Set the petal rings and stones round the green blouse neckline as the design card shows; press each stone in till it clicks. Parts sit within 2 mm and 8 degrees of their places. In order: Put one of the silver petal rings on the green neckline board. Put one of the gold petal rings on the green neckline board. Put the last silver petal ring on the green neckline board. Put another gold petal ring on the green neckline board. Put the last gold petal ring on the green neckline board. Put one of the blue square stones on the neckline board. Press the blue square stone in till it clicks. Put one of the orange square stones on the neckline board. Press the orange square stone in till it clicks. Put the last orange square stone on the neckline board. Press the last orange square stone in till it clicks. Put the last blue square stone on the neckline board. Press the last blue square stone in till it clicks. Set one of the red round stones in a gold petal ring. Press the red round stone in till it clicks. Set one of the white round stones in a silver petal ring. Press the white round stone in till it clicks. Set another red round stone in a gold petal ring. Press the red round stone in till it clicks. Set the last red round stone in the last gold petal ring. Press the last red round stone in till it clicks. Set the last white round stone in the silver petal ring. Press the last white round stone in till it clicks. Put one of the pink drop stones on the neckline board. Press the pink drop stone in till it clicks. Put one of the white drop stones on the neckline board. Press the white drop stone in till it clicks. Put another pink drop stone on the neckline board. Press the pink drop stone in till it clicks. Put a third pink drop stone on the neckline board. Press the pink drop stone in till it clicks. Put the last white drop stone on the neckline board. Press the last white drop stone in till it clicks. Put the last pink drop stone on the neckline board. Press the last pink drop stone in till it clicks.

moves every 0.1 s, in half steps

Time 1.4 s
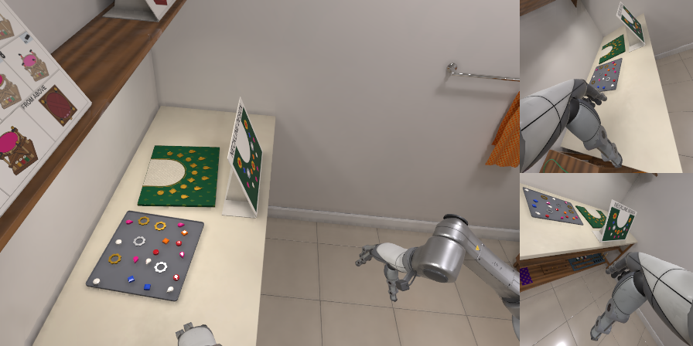C541 R589711392500600500455500589104t509490633i525612635m507613635r489613631e676700356 L484707333500600500545500411104t509510633i525388635m507387635r489387631e451696243

R501498498 L501498498
Ri499500500m500498500
Ri497500500m499479498r500489501
Ri494500500m498453484r499455493
Ri493500499m500441458r499437468
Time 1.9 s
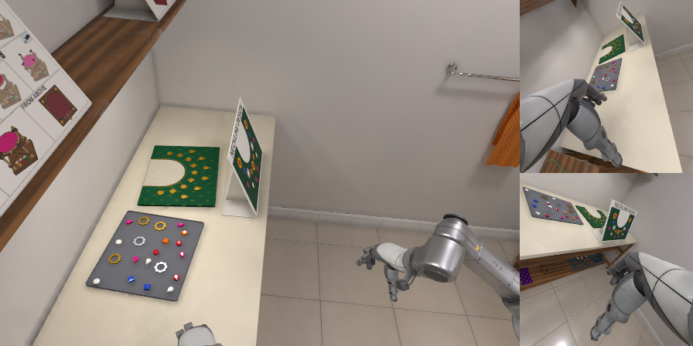C541 R589711392500600500455500589089t509490633i520612635m505577627r488583630e676700356 L484707334500600500545500411104t509510633i525388635m507387635r489387631e451696243

Rm501458454r500446443
Rm502482466r501475449
Rr501494476
Rm500498493r501499493
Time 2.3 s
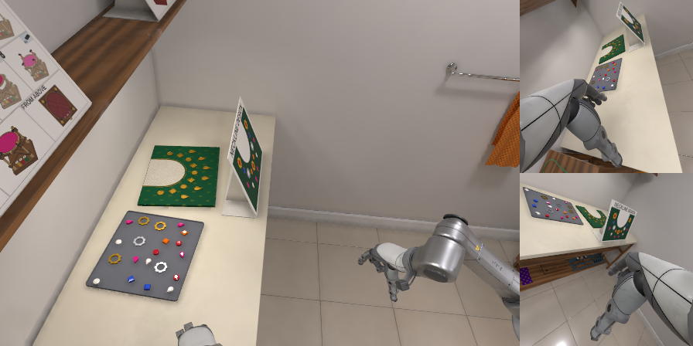C541 R589711392500600500455500589074t509490633i517612634m507547585r489543575e676700356 L484707334500600500545500411104t509510633i525388635m507387635r489387631e451696243

Rm500500495r501500497
hold
Rr500501498
R503500495t501505501i500491502
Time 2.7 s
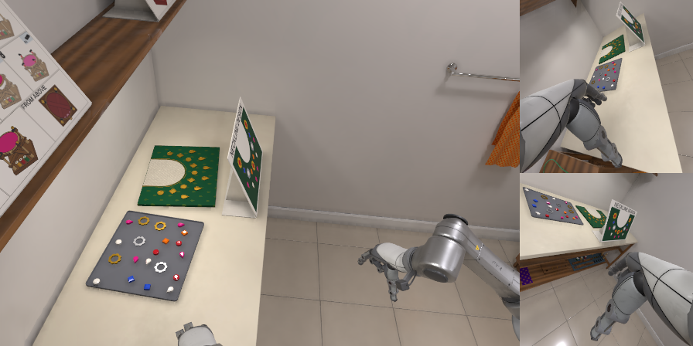C541 R589712392500600500455500589074t509490633i517612634m507547580r489544572e676700356 L484707334500600500545500411104t509510633i525388635m507387635r489387631e451696243

R507502486t501508501i499488502
R514508473t502511500i500486501
R523516455t502511500i500488499
R533524436t502510499i500490495
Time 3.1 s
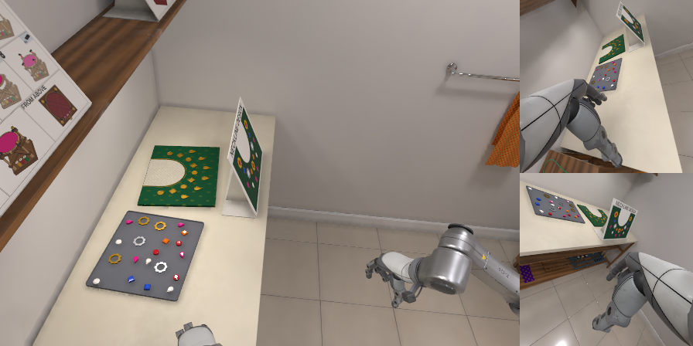C541 R592715385500600500455500589052t511503634i517594635m507547580r489544571e680701354 L484707334500600500545500411104t509510633i525388635m507387635r489387631e451696243

R543530416t502509496i500491492
R549536404t502510493i499491490
R553540395t502510490i500491492
R554540393t502510492i500495496
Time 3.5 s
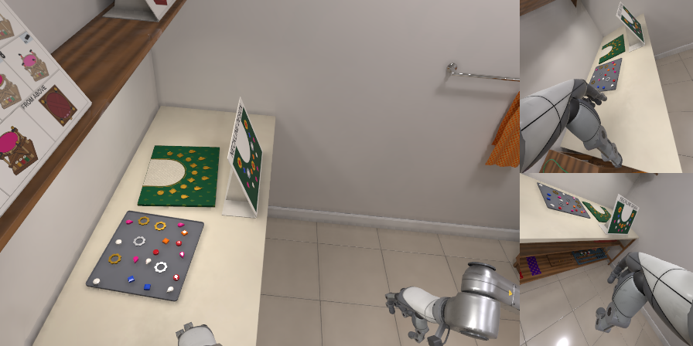C541 R602723365500600501455499589032t514516625i516582624m507547580r489544571e694702347 L484707333500600500545500411104t509510633i525388635m507387635r489387631e451696243

R553538397t501503496i501497499
R547536407t500501498i500499500
R539530423t500500499
R527520442t500502499
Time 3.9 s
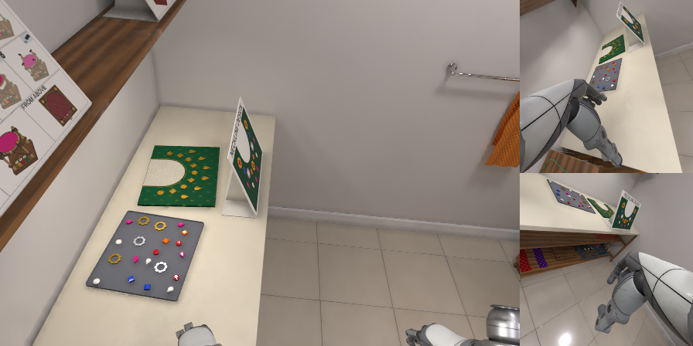C541 R612730347500600501455499589029t514519622i517580624m507547580r489544571e706700337 L484707333500600500545500411104t509510633i525388635m507387635r489387631e451696243

R517512462t499500502i500498500
R509506478t500505501i501493499m500500498r500500498
R505502489t500502500i500501500m500499500r500499500
Rt500504498i500498499m500499500r500500499
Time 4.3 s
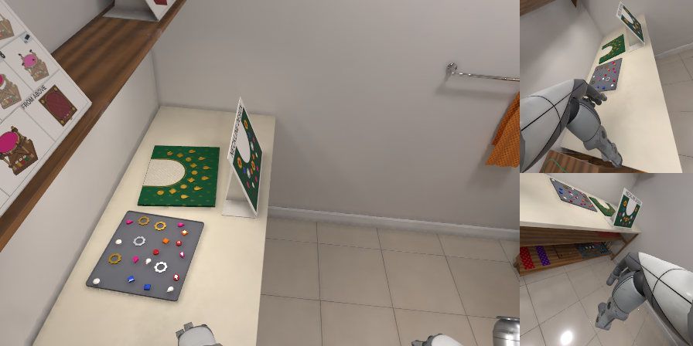C541 R614732343500600500455500589024t515522623i517578623m507547580r489543571e709699334 L484707334500600500545500411104t509510633i525388635m507387635r489387631e451696243

Rt500499499i499504500m500500501r500500501
hold
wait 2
R499496497 L500498496
L501496494
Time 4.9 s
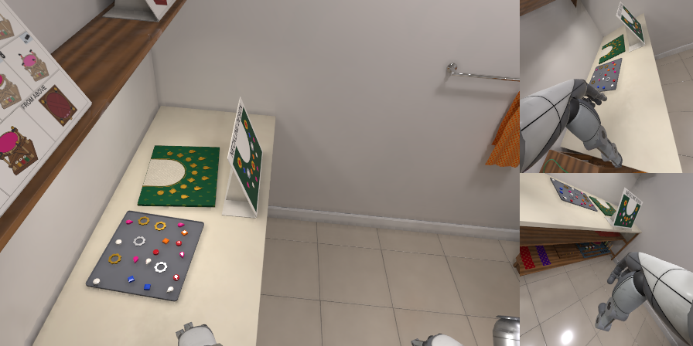C541 R614731343500600500455500589027t515521622i517580623m507547580r489543571e709699334 L484707333500600500545500411104t509510633i525388635m507387635r489387631e451696243

R500498496
hold
R501498498
hold
R501494498 L499494497
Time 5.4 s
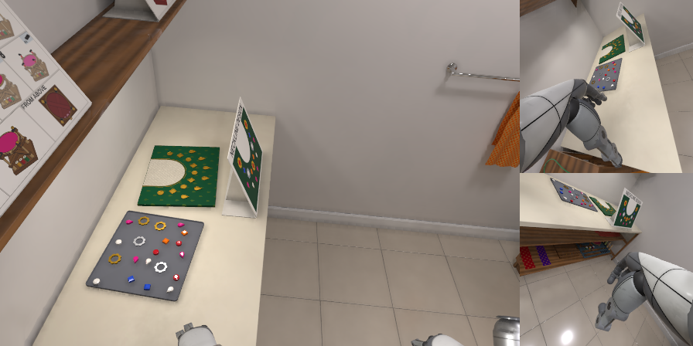C541 R614731343500600500455500589027t515521622i517580623m507547580r489543571e709699334 L484707333500600500545500411104t509510633i525388635m507387635r489387631e451696243

R501486498e499488502 L499486497e501490503
R499476497e498476504 L501476498e501478503
R499466497e498468504 L501468498e499468502
R501458498e498464504 L501460498e501462503
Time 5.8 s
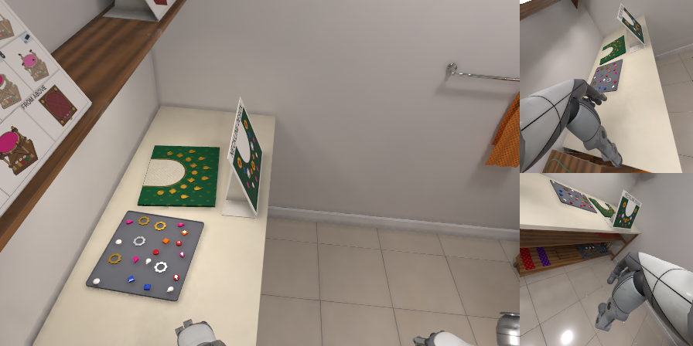C541 R613727343500600500455500589027t515521622i517580623m507547580r489543571e709694335 L484702333500600500545500411104t509510633i525388635m507387635r489387631e451691243

R501450498e496458503 L499450497e501458503
R501446498e495458504 L499444497e502456505
R501448498e495458504 L501448498e502456505
R499454497e498458504 L501454498e501456503
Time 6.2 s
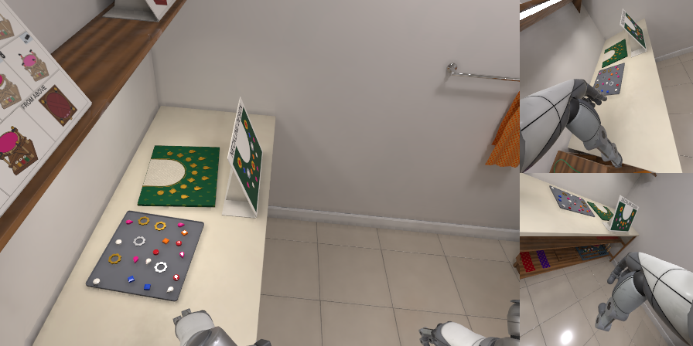C541 R614716343500600500455500589027t515521622i517580623m507547580r489543571e709685335 L484691333500600500545500411104t509510633i525388635m507387635r489387631e452681243

R499458497e496460503 L499458497e501460503
R501458498e498462504 L500458496e501462503
R502458496e499460502 L502456496e501460503
R502458496e499460502 L501458498e501460503
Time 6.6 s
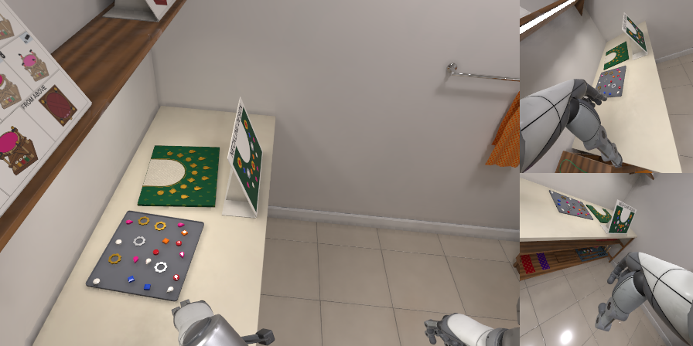C541 R613707343500600500455500589027t515521622i517580623m507547580r489543571e709676335 L484683333500600500545500411104t509510633i525388635m507387635r489387631e452672243

R501456498e496462503 L499458497e501462503
R499462497e498464504 L499462497e499464502
R499460497e497462505 L499458497e501462503
R501456498e498460504 L501456498e501460503
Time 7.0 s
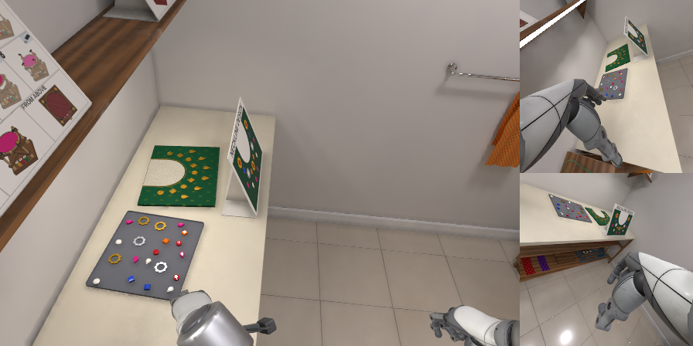C541 R613699343500600500455500589027t515521622i517580623m507547580r489543571e709667335 L484674333500600500545500411104t509510633i525388635m507387635r489387631e452664243

R501456498e498460504 L502456496e501460503
R501456498e498460504 L502458496e501460503
R499456497e498460504 L499456497e501460503
R499456497e496462503 L499456497e501462503
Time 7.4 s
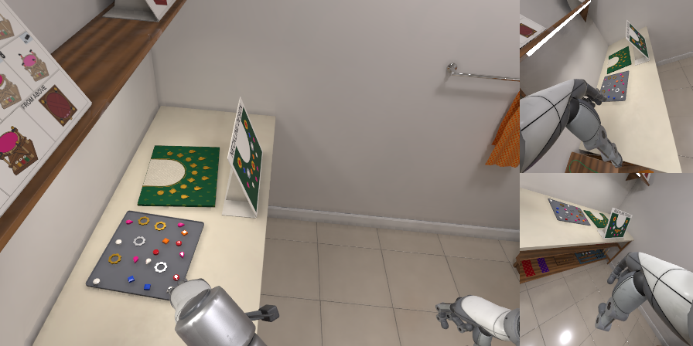C541 R613689343500600500455500589027t515521622i517580623m507547580r489543571e709658335 L484665333500600500545500411104t509510633i525388635m507387635r489387631e452654243

R502464496e498466504 L499464497e501466503
R502460496e498464504 L501460498e501462503
R501460498e498462504 L502458496e501462503
R501458498e498462504 L502458496e501462503
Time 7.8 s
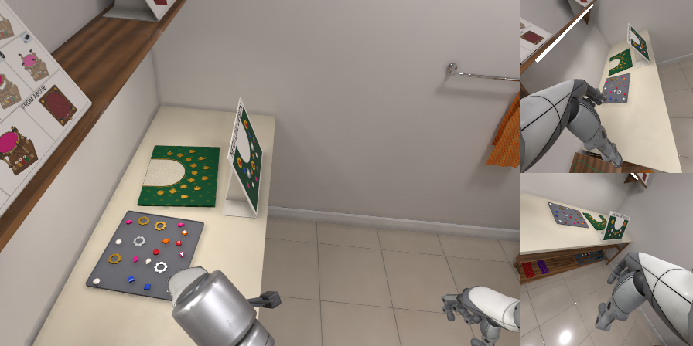C541 R614681343500600500455500589027t515521622i517580623m507547580r489543571e709650335 L484657333500600500545500411104t509510633i525388635m507387635r489387631e452646243

R499458497e498462504 L499458497e501462503
R499458497e496462503 L499460497e501464503
R499464497e498466504 L499464497e501466503
R502472496e501470503 L502472496e499470502
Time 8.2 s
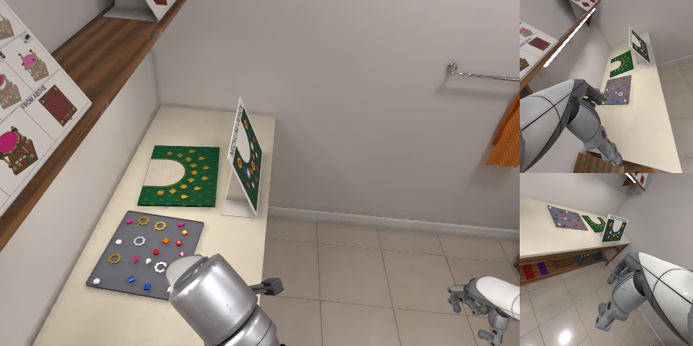C541 R613673343500600500455500589027t515521622i517580623m507547580r489543571e709641334 L484649333500600500545500411104t509510633i525388635m507387635r489387631e452638243

R502482496e501476503 L502480496e497478501
hold
hold
hold
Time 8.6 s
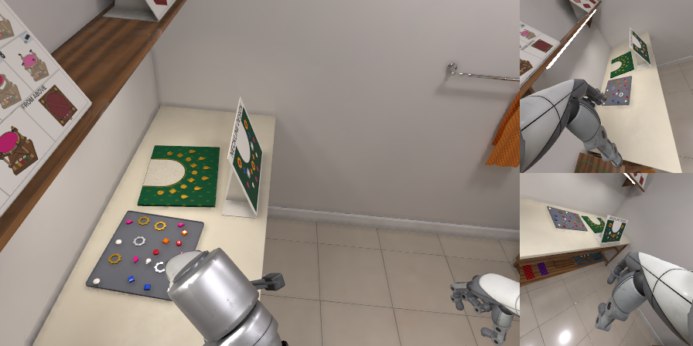C541 R614671343500600500455500589027t515521622i517580623m507547580r489543571e709638334 L484647333500600500546500411104t509510633i525388635m507387635r489387631e451635242

hold
hold
hold
B501498503
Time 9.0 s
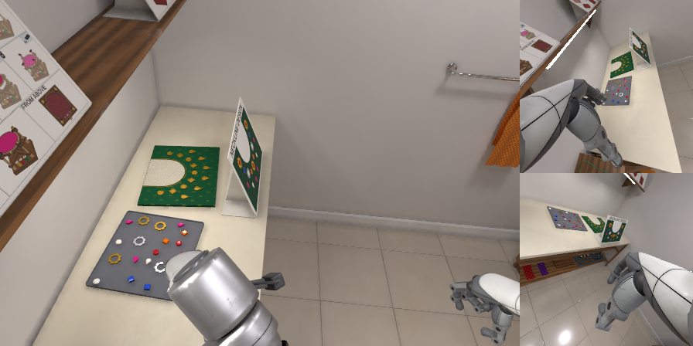C541 R614671343500600500455500589027t515521622i517580623m507547580r489543571e709638334 L484646333500600500545500411104t509510633i525388635m507387635r489387631e451635243

B503493507
B506488512
B509483518
B511478523
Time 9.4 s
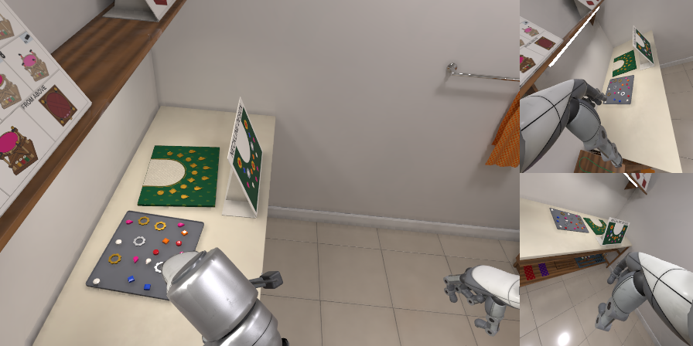C541 R612671348500600500451500587027t515521622i517580623m507547580r489543571e708638342 L483646333500600500549500413104t509510633i525388635m507387635r489387631e454635242

B513474528
B516470532
B518465537
B521461542
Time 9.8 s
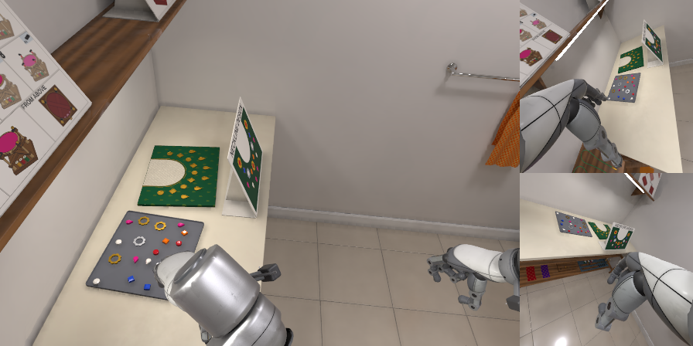C541 R608671361500600500442500582027t515521622i517580623m507547580r489543571e705638363 L481646333500600500558500418104t509510633i525388635m507387635r489387631e461635239

B523457547
B525454550
B527450554
R501498498 L501498498 B529447557
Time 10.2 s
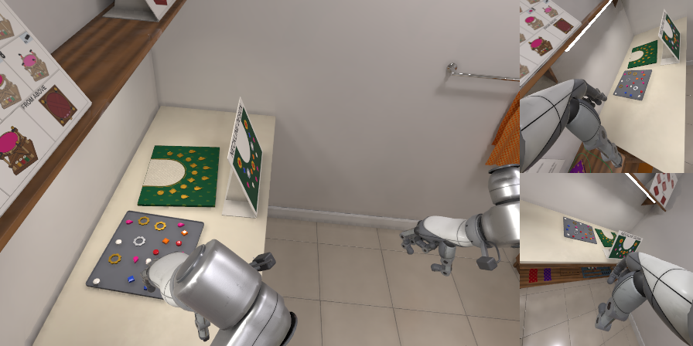C541 R599671380500600500430500572027t515521622i517580623m507547580r489543571e694638395 L477646332500600500570500428104t509510633i525388635m507387635r489387631e471635237

B530444560
B532442563
B533440565
B535437568
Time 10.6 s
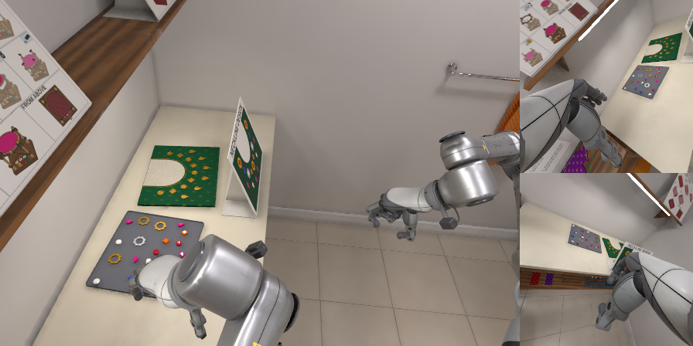C541 R584671400500600500418500558027t515521622i517580623m507547580r489543571e675638433 L474646331500600500582500443104t509510633i525388635m507387635r489387631e486635236

B536436570
B537435571
B537435571
B537434572
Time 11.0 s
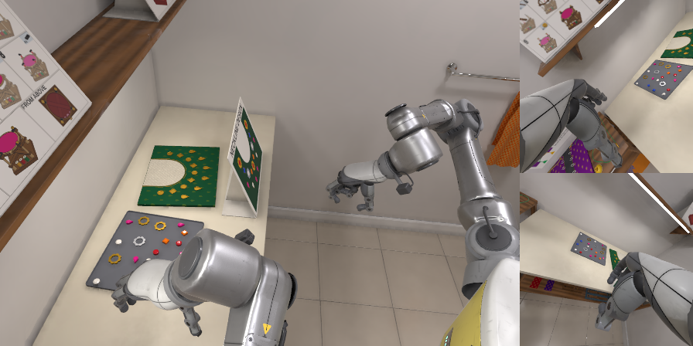C541 R563671420500600500408500539027t515521622i517580623m507547580r489543571e646638471 L470646329500600500592500461104t509510633i525388635m507387635r489387631e501635238

B537434572
B537434572
B537434571
B536436570
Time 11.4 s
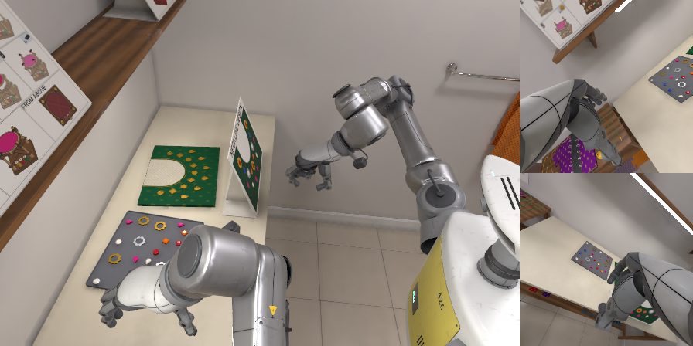C541 R538671435500600500402500519027t515521622i517580623m507547580r489543571e608638502 L467646326500600500598500481104t509510633i525388635m507387635r489387631e517635244

B535437569
B534438567
B533440565
B532444562
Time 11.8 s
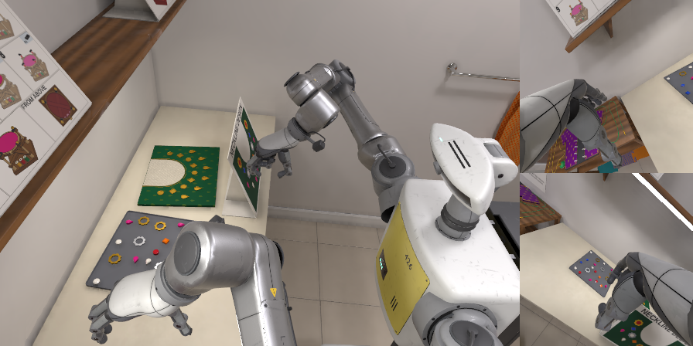C541 R513671443500600500400500499027t515521622i517580623m507547580r489543571e568638523 L464646323500600500600500501104t509510633i525388635m507387635r489387631e530635252

B530445560
B528448556
B526451552
B525455549
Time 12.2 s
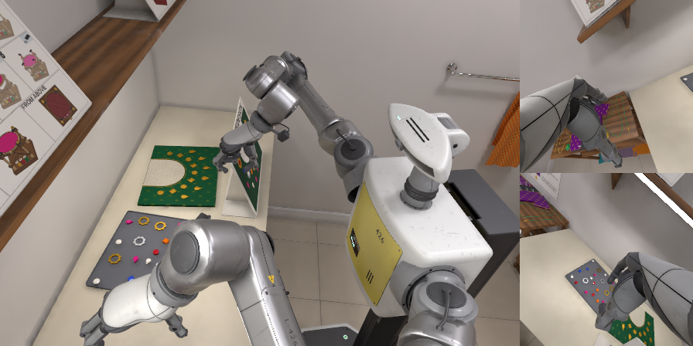C541 R491671447500600500402500483027t515521622i517580623m507547580r489543571e531638535 L463646320500600500598500518104t509510633i525388635m507387635r489387631e539635261

B522458545
B520462540
B517467536
B515471531
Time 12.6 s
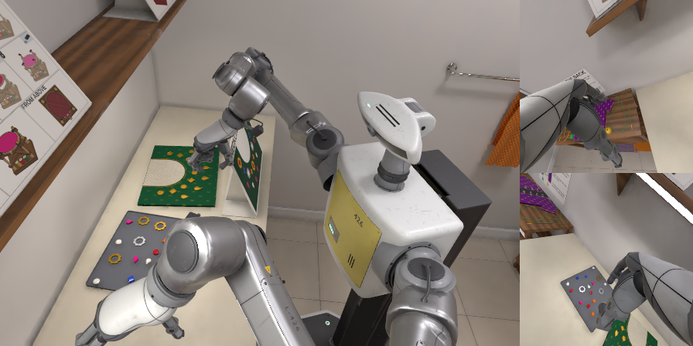C541 R475671447500600500404500471027t515521622i517580623m507547580r489543571e503638539 L462646317500600500596500529104t509510633i525388635m507387635r489387631e545635268

B513475526
B510480521
B507485516
B505490511
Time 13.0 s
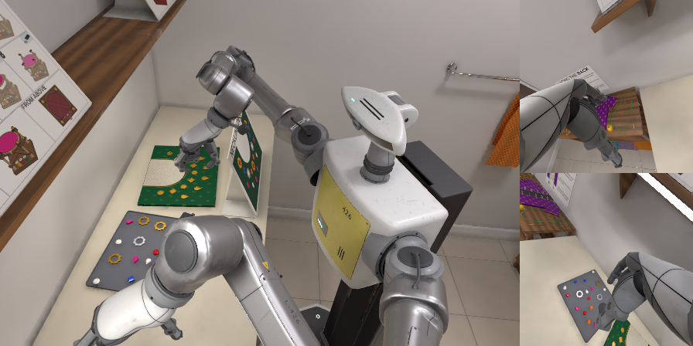C541 R467671446500600500406500466027t515521622i517580623m507547580r489543571e488638540 L461646316500600500594500534104t509510633i525388635m507387635r489387631e548635272

B503495506
hold
hold
hold
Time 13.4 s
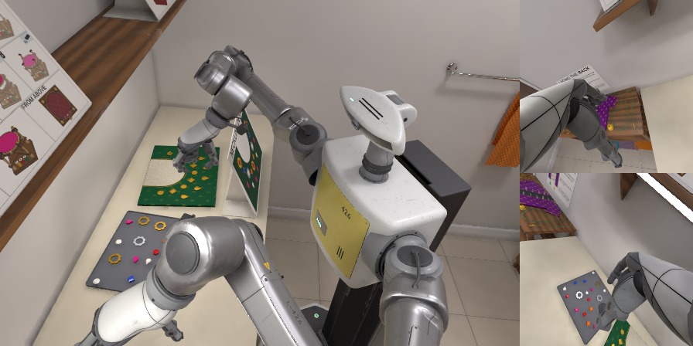C541 R467671445500600500406500465027t515521622i517580623m507547580r489543571e486638540 L462646315500600500594500535104t509510633i525388635m507387635r489387631e548635273

hold
hold
E497501
E481508
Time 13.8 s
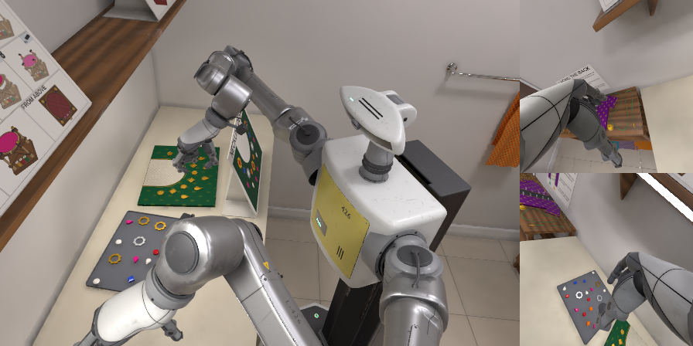C541 R467671446500600500406500465027t515521622i517580623m507547580r489543571e486638540 L461646316500600500594500535104t509510633i525388635m507387635r489387631e548635273

E453520
E418535
E388548
E367556
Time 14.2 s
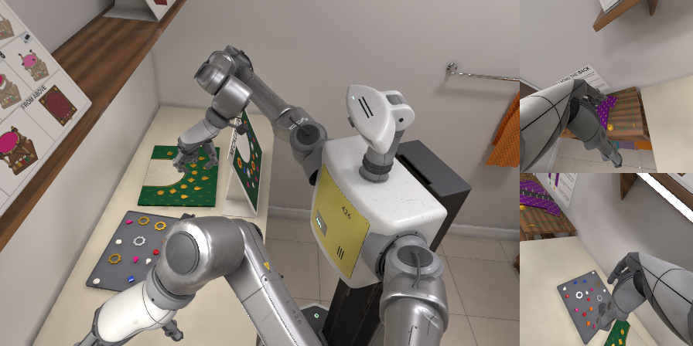C541 R467671446500600500406500465027t515521622i517580623m507547580r489543571e486638540 L462646316500600500594500535104t509510633i525388635m507387635r489387631e548635273

E361559
E370555
E392546
E426531
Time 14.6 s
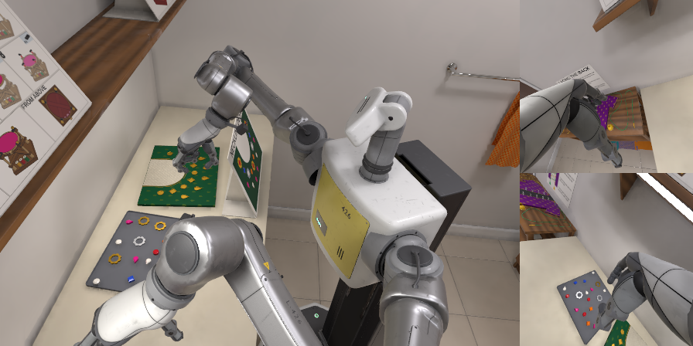C541 R467671446500600500406500465027t515521622i517580623m507547580r489543571e486638540 L462646316500600500594500535104t509510633i525388635m507387635r489387631e548635273

hold
hold
hold
hold
hold
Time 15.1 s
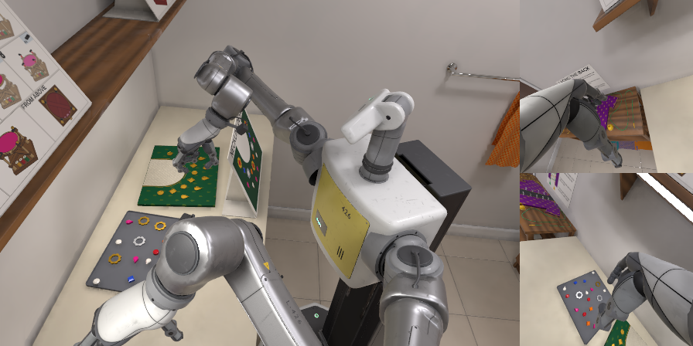C541 R467671446500600500406500465027t515521622i517580623m507547580r489543571e486638540 L462646316500600500594500535104t509510633i525388635m507387635r489387631e548635273

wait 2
R498506501
R491516504500498500500
R479532508501494502500
R468548511501492502500
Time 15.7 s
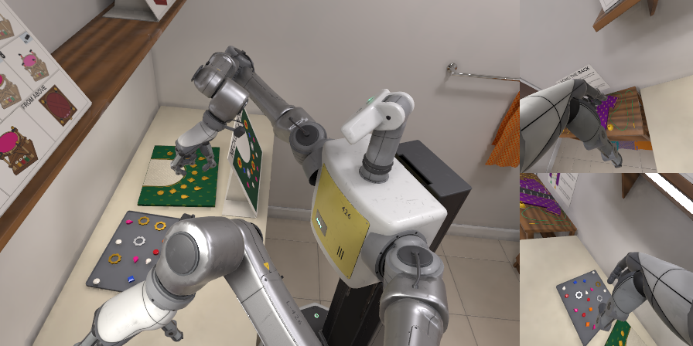C541 R464675446500600501407500463027t515521622i517580623m507547580r489543571e488639541 L462646315500600500594500535104t509510633i525388635m507387635r489387631e548635273

R455568513503488500500
R443582517504486502500
R434594518504484505500
R431600520504484505500
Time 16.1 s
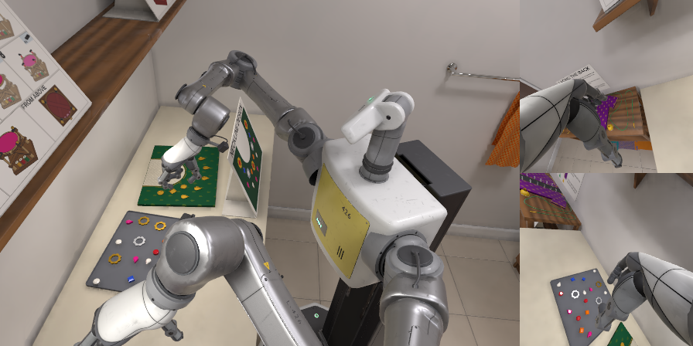C541 R452692450499600503411501454027t515521622i517580623m507547580r489543571e491645545 L462646316500600500594500535104t509510633i525388635m507387635r489387631e548635273

R431602520502484503500
R431602520502484503500
R431604520504484505500
R431604520502484506500
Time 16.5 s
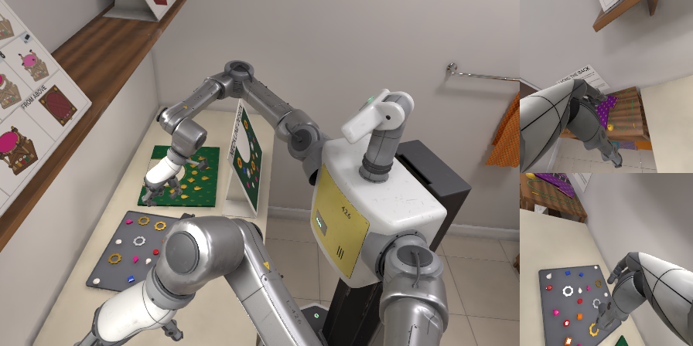C541 R437714454498600506417501444027t515521622i517580623m507547580r489543571e490654546 L462646316500600500594500535104t509510633i525388635m507387635r489387631e548635273

R431602520502484506500
R431602520504484505500
R431602518504484505500
R436600517502484506500e475554476
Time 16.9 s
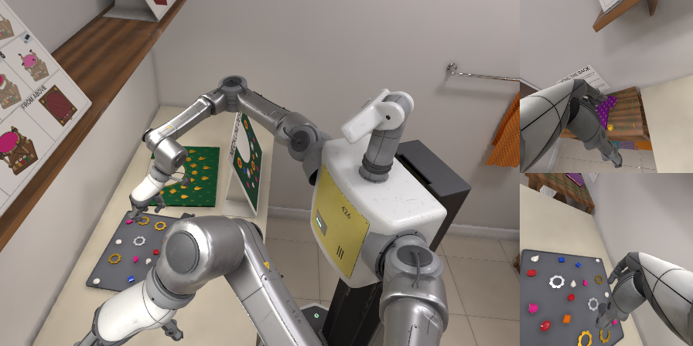C541 R422736458495600508425501434027t515521622i517580623m507547580r489543571e487668544 L462646316500600500594500535104t509510633i525388635m507387635r489387631e548635273

R454578511502488506500e474514477
R472552506501494504500e464468471
R482538503500496503500e459442468
R485536503500496503500e455438458 Le496504501
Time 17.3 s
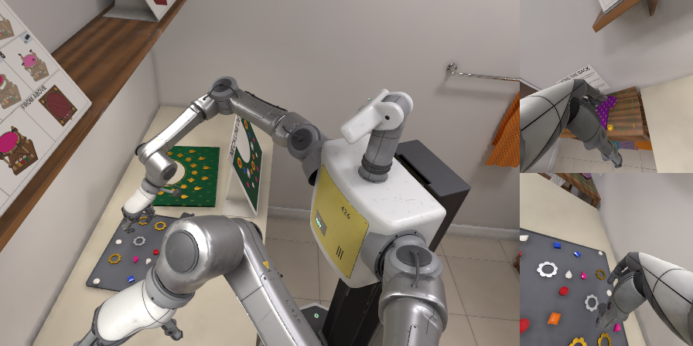C541 R414750460493599508429501429027t515521622i517580623m507547580r489543571e480664538 L462646316500600500594500535104t509510633i525388635m507387635r489387631e548635273

R484540505501496502500e450438448 Le494502502
R485550506501496502500e449452440
R489556508e450472438
R495544506e467492457
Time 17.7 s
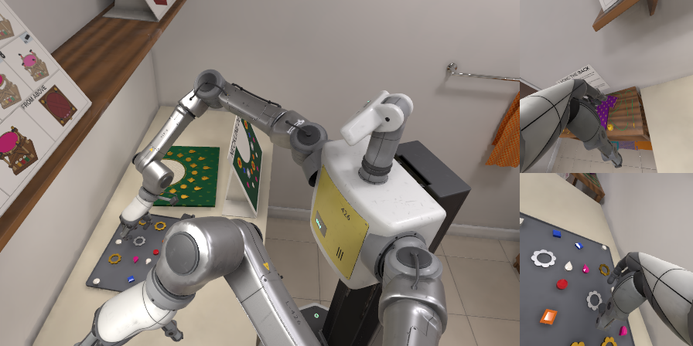C541 R410761461491599508431500427027t515521622i517580623m507547580r489543571e471653527 L461647316500600500594500535104t509510633i525388635m507387635r489387631e548635273

R501526504501500502500
hold
hold
hold
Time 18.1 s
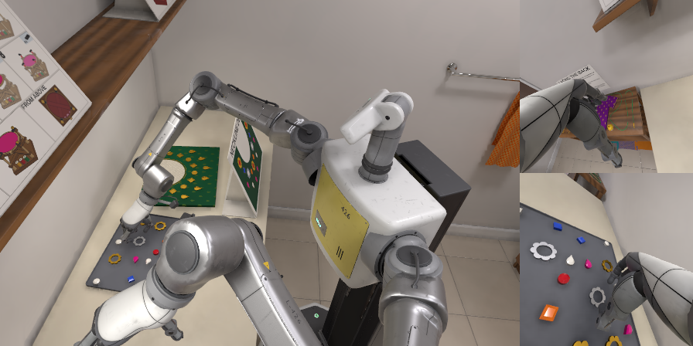C541 R409764462491599508431500427027t515521622i517580623m507547580r489543571e469653525 L462646316500600500594500535104t509510633i525388635m507387635r489387631e548635273

R503500498
R503502498
R503510498
R504518499
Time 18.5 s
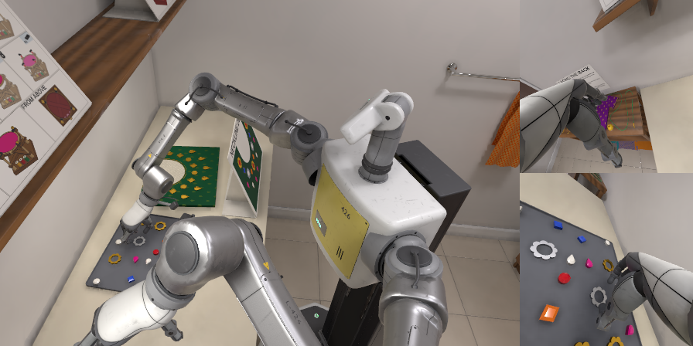C541 R409766462491599508431500427027t515521622i517580623m507547580r489543571e468654524 L462646316500600500594500535104t509510633i525388635m507387635r489387631e548635273

R504524499
R503524498
R503518498
R503510500t500502500i500498500
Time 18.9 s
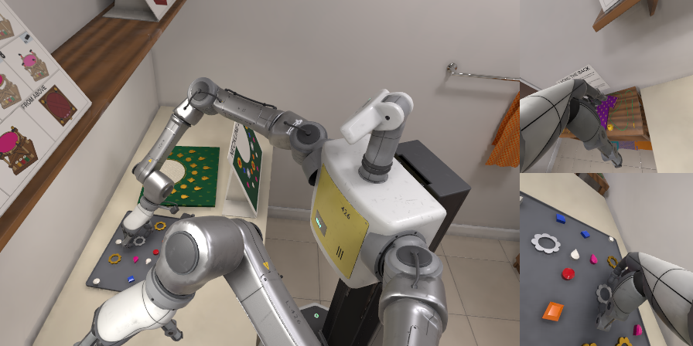C541 R409771462491599508431500427027t515521622i517580623m507547580r489543571e467658523 L461646316500600500594500535104t509510633i525388635m507387635r489387631e548635273

Rt501505500i501496500e489498485 Le494502502
R504500499
R505502496503500500500t501505500i501496501
Rt501504500i500496501
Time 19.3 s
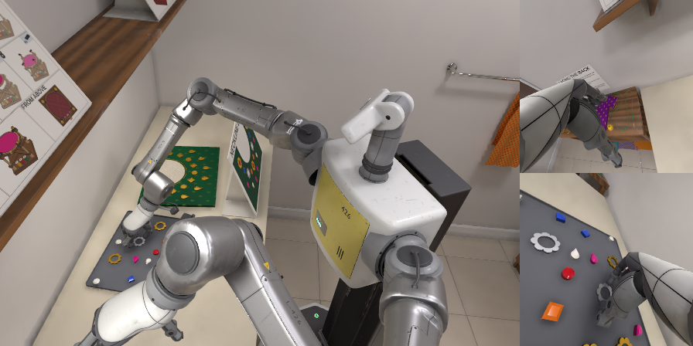C541 R409771462491599509431500427020t516526622i517576623m507547580r489543571e466657522 L462646316500600500594500535104t509510633i525388635m507387635r489387631e548635273

R504502499501500502500t500499500i500496501
R506502501t500502500i500498500
R506502501503500500500t500504499i500497498m500500497r500500497
R506500501t500505499
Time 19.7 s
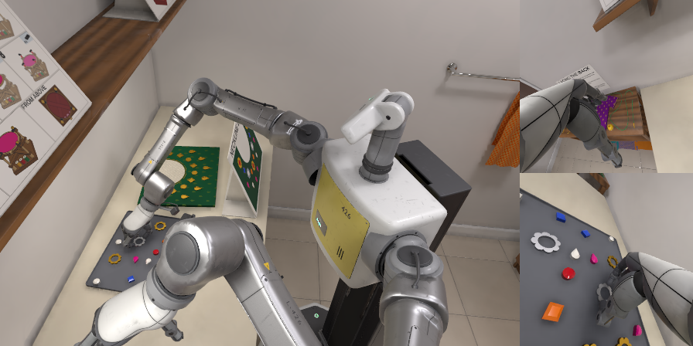C541 R409771462490599510431500427019t516526622i517575623m507547579r489544570e467658523 L462646316500600500594500535104t509510633i525388635m507387635r489387631e548635273

R504492499t501506499i501495499m500500496r500500497
R506480501t500505499m500500497r500500497
R507462507500502500500t500505499m500500497r500500497
R512452516500508500500t500505499m500500497r500500497
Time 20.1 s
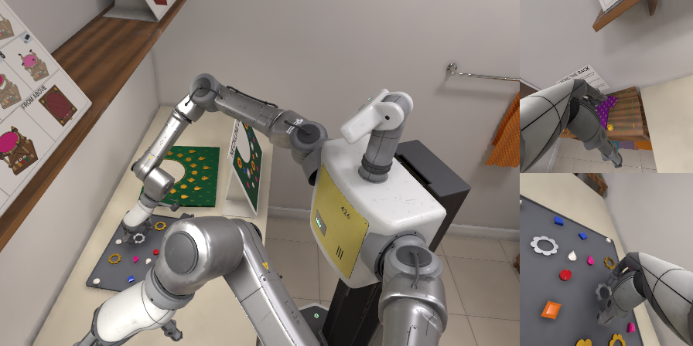C541 R410766463490599510430500428018t516527622i518575624m507547575r489544566e468655525 L461646316500600500594500535104t509510633i525388635m507387635r489387631e548635273

R520462538499518498500t500503500i500497499m500500497r500501497
R527476557496528498500
R530488569495534496500r500501500
R530494575495536496500m500500501
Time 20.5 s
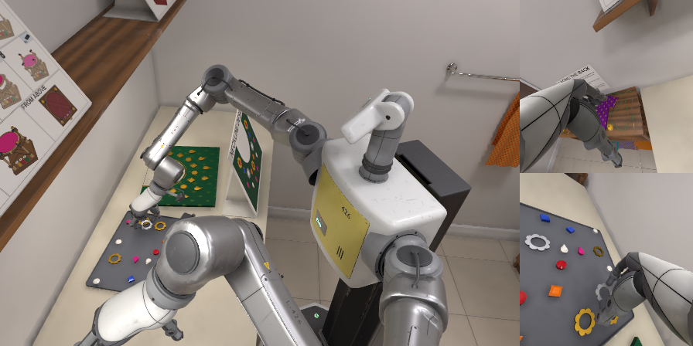C541 R415761476494599509417500445018t516527623i517575624m507547572r489545564e477652535 L462646316500600500594500535104t509510633i525388635m507387635r489387631e548635273

R531498577495536496500t500503499
R534498577495538496500
R532498575496536498500
R531498577496536498500
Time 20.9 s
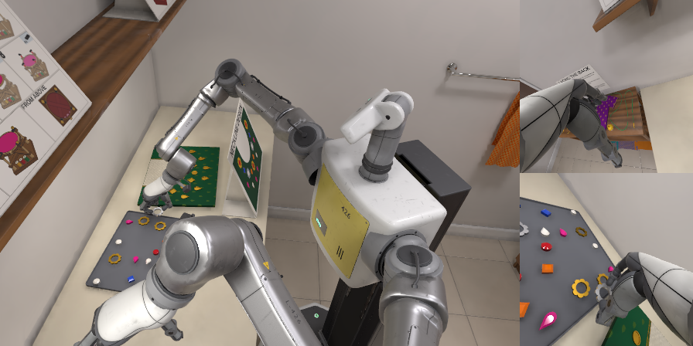C541 R421761492498600506405500469018t516527622i517575624m507547573r489545565e487651544 L462646316500600500594500535104t509510633i525388635m507387635r489387631e548635273

R532498578494538499500
R534498577494538499500
R534498577494536499500
R532498578494536499500
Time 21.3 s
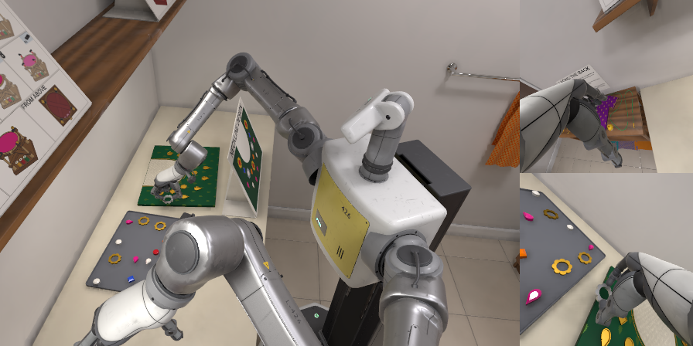C541 R428761509500600501400500496018t516527622i517575624m507547573r489545565e497647549 L462646316500600500594500535104t509510633i525388635m507387635r489387631e548635273

R534498577494536499500
R532498575496536501500
R530500572496534501500
R528502566496532501500
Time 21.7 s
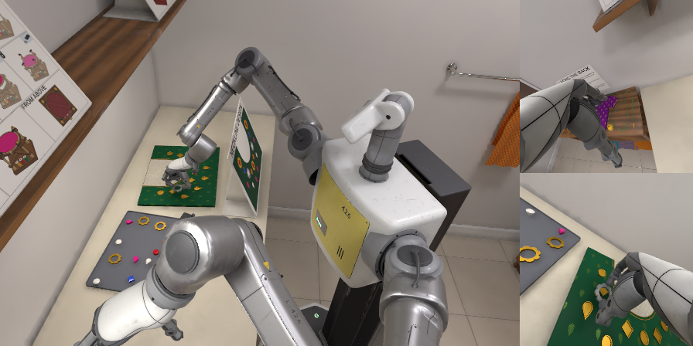C541 R434761525499600496402500522018t516527622i517575624m507547573r489545565e504644553 L462646316500600500594500535104t509510633i525388635m507387635r489387631e548635273

R524508554496526501500
R519514540498520501500
R512516523500512500500
R506514508
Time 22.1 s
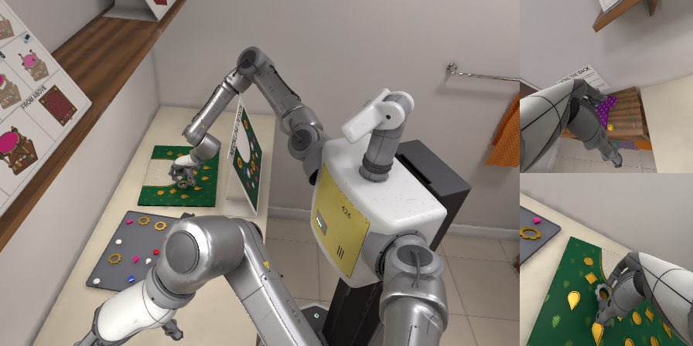C541 R437765532498600495406500534018t516527622i517575624m507547573r489545565e505643553 L462646316500600500594500535104t509510633i525388635m507387635r489387631e548635273

R503508500
hold
hold
R504498499
R506500501503502500500
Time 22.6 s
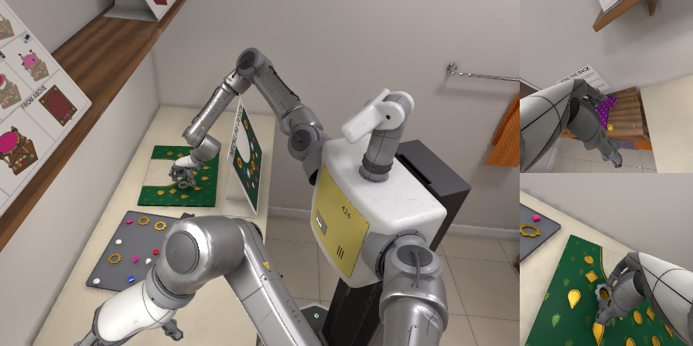C541 R437766533499600495406500534018t516527622i517575624m507547573r489545565e505644553 L462646316500600500594500535104t509510633i525388635m507387635r489387631e548635273

R506506501503504500500
R504508499502504499500t499502499r500500501
R503508500
R502506499
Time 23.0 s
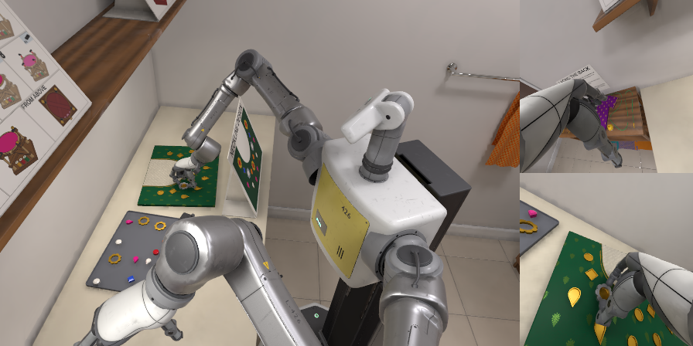C541 R438767533499600496407500536018t516526622i517574623m507547573r489545565e504646553 L461646316500600500594500535104t509510633i525388635m507387635r489387631e548635273

Rt500504499
Rt500504500
Rt500504500
Rt500505499i501496499r500500499
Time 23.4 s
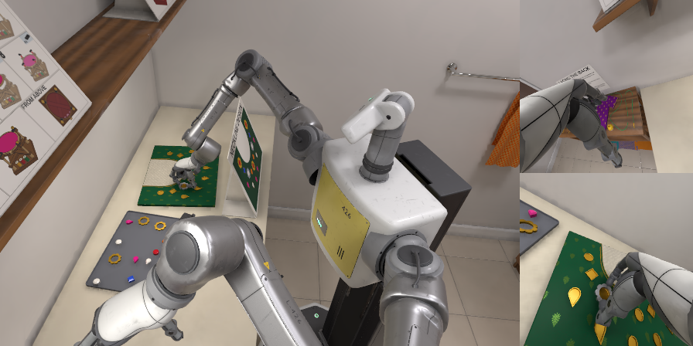C541 R438768533499600496407500536018t516527623i517574623m507547573r489545565e504646553 L462646316500600500594500535104t509510633i525388635m507387635r489387631e548635273

Rt500505499m500500499
Rt500506498i501495499m500500498r500500498
R502500499t500506498r500501498
R502498499502500499500t500506498m500501498r500501498
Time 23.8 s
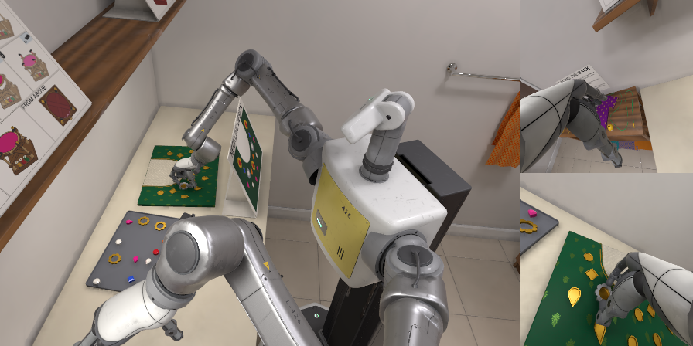C541 R438768533499600497407500537018t516527622i518574623m507547571r489545563e504646553 L462646316500600500594500535104t509510633i525388635m507387635r489387631e548635273

Rt500506499
R502500499t500506499r500500499
R502502499t499504499i500496499
Rt499503499i500497499m500499501r500499501
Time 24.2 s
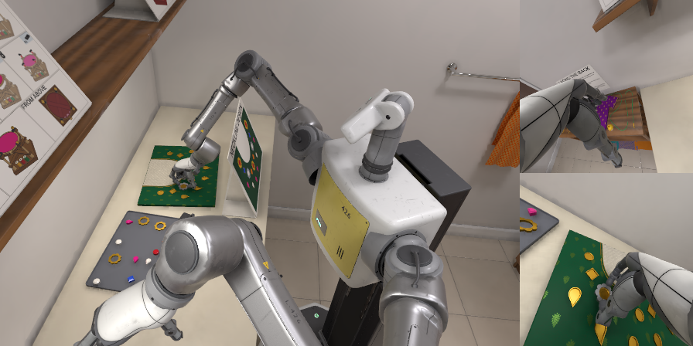C541 R437768533500600497407501536019t516527622i518574623m507548570r489546562e503646553 L461646316500600500594500535104t509510633i525388635m507387635r489387631e548635273

Rt499503499m500499502r500499502
Rt499504499
Rt499504499m500500502r500500502
hold
Rt499503499
Rt500501500i500499500m500500499r500500499
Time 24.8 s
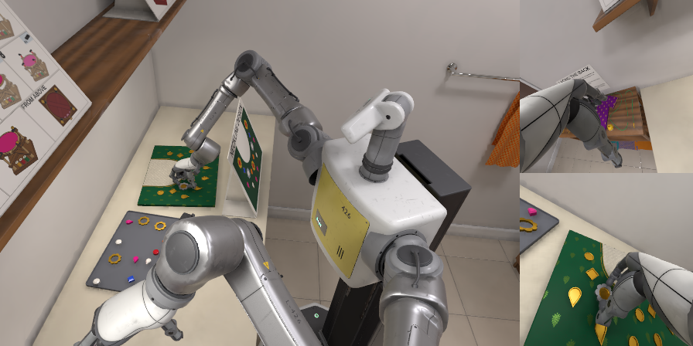C541 R438768533499600497407501536018t516527622i517574623m507548573r489545565e503646553 L462646316500600500594500535104t509510633i525388635m507387635r489387631e548635273

Rt500499500i500501500
R502498499503500500500
Rt500498500i500502500
Rt499496500i499503500m500500502r500499502
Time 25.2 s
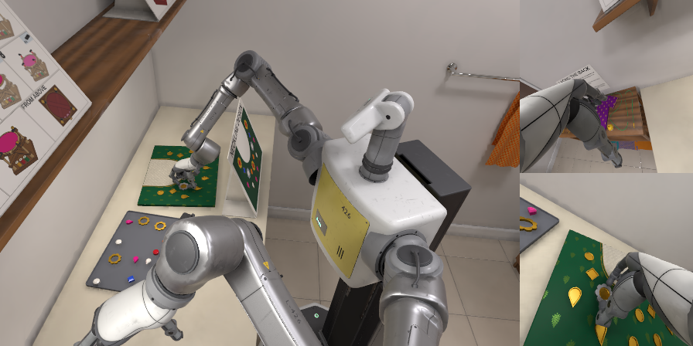C541 R437768533499600498407500536020t516526622i517576623m507547572r489545564e503646553 L461646316500600500594500535104t509510633i525388635m507387635r489387631e548635273

R503494498502500499500i499503500m500499505r500499505
R503488498m500500506r500499506
R502480499m500500505
R496472488t500499500i500502500m500500503r500500503
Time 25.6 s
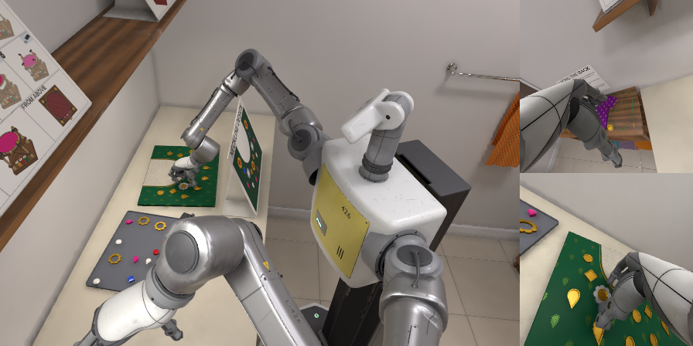C541 R437766533500600499407500537025t515522622i517579623m507547579r489544570e504645553 L462646316500600500594500535104t509510633i525388635m507387635r489387631e548635273

R486468471502500499500t500499500m500500502
R470474448504500499500
R457486427506502498500e452522478
R447494410508502497500
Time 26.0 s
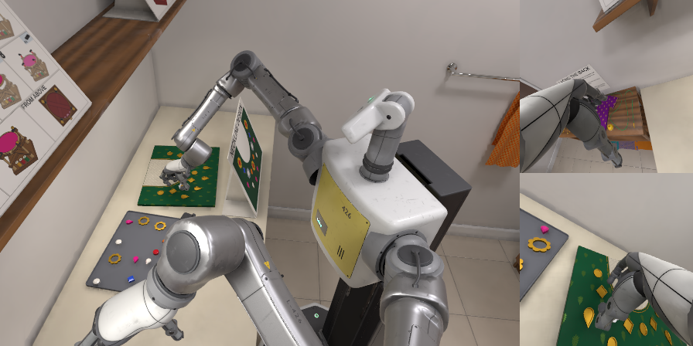C541 R430761521501600502407500537026t515522622i517580623m507547580r489544571e500646551 L462646316500600500594500535104t509510633i525388635m507387635r489387631e548635273

R440496403508502497500
R440498400508504497500
R443496401509504499500
R446498406507502500500
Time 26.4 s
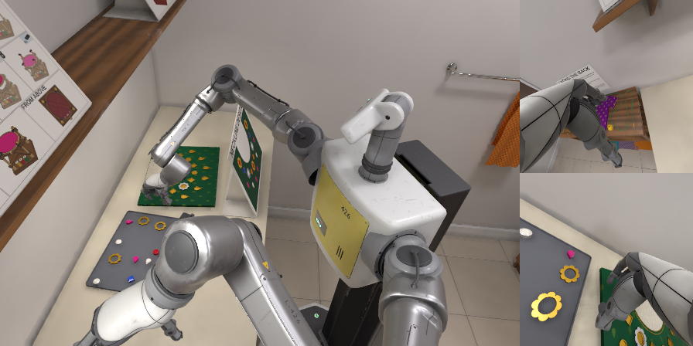C541 R417761500503600508408500540026t515522622i517580623m507547580r489544571e484655542 L461646316500600500594500535104t509510633i525388635m507387635r489387631e548635273

R451502415506502498500
R461506432506502498500
R471508450
R482510469
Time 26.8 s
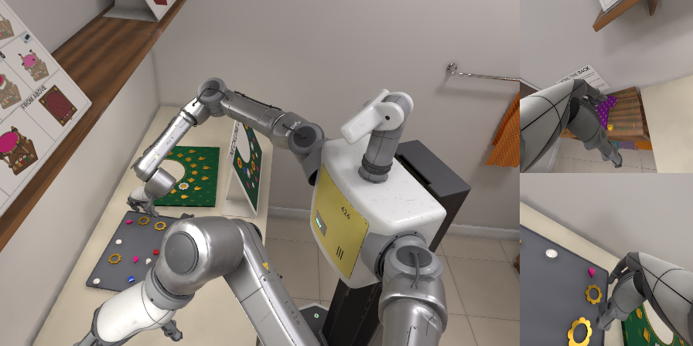C541 R408763487505599511409500541026t515522622i517580623m507547580r489544571e473663531 L461646316500600500594500535104t509510633i525388635m507387635r489387631e548635273

R494512485
hold
hold
R501498502
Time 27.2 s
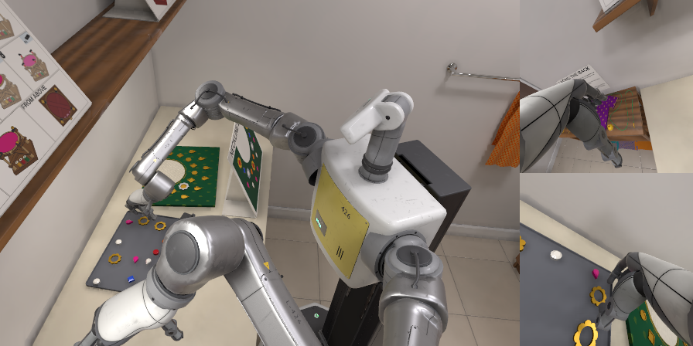C541 R408765486505599511409500540026t515522622i517580623m507547580r489544571e472664529 L462646316500600500594500535104t509510633i525388635m507387635r489387631e548635273

R503498500502500499500
R502498499
R502498499
hold
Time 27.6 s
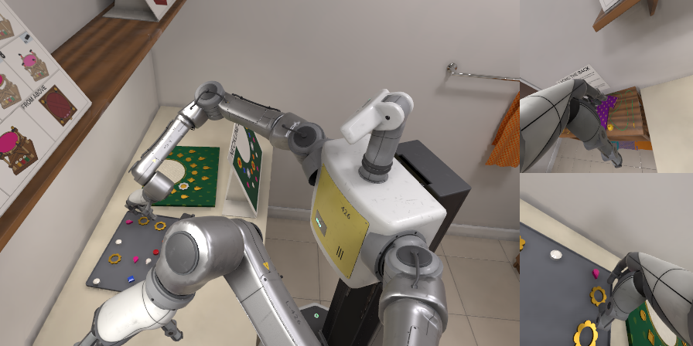C541 R408765486506599511409500541026t515522622i517580623m507547580r489544571e471664529 L462646316500600500594500535104t509510633i525388635m507387635r489387631e548635273

R502506499
R500516500500500503500
R502524499
R502524499
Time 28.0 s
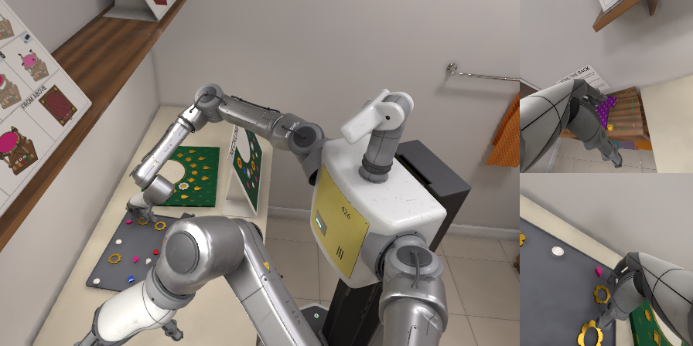C541 R408769486505599511409500541026t515522622i517580623m507547580r489544571e471667528 L462646316500600500594500535104t509510633i525388635m507387635r489387631e548635273

R502516499
R503508500t500502500i500498500
Rt501505500i500495500
R503502500502500499500
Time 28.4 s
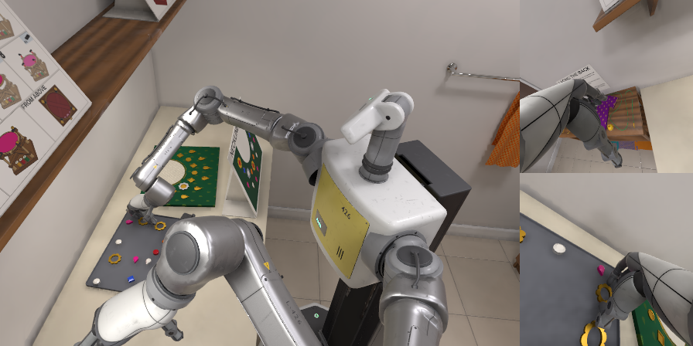C541 R408771486504599511409499541022t515524622i517577623m507547580r489544571e470668527 L462646316500600500594500535104t509510633i525388635m507387635r489387631e548635273

R502502499t501505500i501495500
R502502499502500499500t501505500i501496500
Rt500501500i500500501
R503502498502500499500t500503499i500498499m500500499r500500499
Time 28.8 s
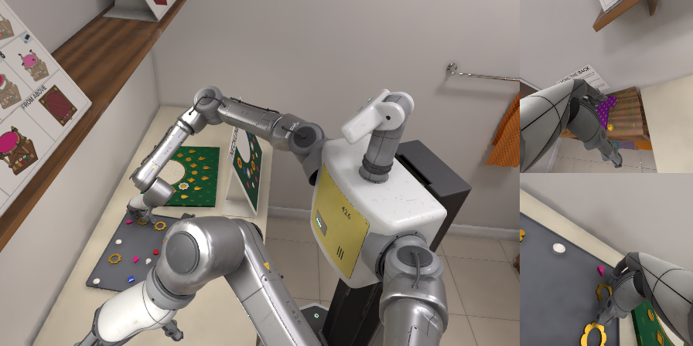C541 R407771486505599512409499541019t516526622i517575623m507547580r489544571e470668527 L462646316500600500594500535104t509510633i525388635m507387635r489387631e548635273

Rt500504499i500496499m500500496r500500497
R503500500502500499500t500504499
R503492500t500505499i501495499m500500497r500500497
R503482500t500505499m500500497r500500497
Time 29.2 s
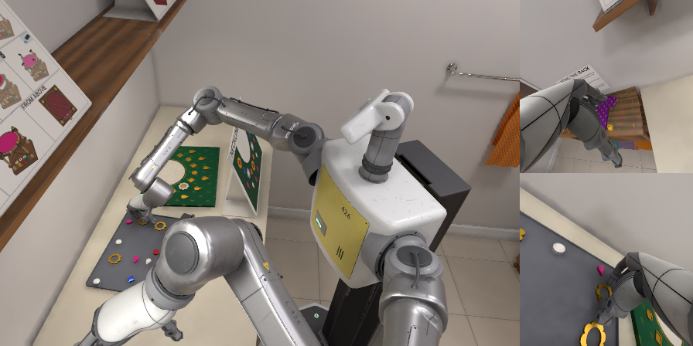C541 R408770486506599513409500541018t516527622i517575623m507547576r489544568e470668526 L461646316500600500594500535104t509510633i525388635m507387635r489387631e548635273

R504464509500502500500t500505499m500500497r500500497
R503452525498504501500t500505499m500500497r500500497
R505458558497512502500t500503500i500497500m500500497r500501497
R509474590496518501500
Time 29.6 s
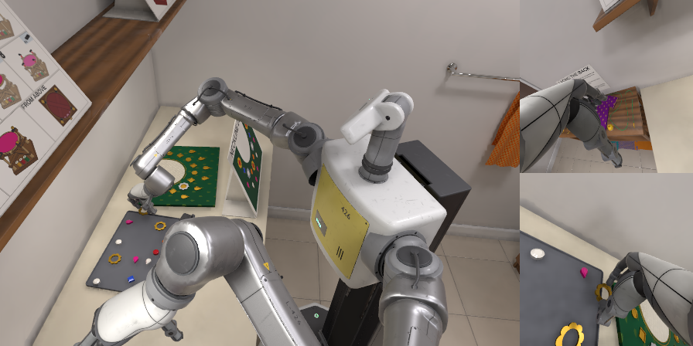C541 R408762495505599512411499546018t516527622i518575623m507547572r489544564e474663531 L462646316500600500594500535104t509510633i525388635m507387635r489387631e548635273

R511486613494524502500m500501500r500501500e541472542
R509492622495526504500m500500501e540472538
R512496625495526504500
R512498622494526505500
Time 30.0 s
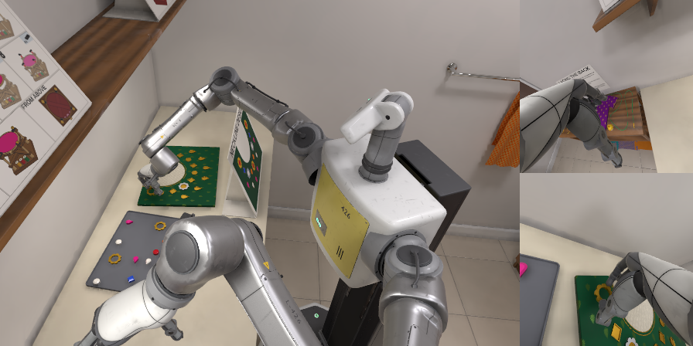C541 R410761520505600506421500562018t516527622i517575624m507547573r489545564e483657540 L462646316500600500594500535104t509510633i525388635m507387635r489387631e548635273

R510496623495526506500
R510496623496526505500
R512496622496526505500
R513496624495526506500
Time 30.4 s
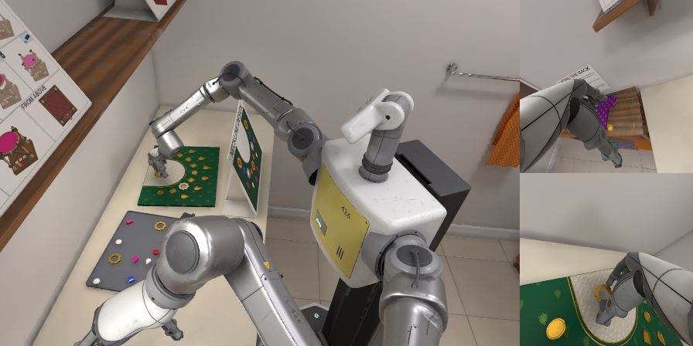C541 R412761547502600502435500576018t516527622i517575624m507547573r489545564e490654546 L462646316500600500594500535104t509510633i525388635m507387635r489387631e548635273

R512496622495526506500
R511496621497526507500
R512498615497524507500
R510500606497522507500t500504499i500496499m500500501r500500501
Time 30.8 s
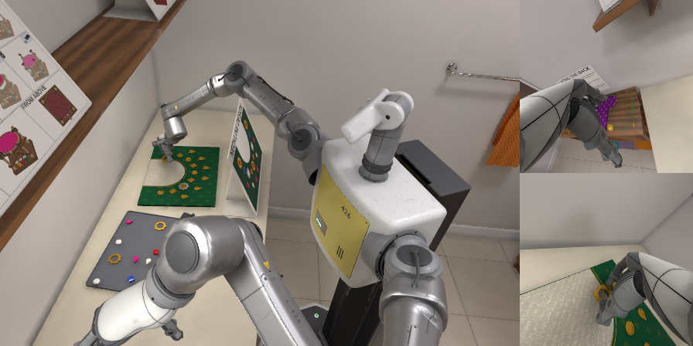C541 R414761572498600498450500587018t516527622i517575624m507547573r489545564e495655549 L462646316500600500594500535104t509510633i525388635m507387635r489387631e548635273

R509506587499520506500i501495499m501500500
R508512566501514504500t501505499i501495498m500500499r500500499
R505514538500508503500t501506499i501494498m500501498
R505512516m500501498r500501498
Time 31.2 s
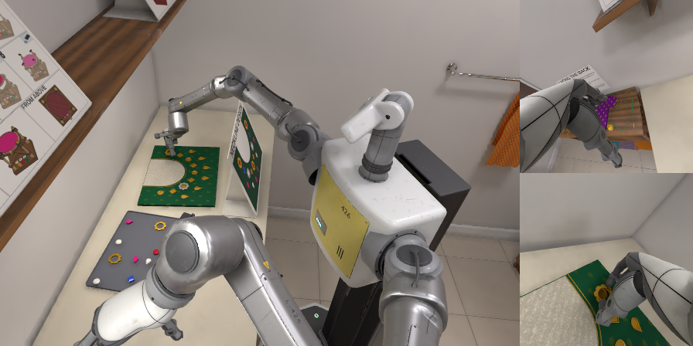C541 R414764585496600497458501591018t516527623i518574624m507548572r489545564e495659550 L461646316500600500594500535104t509510633i525388635m507387635r489387631e548635273

R504506505501502502500t500505499i500495499
Rt500504499i500496499
Rm500499501r500499501
Rm500499502
Rr500499502
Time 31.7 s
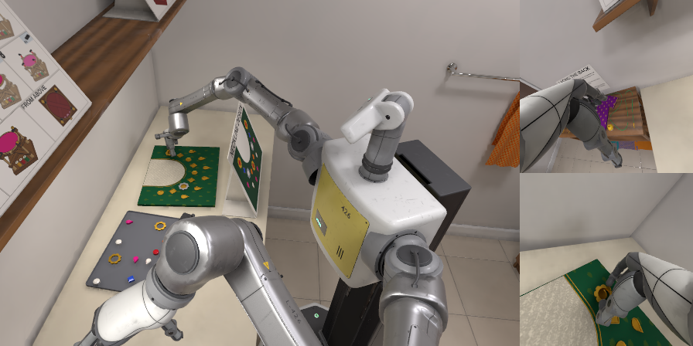C541 R414765585495600498459500591018t516527623i517574624m507547572r489545564e494660549 L462646316500600500594500535104t509510633i525388635m507387635r489387631e548635273

hold
R502498496
hold
hold
R502496499
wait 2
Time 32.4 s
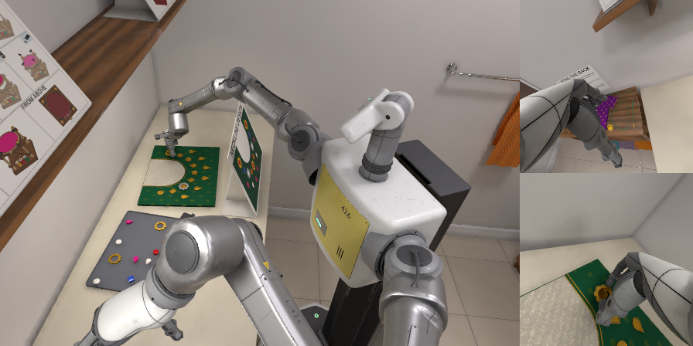C541 R414765585495600498459500591018t516527623i517574624m507547573r489545565e494660549 L462646316500600500594500535104t509510633i525388635m507387635r489387631e548635273

R504500502497504510500
R505506504493508517500
R507508503
R504508499498502504500
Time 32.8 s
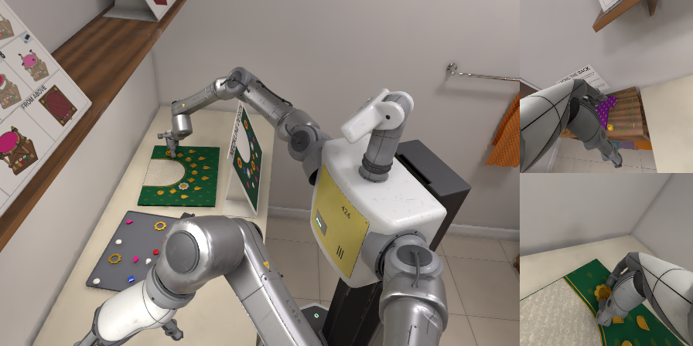C541 R414767585488599495462500592018t516527623i517574624m507547573r489545565e496660550 L462646316500600500594500535104t509510633i525388635m507387635r489387631e548635273

R502506499
hold
hold
hold
R502500496t501506499i501496499
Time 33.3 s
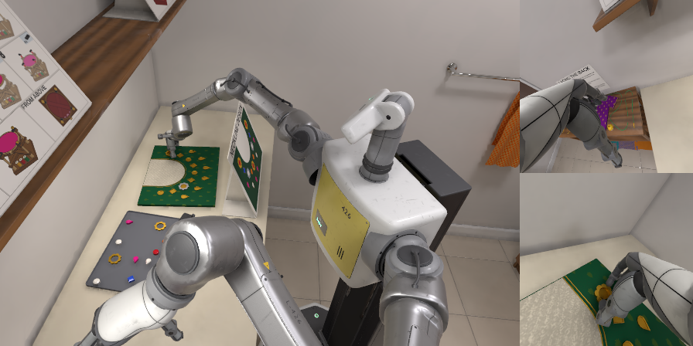C541 R414767585487599495462500593018t516527623i517574624m507547573r489545565e495661550 L462646316500600500594500535104t509510633i525388635m507387635r489387631e548635273

R501498494i501495499m500500499r500500499
R502500496i501494498r500501498
Rm500501498
R502502496m500501498r500501498
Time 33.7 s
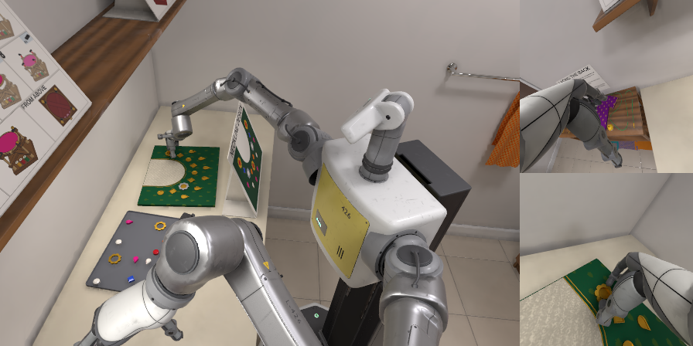C541 R414767585487599495462500593018t516527623i518574624m507548571r489546563e495661550 L462646316500600500594500535104t509510633i525388635m507387635r489387631e548635273

hold
hold
R502500496
R504498495
R504500495500502500500
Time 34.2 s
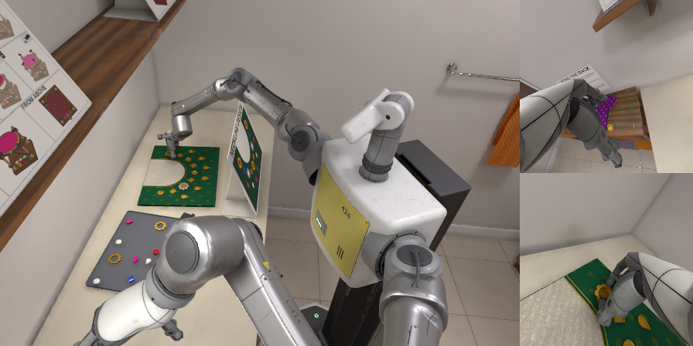C541 R414767585487599495462500593018t516527623i518574623m507548570r489546562e495661550 L461646316500600500594500535104t509510633i525388635m507387635r489387631e548635273

hold
R503502498
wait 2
R503500498
R504498499
R503500500500498500500
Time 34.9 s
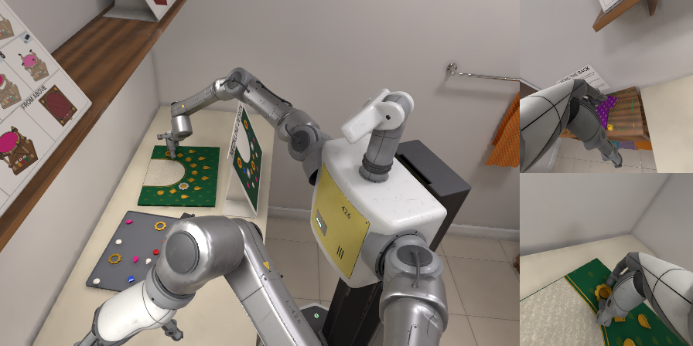C541 R414767585487599495463500593018t516527623i518574623m507548570r489546562e495661550 L462646316500600500594500535104t509510633i525388635m507387635r489387631e548635273

hold
R503502498
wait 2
R503500500
R503498500500502500500
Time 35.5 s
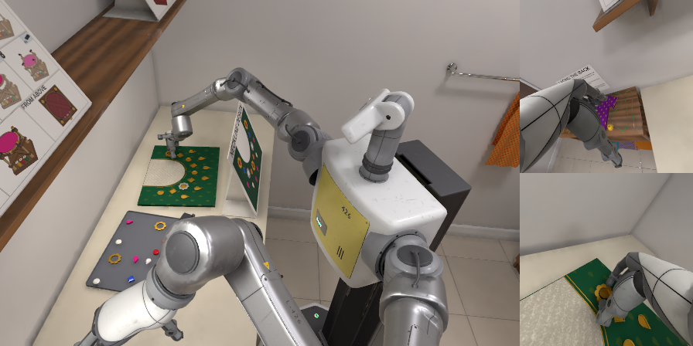C541 R414767585487599495462500593019t516527623i518574623m507548570r489546562e495661550 L462646316500600500594500535104t509510633i525388635m507387635r489387631e548635273

hold
R504500499
R504502499t501506498i500496499
Rt501507498i500495499
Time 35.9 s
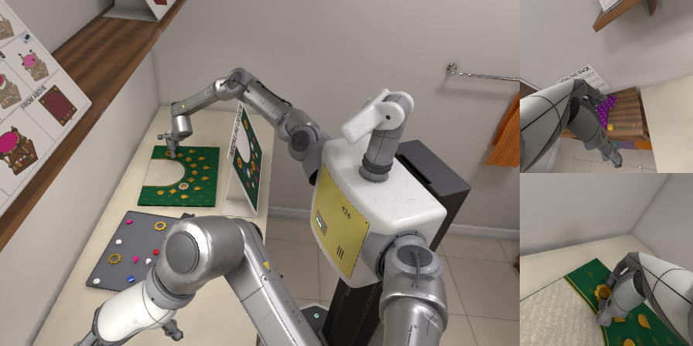C541 R414767585487599495463499593019t516527623i517574623m507548570r489546562e495661550 L462646316500600500594500535104t509510633i525388635m507387635r489387631e548635273

hold
R503502500
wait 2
R503498500
R501494502500498500500
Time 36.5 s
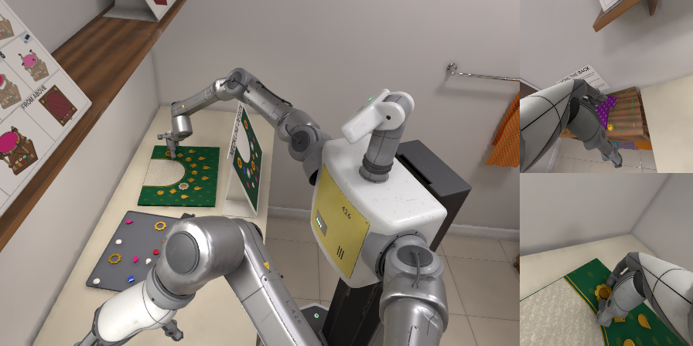C541 R414767585487599495463499593019t516527623i517574623m507548570r489546562e495661550 L462646316500600500594500535104t509510633i525388635m507387635r489387631e548635273

R500494503
R501496504t501505499i501496499
R501498502t501504499m500499501r500499501
R502500499m500499502r500499502
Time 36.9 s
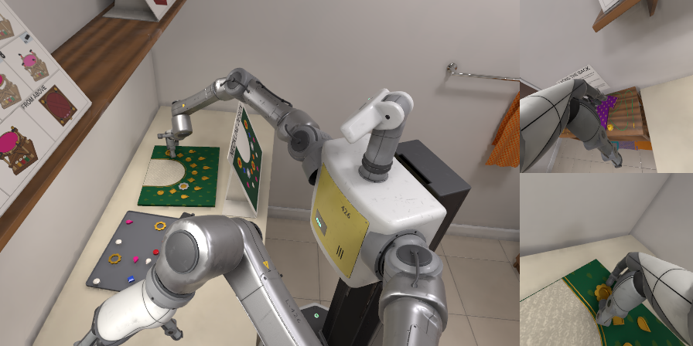C541 R414767586487599495462500593018t516527622i518575624m507548570r489546562e495661550 L461646316500600500594500535104t509510633i525388635m507387635r489387631e548635273

R502502499i500496499m500499503
Rr500500502
hold
R504498499
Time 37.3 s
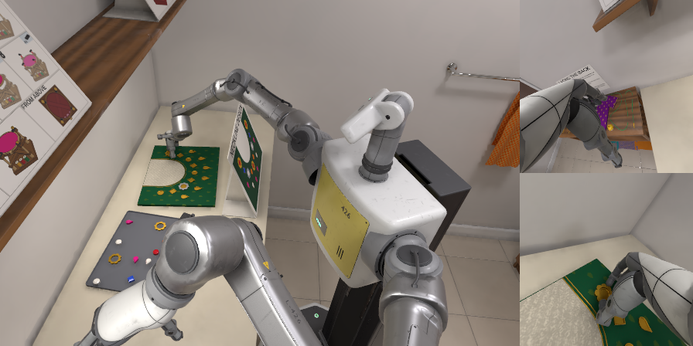C541 R414768586487599495462500593018t516527622i517575624m507547573r489545565e495662550 L462646316500600500594500535104t509510633i525388635m507387635r489387631e548635273

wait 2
R502498499
hold
Rt500502499i500498499
Rt500501500i500501500
Rt500499500
R502498499500500497500
R502496499t500498500i500502500
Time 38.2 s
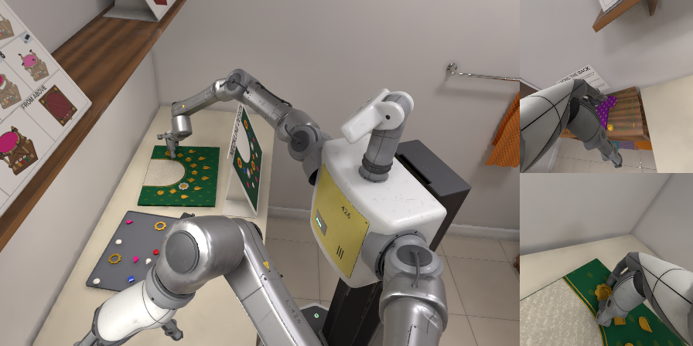C541 R414768586488599495462500593019t516527622i517575624m507547573r489545565e495662550 L462646316500600500594500535104t509510633i525388635m507387635r489387631e548635273

Rt500498500
R503490498t499497500i499503500m500500501r500500501
R503482498t499495500i499504500m500500504r500499503
R505472486502500499500m500500505r500499504
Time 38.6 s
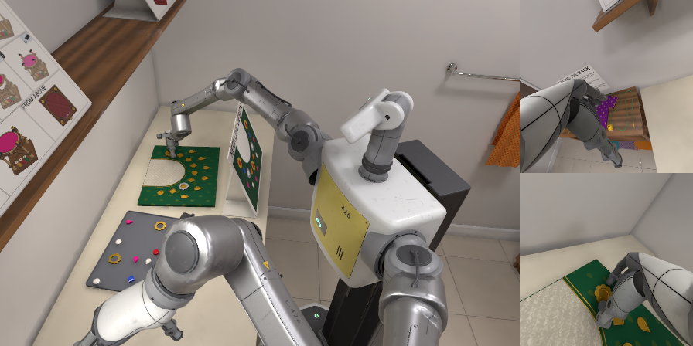C541 R414767586489599495462500593023t515523622i517579624m507547574r489545566e495661550 L461646316500600500594500535104t509510633i525388635m507387635r489387631e548635273

R507466465t500498500m500500505r500499504
R510470436500500497500r500499503
R514480406501498494500e495468494
R516490385503498493500m500500501r500500501
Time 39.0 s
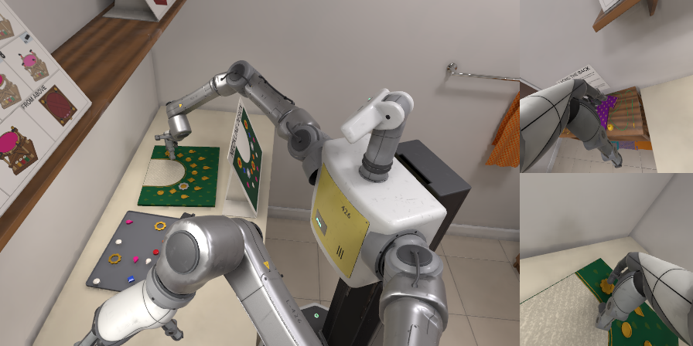C541 R416761573490599496462500592026t515522622i517581624m507547579r489543570e496654550 L462646316500600500594500535104t509510633i525388635m507387635r489387631e548635273

R516496372503498493500r500500501
R517500367503498493500
R519500365501498494500
R519500365501498494500
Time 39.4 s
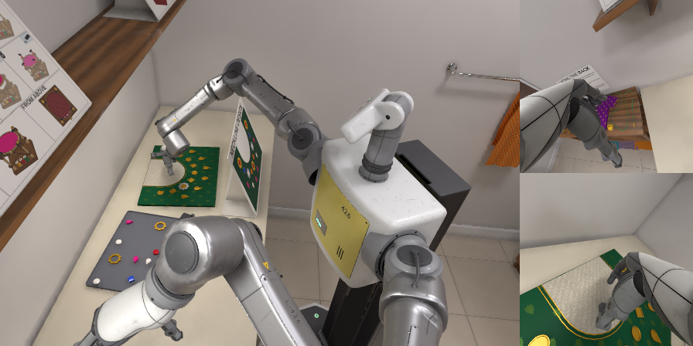C541 R419761546494600498460499592026t515522622i516581624m507547580r489543571e493653548 L461646316500600500594500535104t509510633i525388635m507387635r489387631e548635273

R520498367501498492500
R517498364501496492500
R517500367503496493500e444526457
R518500368503498493500
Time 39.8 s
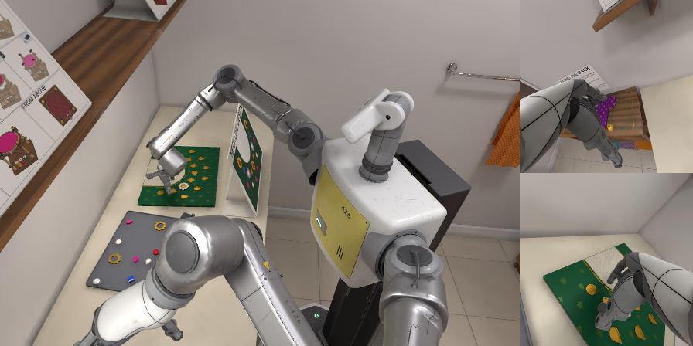C541 R423761519498600500458499591026t515522622i516581624m507547580r489543571e484657542 L462646316500600500594500535104t509510633i525388635m507387635r489387631e548635273

R519500365503498493500
R520500367501498492500
R518498368503498493500
R518498368503498493500
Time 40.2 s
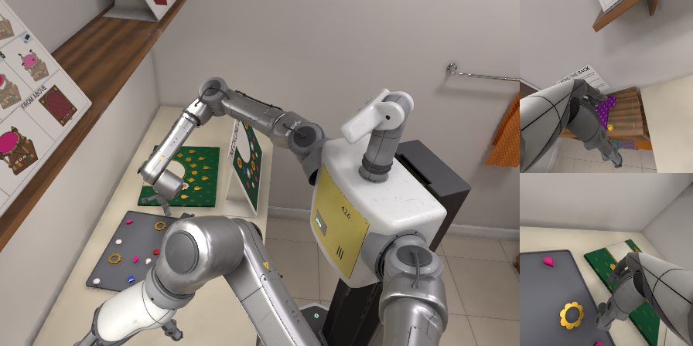C541 R426761491502600502457500590026t515522622i516581624m507547580r489543571e472664530 L461646316500600500594500535104t509510633i525388635m507387635r489387631e548635273

R518500368503498493500
R518500368503498493500
R518498368503496493500
R517498374
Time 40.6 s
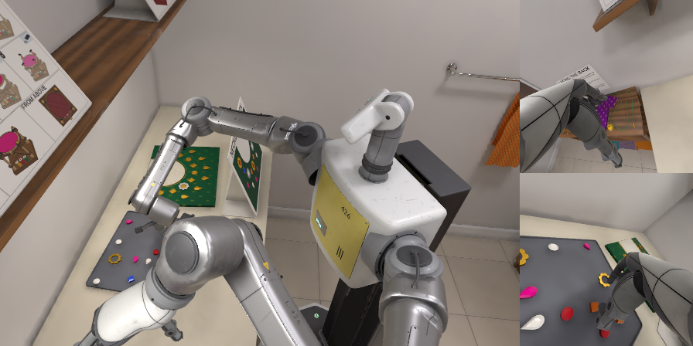C541 R430761463507600504456500590026t515522622i516581624m507547580r489543571e461672511 L461646316500600500594500535104t509510633i525388635m507387635r489387631e548635273

R519500380502498496500
R515504395502498496500
R514508413501498494500e475510412
R510512439e482500431
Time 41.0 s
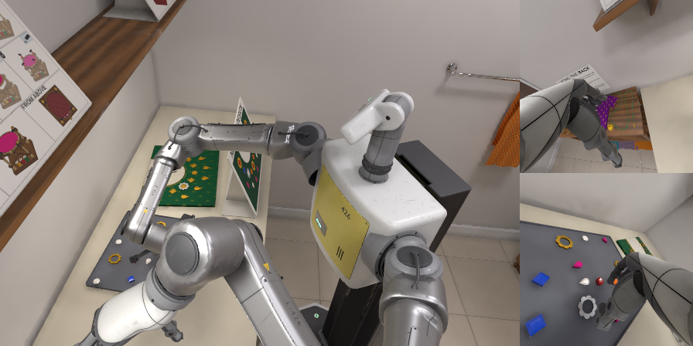C541 R433762440510599506454500589026t515522622i516581624m507547580r489543571e454677491 L462646315500600500594500535104t509510633i525388635m507387635r489387631e548635273

R505514466e491504457
R503512488500500500500e496506478
hold
hold
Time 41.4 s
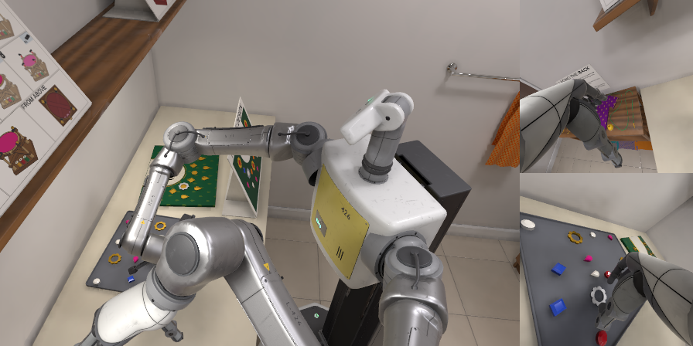C541 R433765435511599506454500589026t515522622i516581624m507547580r489543571e453677485 L462646315500600500594500535104t509510633i525388635m507387635r489387631e548635273

hold
hold
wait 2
R502500503
hold
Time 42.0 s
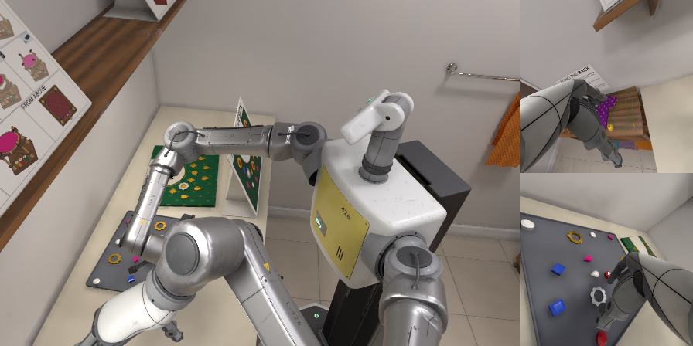C541 R433765436511599506454500589026t515522622i516581624m507547580r489543571e453677485 L462646315500600500594500535104t509510633i525388635m507387635r489387631e548635273

hold
R501498502
hold
R501500502
R501508502
R503516500
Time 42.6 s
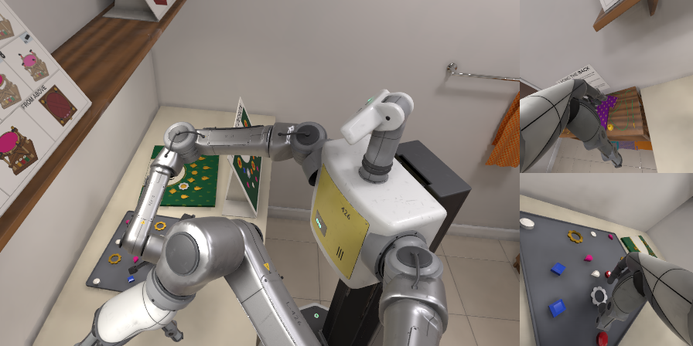C541 R433766436511599506454500589026t515522622i516581624m507547580r489543571e453677486 L462646315500600500594500535104t509510633i525388635m507387635r489387631e548635273

R503522500
R501524502
R501518502
R503510500t500502500i500498500
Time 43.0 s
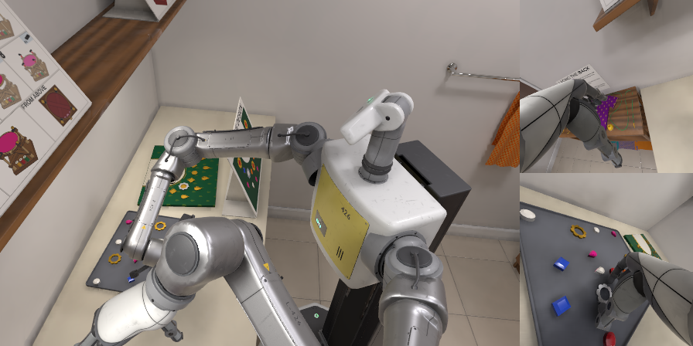C541 R433771436511599506454500589026t515522622i517581624m507547580r489543571e453680484 L462646315500600500594500535104t509510633i525388635m507387635r489387631e548635273

Rt501505500i501495500
hold
R500502500500500497500t501505500i501495500
R500504500t501505500i501495500
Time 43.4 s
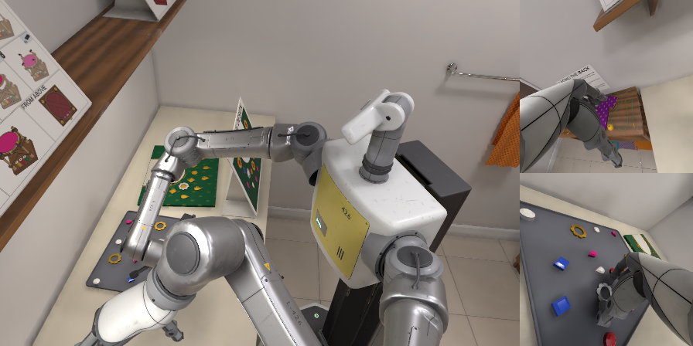C541 R433771436512599507454499589019t516526622i517576623m507547580r489543571e453680484 L462646315500600500594500535104t509510633i525388635m507387635r489387631e548635273

Rt500500499i500498500
Rt500502499i500497499r500500499
R503502500500498497500t500504499i500495499m500500497r500500497
hold
R503492500m500500496r500500497
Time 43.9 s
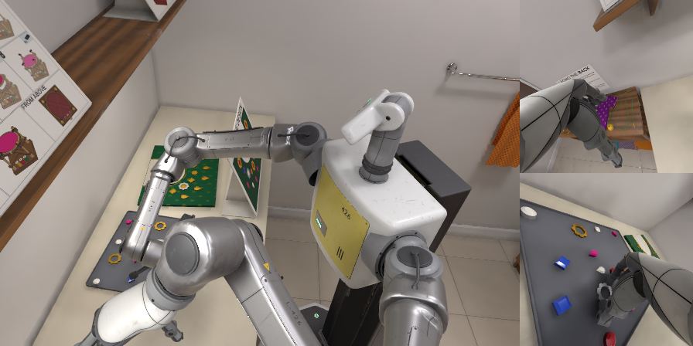C541 R433771436513599507454500589018t516527622i517575623m507547578r489543569e453680484 L462646315500600500594500535104t509510633i525388635m507387635r489387631e548635273

R502482503t500504499m500500497r500500497
R502466513t500505499m500500497r500500497
R501454529m500500497r500500497
R503460562498502501500t500504499i500497499m500500497r500501497
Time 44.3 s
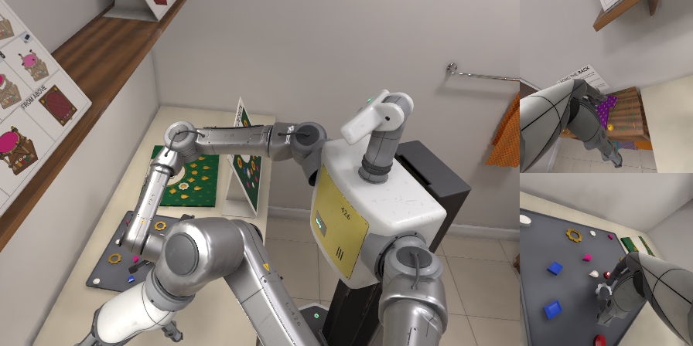C541 R433765439513599507454500589018t516527622i517575624m507547574r489543565e453676488 L462646315500600500594500535104t509510633i525388635m507387635r489387631e548635273

R504474594498502504500i501496499
R505488615498502504500t500504499m500501498r500501499
R506494624498502504500t500505499i501495498m500501498r500501499
R504498625t500505499
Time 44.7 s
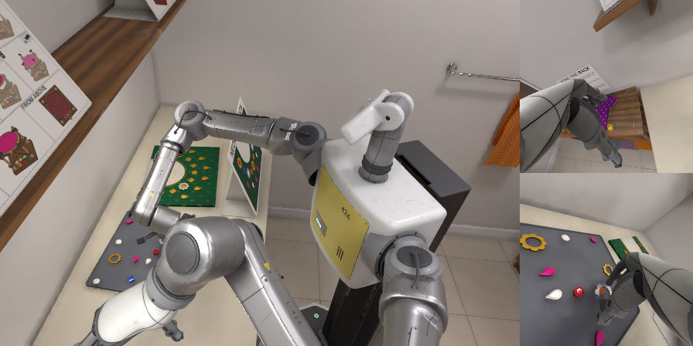C541 R434761461510599505455500589018t516528622i518575624m507548571r489545563e459669508 L462646316500600500594500535104t509510633i525388635m507387635r489387631e548635273

R503498626498502504500t500505499r500501499
R504498625498502504500t500505499m500500499
R506496624498502504500
R504496625499502506500
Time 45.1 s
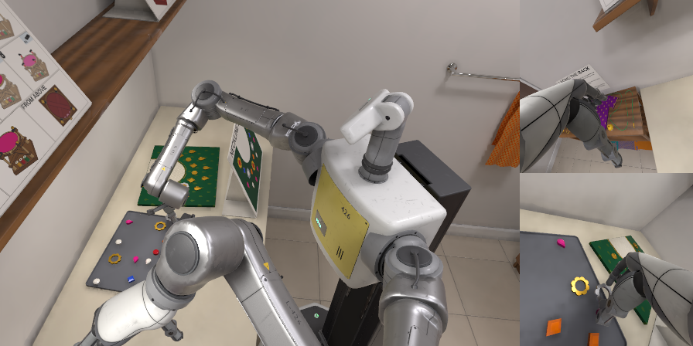C541 R434761488507600503456500590018t516527622i518575623m507548570r489546562e471661528 L462646316500600500594500535104t509510633i525388635m507387635r489387631e548635273

R504498625499502506500
R504498625499500506500
R506496624498500504500
R504496625498502504500
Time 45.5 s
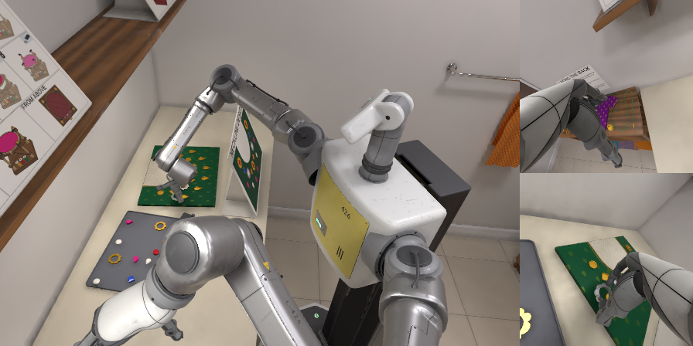C541 R435761515504600502456500590018t516527622i518575623m507548570r489546562e485654542 L462646316500600500594500535104t509510633i525388635m507387635r489387631e548635273

R505496622497502507500
R505496622
R506496624499502506500
R506496624499502506500
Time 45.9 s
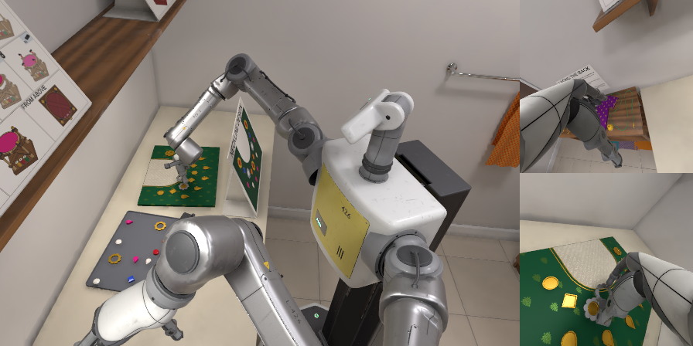C541 R435761542501600500457500590018t516527622i518575623m507548570r489546562e497648550 L462646316500600500594500535104t509510633i525388635m507387635r489387631e548635273

R506498624497502507500
R504498618
R504500608499502506500
R505504588499500506500
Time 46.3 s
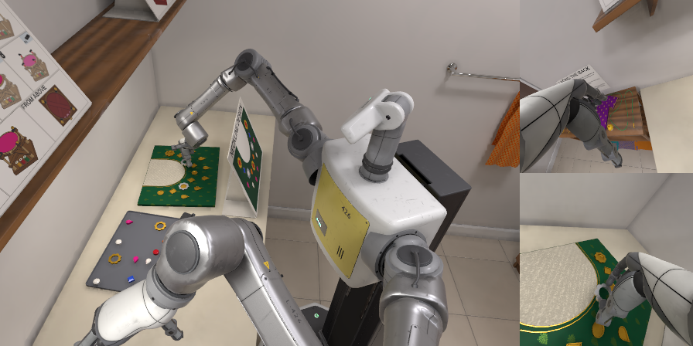C541 R436762567498600499458500591018t516527622i518575623m507548570r489546562e503645553 L462646316500600500594500535104t509510633i525388635m507387635r489387631e548635273

R505512568
R502514540500500503500
R503514518
R504508505i500496499
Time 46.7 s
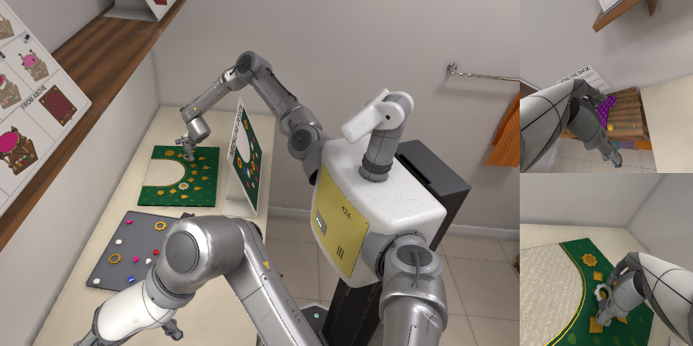C541 R436765577496600498458500591018t516527622i518575623m507548570r489546562e503647553 L461646316500600500594500535104t509510633i525388635m507387635r489387631e548635273

Rt500503499i500497499m500500501r500500501
Rm500500502r500499502
Rm500499503
hold
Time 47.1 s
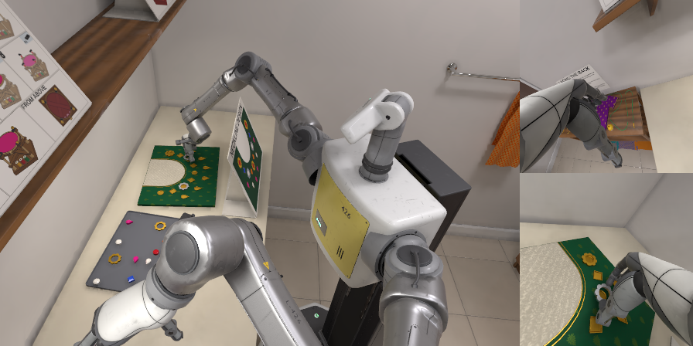C541 R436765577496600498458500591018t516527622i517575623m507547572r489545564e503647553 L462646316500600500594500535104t509510633i525388635m507387635r489387631e548635273

hold
hold
R502496496
hold
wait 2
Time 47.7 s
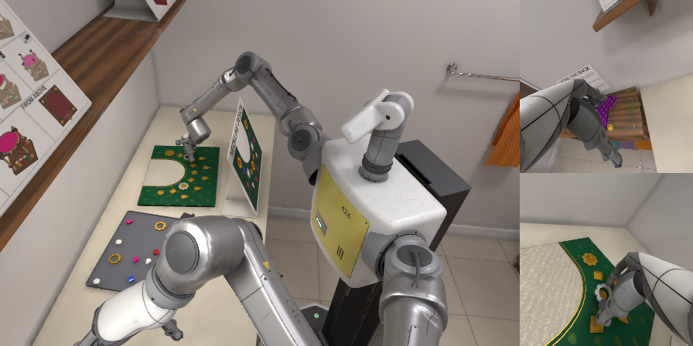C541 R436765577496600498458500591018t516527622i517575623m507547573r489545564e503647553 L462646316500600500594500535104t509510633i525388635m507387635r489387631e548635273

R503502498500504503500
R505506496498506504500
R505508496498504504500e490508497
R503508498e486508495
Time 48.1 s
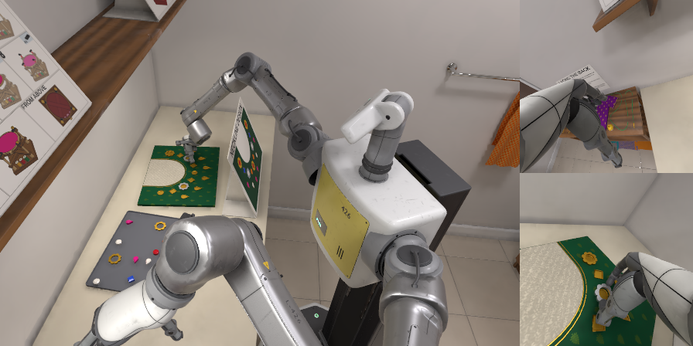C541 R436767577494600497461500592018t516527622i517575623m507547573r489545564e503648553 L462646316500600500594500535104t509510633i525388635m507387635r489387631e548635273

R502506499
hold
hold
hold
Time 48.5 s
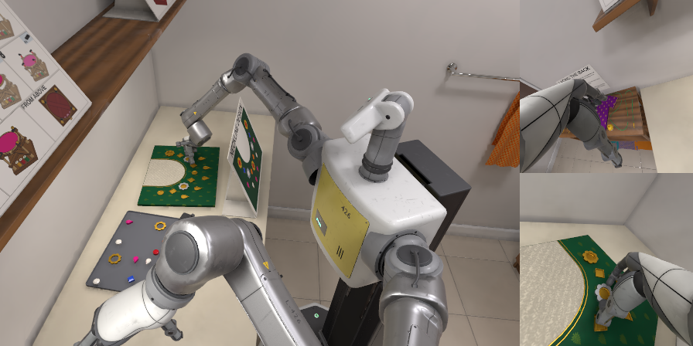C541 R436768577493600497461500592018t516527622i517575623m507547573r489545564e502648553 L461646316500600500594500535104t509510633i525388635m507387635r489387631e548635273

R502498499
Ri500498500m500500501r500500501
Rt500501500i500499500m500500501
R502498499502500499500t500499500i500501500m500500499r500500499
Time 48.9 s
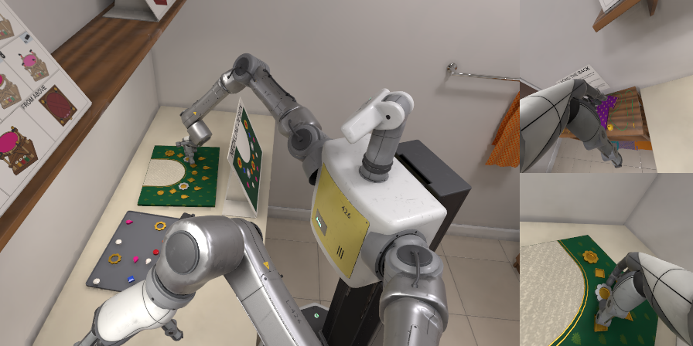C541 R436768577493600497461500592018t516527622i517575623m507547573r489545565e502648552 L462646316500600500594500535104t509510633i525388635m507387635r489387631e548635273

Rm500500499r500500499
Rt500498500i500502500
R503496500499500498500
R504494499500500497500t500498500m500500504r500499503
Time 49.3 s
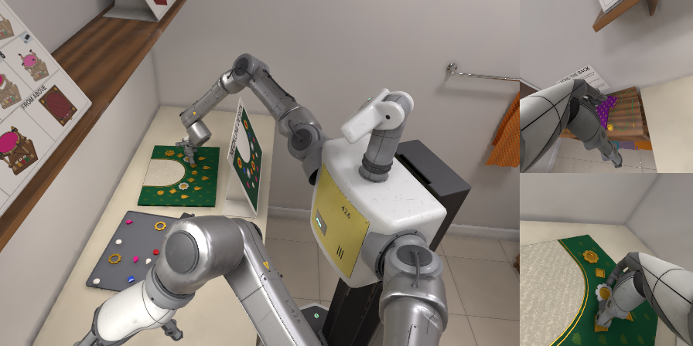C541 R436768577495600497461500592020t516526622i517577623m507547572r489545564e501649552 L461646316500600500594500535104t509510633i525388635m507387635r489387631e548635273

R504486499t499496500i499504500m500500506r500499505
R501476494m500500506r500499506
R498468474500506500500
R495468449502512499500m500500502
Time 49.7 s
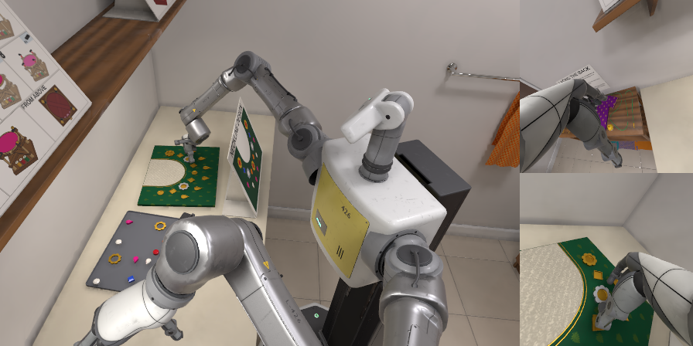C541 R436764575495600498462500593026t515522622i517580623m507547579r489543570e503646553 L462646316500600500594500535104t509510633i525388635m507387635r489387631e548635273

R490476418502520496500t500499500r500500501
R489488392501526494500r500500501
R485496373501528492500
R483498367501530492500
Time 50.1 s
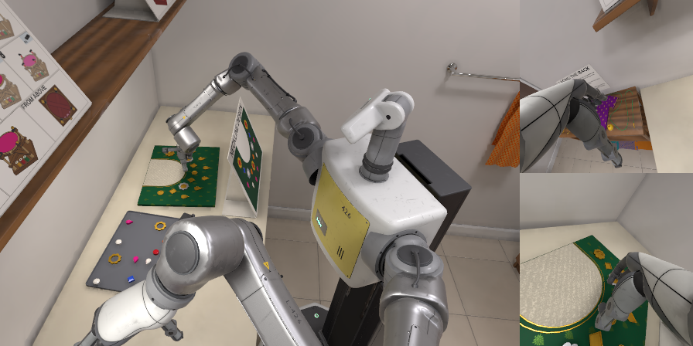C541 R433761554498600500479500598027t515521622i517581623m507547580r489543571e497648550 L462646316500600500594500535104t509510633i525388635m507387635r489387631e548635273

R484498366501532492500e423538452
R484498366501532492500
R483498364500532493500
R486500365500532493500
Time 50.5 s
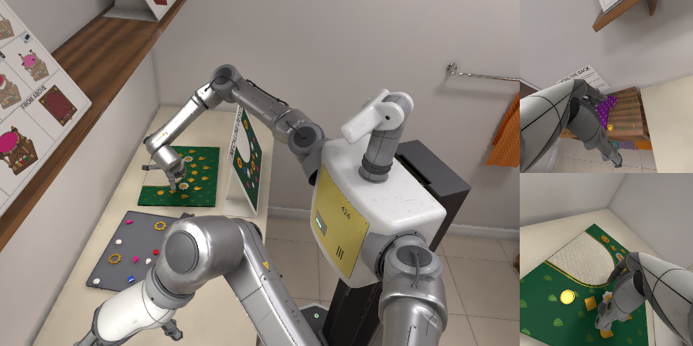C541 R430761526503600500502500600027t515521622i517581623m507547580r489543571e482656540 L461646316500600500594500535104t509510633i525388635m507387635r489387631e548635273

R484500366499530491500
R485500367499530491500
R486498372500530493500
R488500381498528494500
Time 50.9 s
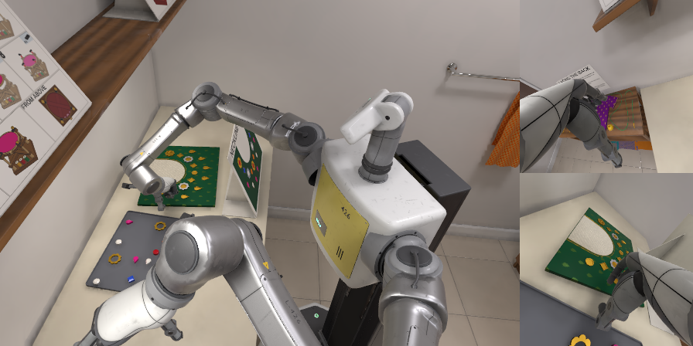C541 R426761499508600498525499597027t515521622i517581623m507547580r489543571e468665524 L461646316500600500594500535104t509510633i525388635m507387635r489387631e548635273

R489504399496524495500
R494510423498518497500
R498514452499512498500
R500514476499506498500
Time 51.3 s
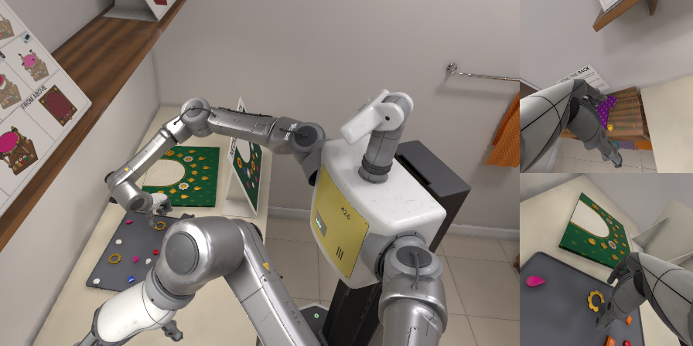C541 R424763482511599496538500592027t515521622i517581623m507547580r489543571e461672512 L462646315500600500594500535104t509510633i525388635m507387635r489387631e548635273

R501508492
R502502499
hold
hold
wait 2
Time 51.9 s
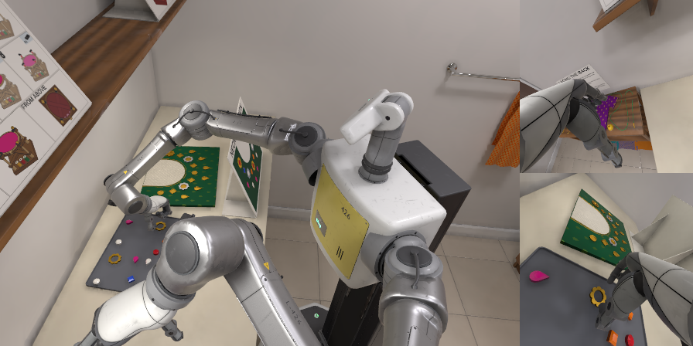C541 R424765480511599495539500592027t515521622i517581623m507547580r489543571e461673511 L462646316500600500594500535104t509510633i525388635m507387635r489387631e548635273

hold
R504498502
hold
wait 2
R502506499
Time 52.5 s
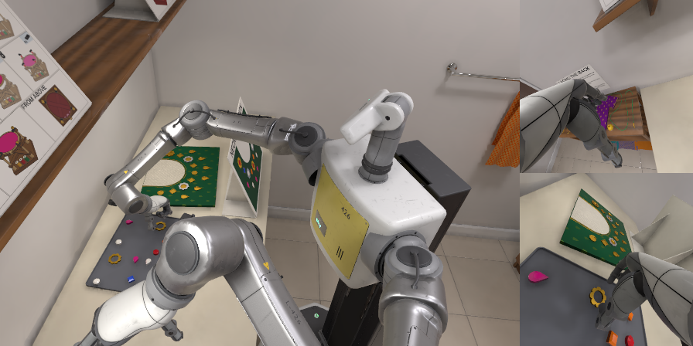C541 R424765481511599495539500592027t515521622i517581623m507547580r489543571e461673511 L462646316500600500594500535104t509510633i525388635m507387635r489387631e548635273

R502516499
R502524499
R502524499
R502516499
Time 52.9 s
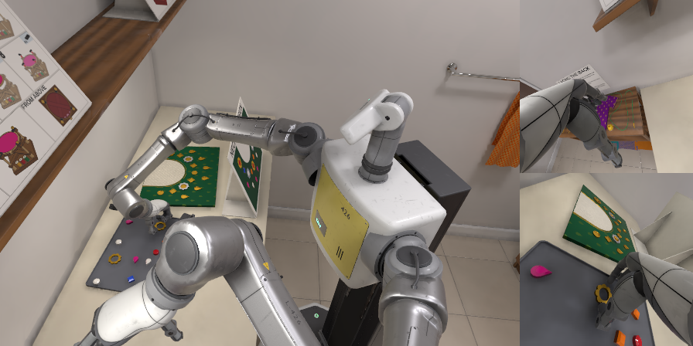C541 R424770480511599495539500592027t515521622i517581623m507547580r489543571e460676510 L462646316500600500594500535104t509510633i525388635m507387635r489387631e548635273

R503508500t500501500i500498500
R503502500t501505500i501495500
hold
R502502499499500498500t501504500i501495500
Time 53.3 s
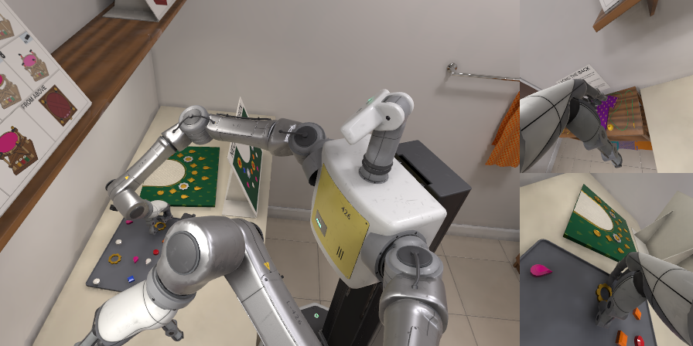C541 R424771481511599495539500592021t516525622i517577623m507547580r489543571e460677509 L462646316500600500594500535104t509510633i525388635m507387635r489387631e548635273

Rt501504500i501496500
R502502499499500498500t500499500i500496500
R502502499499500498500t500501500i500499500
Rt500504499i500496499m500500498r500500497
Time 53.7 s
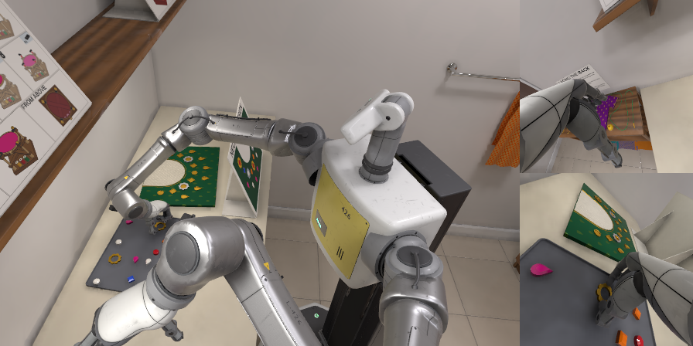C541 R424771480513599495539499592019t516526622i517575623m507547580r489543571e460677509 L462646316500600500594500535104t509510633i525388635m507387635r489387631e548635273

R502500499499500498500t500505499m500500496
R503492500t500505499r500500497
R502480503t500505499m500500497r500500497
R505462514500504503500t500505499i500496499m500500497r500500497
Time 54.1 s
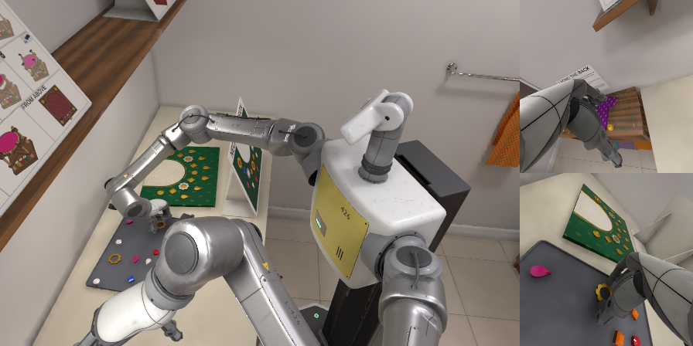C541 R424768481513599495539500592018t516527622i517575623m507547575r489544567e460676510 L461646316500600500594500535104t509510633i525388635m507387635r489387631e548635273

R511452532500510503500t500505499m500500497r500500497
R521460564502518503500t500503500i500497500m500500497r500501497
R531474594504526505500i501496499m500501498
R538488613505532506500t500504499i501495499m500501498r500501499
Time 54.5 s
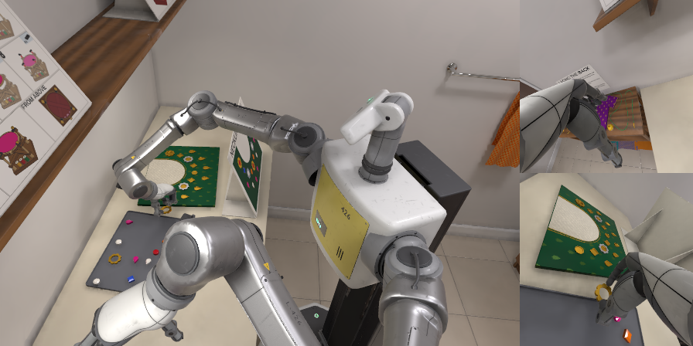C541 R428761496509599495553500585018t516527622i517575623m507548572r489544564e466669521 L462646316500600500594500535104t509510633i525388635m507387635r489387631e548635273

R539496622505534506500t500503499i500497499m500500499r500501500
R539498622505536506500t500503499i500497499m500500501
R539496622507536507500r500500501
R539496622507534507500m500500502
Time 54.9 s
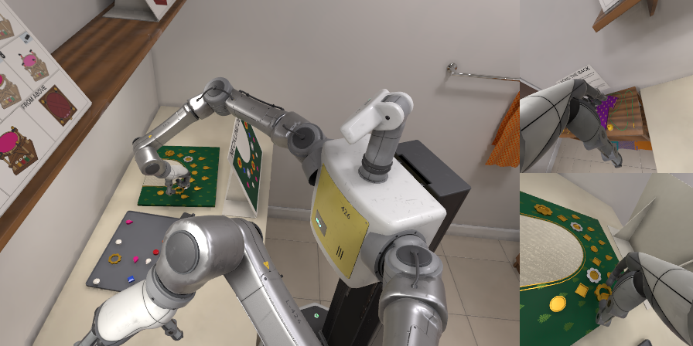C541 R436761523502600498573500568018t516527622i517575623m507548572r489545564e478664536 L462646316500600500594500535104t509510633i525388635m507387635r489387631e548635273

R538498621506534505500
R536498615506534505500
R536500607508532504500
R529506588508526504500
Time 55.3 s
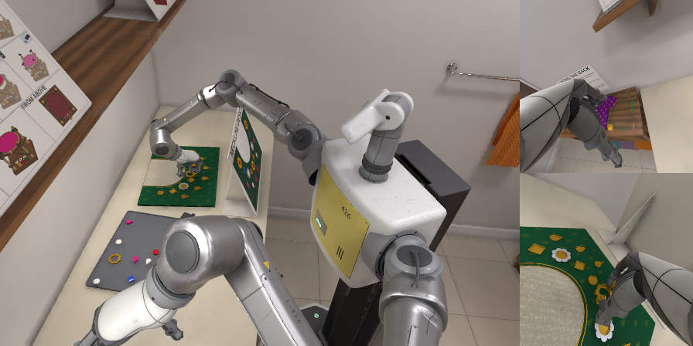C541 R443762547499600503587500548018t516527622i517575623m507548573r489545564e487661544 L462646316500600500594500535104t509510633i525388635m507387635r489387631e548635273

R522512568505520504500t500504499i501496499
R514514539504512502500t500505499m500500499e498508501
R508514519t500505499i501495498m500500498r500500499e492508496
R505508504t500505499r500501498
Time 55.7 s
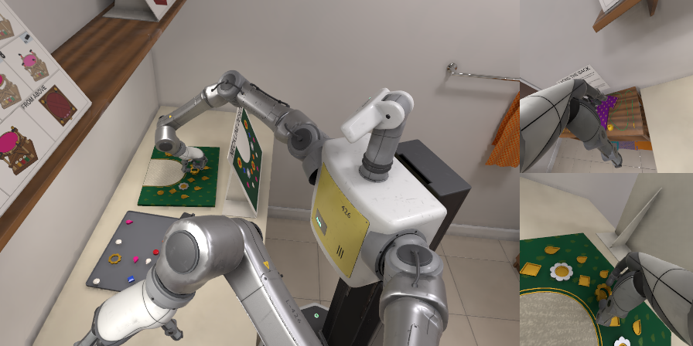C541 R446765555498600505591500542018t516527622i518575623m507548572r489545564e489662546 L461646316500600500594500535104t509510633i525388635m507387635r489387631e548635273

R503502500500500500500t500504499i500496499r500501499
Rt500503499i500497499
Rt500503499m500500501r500499502
Rm500500502
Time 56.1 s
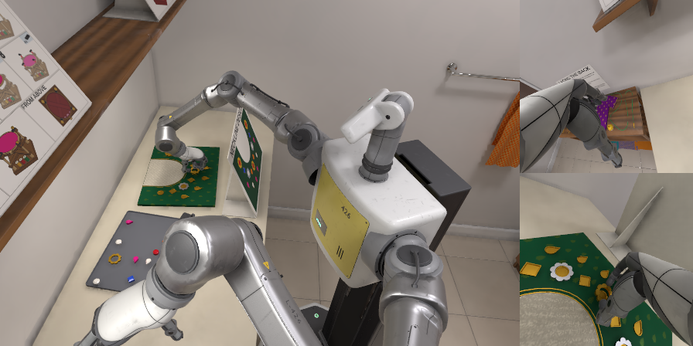C541 R446766555498600505591500542018t516527622i517575623m507547572r489545564e489662546 L462646316500600500594500535104t509510633i525388635m507387635r489387631e548635273

hold
R502496496
hold
hold
hold
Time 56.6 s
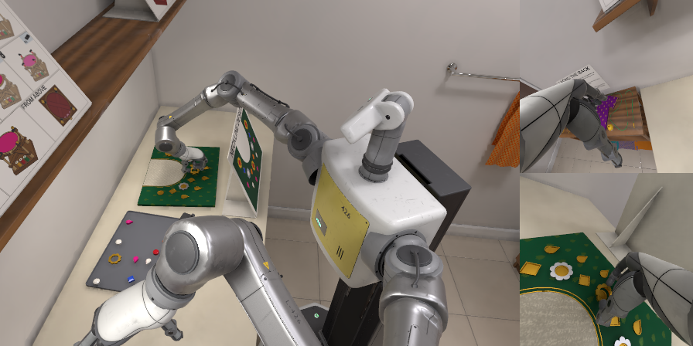C541 R446765555498600505591500542018t516527622i517575623m507548573r489545565e489662545 L462646316500600500594500535104t509510633i525388635m507387635r489387631e548635273

R502502499500502500500
R500506500497502500500
R502508499
R502508499
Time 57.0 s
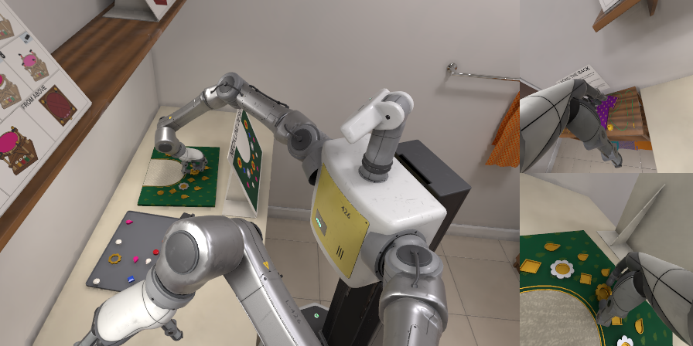C541 R445767555499600503591500541018t516527622i517575623m507547573r489545565e488663545 L461646316500600500594500535104t509510633i525388635m507387635r489387631e548635273

R502506499
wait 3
Rt500502500i500498500
Rt500501500i500500501
R503498498499500498500t500499500i500501500
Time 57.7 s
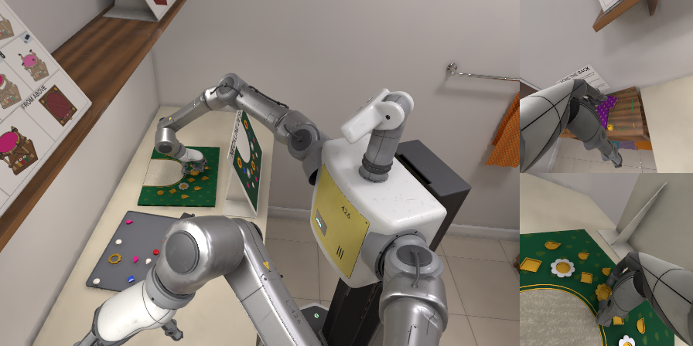C541 R445768555499600503591500541018t516527622i517575624m507547573r489545565e488664545 L462646316500600500594500535104t509510633i525388635m507387635r489387631e548635273

hold
R503498500t500498500i500502500
R503494500498500501500t500499500i500501500m500500501r500500501
R502486499t499496500i499504500m500500504r500499504
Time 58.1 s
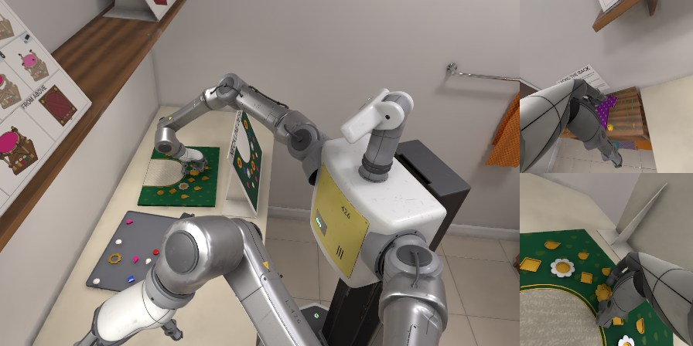C541 R445768555499600502591500541021t516525622i517576624m507547574r489545565e488664545 L461646316500600500594500535104t509510633i525388635m507387635r489387631e548635273

R502478496t499496500m500500505r500499505
R494470482500490500500m500500505
R485468462499480498500r500500503
R472476434498466497500i500501500
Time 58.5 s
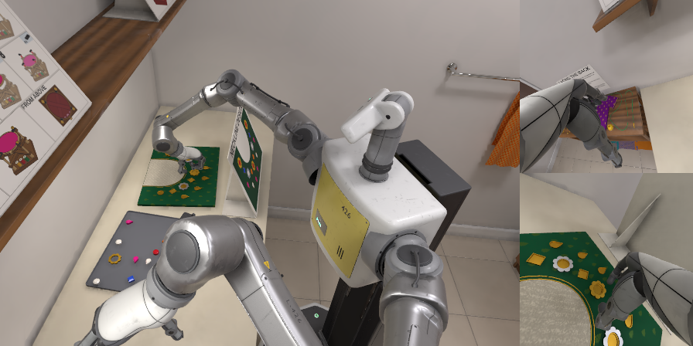C541 R443762550499600501587500550026t515522622i517580624m507547579r489544571e488661545 L462646316500600500594500535104t509510633i525388635m507387635r489387631e548635273

R462486414498456497500
R456494398498448497500
R453496394497444500500m500500501
R453498391497442500500
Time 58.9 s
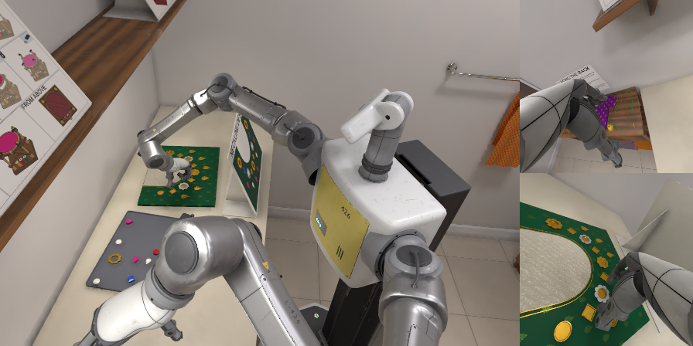C541 R433761528501600499561500579026t515522622i517580624m507547580r489544571e481662539 L461646316500600500594500535104t509510633i525388635m507387635r489387631e548635273

R454498392498444497500
R454498392499444496500
R451498392499444496500
R451498392499442498500
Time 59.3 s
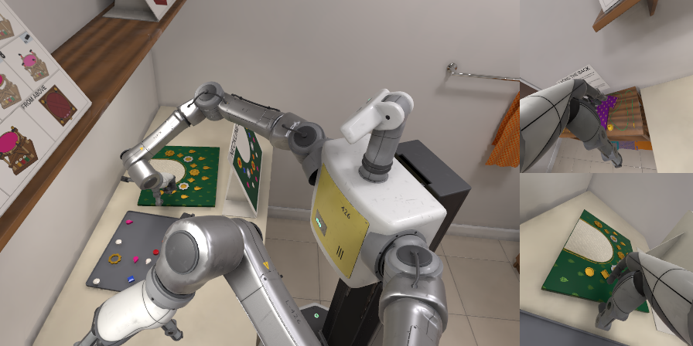C541 R422761505505600499523500597026t515522622i517580624m507547580r489544571e471665528 L461646316500600500594500535104t509510633i525388635m507387635r489387631e548635273

R453498391499442498500
R453496391499444498500
R454496392500444497500e456506426
R454498392500444497500
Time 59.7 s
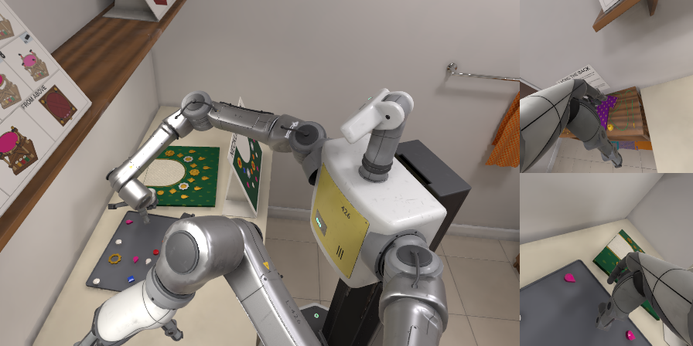C541 R412761482508600502481500598026t515522622i517580624m507547580r489544571e462666515 L462646316500600500594500535104t509510633i525388635m507387635r489387631e548635273

R454498392500444497500
R454498392502444499500
R454498395502444499500
R456500398500444500500
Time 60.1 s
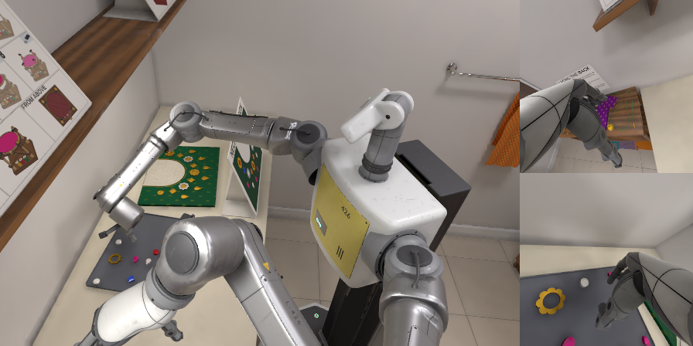C541 R401761460509599507443500582026t515522622i517580624m507547580r489544571e455667499 L462646315500600500594500535104t509510633i525388635m507387635r489387631e548635273

R459502406500450500500
R467504420500458500500
R474510440500468500500
R484514465500480500500
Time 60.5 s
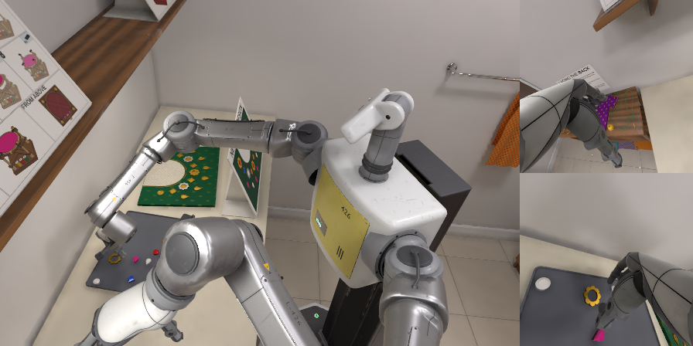C541 R394763444508599510422500562026t515522622i517580624m507547580r489544571e452669488 L462646315500600500594500535104t509510633i525388635m507387635r489387631e548635273

R494514485498490501500
R500508497498496501500
hold
hold
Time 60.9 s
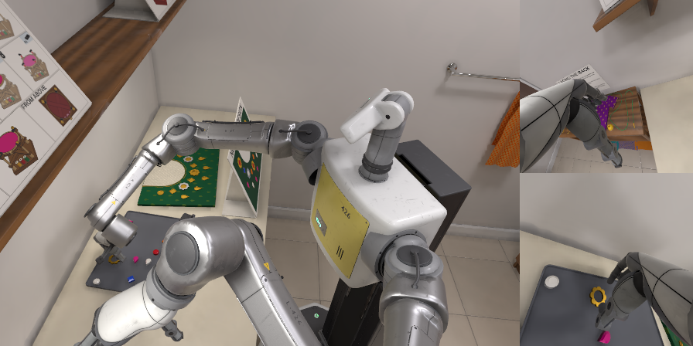C541 R394765443507599510420500560026t515522622i517580624m507547580r489544571e452670486 L462646316500600500594500535104t509510633i525388635m507387635r489387631e548635273

hold
hold
hold
R502500503
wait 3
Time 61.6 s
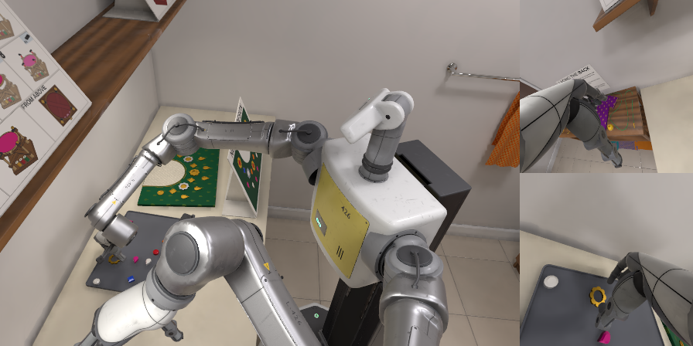C541 R394765443507599510420500560026t515522622i517580624m507547580r489544571e452670487 L462646315500600500594500535104t509510633i525388635m507387635r489387631e548635273

R503506500
R502516499
R502522499
R501524502
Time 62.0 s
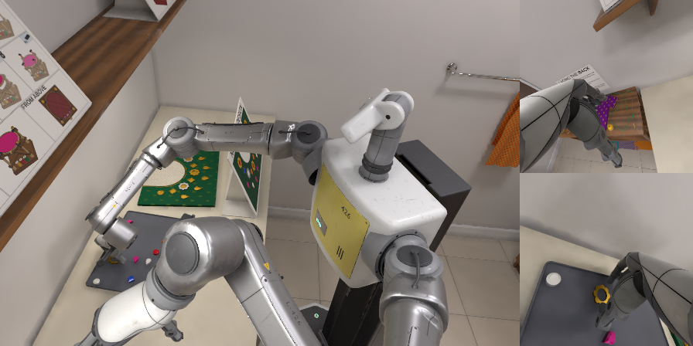C541 R394769443508599510420500560026t515522622i517580624m507547580r489544571e452672485 L462646315500600500594500535104t509510633i525388635m507387635r489387631e548635273

R503518500
R503508500t500502500i500498500
R501502502t501505500i501495500
hold
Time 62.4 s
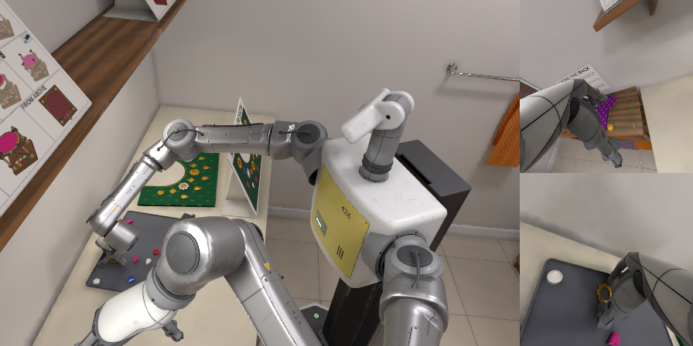C541 R393771443507599510420500560022t515524622i517578623m507547580r489544571e452674485 L462646315500600500594500535104t509510633i525388635m507387635r489387631e548635273

R503502500502500499500t501505500i501495500
Rt501505500i501495500
R502502499502500499500t500499500i499500500
Rt500502499i500497499m500500499r500500499
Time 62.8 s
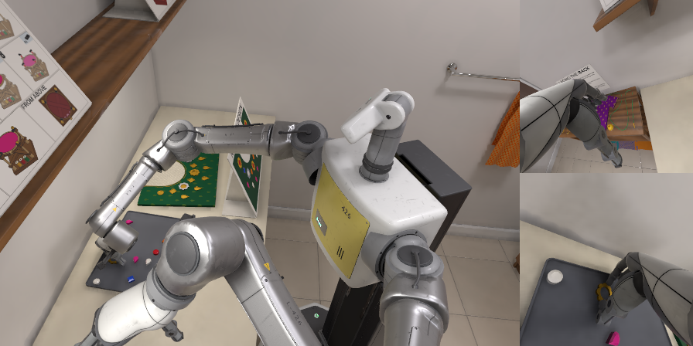C541 R393771443508599511420499560019t516526622i517576623m507547580r489544571e452674484 L462646315500600500594500535104t509510633i525388635m507387635r489387631e548635273

Rt500504499i500496499m500500496r500500497
R503500500502500499500t500505499
R503492500t500505499m500500496r500500497
R504482502t500505499m500500497r500500497
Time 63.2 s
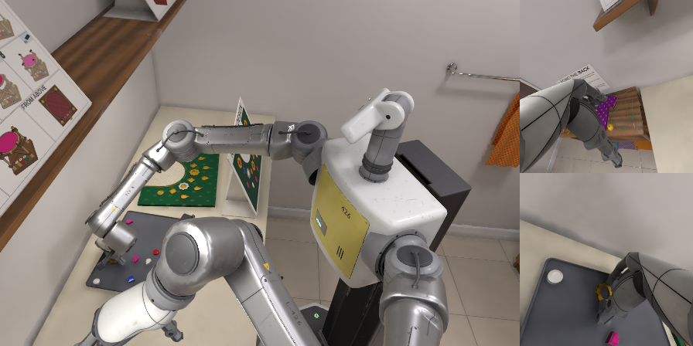C541 R394770443508599512420499560018t516527622i517575623m507547576r489544568e452674483 L462646315500600500594500535104t509510633i525388635m507387635r489387631e548635273

R504466509499498498500t500505499i501495499m500500497r500500497
R508454524498498501500m500500497r500500497
R517460554497494502500t500504500i501495499m500500497r500501497
R527472584495492504500i500496499
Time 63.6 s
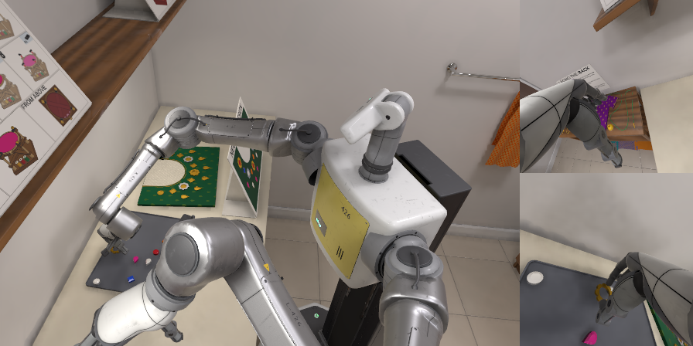C541 R396762451507599511418499557018t516527622i518575624m507548572r489544564e453668492 L462646315500600500594500535104t509510633i525388635m507387635r489387631e548635273

R532484605492490503500t500504499r500501499
R533494614492488503500t500506498i500495498m500500499r500501499
R535500620492488503500t500506498
R536498617492488503500t500506499m500501499
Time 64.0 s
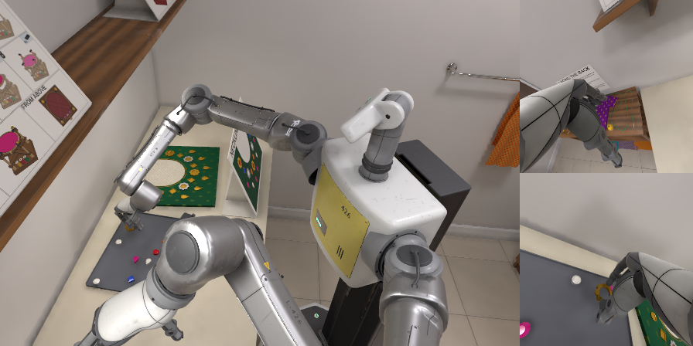C541 R402761475503600506413499550018t516528622i517575623m507548571r489545563e462661516 L462646316500600500594500535104t509510633i525388635m507387635r489387631e548635273

R537498619492488503500t500505499
R536498617492490503500
R536498617492490503500
R534498616492488503500
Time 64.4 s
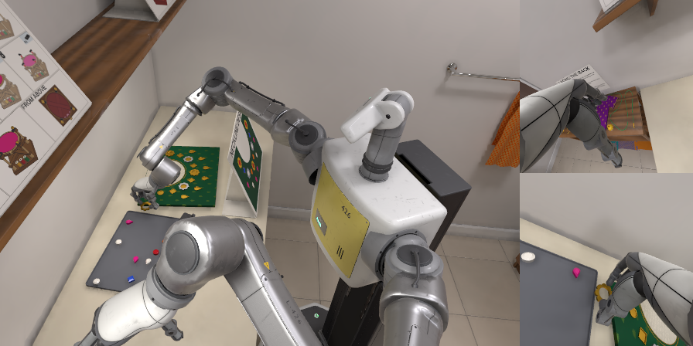C541 R410761500500600501409500542018t516528622i517575623m507548570r489546563e477655535 L462646316500600500594500535104t509510633i525388635m507387635r489387631e548635273

R533500610492488503500
R530502599492490503500
R524506581494492502500
R519510560497494502500
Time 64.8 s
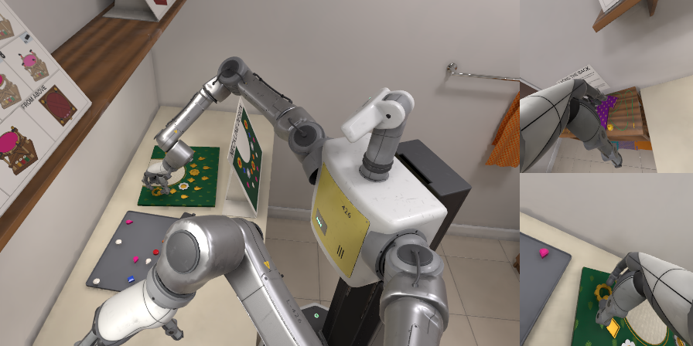C541 R415763519499600496407500536018t516527622i517575623m507548570r489546563e490650545 L462646316500600500594500535104t509510633i525388635m507387635r489387631e548635273

R511514536
R507514517
R504508505t500504499i501496499
Rt500503499m500499501r500500501
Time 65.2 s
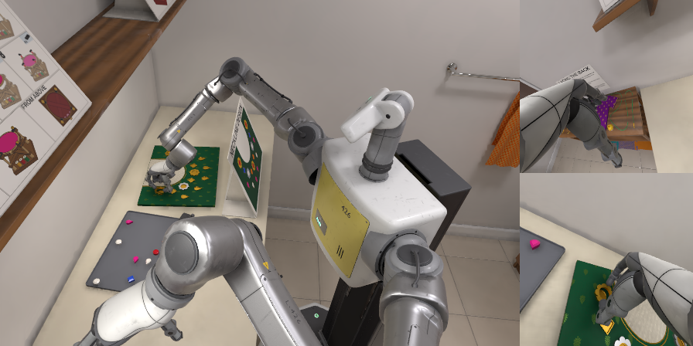C541 R416766523498600496406500535018t516527622i517575623m507548570r489546563e491650546 L461646316500600500594500535104t509510633i525388635m507387635r489387631e548635273

Rt500503499m500499502r500499502
Rt499503499
Rt500504499m500500502
hold
R502496496
hold
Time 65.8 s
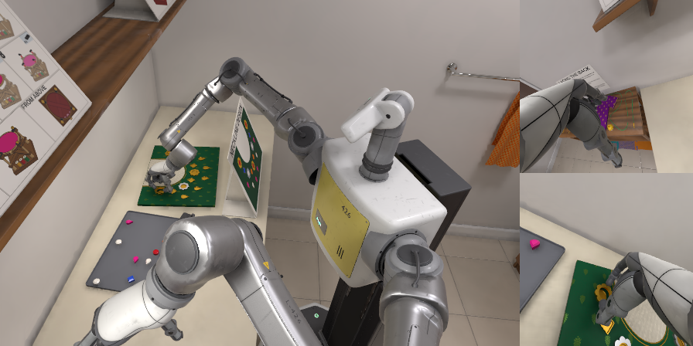C541 R416765523498600496406500535018t516527622i518575623m507548573r489545564e491650546 L461646316500600500594500535104t509510633i525388635m507387635r489387631e548635273

hold
R503498498
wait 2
R503502498498502501500
R504506499496506501500
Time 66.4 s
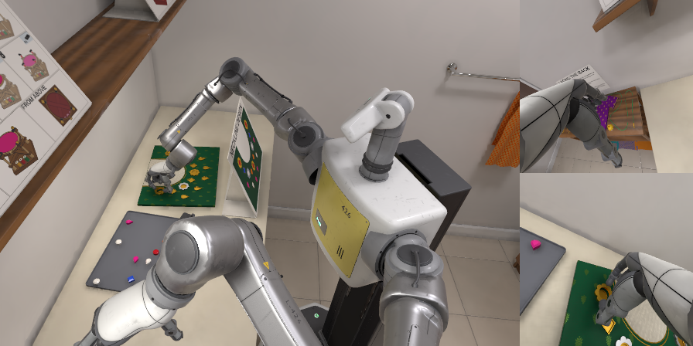C541 R416766522498600495407500536018t516527622i518575623m507548573r489545564e491651546 L462646316500600500594500535104t509510633i525388635m507387635r489387631e548635273

R504508499
R502508499
R502504499
R502502499
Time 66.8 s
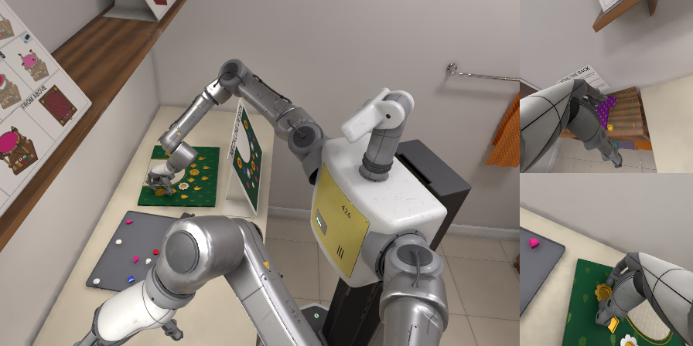C541 R416768522498600494407500538018t516527622i518575623m507548573r489545564e490652546 L462646316500600500594500535104t509510633i525388635m507387635r489387631e548635273

hold
hold
Rt500503499i500497499r500500501
R503498498503500500500t500501500i500499500r500500501
Rt500499500i500501500r500500499
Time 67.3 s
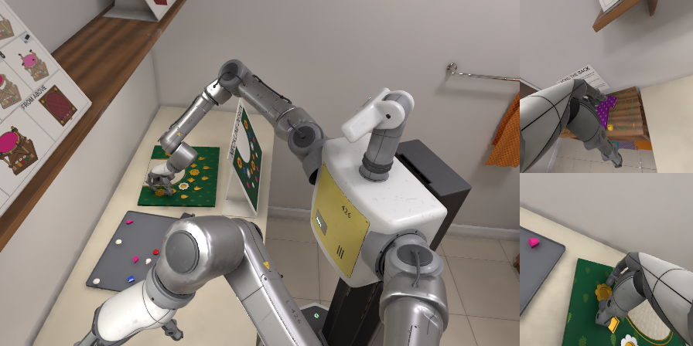C541 R416768522498600494407500538018t516527622i518575623m507548573r489545565e490652546 L462646316500600500594500535104t509510633i525388635m507387635r489387631e548635273

Rr500500499
R503496500502500499500t500498500i500502500
R503494500
R502488499t499496500i499503500m500500501r500500501
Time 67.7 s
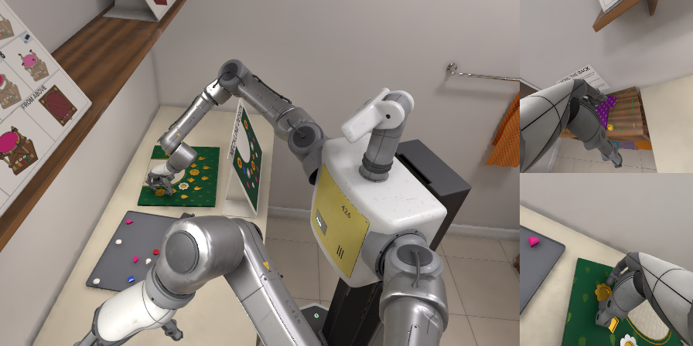C541 R416768522498600495407500538020t516526622i518576623m507548573r489545564e490652546 L462646316500600500594500535104t509510633i525388635m507387635r489387631e548635273

R502480496t501502500i500498500m499499507r500499507
R502470482500502500500t501505500i500495500
R502468462500506500500
R501476433502512499500t500501500i500499500e472500478
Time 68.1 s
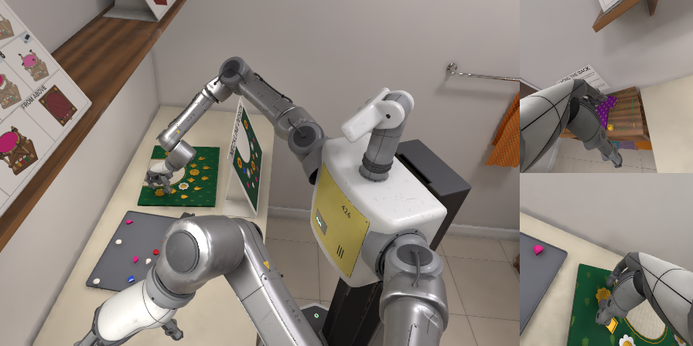C541 R416763519498600495408500540015t516529622i517573624m506546580r489543571e491650546 L462646316500600500594500535104t509510633i525388635m507387635r489387631e548635273

R498484405502516499500t500504499i500496499m500501499r500500499
R497492386502520499500t500501500i500499500m500501501r500500501
R498498378502522499500t500502500i500498500m500501500r500500501
R498498375502522499500t500505499i500496499m500500498r500500498
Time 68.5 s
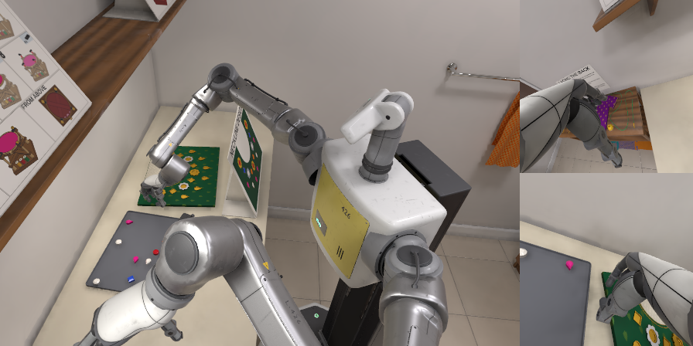C541 R415761497498600496415500552013t516531622i518572624m506547580r489543571e480654538 L461646316500600500594500535104t509510633i525388635m507387635r489387631e548635273

R498498378502520499500t500499500i500499500m500500501r500500499
R498498375503520498500t500499500r500500501
R498498375503522498500r500500502e426534398
R498498375502522499500r500500501e434534395
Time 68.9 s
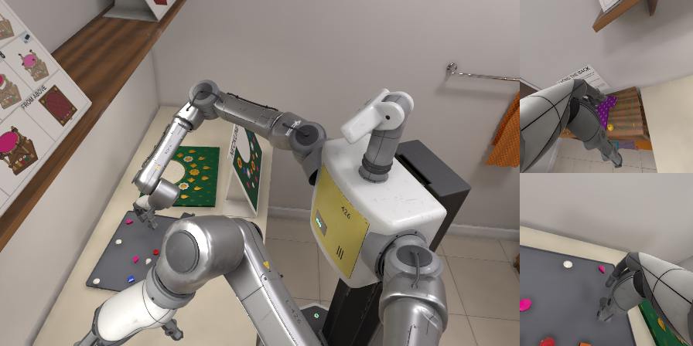C541 R414761471499600498424500565012t516531622i518571624m506547580r489543572e465662520 L462646316500600500594500535104t509510633i525388635m507387635r489387631e548635273

R497498376502520499500
R498500378502520499500
R498498381502520499500
R498500388502520499500
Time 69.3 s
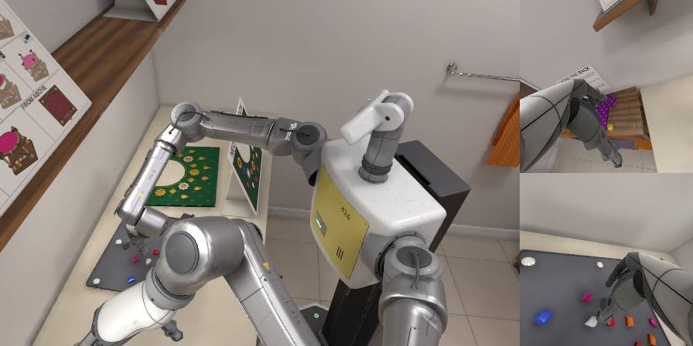C541 R413761445499600499435500576013t516531622i518572624m506547580r489543572e455669498 L462646316500600500594500535104t509510633i525388635m507387635r489387631e548635273

R498502395502518499500
R499506414500514500500
R500508436500512500500
R500512463
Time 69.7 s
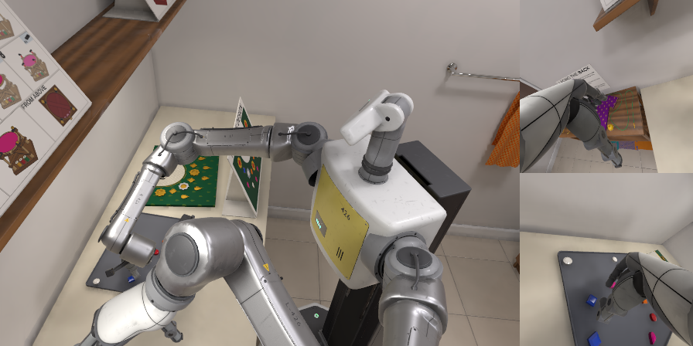C541 R413763426500600500444500583013t516531622i518572624m506547580r489543572e451675479 L462646315500600500594500535104t509510633i525388635m507387635r489387631e548635273

R502512482
R502508496
hold
R501498502500502500500
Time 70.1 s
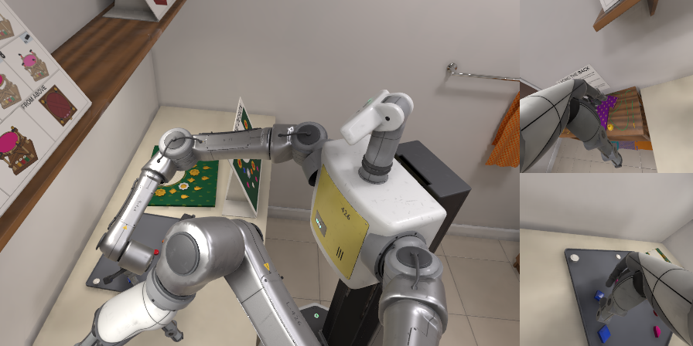C541 R413765423500600500445500583013t516531622i518572624m506547580r489543572e451676476 L462646315500600500594500535104t509510633i525388635m507387635r489387631e548635273

hold
hold
hold
hold
R501500504
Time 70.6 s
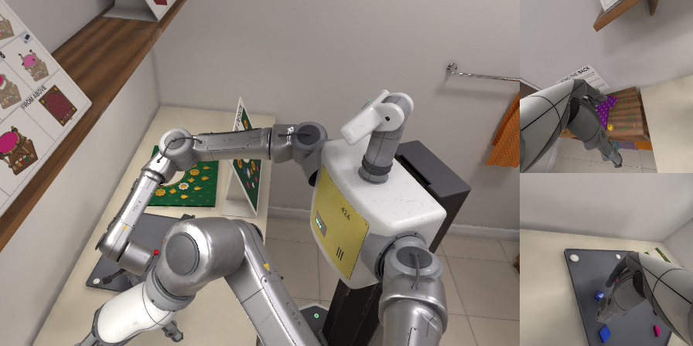C541 R413765423501600500446500584013t516531622i518572624m506547580r489543572e451676475 L462646315500600500594500535104t509510633i525388635m507387635r489387631e548635273

hold
R501498504
hold
hold
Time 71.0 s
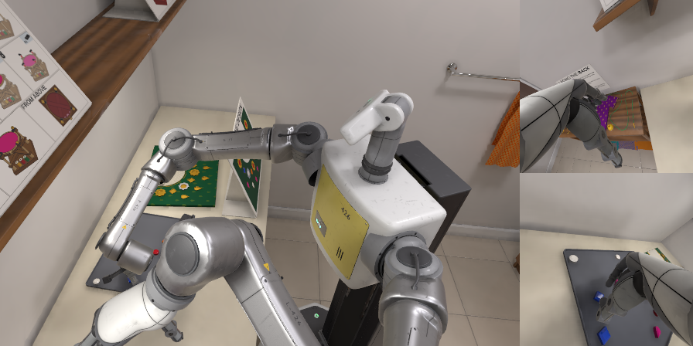C541 R412765424501600500446500584013t516531622i518572624m506547580r489543572e451676476 L462646315500600500594500535104t509510633i525388635m507387635r489387631e548635273

hold
R503508500500500503500
R503518500
R503524500
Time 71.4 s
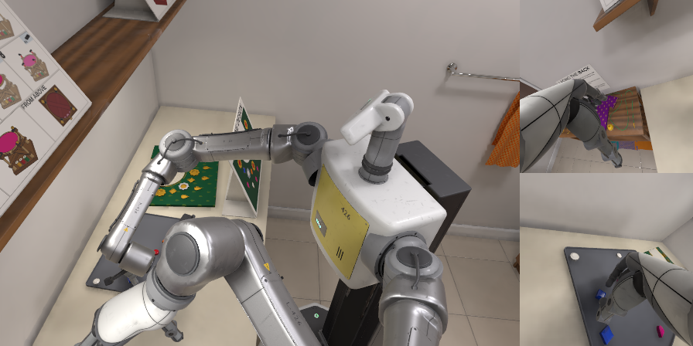C541 R412767424499600500446500584013t516531622i518572624m506547580r489543572e451678475 L462646315500600500594500535104t509510633i525388635m507387635r489387631e548635273

R500524500
R503518500
R503510500t500501500i500498500
Rt501505500i501495500
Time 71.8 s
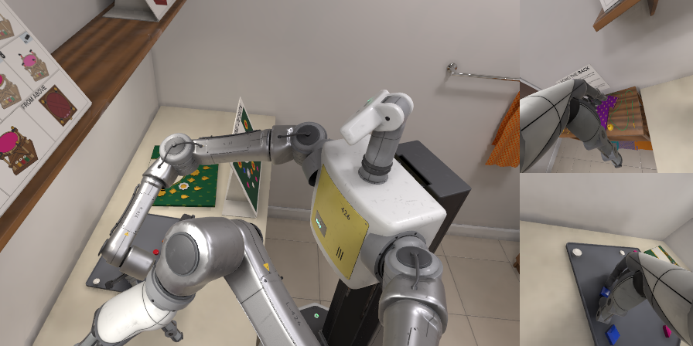C541 R412771423499600500446500584012t516531622i518571623m506547580r489543572e452680474 L462646315500600500594500535104t509510633i525388635m507387635r489387631e548635273

R501500502502500499500
Rt501505500i501495500
R503502500500500497500t501505500i500495500
Rt500501500i499500500
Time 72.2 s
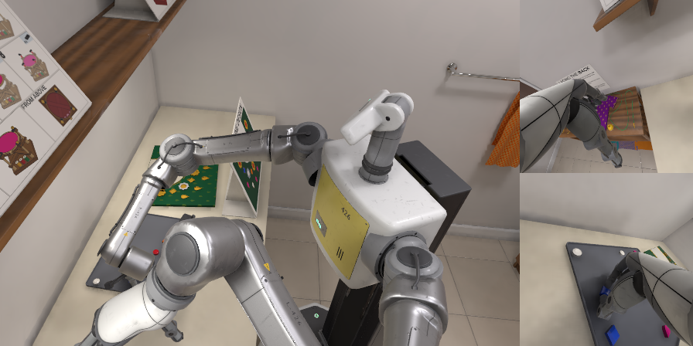C541 R412771424501600501446500584005t517536622i519567624m506547580r489543572e452680474 L462646315500600500594500535104t509510633i525388635m507387635r489387631e548635273

R503500500t500503499i500497499m500500499r500500499
R503492500t500504498i500496498m500500496r500500497
R502480503t500504498
R502462516500498500500t500505499i501495499m500500496r500500497
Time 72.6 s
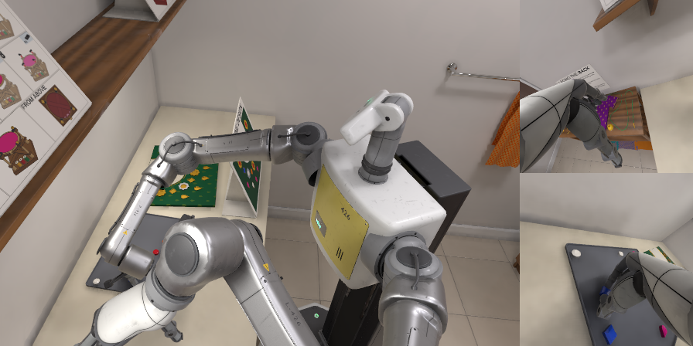C541 R413768424501600501445500584004t517536622i518566623m507547577r489543569e452679474 L462646315500600500594500535104t509510633i525388635m507387635r489387631e548635273

R505452534t500504499m500500497r500500497
R506460567500498500500t500504499m500500497r500500497
R510476599500496500500t500504499m500500497r500500497
R512488622500494500500
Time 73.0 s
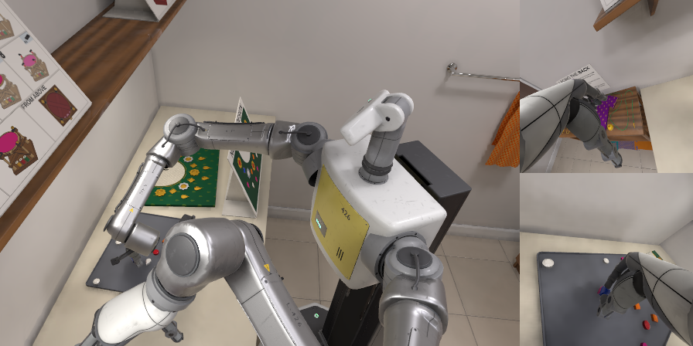C541 R414761440500600501443499582004t517536622i519566624m507547573r489544565e452672488 L462646315500600500594500535104t509510633i525388635m507387635r489387631e548635273

R511496628t500504499m500500497r500501497
R511498628499496498500
R512498629500494497500
R512498629502494499500t500505498m500501499r500501499
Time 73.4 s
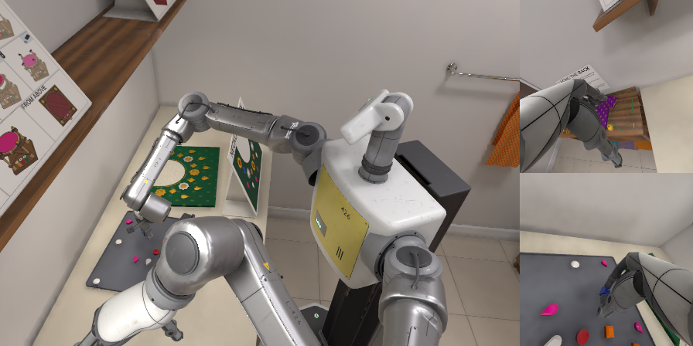C541 R416761468501600501440500580004t517536622i519566624m507547570r489544563e460665511 L462646316500600500594500535104t509510633i525388635m507387635r489387631e548635273

R512498629500496500500
R513498627500496500500
R512498629500494500500
R512498629500494500500
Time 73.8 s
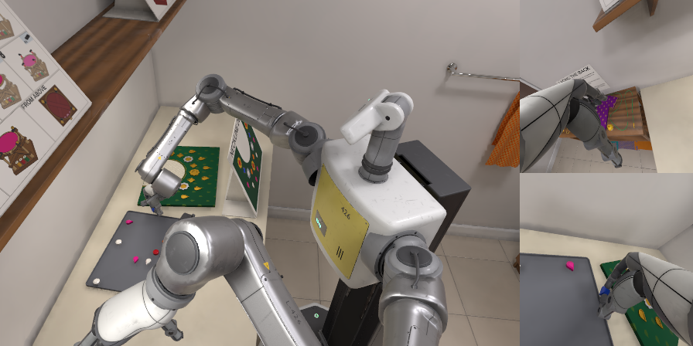C541 R418761495501600501436500577005t517536622i519566624m507548570r489545562e472659530 L462646316500600500594500535104t509510633i525388635m507387635r489387631e548635273

R514498628500494500500
R513496627
R513496627500496503500
R513496627500494503500
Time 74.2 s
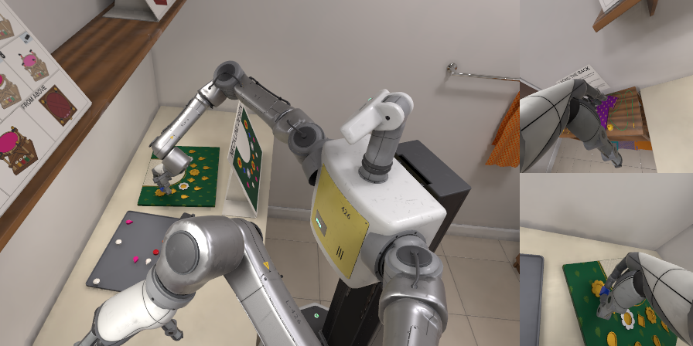C541 R421762523501600500434500575005t517536622i519566624m507548570r489545562e486652543 L462646316500600500594500535104t509510633i525388635m507387635r489387631e548635273

R514496628500494500500
R513496627500494500500t500504499i501496498
R513496627
R514496628500496503500
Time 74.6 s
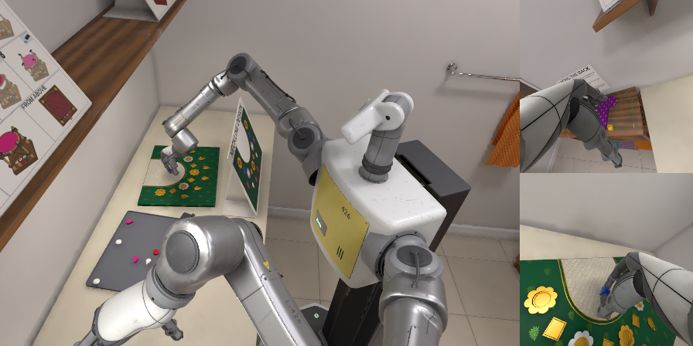C541 R423761550501600500431501572005t517536622i519566624m507548570r489545562e497648550 L462646316500600500594500535104t509510633i525388635m507387635r489387631e548636273

R513498627500494503500
R514500621500494500500e513498508
R512500612500496500500e505504504
R508504593500496503500
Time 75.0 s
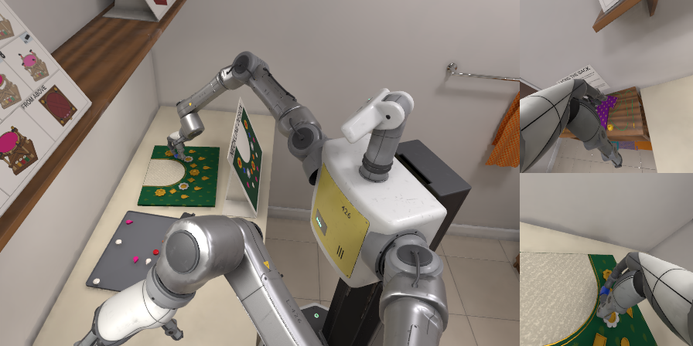C541 R425762576501600500428501569005t517536622i519566624m507548570r489545562e501647552 L462646316500600500594500535104t509510633i525388635m507387635r489387631e548635273

R508512573
R507516544501498502500
R504514519
R502508506
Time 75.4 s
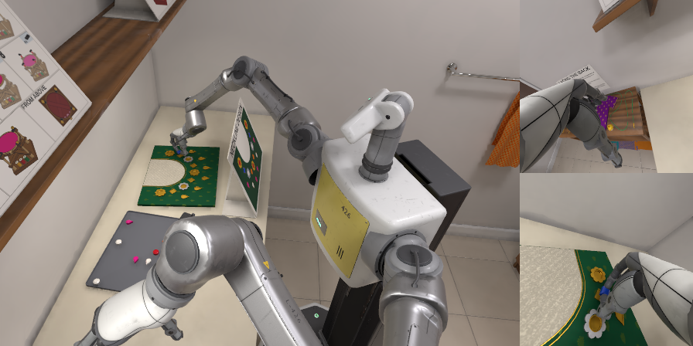C541 R426765584500600500427500568005t517536622i519566624m507548570r489545562e501650552 L462646316500600500594500535104t509510633i525388635m507387635r489387631e548635273

hold
hold
hold
hold
hold
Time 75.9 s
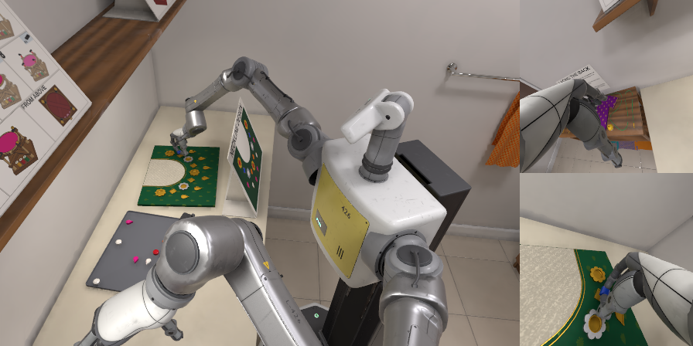C541 R426766584500600500427500568005t517536622i519566624m507548570r489545562e500651552 L462646316500600500594500535104t509510633i525388635m507387635r489387631e548635273

R504498495
R503496493
R504496495
hold
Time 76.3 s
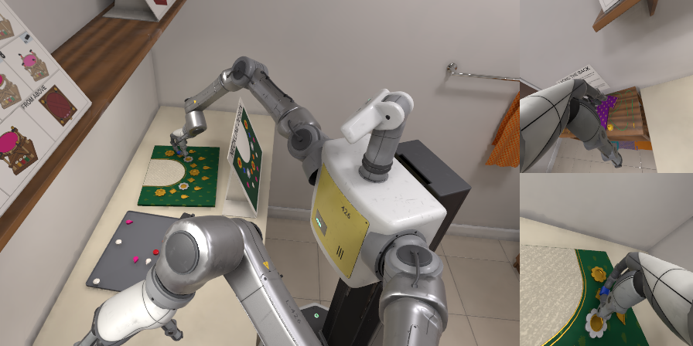C541 R426766583500600500427500568005t517536622i519566624m507548570r489545562e500651552 L462646316500600500594500535104t509510633i525388635m507387635r489387631e548635273

hold
R504502499500504500500
R504506499500506500500
R503508498500506500500
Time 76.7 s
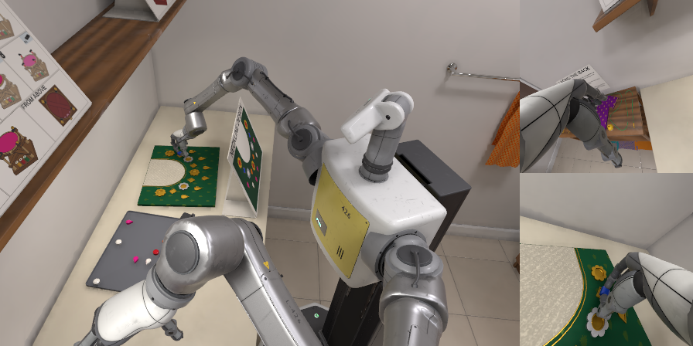C541 R426767584500600500429500570005t517536622i519566624m507548570r489545562e500651552 L462646316500600500594500535104t509510633i525388635m507387635r489387631e548635273

R502506499t500503499i500497498
R502504499t500501500i500499500
Rt500499500i500501500
hold
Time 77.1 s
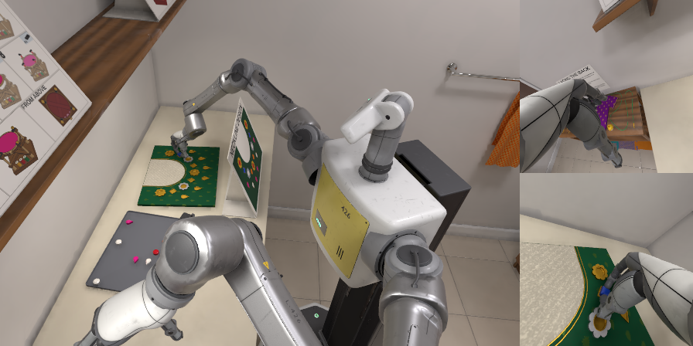C541 R426768584500600500430500571006t517535622i519567624m507548570r489545562e499652552 L462646316500600500594500535104t509510633i525388635m507387635r489387631e548635273

R503498498t500499500i500501500
Rt500499500i500501500
R503496498502500499500t500497500i500503500
R502486499
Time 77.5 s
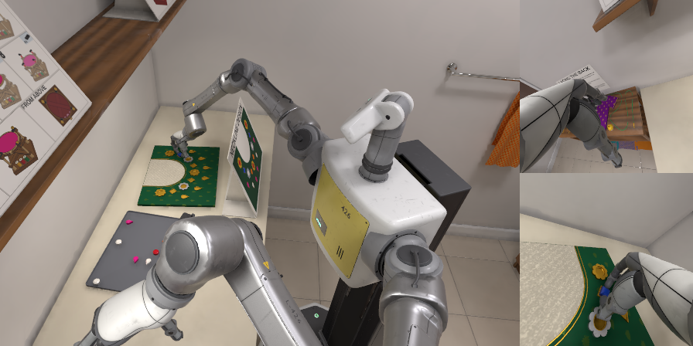C541 R426768584501600501430500571009t517533622i519569624m507548570r489545562e499652552 L462646316500600500594500535104t509510633i525388635m507387635r489387631e548635273

R503478498t500502500i499498500m500499510r500498509
R507480500t501505500i500495500
R510486503500498503500i500495500
Rt501505500i501495500
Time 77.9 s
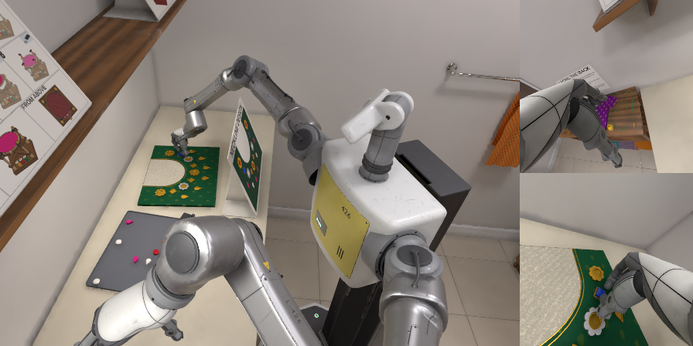C541 R427765584500600501429500570003t517537622i519566624m507547579r489543571e501650552 L462646316500600500594500535104t509510633i525388635m507387635r489387631e548635273

R504498499498500501500t501505500i501495500
R504500499t501505500i500495500
R504502499t501505500i500495500m500500501
R503504498t501505500i500495500
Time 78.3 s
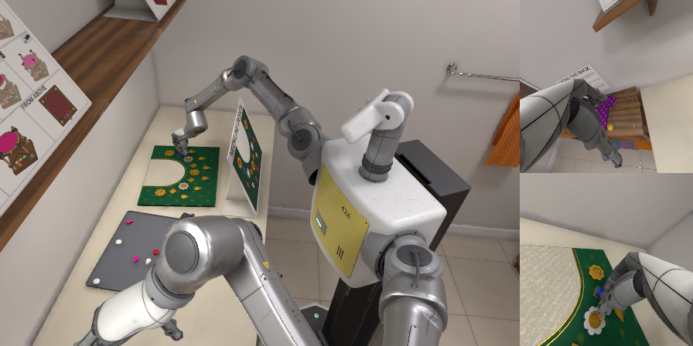C541 R427765584500600500429500571000t518543622i519560624m507547580r489543571e501650552 L461646316500600500594500535104t509510633i525388635m507387635r489387631e548635273

R502504499i501495499
R503508498t500502499m500501500
R503514498t500503499i500497499m500500497r500501497
R503516498t500504499i500496499r500500497
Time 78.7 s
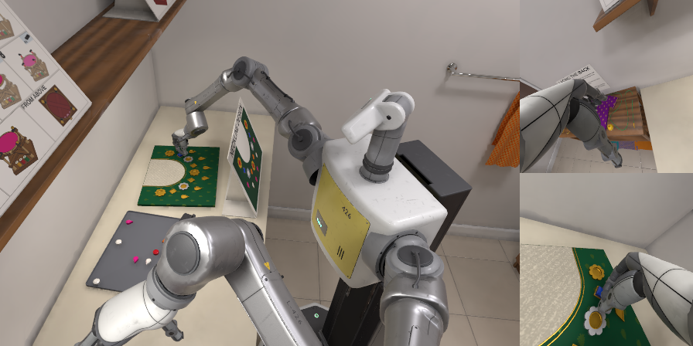C541 R427766584499600500429500571000t519545622i520557622m507547579r489544570e500651552 L462646315500600500594500535104t509510633i525388635m507387635r489387631e548635273

R503520498t500505499i500496499m500500496r500500497
Rm500500497r500500497
Rm500500497r500500497
Rm500500497r500500497
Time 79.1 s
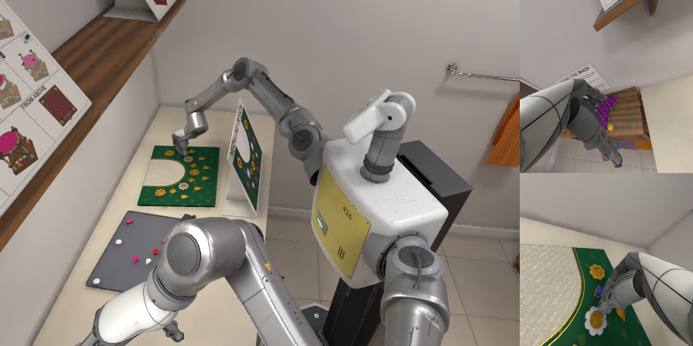C541 R427766584499600500429499571000t519545621i520557622m507547575r489544566e500651552 L462646315500600500594500535104t509510633i525388635m507387635r489387631e548635273

Rm500500497r500501497
R503516498t500504499
R503508498t499500500i500501501m500500501r500500501
R504498495t499491501i499509502m500500502r500499505
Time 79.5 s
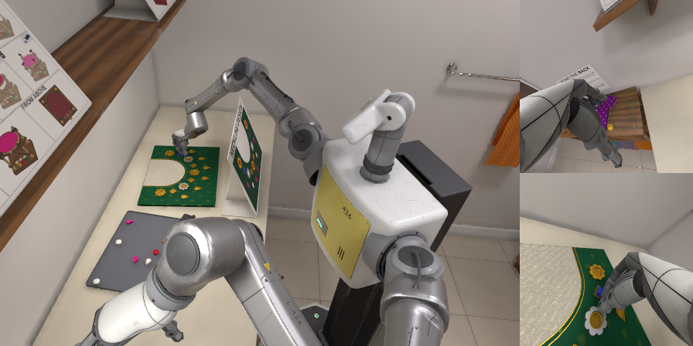C541 R427766584499600500429500571000t519545621i520557622m507547573r489544564e500651552 L462646316500600500594500535104t509510633i525388635m507387635r489387631e548636273

R505482484t498486501i498514502m500498505r500499506
R507468465500498500500t498487501i498514502r500500506
R515470435m500499504
R522480408500498500500m500502503r500500502
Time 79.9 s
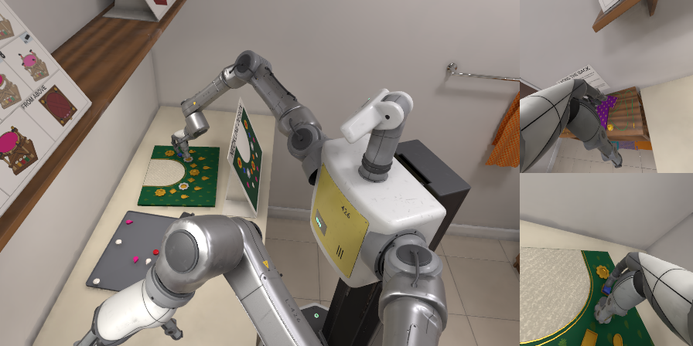C541 R429762574499600500429500570012t516531623i518572624m507545578r489544571e503646553 L462646316500600500594500535104t509510633i525388635m507387635r489387631e548635273

R523490389500496500500
R524496379
R522498378500496497500
R524500376500496497500
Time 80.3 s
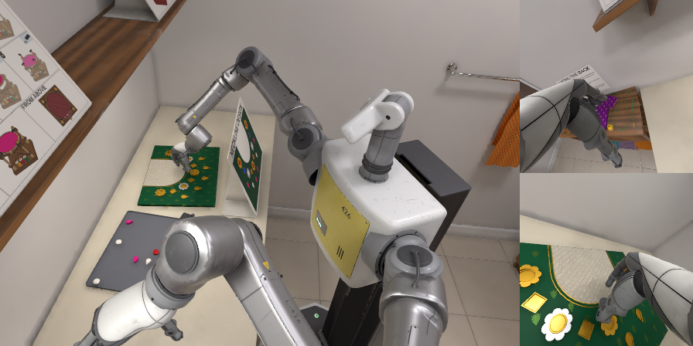C541 R433761550499600500426499568013t516530623i518572624m507547580r489544572e504643553 L461646316500600500594500535104t509510633i525388635m507387635r489387631e548635273

R526500375499496498500e475508489
R526498375499496498500e467512485
R524498376500496500500
R524500379500496500500
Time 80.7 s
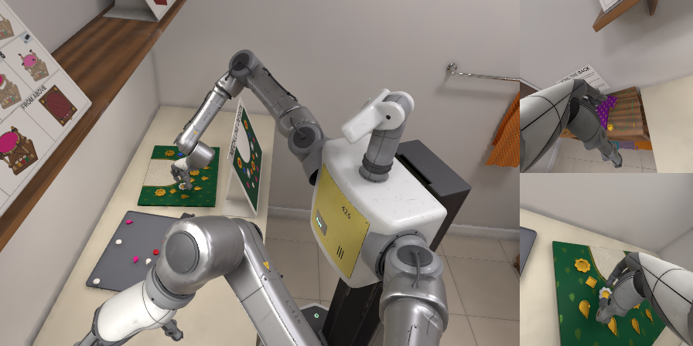C541 R438761524499600500425499566013t516530623i518572624m507547580r489544572e499645550 L462646316500600500594500535104t509510633i525388635m507387635r489387631e548635273

R525502378499494498500
R525500378
R525498378499496498500
R525500378502496499500e429538450
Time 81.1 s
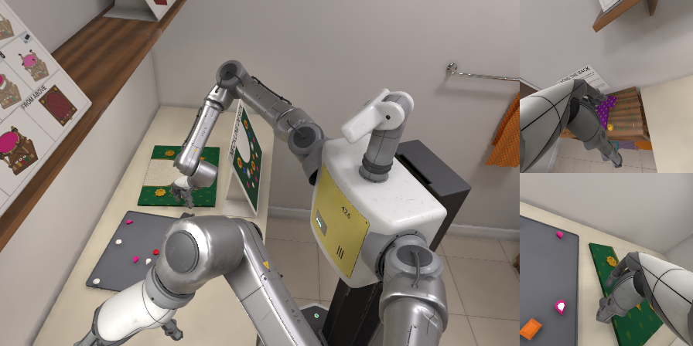C541 R443761498500600500423500563013t516530623i518572624m507547580r489544572e488652544 L462646316500600500594500535104t509510633i525388635m507387635r489387631e548635273

R523502385502496499500
R520502394500496500500
R519506414
R515510435500498500500
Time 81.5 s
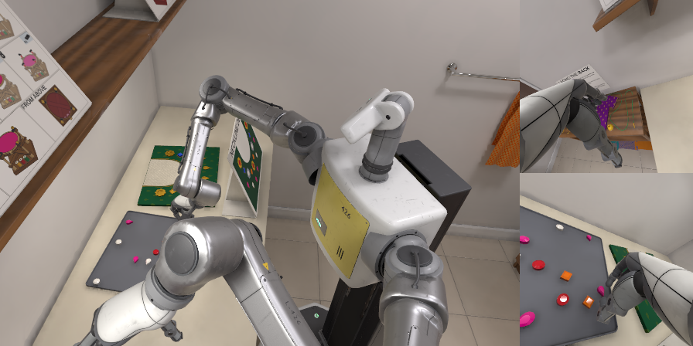C541 R447762477499600500421500562013t516530623i518572624m507547580r489544572e475661533 L461646315500600500594500535104t509510633i525388635m507387635r489387631e548635273

R511514460
R506514481
R503508493
hold
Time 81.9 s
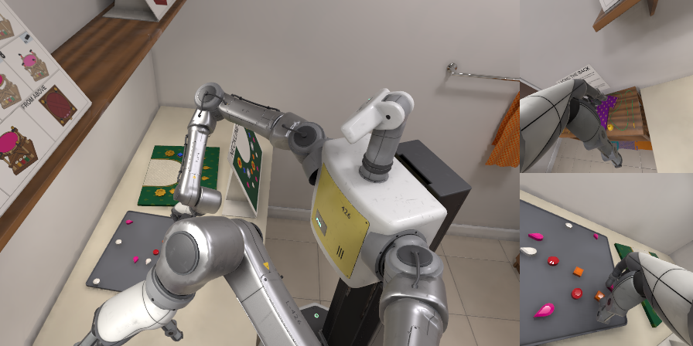C541 R447765473500600500421500561013t516530623i518572624m507547580r489544572e471666528 L462646316500600500594500535104t509510633i525388635m507387635r489387631e548635273

R503498500
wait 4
R501500502
hold
hold
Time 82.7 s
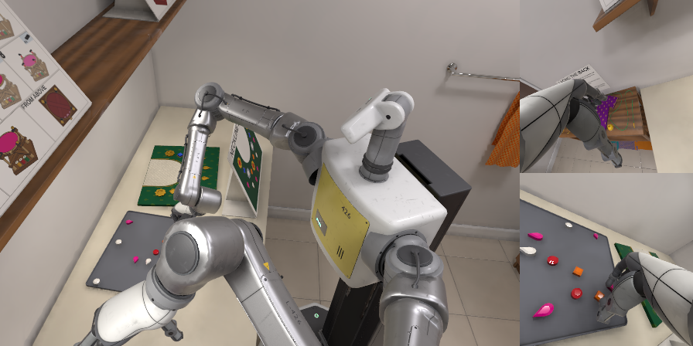C541 R447765473500600500421500561013t516530623i518572624m507547580r489544572e471666529 L462646316500600500594500535104t509510633i525388635m507387635r489387631e548635273

hold
R503506500
R503516500
R503522500
R503524500
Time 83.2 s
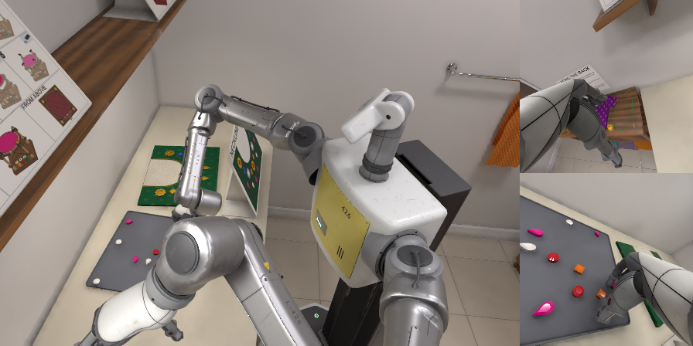C541 R447768473500600500421500561013t516530623i518572624m507547580r489544572e471668528 L462646316500600500594500535104t509510633i525388635m507387635r489387631e548635273

R503518500
R502508499t500502500i500497500
R502502499500498500500t501506500i501494500
R502502499i501494500
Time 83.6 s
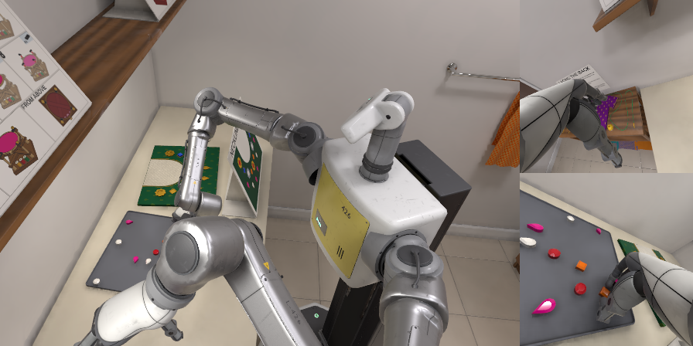C541 R447771474500600500421500561010t517532623i518570624m507547580r489544572e471669527 L462646316500600500594500535104t509510633i525388635m507387635r489387631e548635273

R502502499500500497500t501506500i501494500
Rt500502500i500498500
R502502499502500499500t500503499i500497499r500500499
R503500500t500505498i500495498m500500497r500500497
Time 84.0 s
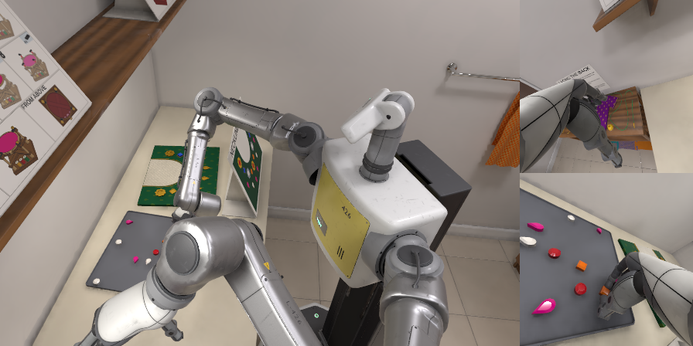C541 R447771474501600501421500561005t517536623i518567624m507547580r489544571e471669527 L462646316500600500594500535104t509510633i525388635m507387635r489387631e548635273

R504492499
R503480500t501506498i501495498m500500496r500500497
R498464511m500500497r500500497
R491454529m500500497r500500497
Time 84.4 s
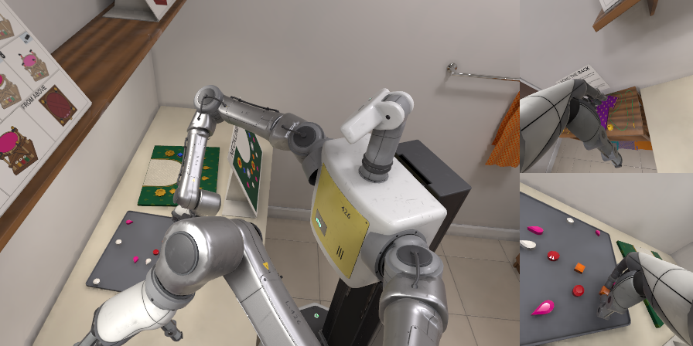C541 R447767474501600501421500561004t517536622i518566623m507547576r489544567e471667529 L461646316500600500594500535104t509510633i525388635m507387635r489387631e548635273

R479460560500502500500t500505498m500500497r500500497
R470474588500504500500
R467488608m500500497r500501497
R467494618500502500500
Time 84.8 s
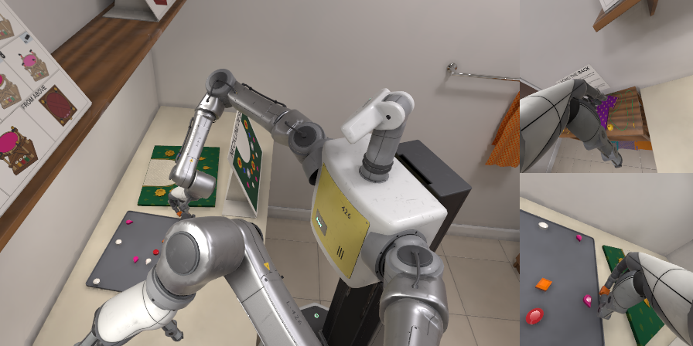C541 R441761491501600501422500562004t517536622i519566623m507547572r489544564e481656539 L462646316500600500594500535104t509510633i525388635m507387635r489387631e548635273

R472496619498504501500
R477496618t500505499m500501498r500501499
R483496616500504503500
R492498615
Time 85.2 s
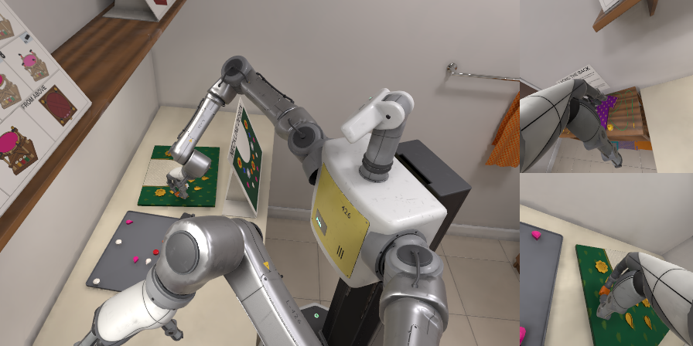C541 R436761517501600500423500564005t517536622i519566623m507548570r489545562e494649548 L462646316500600500594500535104t509510633i525388635m507387635r489387631e548635273

R501498613501504502500
R508496613
R516496614498504501500
R522496612498504501500
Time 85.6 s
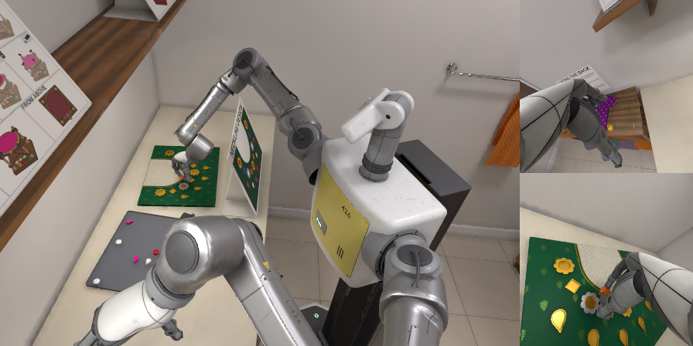C541 R437761541501600500425501566005t517536622i519566623m507548569r489545562e503643552 L461646316500600500594500535104t509510633i525388635m507387635r489387631e548635273

R525498606
R526500597501504502500
R524506581
R520512562
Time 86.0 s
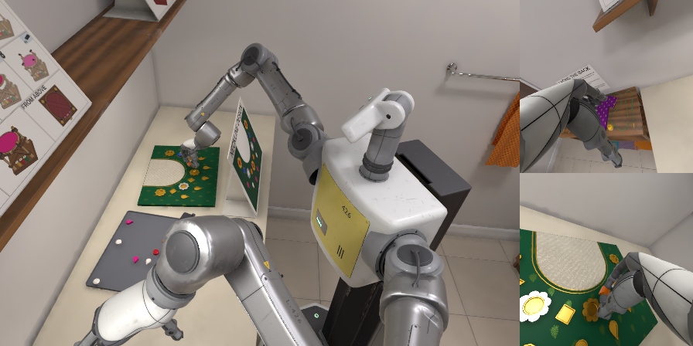C541 R441762562500600500426500568005t517536622i519566623m507548569r489545562e509640554 L462646316500600500594500535104t509510633i525388635m507387635r489387631e548635273

R513514538
R507514517
R504508502
R503502500
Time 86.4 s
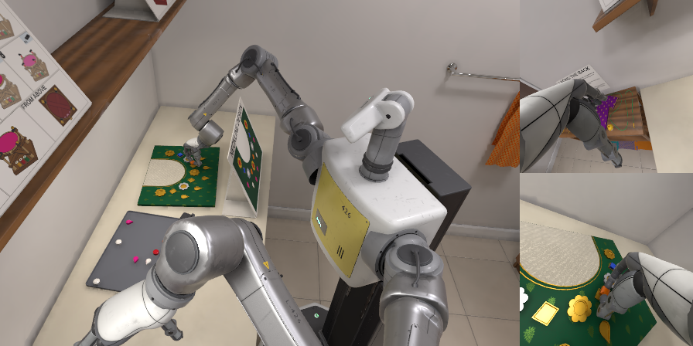C541 R443766567500600500426500568005t517536622i519566623m507548569r489545562e508642554 L461646316500600500594500535104t509510633i525388635m507387635r489387631e548635273

hold
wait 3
R503496498
R502496496
hold
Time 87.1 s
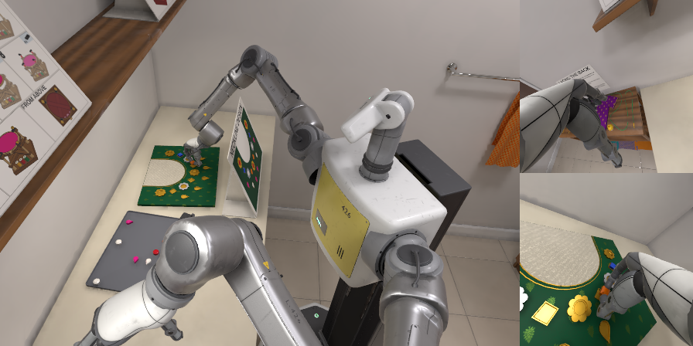C541 R443765567500600500426500568005t517536622i519566623m507548569r489545562e508642554 L462646316500600500594500535104t509510633i525388635m507387635r489387631e548635273

hold
hold
R504502499500496500500
R507506500500490500500
R506508501
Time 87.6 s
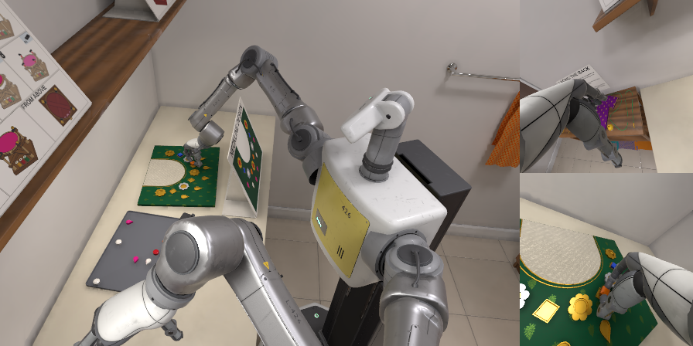C541 R443766567500600500424500565005t517536622i519566623m507548569r489545562e508642554 L462646316500600500594500535104t509510633i525388635m507387635r489387631e548635273

R502508499t500504499i500497499
R502504499t500501500i500499500
R502502499t500499500i500501500
hold
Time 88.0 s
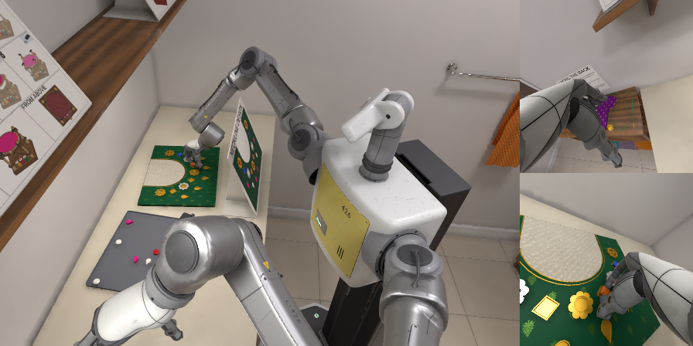C541 R443768567500600500424500565006t517535623i518567624m507548569r489545562e507643554 L461646316500600500594500535104t509510633i525388635m507387635r489387631e548635273

Rt500499500i500501500
R503498498502500499500t500499500i500501500
R503494498t500497500i500503500
R503486498t500496500i500504500
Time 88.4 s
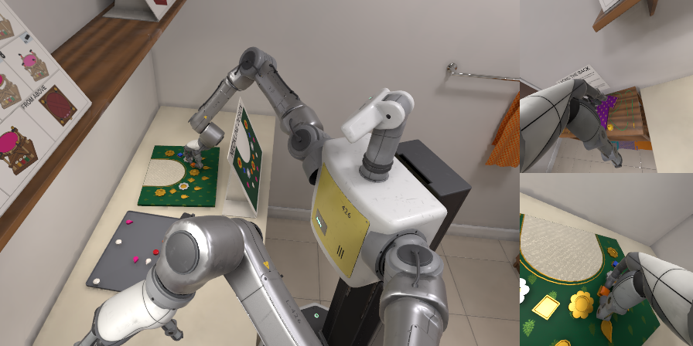C541 R443768567501600501424500565009t517534623i518568624m507548569r489545562e507643554 L462646316500600500594500535104t509510633i525388635m507387635r489387631e548635273

R503480498t501503500i500498500m499499511r500498509
R506482501t501506500i500495500
R508486504498500501500i500495500
R507494503497500502500t501506500i500495500
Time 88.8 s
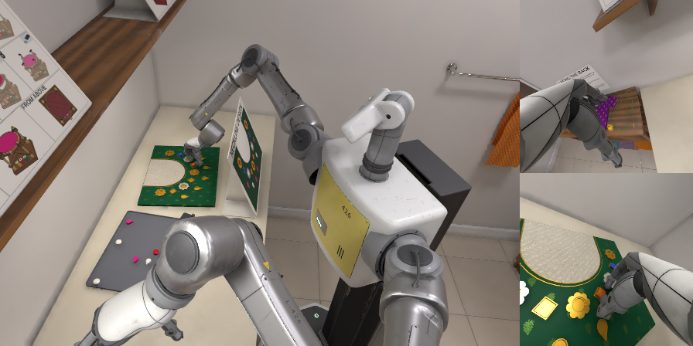C541 R444765568501600501424500565004t517537623i518566624m506547579r489543571e509641555 L462646316500600500594500535104t509510633i525388635m507387635r489387631e548635273

Rt501506500i501495500m500500501
R503500500t501506500i501495500
R502502499t501506500i501494500
R503504498i500495500
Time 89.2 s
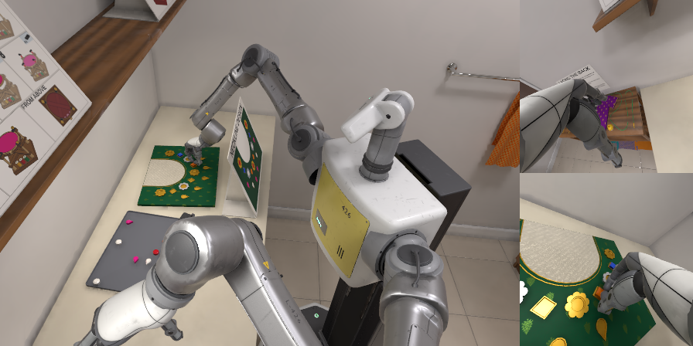C541 R444765568500600499424500565000t519544623i519561624m506547580r489543571e509641555 L461646316500600500594500535104t509510633i525388635m507387635r489387631e548635273

R503506498i500495500
R503510498t500503499i500498499
R503514498t501506498i501495498m500500497r500500498
R504518499t501506498r500500497
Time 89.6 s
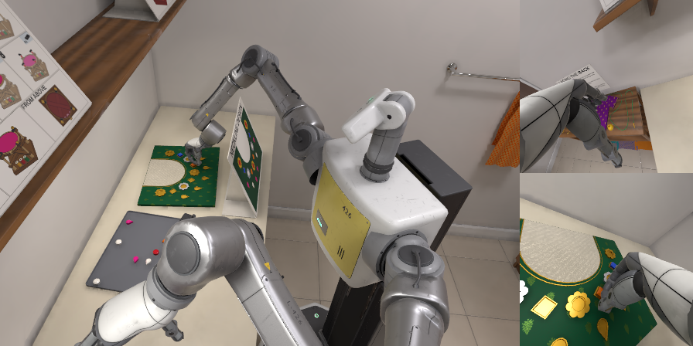C541 R444766568499600500424500565000t519546622i520558623m507547580r489543571e508642555 L462646315500600500594500535104t509510633i525388635m507387635r489387631e548635273

R503520500m500500496r500500497
Rm500500497r500500497
R504518499m500500497r500500497
Rm500500497r500500497
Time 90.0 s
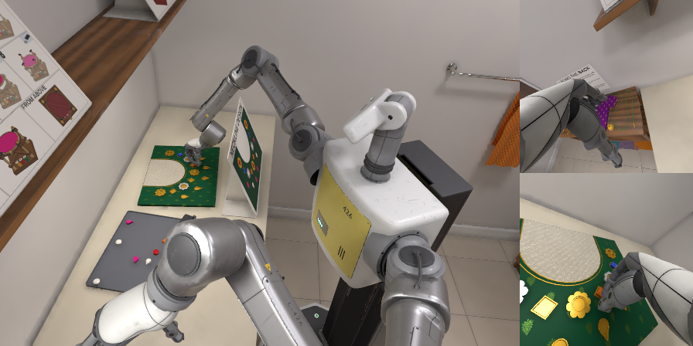C541 R444766568499600500424499565000t519546622i520558622m507547575r489544567e508642555 L462646315500600500594500535104t509510633i525388635m507387635r489387631e548635273

hold
R504516499m500500498r500501498
R504508499t499500500i499500500m501500500r500501500
R505498496t498491500i498508501m500499503r500500504
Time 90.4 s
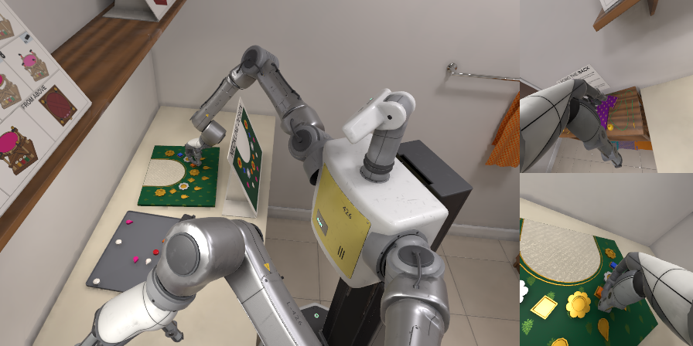C541 R444766568499600500424500565000t519546622i519558622m507547573r489544564e508642555 L462646315500600500594500535104t509510633i525388635m507387635r489387631e548635273

R502482482t497484501i498513501m500500506r500499506
R499468461i498514501r500499506
R497468428500498500500i499508500m500501504
R493480399500496500500i500502500
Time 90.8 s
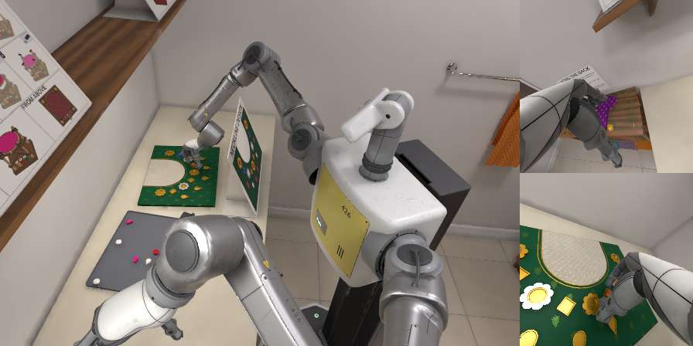C541 R443761557500600500423500564013t516531623i518572623m507547579r489543571e510639555 L462646316500600500594500535104t509510633i525388635m507387635r489387631e548635273

R489492382
R487498376500496500500t500499499e459522485
R487500373
R486498372500496500500
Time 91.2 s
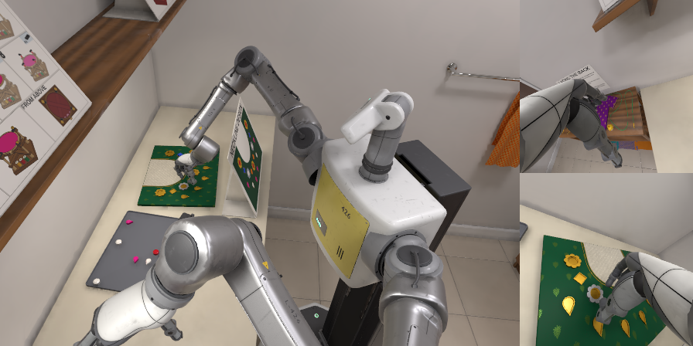C541 R440761530499600500422500562014t516530622i518572623m507547580r489543571e503642552 L461646316500600500594500535104t509510633i525388635m507387635r489387631e548635273

R491500371
R490498374500498500500
R489498372500496500500
R488498371
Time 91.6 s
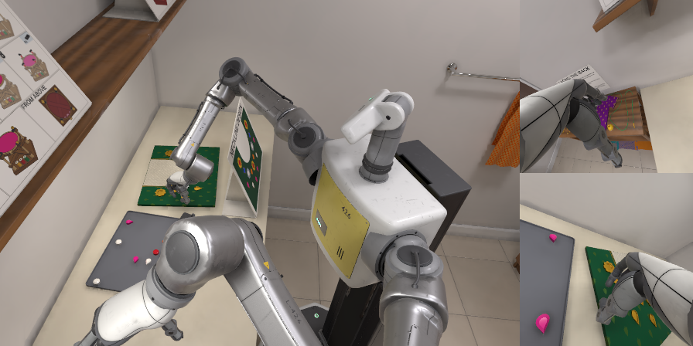C541 R437761503499600500420500560014t516530622i518572623m507547580r489543571e490651546 L462646316500600500594500535104t509510633i525388635m507387635r489387631e548635273

R489500372500496500500e422546440
R487500373500496500500e421542431
R488500378
R489500387500498500500
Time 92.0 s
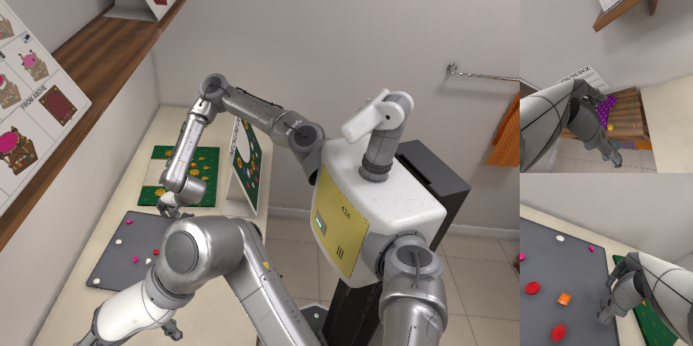C541 R434761477500600500419500559014t516530622i518572623m507547580r489543571e475659532 L461646316500600500594500535104t509510633i525388635m507387635r489387631e548635273

R495506408500496500500
R496508429
R497512455
R499514478
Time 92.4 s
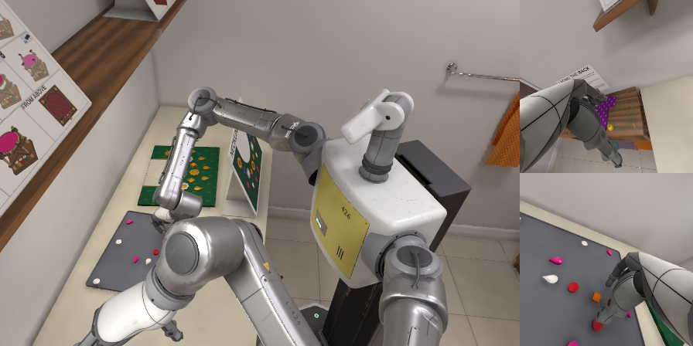C541 R433764464500600500418500557014t516530622i518572623m507547580r489543571e466666522 L462646315500600500594500535104t509510633i525388635m507387635r489387631e548635273

R503510493
R502502499
hold
hold
R503508500
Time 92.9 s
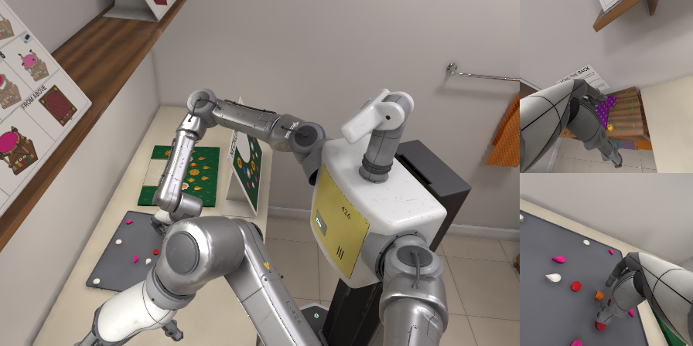C541 R432765463500600500418500557014t516530622i518572623m507547580r489543571e466667520 L462646316500600500594500535104t509510633i525388635m507387635r489387631e548635273

R501516502
R501524502
R503524500
R503518500
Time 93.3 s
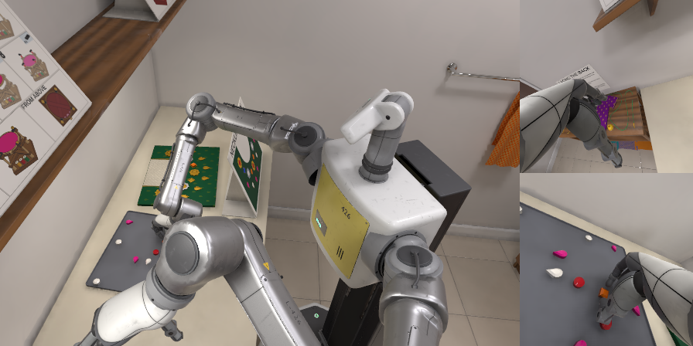C541 R433770463500600500418500557014t516530622i518572623m507547580r489543571e465670519 L462646316500600500594500535104t509510633i525388635m507387635r489387631e548635273

R502508499500500500500t500501500i500499500
R502504499t500504500i500496500
R502500499502498499500
R503500500t500504500i500496500
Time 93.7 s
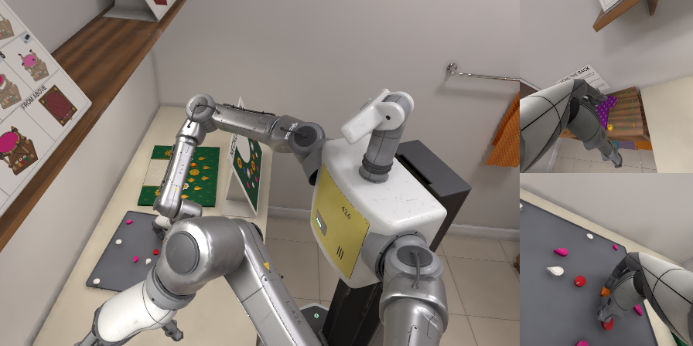C541 R432771463500600501418500557009t517533622i518568623m507547580r489543571e465671519 L462646316500600500594500535104t509510633i525388635m507387635r489387631e548635273

R502500499502500499500t501504500i501496500
Rt501504500i501496500
Rt501504501i501496501
R503492500t500501500i500499500
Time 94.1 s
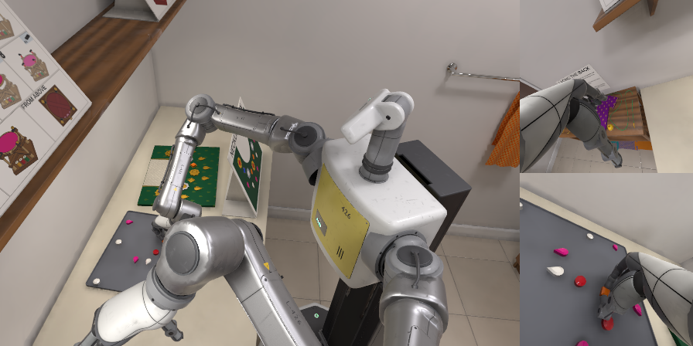C541 R432771463501600501418500557005t517535623i519566624m507547580r489543571e465671519 L462646316500600500594500535104t509510633i525388635m507387635r489387631e548635273

R504482502t500504498i500497498m500500497r500500497
R504466509t500504498
R505456521t501506498i501494498m500500496r500500497
R508460551500504500500m500500497r500500497
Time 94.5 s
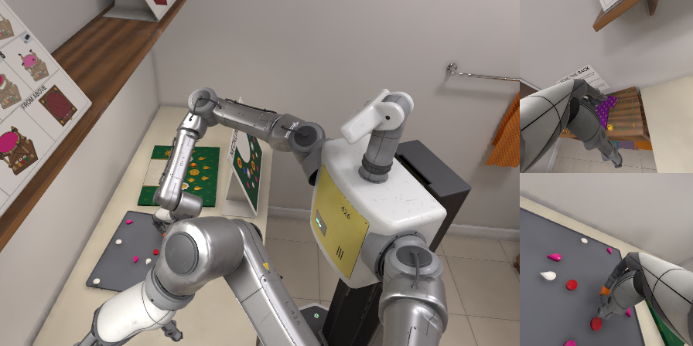C541 R433764466501600501418500557005t517536622i519566623m507547576r489543568e466667522 L462646315500600500594500535104t509510633i525388635m507387635r489387631e548635273

R513472582m500500497r500500497
R516484604500506500500m500500497r500500497
R519494615500506500500m500500497r500501497
R518498618500506500500
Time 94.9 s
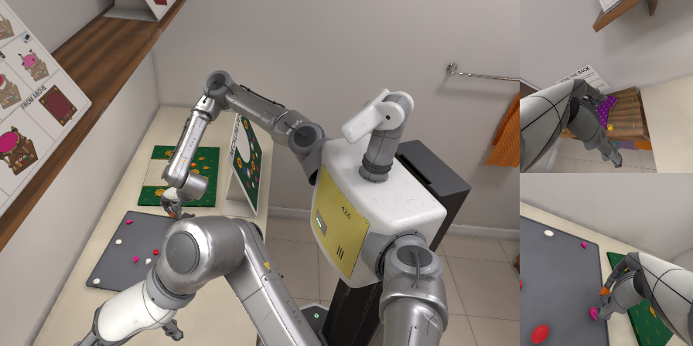C541 R436761489501600501420500561004t517536622i519565624m507547572r489544564e478658536 L462646316500600500594500535104t509510633i525388635m507387635r489387631e548635273

R518498618500506500500m500500497r500501498
R518496618500506500500
R520498619500506500500m500501498r500501499
R518498618498506501500
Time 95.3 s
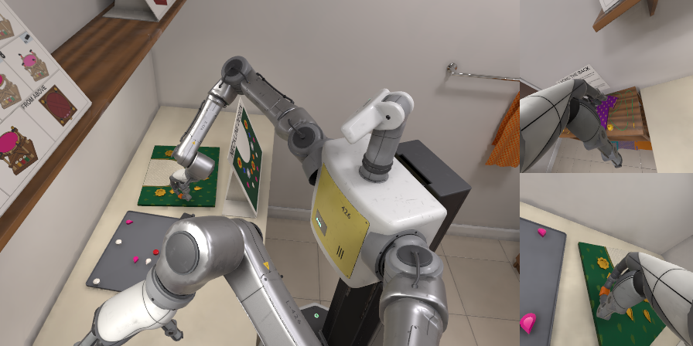C541 R440761514501600501423500564005t517536622i519565624m507548570r489545563e492650547 L462646316500600500594500535104t509510633i525388635m507387635r489387631e548635273

R517498616498506501500
R517498609501506502500
R517502599501506502500
R515506578500504500500
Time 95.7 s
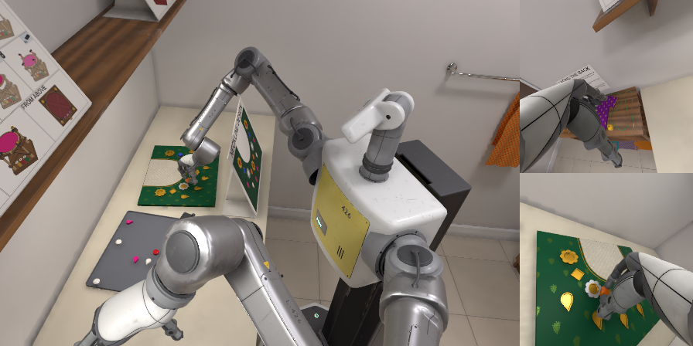C541 R443762537500600500426500567005t517536622i519565624m507548569r489545562e503643552 L462646316500600500594500535104t509510633i525388635m507387635r489387631e548635273

R511512559500504500500
R506514535
R505514516
hold
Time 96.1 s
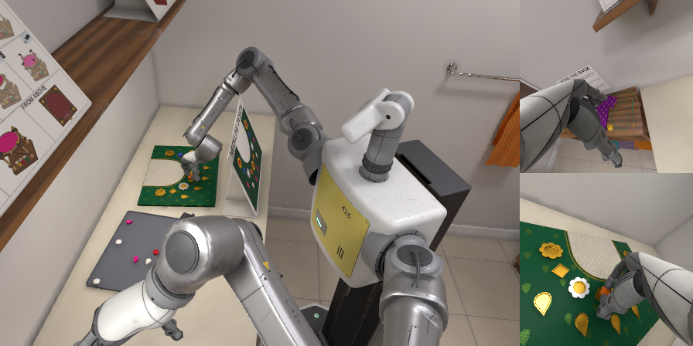C541 R444765544501600500427500568005t517536622i519565624m507548569r489545562e505643553 L461646316500600500594500535104t509510633i525388635m507387635r489387631e548635273

hold
hold
R503500498500506500500
R503502498500512500500
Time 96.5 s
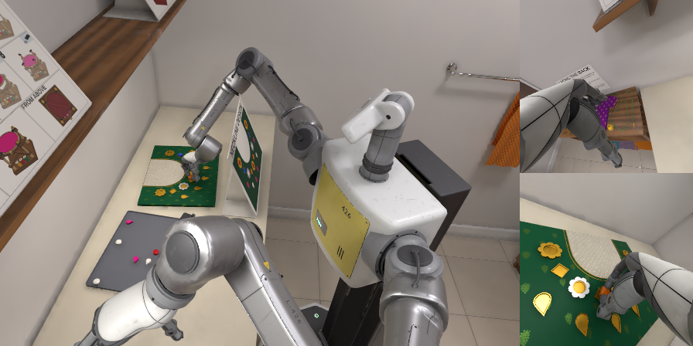C541 R444766543501600500429500570005t517536622i519565624m507548569r489545562e504644553 L462646316500600500594500535104t509510633i525388635m507387635r489387631e548635273

R502504496500516500500
R502504496500514500500
R503504498500508500500e485506493
R503506500t500504499i500496498
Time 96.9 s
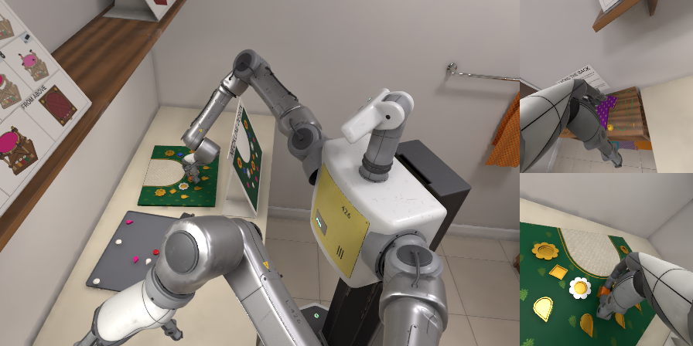C541 R444767543501600500435501576005t517536622i519565624m507548569r489545562e502645552 L461646316500600500594500535104t509510633i525388635m507387635r489387631e548635273

R502504499t500501500i500499500
R503502500t500499500i500501500
R502500499
Rt500499500i500501500
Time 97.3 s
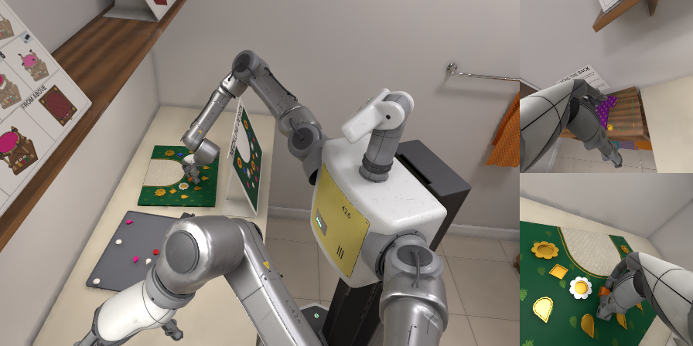C541 R444768543501600500435501576007t517535622i519567624m507548569r489545562e501646552 L462646316500600500594500535104t509510633i525388635m507387635r489387631e548635273

R503498498502500499500t500499500i500501500
R503496498t500496500i500503500
R502486499i500504500
R503478500t500502500i500498500m500499511r500498509
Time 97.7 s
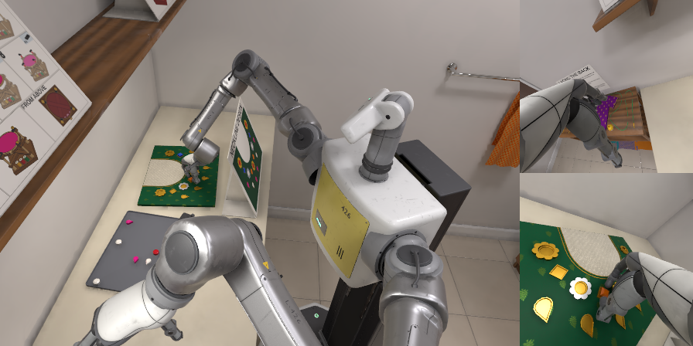C541 R444767543501600500435501576011t517532622i519570624m507548570r489545563e501645552 L461646316500600500594500535104t509510633i525388635m507387635r489387631e548635273

R508480501t501504500i500495500
R511488502500500503500
Rt501505500i500495500
R503498500500500503500t501504500i501495500
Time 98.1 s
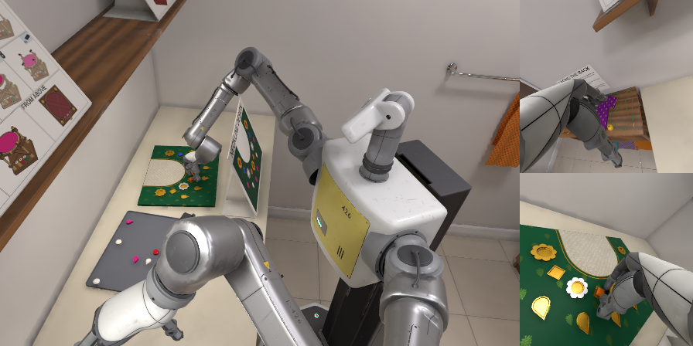C541 R445765544500600500435500576002t517537622i519564624m507547580r489543571e504643553 L462646316500600500594500535104t509510633i525388635m507387635r489387631e548635273

R501500502t501504500i501495500
R503502500t501504500i501495500
R503504498t501504500i500495500
R503506498t501504500i500495499
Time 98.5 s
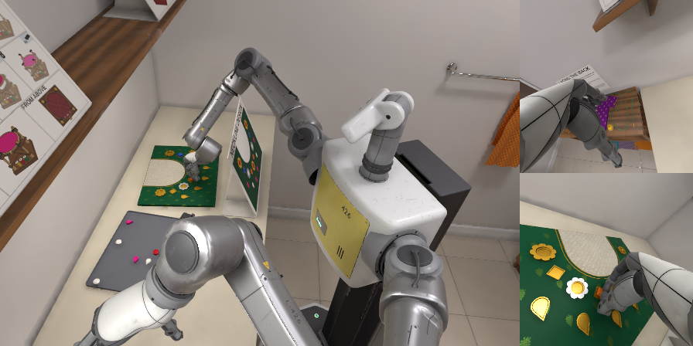C541 R445766544499600500435499576000t518542622i520558624m507547580r489543571e503644552 L462646316500600500594500535104t509510633i525388635m507387635r489387631e548635273

R503508498t501504500i500497500
R503512498t500501499i500498499
R503516498t501504498i501496498m500500497r500500497
R503520498
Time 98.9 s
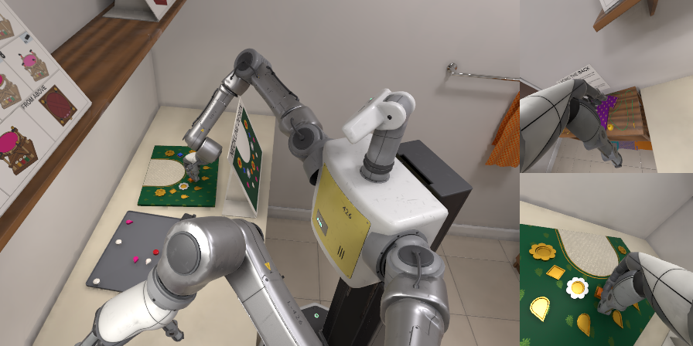C541 R445766544499600500435499576000t519543621i520555621m507547579r489543570e503645552 L462646315500600500594500535104t509510633i525388635m507387635r489387631e548635273

Rm500500496r500500497
Rt500504500m500500497r500500497
Rt500504500m500500497r500500497
Rt500504500m500500497r500500497
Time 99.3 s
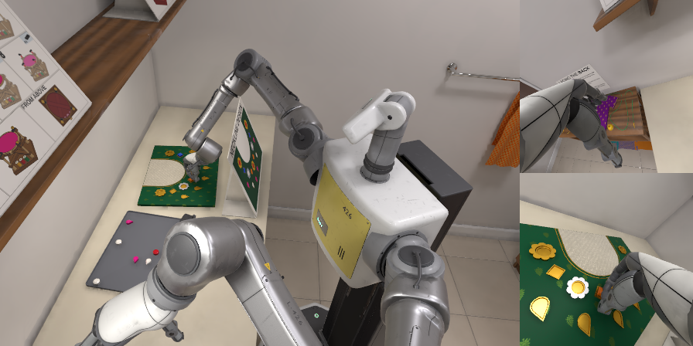C541 R445767544499600500435499576000t519543620i520555621m507547575r489543566e502645552 L462646315500600500594500535104t509510633i525388635m507387635r489387631e548635273

Rt500504500r500500498
R503506498t499500501i499501502m499500500r500501500
R504496495t498492501i498509502m499499503r500500504
R502480482499496498500t498487501i498515502m500500506r500500506
R499468464500494500500i498515502m500500506
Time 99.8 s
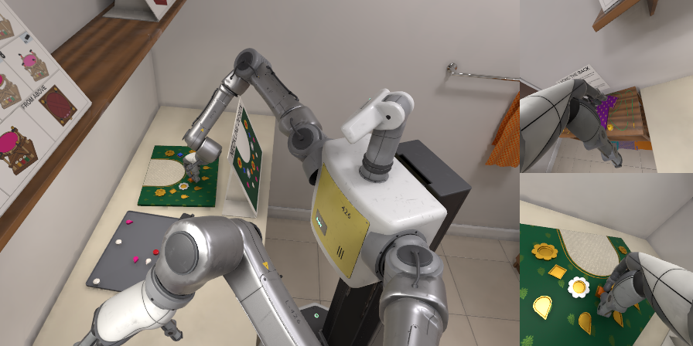C541 R445765542499600500434500575002t518537622i519563623m507547577r489543568e503644552 L461646316500600500594500535104t509510633i525388635m507387635r489387631e548635273

R495470435502488499500m500500502r500500503
R489480407500482500500m500500501
R484492386500478500500
R484498379500476500500m500500501
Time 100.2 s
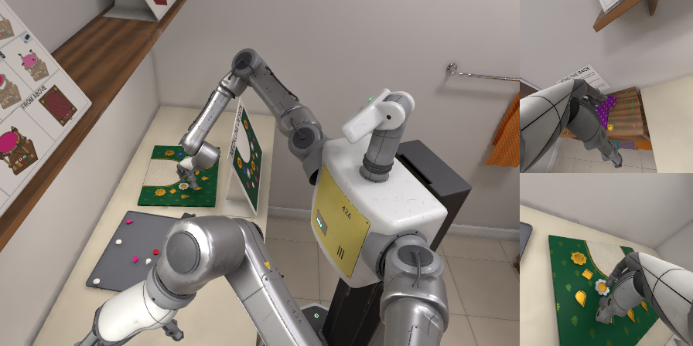C541 R442761525499600500426500567013t516531622i518572624m507547579r489543571e499645551 L462646316500600500594500535104t509510633i525388635m507387635r489387631e548635273

R484498376500476500500i500499500e439528467
R485498377500476500500e439534463
R486498375500476500500e438538459
R487500376500476500500e437540454
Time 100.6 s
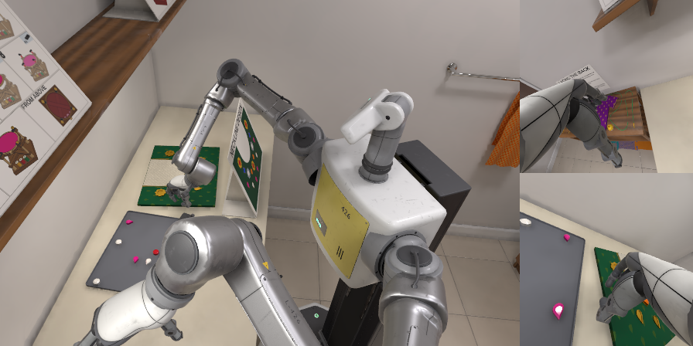C541 R438761498500600500415499552012t516531622i518571624m507547580r489543571e487652544 L461646316500600500594500535104t509510633i525388635m507387635r489387631e548636273

R484498376500476500500e434536447
R485498377500476500500e434534439
R485498377499476498500
R485498377497476500500
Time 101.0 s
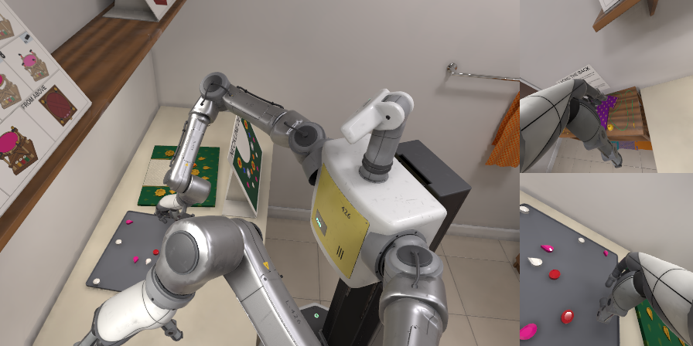C541 R435761472500600501407500536012t516531622i518571624m507547580r489543571e474659531 L461646316500600500594500535104t509510633i525388635m507387635r489387631e548635273

R485498377498476501500
R484498376498476501500
R484498376500476500500
R484498379500476500500
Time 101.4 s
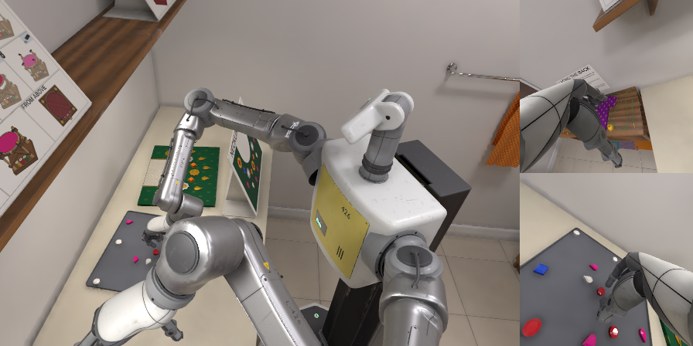C541 R431761445501600500402500519012t516531622i518571624m507547580r489543571e462666515 L462646316500600500594500535104t509510633i525388635m507387635r489387631e548635273

R485498385498478501500e459518413
R488500395498480501500
R489504414498482501500
R492508434498486501500
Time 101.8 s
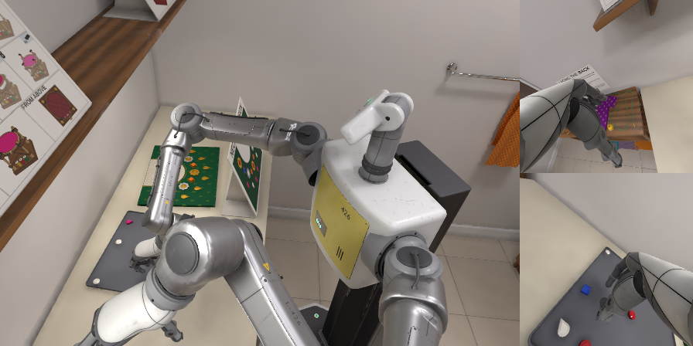C541 R427762423501600501400500504012t516531622i518571624m507547580r489543571e455669499 L462646315500600500594500535104t509510633i525388635m507387635r489387631e548635273

R496512461498492501500
R499514481498496501500
hold
R503502500
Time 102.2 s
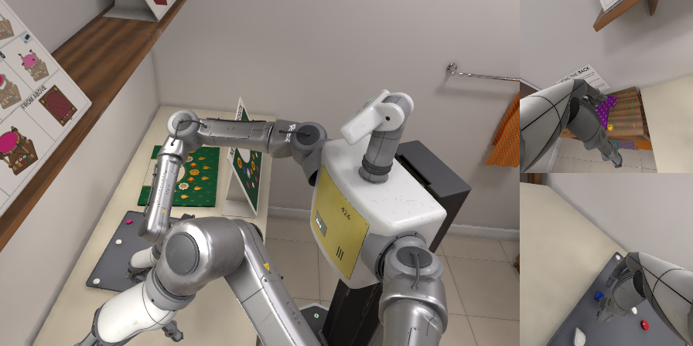C541 R427765417500600500400500500012t516531622i518571624m507547580r489543571e454672494 L462646315500600500594500535104t509510633i525388635m507387635r489387631e548635273

hold
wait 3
R501498502
R501498504
hold
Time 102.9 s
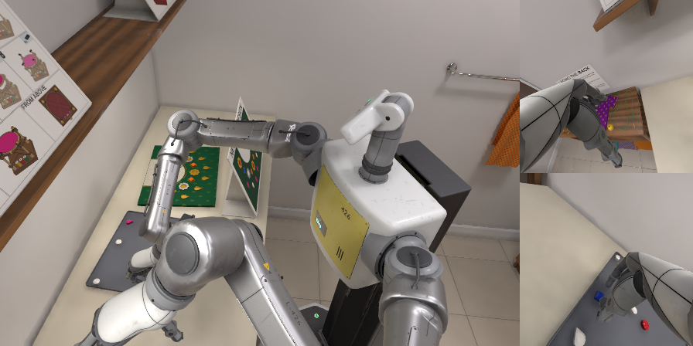C541 R427765417500600500400500500012t516531622i518571624m507547580r489543571e454672494 L462646315500600500594500535104t509510633i525388635m507387635r489387631e548635273

hold
hold
R502508499
R502518499
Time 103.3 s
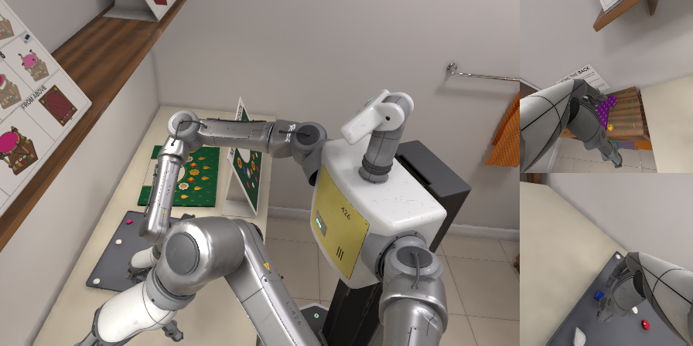C541 R427766417500600500400500500012t516531622i518571624m507547580r489543571e454672494 L462646315500600500594500535104t509510633i525388635m507387635r489387631e548635273

R503524500
R503524500
R503518500
R501510502t500501501i500498500
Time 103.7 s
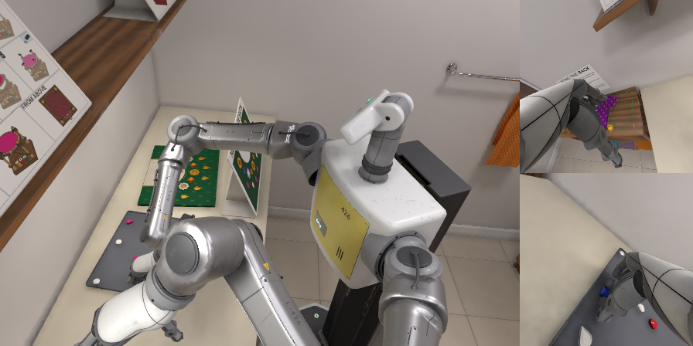C541 R427771417500600500400500500012t516531622i518571624m507547580r489543571e454676493 L462646315500600500594500535104t509510633i525388635m507387635r489387631e548635273

R501504502501500502500t501504501i501494500
hold
R503502500503500500500t501506500i500495500
Rt501506500i500495500
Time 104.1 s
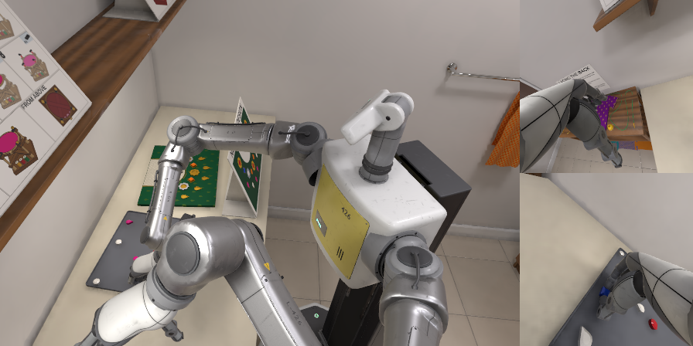C541 R426771417499600501400499500006t517535623i518566624m507547580r489543571e454676492 L462646315500600500594500535104t509510633i525388635m507387635r489387631e548635273

Rt500503499i500498499
R503500500502500499500t500505498i501495498m500500497r500500497
R503492500t500505498
R502480503t500506498i501494498m500500496r500500497
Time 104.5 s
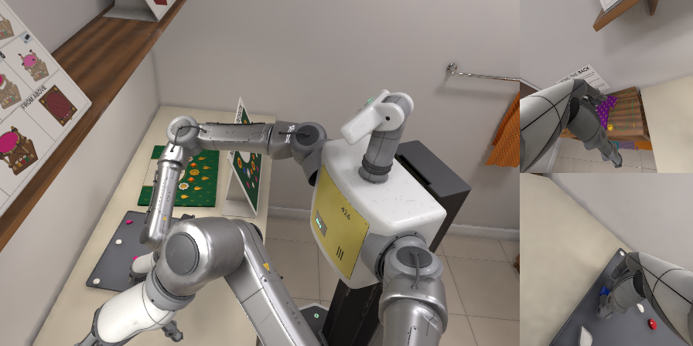C541 R427770417500600502400500500004t517536622i519565623m507547577r489543569e454676492 L462646315500600500594500535104t509510633i525388635m507387635r489387631e548635273

R503462518500502500500t500506498m500500497r500500497
R503452538500506500500t500506498m500500497r500500497
R502460570500514500500t500506498m500500497r500500497
R502476602500520500500t500505498m500500497r500500497
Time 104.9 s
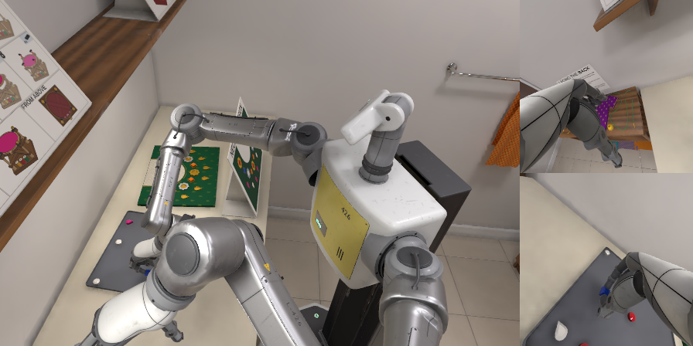C541 R427762428500600502400500507004t517536622i519565624m507547573r489543565e455669500 L462646315500600500594500535104t509510633i525388635m507387635r489387631e548635273

R503490624500524500500
R503496631500526500500t500505498m500501497r500501498
R503500634499526498500
R502498632499526498500
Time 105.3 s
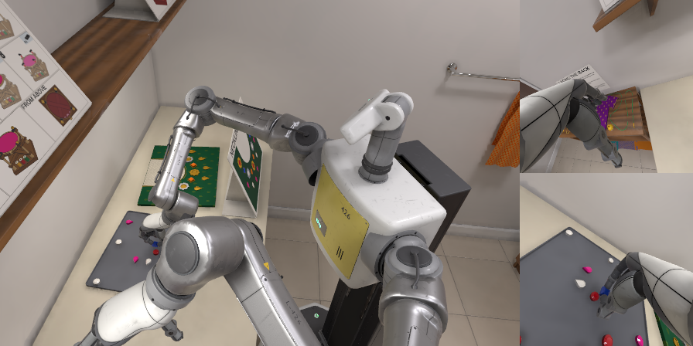C541 R427761456500600501403500526005t517536622i519565624m507548570r489544563e464664519 L462646316500600500594500535104t509510633i525388635m507387635r489387631e548635273

R503498631500526500500t500505499r500502499
R503498631500526500500
R503498634500526500500
R503498634500528500500e553468553
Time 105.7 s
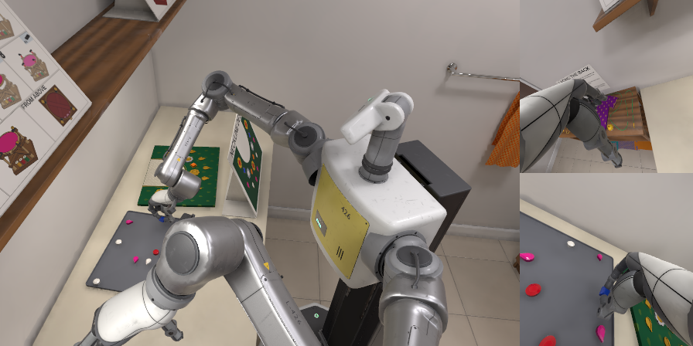C541 R427761484500600500410500544005t517535622i519565623m507548570r489546562e477658535 L462646316500600500594500535104t509510633i525388635m507387635r489387631e548635273

R503498631503528500500e549468544 Le500496500
R504498628503526500500e545472539
R503498626500524500500
R504502618500524500500
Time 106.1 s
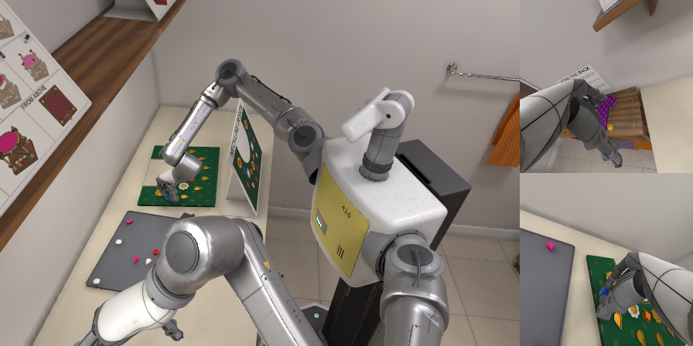C541 R428761512500600500420500560005t517535622i519565623m507548570r489546562e488651544 L462646316500600500594500535104t509510633i525388635m507387635r489387631e548634273

R504506598500520500500
R502510575501514502500t500506498
R501514546501508502500t500506498
R502514523501506502500t500506498
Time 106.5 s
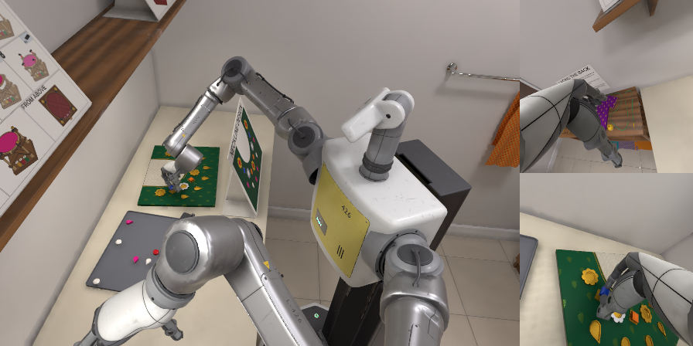C541 R428765526500600500426500568005t517536622i519565623m507548570r489546562e492650547 L462646316500600500594500535104t509510633i525388635m507387635r489387631e548634273

R504508505t500506499
R503502500t500505499
Rt500505499
Rt500506498
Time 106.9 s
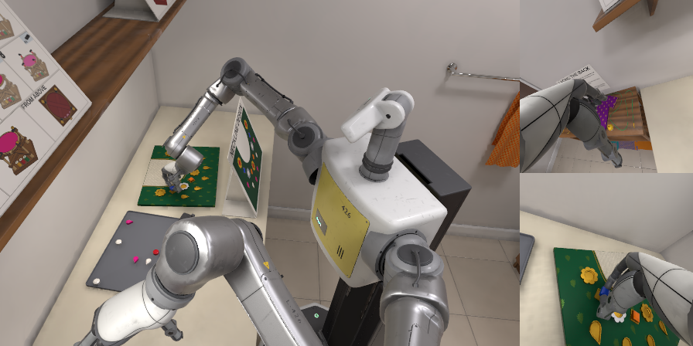C541 R428766526500600500427500568005t517536623i519565624m507548570r489546562e492651547 L462646316500600500594500535104t509510633i525388635m507387635r489387631e548634273

Rt500506498
Rt500506498
R502496496t500505498
Rt500505498
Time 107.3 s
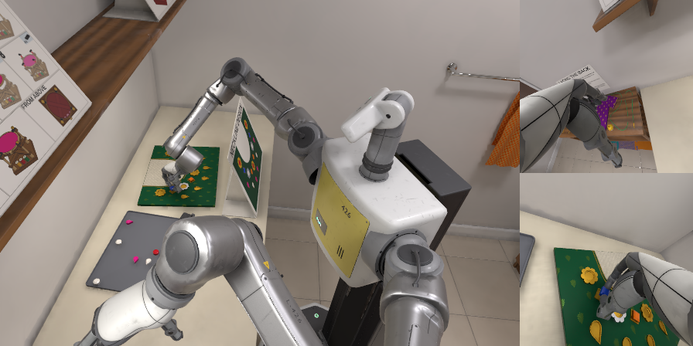C541 R428765526500600500427500568005t517536622i519565624m507548570r489546562e492651547 L462646316500600500594500535104t509510633i525388635m507387635r489387631e548634273

Rt500505499
Rt500505499
Rt500505499
Rt500506498
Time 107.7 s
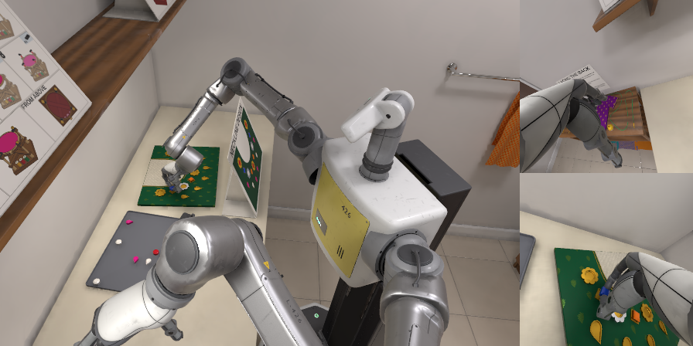C541 R428765526500600500427500568005t517535623i519565624m507548570r489546562e492651547 L462646316500600500594500535104t509510633i525388635m507387635r489387631e548634273

R502500499t500506498
R503504498500502500500t500506498
R503506498t499506499
R502508499500502500500t499506499
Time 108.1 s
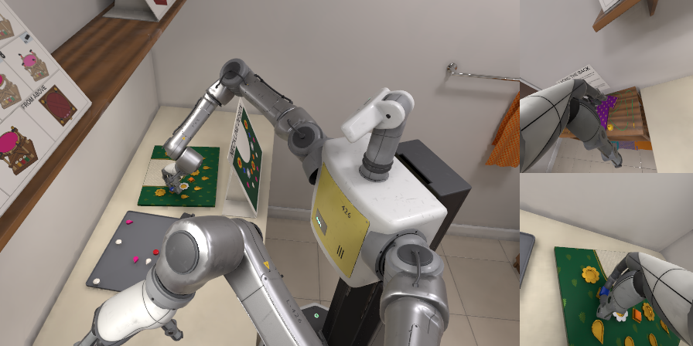C541 R428767526500600500428500569005t517536623i519565624m507548570r489546562e491652547 L462646316500600500594500535104t509510633i525388635m507387635r489387631e548634273

R503506500t500503499i501497499
R504504499t500500499i500499500
Rt500499499i500501500
hold
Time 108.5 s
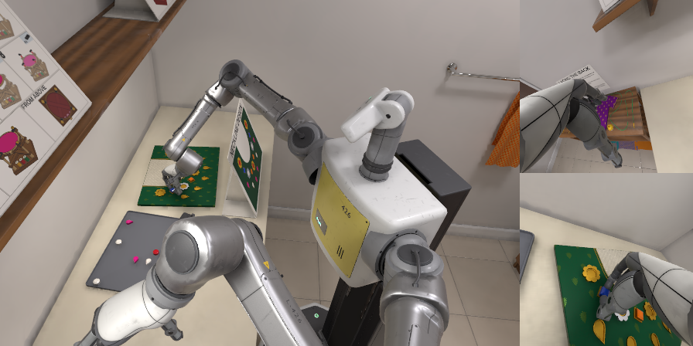C541 R428768526500600500428500569007t517534622i519566624m507548570r489546562e491653546 L462646316500600500594500535104t509510633i525388635m507387635r489387631e548634273

R502498499502500499500t500499500i500501500
Rt500499500i500501500
R502490499t499496500i499504499
R502482499502500499500
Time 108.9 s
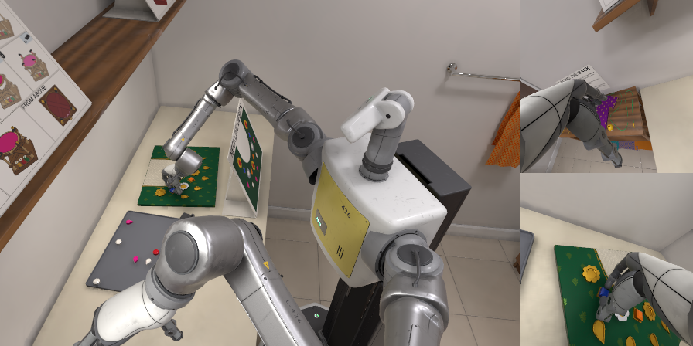C541 R428767526501600501428500569010t517532622i518569623m507548570r489546562e491653546 L461646316500600500594500535104t509510633i525388635m507387635r489387631e548634273

R504478499500500500500t500504500i500496500m500499510r500497509
R510484500498500501500t501505500i501496501
R511490502497500502500r500498508
R507496503t501505500i501495500
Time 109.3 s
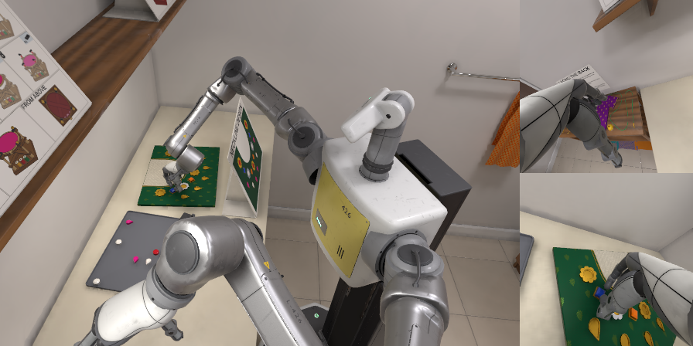C541 R429765526500600500428500569004t517536622i519566624m507547580r489543571e493650547 L462646316500600500594500535104t509510633i525388635m507387635r489387631e548634273

R503500500t501505500i500495500
Rt501505500i500495500
R502502499t501505500i500495500
R502504499t501505500i501494500
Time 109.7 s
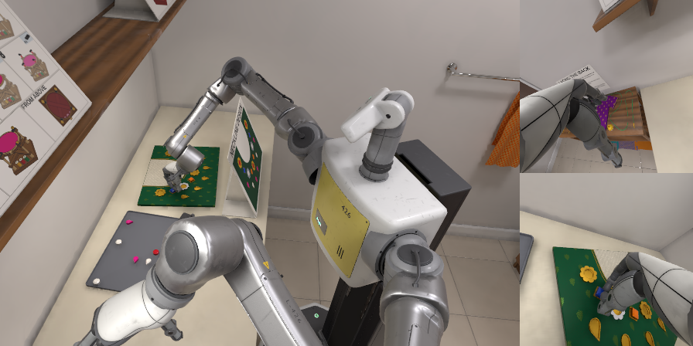C541 R429765526500600500428500569000t518542622i519559624m507547580r489543571e493651547 L461646316500600500594500535104t509510633i525388635m507387635r489387631e548634273

R503508498t501505500
R504512499t500503499i500497499r500500499
R504516499t500503499i500497499m500500497r500500497
R504518499t501505498i501495498
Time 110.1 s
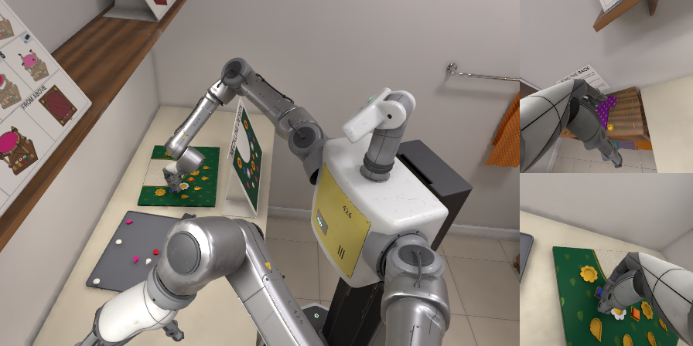C541 R429766526499600500428500569000t519544622i520556622m507547578r489543570e492651547 L462646315500600500594500535104t509510633i525388635m507387635r489387631e548634273

R504520499m500500496r500500497
Rm500500497r500500497
Rm500500497r500500497
Rm500500497r500500497
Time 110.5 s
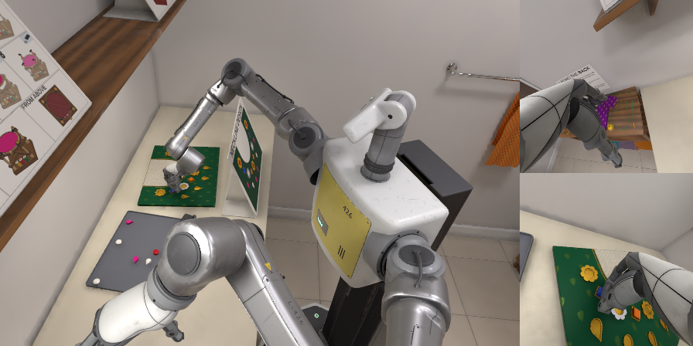C541 R429767526499600500428500569000t519544621i520556622m507547574r490543566e492652547 L462646315500600500594500535104t509510633i525388635m507387635r489387631e548634273

hold
R503510498t500503500i500498500
R504502499t499496501i499505502m500500502r500500502
R506488488t498488501i498513502r500500506
R509472471t497485501i497516502
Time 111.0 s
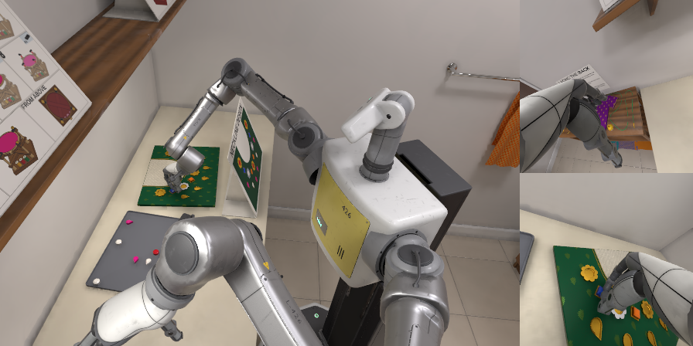C541 R429766525500600500428500569000t518540622i520560623m507547575r490543567e492651547 L461646316500600500594500535104t509510633i525388635m507387635r489387631e548635273

R516466444i498513500m500500502r500500504
R525474412i499505500m499500505
R528488386r500500501e455522468
R528498376e436528453
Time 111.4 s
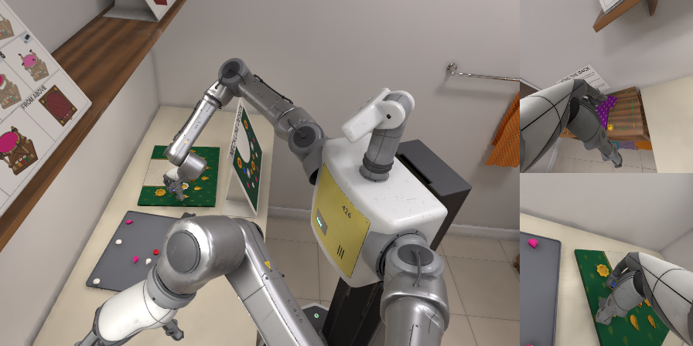C541 R434761508499600500428500569014t516529622i518572624m506547579r490543571e488652544 L462646316500600500594500535104t509510633i525388635m507387635r489387631e548635273

R529500373502502499500e431538446
R532498371e431546439 Le496504501
R533500375e432550433
R530500382e435546424
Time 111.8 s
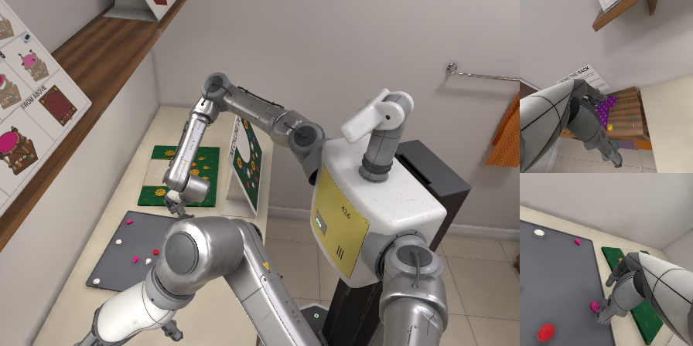C541 R440761482500600500429500570015t516529622i518573624m506547580r489543571e474661532 L461647316500600500594500535104t509510633i525388635m507387635r489387631e548635273

R527502394e442544423
R524510414
R517514438
R510514466
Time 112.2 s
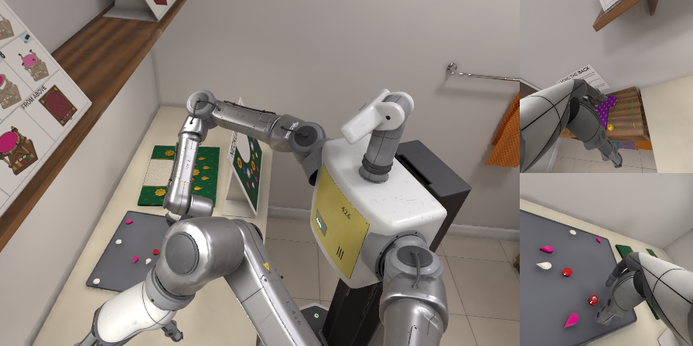C541 R444763463500600500429500570015t516529622i518573624m506547580r489543571e465669519 L462646315500600500594500535104t509510633i525388635m507387635r489387631e548635273

R505512486
hold
hold
R503498500
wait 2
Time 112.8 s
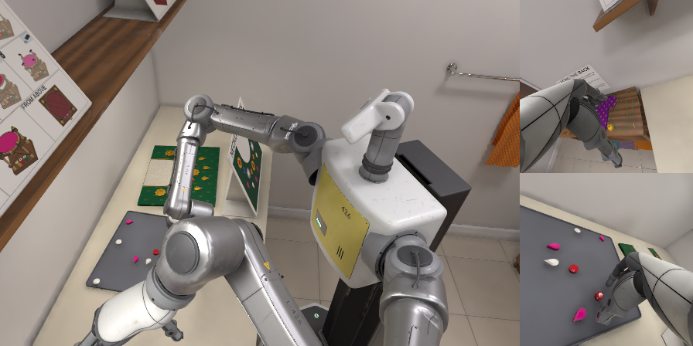C541 R444765461500600500428500570015t516529622i518573624m506547580r489543571e464671517 L462646315500600500594500535104t509510633i525388635m507387635r489387631e548635273

hold
R501500502
hold
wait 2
R503506500500502500500
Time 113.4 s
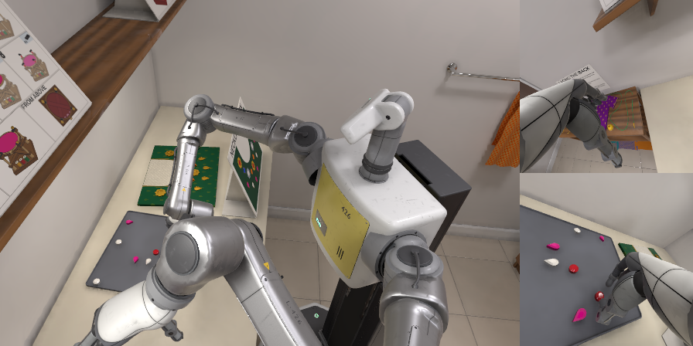C541 R444765461500600500429500570015t516529622i518573624m506547580r489543571e464671517 L462646316500600500594500535104t509510633i525388635m507387635r489387631e548635273

R504516502
R503524500
R503526500
R500518500
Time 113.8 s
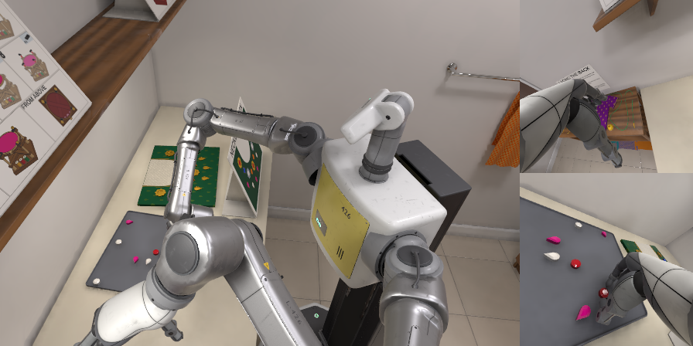C541 R445770461500600500429500570015t516529622i518573624m506547580r489543571e464674516 L462646316500600500594500535104t509510633i525388635m507387635r489387631e548635273

R500508500t500502500i500498500
R503502500t501505500i501495500
Rt501505500
R503502500t501505500i501495500
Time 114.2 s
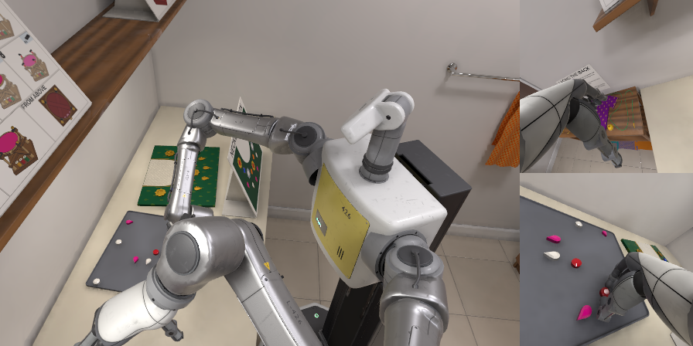C541 R444771462500600500429500571009t517533622i519569624m506547580r489543571e464675516 L462646316500600500594500535104t509510633i525388635m507387635r489387631e548635273

R502502499502500499500t501505500i500495500
Rt501502500i500498500
R502502499500500497500t500503499i500498499r500500499
R503502500500500497500t500505498i500495498m500500497r500500497
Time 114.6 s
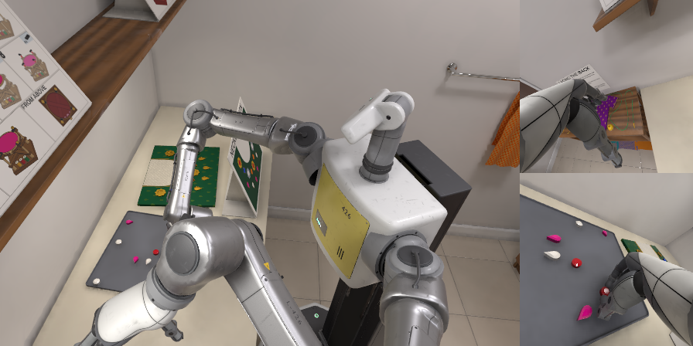C541 R444771461501600501429500571006t517535622i518568623m506547580r489543571e463675515 L462646315500600500594500535104t509510633i525388635m507387635r489387631e548635273

R503500500t500505498
R503492500m501500496r500500497
R501480502t500505499m500500497r500500497
R498464511t500505499m500500497r500500497
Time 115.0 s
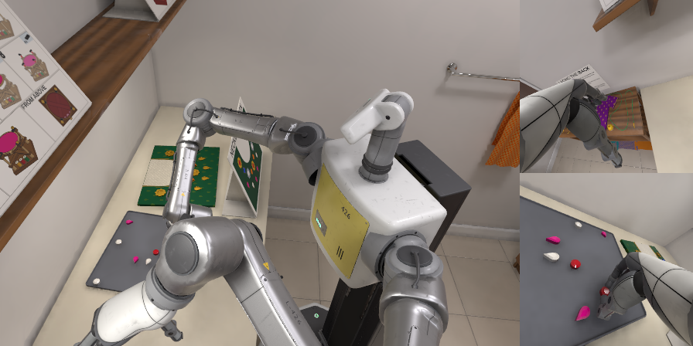C541 R444768462501600501429500571006t517535622i518567623m507547575r490543567e463674516 L462646316500600500594500535104t509510633i525388635m507387635r489387631e548635273

R496454528t500505499m500500497r500500497
R489460560500502500500
R480474591500504500500t500505498i501495498m500500497r500501498
R475488612500504500500
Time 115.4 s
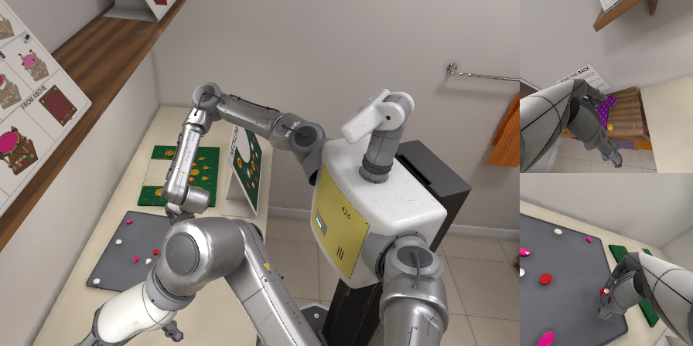C541 R441761476501600501430500572006t517535622i518567623m507547572r490544564e469664526 L462646315500600500594500535104t509510633i525388635m507387635r489387631e548635273

R472496619500504500500
R472498622500504500500t500504499m500501498r500501498
R470496623498504501500
R472496622500504503500
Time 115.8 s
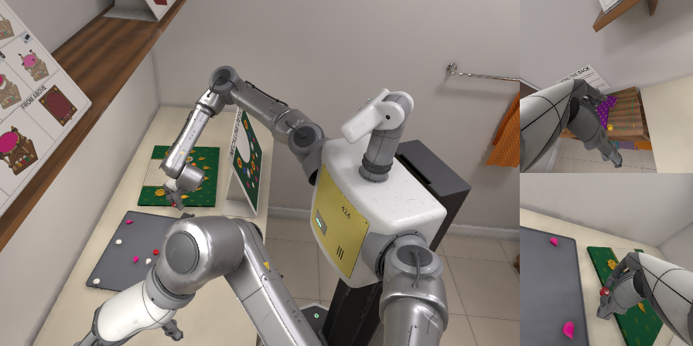C541 R434761502502600501432501574006t517535622i518567623m507548569r489545562e482656540 L462646316500600500594500535104t509510633i525388635m507387635r489387631e548635273

R474496620501504502500
R472496622501504502500
R472496622500504503500
R472496622500504503500
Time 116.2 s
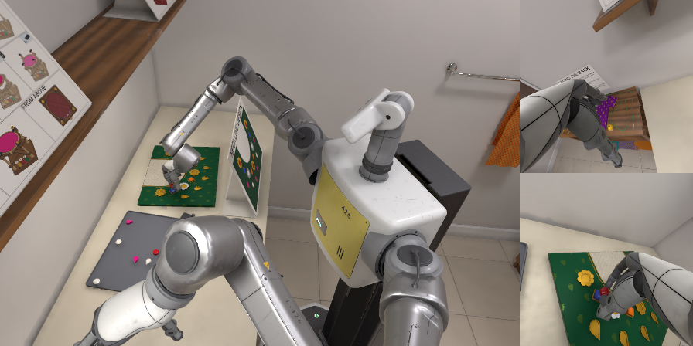C541 R428761529501600501434500576006t517535622i518567623m507548569r489545562e492650547 L462646316500600500594500535104t509510633i525388635m507387635r489387631e548635273

R475498622500504503500t500505499r499501500e520484510
R475498622500504503500t500505499
R471494620501504502500t500505498
R474496620500504500500t500505498
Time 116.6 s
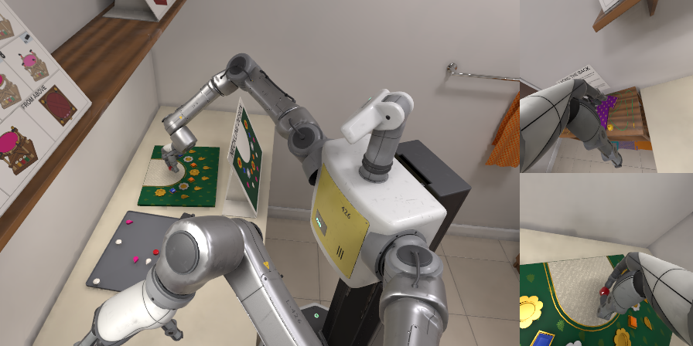C541 R422761555501600500437500577006t517535622i518567623m507548569r489546562e496648549 L462646316500600500594500535104t509510633i525388635m507387635r489387631e548635273

R474498618498504501500t500505498
R474498615500504503500t500504499
R477500605500504503500t500504499
R481506586501504502500t500504499
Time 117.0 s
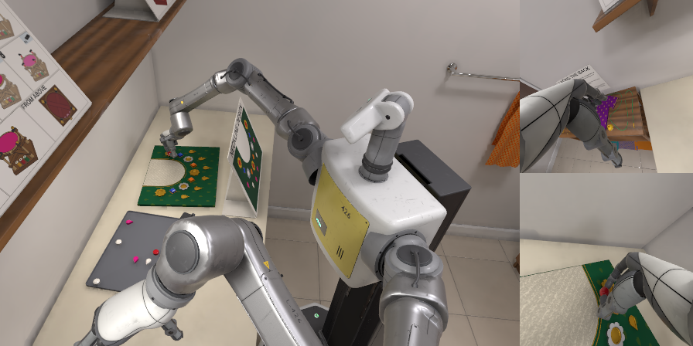C541 R416762579501600499439501579006t517535622i518567623m507548569r489546562e496652550 L462646316500600500594500535104t509510633i525388635m507387635r489387631e548635273

R485512565t500505499
R491516536t500505499
R499516516t500505498
R501512502500502503500t500505498
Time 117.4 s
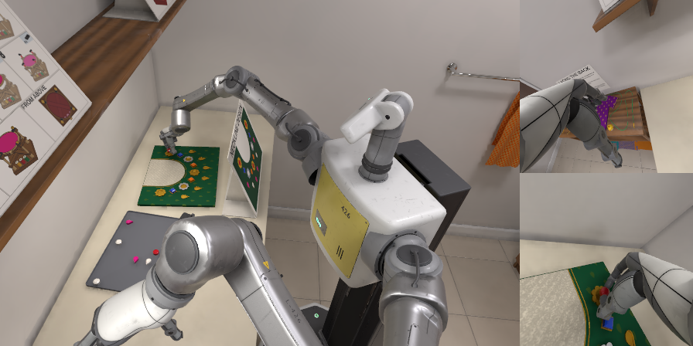C541 R414765586501600500439501580006t517535622i518567623m507548569r489546562e494658549 L461646316500600500594500535104t509510633i525388635m507387635r489387631e548635273

Rt500505498
R503498498501500502500t499504499
Rt499504499
Rt499504499
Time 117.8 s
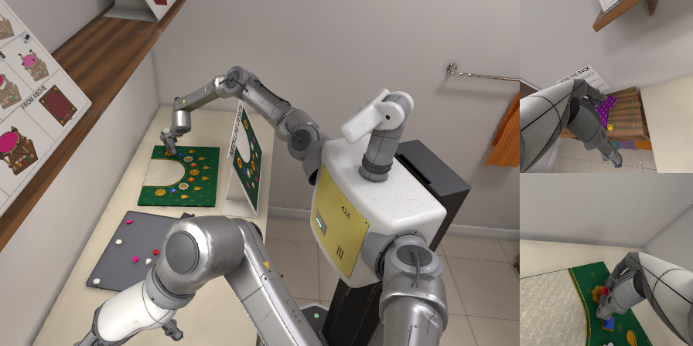C541 R414765586500600500440500580006t517535622i518567623m507548569r489546562e494659549 L462646316500600500594500535104t509510633i525388635m507387635r489387631e548635273

Rt499505499
Rt499505499
R502496496t499505498
Rt499505498
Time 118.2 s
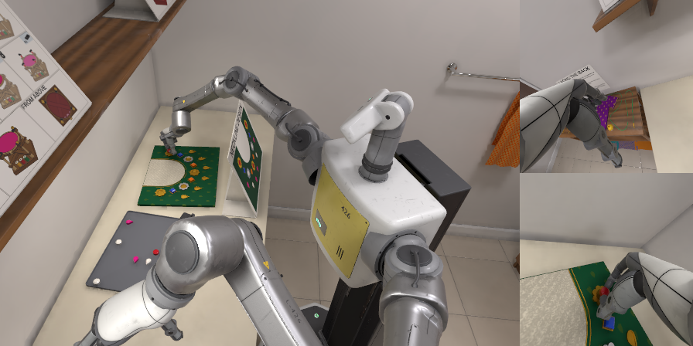C541 R414765586500600500440500580006t517535622i518567623m507548569r489546562e494659549 L462646316500600500594500535104t509510633i525388635m507387635r489387631e548635273

R502496496t499505498
Rt499505499
Rt499505499
Rt499505499
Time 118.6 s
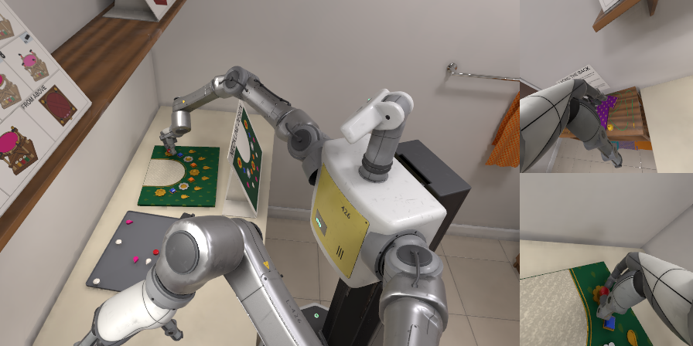C541 R414765586500600500440500580006t517535623i518567623m507548569r489546562e494659549 L462646316500600500594500535104t509510633i525388635m507387635r489387631e548635273

R503500498t499505498
R506504498t499505498
R506506498t499505498
R503506498t499505499
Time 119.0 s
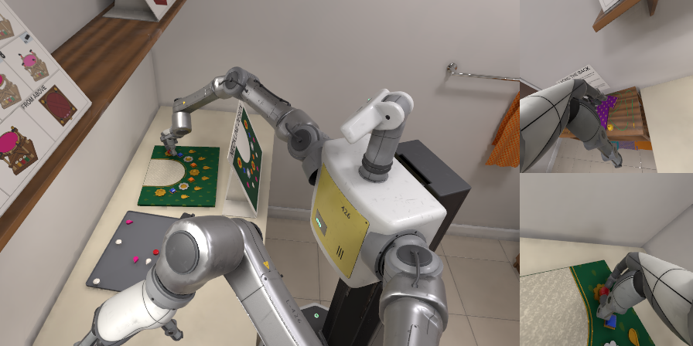C541 R414767586500600500440500580006t517535622i518567623m507548569r489546562e494659549 L462646316500600500594500535104t509510633i525388635m507387635r489387631e548635273

R502504499t499502499i500498499
R503502498t500499500i500499500
R503500498i500501500
hold
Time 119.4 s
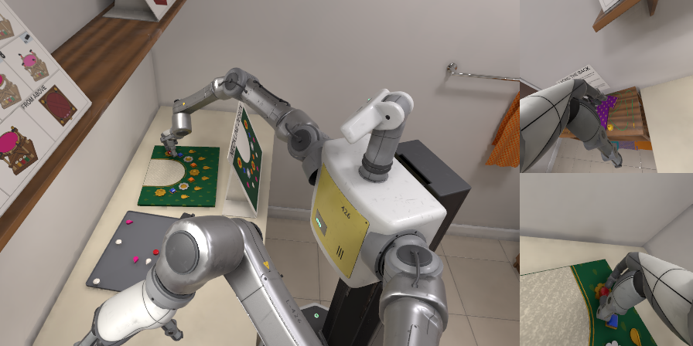C541 R414768586500600500440500580008t517534622i518568623m507548569r489546562e494660549 L462646316500600500594500535104t509510633i525388635m507387635r489387631e548635273

R502500499502500499500t500499500i500502500
hold
R502498499500500497500t499496500i499505500
R502496499t499495500i499505500
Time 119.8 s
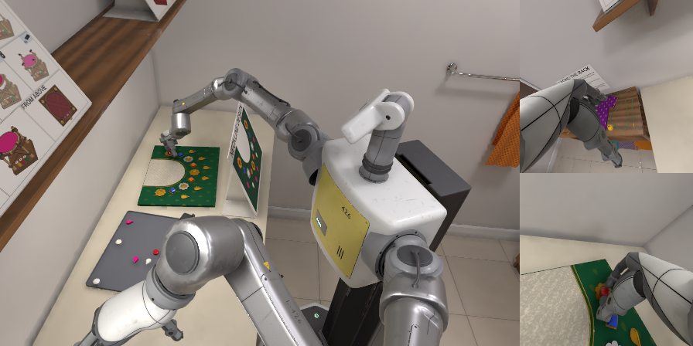C541 R414768586501600501440500580011t517532622i518570623m507548569r489546562e493660549 L462646316500600500594500535104t509510633i525388635m507387635r489387631e548635273

R503492500502500499500t499495500i499506500
R504482499t500498500i500504501
R504478499t501504500i500497501m500499511r501497510
R507482500498500504500i500496501
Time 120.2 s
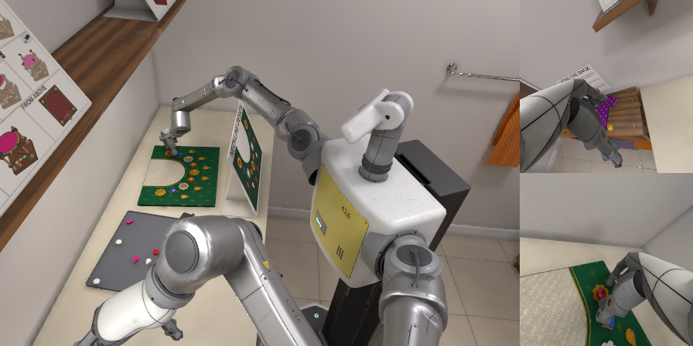C541 R415765586501600501440500580013t516531622i518573624m507546575r489544567e494658549 L462646316500600500594500535104t509510633i525388635m507387635r489387631e548635273

R510490500t501505500i501495500
R507496503498500501500t501505500i501495500
Ri501495500
R502500499t501505500i500495500
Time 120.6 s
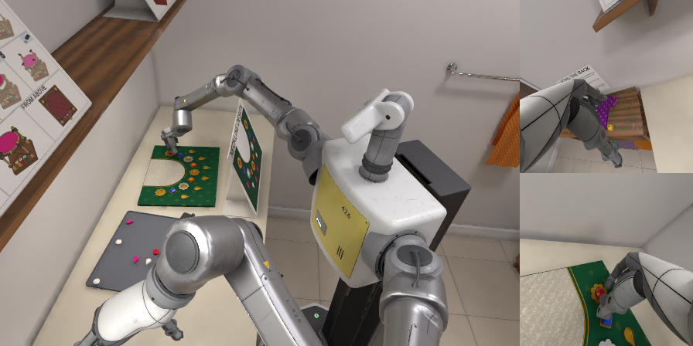C541 R415765586500600500440500580004t517536622i519567624m507547580r489543572e495658550 L462646316500600500594500535104t509510633i525388635m507387635r489387631e548635273

R503500498t501504500i500495500
Rt500504500i500495500
R503500498t501504500i501495500
R502504499t501504501i501494500
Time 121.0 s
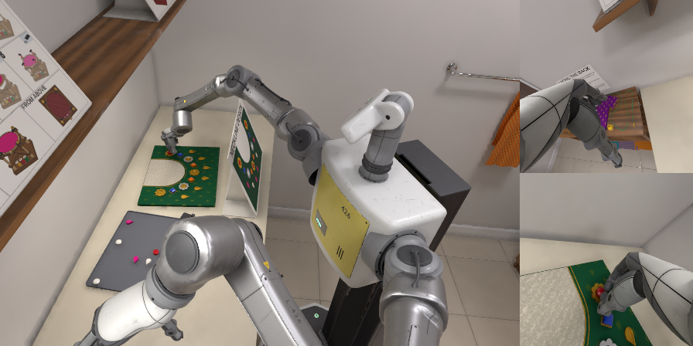C541 R415765586500600500440500580000t518541622i519561624m507547580r489543572e495658550 L462646316500600500594500535104t509510633i525388635m507387635r489387631e548635273

R502508499t501504500i501494499
R503510498t500504500i500495500
R505516496t500503499i500497499r500500499
R504520495t501505498i501495498m500500497r500500497
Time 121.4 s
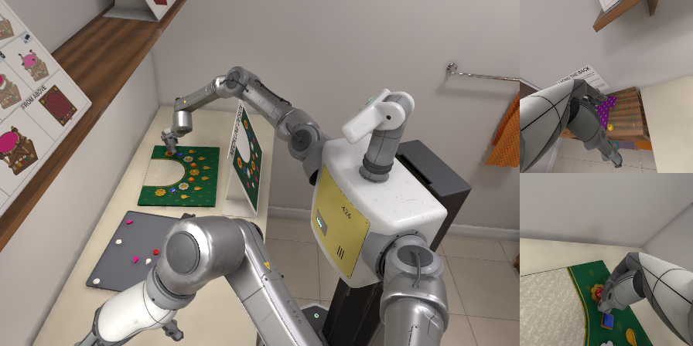C541 R415766587499600500440499580000t519545622i519559623m507547580r489543571e494659549 L462646316500600500594500535104t509510633i525388635m507387635r489387631e548635273

R505520494
R505518494m500500496r500500497
Rt500503499m500500497r500500497
Rt500503499m500500497r500500497
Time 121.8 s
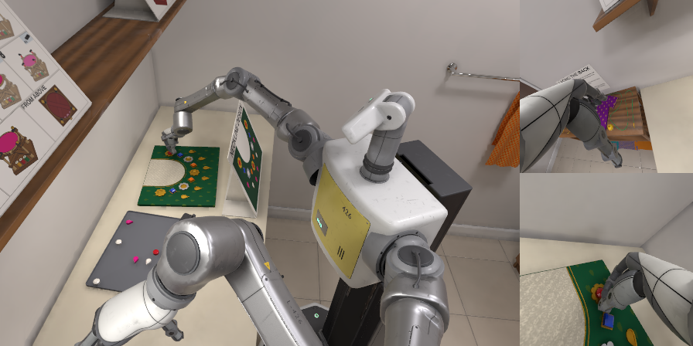C541 R415766587499600500440499580000t519546621i520558622m507547575r490543567e494660549 L462646316500600500594500535104t509510633i525388635m507387635r489387631e548635273

Rt500503499m500500497r500500497
R504512492t500501500i500497500
R504504492t499494501i499504501m500500502r500500502
R504490485t498486501i498511502m500499504r500500505
R500474470500500500500t497484501i498513502m500498504r500500506
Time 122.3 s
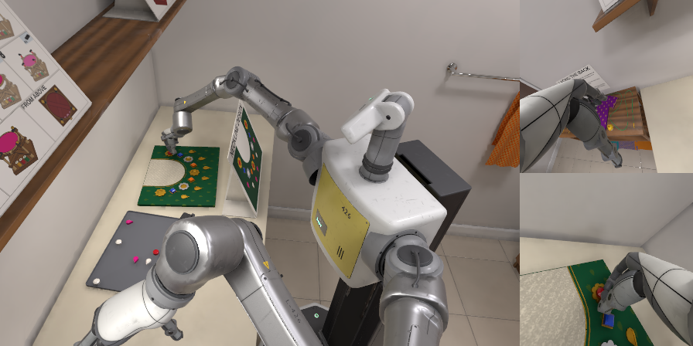C541 R415766586500600500440500580000t518541622i519562623m507547575r490543567e495659549 L461646316500600500594500535104t509510633i525388635m507387635r489387631e548635273

R494466447500504500500i498511501m500499503
R489472417500506500500i499505500m500500502
R484484393499506498500i500501500m500502503
R482494382499508498500e465494476
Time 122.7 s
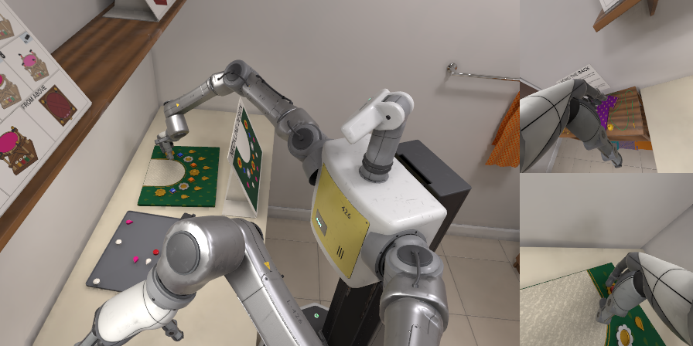C541 R412761570499600500442500582014t516529622i517573624m507546579r490543571e493653548 L462646316500600500594500535104t509510633i525388635m507387635r489387631e548635273

R480498376500508497500
R479498375502508499500
R480498374500508500500
R480498374500508500500
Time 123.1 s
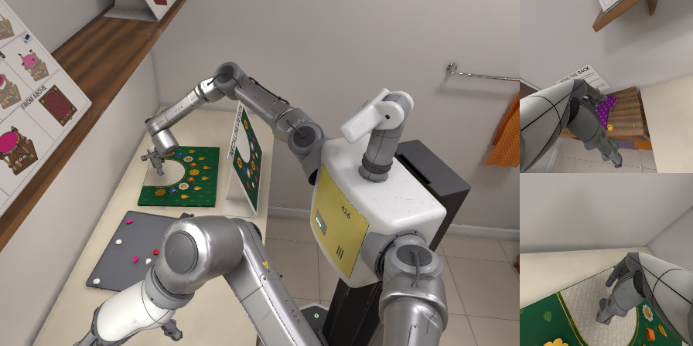C541 R408761544499600500448500585015t516529622i518572624m507547580r490543571e485654542 L461646316500600500594500535104t509510633i525388635m507387635r489387631e548635273

R481498375500508497500
R480498374500508497500
R480498374500508500500
R481500378500508500500
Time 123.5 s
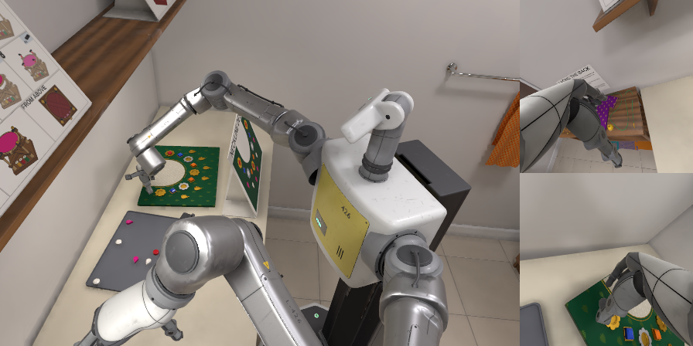C541 R403761518500600500453500588015t516529622i518572624m507547580r490543571e475658533 L461646316500600500594500535104t509510633i525388635m507387635r489387631e548635273

R481498375500508500500
R481498375500508500500
R480498376500508500500e443524411
R480498376500508500500
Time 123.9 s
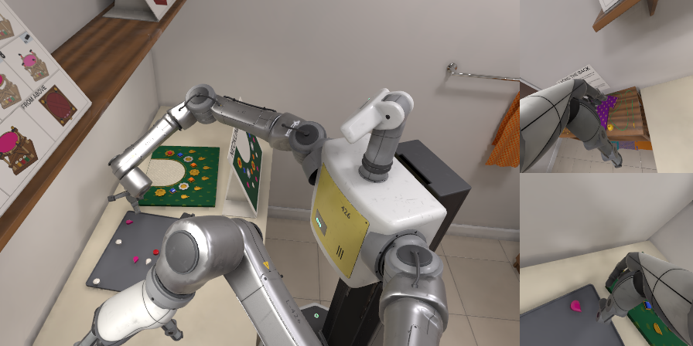C541 R398761491500600500459500591015t516529622i518572624m507547580r490543571e463663517 L462646316500600500594500535104t509510633i525388635m507387635r489387631e548634273

R482498380500508500500
R485500387500506500500
R486502402500506500500
R488508422500504500500
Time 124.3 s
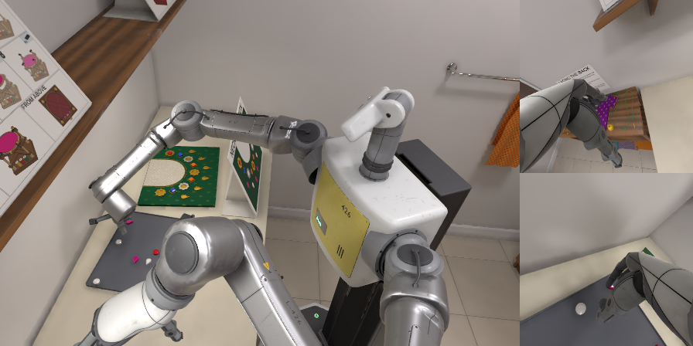C541 R394762468500600500464500593015t516529622i518572624m507547580r490543571e455668499 L462646315500600500594500535104t509510633i525388635m507387635r489387631e548634273

R491512447500504500500
R496514471
R501510487
hold
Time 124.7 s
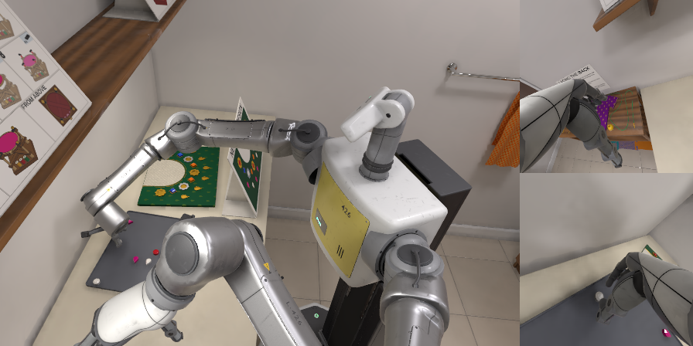C541 R392765460501600500465500594015t516529622i518572624m507547580r490543571e453672491 L462646315500600500594500535104t509510633i525388635m507387635r489387631e548634273

hold
hold
hold
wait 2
R502498503
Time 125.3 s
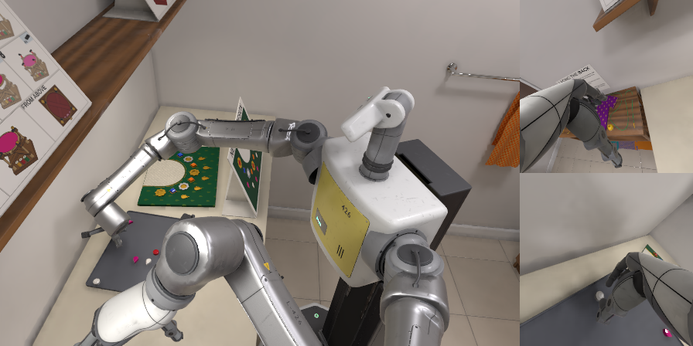C541 R393765460500600500465500594015t516529622i518572624m507547580r490543571e453672491 L462646315500600500594500535104t509510633i525388635m507387635r489387631e548634273

hold
R502498503
hold
hold
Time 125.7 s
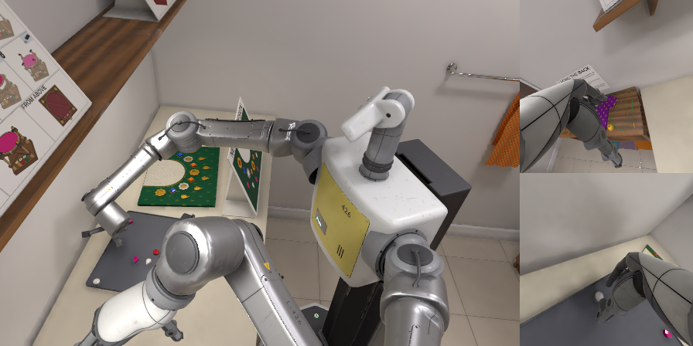C541 R393765460500600500465500594015t516529622i518572624m507547580r490543571e453672491 L462646316500600500594500535104t509510633i525388635m507387635r489387631e548634273

R502508499
R503516498
R504522499
R501522502500500503500
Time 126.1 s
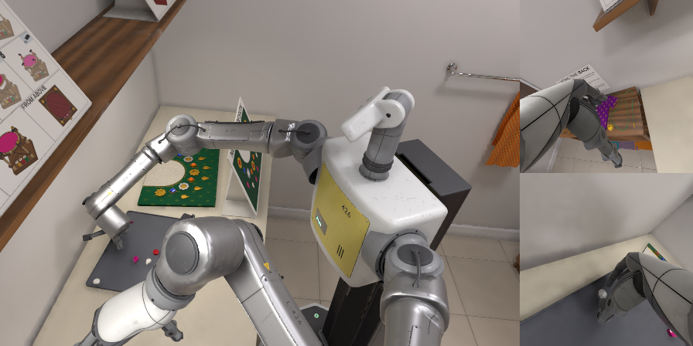C541 R393769460500600500465500594015t516529622i518572624m507547580r490543571e453674490 L462646315500600500594500535104t509510633i525388635m507387635r489387631e548634273

R501518502
R503510500t500502500i500497500
Rt501505500i501494500
R503502498500500497500t501505500
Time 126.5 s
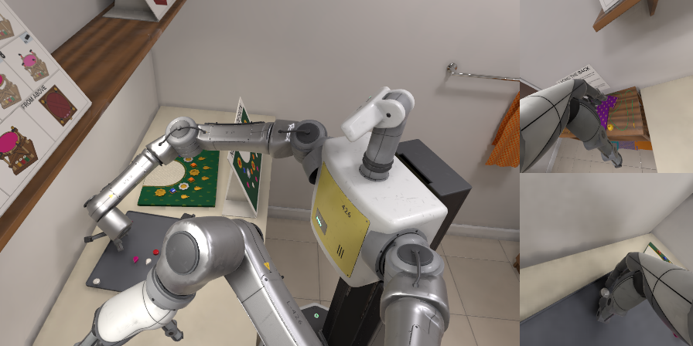C541 R393771460500600500465500594010t517532622i518569624m507547580r490543571e454675490 L462646316500600500594500535104t509510633i525388635m507387635r489387631e548634273

R502502499t501505500i501495500
Rt501505500i500495500
Rt500502499i500498499
R503502500500500497500t500504498i500496498m500500497r500501498
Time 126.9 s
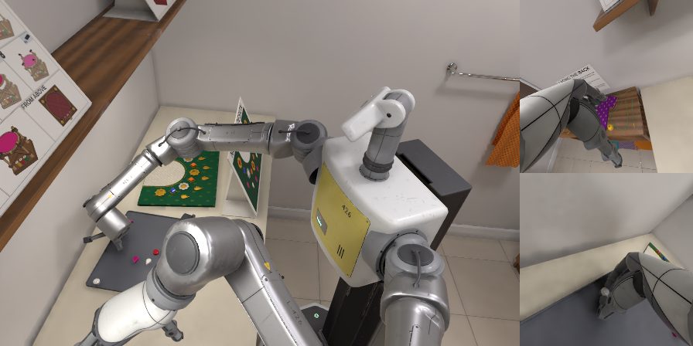C541 R392771460501600500465500594007t517534623i518567624m507547580r490543571e453676489 L462646315500600500594500535104t509510633i525388635m507387635r489387631e548634273

R503502500t500505498r500500497
R503498500i501495499m500500496r500500497
R503490500t500505499m500500497r500500497
R502480503t500505499m500500497r500500497
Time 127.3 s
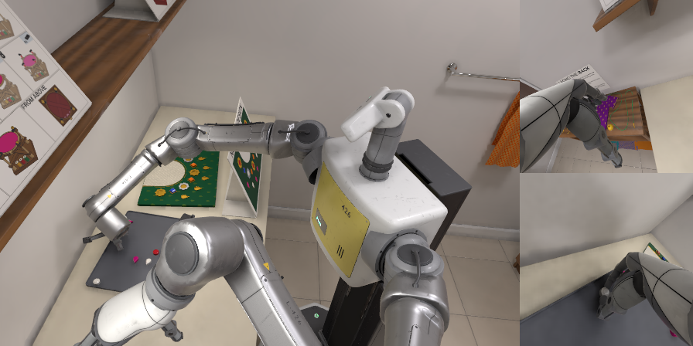C541 R393770460502600501465500594006t517534622i519566624m507547576r490543567e453675489 L462646315500600500594500535104t509510633i525388635m507387635r489387631e548634273

R505464511t500505499m500500497r500500497
R510454525t500505499m500500497r500500497
R523458555500502500500
R534472584t500505498m500500497r500501498
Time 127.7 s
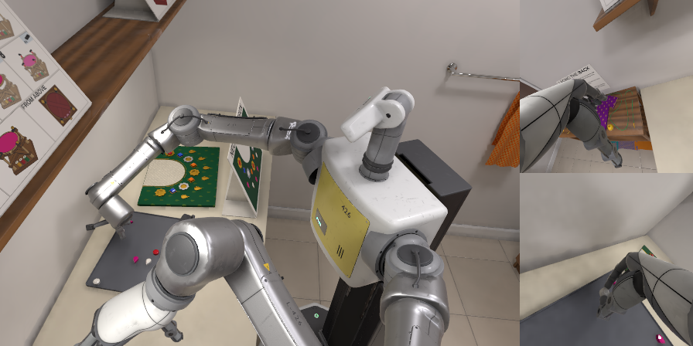C541 R396762468501600501466500594006t517535622i519566624m507547572r490544564e455669497 L462646315500600500594500535104t509510633i525388635m507387635r489387631e548634273

R539488605500504500500
R542494613500504500500
R544498616500504500500t500505499m500501499r499501499
R544498616500506500500
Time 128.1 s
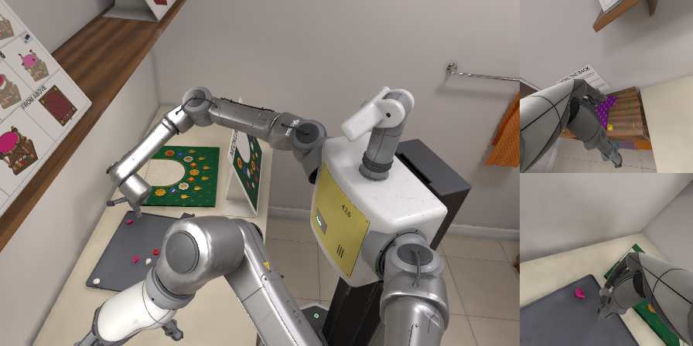C541 R404761492501600501469500595006t517535622i519566624m507548570r489545563e463663516 L462646316500600500594500535104t509510633i525388635m507387635r489387631e548634273

R544498616
R546498615499504498500
R546498615499506498500
R543496614
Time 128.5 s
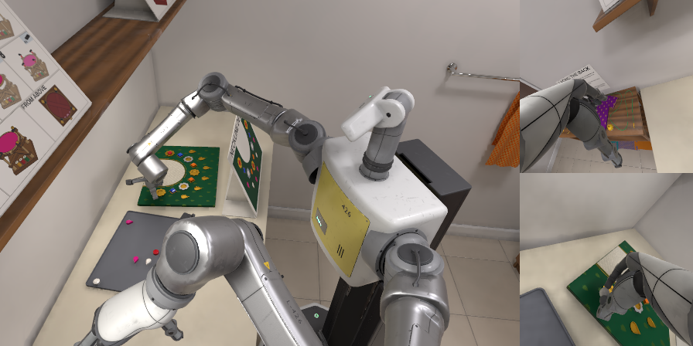C541 R414761517501600500472500596007t517535622i519566624m507548570r489545562e474658532 L462646316500600500594500535104t509510633i525388635m507387635r489387631e548634273

R543496614500504500500
R546496615501504502500
R545496613501504502500
R546496615500504500500
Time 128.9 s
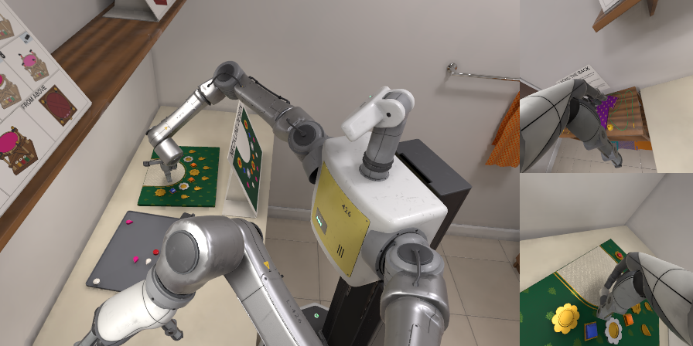C541 R423761542501600500475500597007t517535622i519566624m507548570r489545562e486653543 L462646316500600500594500535104t509510633i525388635m507387635r489387631e548634273

R546496615500504500500
R546498615500506500500
R543500607
R539500598501504502500
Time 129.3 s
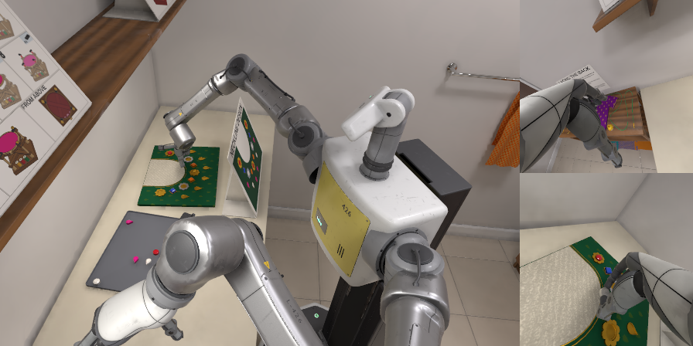C541 R432762565501600500478501597007t517535622i519566624m507548570r489545562e496648549 L462646316500600500594500535104t509510633i525388635m507387635r489387631e548634273

R532504578
R525510561501502502500
R515514538
R510514517
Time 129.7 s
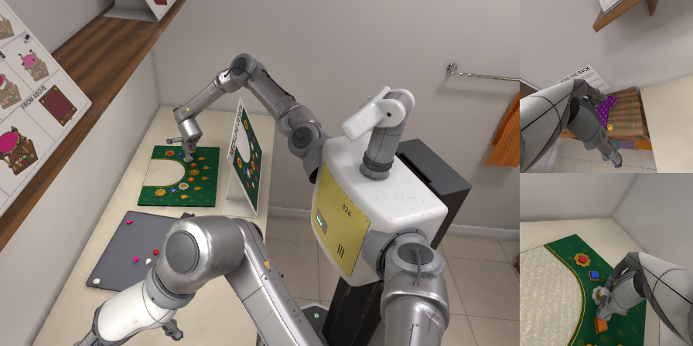C541 R436765577500600500479500598007t517535622i519566624m507548570r489545562e499648551 L462646316500600500594500535104t509510633i525388635m507387635r489387631e548634273

R505508504
hold
hold
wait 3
R502496496
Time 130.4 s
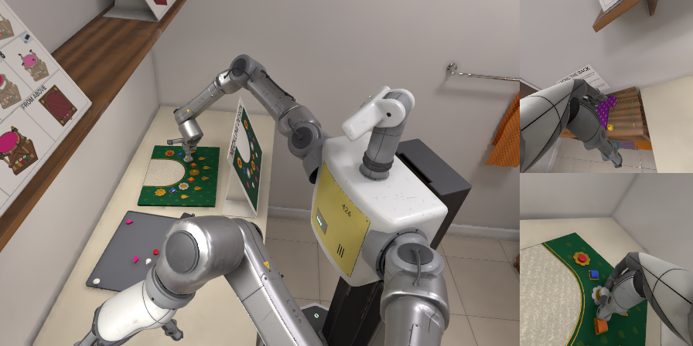C541 R436765577500600500479500598007t517535622i519566624m507548570r489545562e499649551 L462646316500600500594500535104t509510633i525388635m507387635r489387631e548634273

hold
hold
hold
R503502500
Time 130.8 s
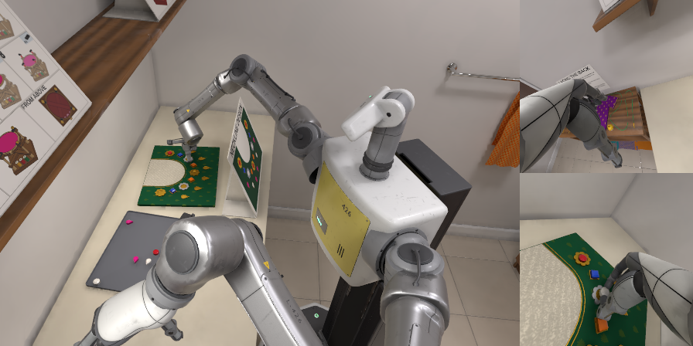C541 R436765577500600500479500598007t517535622i519566624m507548570r489545562e499649551 L462646316500600500594500535104t509510633i525388635m507387635r489387631e548634273

R503506500
R504508499
R503506498t500503499i500496498
R502504499t500501500i500499500
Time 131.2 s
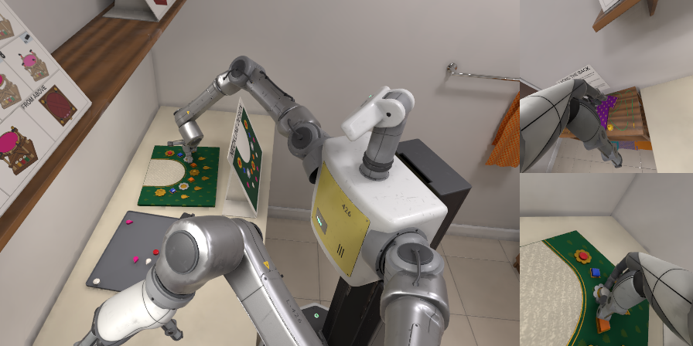C541 R436767577500600500479500598007t517534622i518566624m507548570r489545562e498650551 L461646316500600500594500535104t509510633i525388635m507387635r489387631e548634273

R502502499t500499500i500501500
hold
Ri500502500
R502500499500500497500t500499500
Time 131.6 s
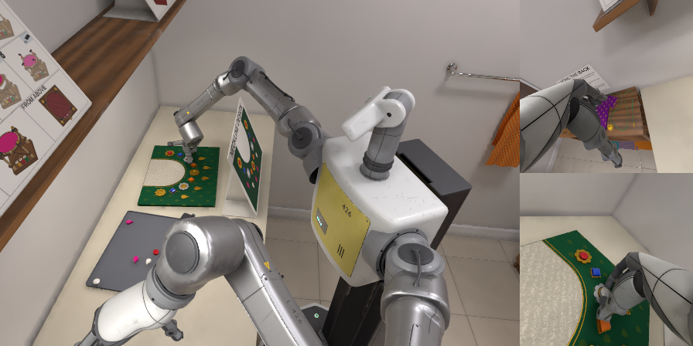C541 R436768577500600500479500598009t517533622i519567623m507548570r489545562e498651551 L462646316500600500594500535104t509510633i525388635m507387635r489387631e548634273

Rt500497500i500504501
R502498499t499495500i499506501m500499503r500499503
R502496499t499494500i499507501m500499506r500499505
R502488499500500497500t499496500i498507501m500499508r501499506
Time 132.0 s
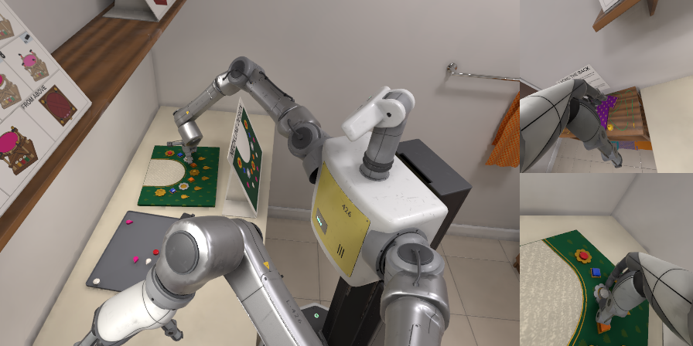C541 R436767577502600501479500598016t516528622i518573624m507547574r489544566e498651551 L462646316500600500594500535104t509510633i525388635m507387635r489387631e548634273

R503480498t500503500i499500500m499500508r501499507
R508480497500500503500t501505500i500495500
R512486496499500506500t501505500
Rt501505500i501495500
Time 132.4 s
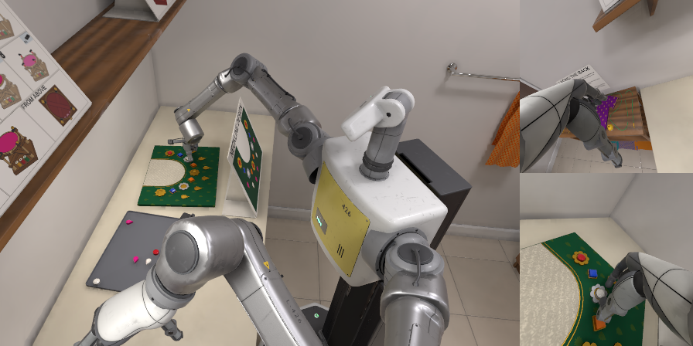C541 R437764577500600500479500598010t517532622i518570624m506547580r490543572e500648552 L462646316500600500594500535104t509510633i525388635m507387635r489387631e548634273

R504498499t501505500i501494500
R502502499t501505500i501494500
Rt501505500i501494500
R502500499t501505500i500494500
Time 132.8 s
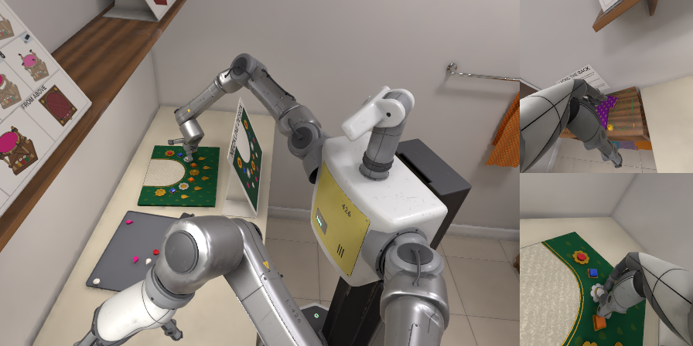C541 R437765577500600500479500598001t518538622i519564624m506547580r490543572e500648552 L461646316500600500594500535104t509510633i525388635m507387635r489387631e548634273

Rt501505500i500494499
R504502499t501505500i500494499
R504506499t501505500i501494499
R502510499t500502499i500497499m500500499r500500499
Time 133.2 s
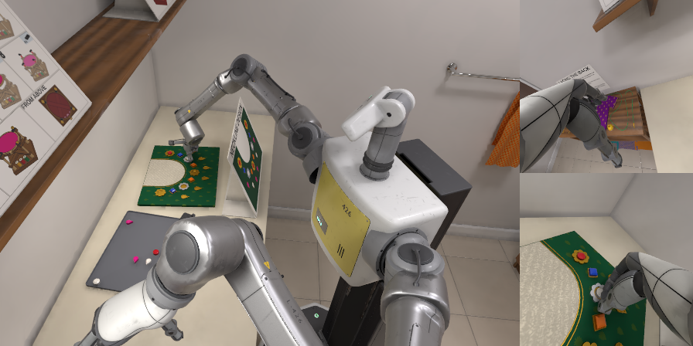C541 R438766577500600500479500598000t519544623i520557623m506547580r490543572e499649552 L462646316500600500594500535104t509510633i525388635m507387635r489387631e548634273

R500512497t501505498i501495498m500500497r500500497
R502516496m500500496
R502518496r500500497
R502518496t500504499m500500497r500500497
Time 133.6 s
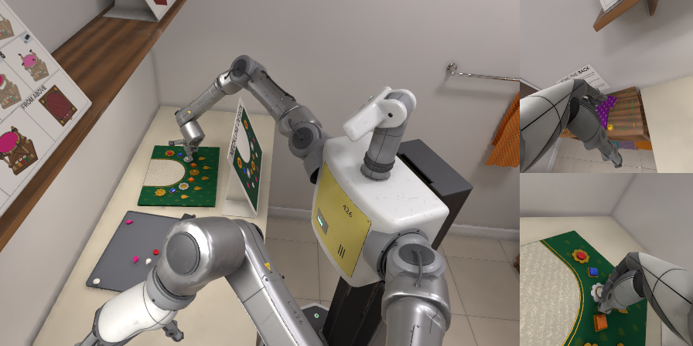C541 R438766577500600501479499598000t519544621i520556622m506547577r490543568e499650551 L462646315500600500594500535104t509510633i525388635m507387635r489387631e548634273

Rm500500497r500500497
Rm500500497r500500497
Rm500500497r500500497
R502514496t500504500
R502506496t499500500i499501501m501500500r499500500
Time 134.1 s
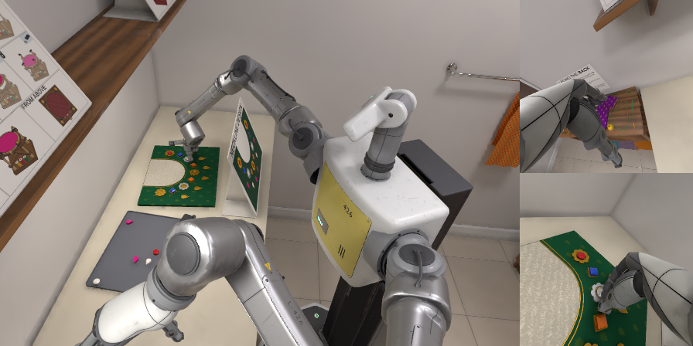C541 R438767577499600501479499598000t519544621i520556622m507547572r490543564e499650551 L462646315500600500594500535104t509510633i525388635m507387635r489387631e548634273

R501496494t498491501i498509502m500499504r500500505
R499482481499496498500t498486501i498515502m500498505r500499506
R499468464500494500500t498487501i498515502m500498504r500500506
R497468435500490500500m500500502
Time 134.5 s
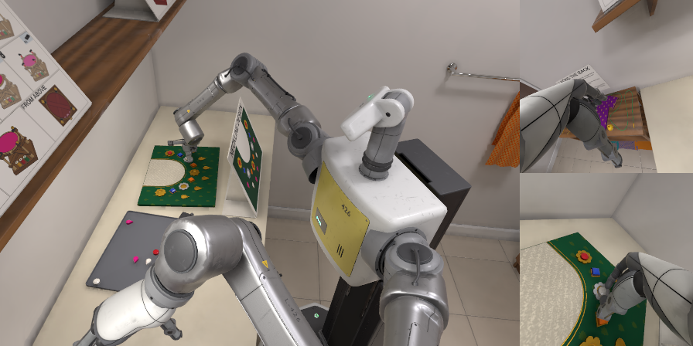C541 R437764573500600500477500597009t517533622i518570624m507545577r489543570e500647552 L461646316500600500594500535104t509510633i525388635m507387635r489387631e548634273

R496478406500484500500m500502503e489486491
R493490389500480500500
R490496381500480500500
R491500378500480500500i500499500
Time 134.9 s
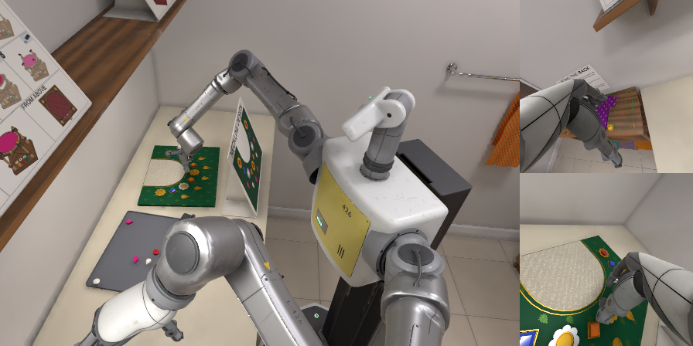C541 R435761551500600500464500593014t516530622i518573624m507547580r489543571e498645550 L462646316500600500594500535104t509510633i525388635m507387635r489387631e548634273

R491500375499480498500
R492498377499480498500
R492498377500478500500
R491498375500478500500
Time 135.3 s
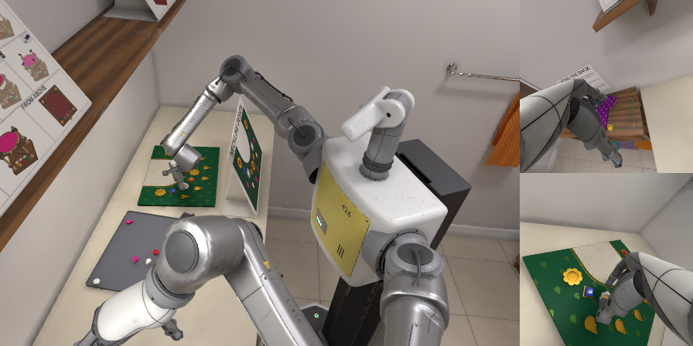C541 R433761525500600500450500587014t516530622i518572624m507547580r489543571e490649546 L462646316500600500594500535104t509510633i525388635m507387635r489387631e548634273

R492500377500478500500
R491498375500478500500
R492500377499480498500e440526447
R490498377497480500500
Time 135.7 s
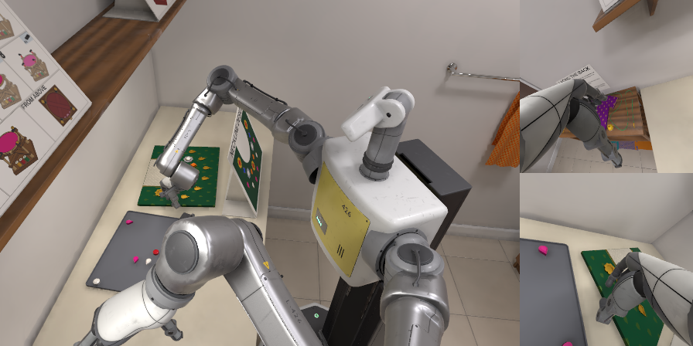C541 R431761499500600500437500578014t516530622i518572624m507547580r489543571e479655537 L461646316500600500594500535104t509510633i525388635m507387635r489387631e548634273

R492498377498478501500
R492500377500478500500
R491498378500480500500
R491498385500480500500
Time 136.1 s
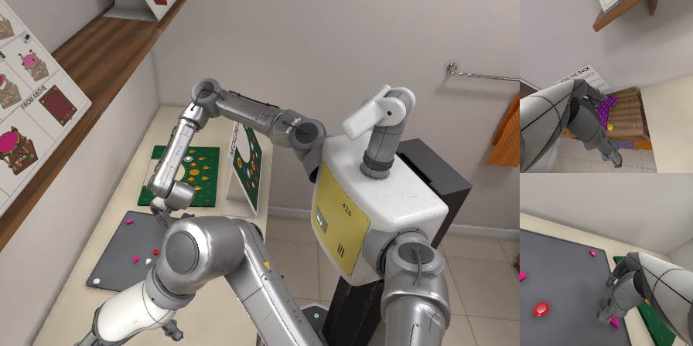C541 R428761473500600500426500567014t516530622i518572624m507547580r489543571e468661524 L462646316500600500594500535104t509510633i525388635m507387635r489387631e548634273

R495502395500482500500
R497506414498484501500
R496510434498488501500
R498512460
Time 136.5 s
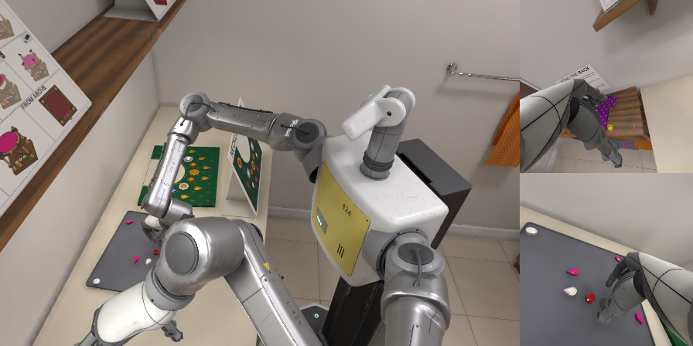C541 R427763454500600500419500558014t516530622i518572624m507547580r489543571e461667512 L462646315500600500594500535104t509510633i525388635m507387635r489387631e548634273

R500512480500496500500
R501508494
hold
R503498500
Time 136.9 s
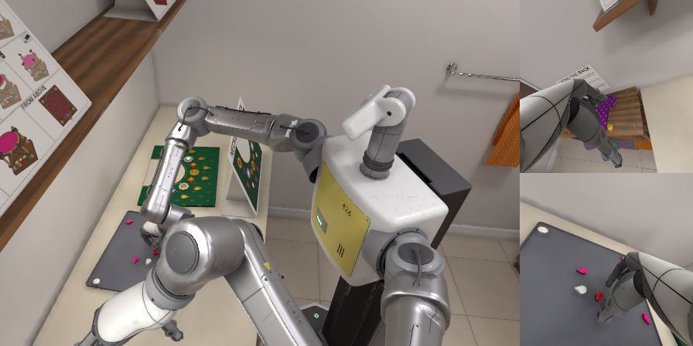C541 R426765451500600500418500557014t516530622i518572624m507547580r489543571e459668509 L462646316500600500594500535104t509510633i525388635m507387635r489387631e549634273

hold
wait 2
R501498502
R502500503
hold
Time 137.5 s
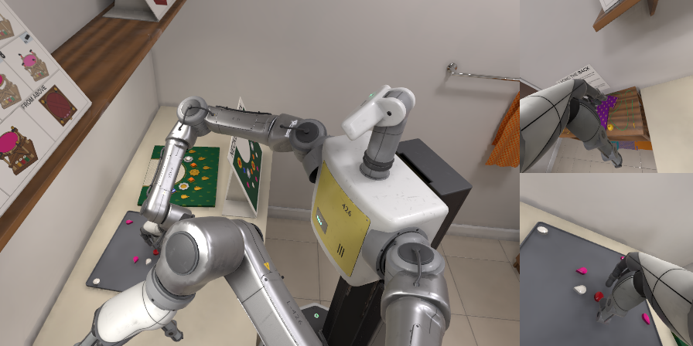C541 R426765451500600500418500557014t516530622i518572624m507547580r489543571e460668509 L462646315500600500594500535104t509510633i525388635m507387635r489387631e549634272

hold
hold
R502506499
R502516499
R503524500
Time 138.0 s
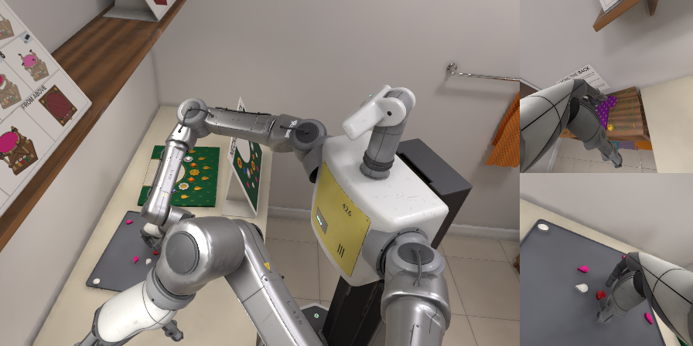C541 R426767451501600500418500557014t516530622i518572624m507547580r489543571e459670509 L462646315500600500594500535104t509510633i525388635m507387635r489387631e548634273

R503524500
R501518502
R500510500t500502500i500498500
Rt501505500i501494500
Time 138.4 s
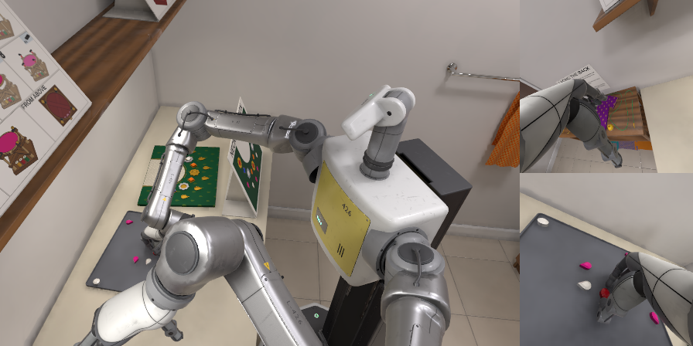C541 R426771451500600500418500557013t516530622i518571624m507547580r489543571e459672508 L462646316500600500594500535104t509510633i525388635m507387635r489387631e548634273

hold
R504502499t501505500i501495500
R503502500502500499500t500502500
Rt500503499i500497499r500500499
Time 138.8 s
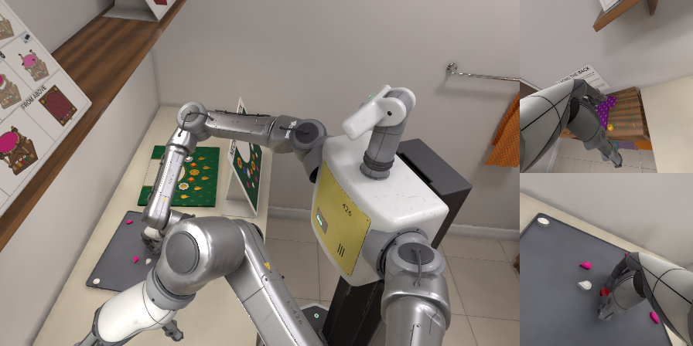C541 R426771451501600501418500557007t517534623i519567624m507547580r489543571e459672508 L462646316500600500594500535104t509510633i525388635m507387635r489387631e548634273

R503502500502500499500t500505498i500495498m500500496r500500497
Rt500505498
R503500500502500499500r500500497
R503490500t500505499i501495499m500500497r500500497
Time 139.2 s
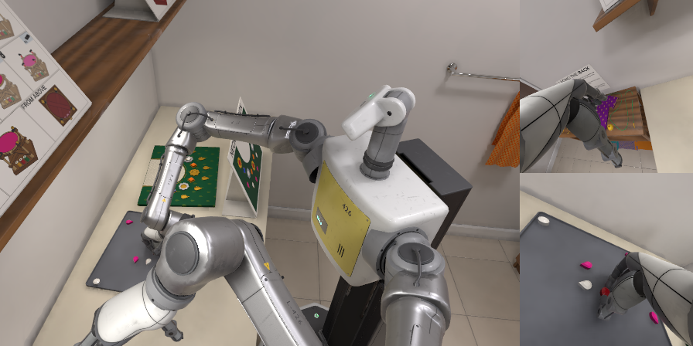C541 R426771451501600502418500557006t517535622i518567623m507547576r489543568e459672507 L462646316500600500594500535104t509510633i525388635m507387635r489387631e548634273

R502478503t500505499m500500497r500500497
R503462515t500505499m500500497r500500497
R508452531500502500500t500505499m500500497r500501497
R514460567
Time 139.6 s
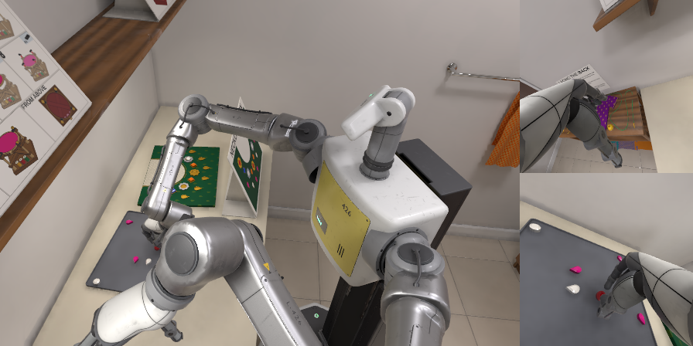C541 R427763456501600502418500557002t518538622i519563623m507547572r489544564e460667511 L462646315500600500594500535104t509510633i525388635m507387635r489387631e548634273

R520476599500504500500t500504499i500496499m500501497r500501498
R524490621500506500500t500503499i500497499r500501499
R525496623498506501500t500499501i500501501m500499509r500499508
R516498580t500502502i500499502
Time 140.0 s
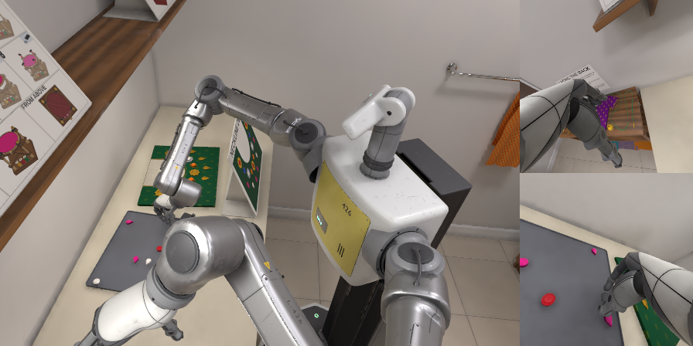C541 R432761480500600501420500560000t518540621i519561623m507547575r489544567e471659529 L462646316500600500594500535104t509510633i525388635m507387635r489387631e549634272

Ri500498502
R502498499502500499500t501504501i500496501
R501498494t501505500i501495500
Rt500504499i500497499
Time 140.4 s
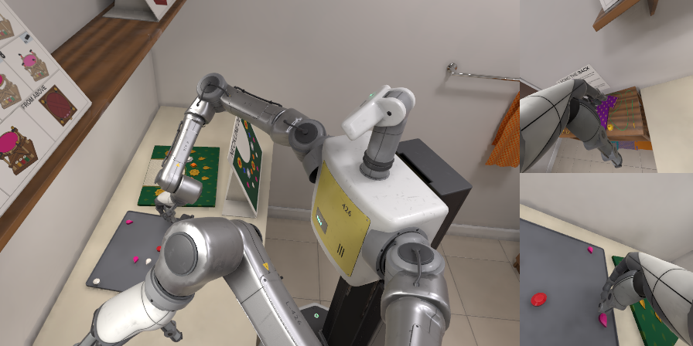C541 R432761481501600502420500560000t518544623i520558625m507546580r489543571e473658531 L461647315500600500594500535104t509510633i525388635m507387635r489387631e548634273

Rt501507497i501494497m500500497r500501497
Ri501494497r500500497e501508502 Le494510505
R501498494t500503498i500497498
R501498484t499494500i499506500m499500501r500499501
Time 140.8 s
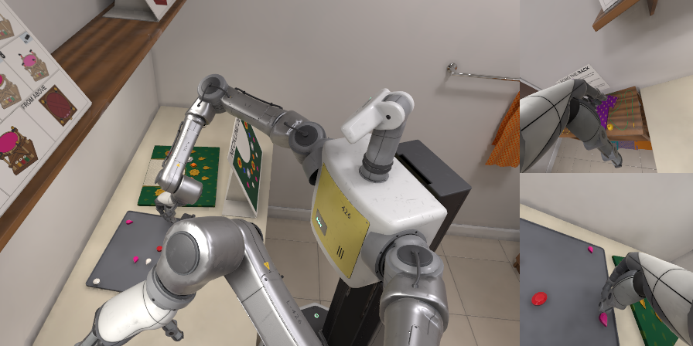C541 R432761480501600501420500560000t519545622i519557624m507547577r489544568e473660531 L462646316500600500594500535104t509510633i525388635m507387635r489387631e548635273

R498498467500498500500t498486500i498513500m499500502r500500503
R496502451t497485500i498514500m500500502
R494502433498496501500t498490500m500500502
R493502419
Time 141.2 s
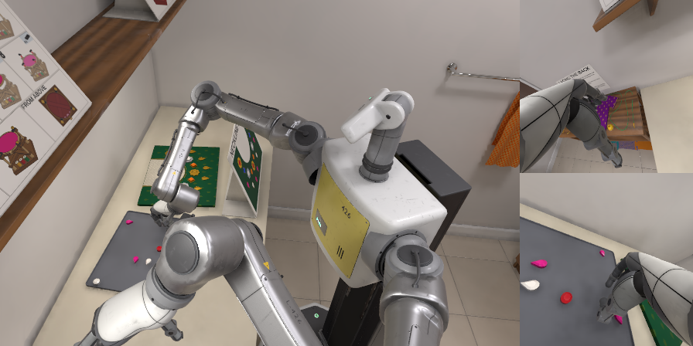C541 R430762468501600501419500559013t516530622i518571623m507546579r489544571e468663525 L462646316500600500594500535104t509510633i525388635m507387635r489387631e548635273

R494504420498496501500
R495506432
R499510454500498503500
R501512474
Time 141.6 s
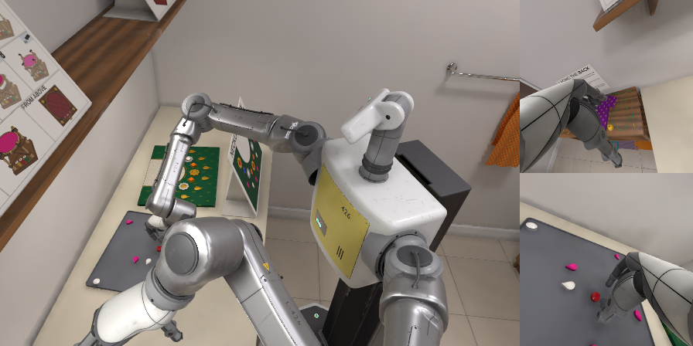C541 R429764456500600500418500557013t516530622i518572623m507547580r489544571e462668515 L461646315500600500594500535104t509510633i525388635m507387635r489387631e548635273

R500508490
hold
R503498500
hold
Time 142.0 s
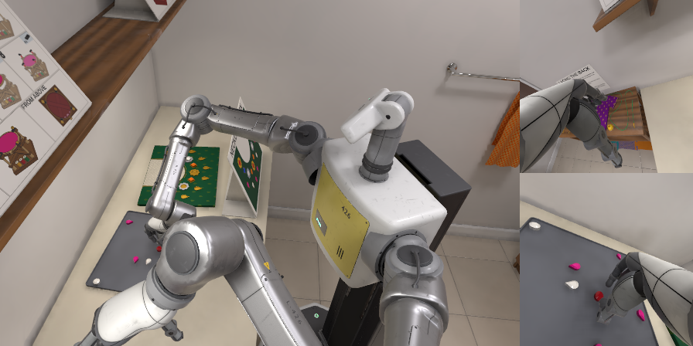C541 R429765455500600500418499557013t516530622i518572623m507547580r489544571e462669513 L462646316500600500594500535104t509510633i525388635m507387635r489387631e548635273

hold
hold
R500508500499498498500
R500518500
R502524499
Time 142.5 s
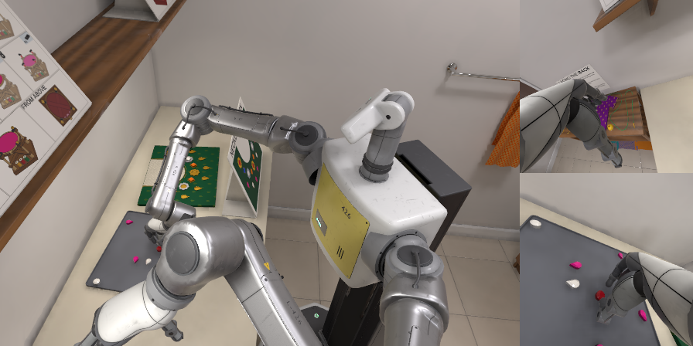C541 R429767455500600500417500556013t516530622i518572623m507547580r489544571e462670513 L462646316500600500594500535104t509510633i525388635m507387635r489387631e548635273

R503524500
R503518500
R503508500t500501500i500499500
R502502499t501505500i501495500
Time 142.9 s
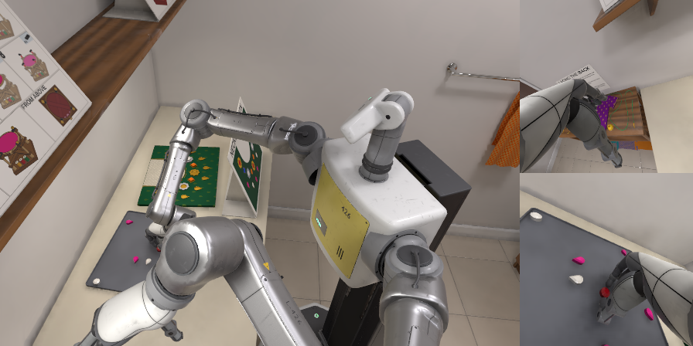C541 R429771455500600500417500556013t516530622i518572623m507547580r489544571e461673512 L462646316500600500594500535104t509510633i525388635m507387635r489387631e548635273

R502500499502500499500
Rt501505500
R500502500t501505500i500496500
Rt500502500i500498500
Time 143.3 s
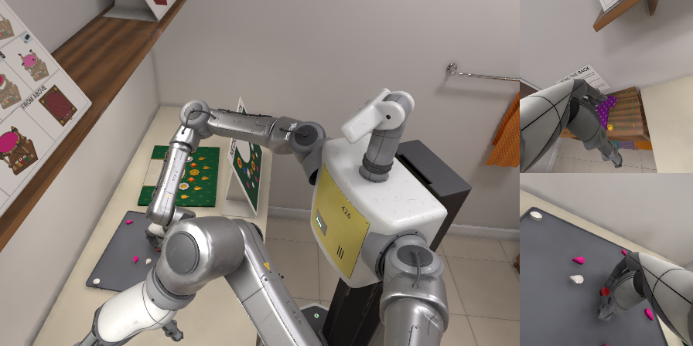C541 R429771455501600501418500557007t517535622i518567623m507546580r489544571e461673512 L462646315500600500594500535104t509510633i525388635m507387635r489387631e548635273

R503502500502500499500t500504499i500496499m500500497r500500497
Rt500504498
R503500500502500499500t501505498i501495498m500500496r500500497
R503492500t500505499i501495499m500500497r500500497
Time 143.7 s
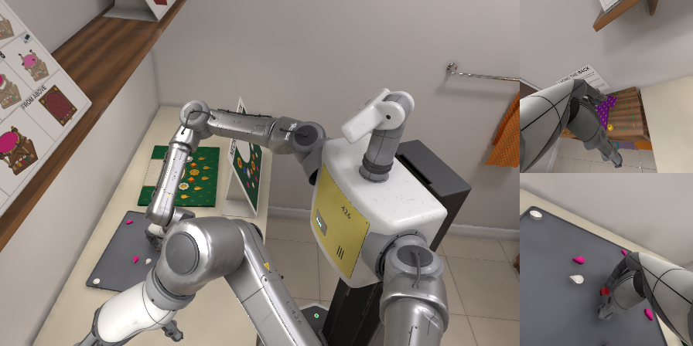C541 R429771455501600502418500557006t517535622i518567623m507547577r489544568e461673511 L462646315500600500594500535104t509510633i525388635m507387635r489387631e548635273

R502480503t500505499m500500497r500500497
R504462512t500505499m500500497r500500497
R507454527500502500500t500505498m500500497r500501497
R512460561
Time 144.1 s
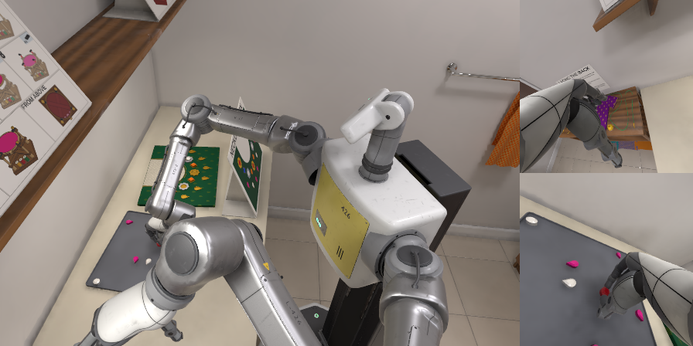C541 R429765458501600502418500557006t517535622i519567624m507547573r489544564e462668515 L462646315500600500594500535104t509510633i525388635m507387635r489387631e548635273

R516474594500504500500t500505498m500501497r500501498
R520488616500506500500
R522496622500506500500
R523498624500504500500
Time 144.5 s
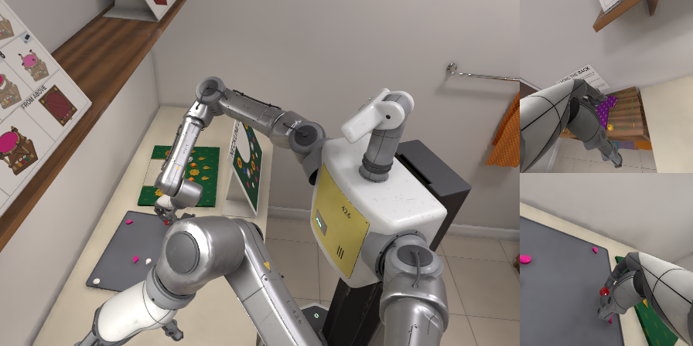C541 R433761480501600502420500560006t517535622i519567624m507548570r489545563e474660532 L462646316500600500594500535104t509510633i525388635m507387635r489387631e548635273

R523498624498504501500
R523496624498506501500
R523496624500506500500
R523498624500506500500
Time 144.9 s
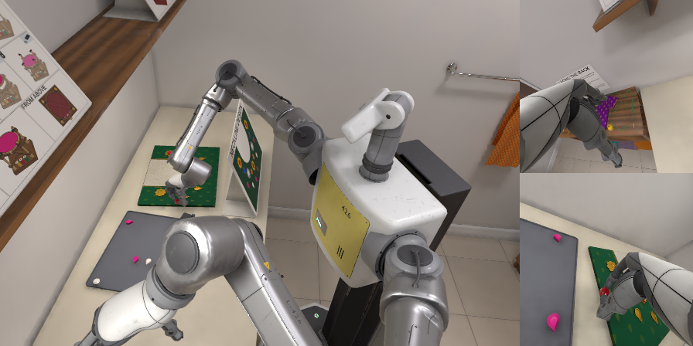C541 R437761507501600501422500563006t517535622i519567624m507548570r489545563e489651545 L462646316500600500594500535104t509510633i525388635m507387635r489387631e548635273

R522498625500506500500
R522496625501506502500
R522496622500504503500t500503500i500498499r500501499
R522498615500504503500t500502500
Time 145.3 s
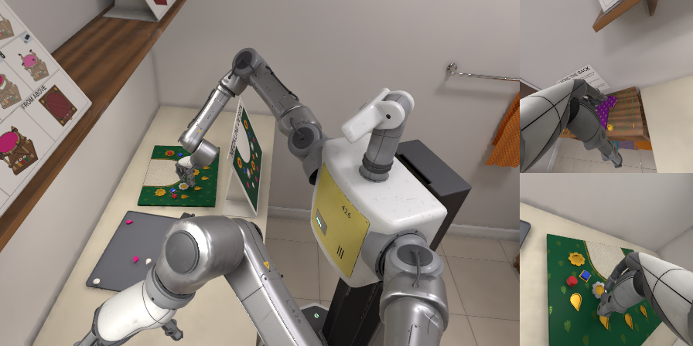C541 R442761534501600500424500565000t518540620i519562622m507548570r489545562e503643552 L462646316500600500594500535104t509510633i525388635m507387635r489387631e548635273

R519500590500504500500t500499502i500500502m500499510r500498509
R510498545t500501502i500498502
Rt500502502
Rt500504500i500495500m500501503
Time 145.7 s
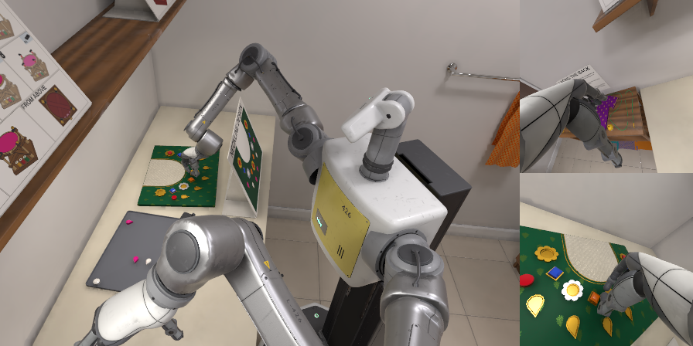C541 R444761546501600500425500567000t518541623i519561624m507546579r489543571e507640554 L462646316500600500594500535104t509510633i525388635m507387635r489387631e548635273

R502498499t500499500i499500500
R503498498498498501500t499495500i499505500
R501498494497496502500t499491500i499509500
R498498487494492505500t498489500i499511500
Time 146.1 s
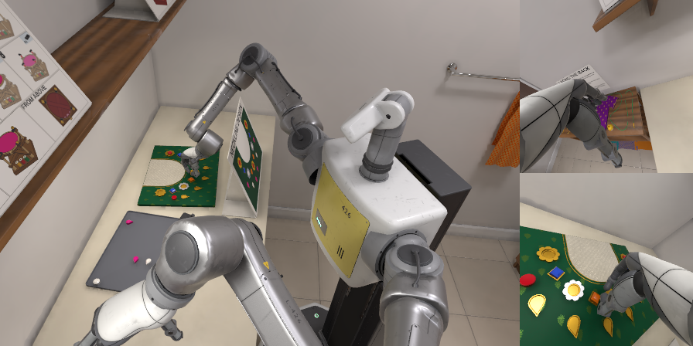C541 R444762545500600499424501566002t518538623i519564624m507547580r489543571e507640554 L462646316500600500594500535104t509510633i525388635m507387635r489387631e548635273

R494498477491488509500t498490500i499509500
R489498468488484511500
R486498461482478513500
R484498457479474515500
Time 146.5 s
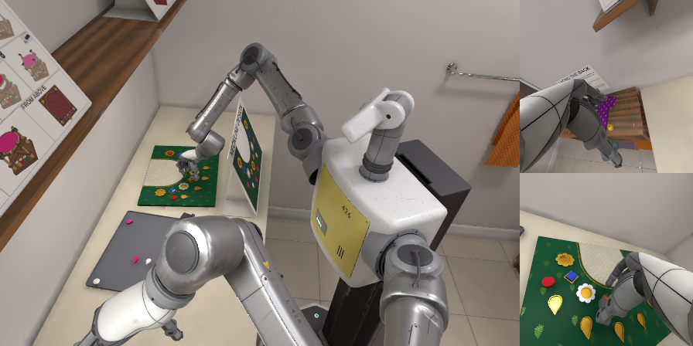C541 R441762539494599490417500556016t516528623i518573624m507547580r489543571e508640554 L462646316500600500594500535104t509510633i525388635m507387635r489387631e548635273

R483498456476474515500
R486498461479478512500
R490498470486482508500
R494500477489486505500
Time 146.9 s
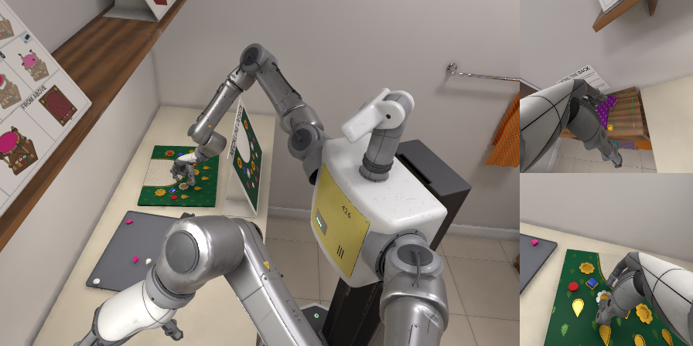C541 R437762530489596474409500541016t516528623i518573624m507547580r489543571e508641554 L462646316500600500594500535104t509510633i525388635m507387635r489387631e548635273

R493498480489488505500e505518506
R492498479489490505500e513522511
R491500474485486506500e514530512
R487498468480480507500e515536514
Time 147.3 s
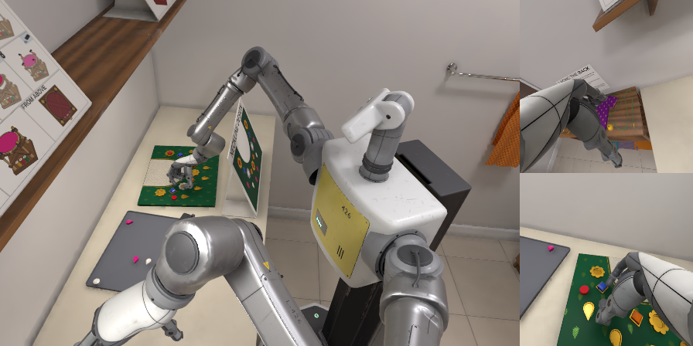C541 R435762525488593465405500532016t516528623i518573624m507547580r489543571e510645556 L462646316500600500594500535104t509510633i525388635m507387635r489387631e548635273

R488498469482480506500e511536512
R488500474484484505500
R491500477486488505500
R494500485491492504500
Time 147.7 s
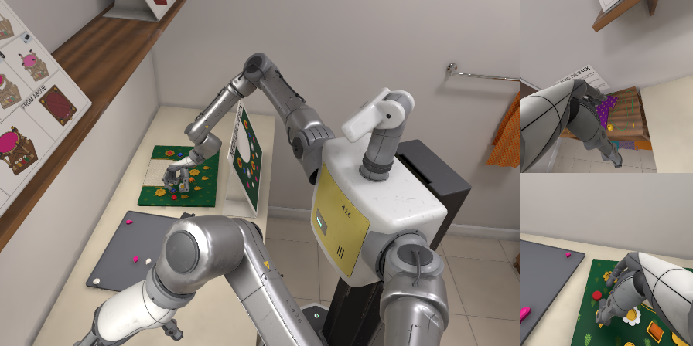C541 R432762518491588453402500520016t516528623i518573624m507547580r489543571e511651557 L461646316500600500594500535104t509510633i525388635m507387635r489387631e548635273

R500500493
R502498496498498501500
hold
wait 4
R506496498
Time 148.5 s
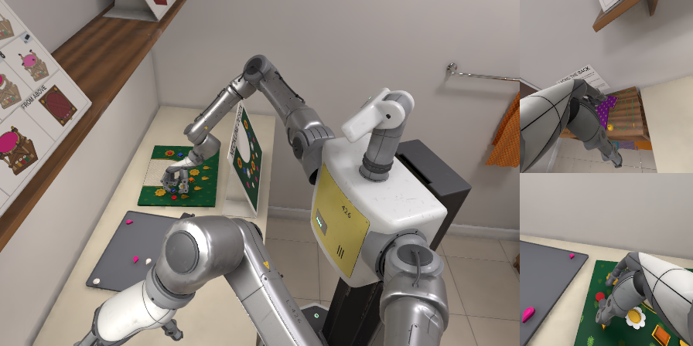C541 R431763517491587451402500518016t516528623i518573624m507547580r489543571e511652558 L462646316500600500594500535104t509510633i525388635m507387635r489387631e548635273

hold
hold
R504498499
R505506496
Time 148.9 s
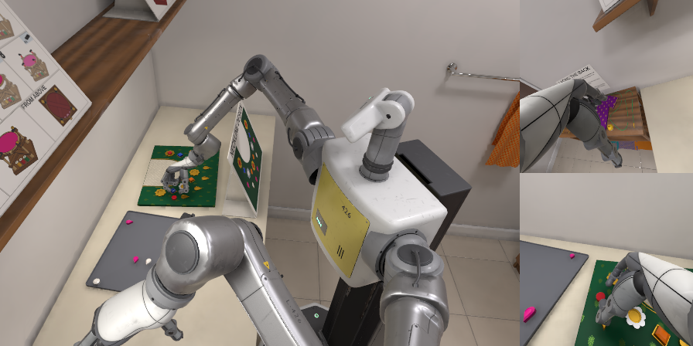C541 R432763517491587451402500518016t516528623i518573624m507547580r489543571e511652558 L462646316500600500594500535104t509510633i525388635m507387635r489387631e548635273

R503516493
R502520489
R501520487
R503516490
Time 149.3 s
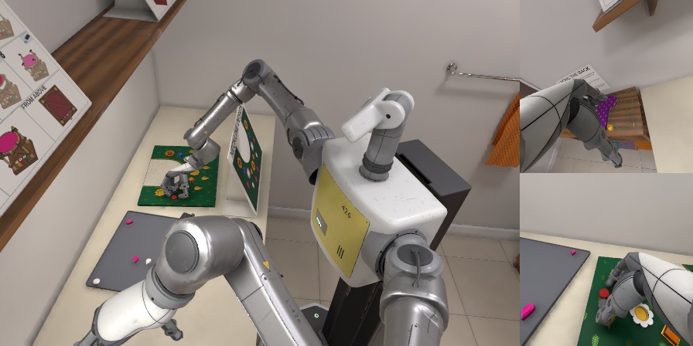C541 R431767515491587451402500518016t516528623i518573624m507547580r489543571e510656558 L461646316500600500594500535104t509510633i525388635m507387635r489387631e548635273

R503510493
hold
hold
R504498499t500503500i500498500
Rt501506500i501495500
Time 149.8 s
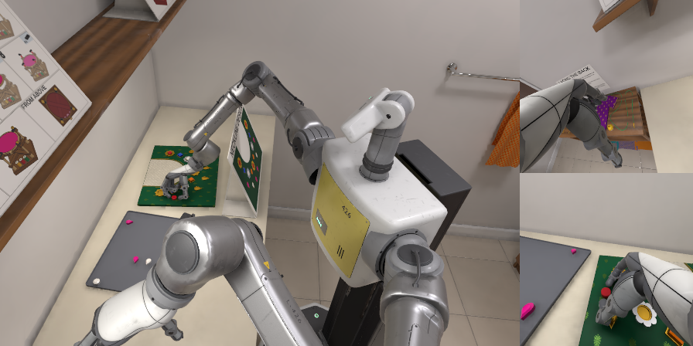C541 R431768515491587451402500518016t516528623i518573624m507547580r489543571e510658558 L462646316500600500594500535104t509510633i525388635m507387635r489387631e548635273

Ri501495500
Rt501506500i501494500
Rt501506500i500495500
Rt500501499i499499499
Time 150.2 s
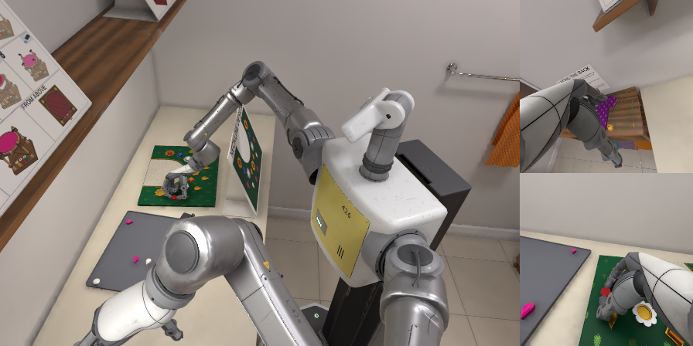C541 R431768515491587451402500518007t517534623i518568625m507547580r489543571e510658558 L462646316500600500594500535104t509510633i525388635m507387635r489387631e548635273

Rt500503498i500497498m500500499r500500499
Rt500504498i501496497m500500496r500500497
hold
R503492498t500504499i501496499m500500496r500500497
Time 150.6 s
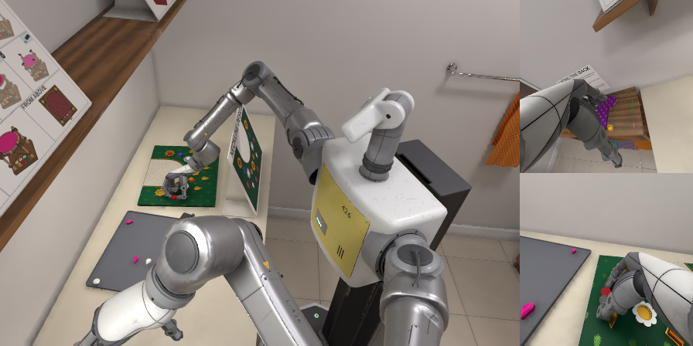C541 R431768515491587451402500518006t517535622i518567623m507547577r489543569e510658558 L461646316500600500594500535104t509510633i525388635m507387635r489387631e548635273

R503486498503500500500t500504499m500500497r500500497
R502486496515500497500t500503499i500497499m500500497r500500497e487478492
R502490496528500494500i500497499r500501498e475474486
R501492494534500495500e471476484
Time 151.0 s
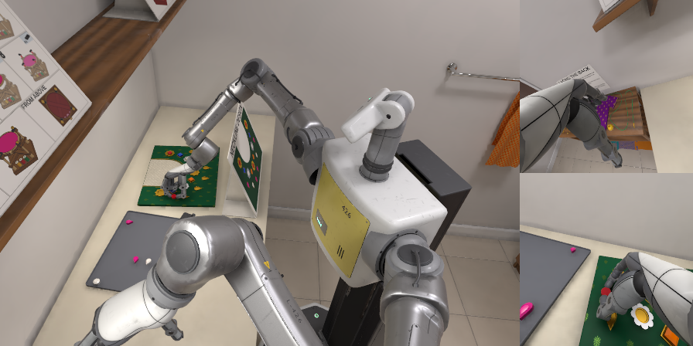C541 R431767515493592461402500518006t517535622i518567624m507547574r489543566e507654556 L462646316500600500594500535104t509510633i525388635m507387635r489387631e548635273

R503494493535500494500t500503500
R504496492537500493500t500503500
R505498494537500493500
R503498493537500493500t500504499
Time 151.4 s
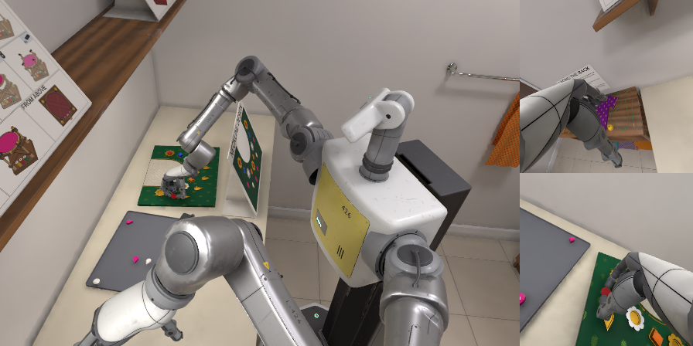C541 R431767515497599486402499519007t517535623i518567624m507547573r489544565e503652554 L462646316500600500594500535104t509510633i525388635m507387635r489387631e548635273

R501498492537500493500t500505499i501496499m500500499r500501499
R500496493537500493500t500505499
R501498492537500493500t500504498
R501498494537500493500t500504498m500500499r500500499
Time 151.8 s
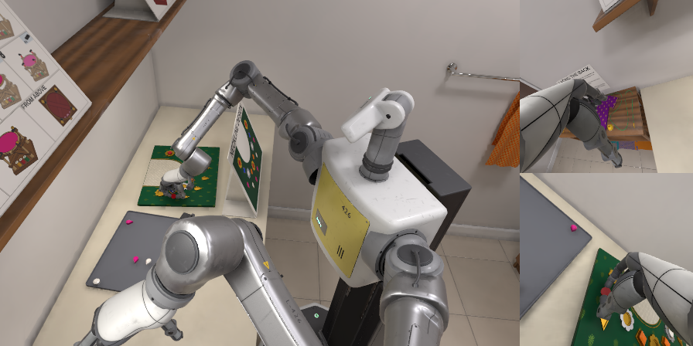C541 R431766515502599513402499519006t517535623i519567624m507547573r489545564e498656552 L461646316500600500594500535104t509510633i525388635m507387635r489387631e548635273

R501498492537500493500
R500498493537500493500
R500500493537500493500
R501500494537500493500t500503500
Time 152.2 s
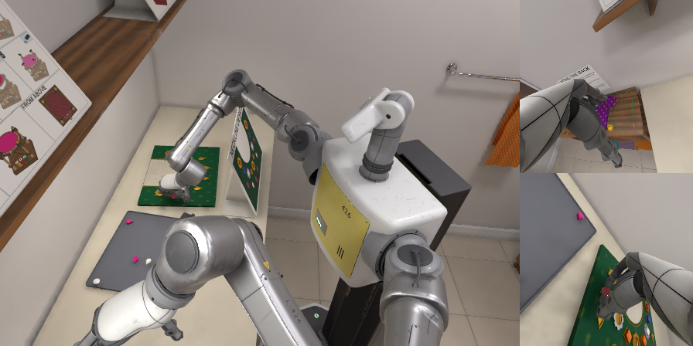C541 R431766515507592538402500519006t517535622i519567624m507547572r489545564e492664548 L462646316500600500594500535104t509510633i525388635m507387635r489387631e548635273

R500498493537500493500
R500500493538500495500
R500500493538500495500t500504499
R500500493537500493500
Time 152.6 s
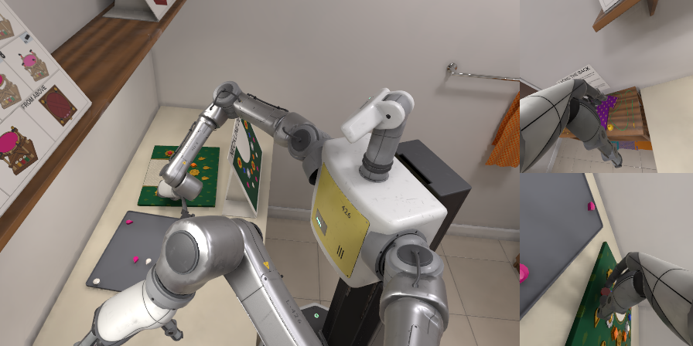C541 R431766515511579561402500518006t517535623i519567624m507547572r489545564e484672541 L462646316500600500594500535104t509510633i525388635m507387635r489387631e548635273

R501502494535500494500
R502506496523500498500
R503510498509500499500
R502508499t499504499
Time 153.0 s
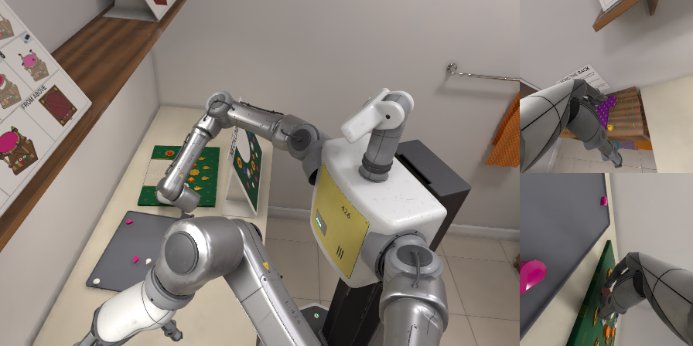C541 R431767515514567573402500518006t517535623i519567624m507547572r489545564e479677536 L461646316500600500594500535104t509510633i525388635m507387635r489387631e548635273

R502506499t500502499i500497499
Rt500501500i500499500
Rt500499500i500501500
hold
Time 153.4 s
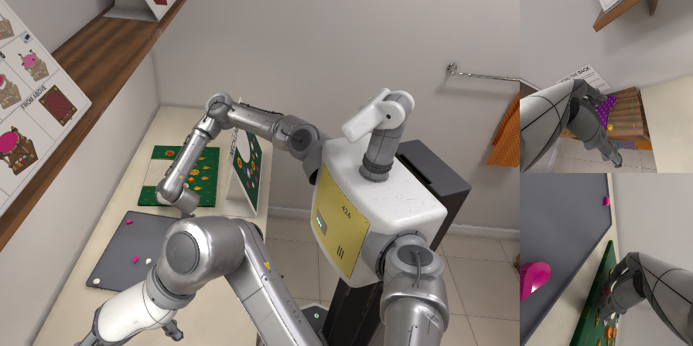C541 R431768514514567573402500518007t517534623i518568624m507547572r489545564e479678535 L462646316500600500594500535104t509510633i525388635m507387635r489387631e548635273

Rt500499500i500501500
Rt500499500i500501500
Rt500497500i500503500
Rt499493500i499506500m500500503r500499502
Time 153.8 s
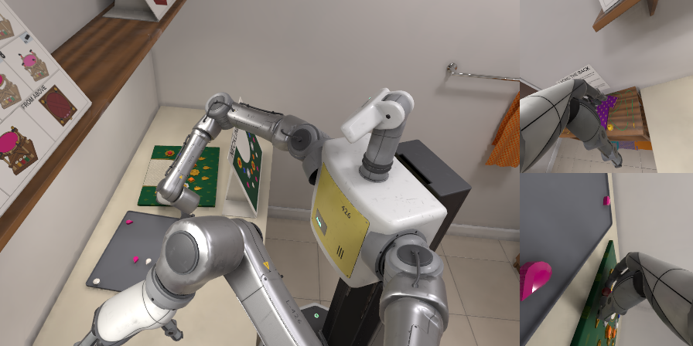C541 R431768515514567573402500518010t517533623i518570624m507547572r489545564e479678535 L462646316500600500594500535104t509510633i525388635m507387635r489387631e548635273

Rm500500505r500499505
Rm500500506r500499506
Ri500501499m500500505
Rr500500503
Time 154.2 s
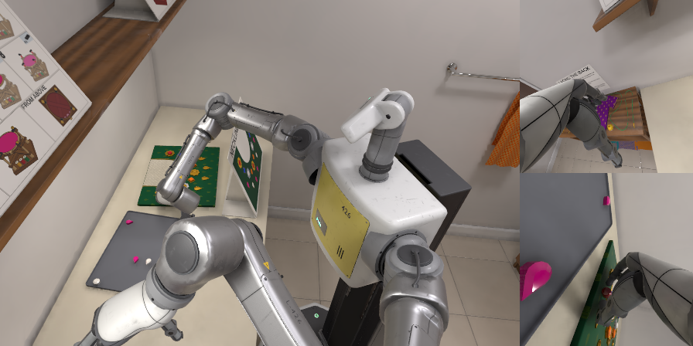C541 R431768515514567573402500518018t516527623i517575624m507547578r489544569e479678535 L462646316500600500594500535104t509510633i525388635m507387635r489387631e548635273

R502496499
R501492494m500500501
R499486488
R500480483
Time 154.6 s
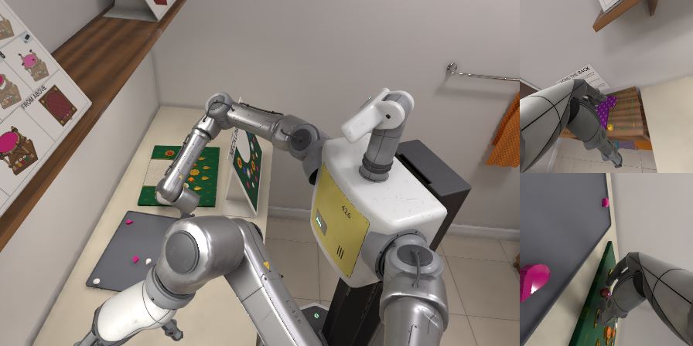C541 R431767513514567573402500518018t516526623i518575623m507547580r489544571e479678535 L462646316500600500594500535104t509510633i525388635m507387635r489387631e548635273

R499476481
R500480483
R501486487
R500492493
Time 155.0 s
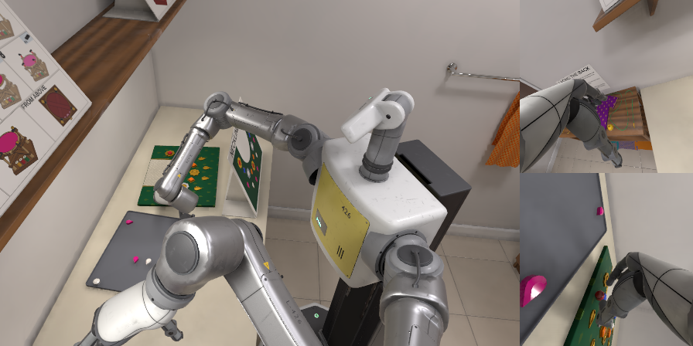C541 R430763510514567573402500518018t516526623i518575623m507547580r489544571e478677534 L462646316500600500594500535104t509510633i525388635m507387635r489387631e548635273

R500494497
hold
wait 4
R500498500
hold
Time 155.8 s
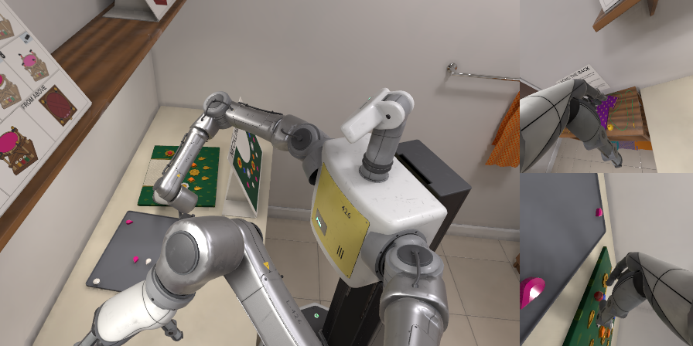C541 R430763510514567573402500518018t516526623i518575623m507547580r489544571e477677534 L462646316500600500594500535104t509510633i525388635m507387635r489387631e548635273

hold
hold
R503498500498500501500t500502499i500499500
R504496502494500502500t500505499i500496499m500500498r500500499
R504496505485502503500t500501500i500499500m499500500r500499500
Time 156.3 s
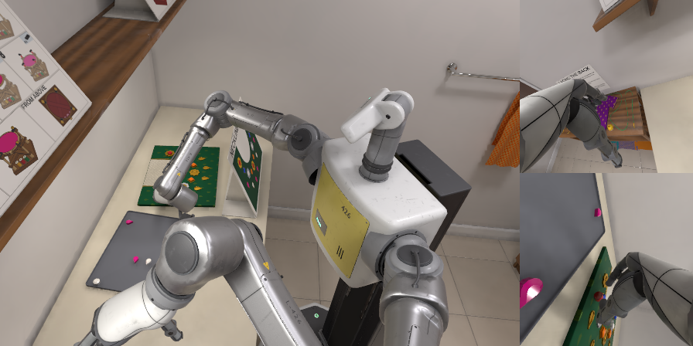C541 R430762510513569571402500518015t516529622i518573623m507547579r489544571e478676534 L461646316500600500594500535104t509510633i525388635m507387635r489387631e548635273

R502496506478502504500
R504494509469502505500r500500501
R505494511463502507500m500500501
R505494514460502509500
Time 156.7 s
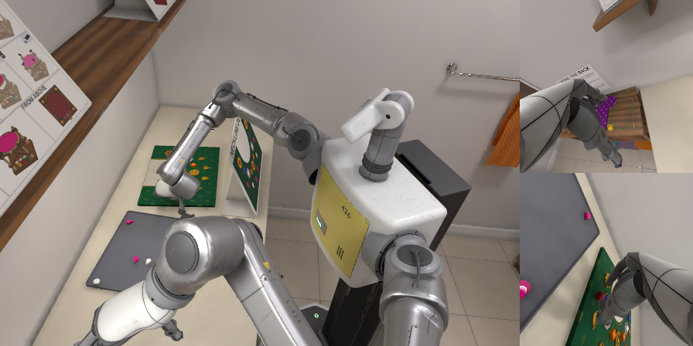C541 R430763511511584553402500520016t516528622i518574623m506547580r489543571e484670541 L462646316500600500594500535104t509510633i525388635m507387635r489387631e548635273

R505494514455502510500
R505494514455502510500
R505494514455502510500
R505494514454502511500
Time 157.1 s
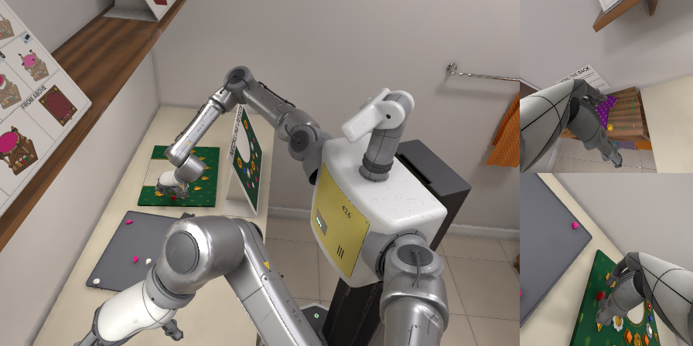C541 R430762513505597524402500522016t516528622i518574623m506547580r489544571e494660549 L462646316500600500594500535104t509510633i525388635m507387635r489387631e548635273

R506494515454502511500
R506496515455502510500
R506498515455502510500
R506498515454502511500
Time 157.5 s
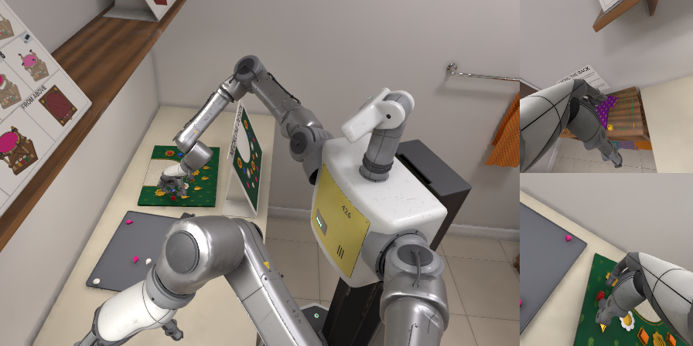C541 R431762515498600492403500523016t516528622i518574623m506547580r489544571e503651553 L462646316500600500594500535104t509510633i525388635m507387635r489387631e548635273

R505498514454504511500
R505498514457504512500
R507500513461502511500
R507502510467502509500
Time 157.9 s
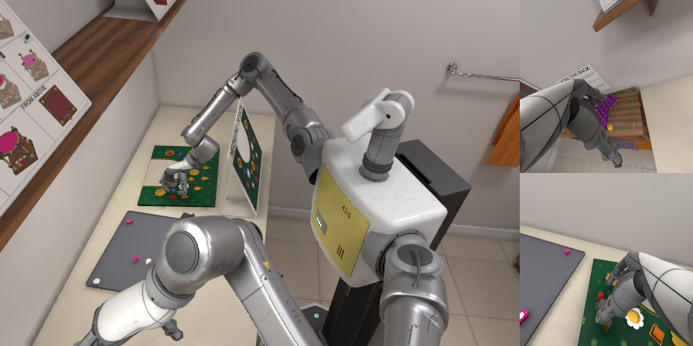C541 R431762516490592463403500525016t516528622i518574623m506547580r489544571e507649556 L462646316500600500594500535104t509510633i525388635m507387635r489387631e548635273

R506502508475502506500e522524514
R505500506482502506500e522528514
R504498505488500504500e517522510
hold
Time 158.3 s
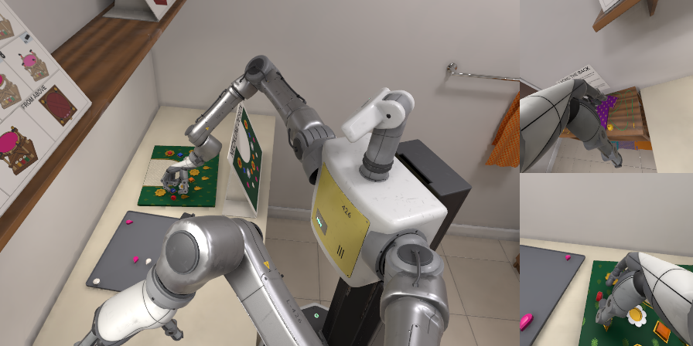C541 R431762517487587452403500526016t516528622i518574623m506547580r489544571e512653558 L462646316500600500594500535104t509510633i525388635m507387635r489387631e548635273

hold
hold
hold
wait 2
R506498498
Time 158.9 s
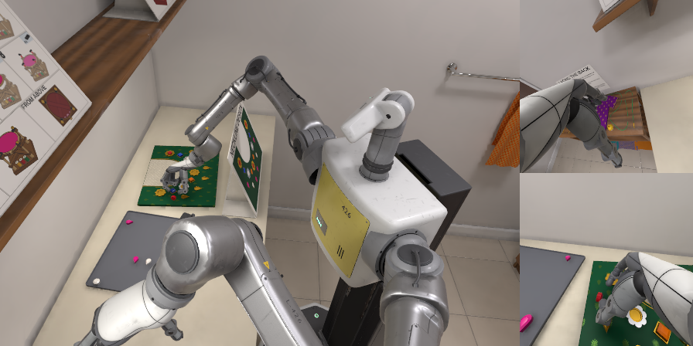C541 R431762517487587452403500526016t516528622i518574623m506547580r489544571e512653558 L462646316500600500594500535104t509510633i525388635m507387635r489387631e548635273

hold
R506496498
hold
hold
hold
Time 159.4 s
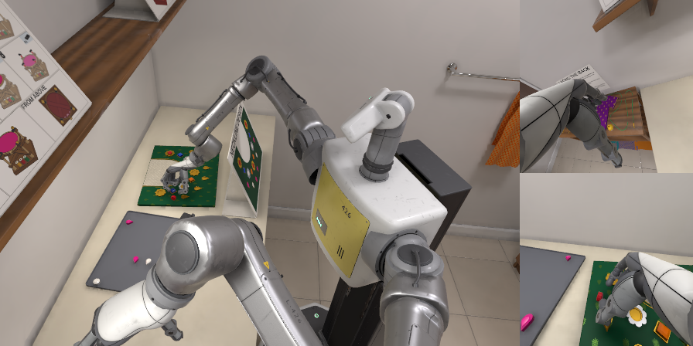C541 R431762517487587452403500526016t516528622i518574623m506547580r489544571e513653558 L462646316500600500594500535104t509510633i525388635m507387635r489387631e548635273

R505508496500494500500
R503516493500488500500
R499520488
R501520487
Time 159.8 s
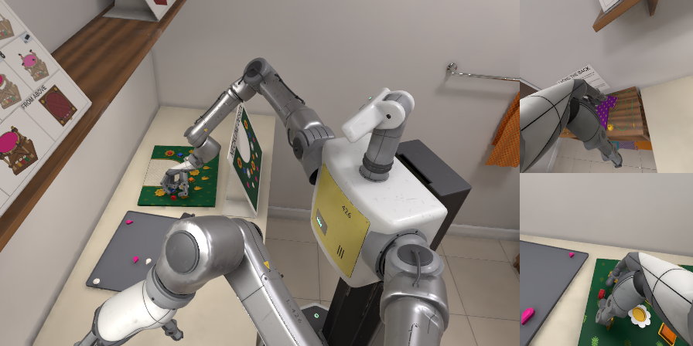C541 R431766516490587451402500520016t516528622i518574623m506547580r489544571e511656558 L461646316500600500594500535104t509510633i525388635m507387635r489387631e548635273

R503516490
R504508495
R503502498
hold
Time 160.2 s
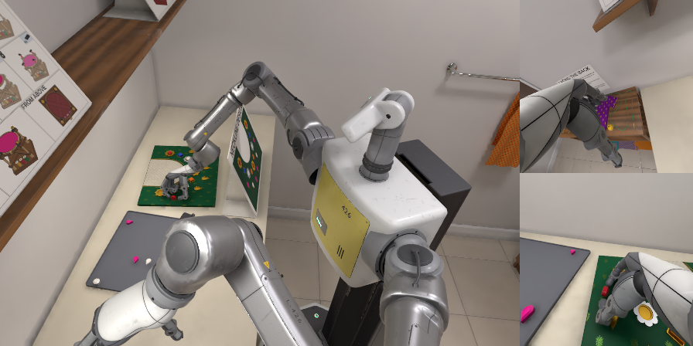C541 R431768514490587451402500520016t516528622i518574623m506547580r489544571e510659558 L462646316500600500594500535104t509510633i525388635m507387635r489387631e548635273

hold
Rt500502500i500499501
Rt501505500i500496501
Rt501505500i500495500
Rt501505500i501494500
Rt501505500i501494500
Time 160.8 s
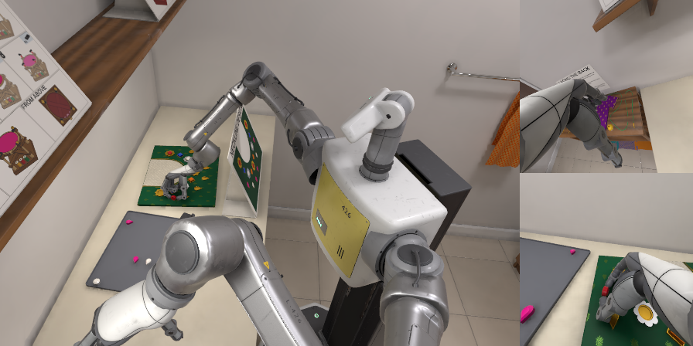C541 R431768514490587451402500521009t517533622i518570624m506547580r489544571e510659558 L462646316500600500594500535104t509510633i525388635m507387635r489387631e548635273

Rt501505500i501494500
Rt500501500i500498499
Rt500503498i500496497m500500499r500500499
Rt500504498m500500496r500500497
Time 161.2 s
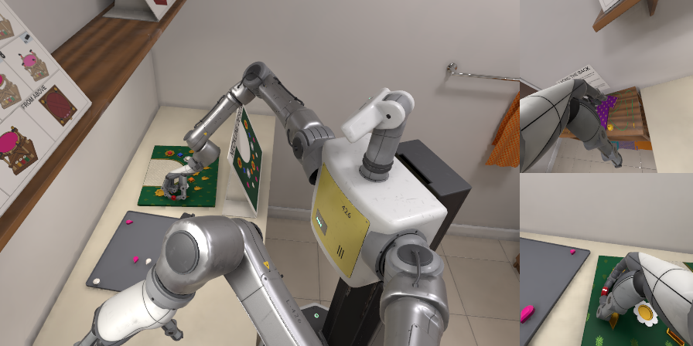C541 R431768514490587451402500521007t517534623i518567624m506547580r489544571e510659558 L462646316500600500594500535104t509510633i525388635m507387635r489387631e548635273

R503492498t501505498i501495498
R503486498503498500500m500500496r500500497
R503486498516498498500t500505499m500500497r500500497
R502490496528498494500t500505499m500500497r500500497e471470484
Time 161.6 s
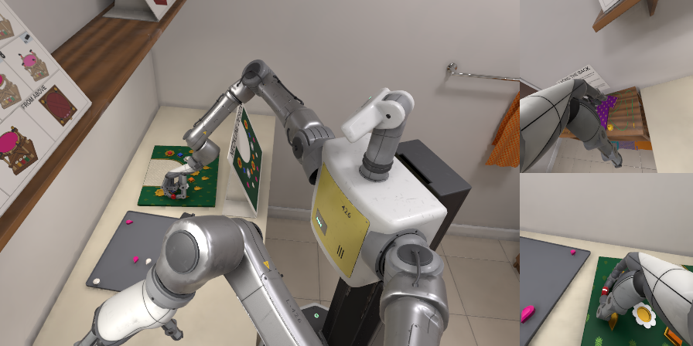C541 R431767514491589455402500520006t517535622i519567624m507547575r489544567e509656557 L462646316500600500594500535104t509510633i525388635m507387635r489387631e548635273

R504492495534498493500
R505494496537498493500m500501498r500501498
R504496495537496493500
R504498495535496494500
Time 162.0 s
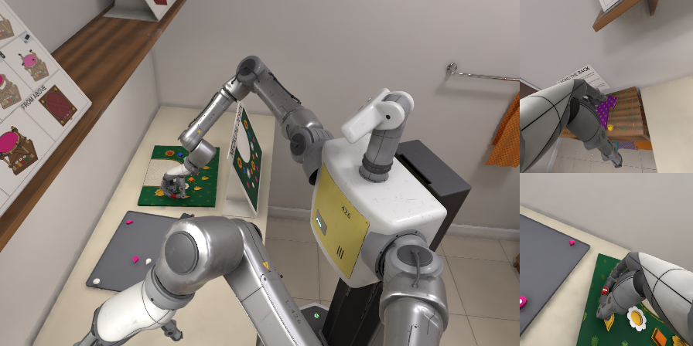C541 R431766515496598480402500518006t517535622i519567624m507548572r489544565e504652554 L461646316500600500594500535104t509510633i525388635m507387635r489387631e548635273

R504498495535498494500
R503498493537498493500
R501496494537498493500
R501496494537496493500
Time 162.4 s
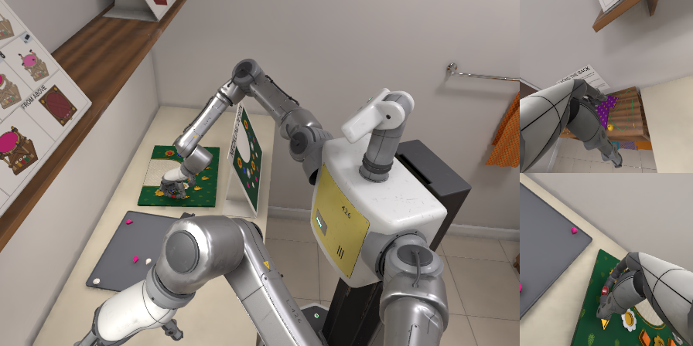C541 R431766515501600506401500516006t517535622i519567624m507548572r489545564e500655553 L462646316500600500594500535104t509510633i525388635m507387635r489387631e548635273

R501498494538496495500
R501498494536498496500
R502498496536498496500
R501498494536498496500
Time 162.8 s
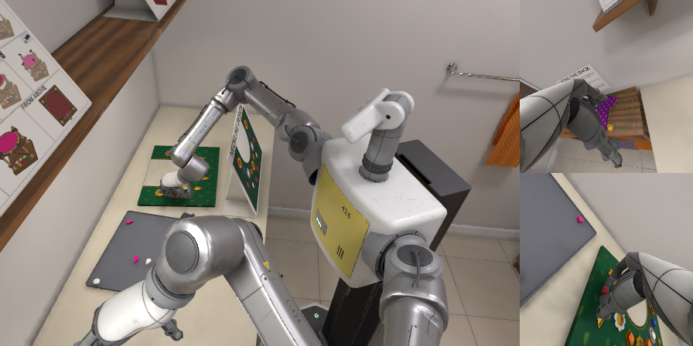C541 R431766516504595532401500514006t517535622i519567624m507548572r489545564e495661550 L462646316500600500594500535104t509510633i525388635m507387635r489387631e548635273

R501500494538498495500
R501500494538500495500
R501500494536500496500
R501500494535500497500
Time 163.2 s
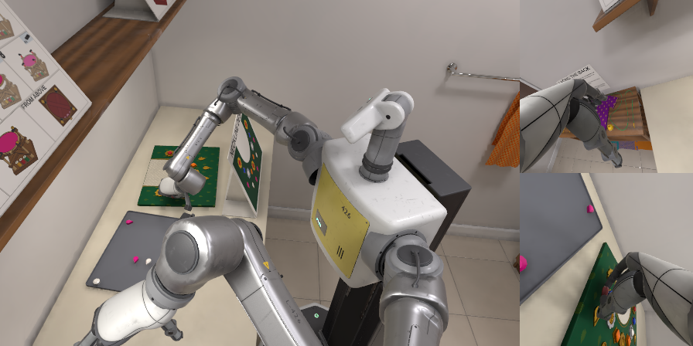C541 R431766516508583556401500513006t517535622i519567624m507548572r489545564e488669544 L461646316500600500594500535104t509510633i525388635m507387635r489387631e548635273

R502506496523500498500
R502512496
R502510499
Rt500503499i500497499r500500499
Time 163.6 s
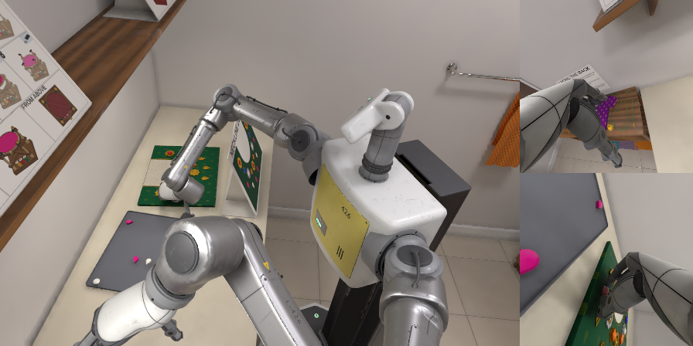C541 R431768516509576564401500513006t517535622i519567624m507548572r489545564e485674541 L462646316500600500594500535104t509510633i525388635m507387635r489387631e548635273

R503500500t500501500i500499500
Rt500499500i500501500r500500501
Rr500500501
Rt500499500i500501500
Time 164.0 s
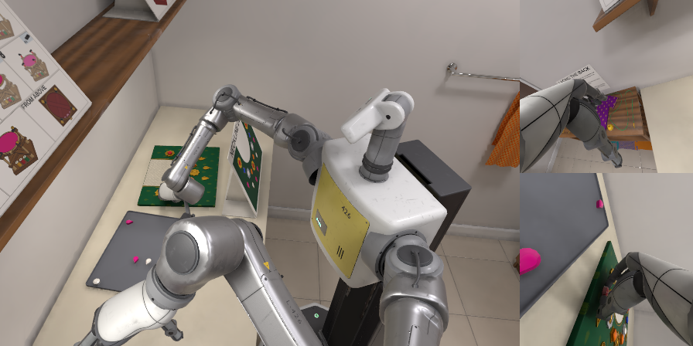C541 R431768516509576564401500513008t517534622i519568624m507548572r489545565e485674541 L462646316500600500594500535104t509510633i525388635m507387635r489387631e548635273

Rt500499500i500501500
Rt500497500i500503500
Rt499493500i499508500m500500502r500499502
Ri499507500m500499505r500499504
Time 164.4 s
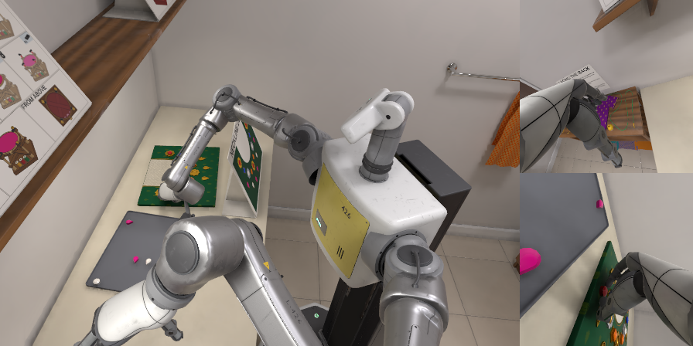C541 R431768516509577564401500513013t516531622i518571624m507548572r489544565e485674541 L462646316500600500594500535104t509510633i525388635m507387635r489387631e548635273

R502498499i499504500m500500506r500499505
Rm500500505r500500504
Rm500500503
R502496499
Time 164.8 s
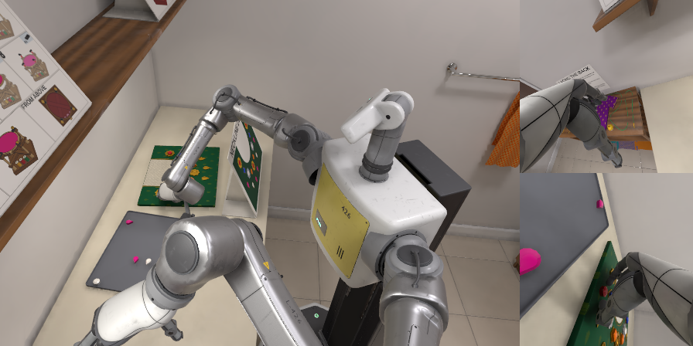C541 R431768516509577564401500513019t516526622i517576624m507547579r489544570e485674541 L462646316500600500594500535104t509510633i525388635m507387635r489387631e548635273

R501490494m500500501r500500501
R500484490
R501478484
R500474483
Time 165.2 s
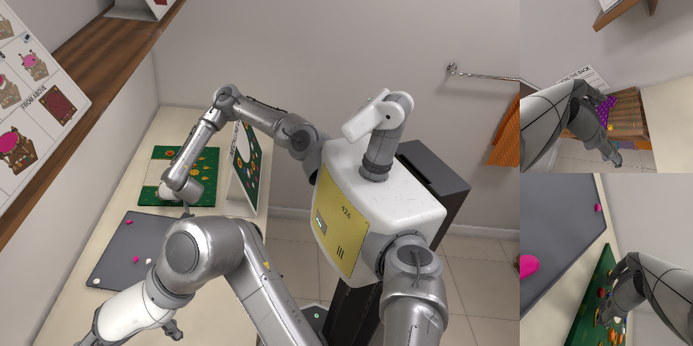C541 R431765514509577564401500513019t516526622i517576624m507547580r489544571e484673541 L462646316500600500594500535104t509510633i525388635m507387635r489387631e548635273

R499478486
R500484490
R503490493
hold
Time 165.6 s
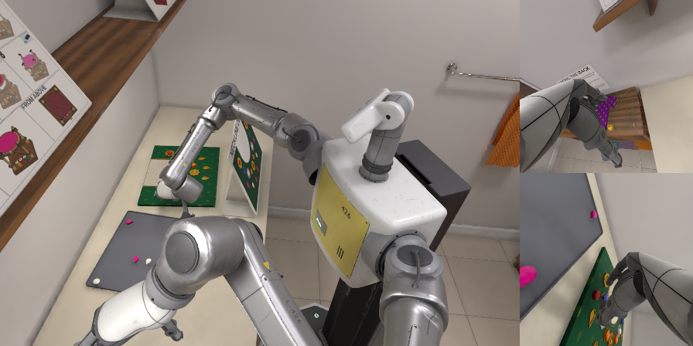C541 R431762512509577564401500513019t516526622i517576624m507547580r489544571e484672541 L462646316500600500594500535104t509510633i525388635m507387635r489387631e548635273

R502498499
hold
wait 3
R500498500
hold
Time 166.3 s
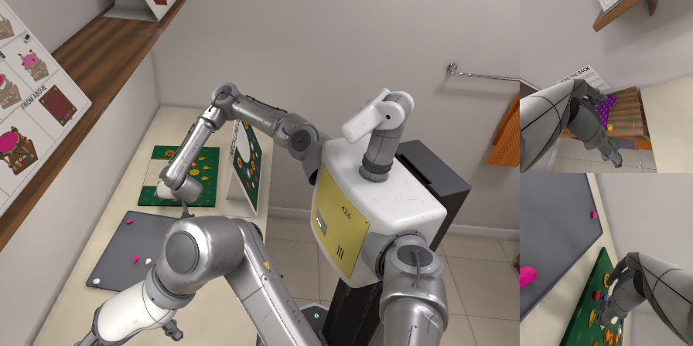C541 R430762512509576564401500513019t516526622i517576624m507547580r489544571e484672541 L462646316500600500594500535104t509510633i525388635m507387635r489387631e548635273

R502498499
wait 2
R503498500498502501500t500503500i500497500
R503496500494502502500t500503499i500496499r500500499
R502496503488504501500t500501500i500498500r500499500
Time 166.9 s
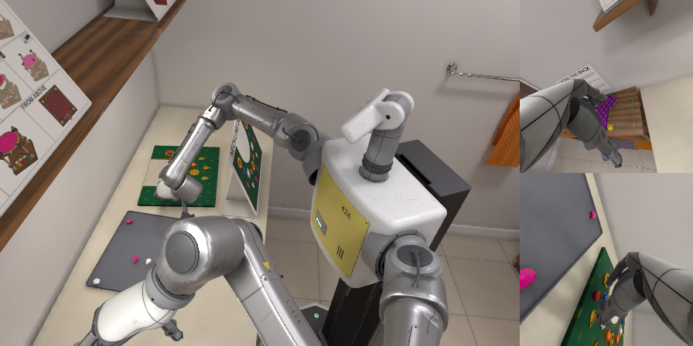C541 R430762512509578562401500514016t516528622i517573624m507547580r489544571e484671541 L461646316500600500594500535104t509510633i525388635m507387635r489387631e548635273

R504496505482508503500t500501500i500498500r500499500
R503496508476510505500t500504500i500496499m500500498r500500499
R503496508470512507500t500501500i500499500m500500501r500501500
R503496508466514507500m500500501
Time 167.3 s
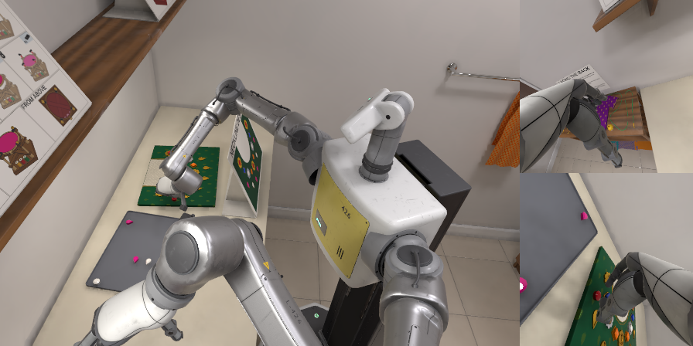C541 R431762512510587548402500521012t516531622i518571623m507547579r489543570e488667545 L462646316500600500594500535104t509510633i525388635m507387635r489387631e548635273

R504496509464516509500r500500501
R504496509465516510500
R504496509467514512500
R505496511468514511500
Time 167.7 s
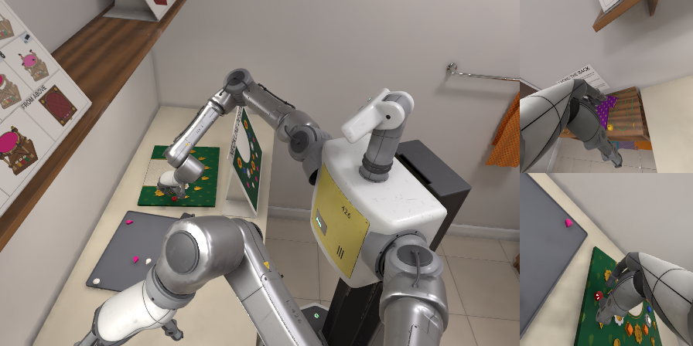C541 R431763513508597524405499532014t516530622i518572624m507547580r489543571e495661549 L462646316500600500594500535104t509510633i525388635m507387635r489387631e548635273

R506496508468514511500
R505498506473510510500
R505498506480508510500
R504498505487506507500
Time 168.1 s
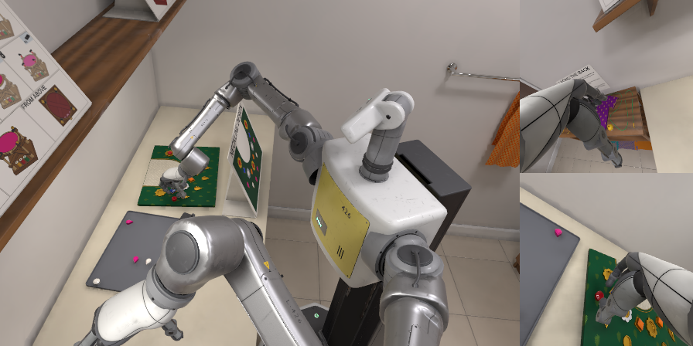C541 R431763514502600504408500540014t516530622i518572624m507547580r489543571e500656552 L462646316500600500594500535104t509510633i525388635m507387635r489387631e548635273

R503498500492504503500
hold
R502496499498500501500
R503496500
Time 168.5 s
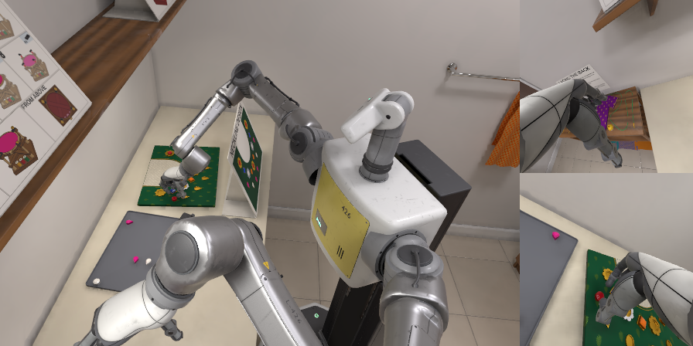C541 R431763514500600500409500542014t516530622i518572624m507547580r489543571e500656553 L461646316500600500594500535104t509510633i525388635m507387635r489387631e548635273

hold
hold
hold
R502508499
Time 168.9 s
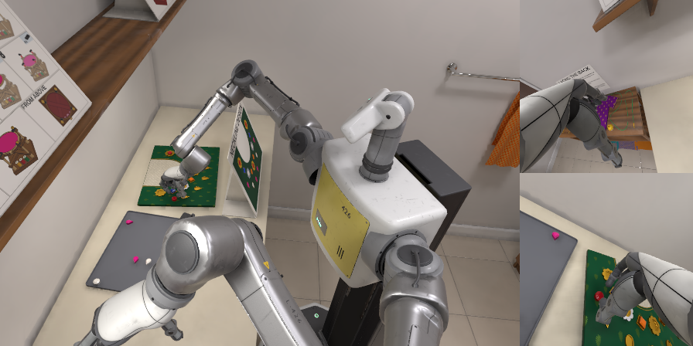C541 R431763514500600500409500541014t516530622i518572624m507547580r489543571e500655553 L462646316500600500594500535104t509510633i525388635m507387635r489387631e548635273

R502518499
R503524500
R503522500
R503516498
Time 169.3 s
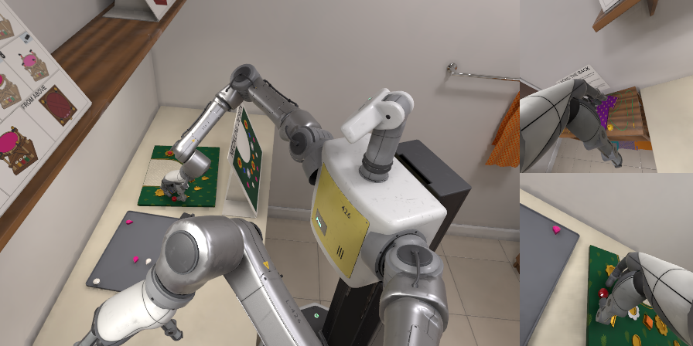C541 R431768515500600500409500542014t516529622i518572624m507547580r489543571e499659552 L461646316500600500594500535104t509510633i525388635m507387635r489387631e548635273

R503508498t500501500i500498500
R502502499t501505500i501495500
hold
R503502498502502499500t501505500i501495500
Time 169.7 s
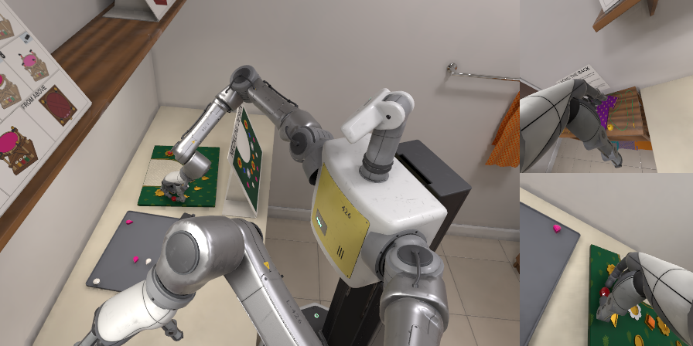C541 R431769514500600500409500542009t517534622i518569624m507547580r489543571e499660552 L462646316500600500594500535104t509510633i525388635m507387635r489387631e548635273

Rt501505500i501495500
R503502498502500499500t501505500i500495500
Rt500501499i500498499
R504502499502500499500t500503499i500496498m500500498r500500498
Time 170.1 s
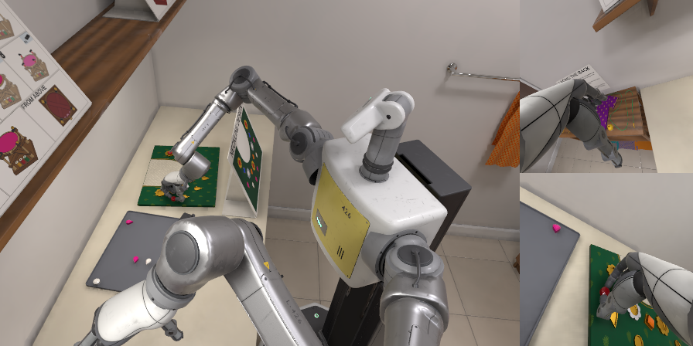C541 R431769514500600502409500542006t517536622i518569624m507547580r489543571e499661552 L462646316500600500594500535104t509510633i525388635m507387635r489387631e548635273

R504500499t500504498i501495497m500500496r500500497
R503494498502500499500t500504499r500500497
R502484499t500504499i501495499m500500497r500500497
R494468505500502500500t500504499m500500497r500500497
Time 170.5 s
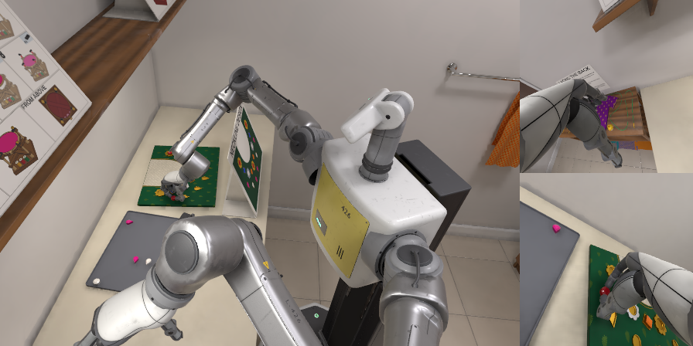C541 R431767515501600502409500542006t517536622i519568623m507547576r489544567e499660552 L461646316500600500594500535104t509510633i525388635m507387635r489387631e548635273

R481458511500506500500t500504499m500500497r500500497
R459466522498510501500t500504499m500500497r500501497
R445482533498516501500t500504499m500500497r500501497
R445500533497516502500
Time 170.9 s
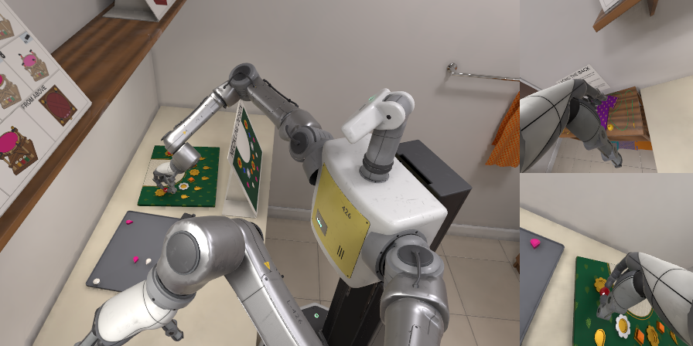C541 R421762520501600501414500551006t517536622i519567623m507547572r489544564e498658552 L462646316500600500594500535104t509510633i525388635m507387635r489387631e548635273

R454512526498512501500m500501497r500501498
R473516514500508503500
R491514504
hold
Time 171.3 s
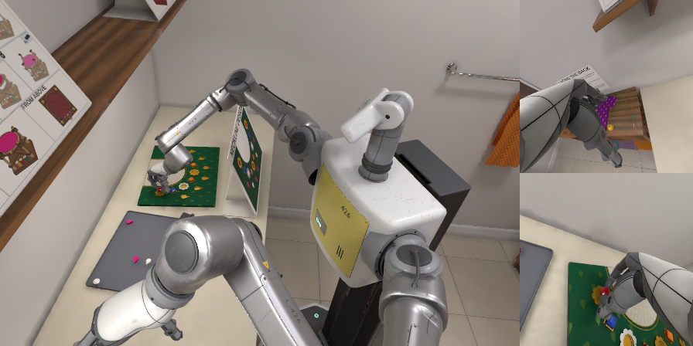C541 R416765523500600500416500555006t517536622i519567623m507548569r489545562e495663550 L461646316500600500594500535104t509510633i525388635m507387635r489387631e548635273

R504500499
hold
hold
R502502499
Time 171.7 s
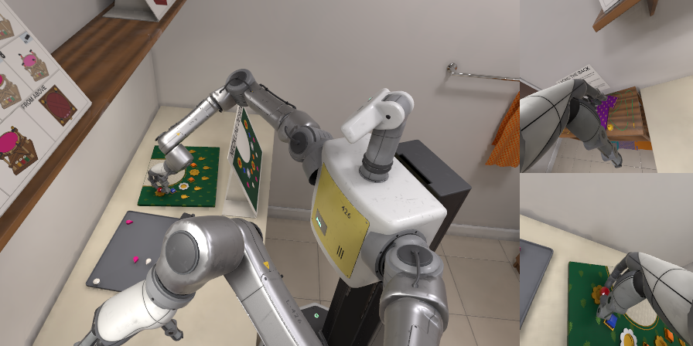C541 R416766523500600500416499555006t517536622i519567623m507548569r489545562e495663550 L462646316500600500594500535104t509510633i525388635m507387635r489387631e548635273

R504506499
R504508499
R503506498t500503499i500497499
R503504498t500501500i500499500
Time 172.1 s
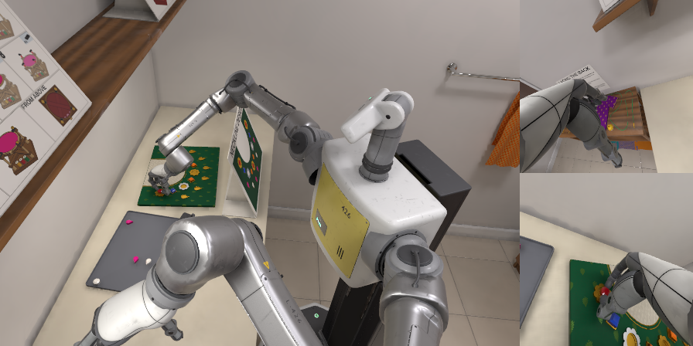C541 R416768523500600500416500555006t517535622i518567623m507548569r489545562e495664550 L462646316500600500594500535104t509510633i525388635m507387635r489387631e548635273

Rt500499500i500501500
R503500500
R503502500502500499500t500499500i500501500
R502500499t500499500i500502500
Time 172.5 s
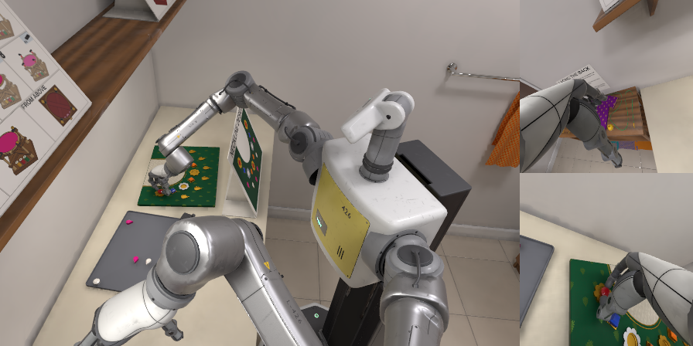C541 R417768523500600501416499555008t517534622i519568623m507548569r489545562e495664550 L462646316500600500594500535104t509510633i525388635m507387635r489387631e548635273

R502500499502500499500t499497500i499504501
R502498499502500499500t499495500i499506501
R502496499t499495500i499506501
R502488499502500499500i499506501
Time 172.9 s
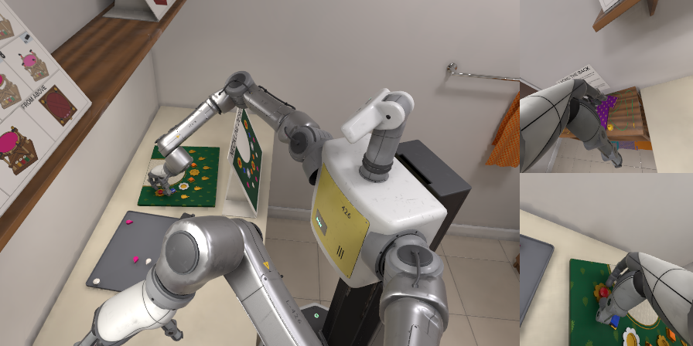C541 R416767523501600502416500555015t516530622i518573623m507548569r489545562e495665550 L462646316500600500594500535104t509510633i525388635m507387635r489387631e548635273

R504480499t500502500i499500501m500499511r500498509
R506480501498500501500t501505500i501495500
R508486504497500502500i501495500
Rt501505500i501494500
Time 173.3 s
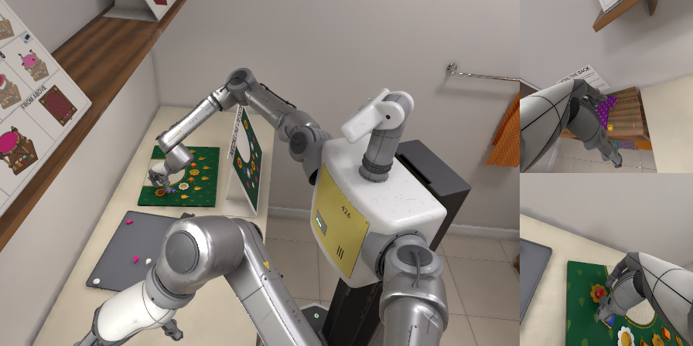C541 R417765523500600501416500555009t517534622i518570624m507547580r489543571e496662550 L462646316500600500594500535104t509510633i525388635m507387635r489387631e548635273

Rt501505500i500495500
R502500499t501505500i500495500
R502502499t501505500i501494500
Rt501505500i501494500
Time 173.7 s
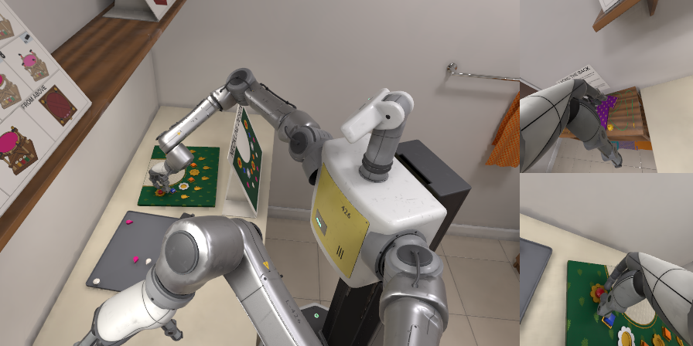C541 R417765523500600501416500555000t518540622i519564624m507547580r489543571e496662550 L461646316500600500594500535104t509510633i525388635m507387635r489387631e548635273

R504500499t501504500i501494499
R504502499t501504500i501494499
R503506500t500504500i500495499
R502508499t500501500i500499500
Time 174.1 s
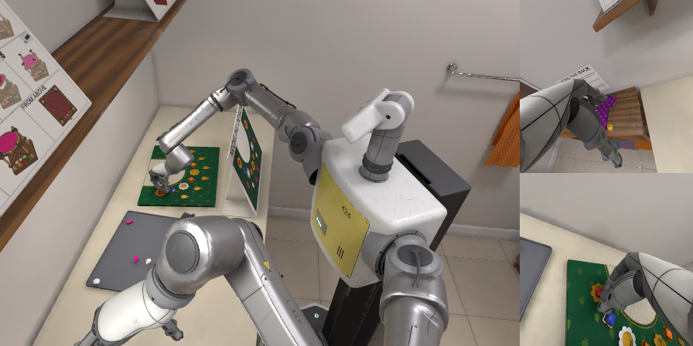C541 R417766523500600501416500555000t519544622i520557623m507547580r489543571e496663550 L462646316500600500594500535104t509510633i525388635m507387635r489387631e548635273

R503512498t500503499i500497499m500500498r500500499
R504518499t500505498i500496498m500500496r500500497
R504520499t500505499
R504518499499500498500t500504499i500497500m500500497r500500497
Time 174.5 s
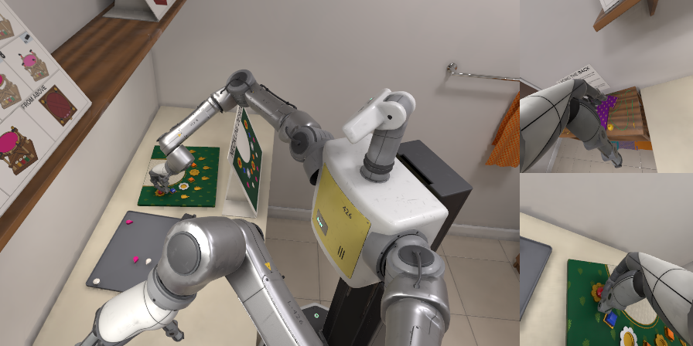C541 R417767523499600501416499555000t519544621i520557621m507547577r489543568e496664550 L462646315500600500594500535104t509510633i525388635m507387635r489387631e548635273

Rm500500497r500500497
hold
Rm500500497r500501497
Rt500504500
R504506499t499500500i500502501m500500499r501500500
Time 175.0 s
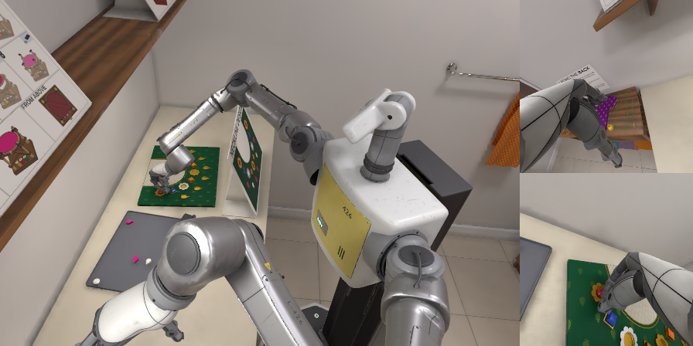C541 R417767524499600500416499555000t519544621i520556621m507547573r489544564e496664550 L462646315500600500594500535104t509510633i525388635m507387635r489387631e548635273

R506492498t498491501i498510502m500500502r500499504
R505466496t498486501i498515502m500501505r500499506
R503434498t498487501i498514502r500500506
R504404495i499507500m499501503
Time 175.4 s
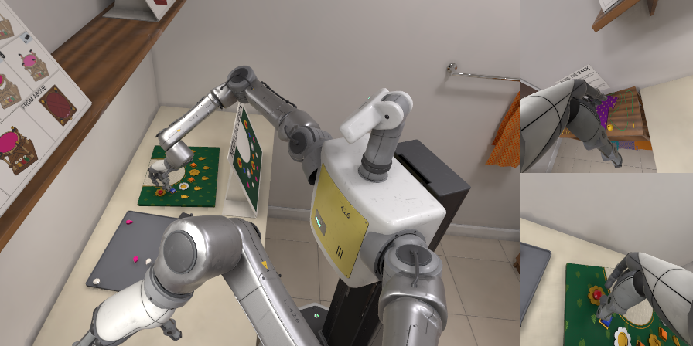C541 R417760523500600500416500555010t517533622i518570624m507548577r489543570e497659551 L461646316500600500594500535104t509510633i525388635m507387635r489387631e548635273

R505384489500502500500m499500502
R509374481500504500500
R512372469500506500500
R518384447499510498500m500499501
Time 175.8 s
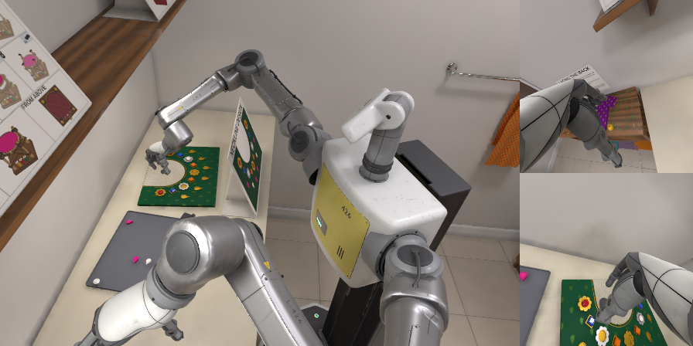C541 R419735520499600500418499557014t516530622i518572623m506548579r490544572e503644552 L462646316500600500594500535104t509510633i525388635m507387635r489387631e548635273

R525402425499516498500
R533438399500522497500m500499501e456518480
R539474380500524497500
R539494370502526499500
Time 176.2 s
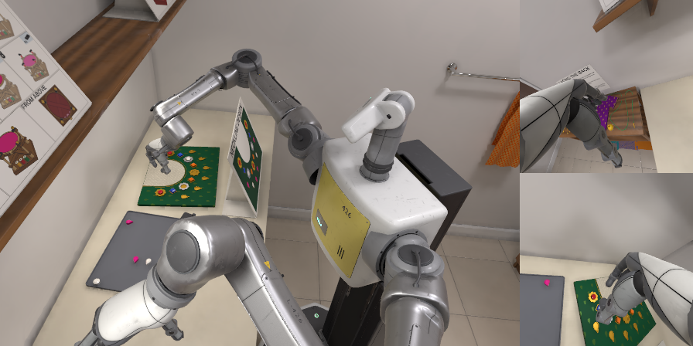C541 R425721500500600500427500568014t516530622i518572623m506547580r490544572e496646549 L462646316500600500594500535104t509510633i525388635m507387635r489387631e548635273

R541500369502528499500
R544498370500528500500e393570417
R544498370499528498500e394540399 Le500496500
R544500369500526497500e394512381 Le500502500
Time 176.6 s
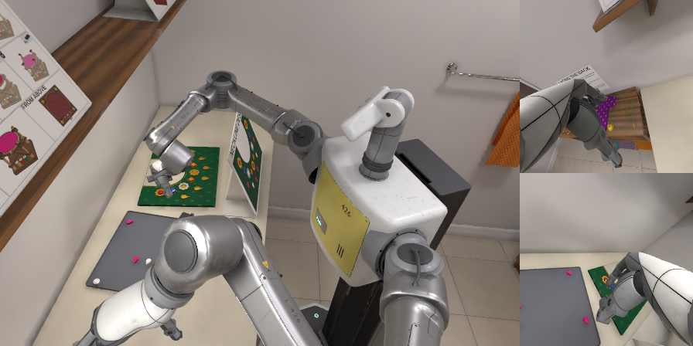C541 R433721473499600499443500582014t516530622i518572623m506547580r490544572e475658533 L461646316500600500594500535104t509510633i525388635m507387635r489387631e548634273

R544498369502526499500e401496367 Le498506501
R543496368502528499500e411480357 Le497500502
R542502371500528497500e425472349
R542526381499524498500e442476352
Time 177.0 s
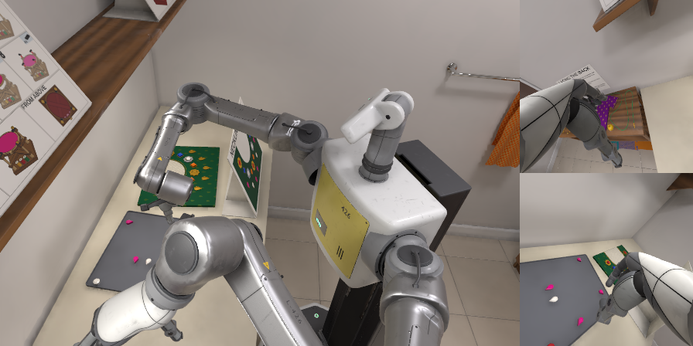C541 R442722446500600500460500592014t516530622i518572623m506547580r490544572e457655505 L461646315500600500594500535104t509510633i525388635m507387635r489387631e549634273

R537554394500522500500e457482358
R527586421499518498500e471494375
R517610448499512498500e482504397
R510620473e490538428 Le494504502
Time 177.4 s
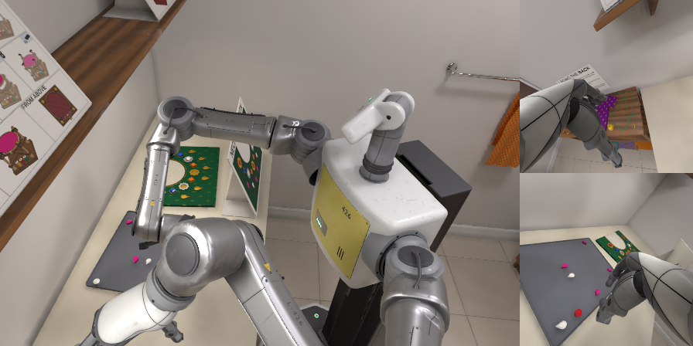C541 R447739428500600501472499596014t516530622i518572623m506547580r490544572e450653479 L462646315500600500594500535104t509510633i525388635m507387635r489387631e549634273

R508614487498502501500e496566454
R506598495497502500500e500568476
R503578498e502554482
R503552500
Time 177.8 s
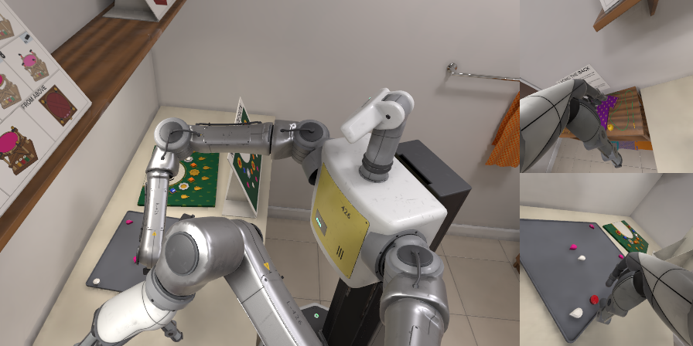C541 R448761426501600501474499596014t516530622i518572623m506547580r490544572e450666471 L462646315500600500594500535104t509510633i525388635m507387635r489387631e549634273

R501530502
R503512500
hold
hold
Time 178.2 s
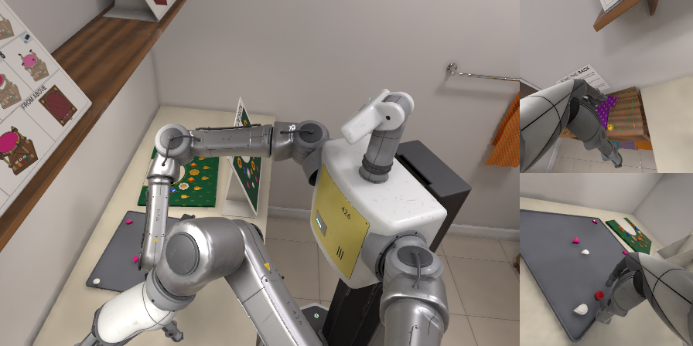C541 R448765426500600500474500596014t516530622i518572623m506547580r490544572e450669471 L462646315500600500594500535104t509510633i525388635m507387635r489387631e549634273

hold
hold
hold
R500500503
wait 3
R502506503
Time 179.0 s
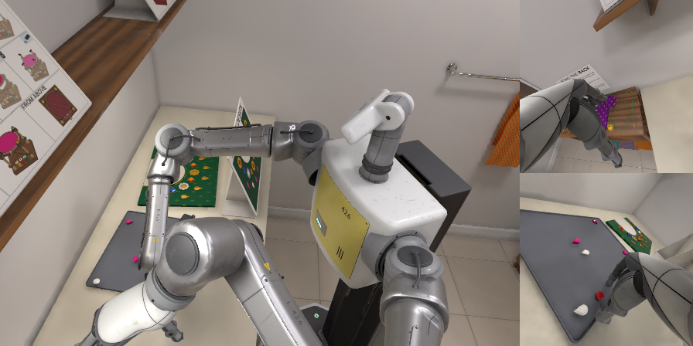C541 R448765426500600500474500596014t516530622i518572623m506547580r490544572e450669471 L462646315500600500594500535104t509510633i525388635m507387635r489387631e549634273

R502516503
R503522500
R503524500
R501518502
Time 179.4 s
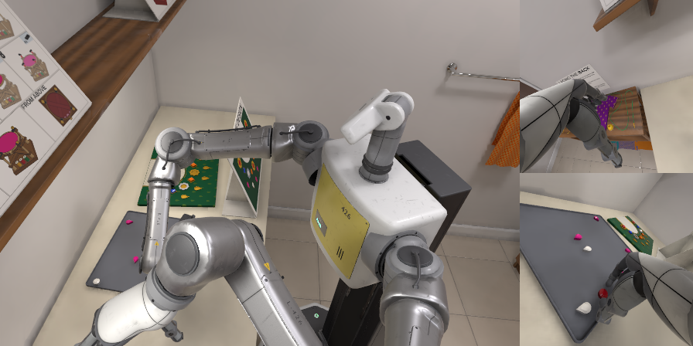C541 R448770426500600500474500596014t516530622i518572623m506547580r490544572e450672470 L462646315500600500594500535104t509510633i525388635m507387635r489387631e549634273

R501510502t500502500i500499500
Rt501505500i501495500
R501500502500500500500t501505500
R501502502t501505500
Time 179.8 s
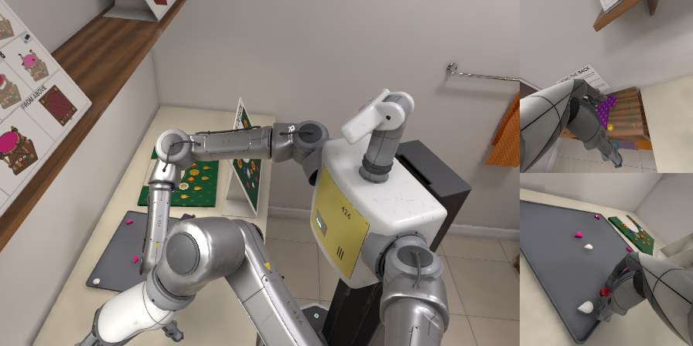C541 R448771426500600500474500596008t517533622i518569623m506547580r490544572e450672470 L462646315500600500594500535104t509510633i525388635m507387635r489387631e549634273

Rt501505500i500496501
R503502500500500497500t500501500i500499500
Rt500504499i500496499m500500498r500500498
R503502500t500504498i500496498m500500496r500500497
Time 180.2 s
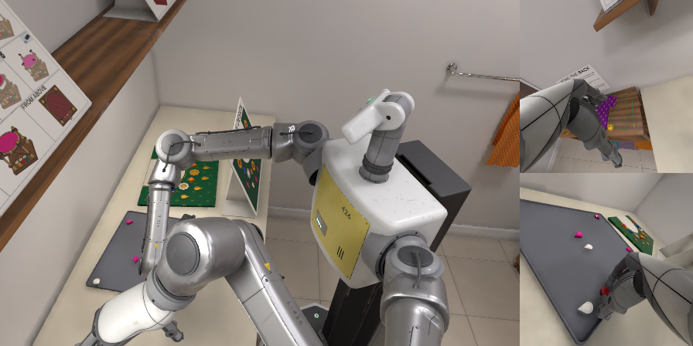C541 R448771427501600501474499596006t517535622i519568623m506547579r490544571e450673469 L462646315500600500594500535104t509510633i525388635m507387635r489387631e549634273

Rt500505498i500495498
R501500502500500497500t500505499m500500497r500500497
Rt500505499m500500497r500500497
R501492502
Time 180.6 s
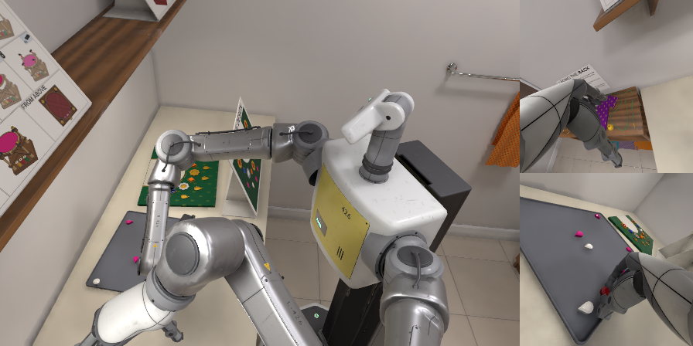C541 R448771426503600501474499596005t517536622i518567623m507547575r490544567e450673469 L462646315500600500594500535104t509510633i525388635m507387635r489387631e549634273

R502480503t500504499i501496499m500500497r500500497
R502464513500498500500
R500454530t500504499i501495499m500501497r500501497
R500460564500496500500
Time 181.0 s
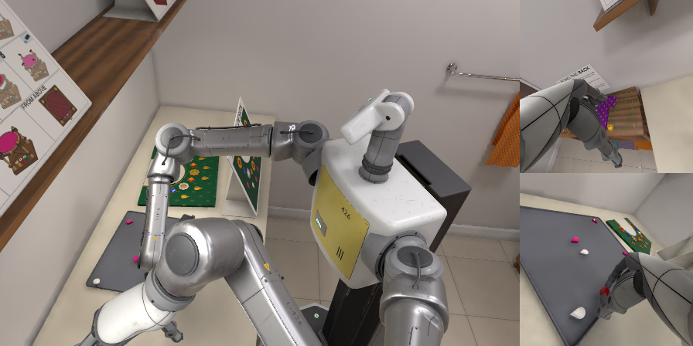C541 R448765429502600501473500596006t517536622i519567623m507547572r490544564e450668473 L462646315500600500594500535104t509510633i525388635m507387635r489387631e549634273

R500474596500492500500
R498488617500490500500t500505498r499501499
R499496624500490500500
R499498629500490500500
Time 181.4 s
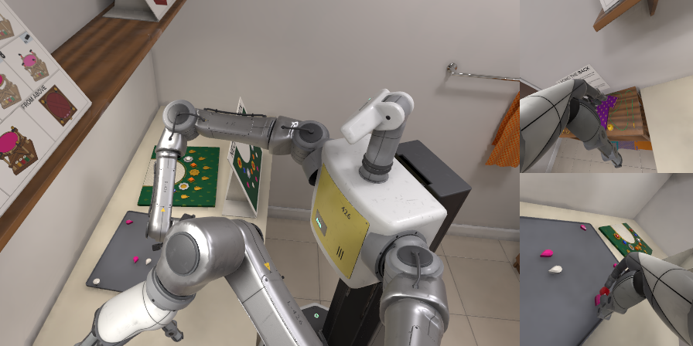C541 R448761452502600501466500594006t517536622i519567624m507548570r489545562e453660494 L462646315500600500594500535104t509510633i525388635m507387635r489387631e549634273

R498498627500490500500
R500498626501490502500
R500498626501490502500t500504499e551464594
R500498626501490502500
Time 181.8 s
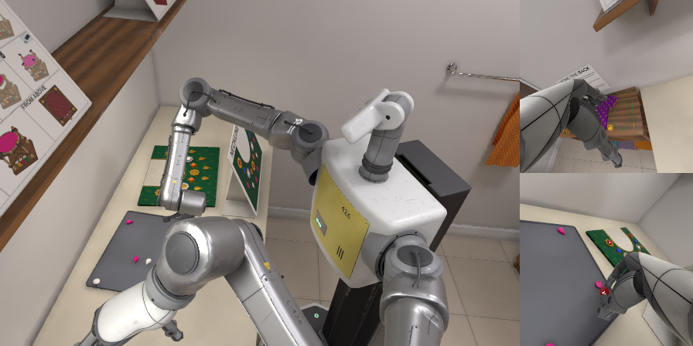C541 R447761479502600501459500591006t517536622i519567624m507548570r489545562e463653517 L462646316500600500594500535104t509510633i525388635m507387635r489387631e549634273

R500498626501490502500
R500498626500490500500
R499496624500490500500
R500496626500490503500
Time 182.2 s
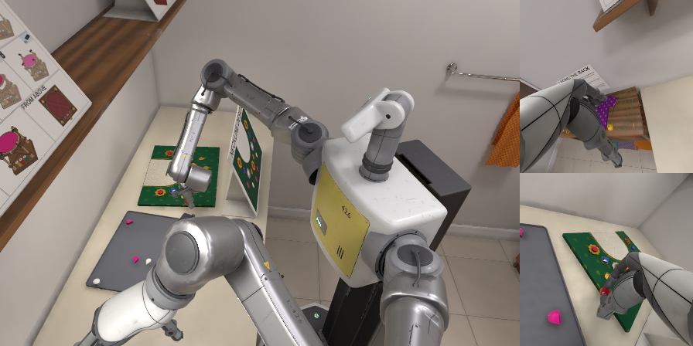C541 R447761506502600500452500588006t517536622i519567624m507548570r489545562e479646536 L462646316500600500594500535104t509510633i525388635m507387635r489387631e549634273

R500498626500488503500
R500496626500488503500
R499496624501490502500
R500498619501492502500
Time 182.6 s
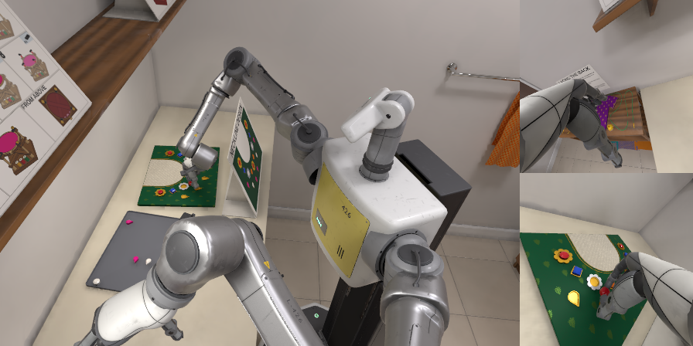C541 R446761533501600500445500583006t517536622i519567624m507548570r489545562e496641548 L462646316500600500594500535104t509510633i525388635m507387635r489387631e548634273

R501500610500492503500
R500506589500492503500
R501510566501494502500
R502514540
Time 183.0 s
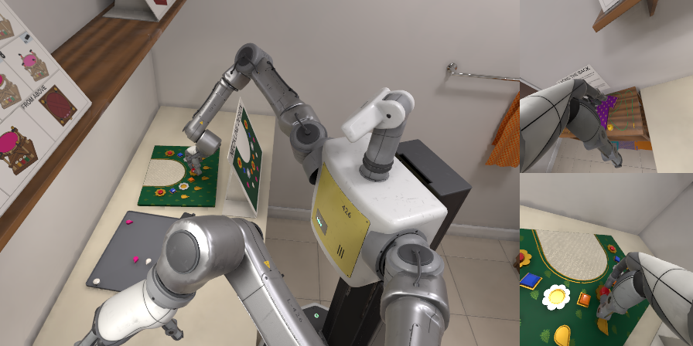C541 R446763553501600500440500580006t517536622i519567624m507548570r489545562e504640552 L462646316500600500594500535104t509510633i525388635m507387635r489387631e548634273

R501514519t500504499i501495498
R501508504t500504499
Rt500504499
Rt499504499
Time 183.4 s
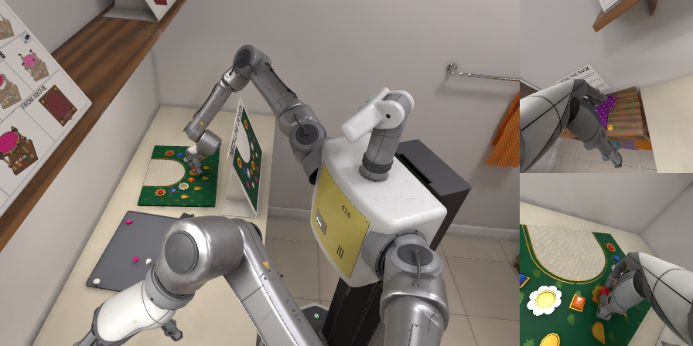C541 R446766556500600500440500580006t517536622i519567624m507548570r489545562e503641551 L461646316500600500594500535104t509510633i525388635m507387635r489387631e548634273

Rt499504499
Rt499504499
Rt499504499
Rt499504499
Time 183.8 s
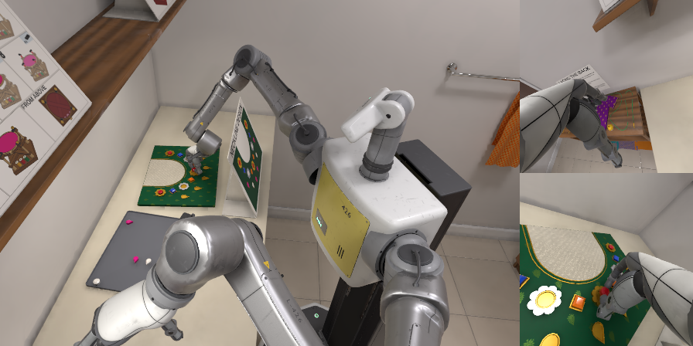C541 R446766556500600501440500580006t517535622i519567624m507548570r489545562e503641551 L462646316500600500594500535104t509510633i525388635m507387635r489387631e548634273

R502496496t499504499
Rt499504499
Rt499504499
Rt499504499
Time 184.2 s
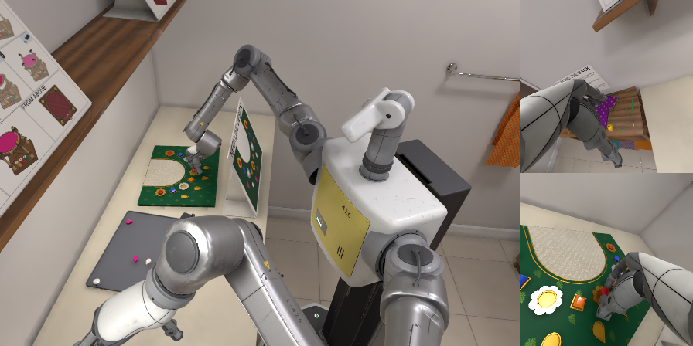C541 R446765555500600501440500580006t517535622i519567624m507548570r489545562e503641551 L462646316500600500594500535104t509510633i525388635m507387635r489387631e548634273

Rt499504499
R504500499t499505499e491500494
R506504498t499505499
R503506498t499505499
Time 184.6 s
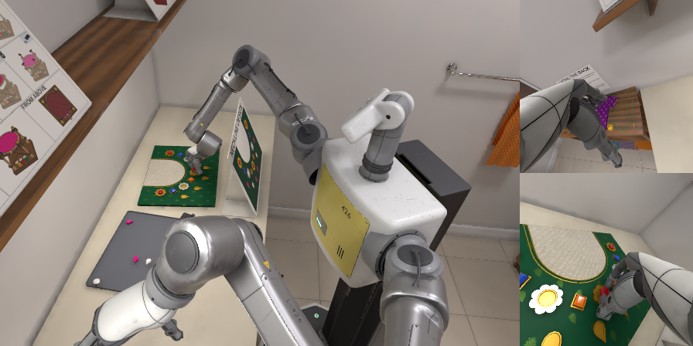C541 R446766555500600500440500580006t517535623i519567623m507548570r489545562e502640551 L462646316500600500594500535104t509510633i525388635m507387635r489387631e548634273

R504508499t499504499
R503508498t500502499i500497499
R502504499t500500499i500499500
Rt500499500i500501500
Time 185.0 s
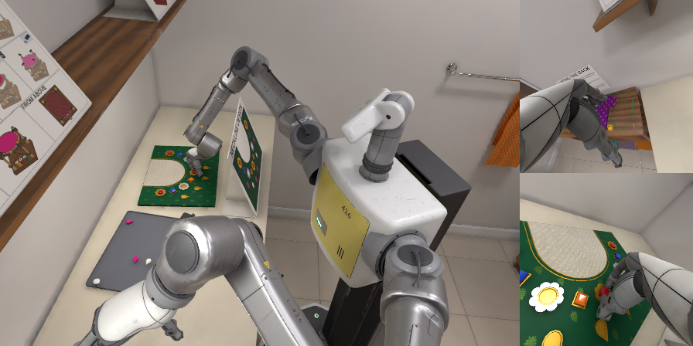C541 R446768555500600500440500580007t517534622i519567623m507548570r489545562e500641550 L462646316500600500594500535104t509510633i525388635m507387635r489387631e548634273

hold
Rt500499500i500502500
R502500499502500499500i500502500
Rt499494500i499506500m500500501
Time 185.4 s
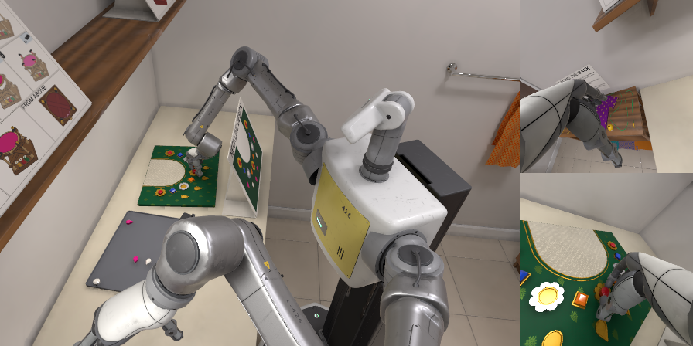C541 R446768555501600501440499580008t517534622i519568623m507548570r489545562e500642550 L462646316500600500594500535104t509510633i525388635m507387635r489387631e548634273

R502498499500500497500t499493501i499507501m500499505r500499504
R502492499i499507501m500500506r500499506
R503484500502500499500t499495500i498505501m500500507r501498507
R506480501500500500500t501504500i500497501m500500506r501499506
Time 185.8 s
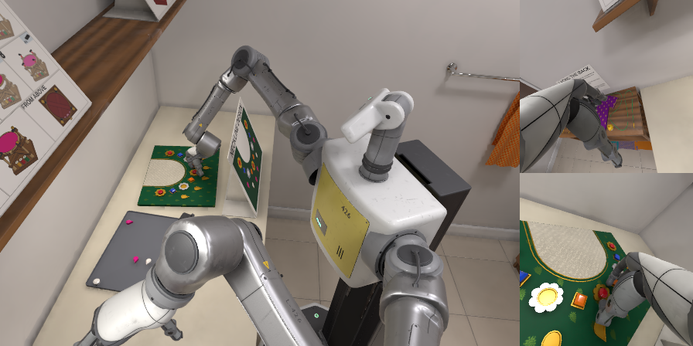C541 R446766555502600502440500580019t516527622i517575624m507547577r489544569e501641551 L461646316500600500594500535104t509510633i525388635m507387635r489387631e548634273

R508482501498500504500t501506499i500495500
R510490500496498505500r500500502
Rt501505500i501494500
R503500500t501504500i501495500
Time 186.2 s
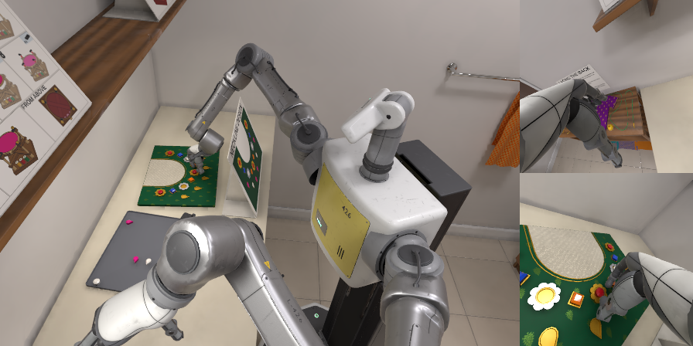C541 R447764556500600500440500580008t517534622i518569624m507547580r490543572e504639552 L462646316500600500594500535104t509510633i525388635m507387635r489387631e548634273

Rt501504501i501495500
R502502499t501505500i501494499
Rt501505500i500494500
R502502499t501505500i500495500
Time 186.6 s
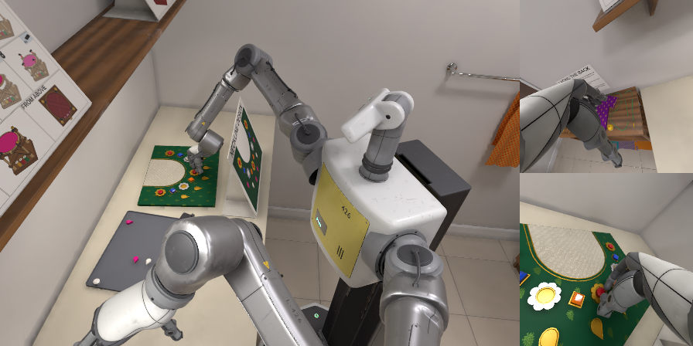C541 R447765556500600500440500580000t518540622i519562624m507547580r490543572e503640552 L461646316500600500594500535104t509510633i525388635m507387635r489387631e548634273

R502504499t501505500i500495500
R502506499t501505500i501495500
R503512498t501505500i501495500
R505516496
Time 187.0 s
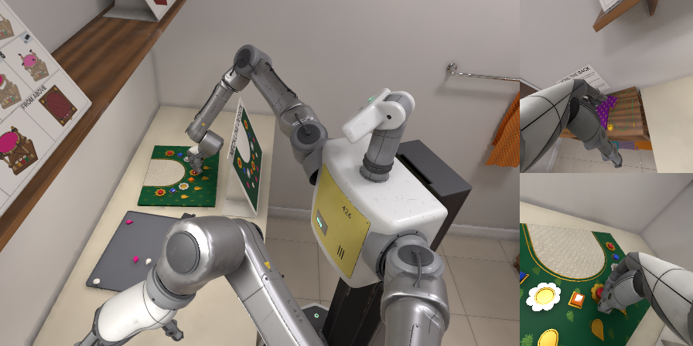C541 R447766556499600500440499580000t519545622i520558623m507547580r490543572e502640551 L462646316500600500594500535104t509510633i525388635m507387635r489387631e548634273

R503518498t500502499i499500500
R502520496t500504499i500496499m500500497r500500497
Rt500505499
Rm500500496r500500497
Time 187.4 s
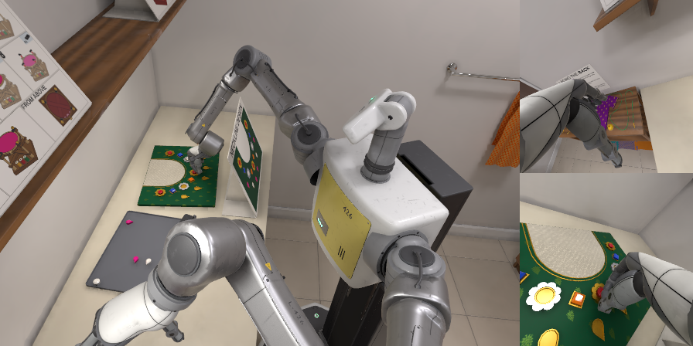C541 R447767556499600500440499580000t519545621i520558622m507547577r490543569e502641551 L462646315500600500594500535104t509510633i525388635m507387635r489387631e548634273

Rm500500497r500500497
hold
R503512498t500502500i500498501m500500498
R503502498t499495501i499505502m500500501r500500501
R499490488t497487501i498512502m500499504r500500504
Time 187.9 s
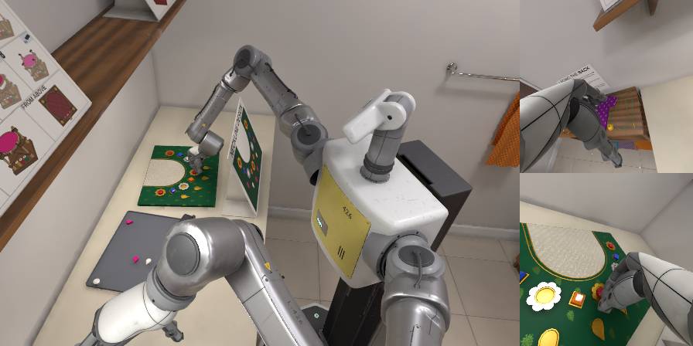C541 R447766556499600500440500580000t519545621i520558622m507547575r490543567e502641551 L462646315500600500594500535104t509510633i525388635m507387635r489387631e548634273

R493474473500496497500t497485501i498514502m500500505r500500505
R480466448500494500500i498512501m500500502
R467474417500490500500t499494500i499505500m500501502
R457488396500488500500i500501500
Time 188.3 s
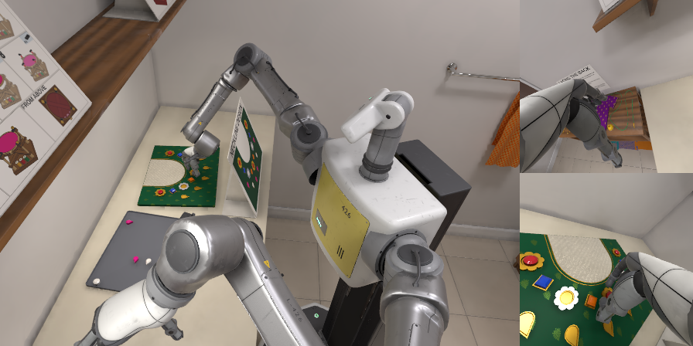C541 R442761545500600500436500577014t516530622i517573624m507547579r490543571e502640551 L462646316500600500594500535104t509510633i525388635m507387635r489387631e548634273

R451496385500486500500e429512460
R449498382500486500500
R449498382500484500500
R450498380500484500500
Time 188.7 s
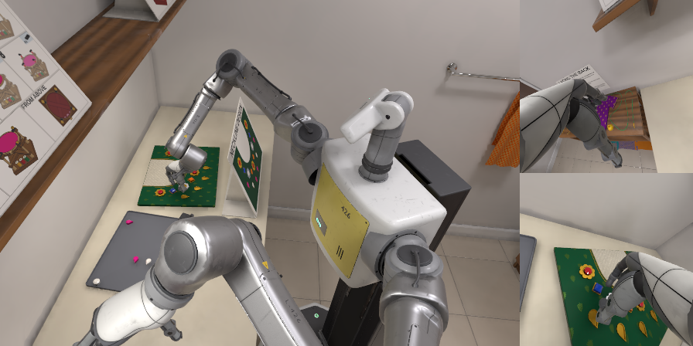C541 R431761521500600500429500570015t516529622i518572624m507547580r490543572e487642542 L461646316500600500594500535104t509510633i525388635m507387635r489387631e548634273

R450496380500486500500
R452498382500486500500
R452498382500486500500
R450498380498484501500e434516422
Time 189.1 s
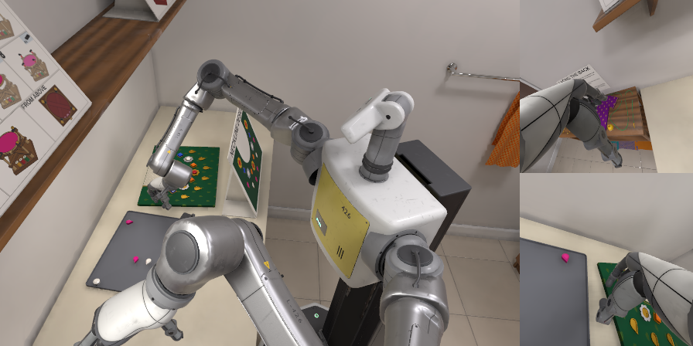C541 R420761495501600500421500562015t516529622i518572624m507547580r490543572e473647529 L462646316500600500594500535104t509510633i525388635m507387635r489387631e548634273

R450498383498486501500
R450496380501486502500
R450496380501484502500
R450498383498484501500
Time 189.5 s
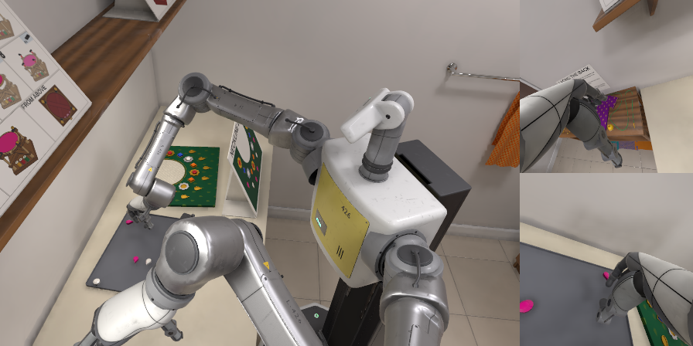C541 R409761470500600501415500553015t516529622i518572624m507547580r490543572e460650511 L462646316500600500594500535104t509510633i525388635m507387635r489387631e549634273

R450498383498486501500
R451498385498486501500
R450496383500486503500
R452496386500486503500
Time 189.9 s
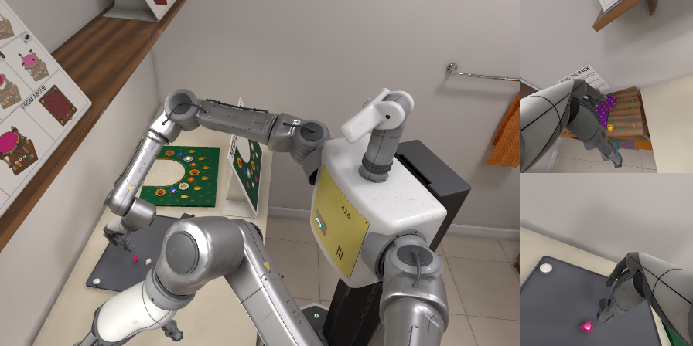C541 R398761445500600500410500544015t516529622i518572624m507547580r490543572e453655493 L462646316500600500594500535104t509510633i525388635m507387635r489387631e549634273

R453498391498486501500
R459502406498488501500
R466506423500490503500
R477510448500492503500
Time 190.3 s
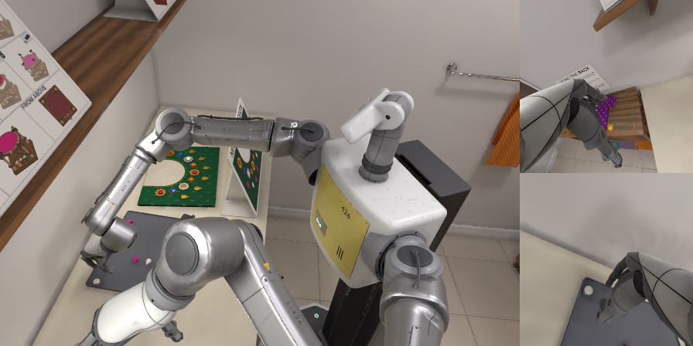C541 R388762424501600500407500536015t516529622i518572624m507547580r490543572e450661476 L462646315500600500594500535104t509510633i525388635m507387635r489387631e549634273

R488514474
R496512491
hold
hold
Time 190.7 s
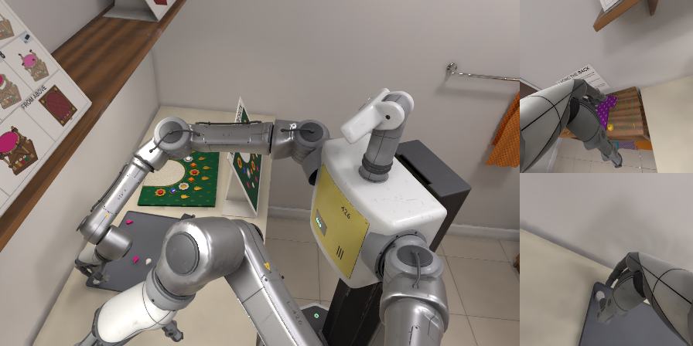C541 R386765420500600500406500534015t516529622i518572624m507547580r490543572e450664472 L462646315500600500594500535104t509510633i525388635m507387635r489387631e549634273

hold
hold
hold
R504498505
hold
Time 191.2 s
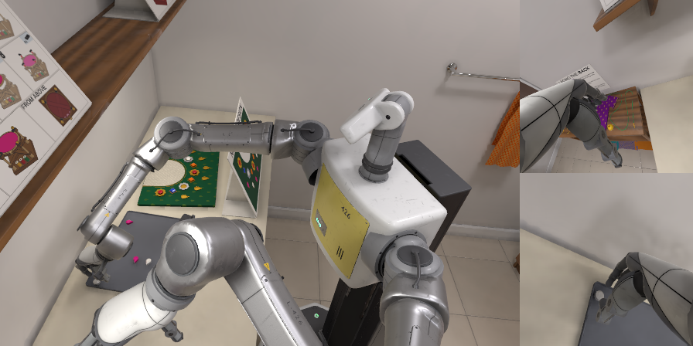C541 R387765420500600500406500534015t516529622i518572624m507547580r490543572e450664472 L462646315500600500594500535104t509510633i525388635m507387635r489387631e549634273

R502498503
hold
hold
R503508500
R502516499500498500500
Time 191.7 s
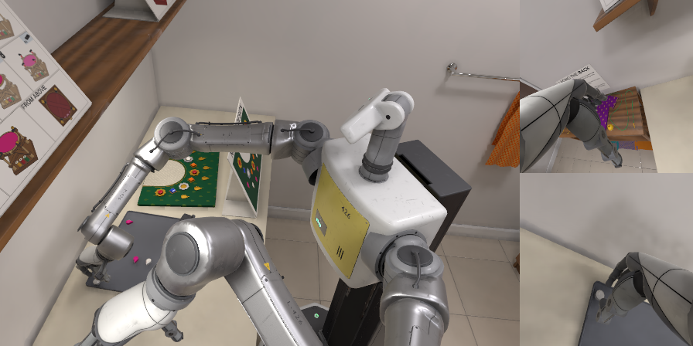C541 R387766420500600500406500534015t516529622i518572624m507547580r490543572e450664472 L462646315500600500594500535104t509510633i525388635m507387635r489387631e549634273

R502522499
R501520502
R502516503
R501508502t500502500i500498500
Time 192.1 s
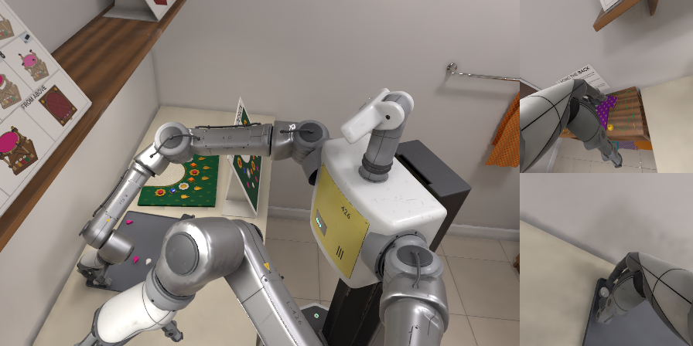C541 R387770420500600500406500533015t516529622i518572624m507547580r490543572e450667471 L462646315500600500594500535104t509510633i525388635m507387635r489387631e549634273

R503504500t501505500i501494500
R503502500502500499500
R503502500t501505500i501494500
R503502500t501505500i500495500
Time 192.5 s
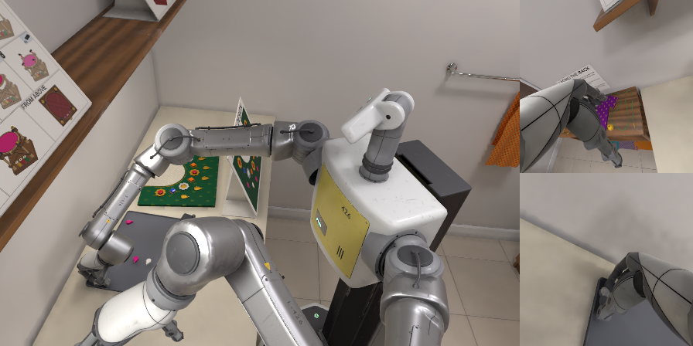C541 R386771420500600501406500533007t517534622i519567624m507547580r490543572e450668470 L462646315500600500594500535104t509510633i525388635m507387635r489387631e549634273

R503502500503500500500t500501499i500499499
Rt500504498i500496498m500500498r500500498
R503502500502500499500t500504498m500500496r500500497
Rr500500497
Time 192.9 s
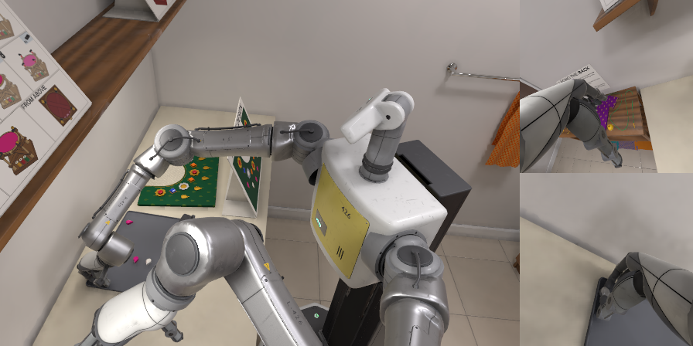C541 R387771420501600502406500533006t517534622i518566623m507547577r490543569e450668470 L462646315500600500594500535104t509510633i525388635m507387635r489387631e549634273

R501500502502500499500t500504499m500500497r500500497
Rt500504499m500500497r500500497
R503492500t500504499m500500497r500500497
R504482502
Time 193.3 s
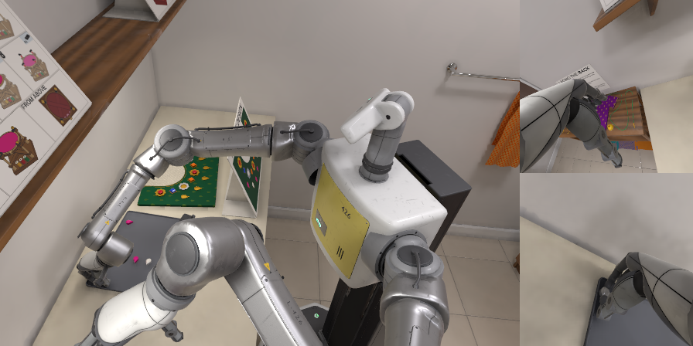C541 R387770420501600503406500533006t517534622i518566623m507547574r490544566e450668469 L462646315500600500594500535104t509510633i525388635m507387635r489387631e549634273

R507464513t500504499m500500497r500501497
R512454526500502500500
R526458553500506500500t500504499m500500497r500501498
R539472581500510500500t500504499m500501498r500501498e506460563 Le494504502
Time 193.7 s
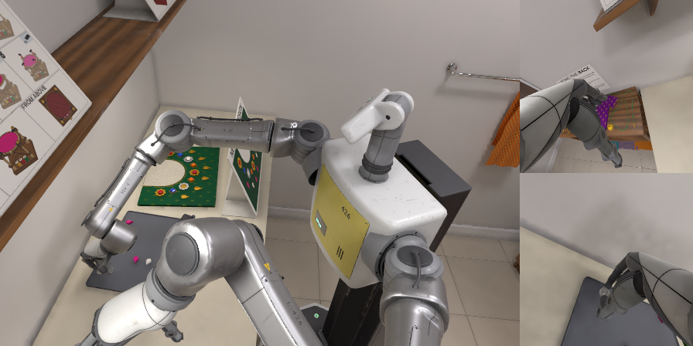C541 R390762428500600503407499536006t517534622i518566623m507547571r490545563e450661476 L462646315500600500594500535104t509510633i525388635m507387635r489387631e549634273

R547486602500510500500
R549494612499510498500
R552500616499512498500
R553500614499512498500
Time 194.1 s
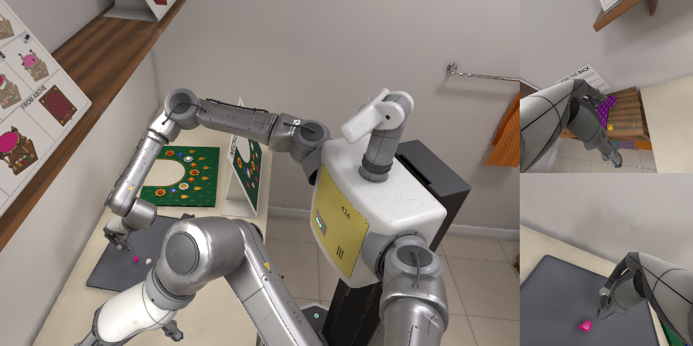C541 R400761451500600501410499543007t517535622i518566623m507548570r490545562e454653495 L462646316500600500594500535104t509510633i525388635m507387635r489387631e549634273

R552500613502512499500
R553500615502512499500
R553500615499512498500
R553498614499512498500
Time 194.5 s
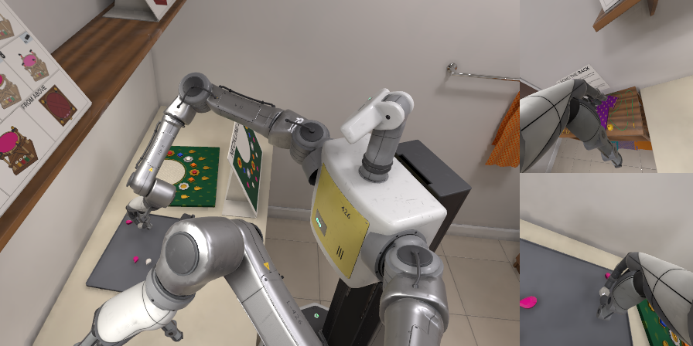C541 R411761475500600501414500551007t517535622i518566623m507548570r490545562e462650514 L462646316500600500594500535104t509510633i525388635m507387635r489387631e549634273

R551498611500512500500
R552498613500512500500e549480564
R553498610500512500500e552480561
R551498608500512500500
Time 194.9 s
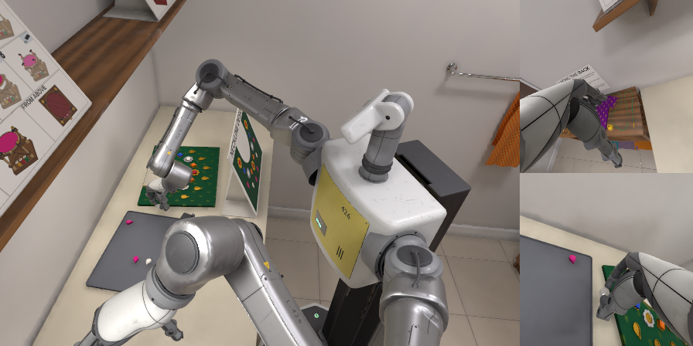C541 R422761499500600500419500558007t517535622i518566623m507548570r490545562e473645529 L462646316500600500594500535104t509510633i525388635m507387635r489387631e548634273

R554500612502512499500
R553500610500512500500
R548500604500512500500t500504499i501496498
R545502596500510500500t500504499
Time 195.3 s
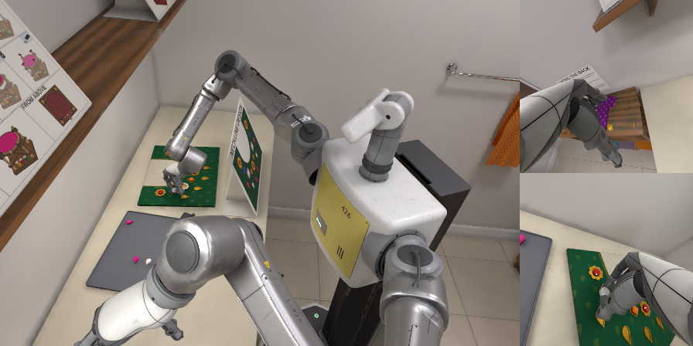C541 R432762522500600500424500565007t517534622i518566623m507548570r490545562e488643542 L462646316500600500594500535104t509510633i525388635m507387635r489387631e548634273

R537506579500508500500t500504499
R531512559500506500500t499504499
R517514534500504500500t499504499
R509514516t499504499
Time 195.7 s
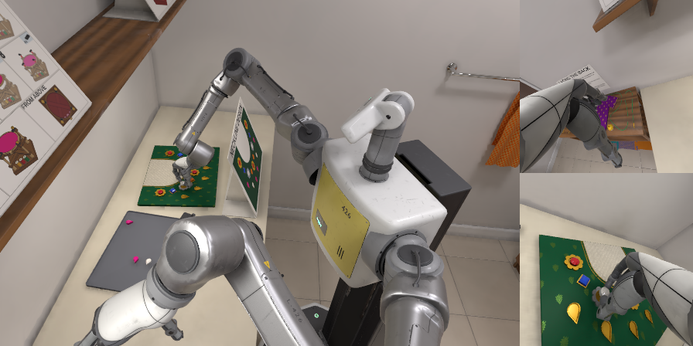C541 R437765533500600500426500568007t517534622i519566623m507548570r490545562e494642547 L462646316500600500594500535104t509510633i525388635m507387635r489387631e548634273

Rt499504499i500496499
Rt499504499
R503498498t499504499
Rt500504499
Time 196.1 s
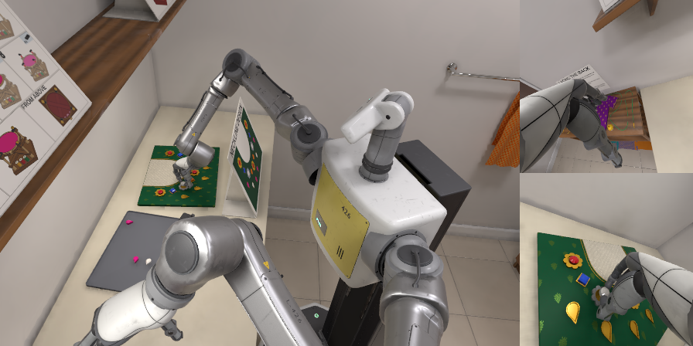C541 R438766534500600500427500568007t517534622i518566623m507548570r490545562e494643547 L462646316500600500594500535104t509510633i525388635m507387635r489387631e548634273

Rt500505499
R503500498t500505499
R503504498t499504499
R503508498t499504499
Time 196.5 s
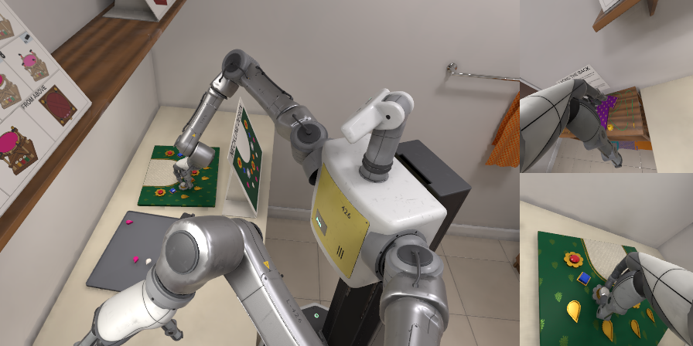C541 R438767533500600500427500568007t517535622i518566623m507548570r489545562e493643546 L462646316500600500594500535104t509510633i525388635m507387635r489387631e548634273

R502508499t500503499i501497499
R502504499t500501500i500499500
Rt500499500i500501500
R502500499
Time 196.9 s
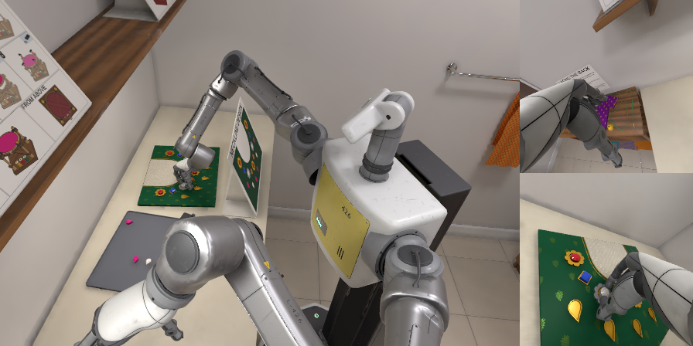C541 R438768533500600500427500568008t517533622i518566623m507548570r490545562e492644546 L462646316500600500594500535104t509510633i525388635m507387635r489387631e548634273

Rt500499500i500502500
R502500499502500499500t500499500
Rt499497500i499504501
R502498499502500499500t499495500i499506501
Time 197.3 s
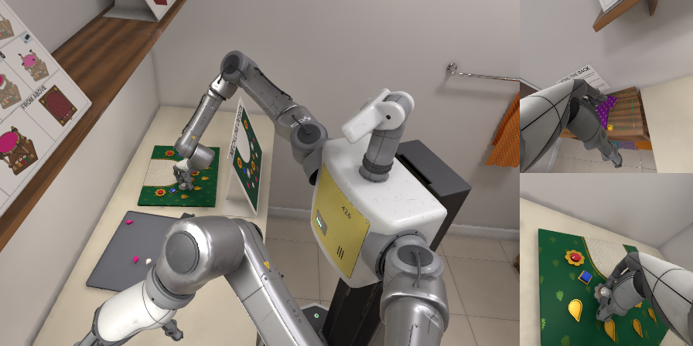C541 R438768533501600500427500568010t517532622i518567623m507548570r490545562e492644546 L462646316500600500594500535104t509510633i525388635m507387635r489387631e548634273

R503496500502500499500t499495500i499506501
R503488500502500499500i499506501
R503482500t500502500i500500501m500499511r500498510
R506482501500500503500t501505500i501496500
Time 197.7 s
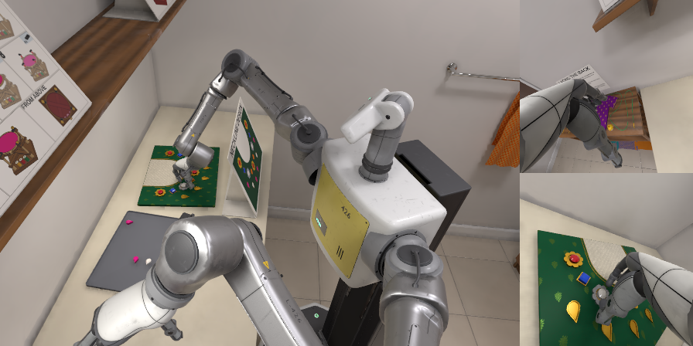C541 R438766534501600501427500568015t516529622i518572624m507547575r490544567e493643546 L461646316500600500594500535104t509510633i525388635m507387635r489387631e548634273

R510486500498500504500
Rt501505500i501495500
R506498501t501504500i500495500
R503502500t501504500i500495500
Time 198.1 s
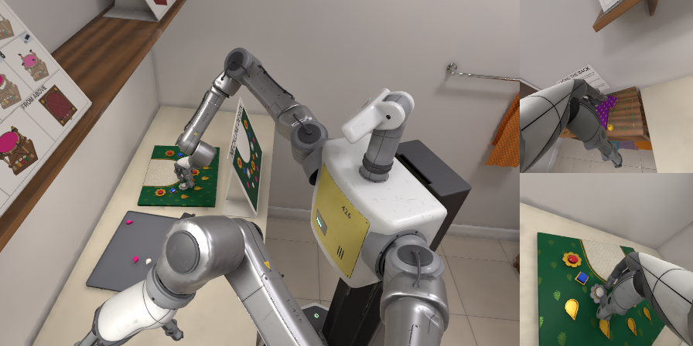C541 R439765534500600500427500568006t517535622i519566624m507547581r490543572e495642547 L462646316500600500594500535104t509510633i525388635m507387635r489387631e548634273

Rt501504500i500495500
R502500499t501504500i501495500
R503500500t501504500i501495500e491500494
R503502500t501504500i501495500e487500492
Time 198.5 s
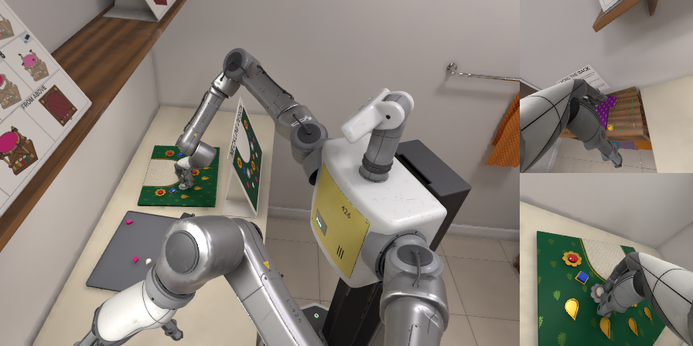C541 R439765534500600500427500568000t518540622i519560624m507547581r490543572e494642547 L462646316500600500594500535104t509510633i525388635m507387635r489387631e548634273

R502506499t500504501i500495500
R503510498t501504500i500496500
R503514498t501504500
R503518498t500502499i500499500m500500499r500500499
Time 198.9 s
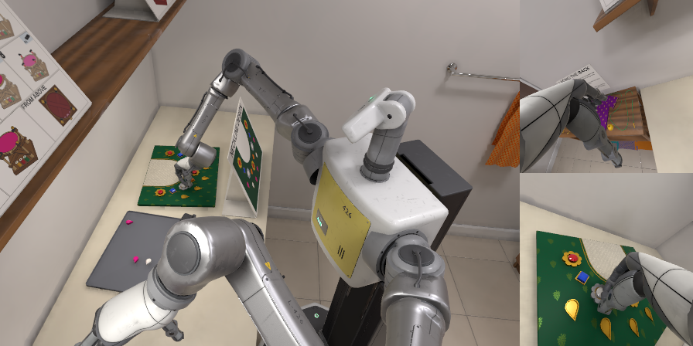C541 R439766534499600500427499568000t518543622i520556623m507547581r490543572e493642546 L462646315500600500594500535104t509510633i525388635m507387635r489387631e548634273

R503520498t500504499i500497499m500500496r500500497
Rt500504499
R503518498m500500496r500500497
Rm500500497r500500497
hold
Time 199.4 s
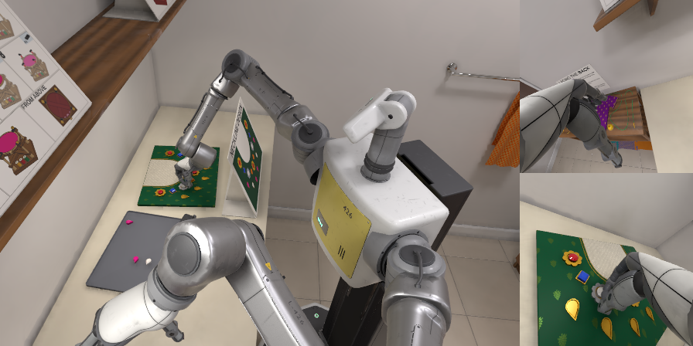C541 R439767534499600500427499568000t519544621i520556621m507547576r490543568e492643546 L462646315500600500594500535104t509510633i525388635m507387635r489387631e548634273

R503514498m500500498r500500497
R503508498t500499500i500502501m499500500r499500500
R504496495t498492501i498510502m499500502r500500503
R505482479499502498500t498487501i498515502m499501504r500500506
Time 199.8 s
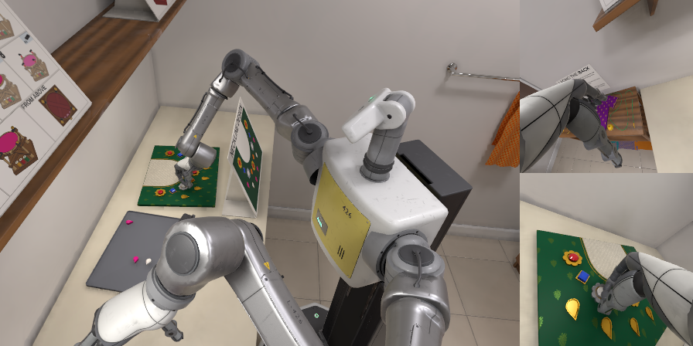C541 R439766533499600500427500568000t518542621i520558622m507547575r489543567e493643546 L461646316500600500594500535104t509510633i525388635m507387635r489387631e548634273

R506468461500506500500t498488501i498515502m500500502
R507470428500510500500i499508501m500500502
R508480398500512500500m500500502
R509492380502514499500m500500502e427520447
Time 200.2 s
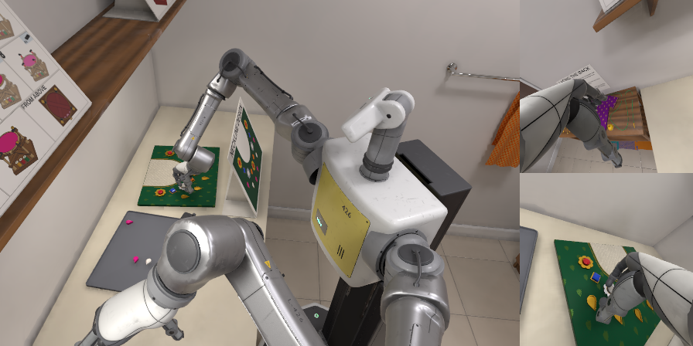C541 R440761520499600500431500573014t516530622i518572624m507548578r489543571e489642544 L462646316500600500594500535104t509510633i525388635m507387635r489387631e549634273

R509498373502516499500i500499500m500500502e414522432
R510502377502516499500e413526425
R511502386499514498500e423530420
R510506404499512498500
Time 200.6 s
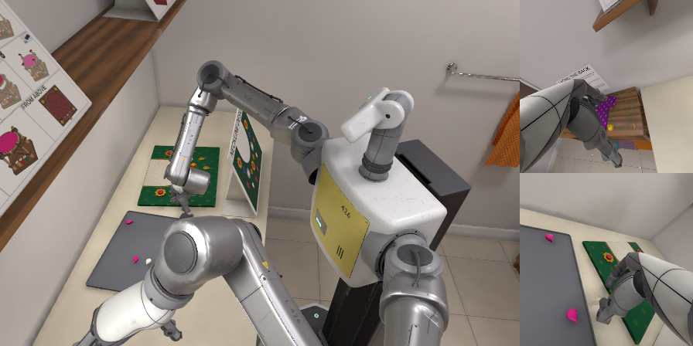C541 R441762494500600500440500580014t516530622i518572624m507547580r489543571e473648529 L461646316500600500594500535104t509510633i525388635m507387635r489387631e548634273

R507510428500510500500
R504514455500506500500
R504514478
R504508492
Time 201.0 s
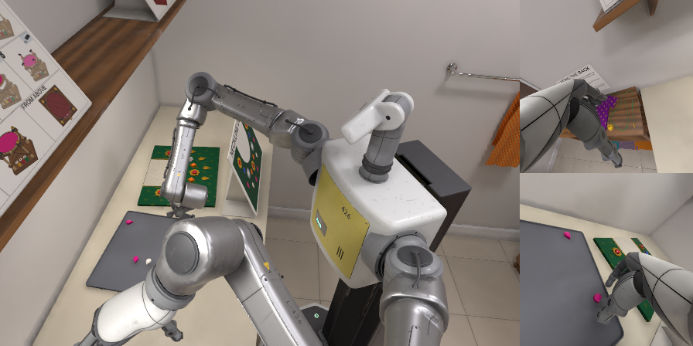C541 R442764483500600501444500583014t516530622i518572624m507547580r489543571e466652520 L462646315500600500594500535104t509510633i525388635m507387635r489387631e548634273

R503502498
hold
hold
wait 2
R500498500
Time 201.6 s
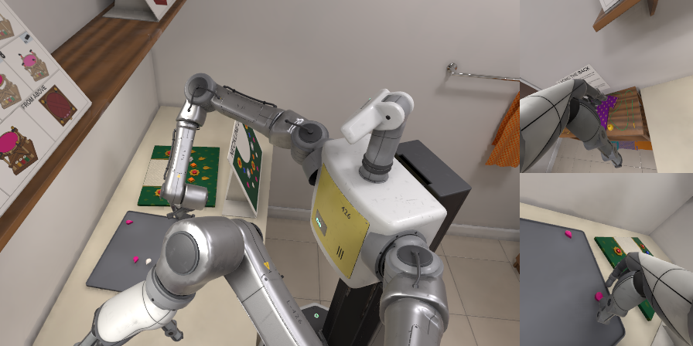C541 R442765483500600500444500583014t516530622i518572624m507547580r489543571e465653520 L462646316500600500594500535104t509510633i525388635m507387635r489387631e548634273

hold
R502498499
hold
hold
R503508498
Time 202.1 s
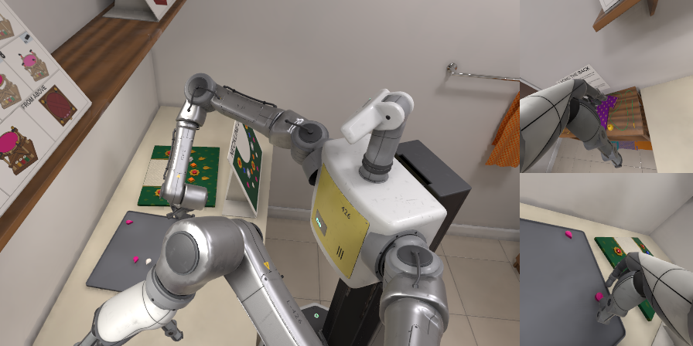C541 R442765483500600500444500583014t516530622i518572624m507547580r489543571e465653520 L462646316500600500594500535104t509510633i525388635m507387635r489387631e548634273

R503516498
R502522499
R503524500
R503518500
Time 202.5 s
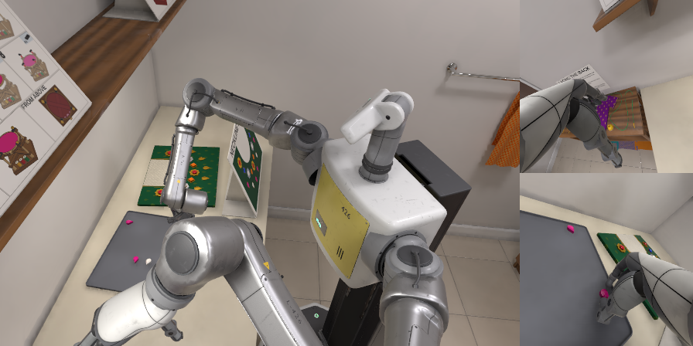C541 R442770482500600500444500583014t516530622i518572624m507547580r489543571e464656518 L462646316500600500594500535104t509510633i525388635m507387635r489387631e548634273

R502510499t500501501i500498500
R502504499500502500500t501504500i501495500
Rt501505500
Rt501505500i500495500
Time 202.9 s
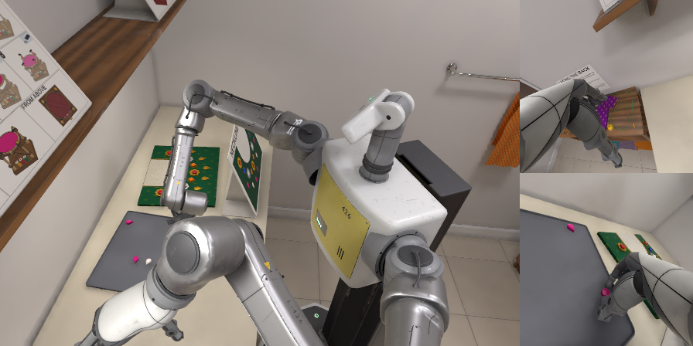C541 R442771482500600500445500583008t517534622i519568623m507547580r489543571e463657518 L462646316500600500594500535104t509510633i525388635m507387635r489387631e548634273

R503502500500500497500t501505500i500495500
Rt501505500
R503500500t500501499i500499500
R503494500t500504499i500497499m500500498r500500498
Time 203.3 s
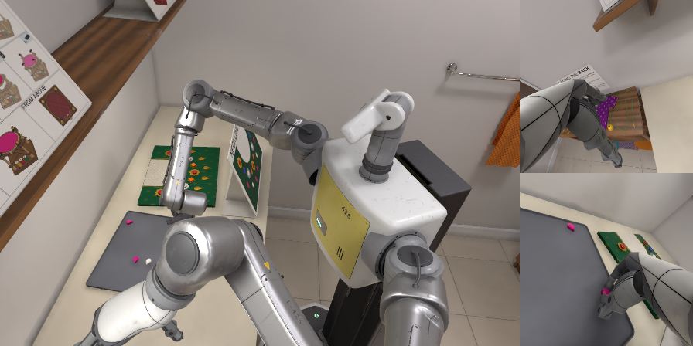C541 R442771482501600501445500583005t517536622i518566624m507547580r489543571e463657517 L462646316500600500594500535104t509510633i525388635m507387635r489387631e548634273

R503484500t500504498i500496498m500500496r500500497
R501466509t501505498i501495498r500500497
R502454523m500500497r500500497
R501458556500502500500t500505499m500500497r500500497
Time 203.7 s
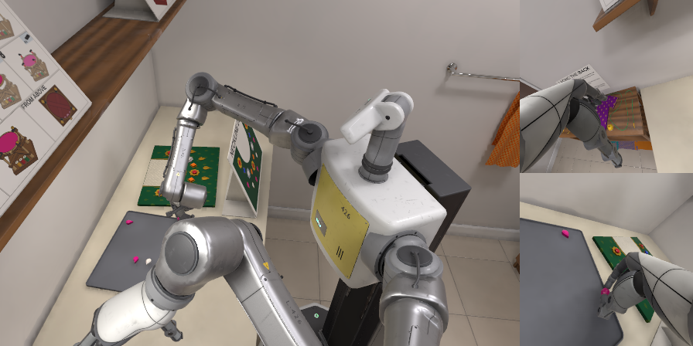C541 R442764486501600501445500583004t517537622i519566623m507548575r489543567e466653521 L462646315500600500594500535104t509510633i525388635m507387635r489387631e548634273

R499472587t500504499m500500497r500500497
R497486608500504500500t500504499m500500497r500500497
R497494618t500504499m500500497r500501497e559476558
R496498621501504502500e559476554
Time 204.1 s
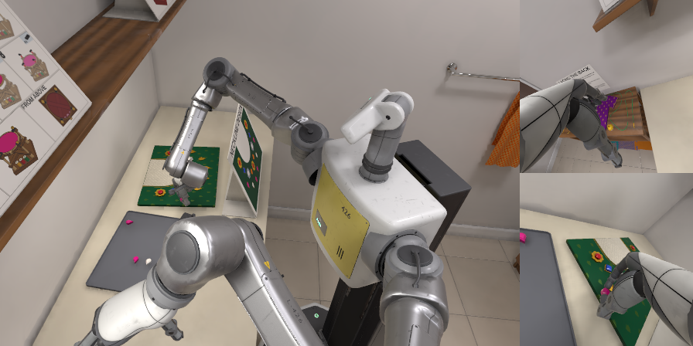C541 R441761509501600501446500584004t517537622i519565623m507548572r489544564e479646535 L462646316500600500594500535104t509510633i525388635m507387635r489387631e548634273

R495496620501504502500m500501498r500501498e558480549
R496496621500504500500e556482543
R498498623500504500500t500505499m500500499r500501499
R498496620500504503500
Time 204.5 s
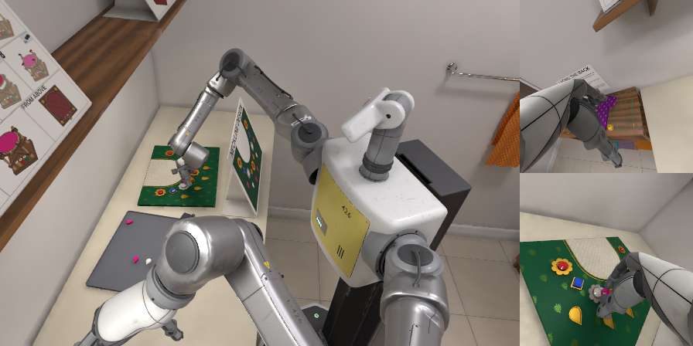C541 R440762535502600500449501586004t517537622i519565623m507548570r489545562e491642545 L462646316500600500594500535104t509510633i525388635m507387635r489387631e548634273

R497496618500504503500
R497496618500504503500
R498496620501504502500
R498496620501504502500
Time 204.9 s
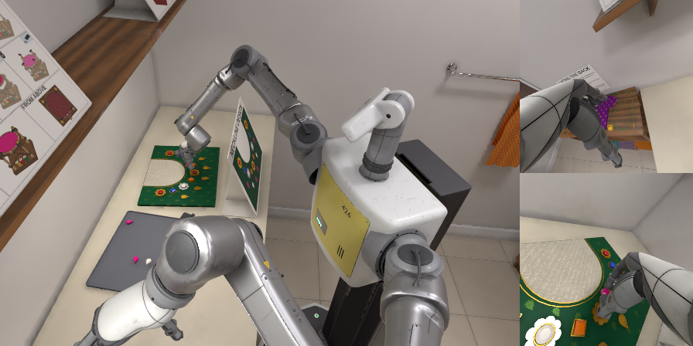C541 R439761561501600500452500588004t517537622i519565623m507548570r489545562e500641550 L462646316500600500594500535104t509510633i525388635m507387635r489387631e548634273

R497496618501504502500
R498498613
R498502603500504503500
R498506583
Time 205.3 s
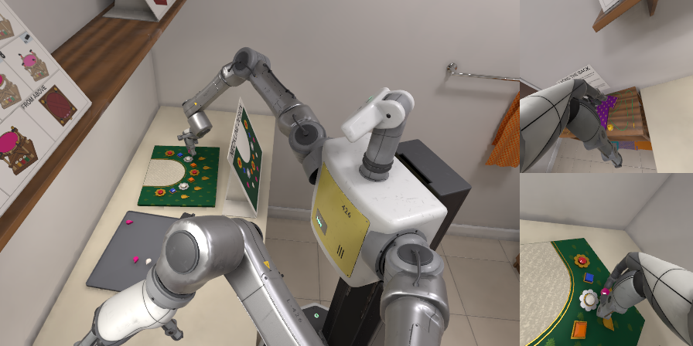C541 R438762585500600499454501589004t517537622i519565623m507548570r489545562e502642551 L462646316500600500594500535104t509510633i525388635m507387635r489387631e549634273

R500510562501502502500
R501514536
R501514514
R501508504
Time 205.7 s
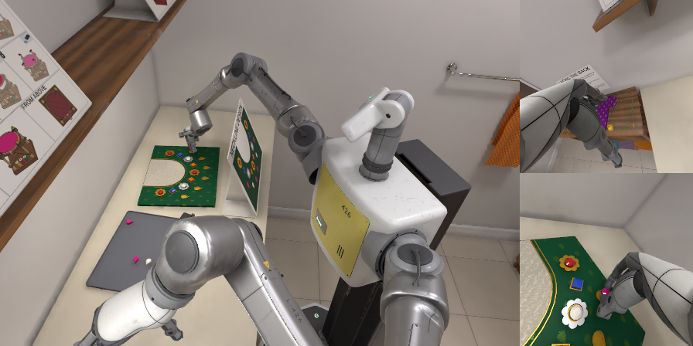C541 R437765592500600500454500589004t517537622i519565623m507548570r489545562e499646551 L461646316500600500594500535104t509510633i525388635m507387635r489387631e549634273

hold
R503498498
hold
hold
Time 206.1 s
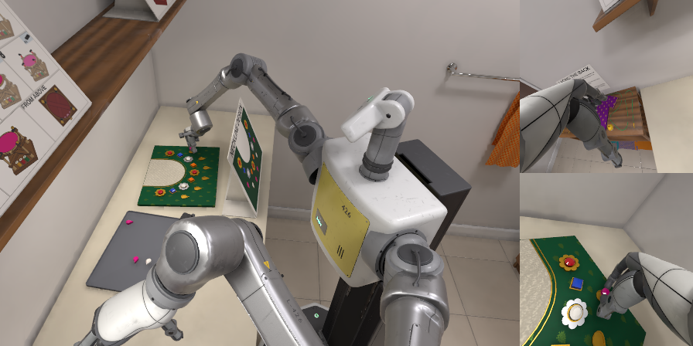C541 R437766592500600500454500589004t517537622i519565623m507548570r489545562e499647551 L462646316500600500594500535104t509510633i525388635m507387635r489387631e549634273

R502502496500506500500
R503506493500510500500
R504508495500508500500
R503508498t500503499i500497499
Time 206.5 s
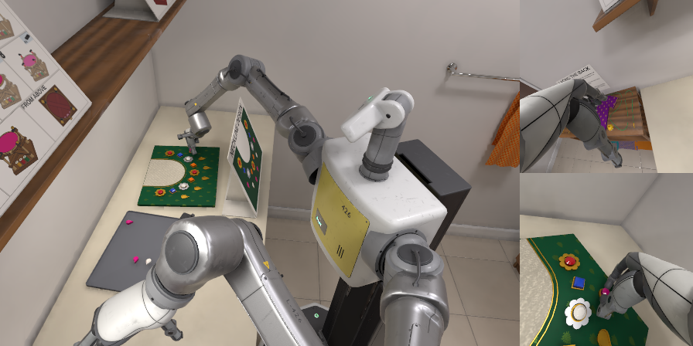C541 R437767591500600500459500591004t517537622i519565623m507548570r489545562e498648550 L461646316500600500594500535104t509510633i525388635m507387635r489387631e549634273

Rt500501500i500499500
R502502499t500499500i500501500
hold
Rt500499500i500501500
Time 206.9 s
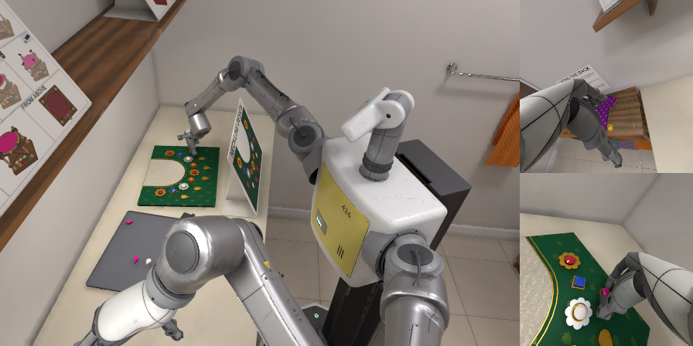C541 R437768591500600500459500591006t517535622i519567624m507548570r489545562e497649550 L462646316500600500594500535104t509510633i525388635m507387635r489387631e549634273

R502498499502500499500t500499500i500501500
R502494499t500497500i500503500
R502486496502500499500t499495500i499504500m500499503r500499503
R503478498t501503500i500498500m500499510r500498510
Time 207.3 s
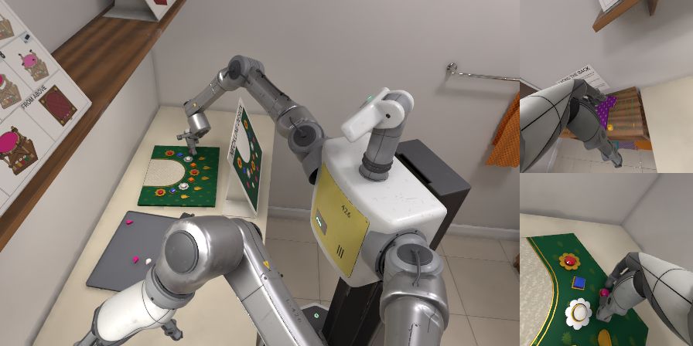C541 R437767591501600501459500591011t517532623i518570624m507547571r489545564e497648550 L461646316500600500594500535104t509510633i525388635m507387635r489387631e549634273

R512480499t501505500i500495500r500498509
R517484503498500504500
R513492501t501506500i501495500
R507498500t501505500i501495500
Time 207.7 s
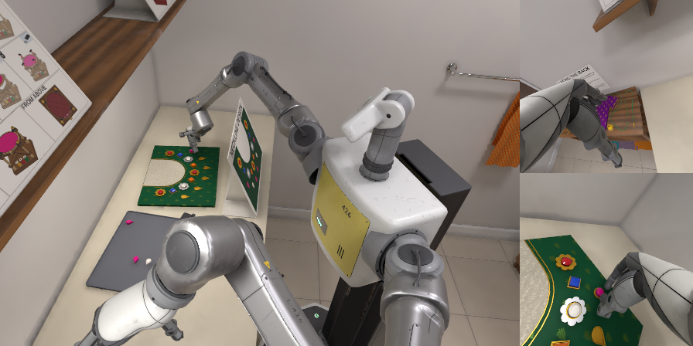C541 R439765591499600500459500591000t518539623i519564624m507547579r489543571e500646551 L462646316500600500594500535104t509510633i525388635m507387635r489387631e549634273

Rt501505500i501495500
R502500499t501506500i500495500m500500501
R502504499i500495500
R504506499i500495500
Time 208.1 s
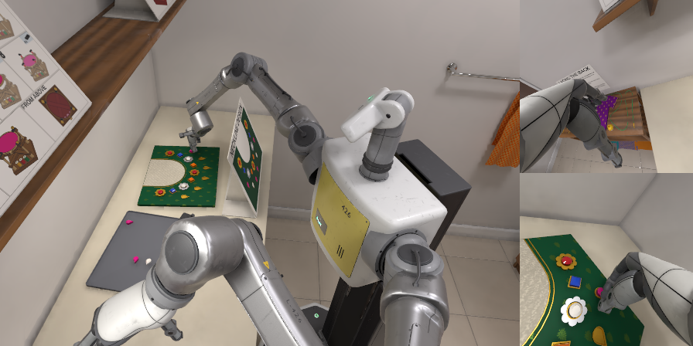C541 R439766591499600500459500591000t519545623i519558624m507547580r489543571e500646551 L461646316500600500594500535104t509510633i525388635m507387635r489387631e549634273

R504508499t500503499i500497499m500501500
R503514498t501505498i501496498m500500497r500501497
R503518498t501507498i501495498r500500497
R503520498m500500496r500500497
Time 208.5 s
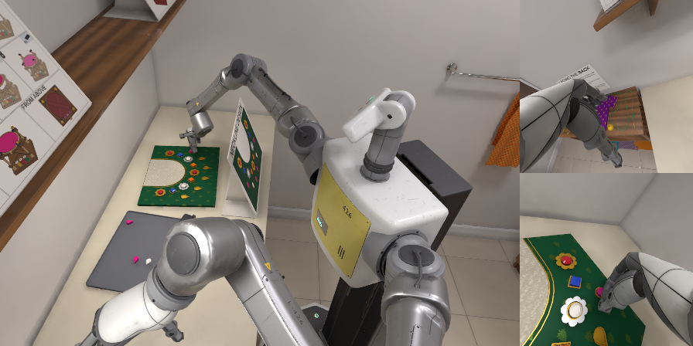C541 R439766592499600500459499591000t519546622i520557622m507547578r489544569e499647551 L462646315500600500594500535104t509510633i525388635m507387635r489387631e548634273

Rm500500497r500500497
Rm500500497r500500497
Rm500500497r500500497
Rm500500497r500501497
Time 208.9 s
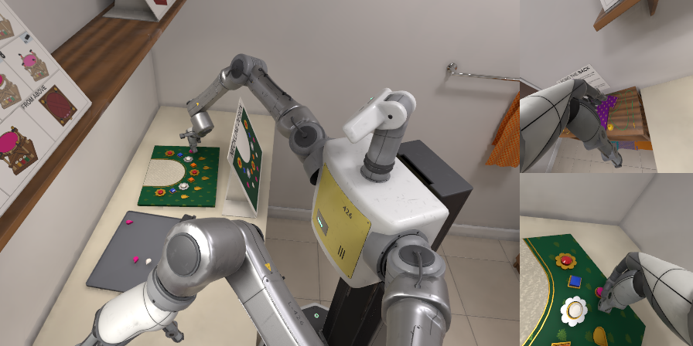C541 R439766592499600500459499591000t519546622i520557622m507547574r489544565e499647551 L462646315500600500594500535104t509510633i525388635m507387635r489387631e548634273

R503516498t500505499i500496499
R503508498t500500499i499500500m499500500r500500501
R503496493t499491500i499508501m500500502r500499505
R499480478500498497500t497485500i498514501m500498505r500499506
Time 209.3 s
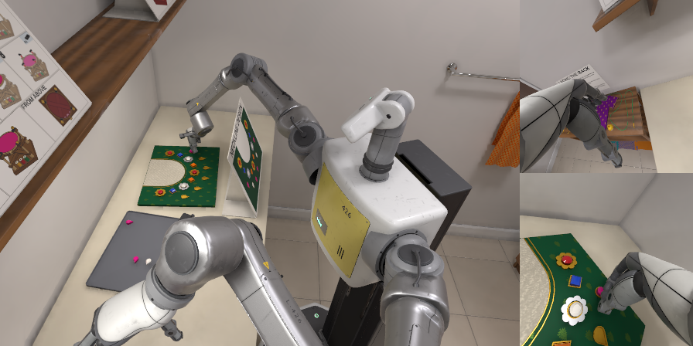C541 R439766591499600500459500591000t518541622i519561623m507547574r489544567e499647551 L461646316500600500594500535104t509510633i525388635m507387635r489387631e548634273

R498468457t498486501i498514501m500498505r500500506
R496468424500494500500m500499504
R491480393500492500500i500502500m500502503
R490492377500492500500
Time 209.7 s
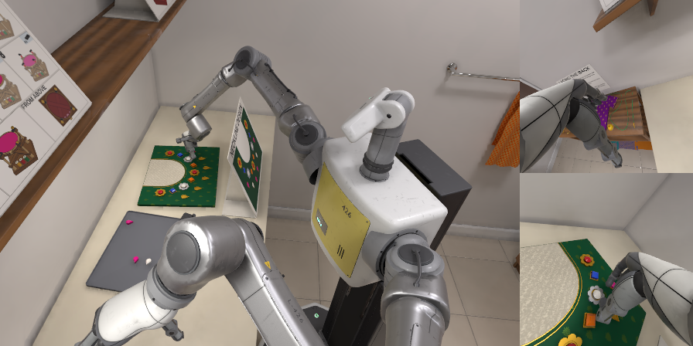C541 R437761573499600500455499589013t516530622i518572623m507546579r489544572e502642552 L462646315500600500594500535104t509510633i525388635m507387635r489387631e549634273

R486500372500490500500
R487502369499490498500e463504480
R488500368499490498500
R488498368500492500500
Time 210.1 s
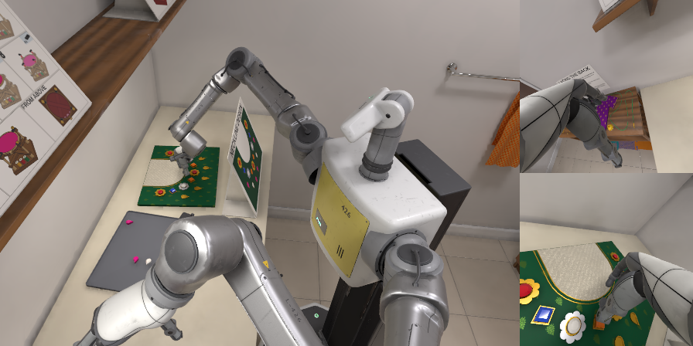C541 R434761546499600500449499586014t516530622i518572623m507547580r489544572e496642548 L461646316500600500594500535104t509510633i525388635m507387635r489387631e548634273

R489498369500492500500
R487498369499490498500
R488500371499490498500e436516453
R488500371500490500500
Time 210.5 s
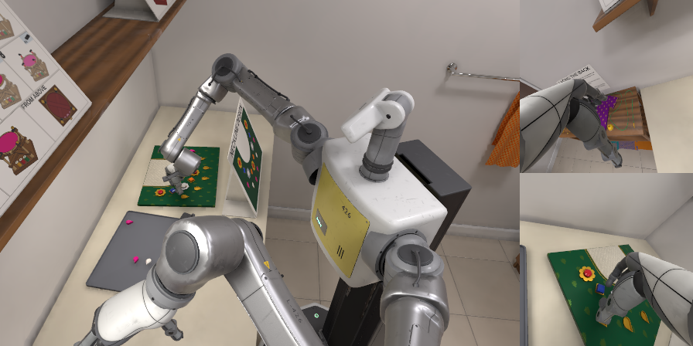C541 R431761518499600500443500582014t516530622i518572623m507547580r489544572e485645541 L462646316500600500594500535104t509510633i525388635m507387635r489387631e548634273

R488498368500490500500
R489498369499492498500
R489498369499490498500
R487498369500490500500e432522416
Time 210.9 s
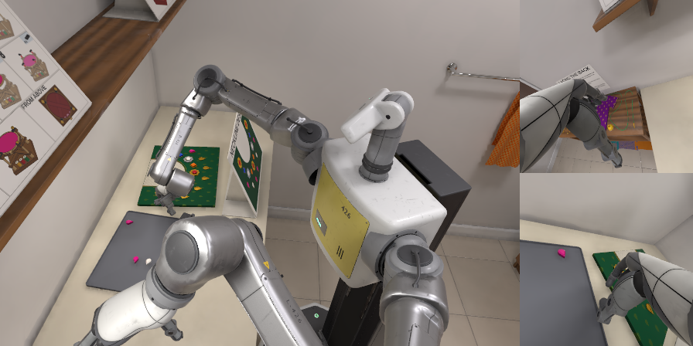C541 R428761490500600500437500578014t516530622i518572623m507547580r489544572e472650528 L462646316500600500594500535104t509510633i525388635m507387635r489387631e548634273

R488498371500490500500
R487498369500490500500
R489500372500492500500
R490500377500492500500
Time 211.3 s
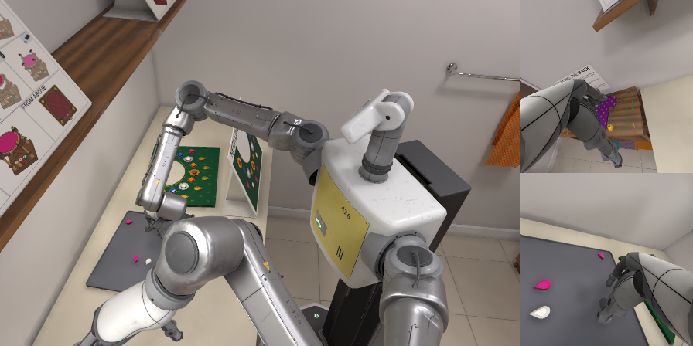C541 R425761462500600501433500574014t516530622i518572623m507547580r489544572e459654509 L462646316500600500594500535104t509510633i525388635m507387635r489387631e548634273

R490500384498492501500
R491504403498492501500
R493510426500494500500
R497514455500496500500
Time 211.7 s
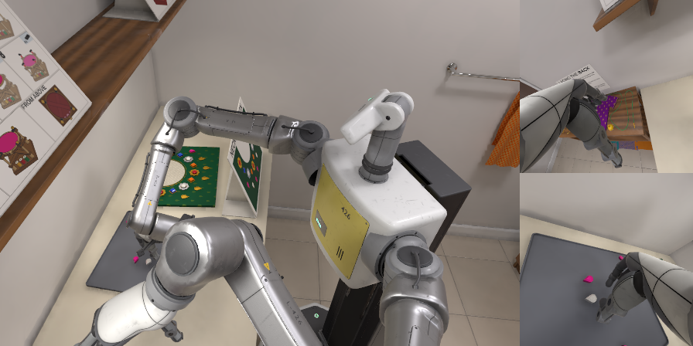C541 R423763443500600501429499571014t516530622i518572623m507547580r489544572e453659493 L462646315500600500594500535104t509510633i525388635m507387635r489387631e548634273

R501514477
hold
R502502499
hold
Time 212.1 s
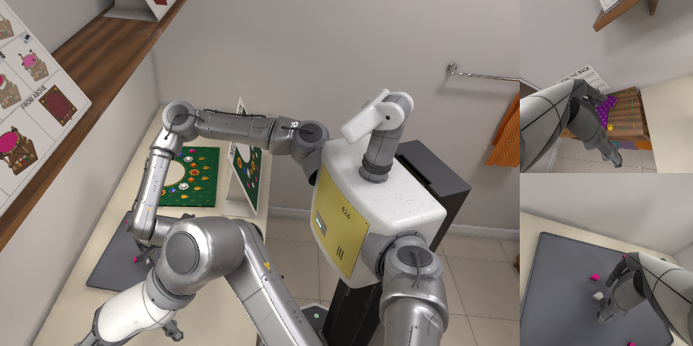C541 R423765441500600501429500570014t516530622i518572623m507547580r489544572e452661490 L462646316500600500594500535104t509510633i525388635m507387635r489387631e549634273

R501498502
hold
hold
R501508502
R501516502
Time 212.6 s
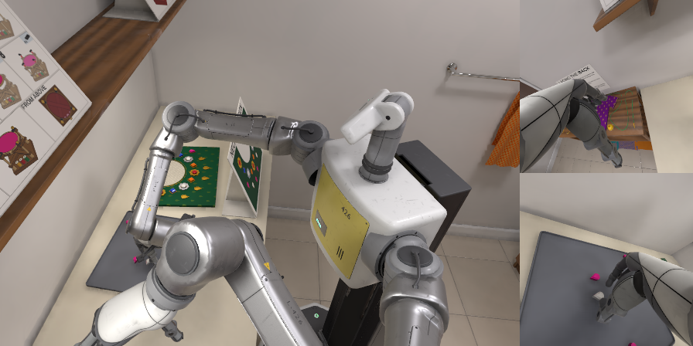C541 R422766442500600500429500570014t516530622i518572623m507547580r489544572e452661490 L462646315500600500594500535104t509510633i525388635m507387635r489387631e549634273

R501524502498498501500
R503524500
R504518502500500500500
R501508502t500502500i500499500
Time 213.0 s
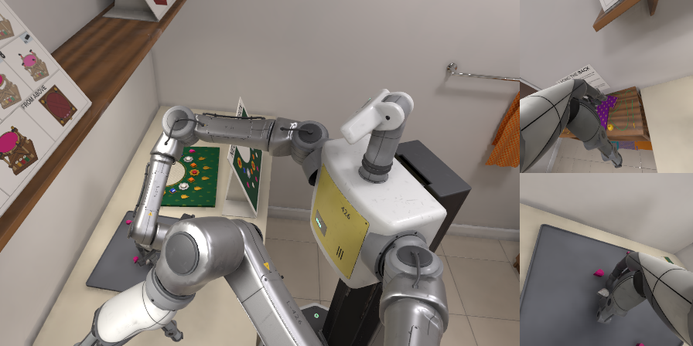C541 R422771442500600500428500570014t516530622i518572623m507547580r489544572e452665489 L462646315500600500594500535104t509510633i525388635m507387635r489387631e548634273

R500502500t501505500i500495500
R502500499t501506500
R503500500502500499500t501505500i500496501
Rt501505500i501496501
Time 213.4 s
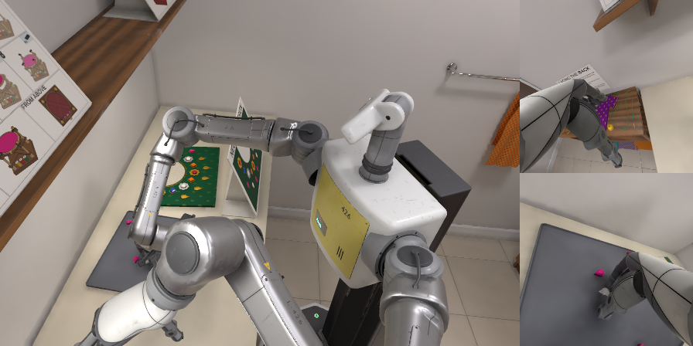C541 R422771442500600501428500570006t517536623i518567624m507547580r489544572e452665489 L462646315500600500594500535104t509510633i525388635m507387635r489387631e548634273

Rt501505500i501496501
R503500500500500497500t500502499i500498499r500500499
R502494499t500504498i500496498m500500497r500500497
R501482502t500504498i500495497
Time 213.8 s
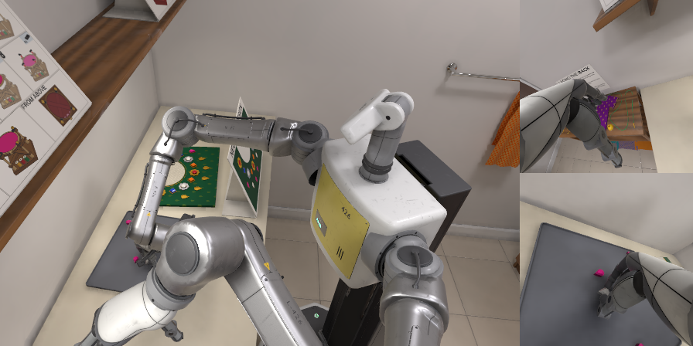C541 R422770442501600501428500570004t517537622i518566624m507547578r489544570e452665488 L462646315500600500594500535104t509510633i525388635m507387635r489387631e548634273

R501462514500494500500t501506498i501494498m500500496r500500497
R503452532500488500500m500500497r500500497
R501460566500476500500m500500497r500500497e519452563
R499476594498464501500m500500497r500500497
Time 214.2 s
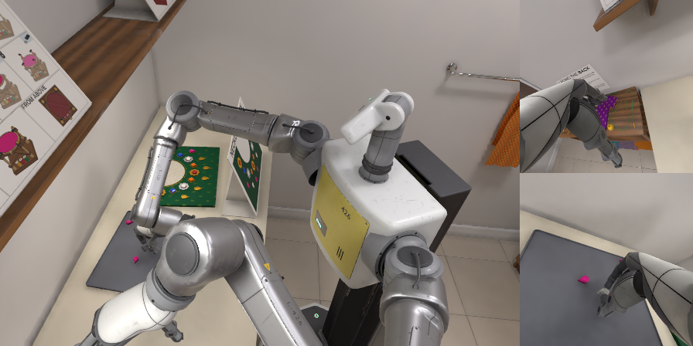C541 R422762451501600502420500560004t517537622i518566624m507547574r489544566e454657497 L462646315500600500594500535104t509510633i525388635m507387635r489387631e549634273

R499488614498458501500
R500496623500456500500t500505499m500500497r500501497
R502498625500454500500
R505498622500454500500
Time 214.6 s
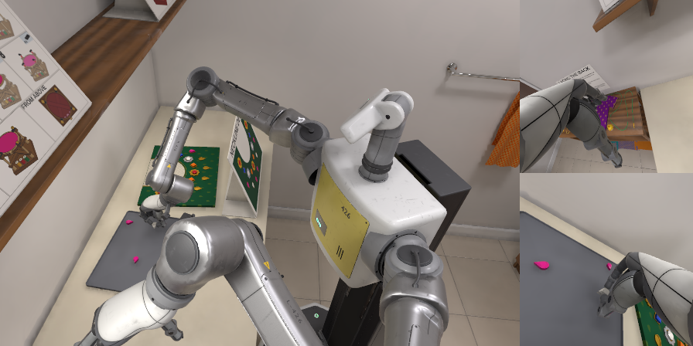C541 R422761477501600502405500530004t517537623i518566624m507547571r489545563e467648522 L462646316500600500594500535104t509510633i525388635m507387635r489387631e549634273

R509498622498454501500m500501498r500501499e578468591
R512498625498452501500e579470579
R516498624498454501500e579474569
R519498622500454500500e573480556
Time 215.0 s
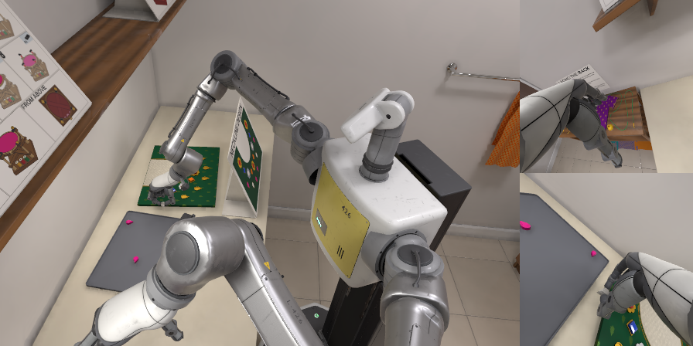C541 R425761503500600501400500496004t517537623i518566624m507548569r489546562e484642540 L462646316500600500594500535104t509510633i525388635m507387635r489387631e549634273

R521496621499454498500
R522498620497454500500
R524496618497456502500t501506498i501496498
R530494619498454501500
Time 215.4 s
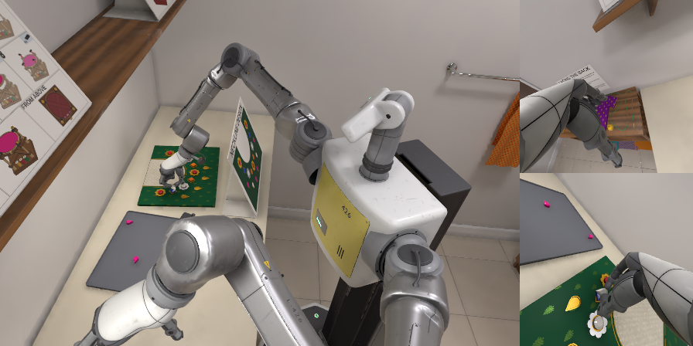C541 R430761528499600500407499462002t518538622i519564623m507548569r489546562e493636544 L462646316500600500594500535104t509510633i525388635m507387635r489387631e548634273

R537496619500454500500
R542500623502454499500t500505498
R545498623502454499500
R547498619500454497500
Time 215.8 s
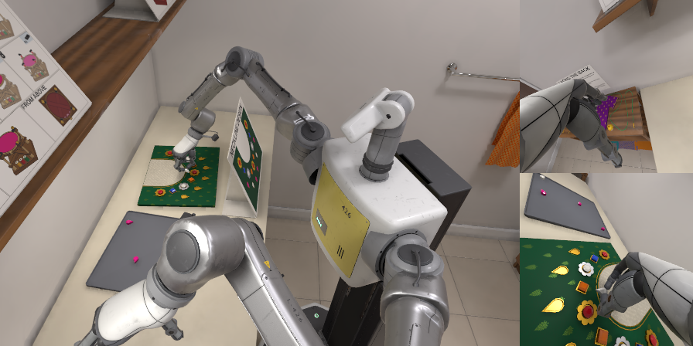C541 R439761555499600500426500433002t518539622i519564623m507548569r489546562e496639547 L462646316500600500594500535104t509510633i525388635m507387635r489387631e548634273

R547500612499456498500
R543502604500458500500
R538508586500466500500
R530514565500474500500
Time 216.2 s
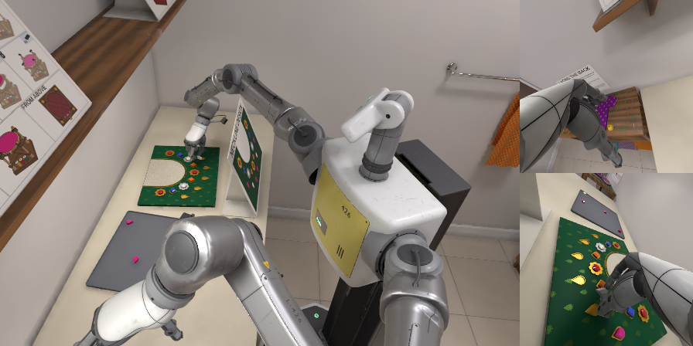C541 R447762575500600500448500415002t518538622i519564623m507548569r489546562e492653547 L461646316500600500594500535104t509510633i525388635m507387635r489387631e549634273

R519518540500484500500
R508518519500492500500
R504510505t500504499i500496499
Rt500503499i500498500m500500501r500500501
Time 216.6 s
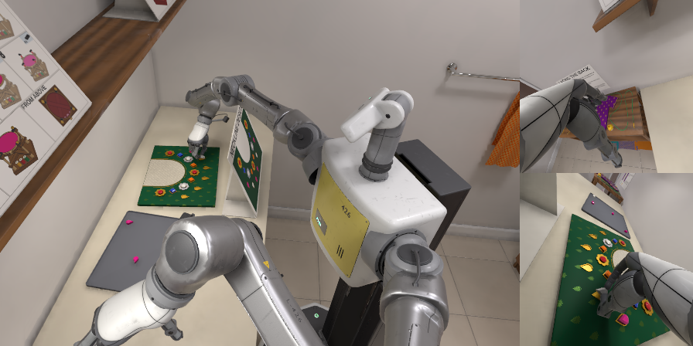C541 R449765580500600499453499412002t518538623i519564623m507548569r489546562e490664546 L461646316500600500594500535104t509510633i525388635m507387635r489387631e549634273

Rm500499503
Rr500499502
hold
hold
R502498499503490498500
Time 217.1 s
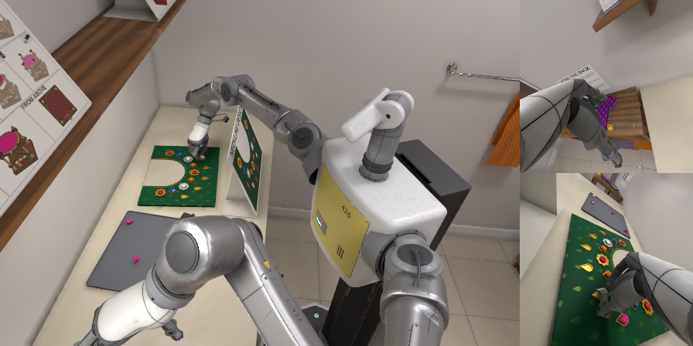C541 R449765580500600500453500412002t518538623i519564624m507547572r489545564e490663546 L462646316500600500594500535104t509510633i525388635m507387635r489387631e549634273

R500500497508482497500
R500500497508480497500
R499500498508480497500
R499498498508480497500
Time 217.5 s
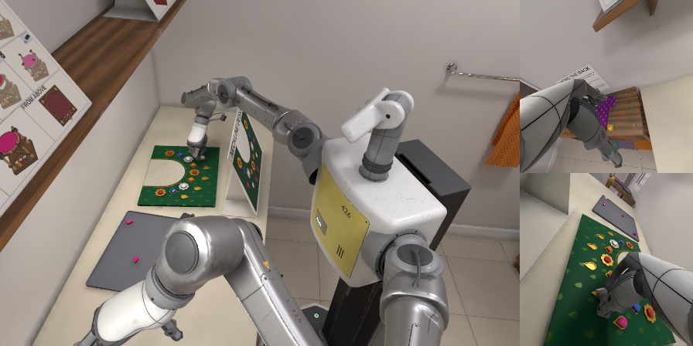C541 R448766580502600505466505406002t518538623i519564624m507547572r489545564e488665544 L461646316500600500594500535104t509510633i525388635m507387635r489387631e549634273

R502498499508480497500
R502500499508478497500
R500500497508480497500
R500500497506488498500
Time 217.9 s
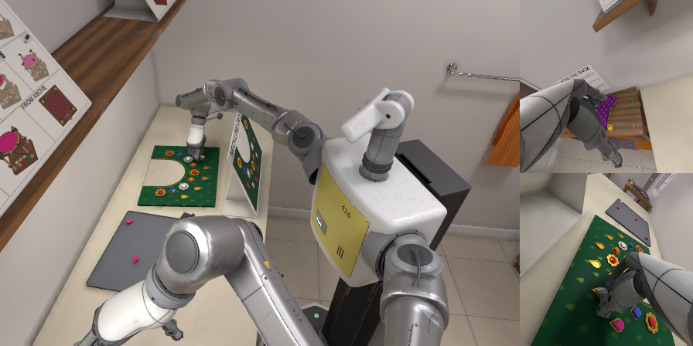C541 R448766580503599511481511403002t518538623i519564624m507547572r489545564e485665542 L462646316500600500594500535104t509510633i525388635m507387635r489387631e549634273

hold
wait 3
R503498498
hold
R503496498
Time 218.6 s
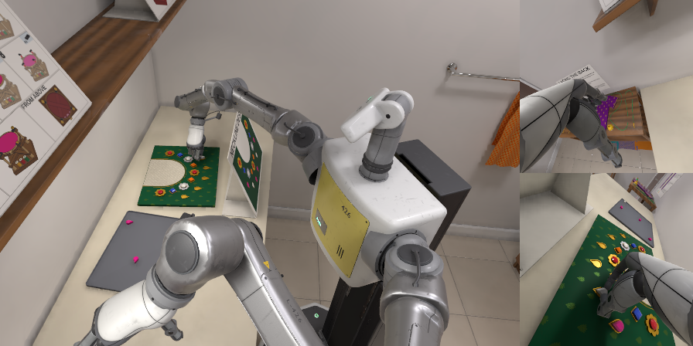C541 R448767580503599512482512402002t518538623i519564624m507547572r489545564e484665542 L462646316500600500594500535104t509510633i525388635m507387635r489387631e549634273

hold
hold
hold
R503498498
R503500498
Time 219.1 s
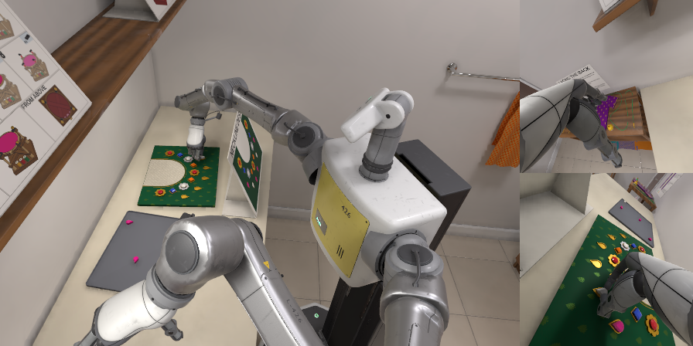C541 R448767580503599512482512402002t518538623i519564624m507547572r489545564e484664542 L462646316500600500594500535104t509510633i525388635m507387635r489387631e549634273

hold
R502500499t500502499m500500501r500500501
Rt500501500i500499500r500500501
Rt500499500i500501500m500500499r500500499
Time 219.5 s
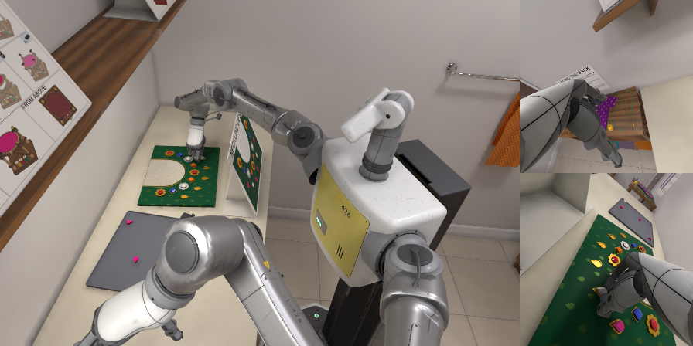C541 R448767580503599512482512402001t518539622i518565624m507547573r489545565e484665542 L461646316500600500594500535104t509510633i525388635m507387635r489387631e549634273

R504498499m500500499r500500499
Rt500498500i500501500
R503496498500500503500t500498500i500501500
Rt500496500i500503500
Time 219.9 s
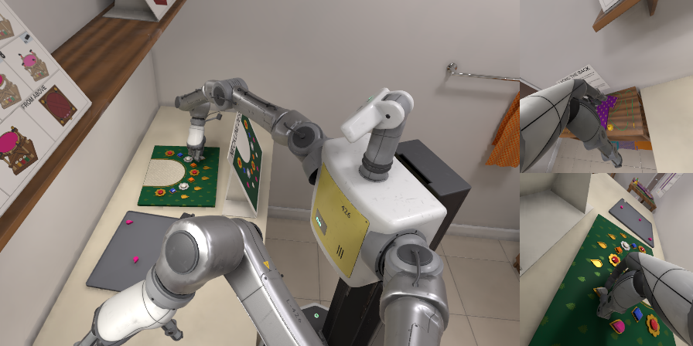C541 R448767580502599512482512402004t517537622i518567624m507547572r489545564e485665542 L461646316500600500594500535104t509510633i525388635m507387635r489387631e549634273

R503490500496500501500t499493500i499506499m500500503r500499502
R503484500488500501500i499504500m500500505r500499505
R503484500485500503500m500500506r500499506
R504486502484500505500t500499500m499500505
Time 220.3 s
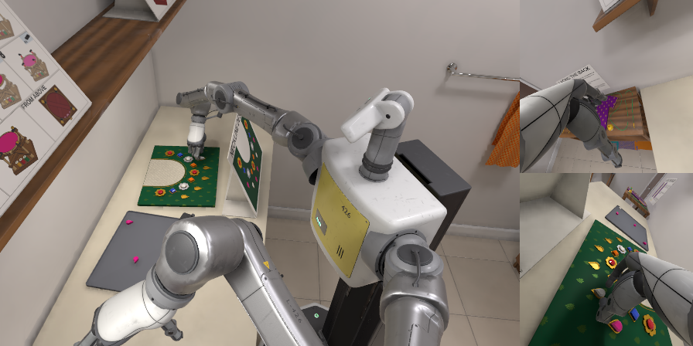C541 R448765580501600504482504402013t516530622i518571624m507547577r489543569e486669543 L461646316500600500594500535104t509510633i525388635m507387635r489387631e549634273

hold
R506496498496500501500r500500501
Rm500500501r500500501
hold
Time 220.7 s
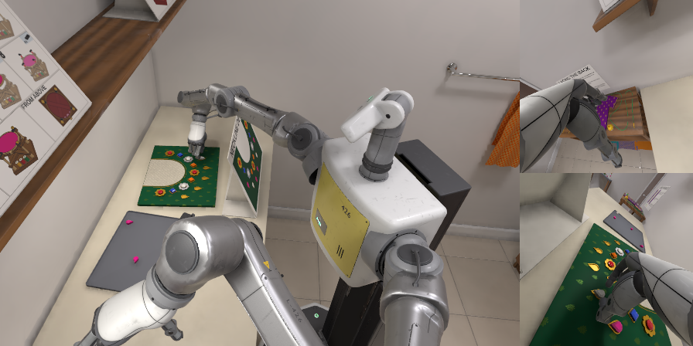C541 R448764580500600500482500402013t516530622i518571624m507547579r489543571e487673543 L462646316500600500594500535104t509510633i525388635m507387635r489387631e549634273

Rt500502500i500497500
R502498499t501505500i501494500
Rt501505500
R503500498t501505500i501494500
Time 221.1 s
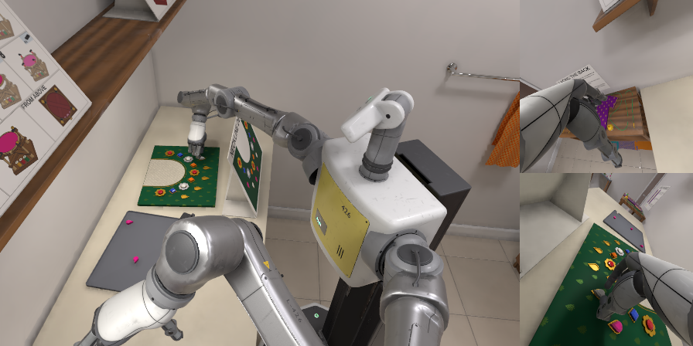C541 R448765580500600500482500402006t517535622i519566624m507547580r489543571e487674543 L462646316500600500594500535104t509510633i525388635m507387635r489387631e549634273

R503500498501498502500t501505500i501494500
Rt501505500i501494500
R502500499500500500500t501505500i501494499
R503502498t501505500i500494499
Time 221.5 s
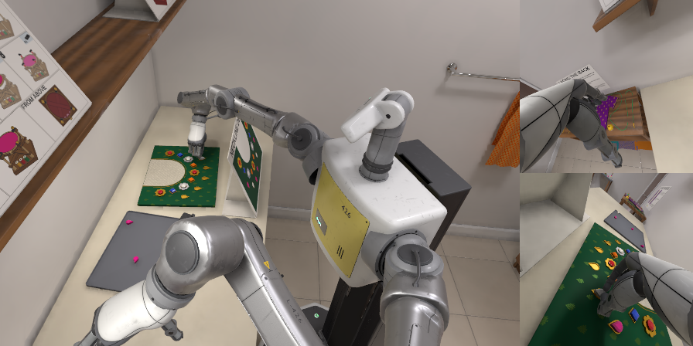C541 R448765580500600500482500402000t518541622i520560624m507547580r489543571e487674543 L462646316500600500594500535104t509510633i525388635m507387635r489387631e549634273

R503506498t501505500i500495499
R503508498t500501500i500499500
R503512498t500504499i500497499m500500499r500500499
R503516498t501505498i501496498m500500496r500500497
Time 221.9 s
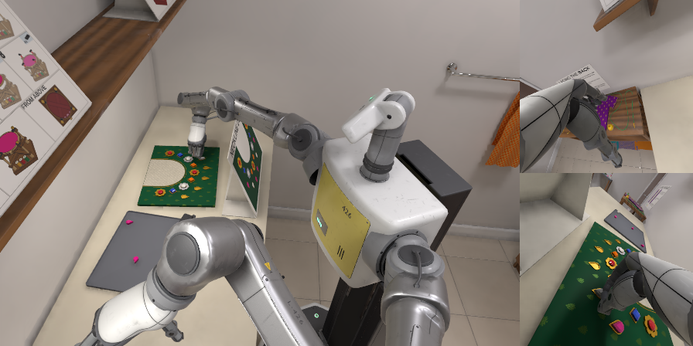C541 R448766580500600500482500402000t518543622i520557622m507547579r489543571e487677542 L462646315500600500594500535104t509510633i525388635m507387635r489387631e548634273

R503520498
Rm500500497r500500497
Ri500497500m500500497r500500497
hold
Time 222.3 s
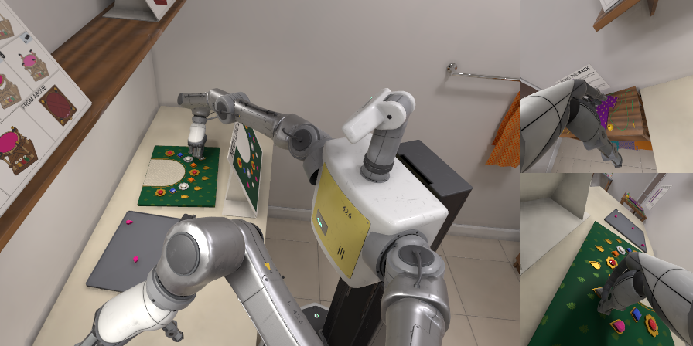C541 R448767580500600500482500402000t519543621i520555621m507547575r489544566e487679542 L462646315500600500594500535104t509510633i525388635m507387635r489387631e548634273

Rt500505500m500500497r500500497
R503512498t500505500
R503504498t500501500i500502501m500499500r500501500
R502494496t499493501i499510502m500500502r500500504
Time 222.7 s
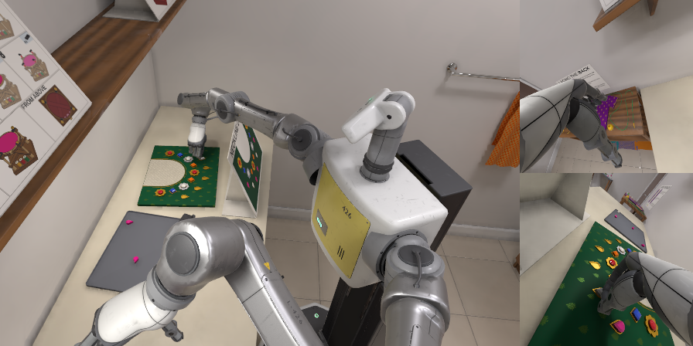C541 R448766580500600500482500402000t518543621i520556622m507546573r489544565e487678542 L462646316500600500594500535104t509510633i525388635m507387635r489387631e548634273

R496478488500508500500t498488501i498515502r500499506
R488464474500520500500i497515502m500500502r500499506
R483466456501534502500i498508501m500500502r500500503
R474480440500546503500m500500506
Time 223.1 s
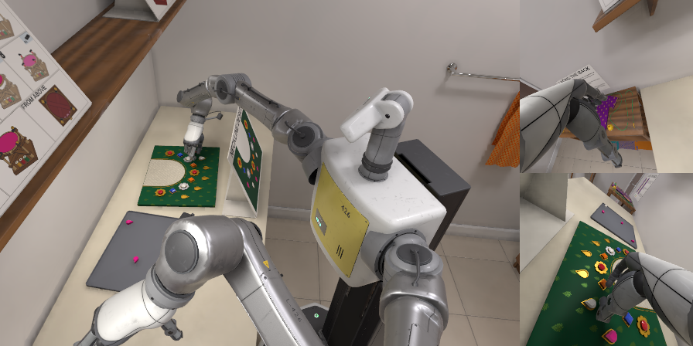C541 R444762574500600501465501406011t517532622i518571624m507547576r489543571e487661544 L462646316500600500594500535104t509510633i525388635m507387635r489387631e549634273

R468490432498554501500t500499500
R466494429498558501500
R464496430500558500500
R464496430500558500500e514450499
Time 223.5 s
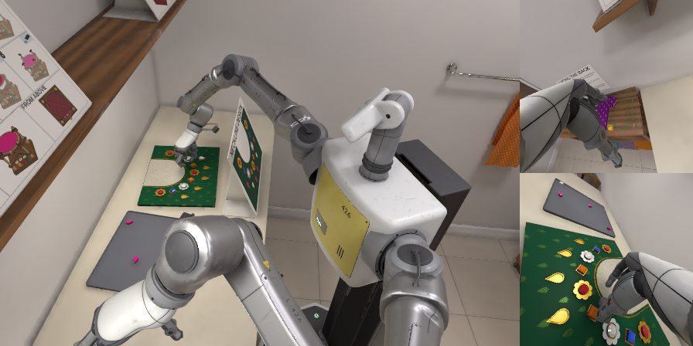C541 R436761559500600500429501430012t516531622i518572624m507547580r489543571e492645546 L461646316500600500594500535104t509510633i525388635m507387635r489387631e548634273

R464494427500560503500e508460497
R464494427500558503500e503468493
R464496430500558500500e499474491
R462498431500558500500
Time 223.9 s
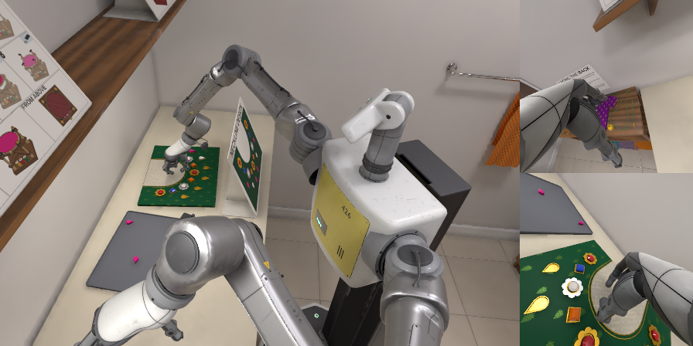C541 R428761544500600500406500467012t516531622i518572624m507547580r489543571e493637545 L462646316500600500594500535104t509510633i525388635m507387635r489387631e548634273

R461498429501558502500
R463498428501558502500
R464496427501558502500e492528503
R466496429501556502500e490538503
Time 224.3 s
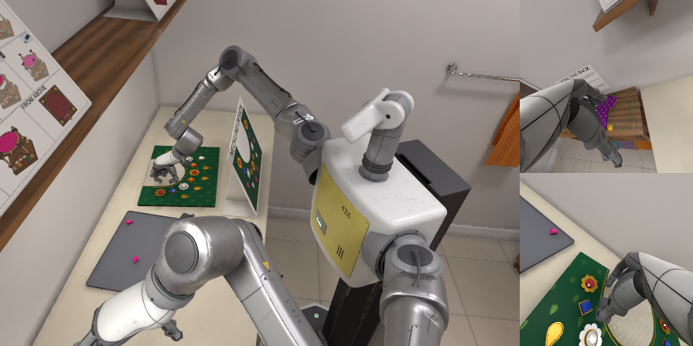C541 R420761528500600500400500510012t516531622i518572624m507547580r489543571e491639544 L461646316500600500594500535104t509510633i525388635m507387635r489387631e548634273

R465496431500558500500e465536483
R463498428500558500500
R460498428501558502500
R461498429503558500500
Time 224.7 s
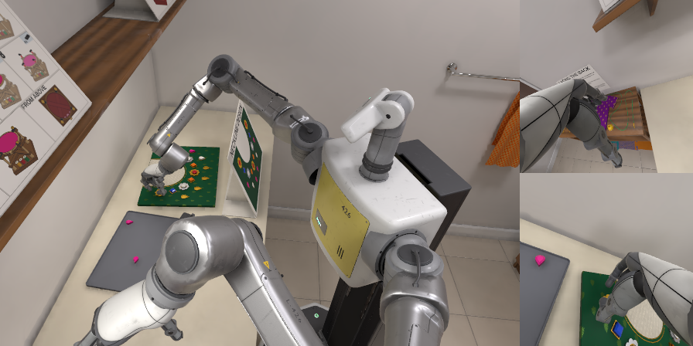C541 R412761513500600499414500551012t516531622i518572624m507547580r489543571e482645538 L461646316500600500594500535104t509510633i525388635m507387635r489387631e548634273

R463498428503558500500
R463498428501558502500
R460498428501558502500
R461498429502558499500e433534408
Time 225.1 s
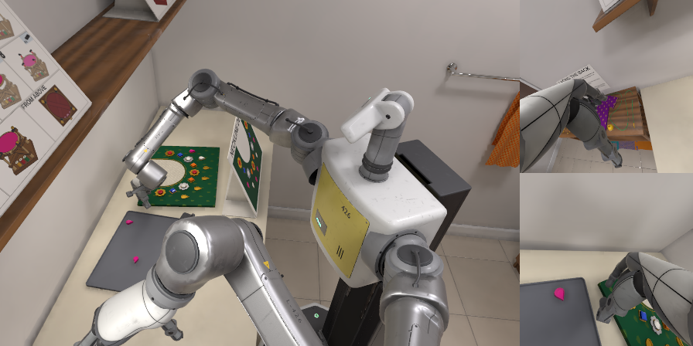C541 R404761498500600499443500582012t516531622i518572624m507547580r489543571e468651523 L462646316500600500594500535104t509510633i525388635m507387635r489387631e548634273

R462498431502556499500e437536403
R463500435501552502500 Le494504502
R470504445501542502500
R479510458500534500500
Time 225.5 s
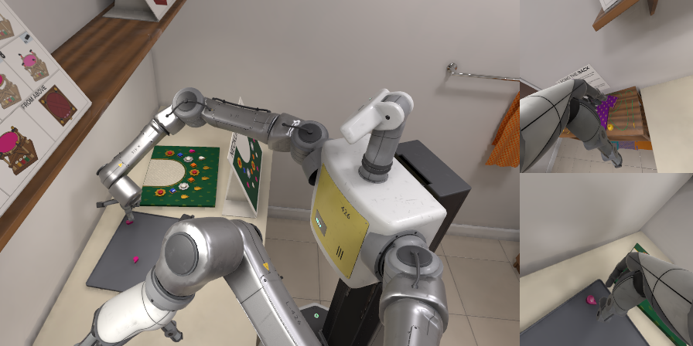C541 R396762486500600500476500597012t516531622i518572624m507547580r489543571e458658506 L461647315500600500594500535104t509510633i525388635m507387635r489387631e548634273

R488512474500522500500
R496514488501510502500
R500508497
R502502499500500500500
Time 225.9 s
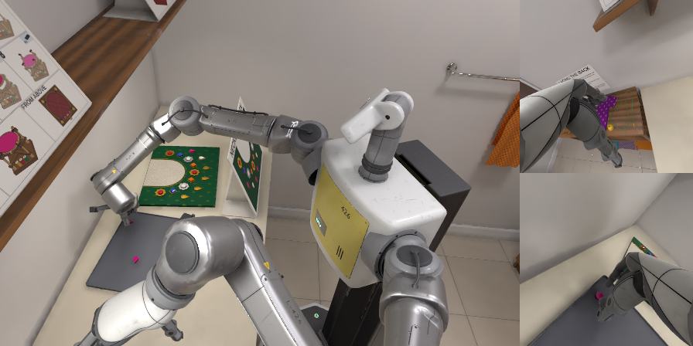C541 R395765483500600500483500599012t516531622i518572624m507547580r489543571e455663500 L462646316500600500594500535104t509510633i525388635m507387635r489387631e548634273

hold
hold
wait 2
R501496502
hold
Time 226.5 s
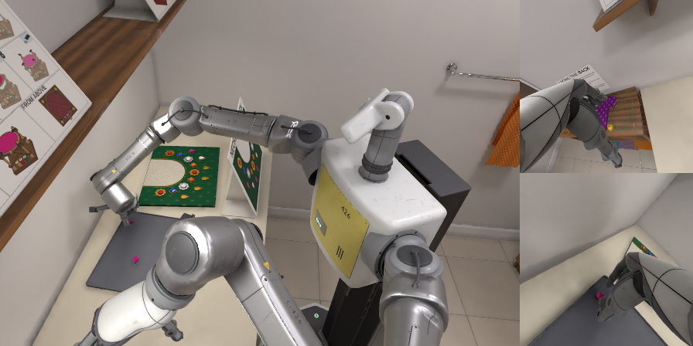C541 R395765483500600500483500599012t516531622i518572624m507547580r489543571e455663500 L462646316500600500594500535104t509510633i525388635m507387635r489387631e548634273

R501498502
hold
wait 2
R503506500
R503516500
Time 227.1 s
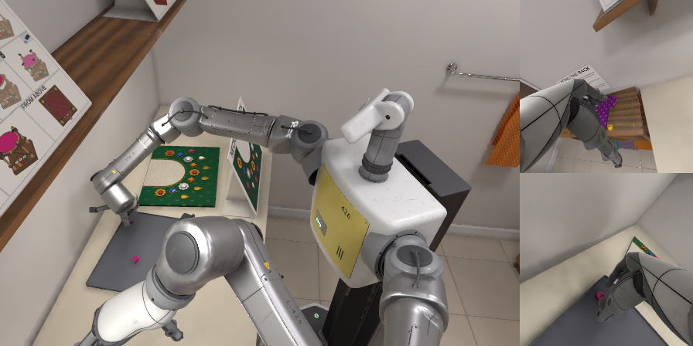C541 R395766483500600500483500599012t516531622i518572624m507547580r489543571e455663500 L462646316500600500594500535104t509510633i525388635m507387635r489387631e548634273

R502522499
R502524499
R503518500
R503508500t500502500i500497500
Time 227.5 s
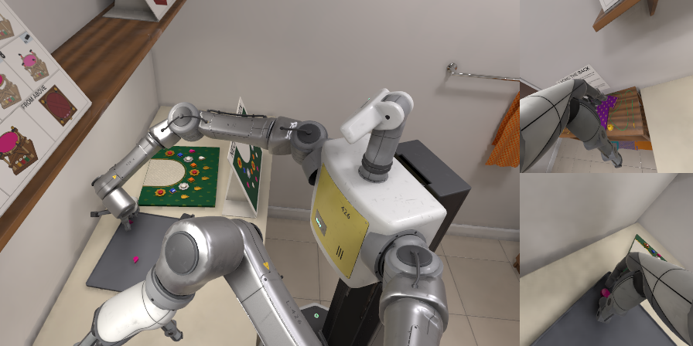C541 R395771483500600500483500599012t516531622i518571624m507547580r489543571e455667498 L461646316500600500594500535104t509510633i525388635m507387635r489387631e548634273

Rt501505500i501494500
R504500499
R502502499502500499500t501505500i501494500
Rt501505500i501495500
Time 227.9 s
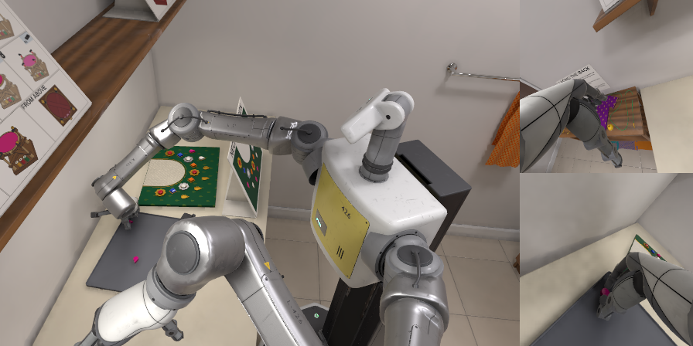C541 R395771483501600501483499599005t517536622i519566624m507547580r489543571e455667498 L462646316500600500594500535104t509510633i525388635m507387635r489387631e548634273

Rt500501499i500499499
R502500499499500498500t500504498i500496498m500500498r500500498
R503492500t500504498m500500496r500500497
R504480502r500500497
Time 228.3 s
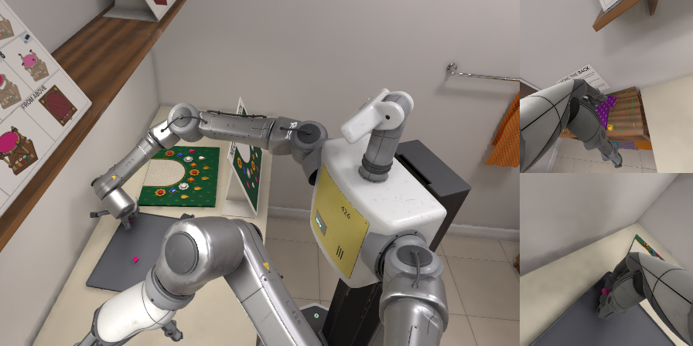C541 R395770483501600500483500599004t517536622i518565623m507547578r489543569e455667498 L461646316500600500594500535104t509510633i525388635m507387635r489387631e548634273

R510462510m500500496r500500497
R521452522t500502499i500498499m500500497r500500497
R541458549500502500500m500500497r500501497
R558474574500504500500m500501498
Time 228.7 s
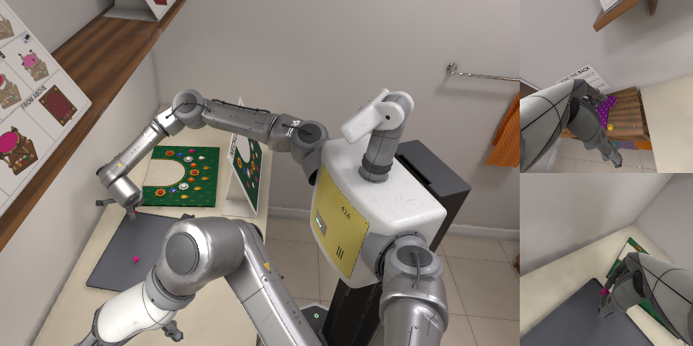C541 R401762491501600501484500599004t517536622i518565623m507547574r489544565e457660506 L462646315500600500594500535104t509510633i525388635m507387635r489387631e548634273

R570488593500506500500t500503500
R574496599i501497499r500501499
R578498601499506498500t500504500i501496499m500500499e547474572
R580498600499506498500t500505499m500500498r500501498
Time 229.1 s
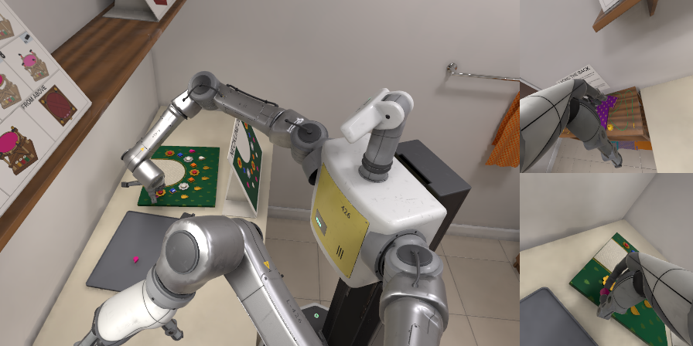C541 R416761511500600500488500599004t517536622i519565623m507548573r489545564e468653523 L462646316500600500594500535104t509510633i525388635m507387635r489387631e548634273

R580496600500506500500t500505498i500495498
R580498600t500505498m500500498
R579498599502504499500t500505498r500500499
R579498599502506499500
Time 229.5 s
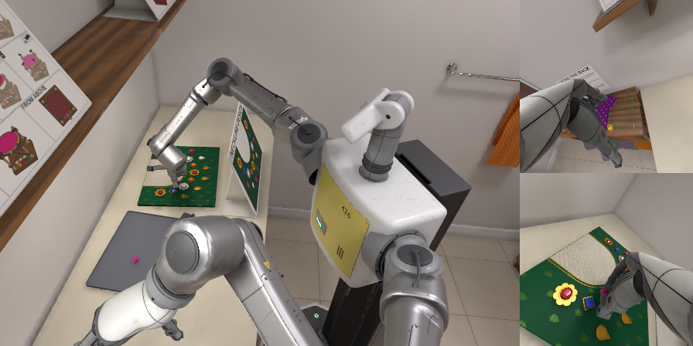C541 R433761533500600500491500600004t517537622i518565623m507548570r489545562e482648538 L462646316500600500594500535104t509510633i525388635m507387635r489387631e548634273

R576498598500506500500
R576498598500506500500
R575498594
R571500587500504500500
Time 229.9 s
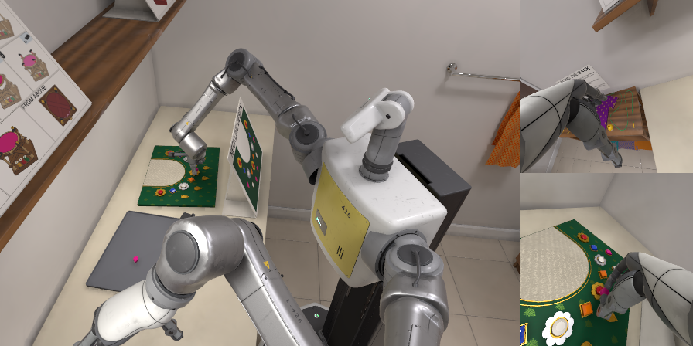C541 R449762554500600500494500600004t517537622i518565623m507548570r489545562e496643548 L462646316500600500594500535104t509510633i525388635m507387635r489387631e548634273

R557506572500504500500t500504499i501495499
R543512553t500504499i501496499
R528514532500502500500t500503499i501497499m500500501r500500501
R513514515t500503499m500500502r500500502
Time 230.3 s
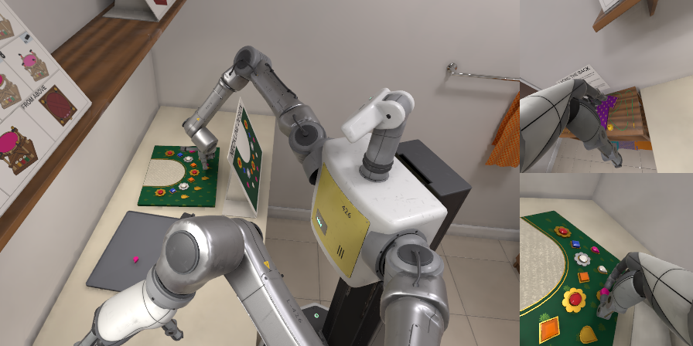C541 R456765564500600500496500600004t517536622i519565624m507548571r489545563e502642552 L462646316500600500594500535104t509510633i525388635m507387635r489387631e548634273

R506508505t500503499
Rt500503499m500500502r500499502
hold
hold
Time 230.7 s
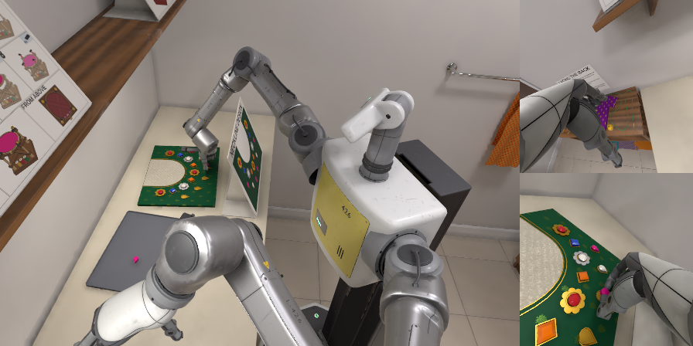C541 R457765564500600500496500600004t517536622i519565624m507548573r489544565e502642552 L462646316500600500594500535104t509510633i525388635m507387635r489387631e548634273

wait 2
R500498497
hold
R502498496
hold
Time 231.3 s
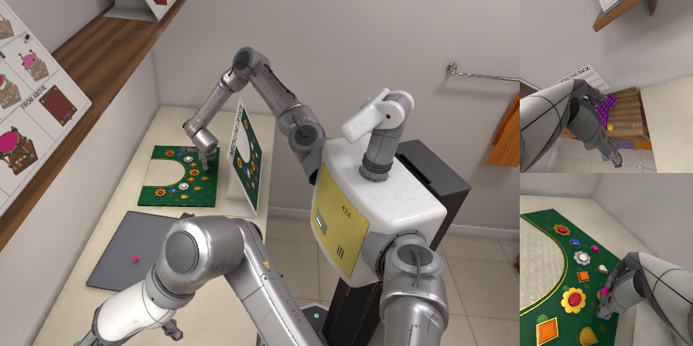C541 R456766564500600500496500600004t517536622i519565624m507548573r489544565e502642551 L461646316500600500594500535104t509510633i525388635m507387635r489387631e548634273

hold
hold
R503502500500498500500
R504506499500496500500
R504508499
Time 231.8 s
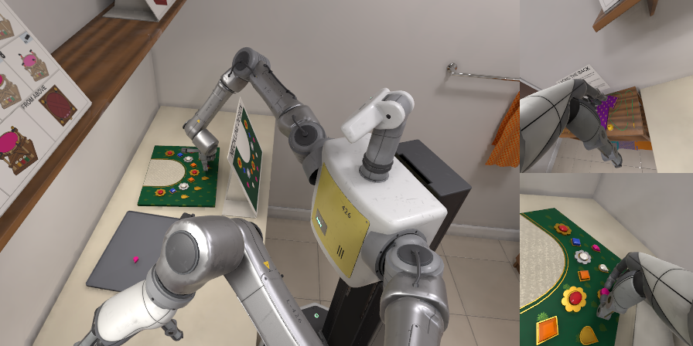C541 R457767564501600500495500600004t517536622i519565624m507548573r489544565e501643551 L462646316500600500594500535104t509510633i525388635m507387635r489387631e548634273

R504508499i500498499
R503506500t500501500i500499500e484504492
R502504499t500499500i500501500e488502494
Re492502496
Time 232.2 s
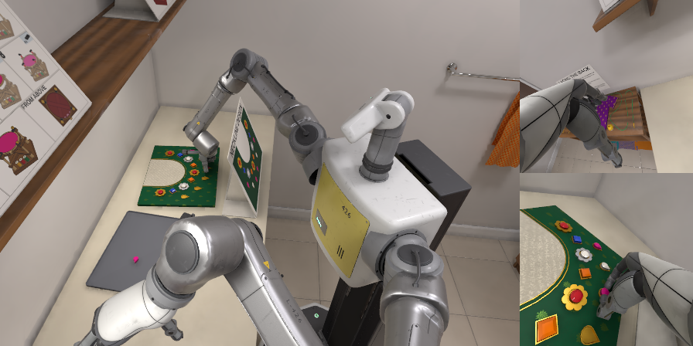C541 R457768564500600500495500600005t517536622i519566624m507548573r489544565e500643551 L462646316500600500594500535104t509510633i525388635m507387635r489387631e548634273

Rt500498500i500501500
Ri500501500
R502496499500500497500t500496500i500503500
R502486499t500496500i500504500
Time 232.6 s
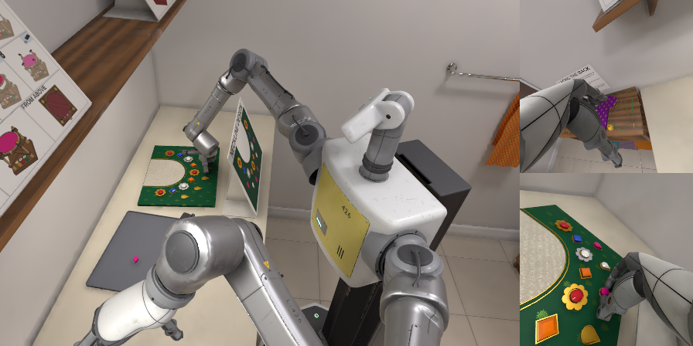C541 R457768564501600500495500600008t517534622i519568624m507548573r489544565e499643550 L462646316500600500594500535104t509510633i525388635m507387635r489387631e548635273

R503478498t500502500i499497500m500499507r500499506
R510480497500500503500t501504501i500495500
R514486495501500504500
Rt501505500i501494500r500500502
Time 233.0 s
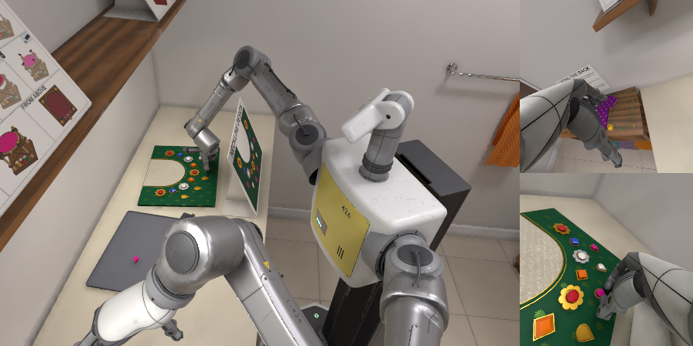C541 R458765563500600500495500600004t517536623i519565624m507546579r490543571e503641552 L462646316500600500594500535104t509510633i525388635m507387635r489387631e548634273

R503498498t501506500i500494500
Rt501506500i500494500
R503500500t501505500i501494500
R503504500i500497499
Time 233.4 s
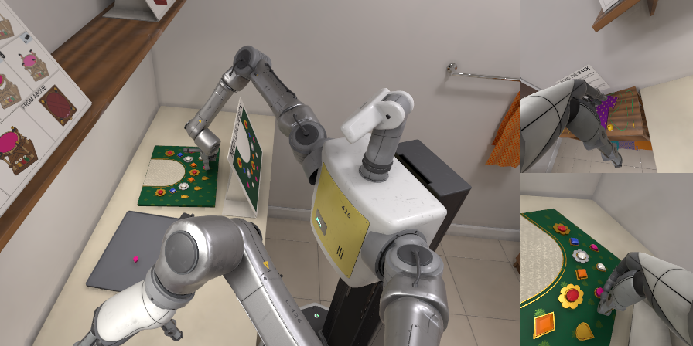C541 R458765563500600500495500600000t518542623i519558624m507546580r490543571e503641552 L461646316500600500594500535104t509510633i525388635m507387635r489387631e548635273

R504506499t501504499i501496498m500501499r500500499
R503510498t501506498i501495498m500500497r500500497
R503514498i501495498m500500496
R502516496r500500497
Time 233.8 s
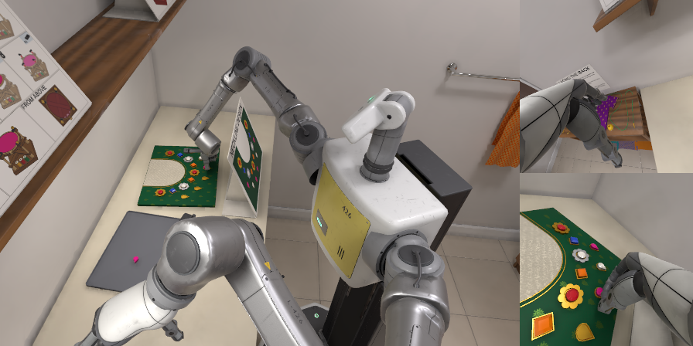C541 R458766564500600501495499600000t519544622i520556622m507547577r490543569e501642551 L462646315500600500594500535104t509510633i525388635m507387635r489387631e548634273

R500518497m500500497r500500497
R500518497m500500497r500500497
Rm500500497r500500497
Rm500500497r500500497
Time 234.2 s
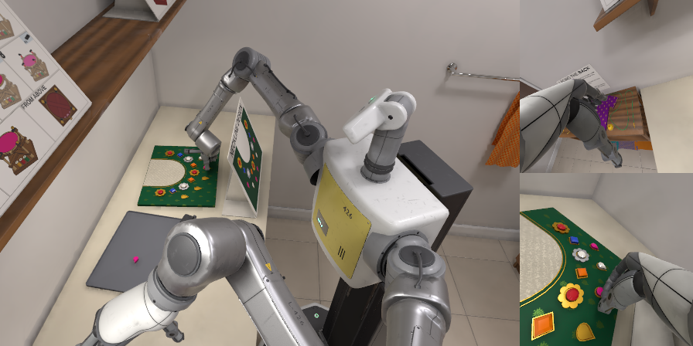C541 R458767564499600501495499600000t519544621i520556622m507547573r490543565e501642551 L462646315500600500594500535104t509510633i525388635m507387635r489387631e548635273

Rm500500497r500501497
R502514499t500504500
R502508499t499500500i500501501m500500501r500500501
R501498494t498492501i498509502r500499506
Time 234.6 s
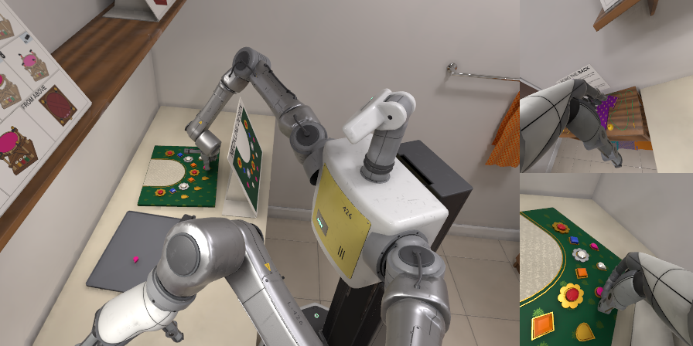C541 R458767564499600501495499600000t519544621i520556622m507547571r490544563e501642551 L462646315500600500594500535104t509510633i525388635m507387635r489387631e548635273

R500482483499504498500t498487501i498514502m499500508r500500507
R499468464500510500500t498488501i498514502r500500506
R498470432500520500500r500500504
R497482404500530500500i499502500m500500503
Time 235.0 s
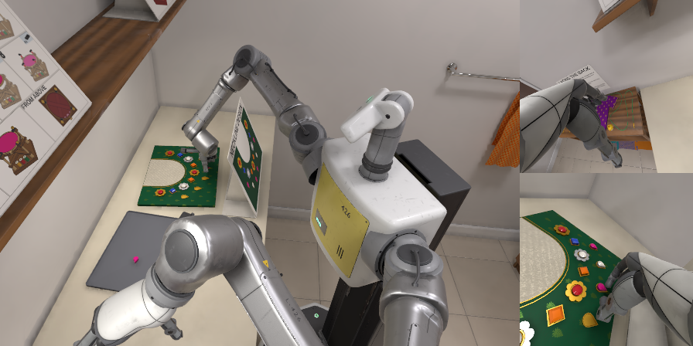C541 R458762556499600500503500600011t517532622i518571624m506547578r490544571e502641551 L462646316500600500594500535104t509510633i525388635m507387635r489387631e548635273

R493492384500536500500m500500502
R490498377500538500500
R490500374499540498500e422530450
R492498373499540498500e418528441
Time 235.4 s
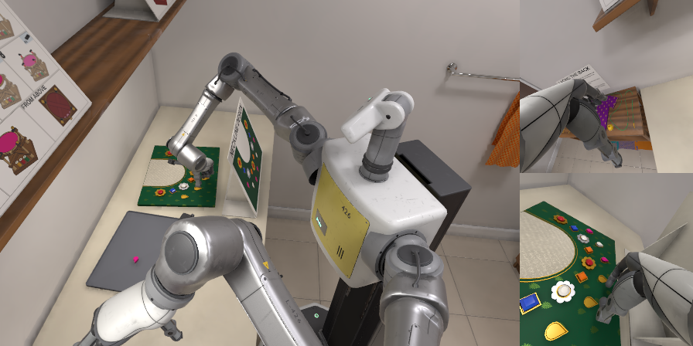C541 R455761531499600500530500595012t516531622i518571624m507546580r490543572e488646543 L461646316500600500594500535104t509510633i525388635m507387635r489387631e548635273

R493498374499540498500
R493498374499540498500
R492500373499540498500
R492500373497540500500
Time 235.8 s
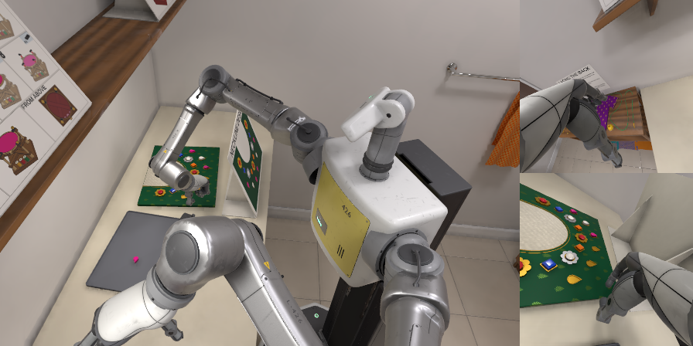C541 R453761504500600501556500583012t516531622i518571624m507546580r490543572e474653531 L462646316500600500594500535104t509510633i525388635m507387635r489387631e548634273

R493500374498540501500
R493498374500540500500e448532429
R493498374499540498500e449530423
R493498374497540500500
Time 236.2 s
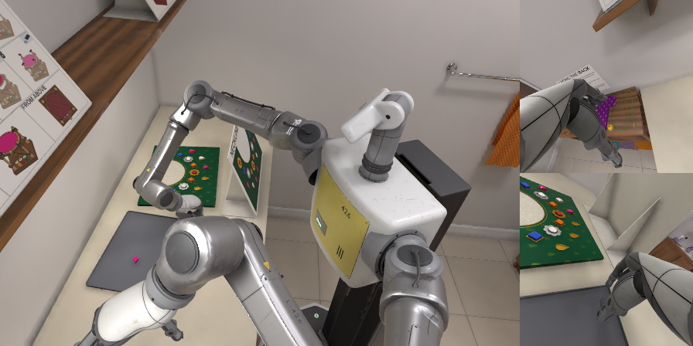C541 R451761478500600501578499563012t516531622i518571624m507546580r490543572e463659517 L462646316500600500594500535104t509510633i525388635m507387635r489387631e548634273

R492500380498538501500
R493502391498534501500
R494506410497528500500
R497510431497522500500
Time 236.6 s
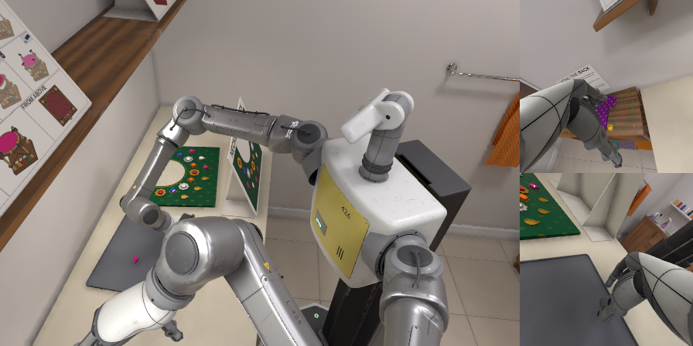C541 R449762455500600501591499542012t516531622i518571624m507546580r490543572e457666504 L462646315500600500594500535104t509510633i525388635m507387635r489387631e548634273

R500514456498516501500
R501514477
R501508492
R502502499
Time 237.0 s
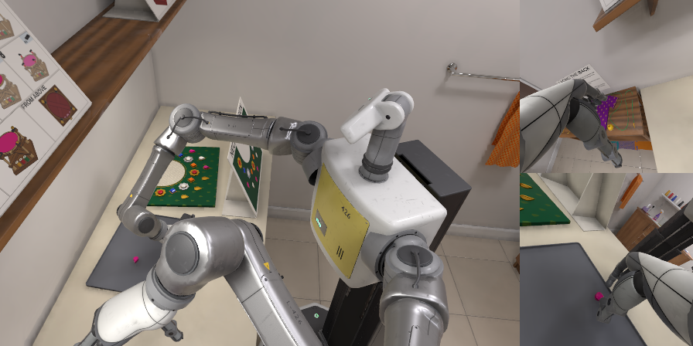C541 R449765449500600501594500535012t516531622i518571624m507546580r490543572e455669500 L462646315500600500594500535104t509510633i525388635m507387635r489387631e548634273

R501500502498500501500
hold
hold
R503506500
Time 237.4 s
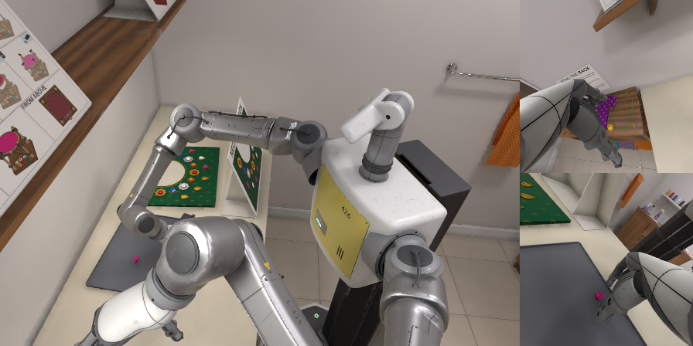C541 R449765449500600500594500535012t516531622i518571624m507546580r490543572e456669500 L462646315500600500594500535104t509510633i525388635m507387635r489387631e548634273

R503516500
R503524500
R500526500
R500518500
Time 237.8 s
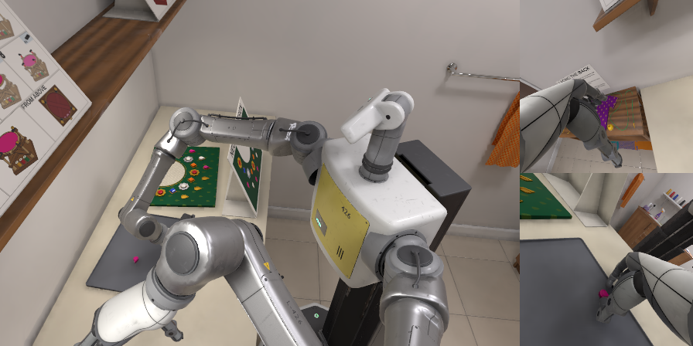C541 R449770449500600500594500535012t516531622i518571624m507546580r490543572e455672499 L462646315500600500594500535104t509510633i525388635m507387635r489387631e548634273

R503508500t500502500i500498500
R503502500t501505500i501495500
R503502500497498500500
Rt501505500i501495500
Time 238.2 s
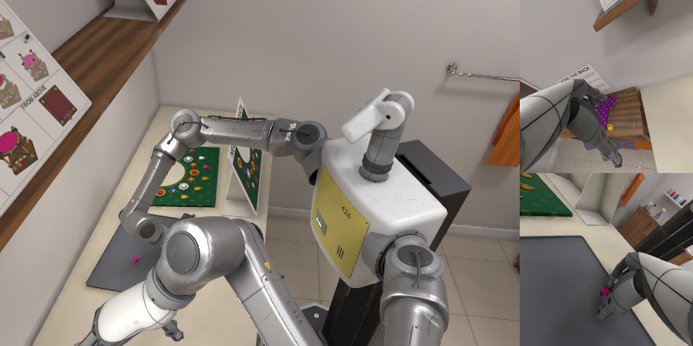C541 R449771449500600500593500536007t517535622i518568624m507547580r490543572e456673499 L462646316500600500594500535104t509510633i525388635m507387635r489387631e548634273

Rt501505500i500495500
Rt500502500i500498500
R500500500497500500500t500502499i500498499m500500499r500500499
R501492502t500504498i500496498m500500497r500500497
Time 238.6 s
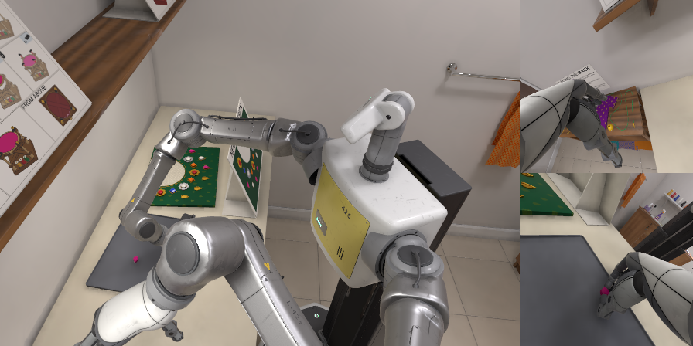C541 R449771449501600498593500536004t517536623i519566624m507547580r490543572e456673499 L462646315500600500594500535104t509510633i525388635m507387635r489387631e548634273

R502482503m500500496
R503464510500498500500t500504499r500500497
R503454525500492500500t500503499i500497499m500500497r500500497
R506460553501480502500m500500497r500500497
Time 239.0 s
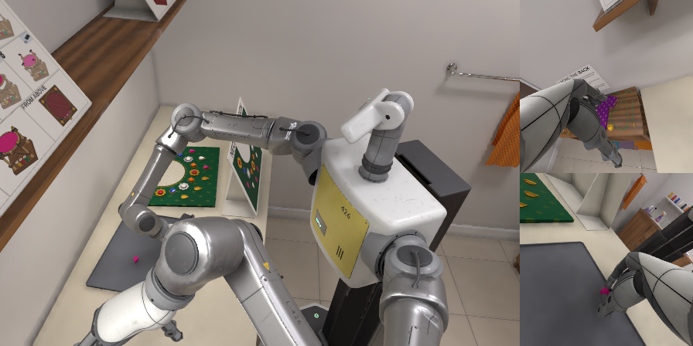C541 R449765451500600498592500539004t517537622i518566623m507547576r490543568e456669502 L462646315500600500594500535104t509510633i525388635m507387635r489387631e548634273

R509474580501472502500t500503499r500501498
R510488596502466499500t500503499m500501499
R509496605502462499500e520470545
R510498609502460499500t500504499i501496499m500501499r500501499
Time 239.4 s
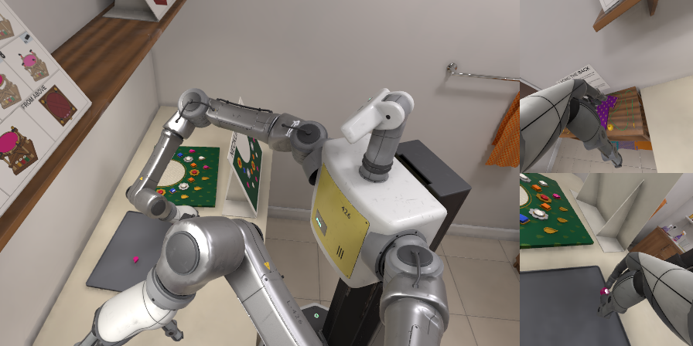C541 R451761470500600498580501560004t517537622i518566623m507547574r490544566e461661513 L462646316500600500594500535104t509510633i525388635m507387635r489387631e548634273

R511498608503460500500t500504499
R511498608503462500500t500505499m500500498r499501498
R510498606503462500500t500505499i501495498m500500498r499500498
R511498608503460500500t500505499m500500498r500500498
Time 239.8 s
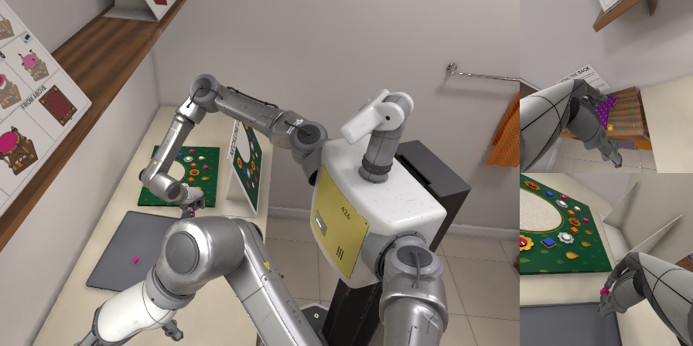C541 R453761493501600499560501580004t517537622i519566624m507548572r489545564e469655526 L462646316500600500594500535104t509510633i525388635m507387635r489387631e548635273

R511498608503460500500t500505499
R511498608503460500500t500505498m500500499r500501499e547472548
R511498608501462502500e551470547
R510498606501462502500e552472544
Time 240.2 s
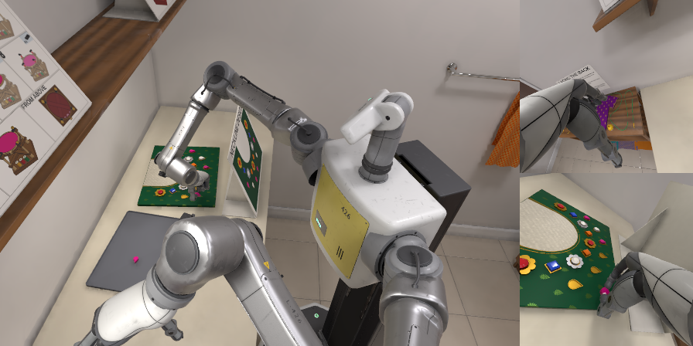C541 R454761516501600499534501594004t517537622i519566624m507548570r489546562e481649537 L462646316500600500594500535104t509510633i525388635m507387635r489387631e548635273

R513498607501460502500
R511500601501462502500
R511502593501466502500
R509506577503472500500
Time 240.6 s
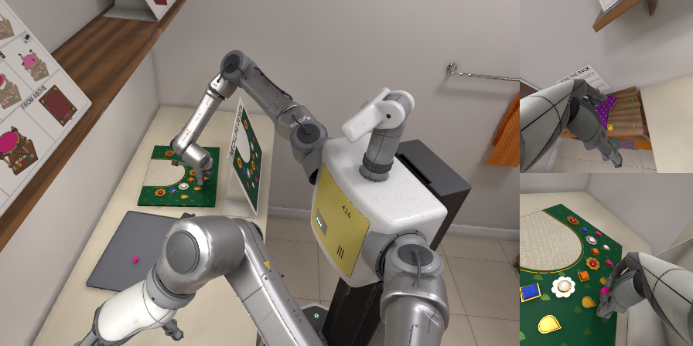C541 R456762538501600499508501600004t517537622i519566624m507548570r489546562e493643547 L462646316500600500594500535104t509510633i525388635m507387635r489387631e548634273

R506512560502478503500
R504514536501486502500
R503514515501494502500
R501508504t500504499
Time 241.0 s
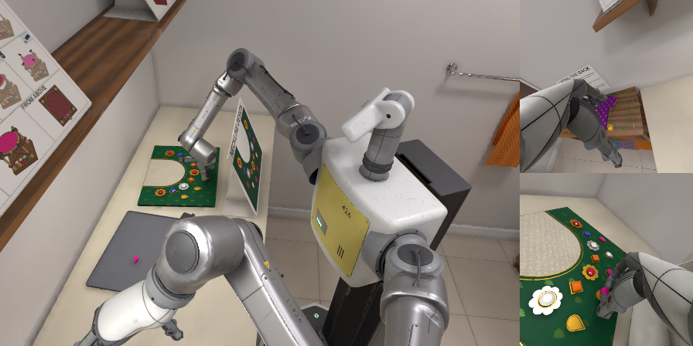C541 R457765547500600500496500600004t517537622i519566624m507548570r489546562e497643549 L462646316500600500594500535104t509510633i525388635m507387635r489387631e548634273

R503502500t500502499i500497499m500500501r500499501
Rt500502499m500500502r500499502
Rt500503499
Rt500503499m500500502
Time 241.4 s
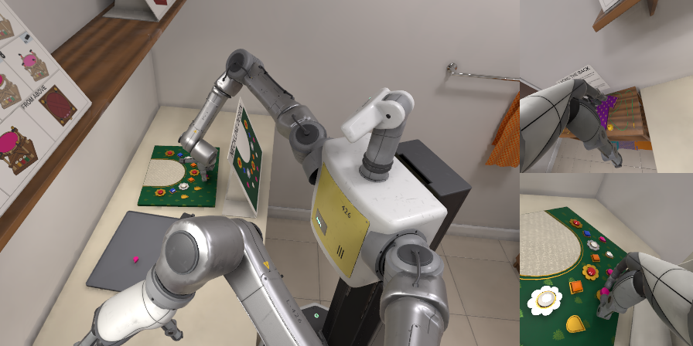C541 R457766547500600500496500600004t517537622i518566624m507548572r489545564e496643549 L462646316500600500594500535104t509510633i525388635m507387635r489387631e548634273

R503502498500498500500
R505508496
R503510498500498500500
R503508500t500502499r500500501
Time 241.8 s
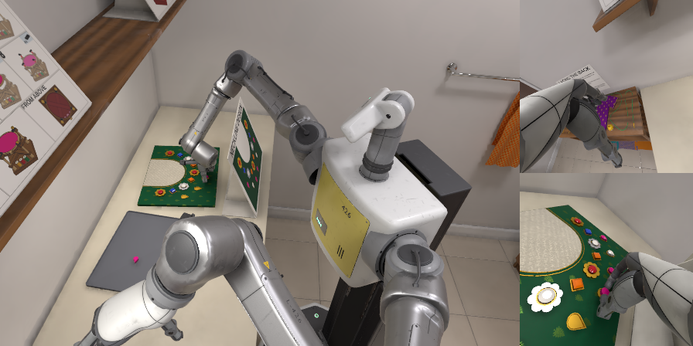C541 R458767547500600500495500600004t517537622i518566624m507548573r489545564e495644548 L462646316500600500594500535104t509510633i525388635m507387635r489387631e548634273

R503504500t500501500i500499500
R503502500t500499500i500501500r500500499
R502500499r500500499
Rt500499500i500501500
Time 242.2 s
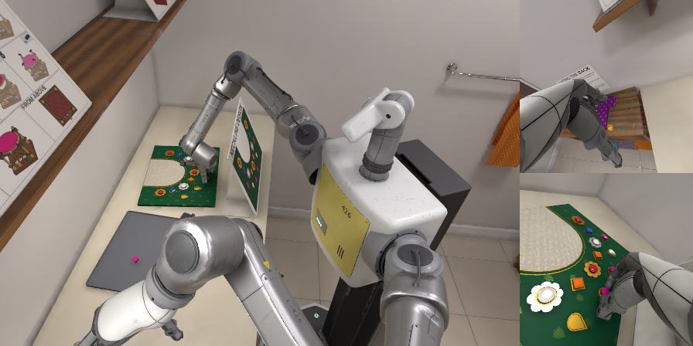C541 R458768547500600500495500600006t517536622i518567624m507548573r489545564e495645548 L462646316500600500594500535104t509510633i525388635m507387635r489387631e548634273

R503498498500500497500t500499500i500501500
R503496498t500497500i500503500
R502486499t499497500
R503478498t500502500i500498500m500499507r500498508
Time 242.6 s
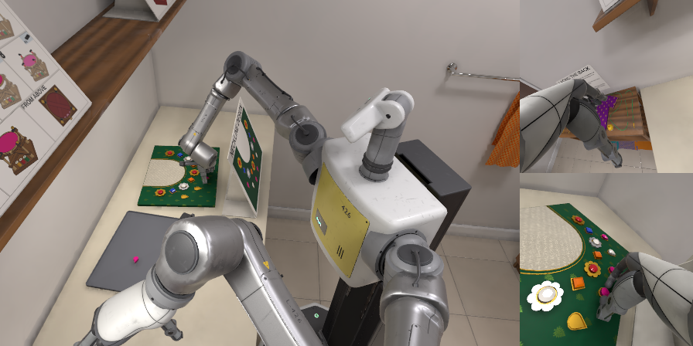C541 R458767547501600500495500600009t517533622i518569624m507548573r489545564e495645548 L461646316500600500594500535104t509510633i525388635m507387635r489387631e548634273

R509480499t501505500i500495500
R510486497500500503500m500500506
R508494497t501505500i501495500
R504498499t501505500i501495500
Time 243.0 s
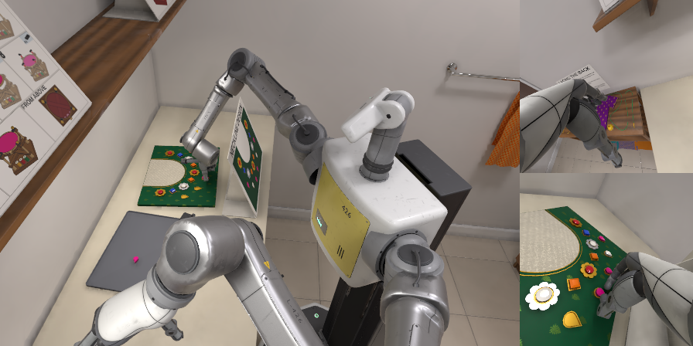C541 R459765546500600500495500600002t518538622i519565624m507547580r489543572e498643549 L462646316500600500594500535104t509510633i525388635m507387635r489387631e548634273

R503500500t501505500i501495500
R502500499t501505500i500495500
R502502499t501505500i500495500
R502506499t500501500i500499499
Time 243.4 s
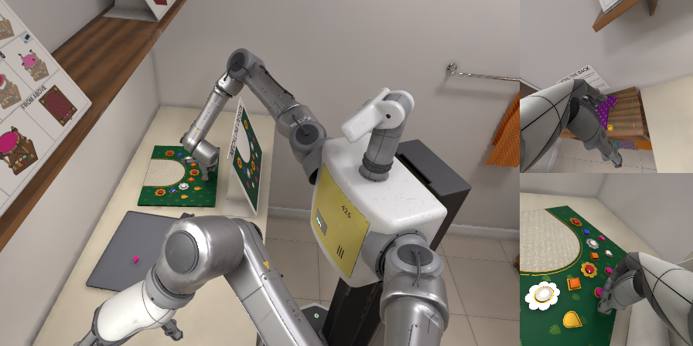C541 R459765546500600500495500600000t519544622i519559624m507547580r489543572e497643549 L461646316500600500594500535104t509510633i525388635m507387635r489387631e548634273

R503510498t500503499i500496498m500500499r500500498
R503514498m500500496r500500497
R503516498t500504499i500495499
R503518498t500505499m500500497r500500497
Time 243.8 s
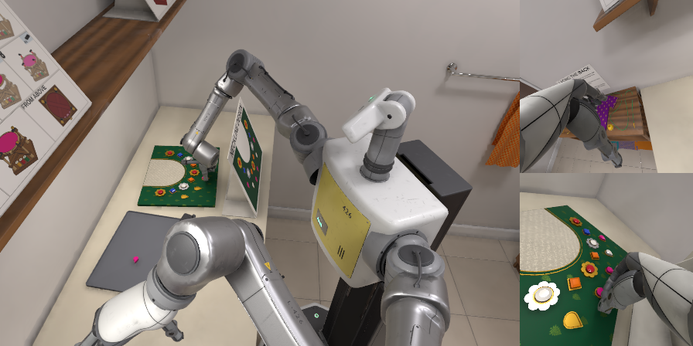C541 R459766547500600500495500600000t519545621i520557622m507547577r489543569e496644549 L462646315500600500594500535104t509510633i525388635m507387635r489387631e548634273

Rm500500497r500500497
Rm500500497r500500497
Ri500496500m500500497r500501497
Rm500500497r500501497
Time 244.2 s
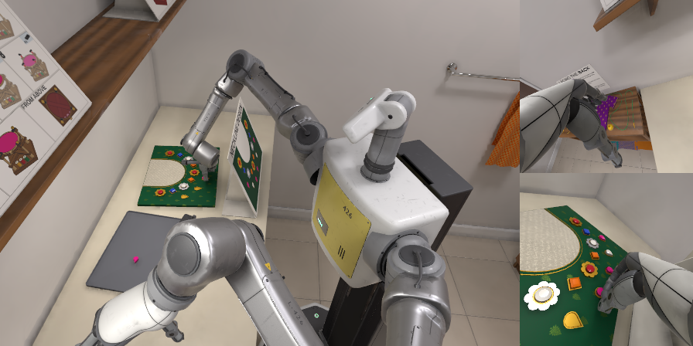C541 R459767547499600501495499600000t519545621i520557622m507547574r489543565e496644549 L462646315500600500594500535104t509510633i525388635m507387635r489387631e548634273

hold
R503508498t499500500i500500501m499500500r500500501
R502498496499500498500t499491501i499508502m500500505r500499505
R502482486499506498500t498486501i498514502m500500505r500499506
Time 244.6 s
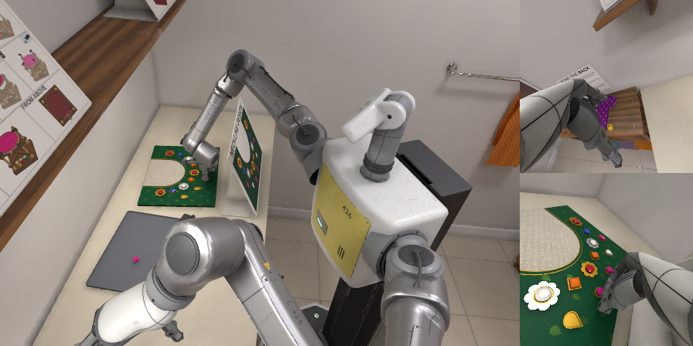C541 R459766546500600500495500600000t519543621i520558622m507547573r489544566e497644549 L462646316500600500594500535104t509510633i525388635m507387635r489387631e548635273

R499468471500516500500t498487501i498514502r500500506
R498470447500530500500i499508500m500500502
R496482424500540500500m500500502e447512467
R493494409500548500500m500500503
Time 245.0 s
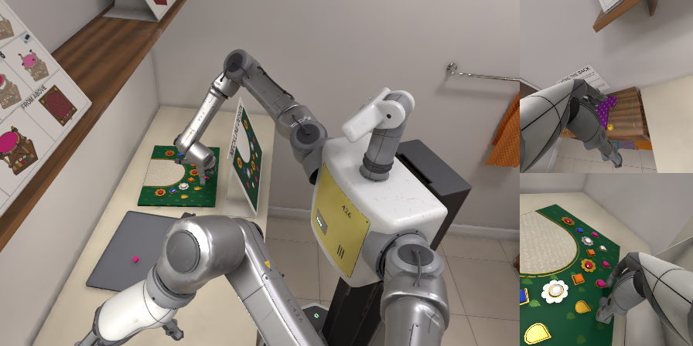C541 R458761536499600500515500599013t516531622i518572624m507547578r489544571e492644546 L462646316500600500594500535104t509510633i525388635m507387635r489387631e548634273

R490498404499554498500
R491500403499556498500
R493498401499556498500
R494498400499556498500
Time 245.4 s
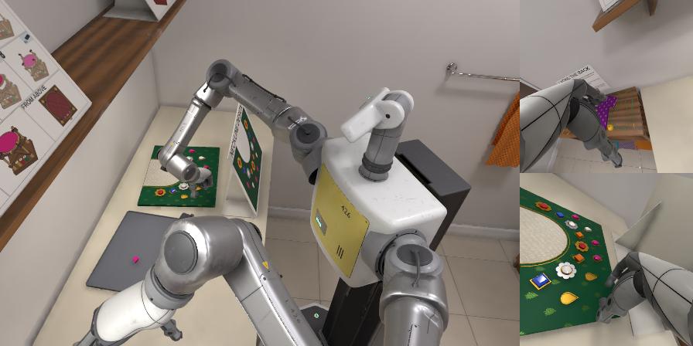C541 R456761516499600500553500585013t516530622i518572623m507547580r489544571e480650537 L461646316500600500594500535104t509510633i525388635m507387635r489387631e548634273

R492498400500556500500i500499500
R492500400500556500500
R492500400497556500500e460528455
R493500401497556500500e465524459
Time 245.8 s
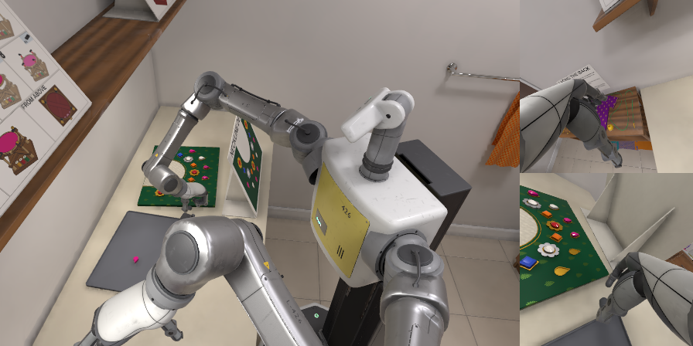C541 R453761495500600501582500557013t516530622i518571623m507547580r489544571e471656528 L461646316500600500594500535104t509510633i525388635m507387635r489387631e548634273

R493498401498556501500 Le494508502
R493500401498556501500
R490500401497556500500
R490498401497556500500e476524463
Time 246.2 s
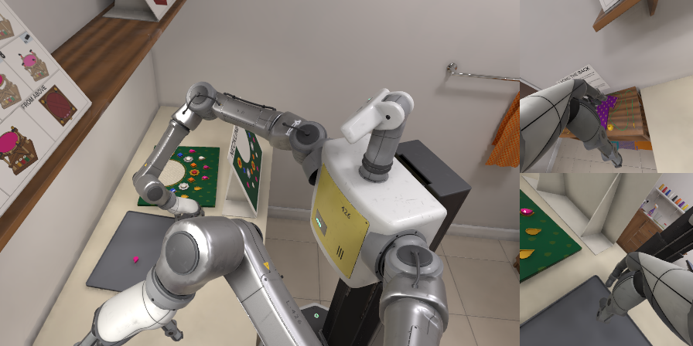C541 R451761474500600501598500519013t516530622i518571623m507547580r489544571e465662520 L462646316500600500594500535104t509510633i525388635m507387635r489387631e548635273

R493500401498556501500e479518464
R493498401498556501500e482524468
R493496401497556502500e486526473
R494500403497556502500e488522477
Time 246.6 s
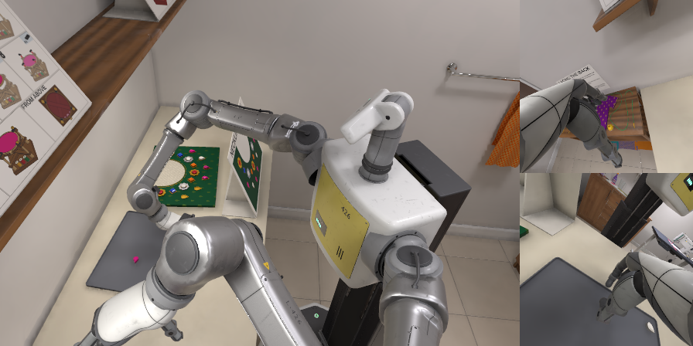C541 R449761453500600501598500479013t516530622i518571623m507547580r489544571e462666514 L462646316500600500594500535104t509510633i525388635m507387635r489387631e548635273

R491498403498556501500
R491500403497558500500
R491500403496558501500
R492500407497554502500
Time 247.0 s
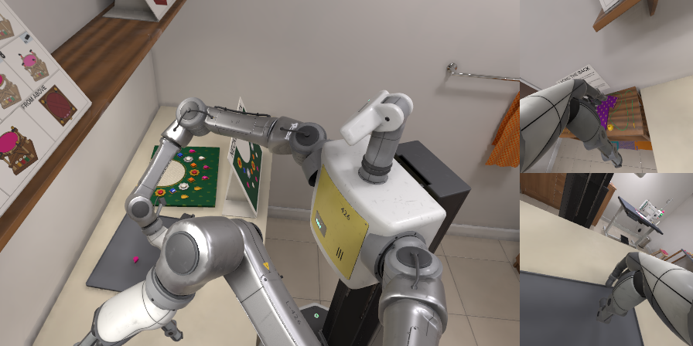C541 R447761432501600501581500441013t516530622i518571623m507547580r489544571e459669509 L462646316500600500594500535104t509510633i525388635m507387635r489387631e548635273

R494502413498548501500
R496506429498540501500
R497510445497532502500
R498512467497522502500
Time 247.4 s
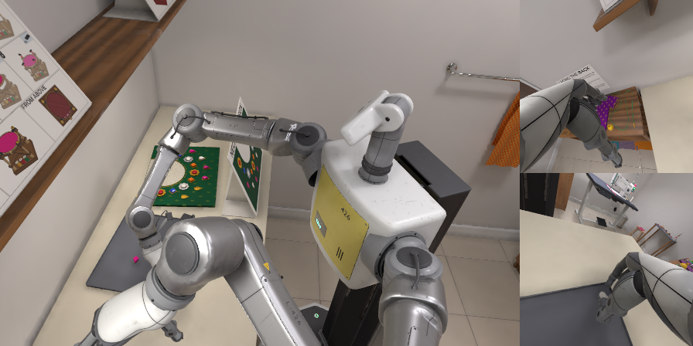C541 R445763417501600501560500420013t516530622i518571623m507547580r489544571e457671503 L462646315500600500594500535104t509510633i525388635m507387635r489387631e548635273

R501514484
R502510496498504501500
hold
hold
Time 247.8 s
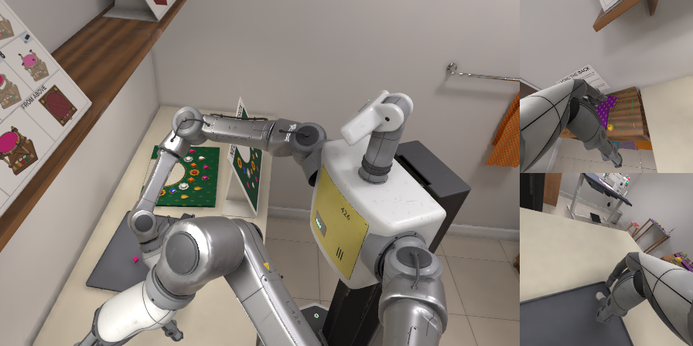C541 R445765415500600500556500417013t516530622i518571623m507547580r489544571e457673502 L462646316500600500594500535104t509510633i525388635m507387635r489387631e548635273

hold
hold
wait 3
R502508503
R502518503
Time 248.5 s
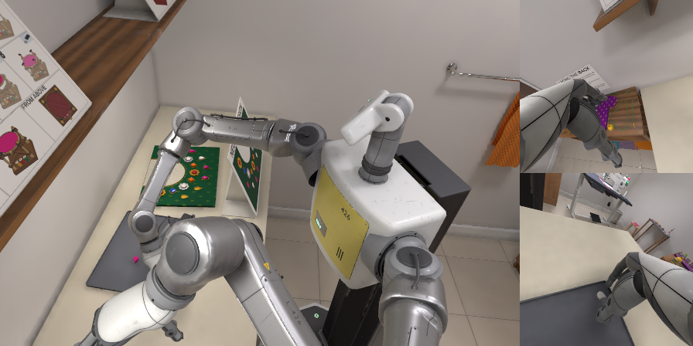C541 R445766415500600500556500417013t516530622i518571623m507547580r489544571e457674502 L462646315500600500594500535104t509510633i525388635m507387635r489387631e548635273

R503524500
R502524499
R503518500501500502500
R503508500t500502500i500499500
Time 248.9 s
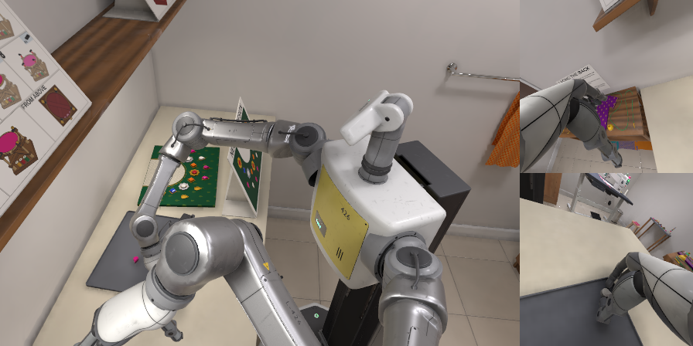C541 R445771415500600500556500417013t516530622i518571623m507547580r489544571e457677501 L462646315500600500594500535104t509510633i525388635m507387635r489387631e548635273

R503502500t501505500i500495500
R501502502498500501500t501505500
Rt501505500
Rt501505500i501496501
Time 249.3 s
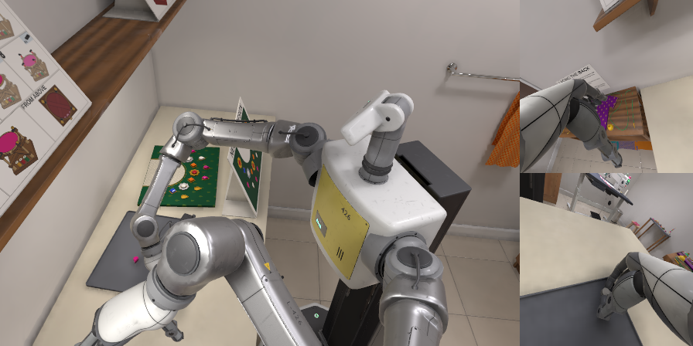C541 R445771415499600500556500417006t517536622i518567623m507547580r489544571e457677502 L462646315500600500594500535104t509510633i525388635m507387635r489387631e548635273

R501502502500500503500t501505500i501496501
R501500502t500501499i500499500
R502494503t500504498i500497498m500500498r500500498
R504482505t500505498i500496498m500500496r500500497
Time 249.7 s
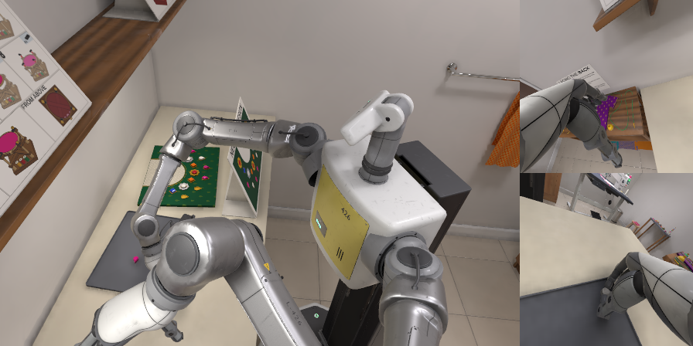C541 R445770415498600499556500417004t517537622i518566623m507547579r489544570e457677502 L462646315500600500594500535104t509510633i525388635m507387635r489387631e548635273

R502462513500494500500i501495498
R503452528500484500500m500500497r500500497
R504460554500468500500m500500497r500500497
R506476577500454500500m500500497r500500497
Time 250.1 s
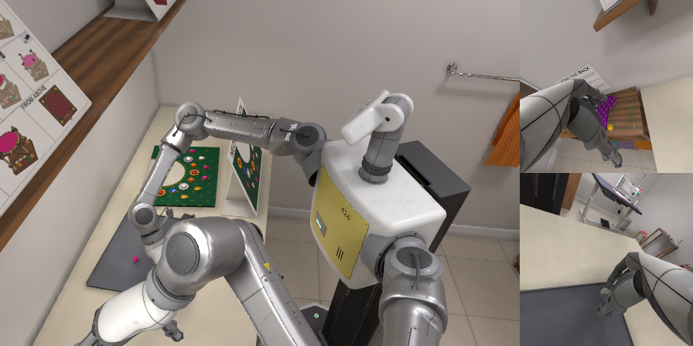C541 R446762423498600499569501428003t517537622i519566623m507547574r489544567e458671506 L462646315500600500594500535104t509510633i525388635m507387635r489387631e548635273

R506490594502446499500m500500497r500501497
R507496601502442499500m500500497r500501497
R505498602502442499500
R507498601503442498500m500501498r500501498
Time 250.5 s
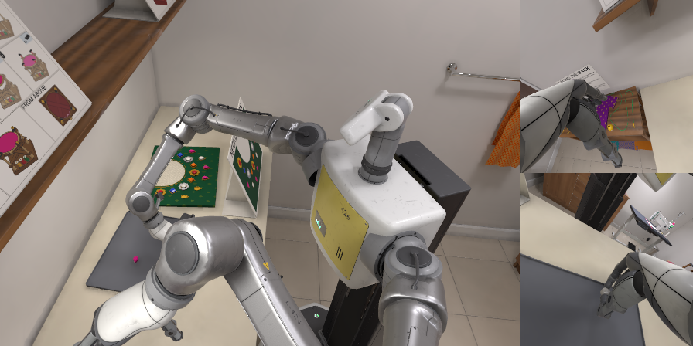C541 R447761444498600497592501462003t517537622i519566623m507547571r489545563e461669513 L462646316500600500594500535104t509510633i525388635m507387635r489387631e548635273

R507500601503442498500
R508500603504440499500
R508500603504440499500
R508498603504440499500e508476514
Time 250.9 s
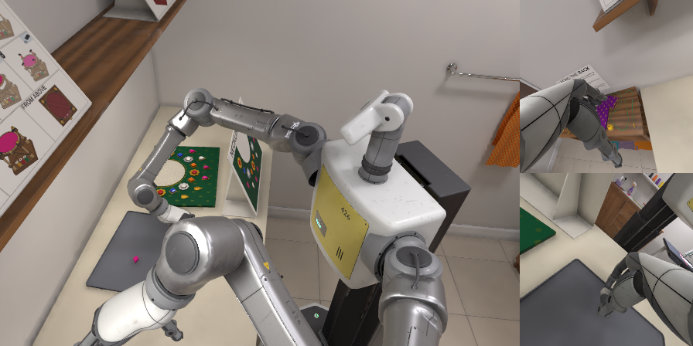C541 R448761466499600498600501504004t517537622i519566623m507548570r489546562e464665518 L462646316500600500594500535104t509510633i525388635m507387635r489387631e548635273

R507498601504440499500e508476514
R507498601504440499500e511478519
R507498601503442500500e516480523
R506498604503442500500e521476529
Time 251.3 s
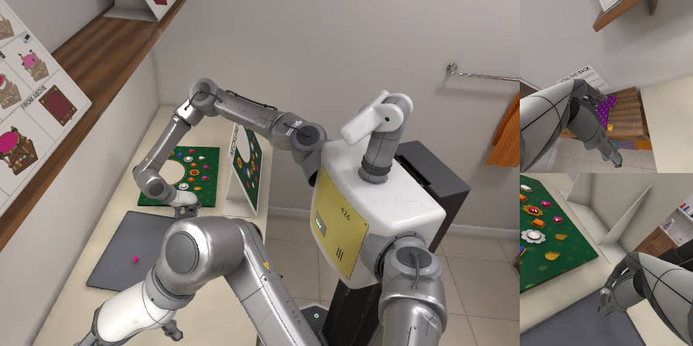C541 R449761488500600498589501546004t517537622i519566623m507548570r489546562e468659524 L462646316500600500594500535104t509510633i525388635m507387635r489387631e548635273

R508498603503442500500e525476531
R508498603503440500500e528472532
R510498602504440499500
R508498600503442500500
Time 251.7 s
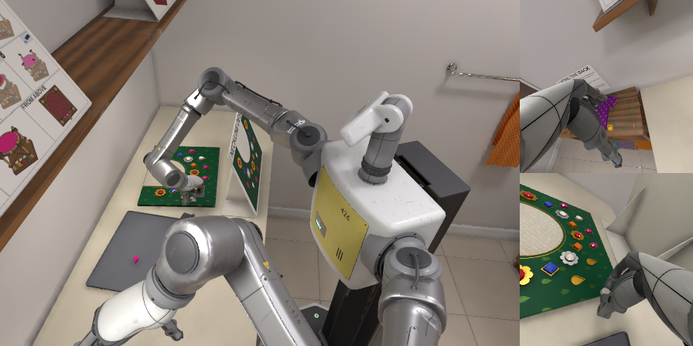C541 R450761509500600499561501579004t517537622i519566623m507548570r489546562e475653532 L462646316500600500594500535104t509510633i525388635m507387635r489387631e548636273

R506500597503444500500
R508502593503446500500
R506506577503454500500
R506512560503466500500
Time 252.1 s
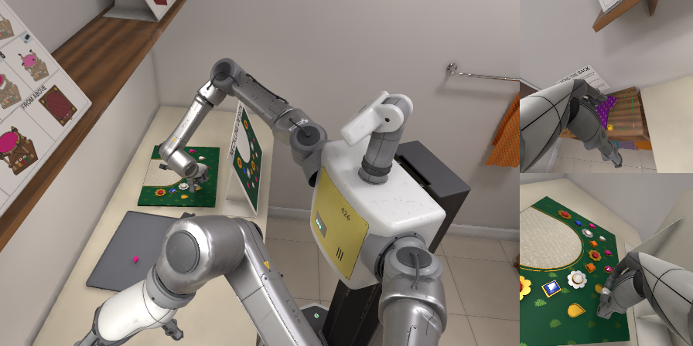C541 R451763527501600499530500596004t517537622i519566623m507548570r489546562e484649540 L462646316500600500594500535104t509510633i525388635m507387635r489387631e548636273

R504516536501478502500
R503516518501490502500
R504508505501496502500
hold
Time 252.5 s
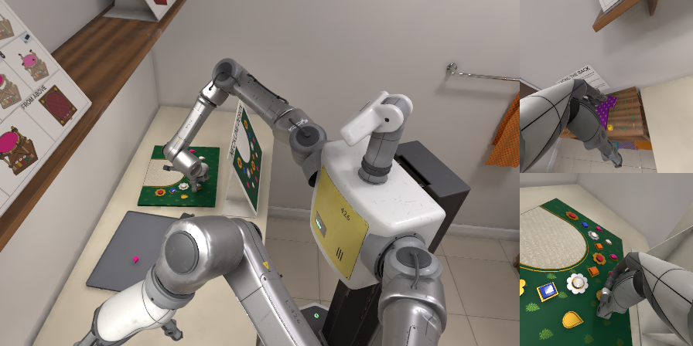C541 R452766531500600500522500598004t517537622i519566623m507548570r489546562e486649542 L461646316500600500594500535104t509510633i525388635m507387635r489387631e548636273

hold
hold
R502498499
hold
R500498497
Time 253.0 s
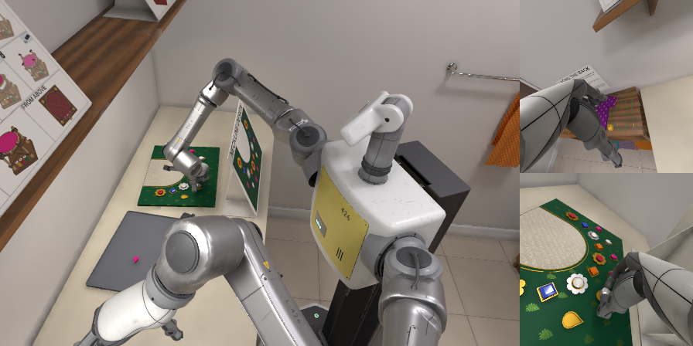C541 R452766531500600500522500598004t517537622i519566623m507548570r489546562e486649542 L462646316500600500594500535104t509510633i525388635m507387635r489387631e548636273

hold
hold
hold
R502502496500504500500
R501506494500506500500
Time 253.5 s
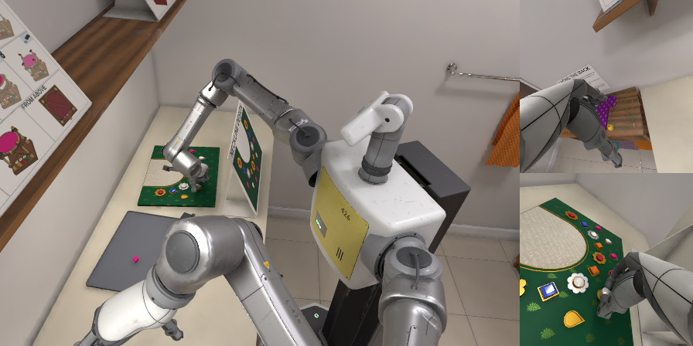C541 R451766531500600500524500597004t517537622i519566623m507548570r489546562e485650541 L462646316500600500594500535104t509510633i525388635m507387635r489387631e548636273

R501508494
R502508496t500503499i500496498
R503506500t500501500i500499500
R503502500t500499500i500501500
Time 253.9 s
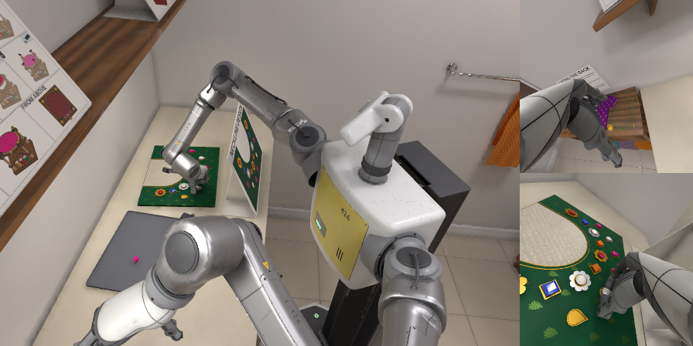C541 R451768530500600500525500597004t517537622i519566623m507548570r489546562e484651541 L461646316500600500594500535104t509510633i525388635m507387635r489387631e548636273

hold
R502500499i500502500
R502500499499500498500t500499500
R502496499t500497500i500504501
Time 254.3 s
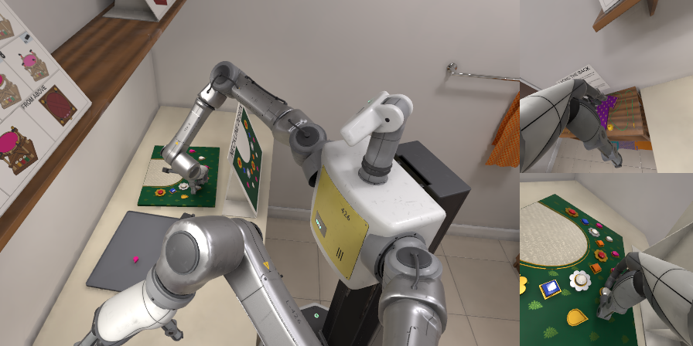C541 R451768530501600499525500597006t517536622i519567623m507548570r489546562e484651541 L462646316500600500594500535104t509510633i525388635m507387635r489387631e548636273

R503488500t499496500i499506501
R504480499502500499500t500502500i499502501m500499510r500498509
R510480497t501505500i499500500
R514486495500500503500i500499500
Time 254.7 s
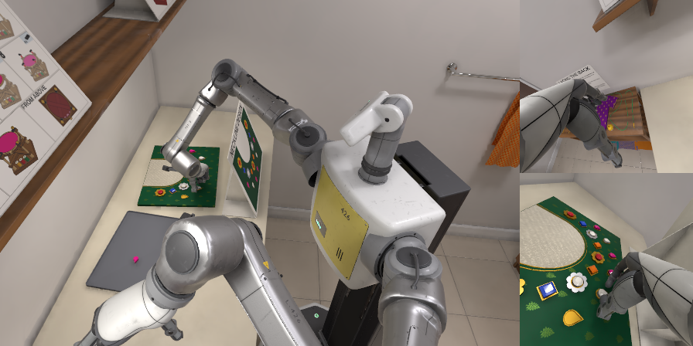C541 R452765530501600500525500597006t517537622i518571624m507547579r489544570e485650541 L462646316500600500594500535104t509510633i525388635m507387635r489387631e548636273

R510492497501500504500t501505500
Rt501505500
R502500499t501505500
R502502499t501505500
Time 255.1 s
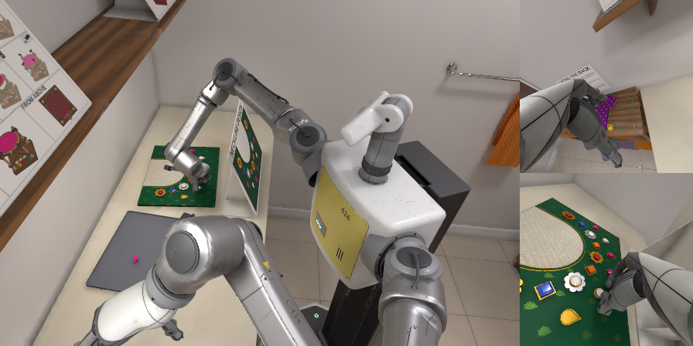C541 R453765530500600500525500597000t518543622i518571624m507547580r489544571e486649542 L462646316500600500594500535104t509510633i525388635m507387635r489387631e548636273

R502504499t500501500i500498500
R503506500t500503498i500495498m500500499r500500498
R504508499t500502500i500497500m499500501r501500500
R504512499i500495500
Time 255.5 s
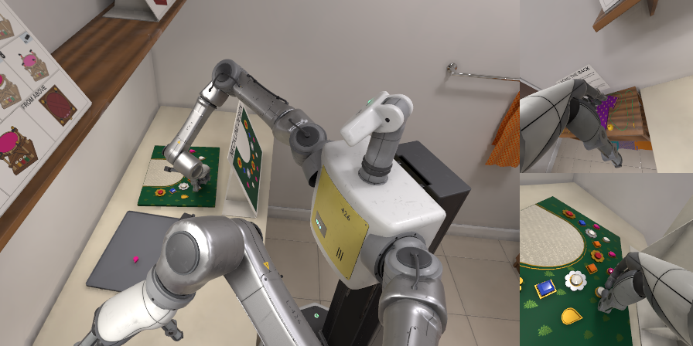C541 R453766530499600500525500597000t519546621i518567623m507547580r489544570e485650542 L462646316500600500594500535104t509510633i525388635m507387635r489387631e548636273

R503514500r500500501
R504516502i501495500
Rt499496502i500499499
Rt499499501i501496498m500500498r500500499
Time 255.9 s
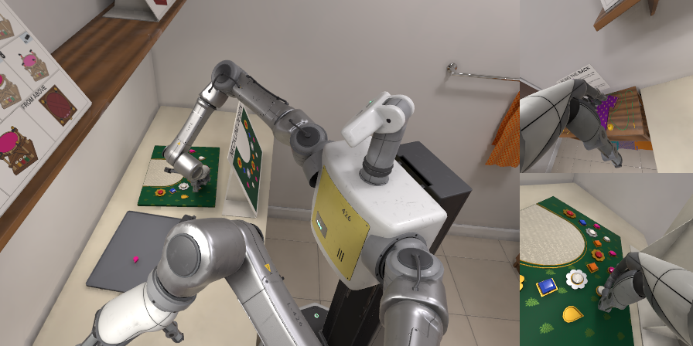C541 R453767529499600501525500597000t519547619i518566624m506547580r489544571e485651541 L462646315500600500594500535104t509510633i525388635m507387635r489387631e548636273

Rt500500501i501495497m500500496r500500497
R502512503
R502510503r500500497
R502502503t499497502i500498499r500500499e494498495
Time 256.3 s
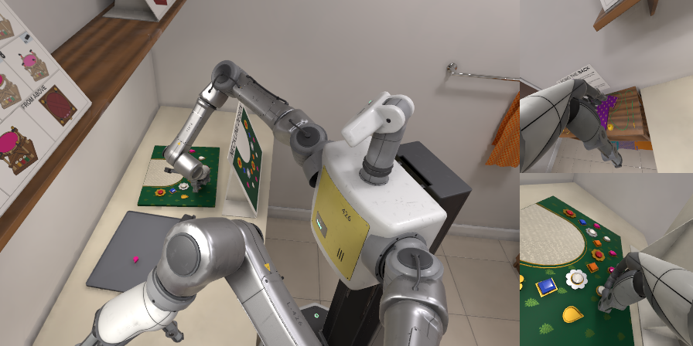C541 R453767529499600501525500597000t519547619i519566623m506547576r489544568e485651541 L462646315500600500594500535104t509510633i525388635m507387635r489387631e548636273

R501492502499502498500t498490504i500502500m500500502r500500502e494490495
R497478490499506498500t497485503i499505500r500500504e498490497
R490466473500510500500t497485502i499506501
R480470448500518500500t498492500m500500502
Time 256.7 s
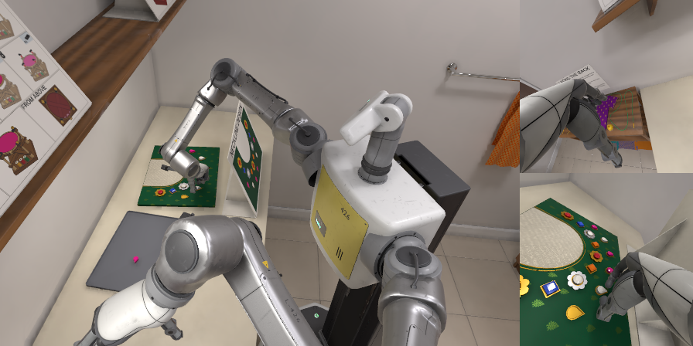C541 R451763526499600500530500595011t517532622i518570624m507547578r489544571e484649541 L461646316500600500594500535104t509510633i525388635m507387635r489387631e548636273

R469480426500528500500m500500502
R461492412500534500500
R456498406500536500500
R456500406500536500500
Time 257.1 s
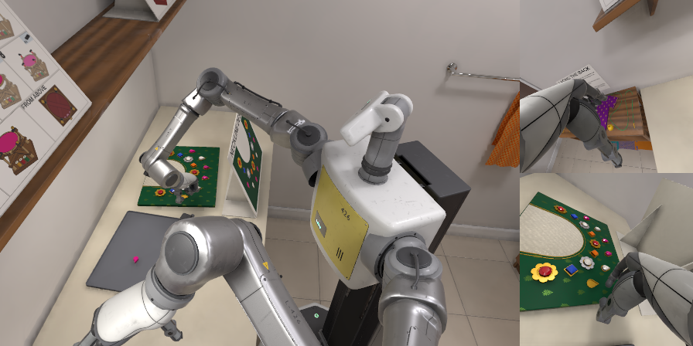C541 R442761507500600500553500585013t516530622i518571624m507547580r489544571e474653531 L461646316500600500594500535104t509510633i525388635m507387635r489387631e548636273

R458498404500538500500
R458498404500538500500
R458498404498536501500
R458500404498536501500
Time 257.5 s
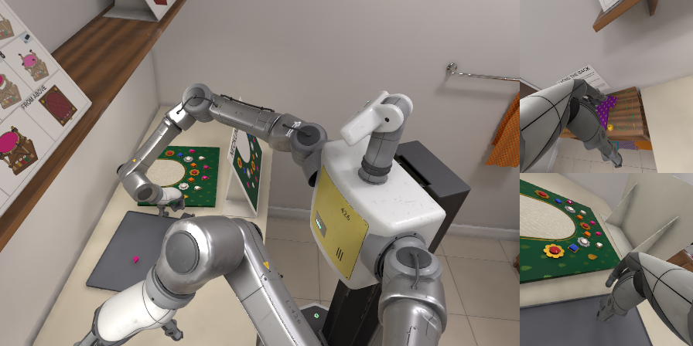C541 R432761487500600501574499567013t516530622i518571624m507547580r489544571e463660517 L462646316500600500594500535104t509510633i525388635m507387635r489387631e548635273

R459500406498536501500e459534423
R458498404498536501500
R456496406498536501500
R456498406498536501500
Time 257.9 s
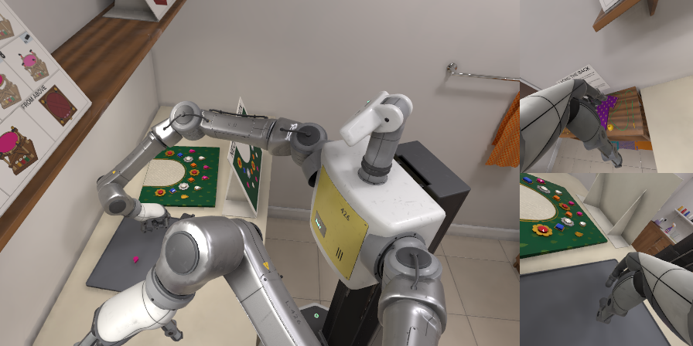C541 R423761467501600500590499544013t516530622i518571624m507547580r489544571e456668501 L462646316500600500594500535104t509510633i525388635m507387635r489387631e548635273

R459500409500536503500
R461500412500534503500
R464502420500532503500
R472506434500526503500
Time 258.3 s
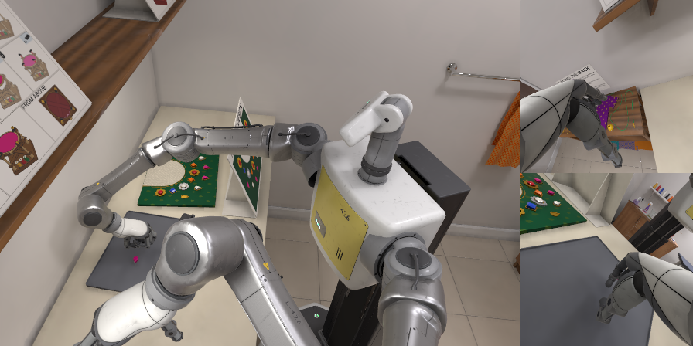C541 R414762448501600500598499520013t516530622i518571624m507547580r489544571e452676484 L462646315500600500594500535104t509510633i525388635m507387635r489387631e548635273

R478510449500520503500
R488512469500512503500
R495514486500506503500
hold
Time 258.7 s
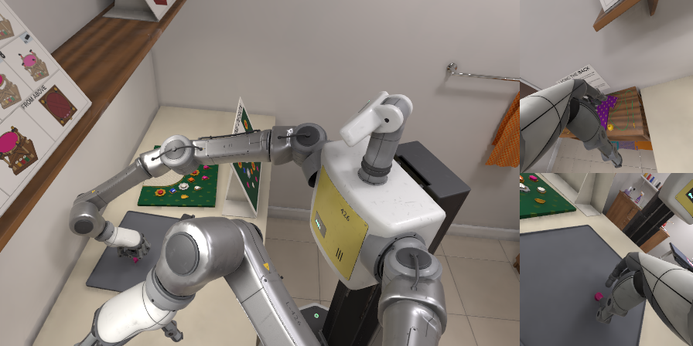C541 R411765442500600500599500512013t516530622i518571624m507547580r489544571e452681475 L462646315500600500594500535104t509510633i525388635m507387635r489387631e548635273

hold
hold
hold
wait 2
R504498502
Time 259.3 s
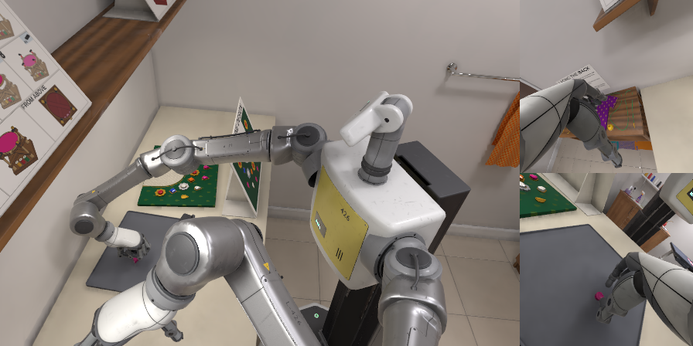C541 R411765442500600500599500513013t516530622i518571624m507547580r489544571e452681475 L462646315500600500594500535104t509510633i525388635m507387635r489387631e548635273

R505498504
hold
hold
hold
R503506500
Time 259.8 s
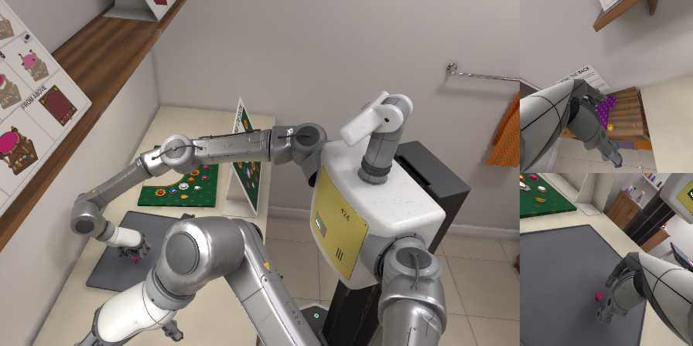C541 R411765443500600500599500513013t516530622i518571624m507547580r489544571e452681476 L462646315500600500594500535104t509510633i525388635m507387635r489387631e548635273

R502516499
R503524500
R503524500
R503518500
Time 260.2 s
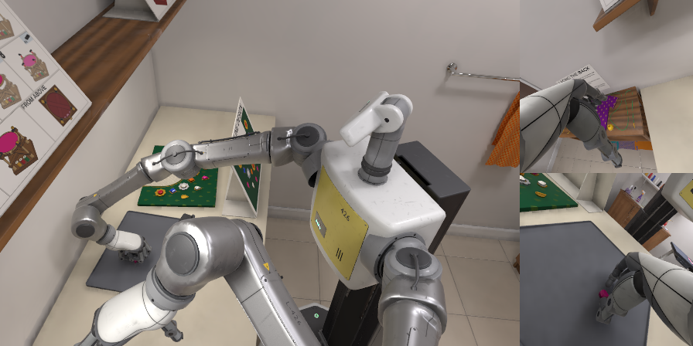C541 R411770442500600500599500513013t516530622i518571624m507547580r489544571e453685473 L462646315500600500594500535104t509510633i525388635m507387635r489387631e548635273

R503508500t500501500i500498500
R504502502498500501500t501505500i501495500
hold
R502502503t501505500i501495500
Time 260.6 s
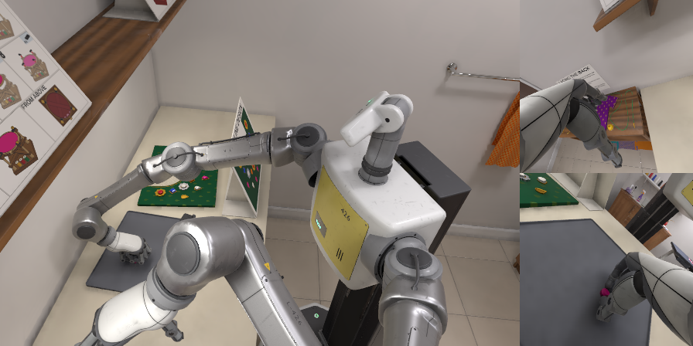C541 R411771442500600500599500513007t517534622i519568624m507547580r489544571e453686473 L462646315500600500594500535104t509510633i525388635m507387635r489387631e548635273

R501502502497500500500t501505500i500495500
hold
R504500502t500501499i500499499
R504492502t500504498i500496498m500500497r500500497
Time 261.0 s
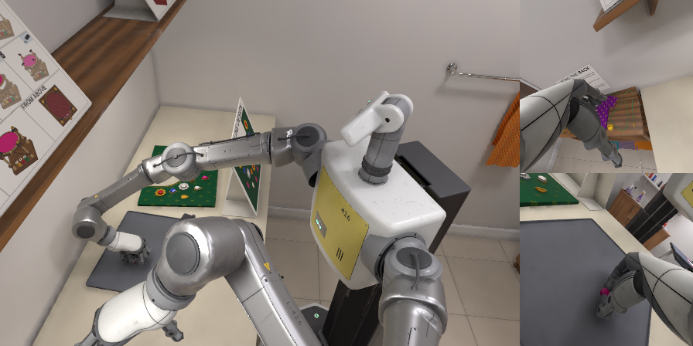C541 R411771442500600498599500513004t517536622i519565624m507547580r489544571e453686473 L462646315500600500594500535104t509510633i525388635m507387635r489387631e548636273

R502482503t500504498
R506464508500494500500t500505499m500500496r500500497
R511452519500488500500t500504499m500500497r500500497
R519458543500476500500t500504499m500500497r500500497
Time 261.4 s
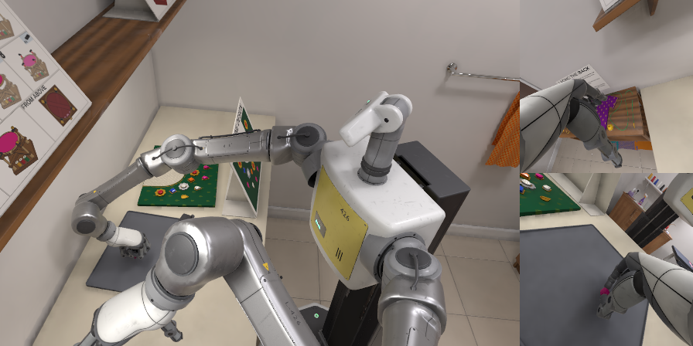C541 R412765444500600499599500517004t517536622i519565623m507547576r489544568e452680478 L462646315500600500594500535104t509510633i525388635m507387635r489387631e548635273

R527474564500464500500t500504499i501496499m500500497r500500497
R531486577500456500500t500504499m500500497r500501497
R533494583502452499500
R534498584502452499500t500505499m500500497r500501498
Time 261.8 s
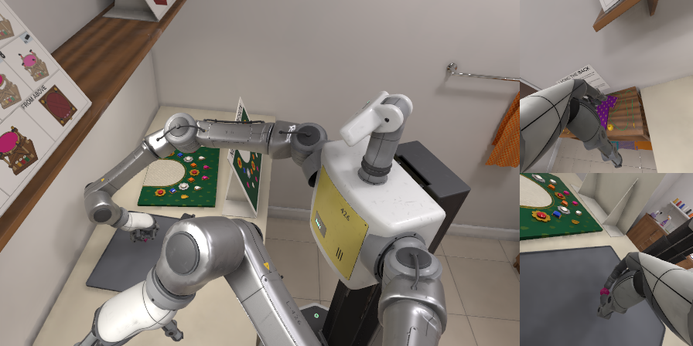C541 R418761459500600499589501546004t517536622i519565623m507547572r489545564e453671492 L462646316500600500594500535104t509510633i525388635m507387635r489387631e548635273

R533498583502452499500
R534498584502450499500t500505499m500501498r500501498e514466549
R534498584502450499500e515464548
R534498584502450499500
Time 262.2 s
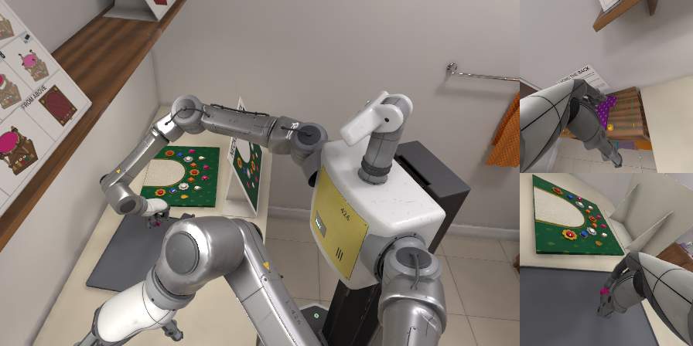C541 R425761477500600499566501575004t517537622i519565624m507548570r489546562e457662505 L462646316500600500594500535104t509510633i525388635m507387635r489387631e548636273

R533496583502452499500
R533498583502452499500
R534498584503452500500
R534498584501452502500
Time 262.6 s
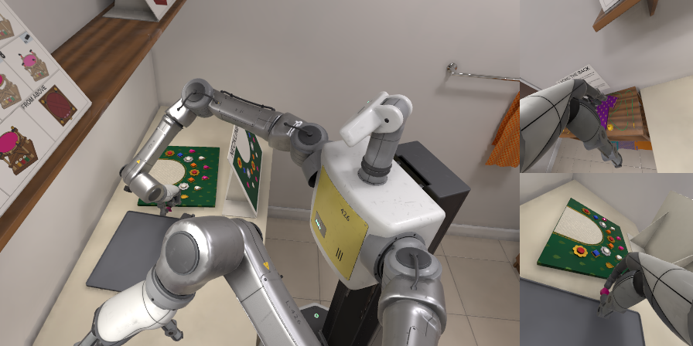C541 R431761495500600500535500594004t517537622i519565624m507548570r489546562e464655519 L462646316500600500594500535104t509510633i525388635m507387635r489387631e548636273

R533496580500452500500
R532498575502454499500
R530502572503458500500
R526508560501466502500
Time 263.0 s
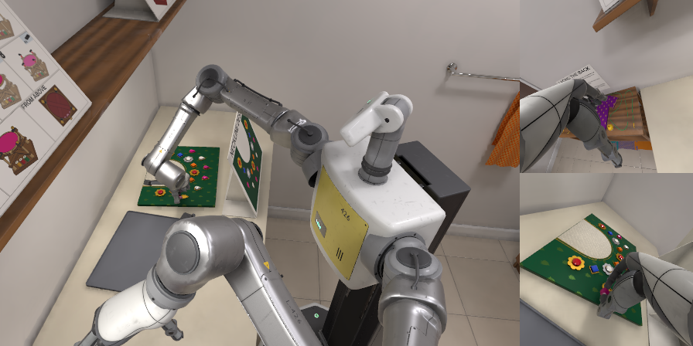C541 R438762512500600500502500600004t517537622i519565624m507548570r489546562e475650531 L462646316500600500594500535104t509510633i525388635m507387635r489387631e548636273

R520512545501474502500e522490524
R512514526500484500500
R507514513500492500500
hold
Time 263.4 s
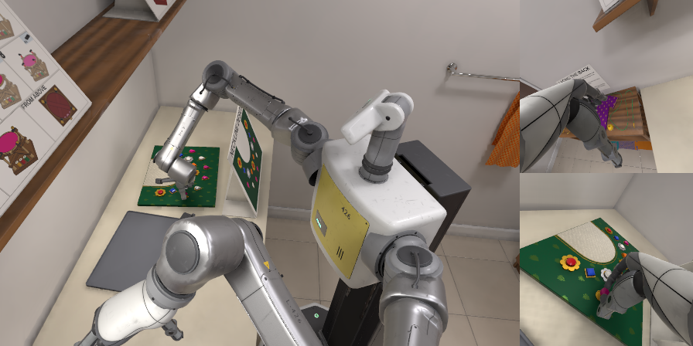C541 R440765519500600500488500599004t517537622i519565624m507548570r489546562e478649535 L462646316500600500594500535104t509510633i525388635m507387635r489387631e548635273

R503500500
hold
hold
R503502498500494500500
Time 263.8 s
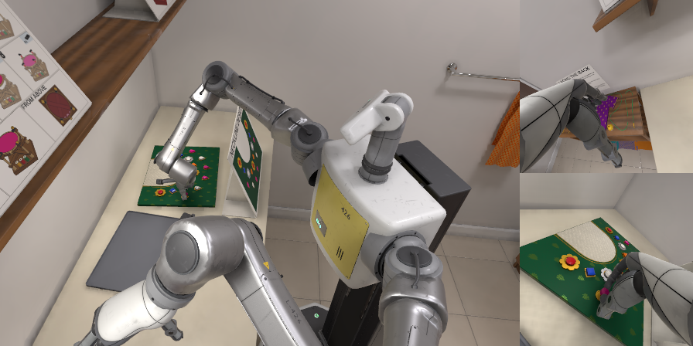C541 R440766519500600500487500599004t517537622i519565624m507548570r489546562e478649535 L462646316500600500594500535104t509510633i525388635m507387635r489387631e548635273

R502506496500490500500
R503510498
R502510499t500503499
R502506499t500501500i500499500
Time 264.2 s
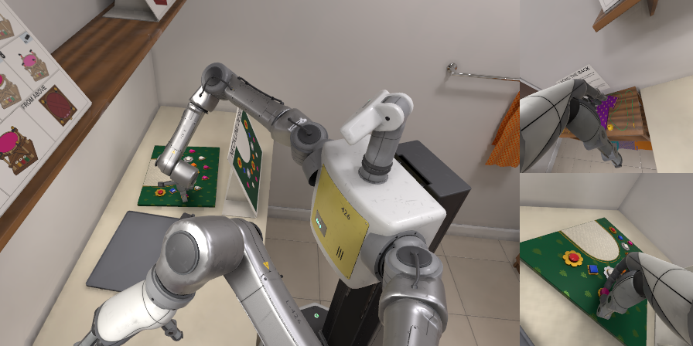C541 R440768518500600500483500599004t517537622i519565624m507548570r489546562e477650534 L462646316500600500594500535104t509510633i525388635m507387635r489387631e548635273

R502502499t500499500i500501500
R503500500500498500500
Rt500499500i500501500
Rt500498500i500501500
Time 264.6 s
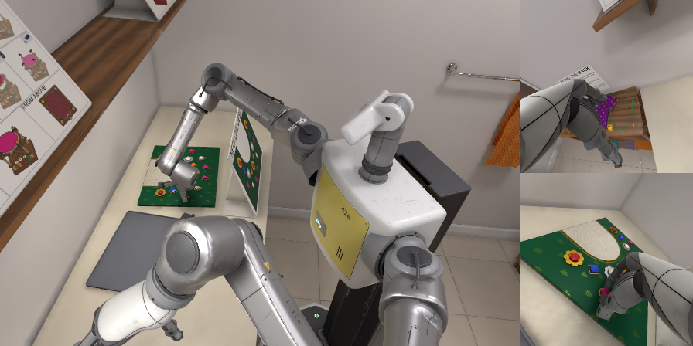C541 R440768518500600500483500598006t517536622i519567624m507548570r489546562e477650534 L462646316500600500594500535104t509510633i525388635m507387635r489387631e548635273

R502496499502500499500t499496500i499503499
R502488499500500497500t499494500i500504499
R503480498t500501500i500498500m500499511r500498510
R509480499500500503500t501504500
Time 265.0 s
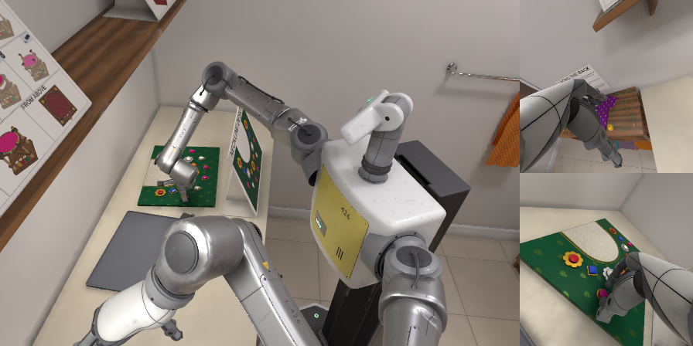C541 R441766518502600500482500598009t517533622i519568623m507547575r489544567e478649535 L461646316500600500594500535104t509510633i525388635m507387635r489387631e548635273

R513486498
R510492497500500503500t501505500i500495500
R504498499t500504500i500495500
Rt501504500i501495500
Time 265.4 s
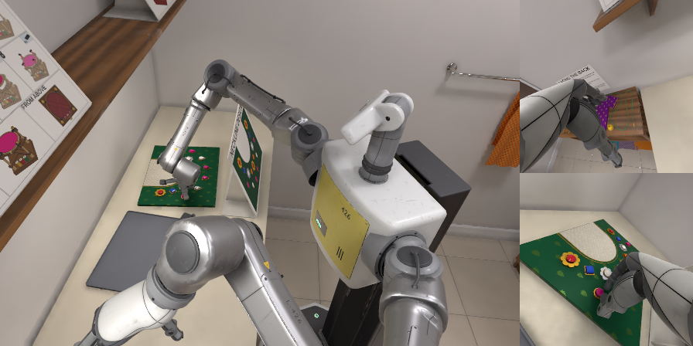C541 R442765518500600500482500598000t518539622i519563624m507547580r489544571e479648536 L462646316500600500594500535104t509510633i525388635m507387635r489387631e548635273

R502502499t501504500i501495500
R503504498t501504500i501495500
R504506499t501504500i500495500
R503508498t501504500i499500500
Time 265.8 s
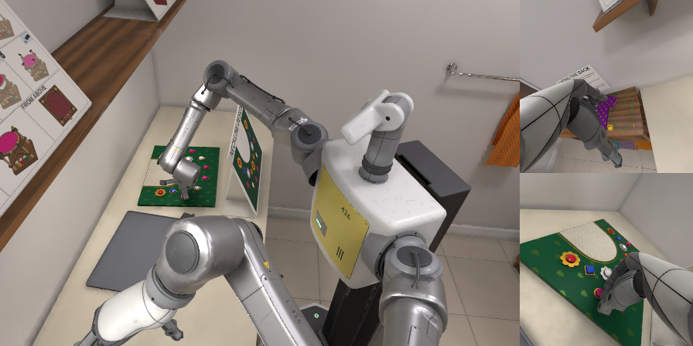C541 R442766519499600500483500598000t518543622i520559624m507547580r489544571e479649536 L462646316500600500594500535104t509510633i525388635m507387635r489387631e548635273

R503514498t500501500i500498499m500500499r500500499
R505518496t500502498i501496498m500500497r500500497
R505520496t500502499
Rm500500496r500500497
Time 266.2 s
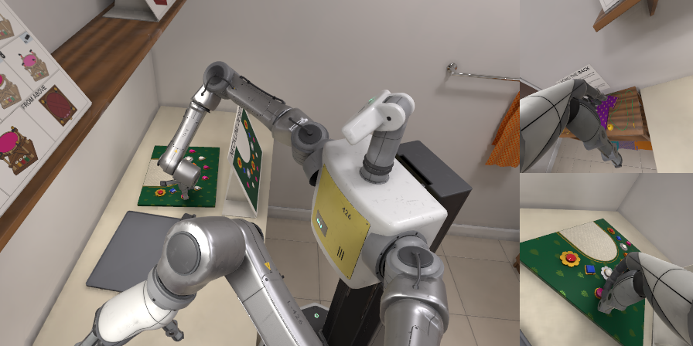C541 R442767519499600500483499599000t519545620i520559621m507547578r489544569e478649535 L462646316500600500594500535104t509510633i525388635m507387635r489387631e548635273

Rm500500497r500500497
Rm500500497r500500497
Rm500500497r500500497
hold
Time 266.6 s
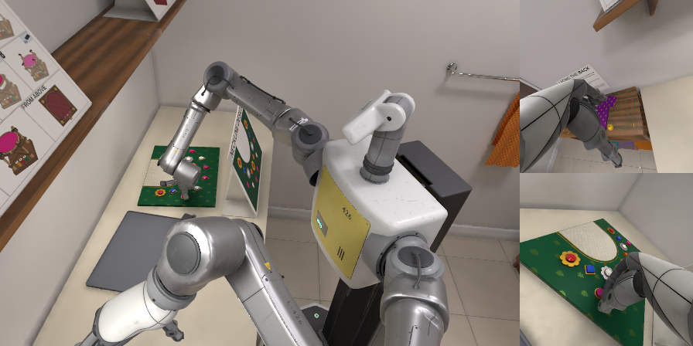C541 R442767519499600500483499599000t519545620i520559621m507547574r489544565e478649535 L462646316500600500594500535104t509510633i525388635m507387635r489387631e548635273

R504510495m500500497r500501497
R504502495
R502488496t500501500m500501497
R502470496t500501500i500496500r500501499
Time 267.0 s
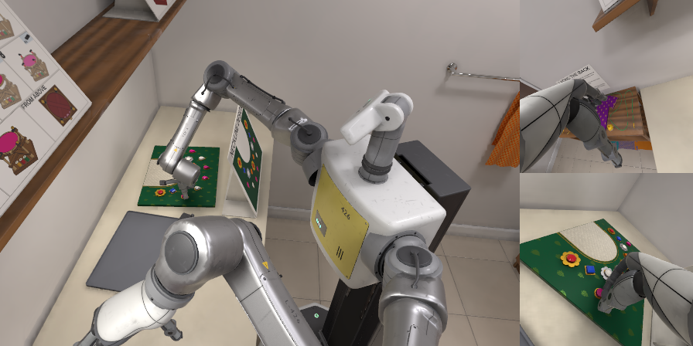C541 R441765518500600500483500598000t519545621i520558623m507548570r489545563e479649536 L461646316500600500594500535104t509510633i525388635m507387635r489387631e548635273

R500448493t498493505i498505505m500500501r500500501
R496432488t495475512i497522511m500498504r500499506
R486422481500496500500t493467512i496537511m500499508r500499506
R474418472500494500500t494467507m500501505r500499506e508464497
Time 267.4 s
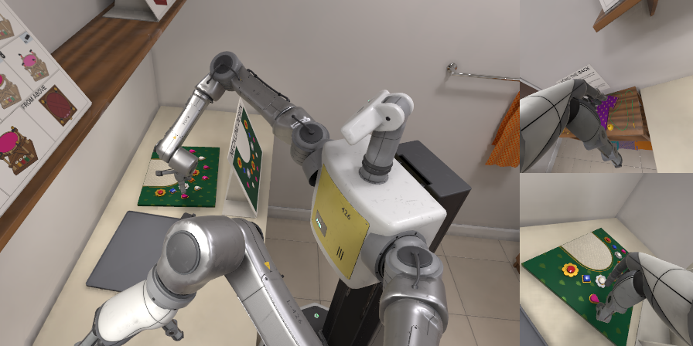C541 R439751515500600500481500598032t513519634i516586635m507546576r489544568e484643539 L462646316500600500594500535104t509510633i525388635m507387635r489387631e548635273

R464418464502494499500t497479501i500520502m500501506r500499504
R462424461502494499500t498488499
R465434461500494500500t499495499
R470442465500494500500t500498500
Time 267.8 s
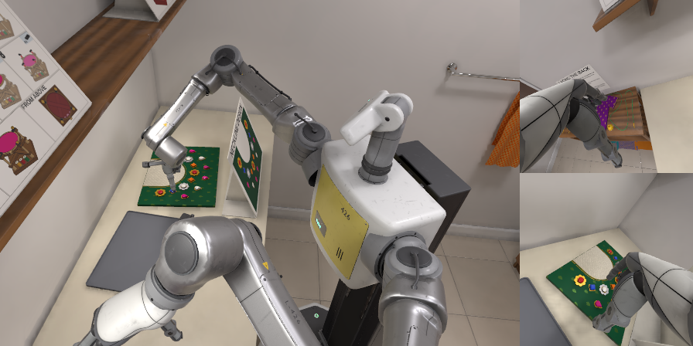C541 R431736507500600500476500597054t511503634i516599636m507547580r489543571e484637537 L461646316500600500594500535104t509510633i525388635m507387635r489387631e548635273

R478454474500494500500
R482462478
R488476487500498500500
R493486490500498500500
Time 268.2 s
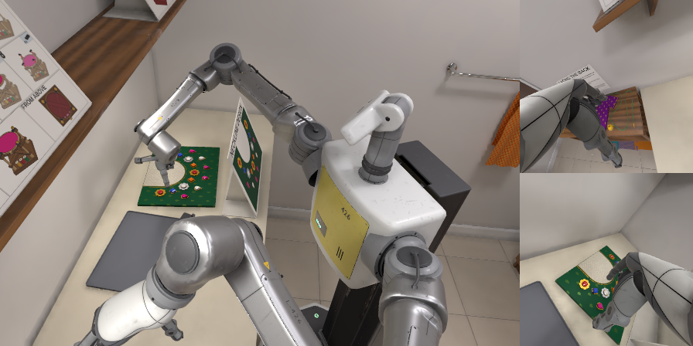C541 R427729504500600500474500597054t511503634i517599636m507547580r489543571e483635535 L462646316500600500594500535104t509510633i525388635m507387635r489387631e548635273

R496492495
hold
hold
hold
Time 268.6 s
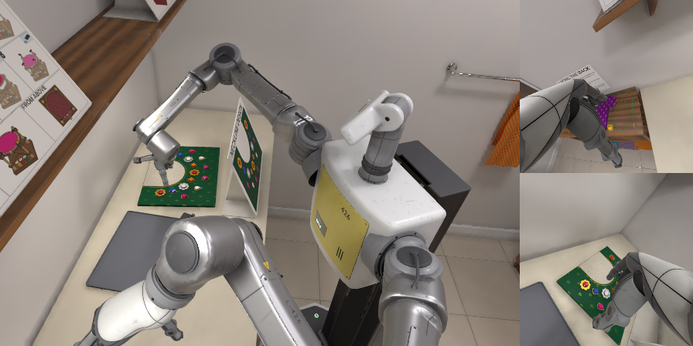C541 R427729503500600500474500596054t511503634i517599636m507547580r489543571e482635535 L462646316500600500594500535104t509510633i525388635m507387635r489387631e548635273

hold
hold
hold
hold
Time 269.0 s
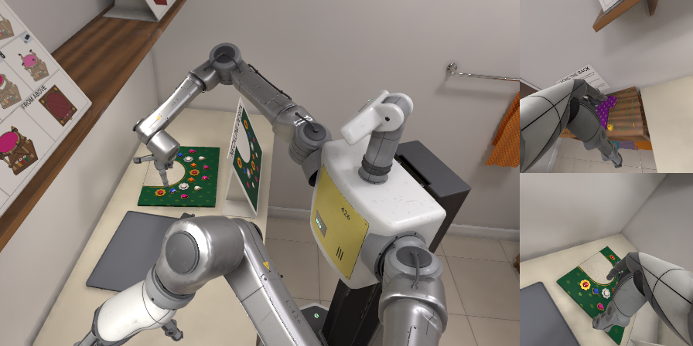C541 R427729503500600500474500596054t511503634i517599636m507547580r489543571e482635535 L462646316500600500594500535104t509510633i525388635m507387635r489387631e548635273

done
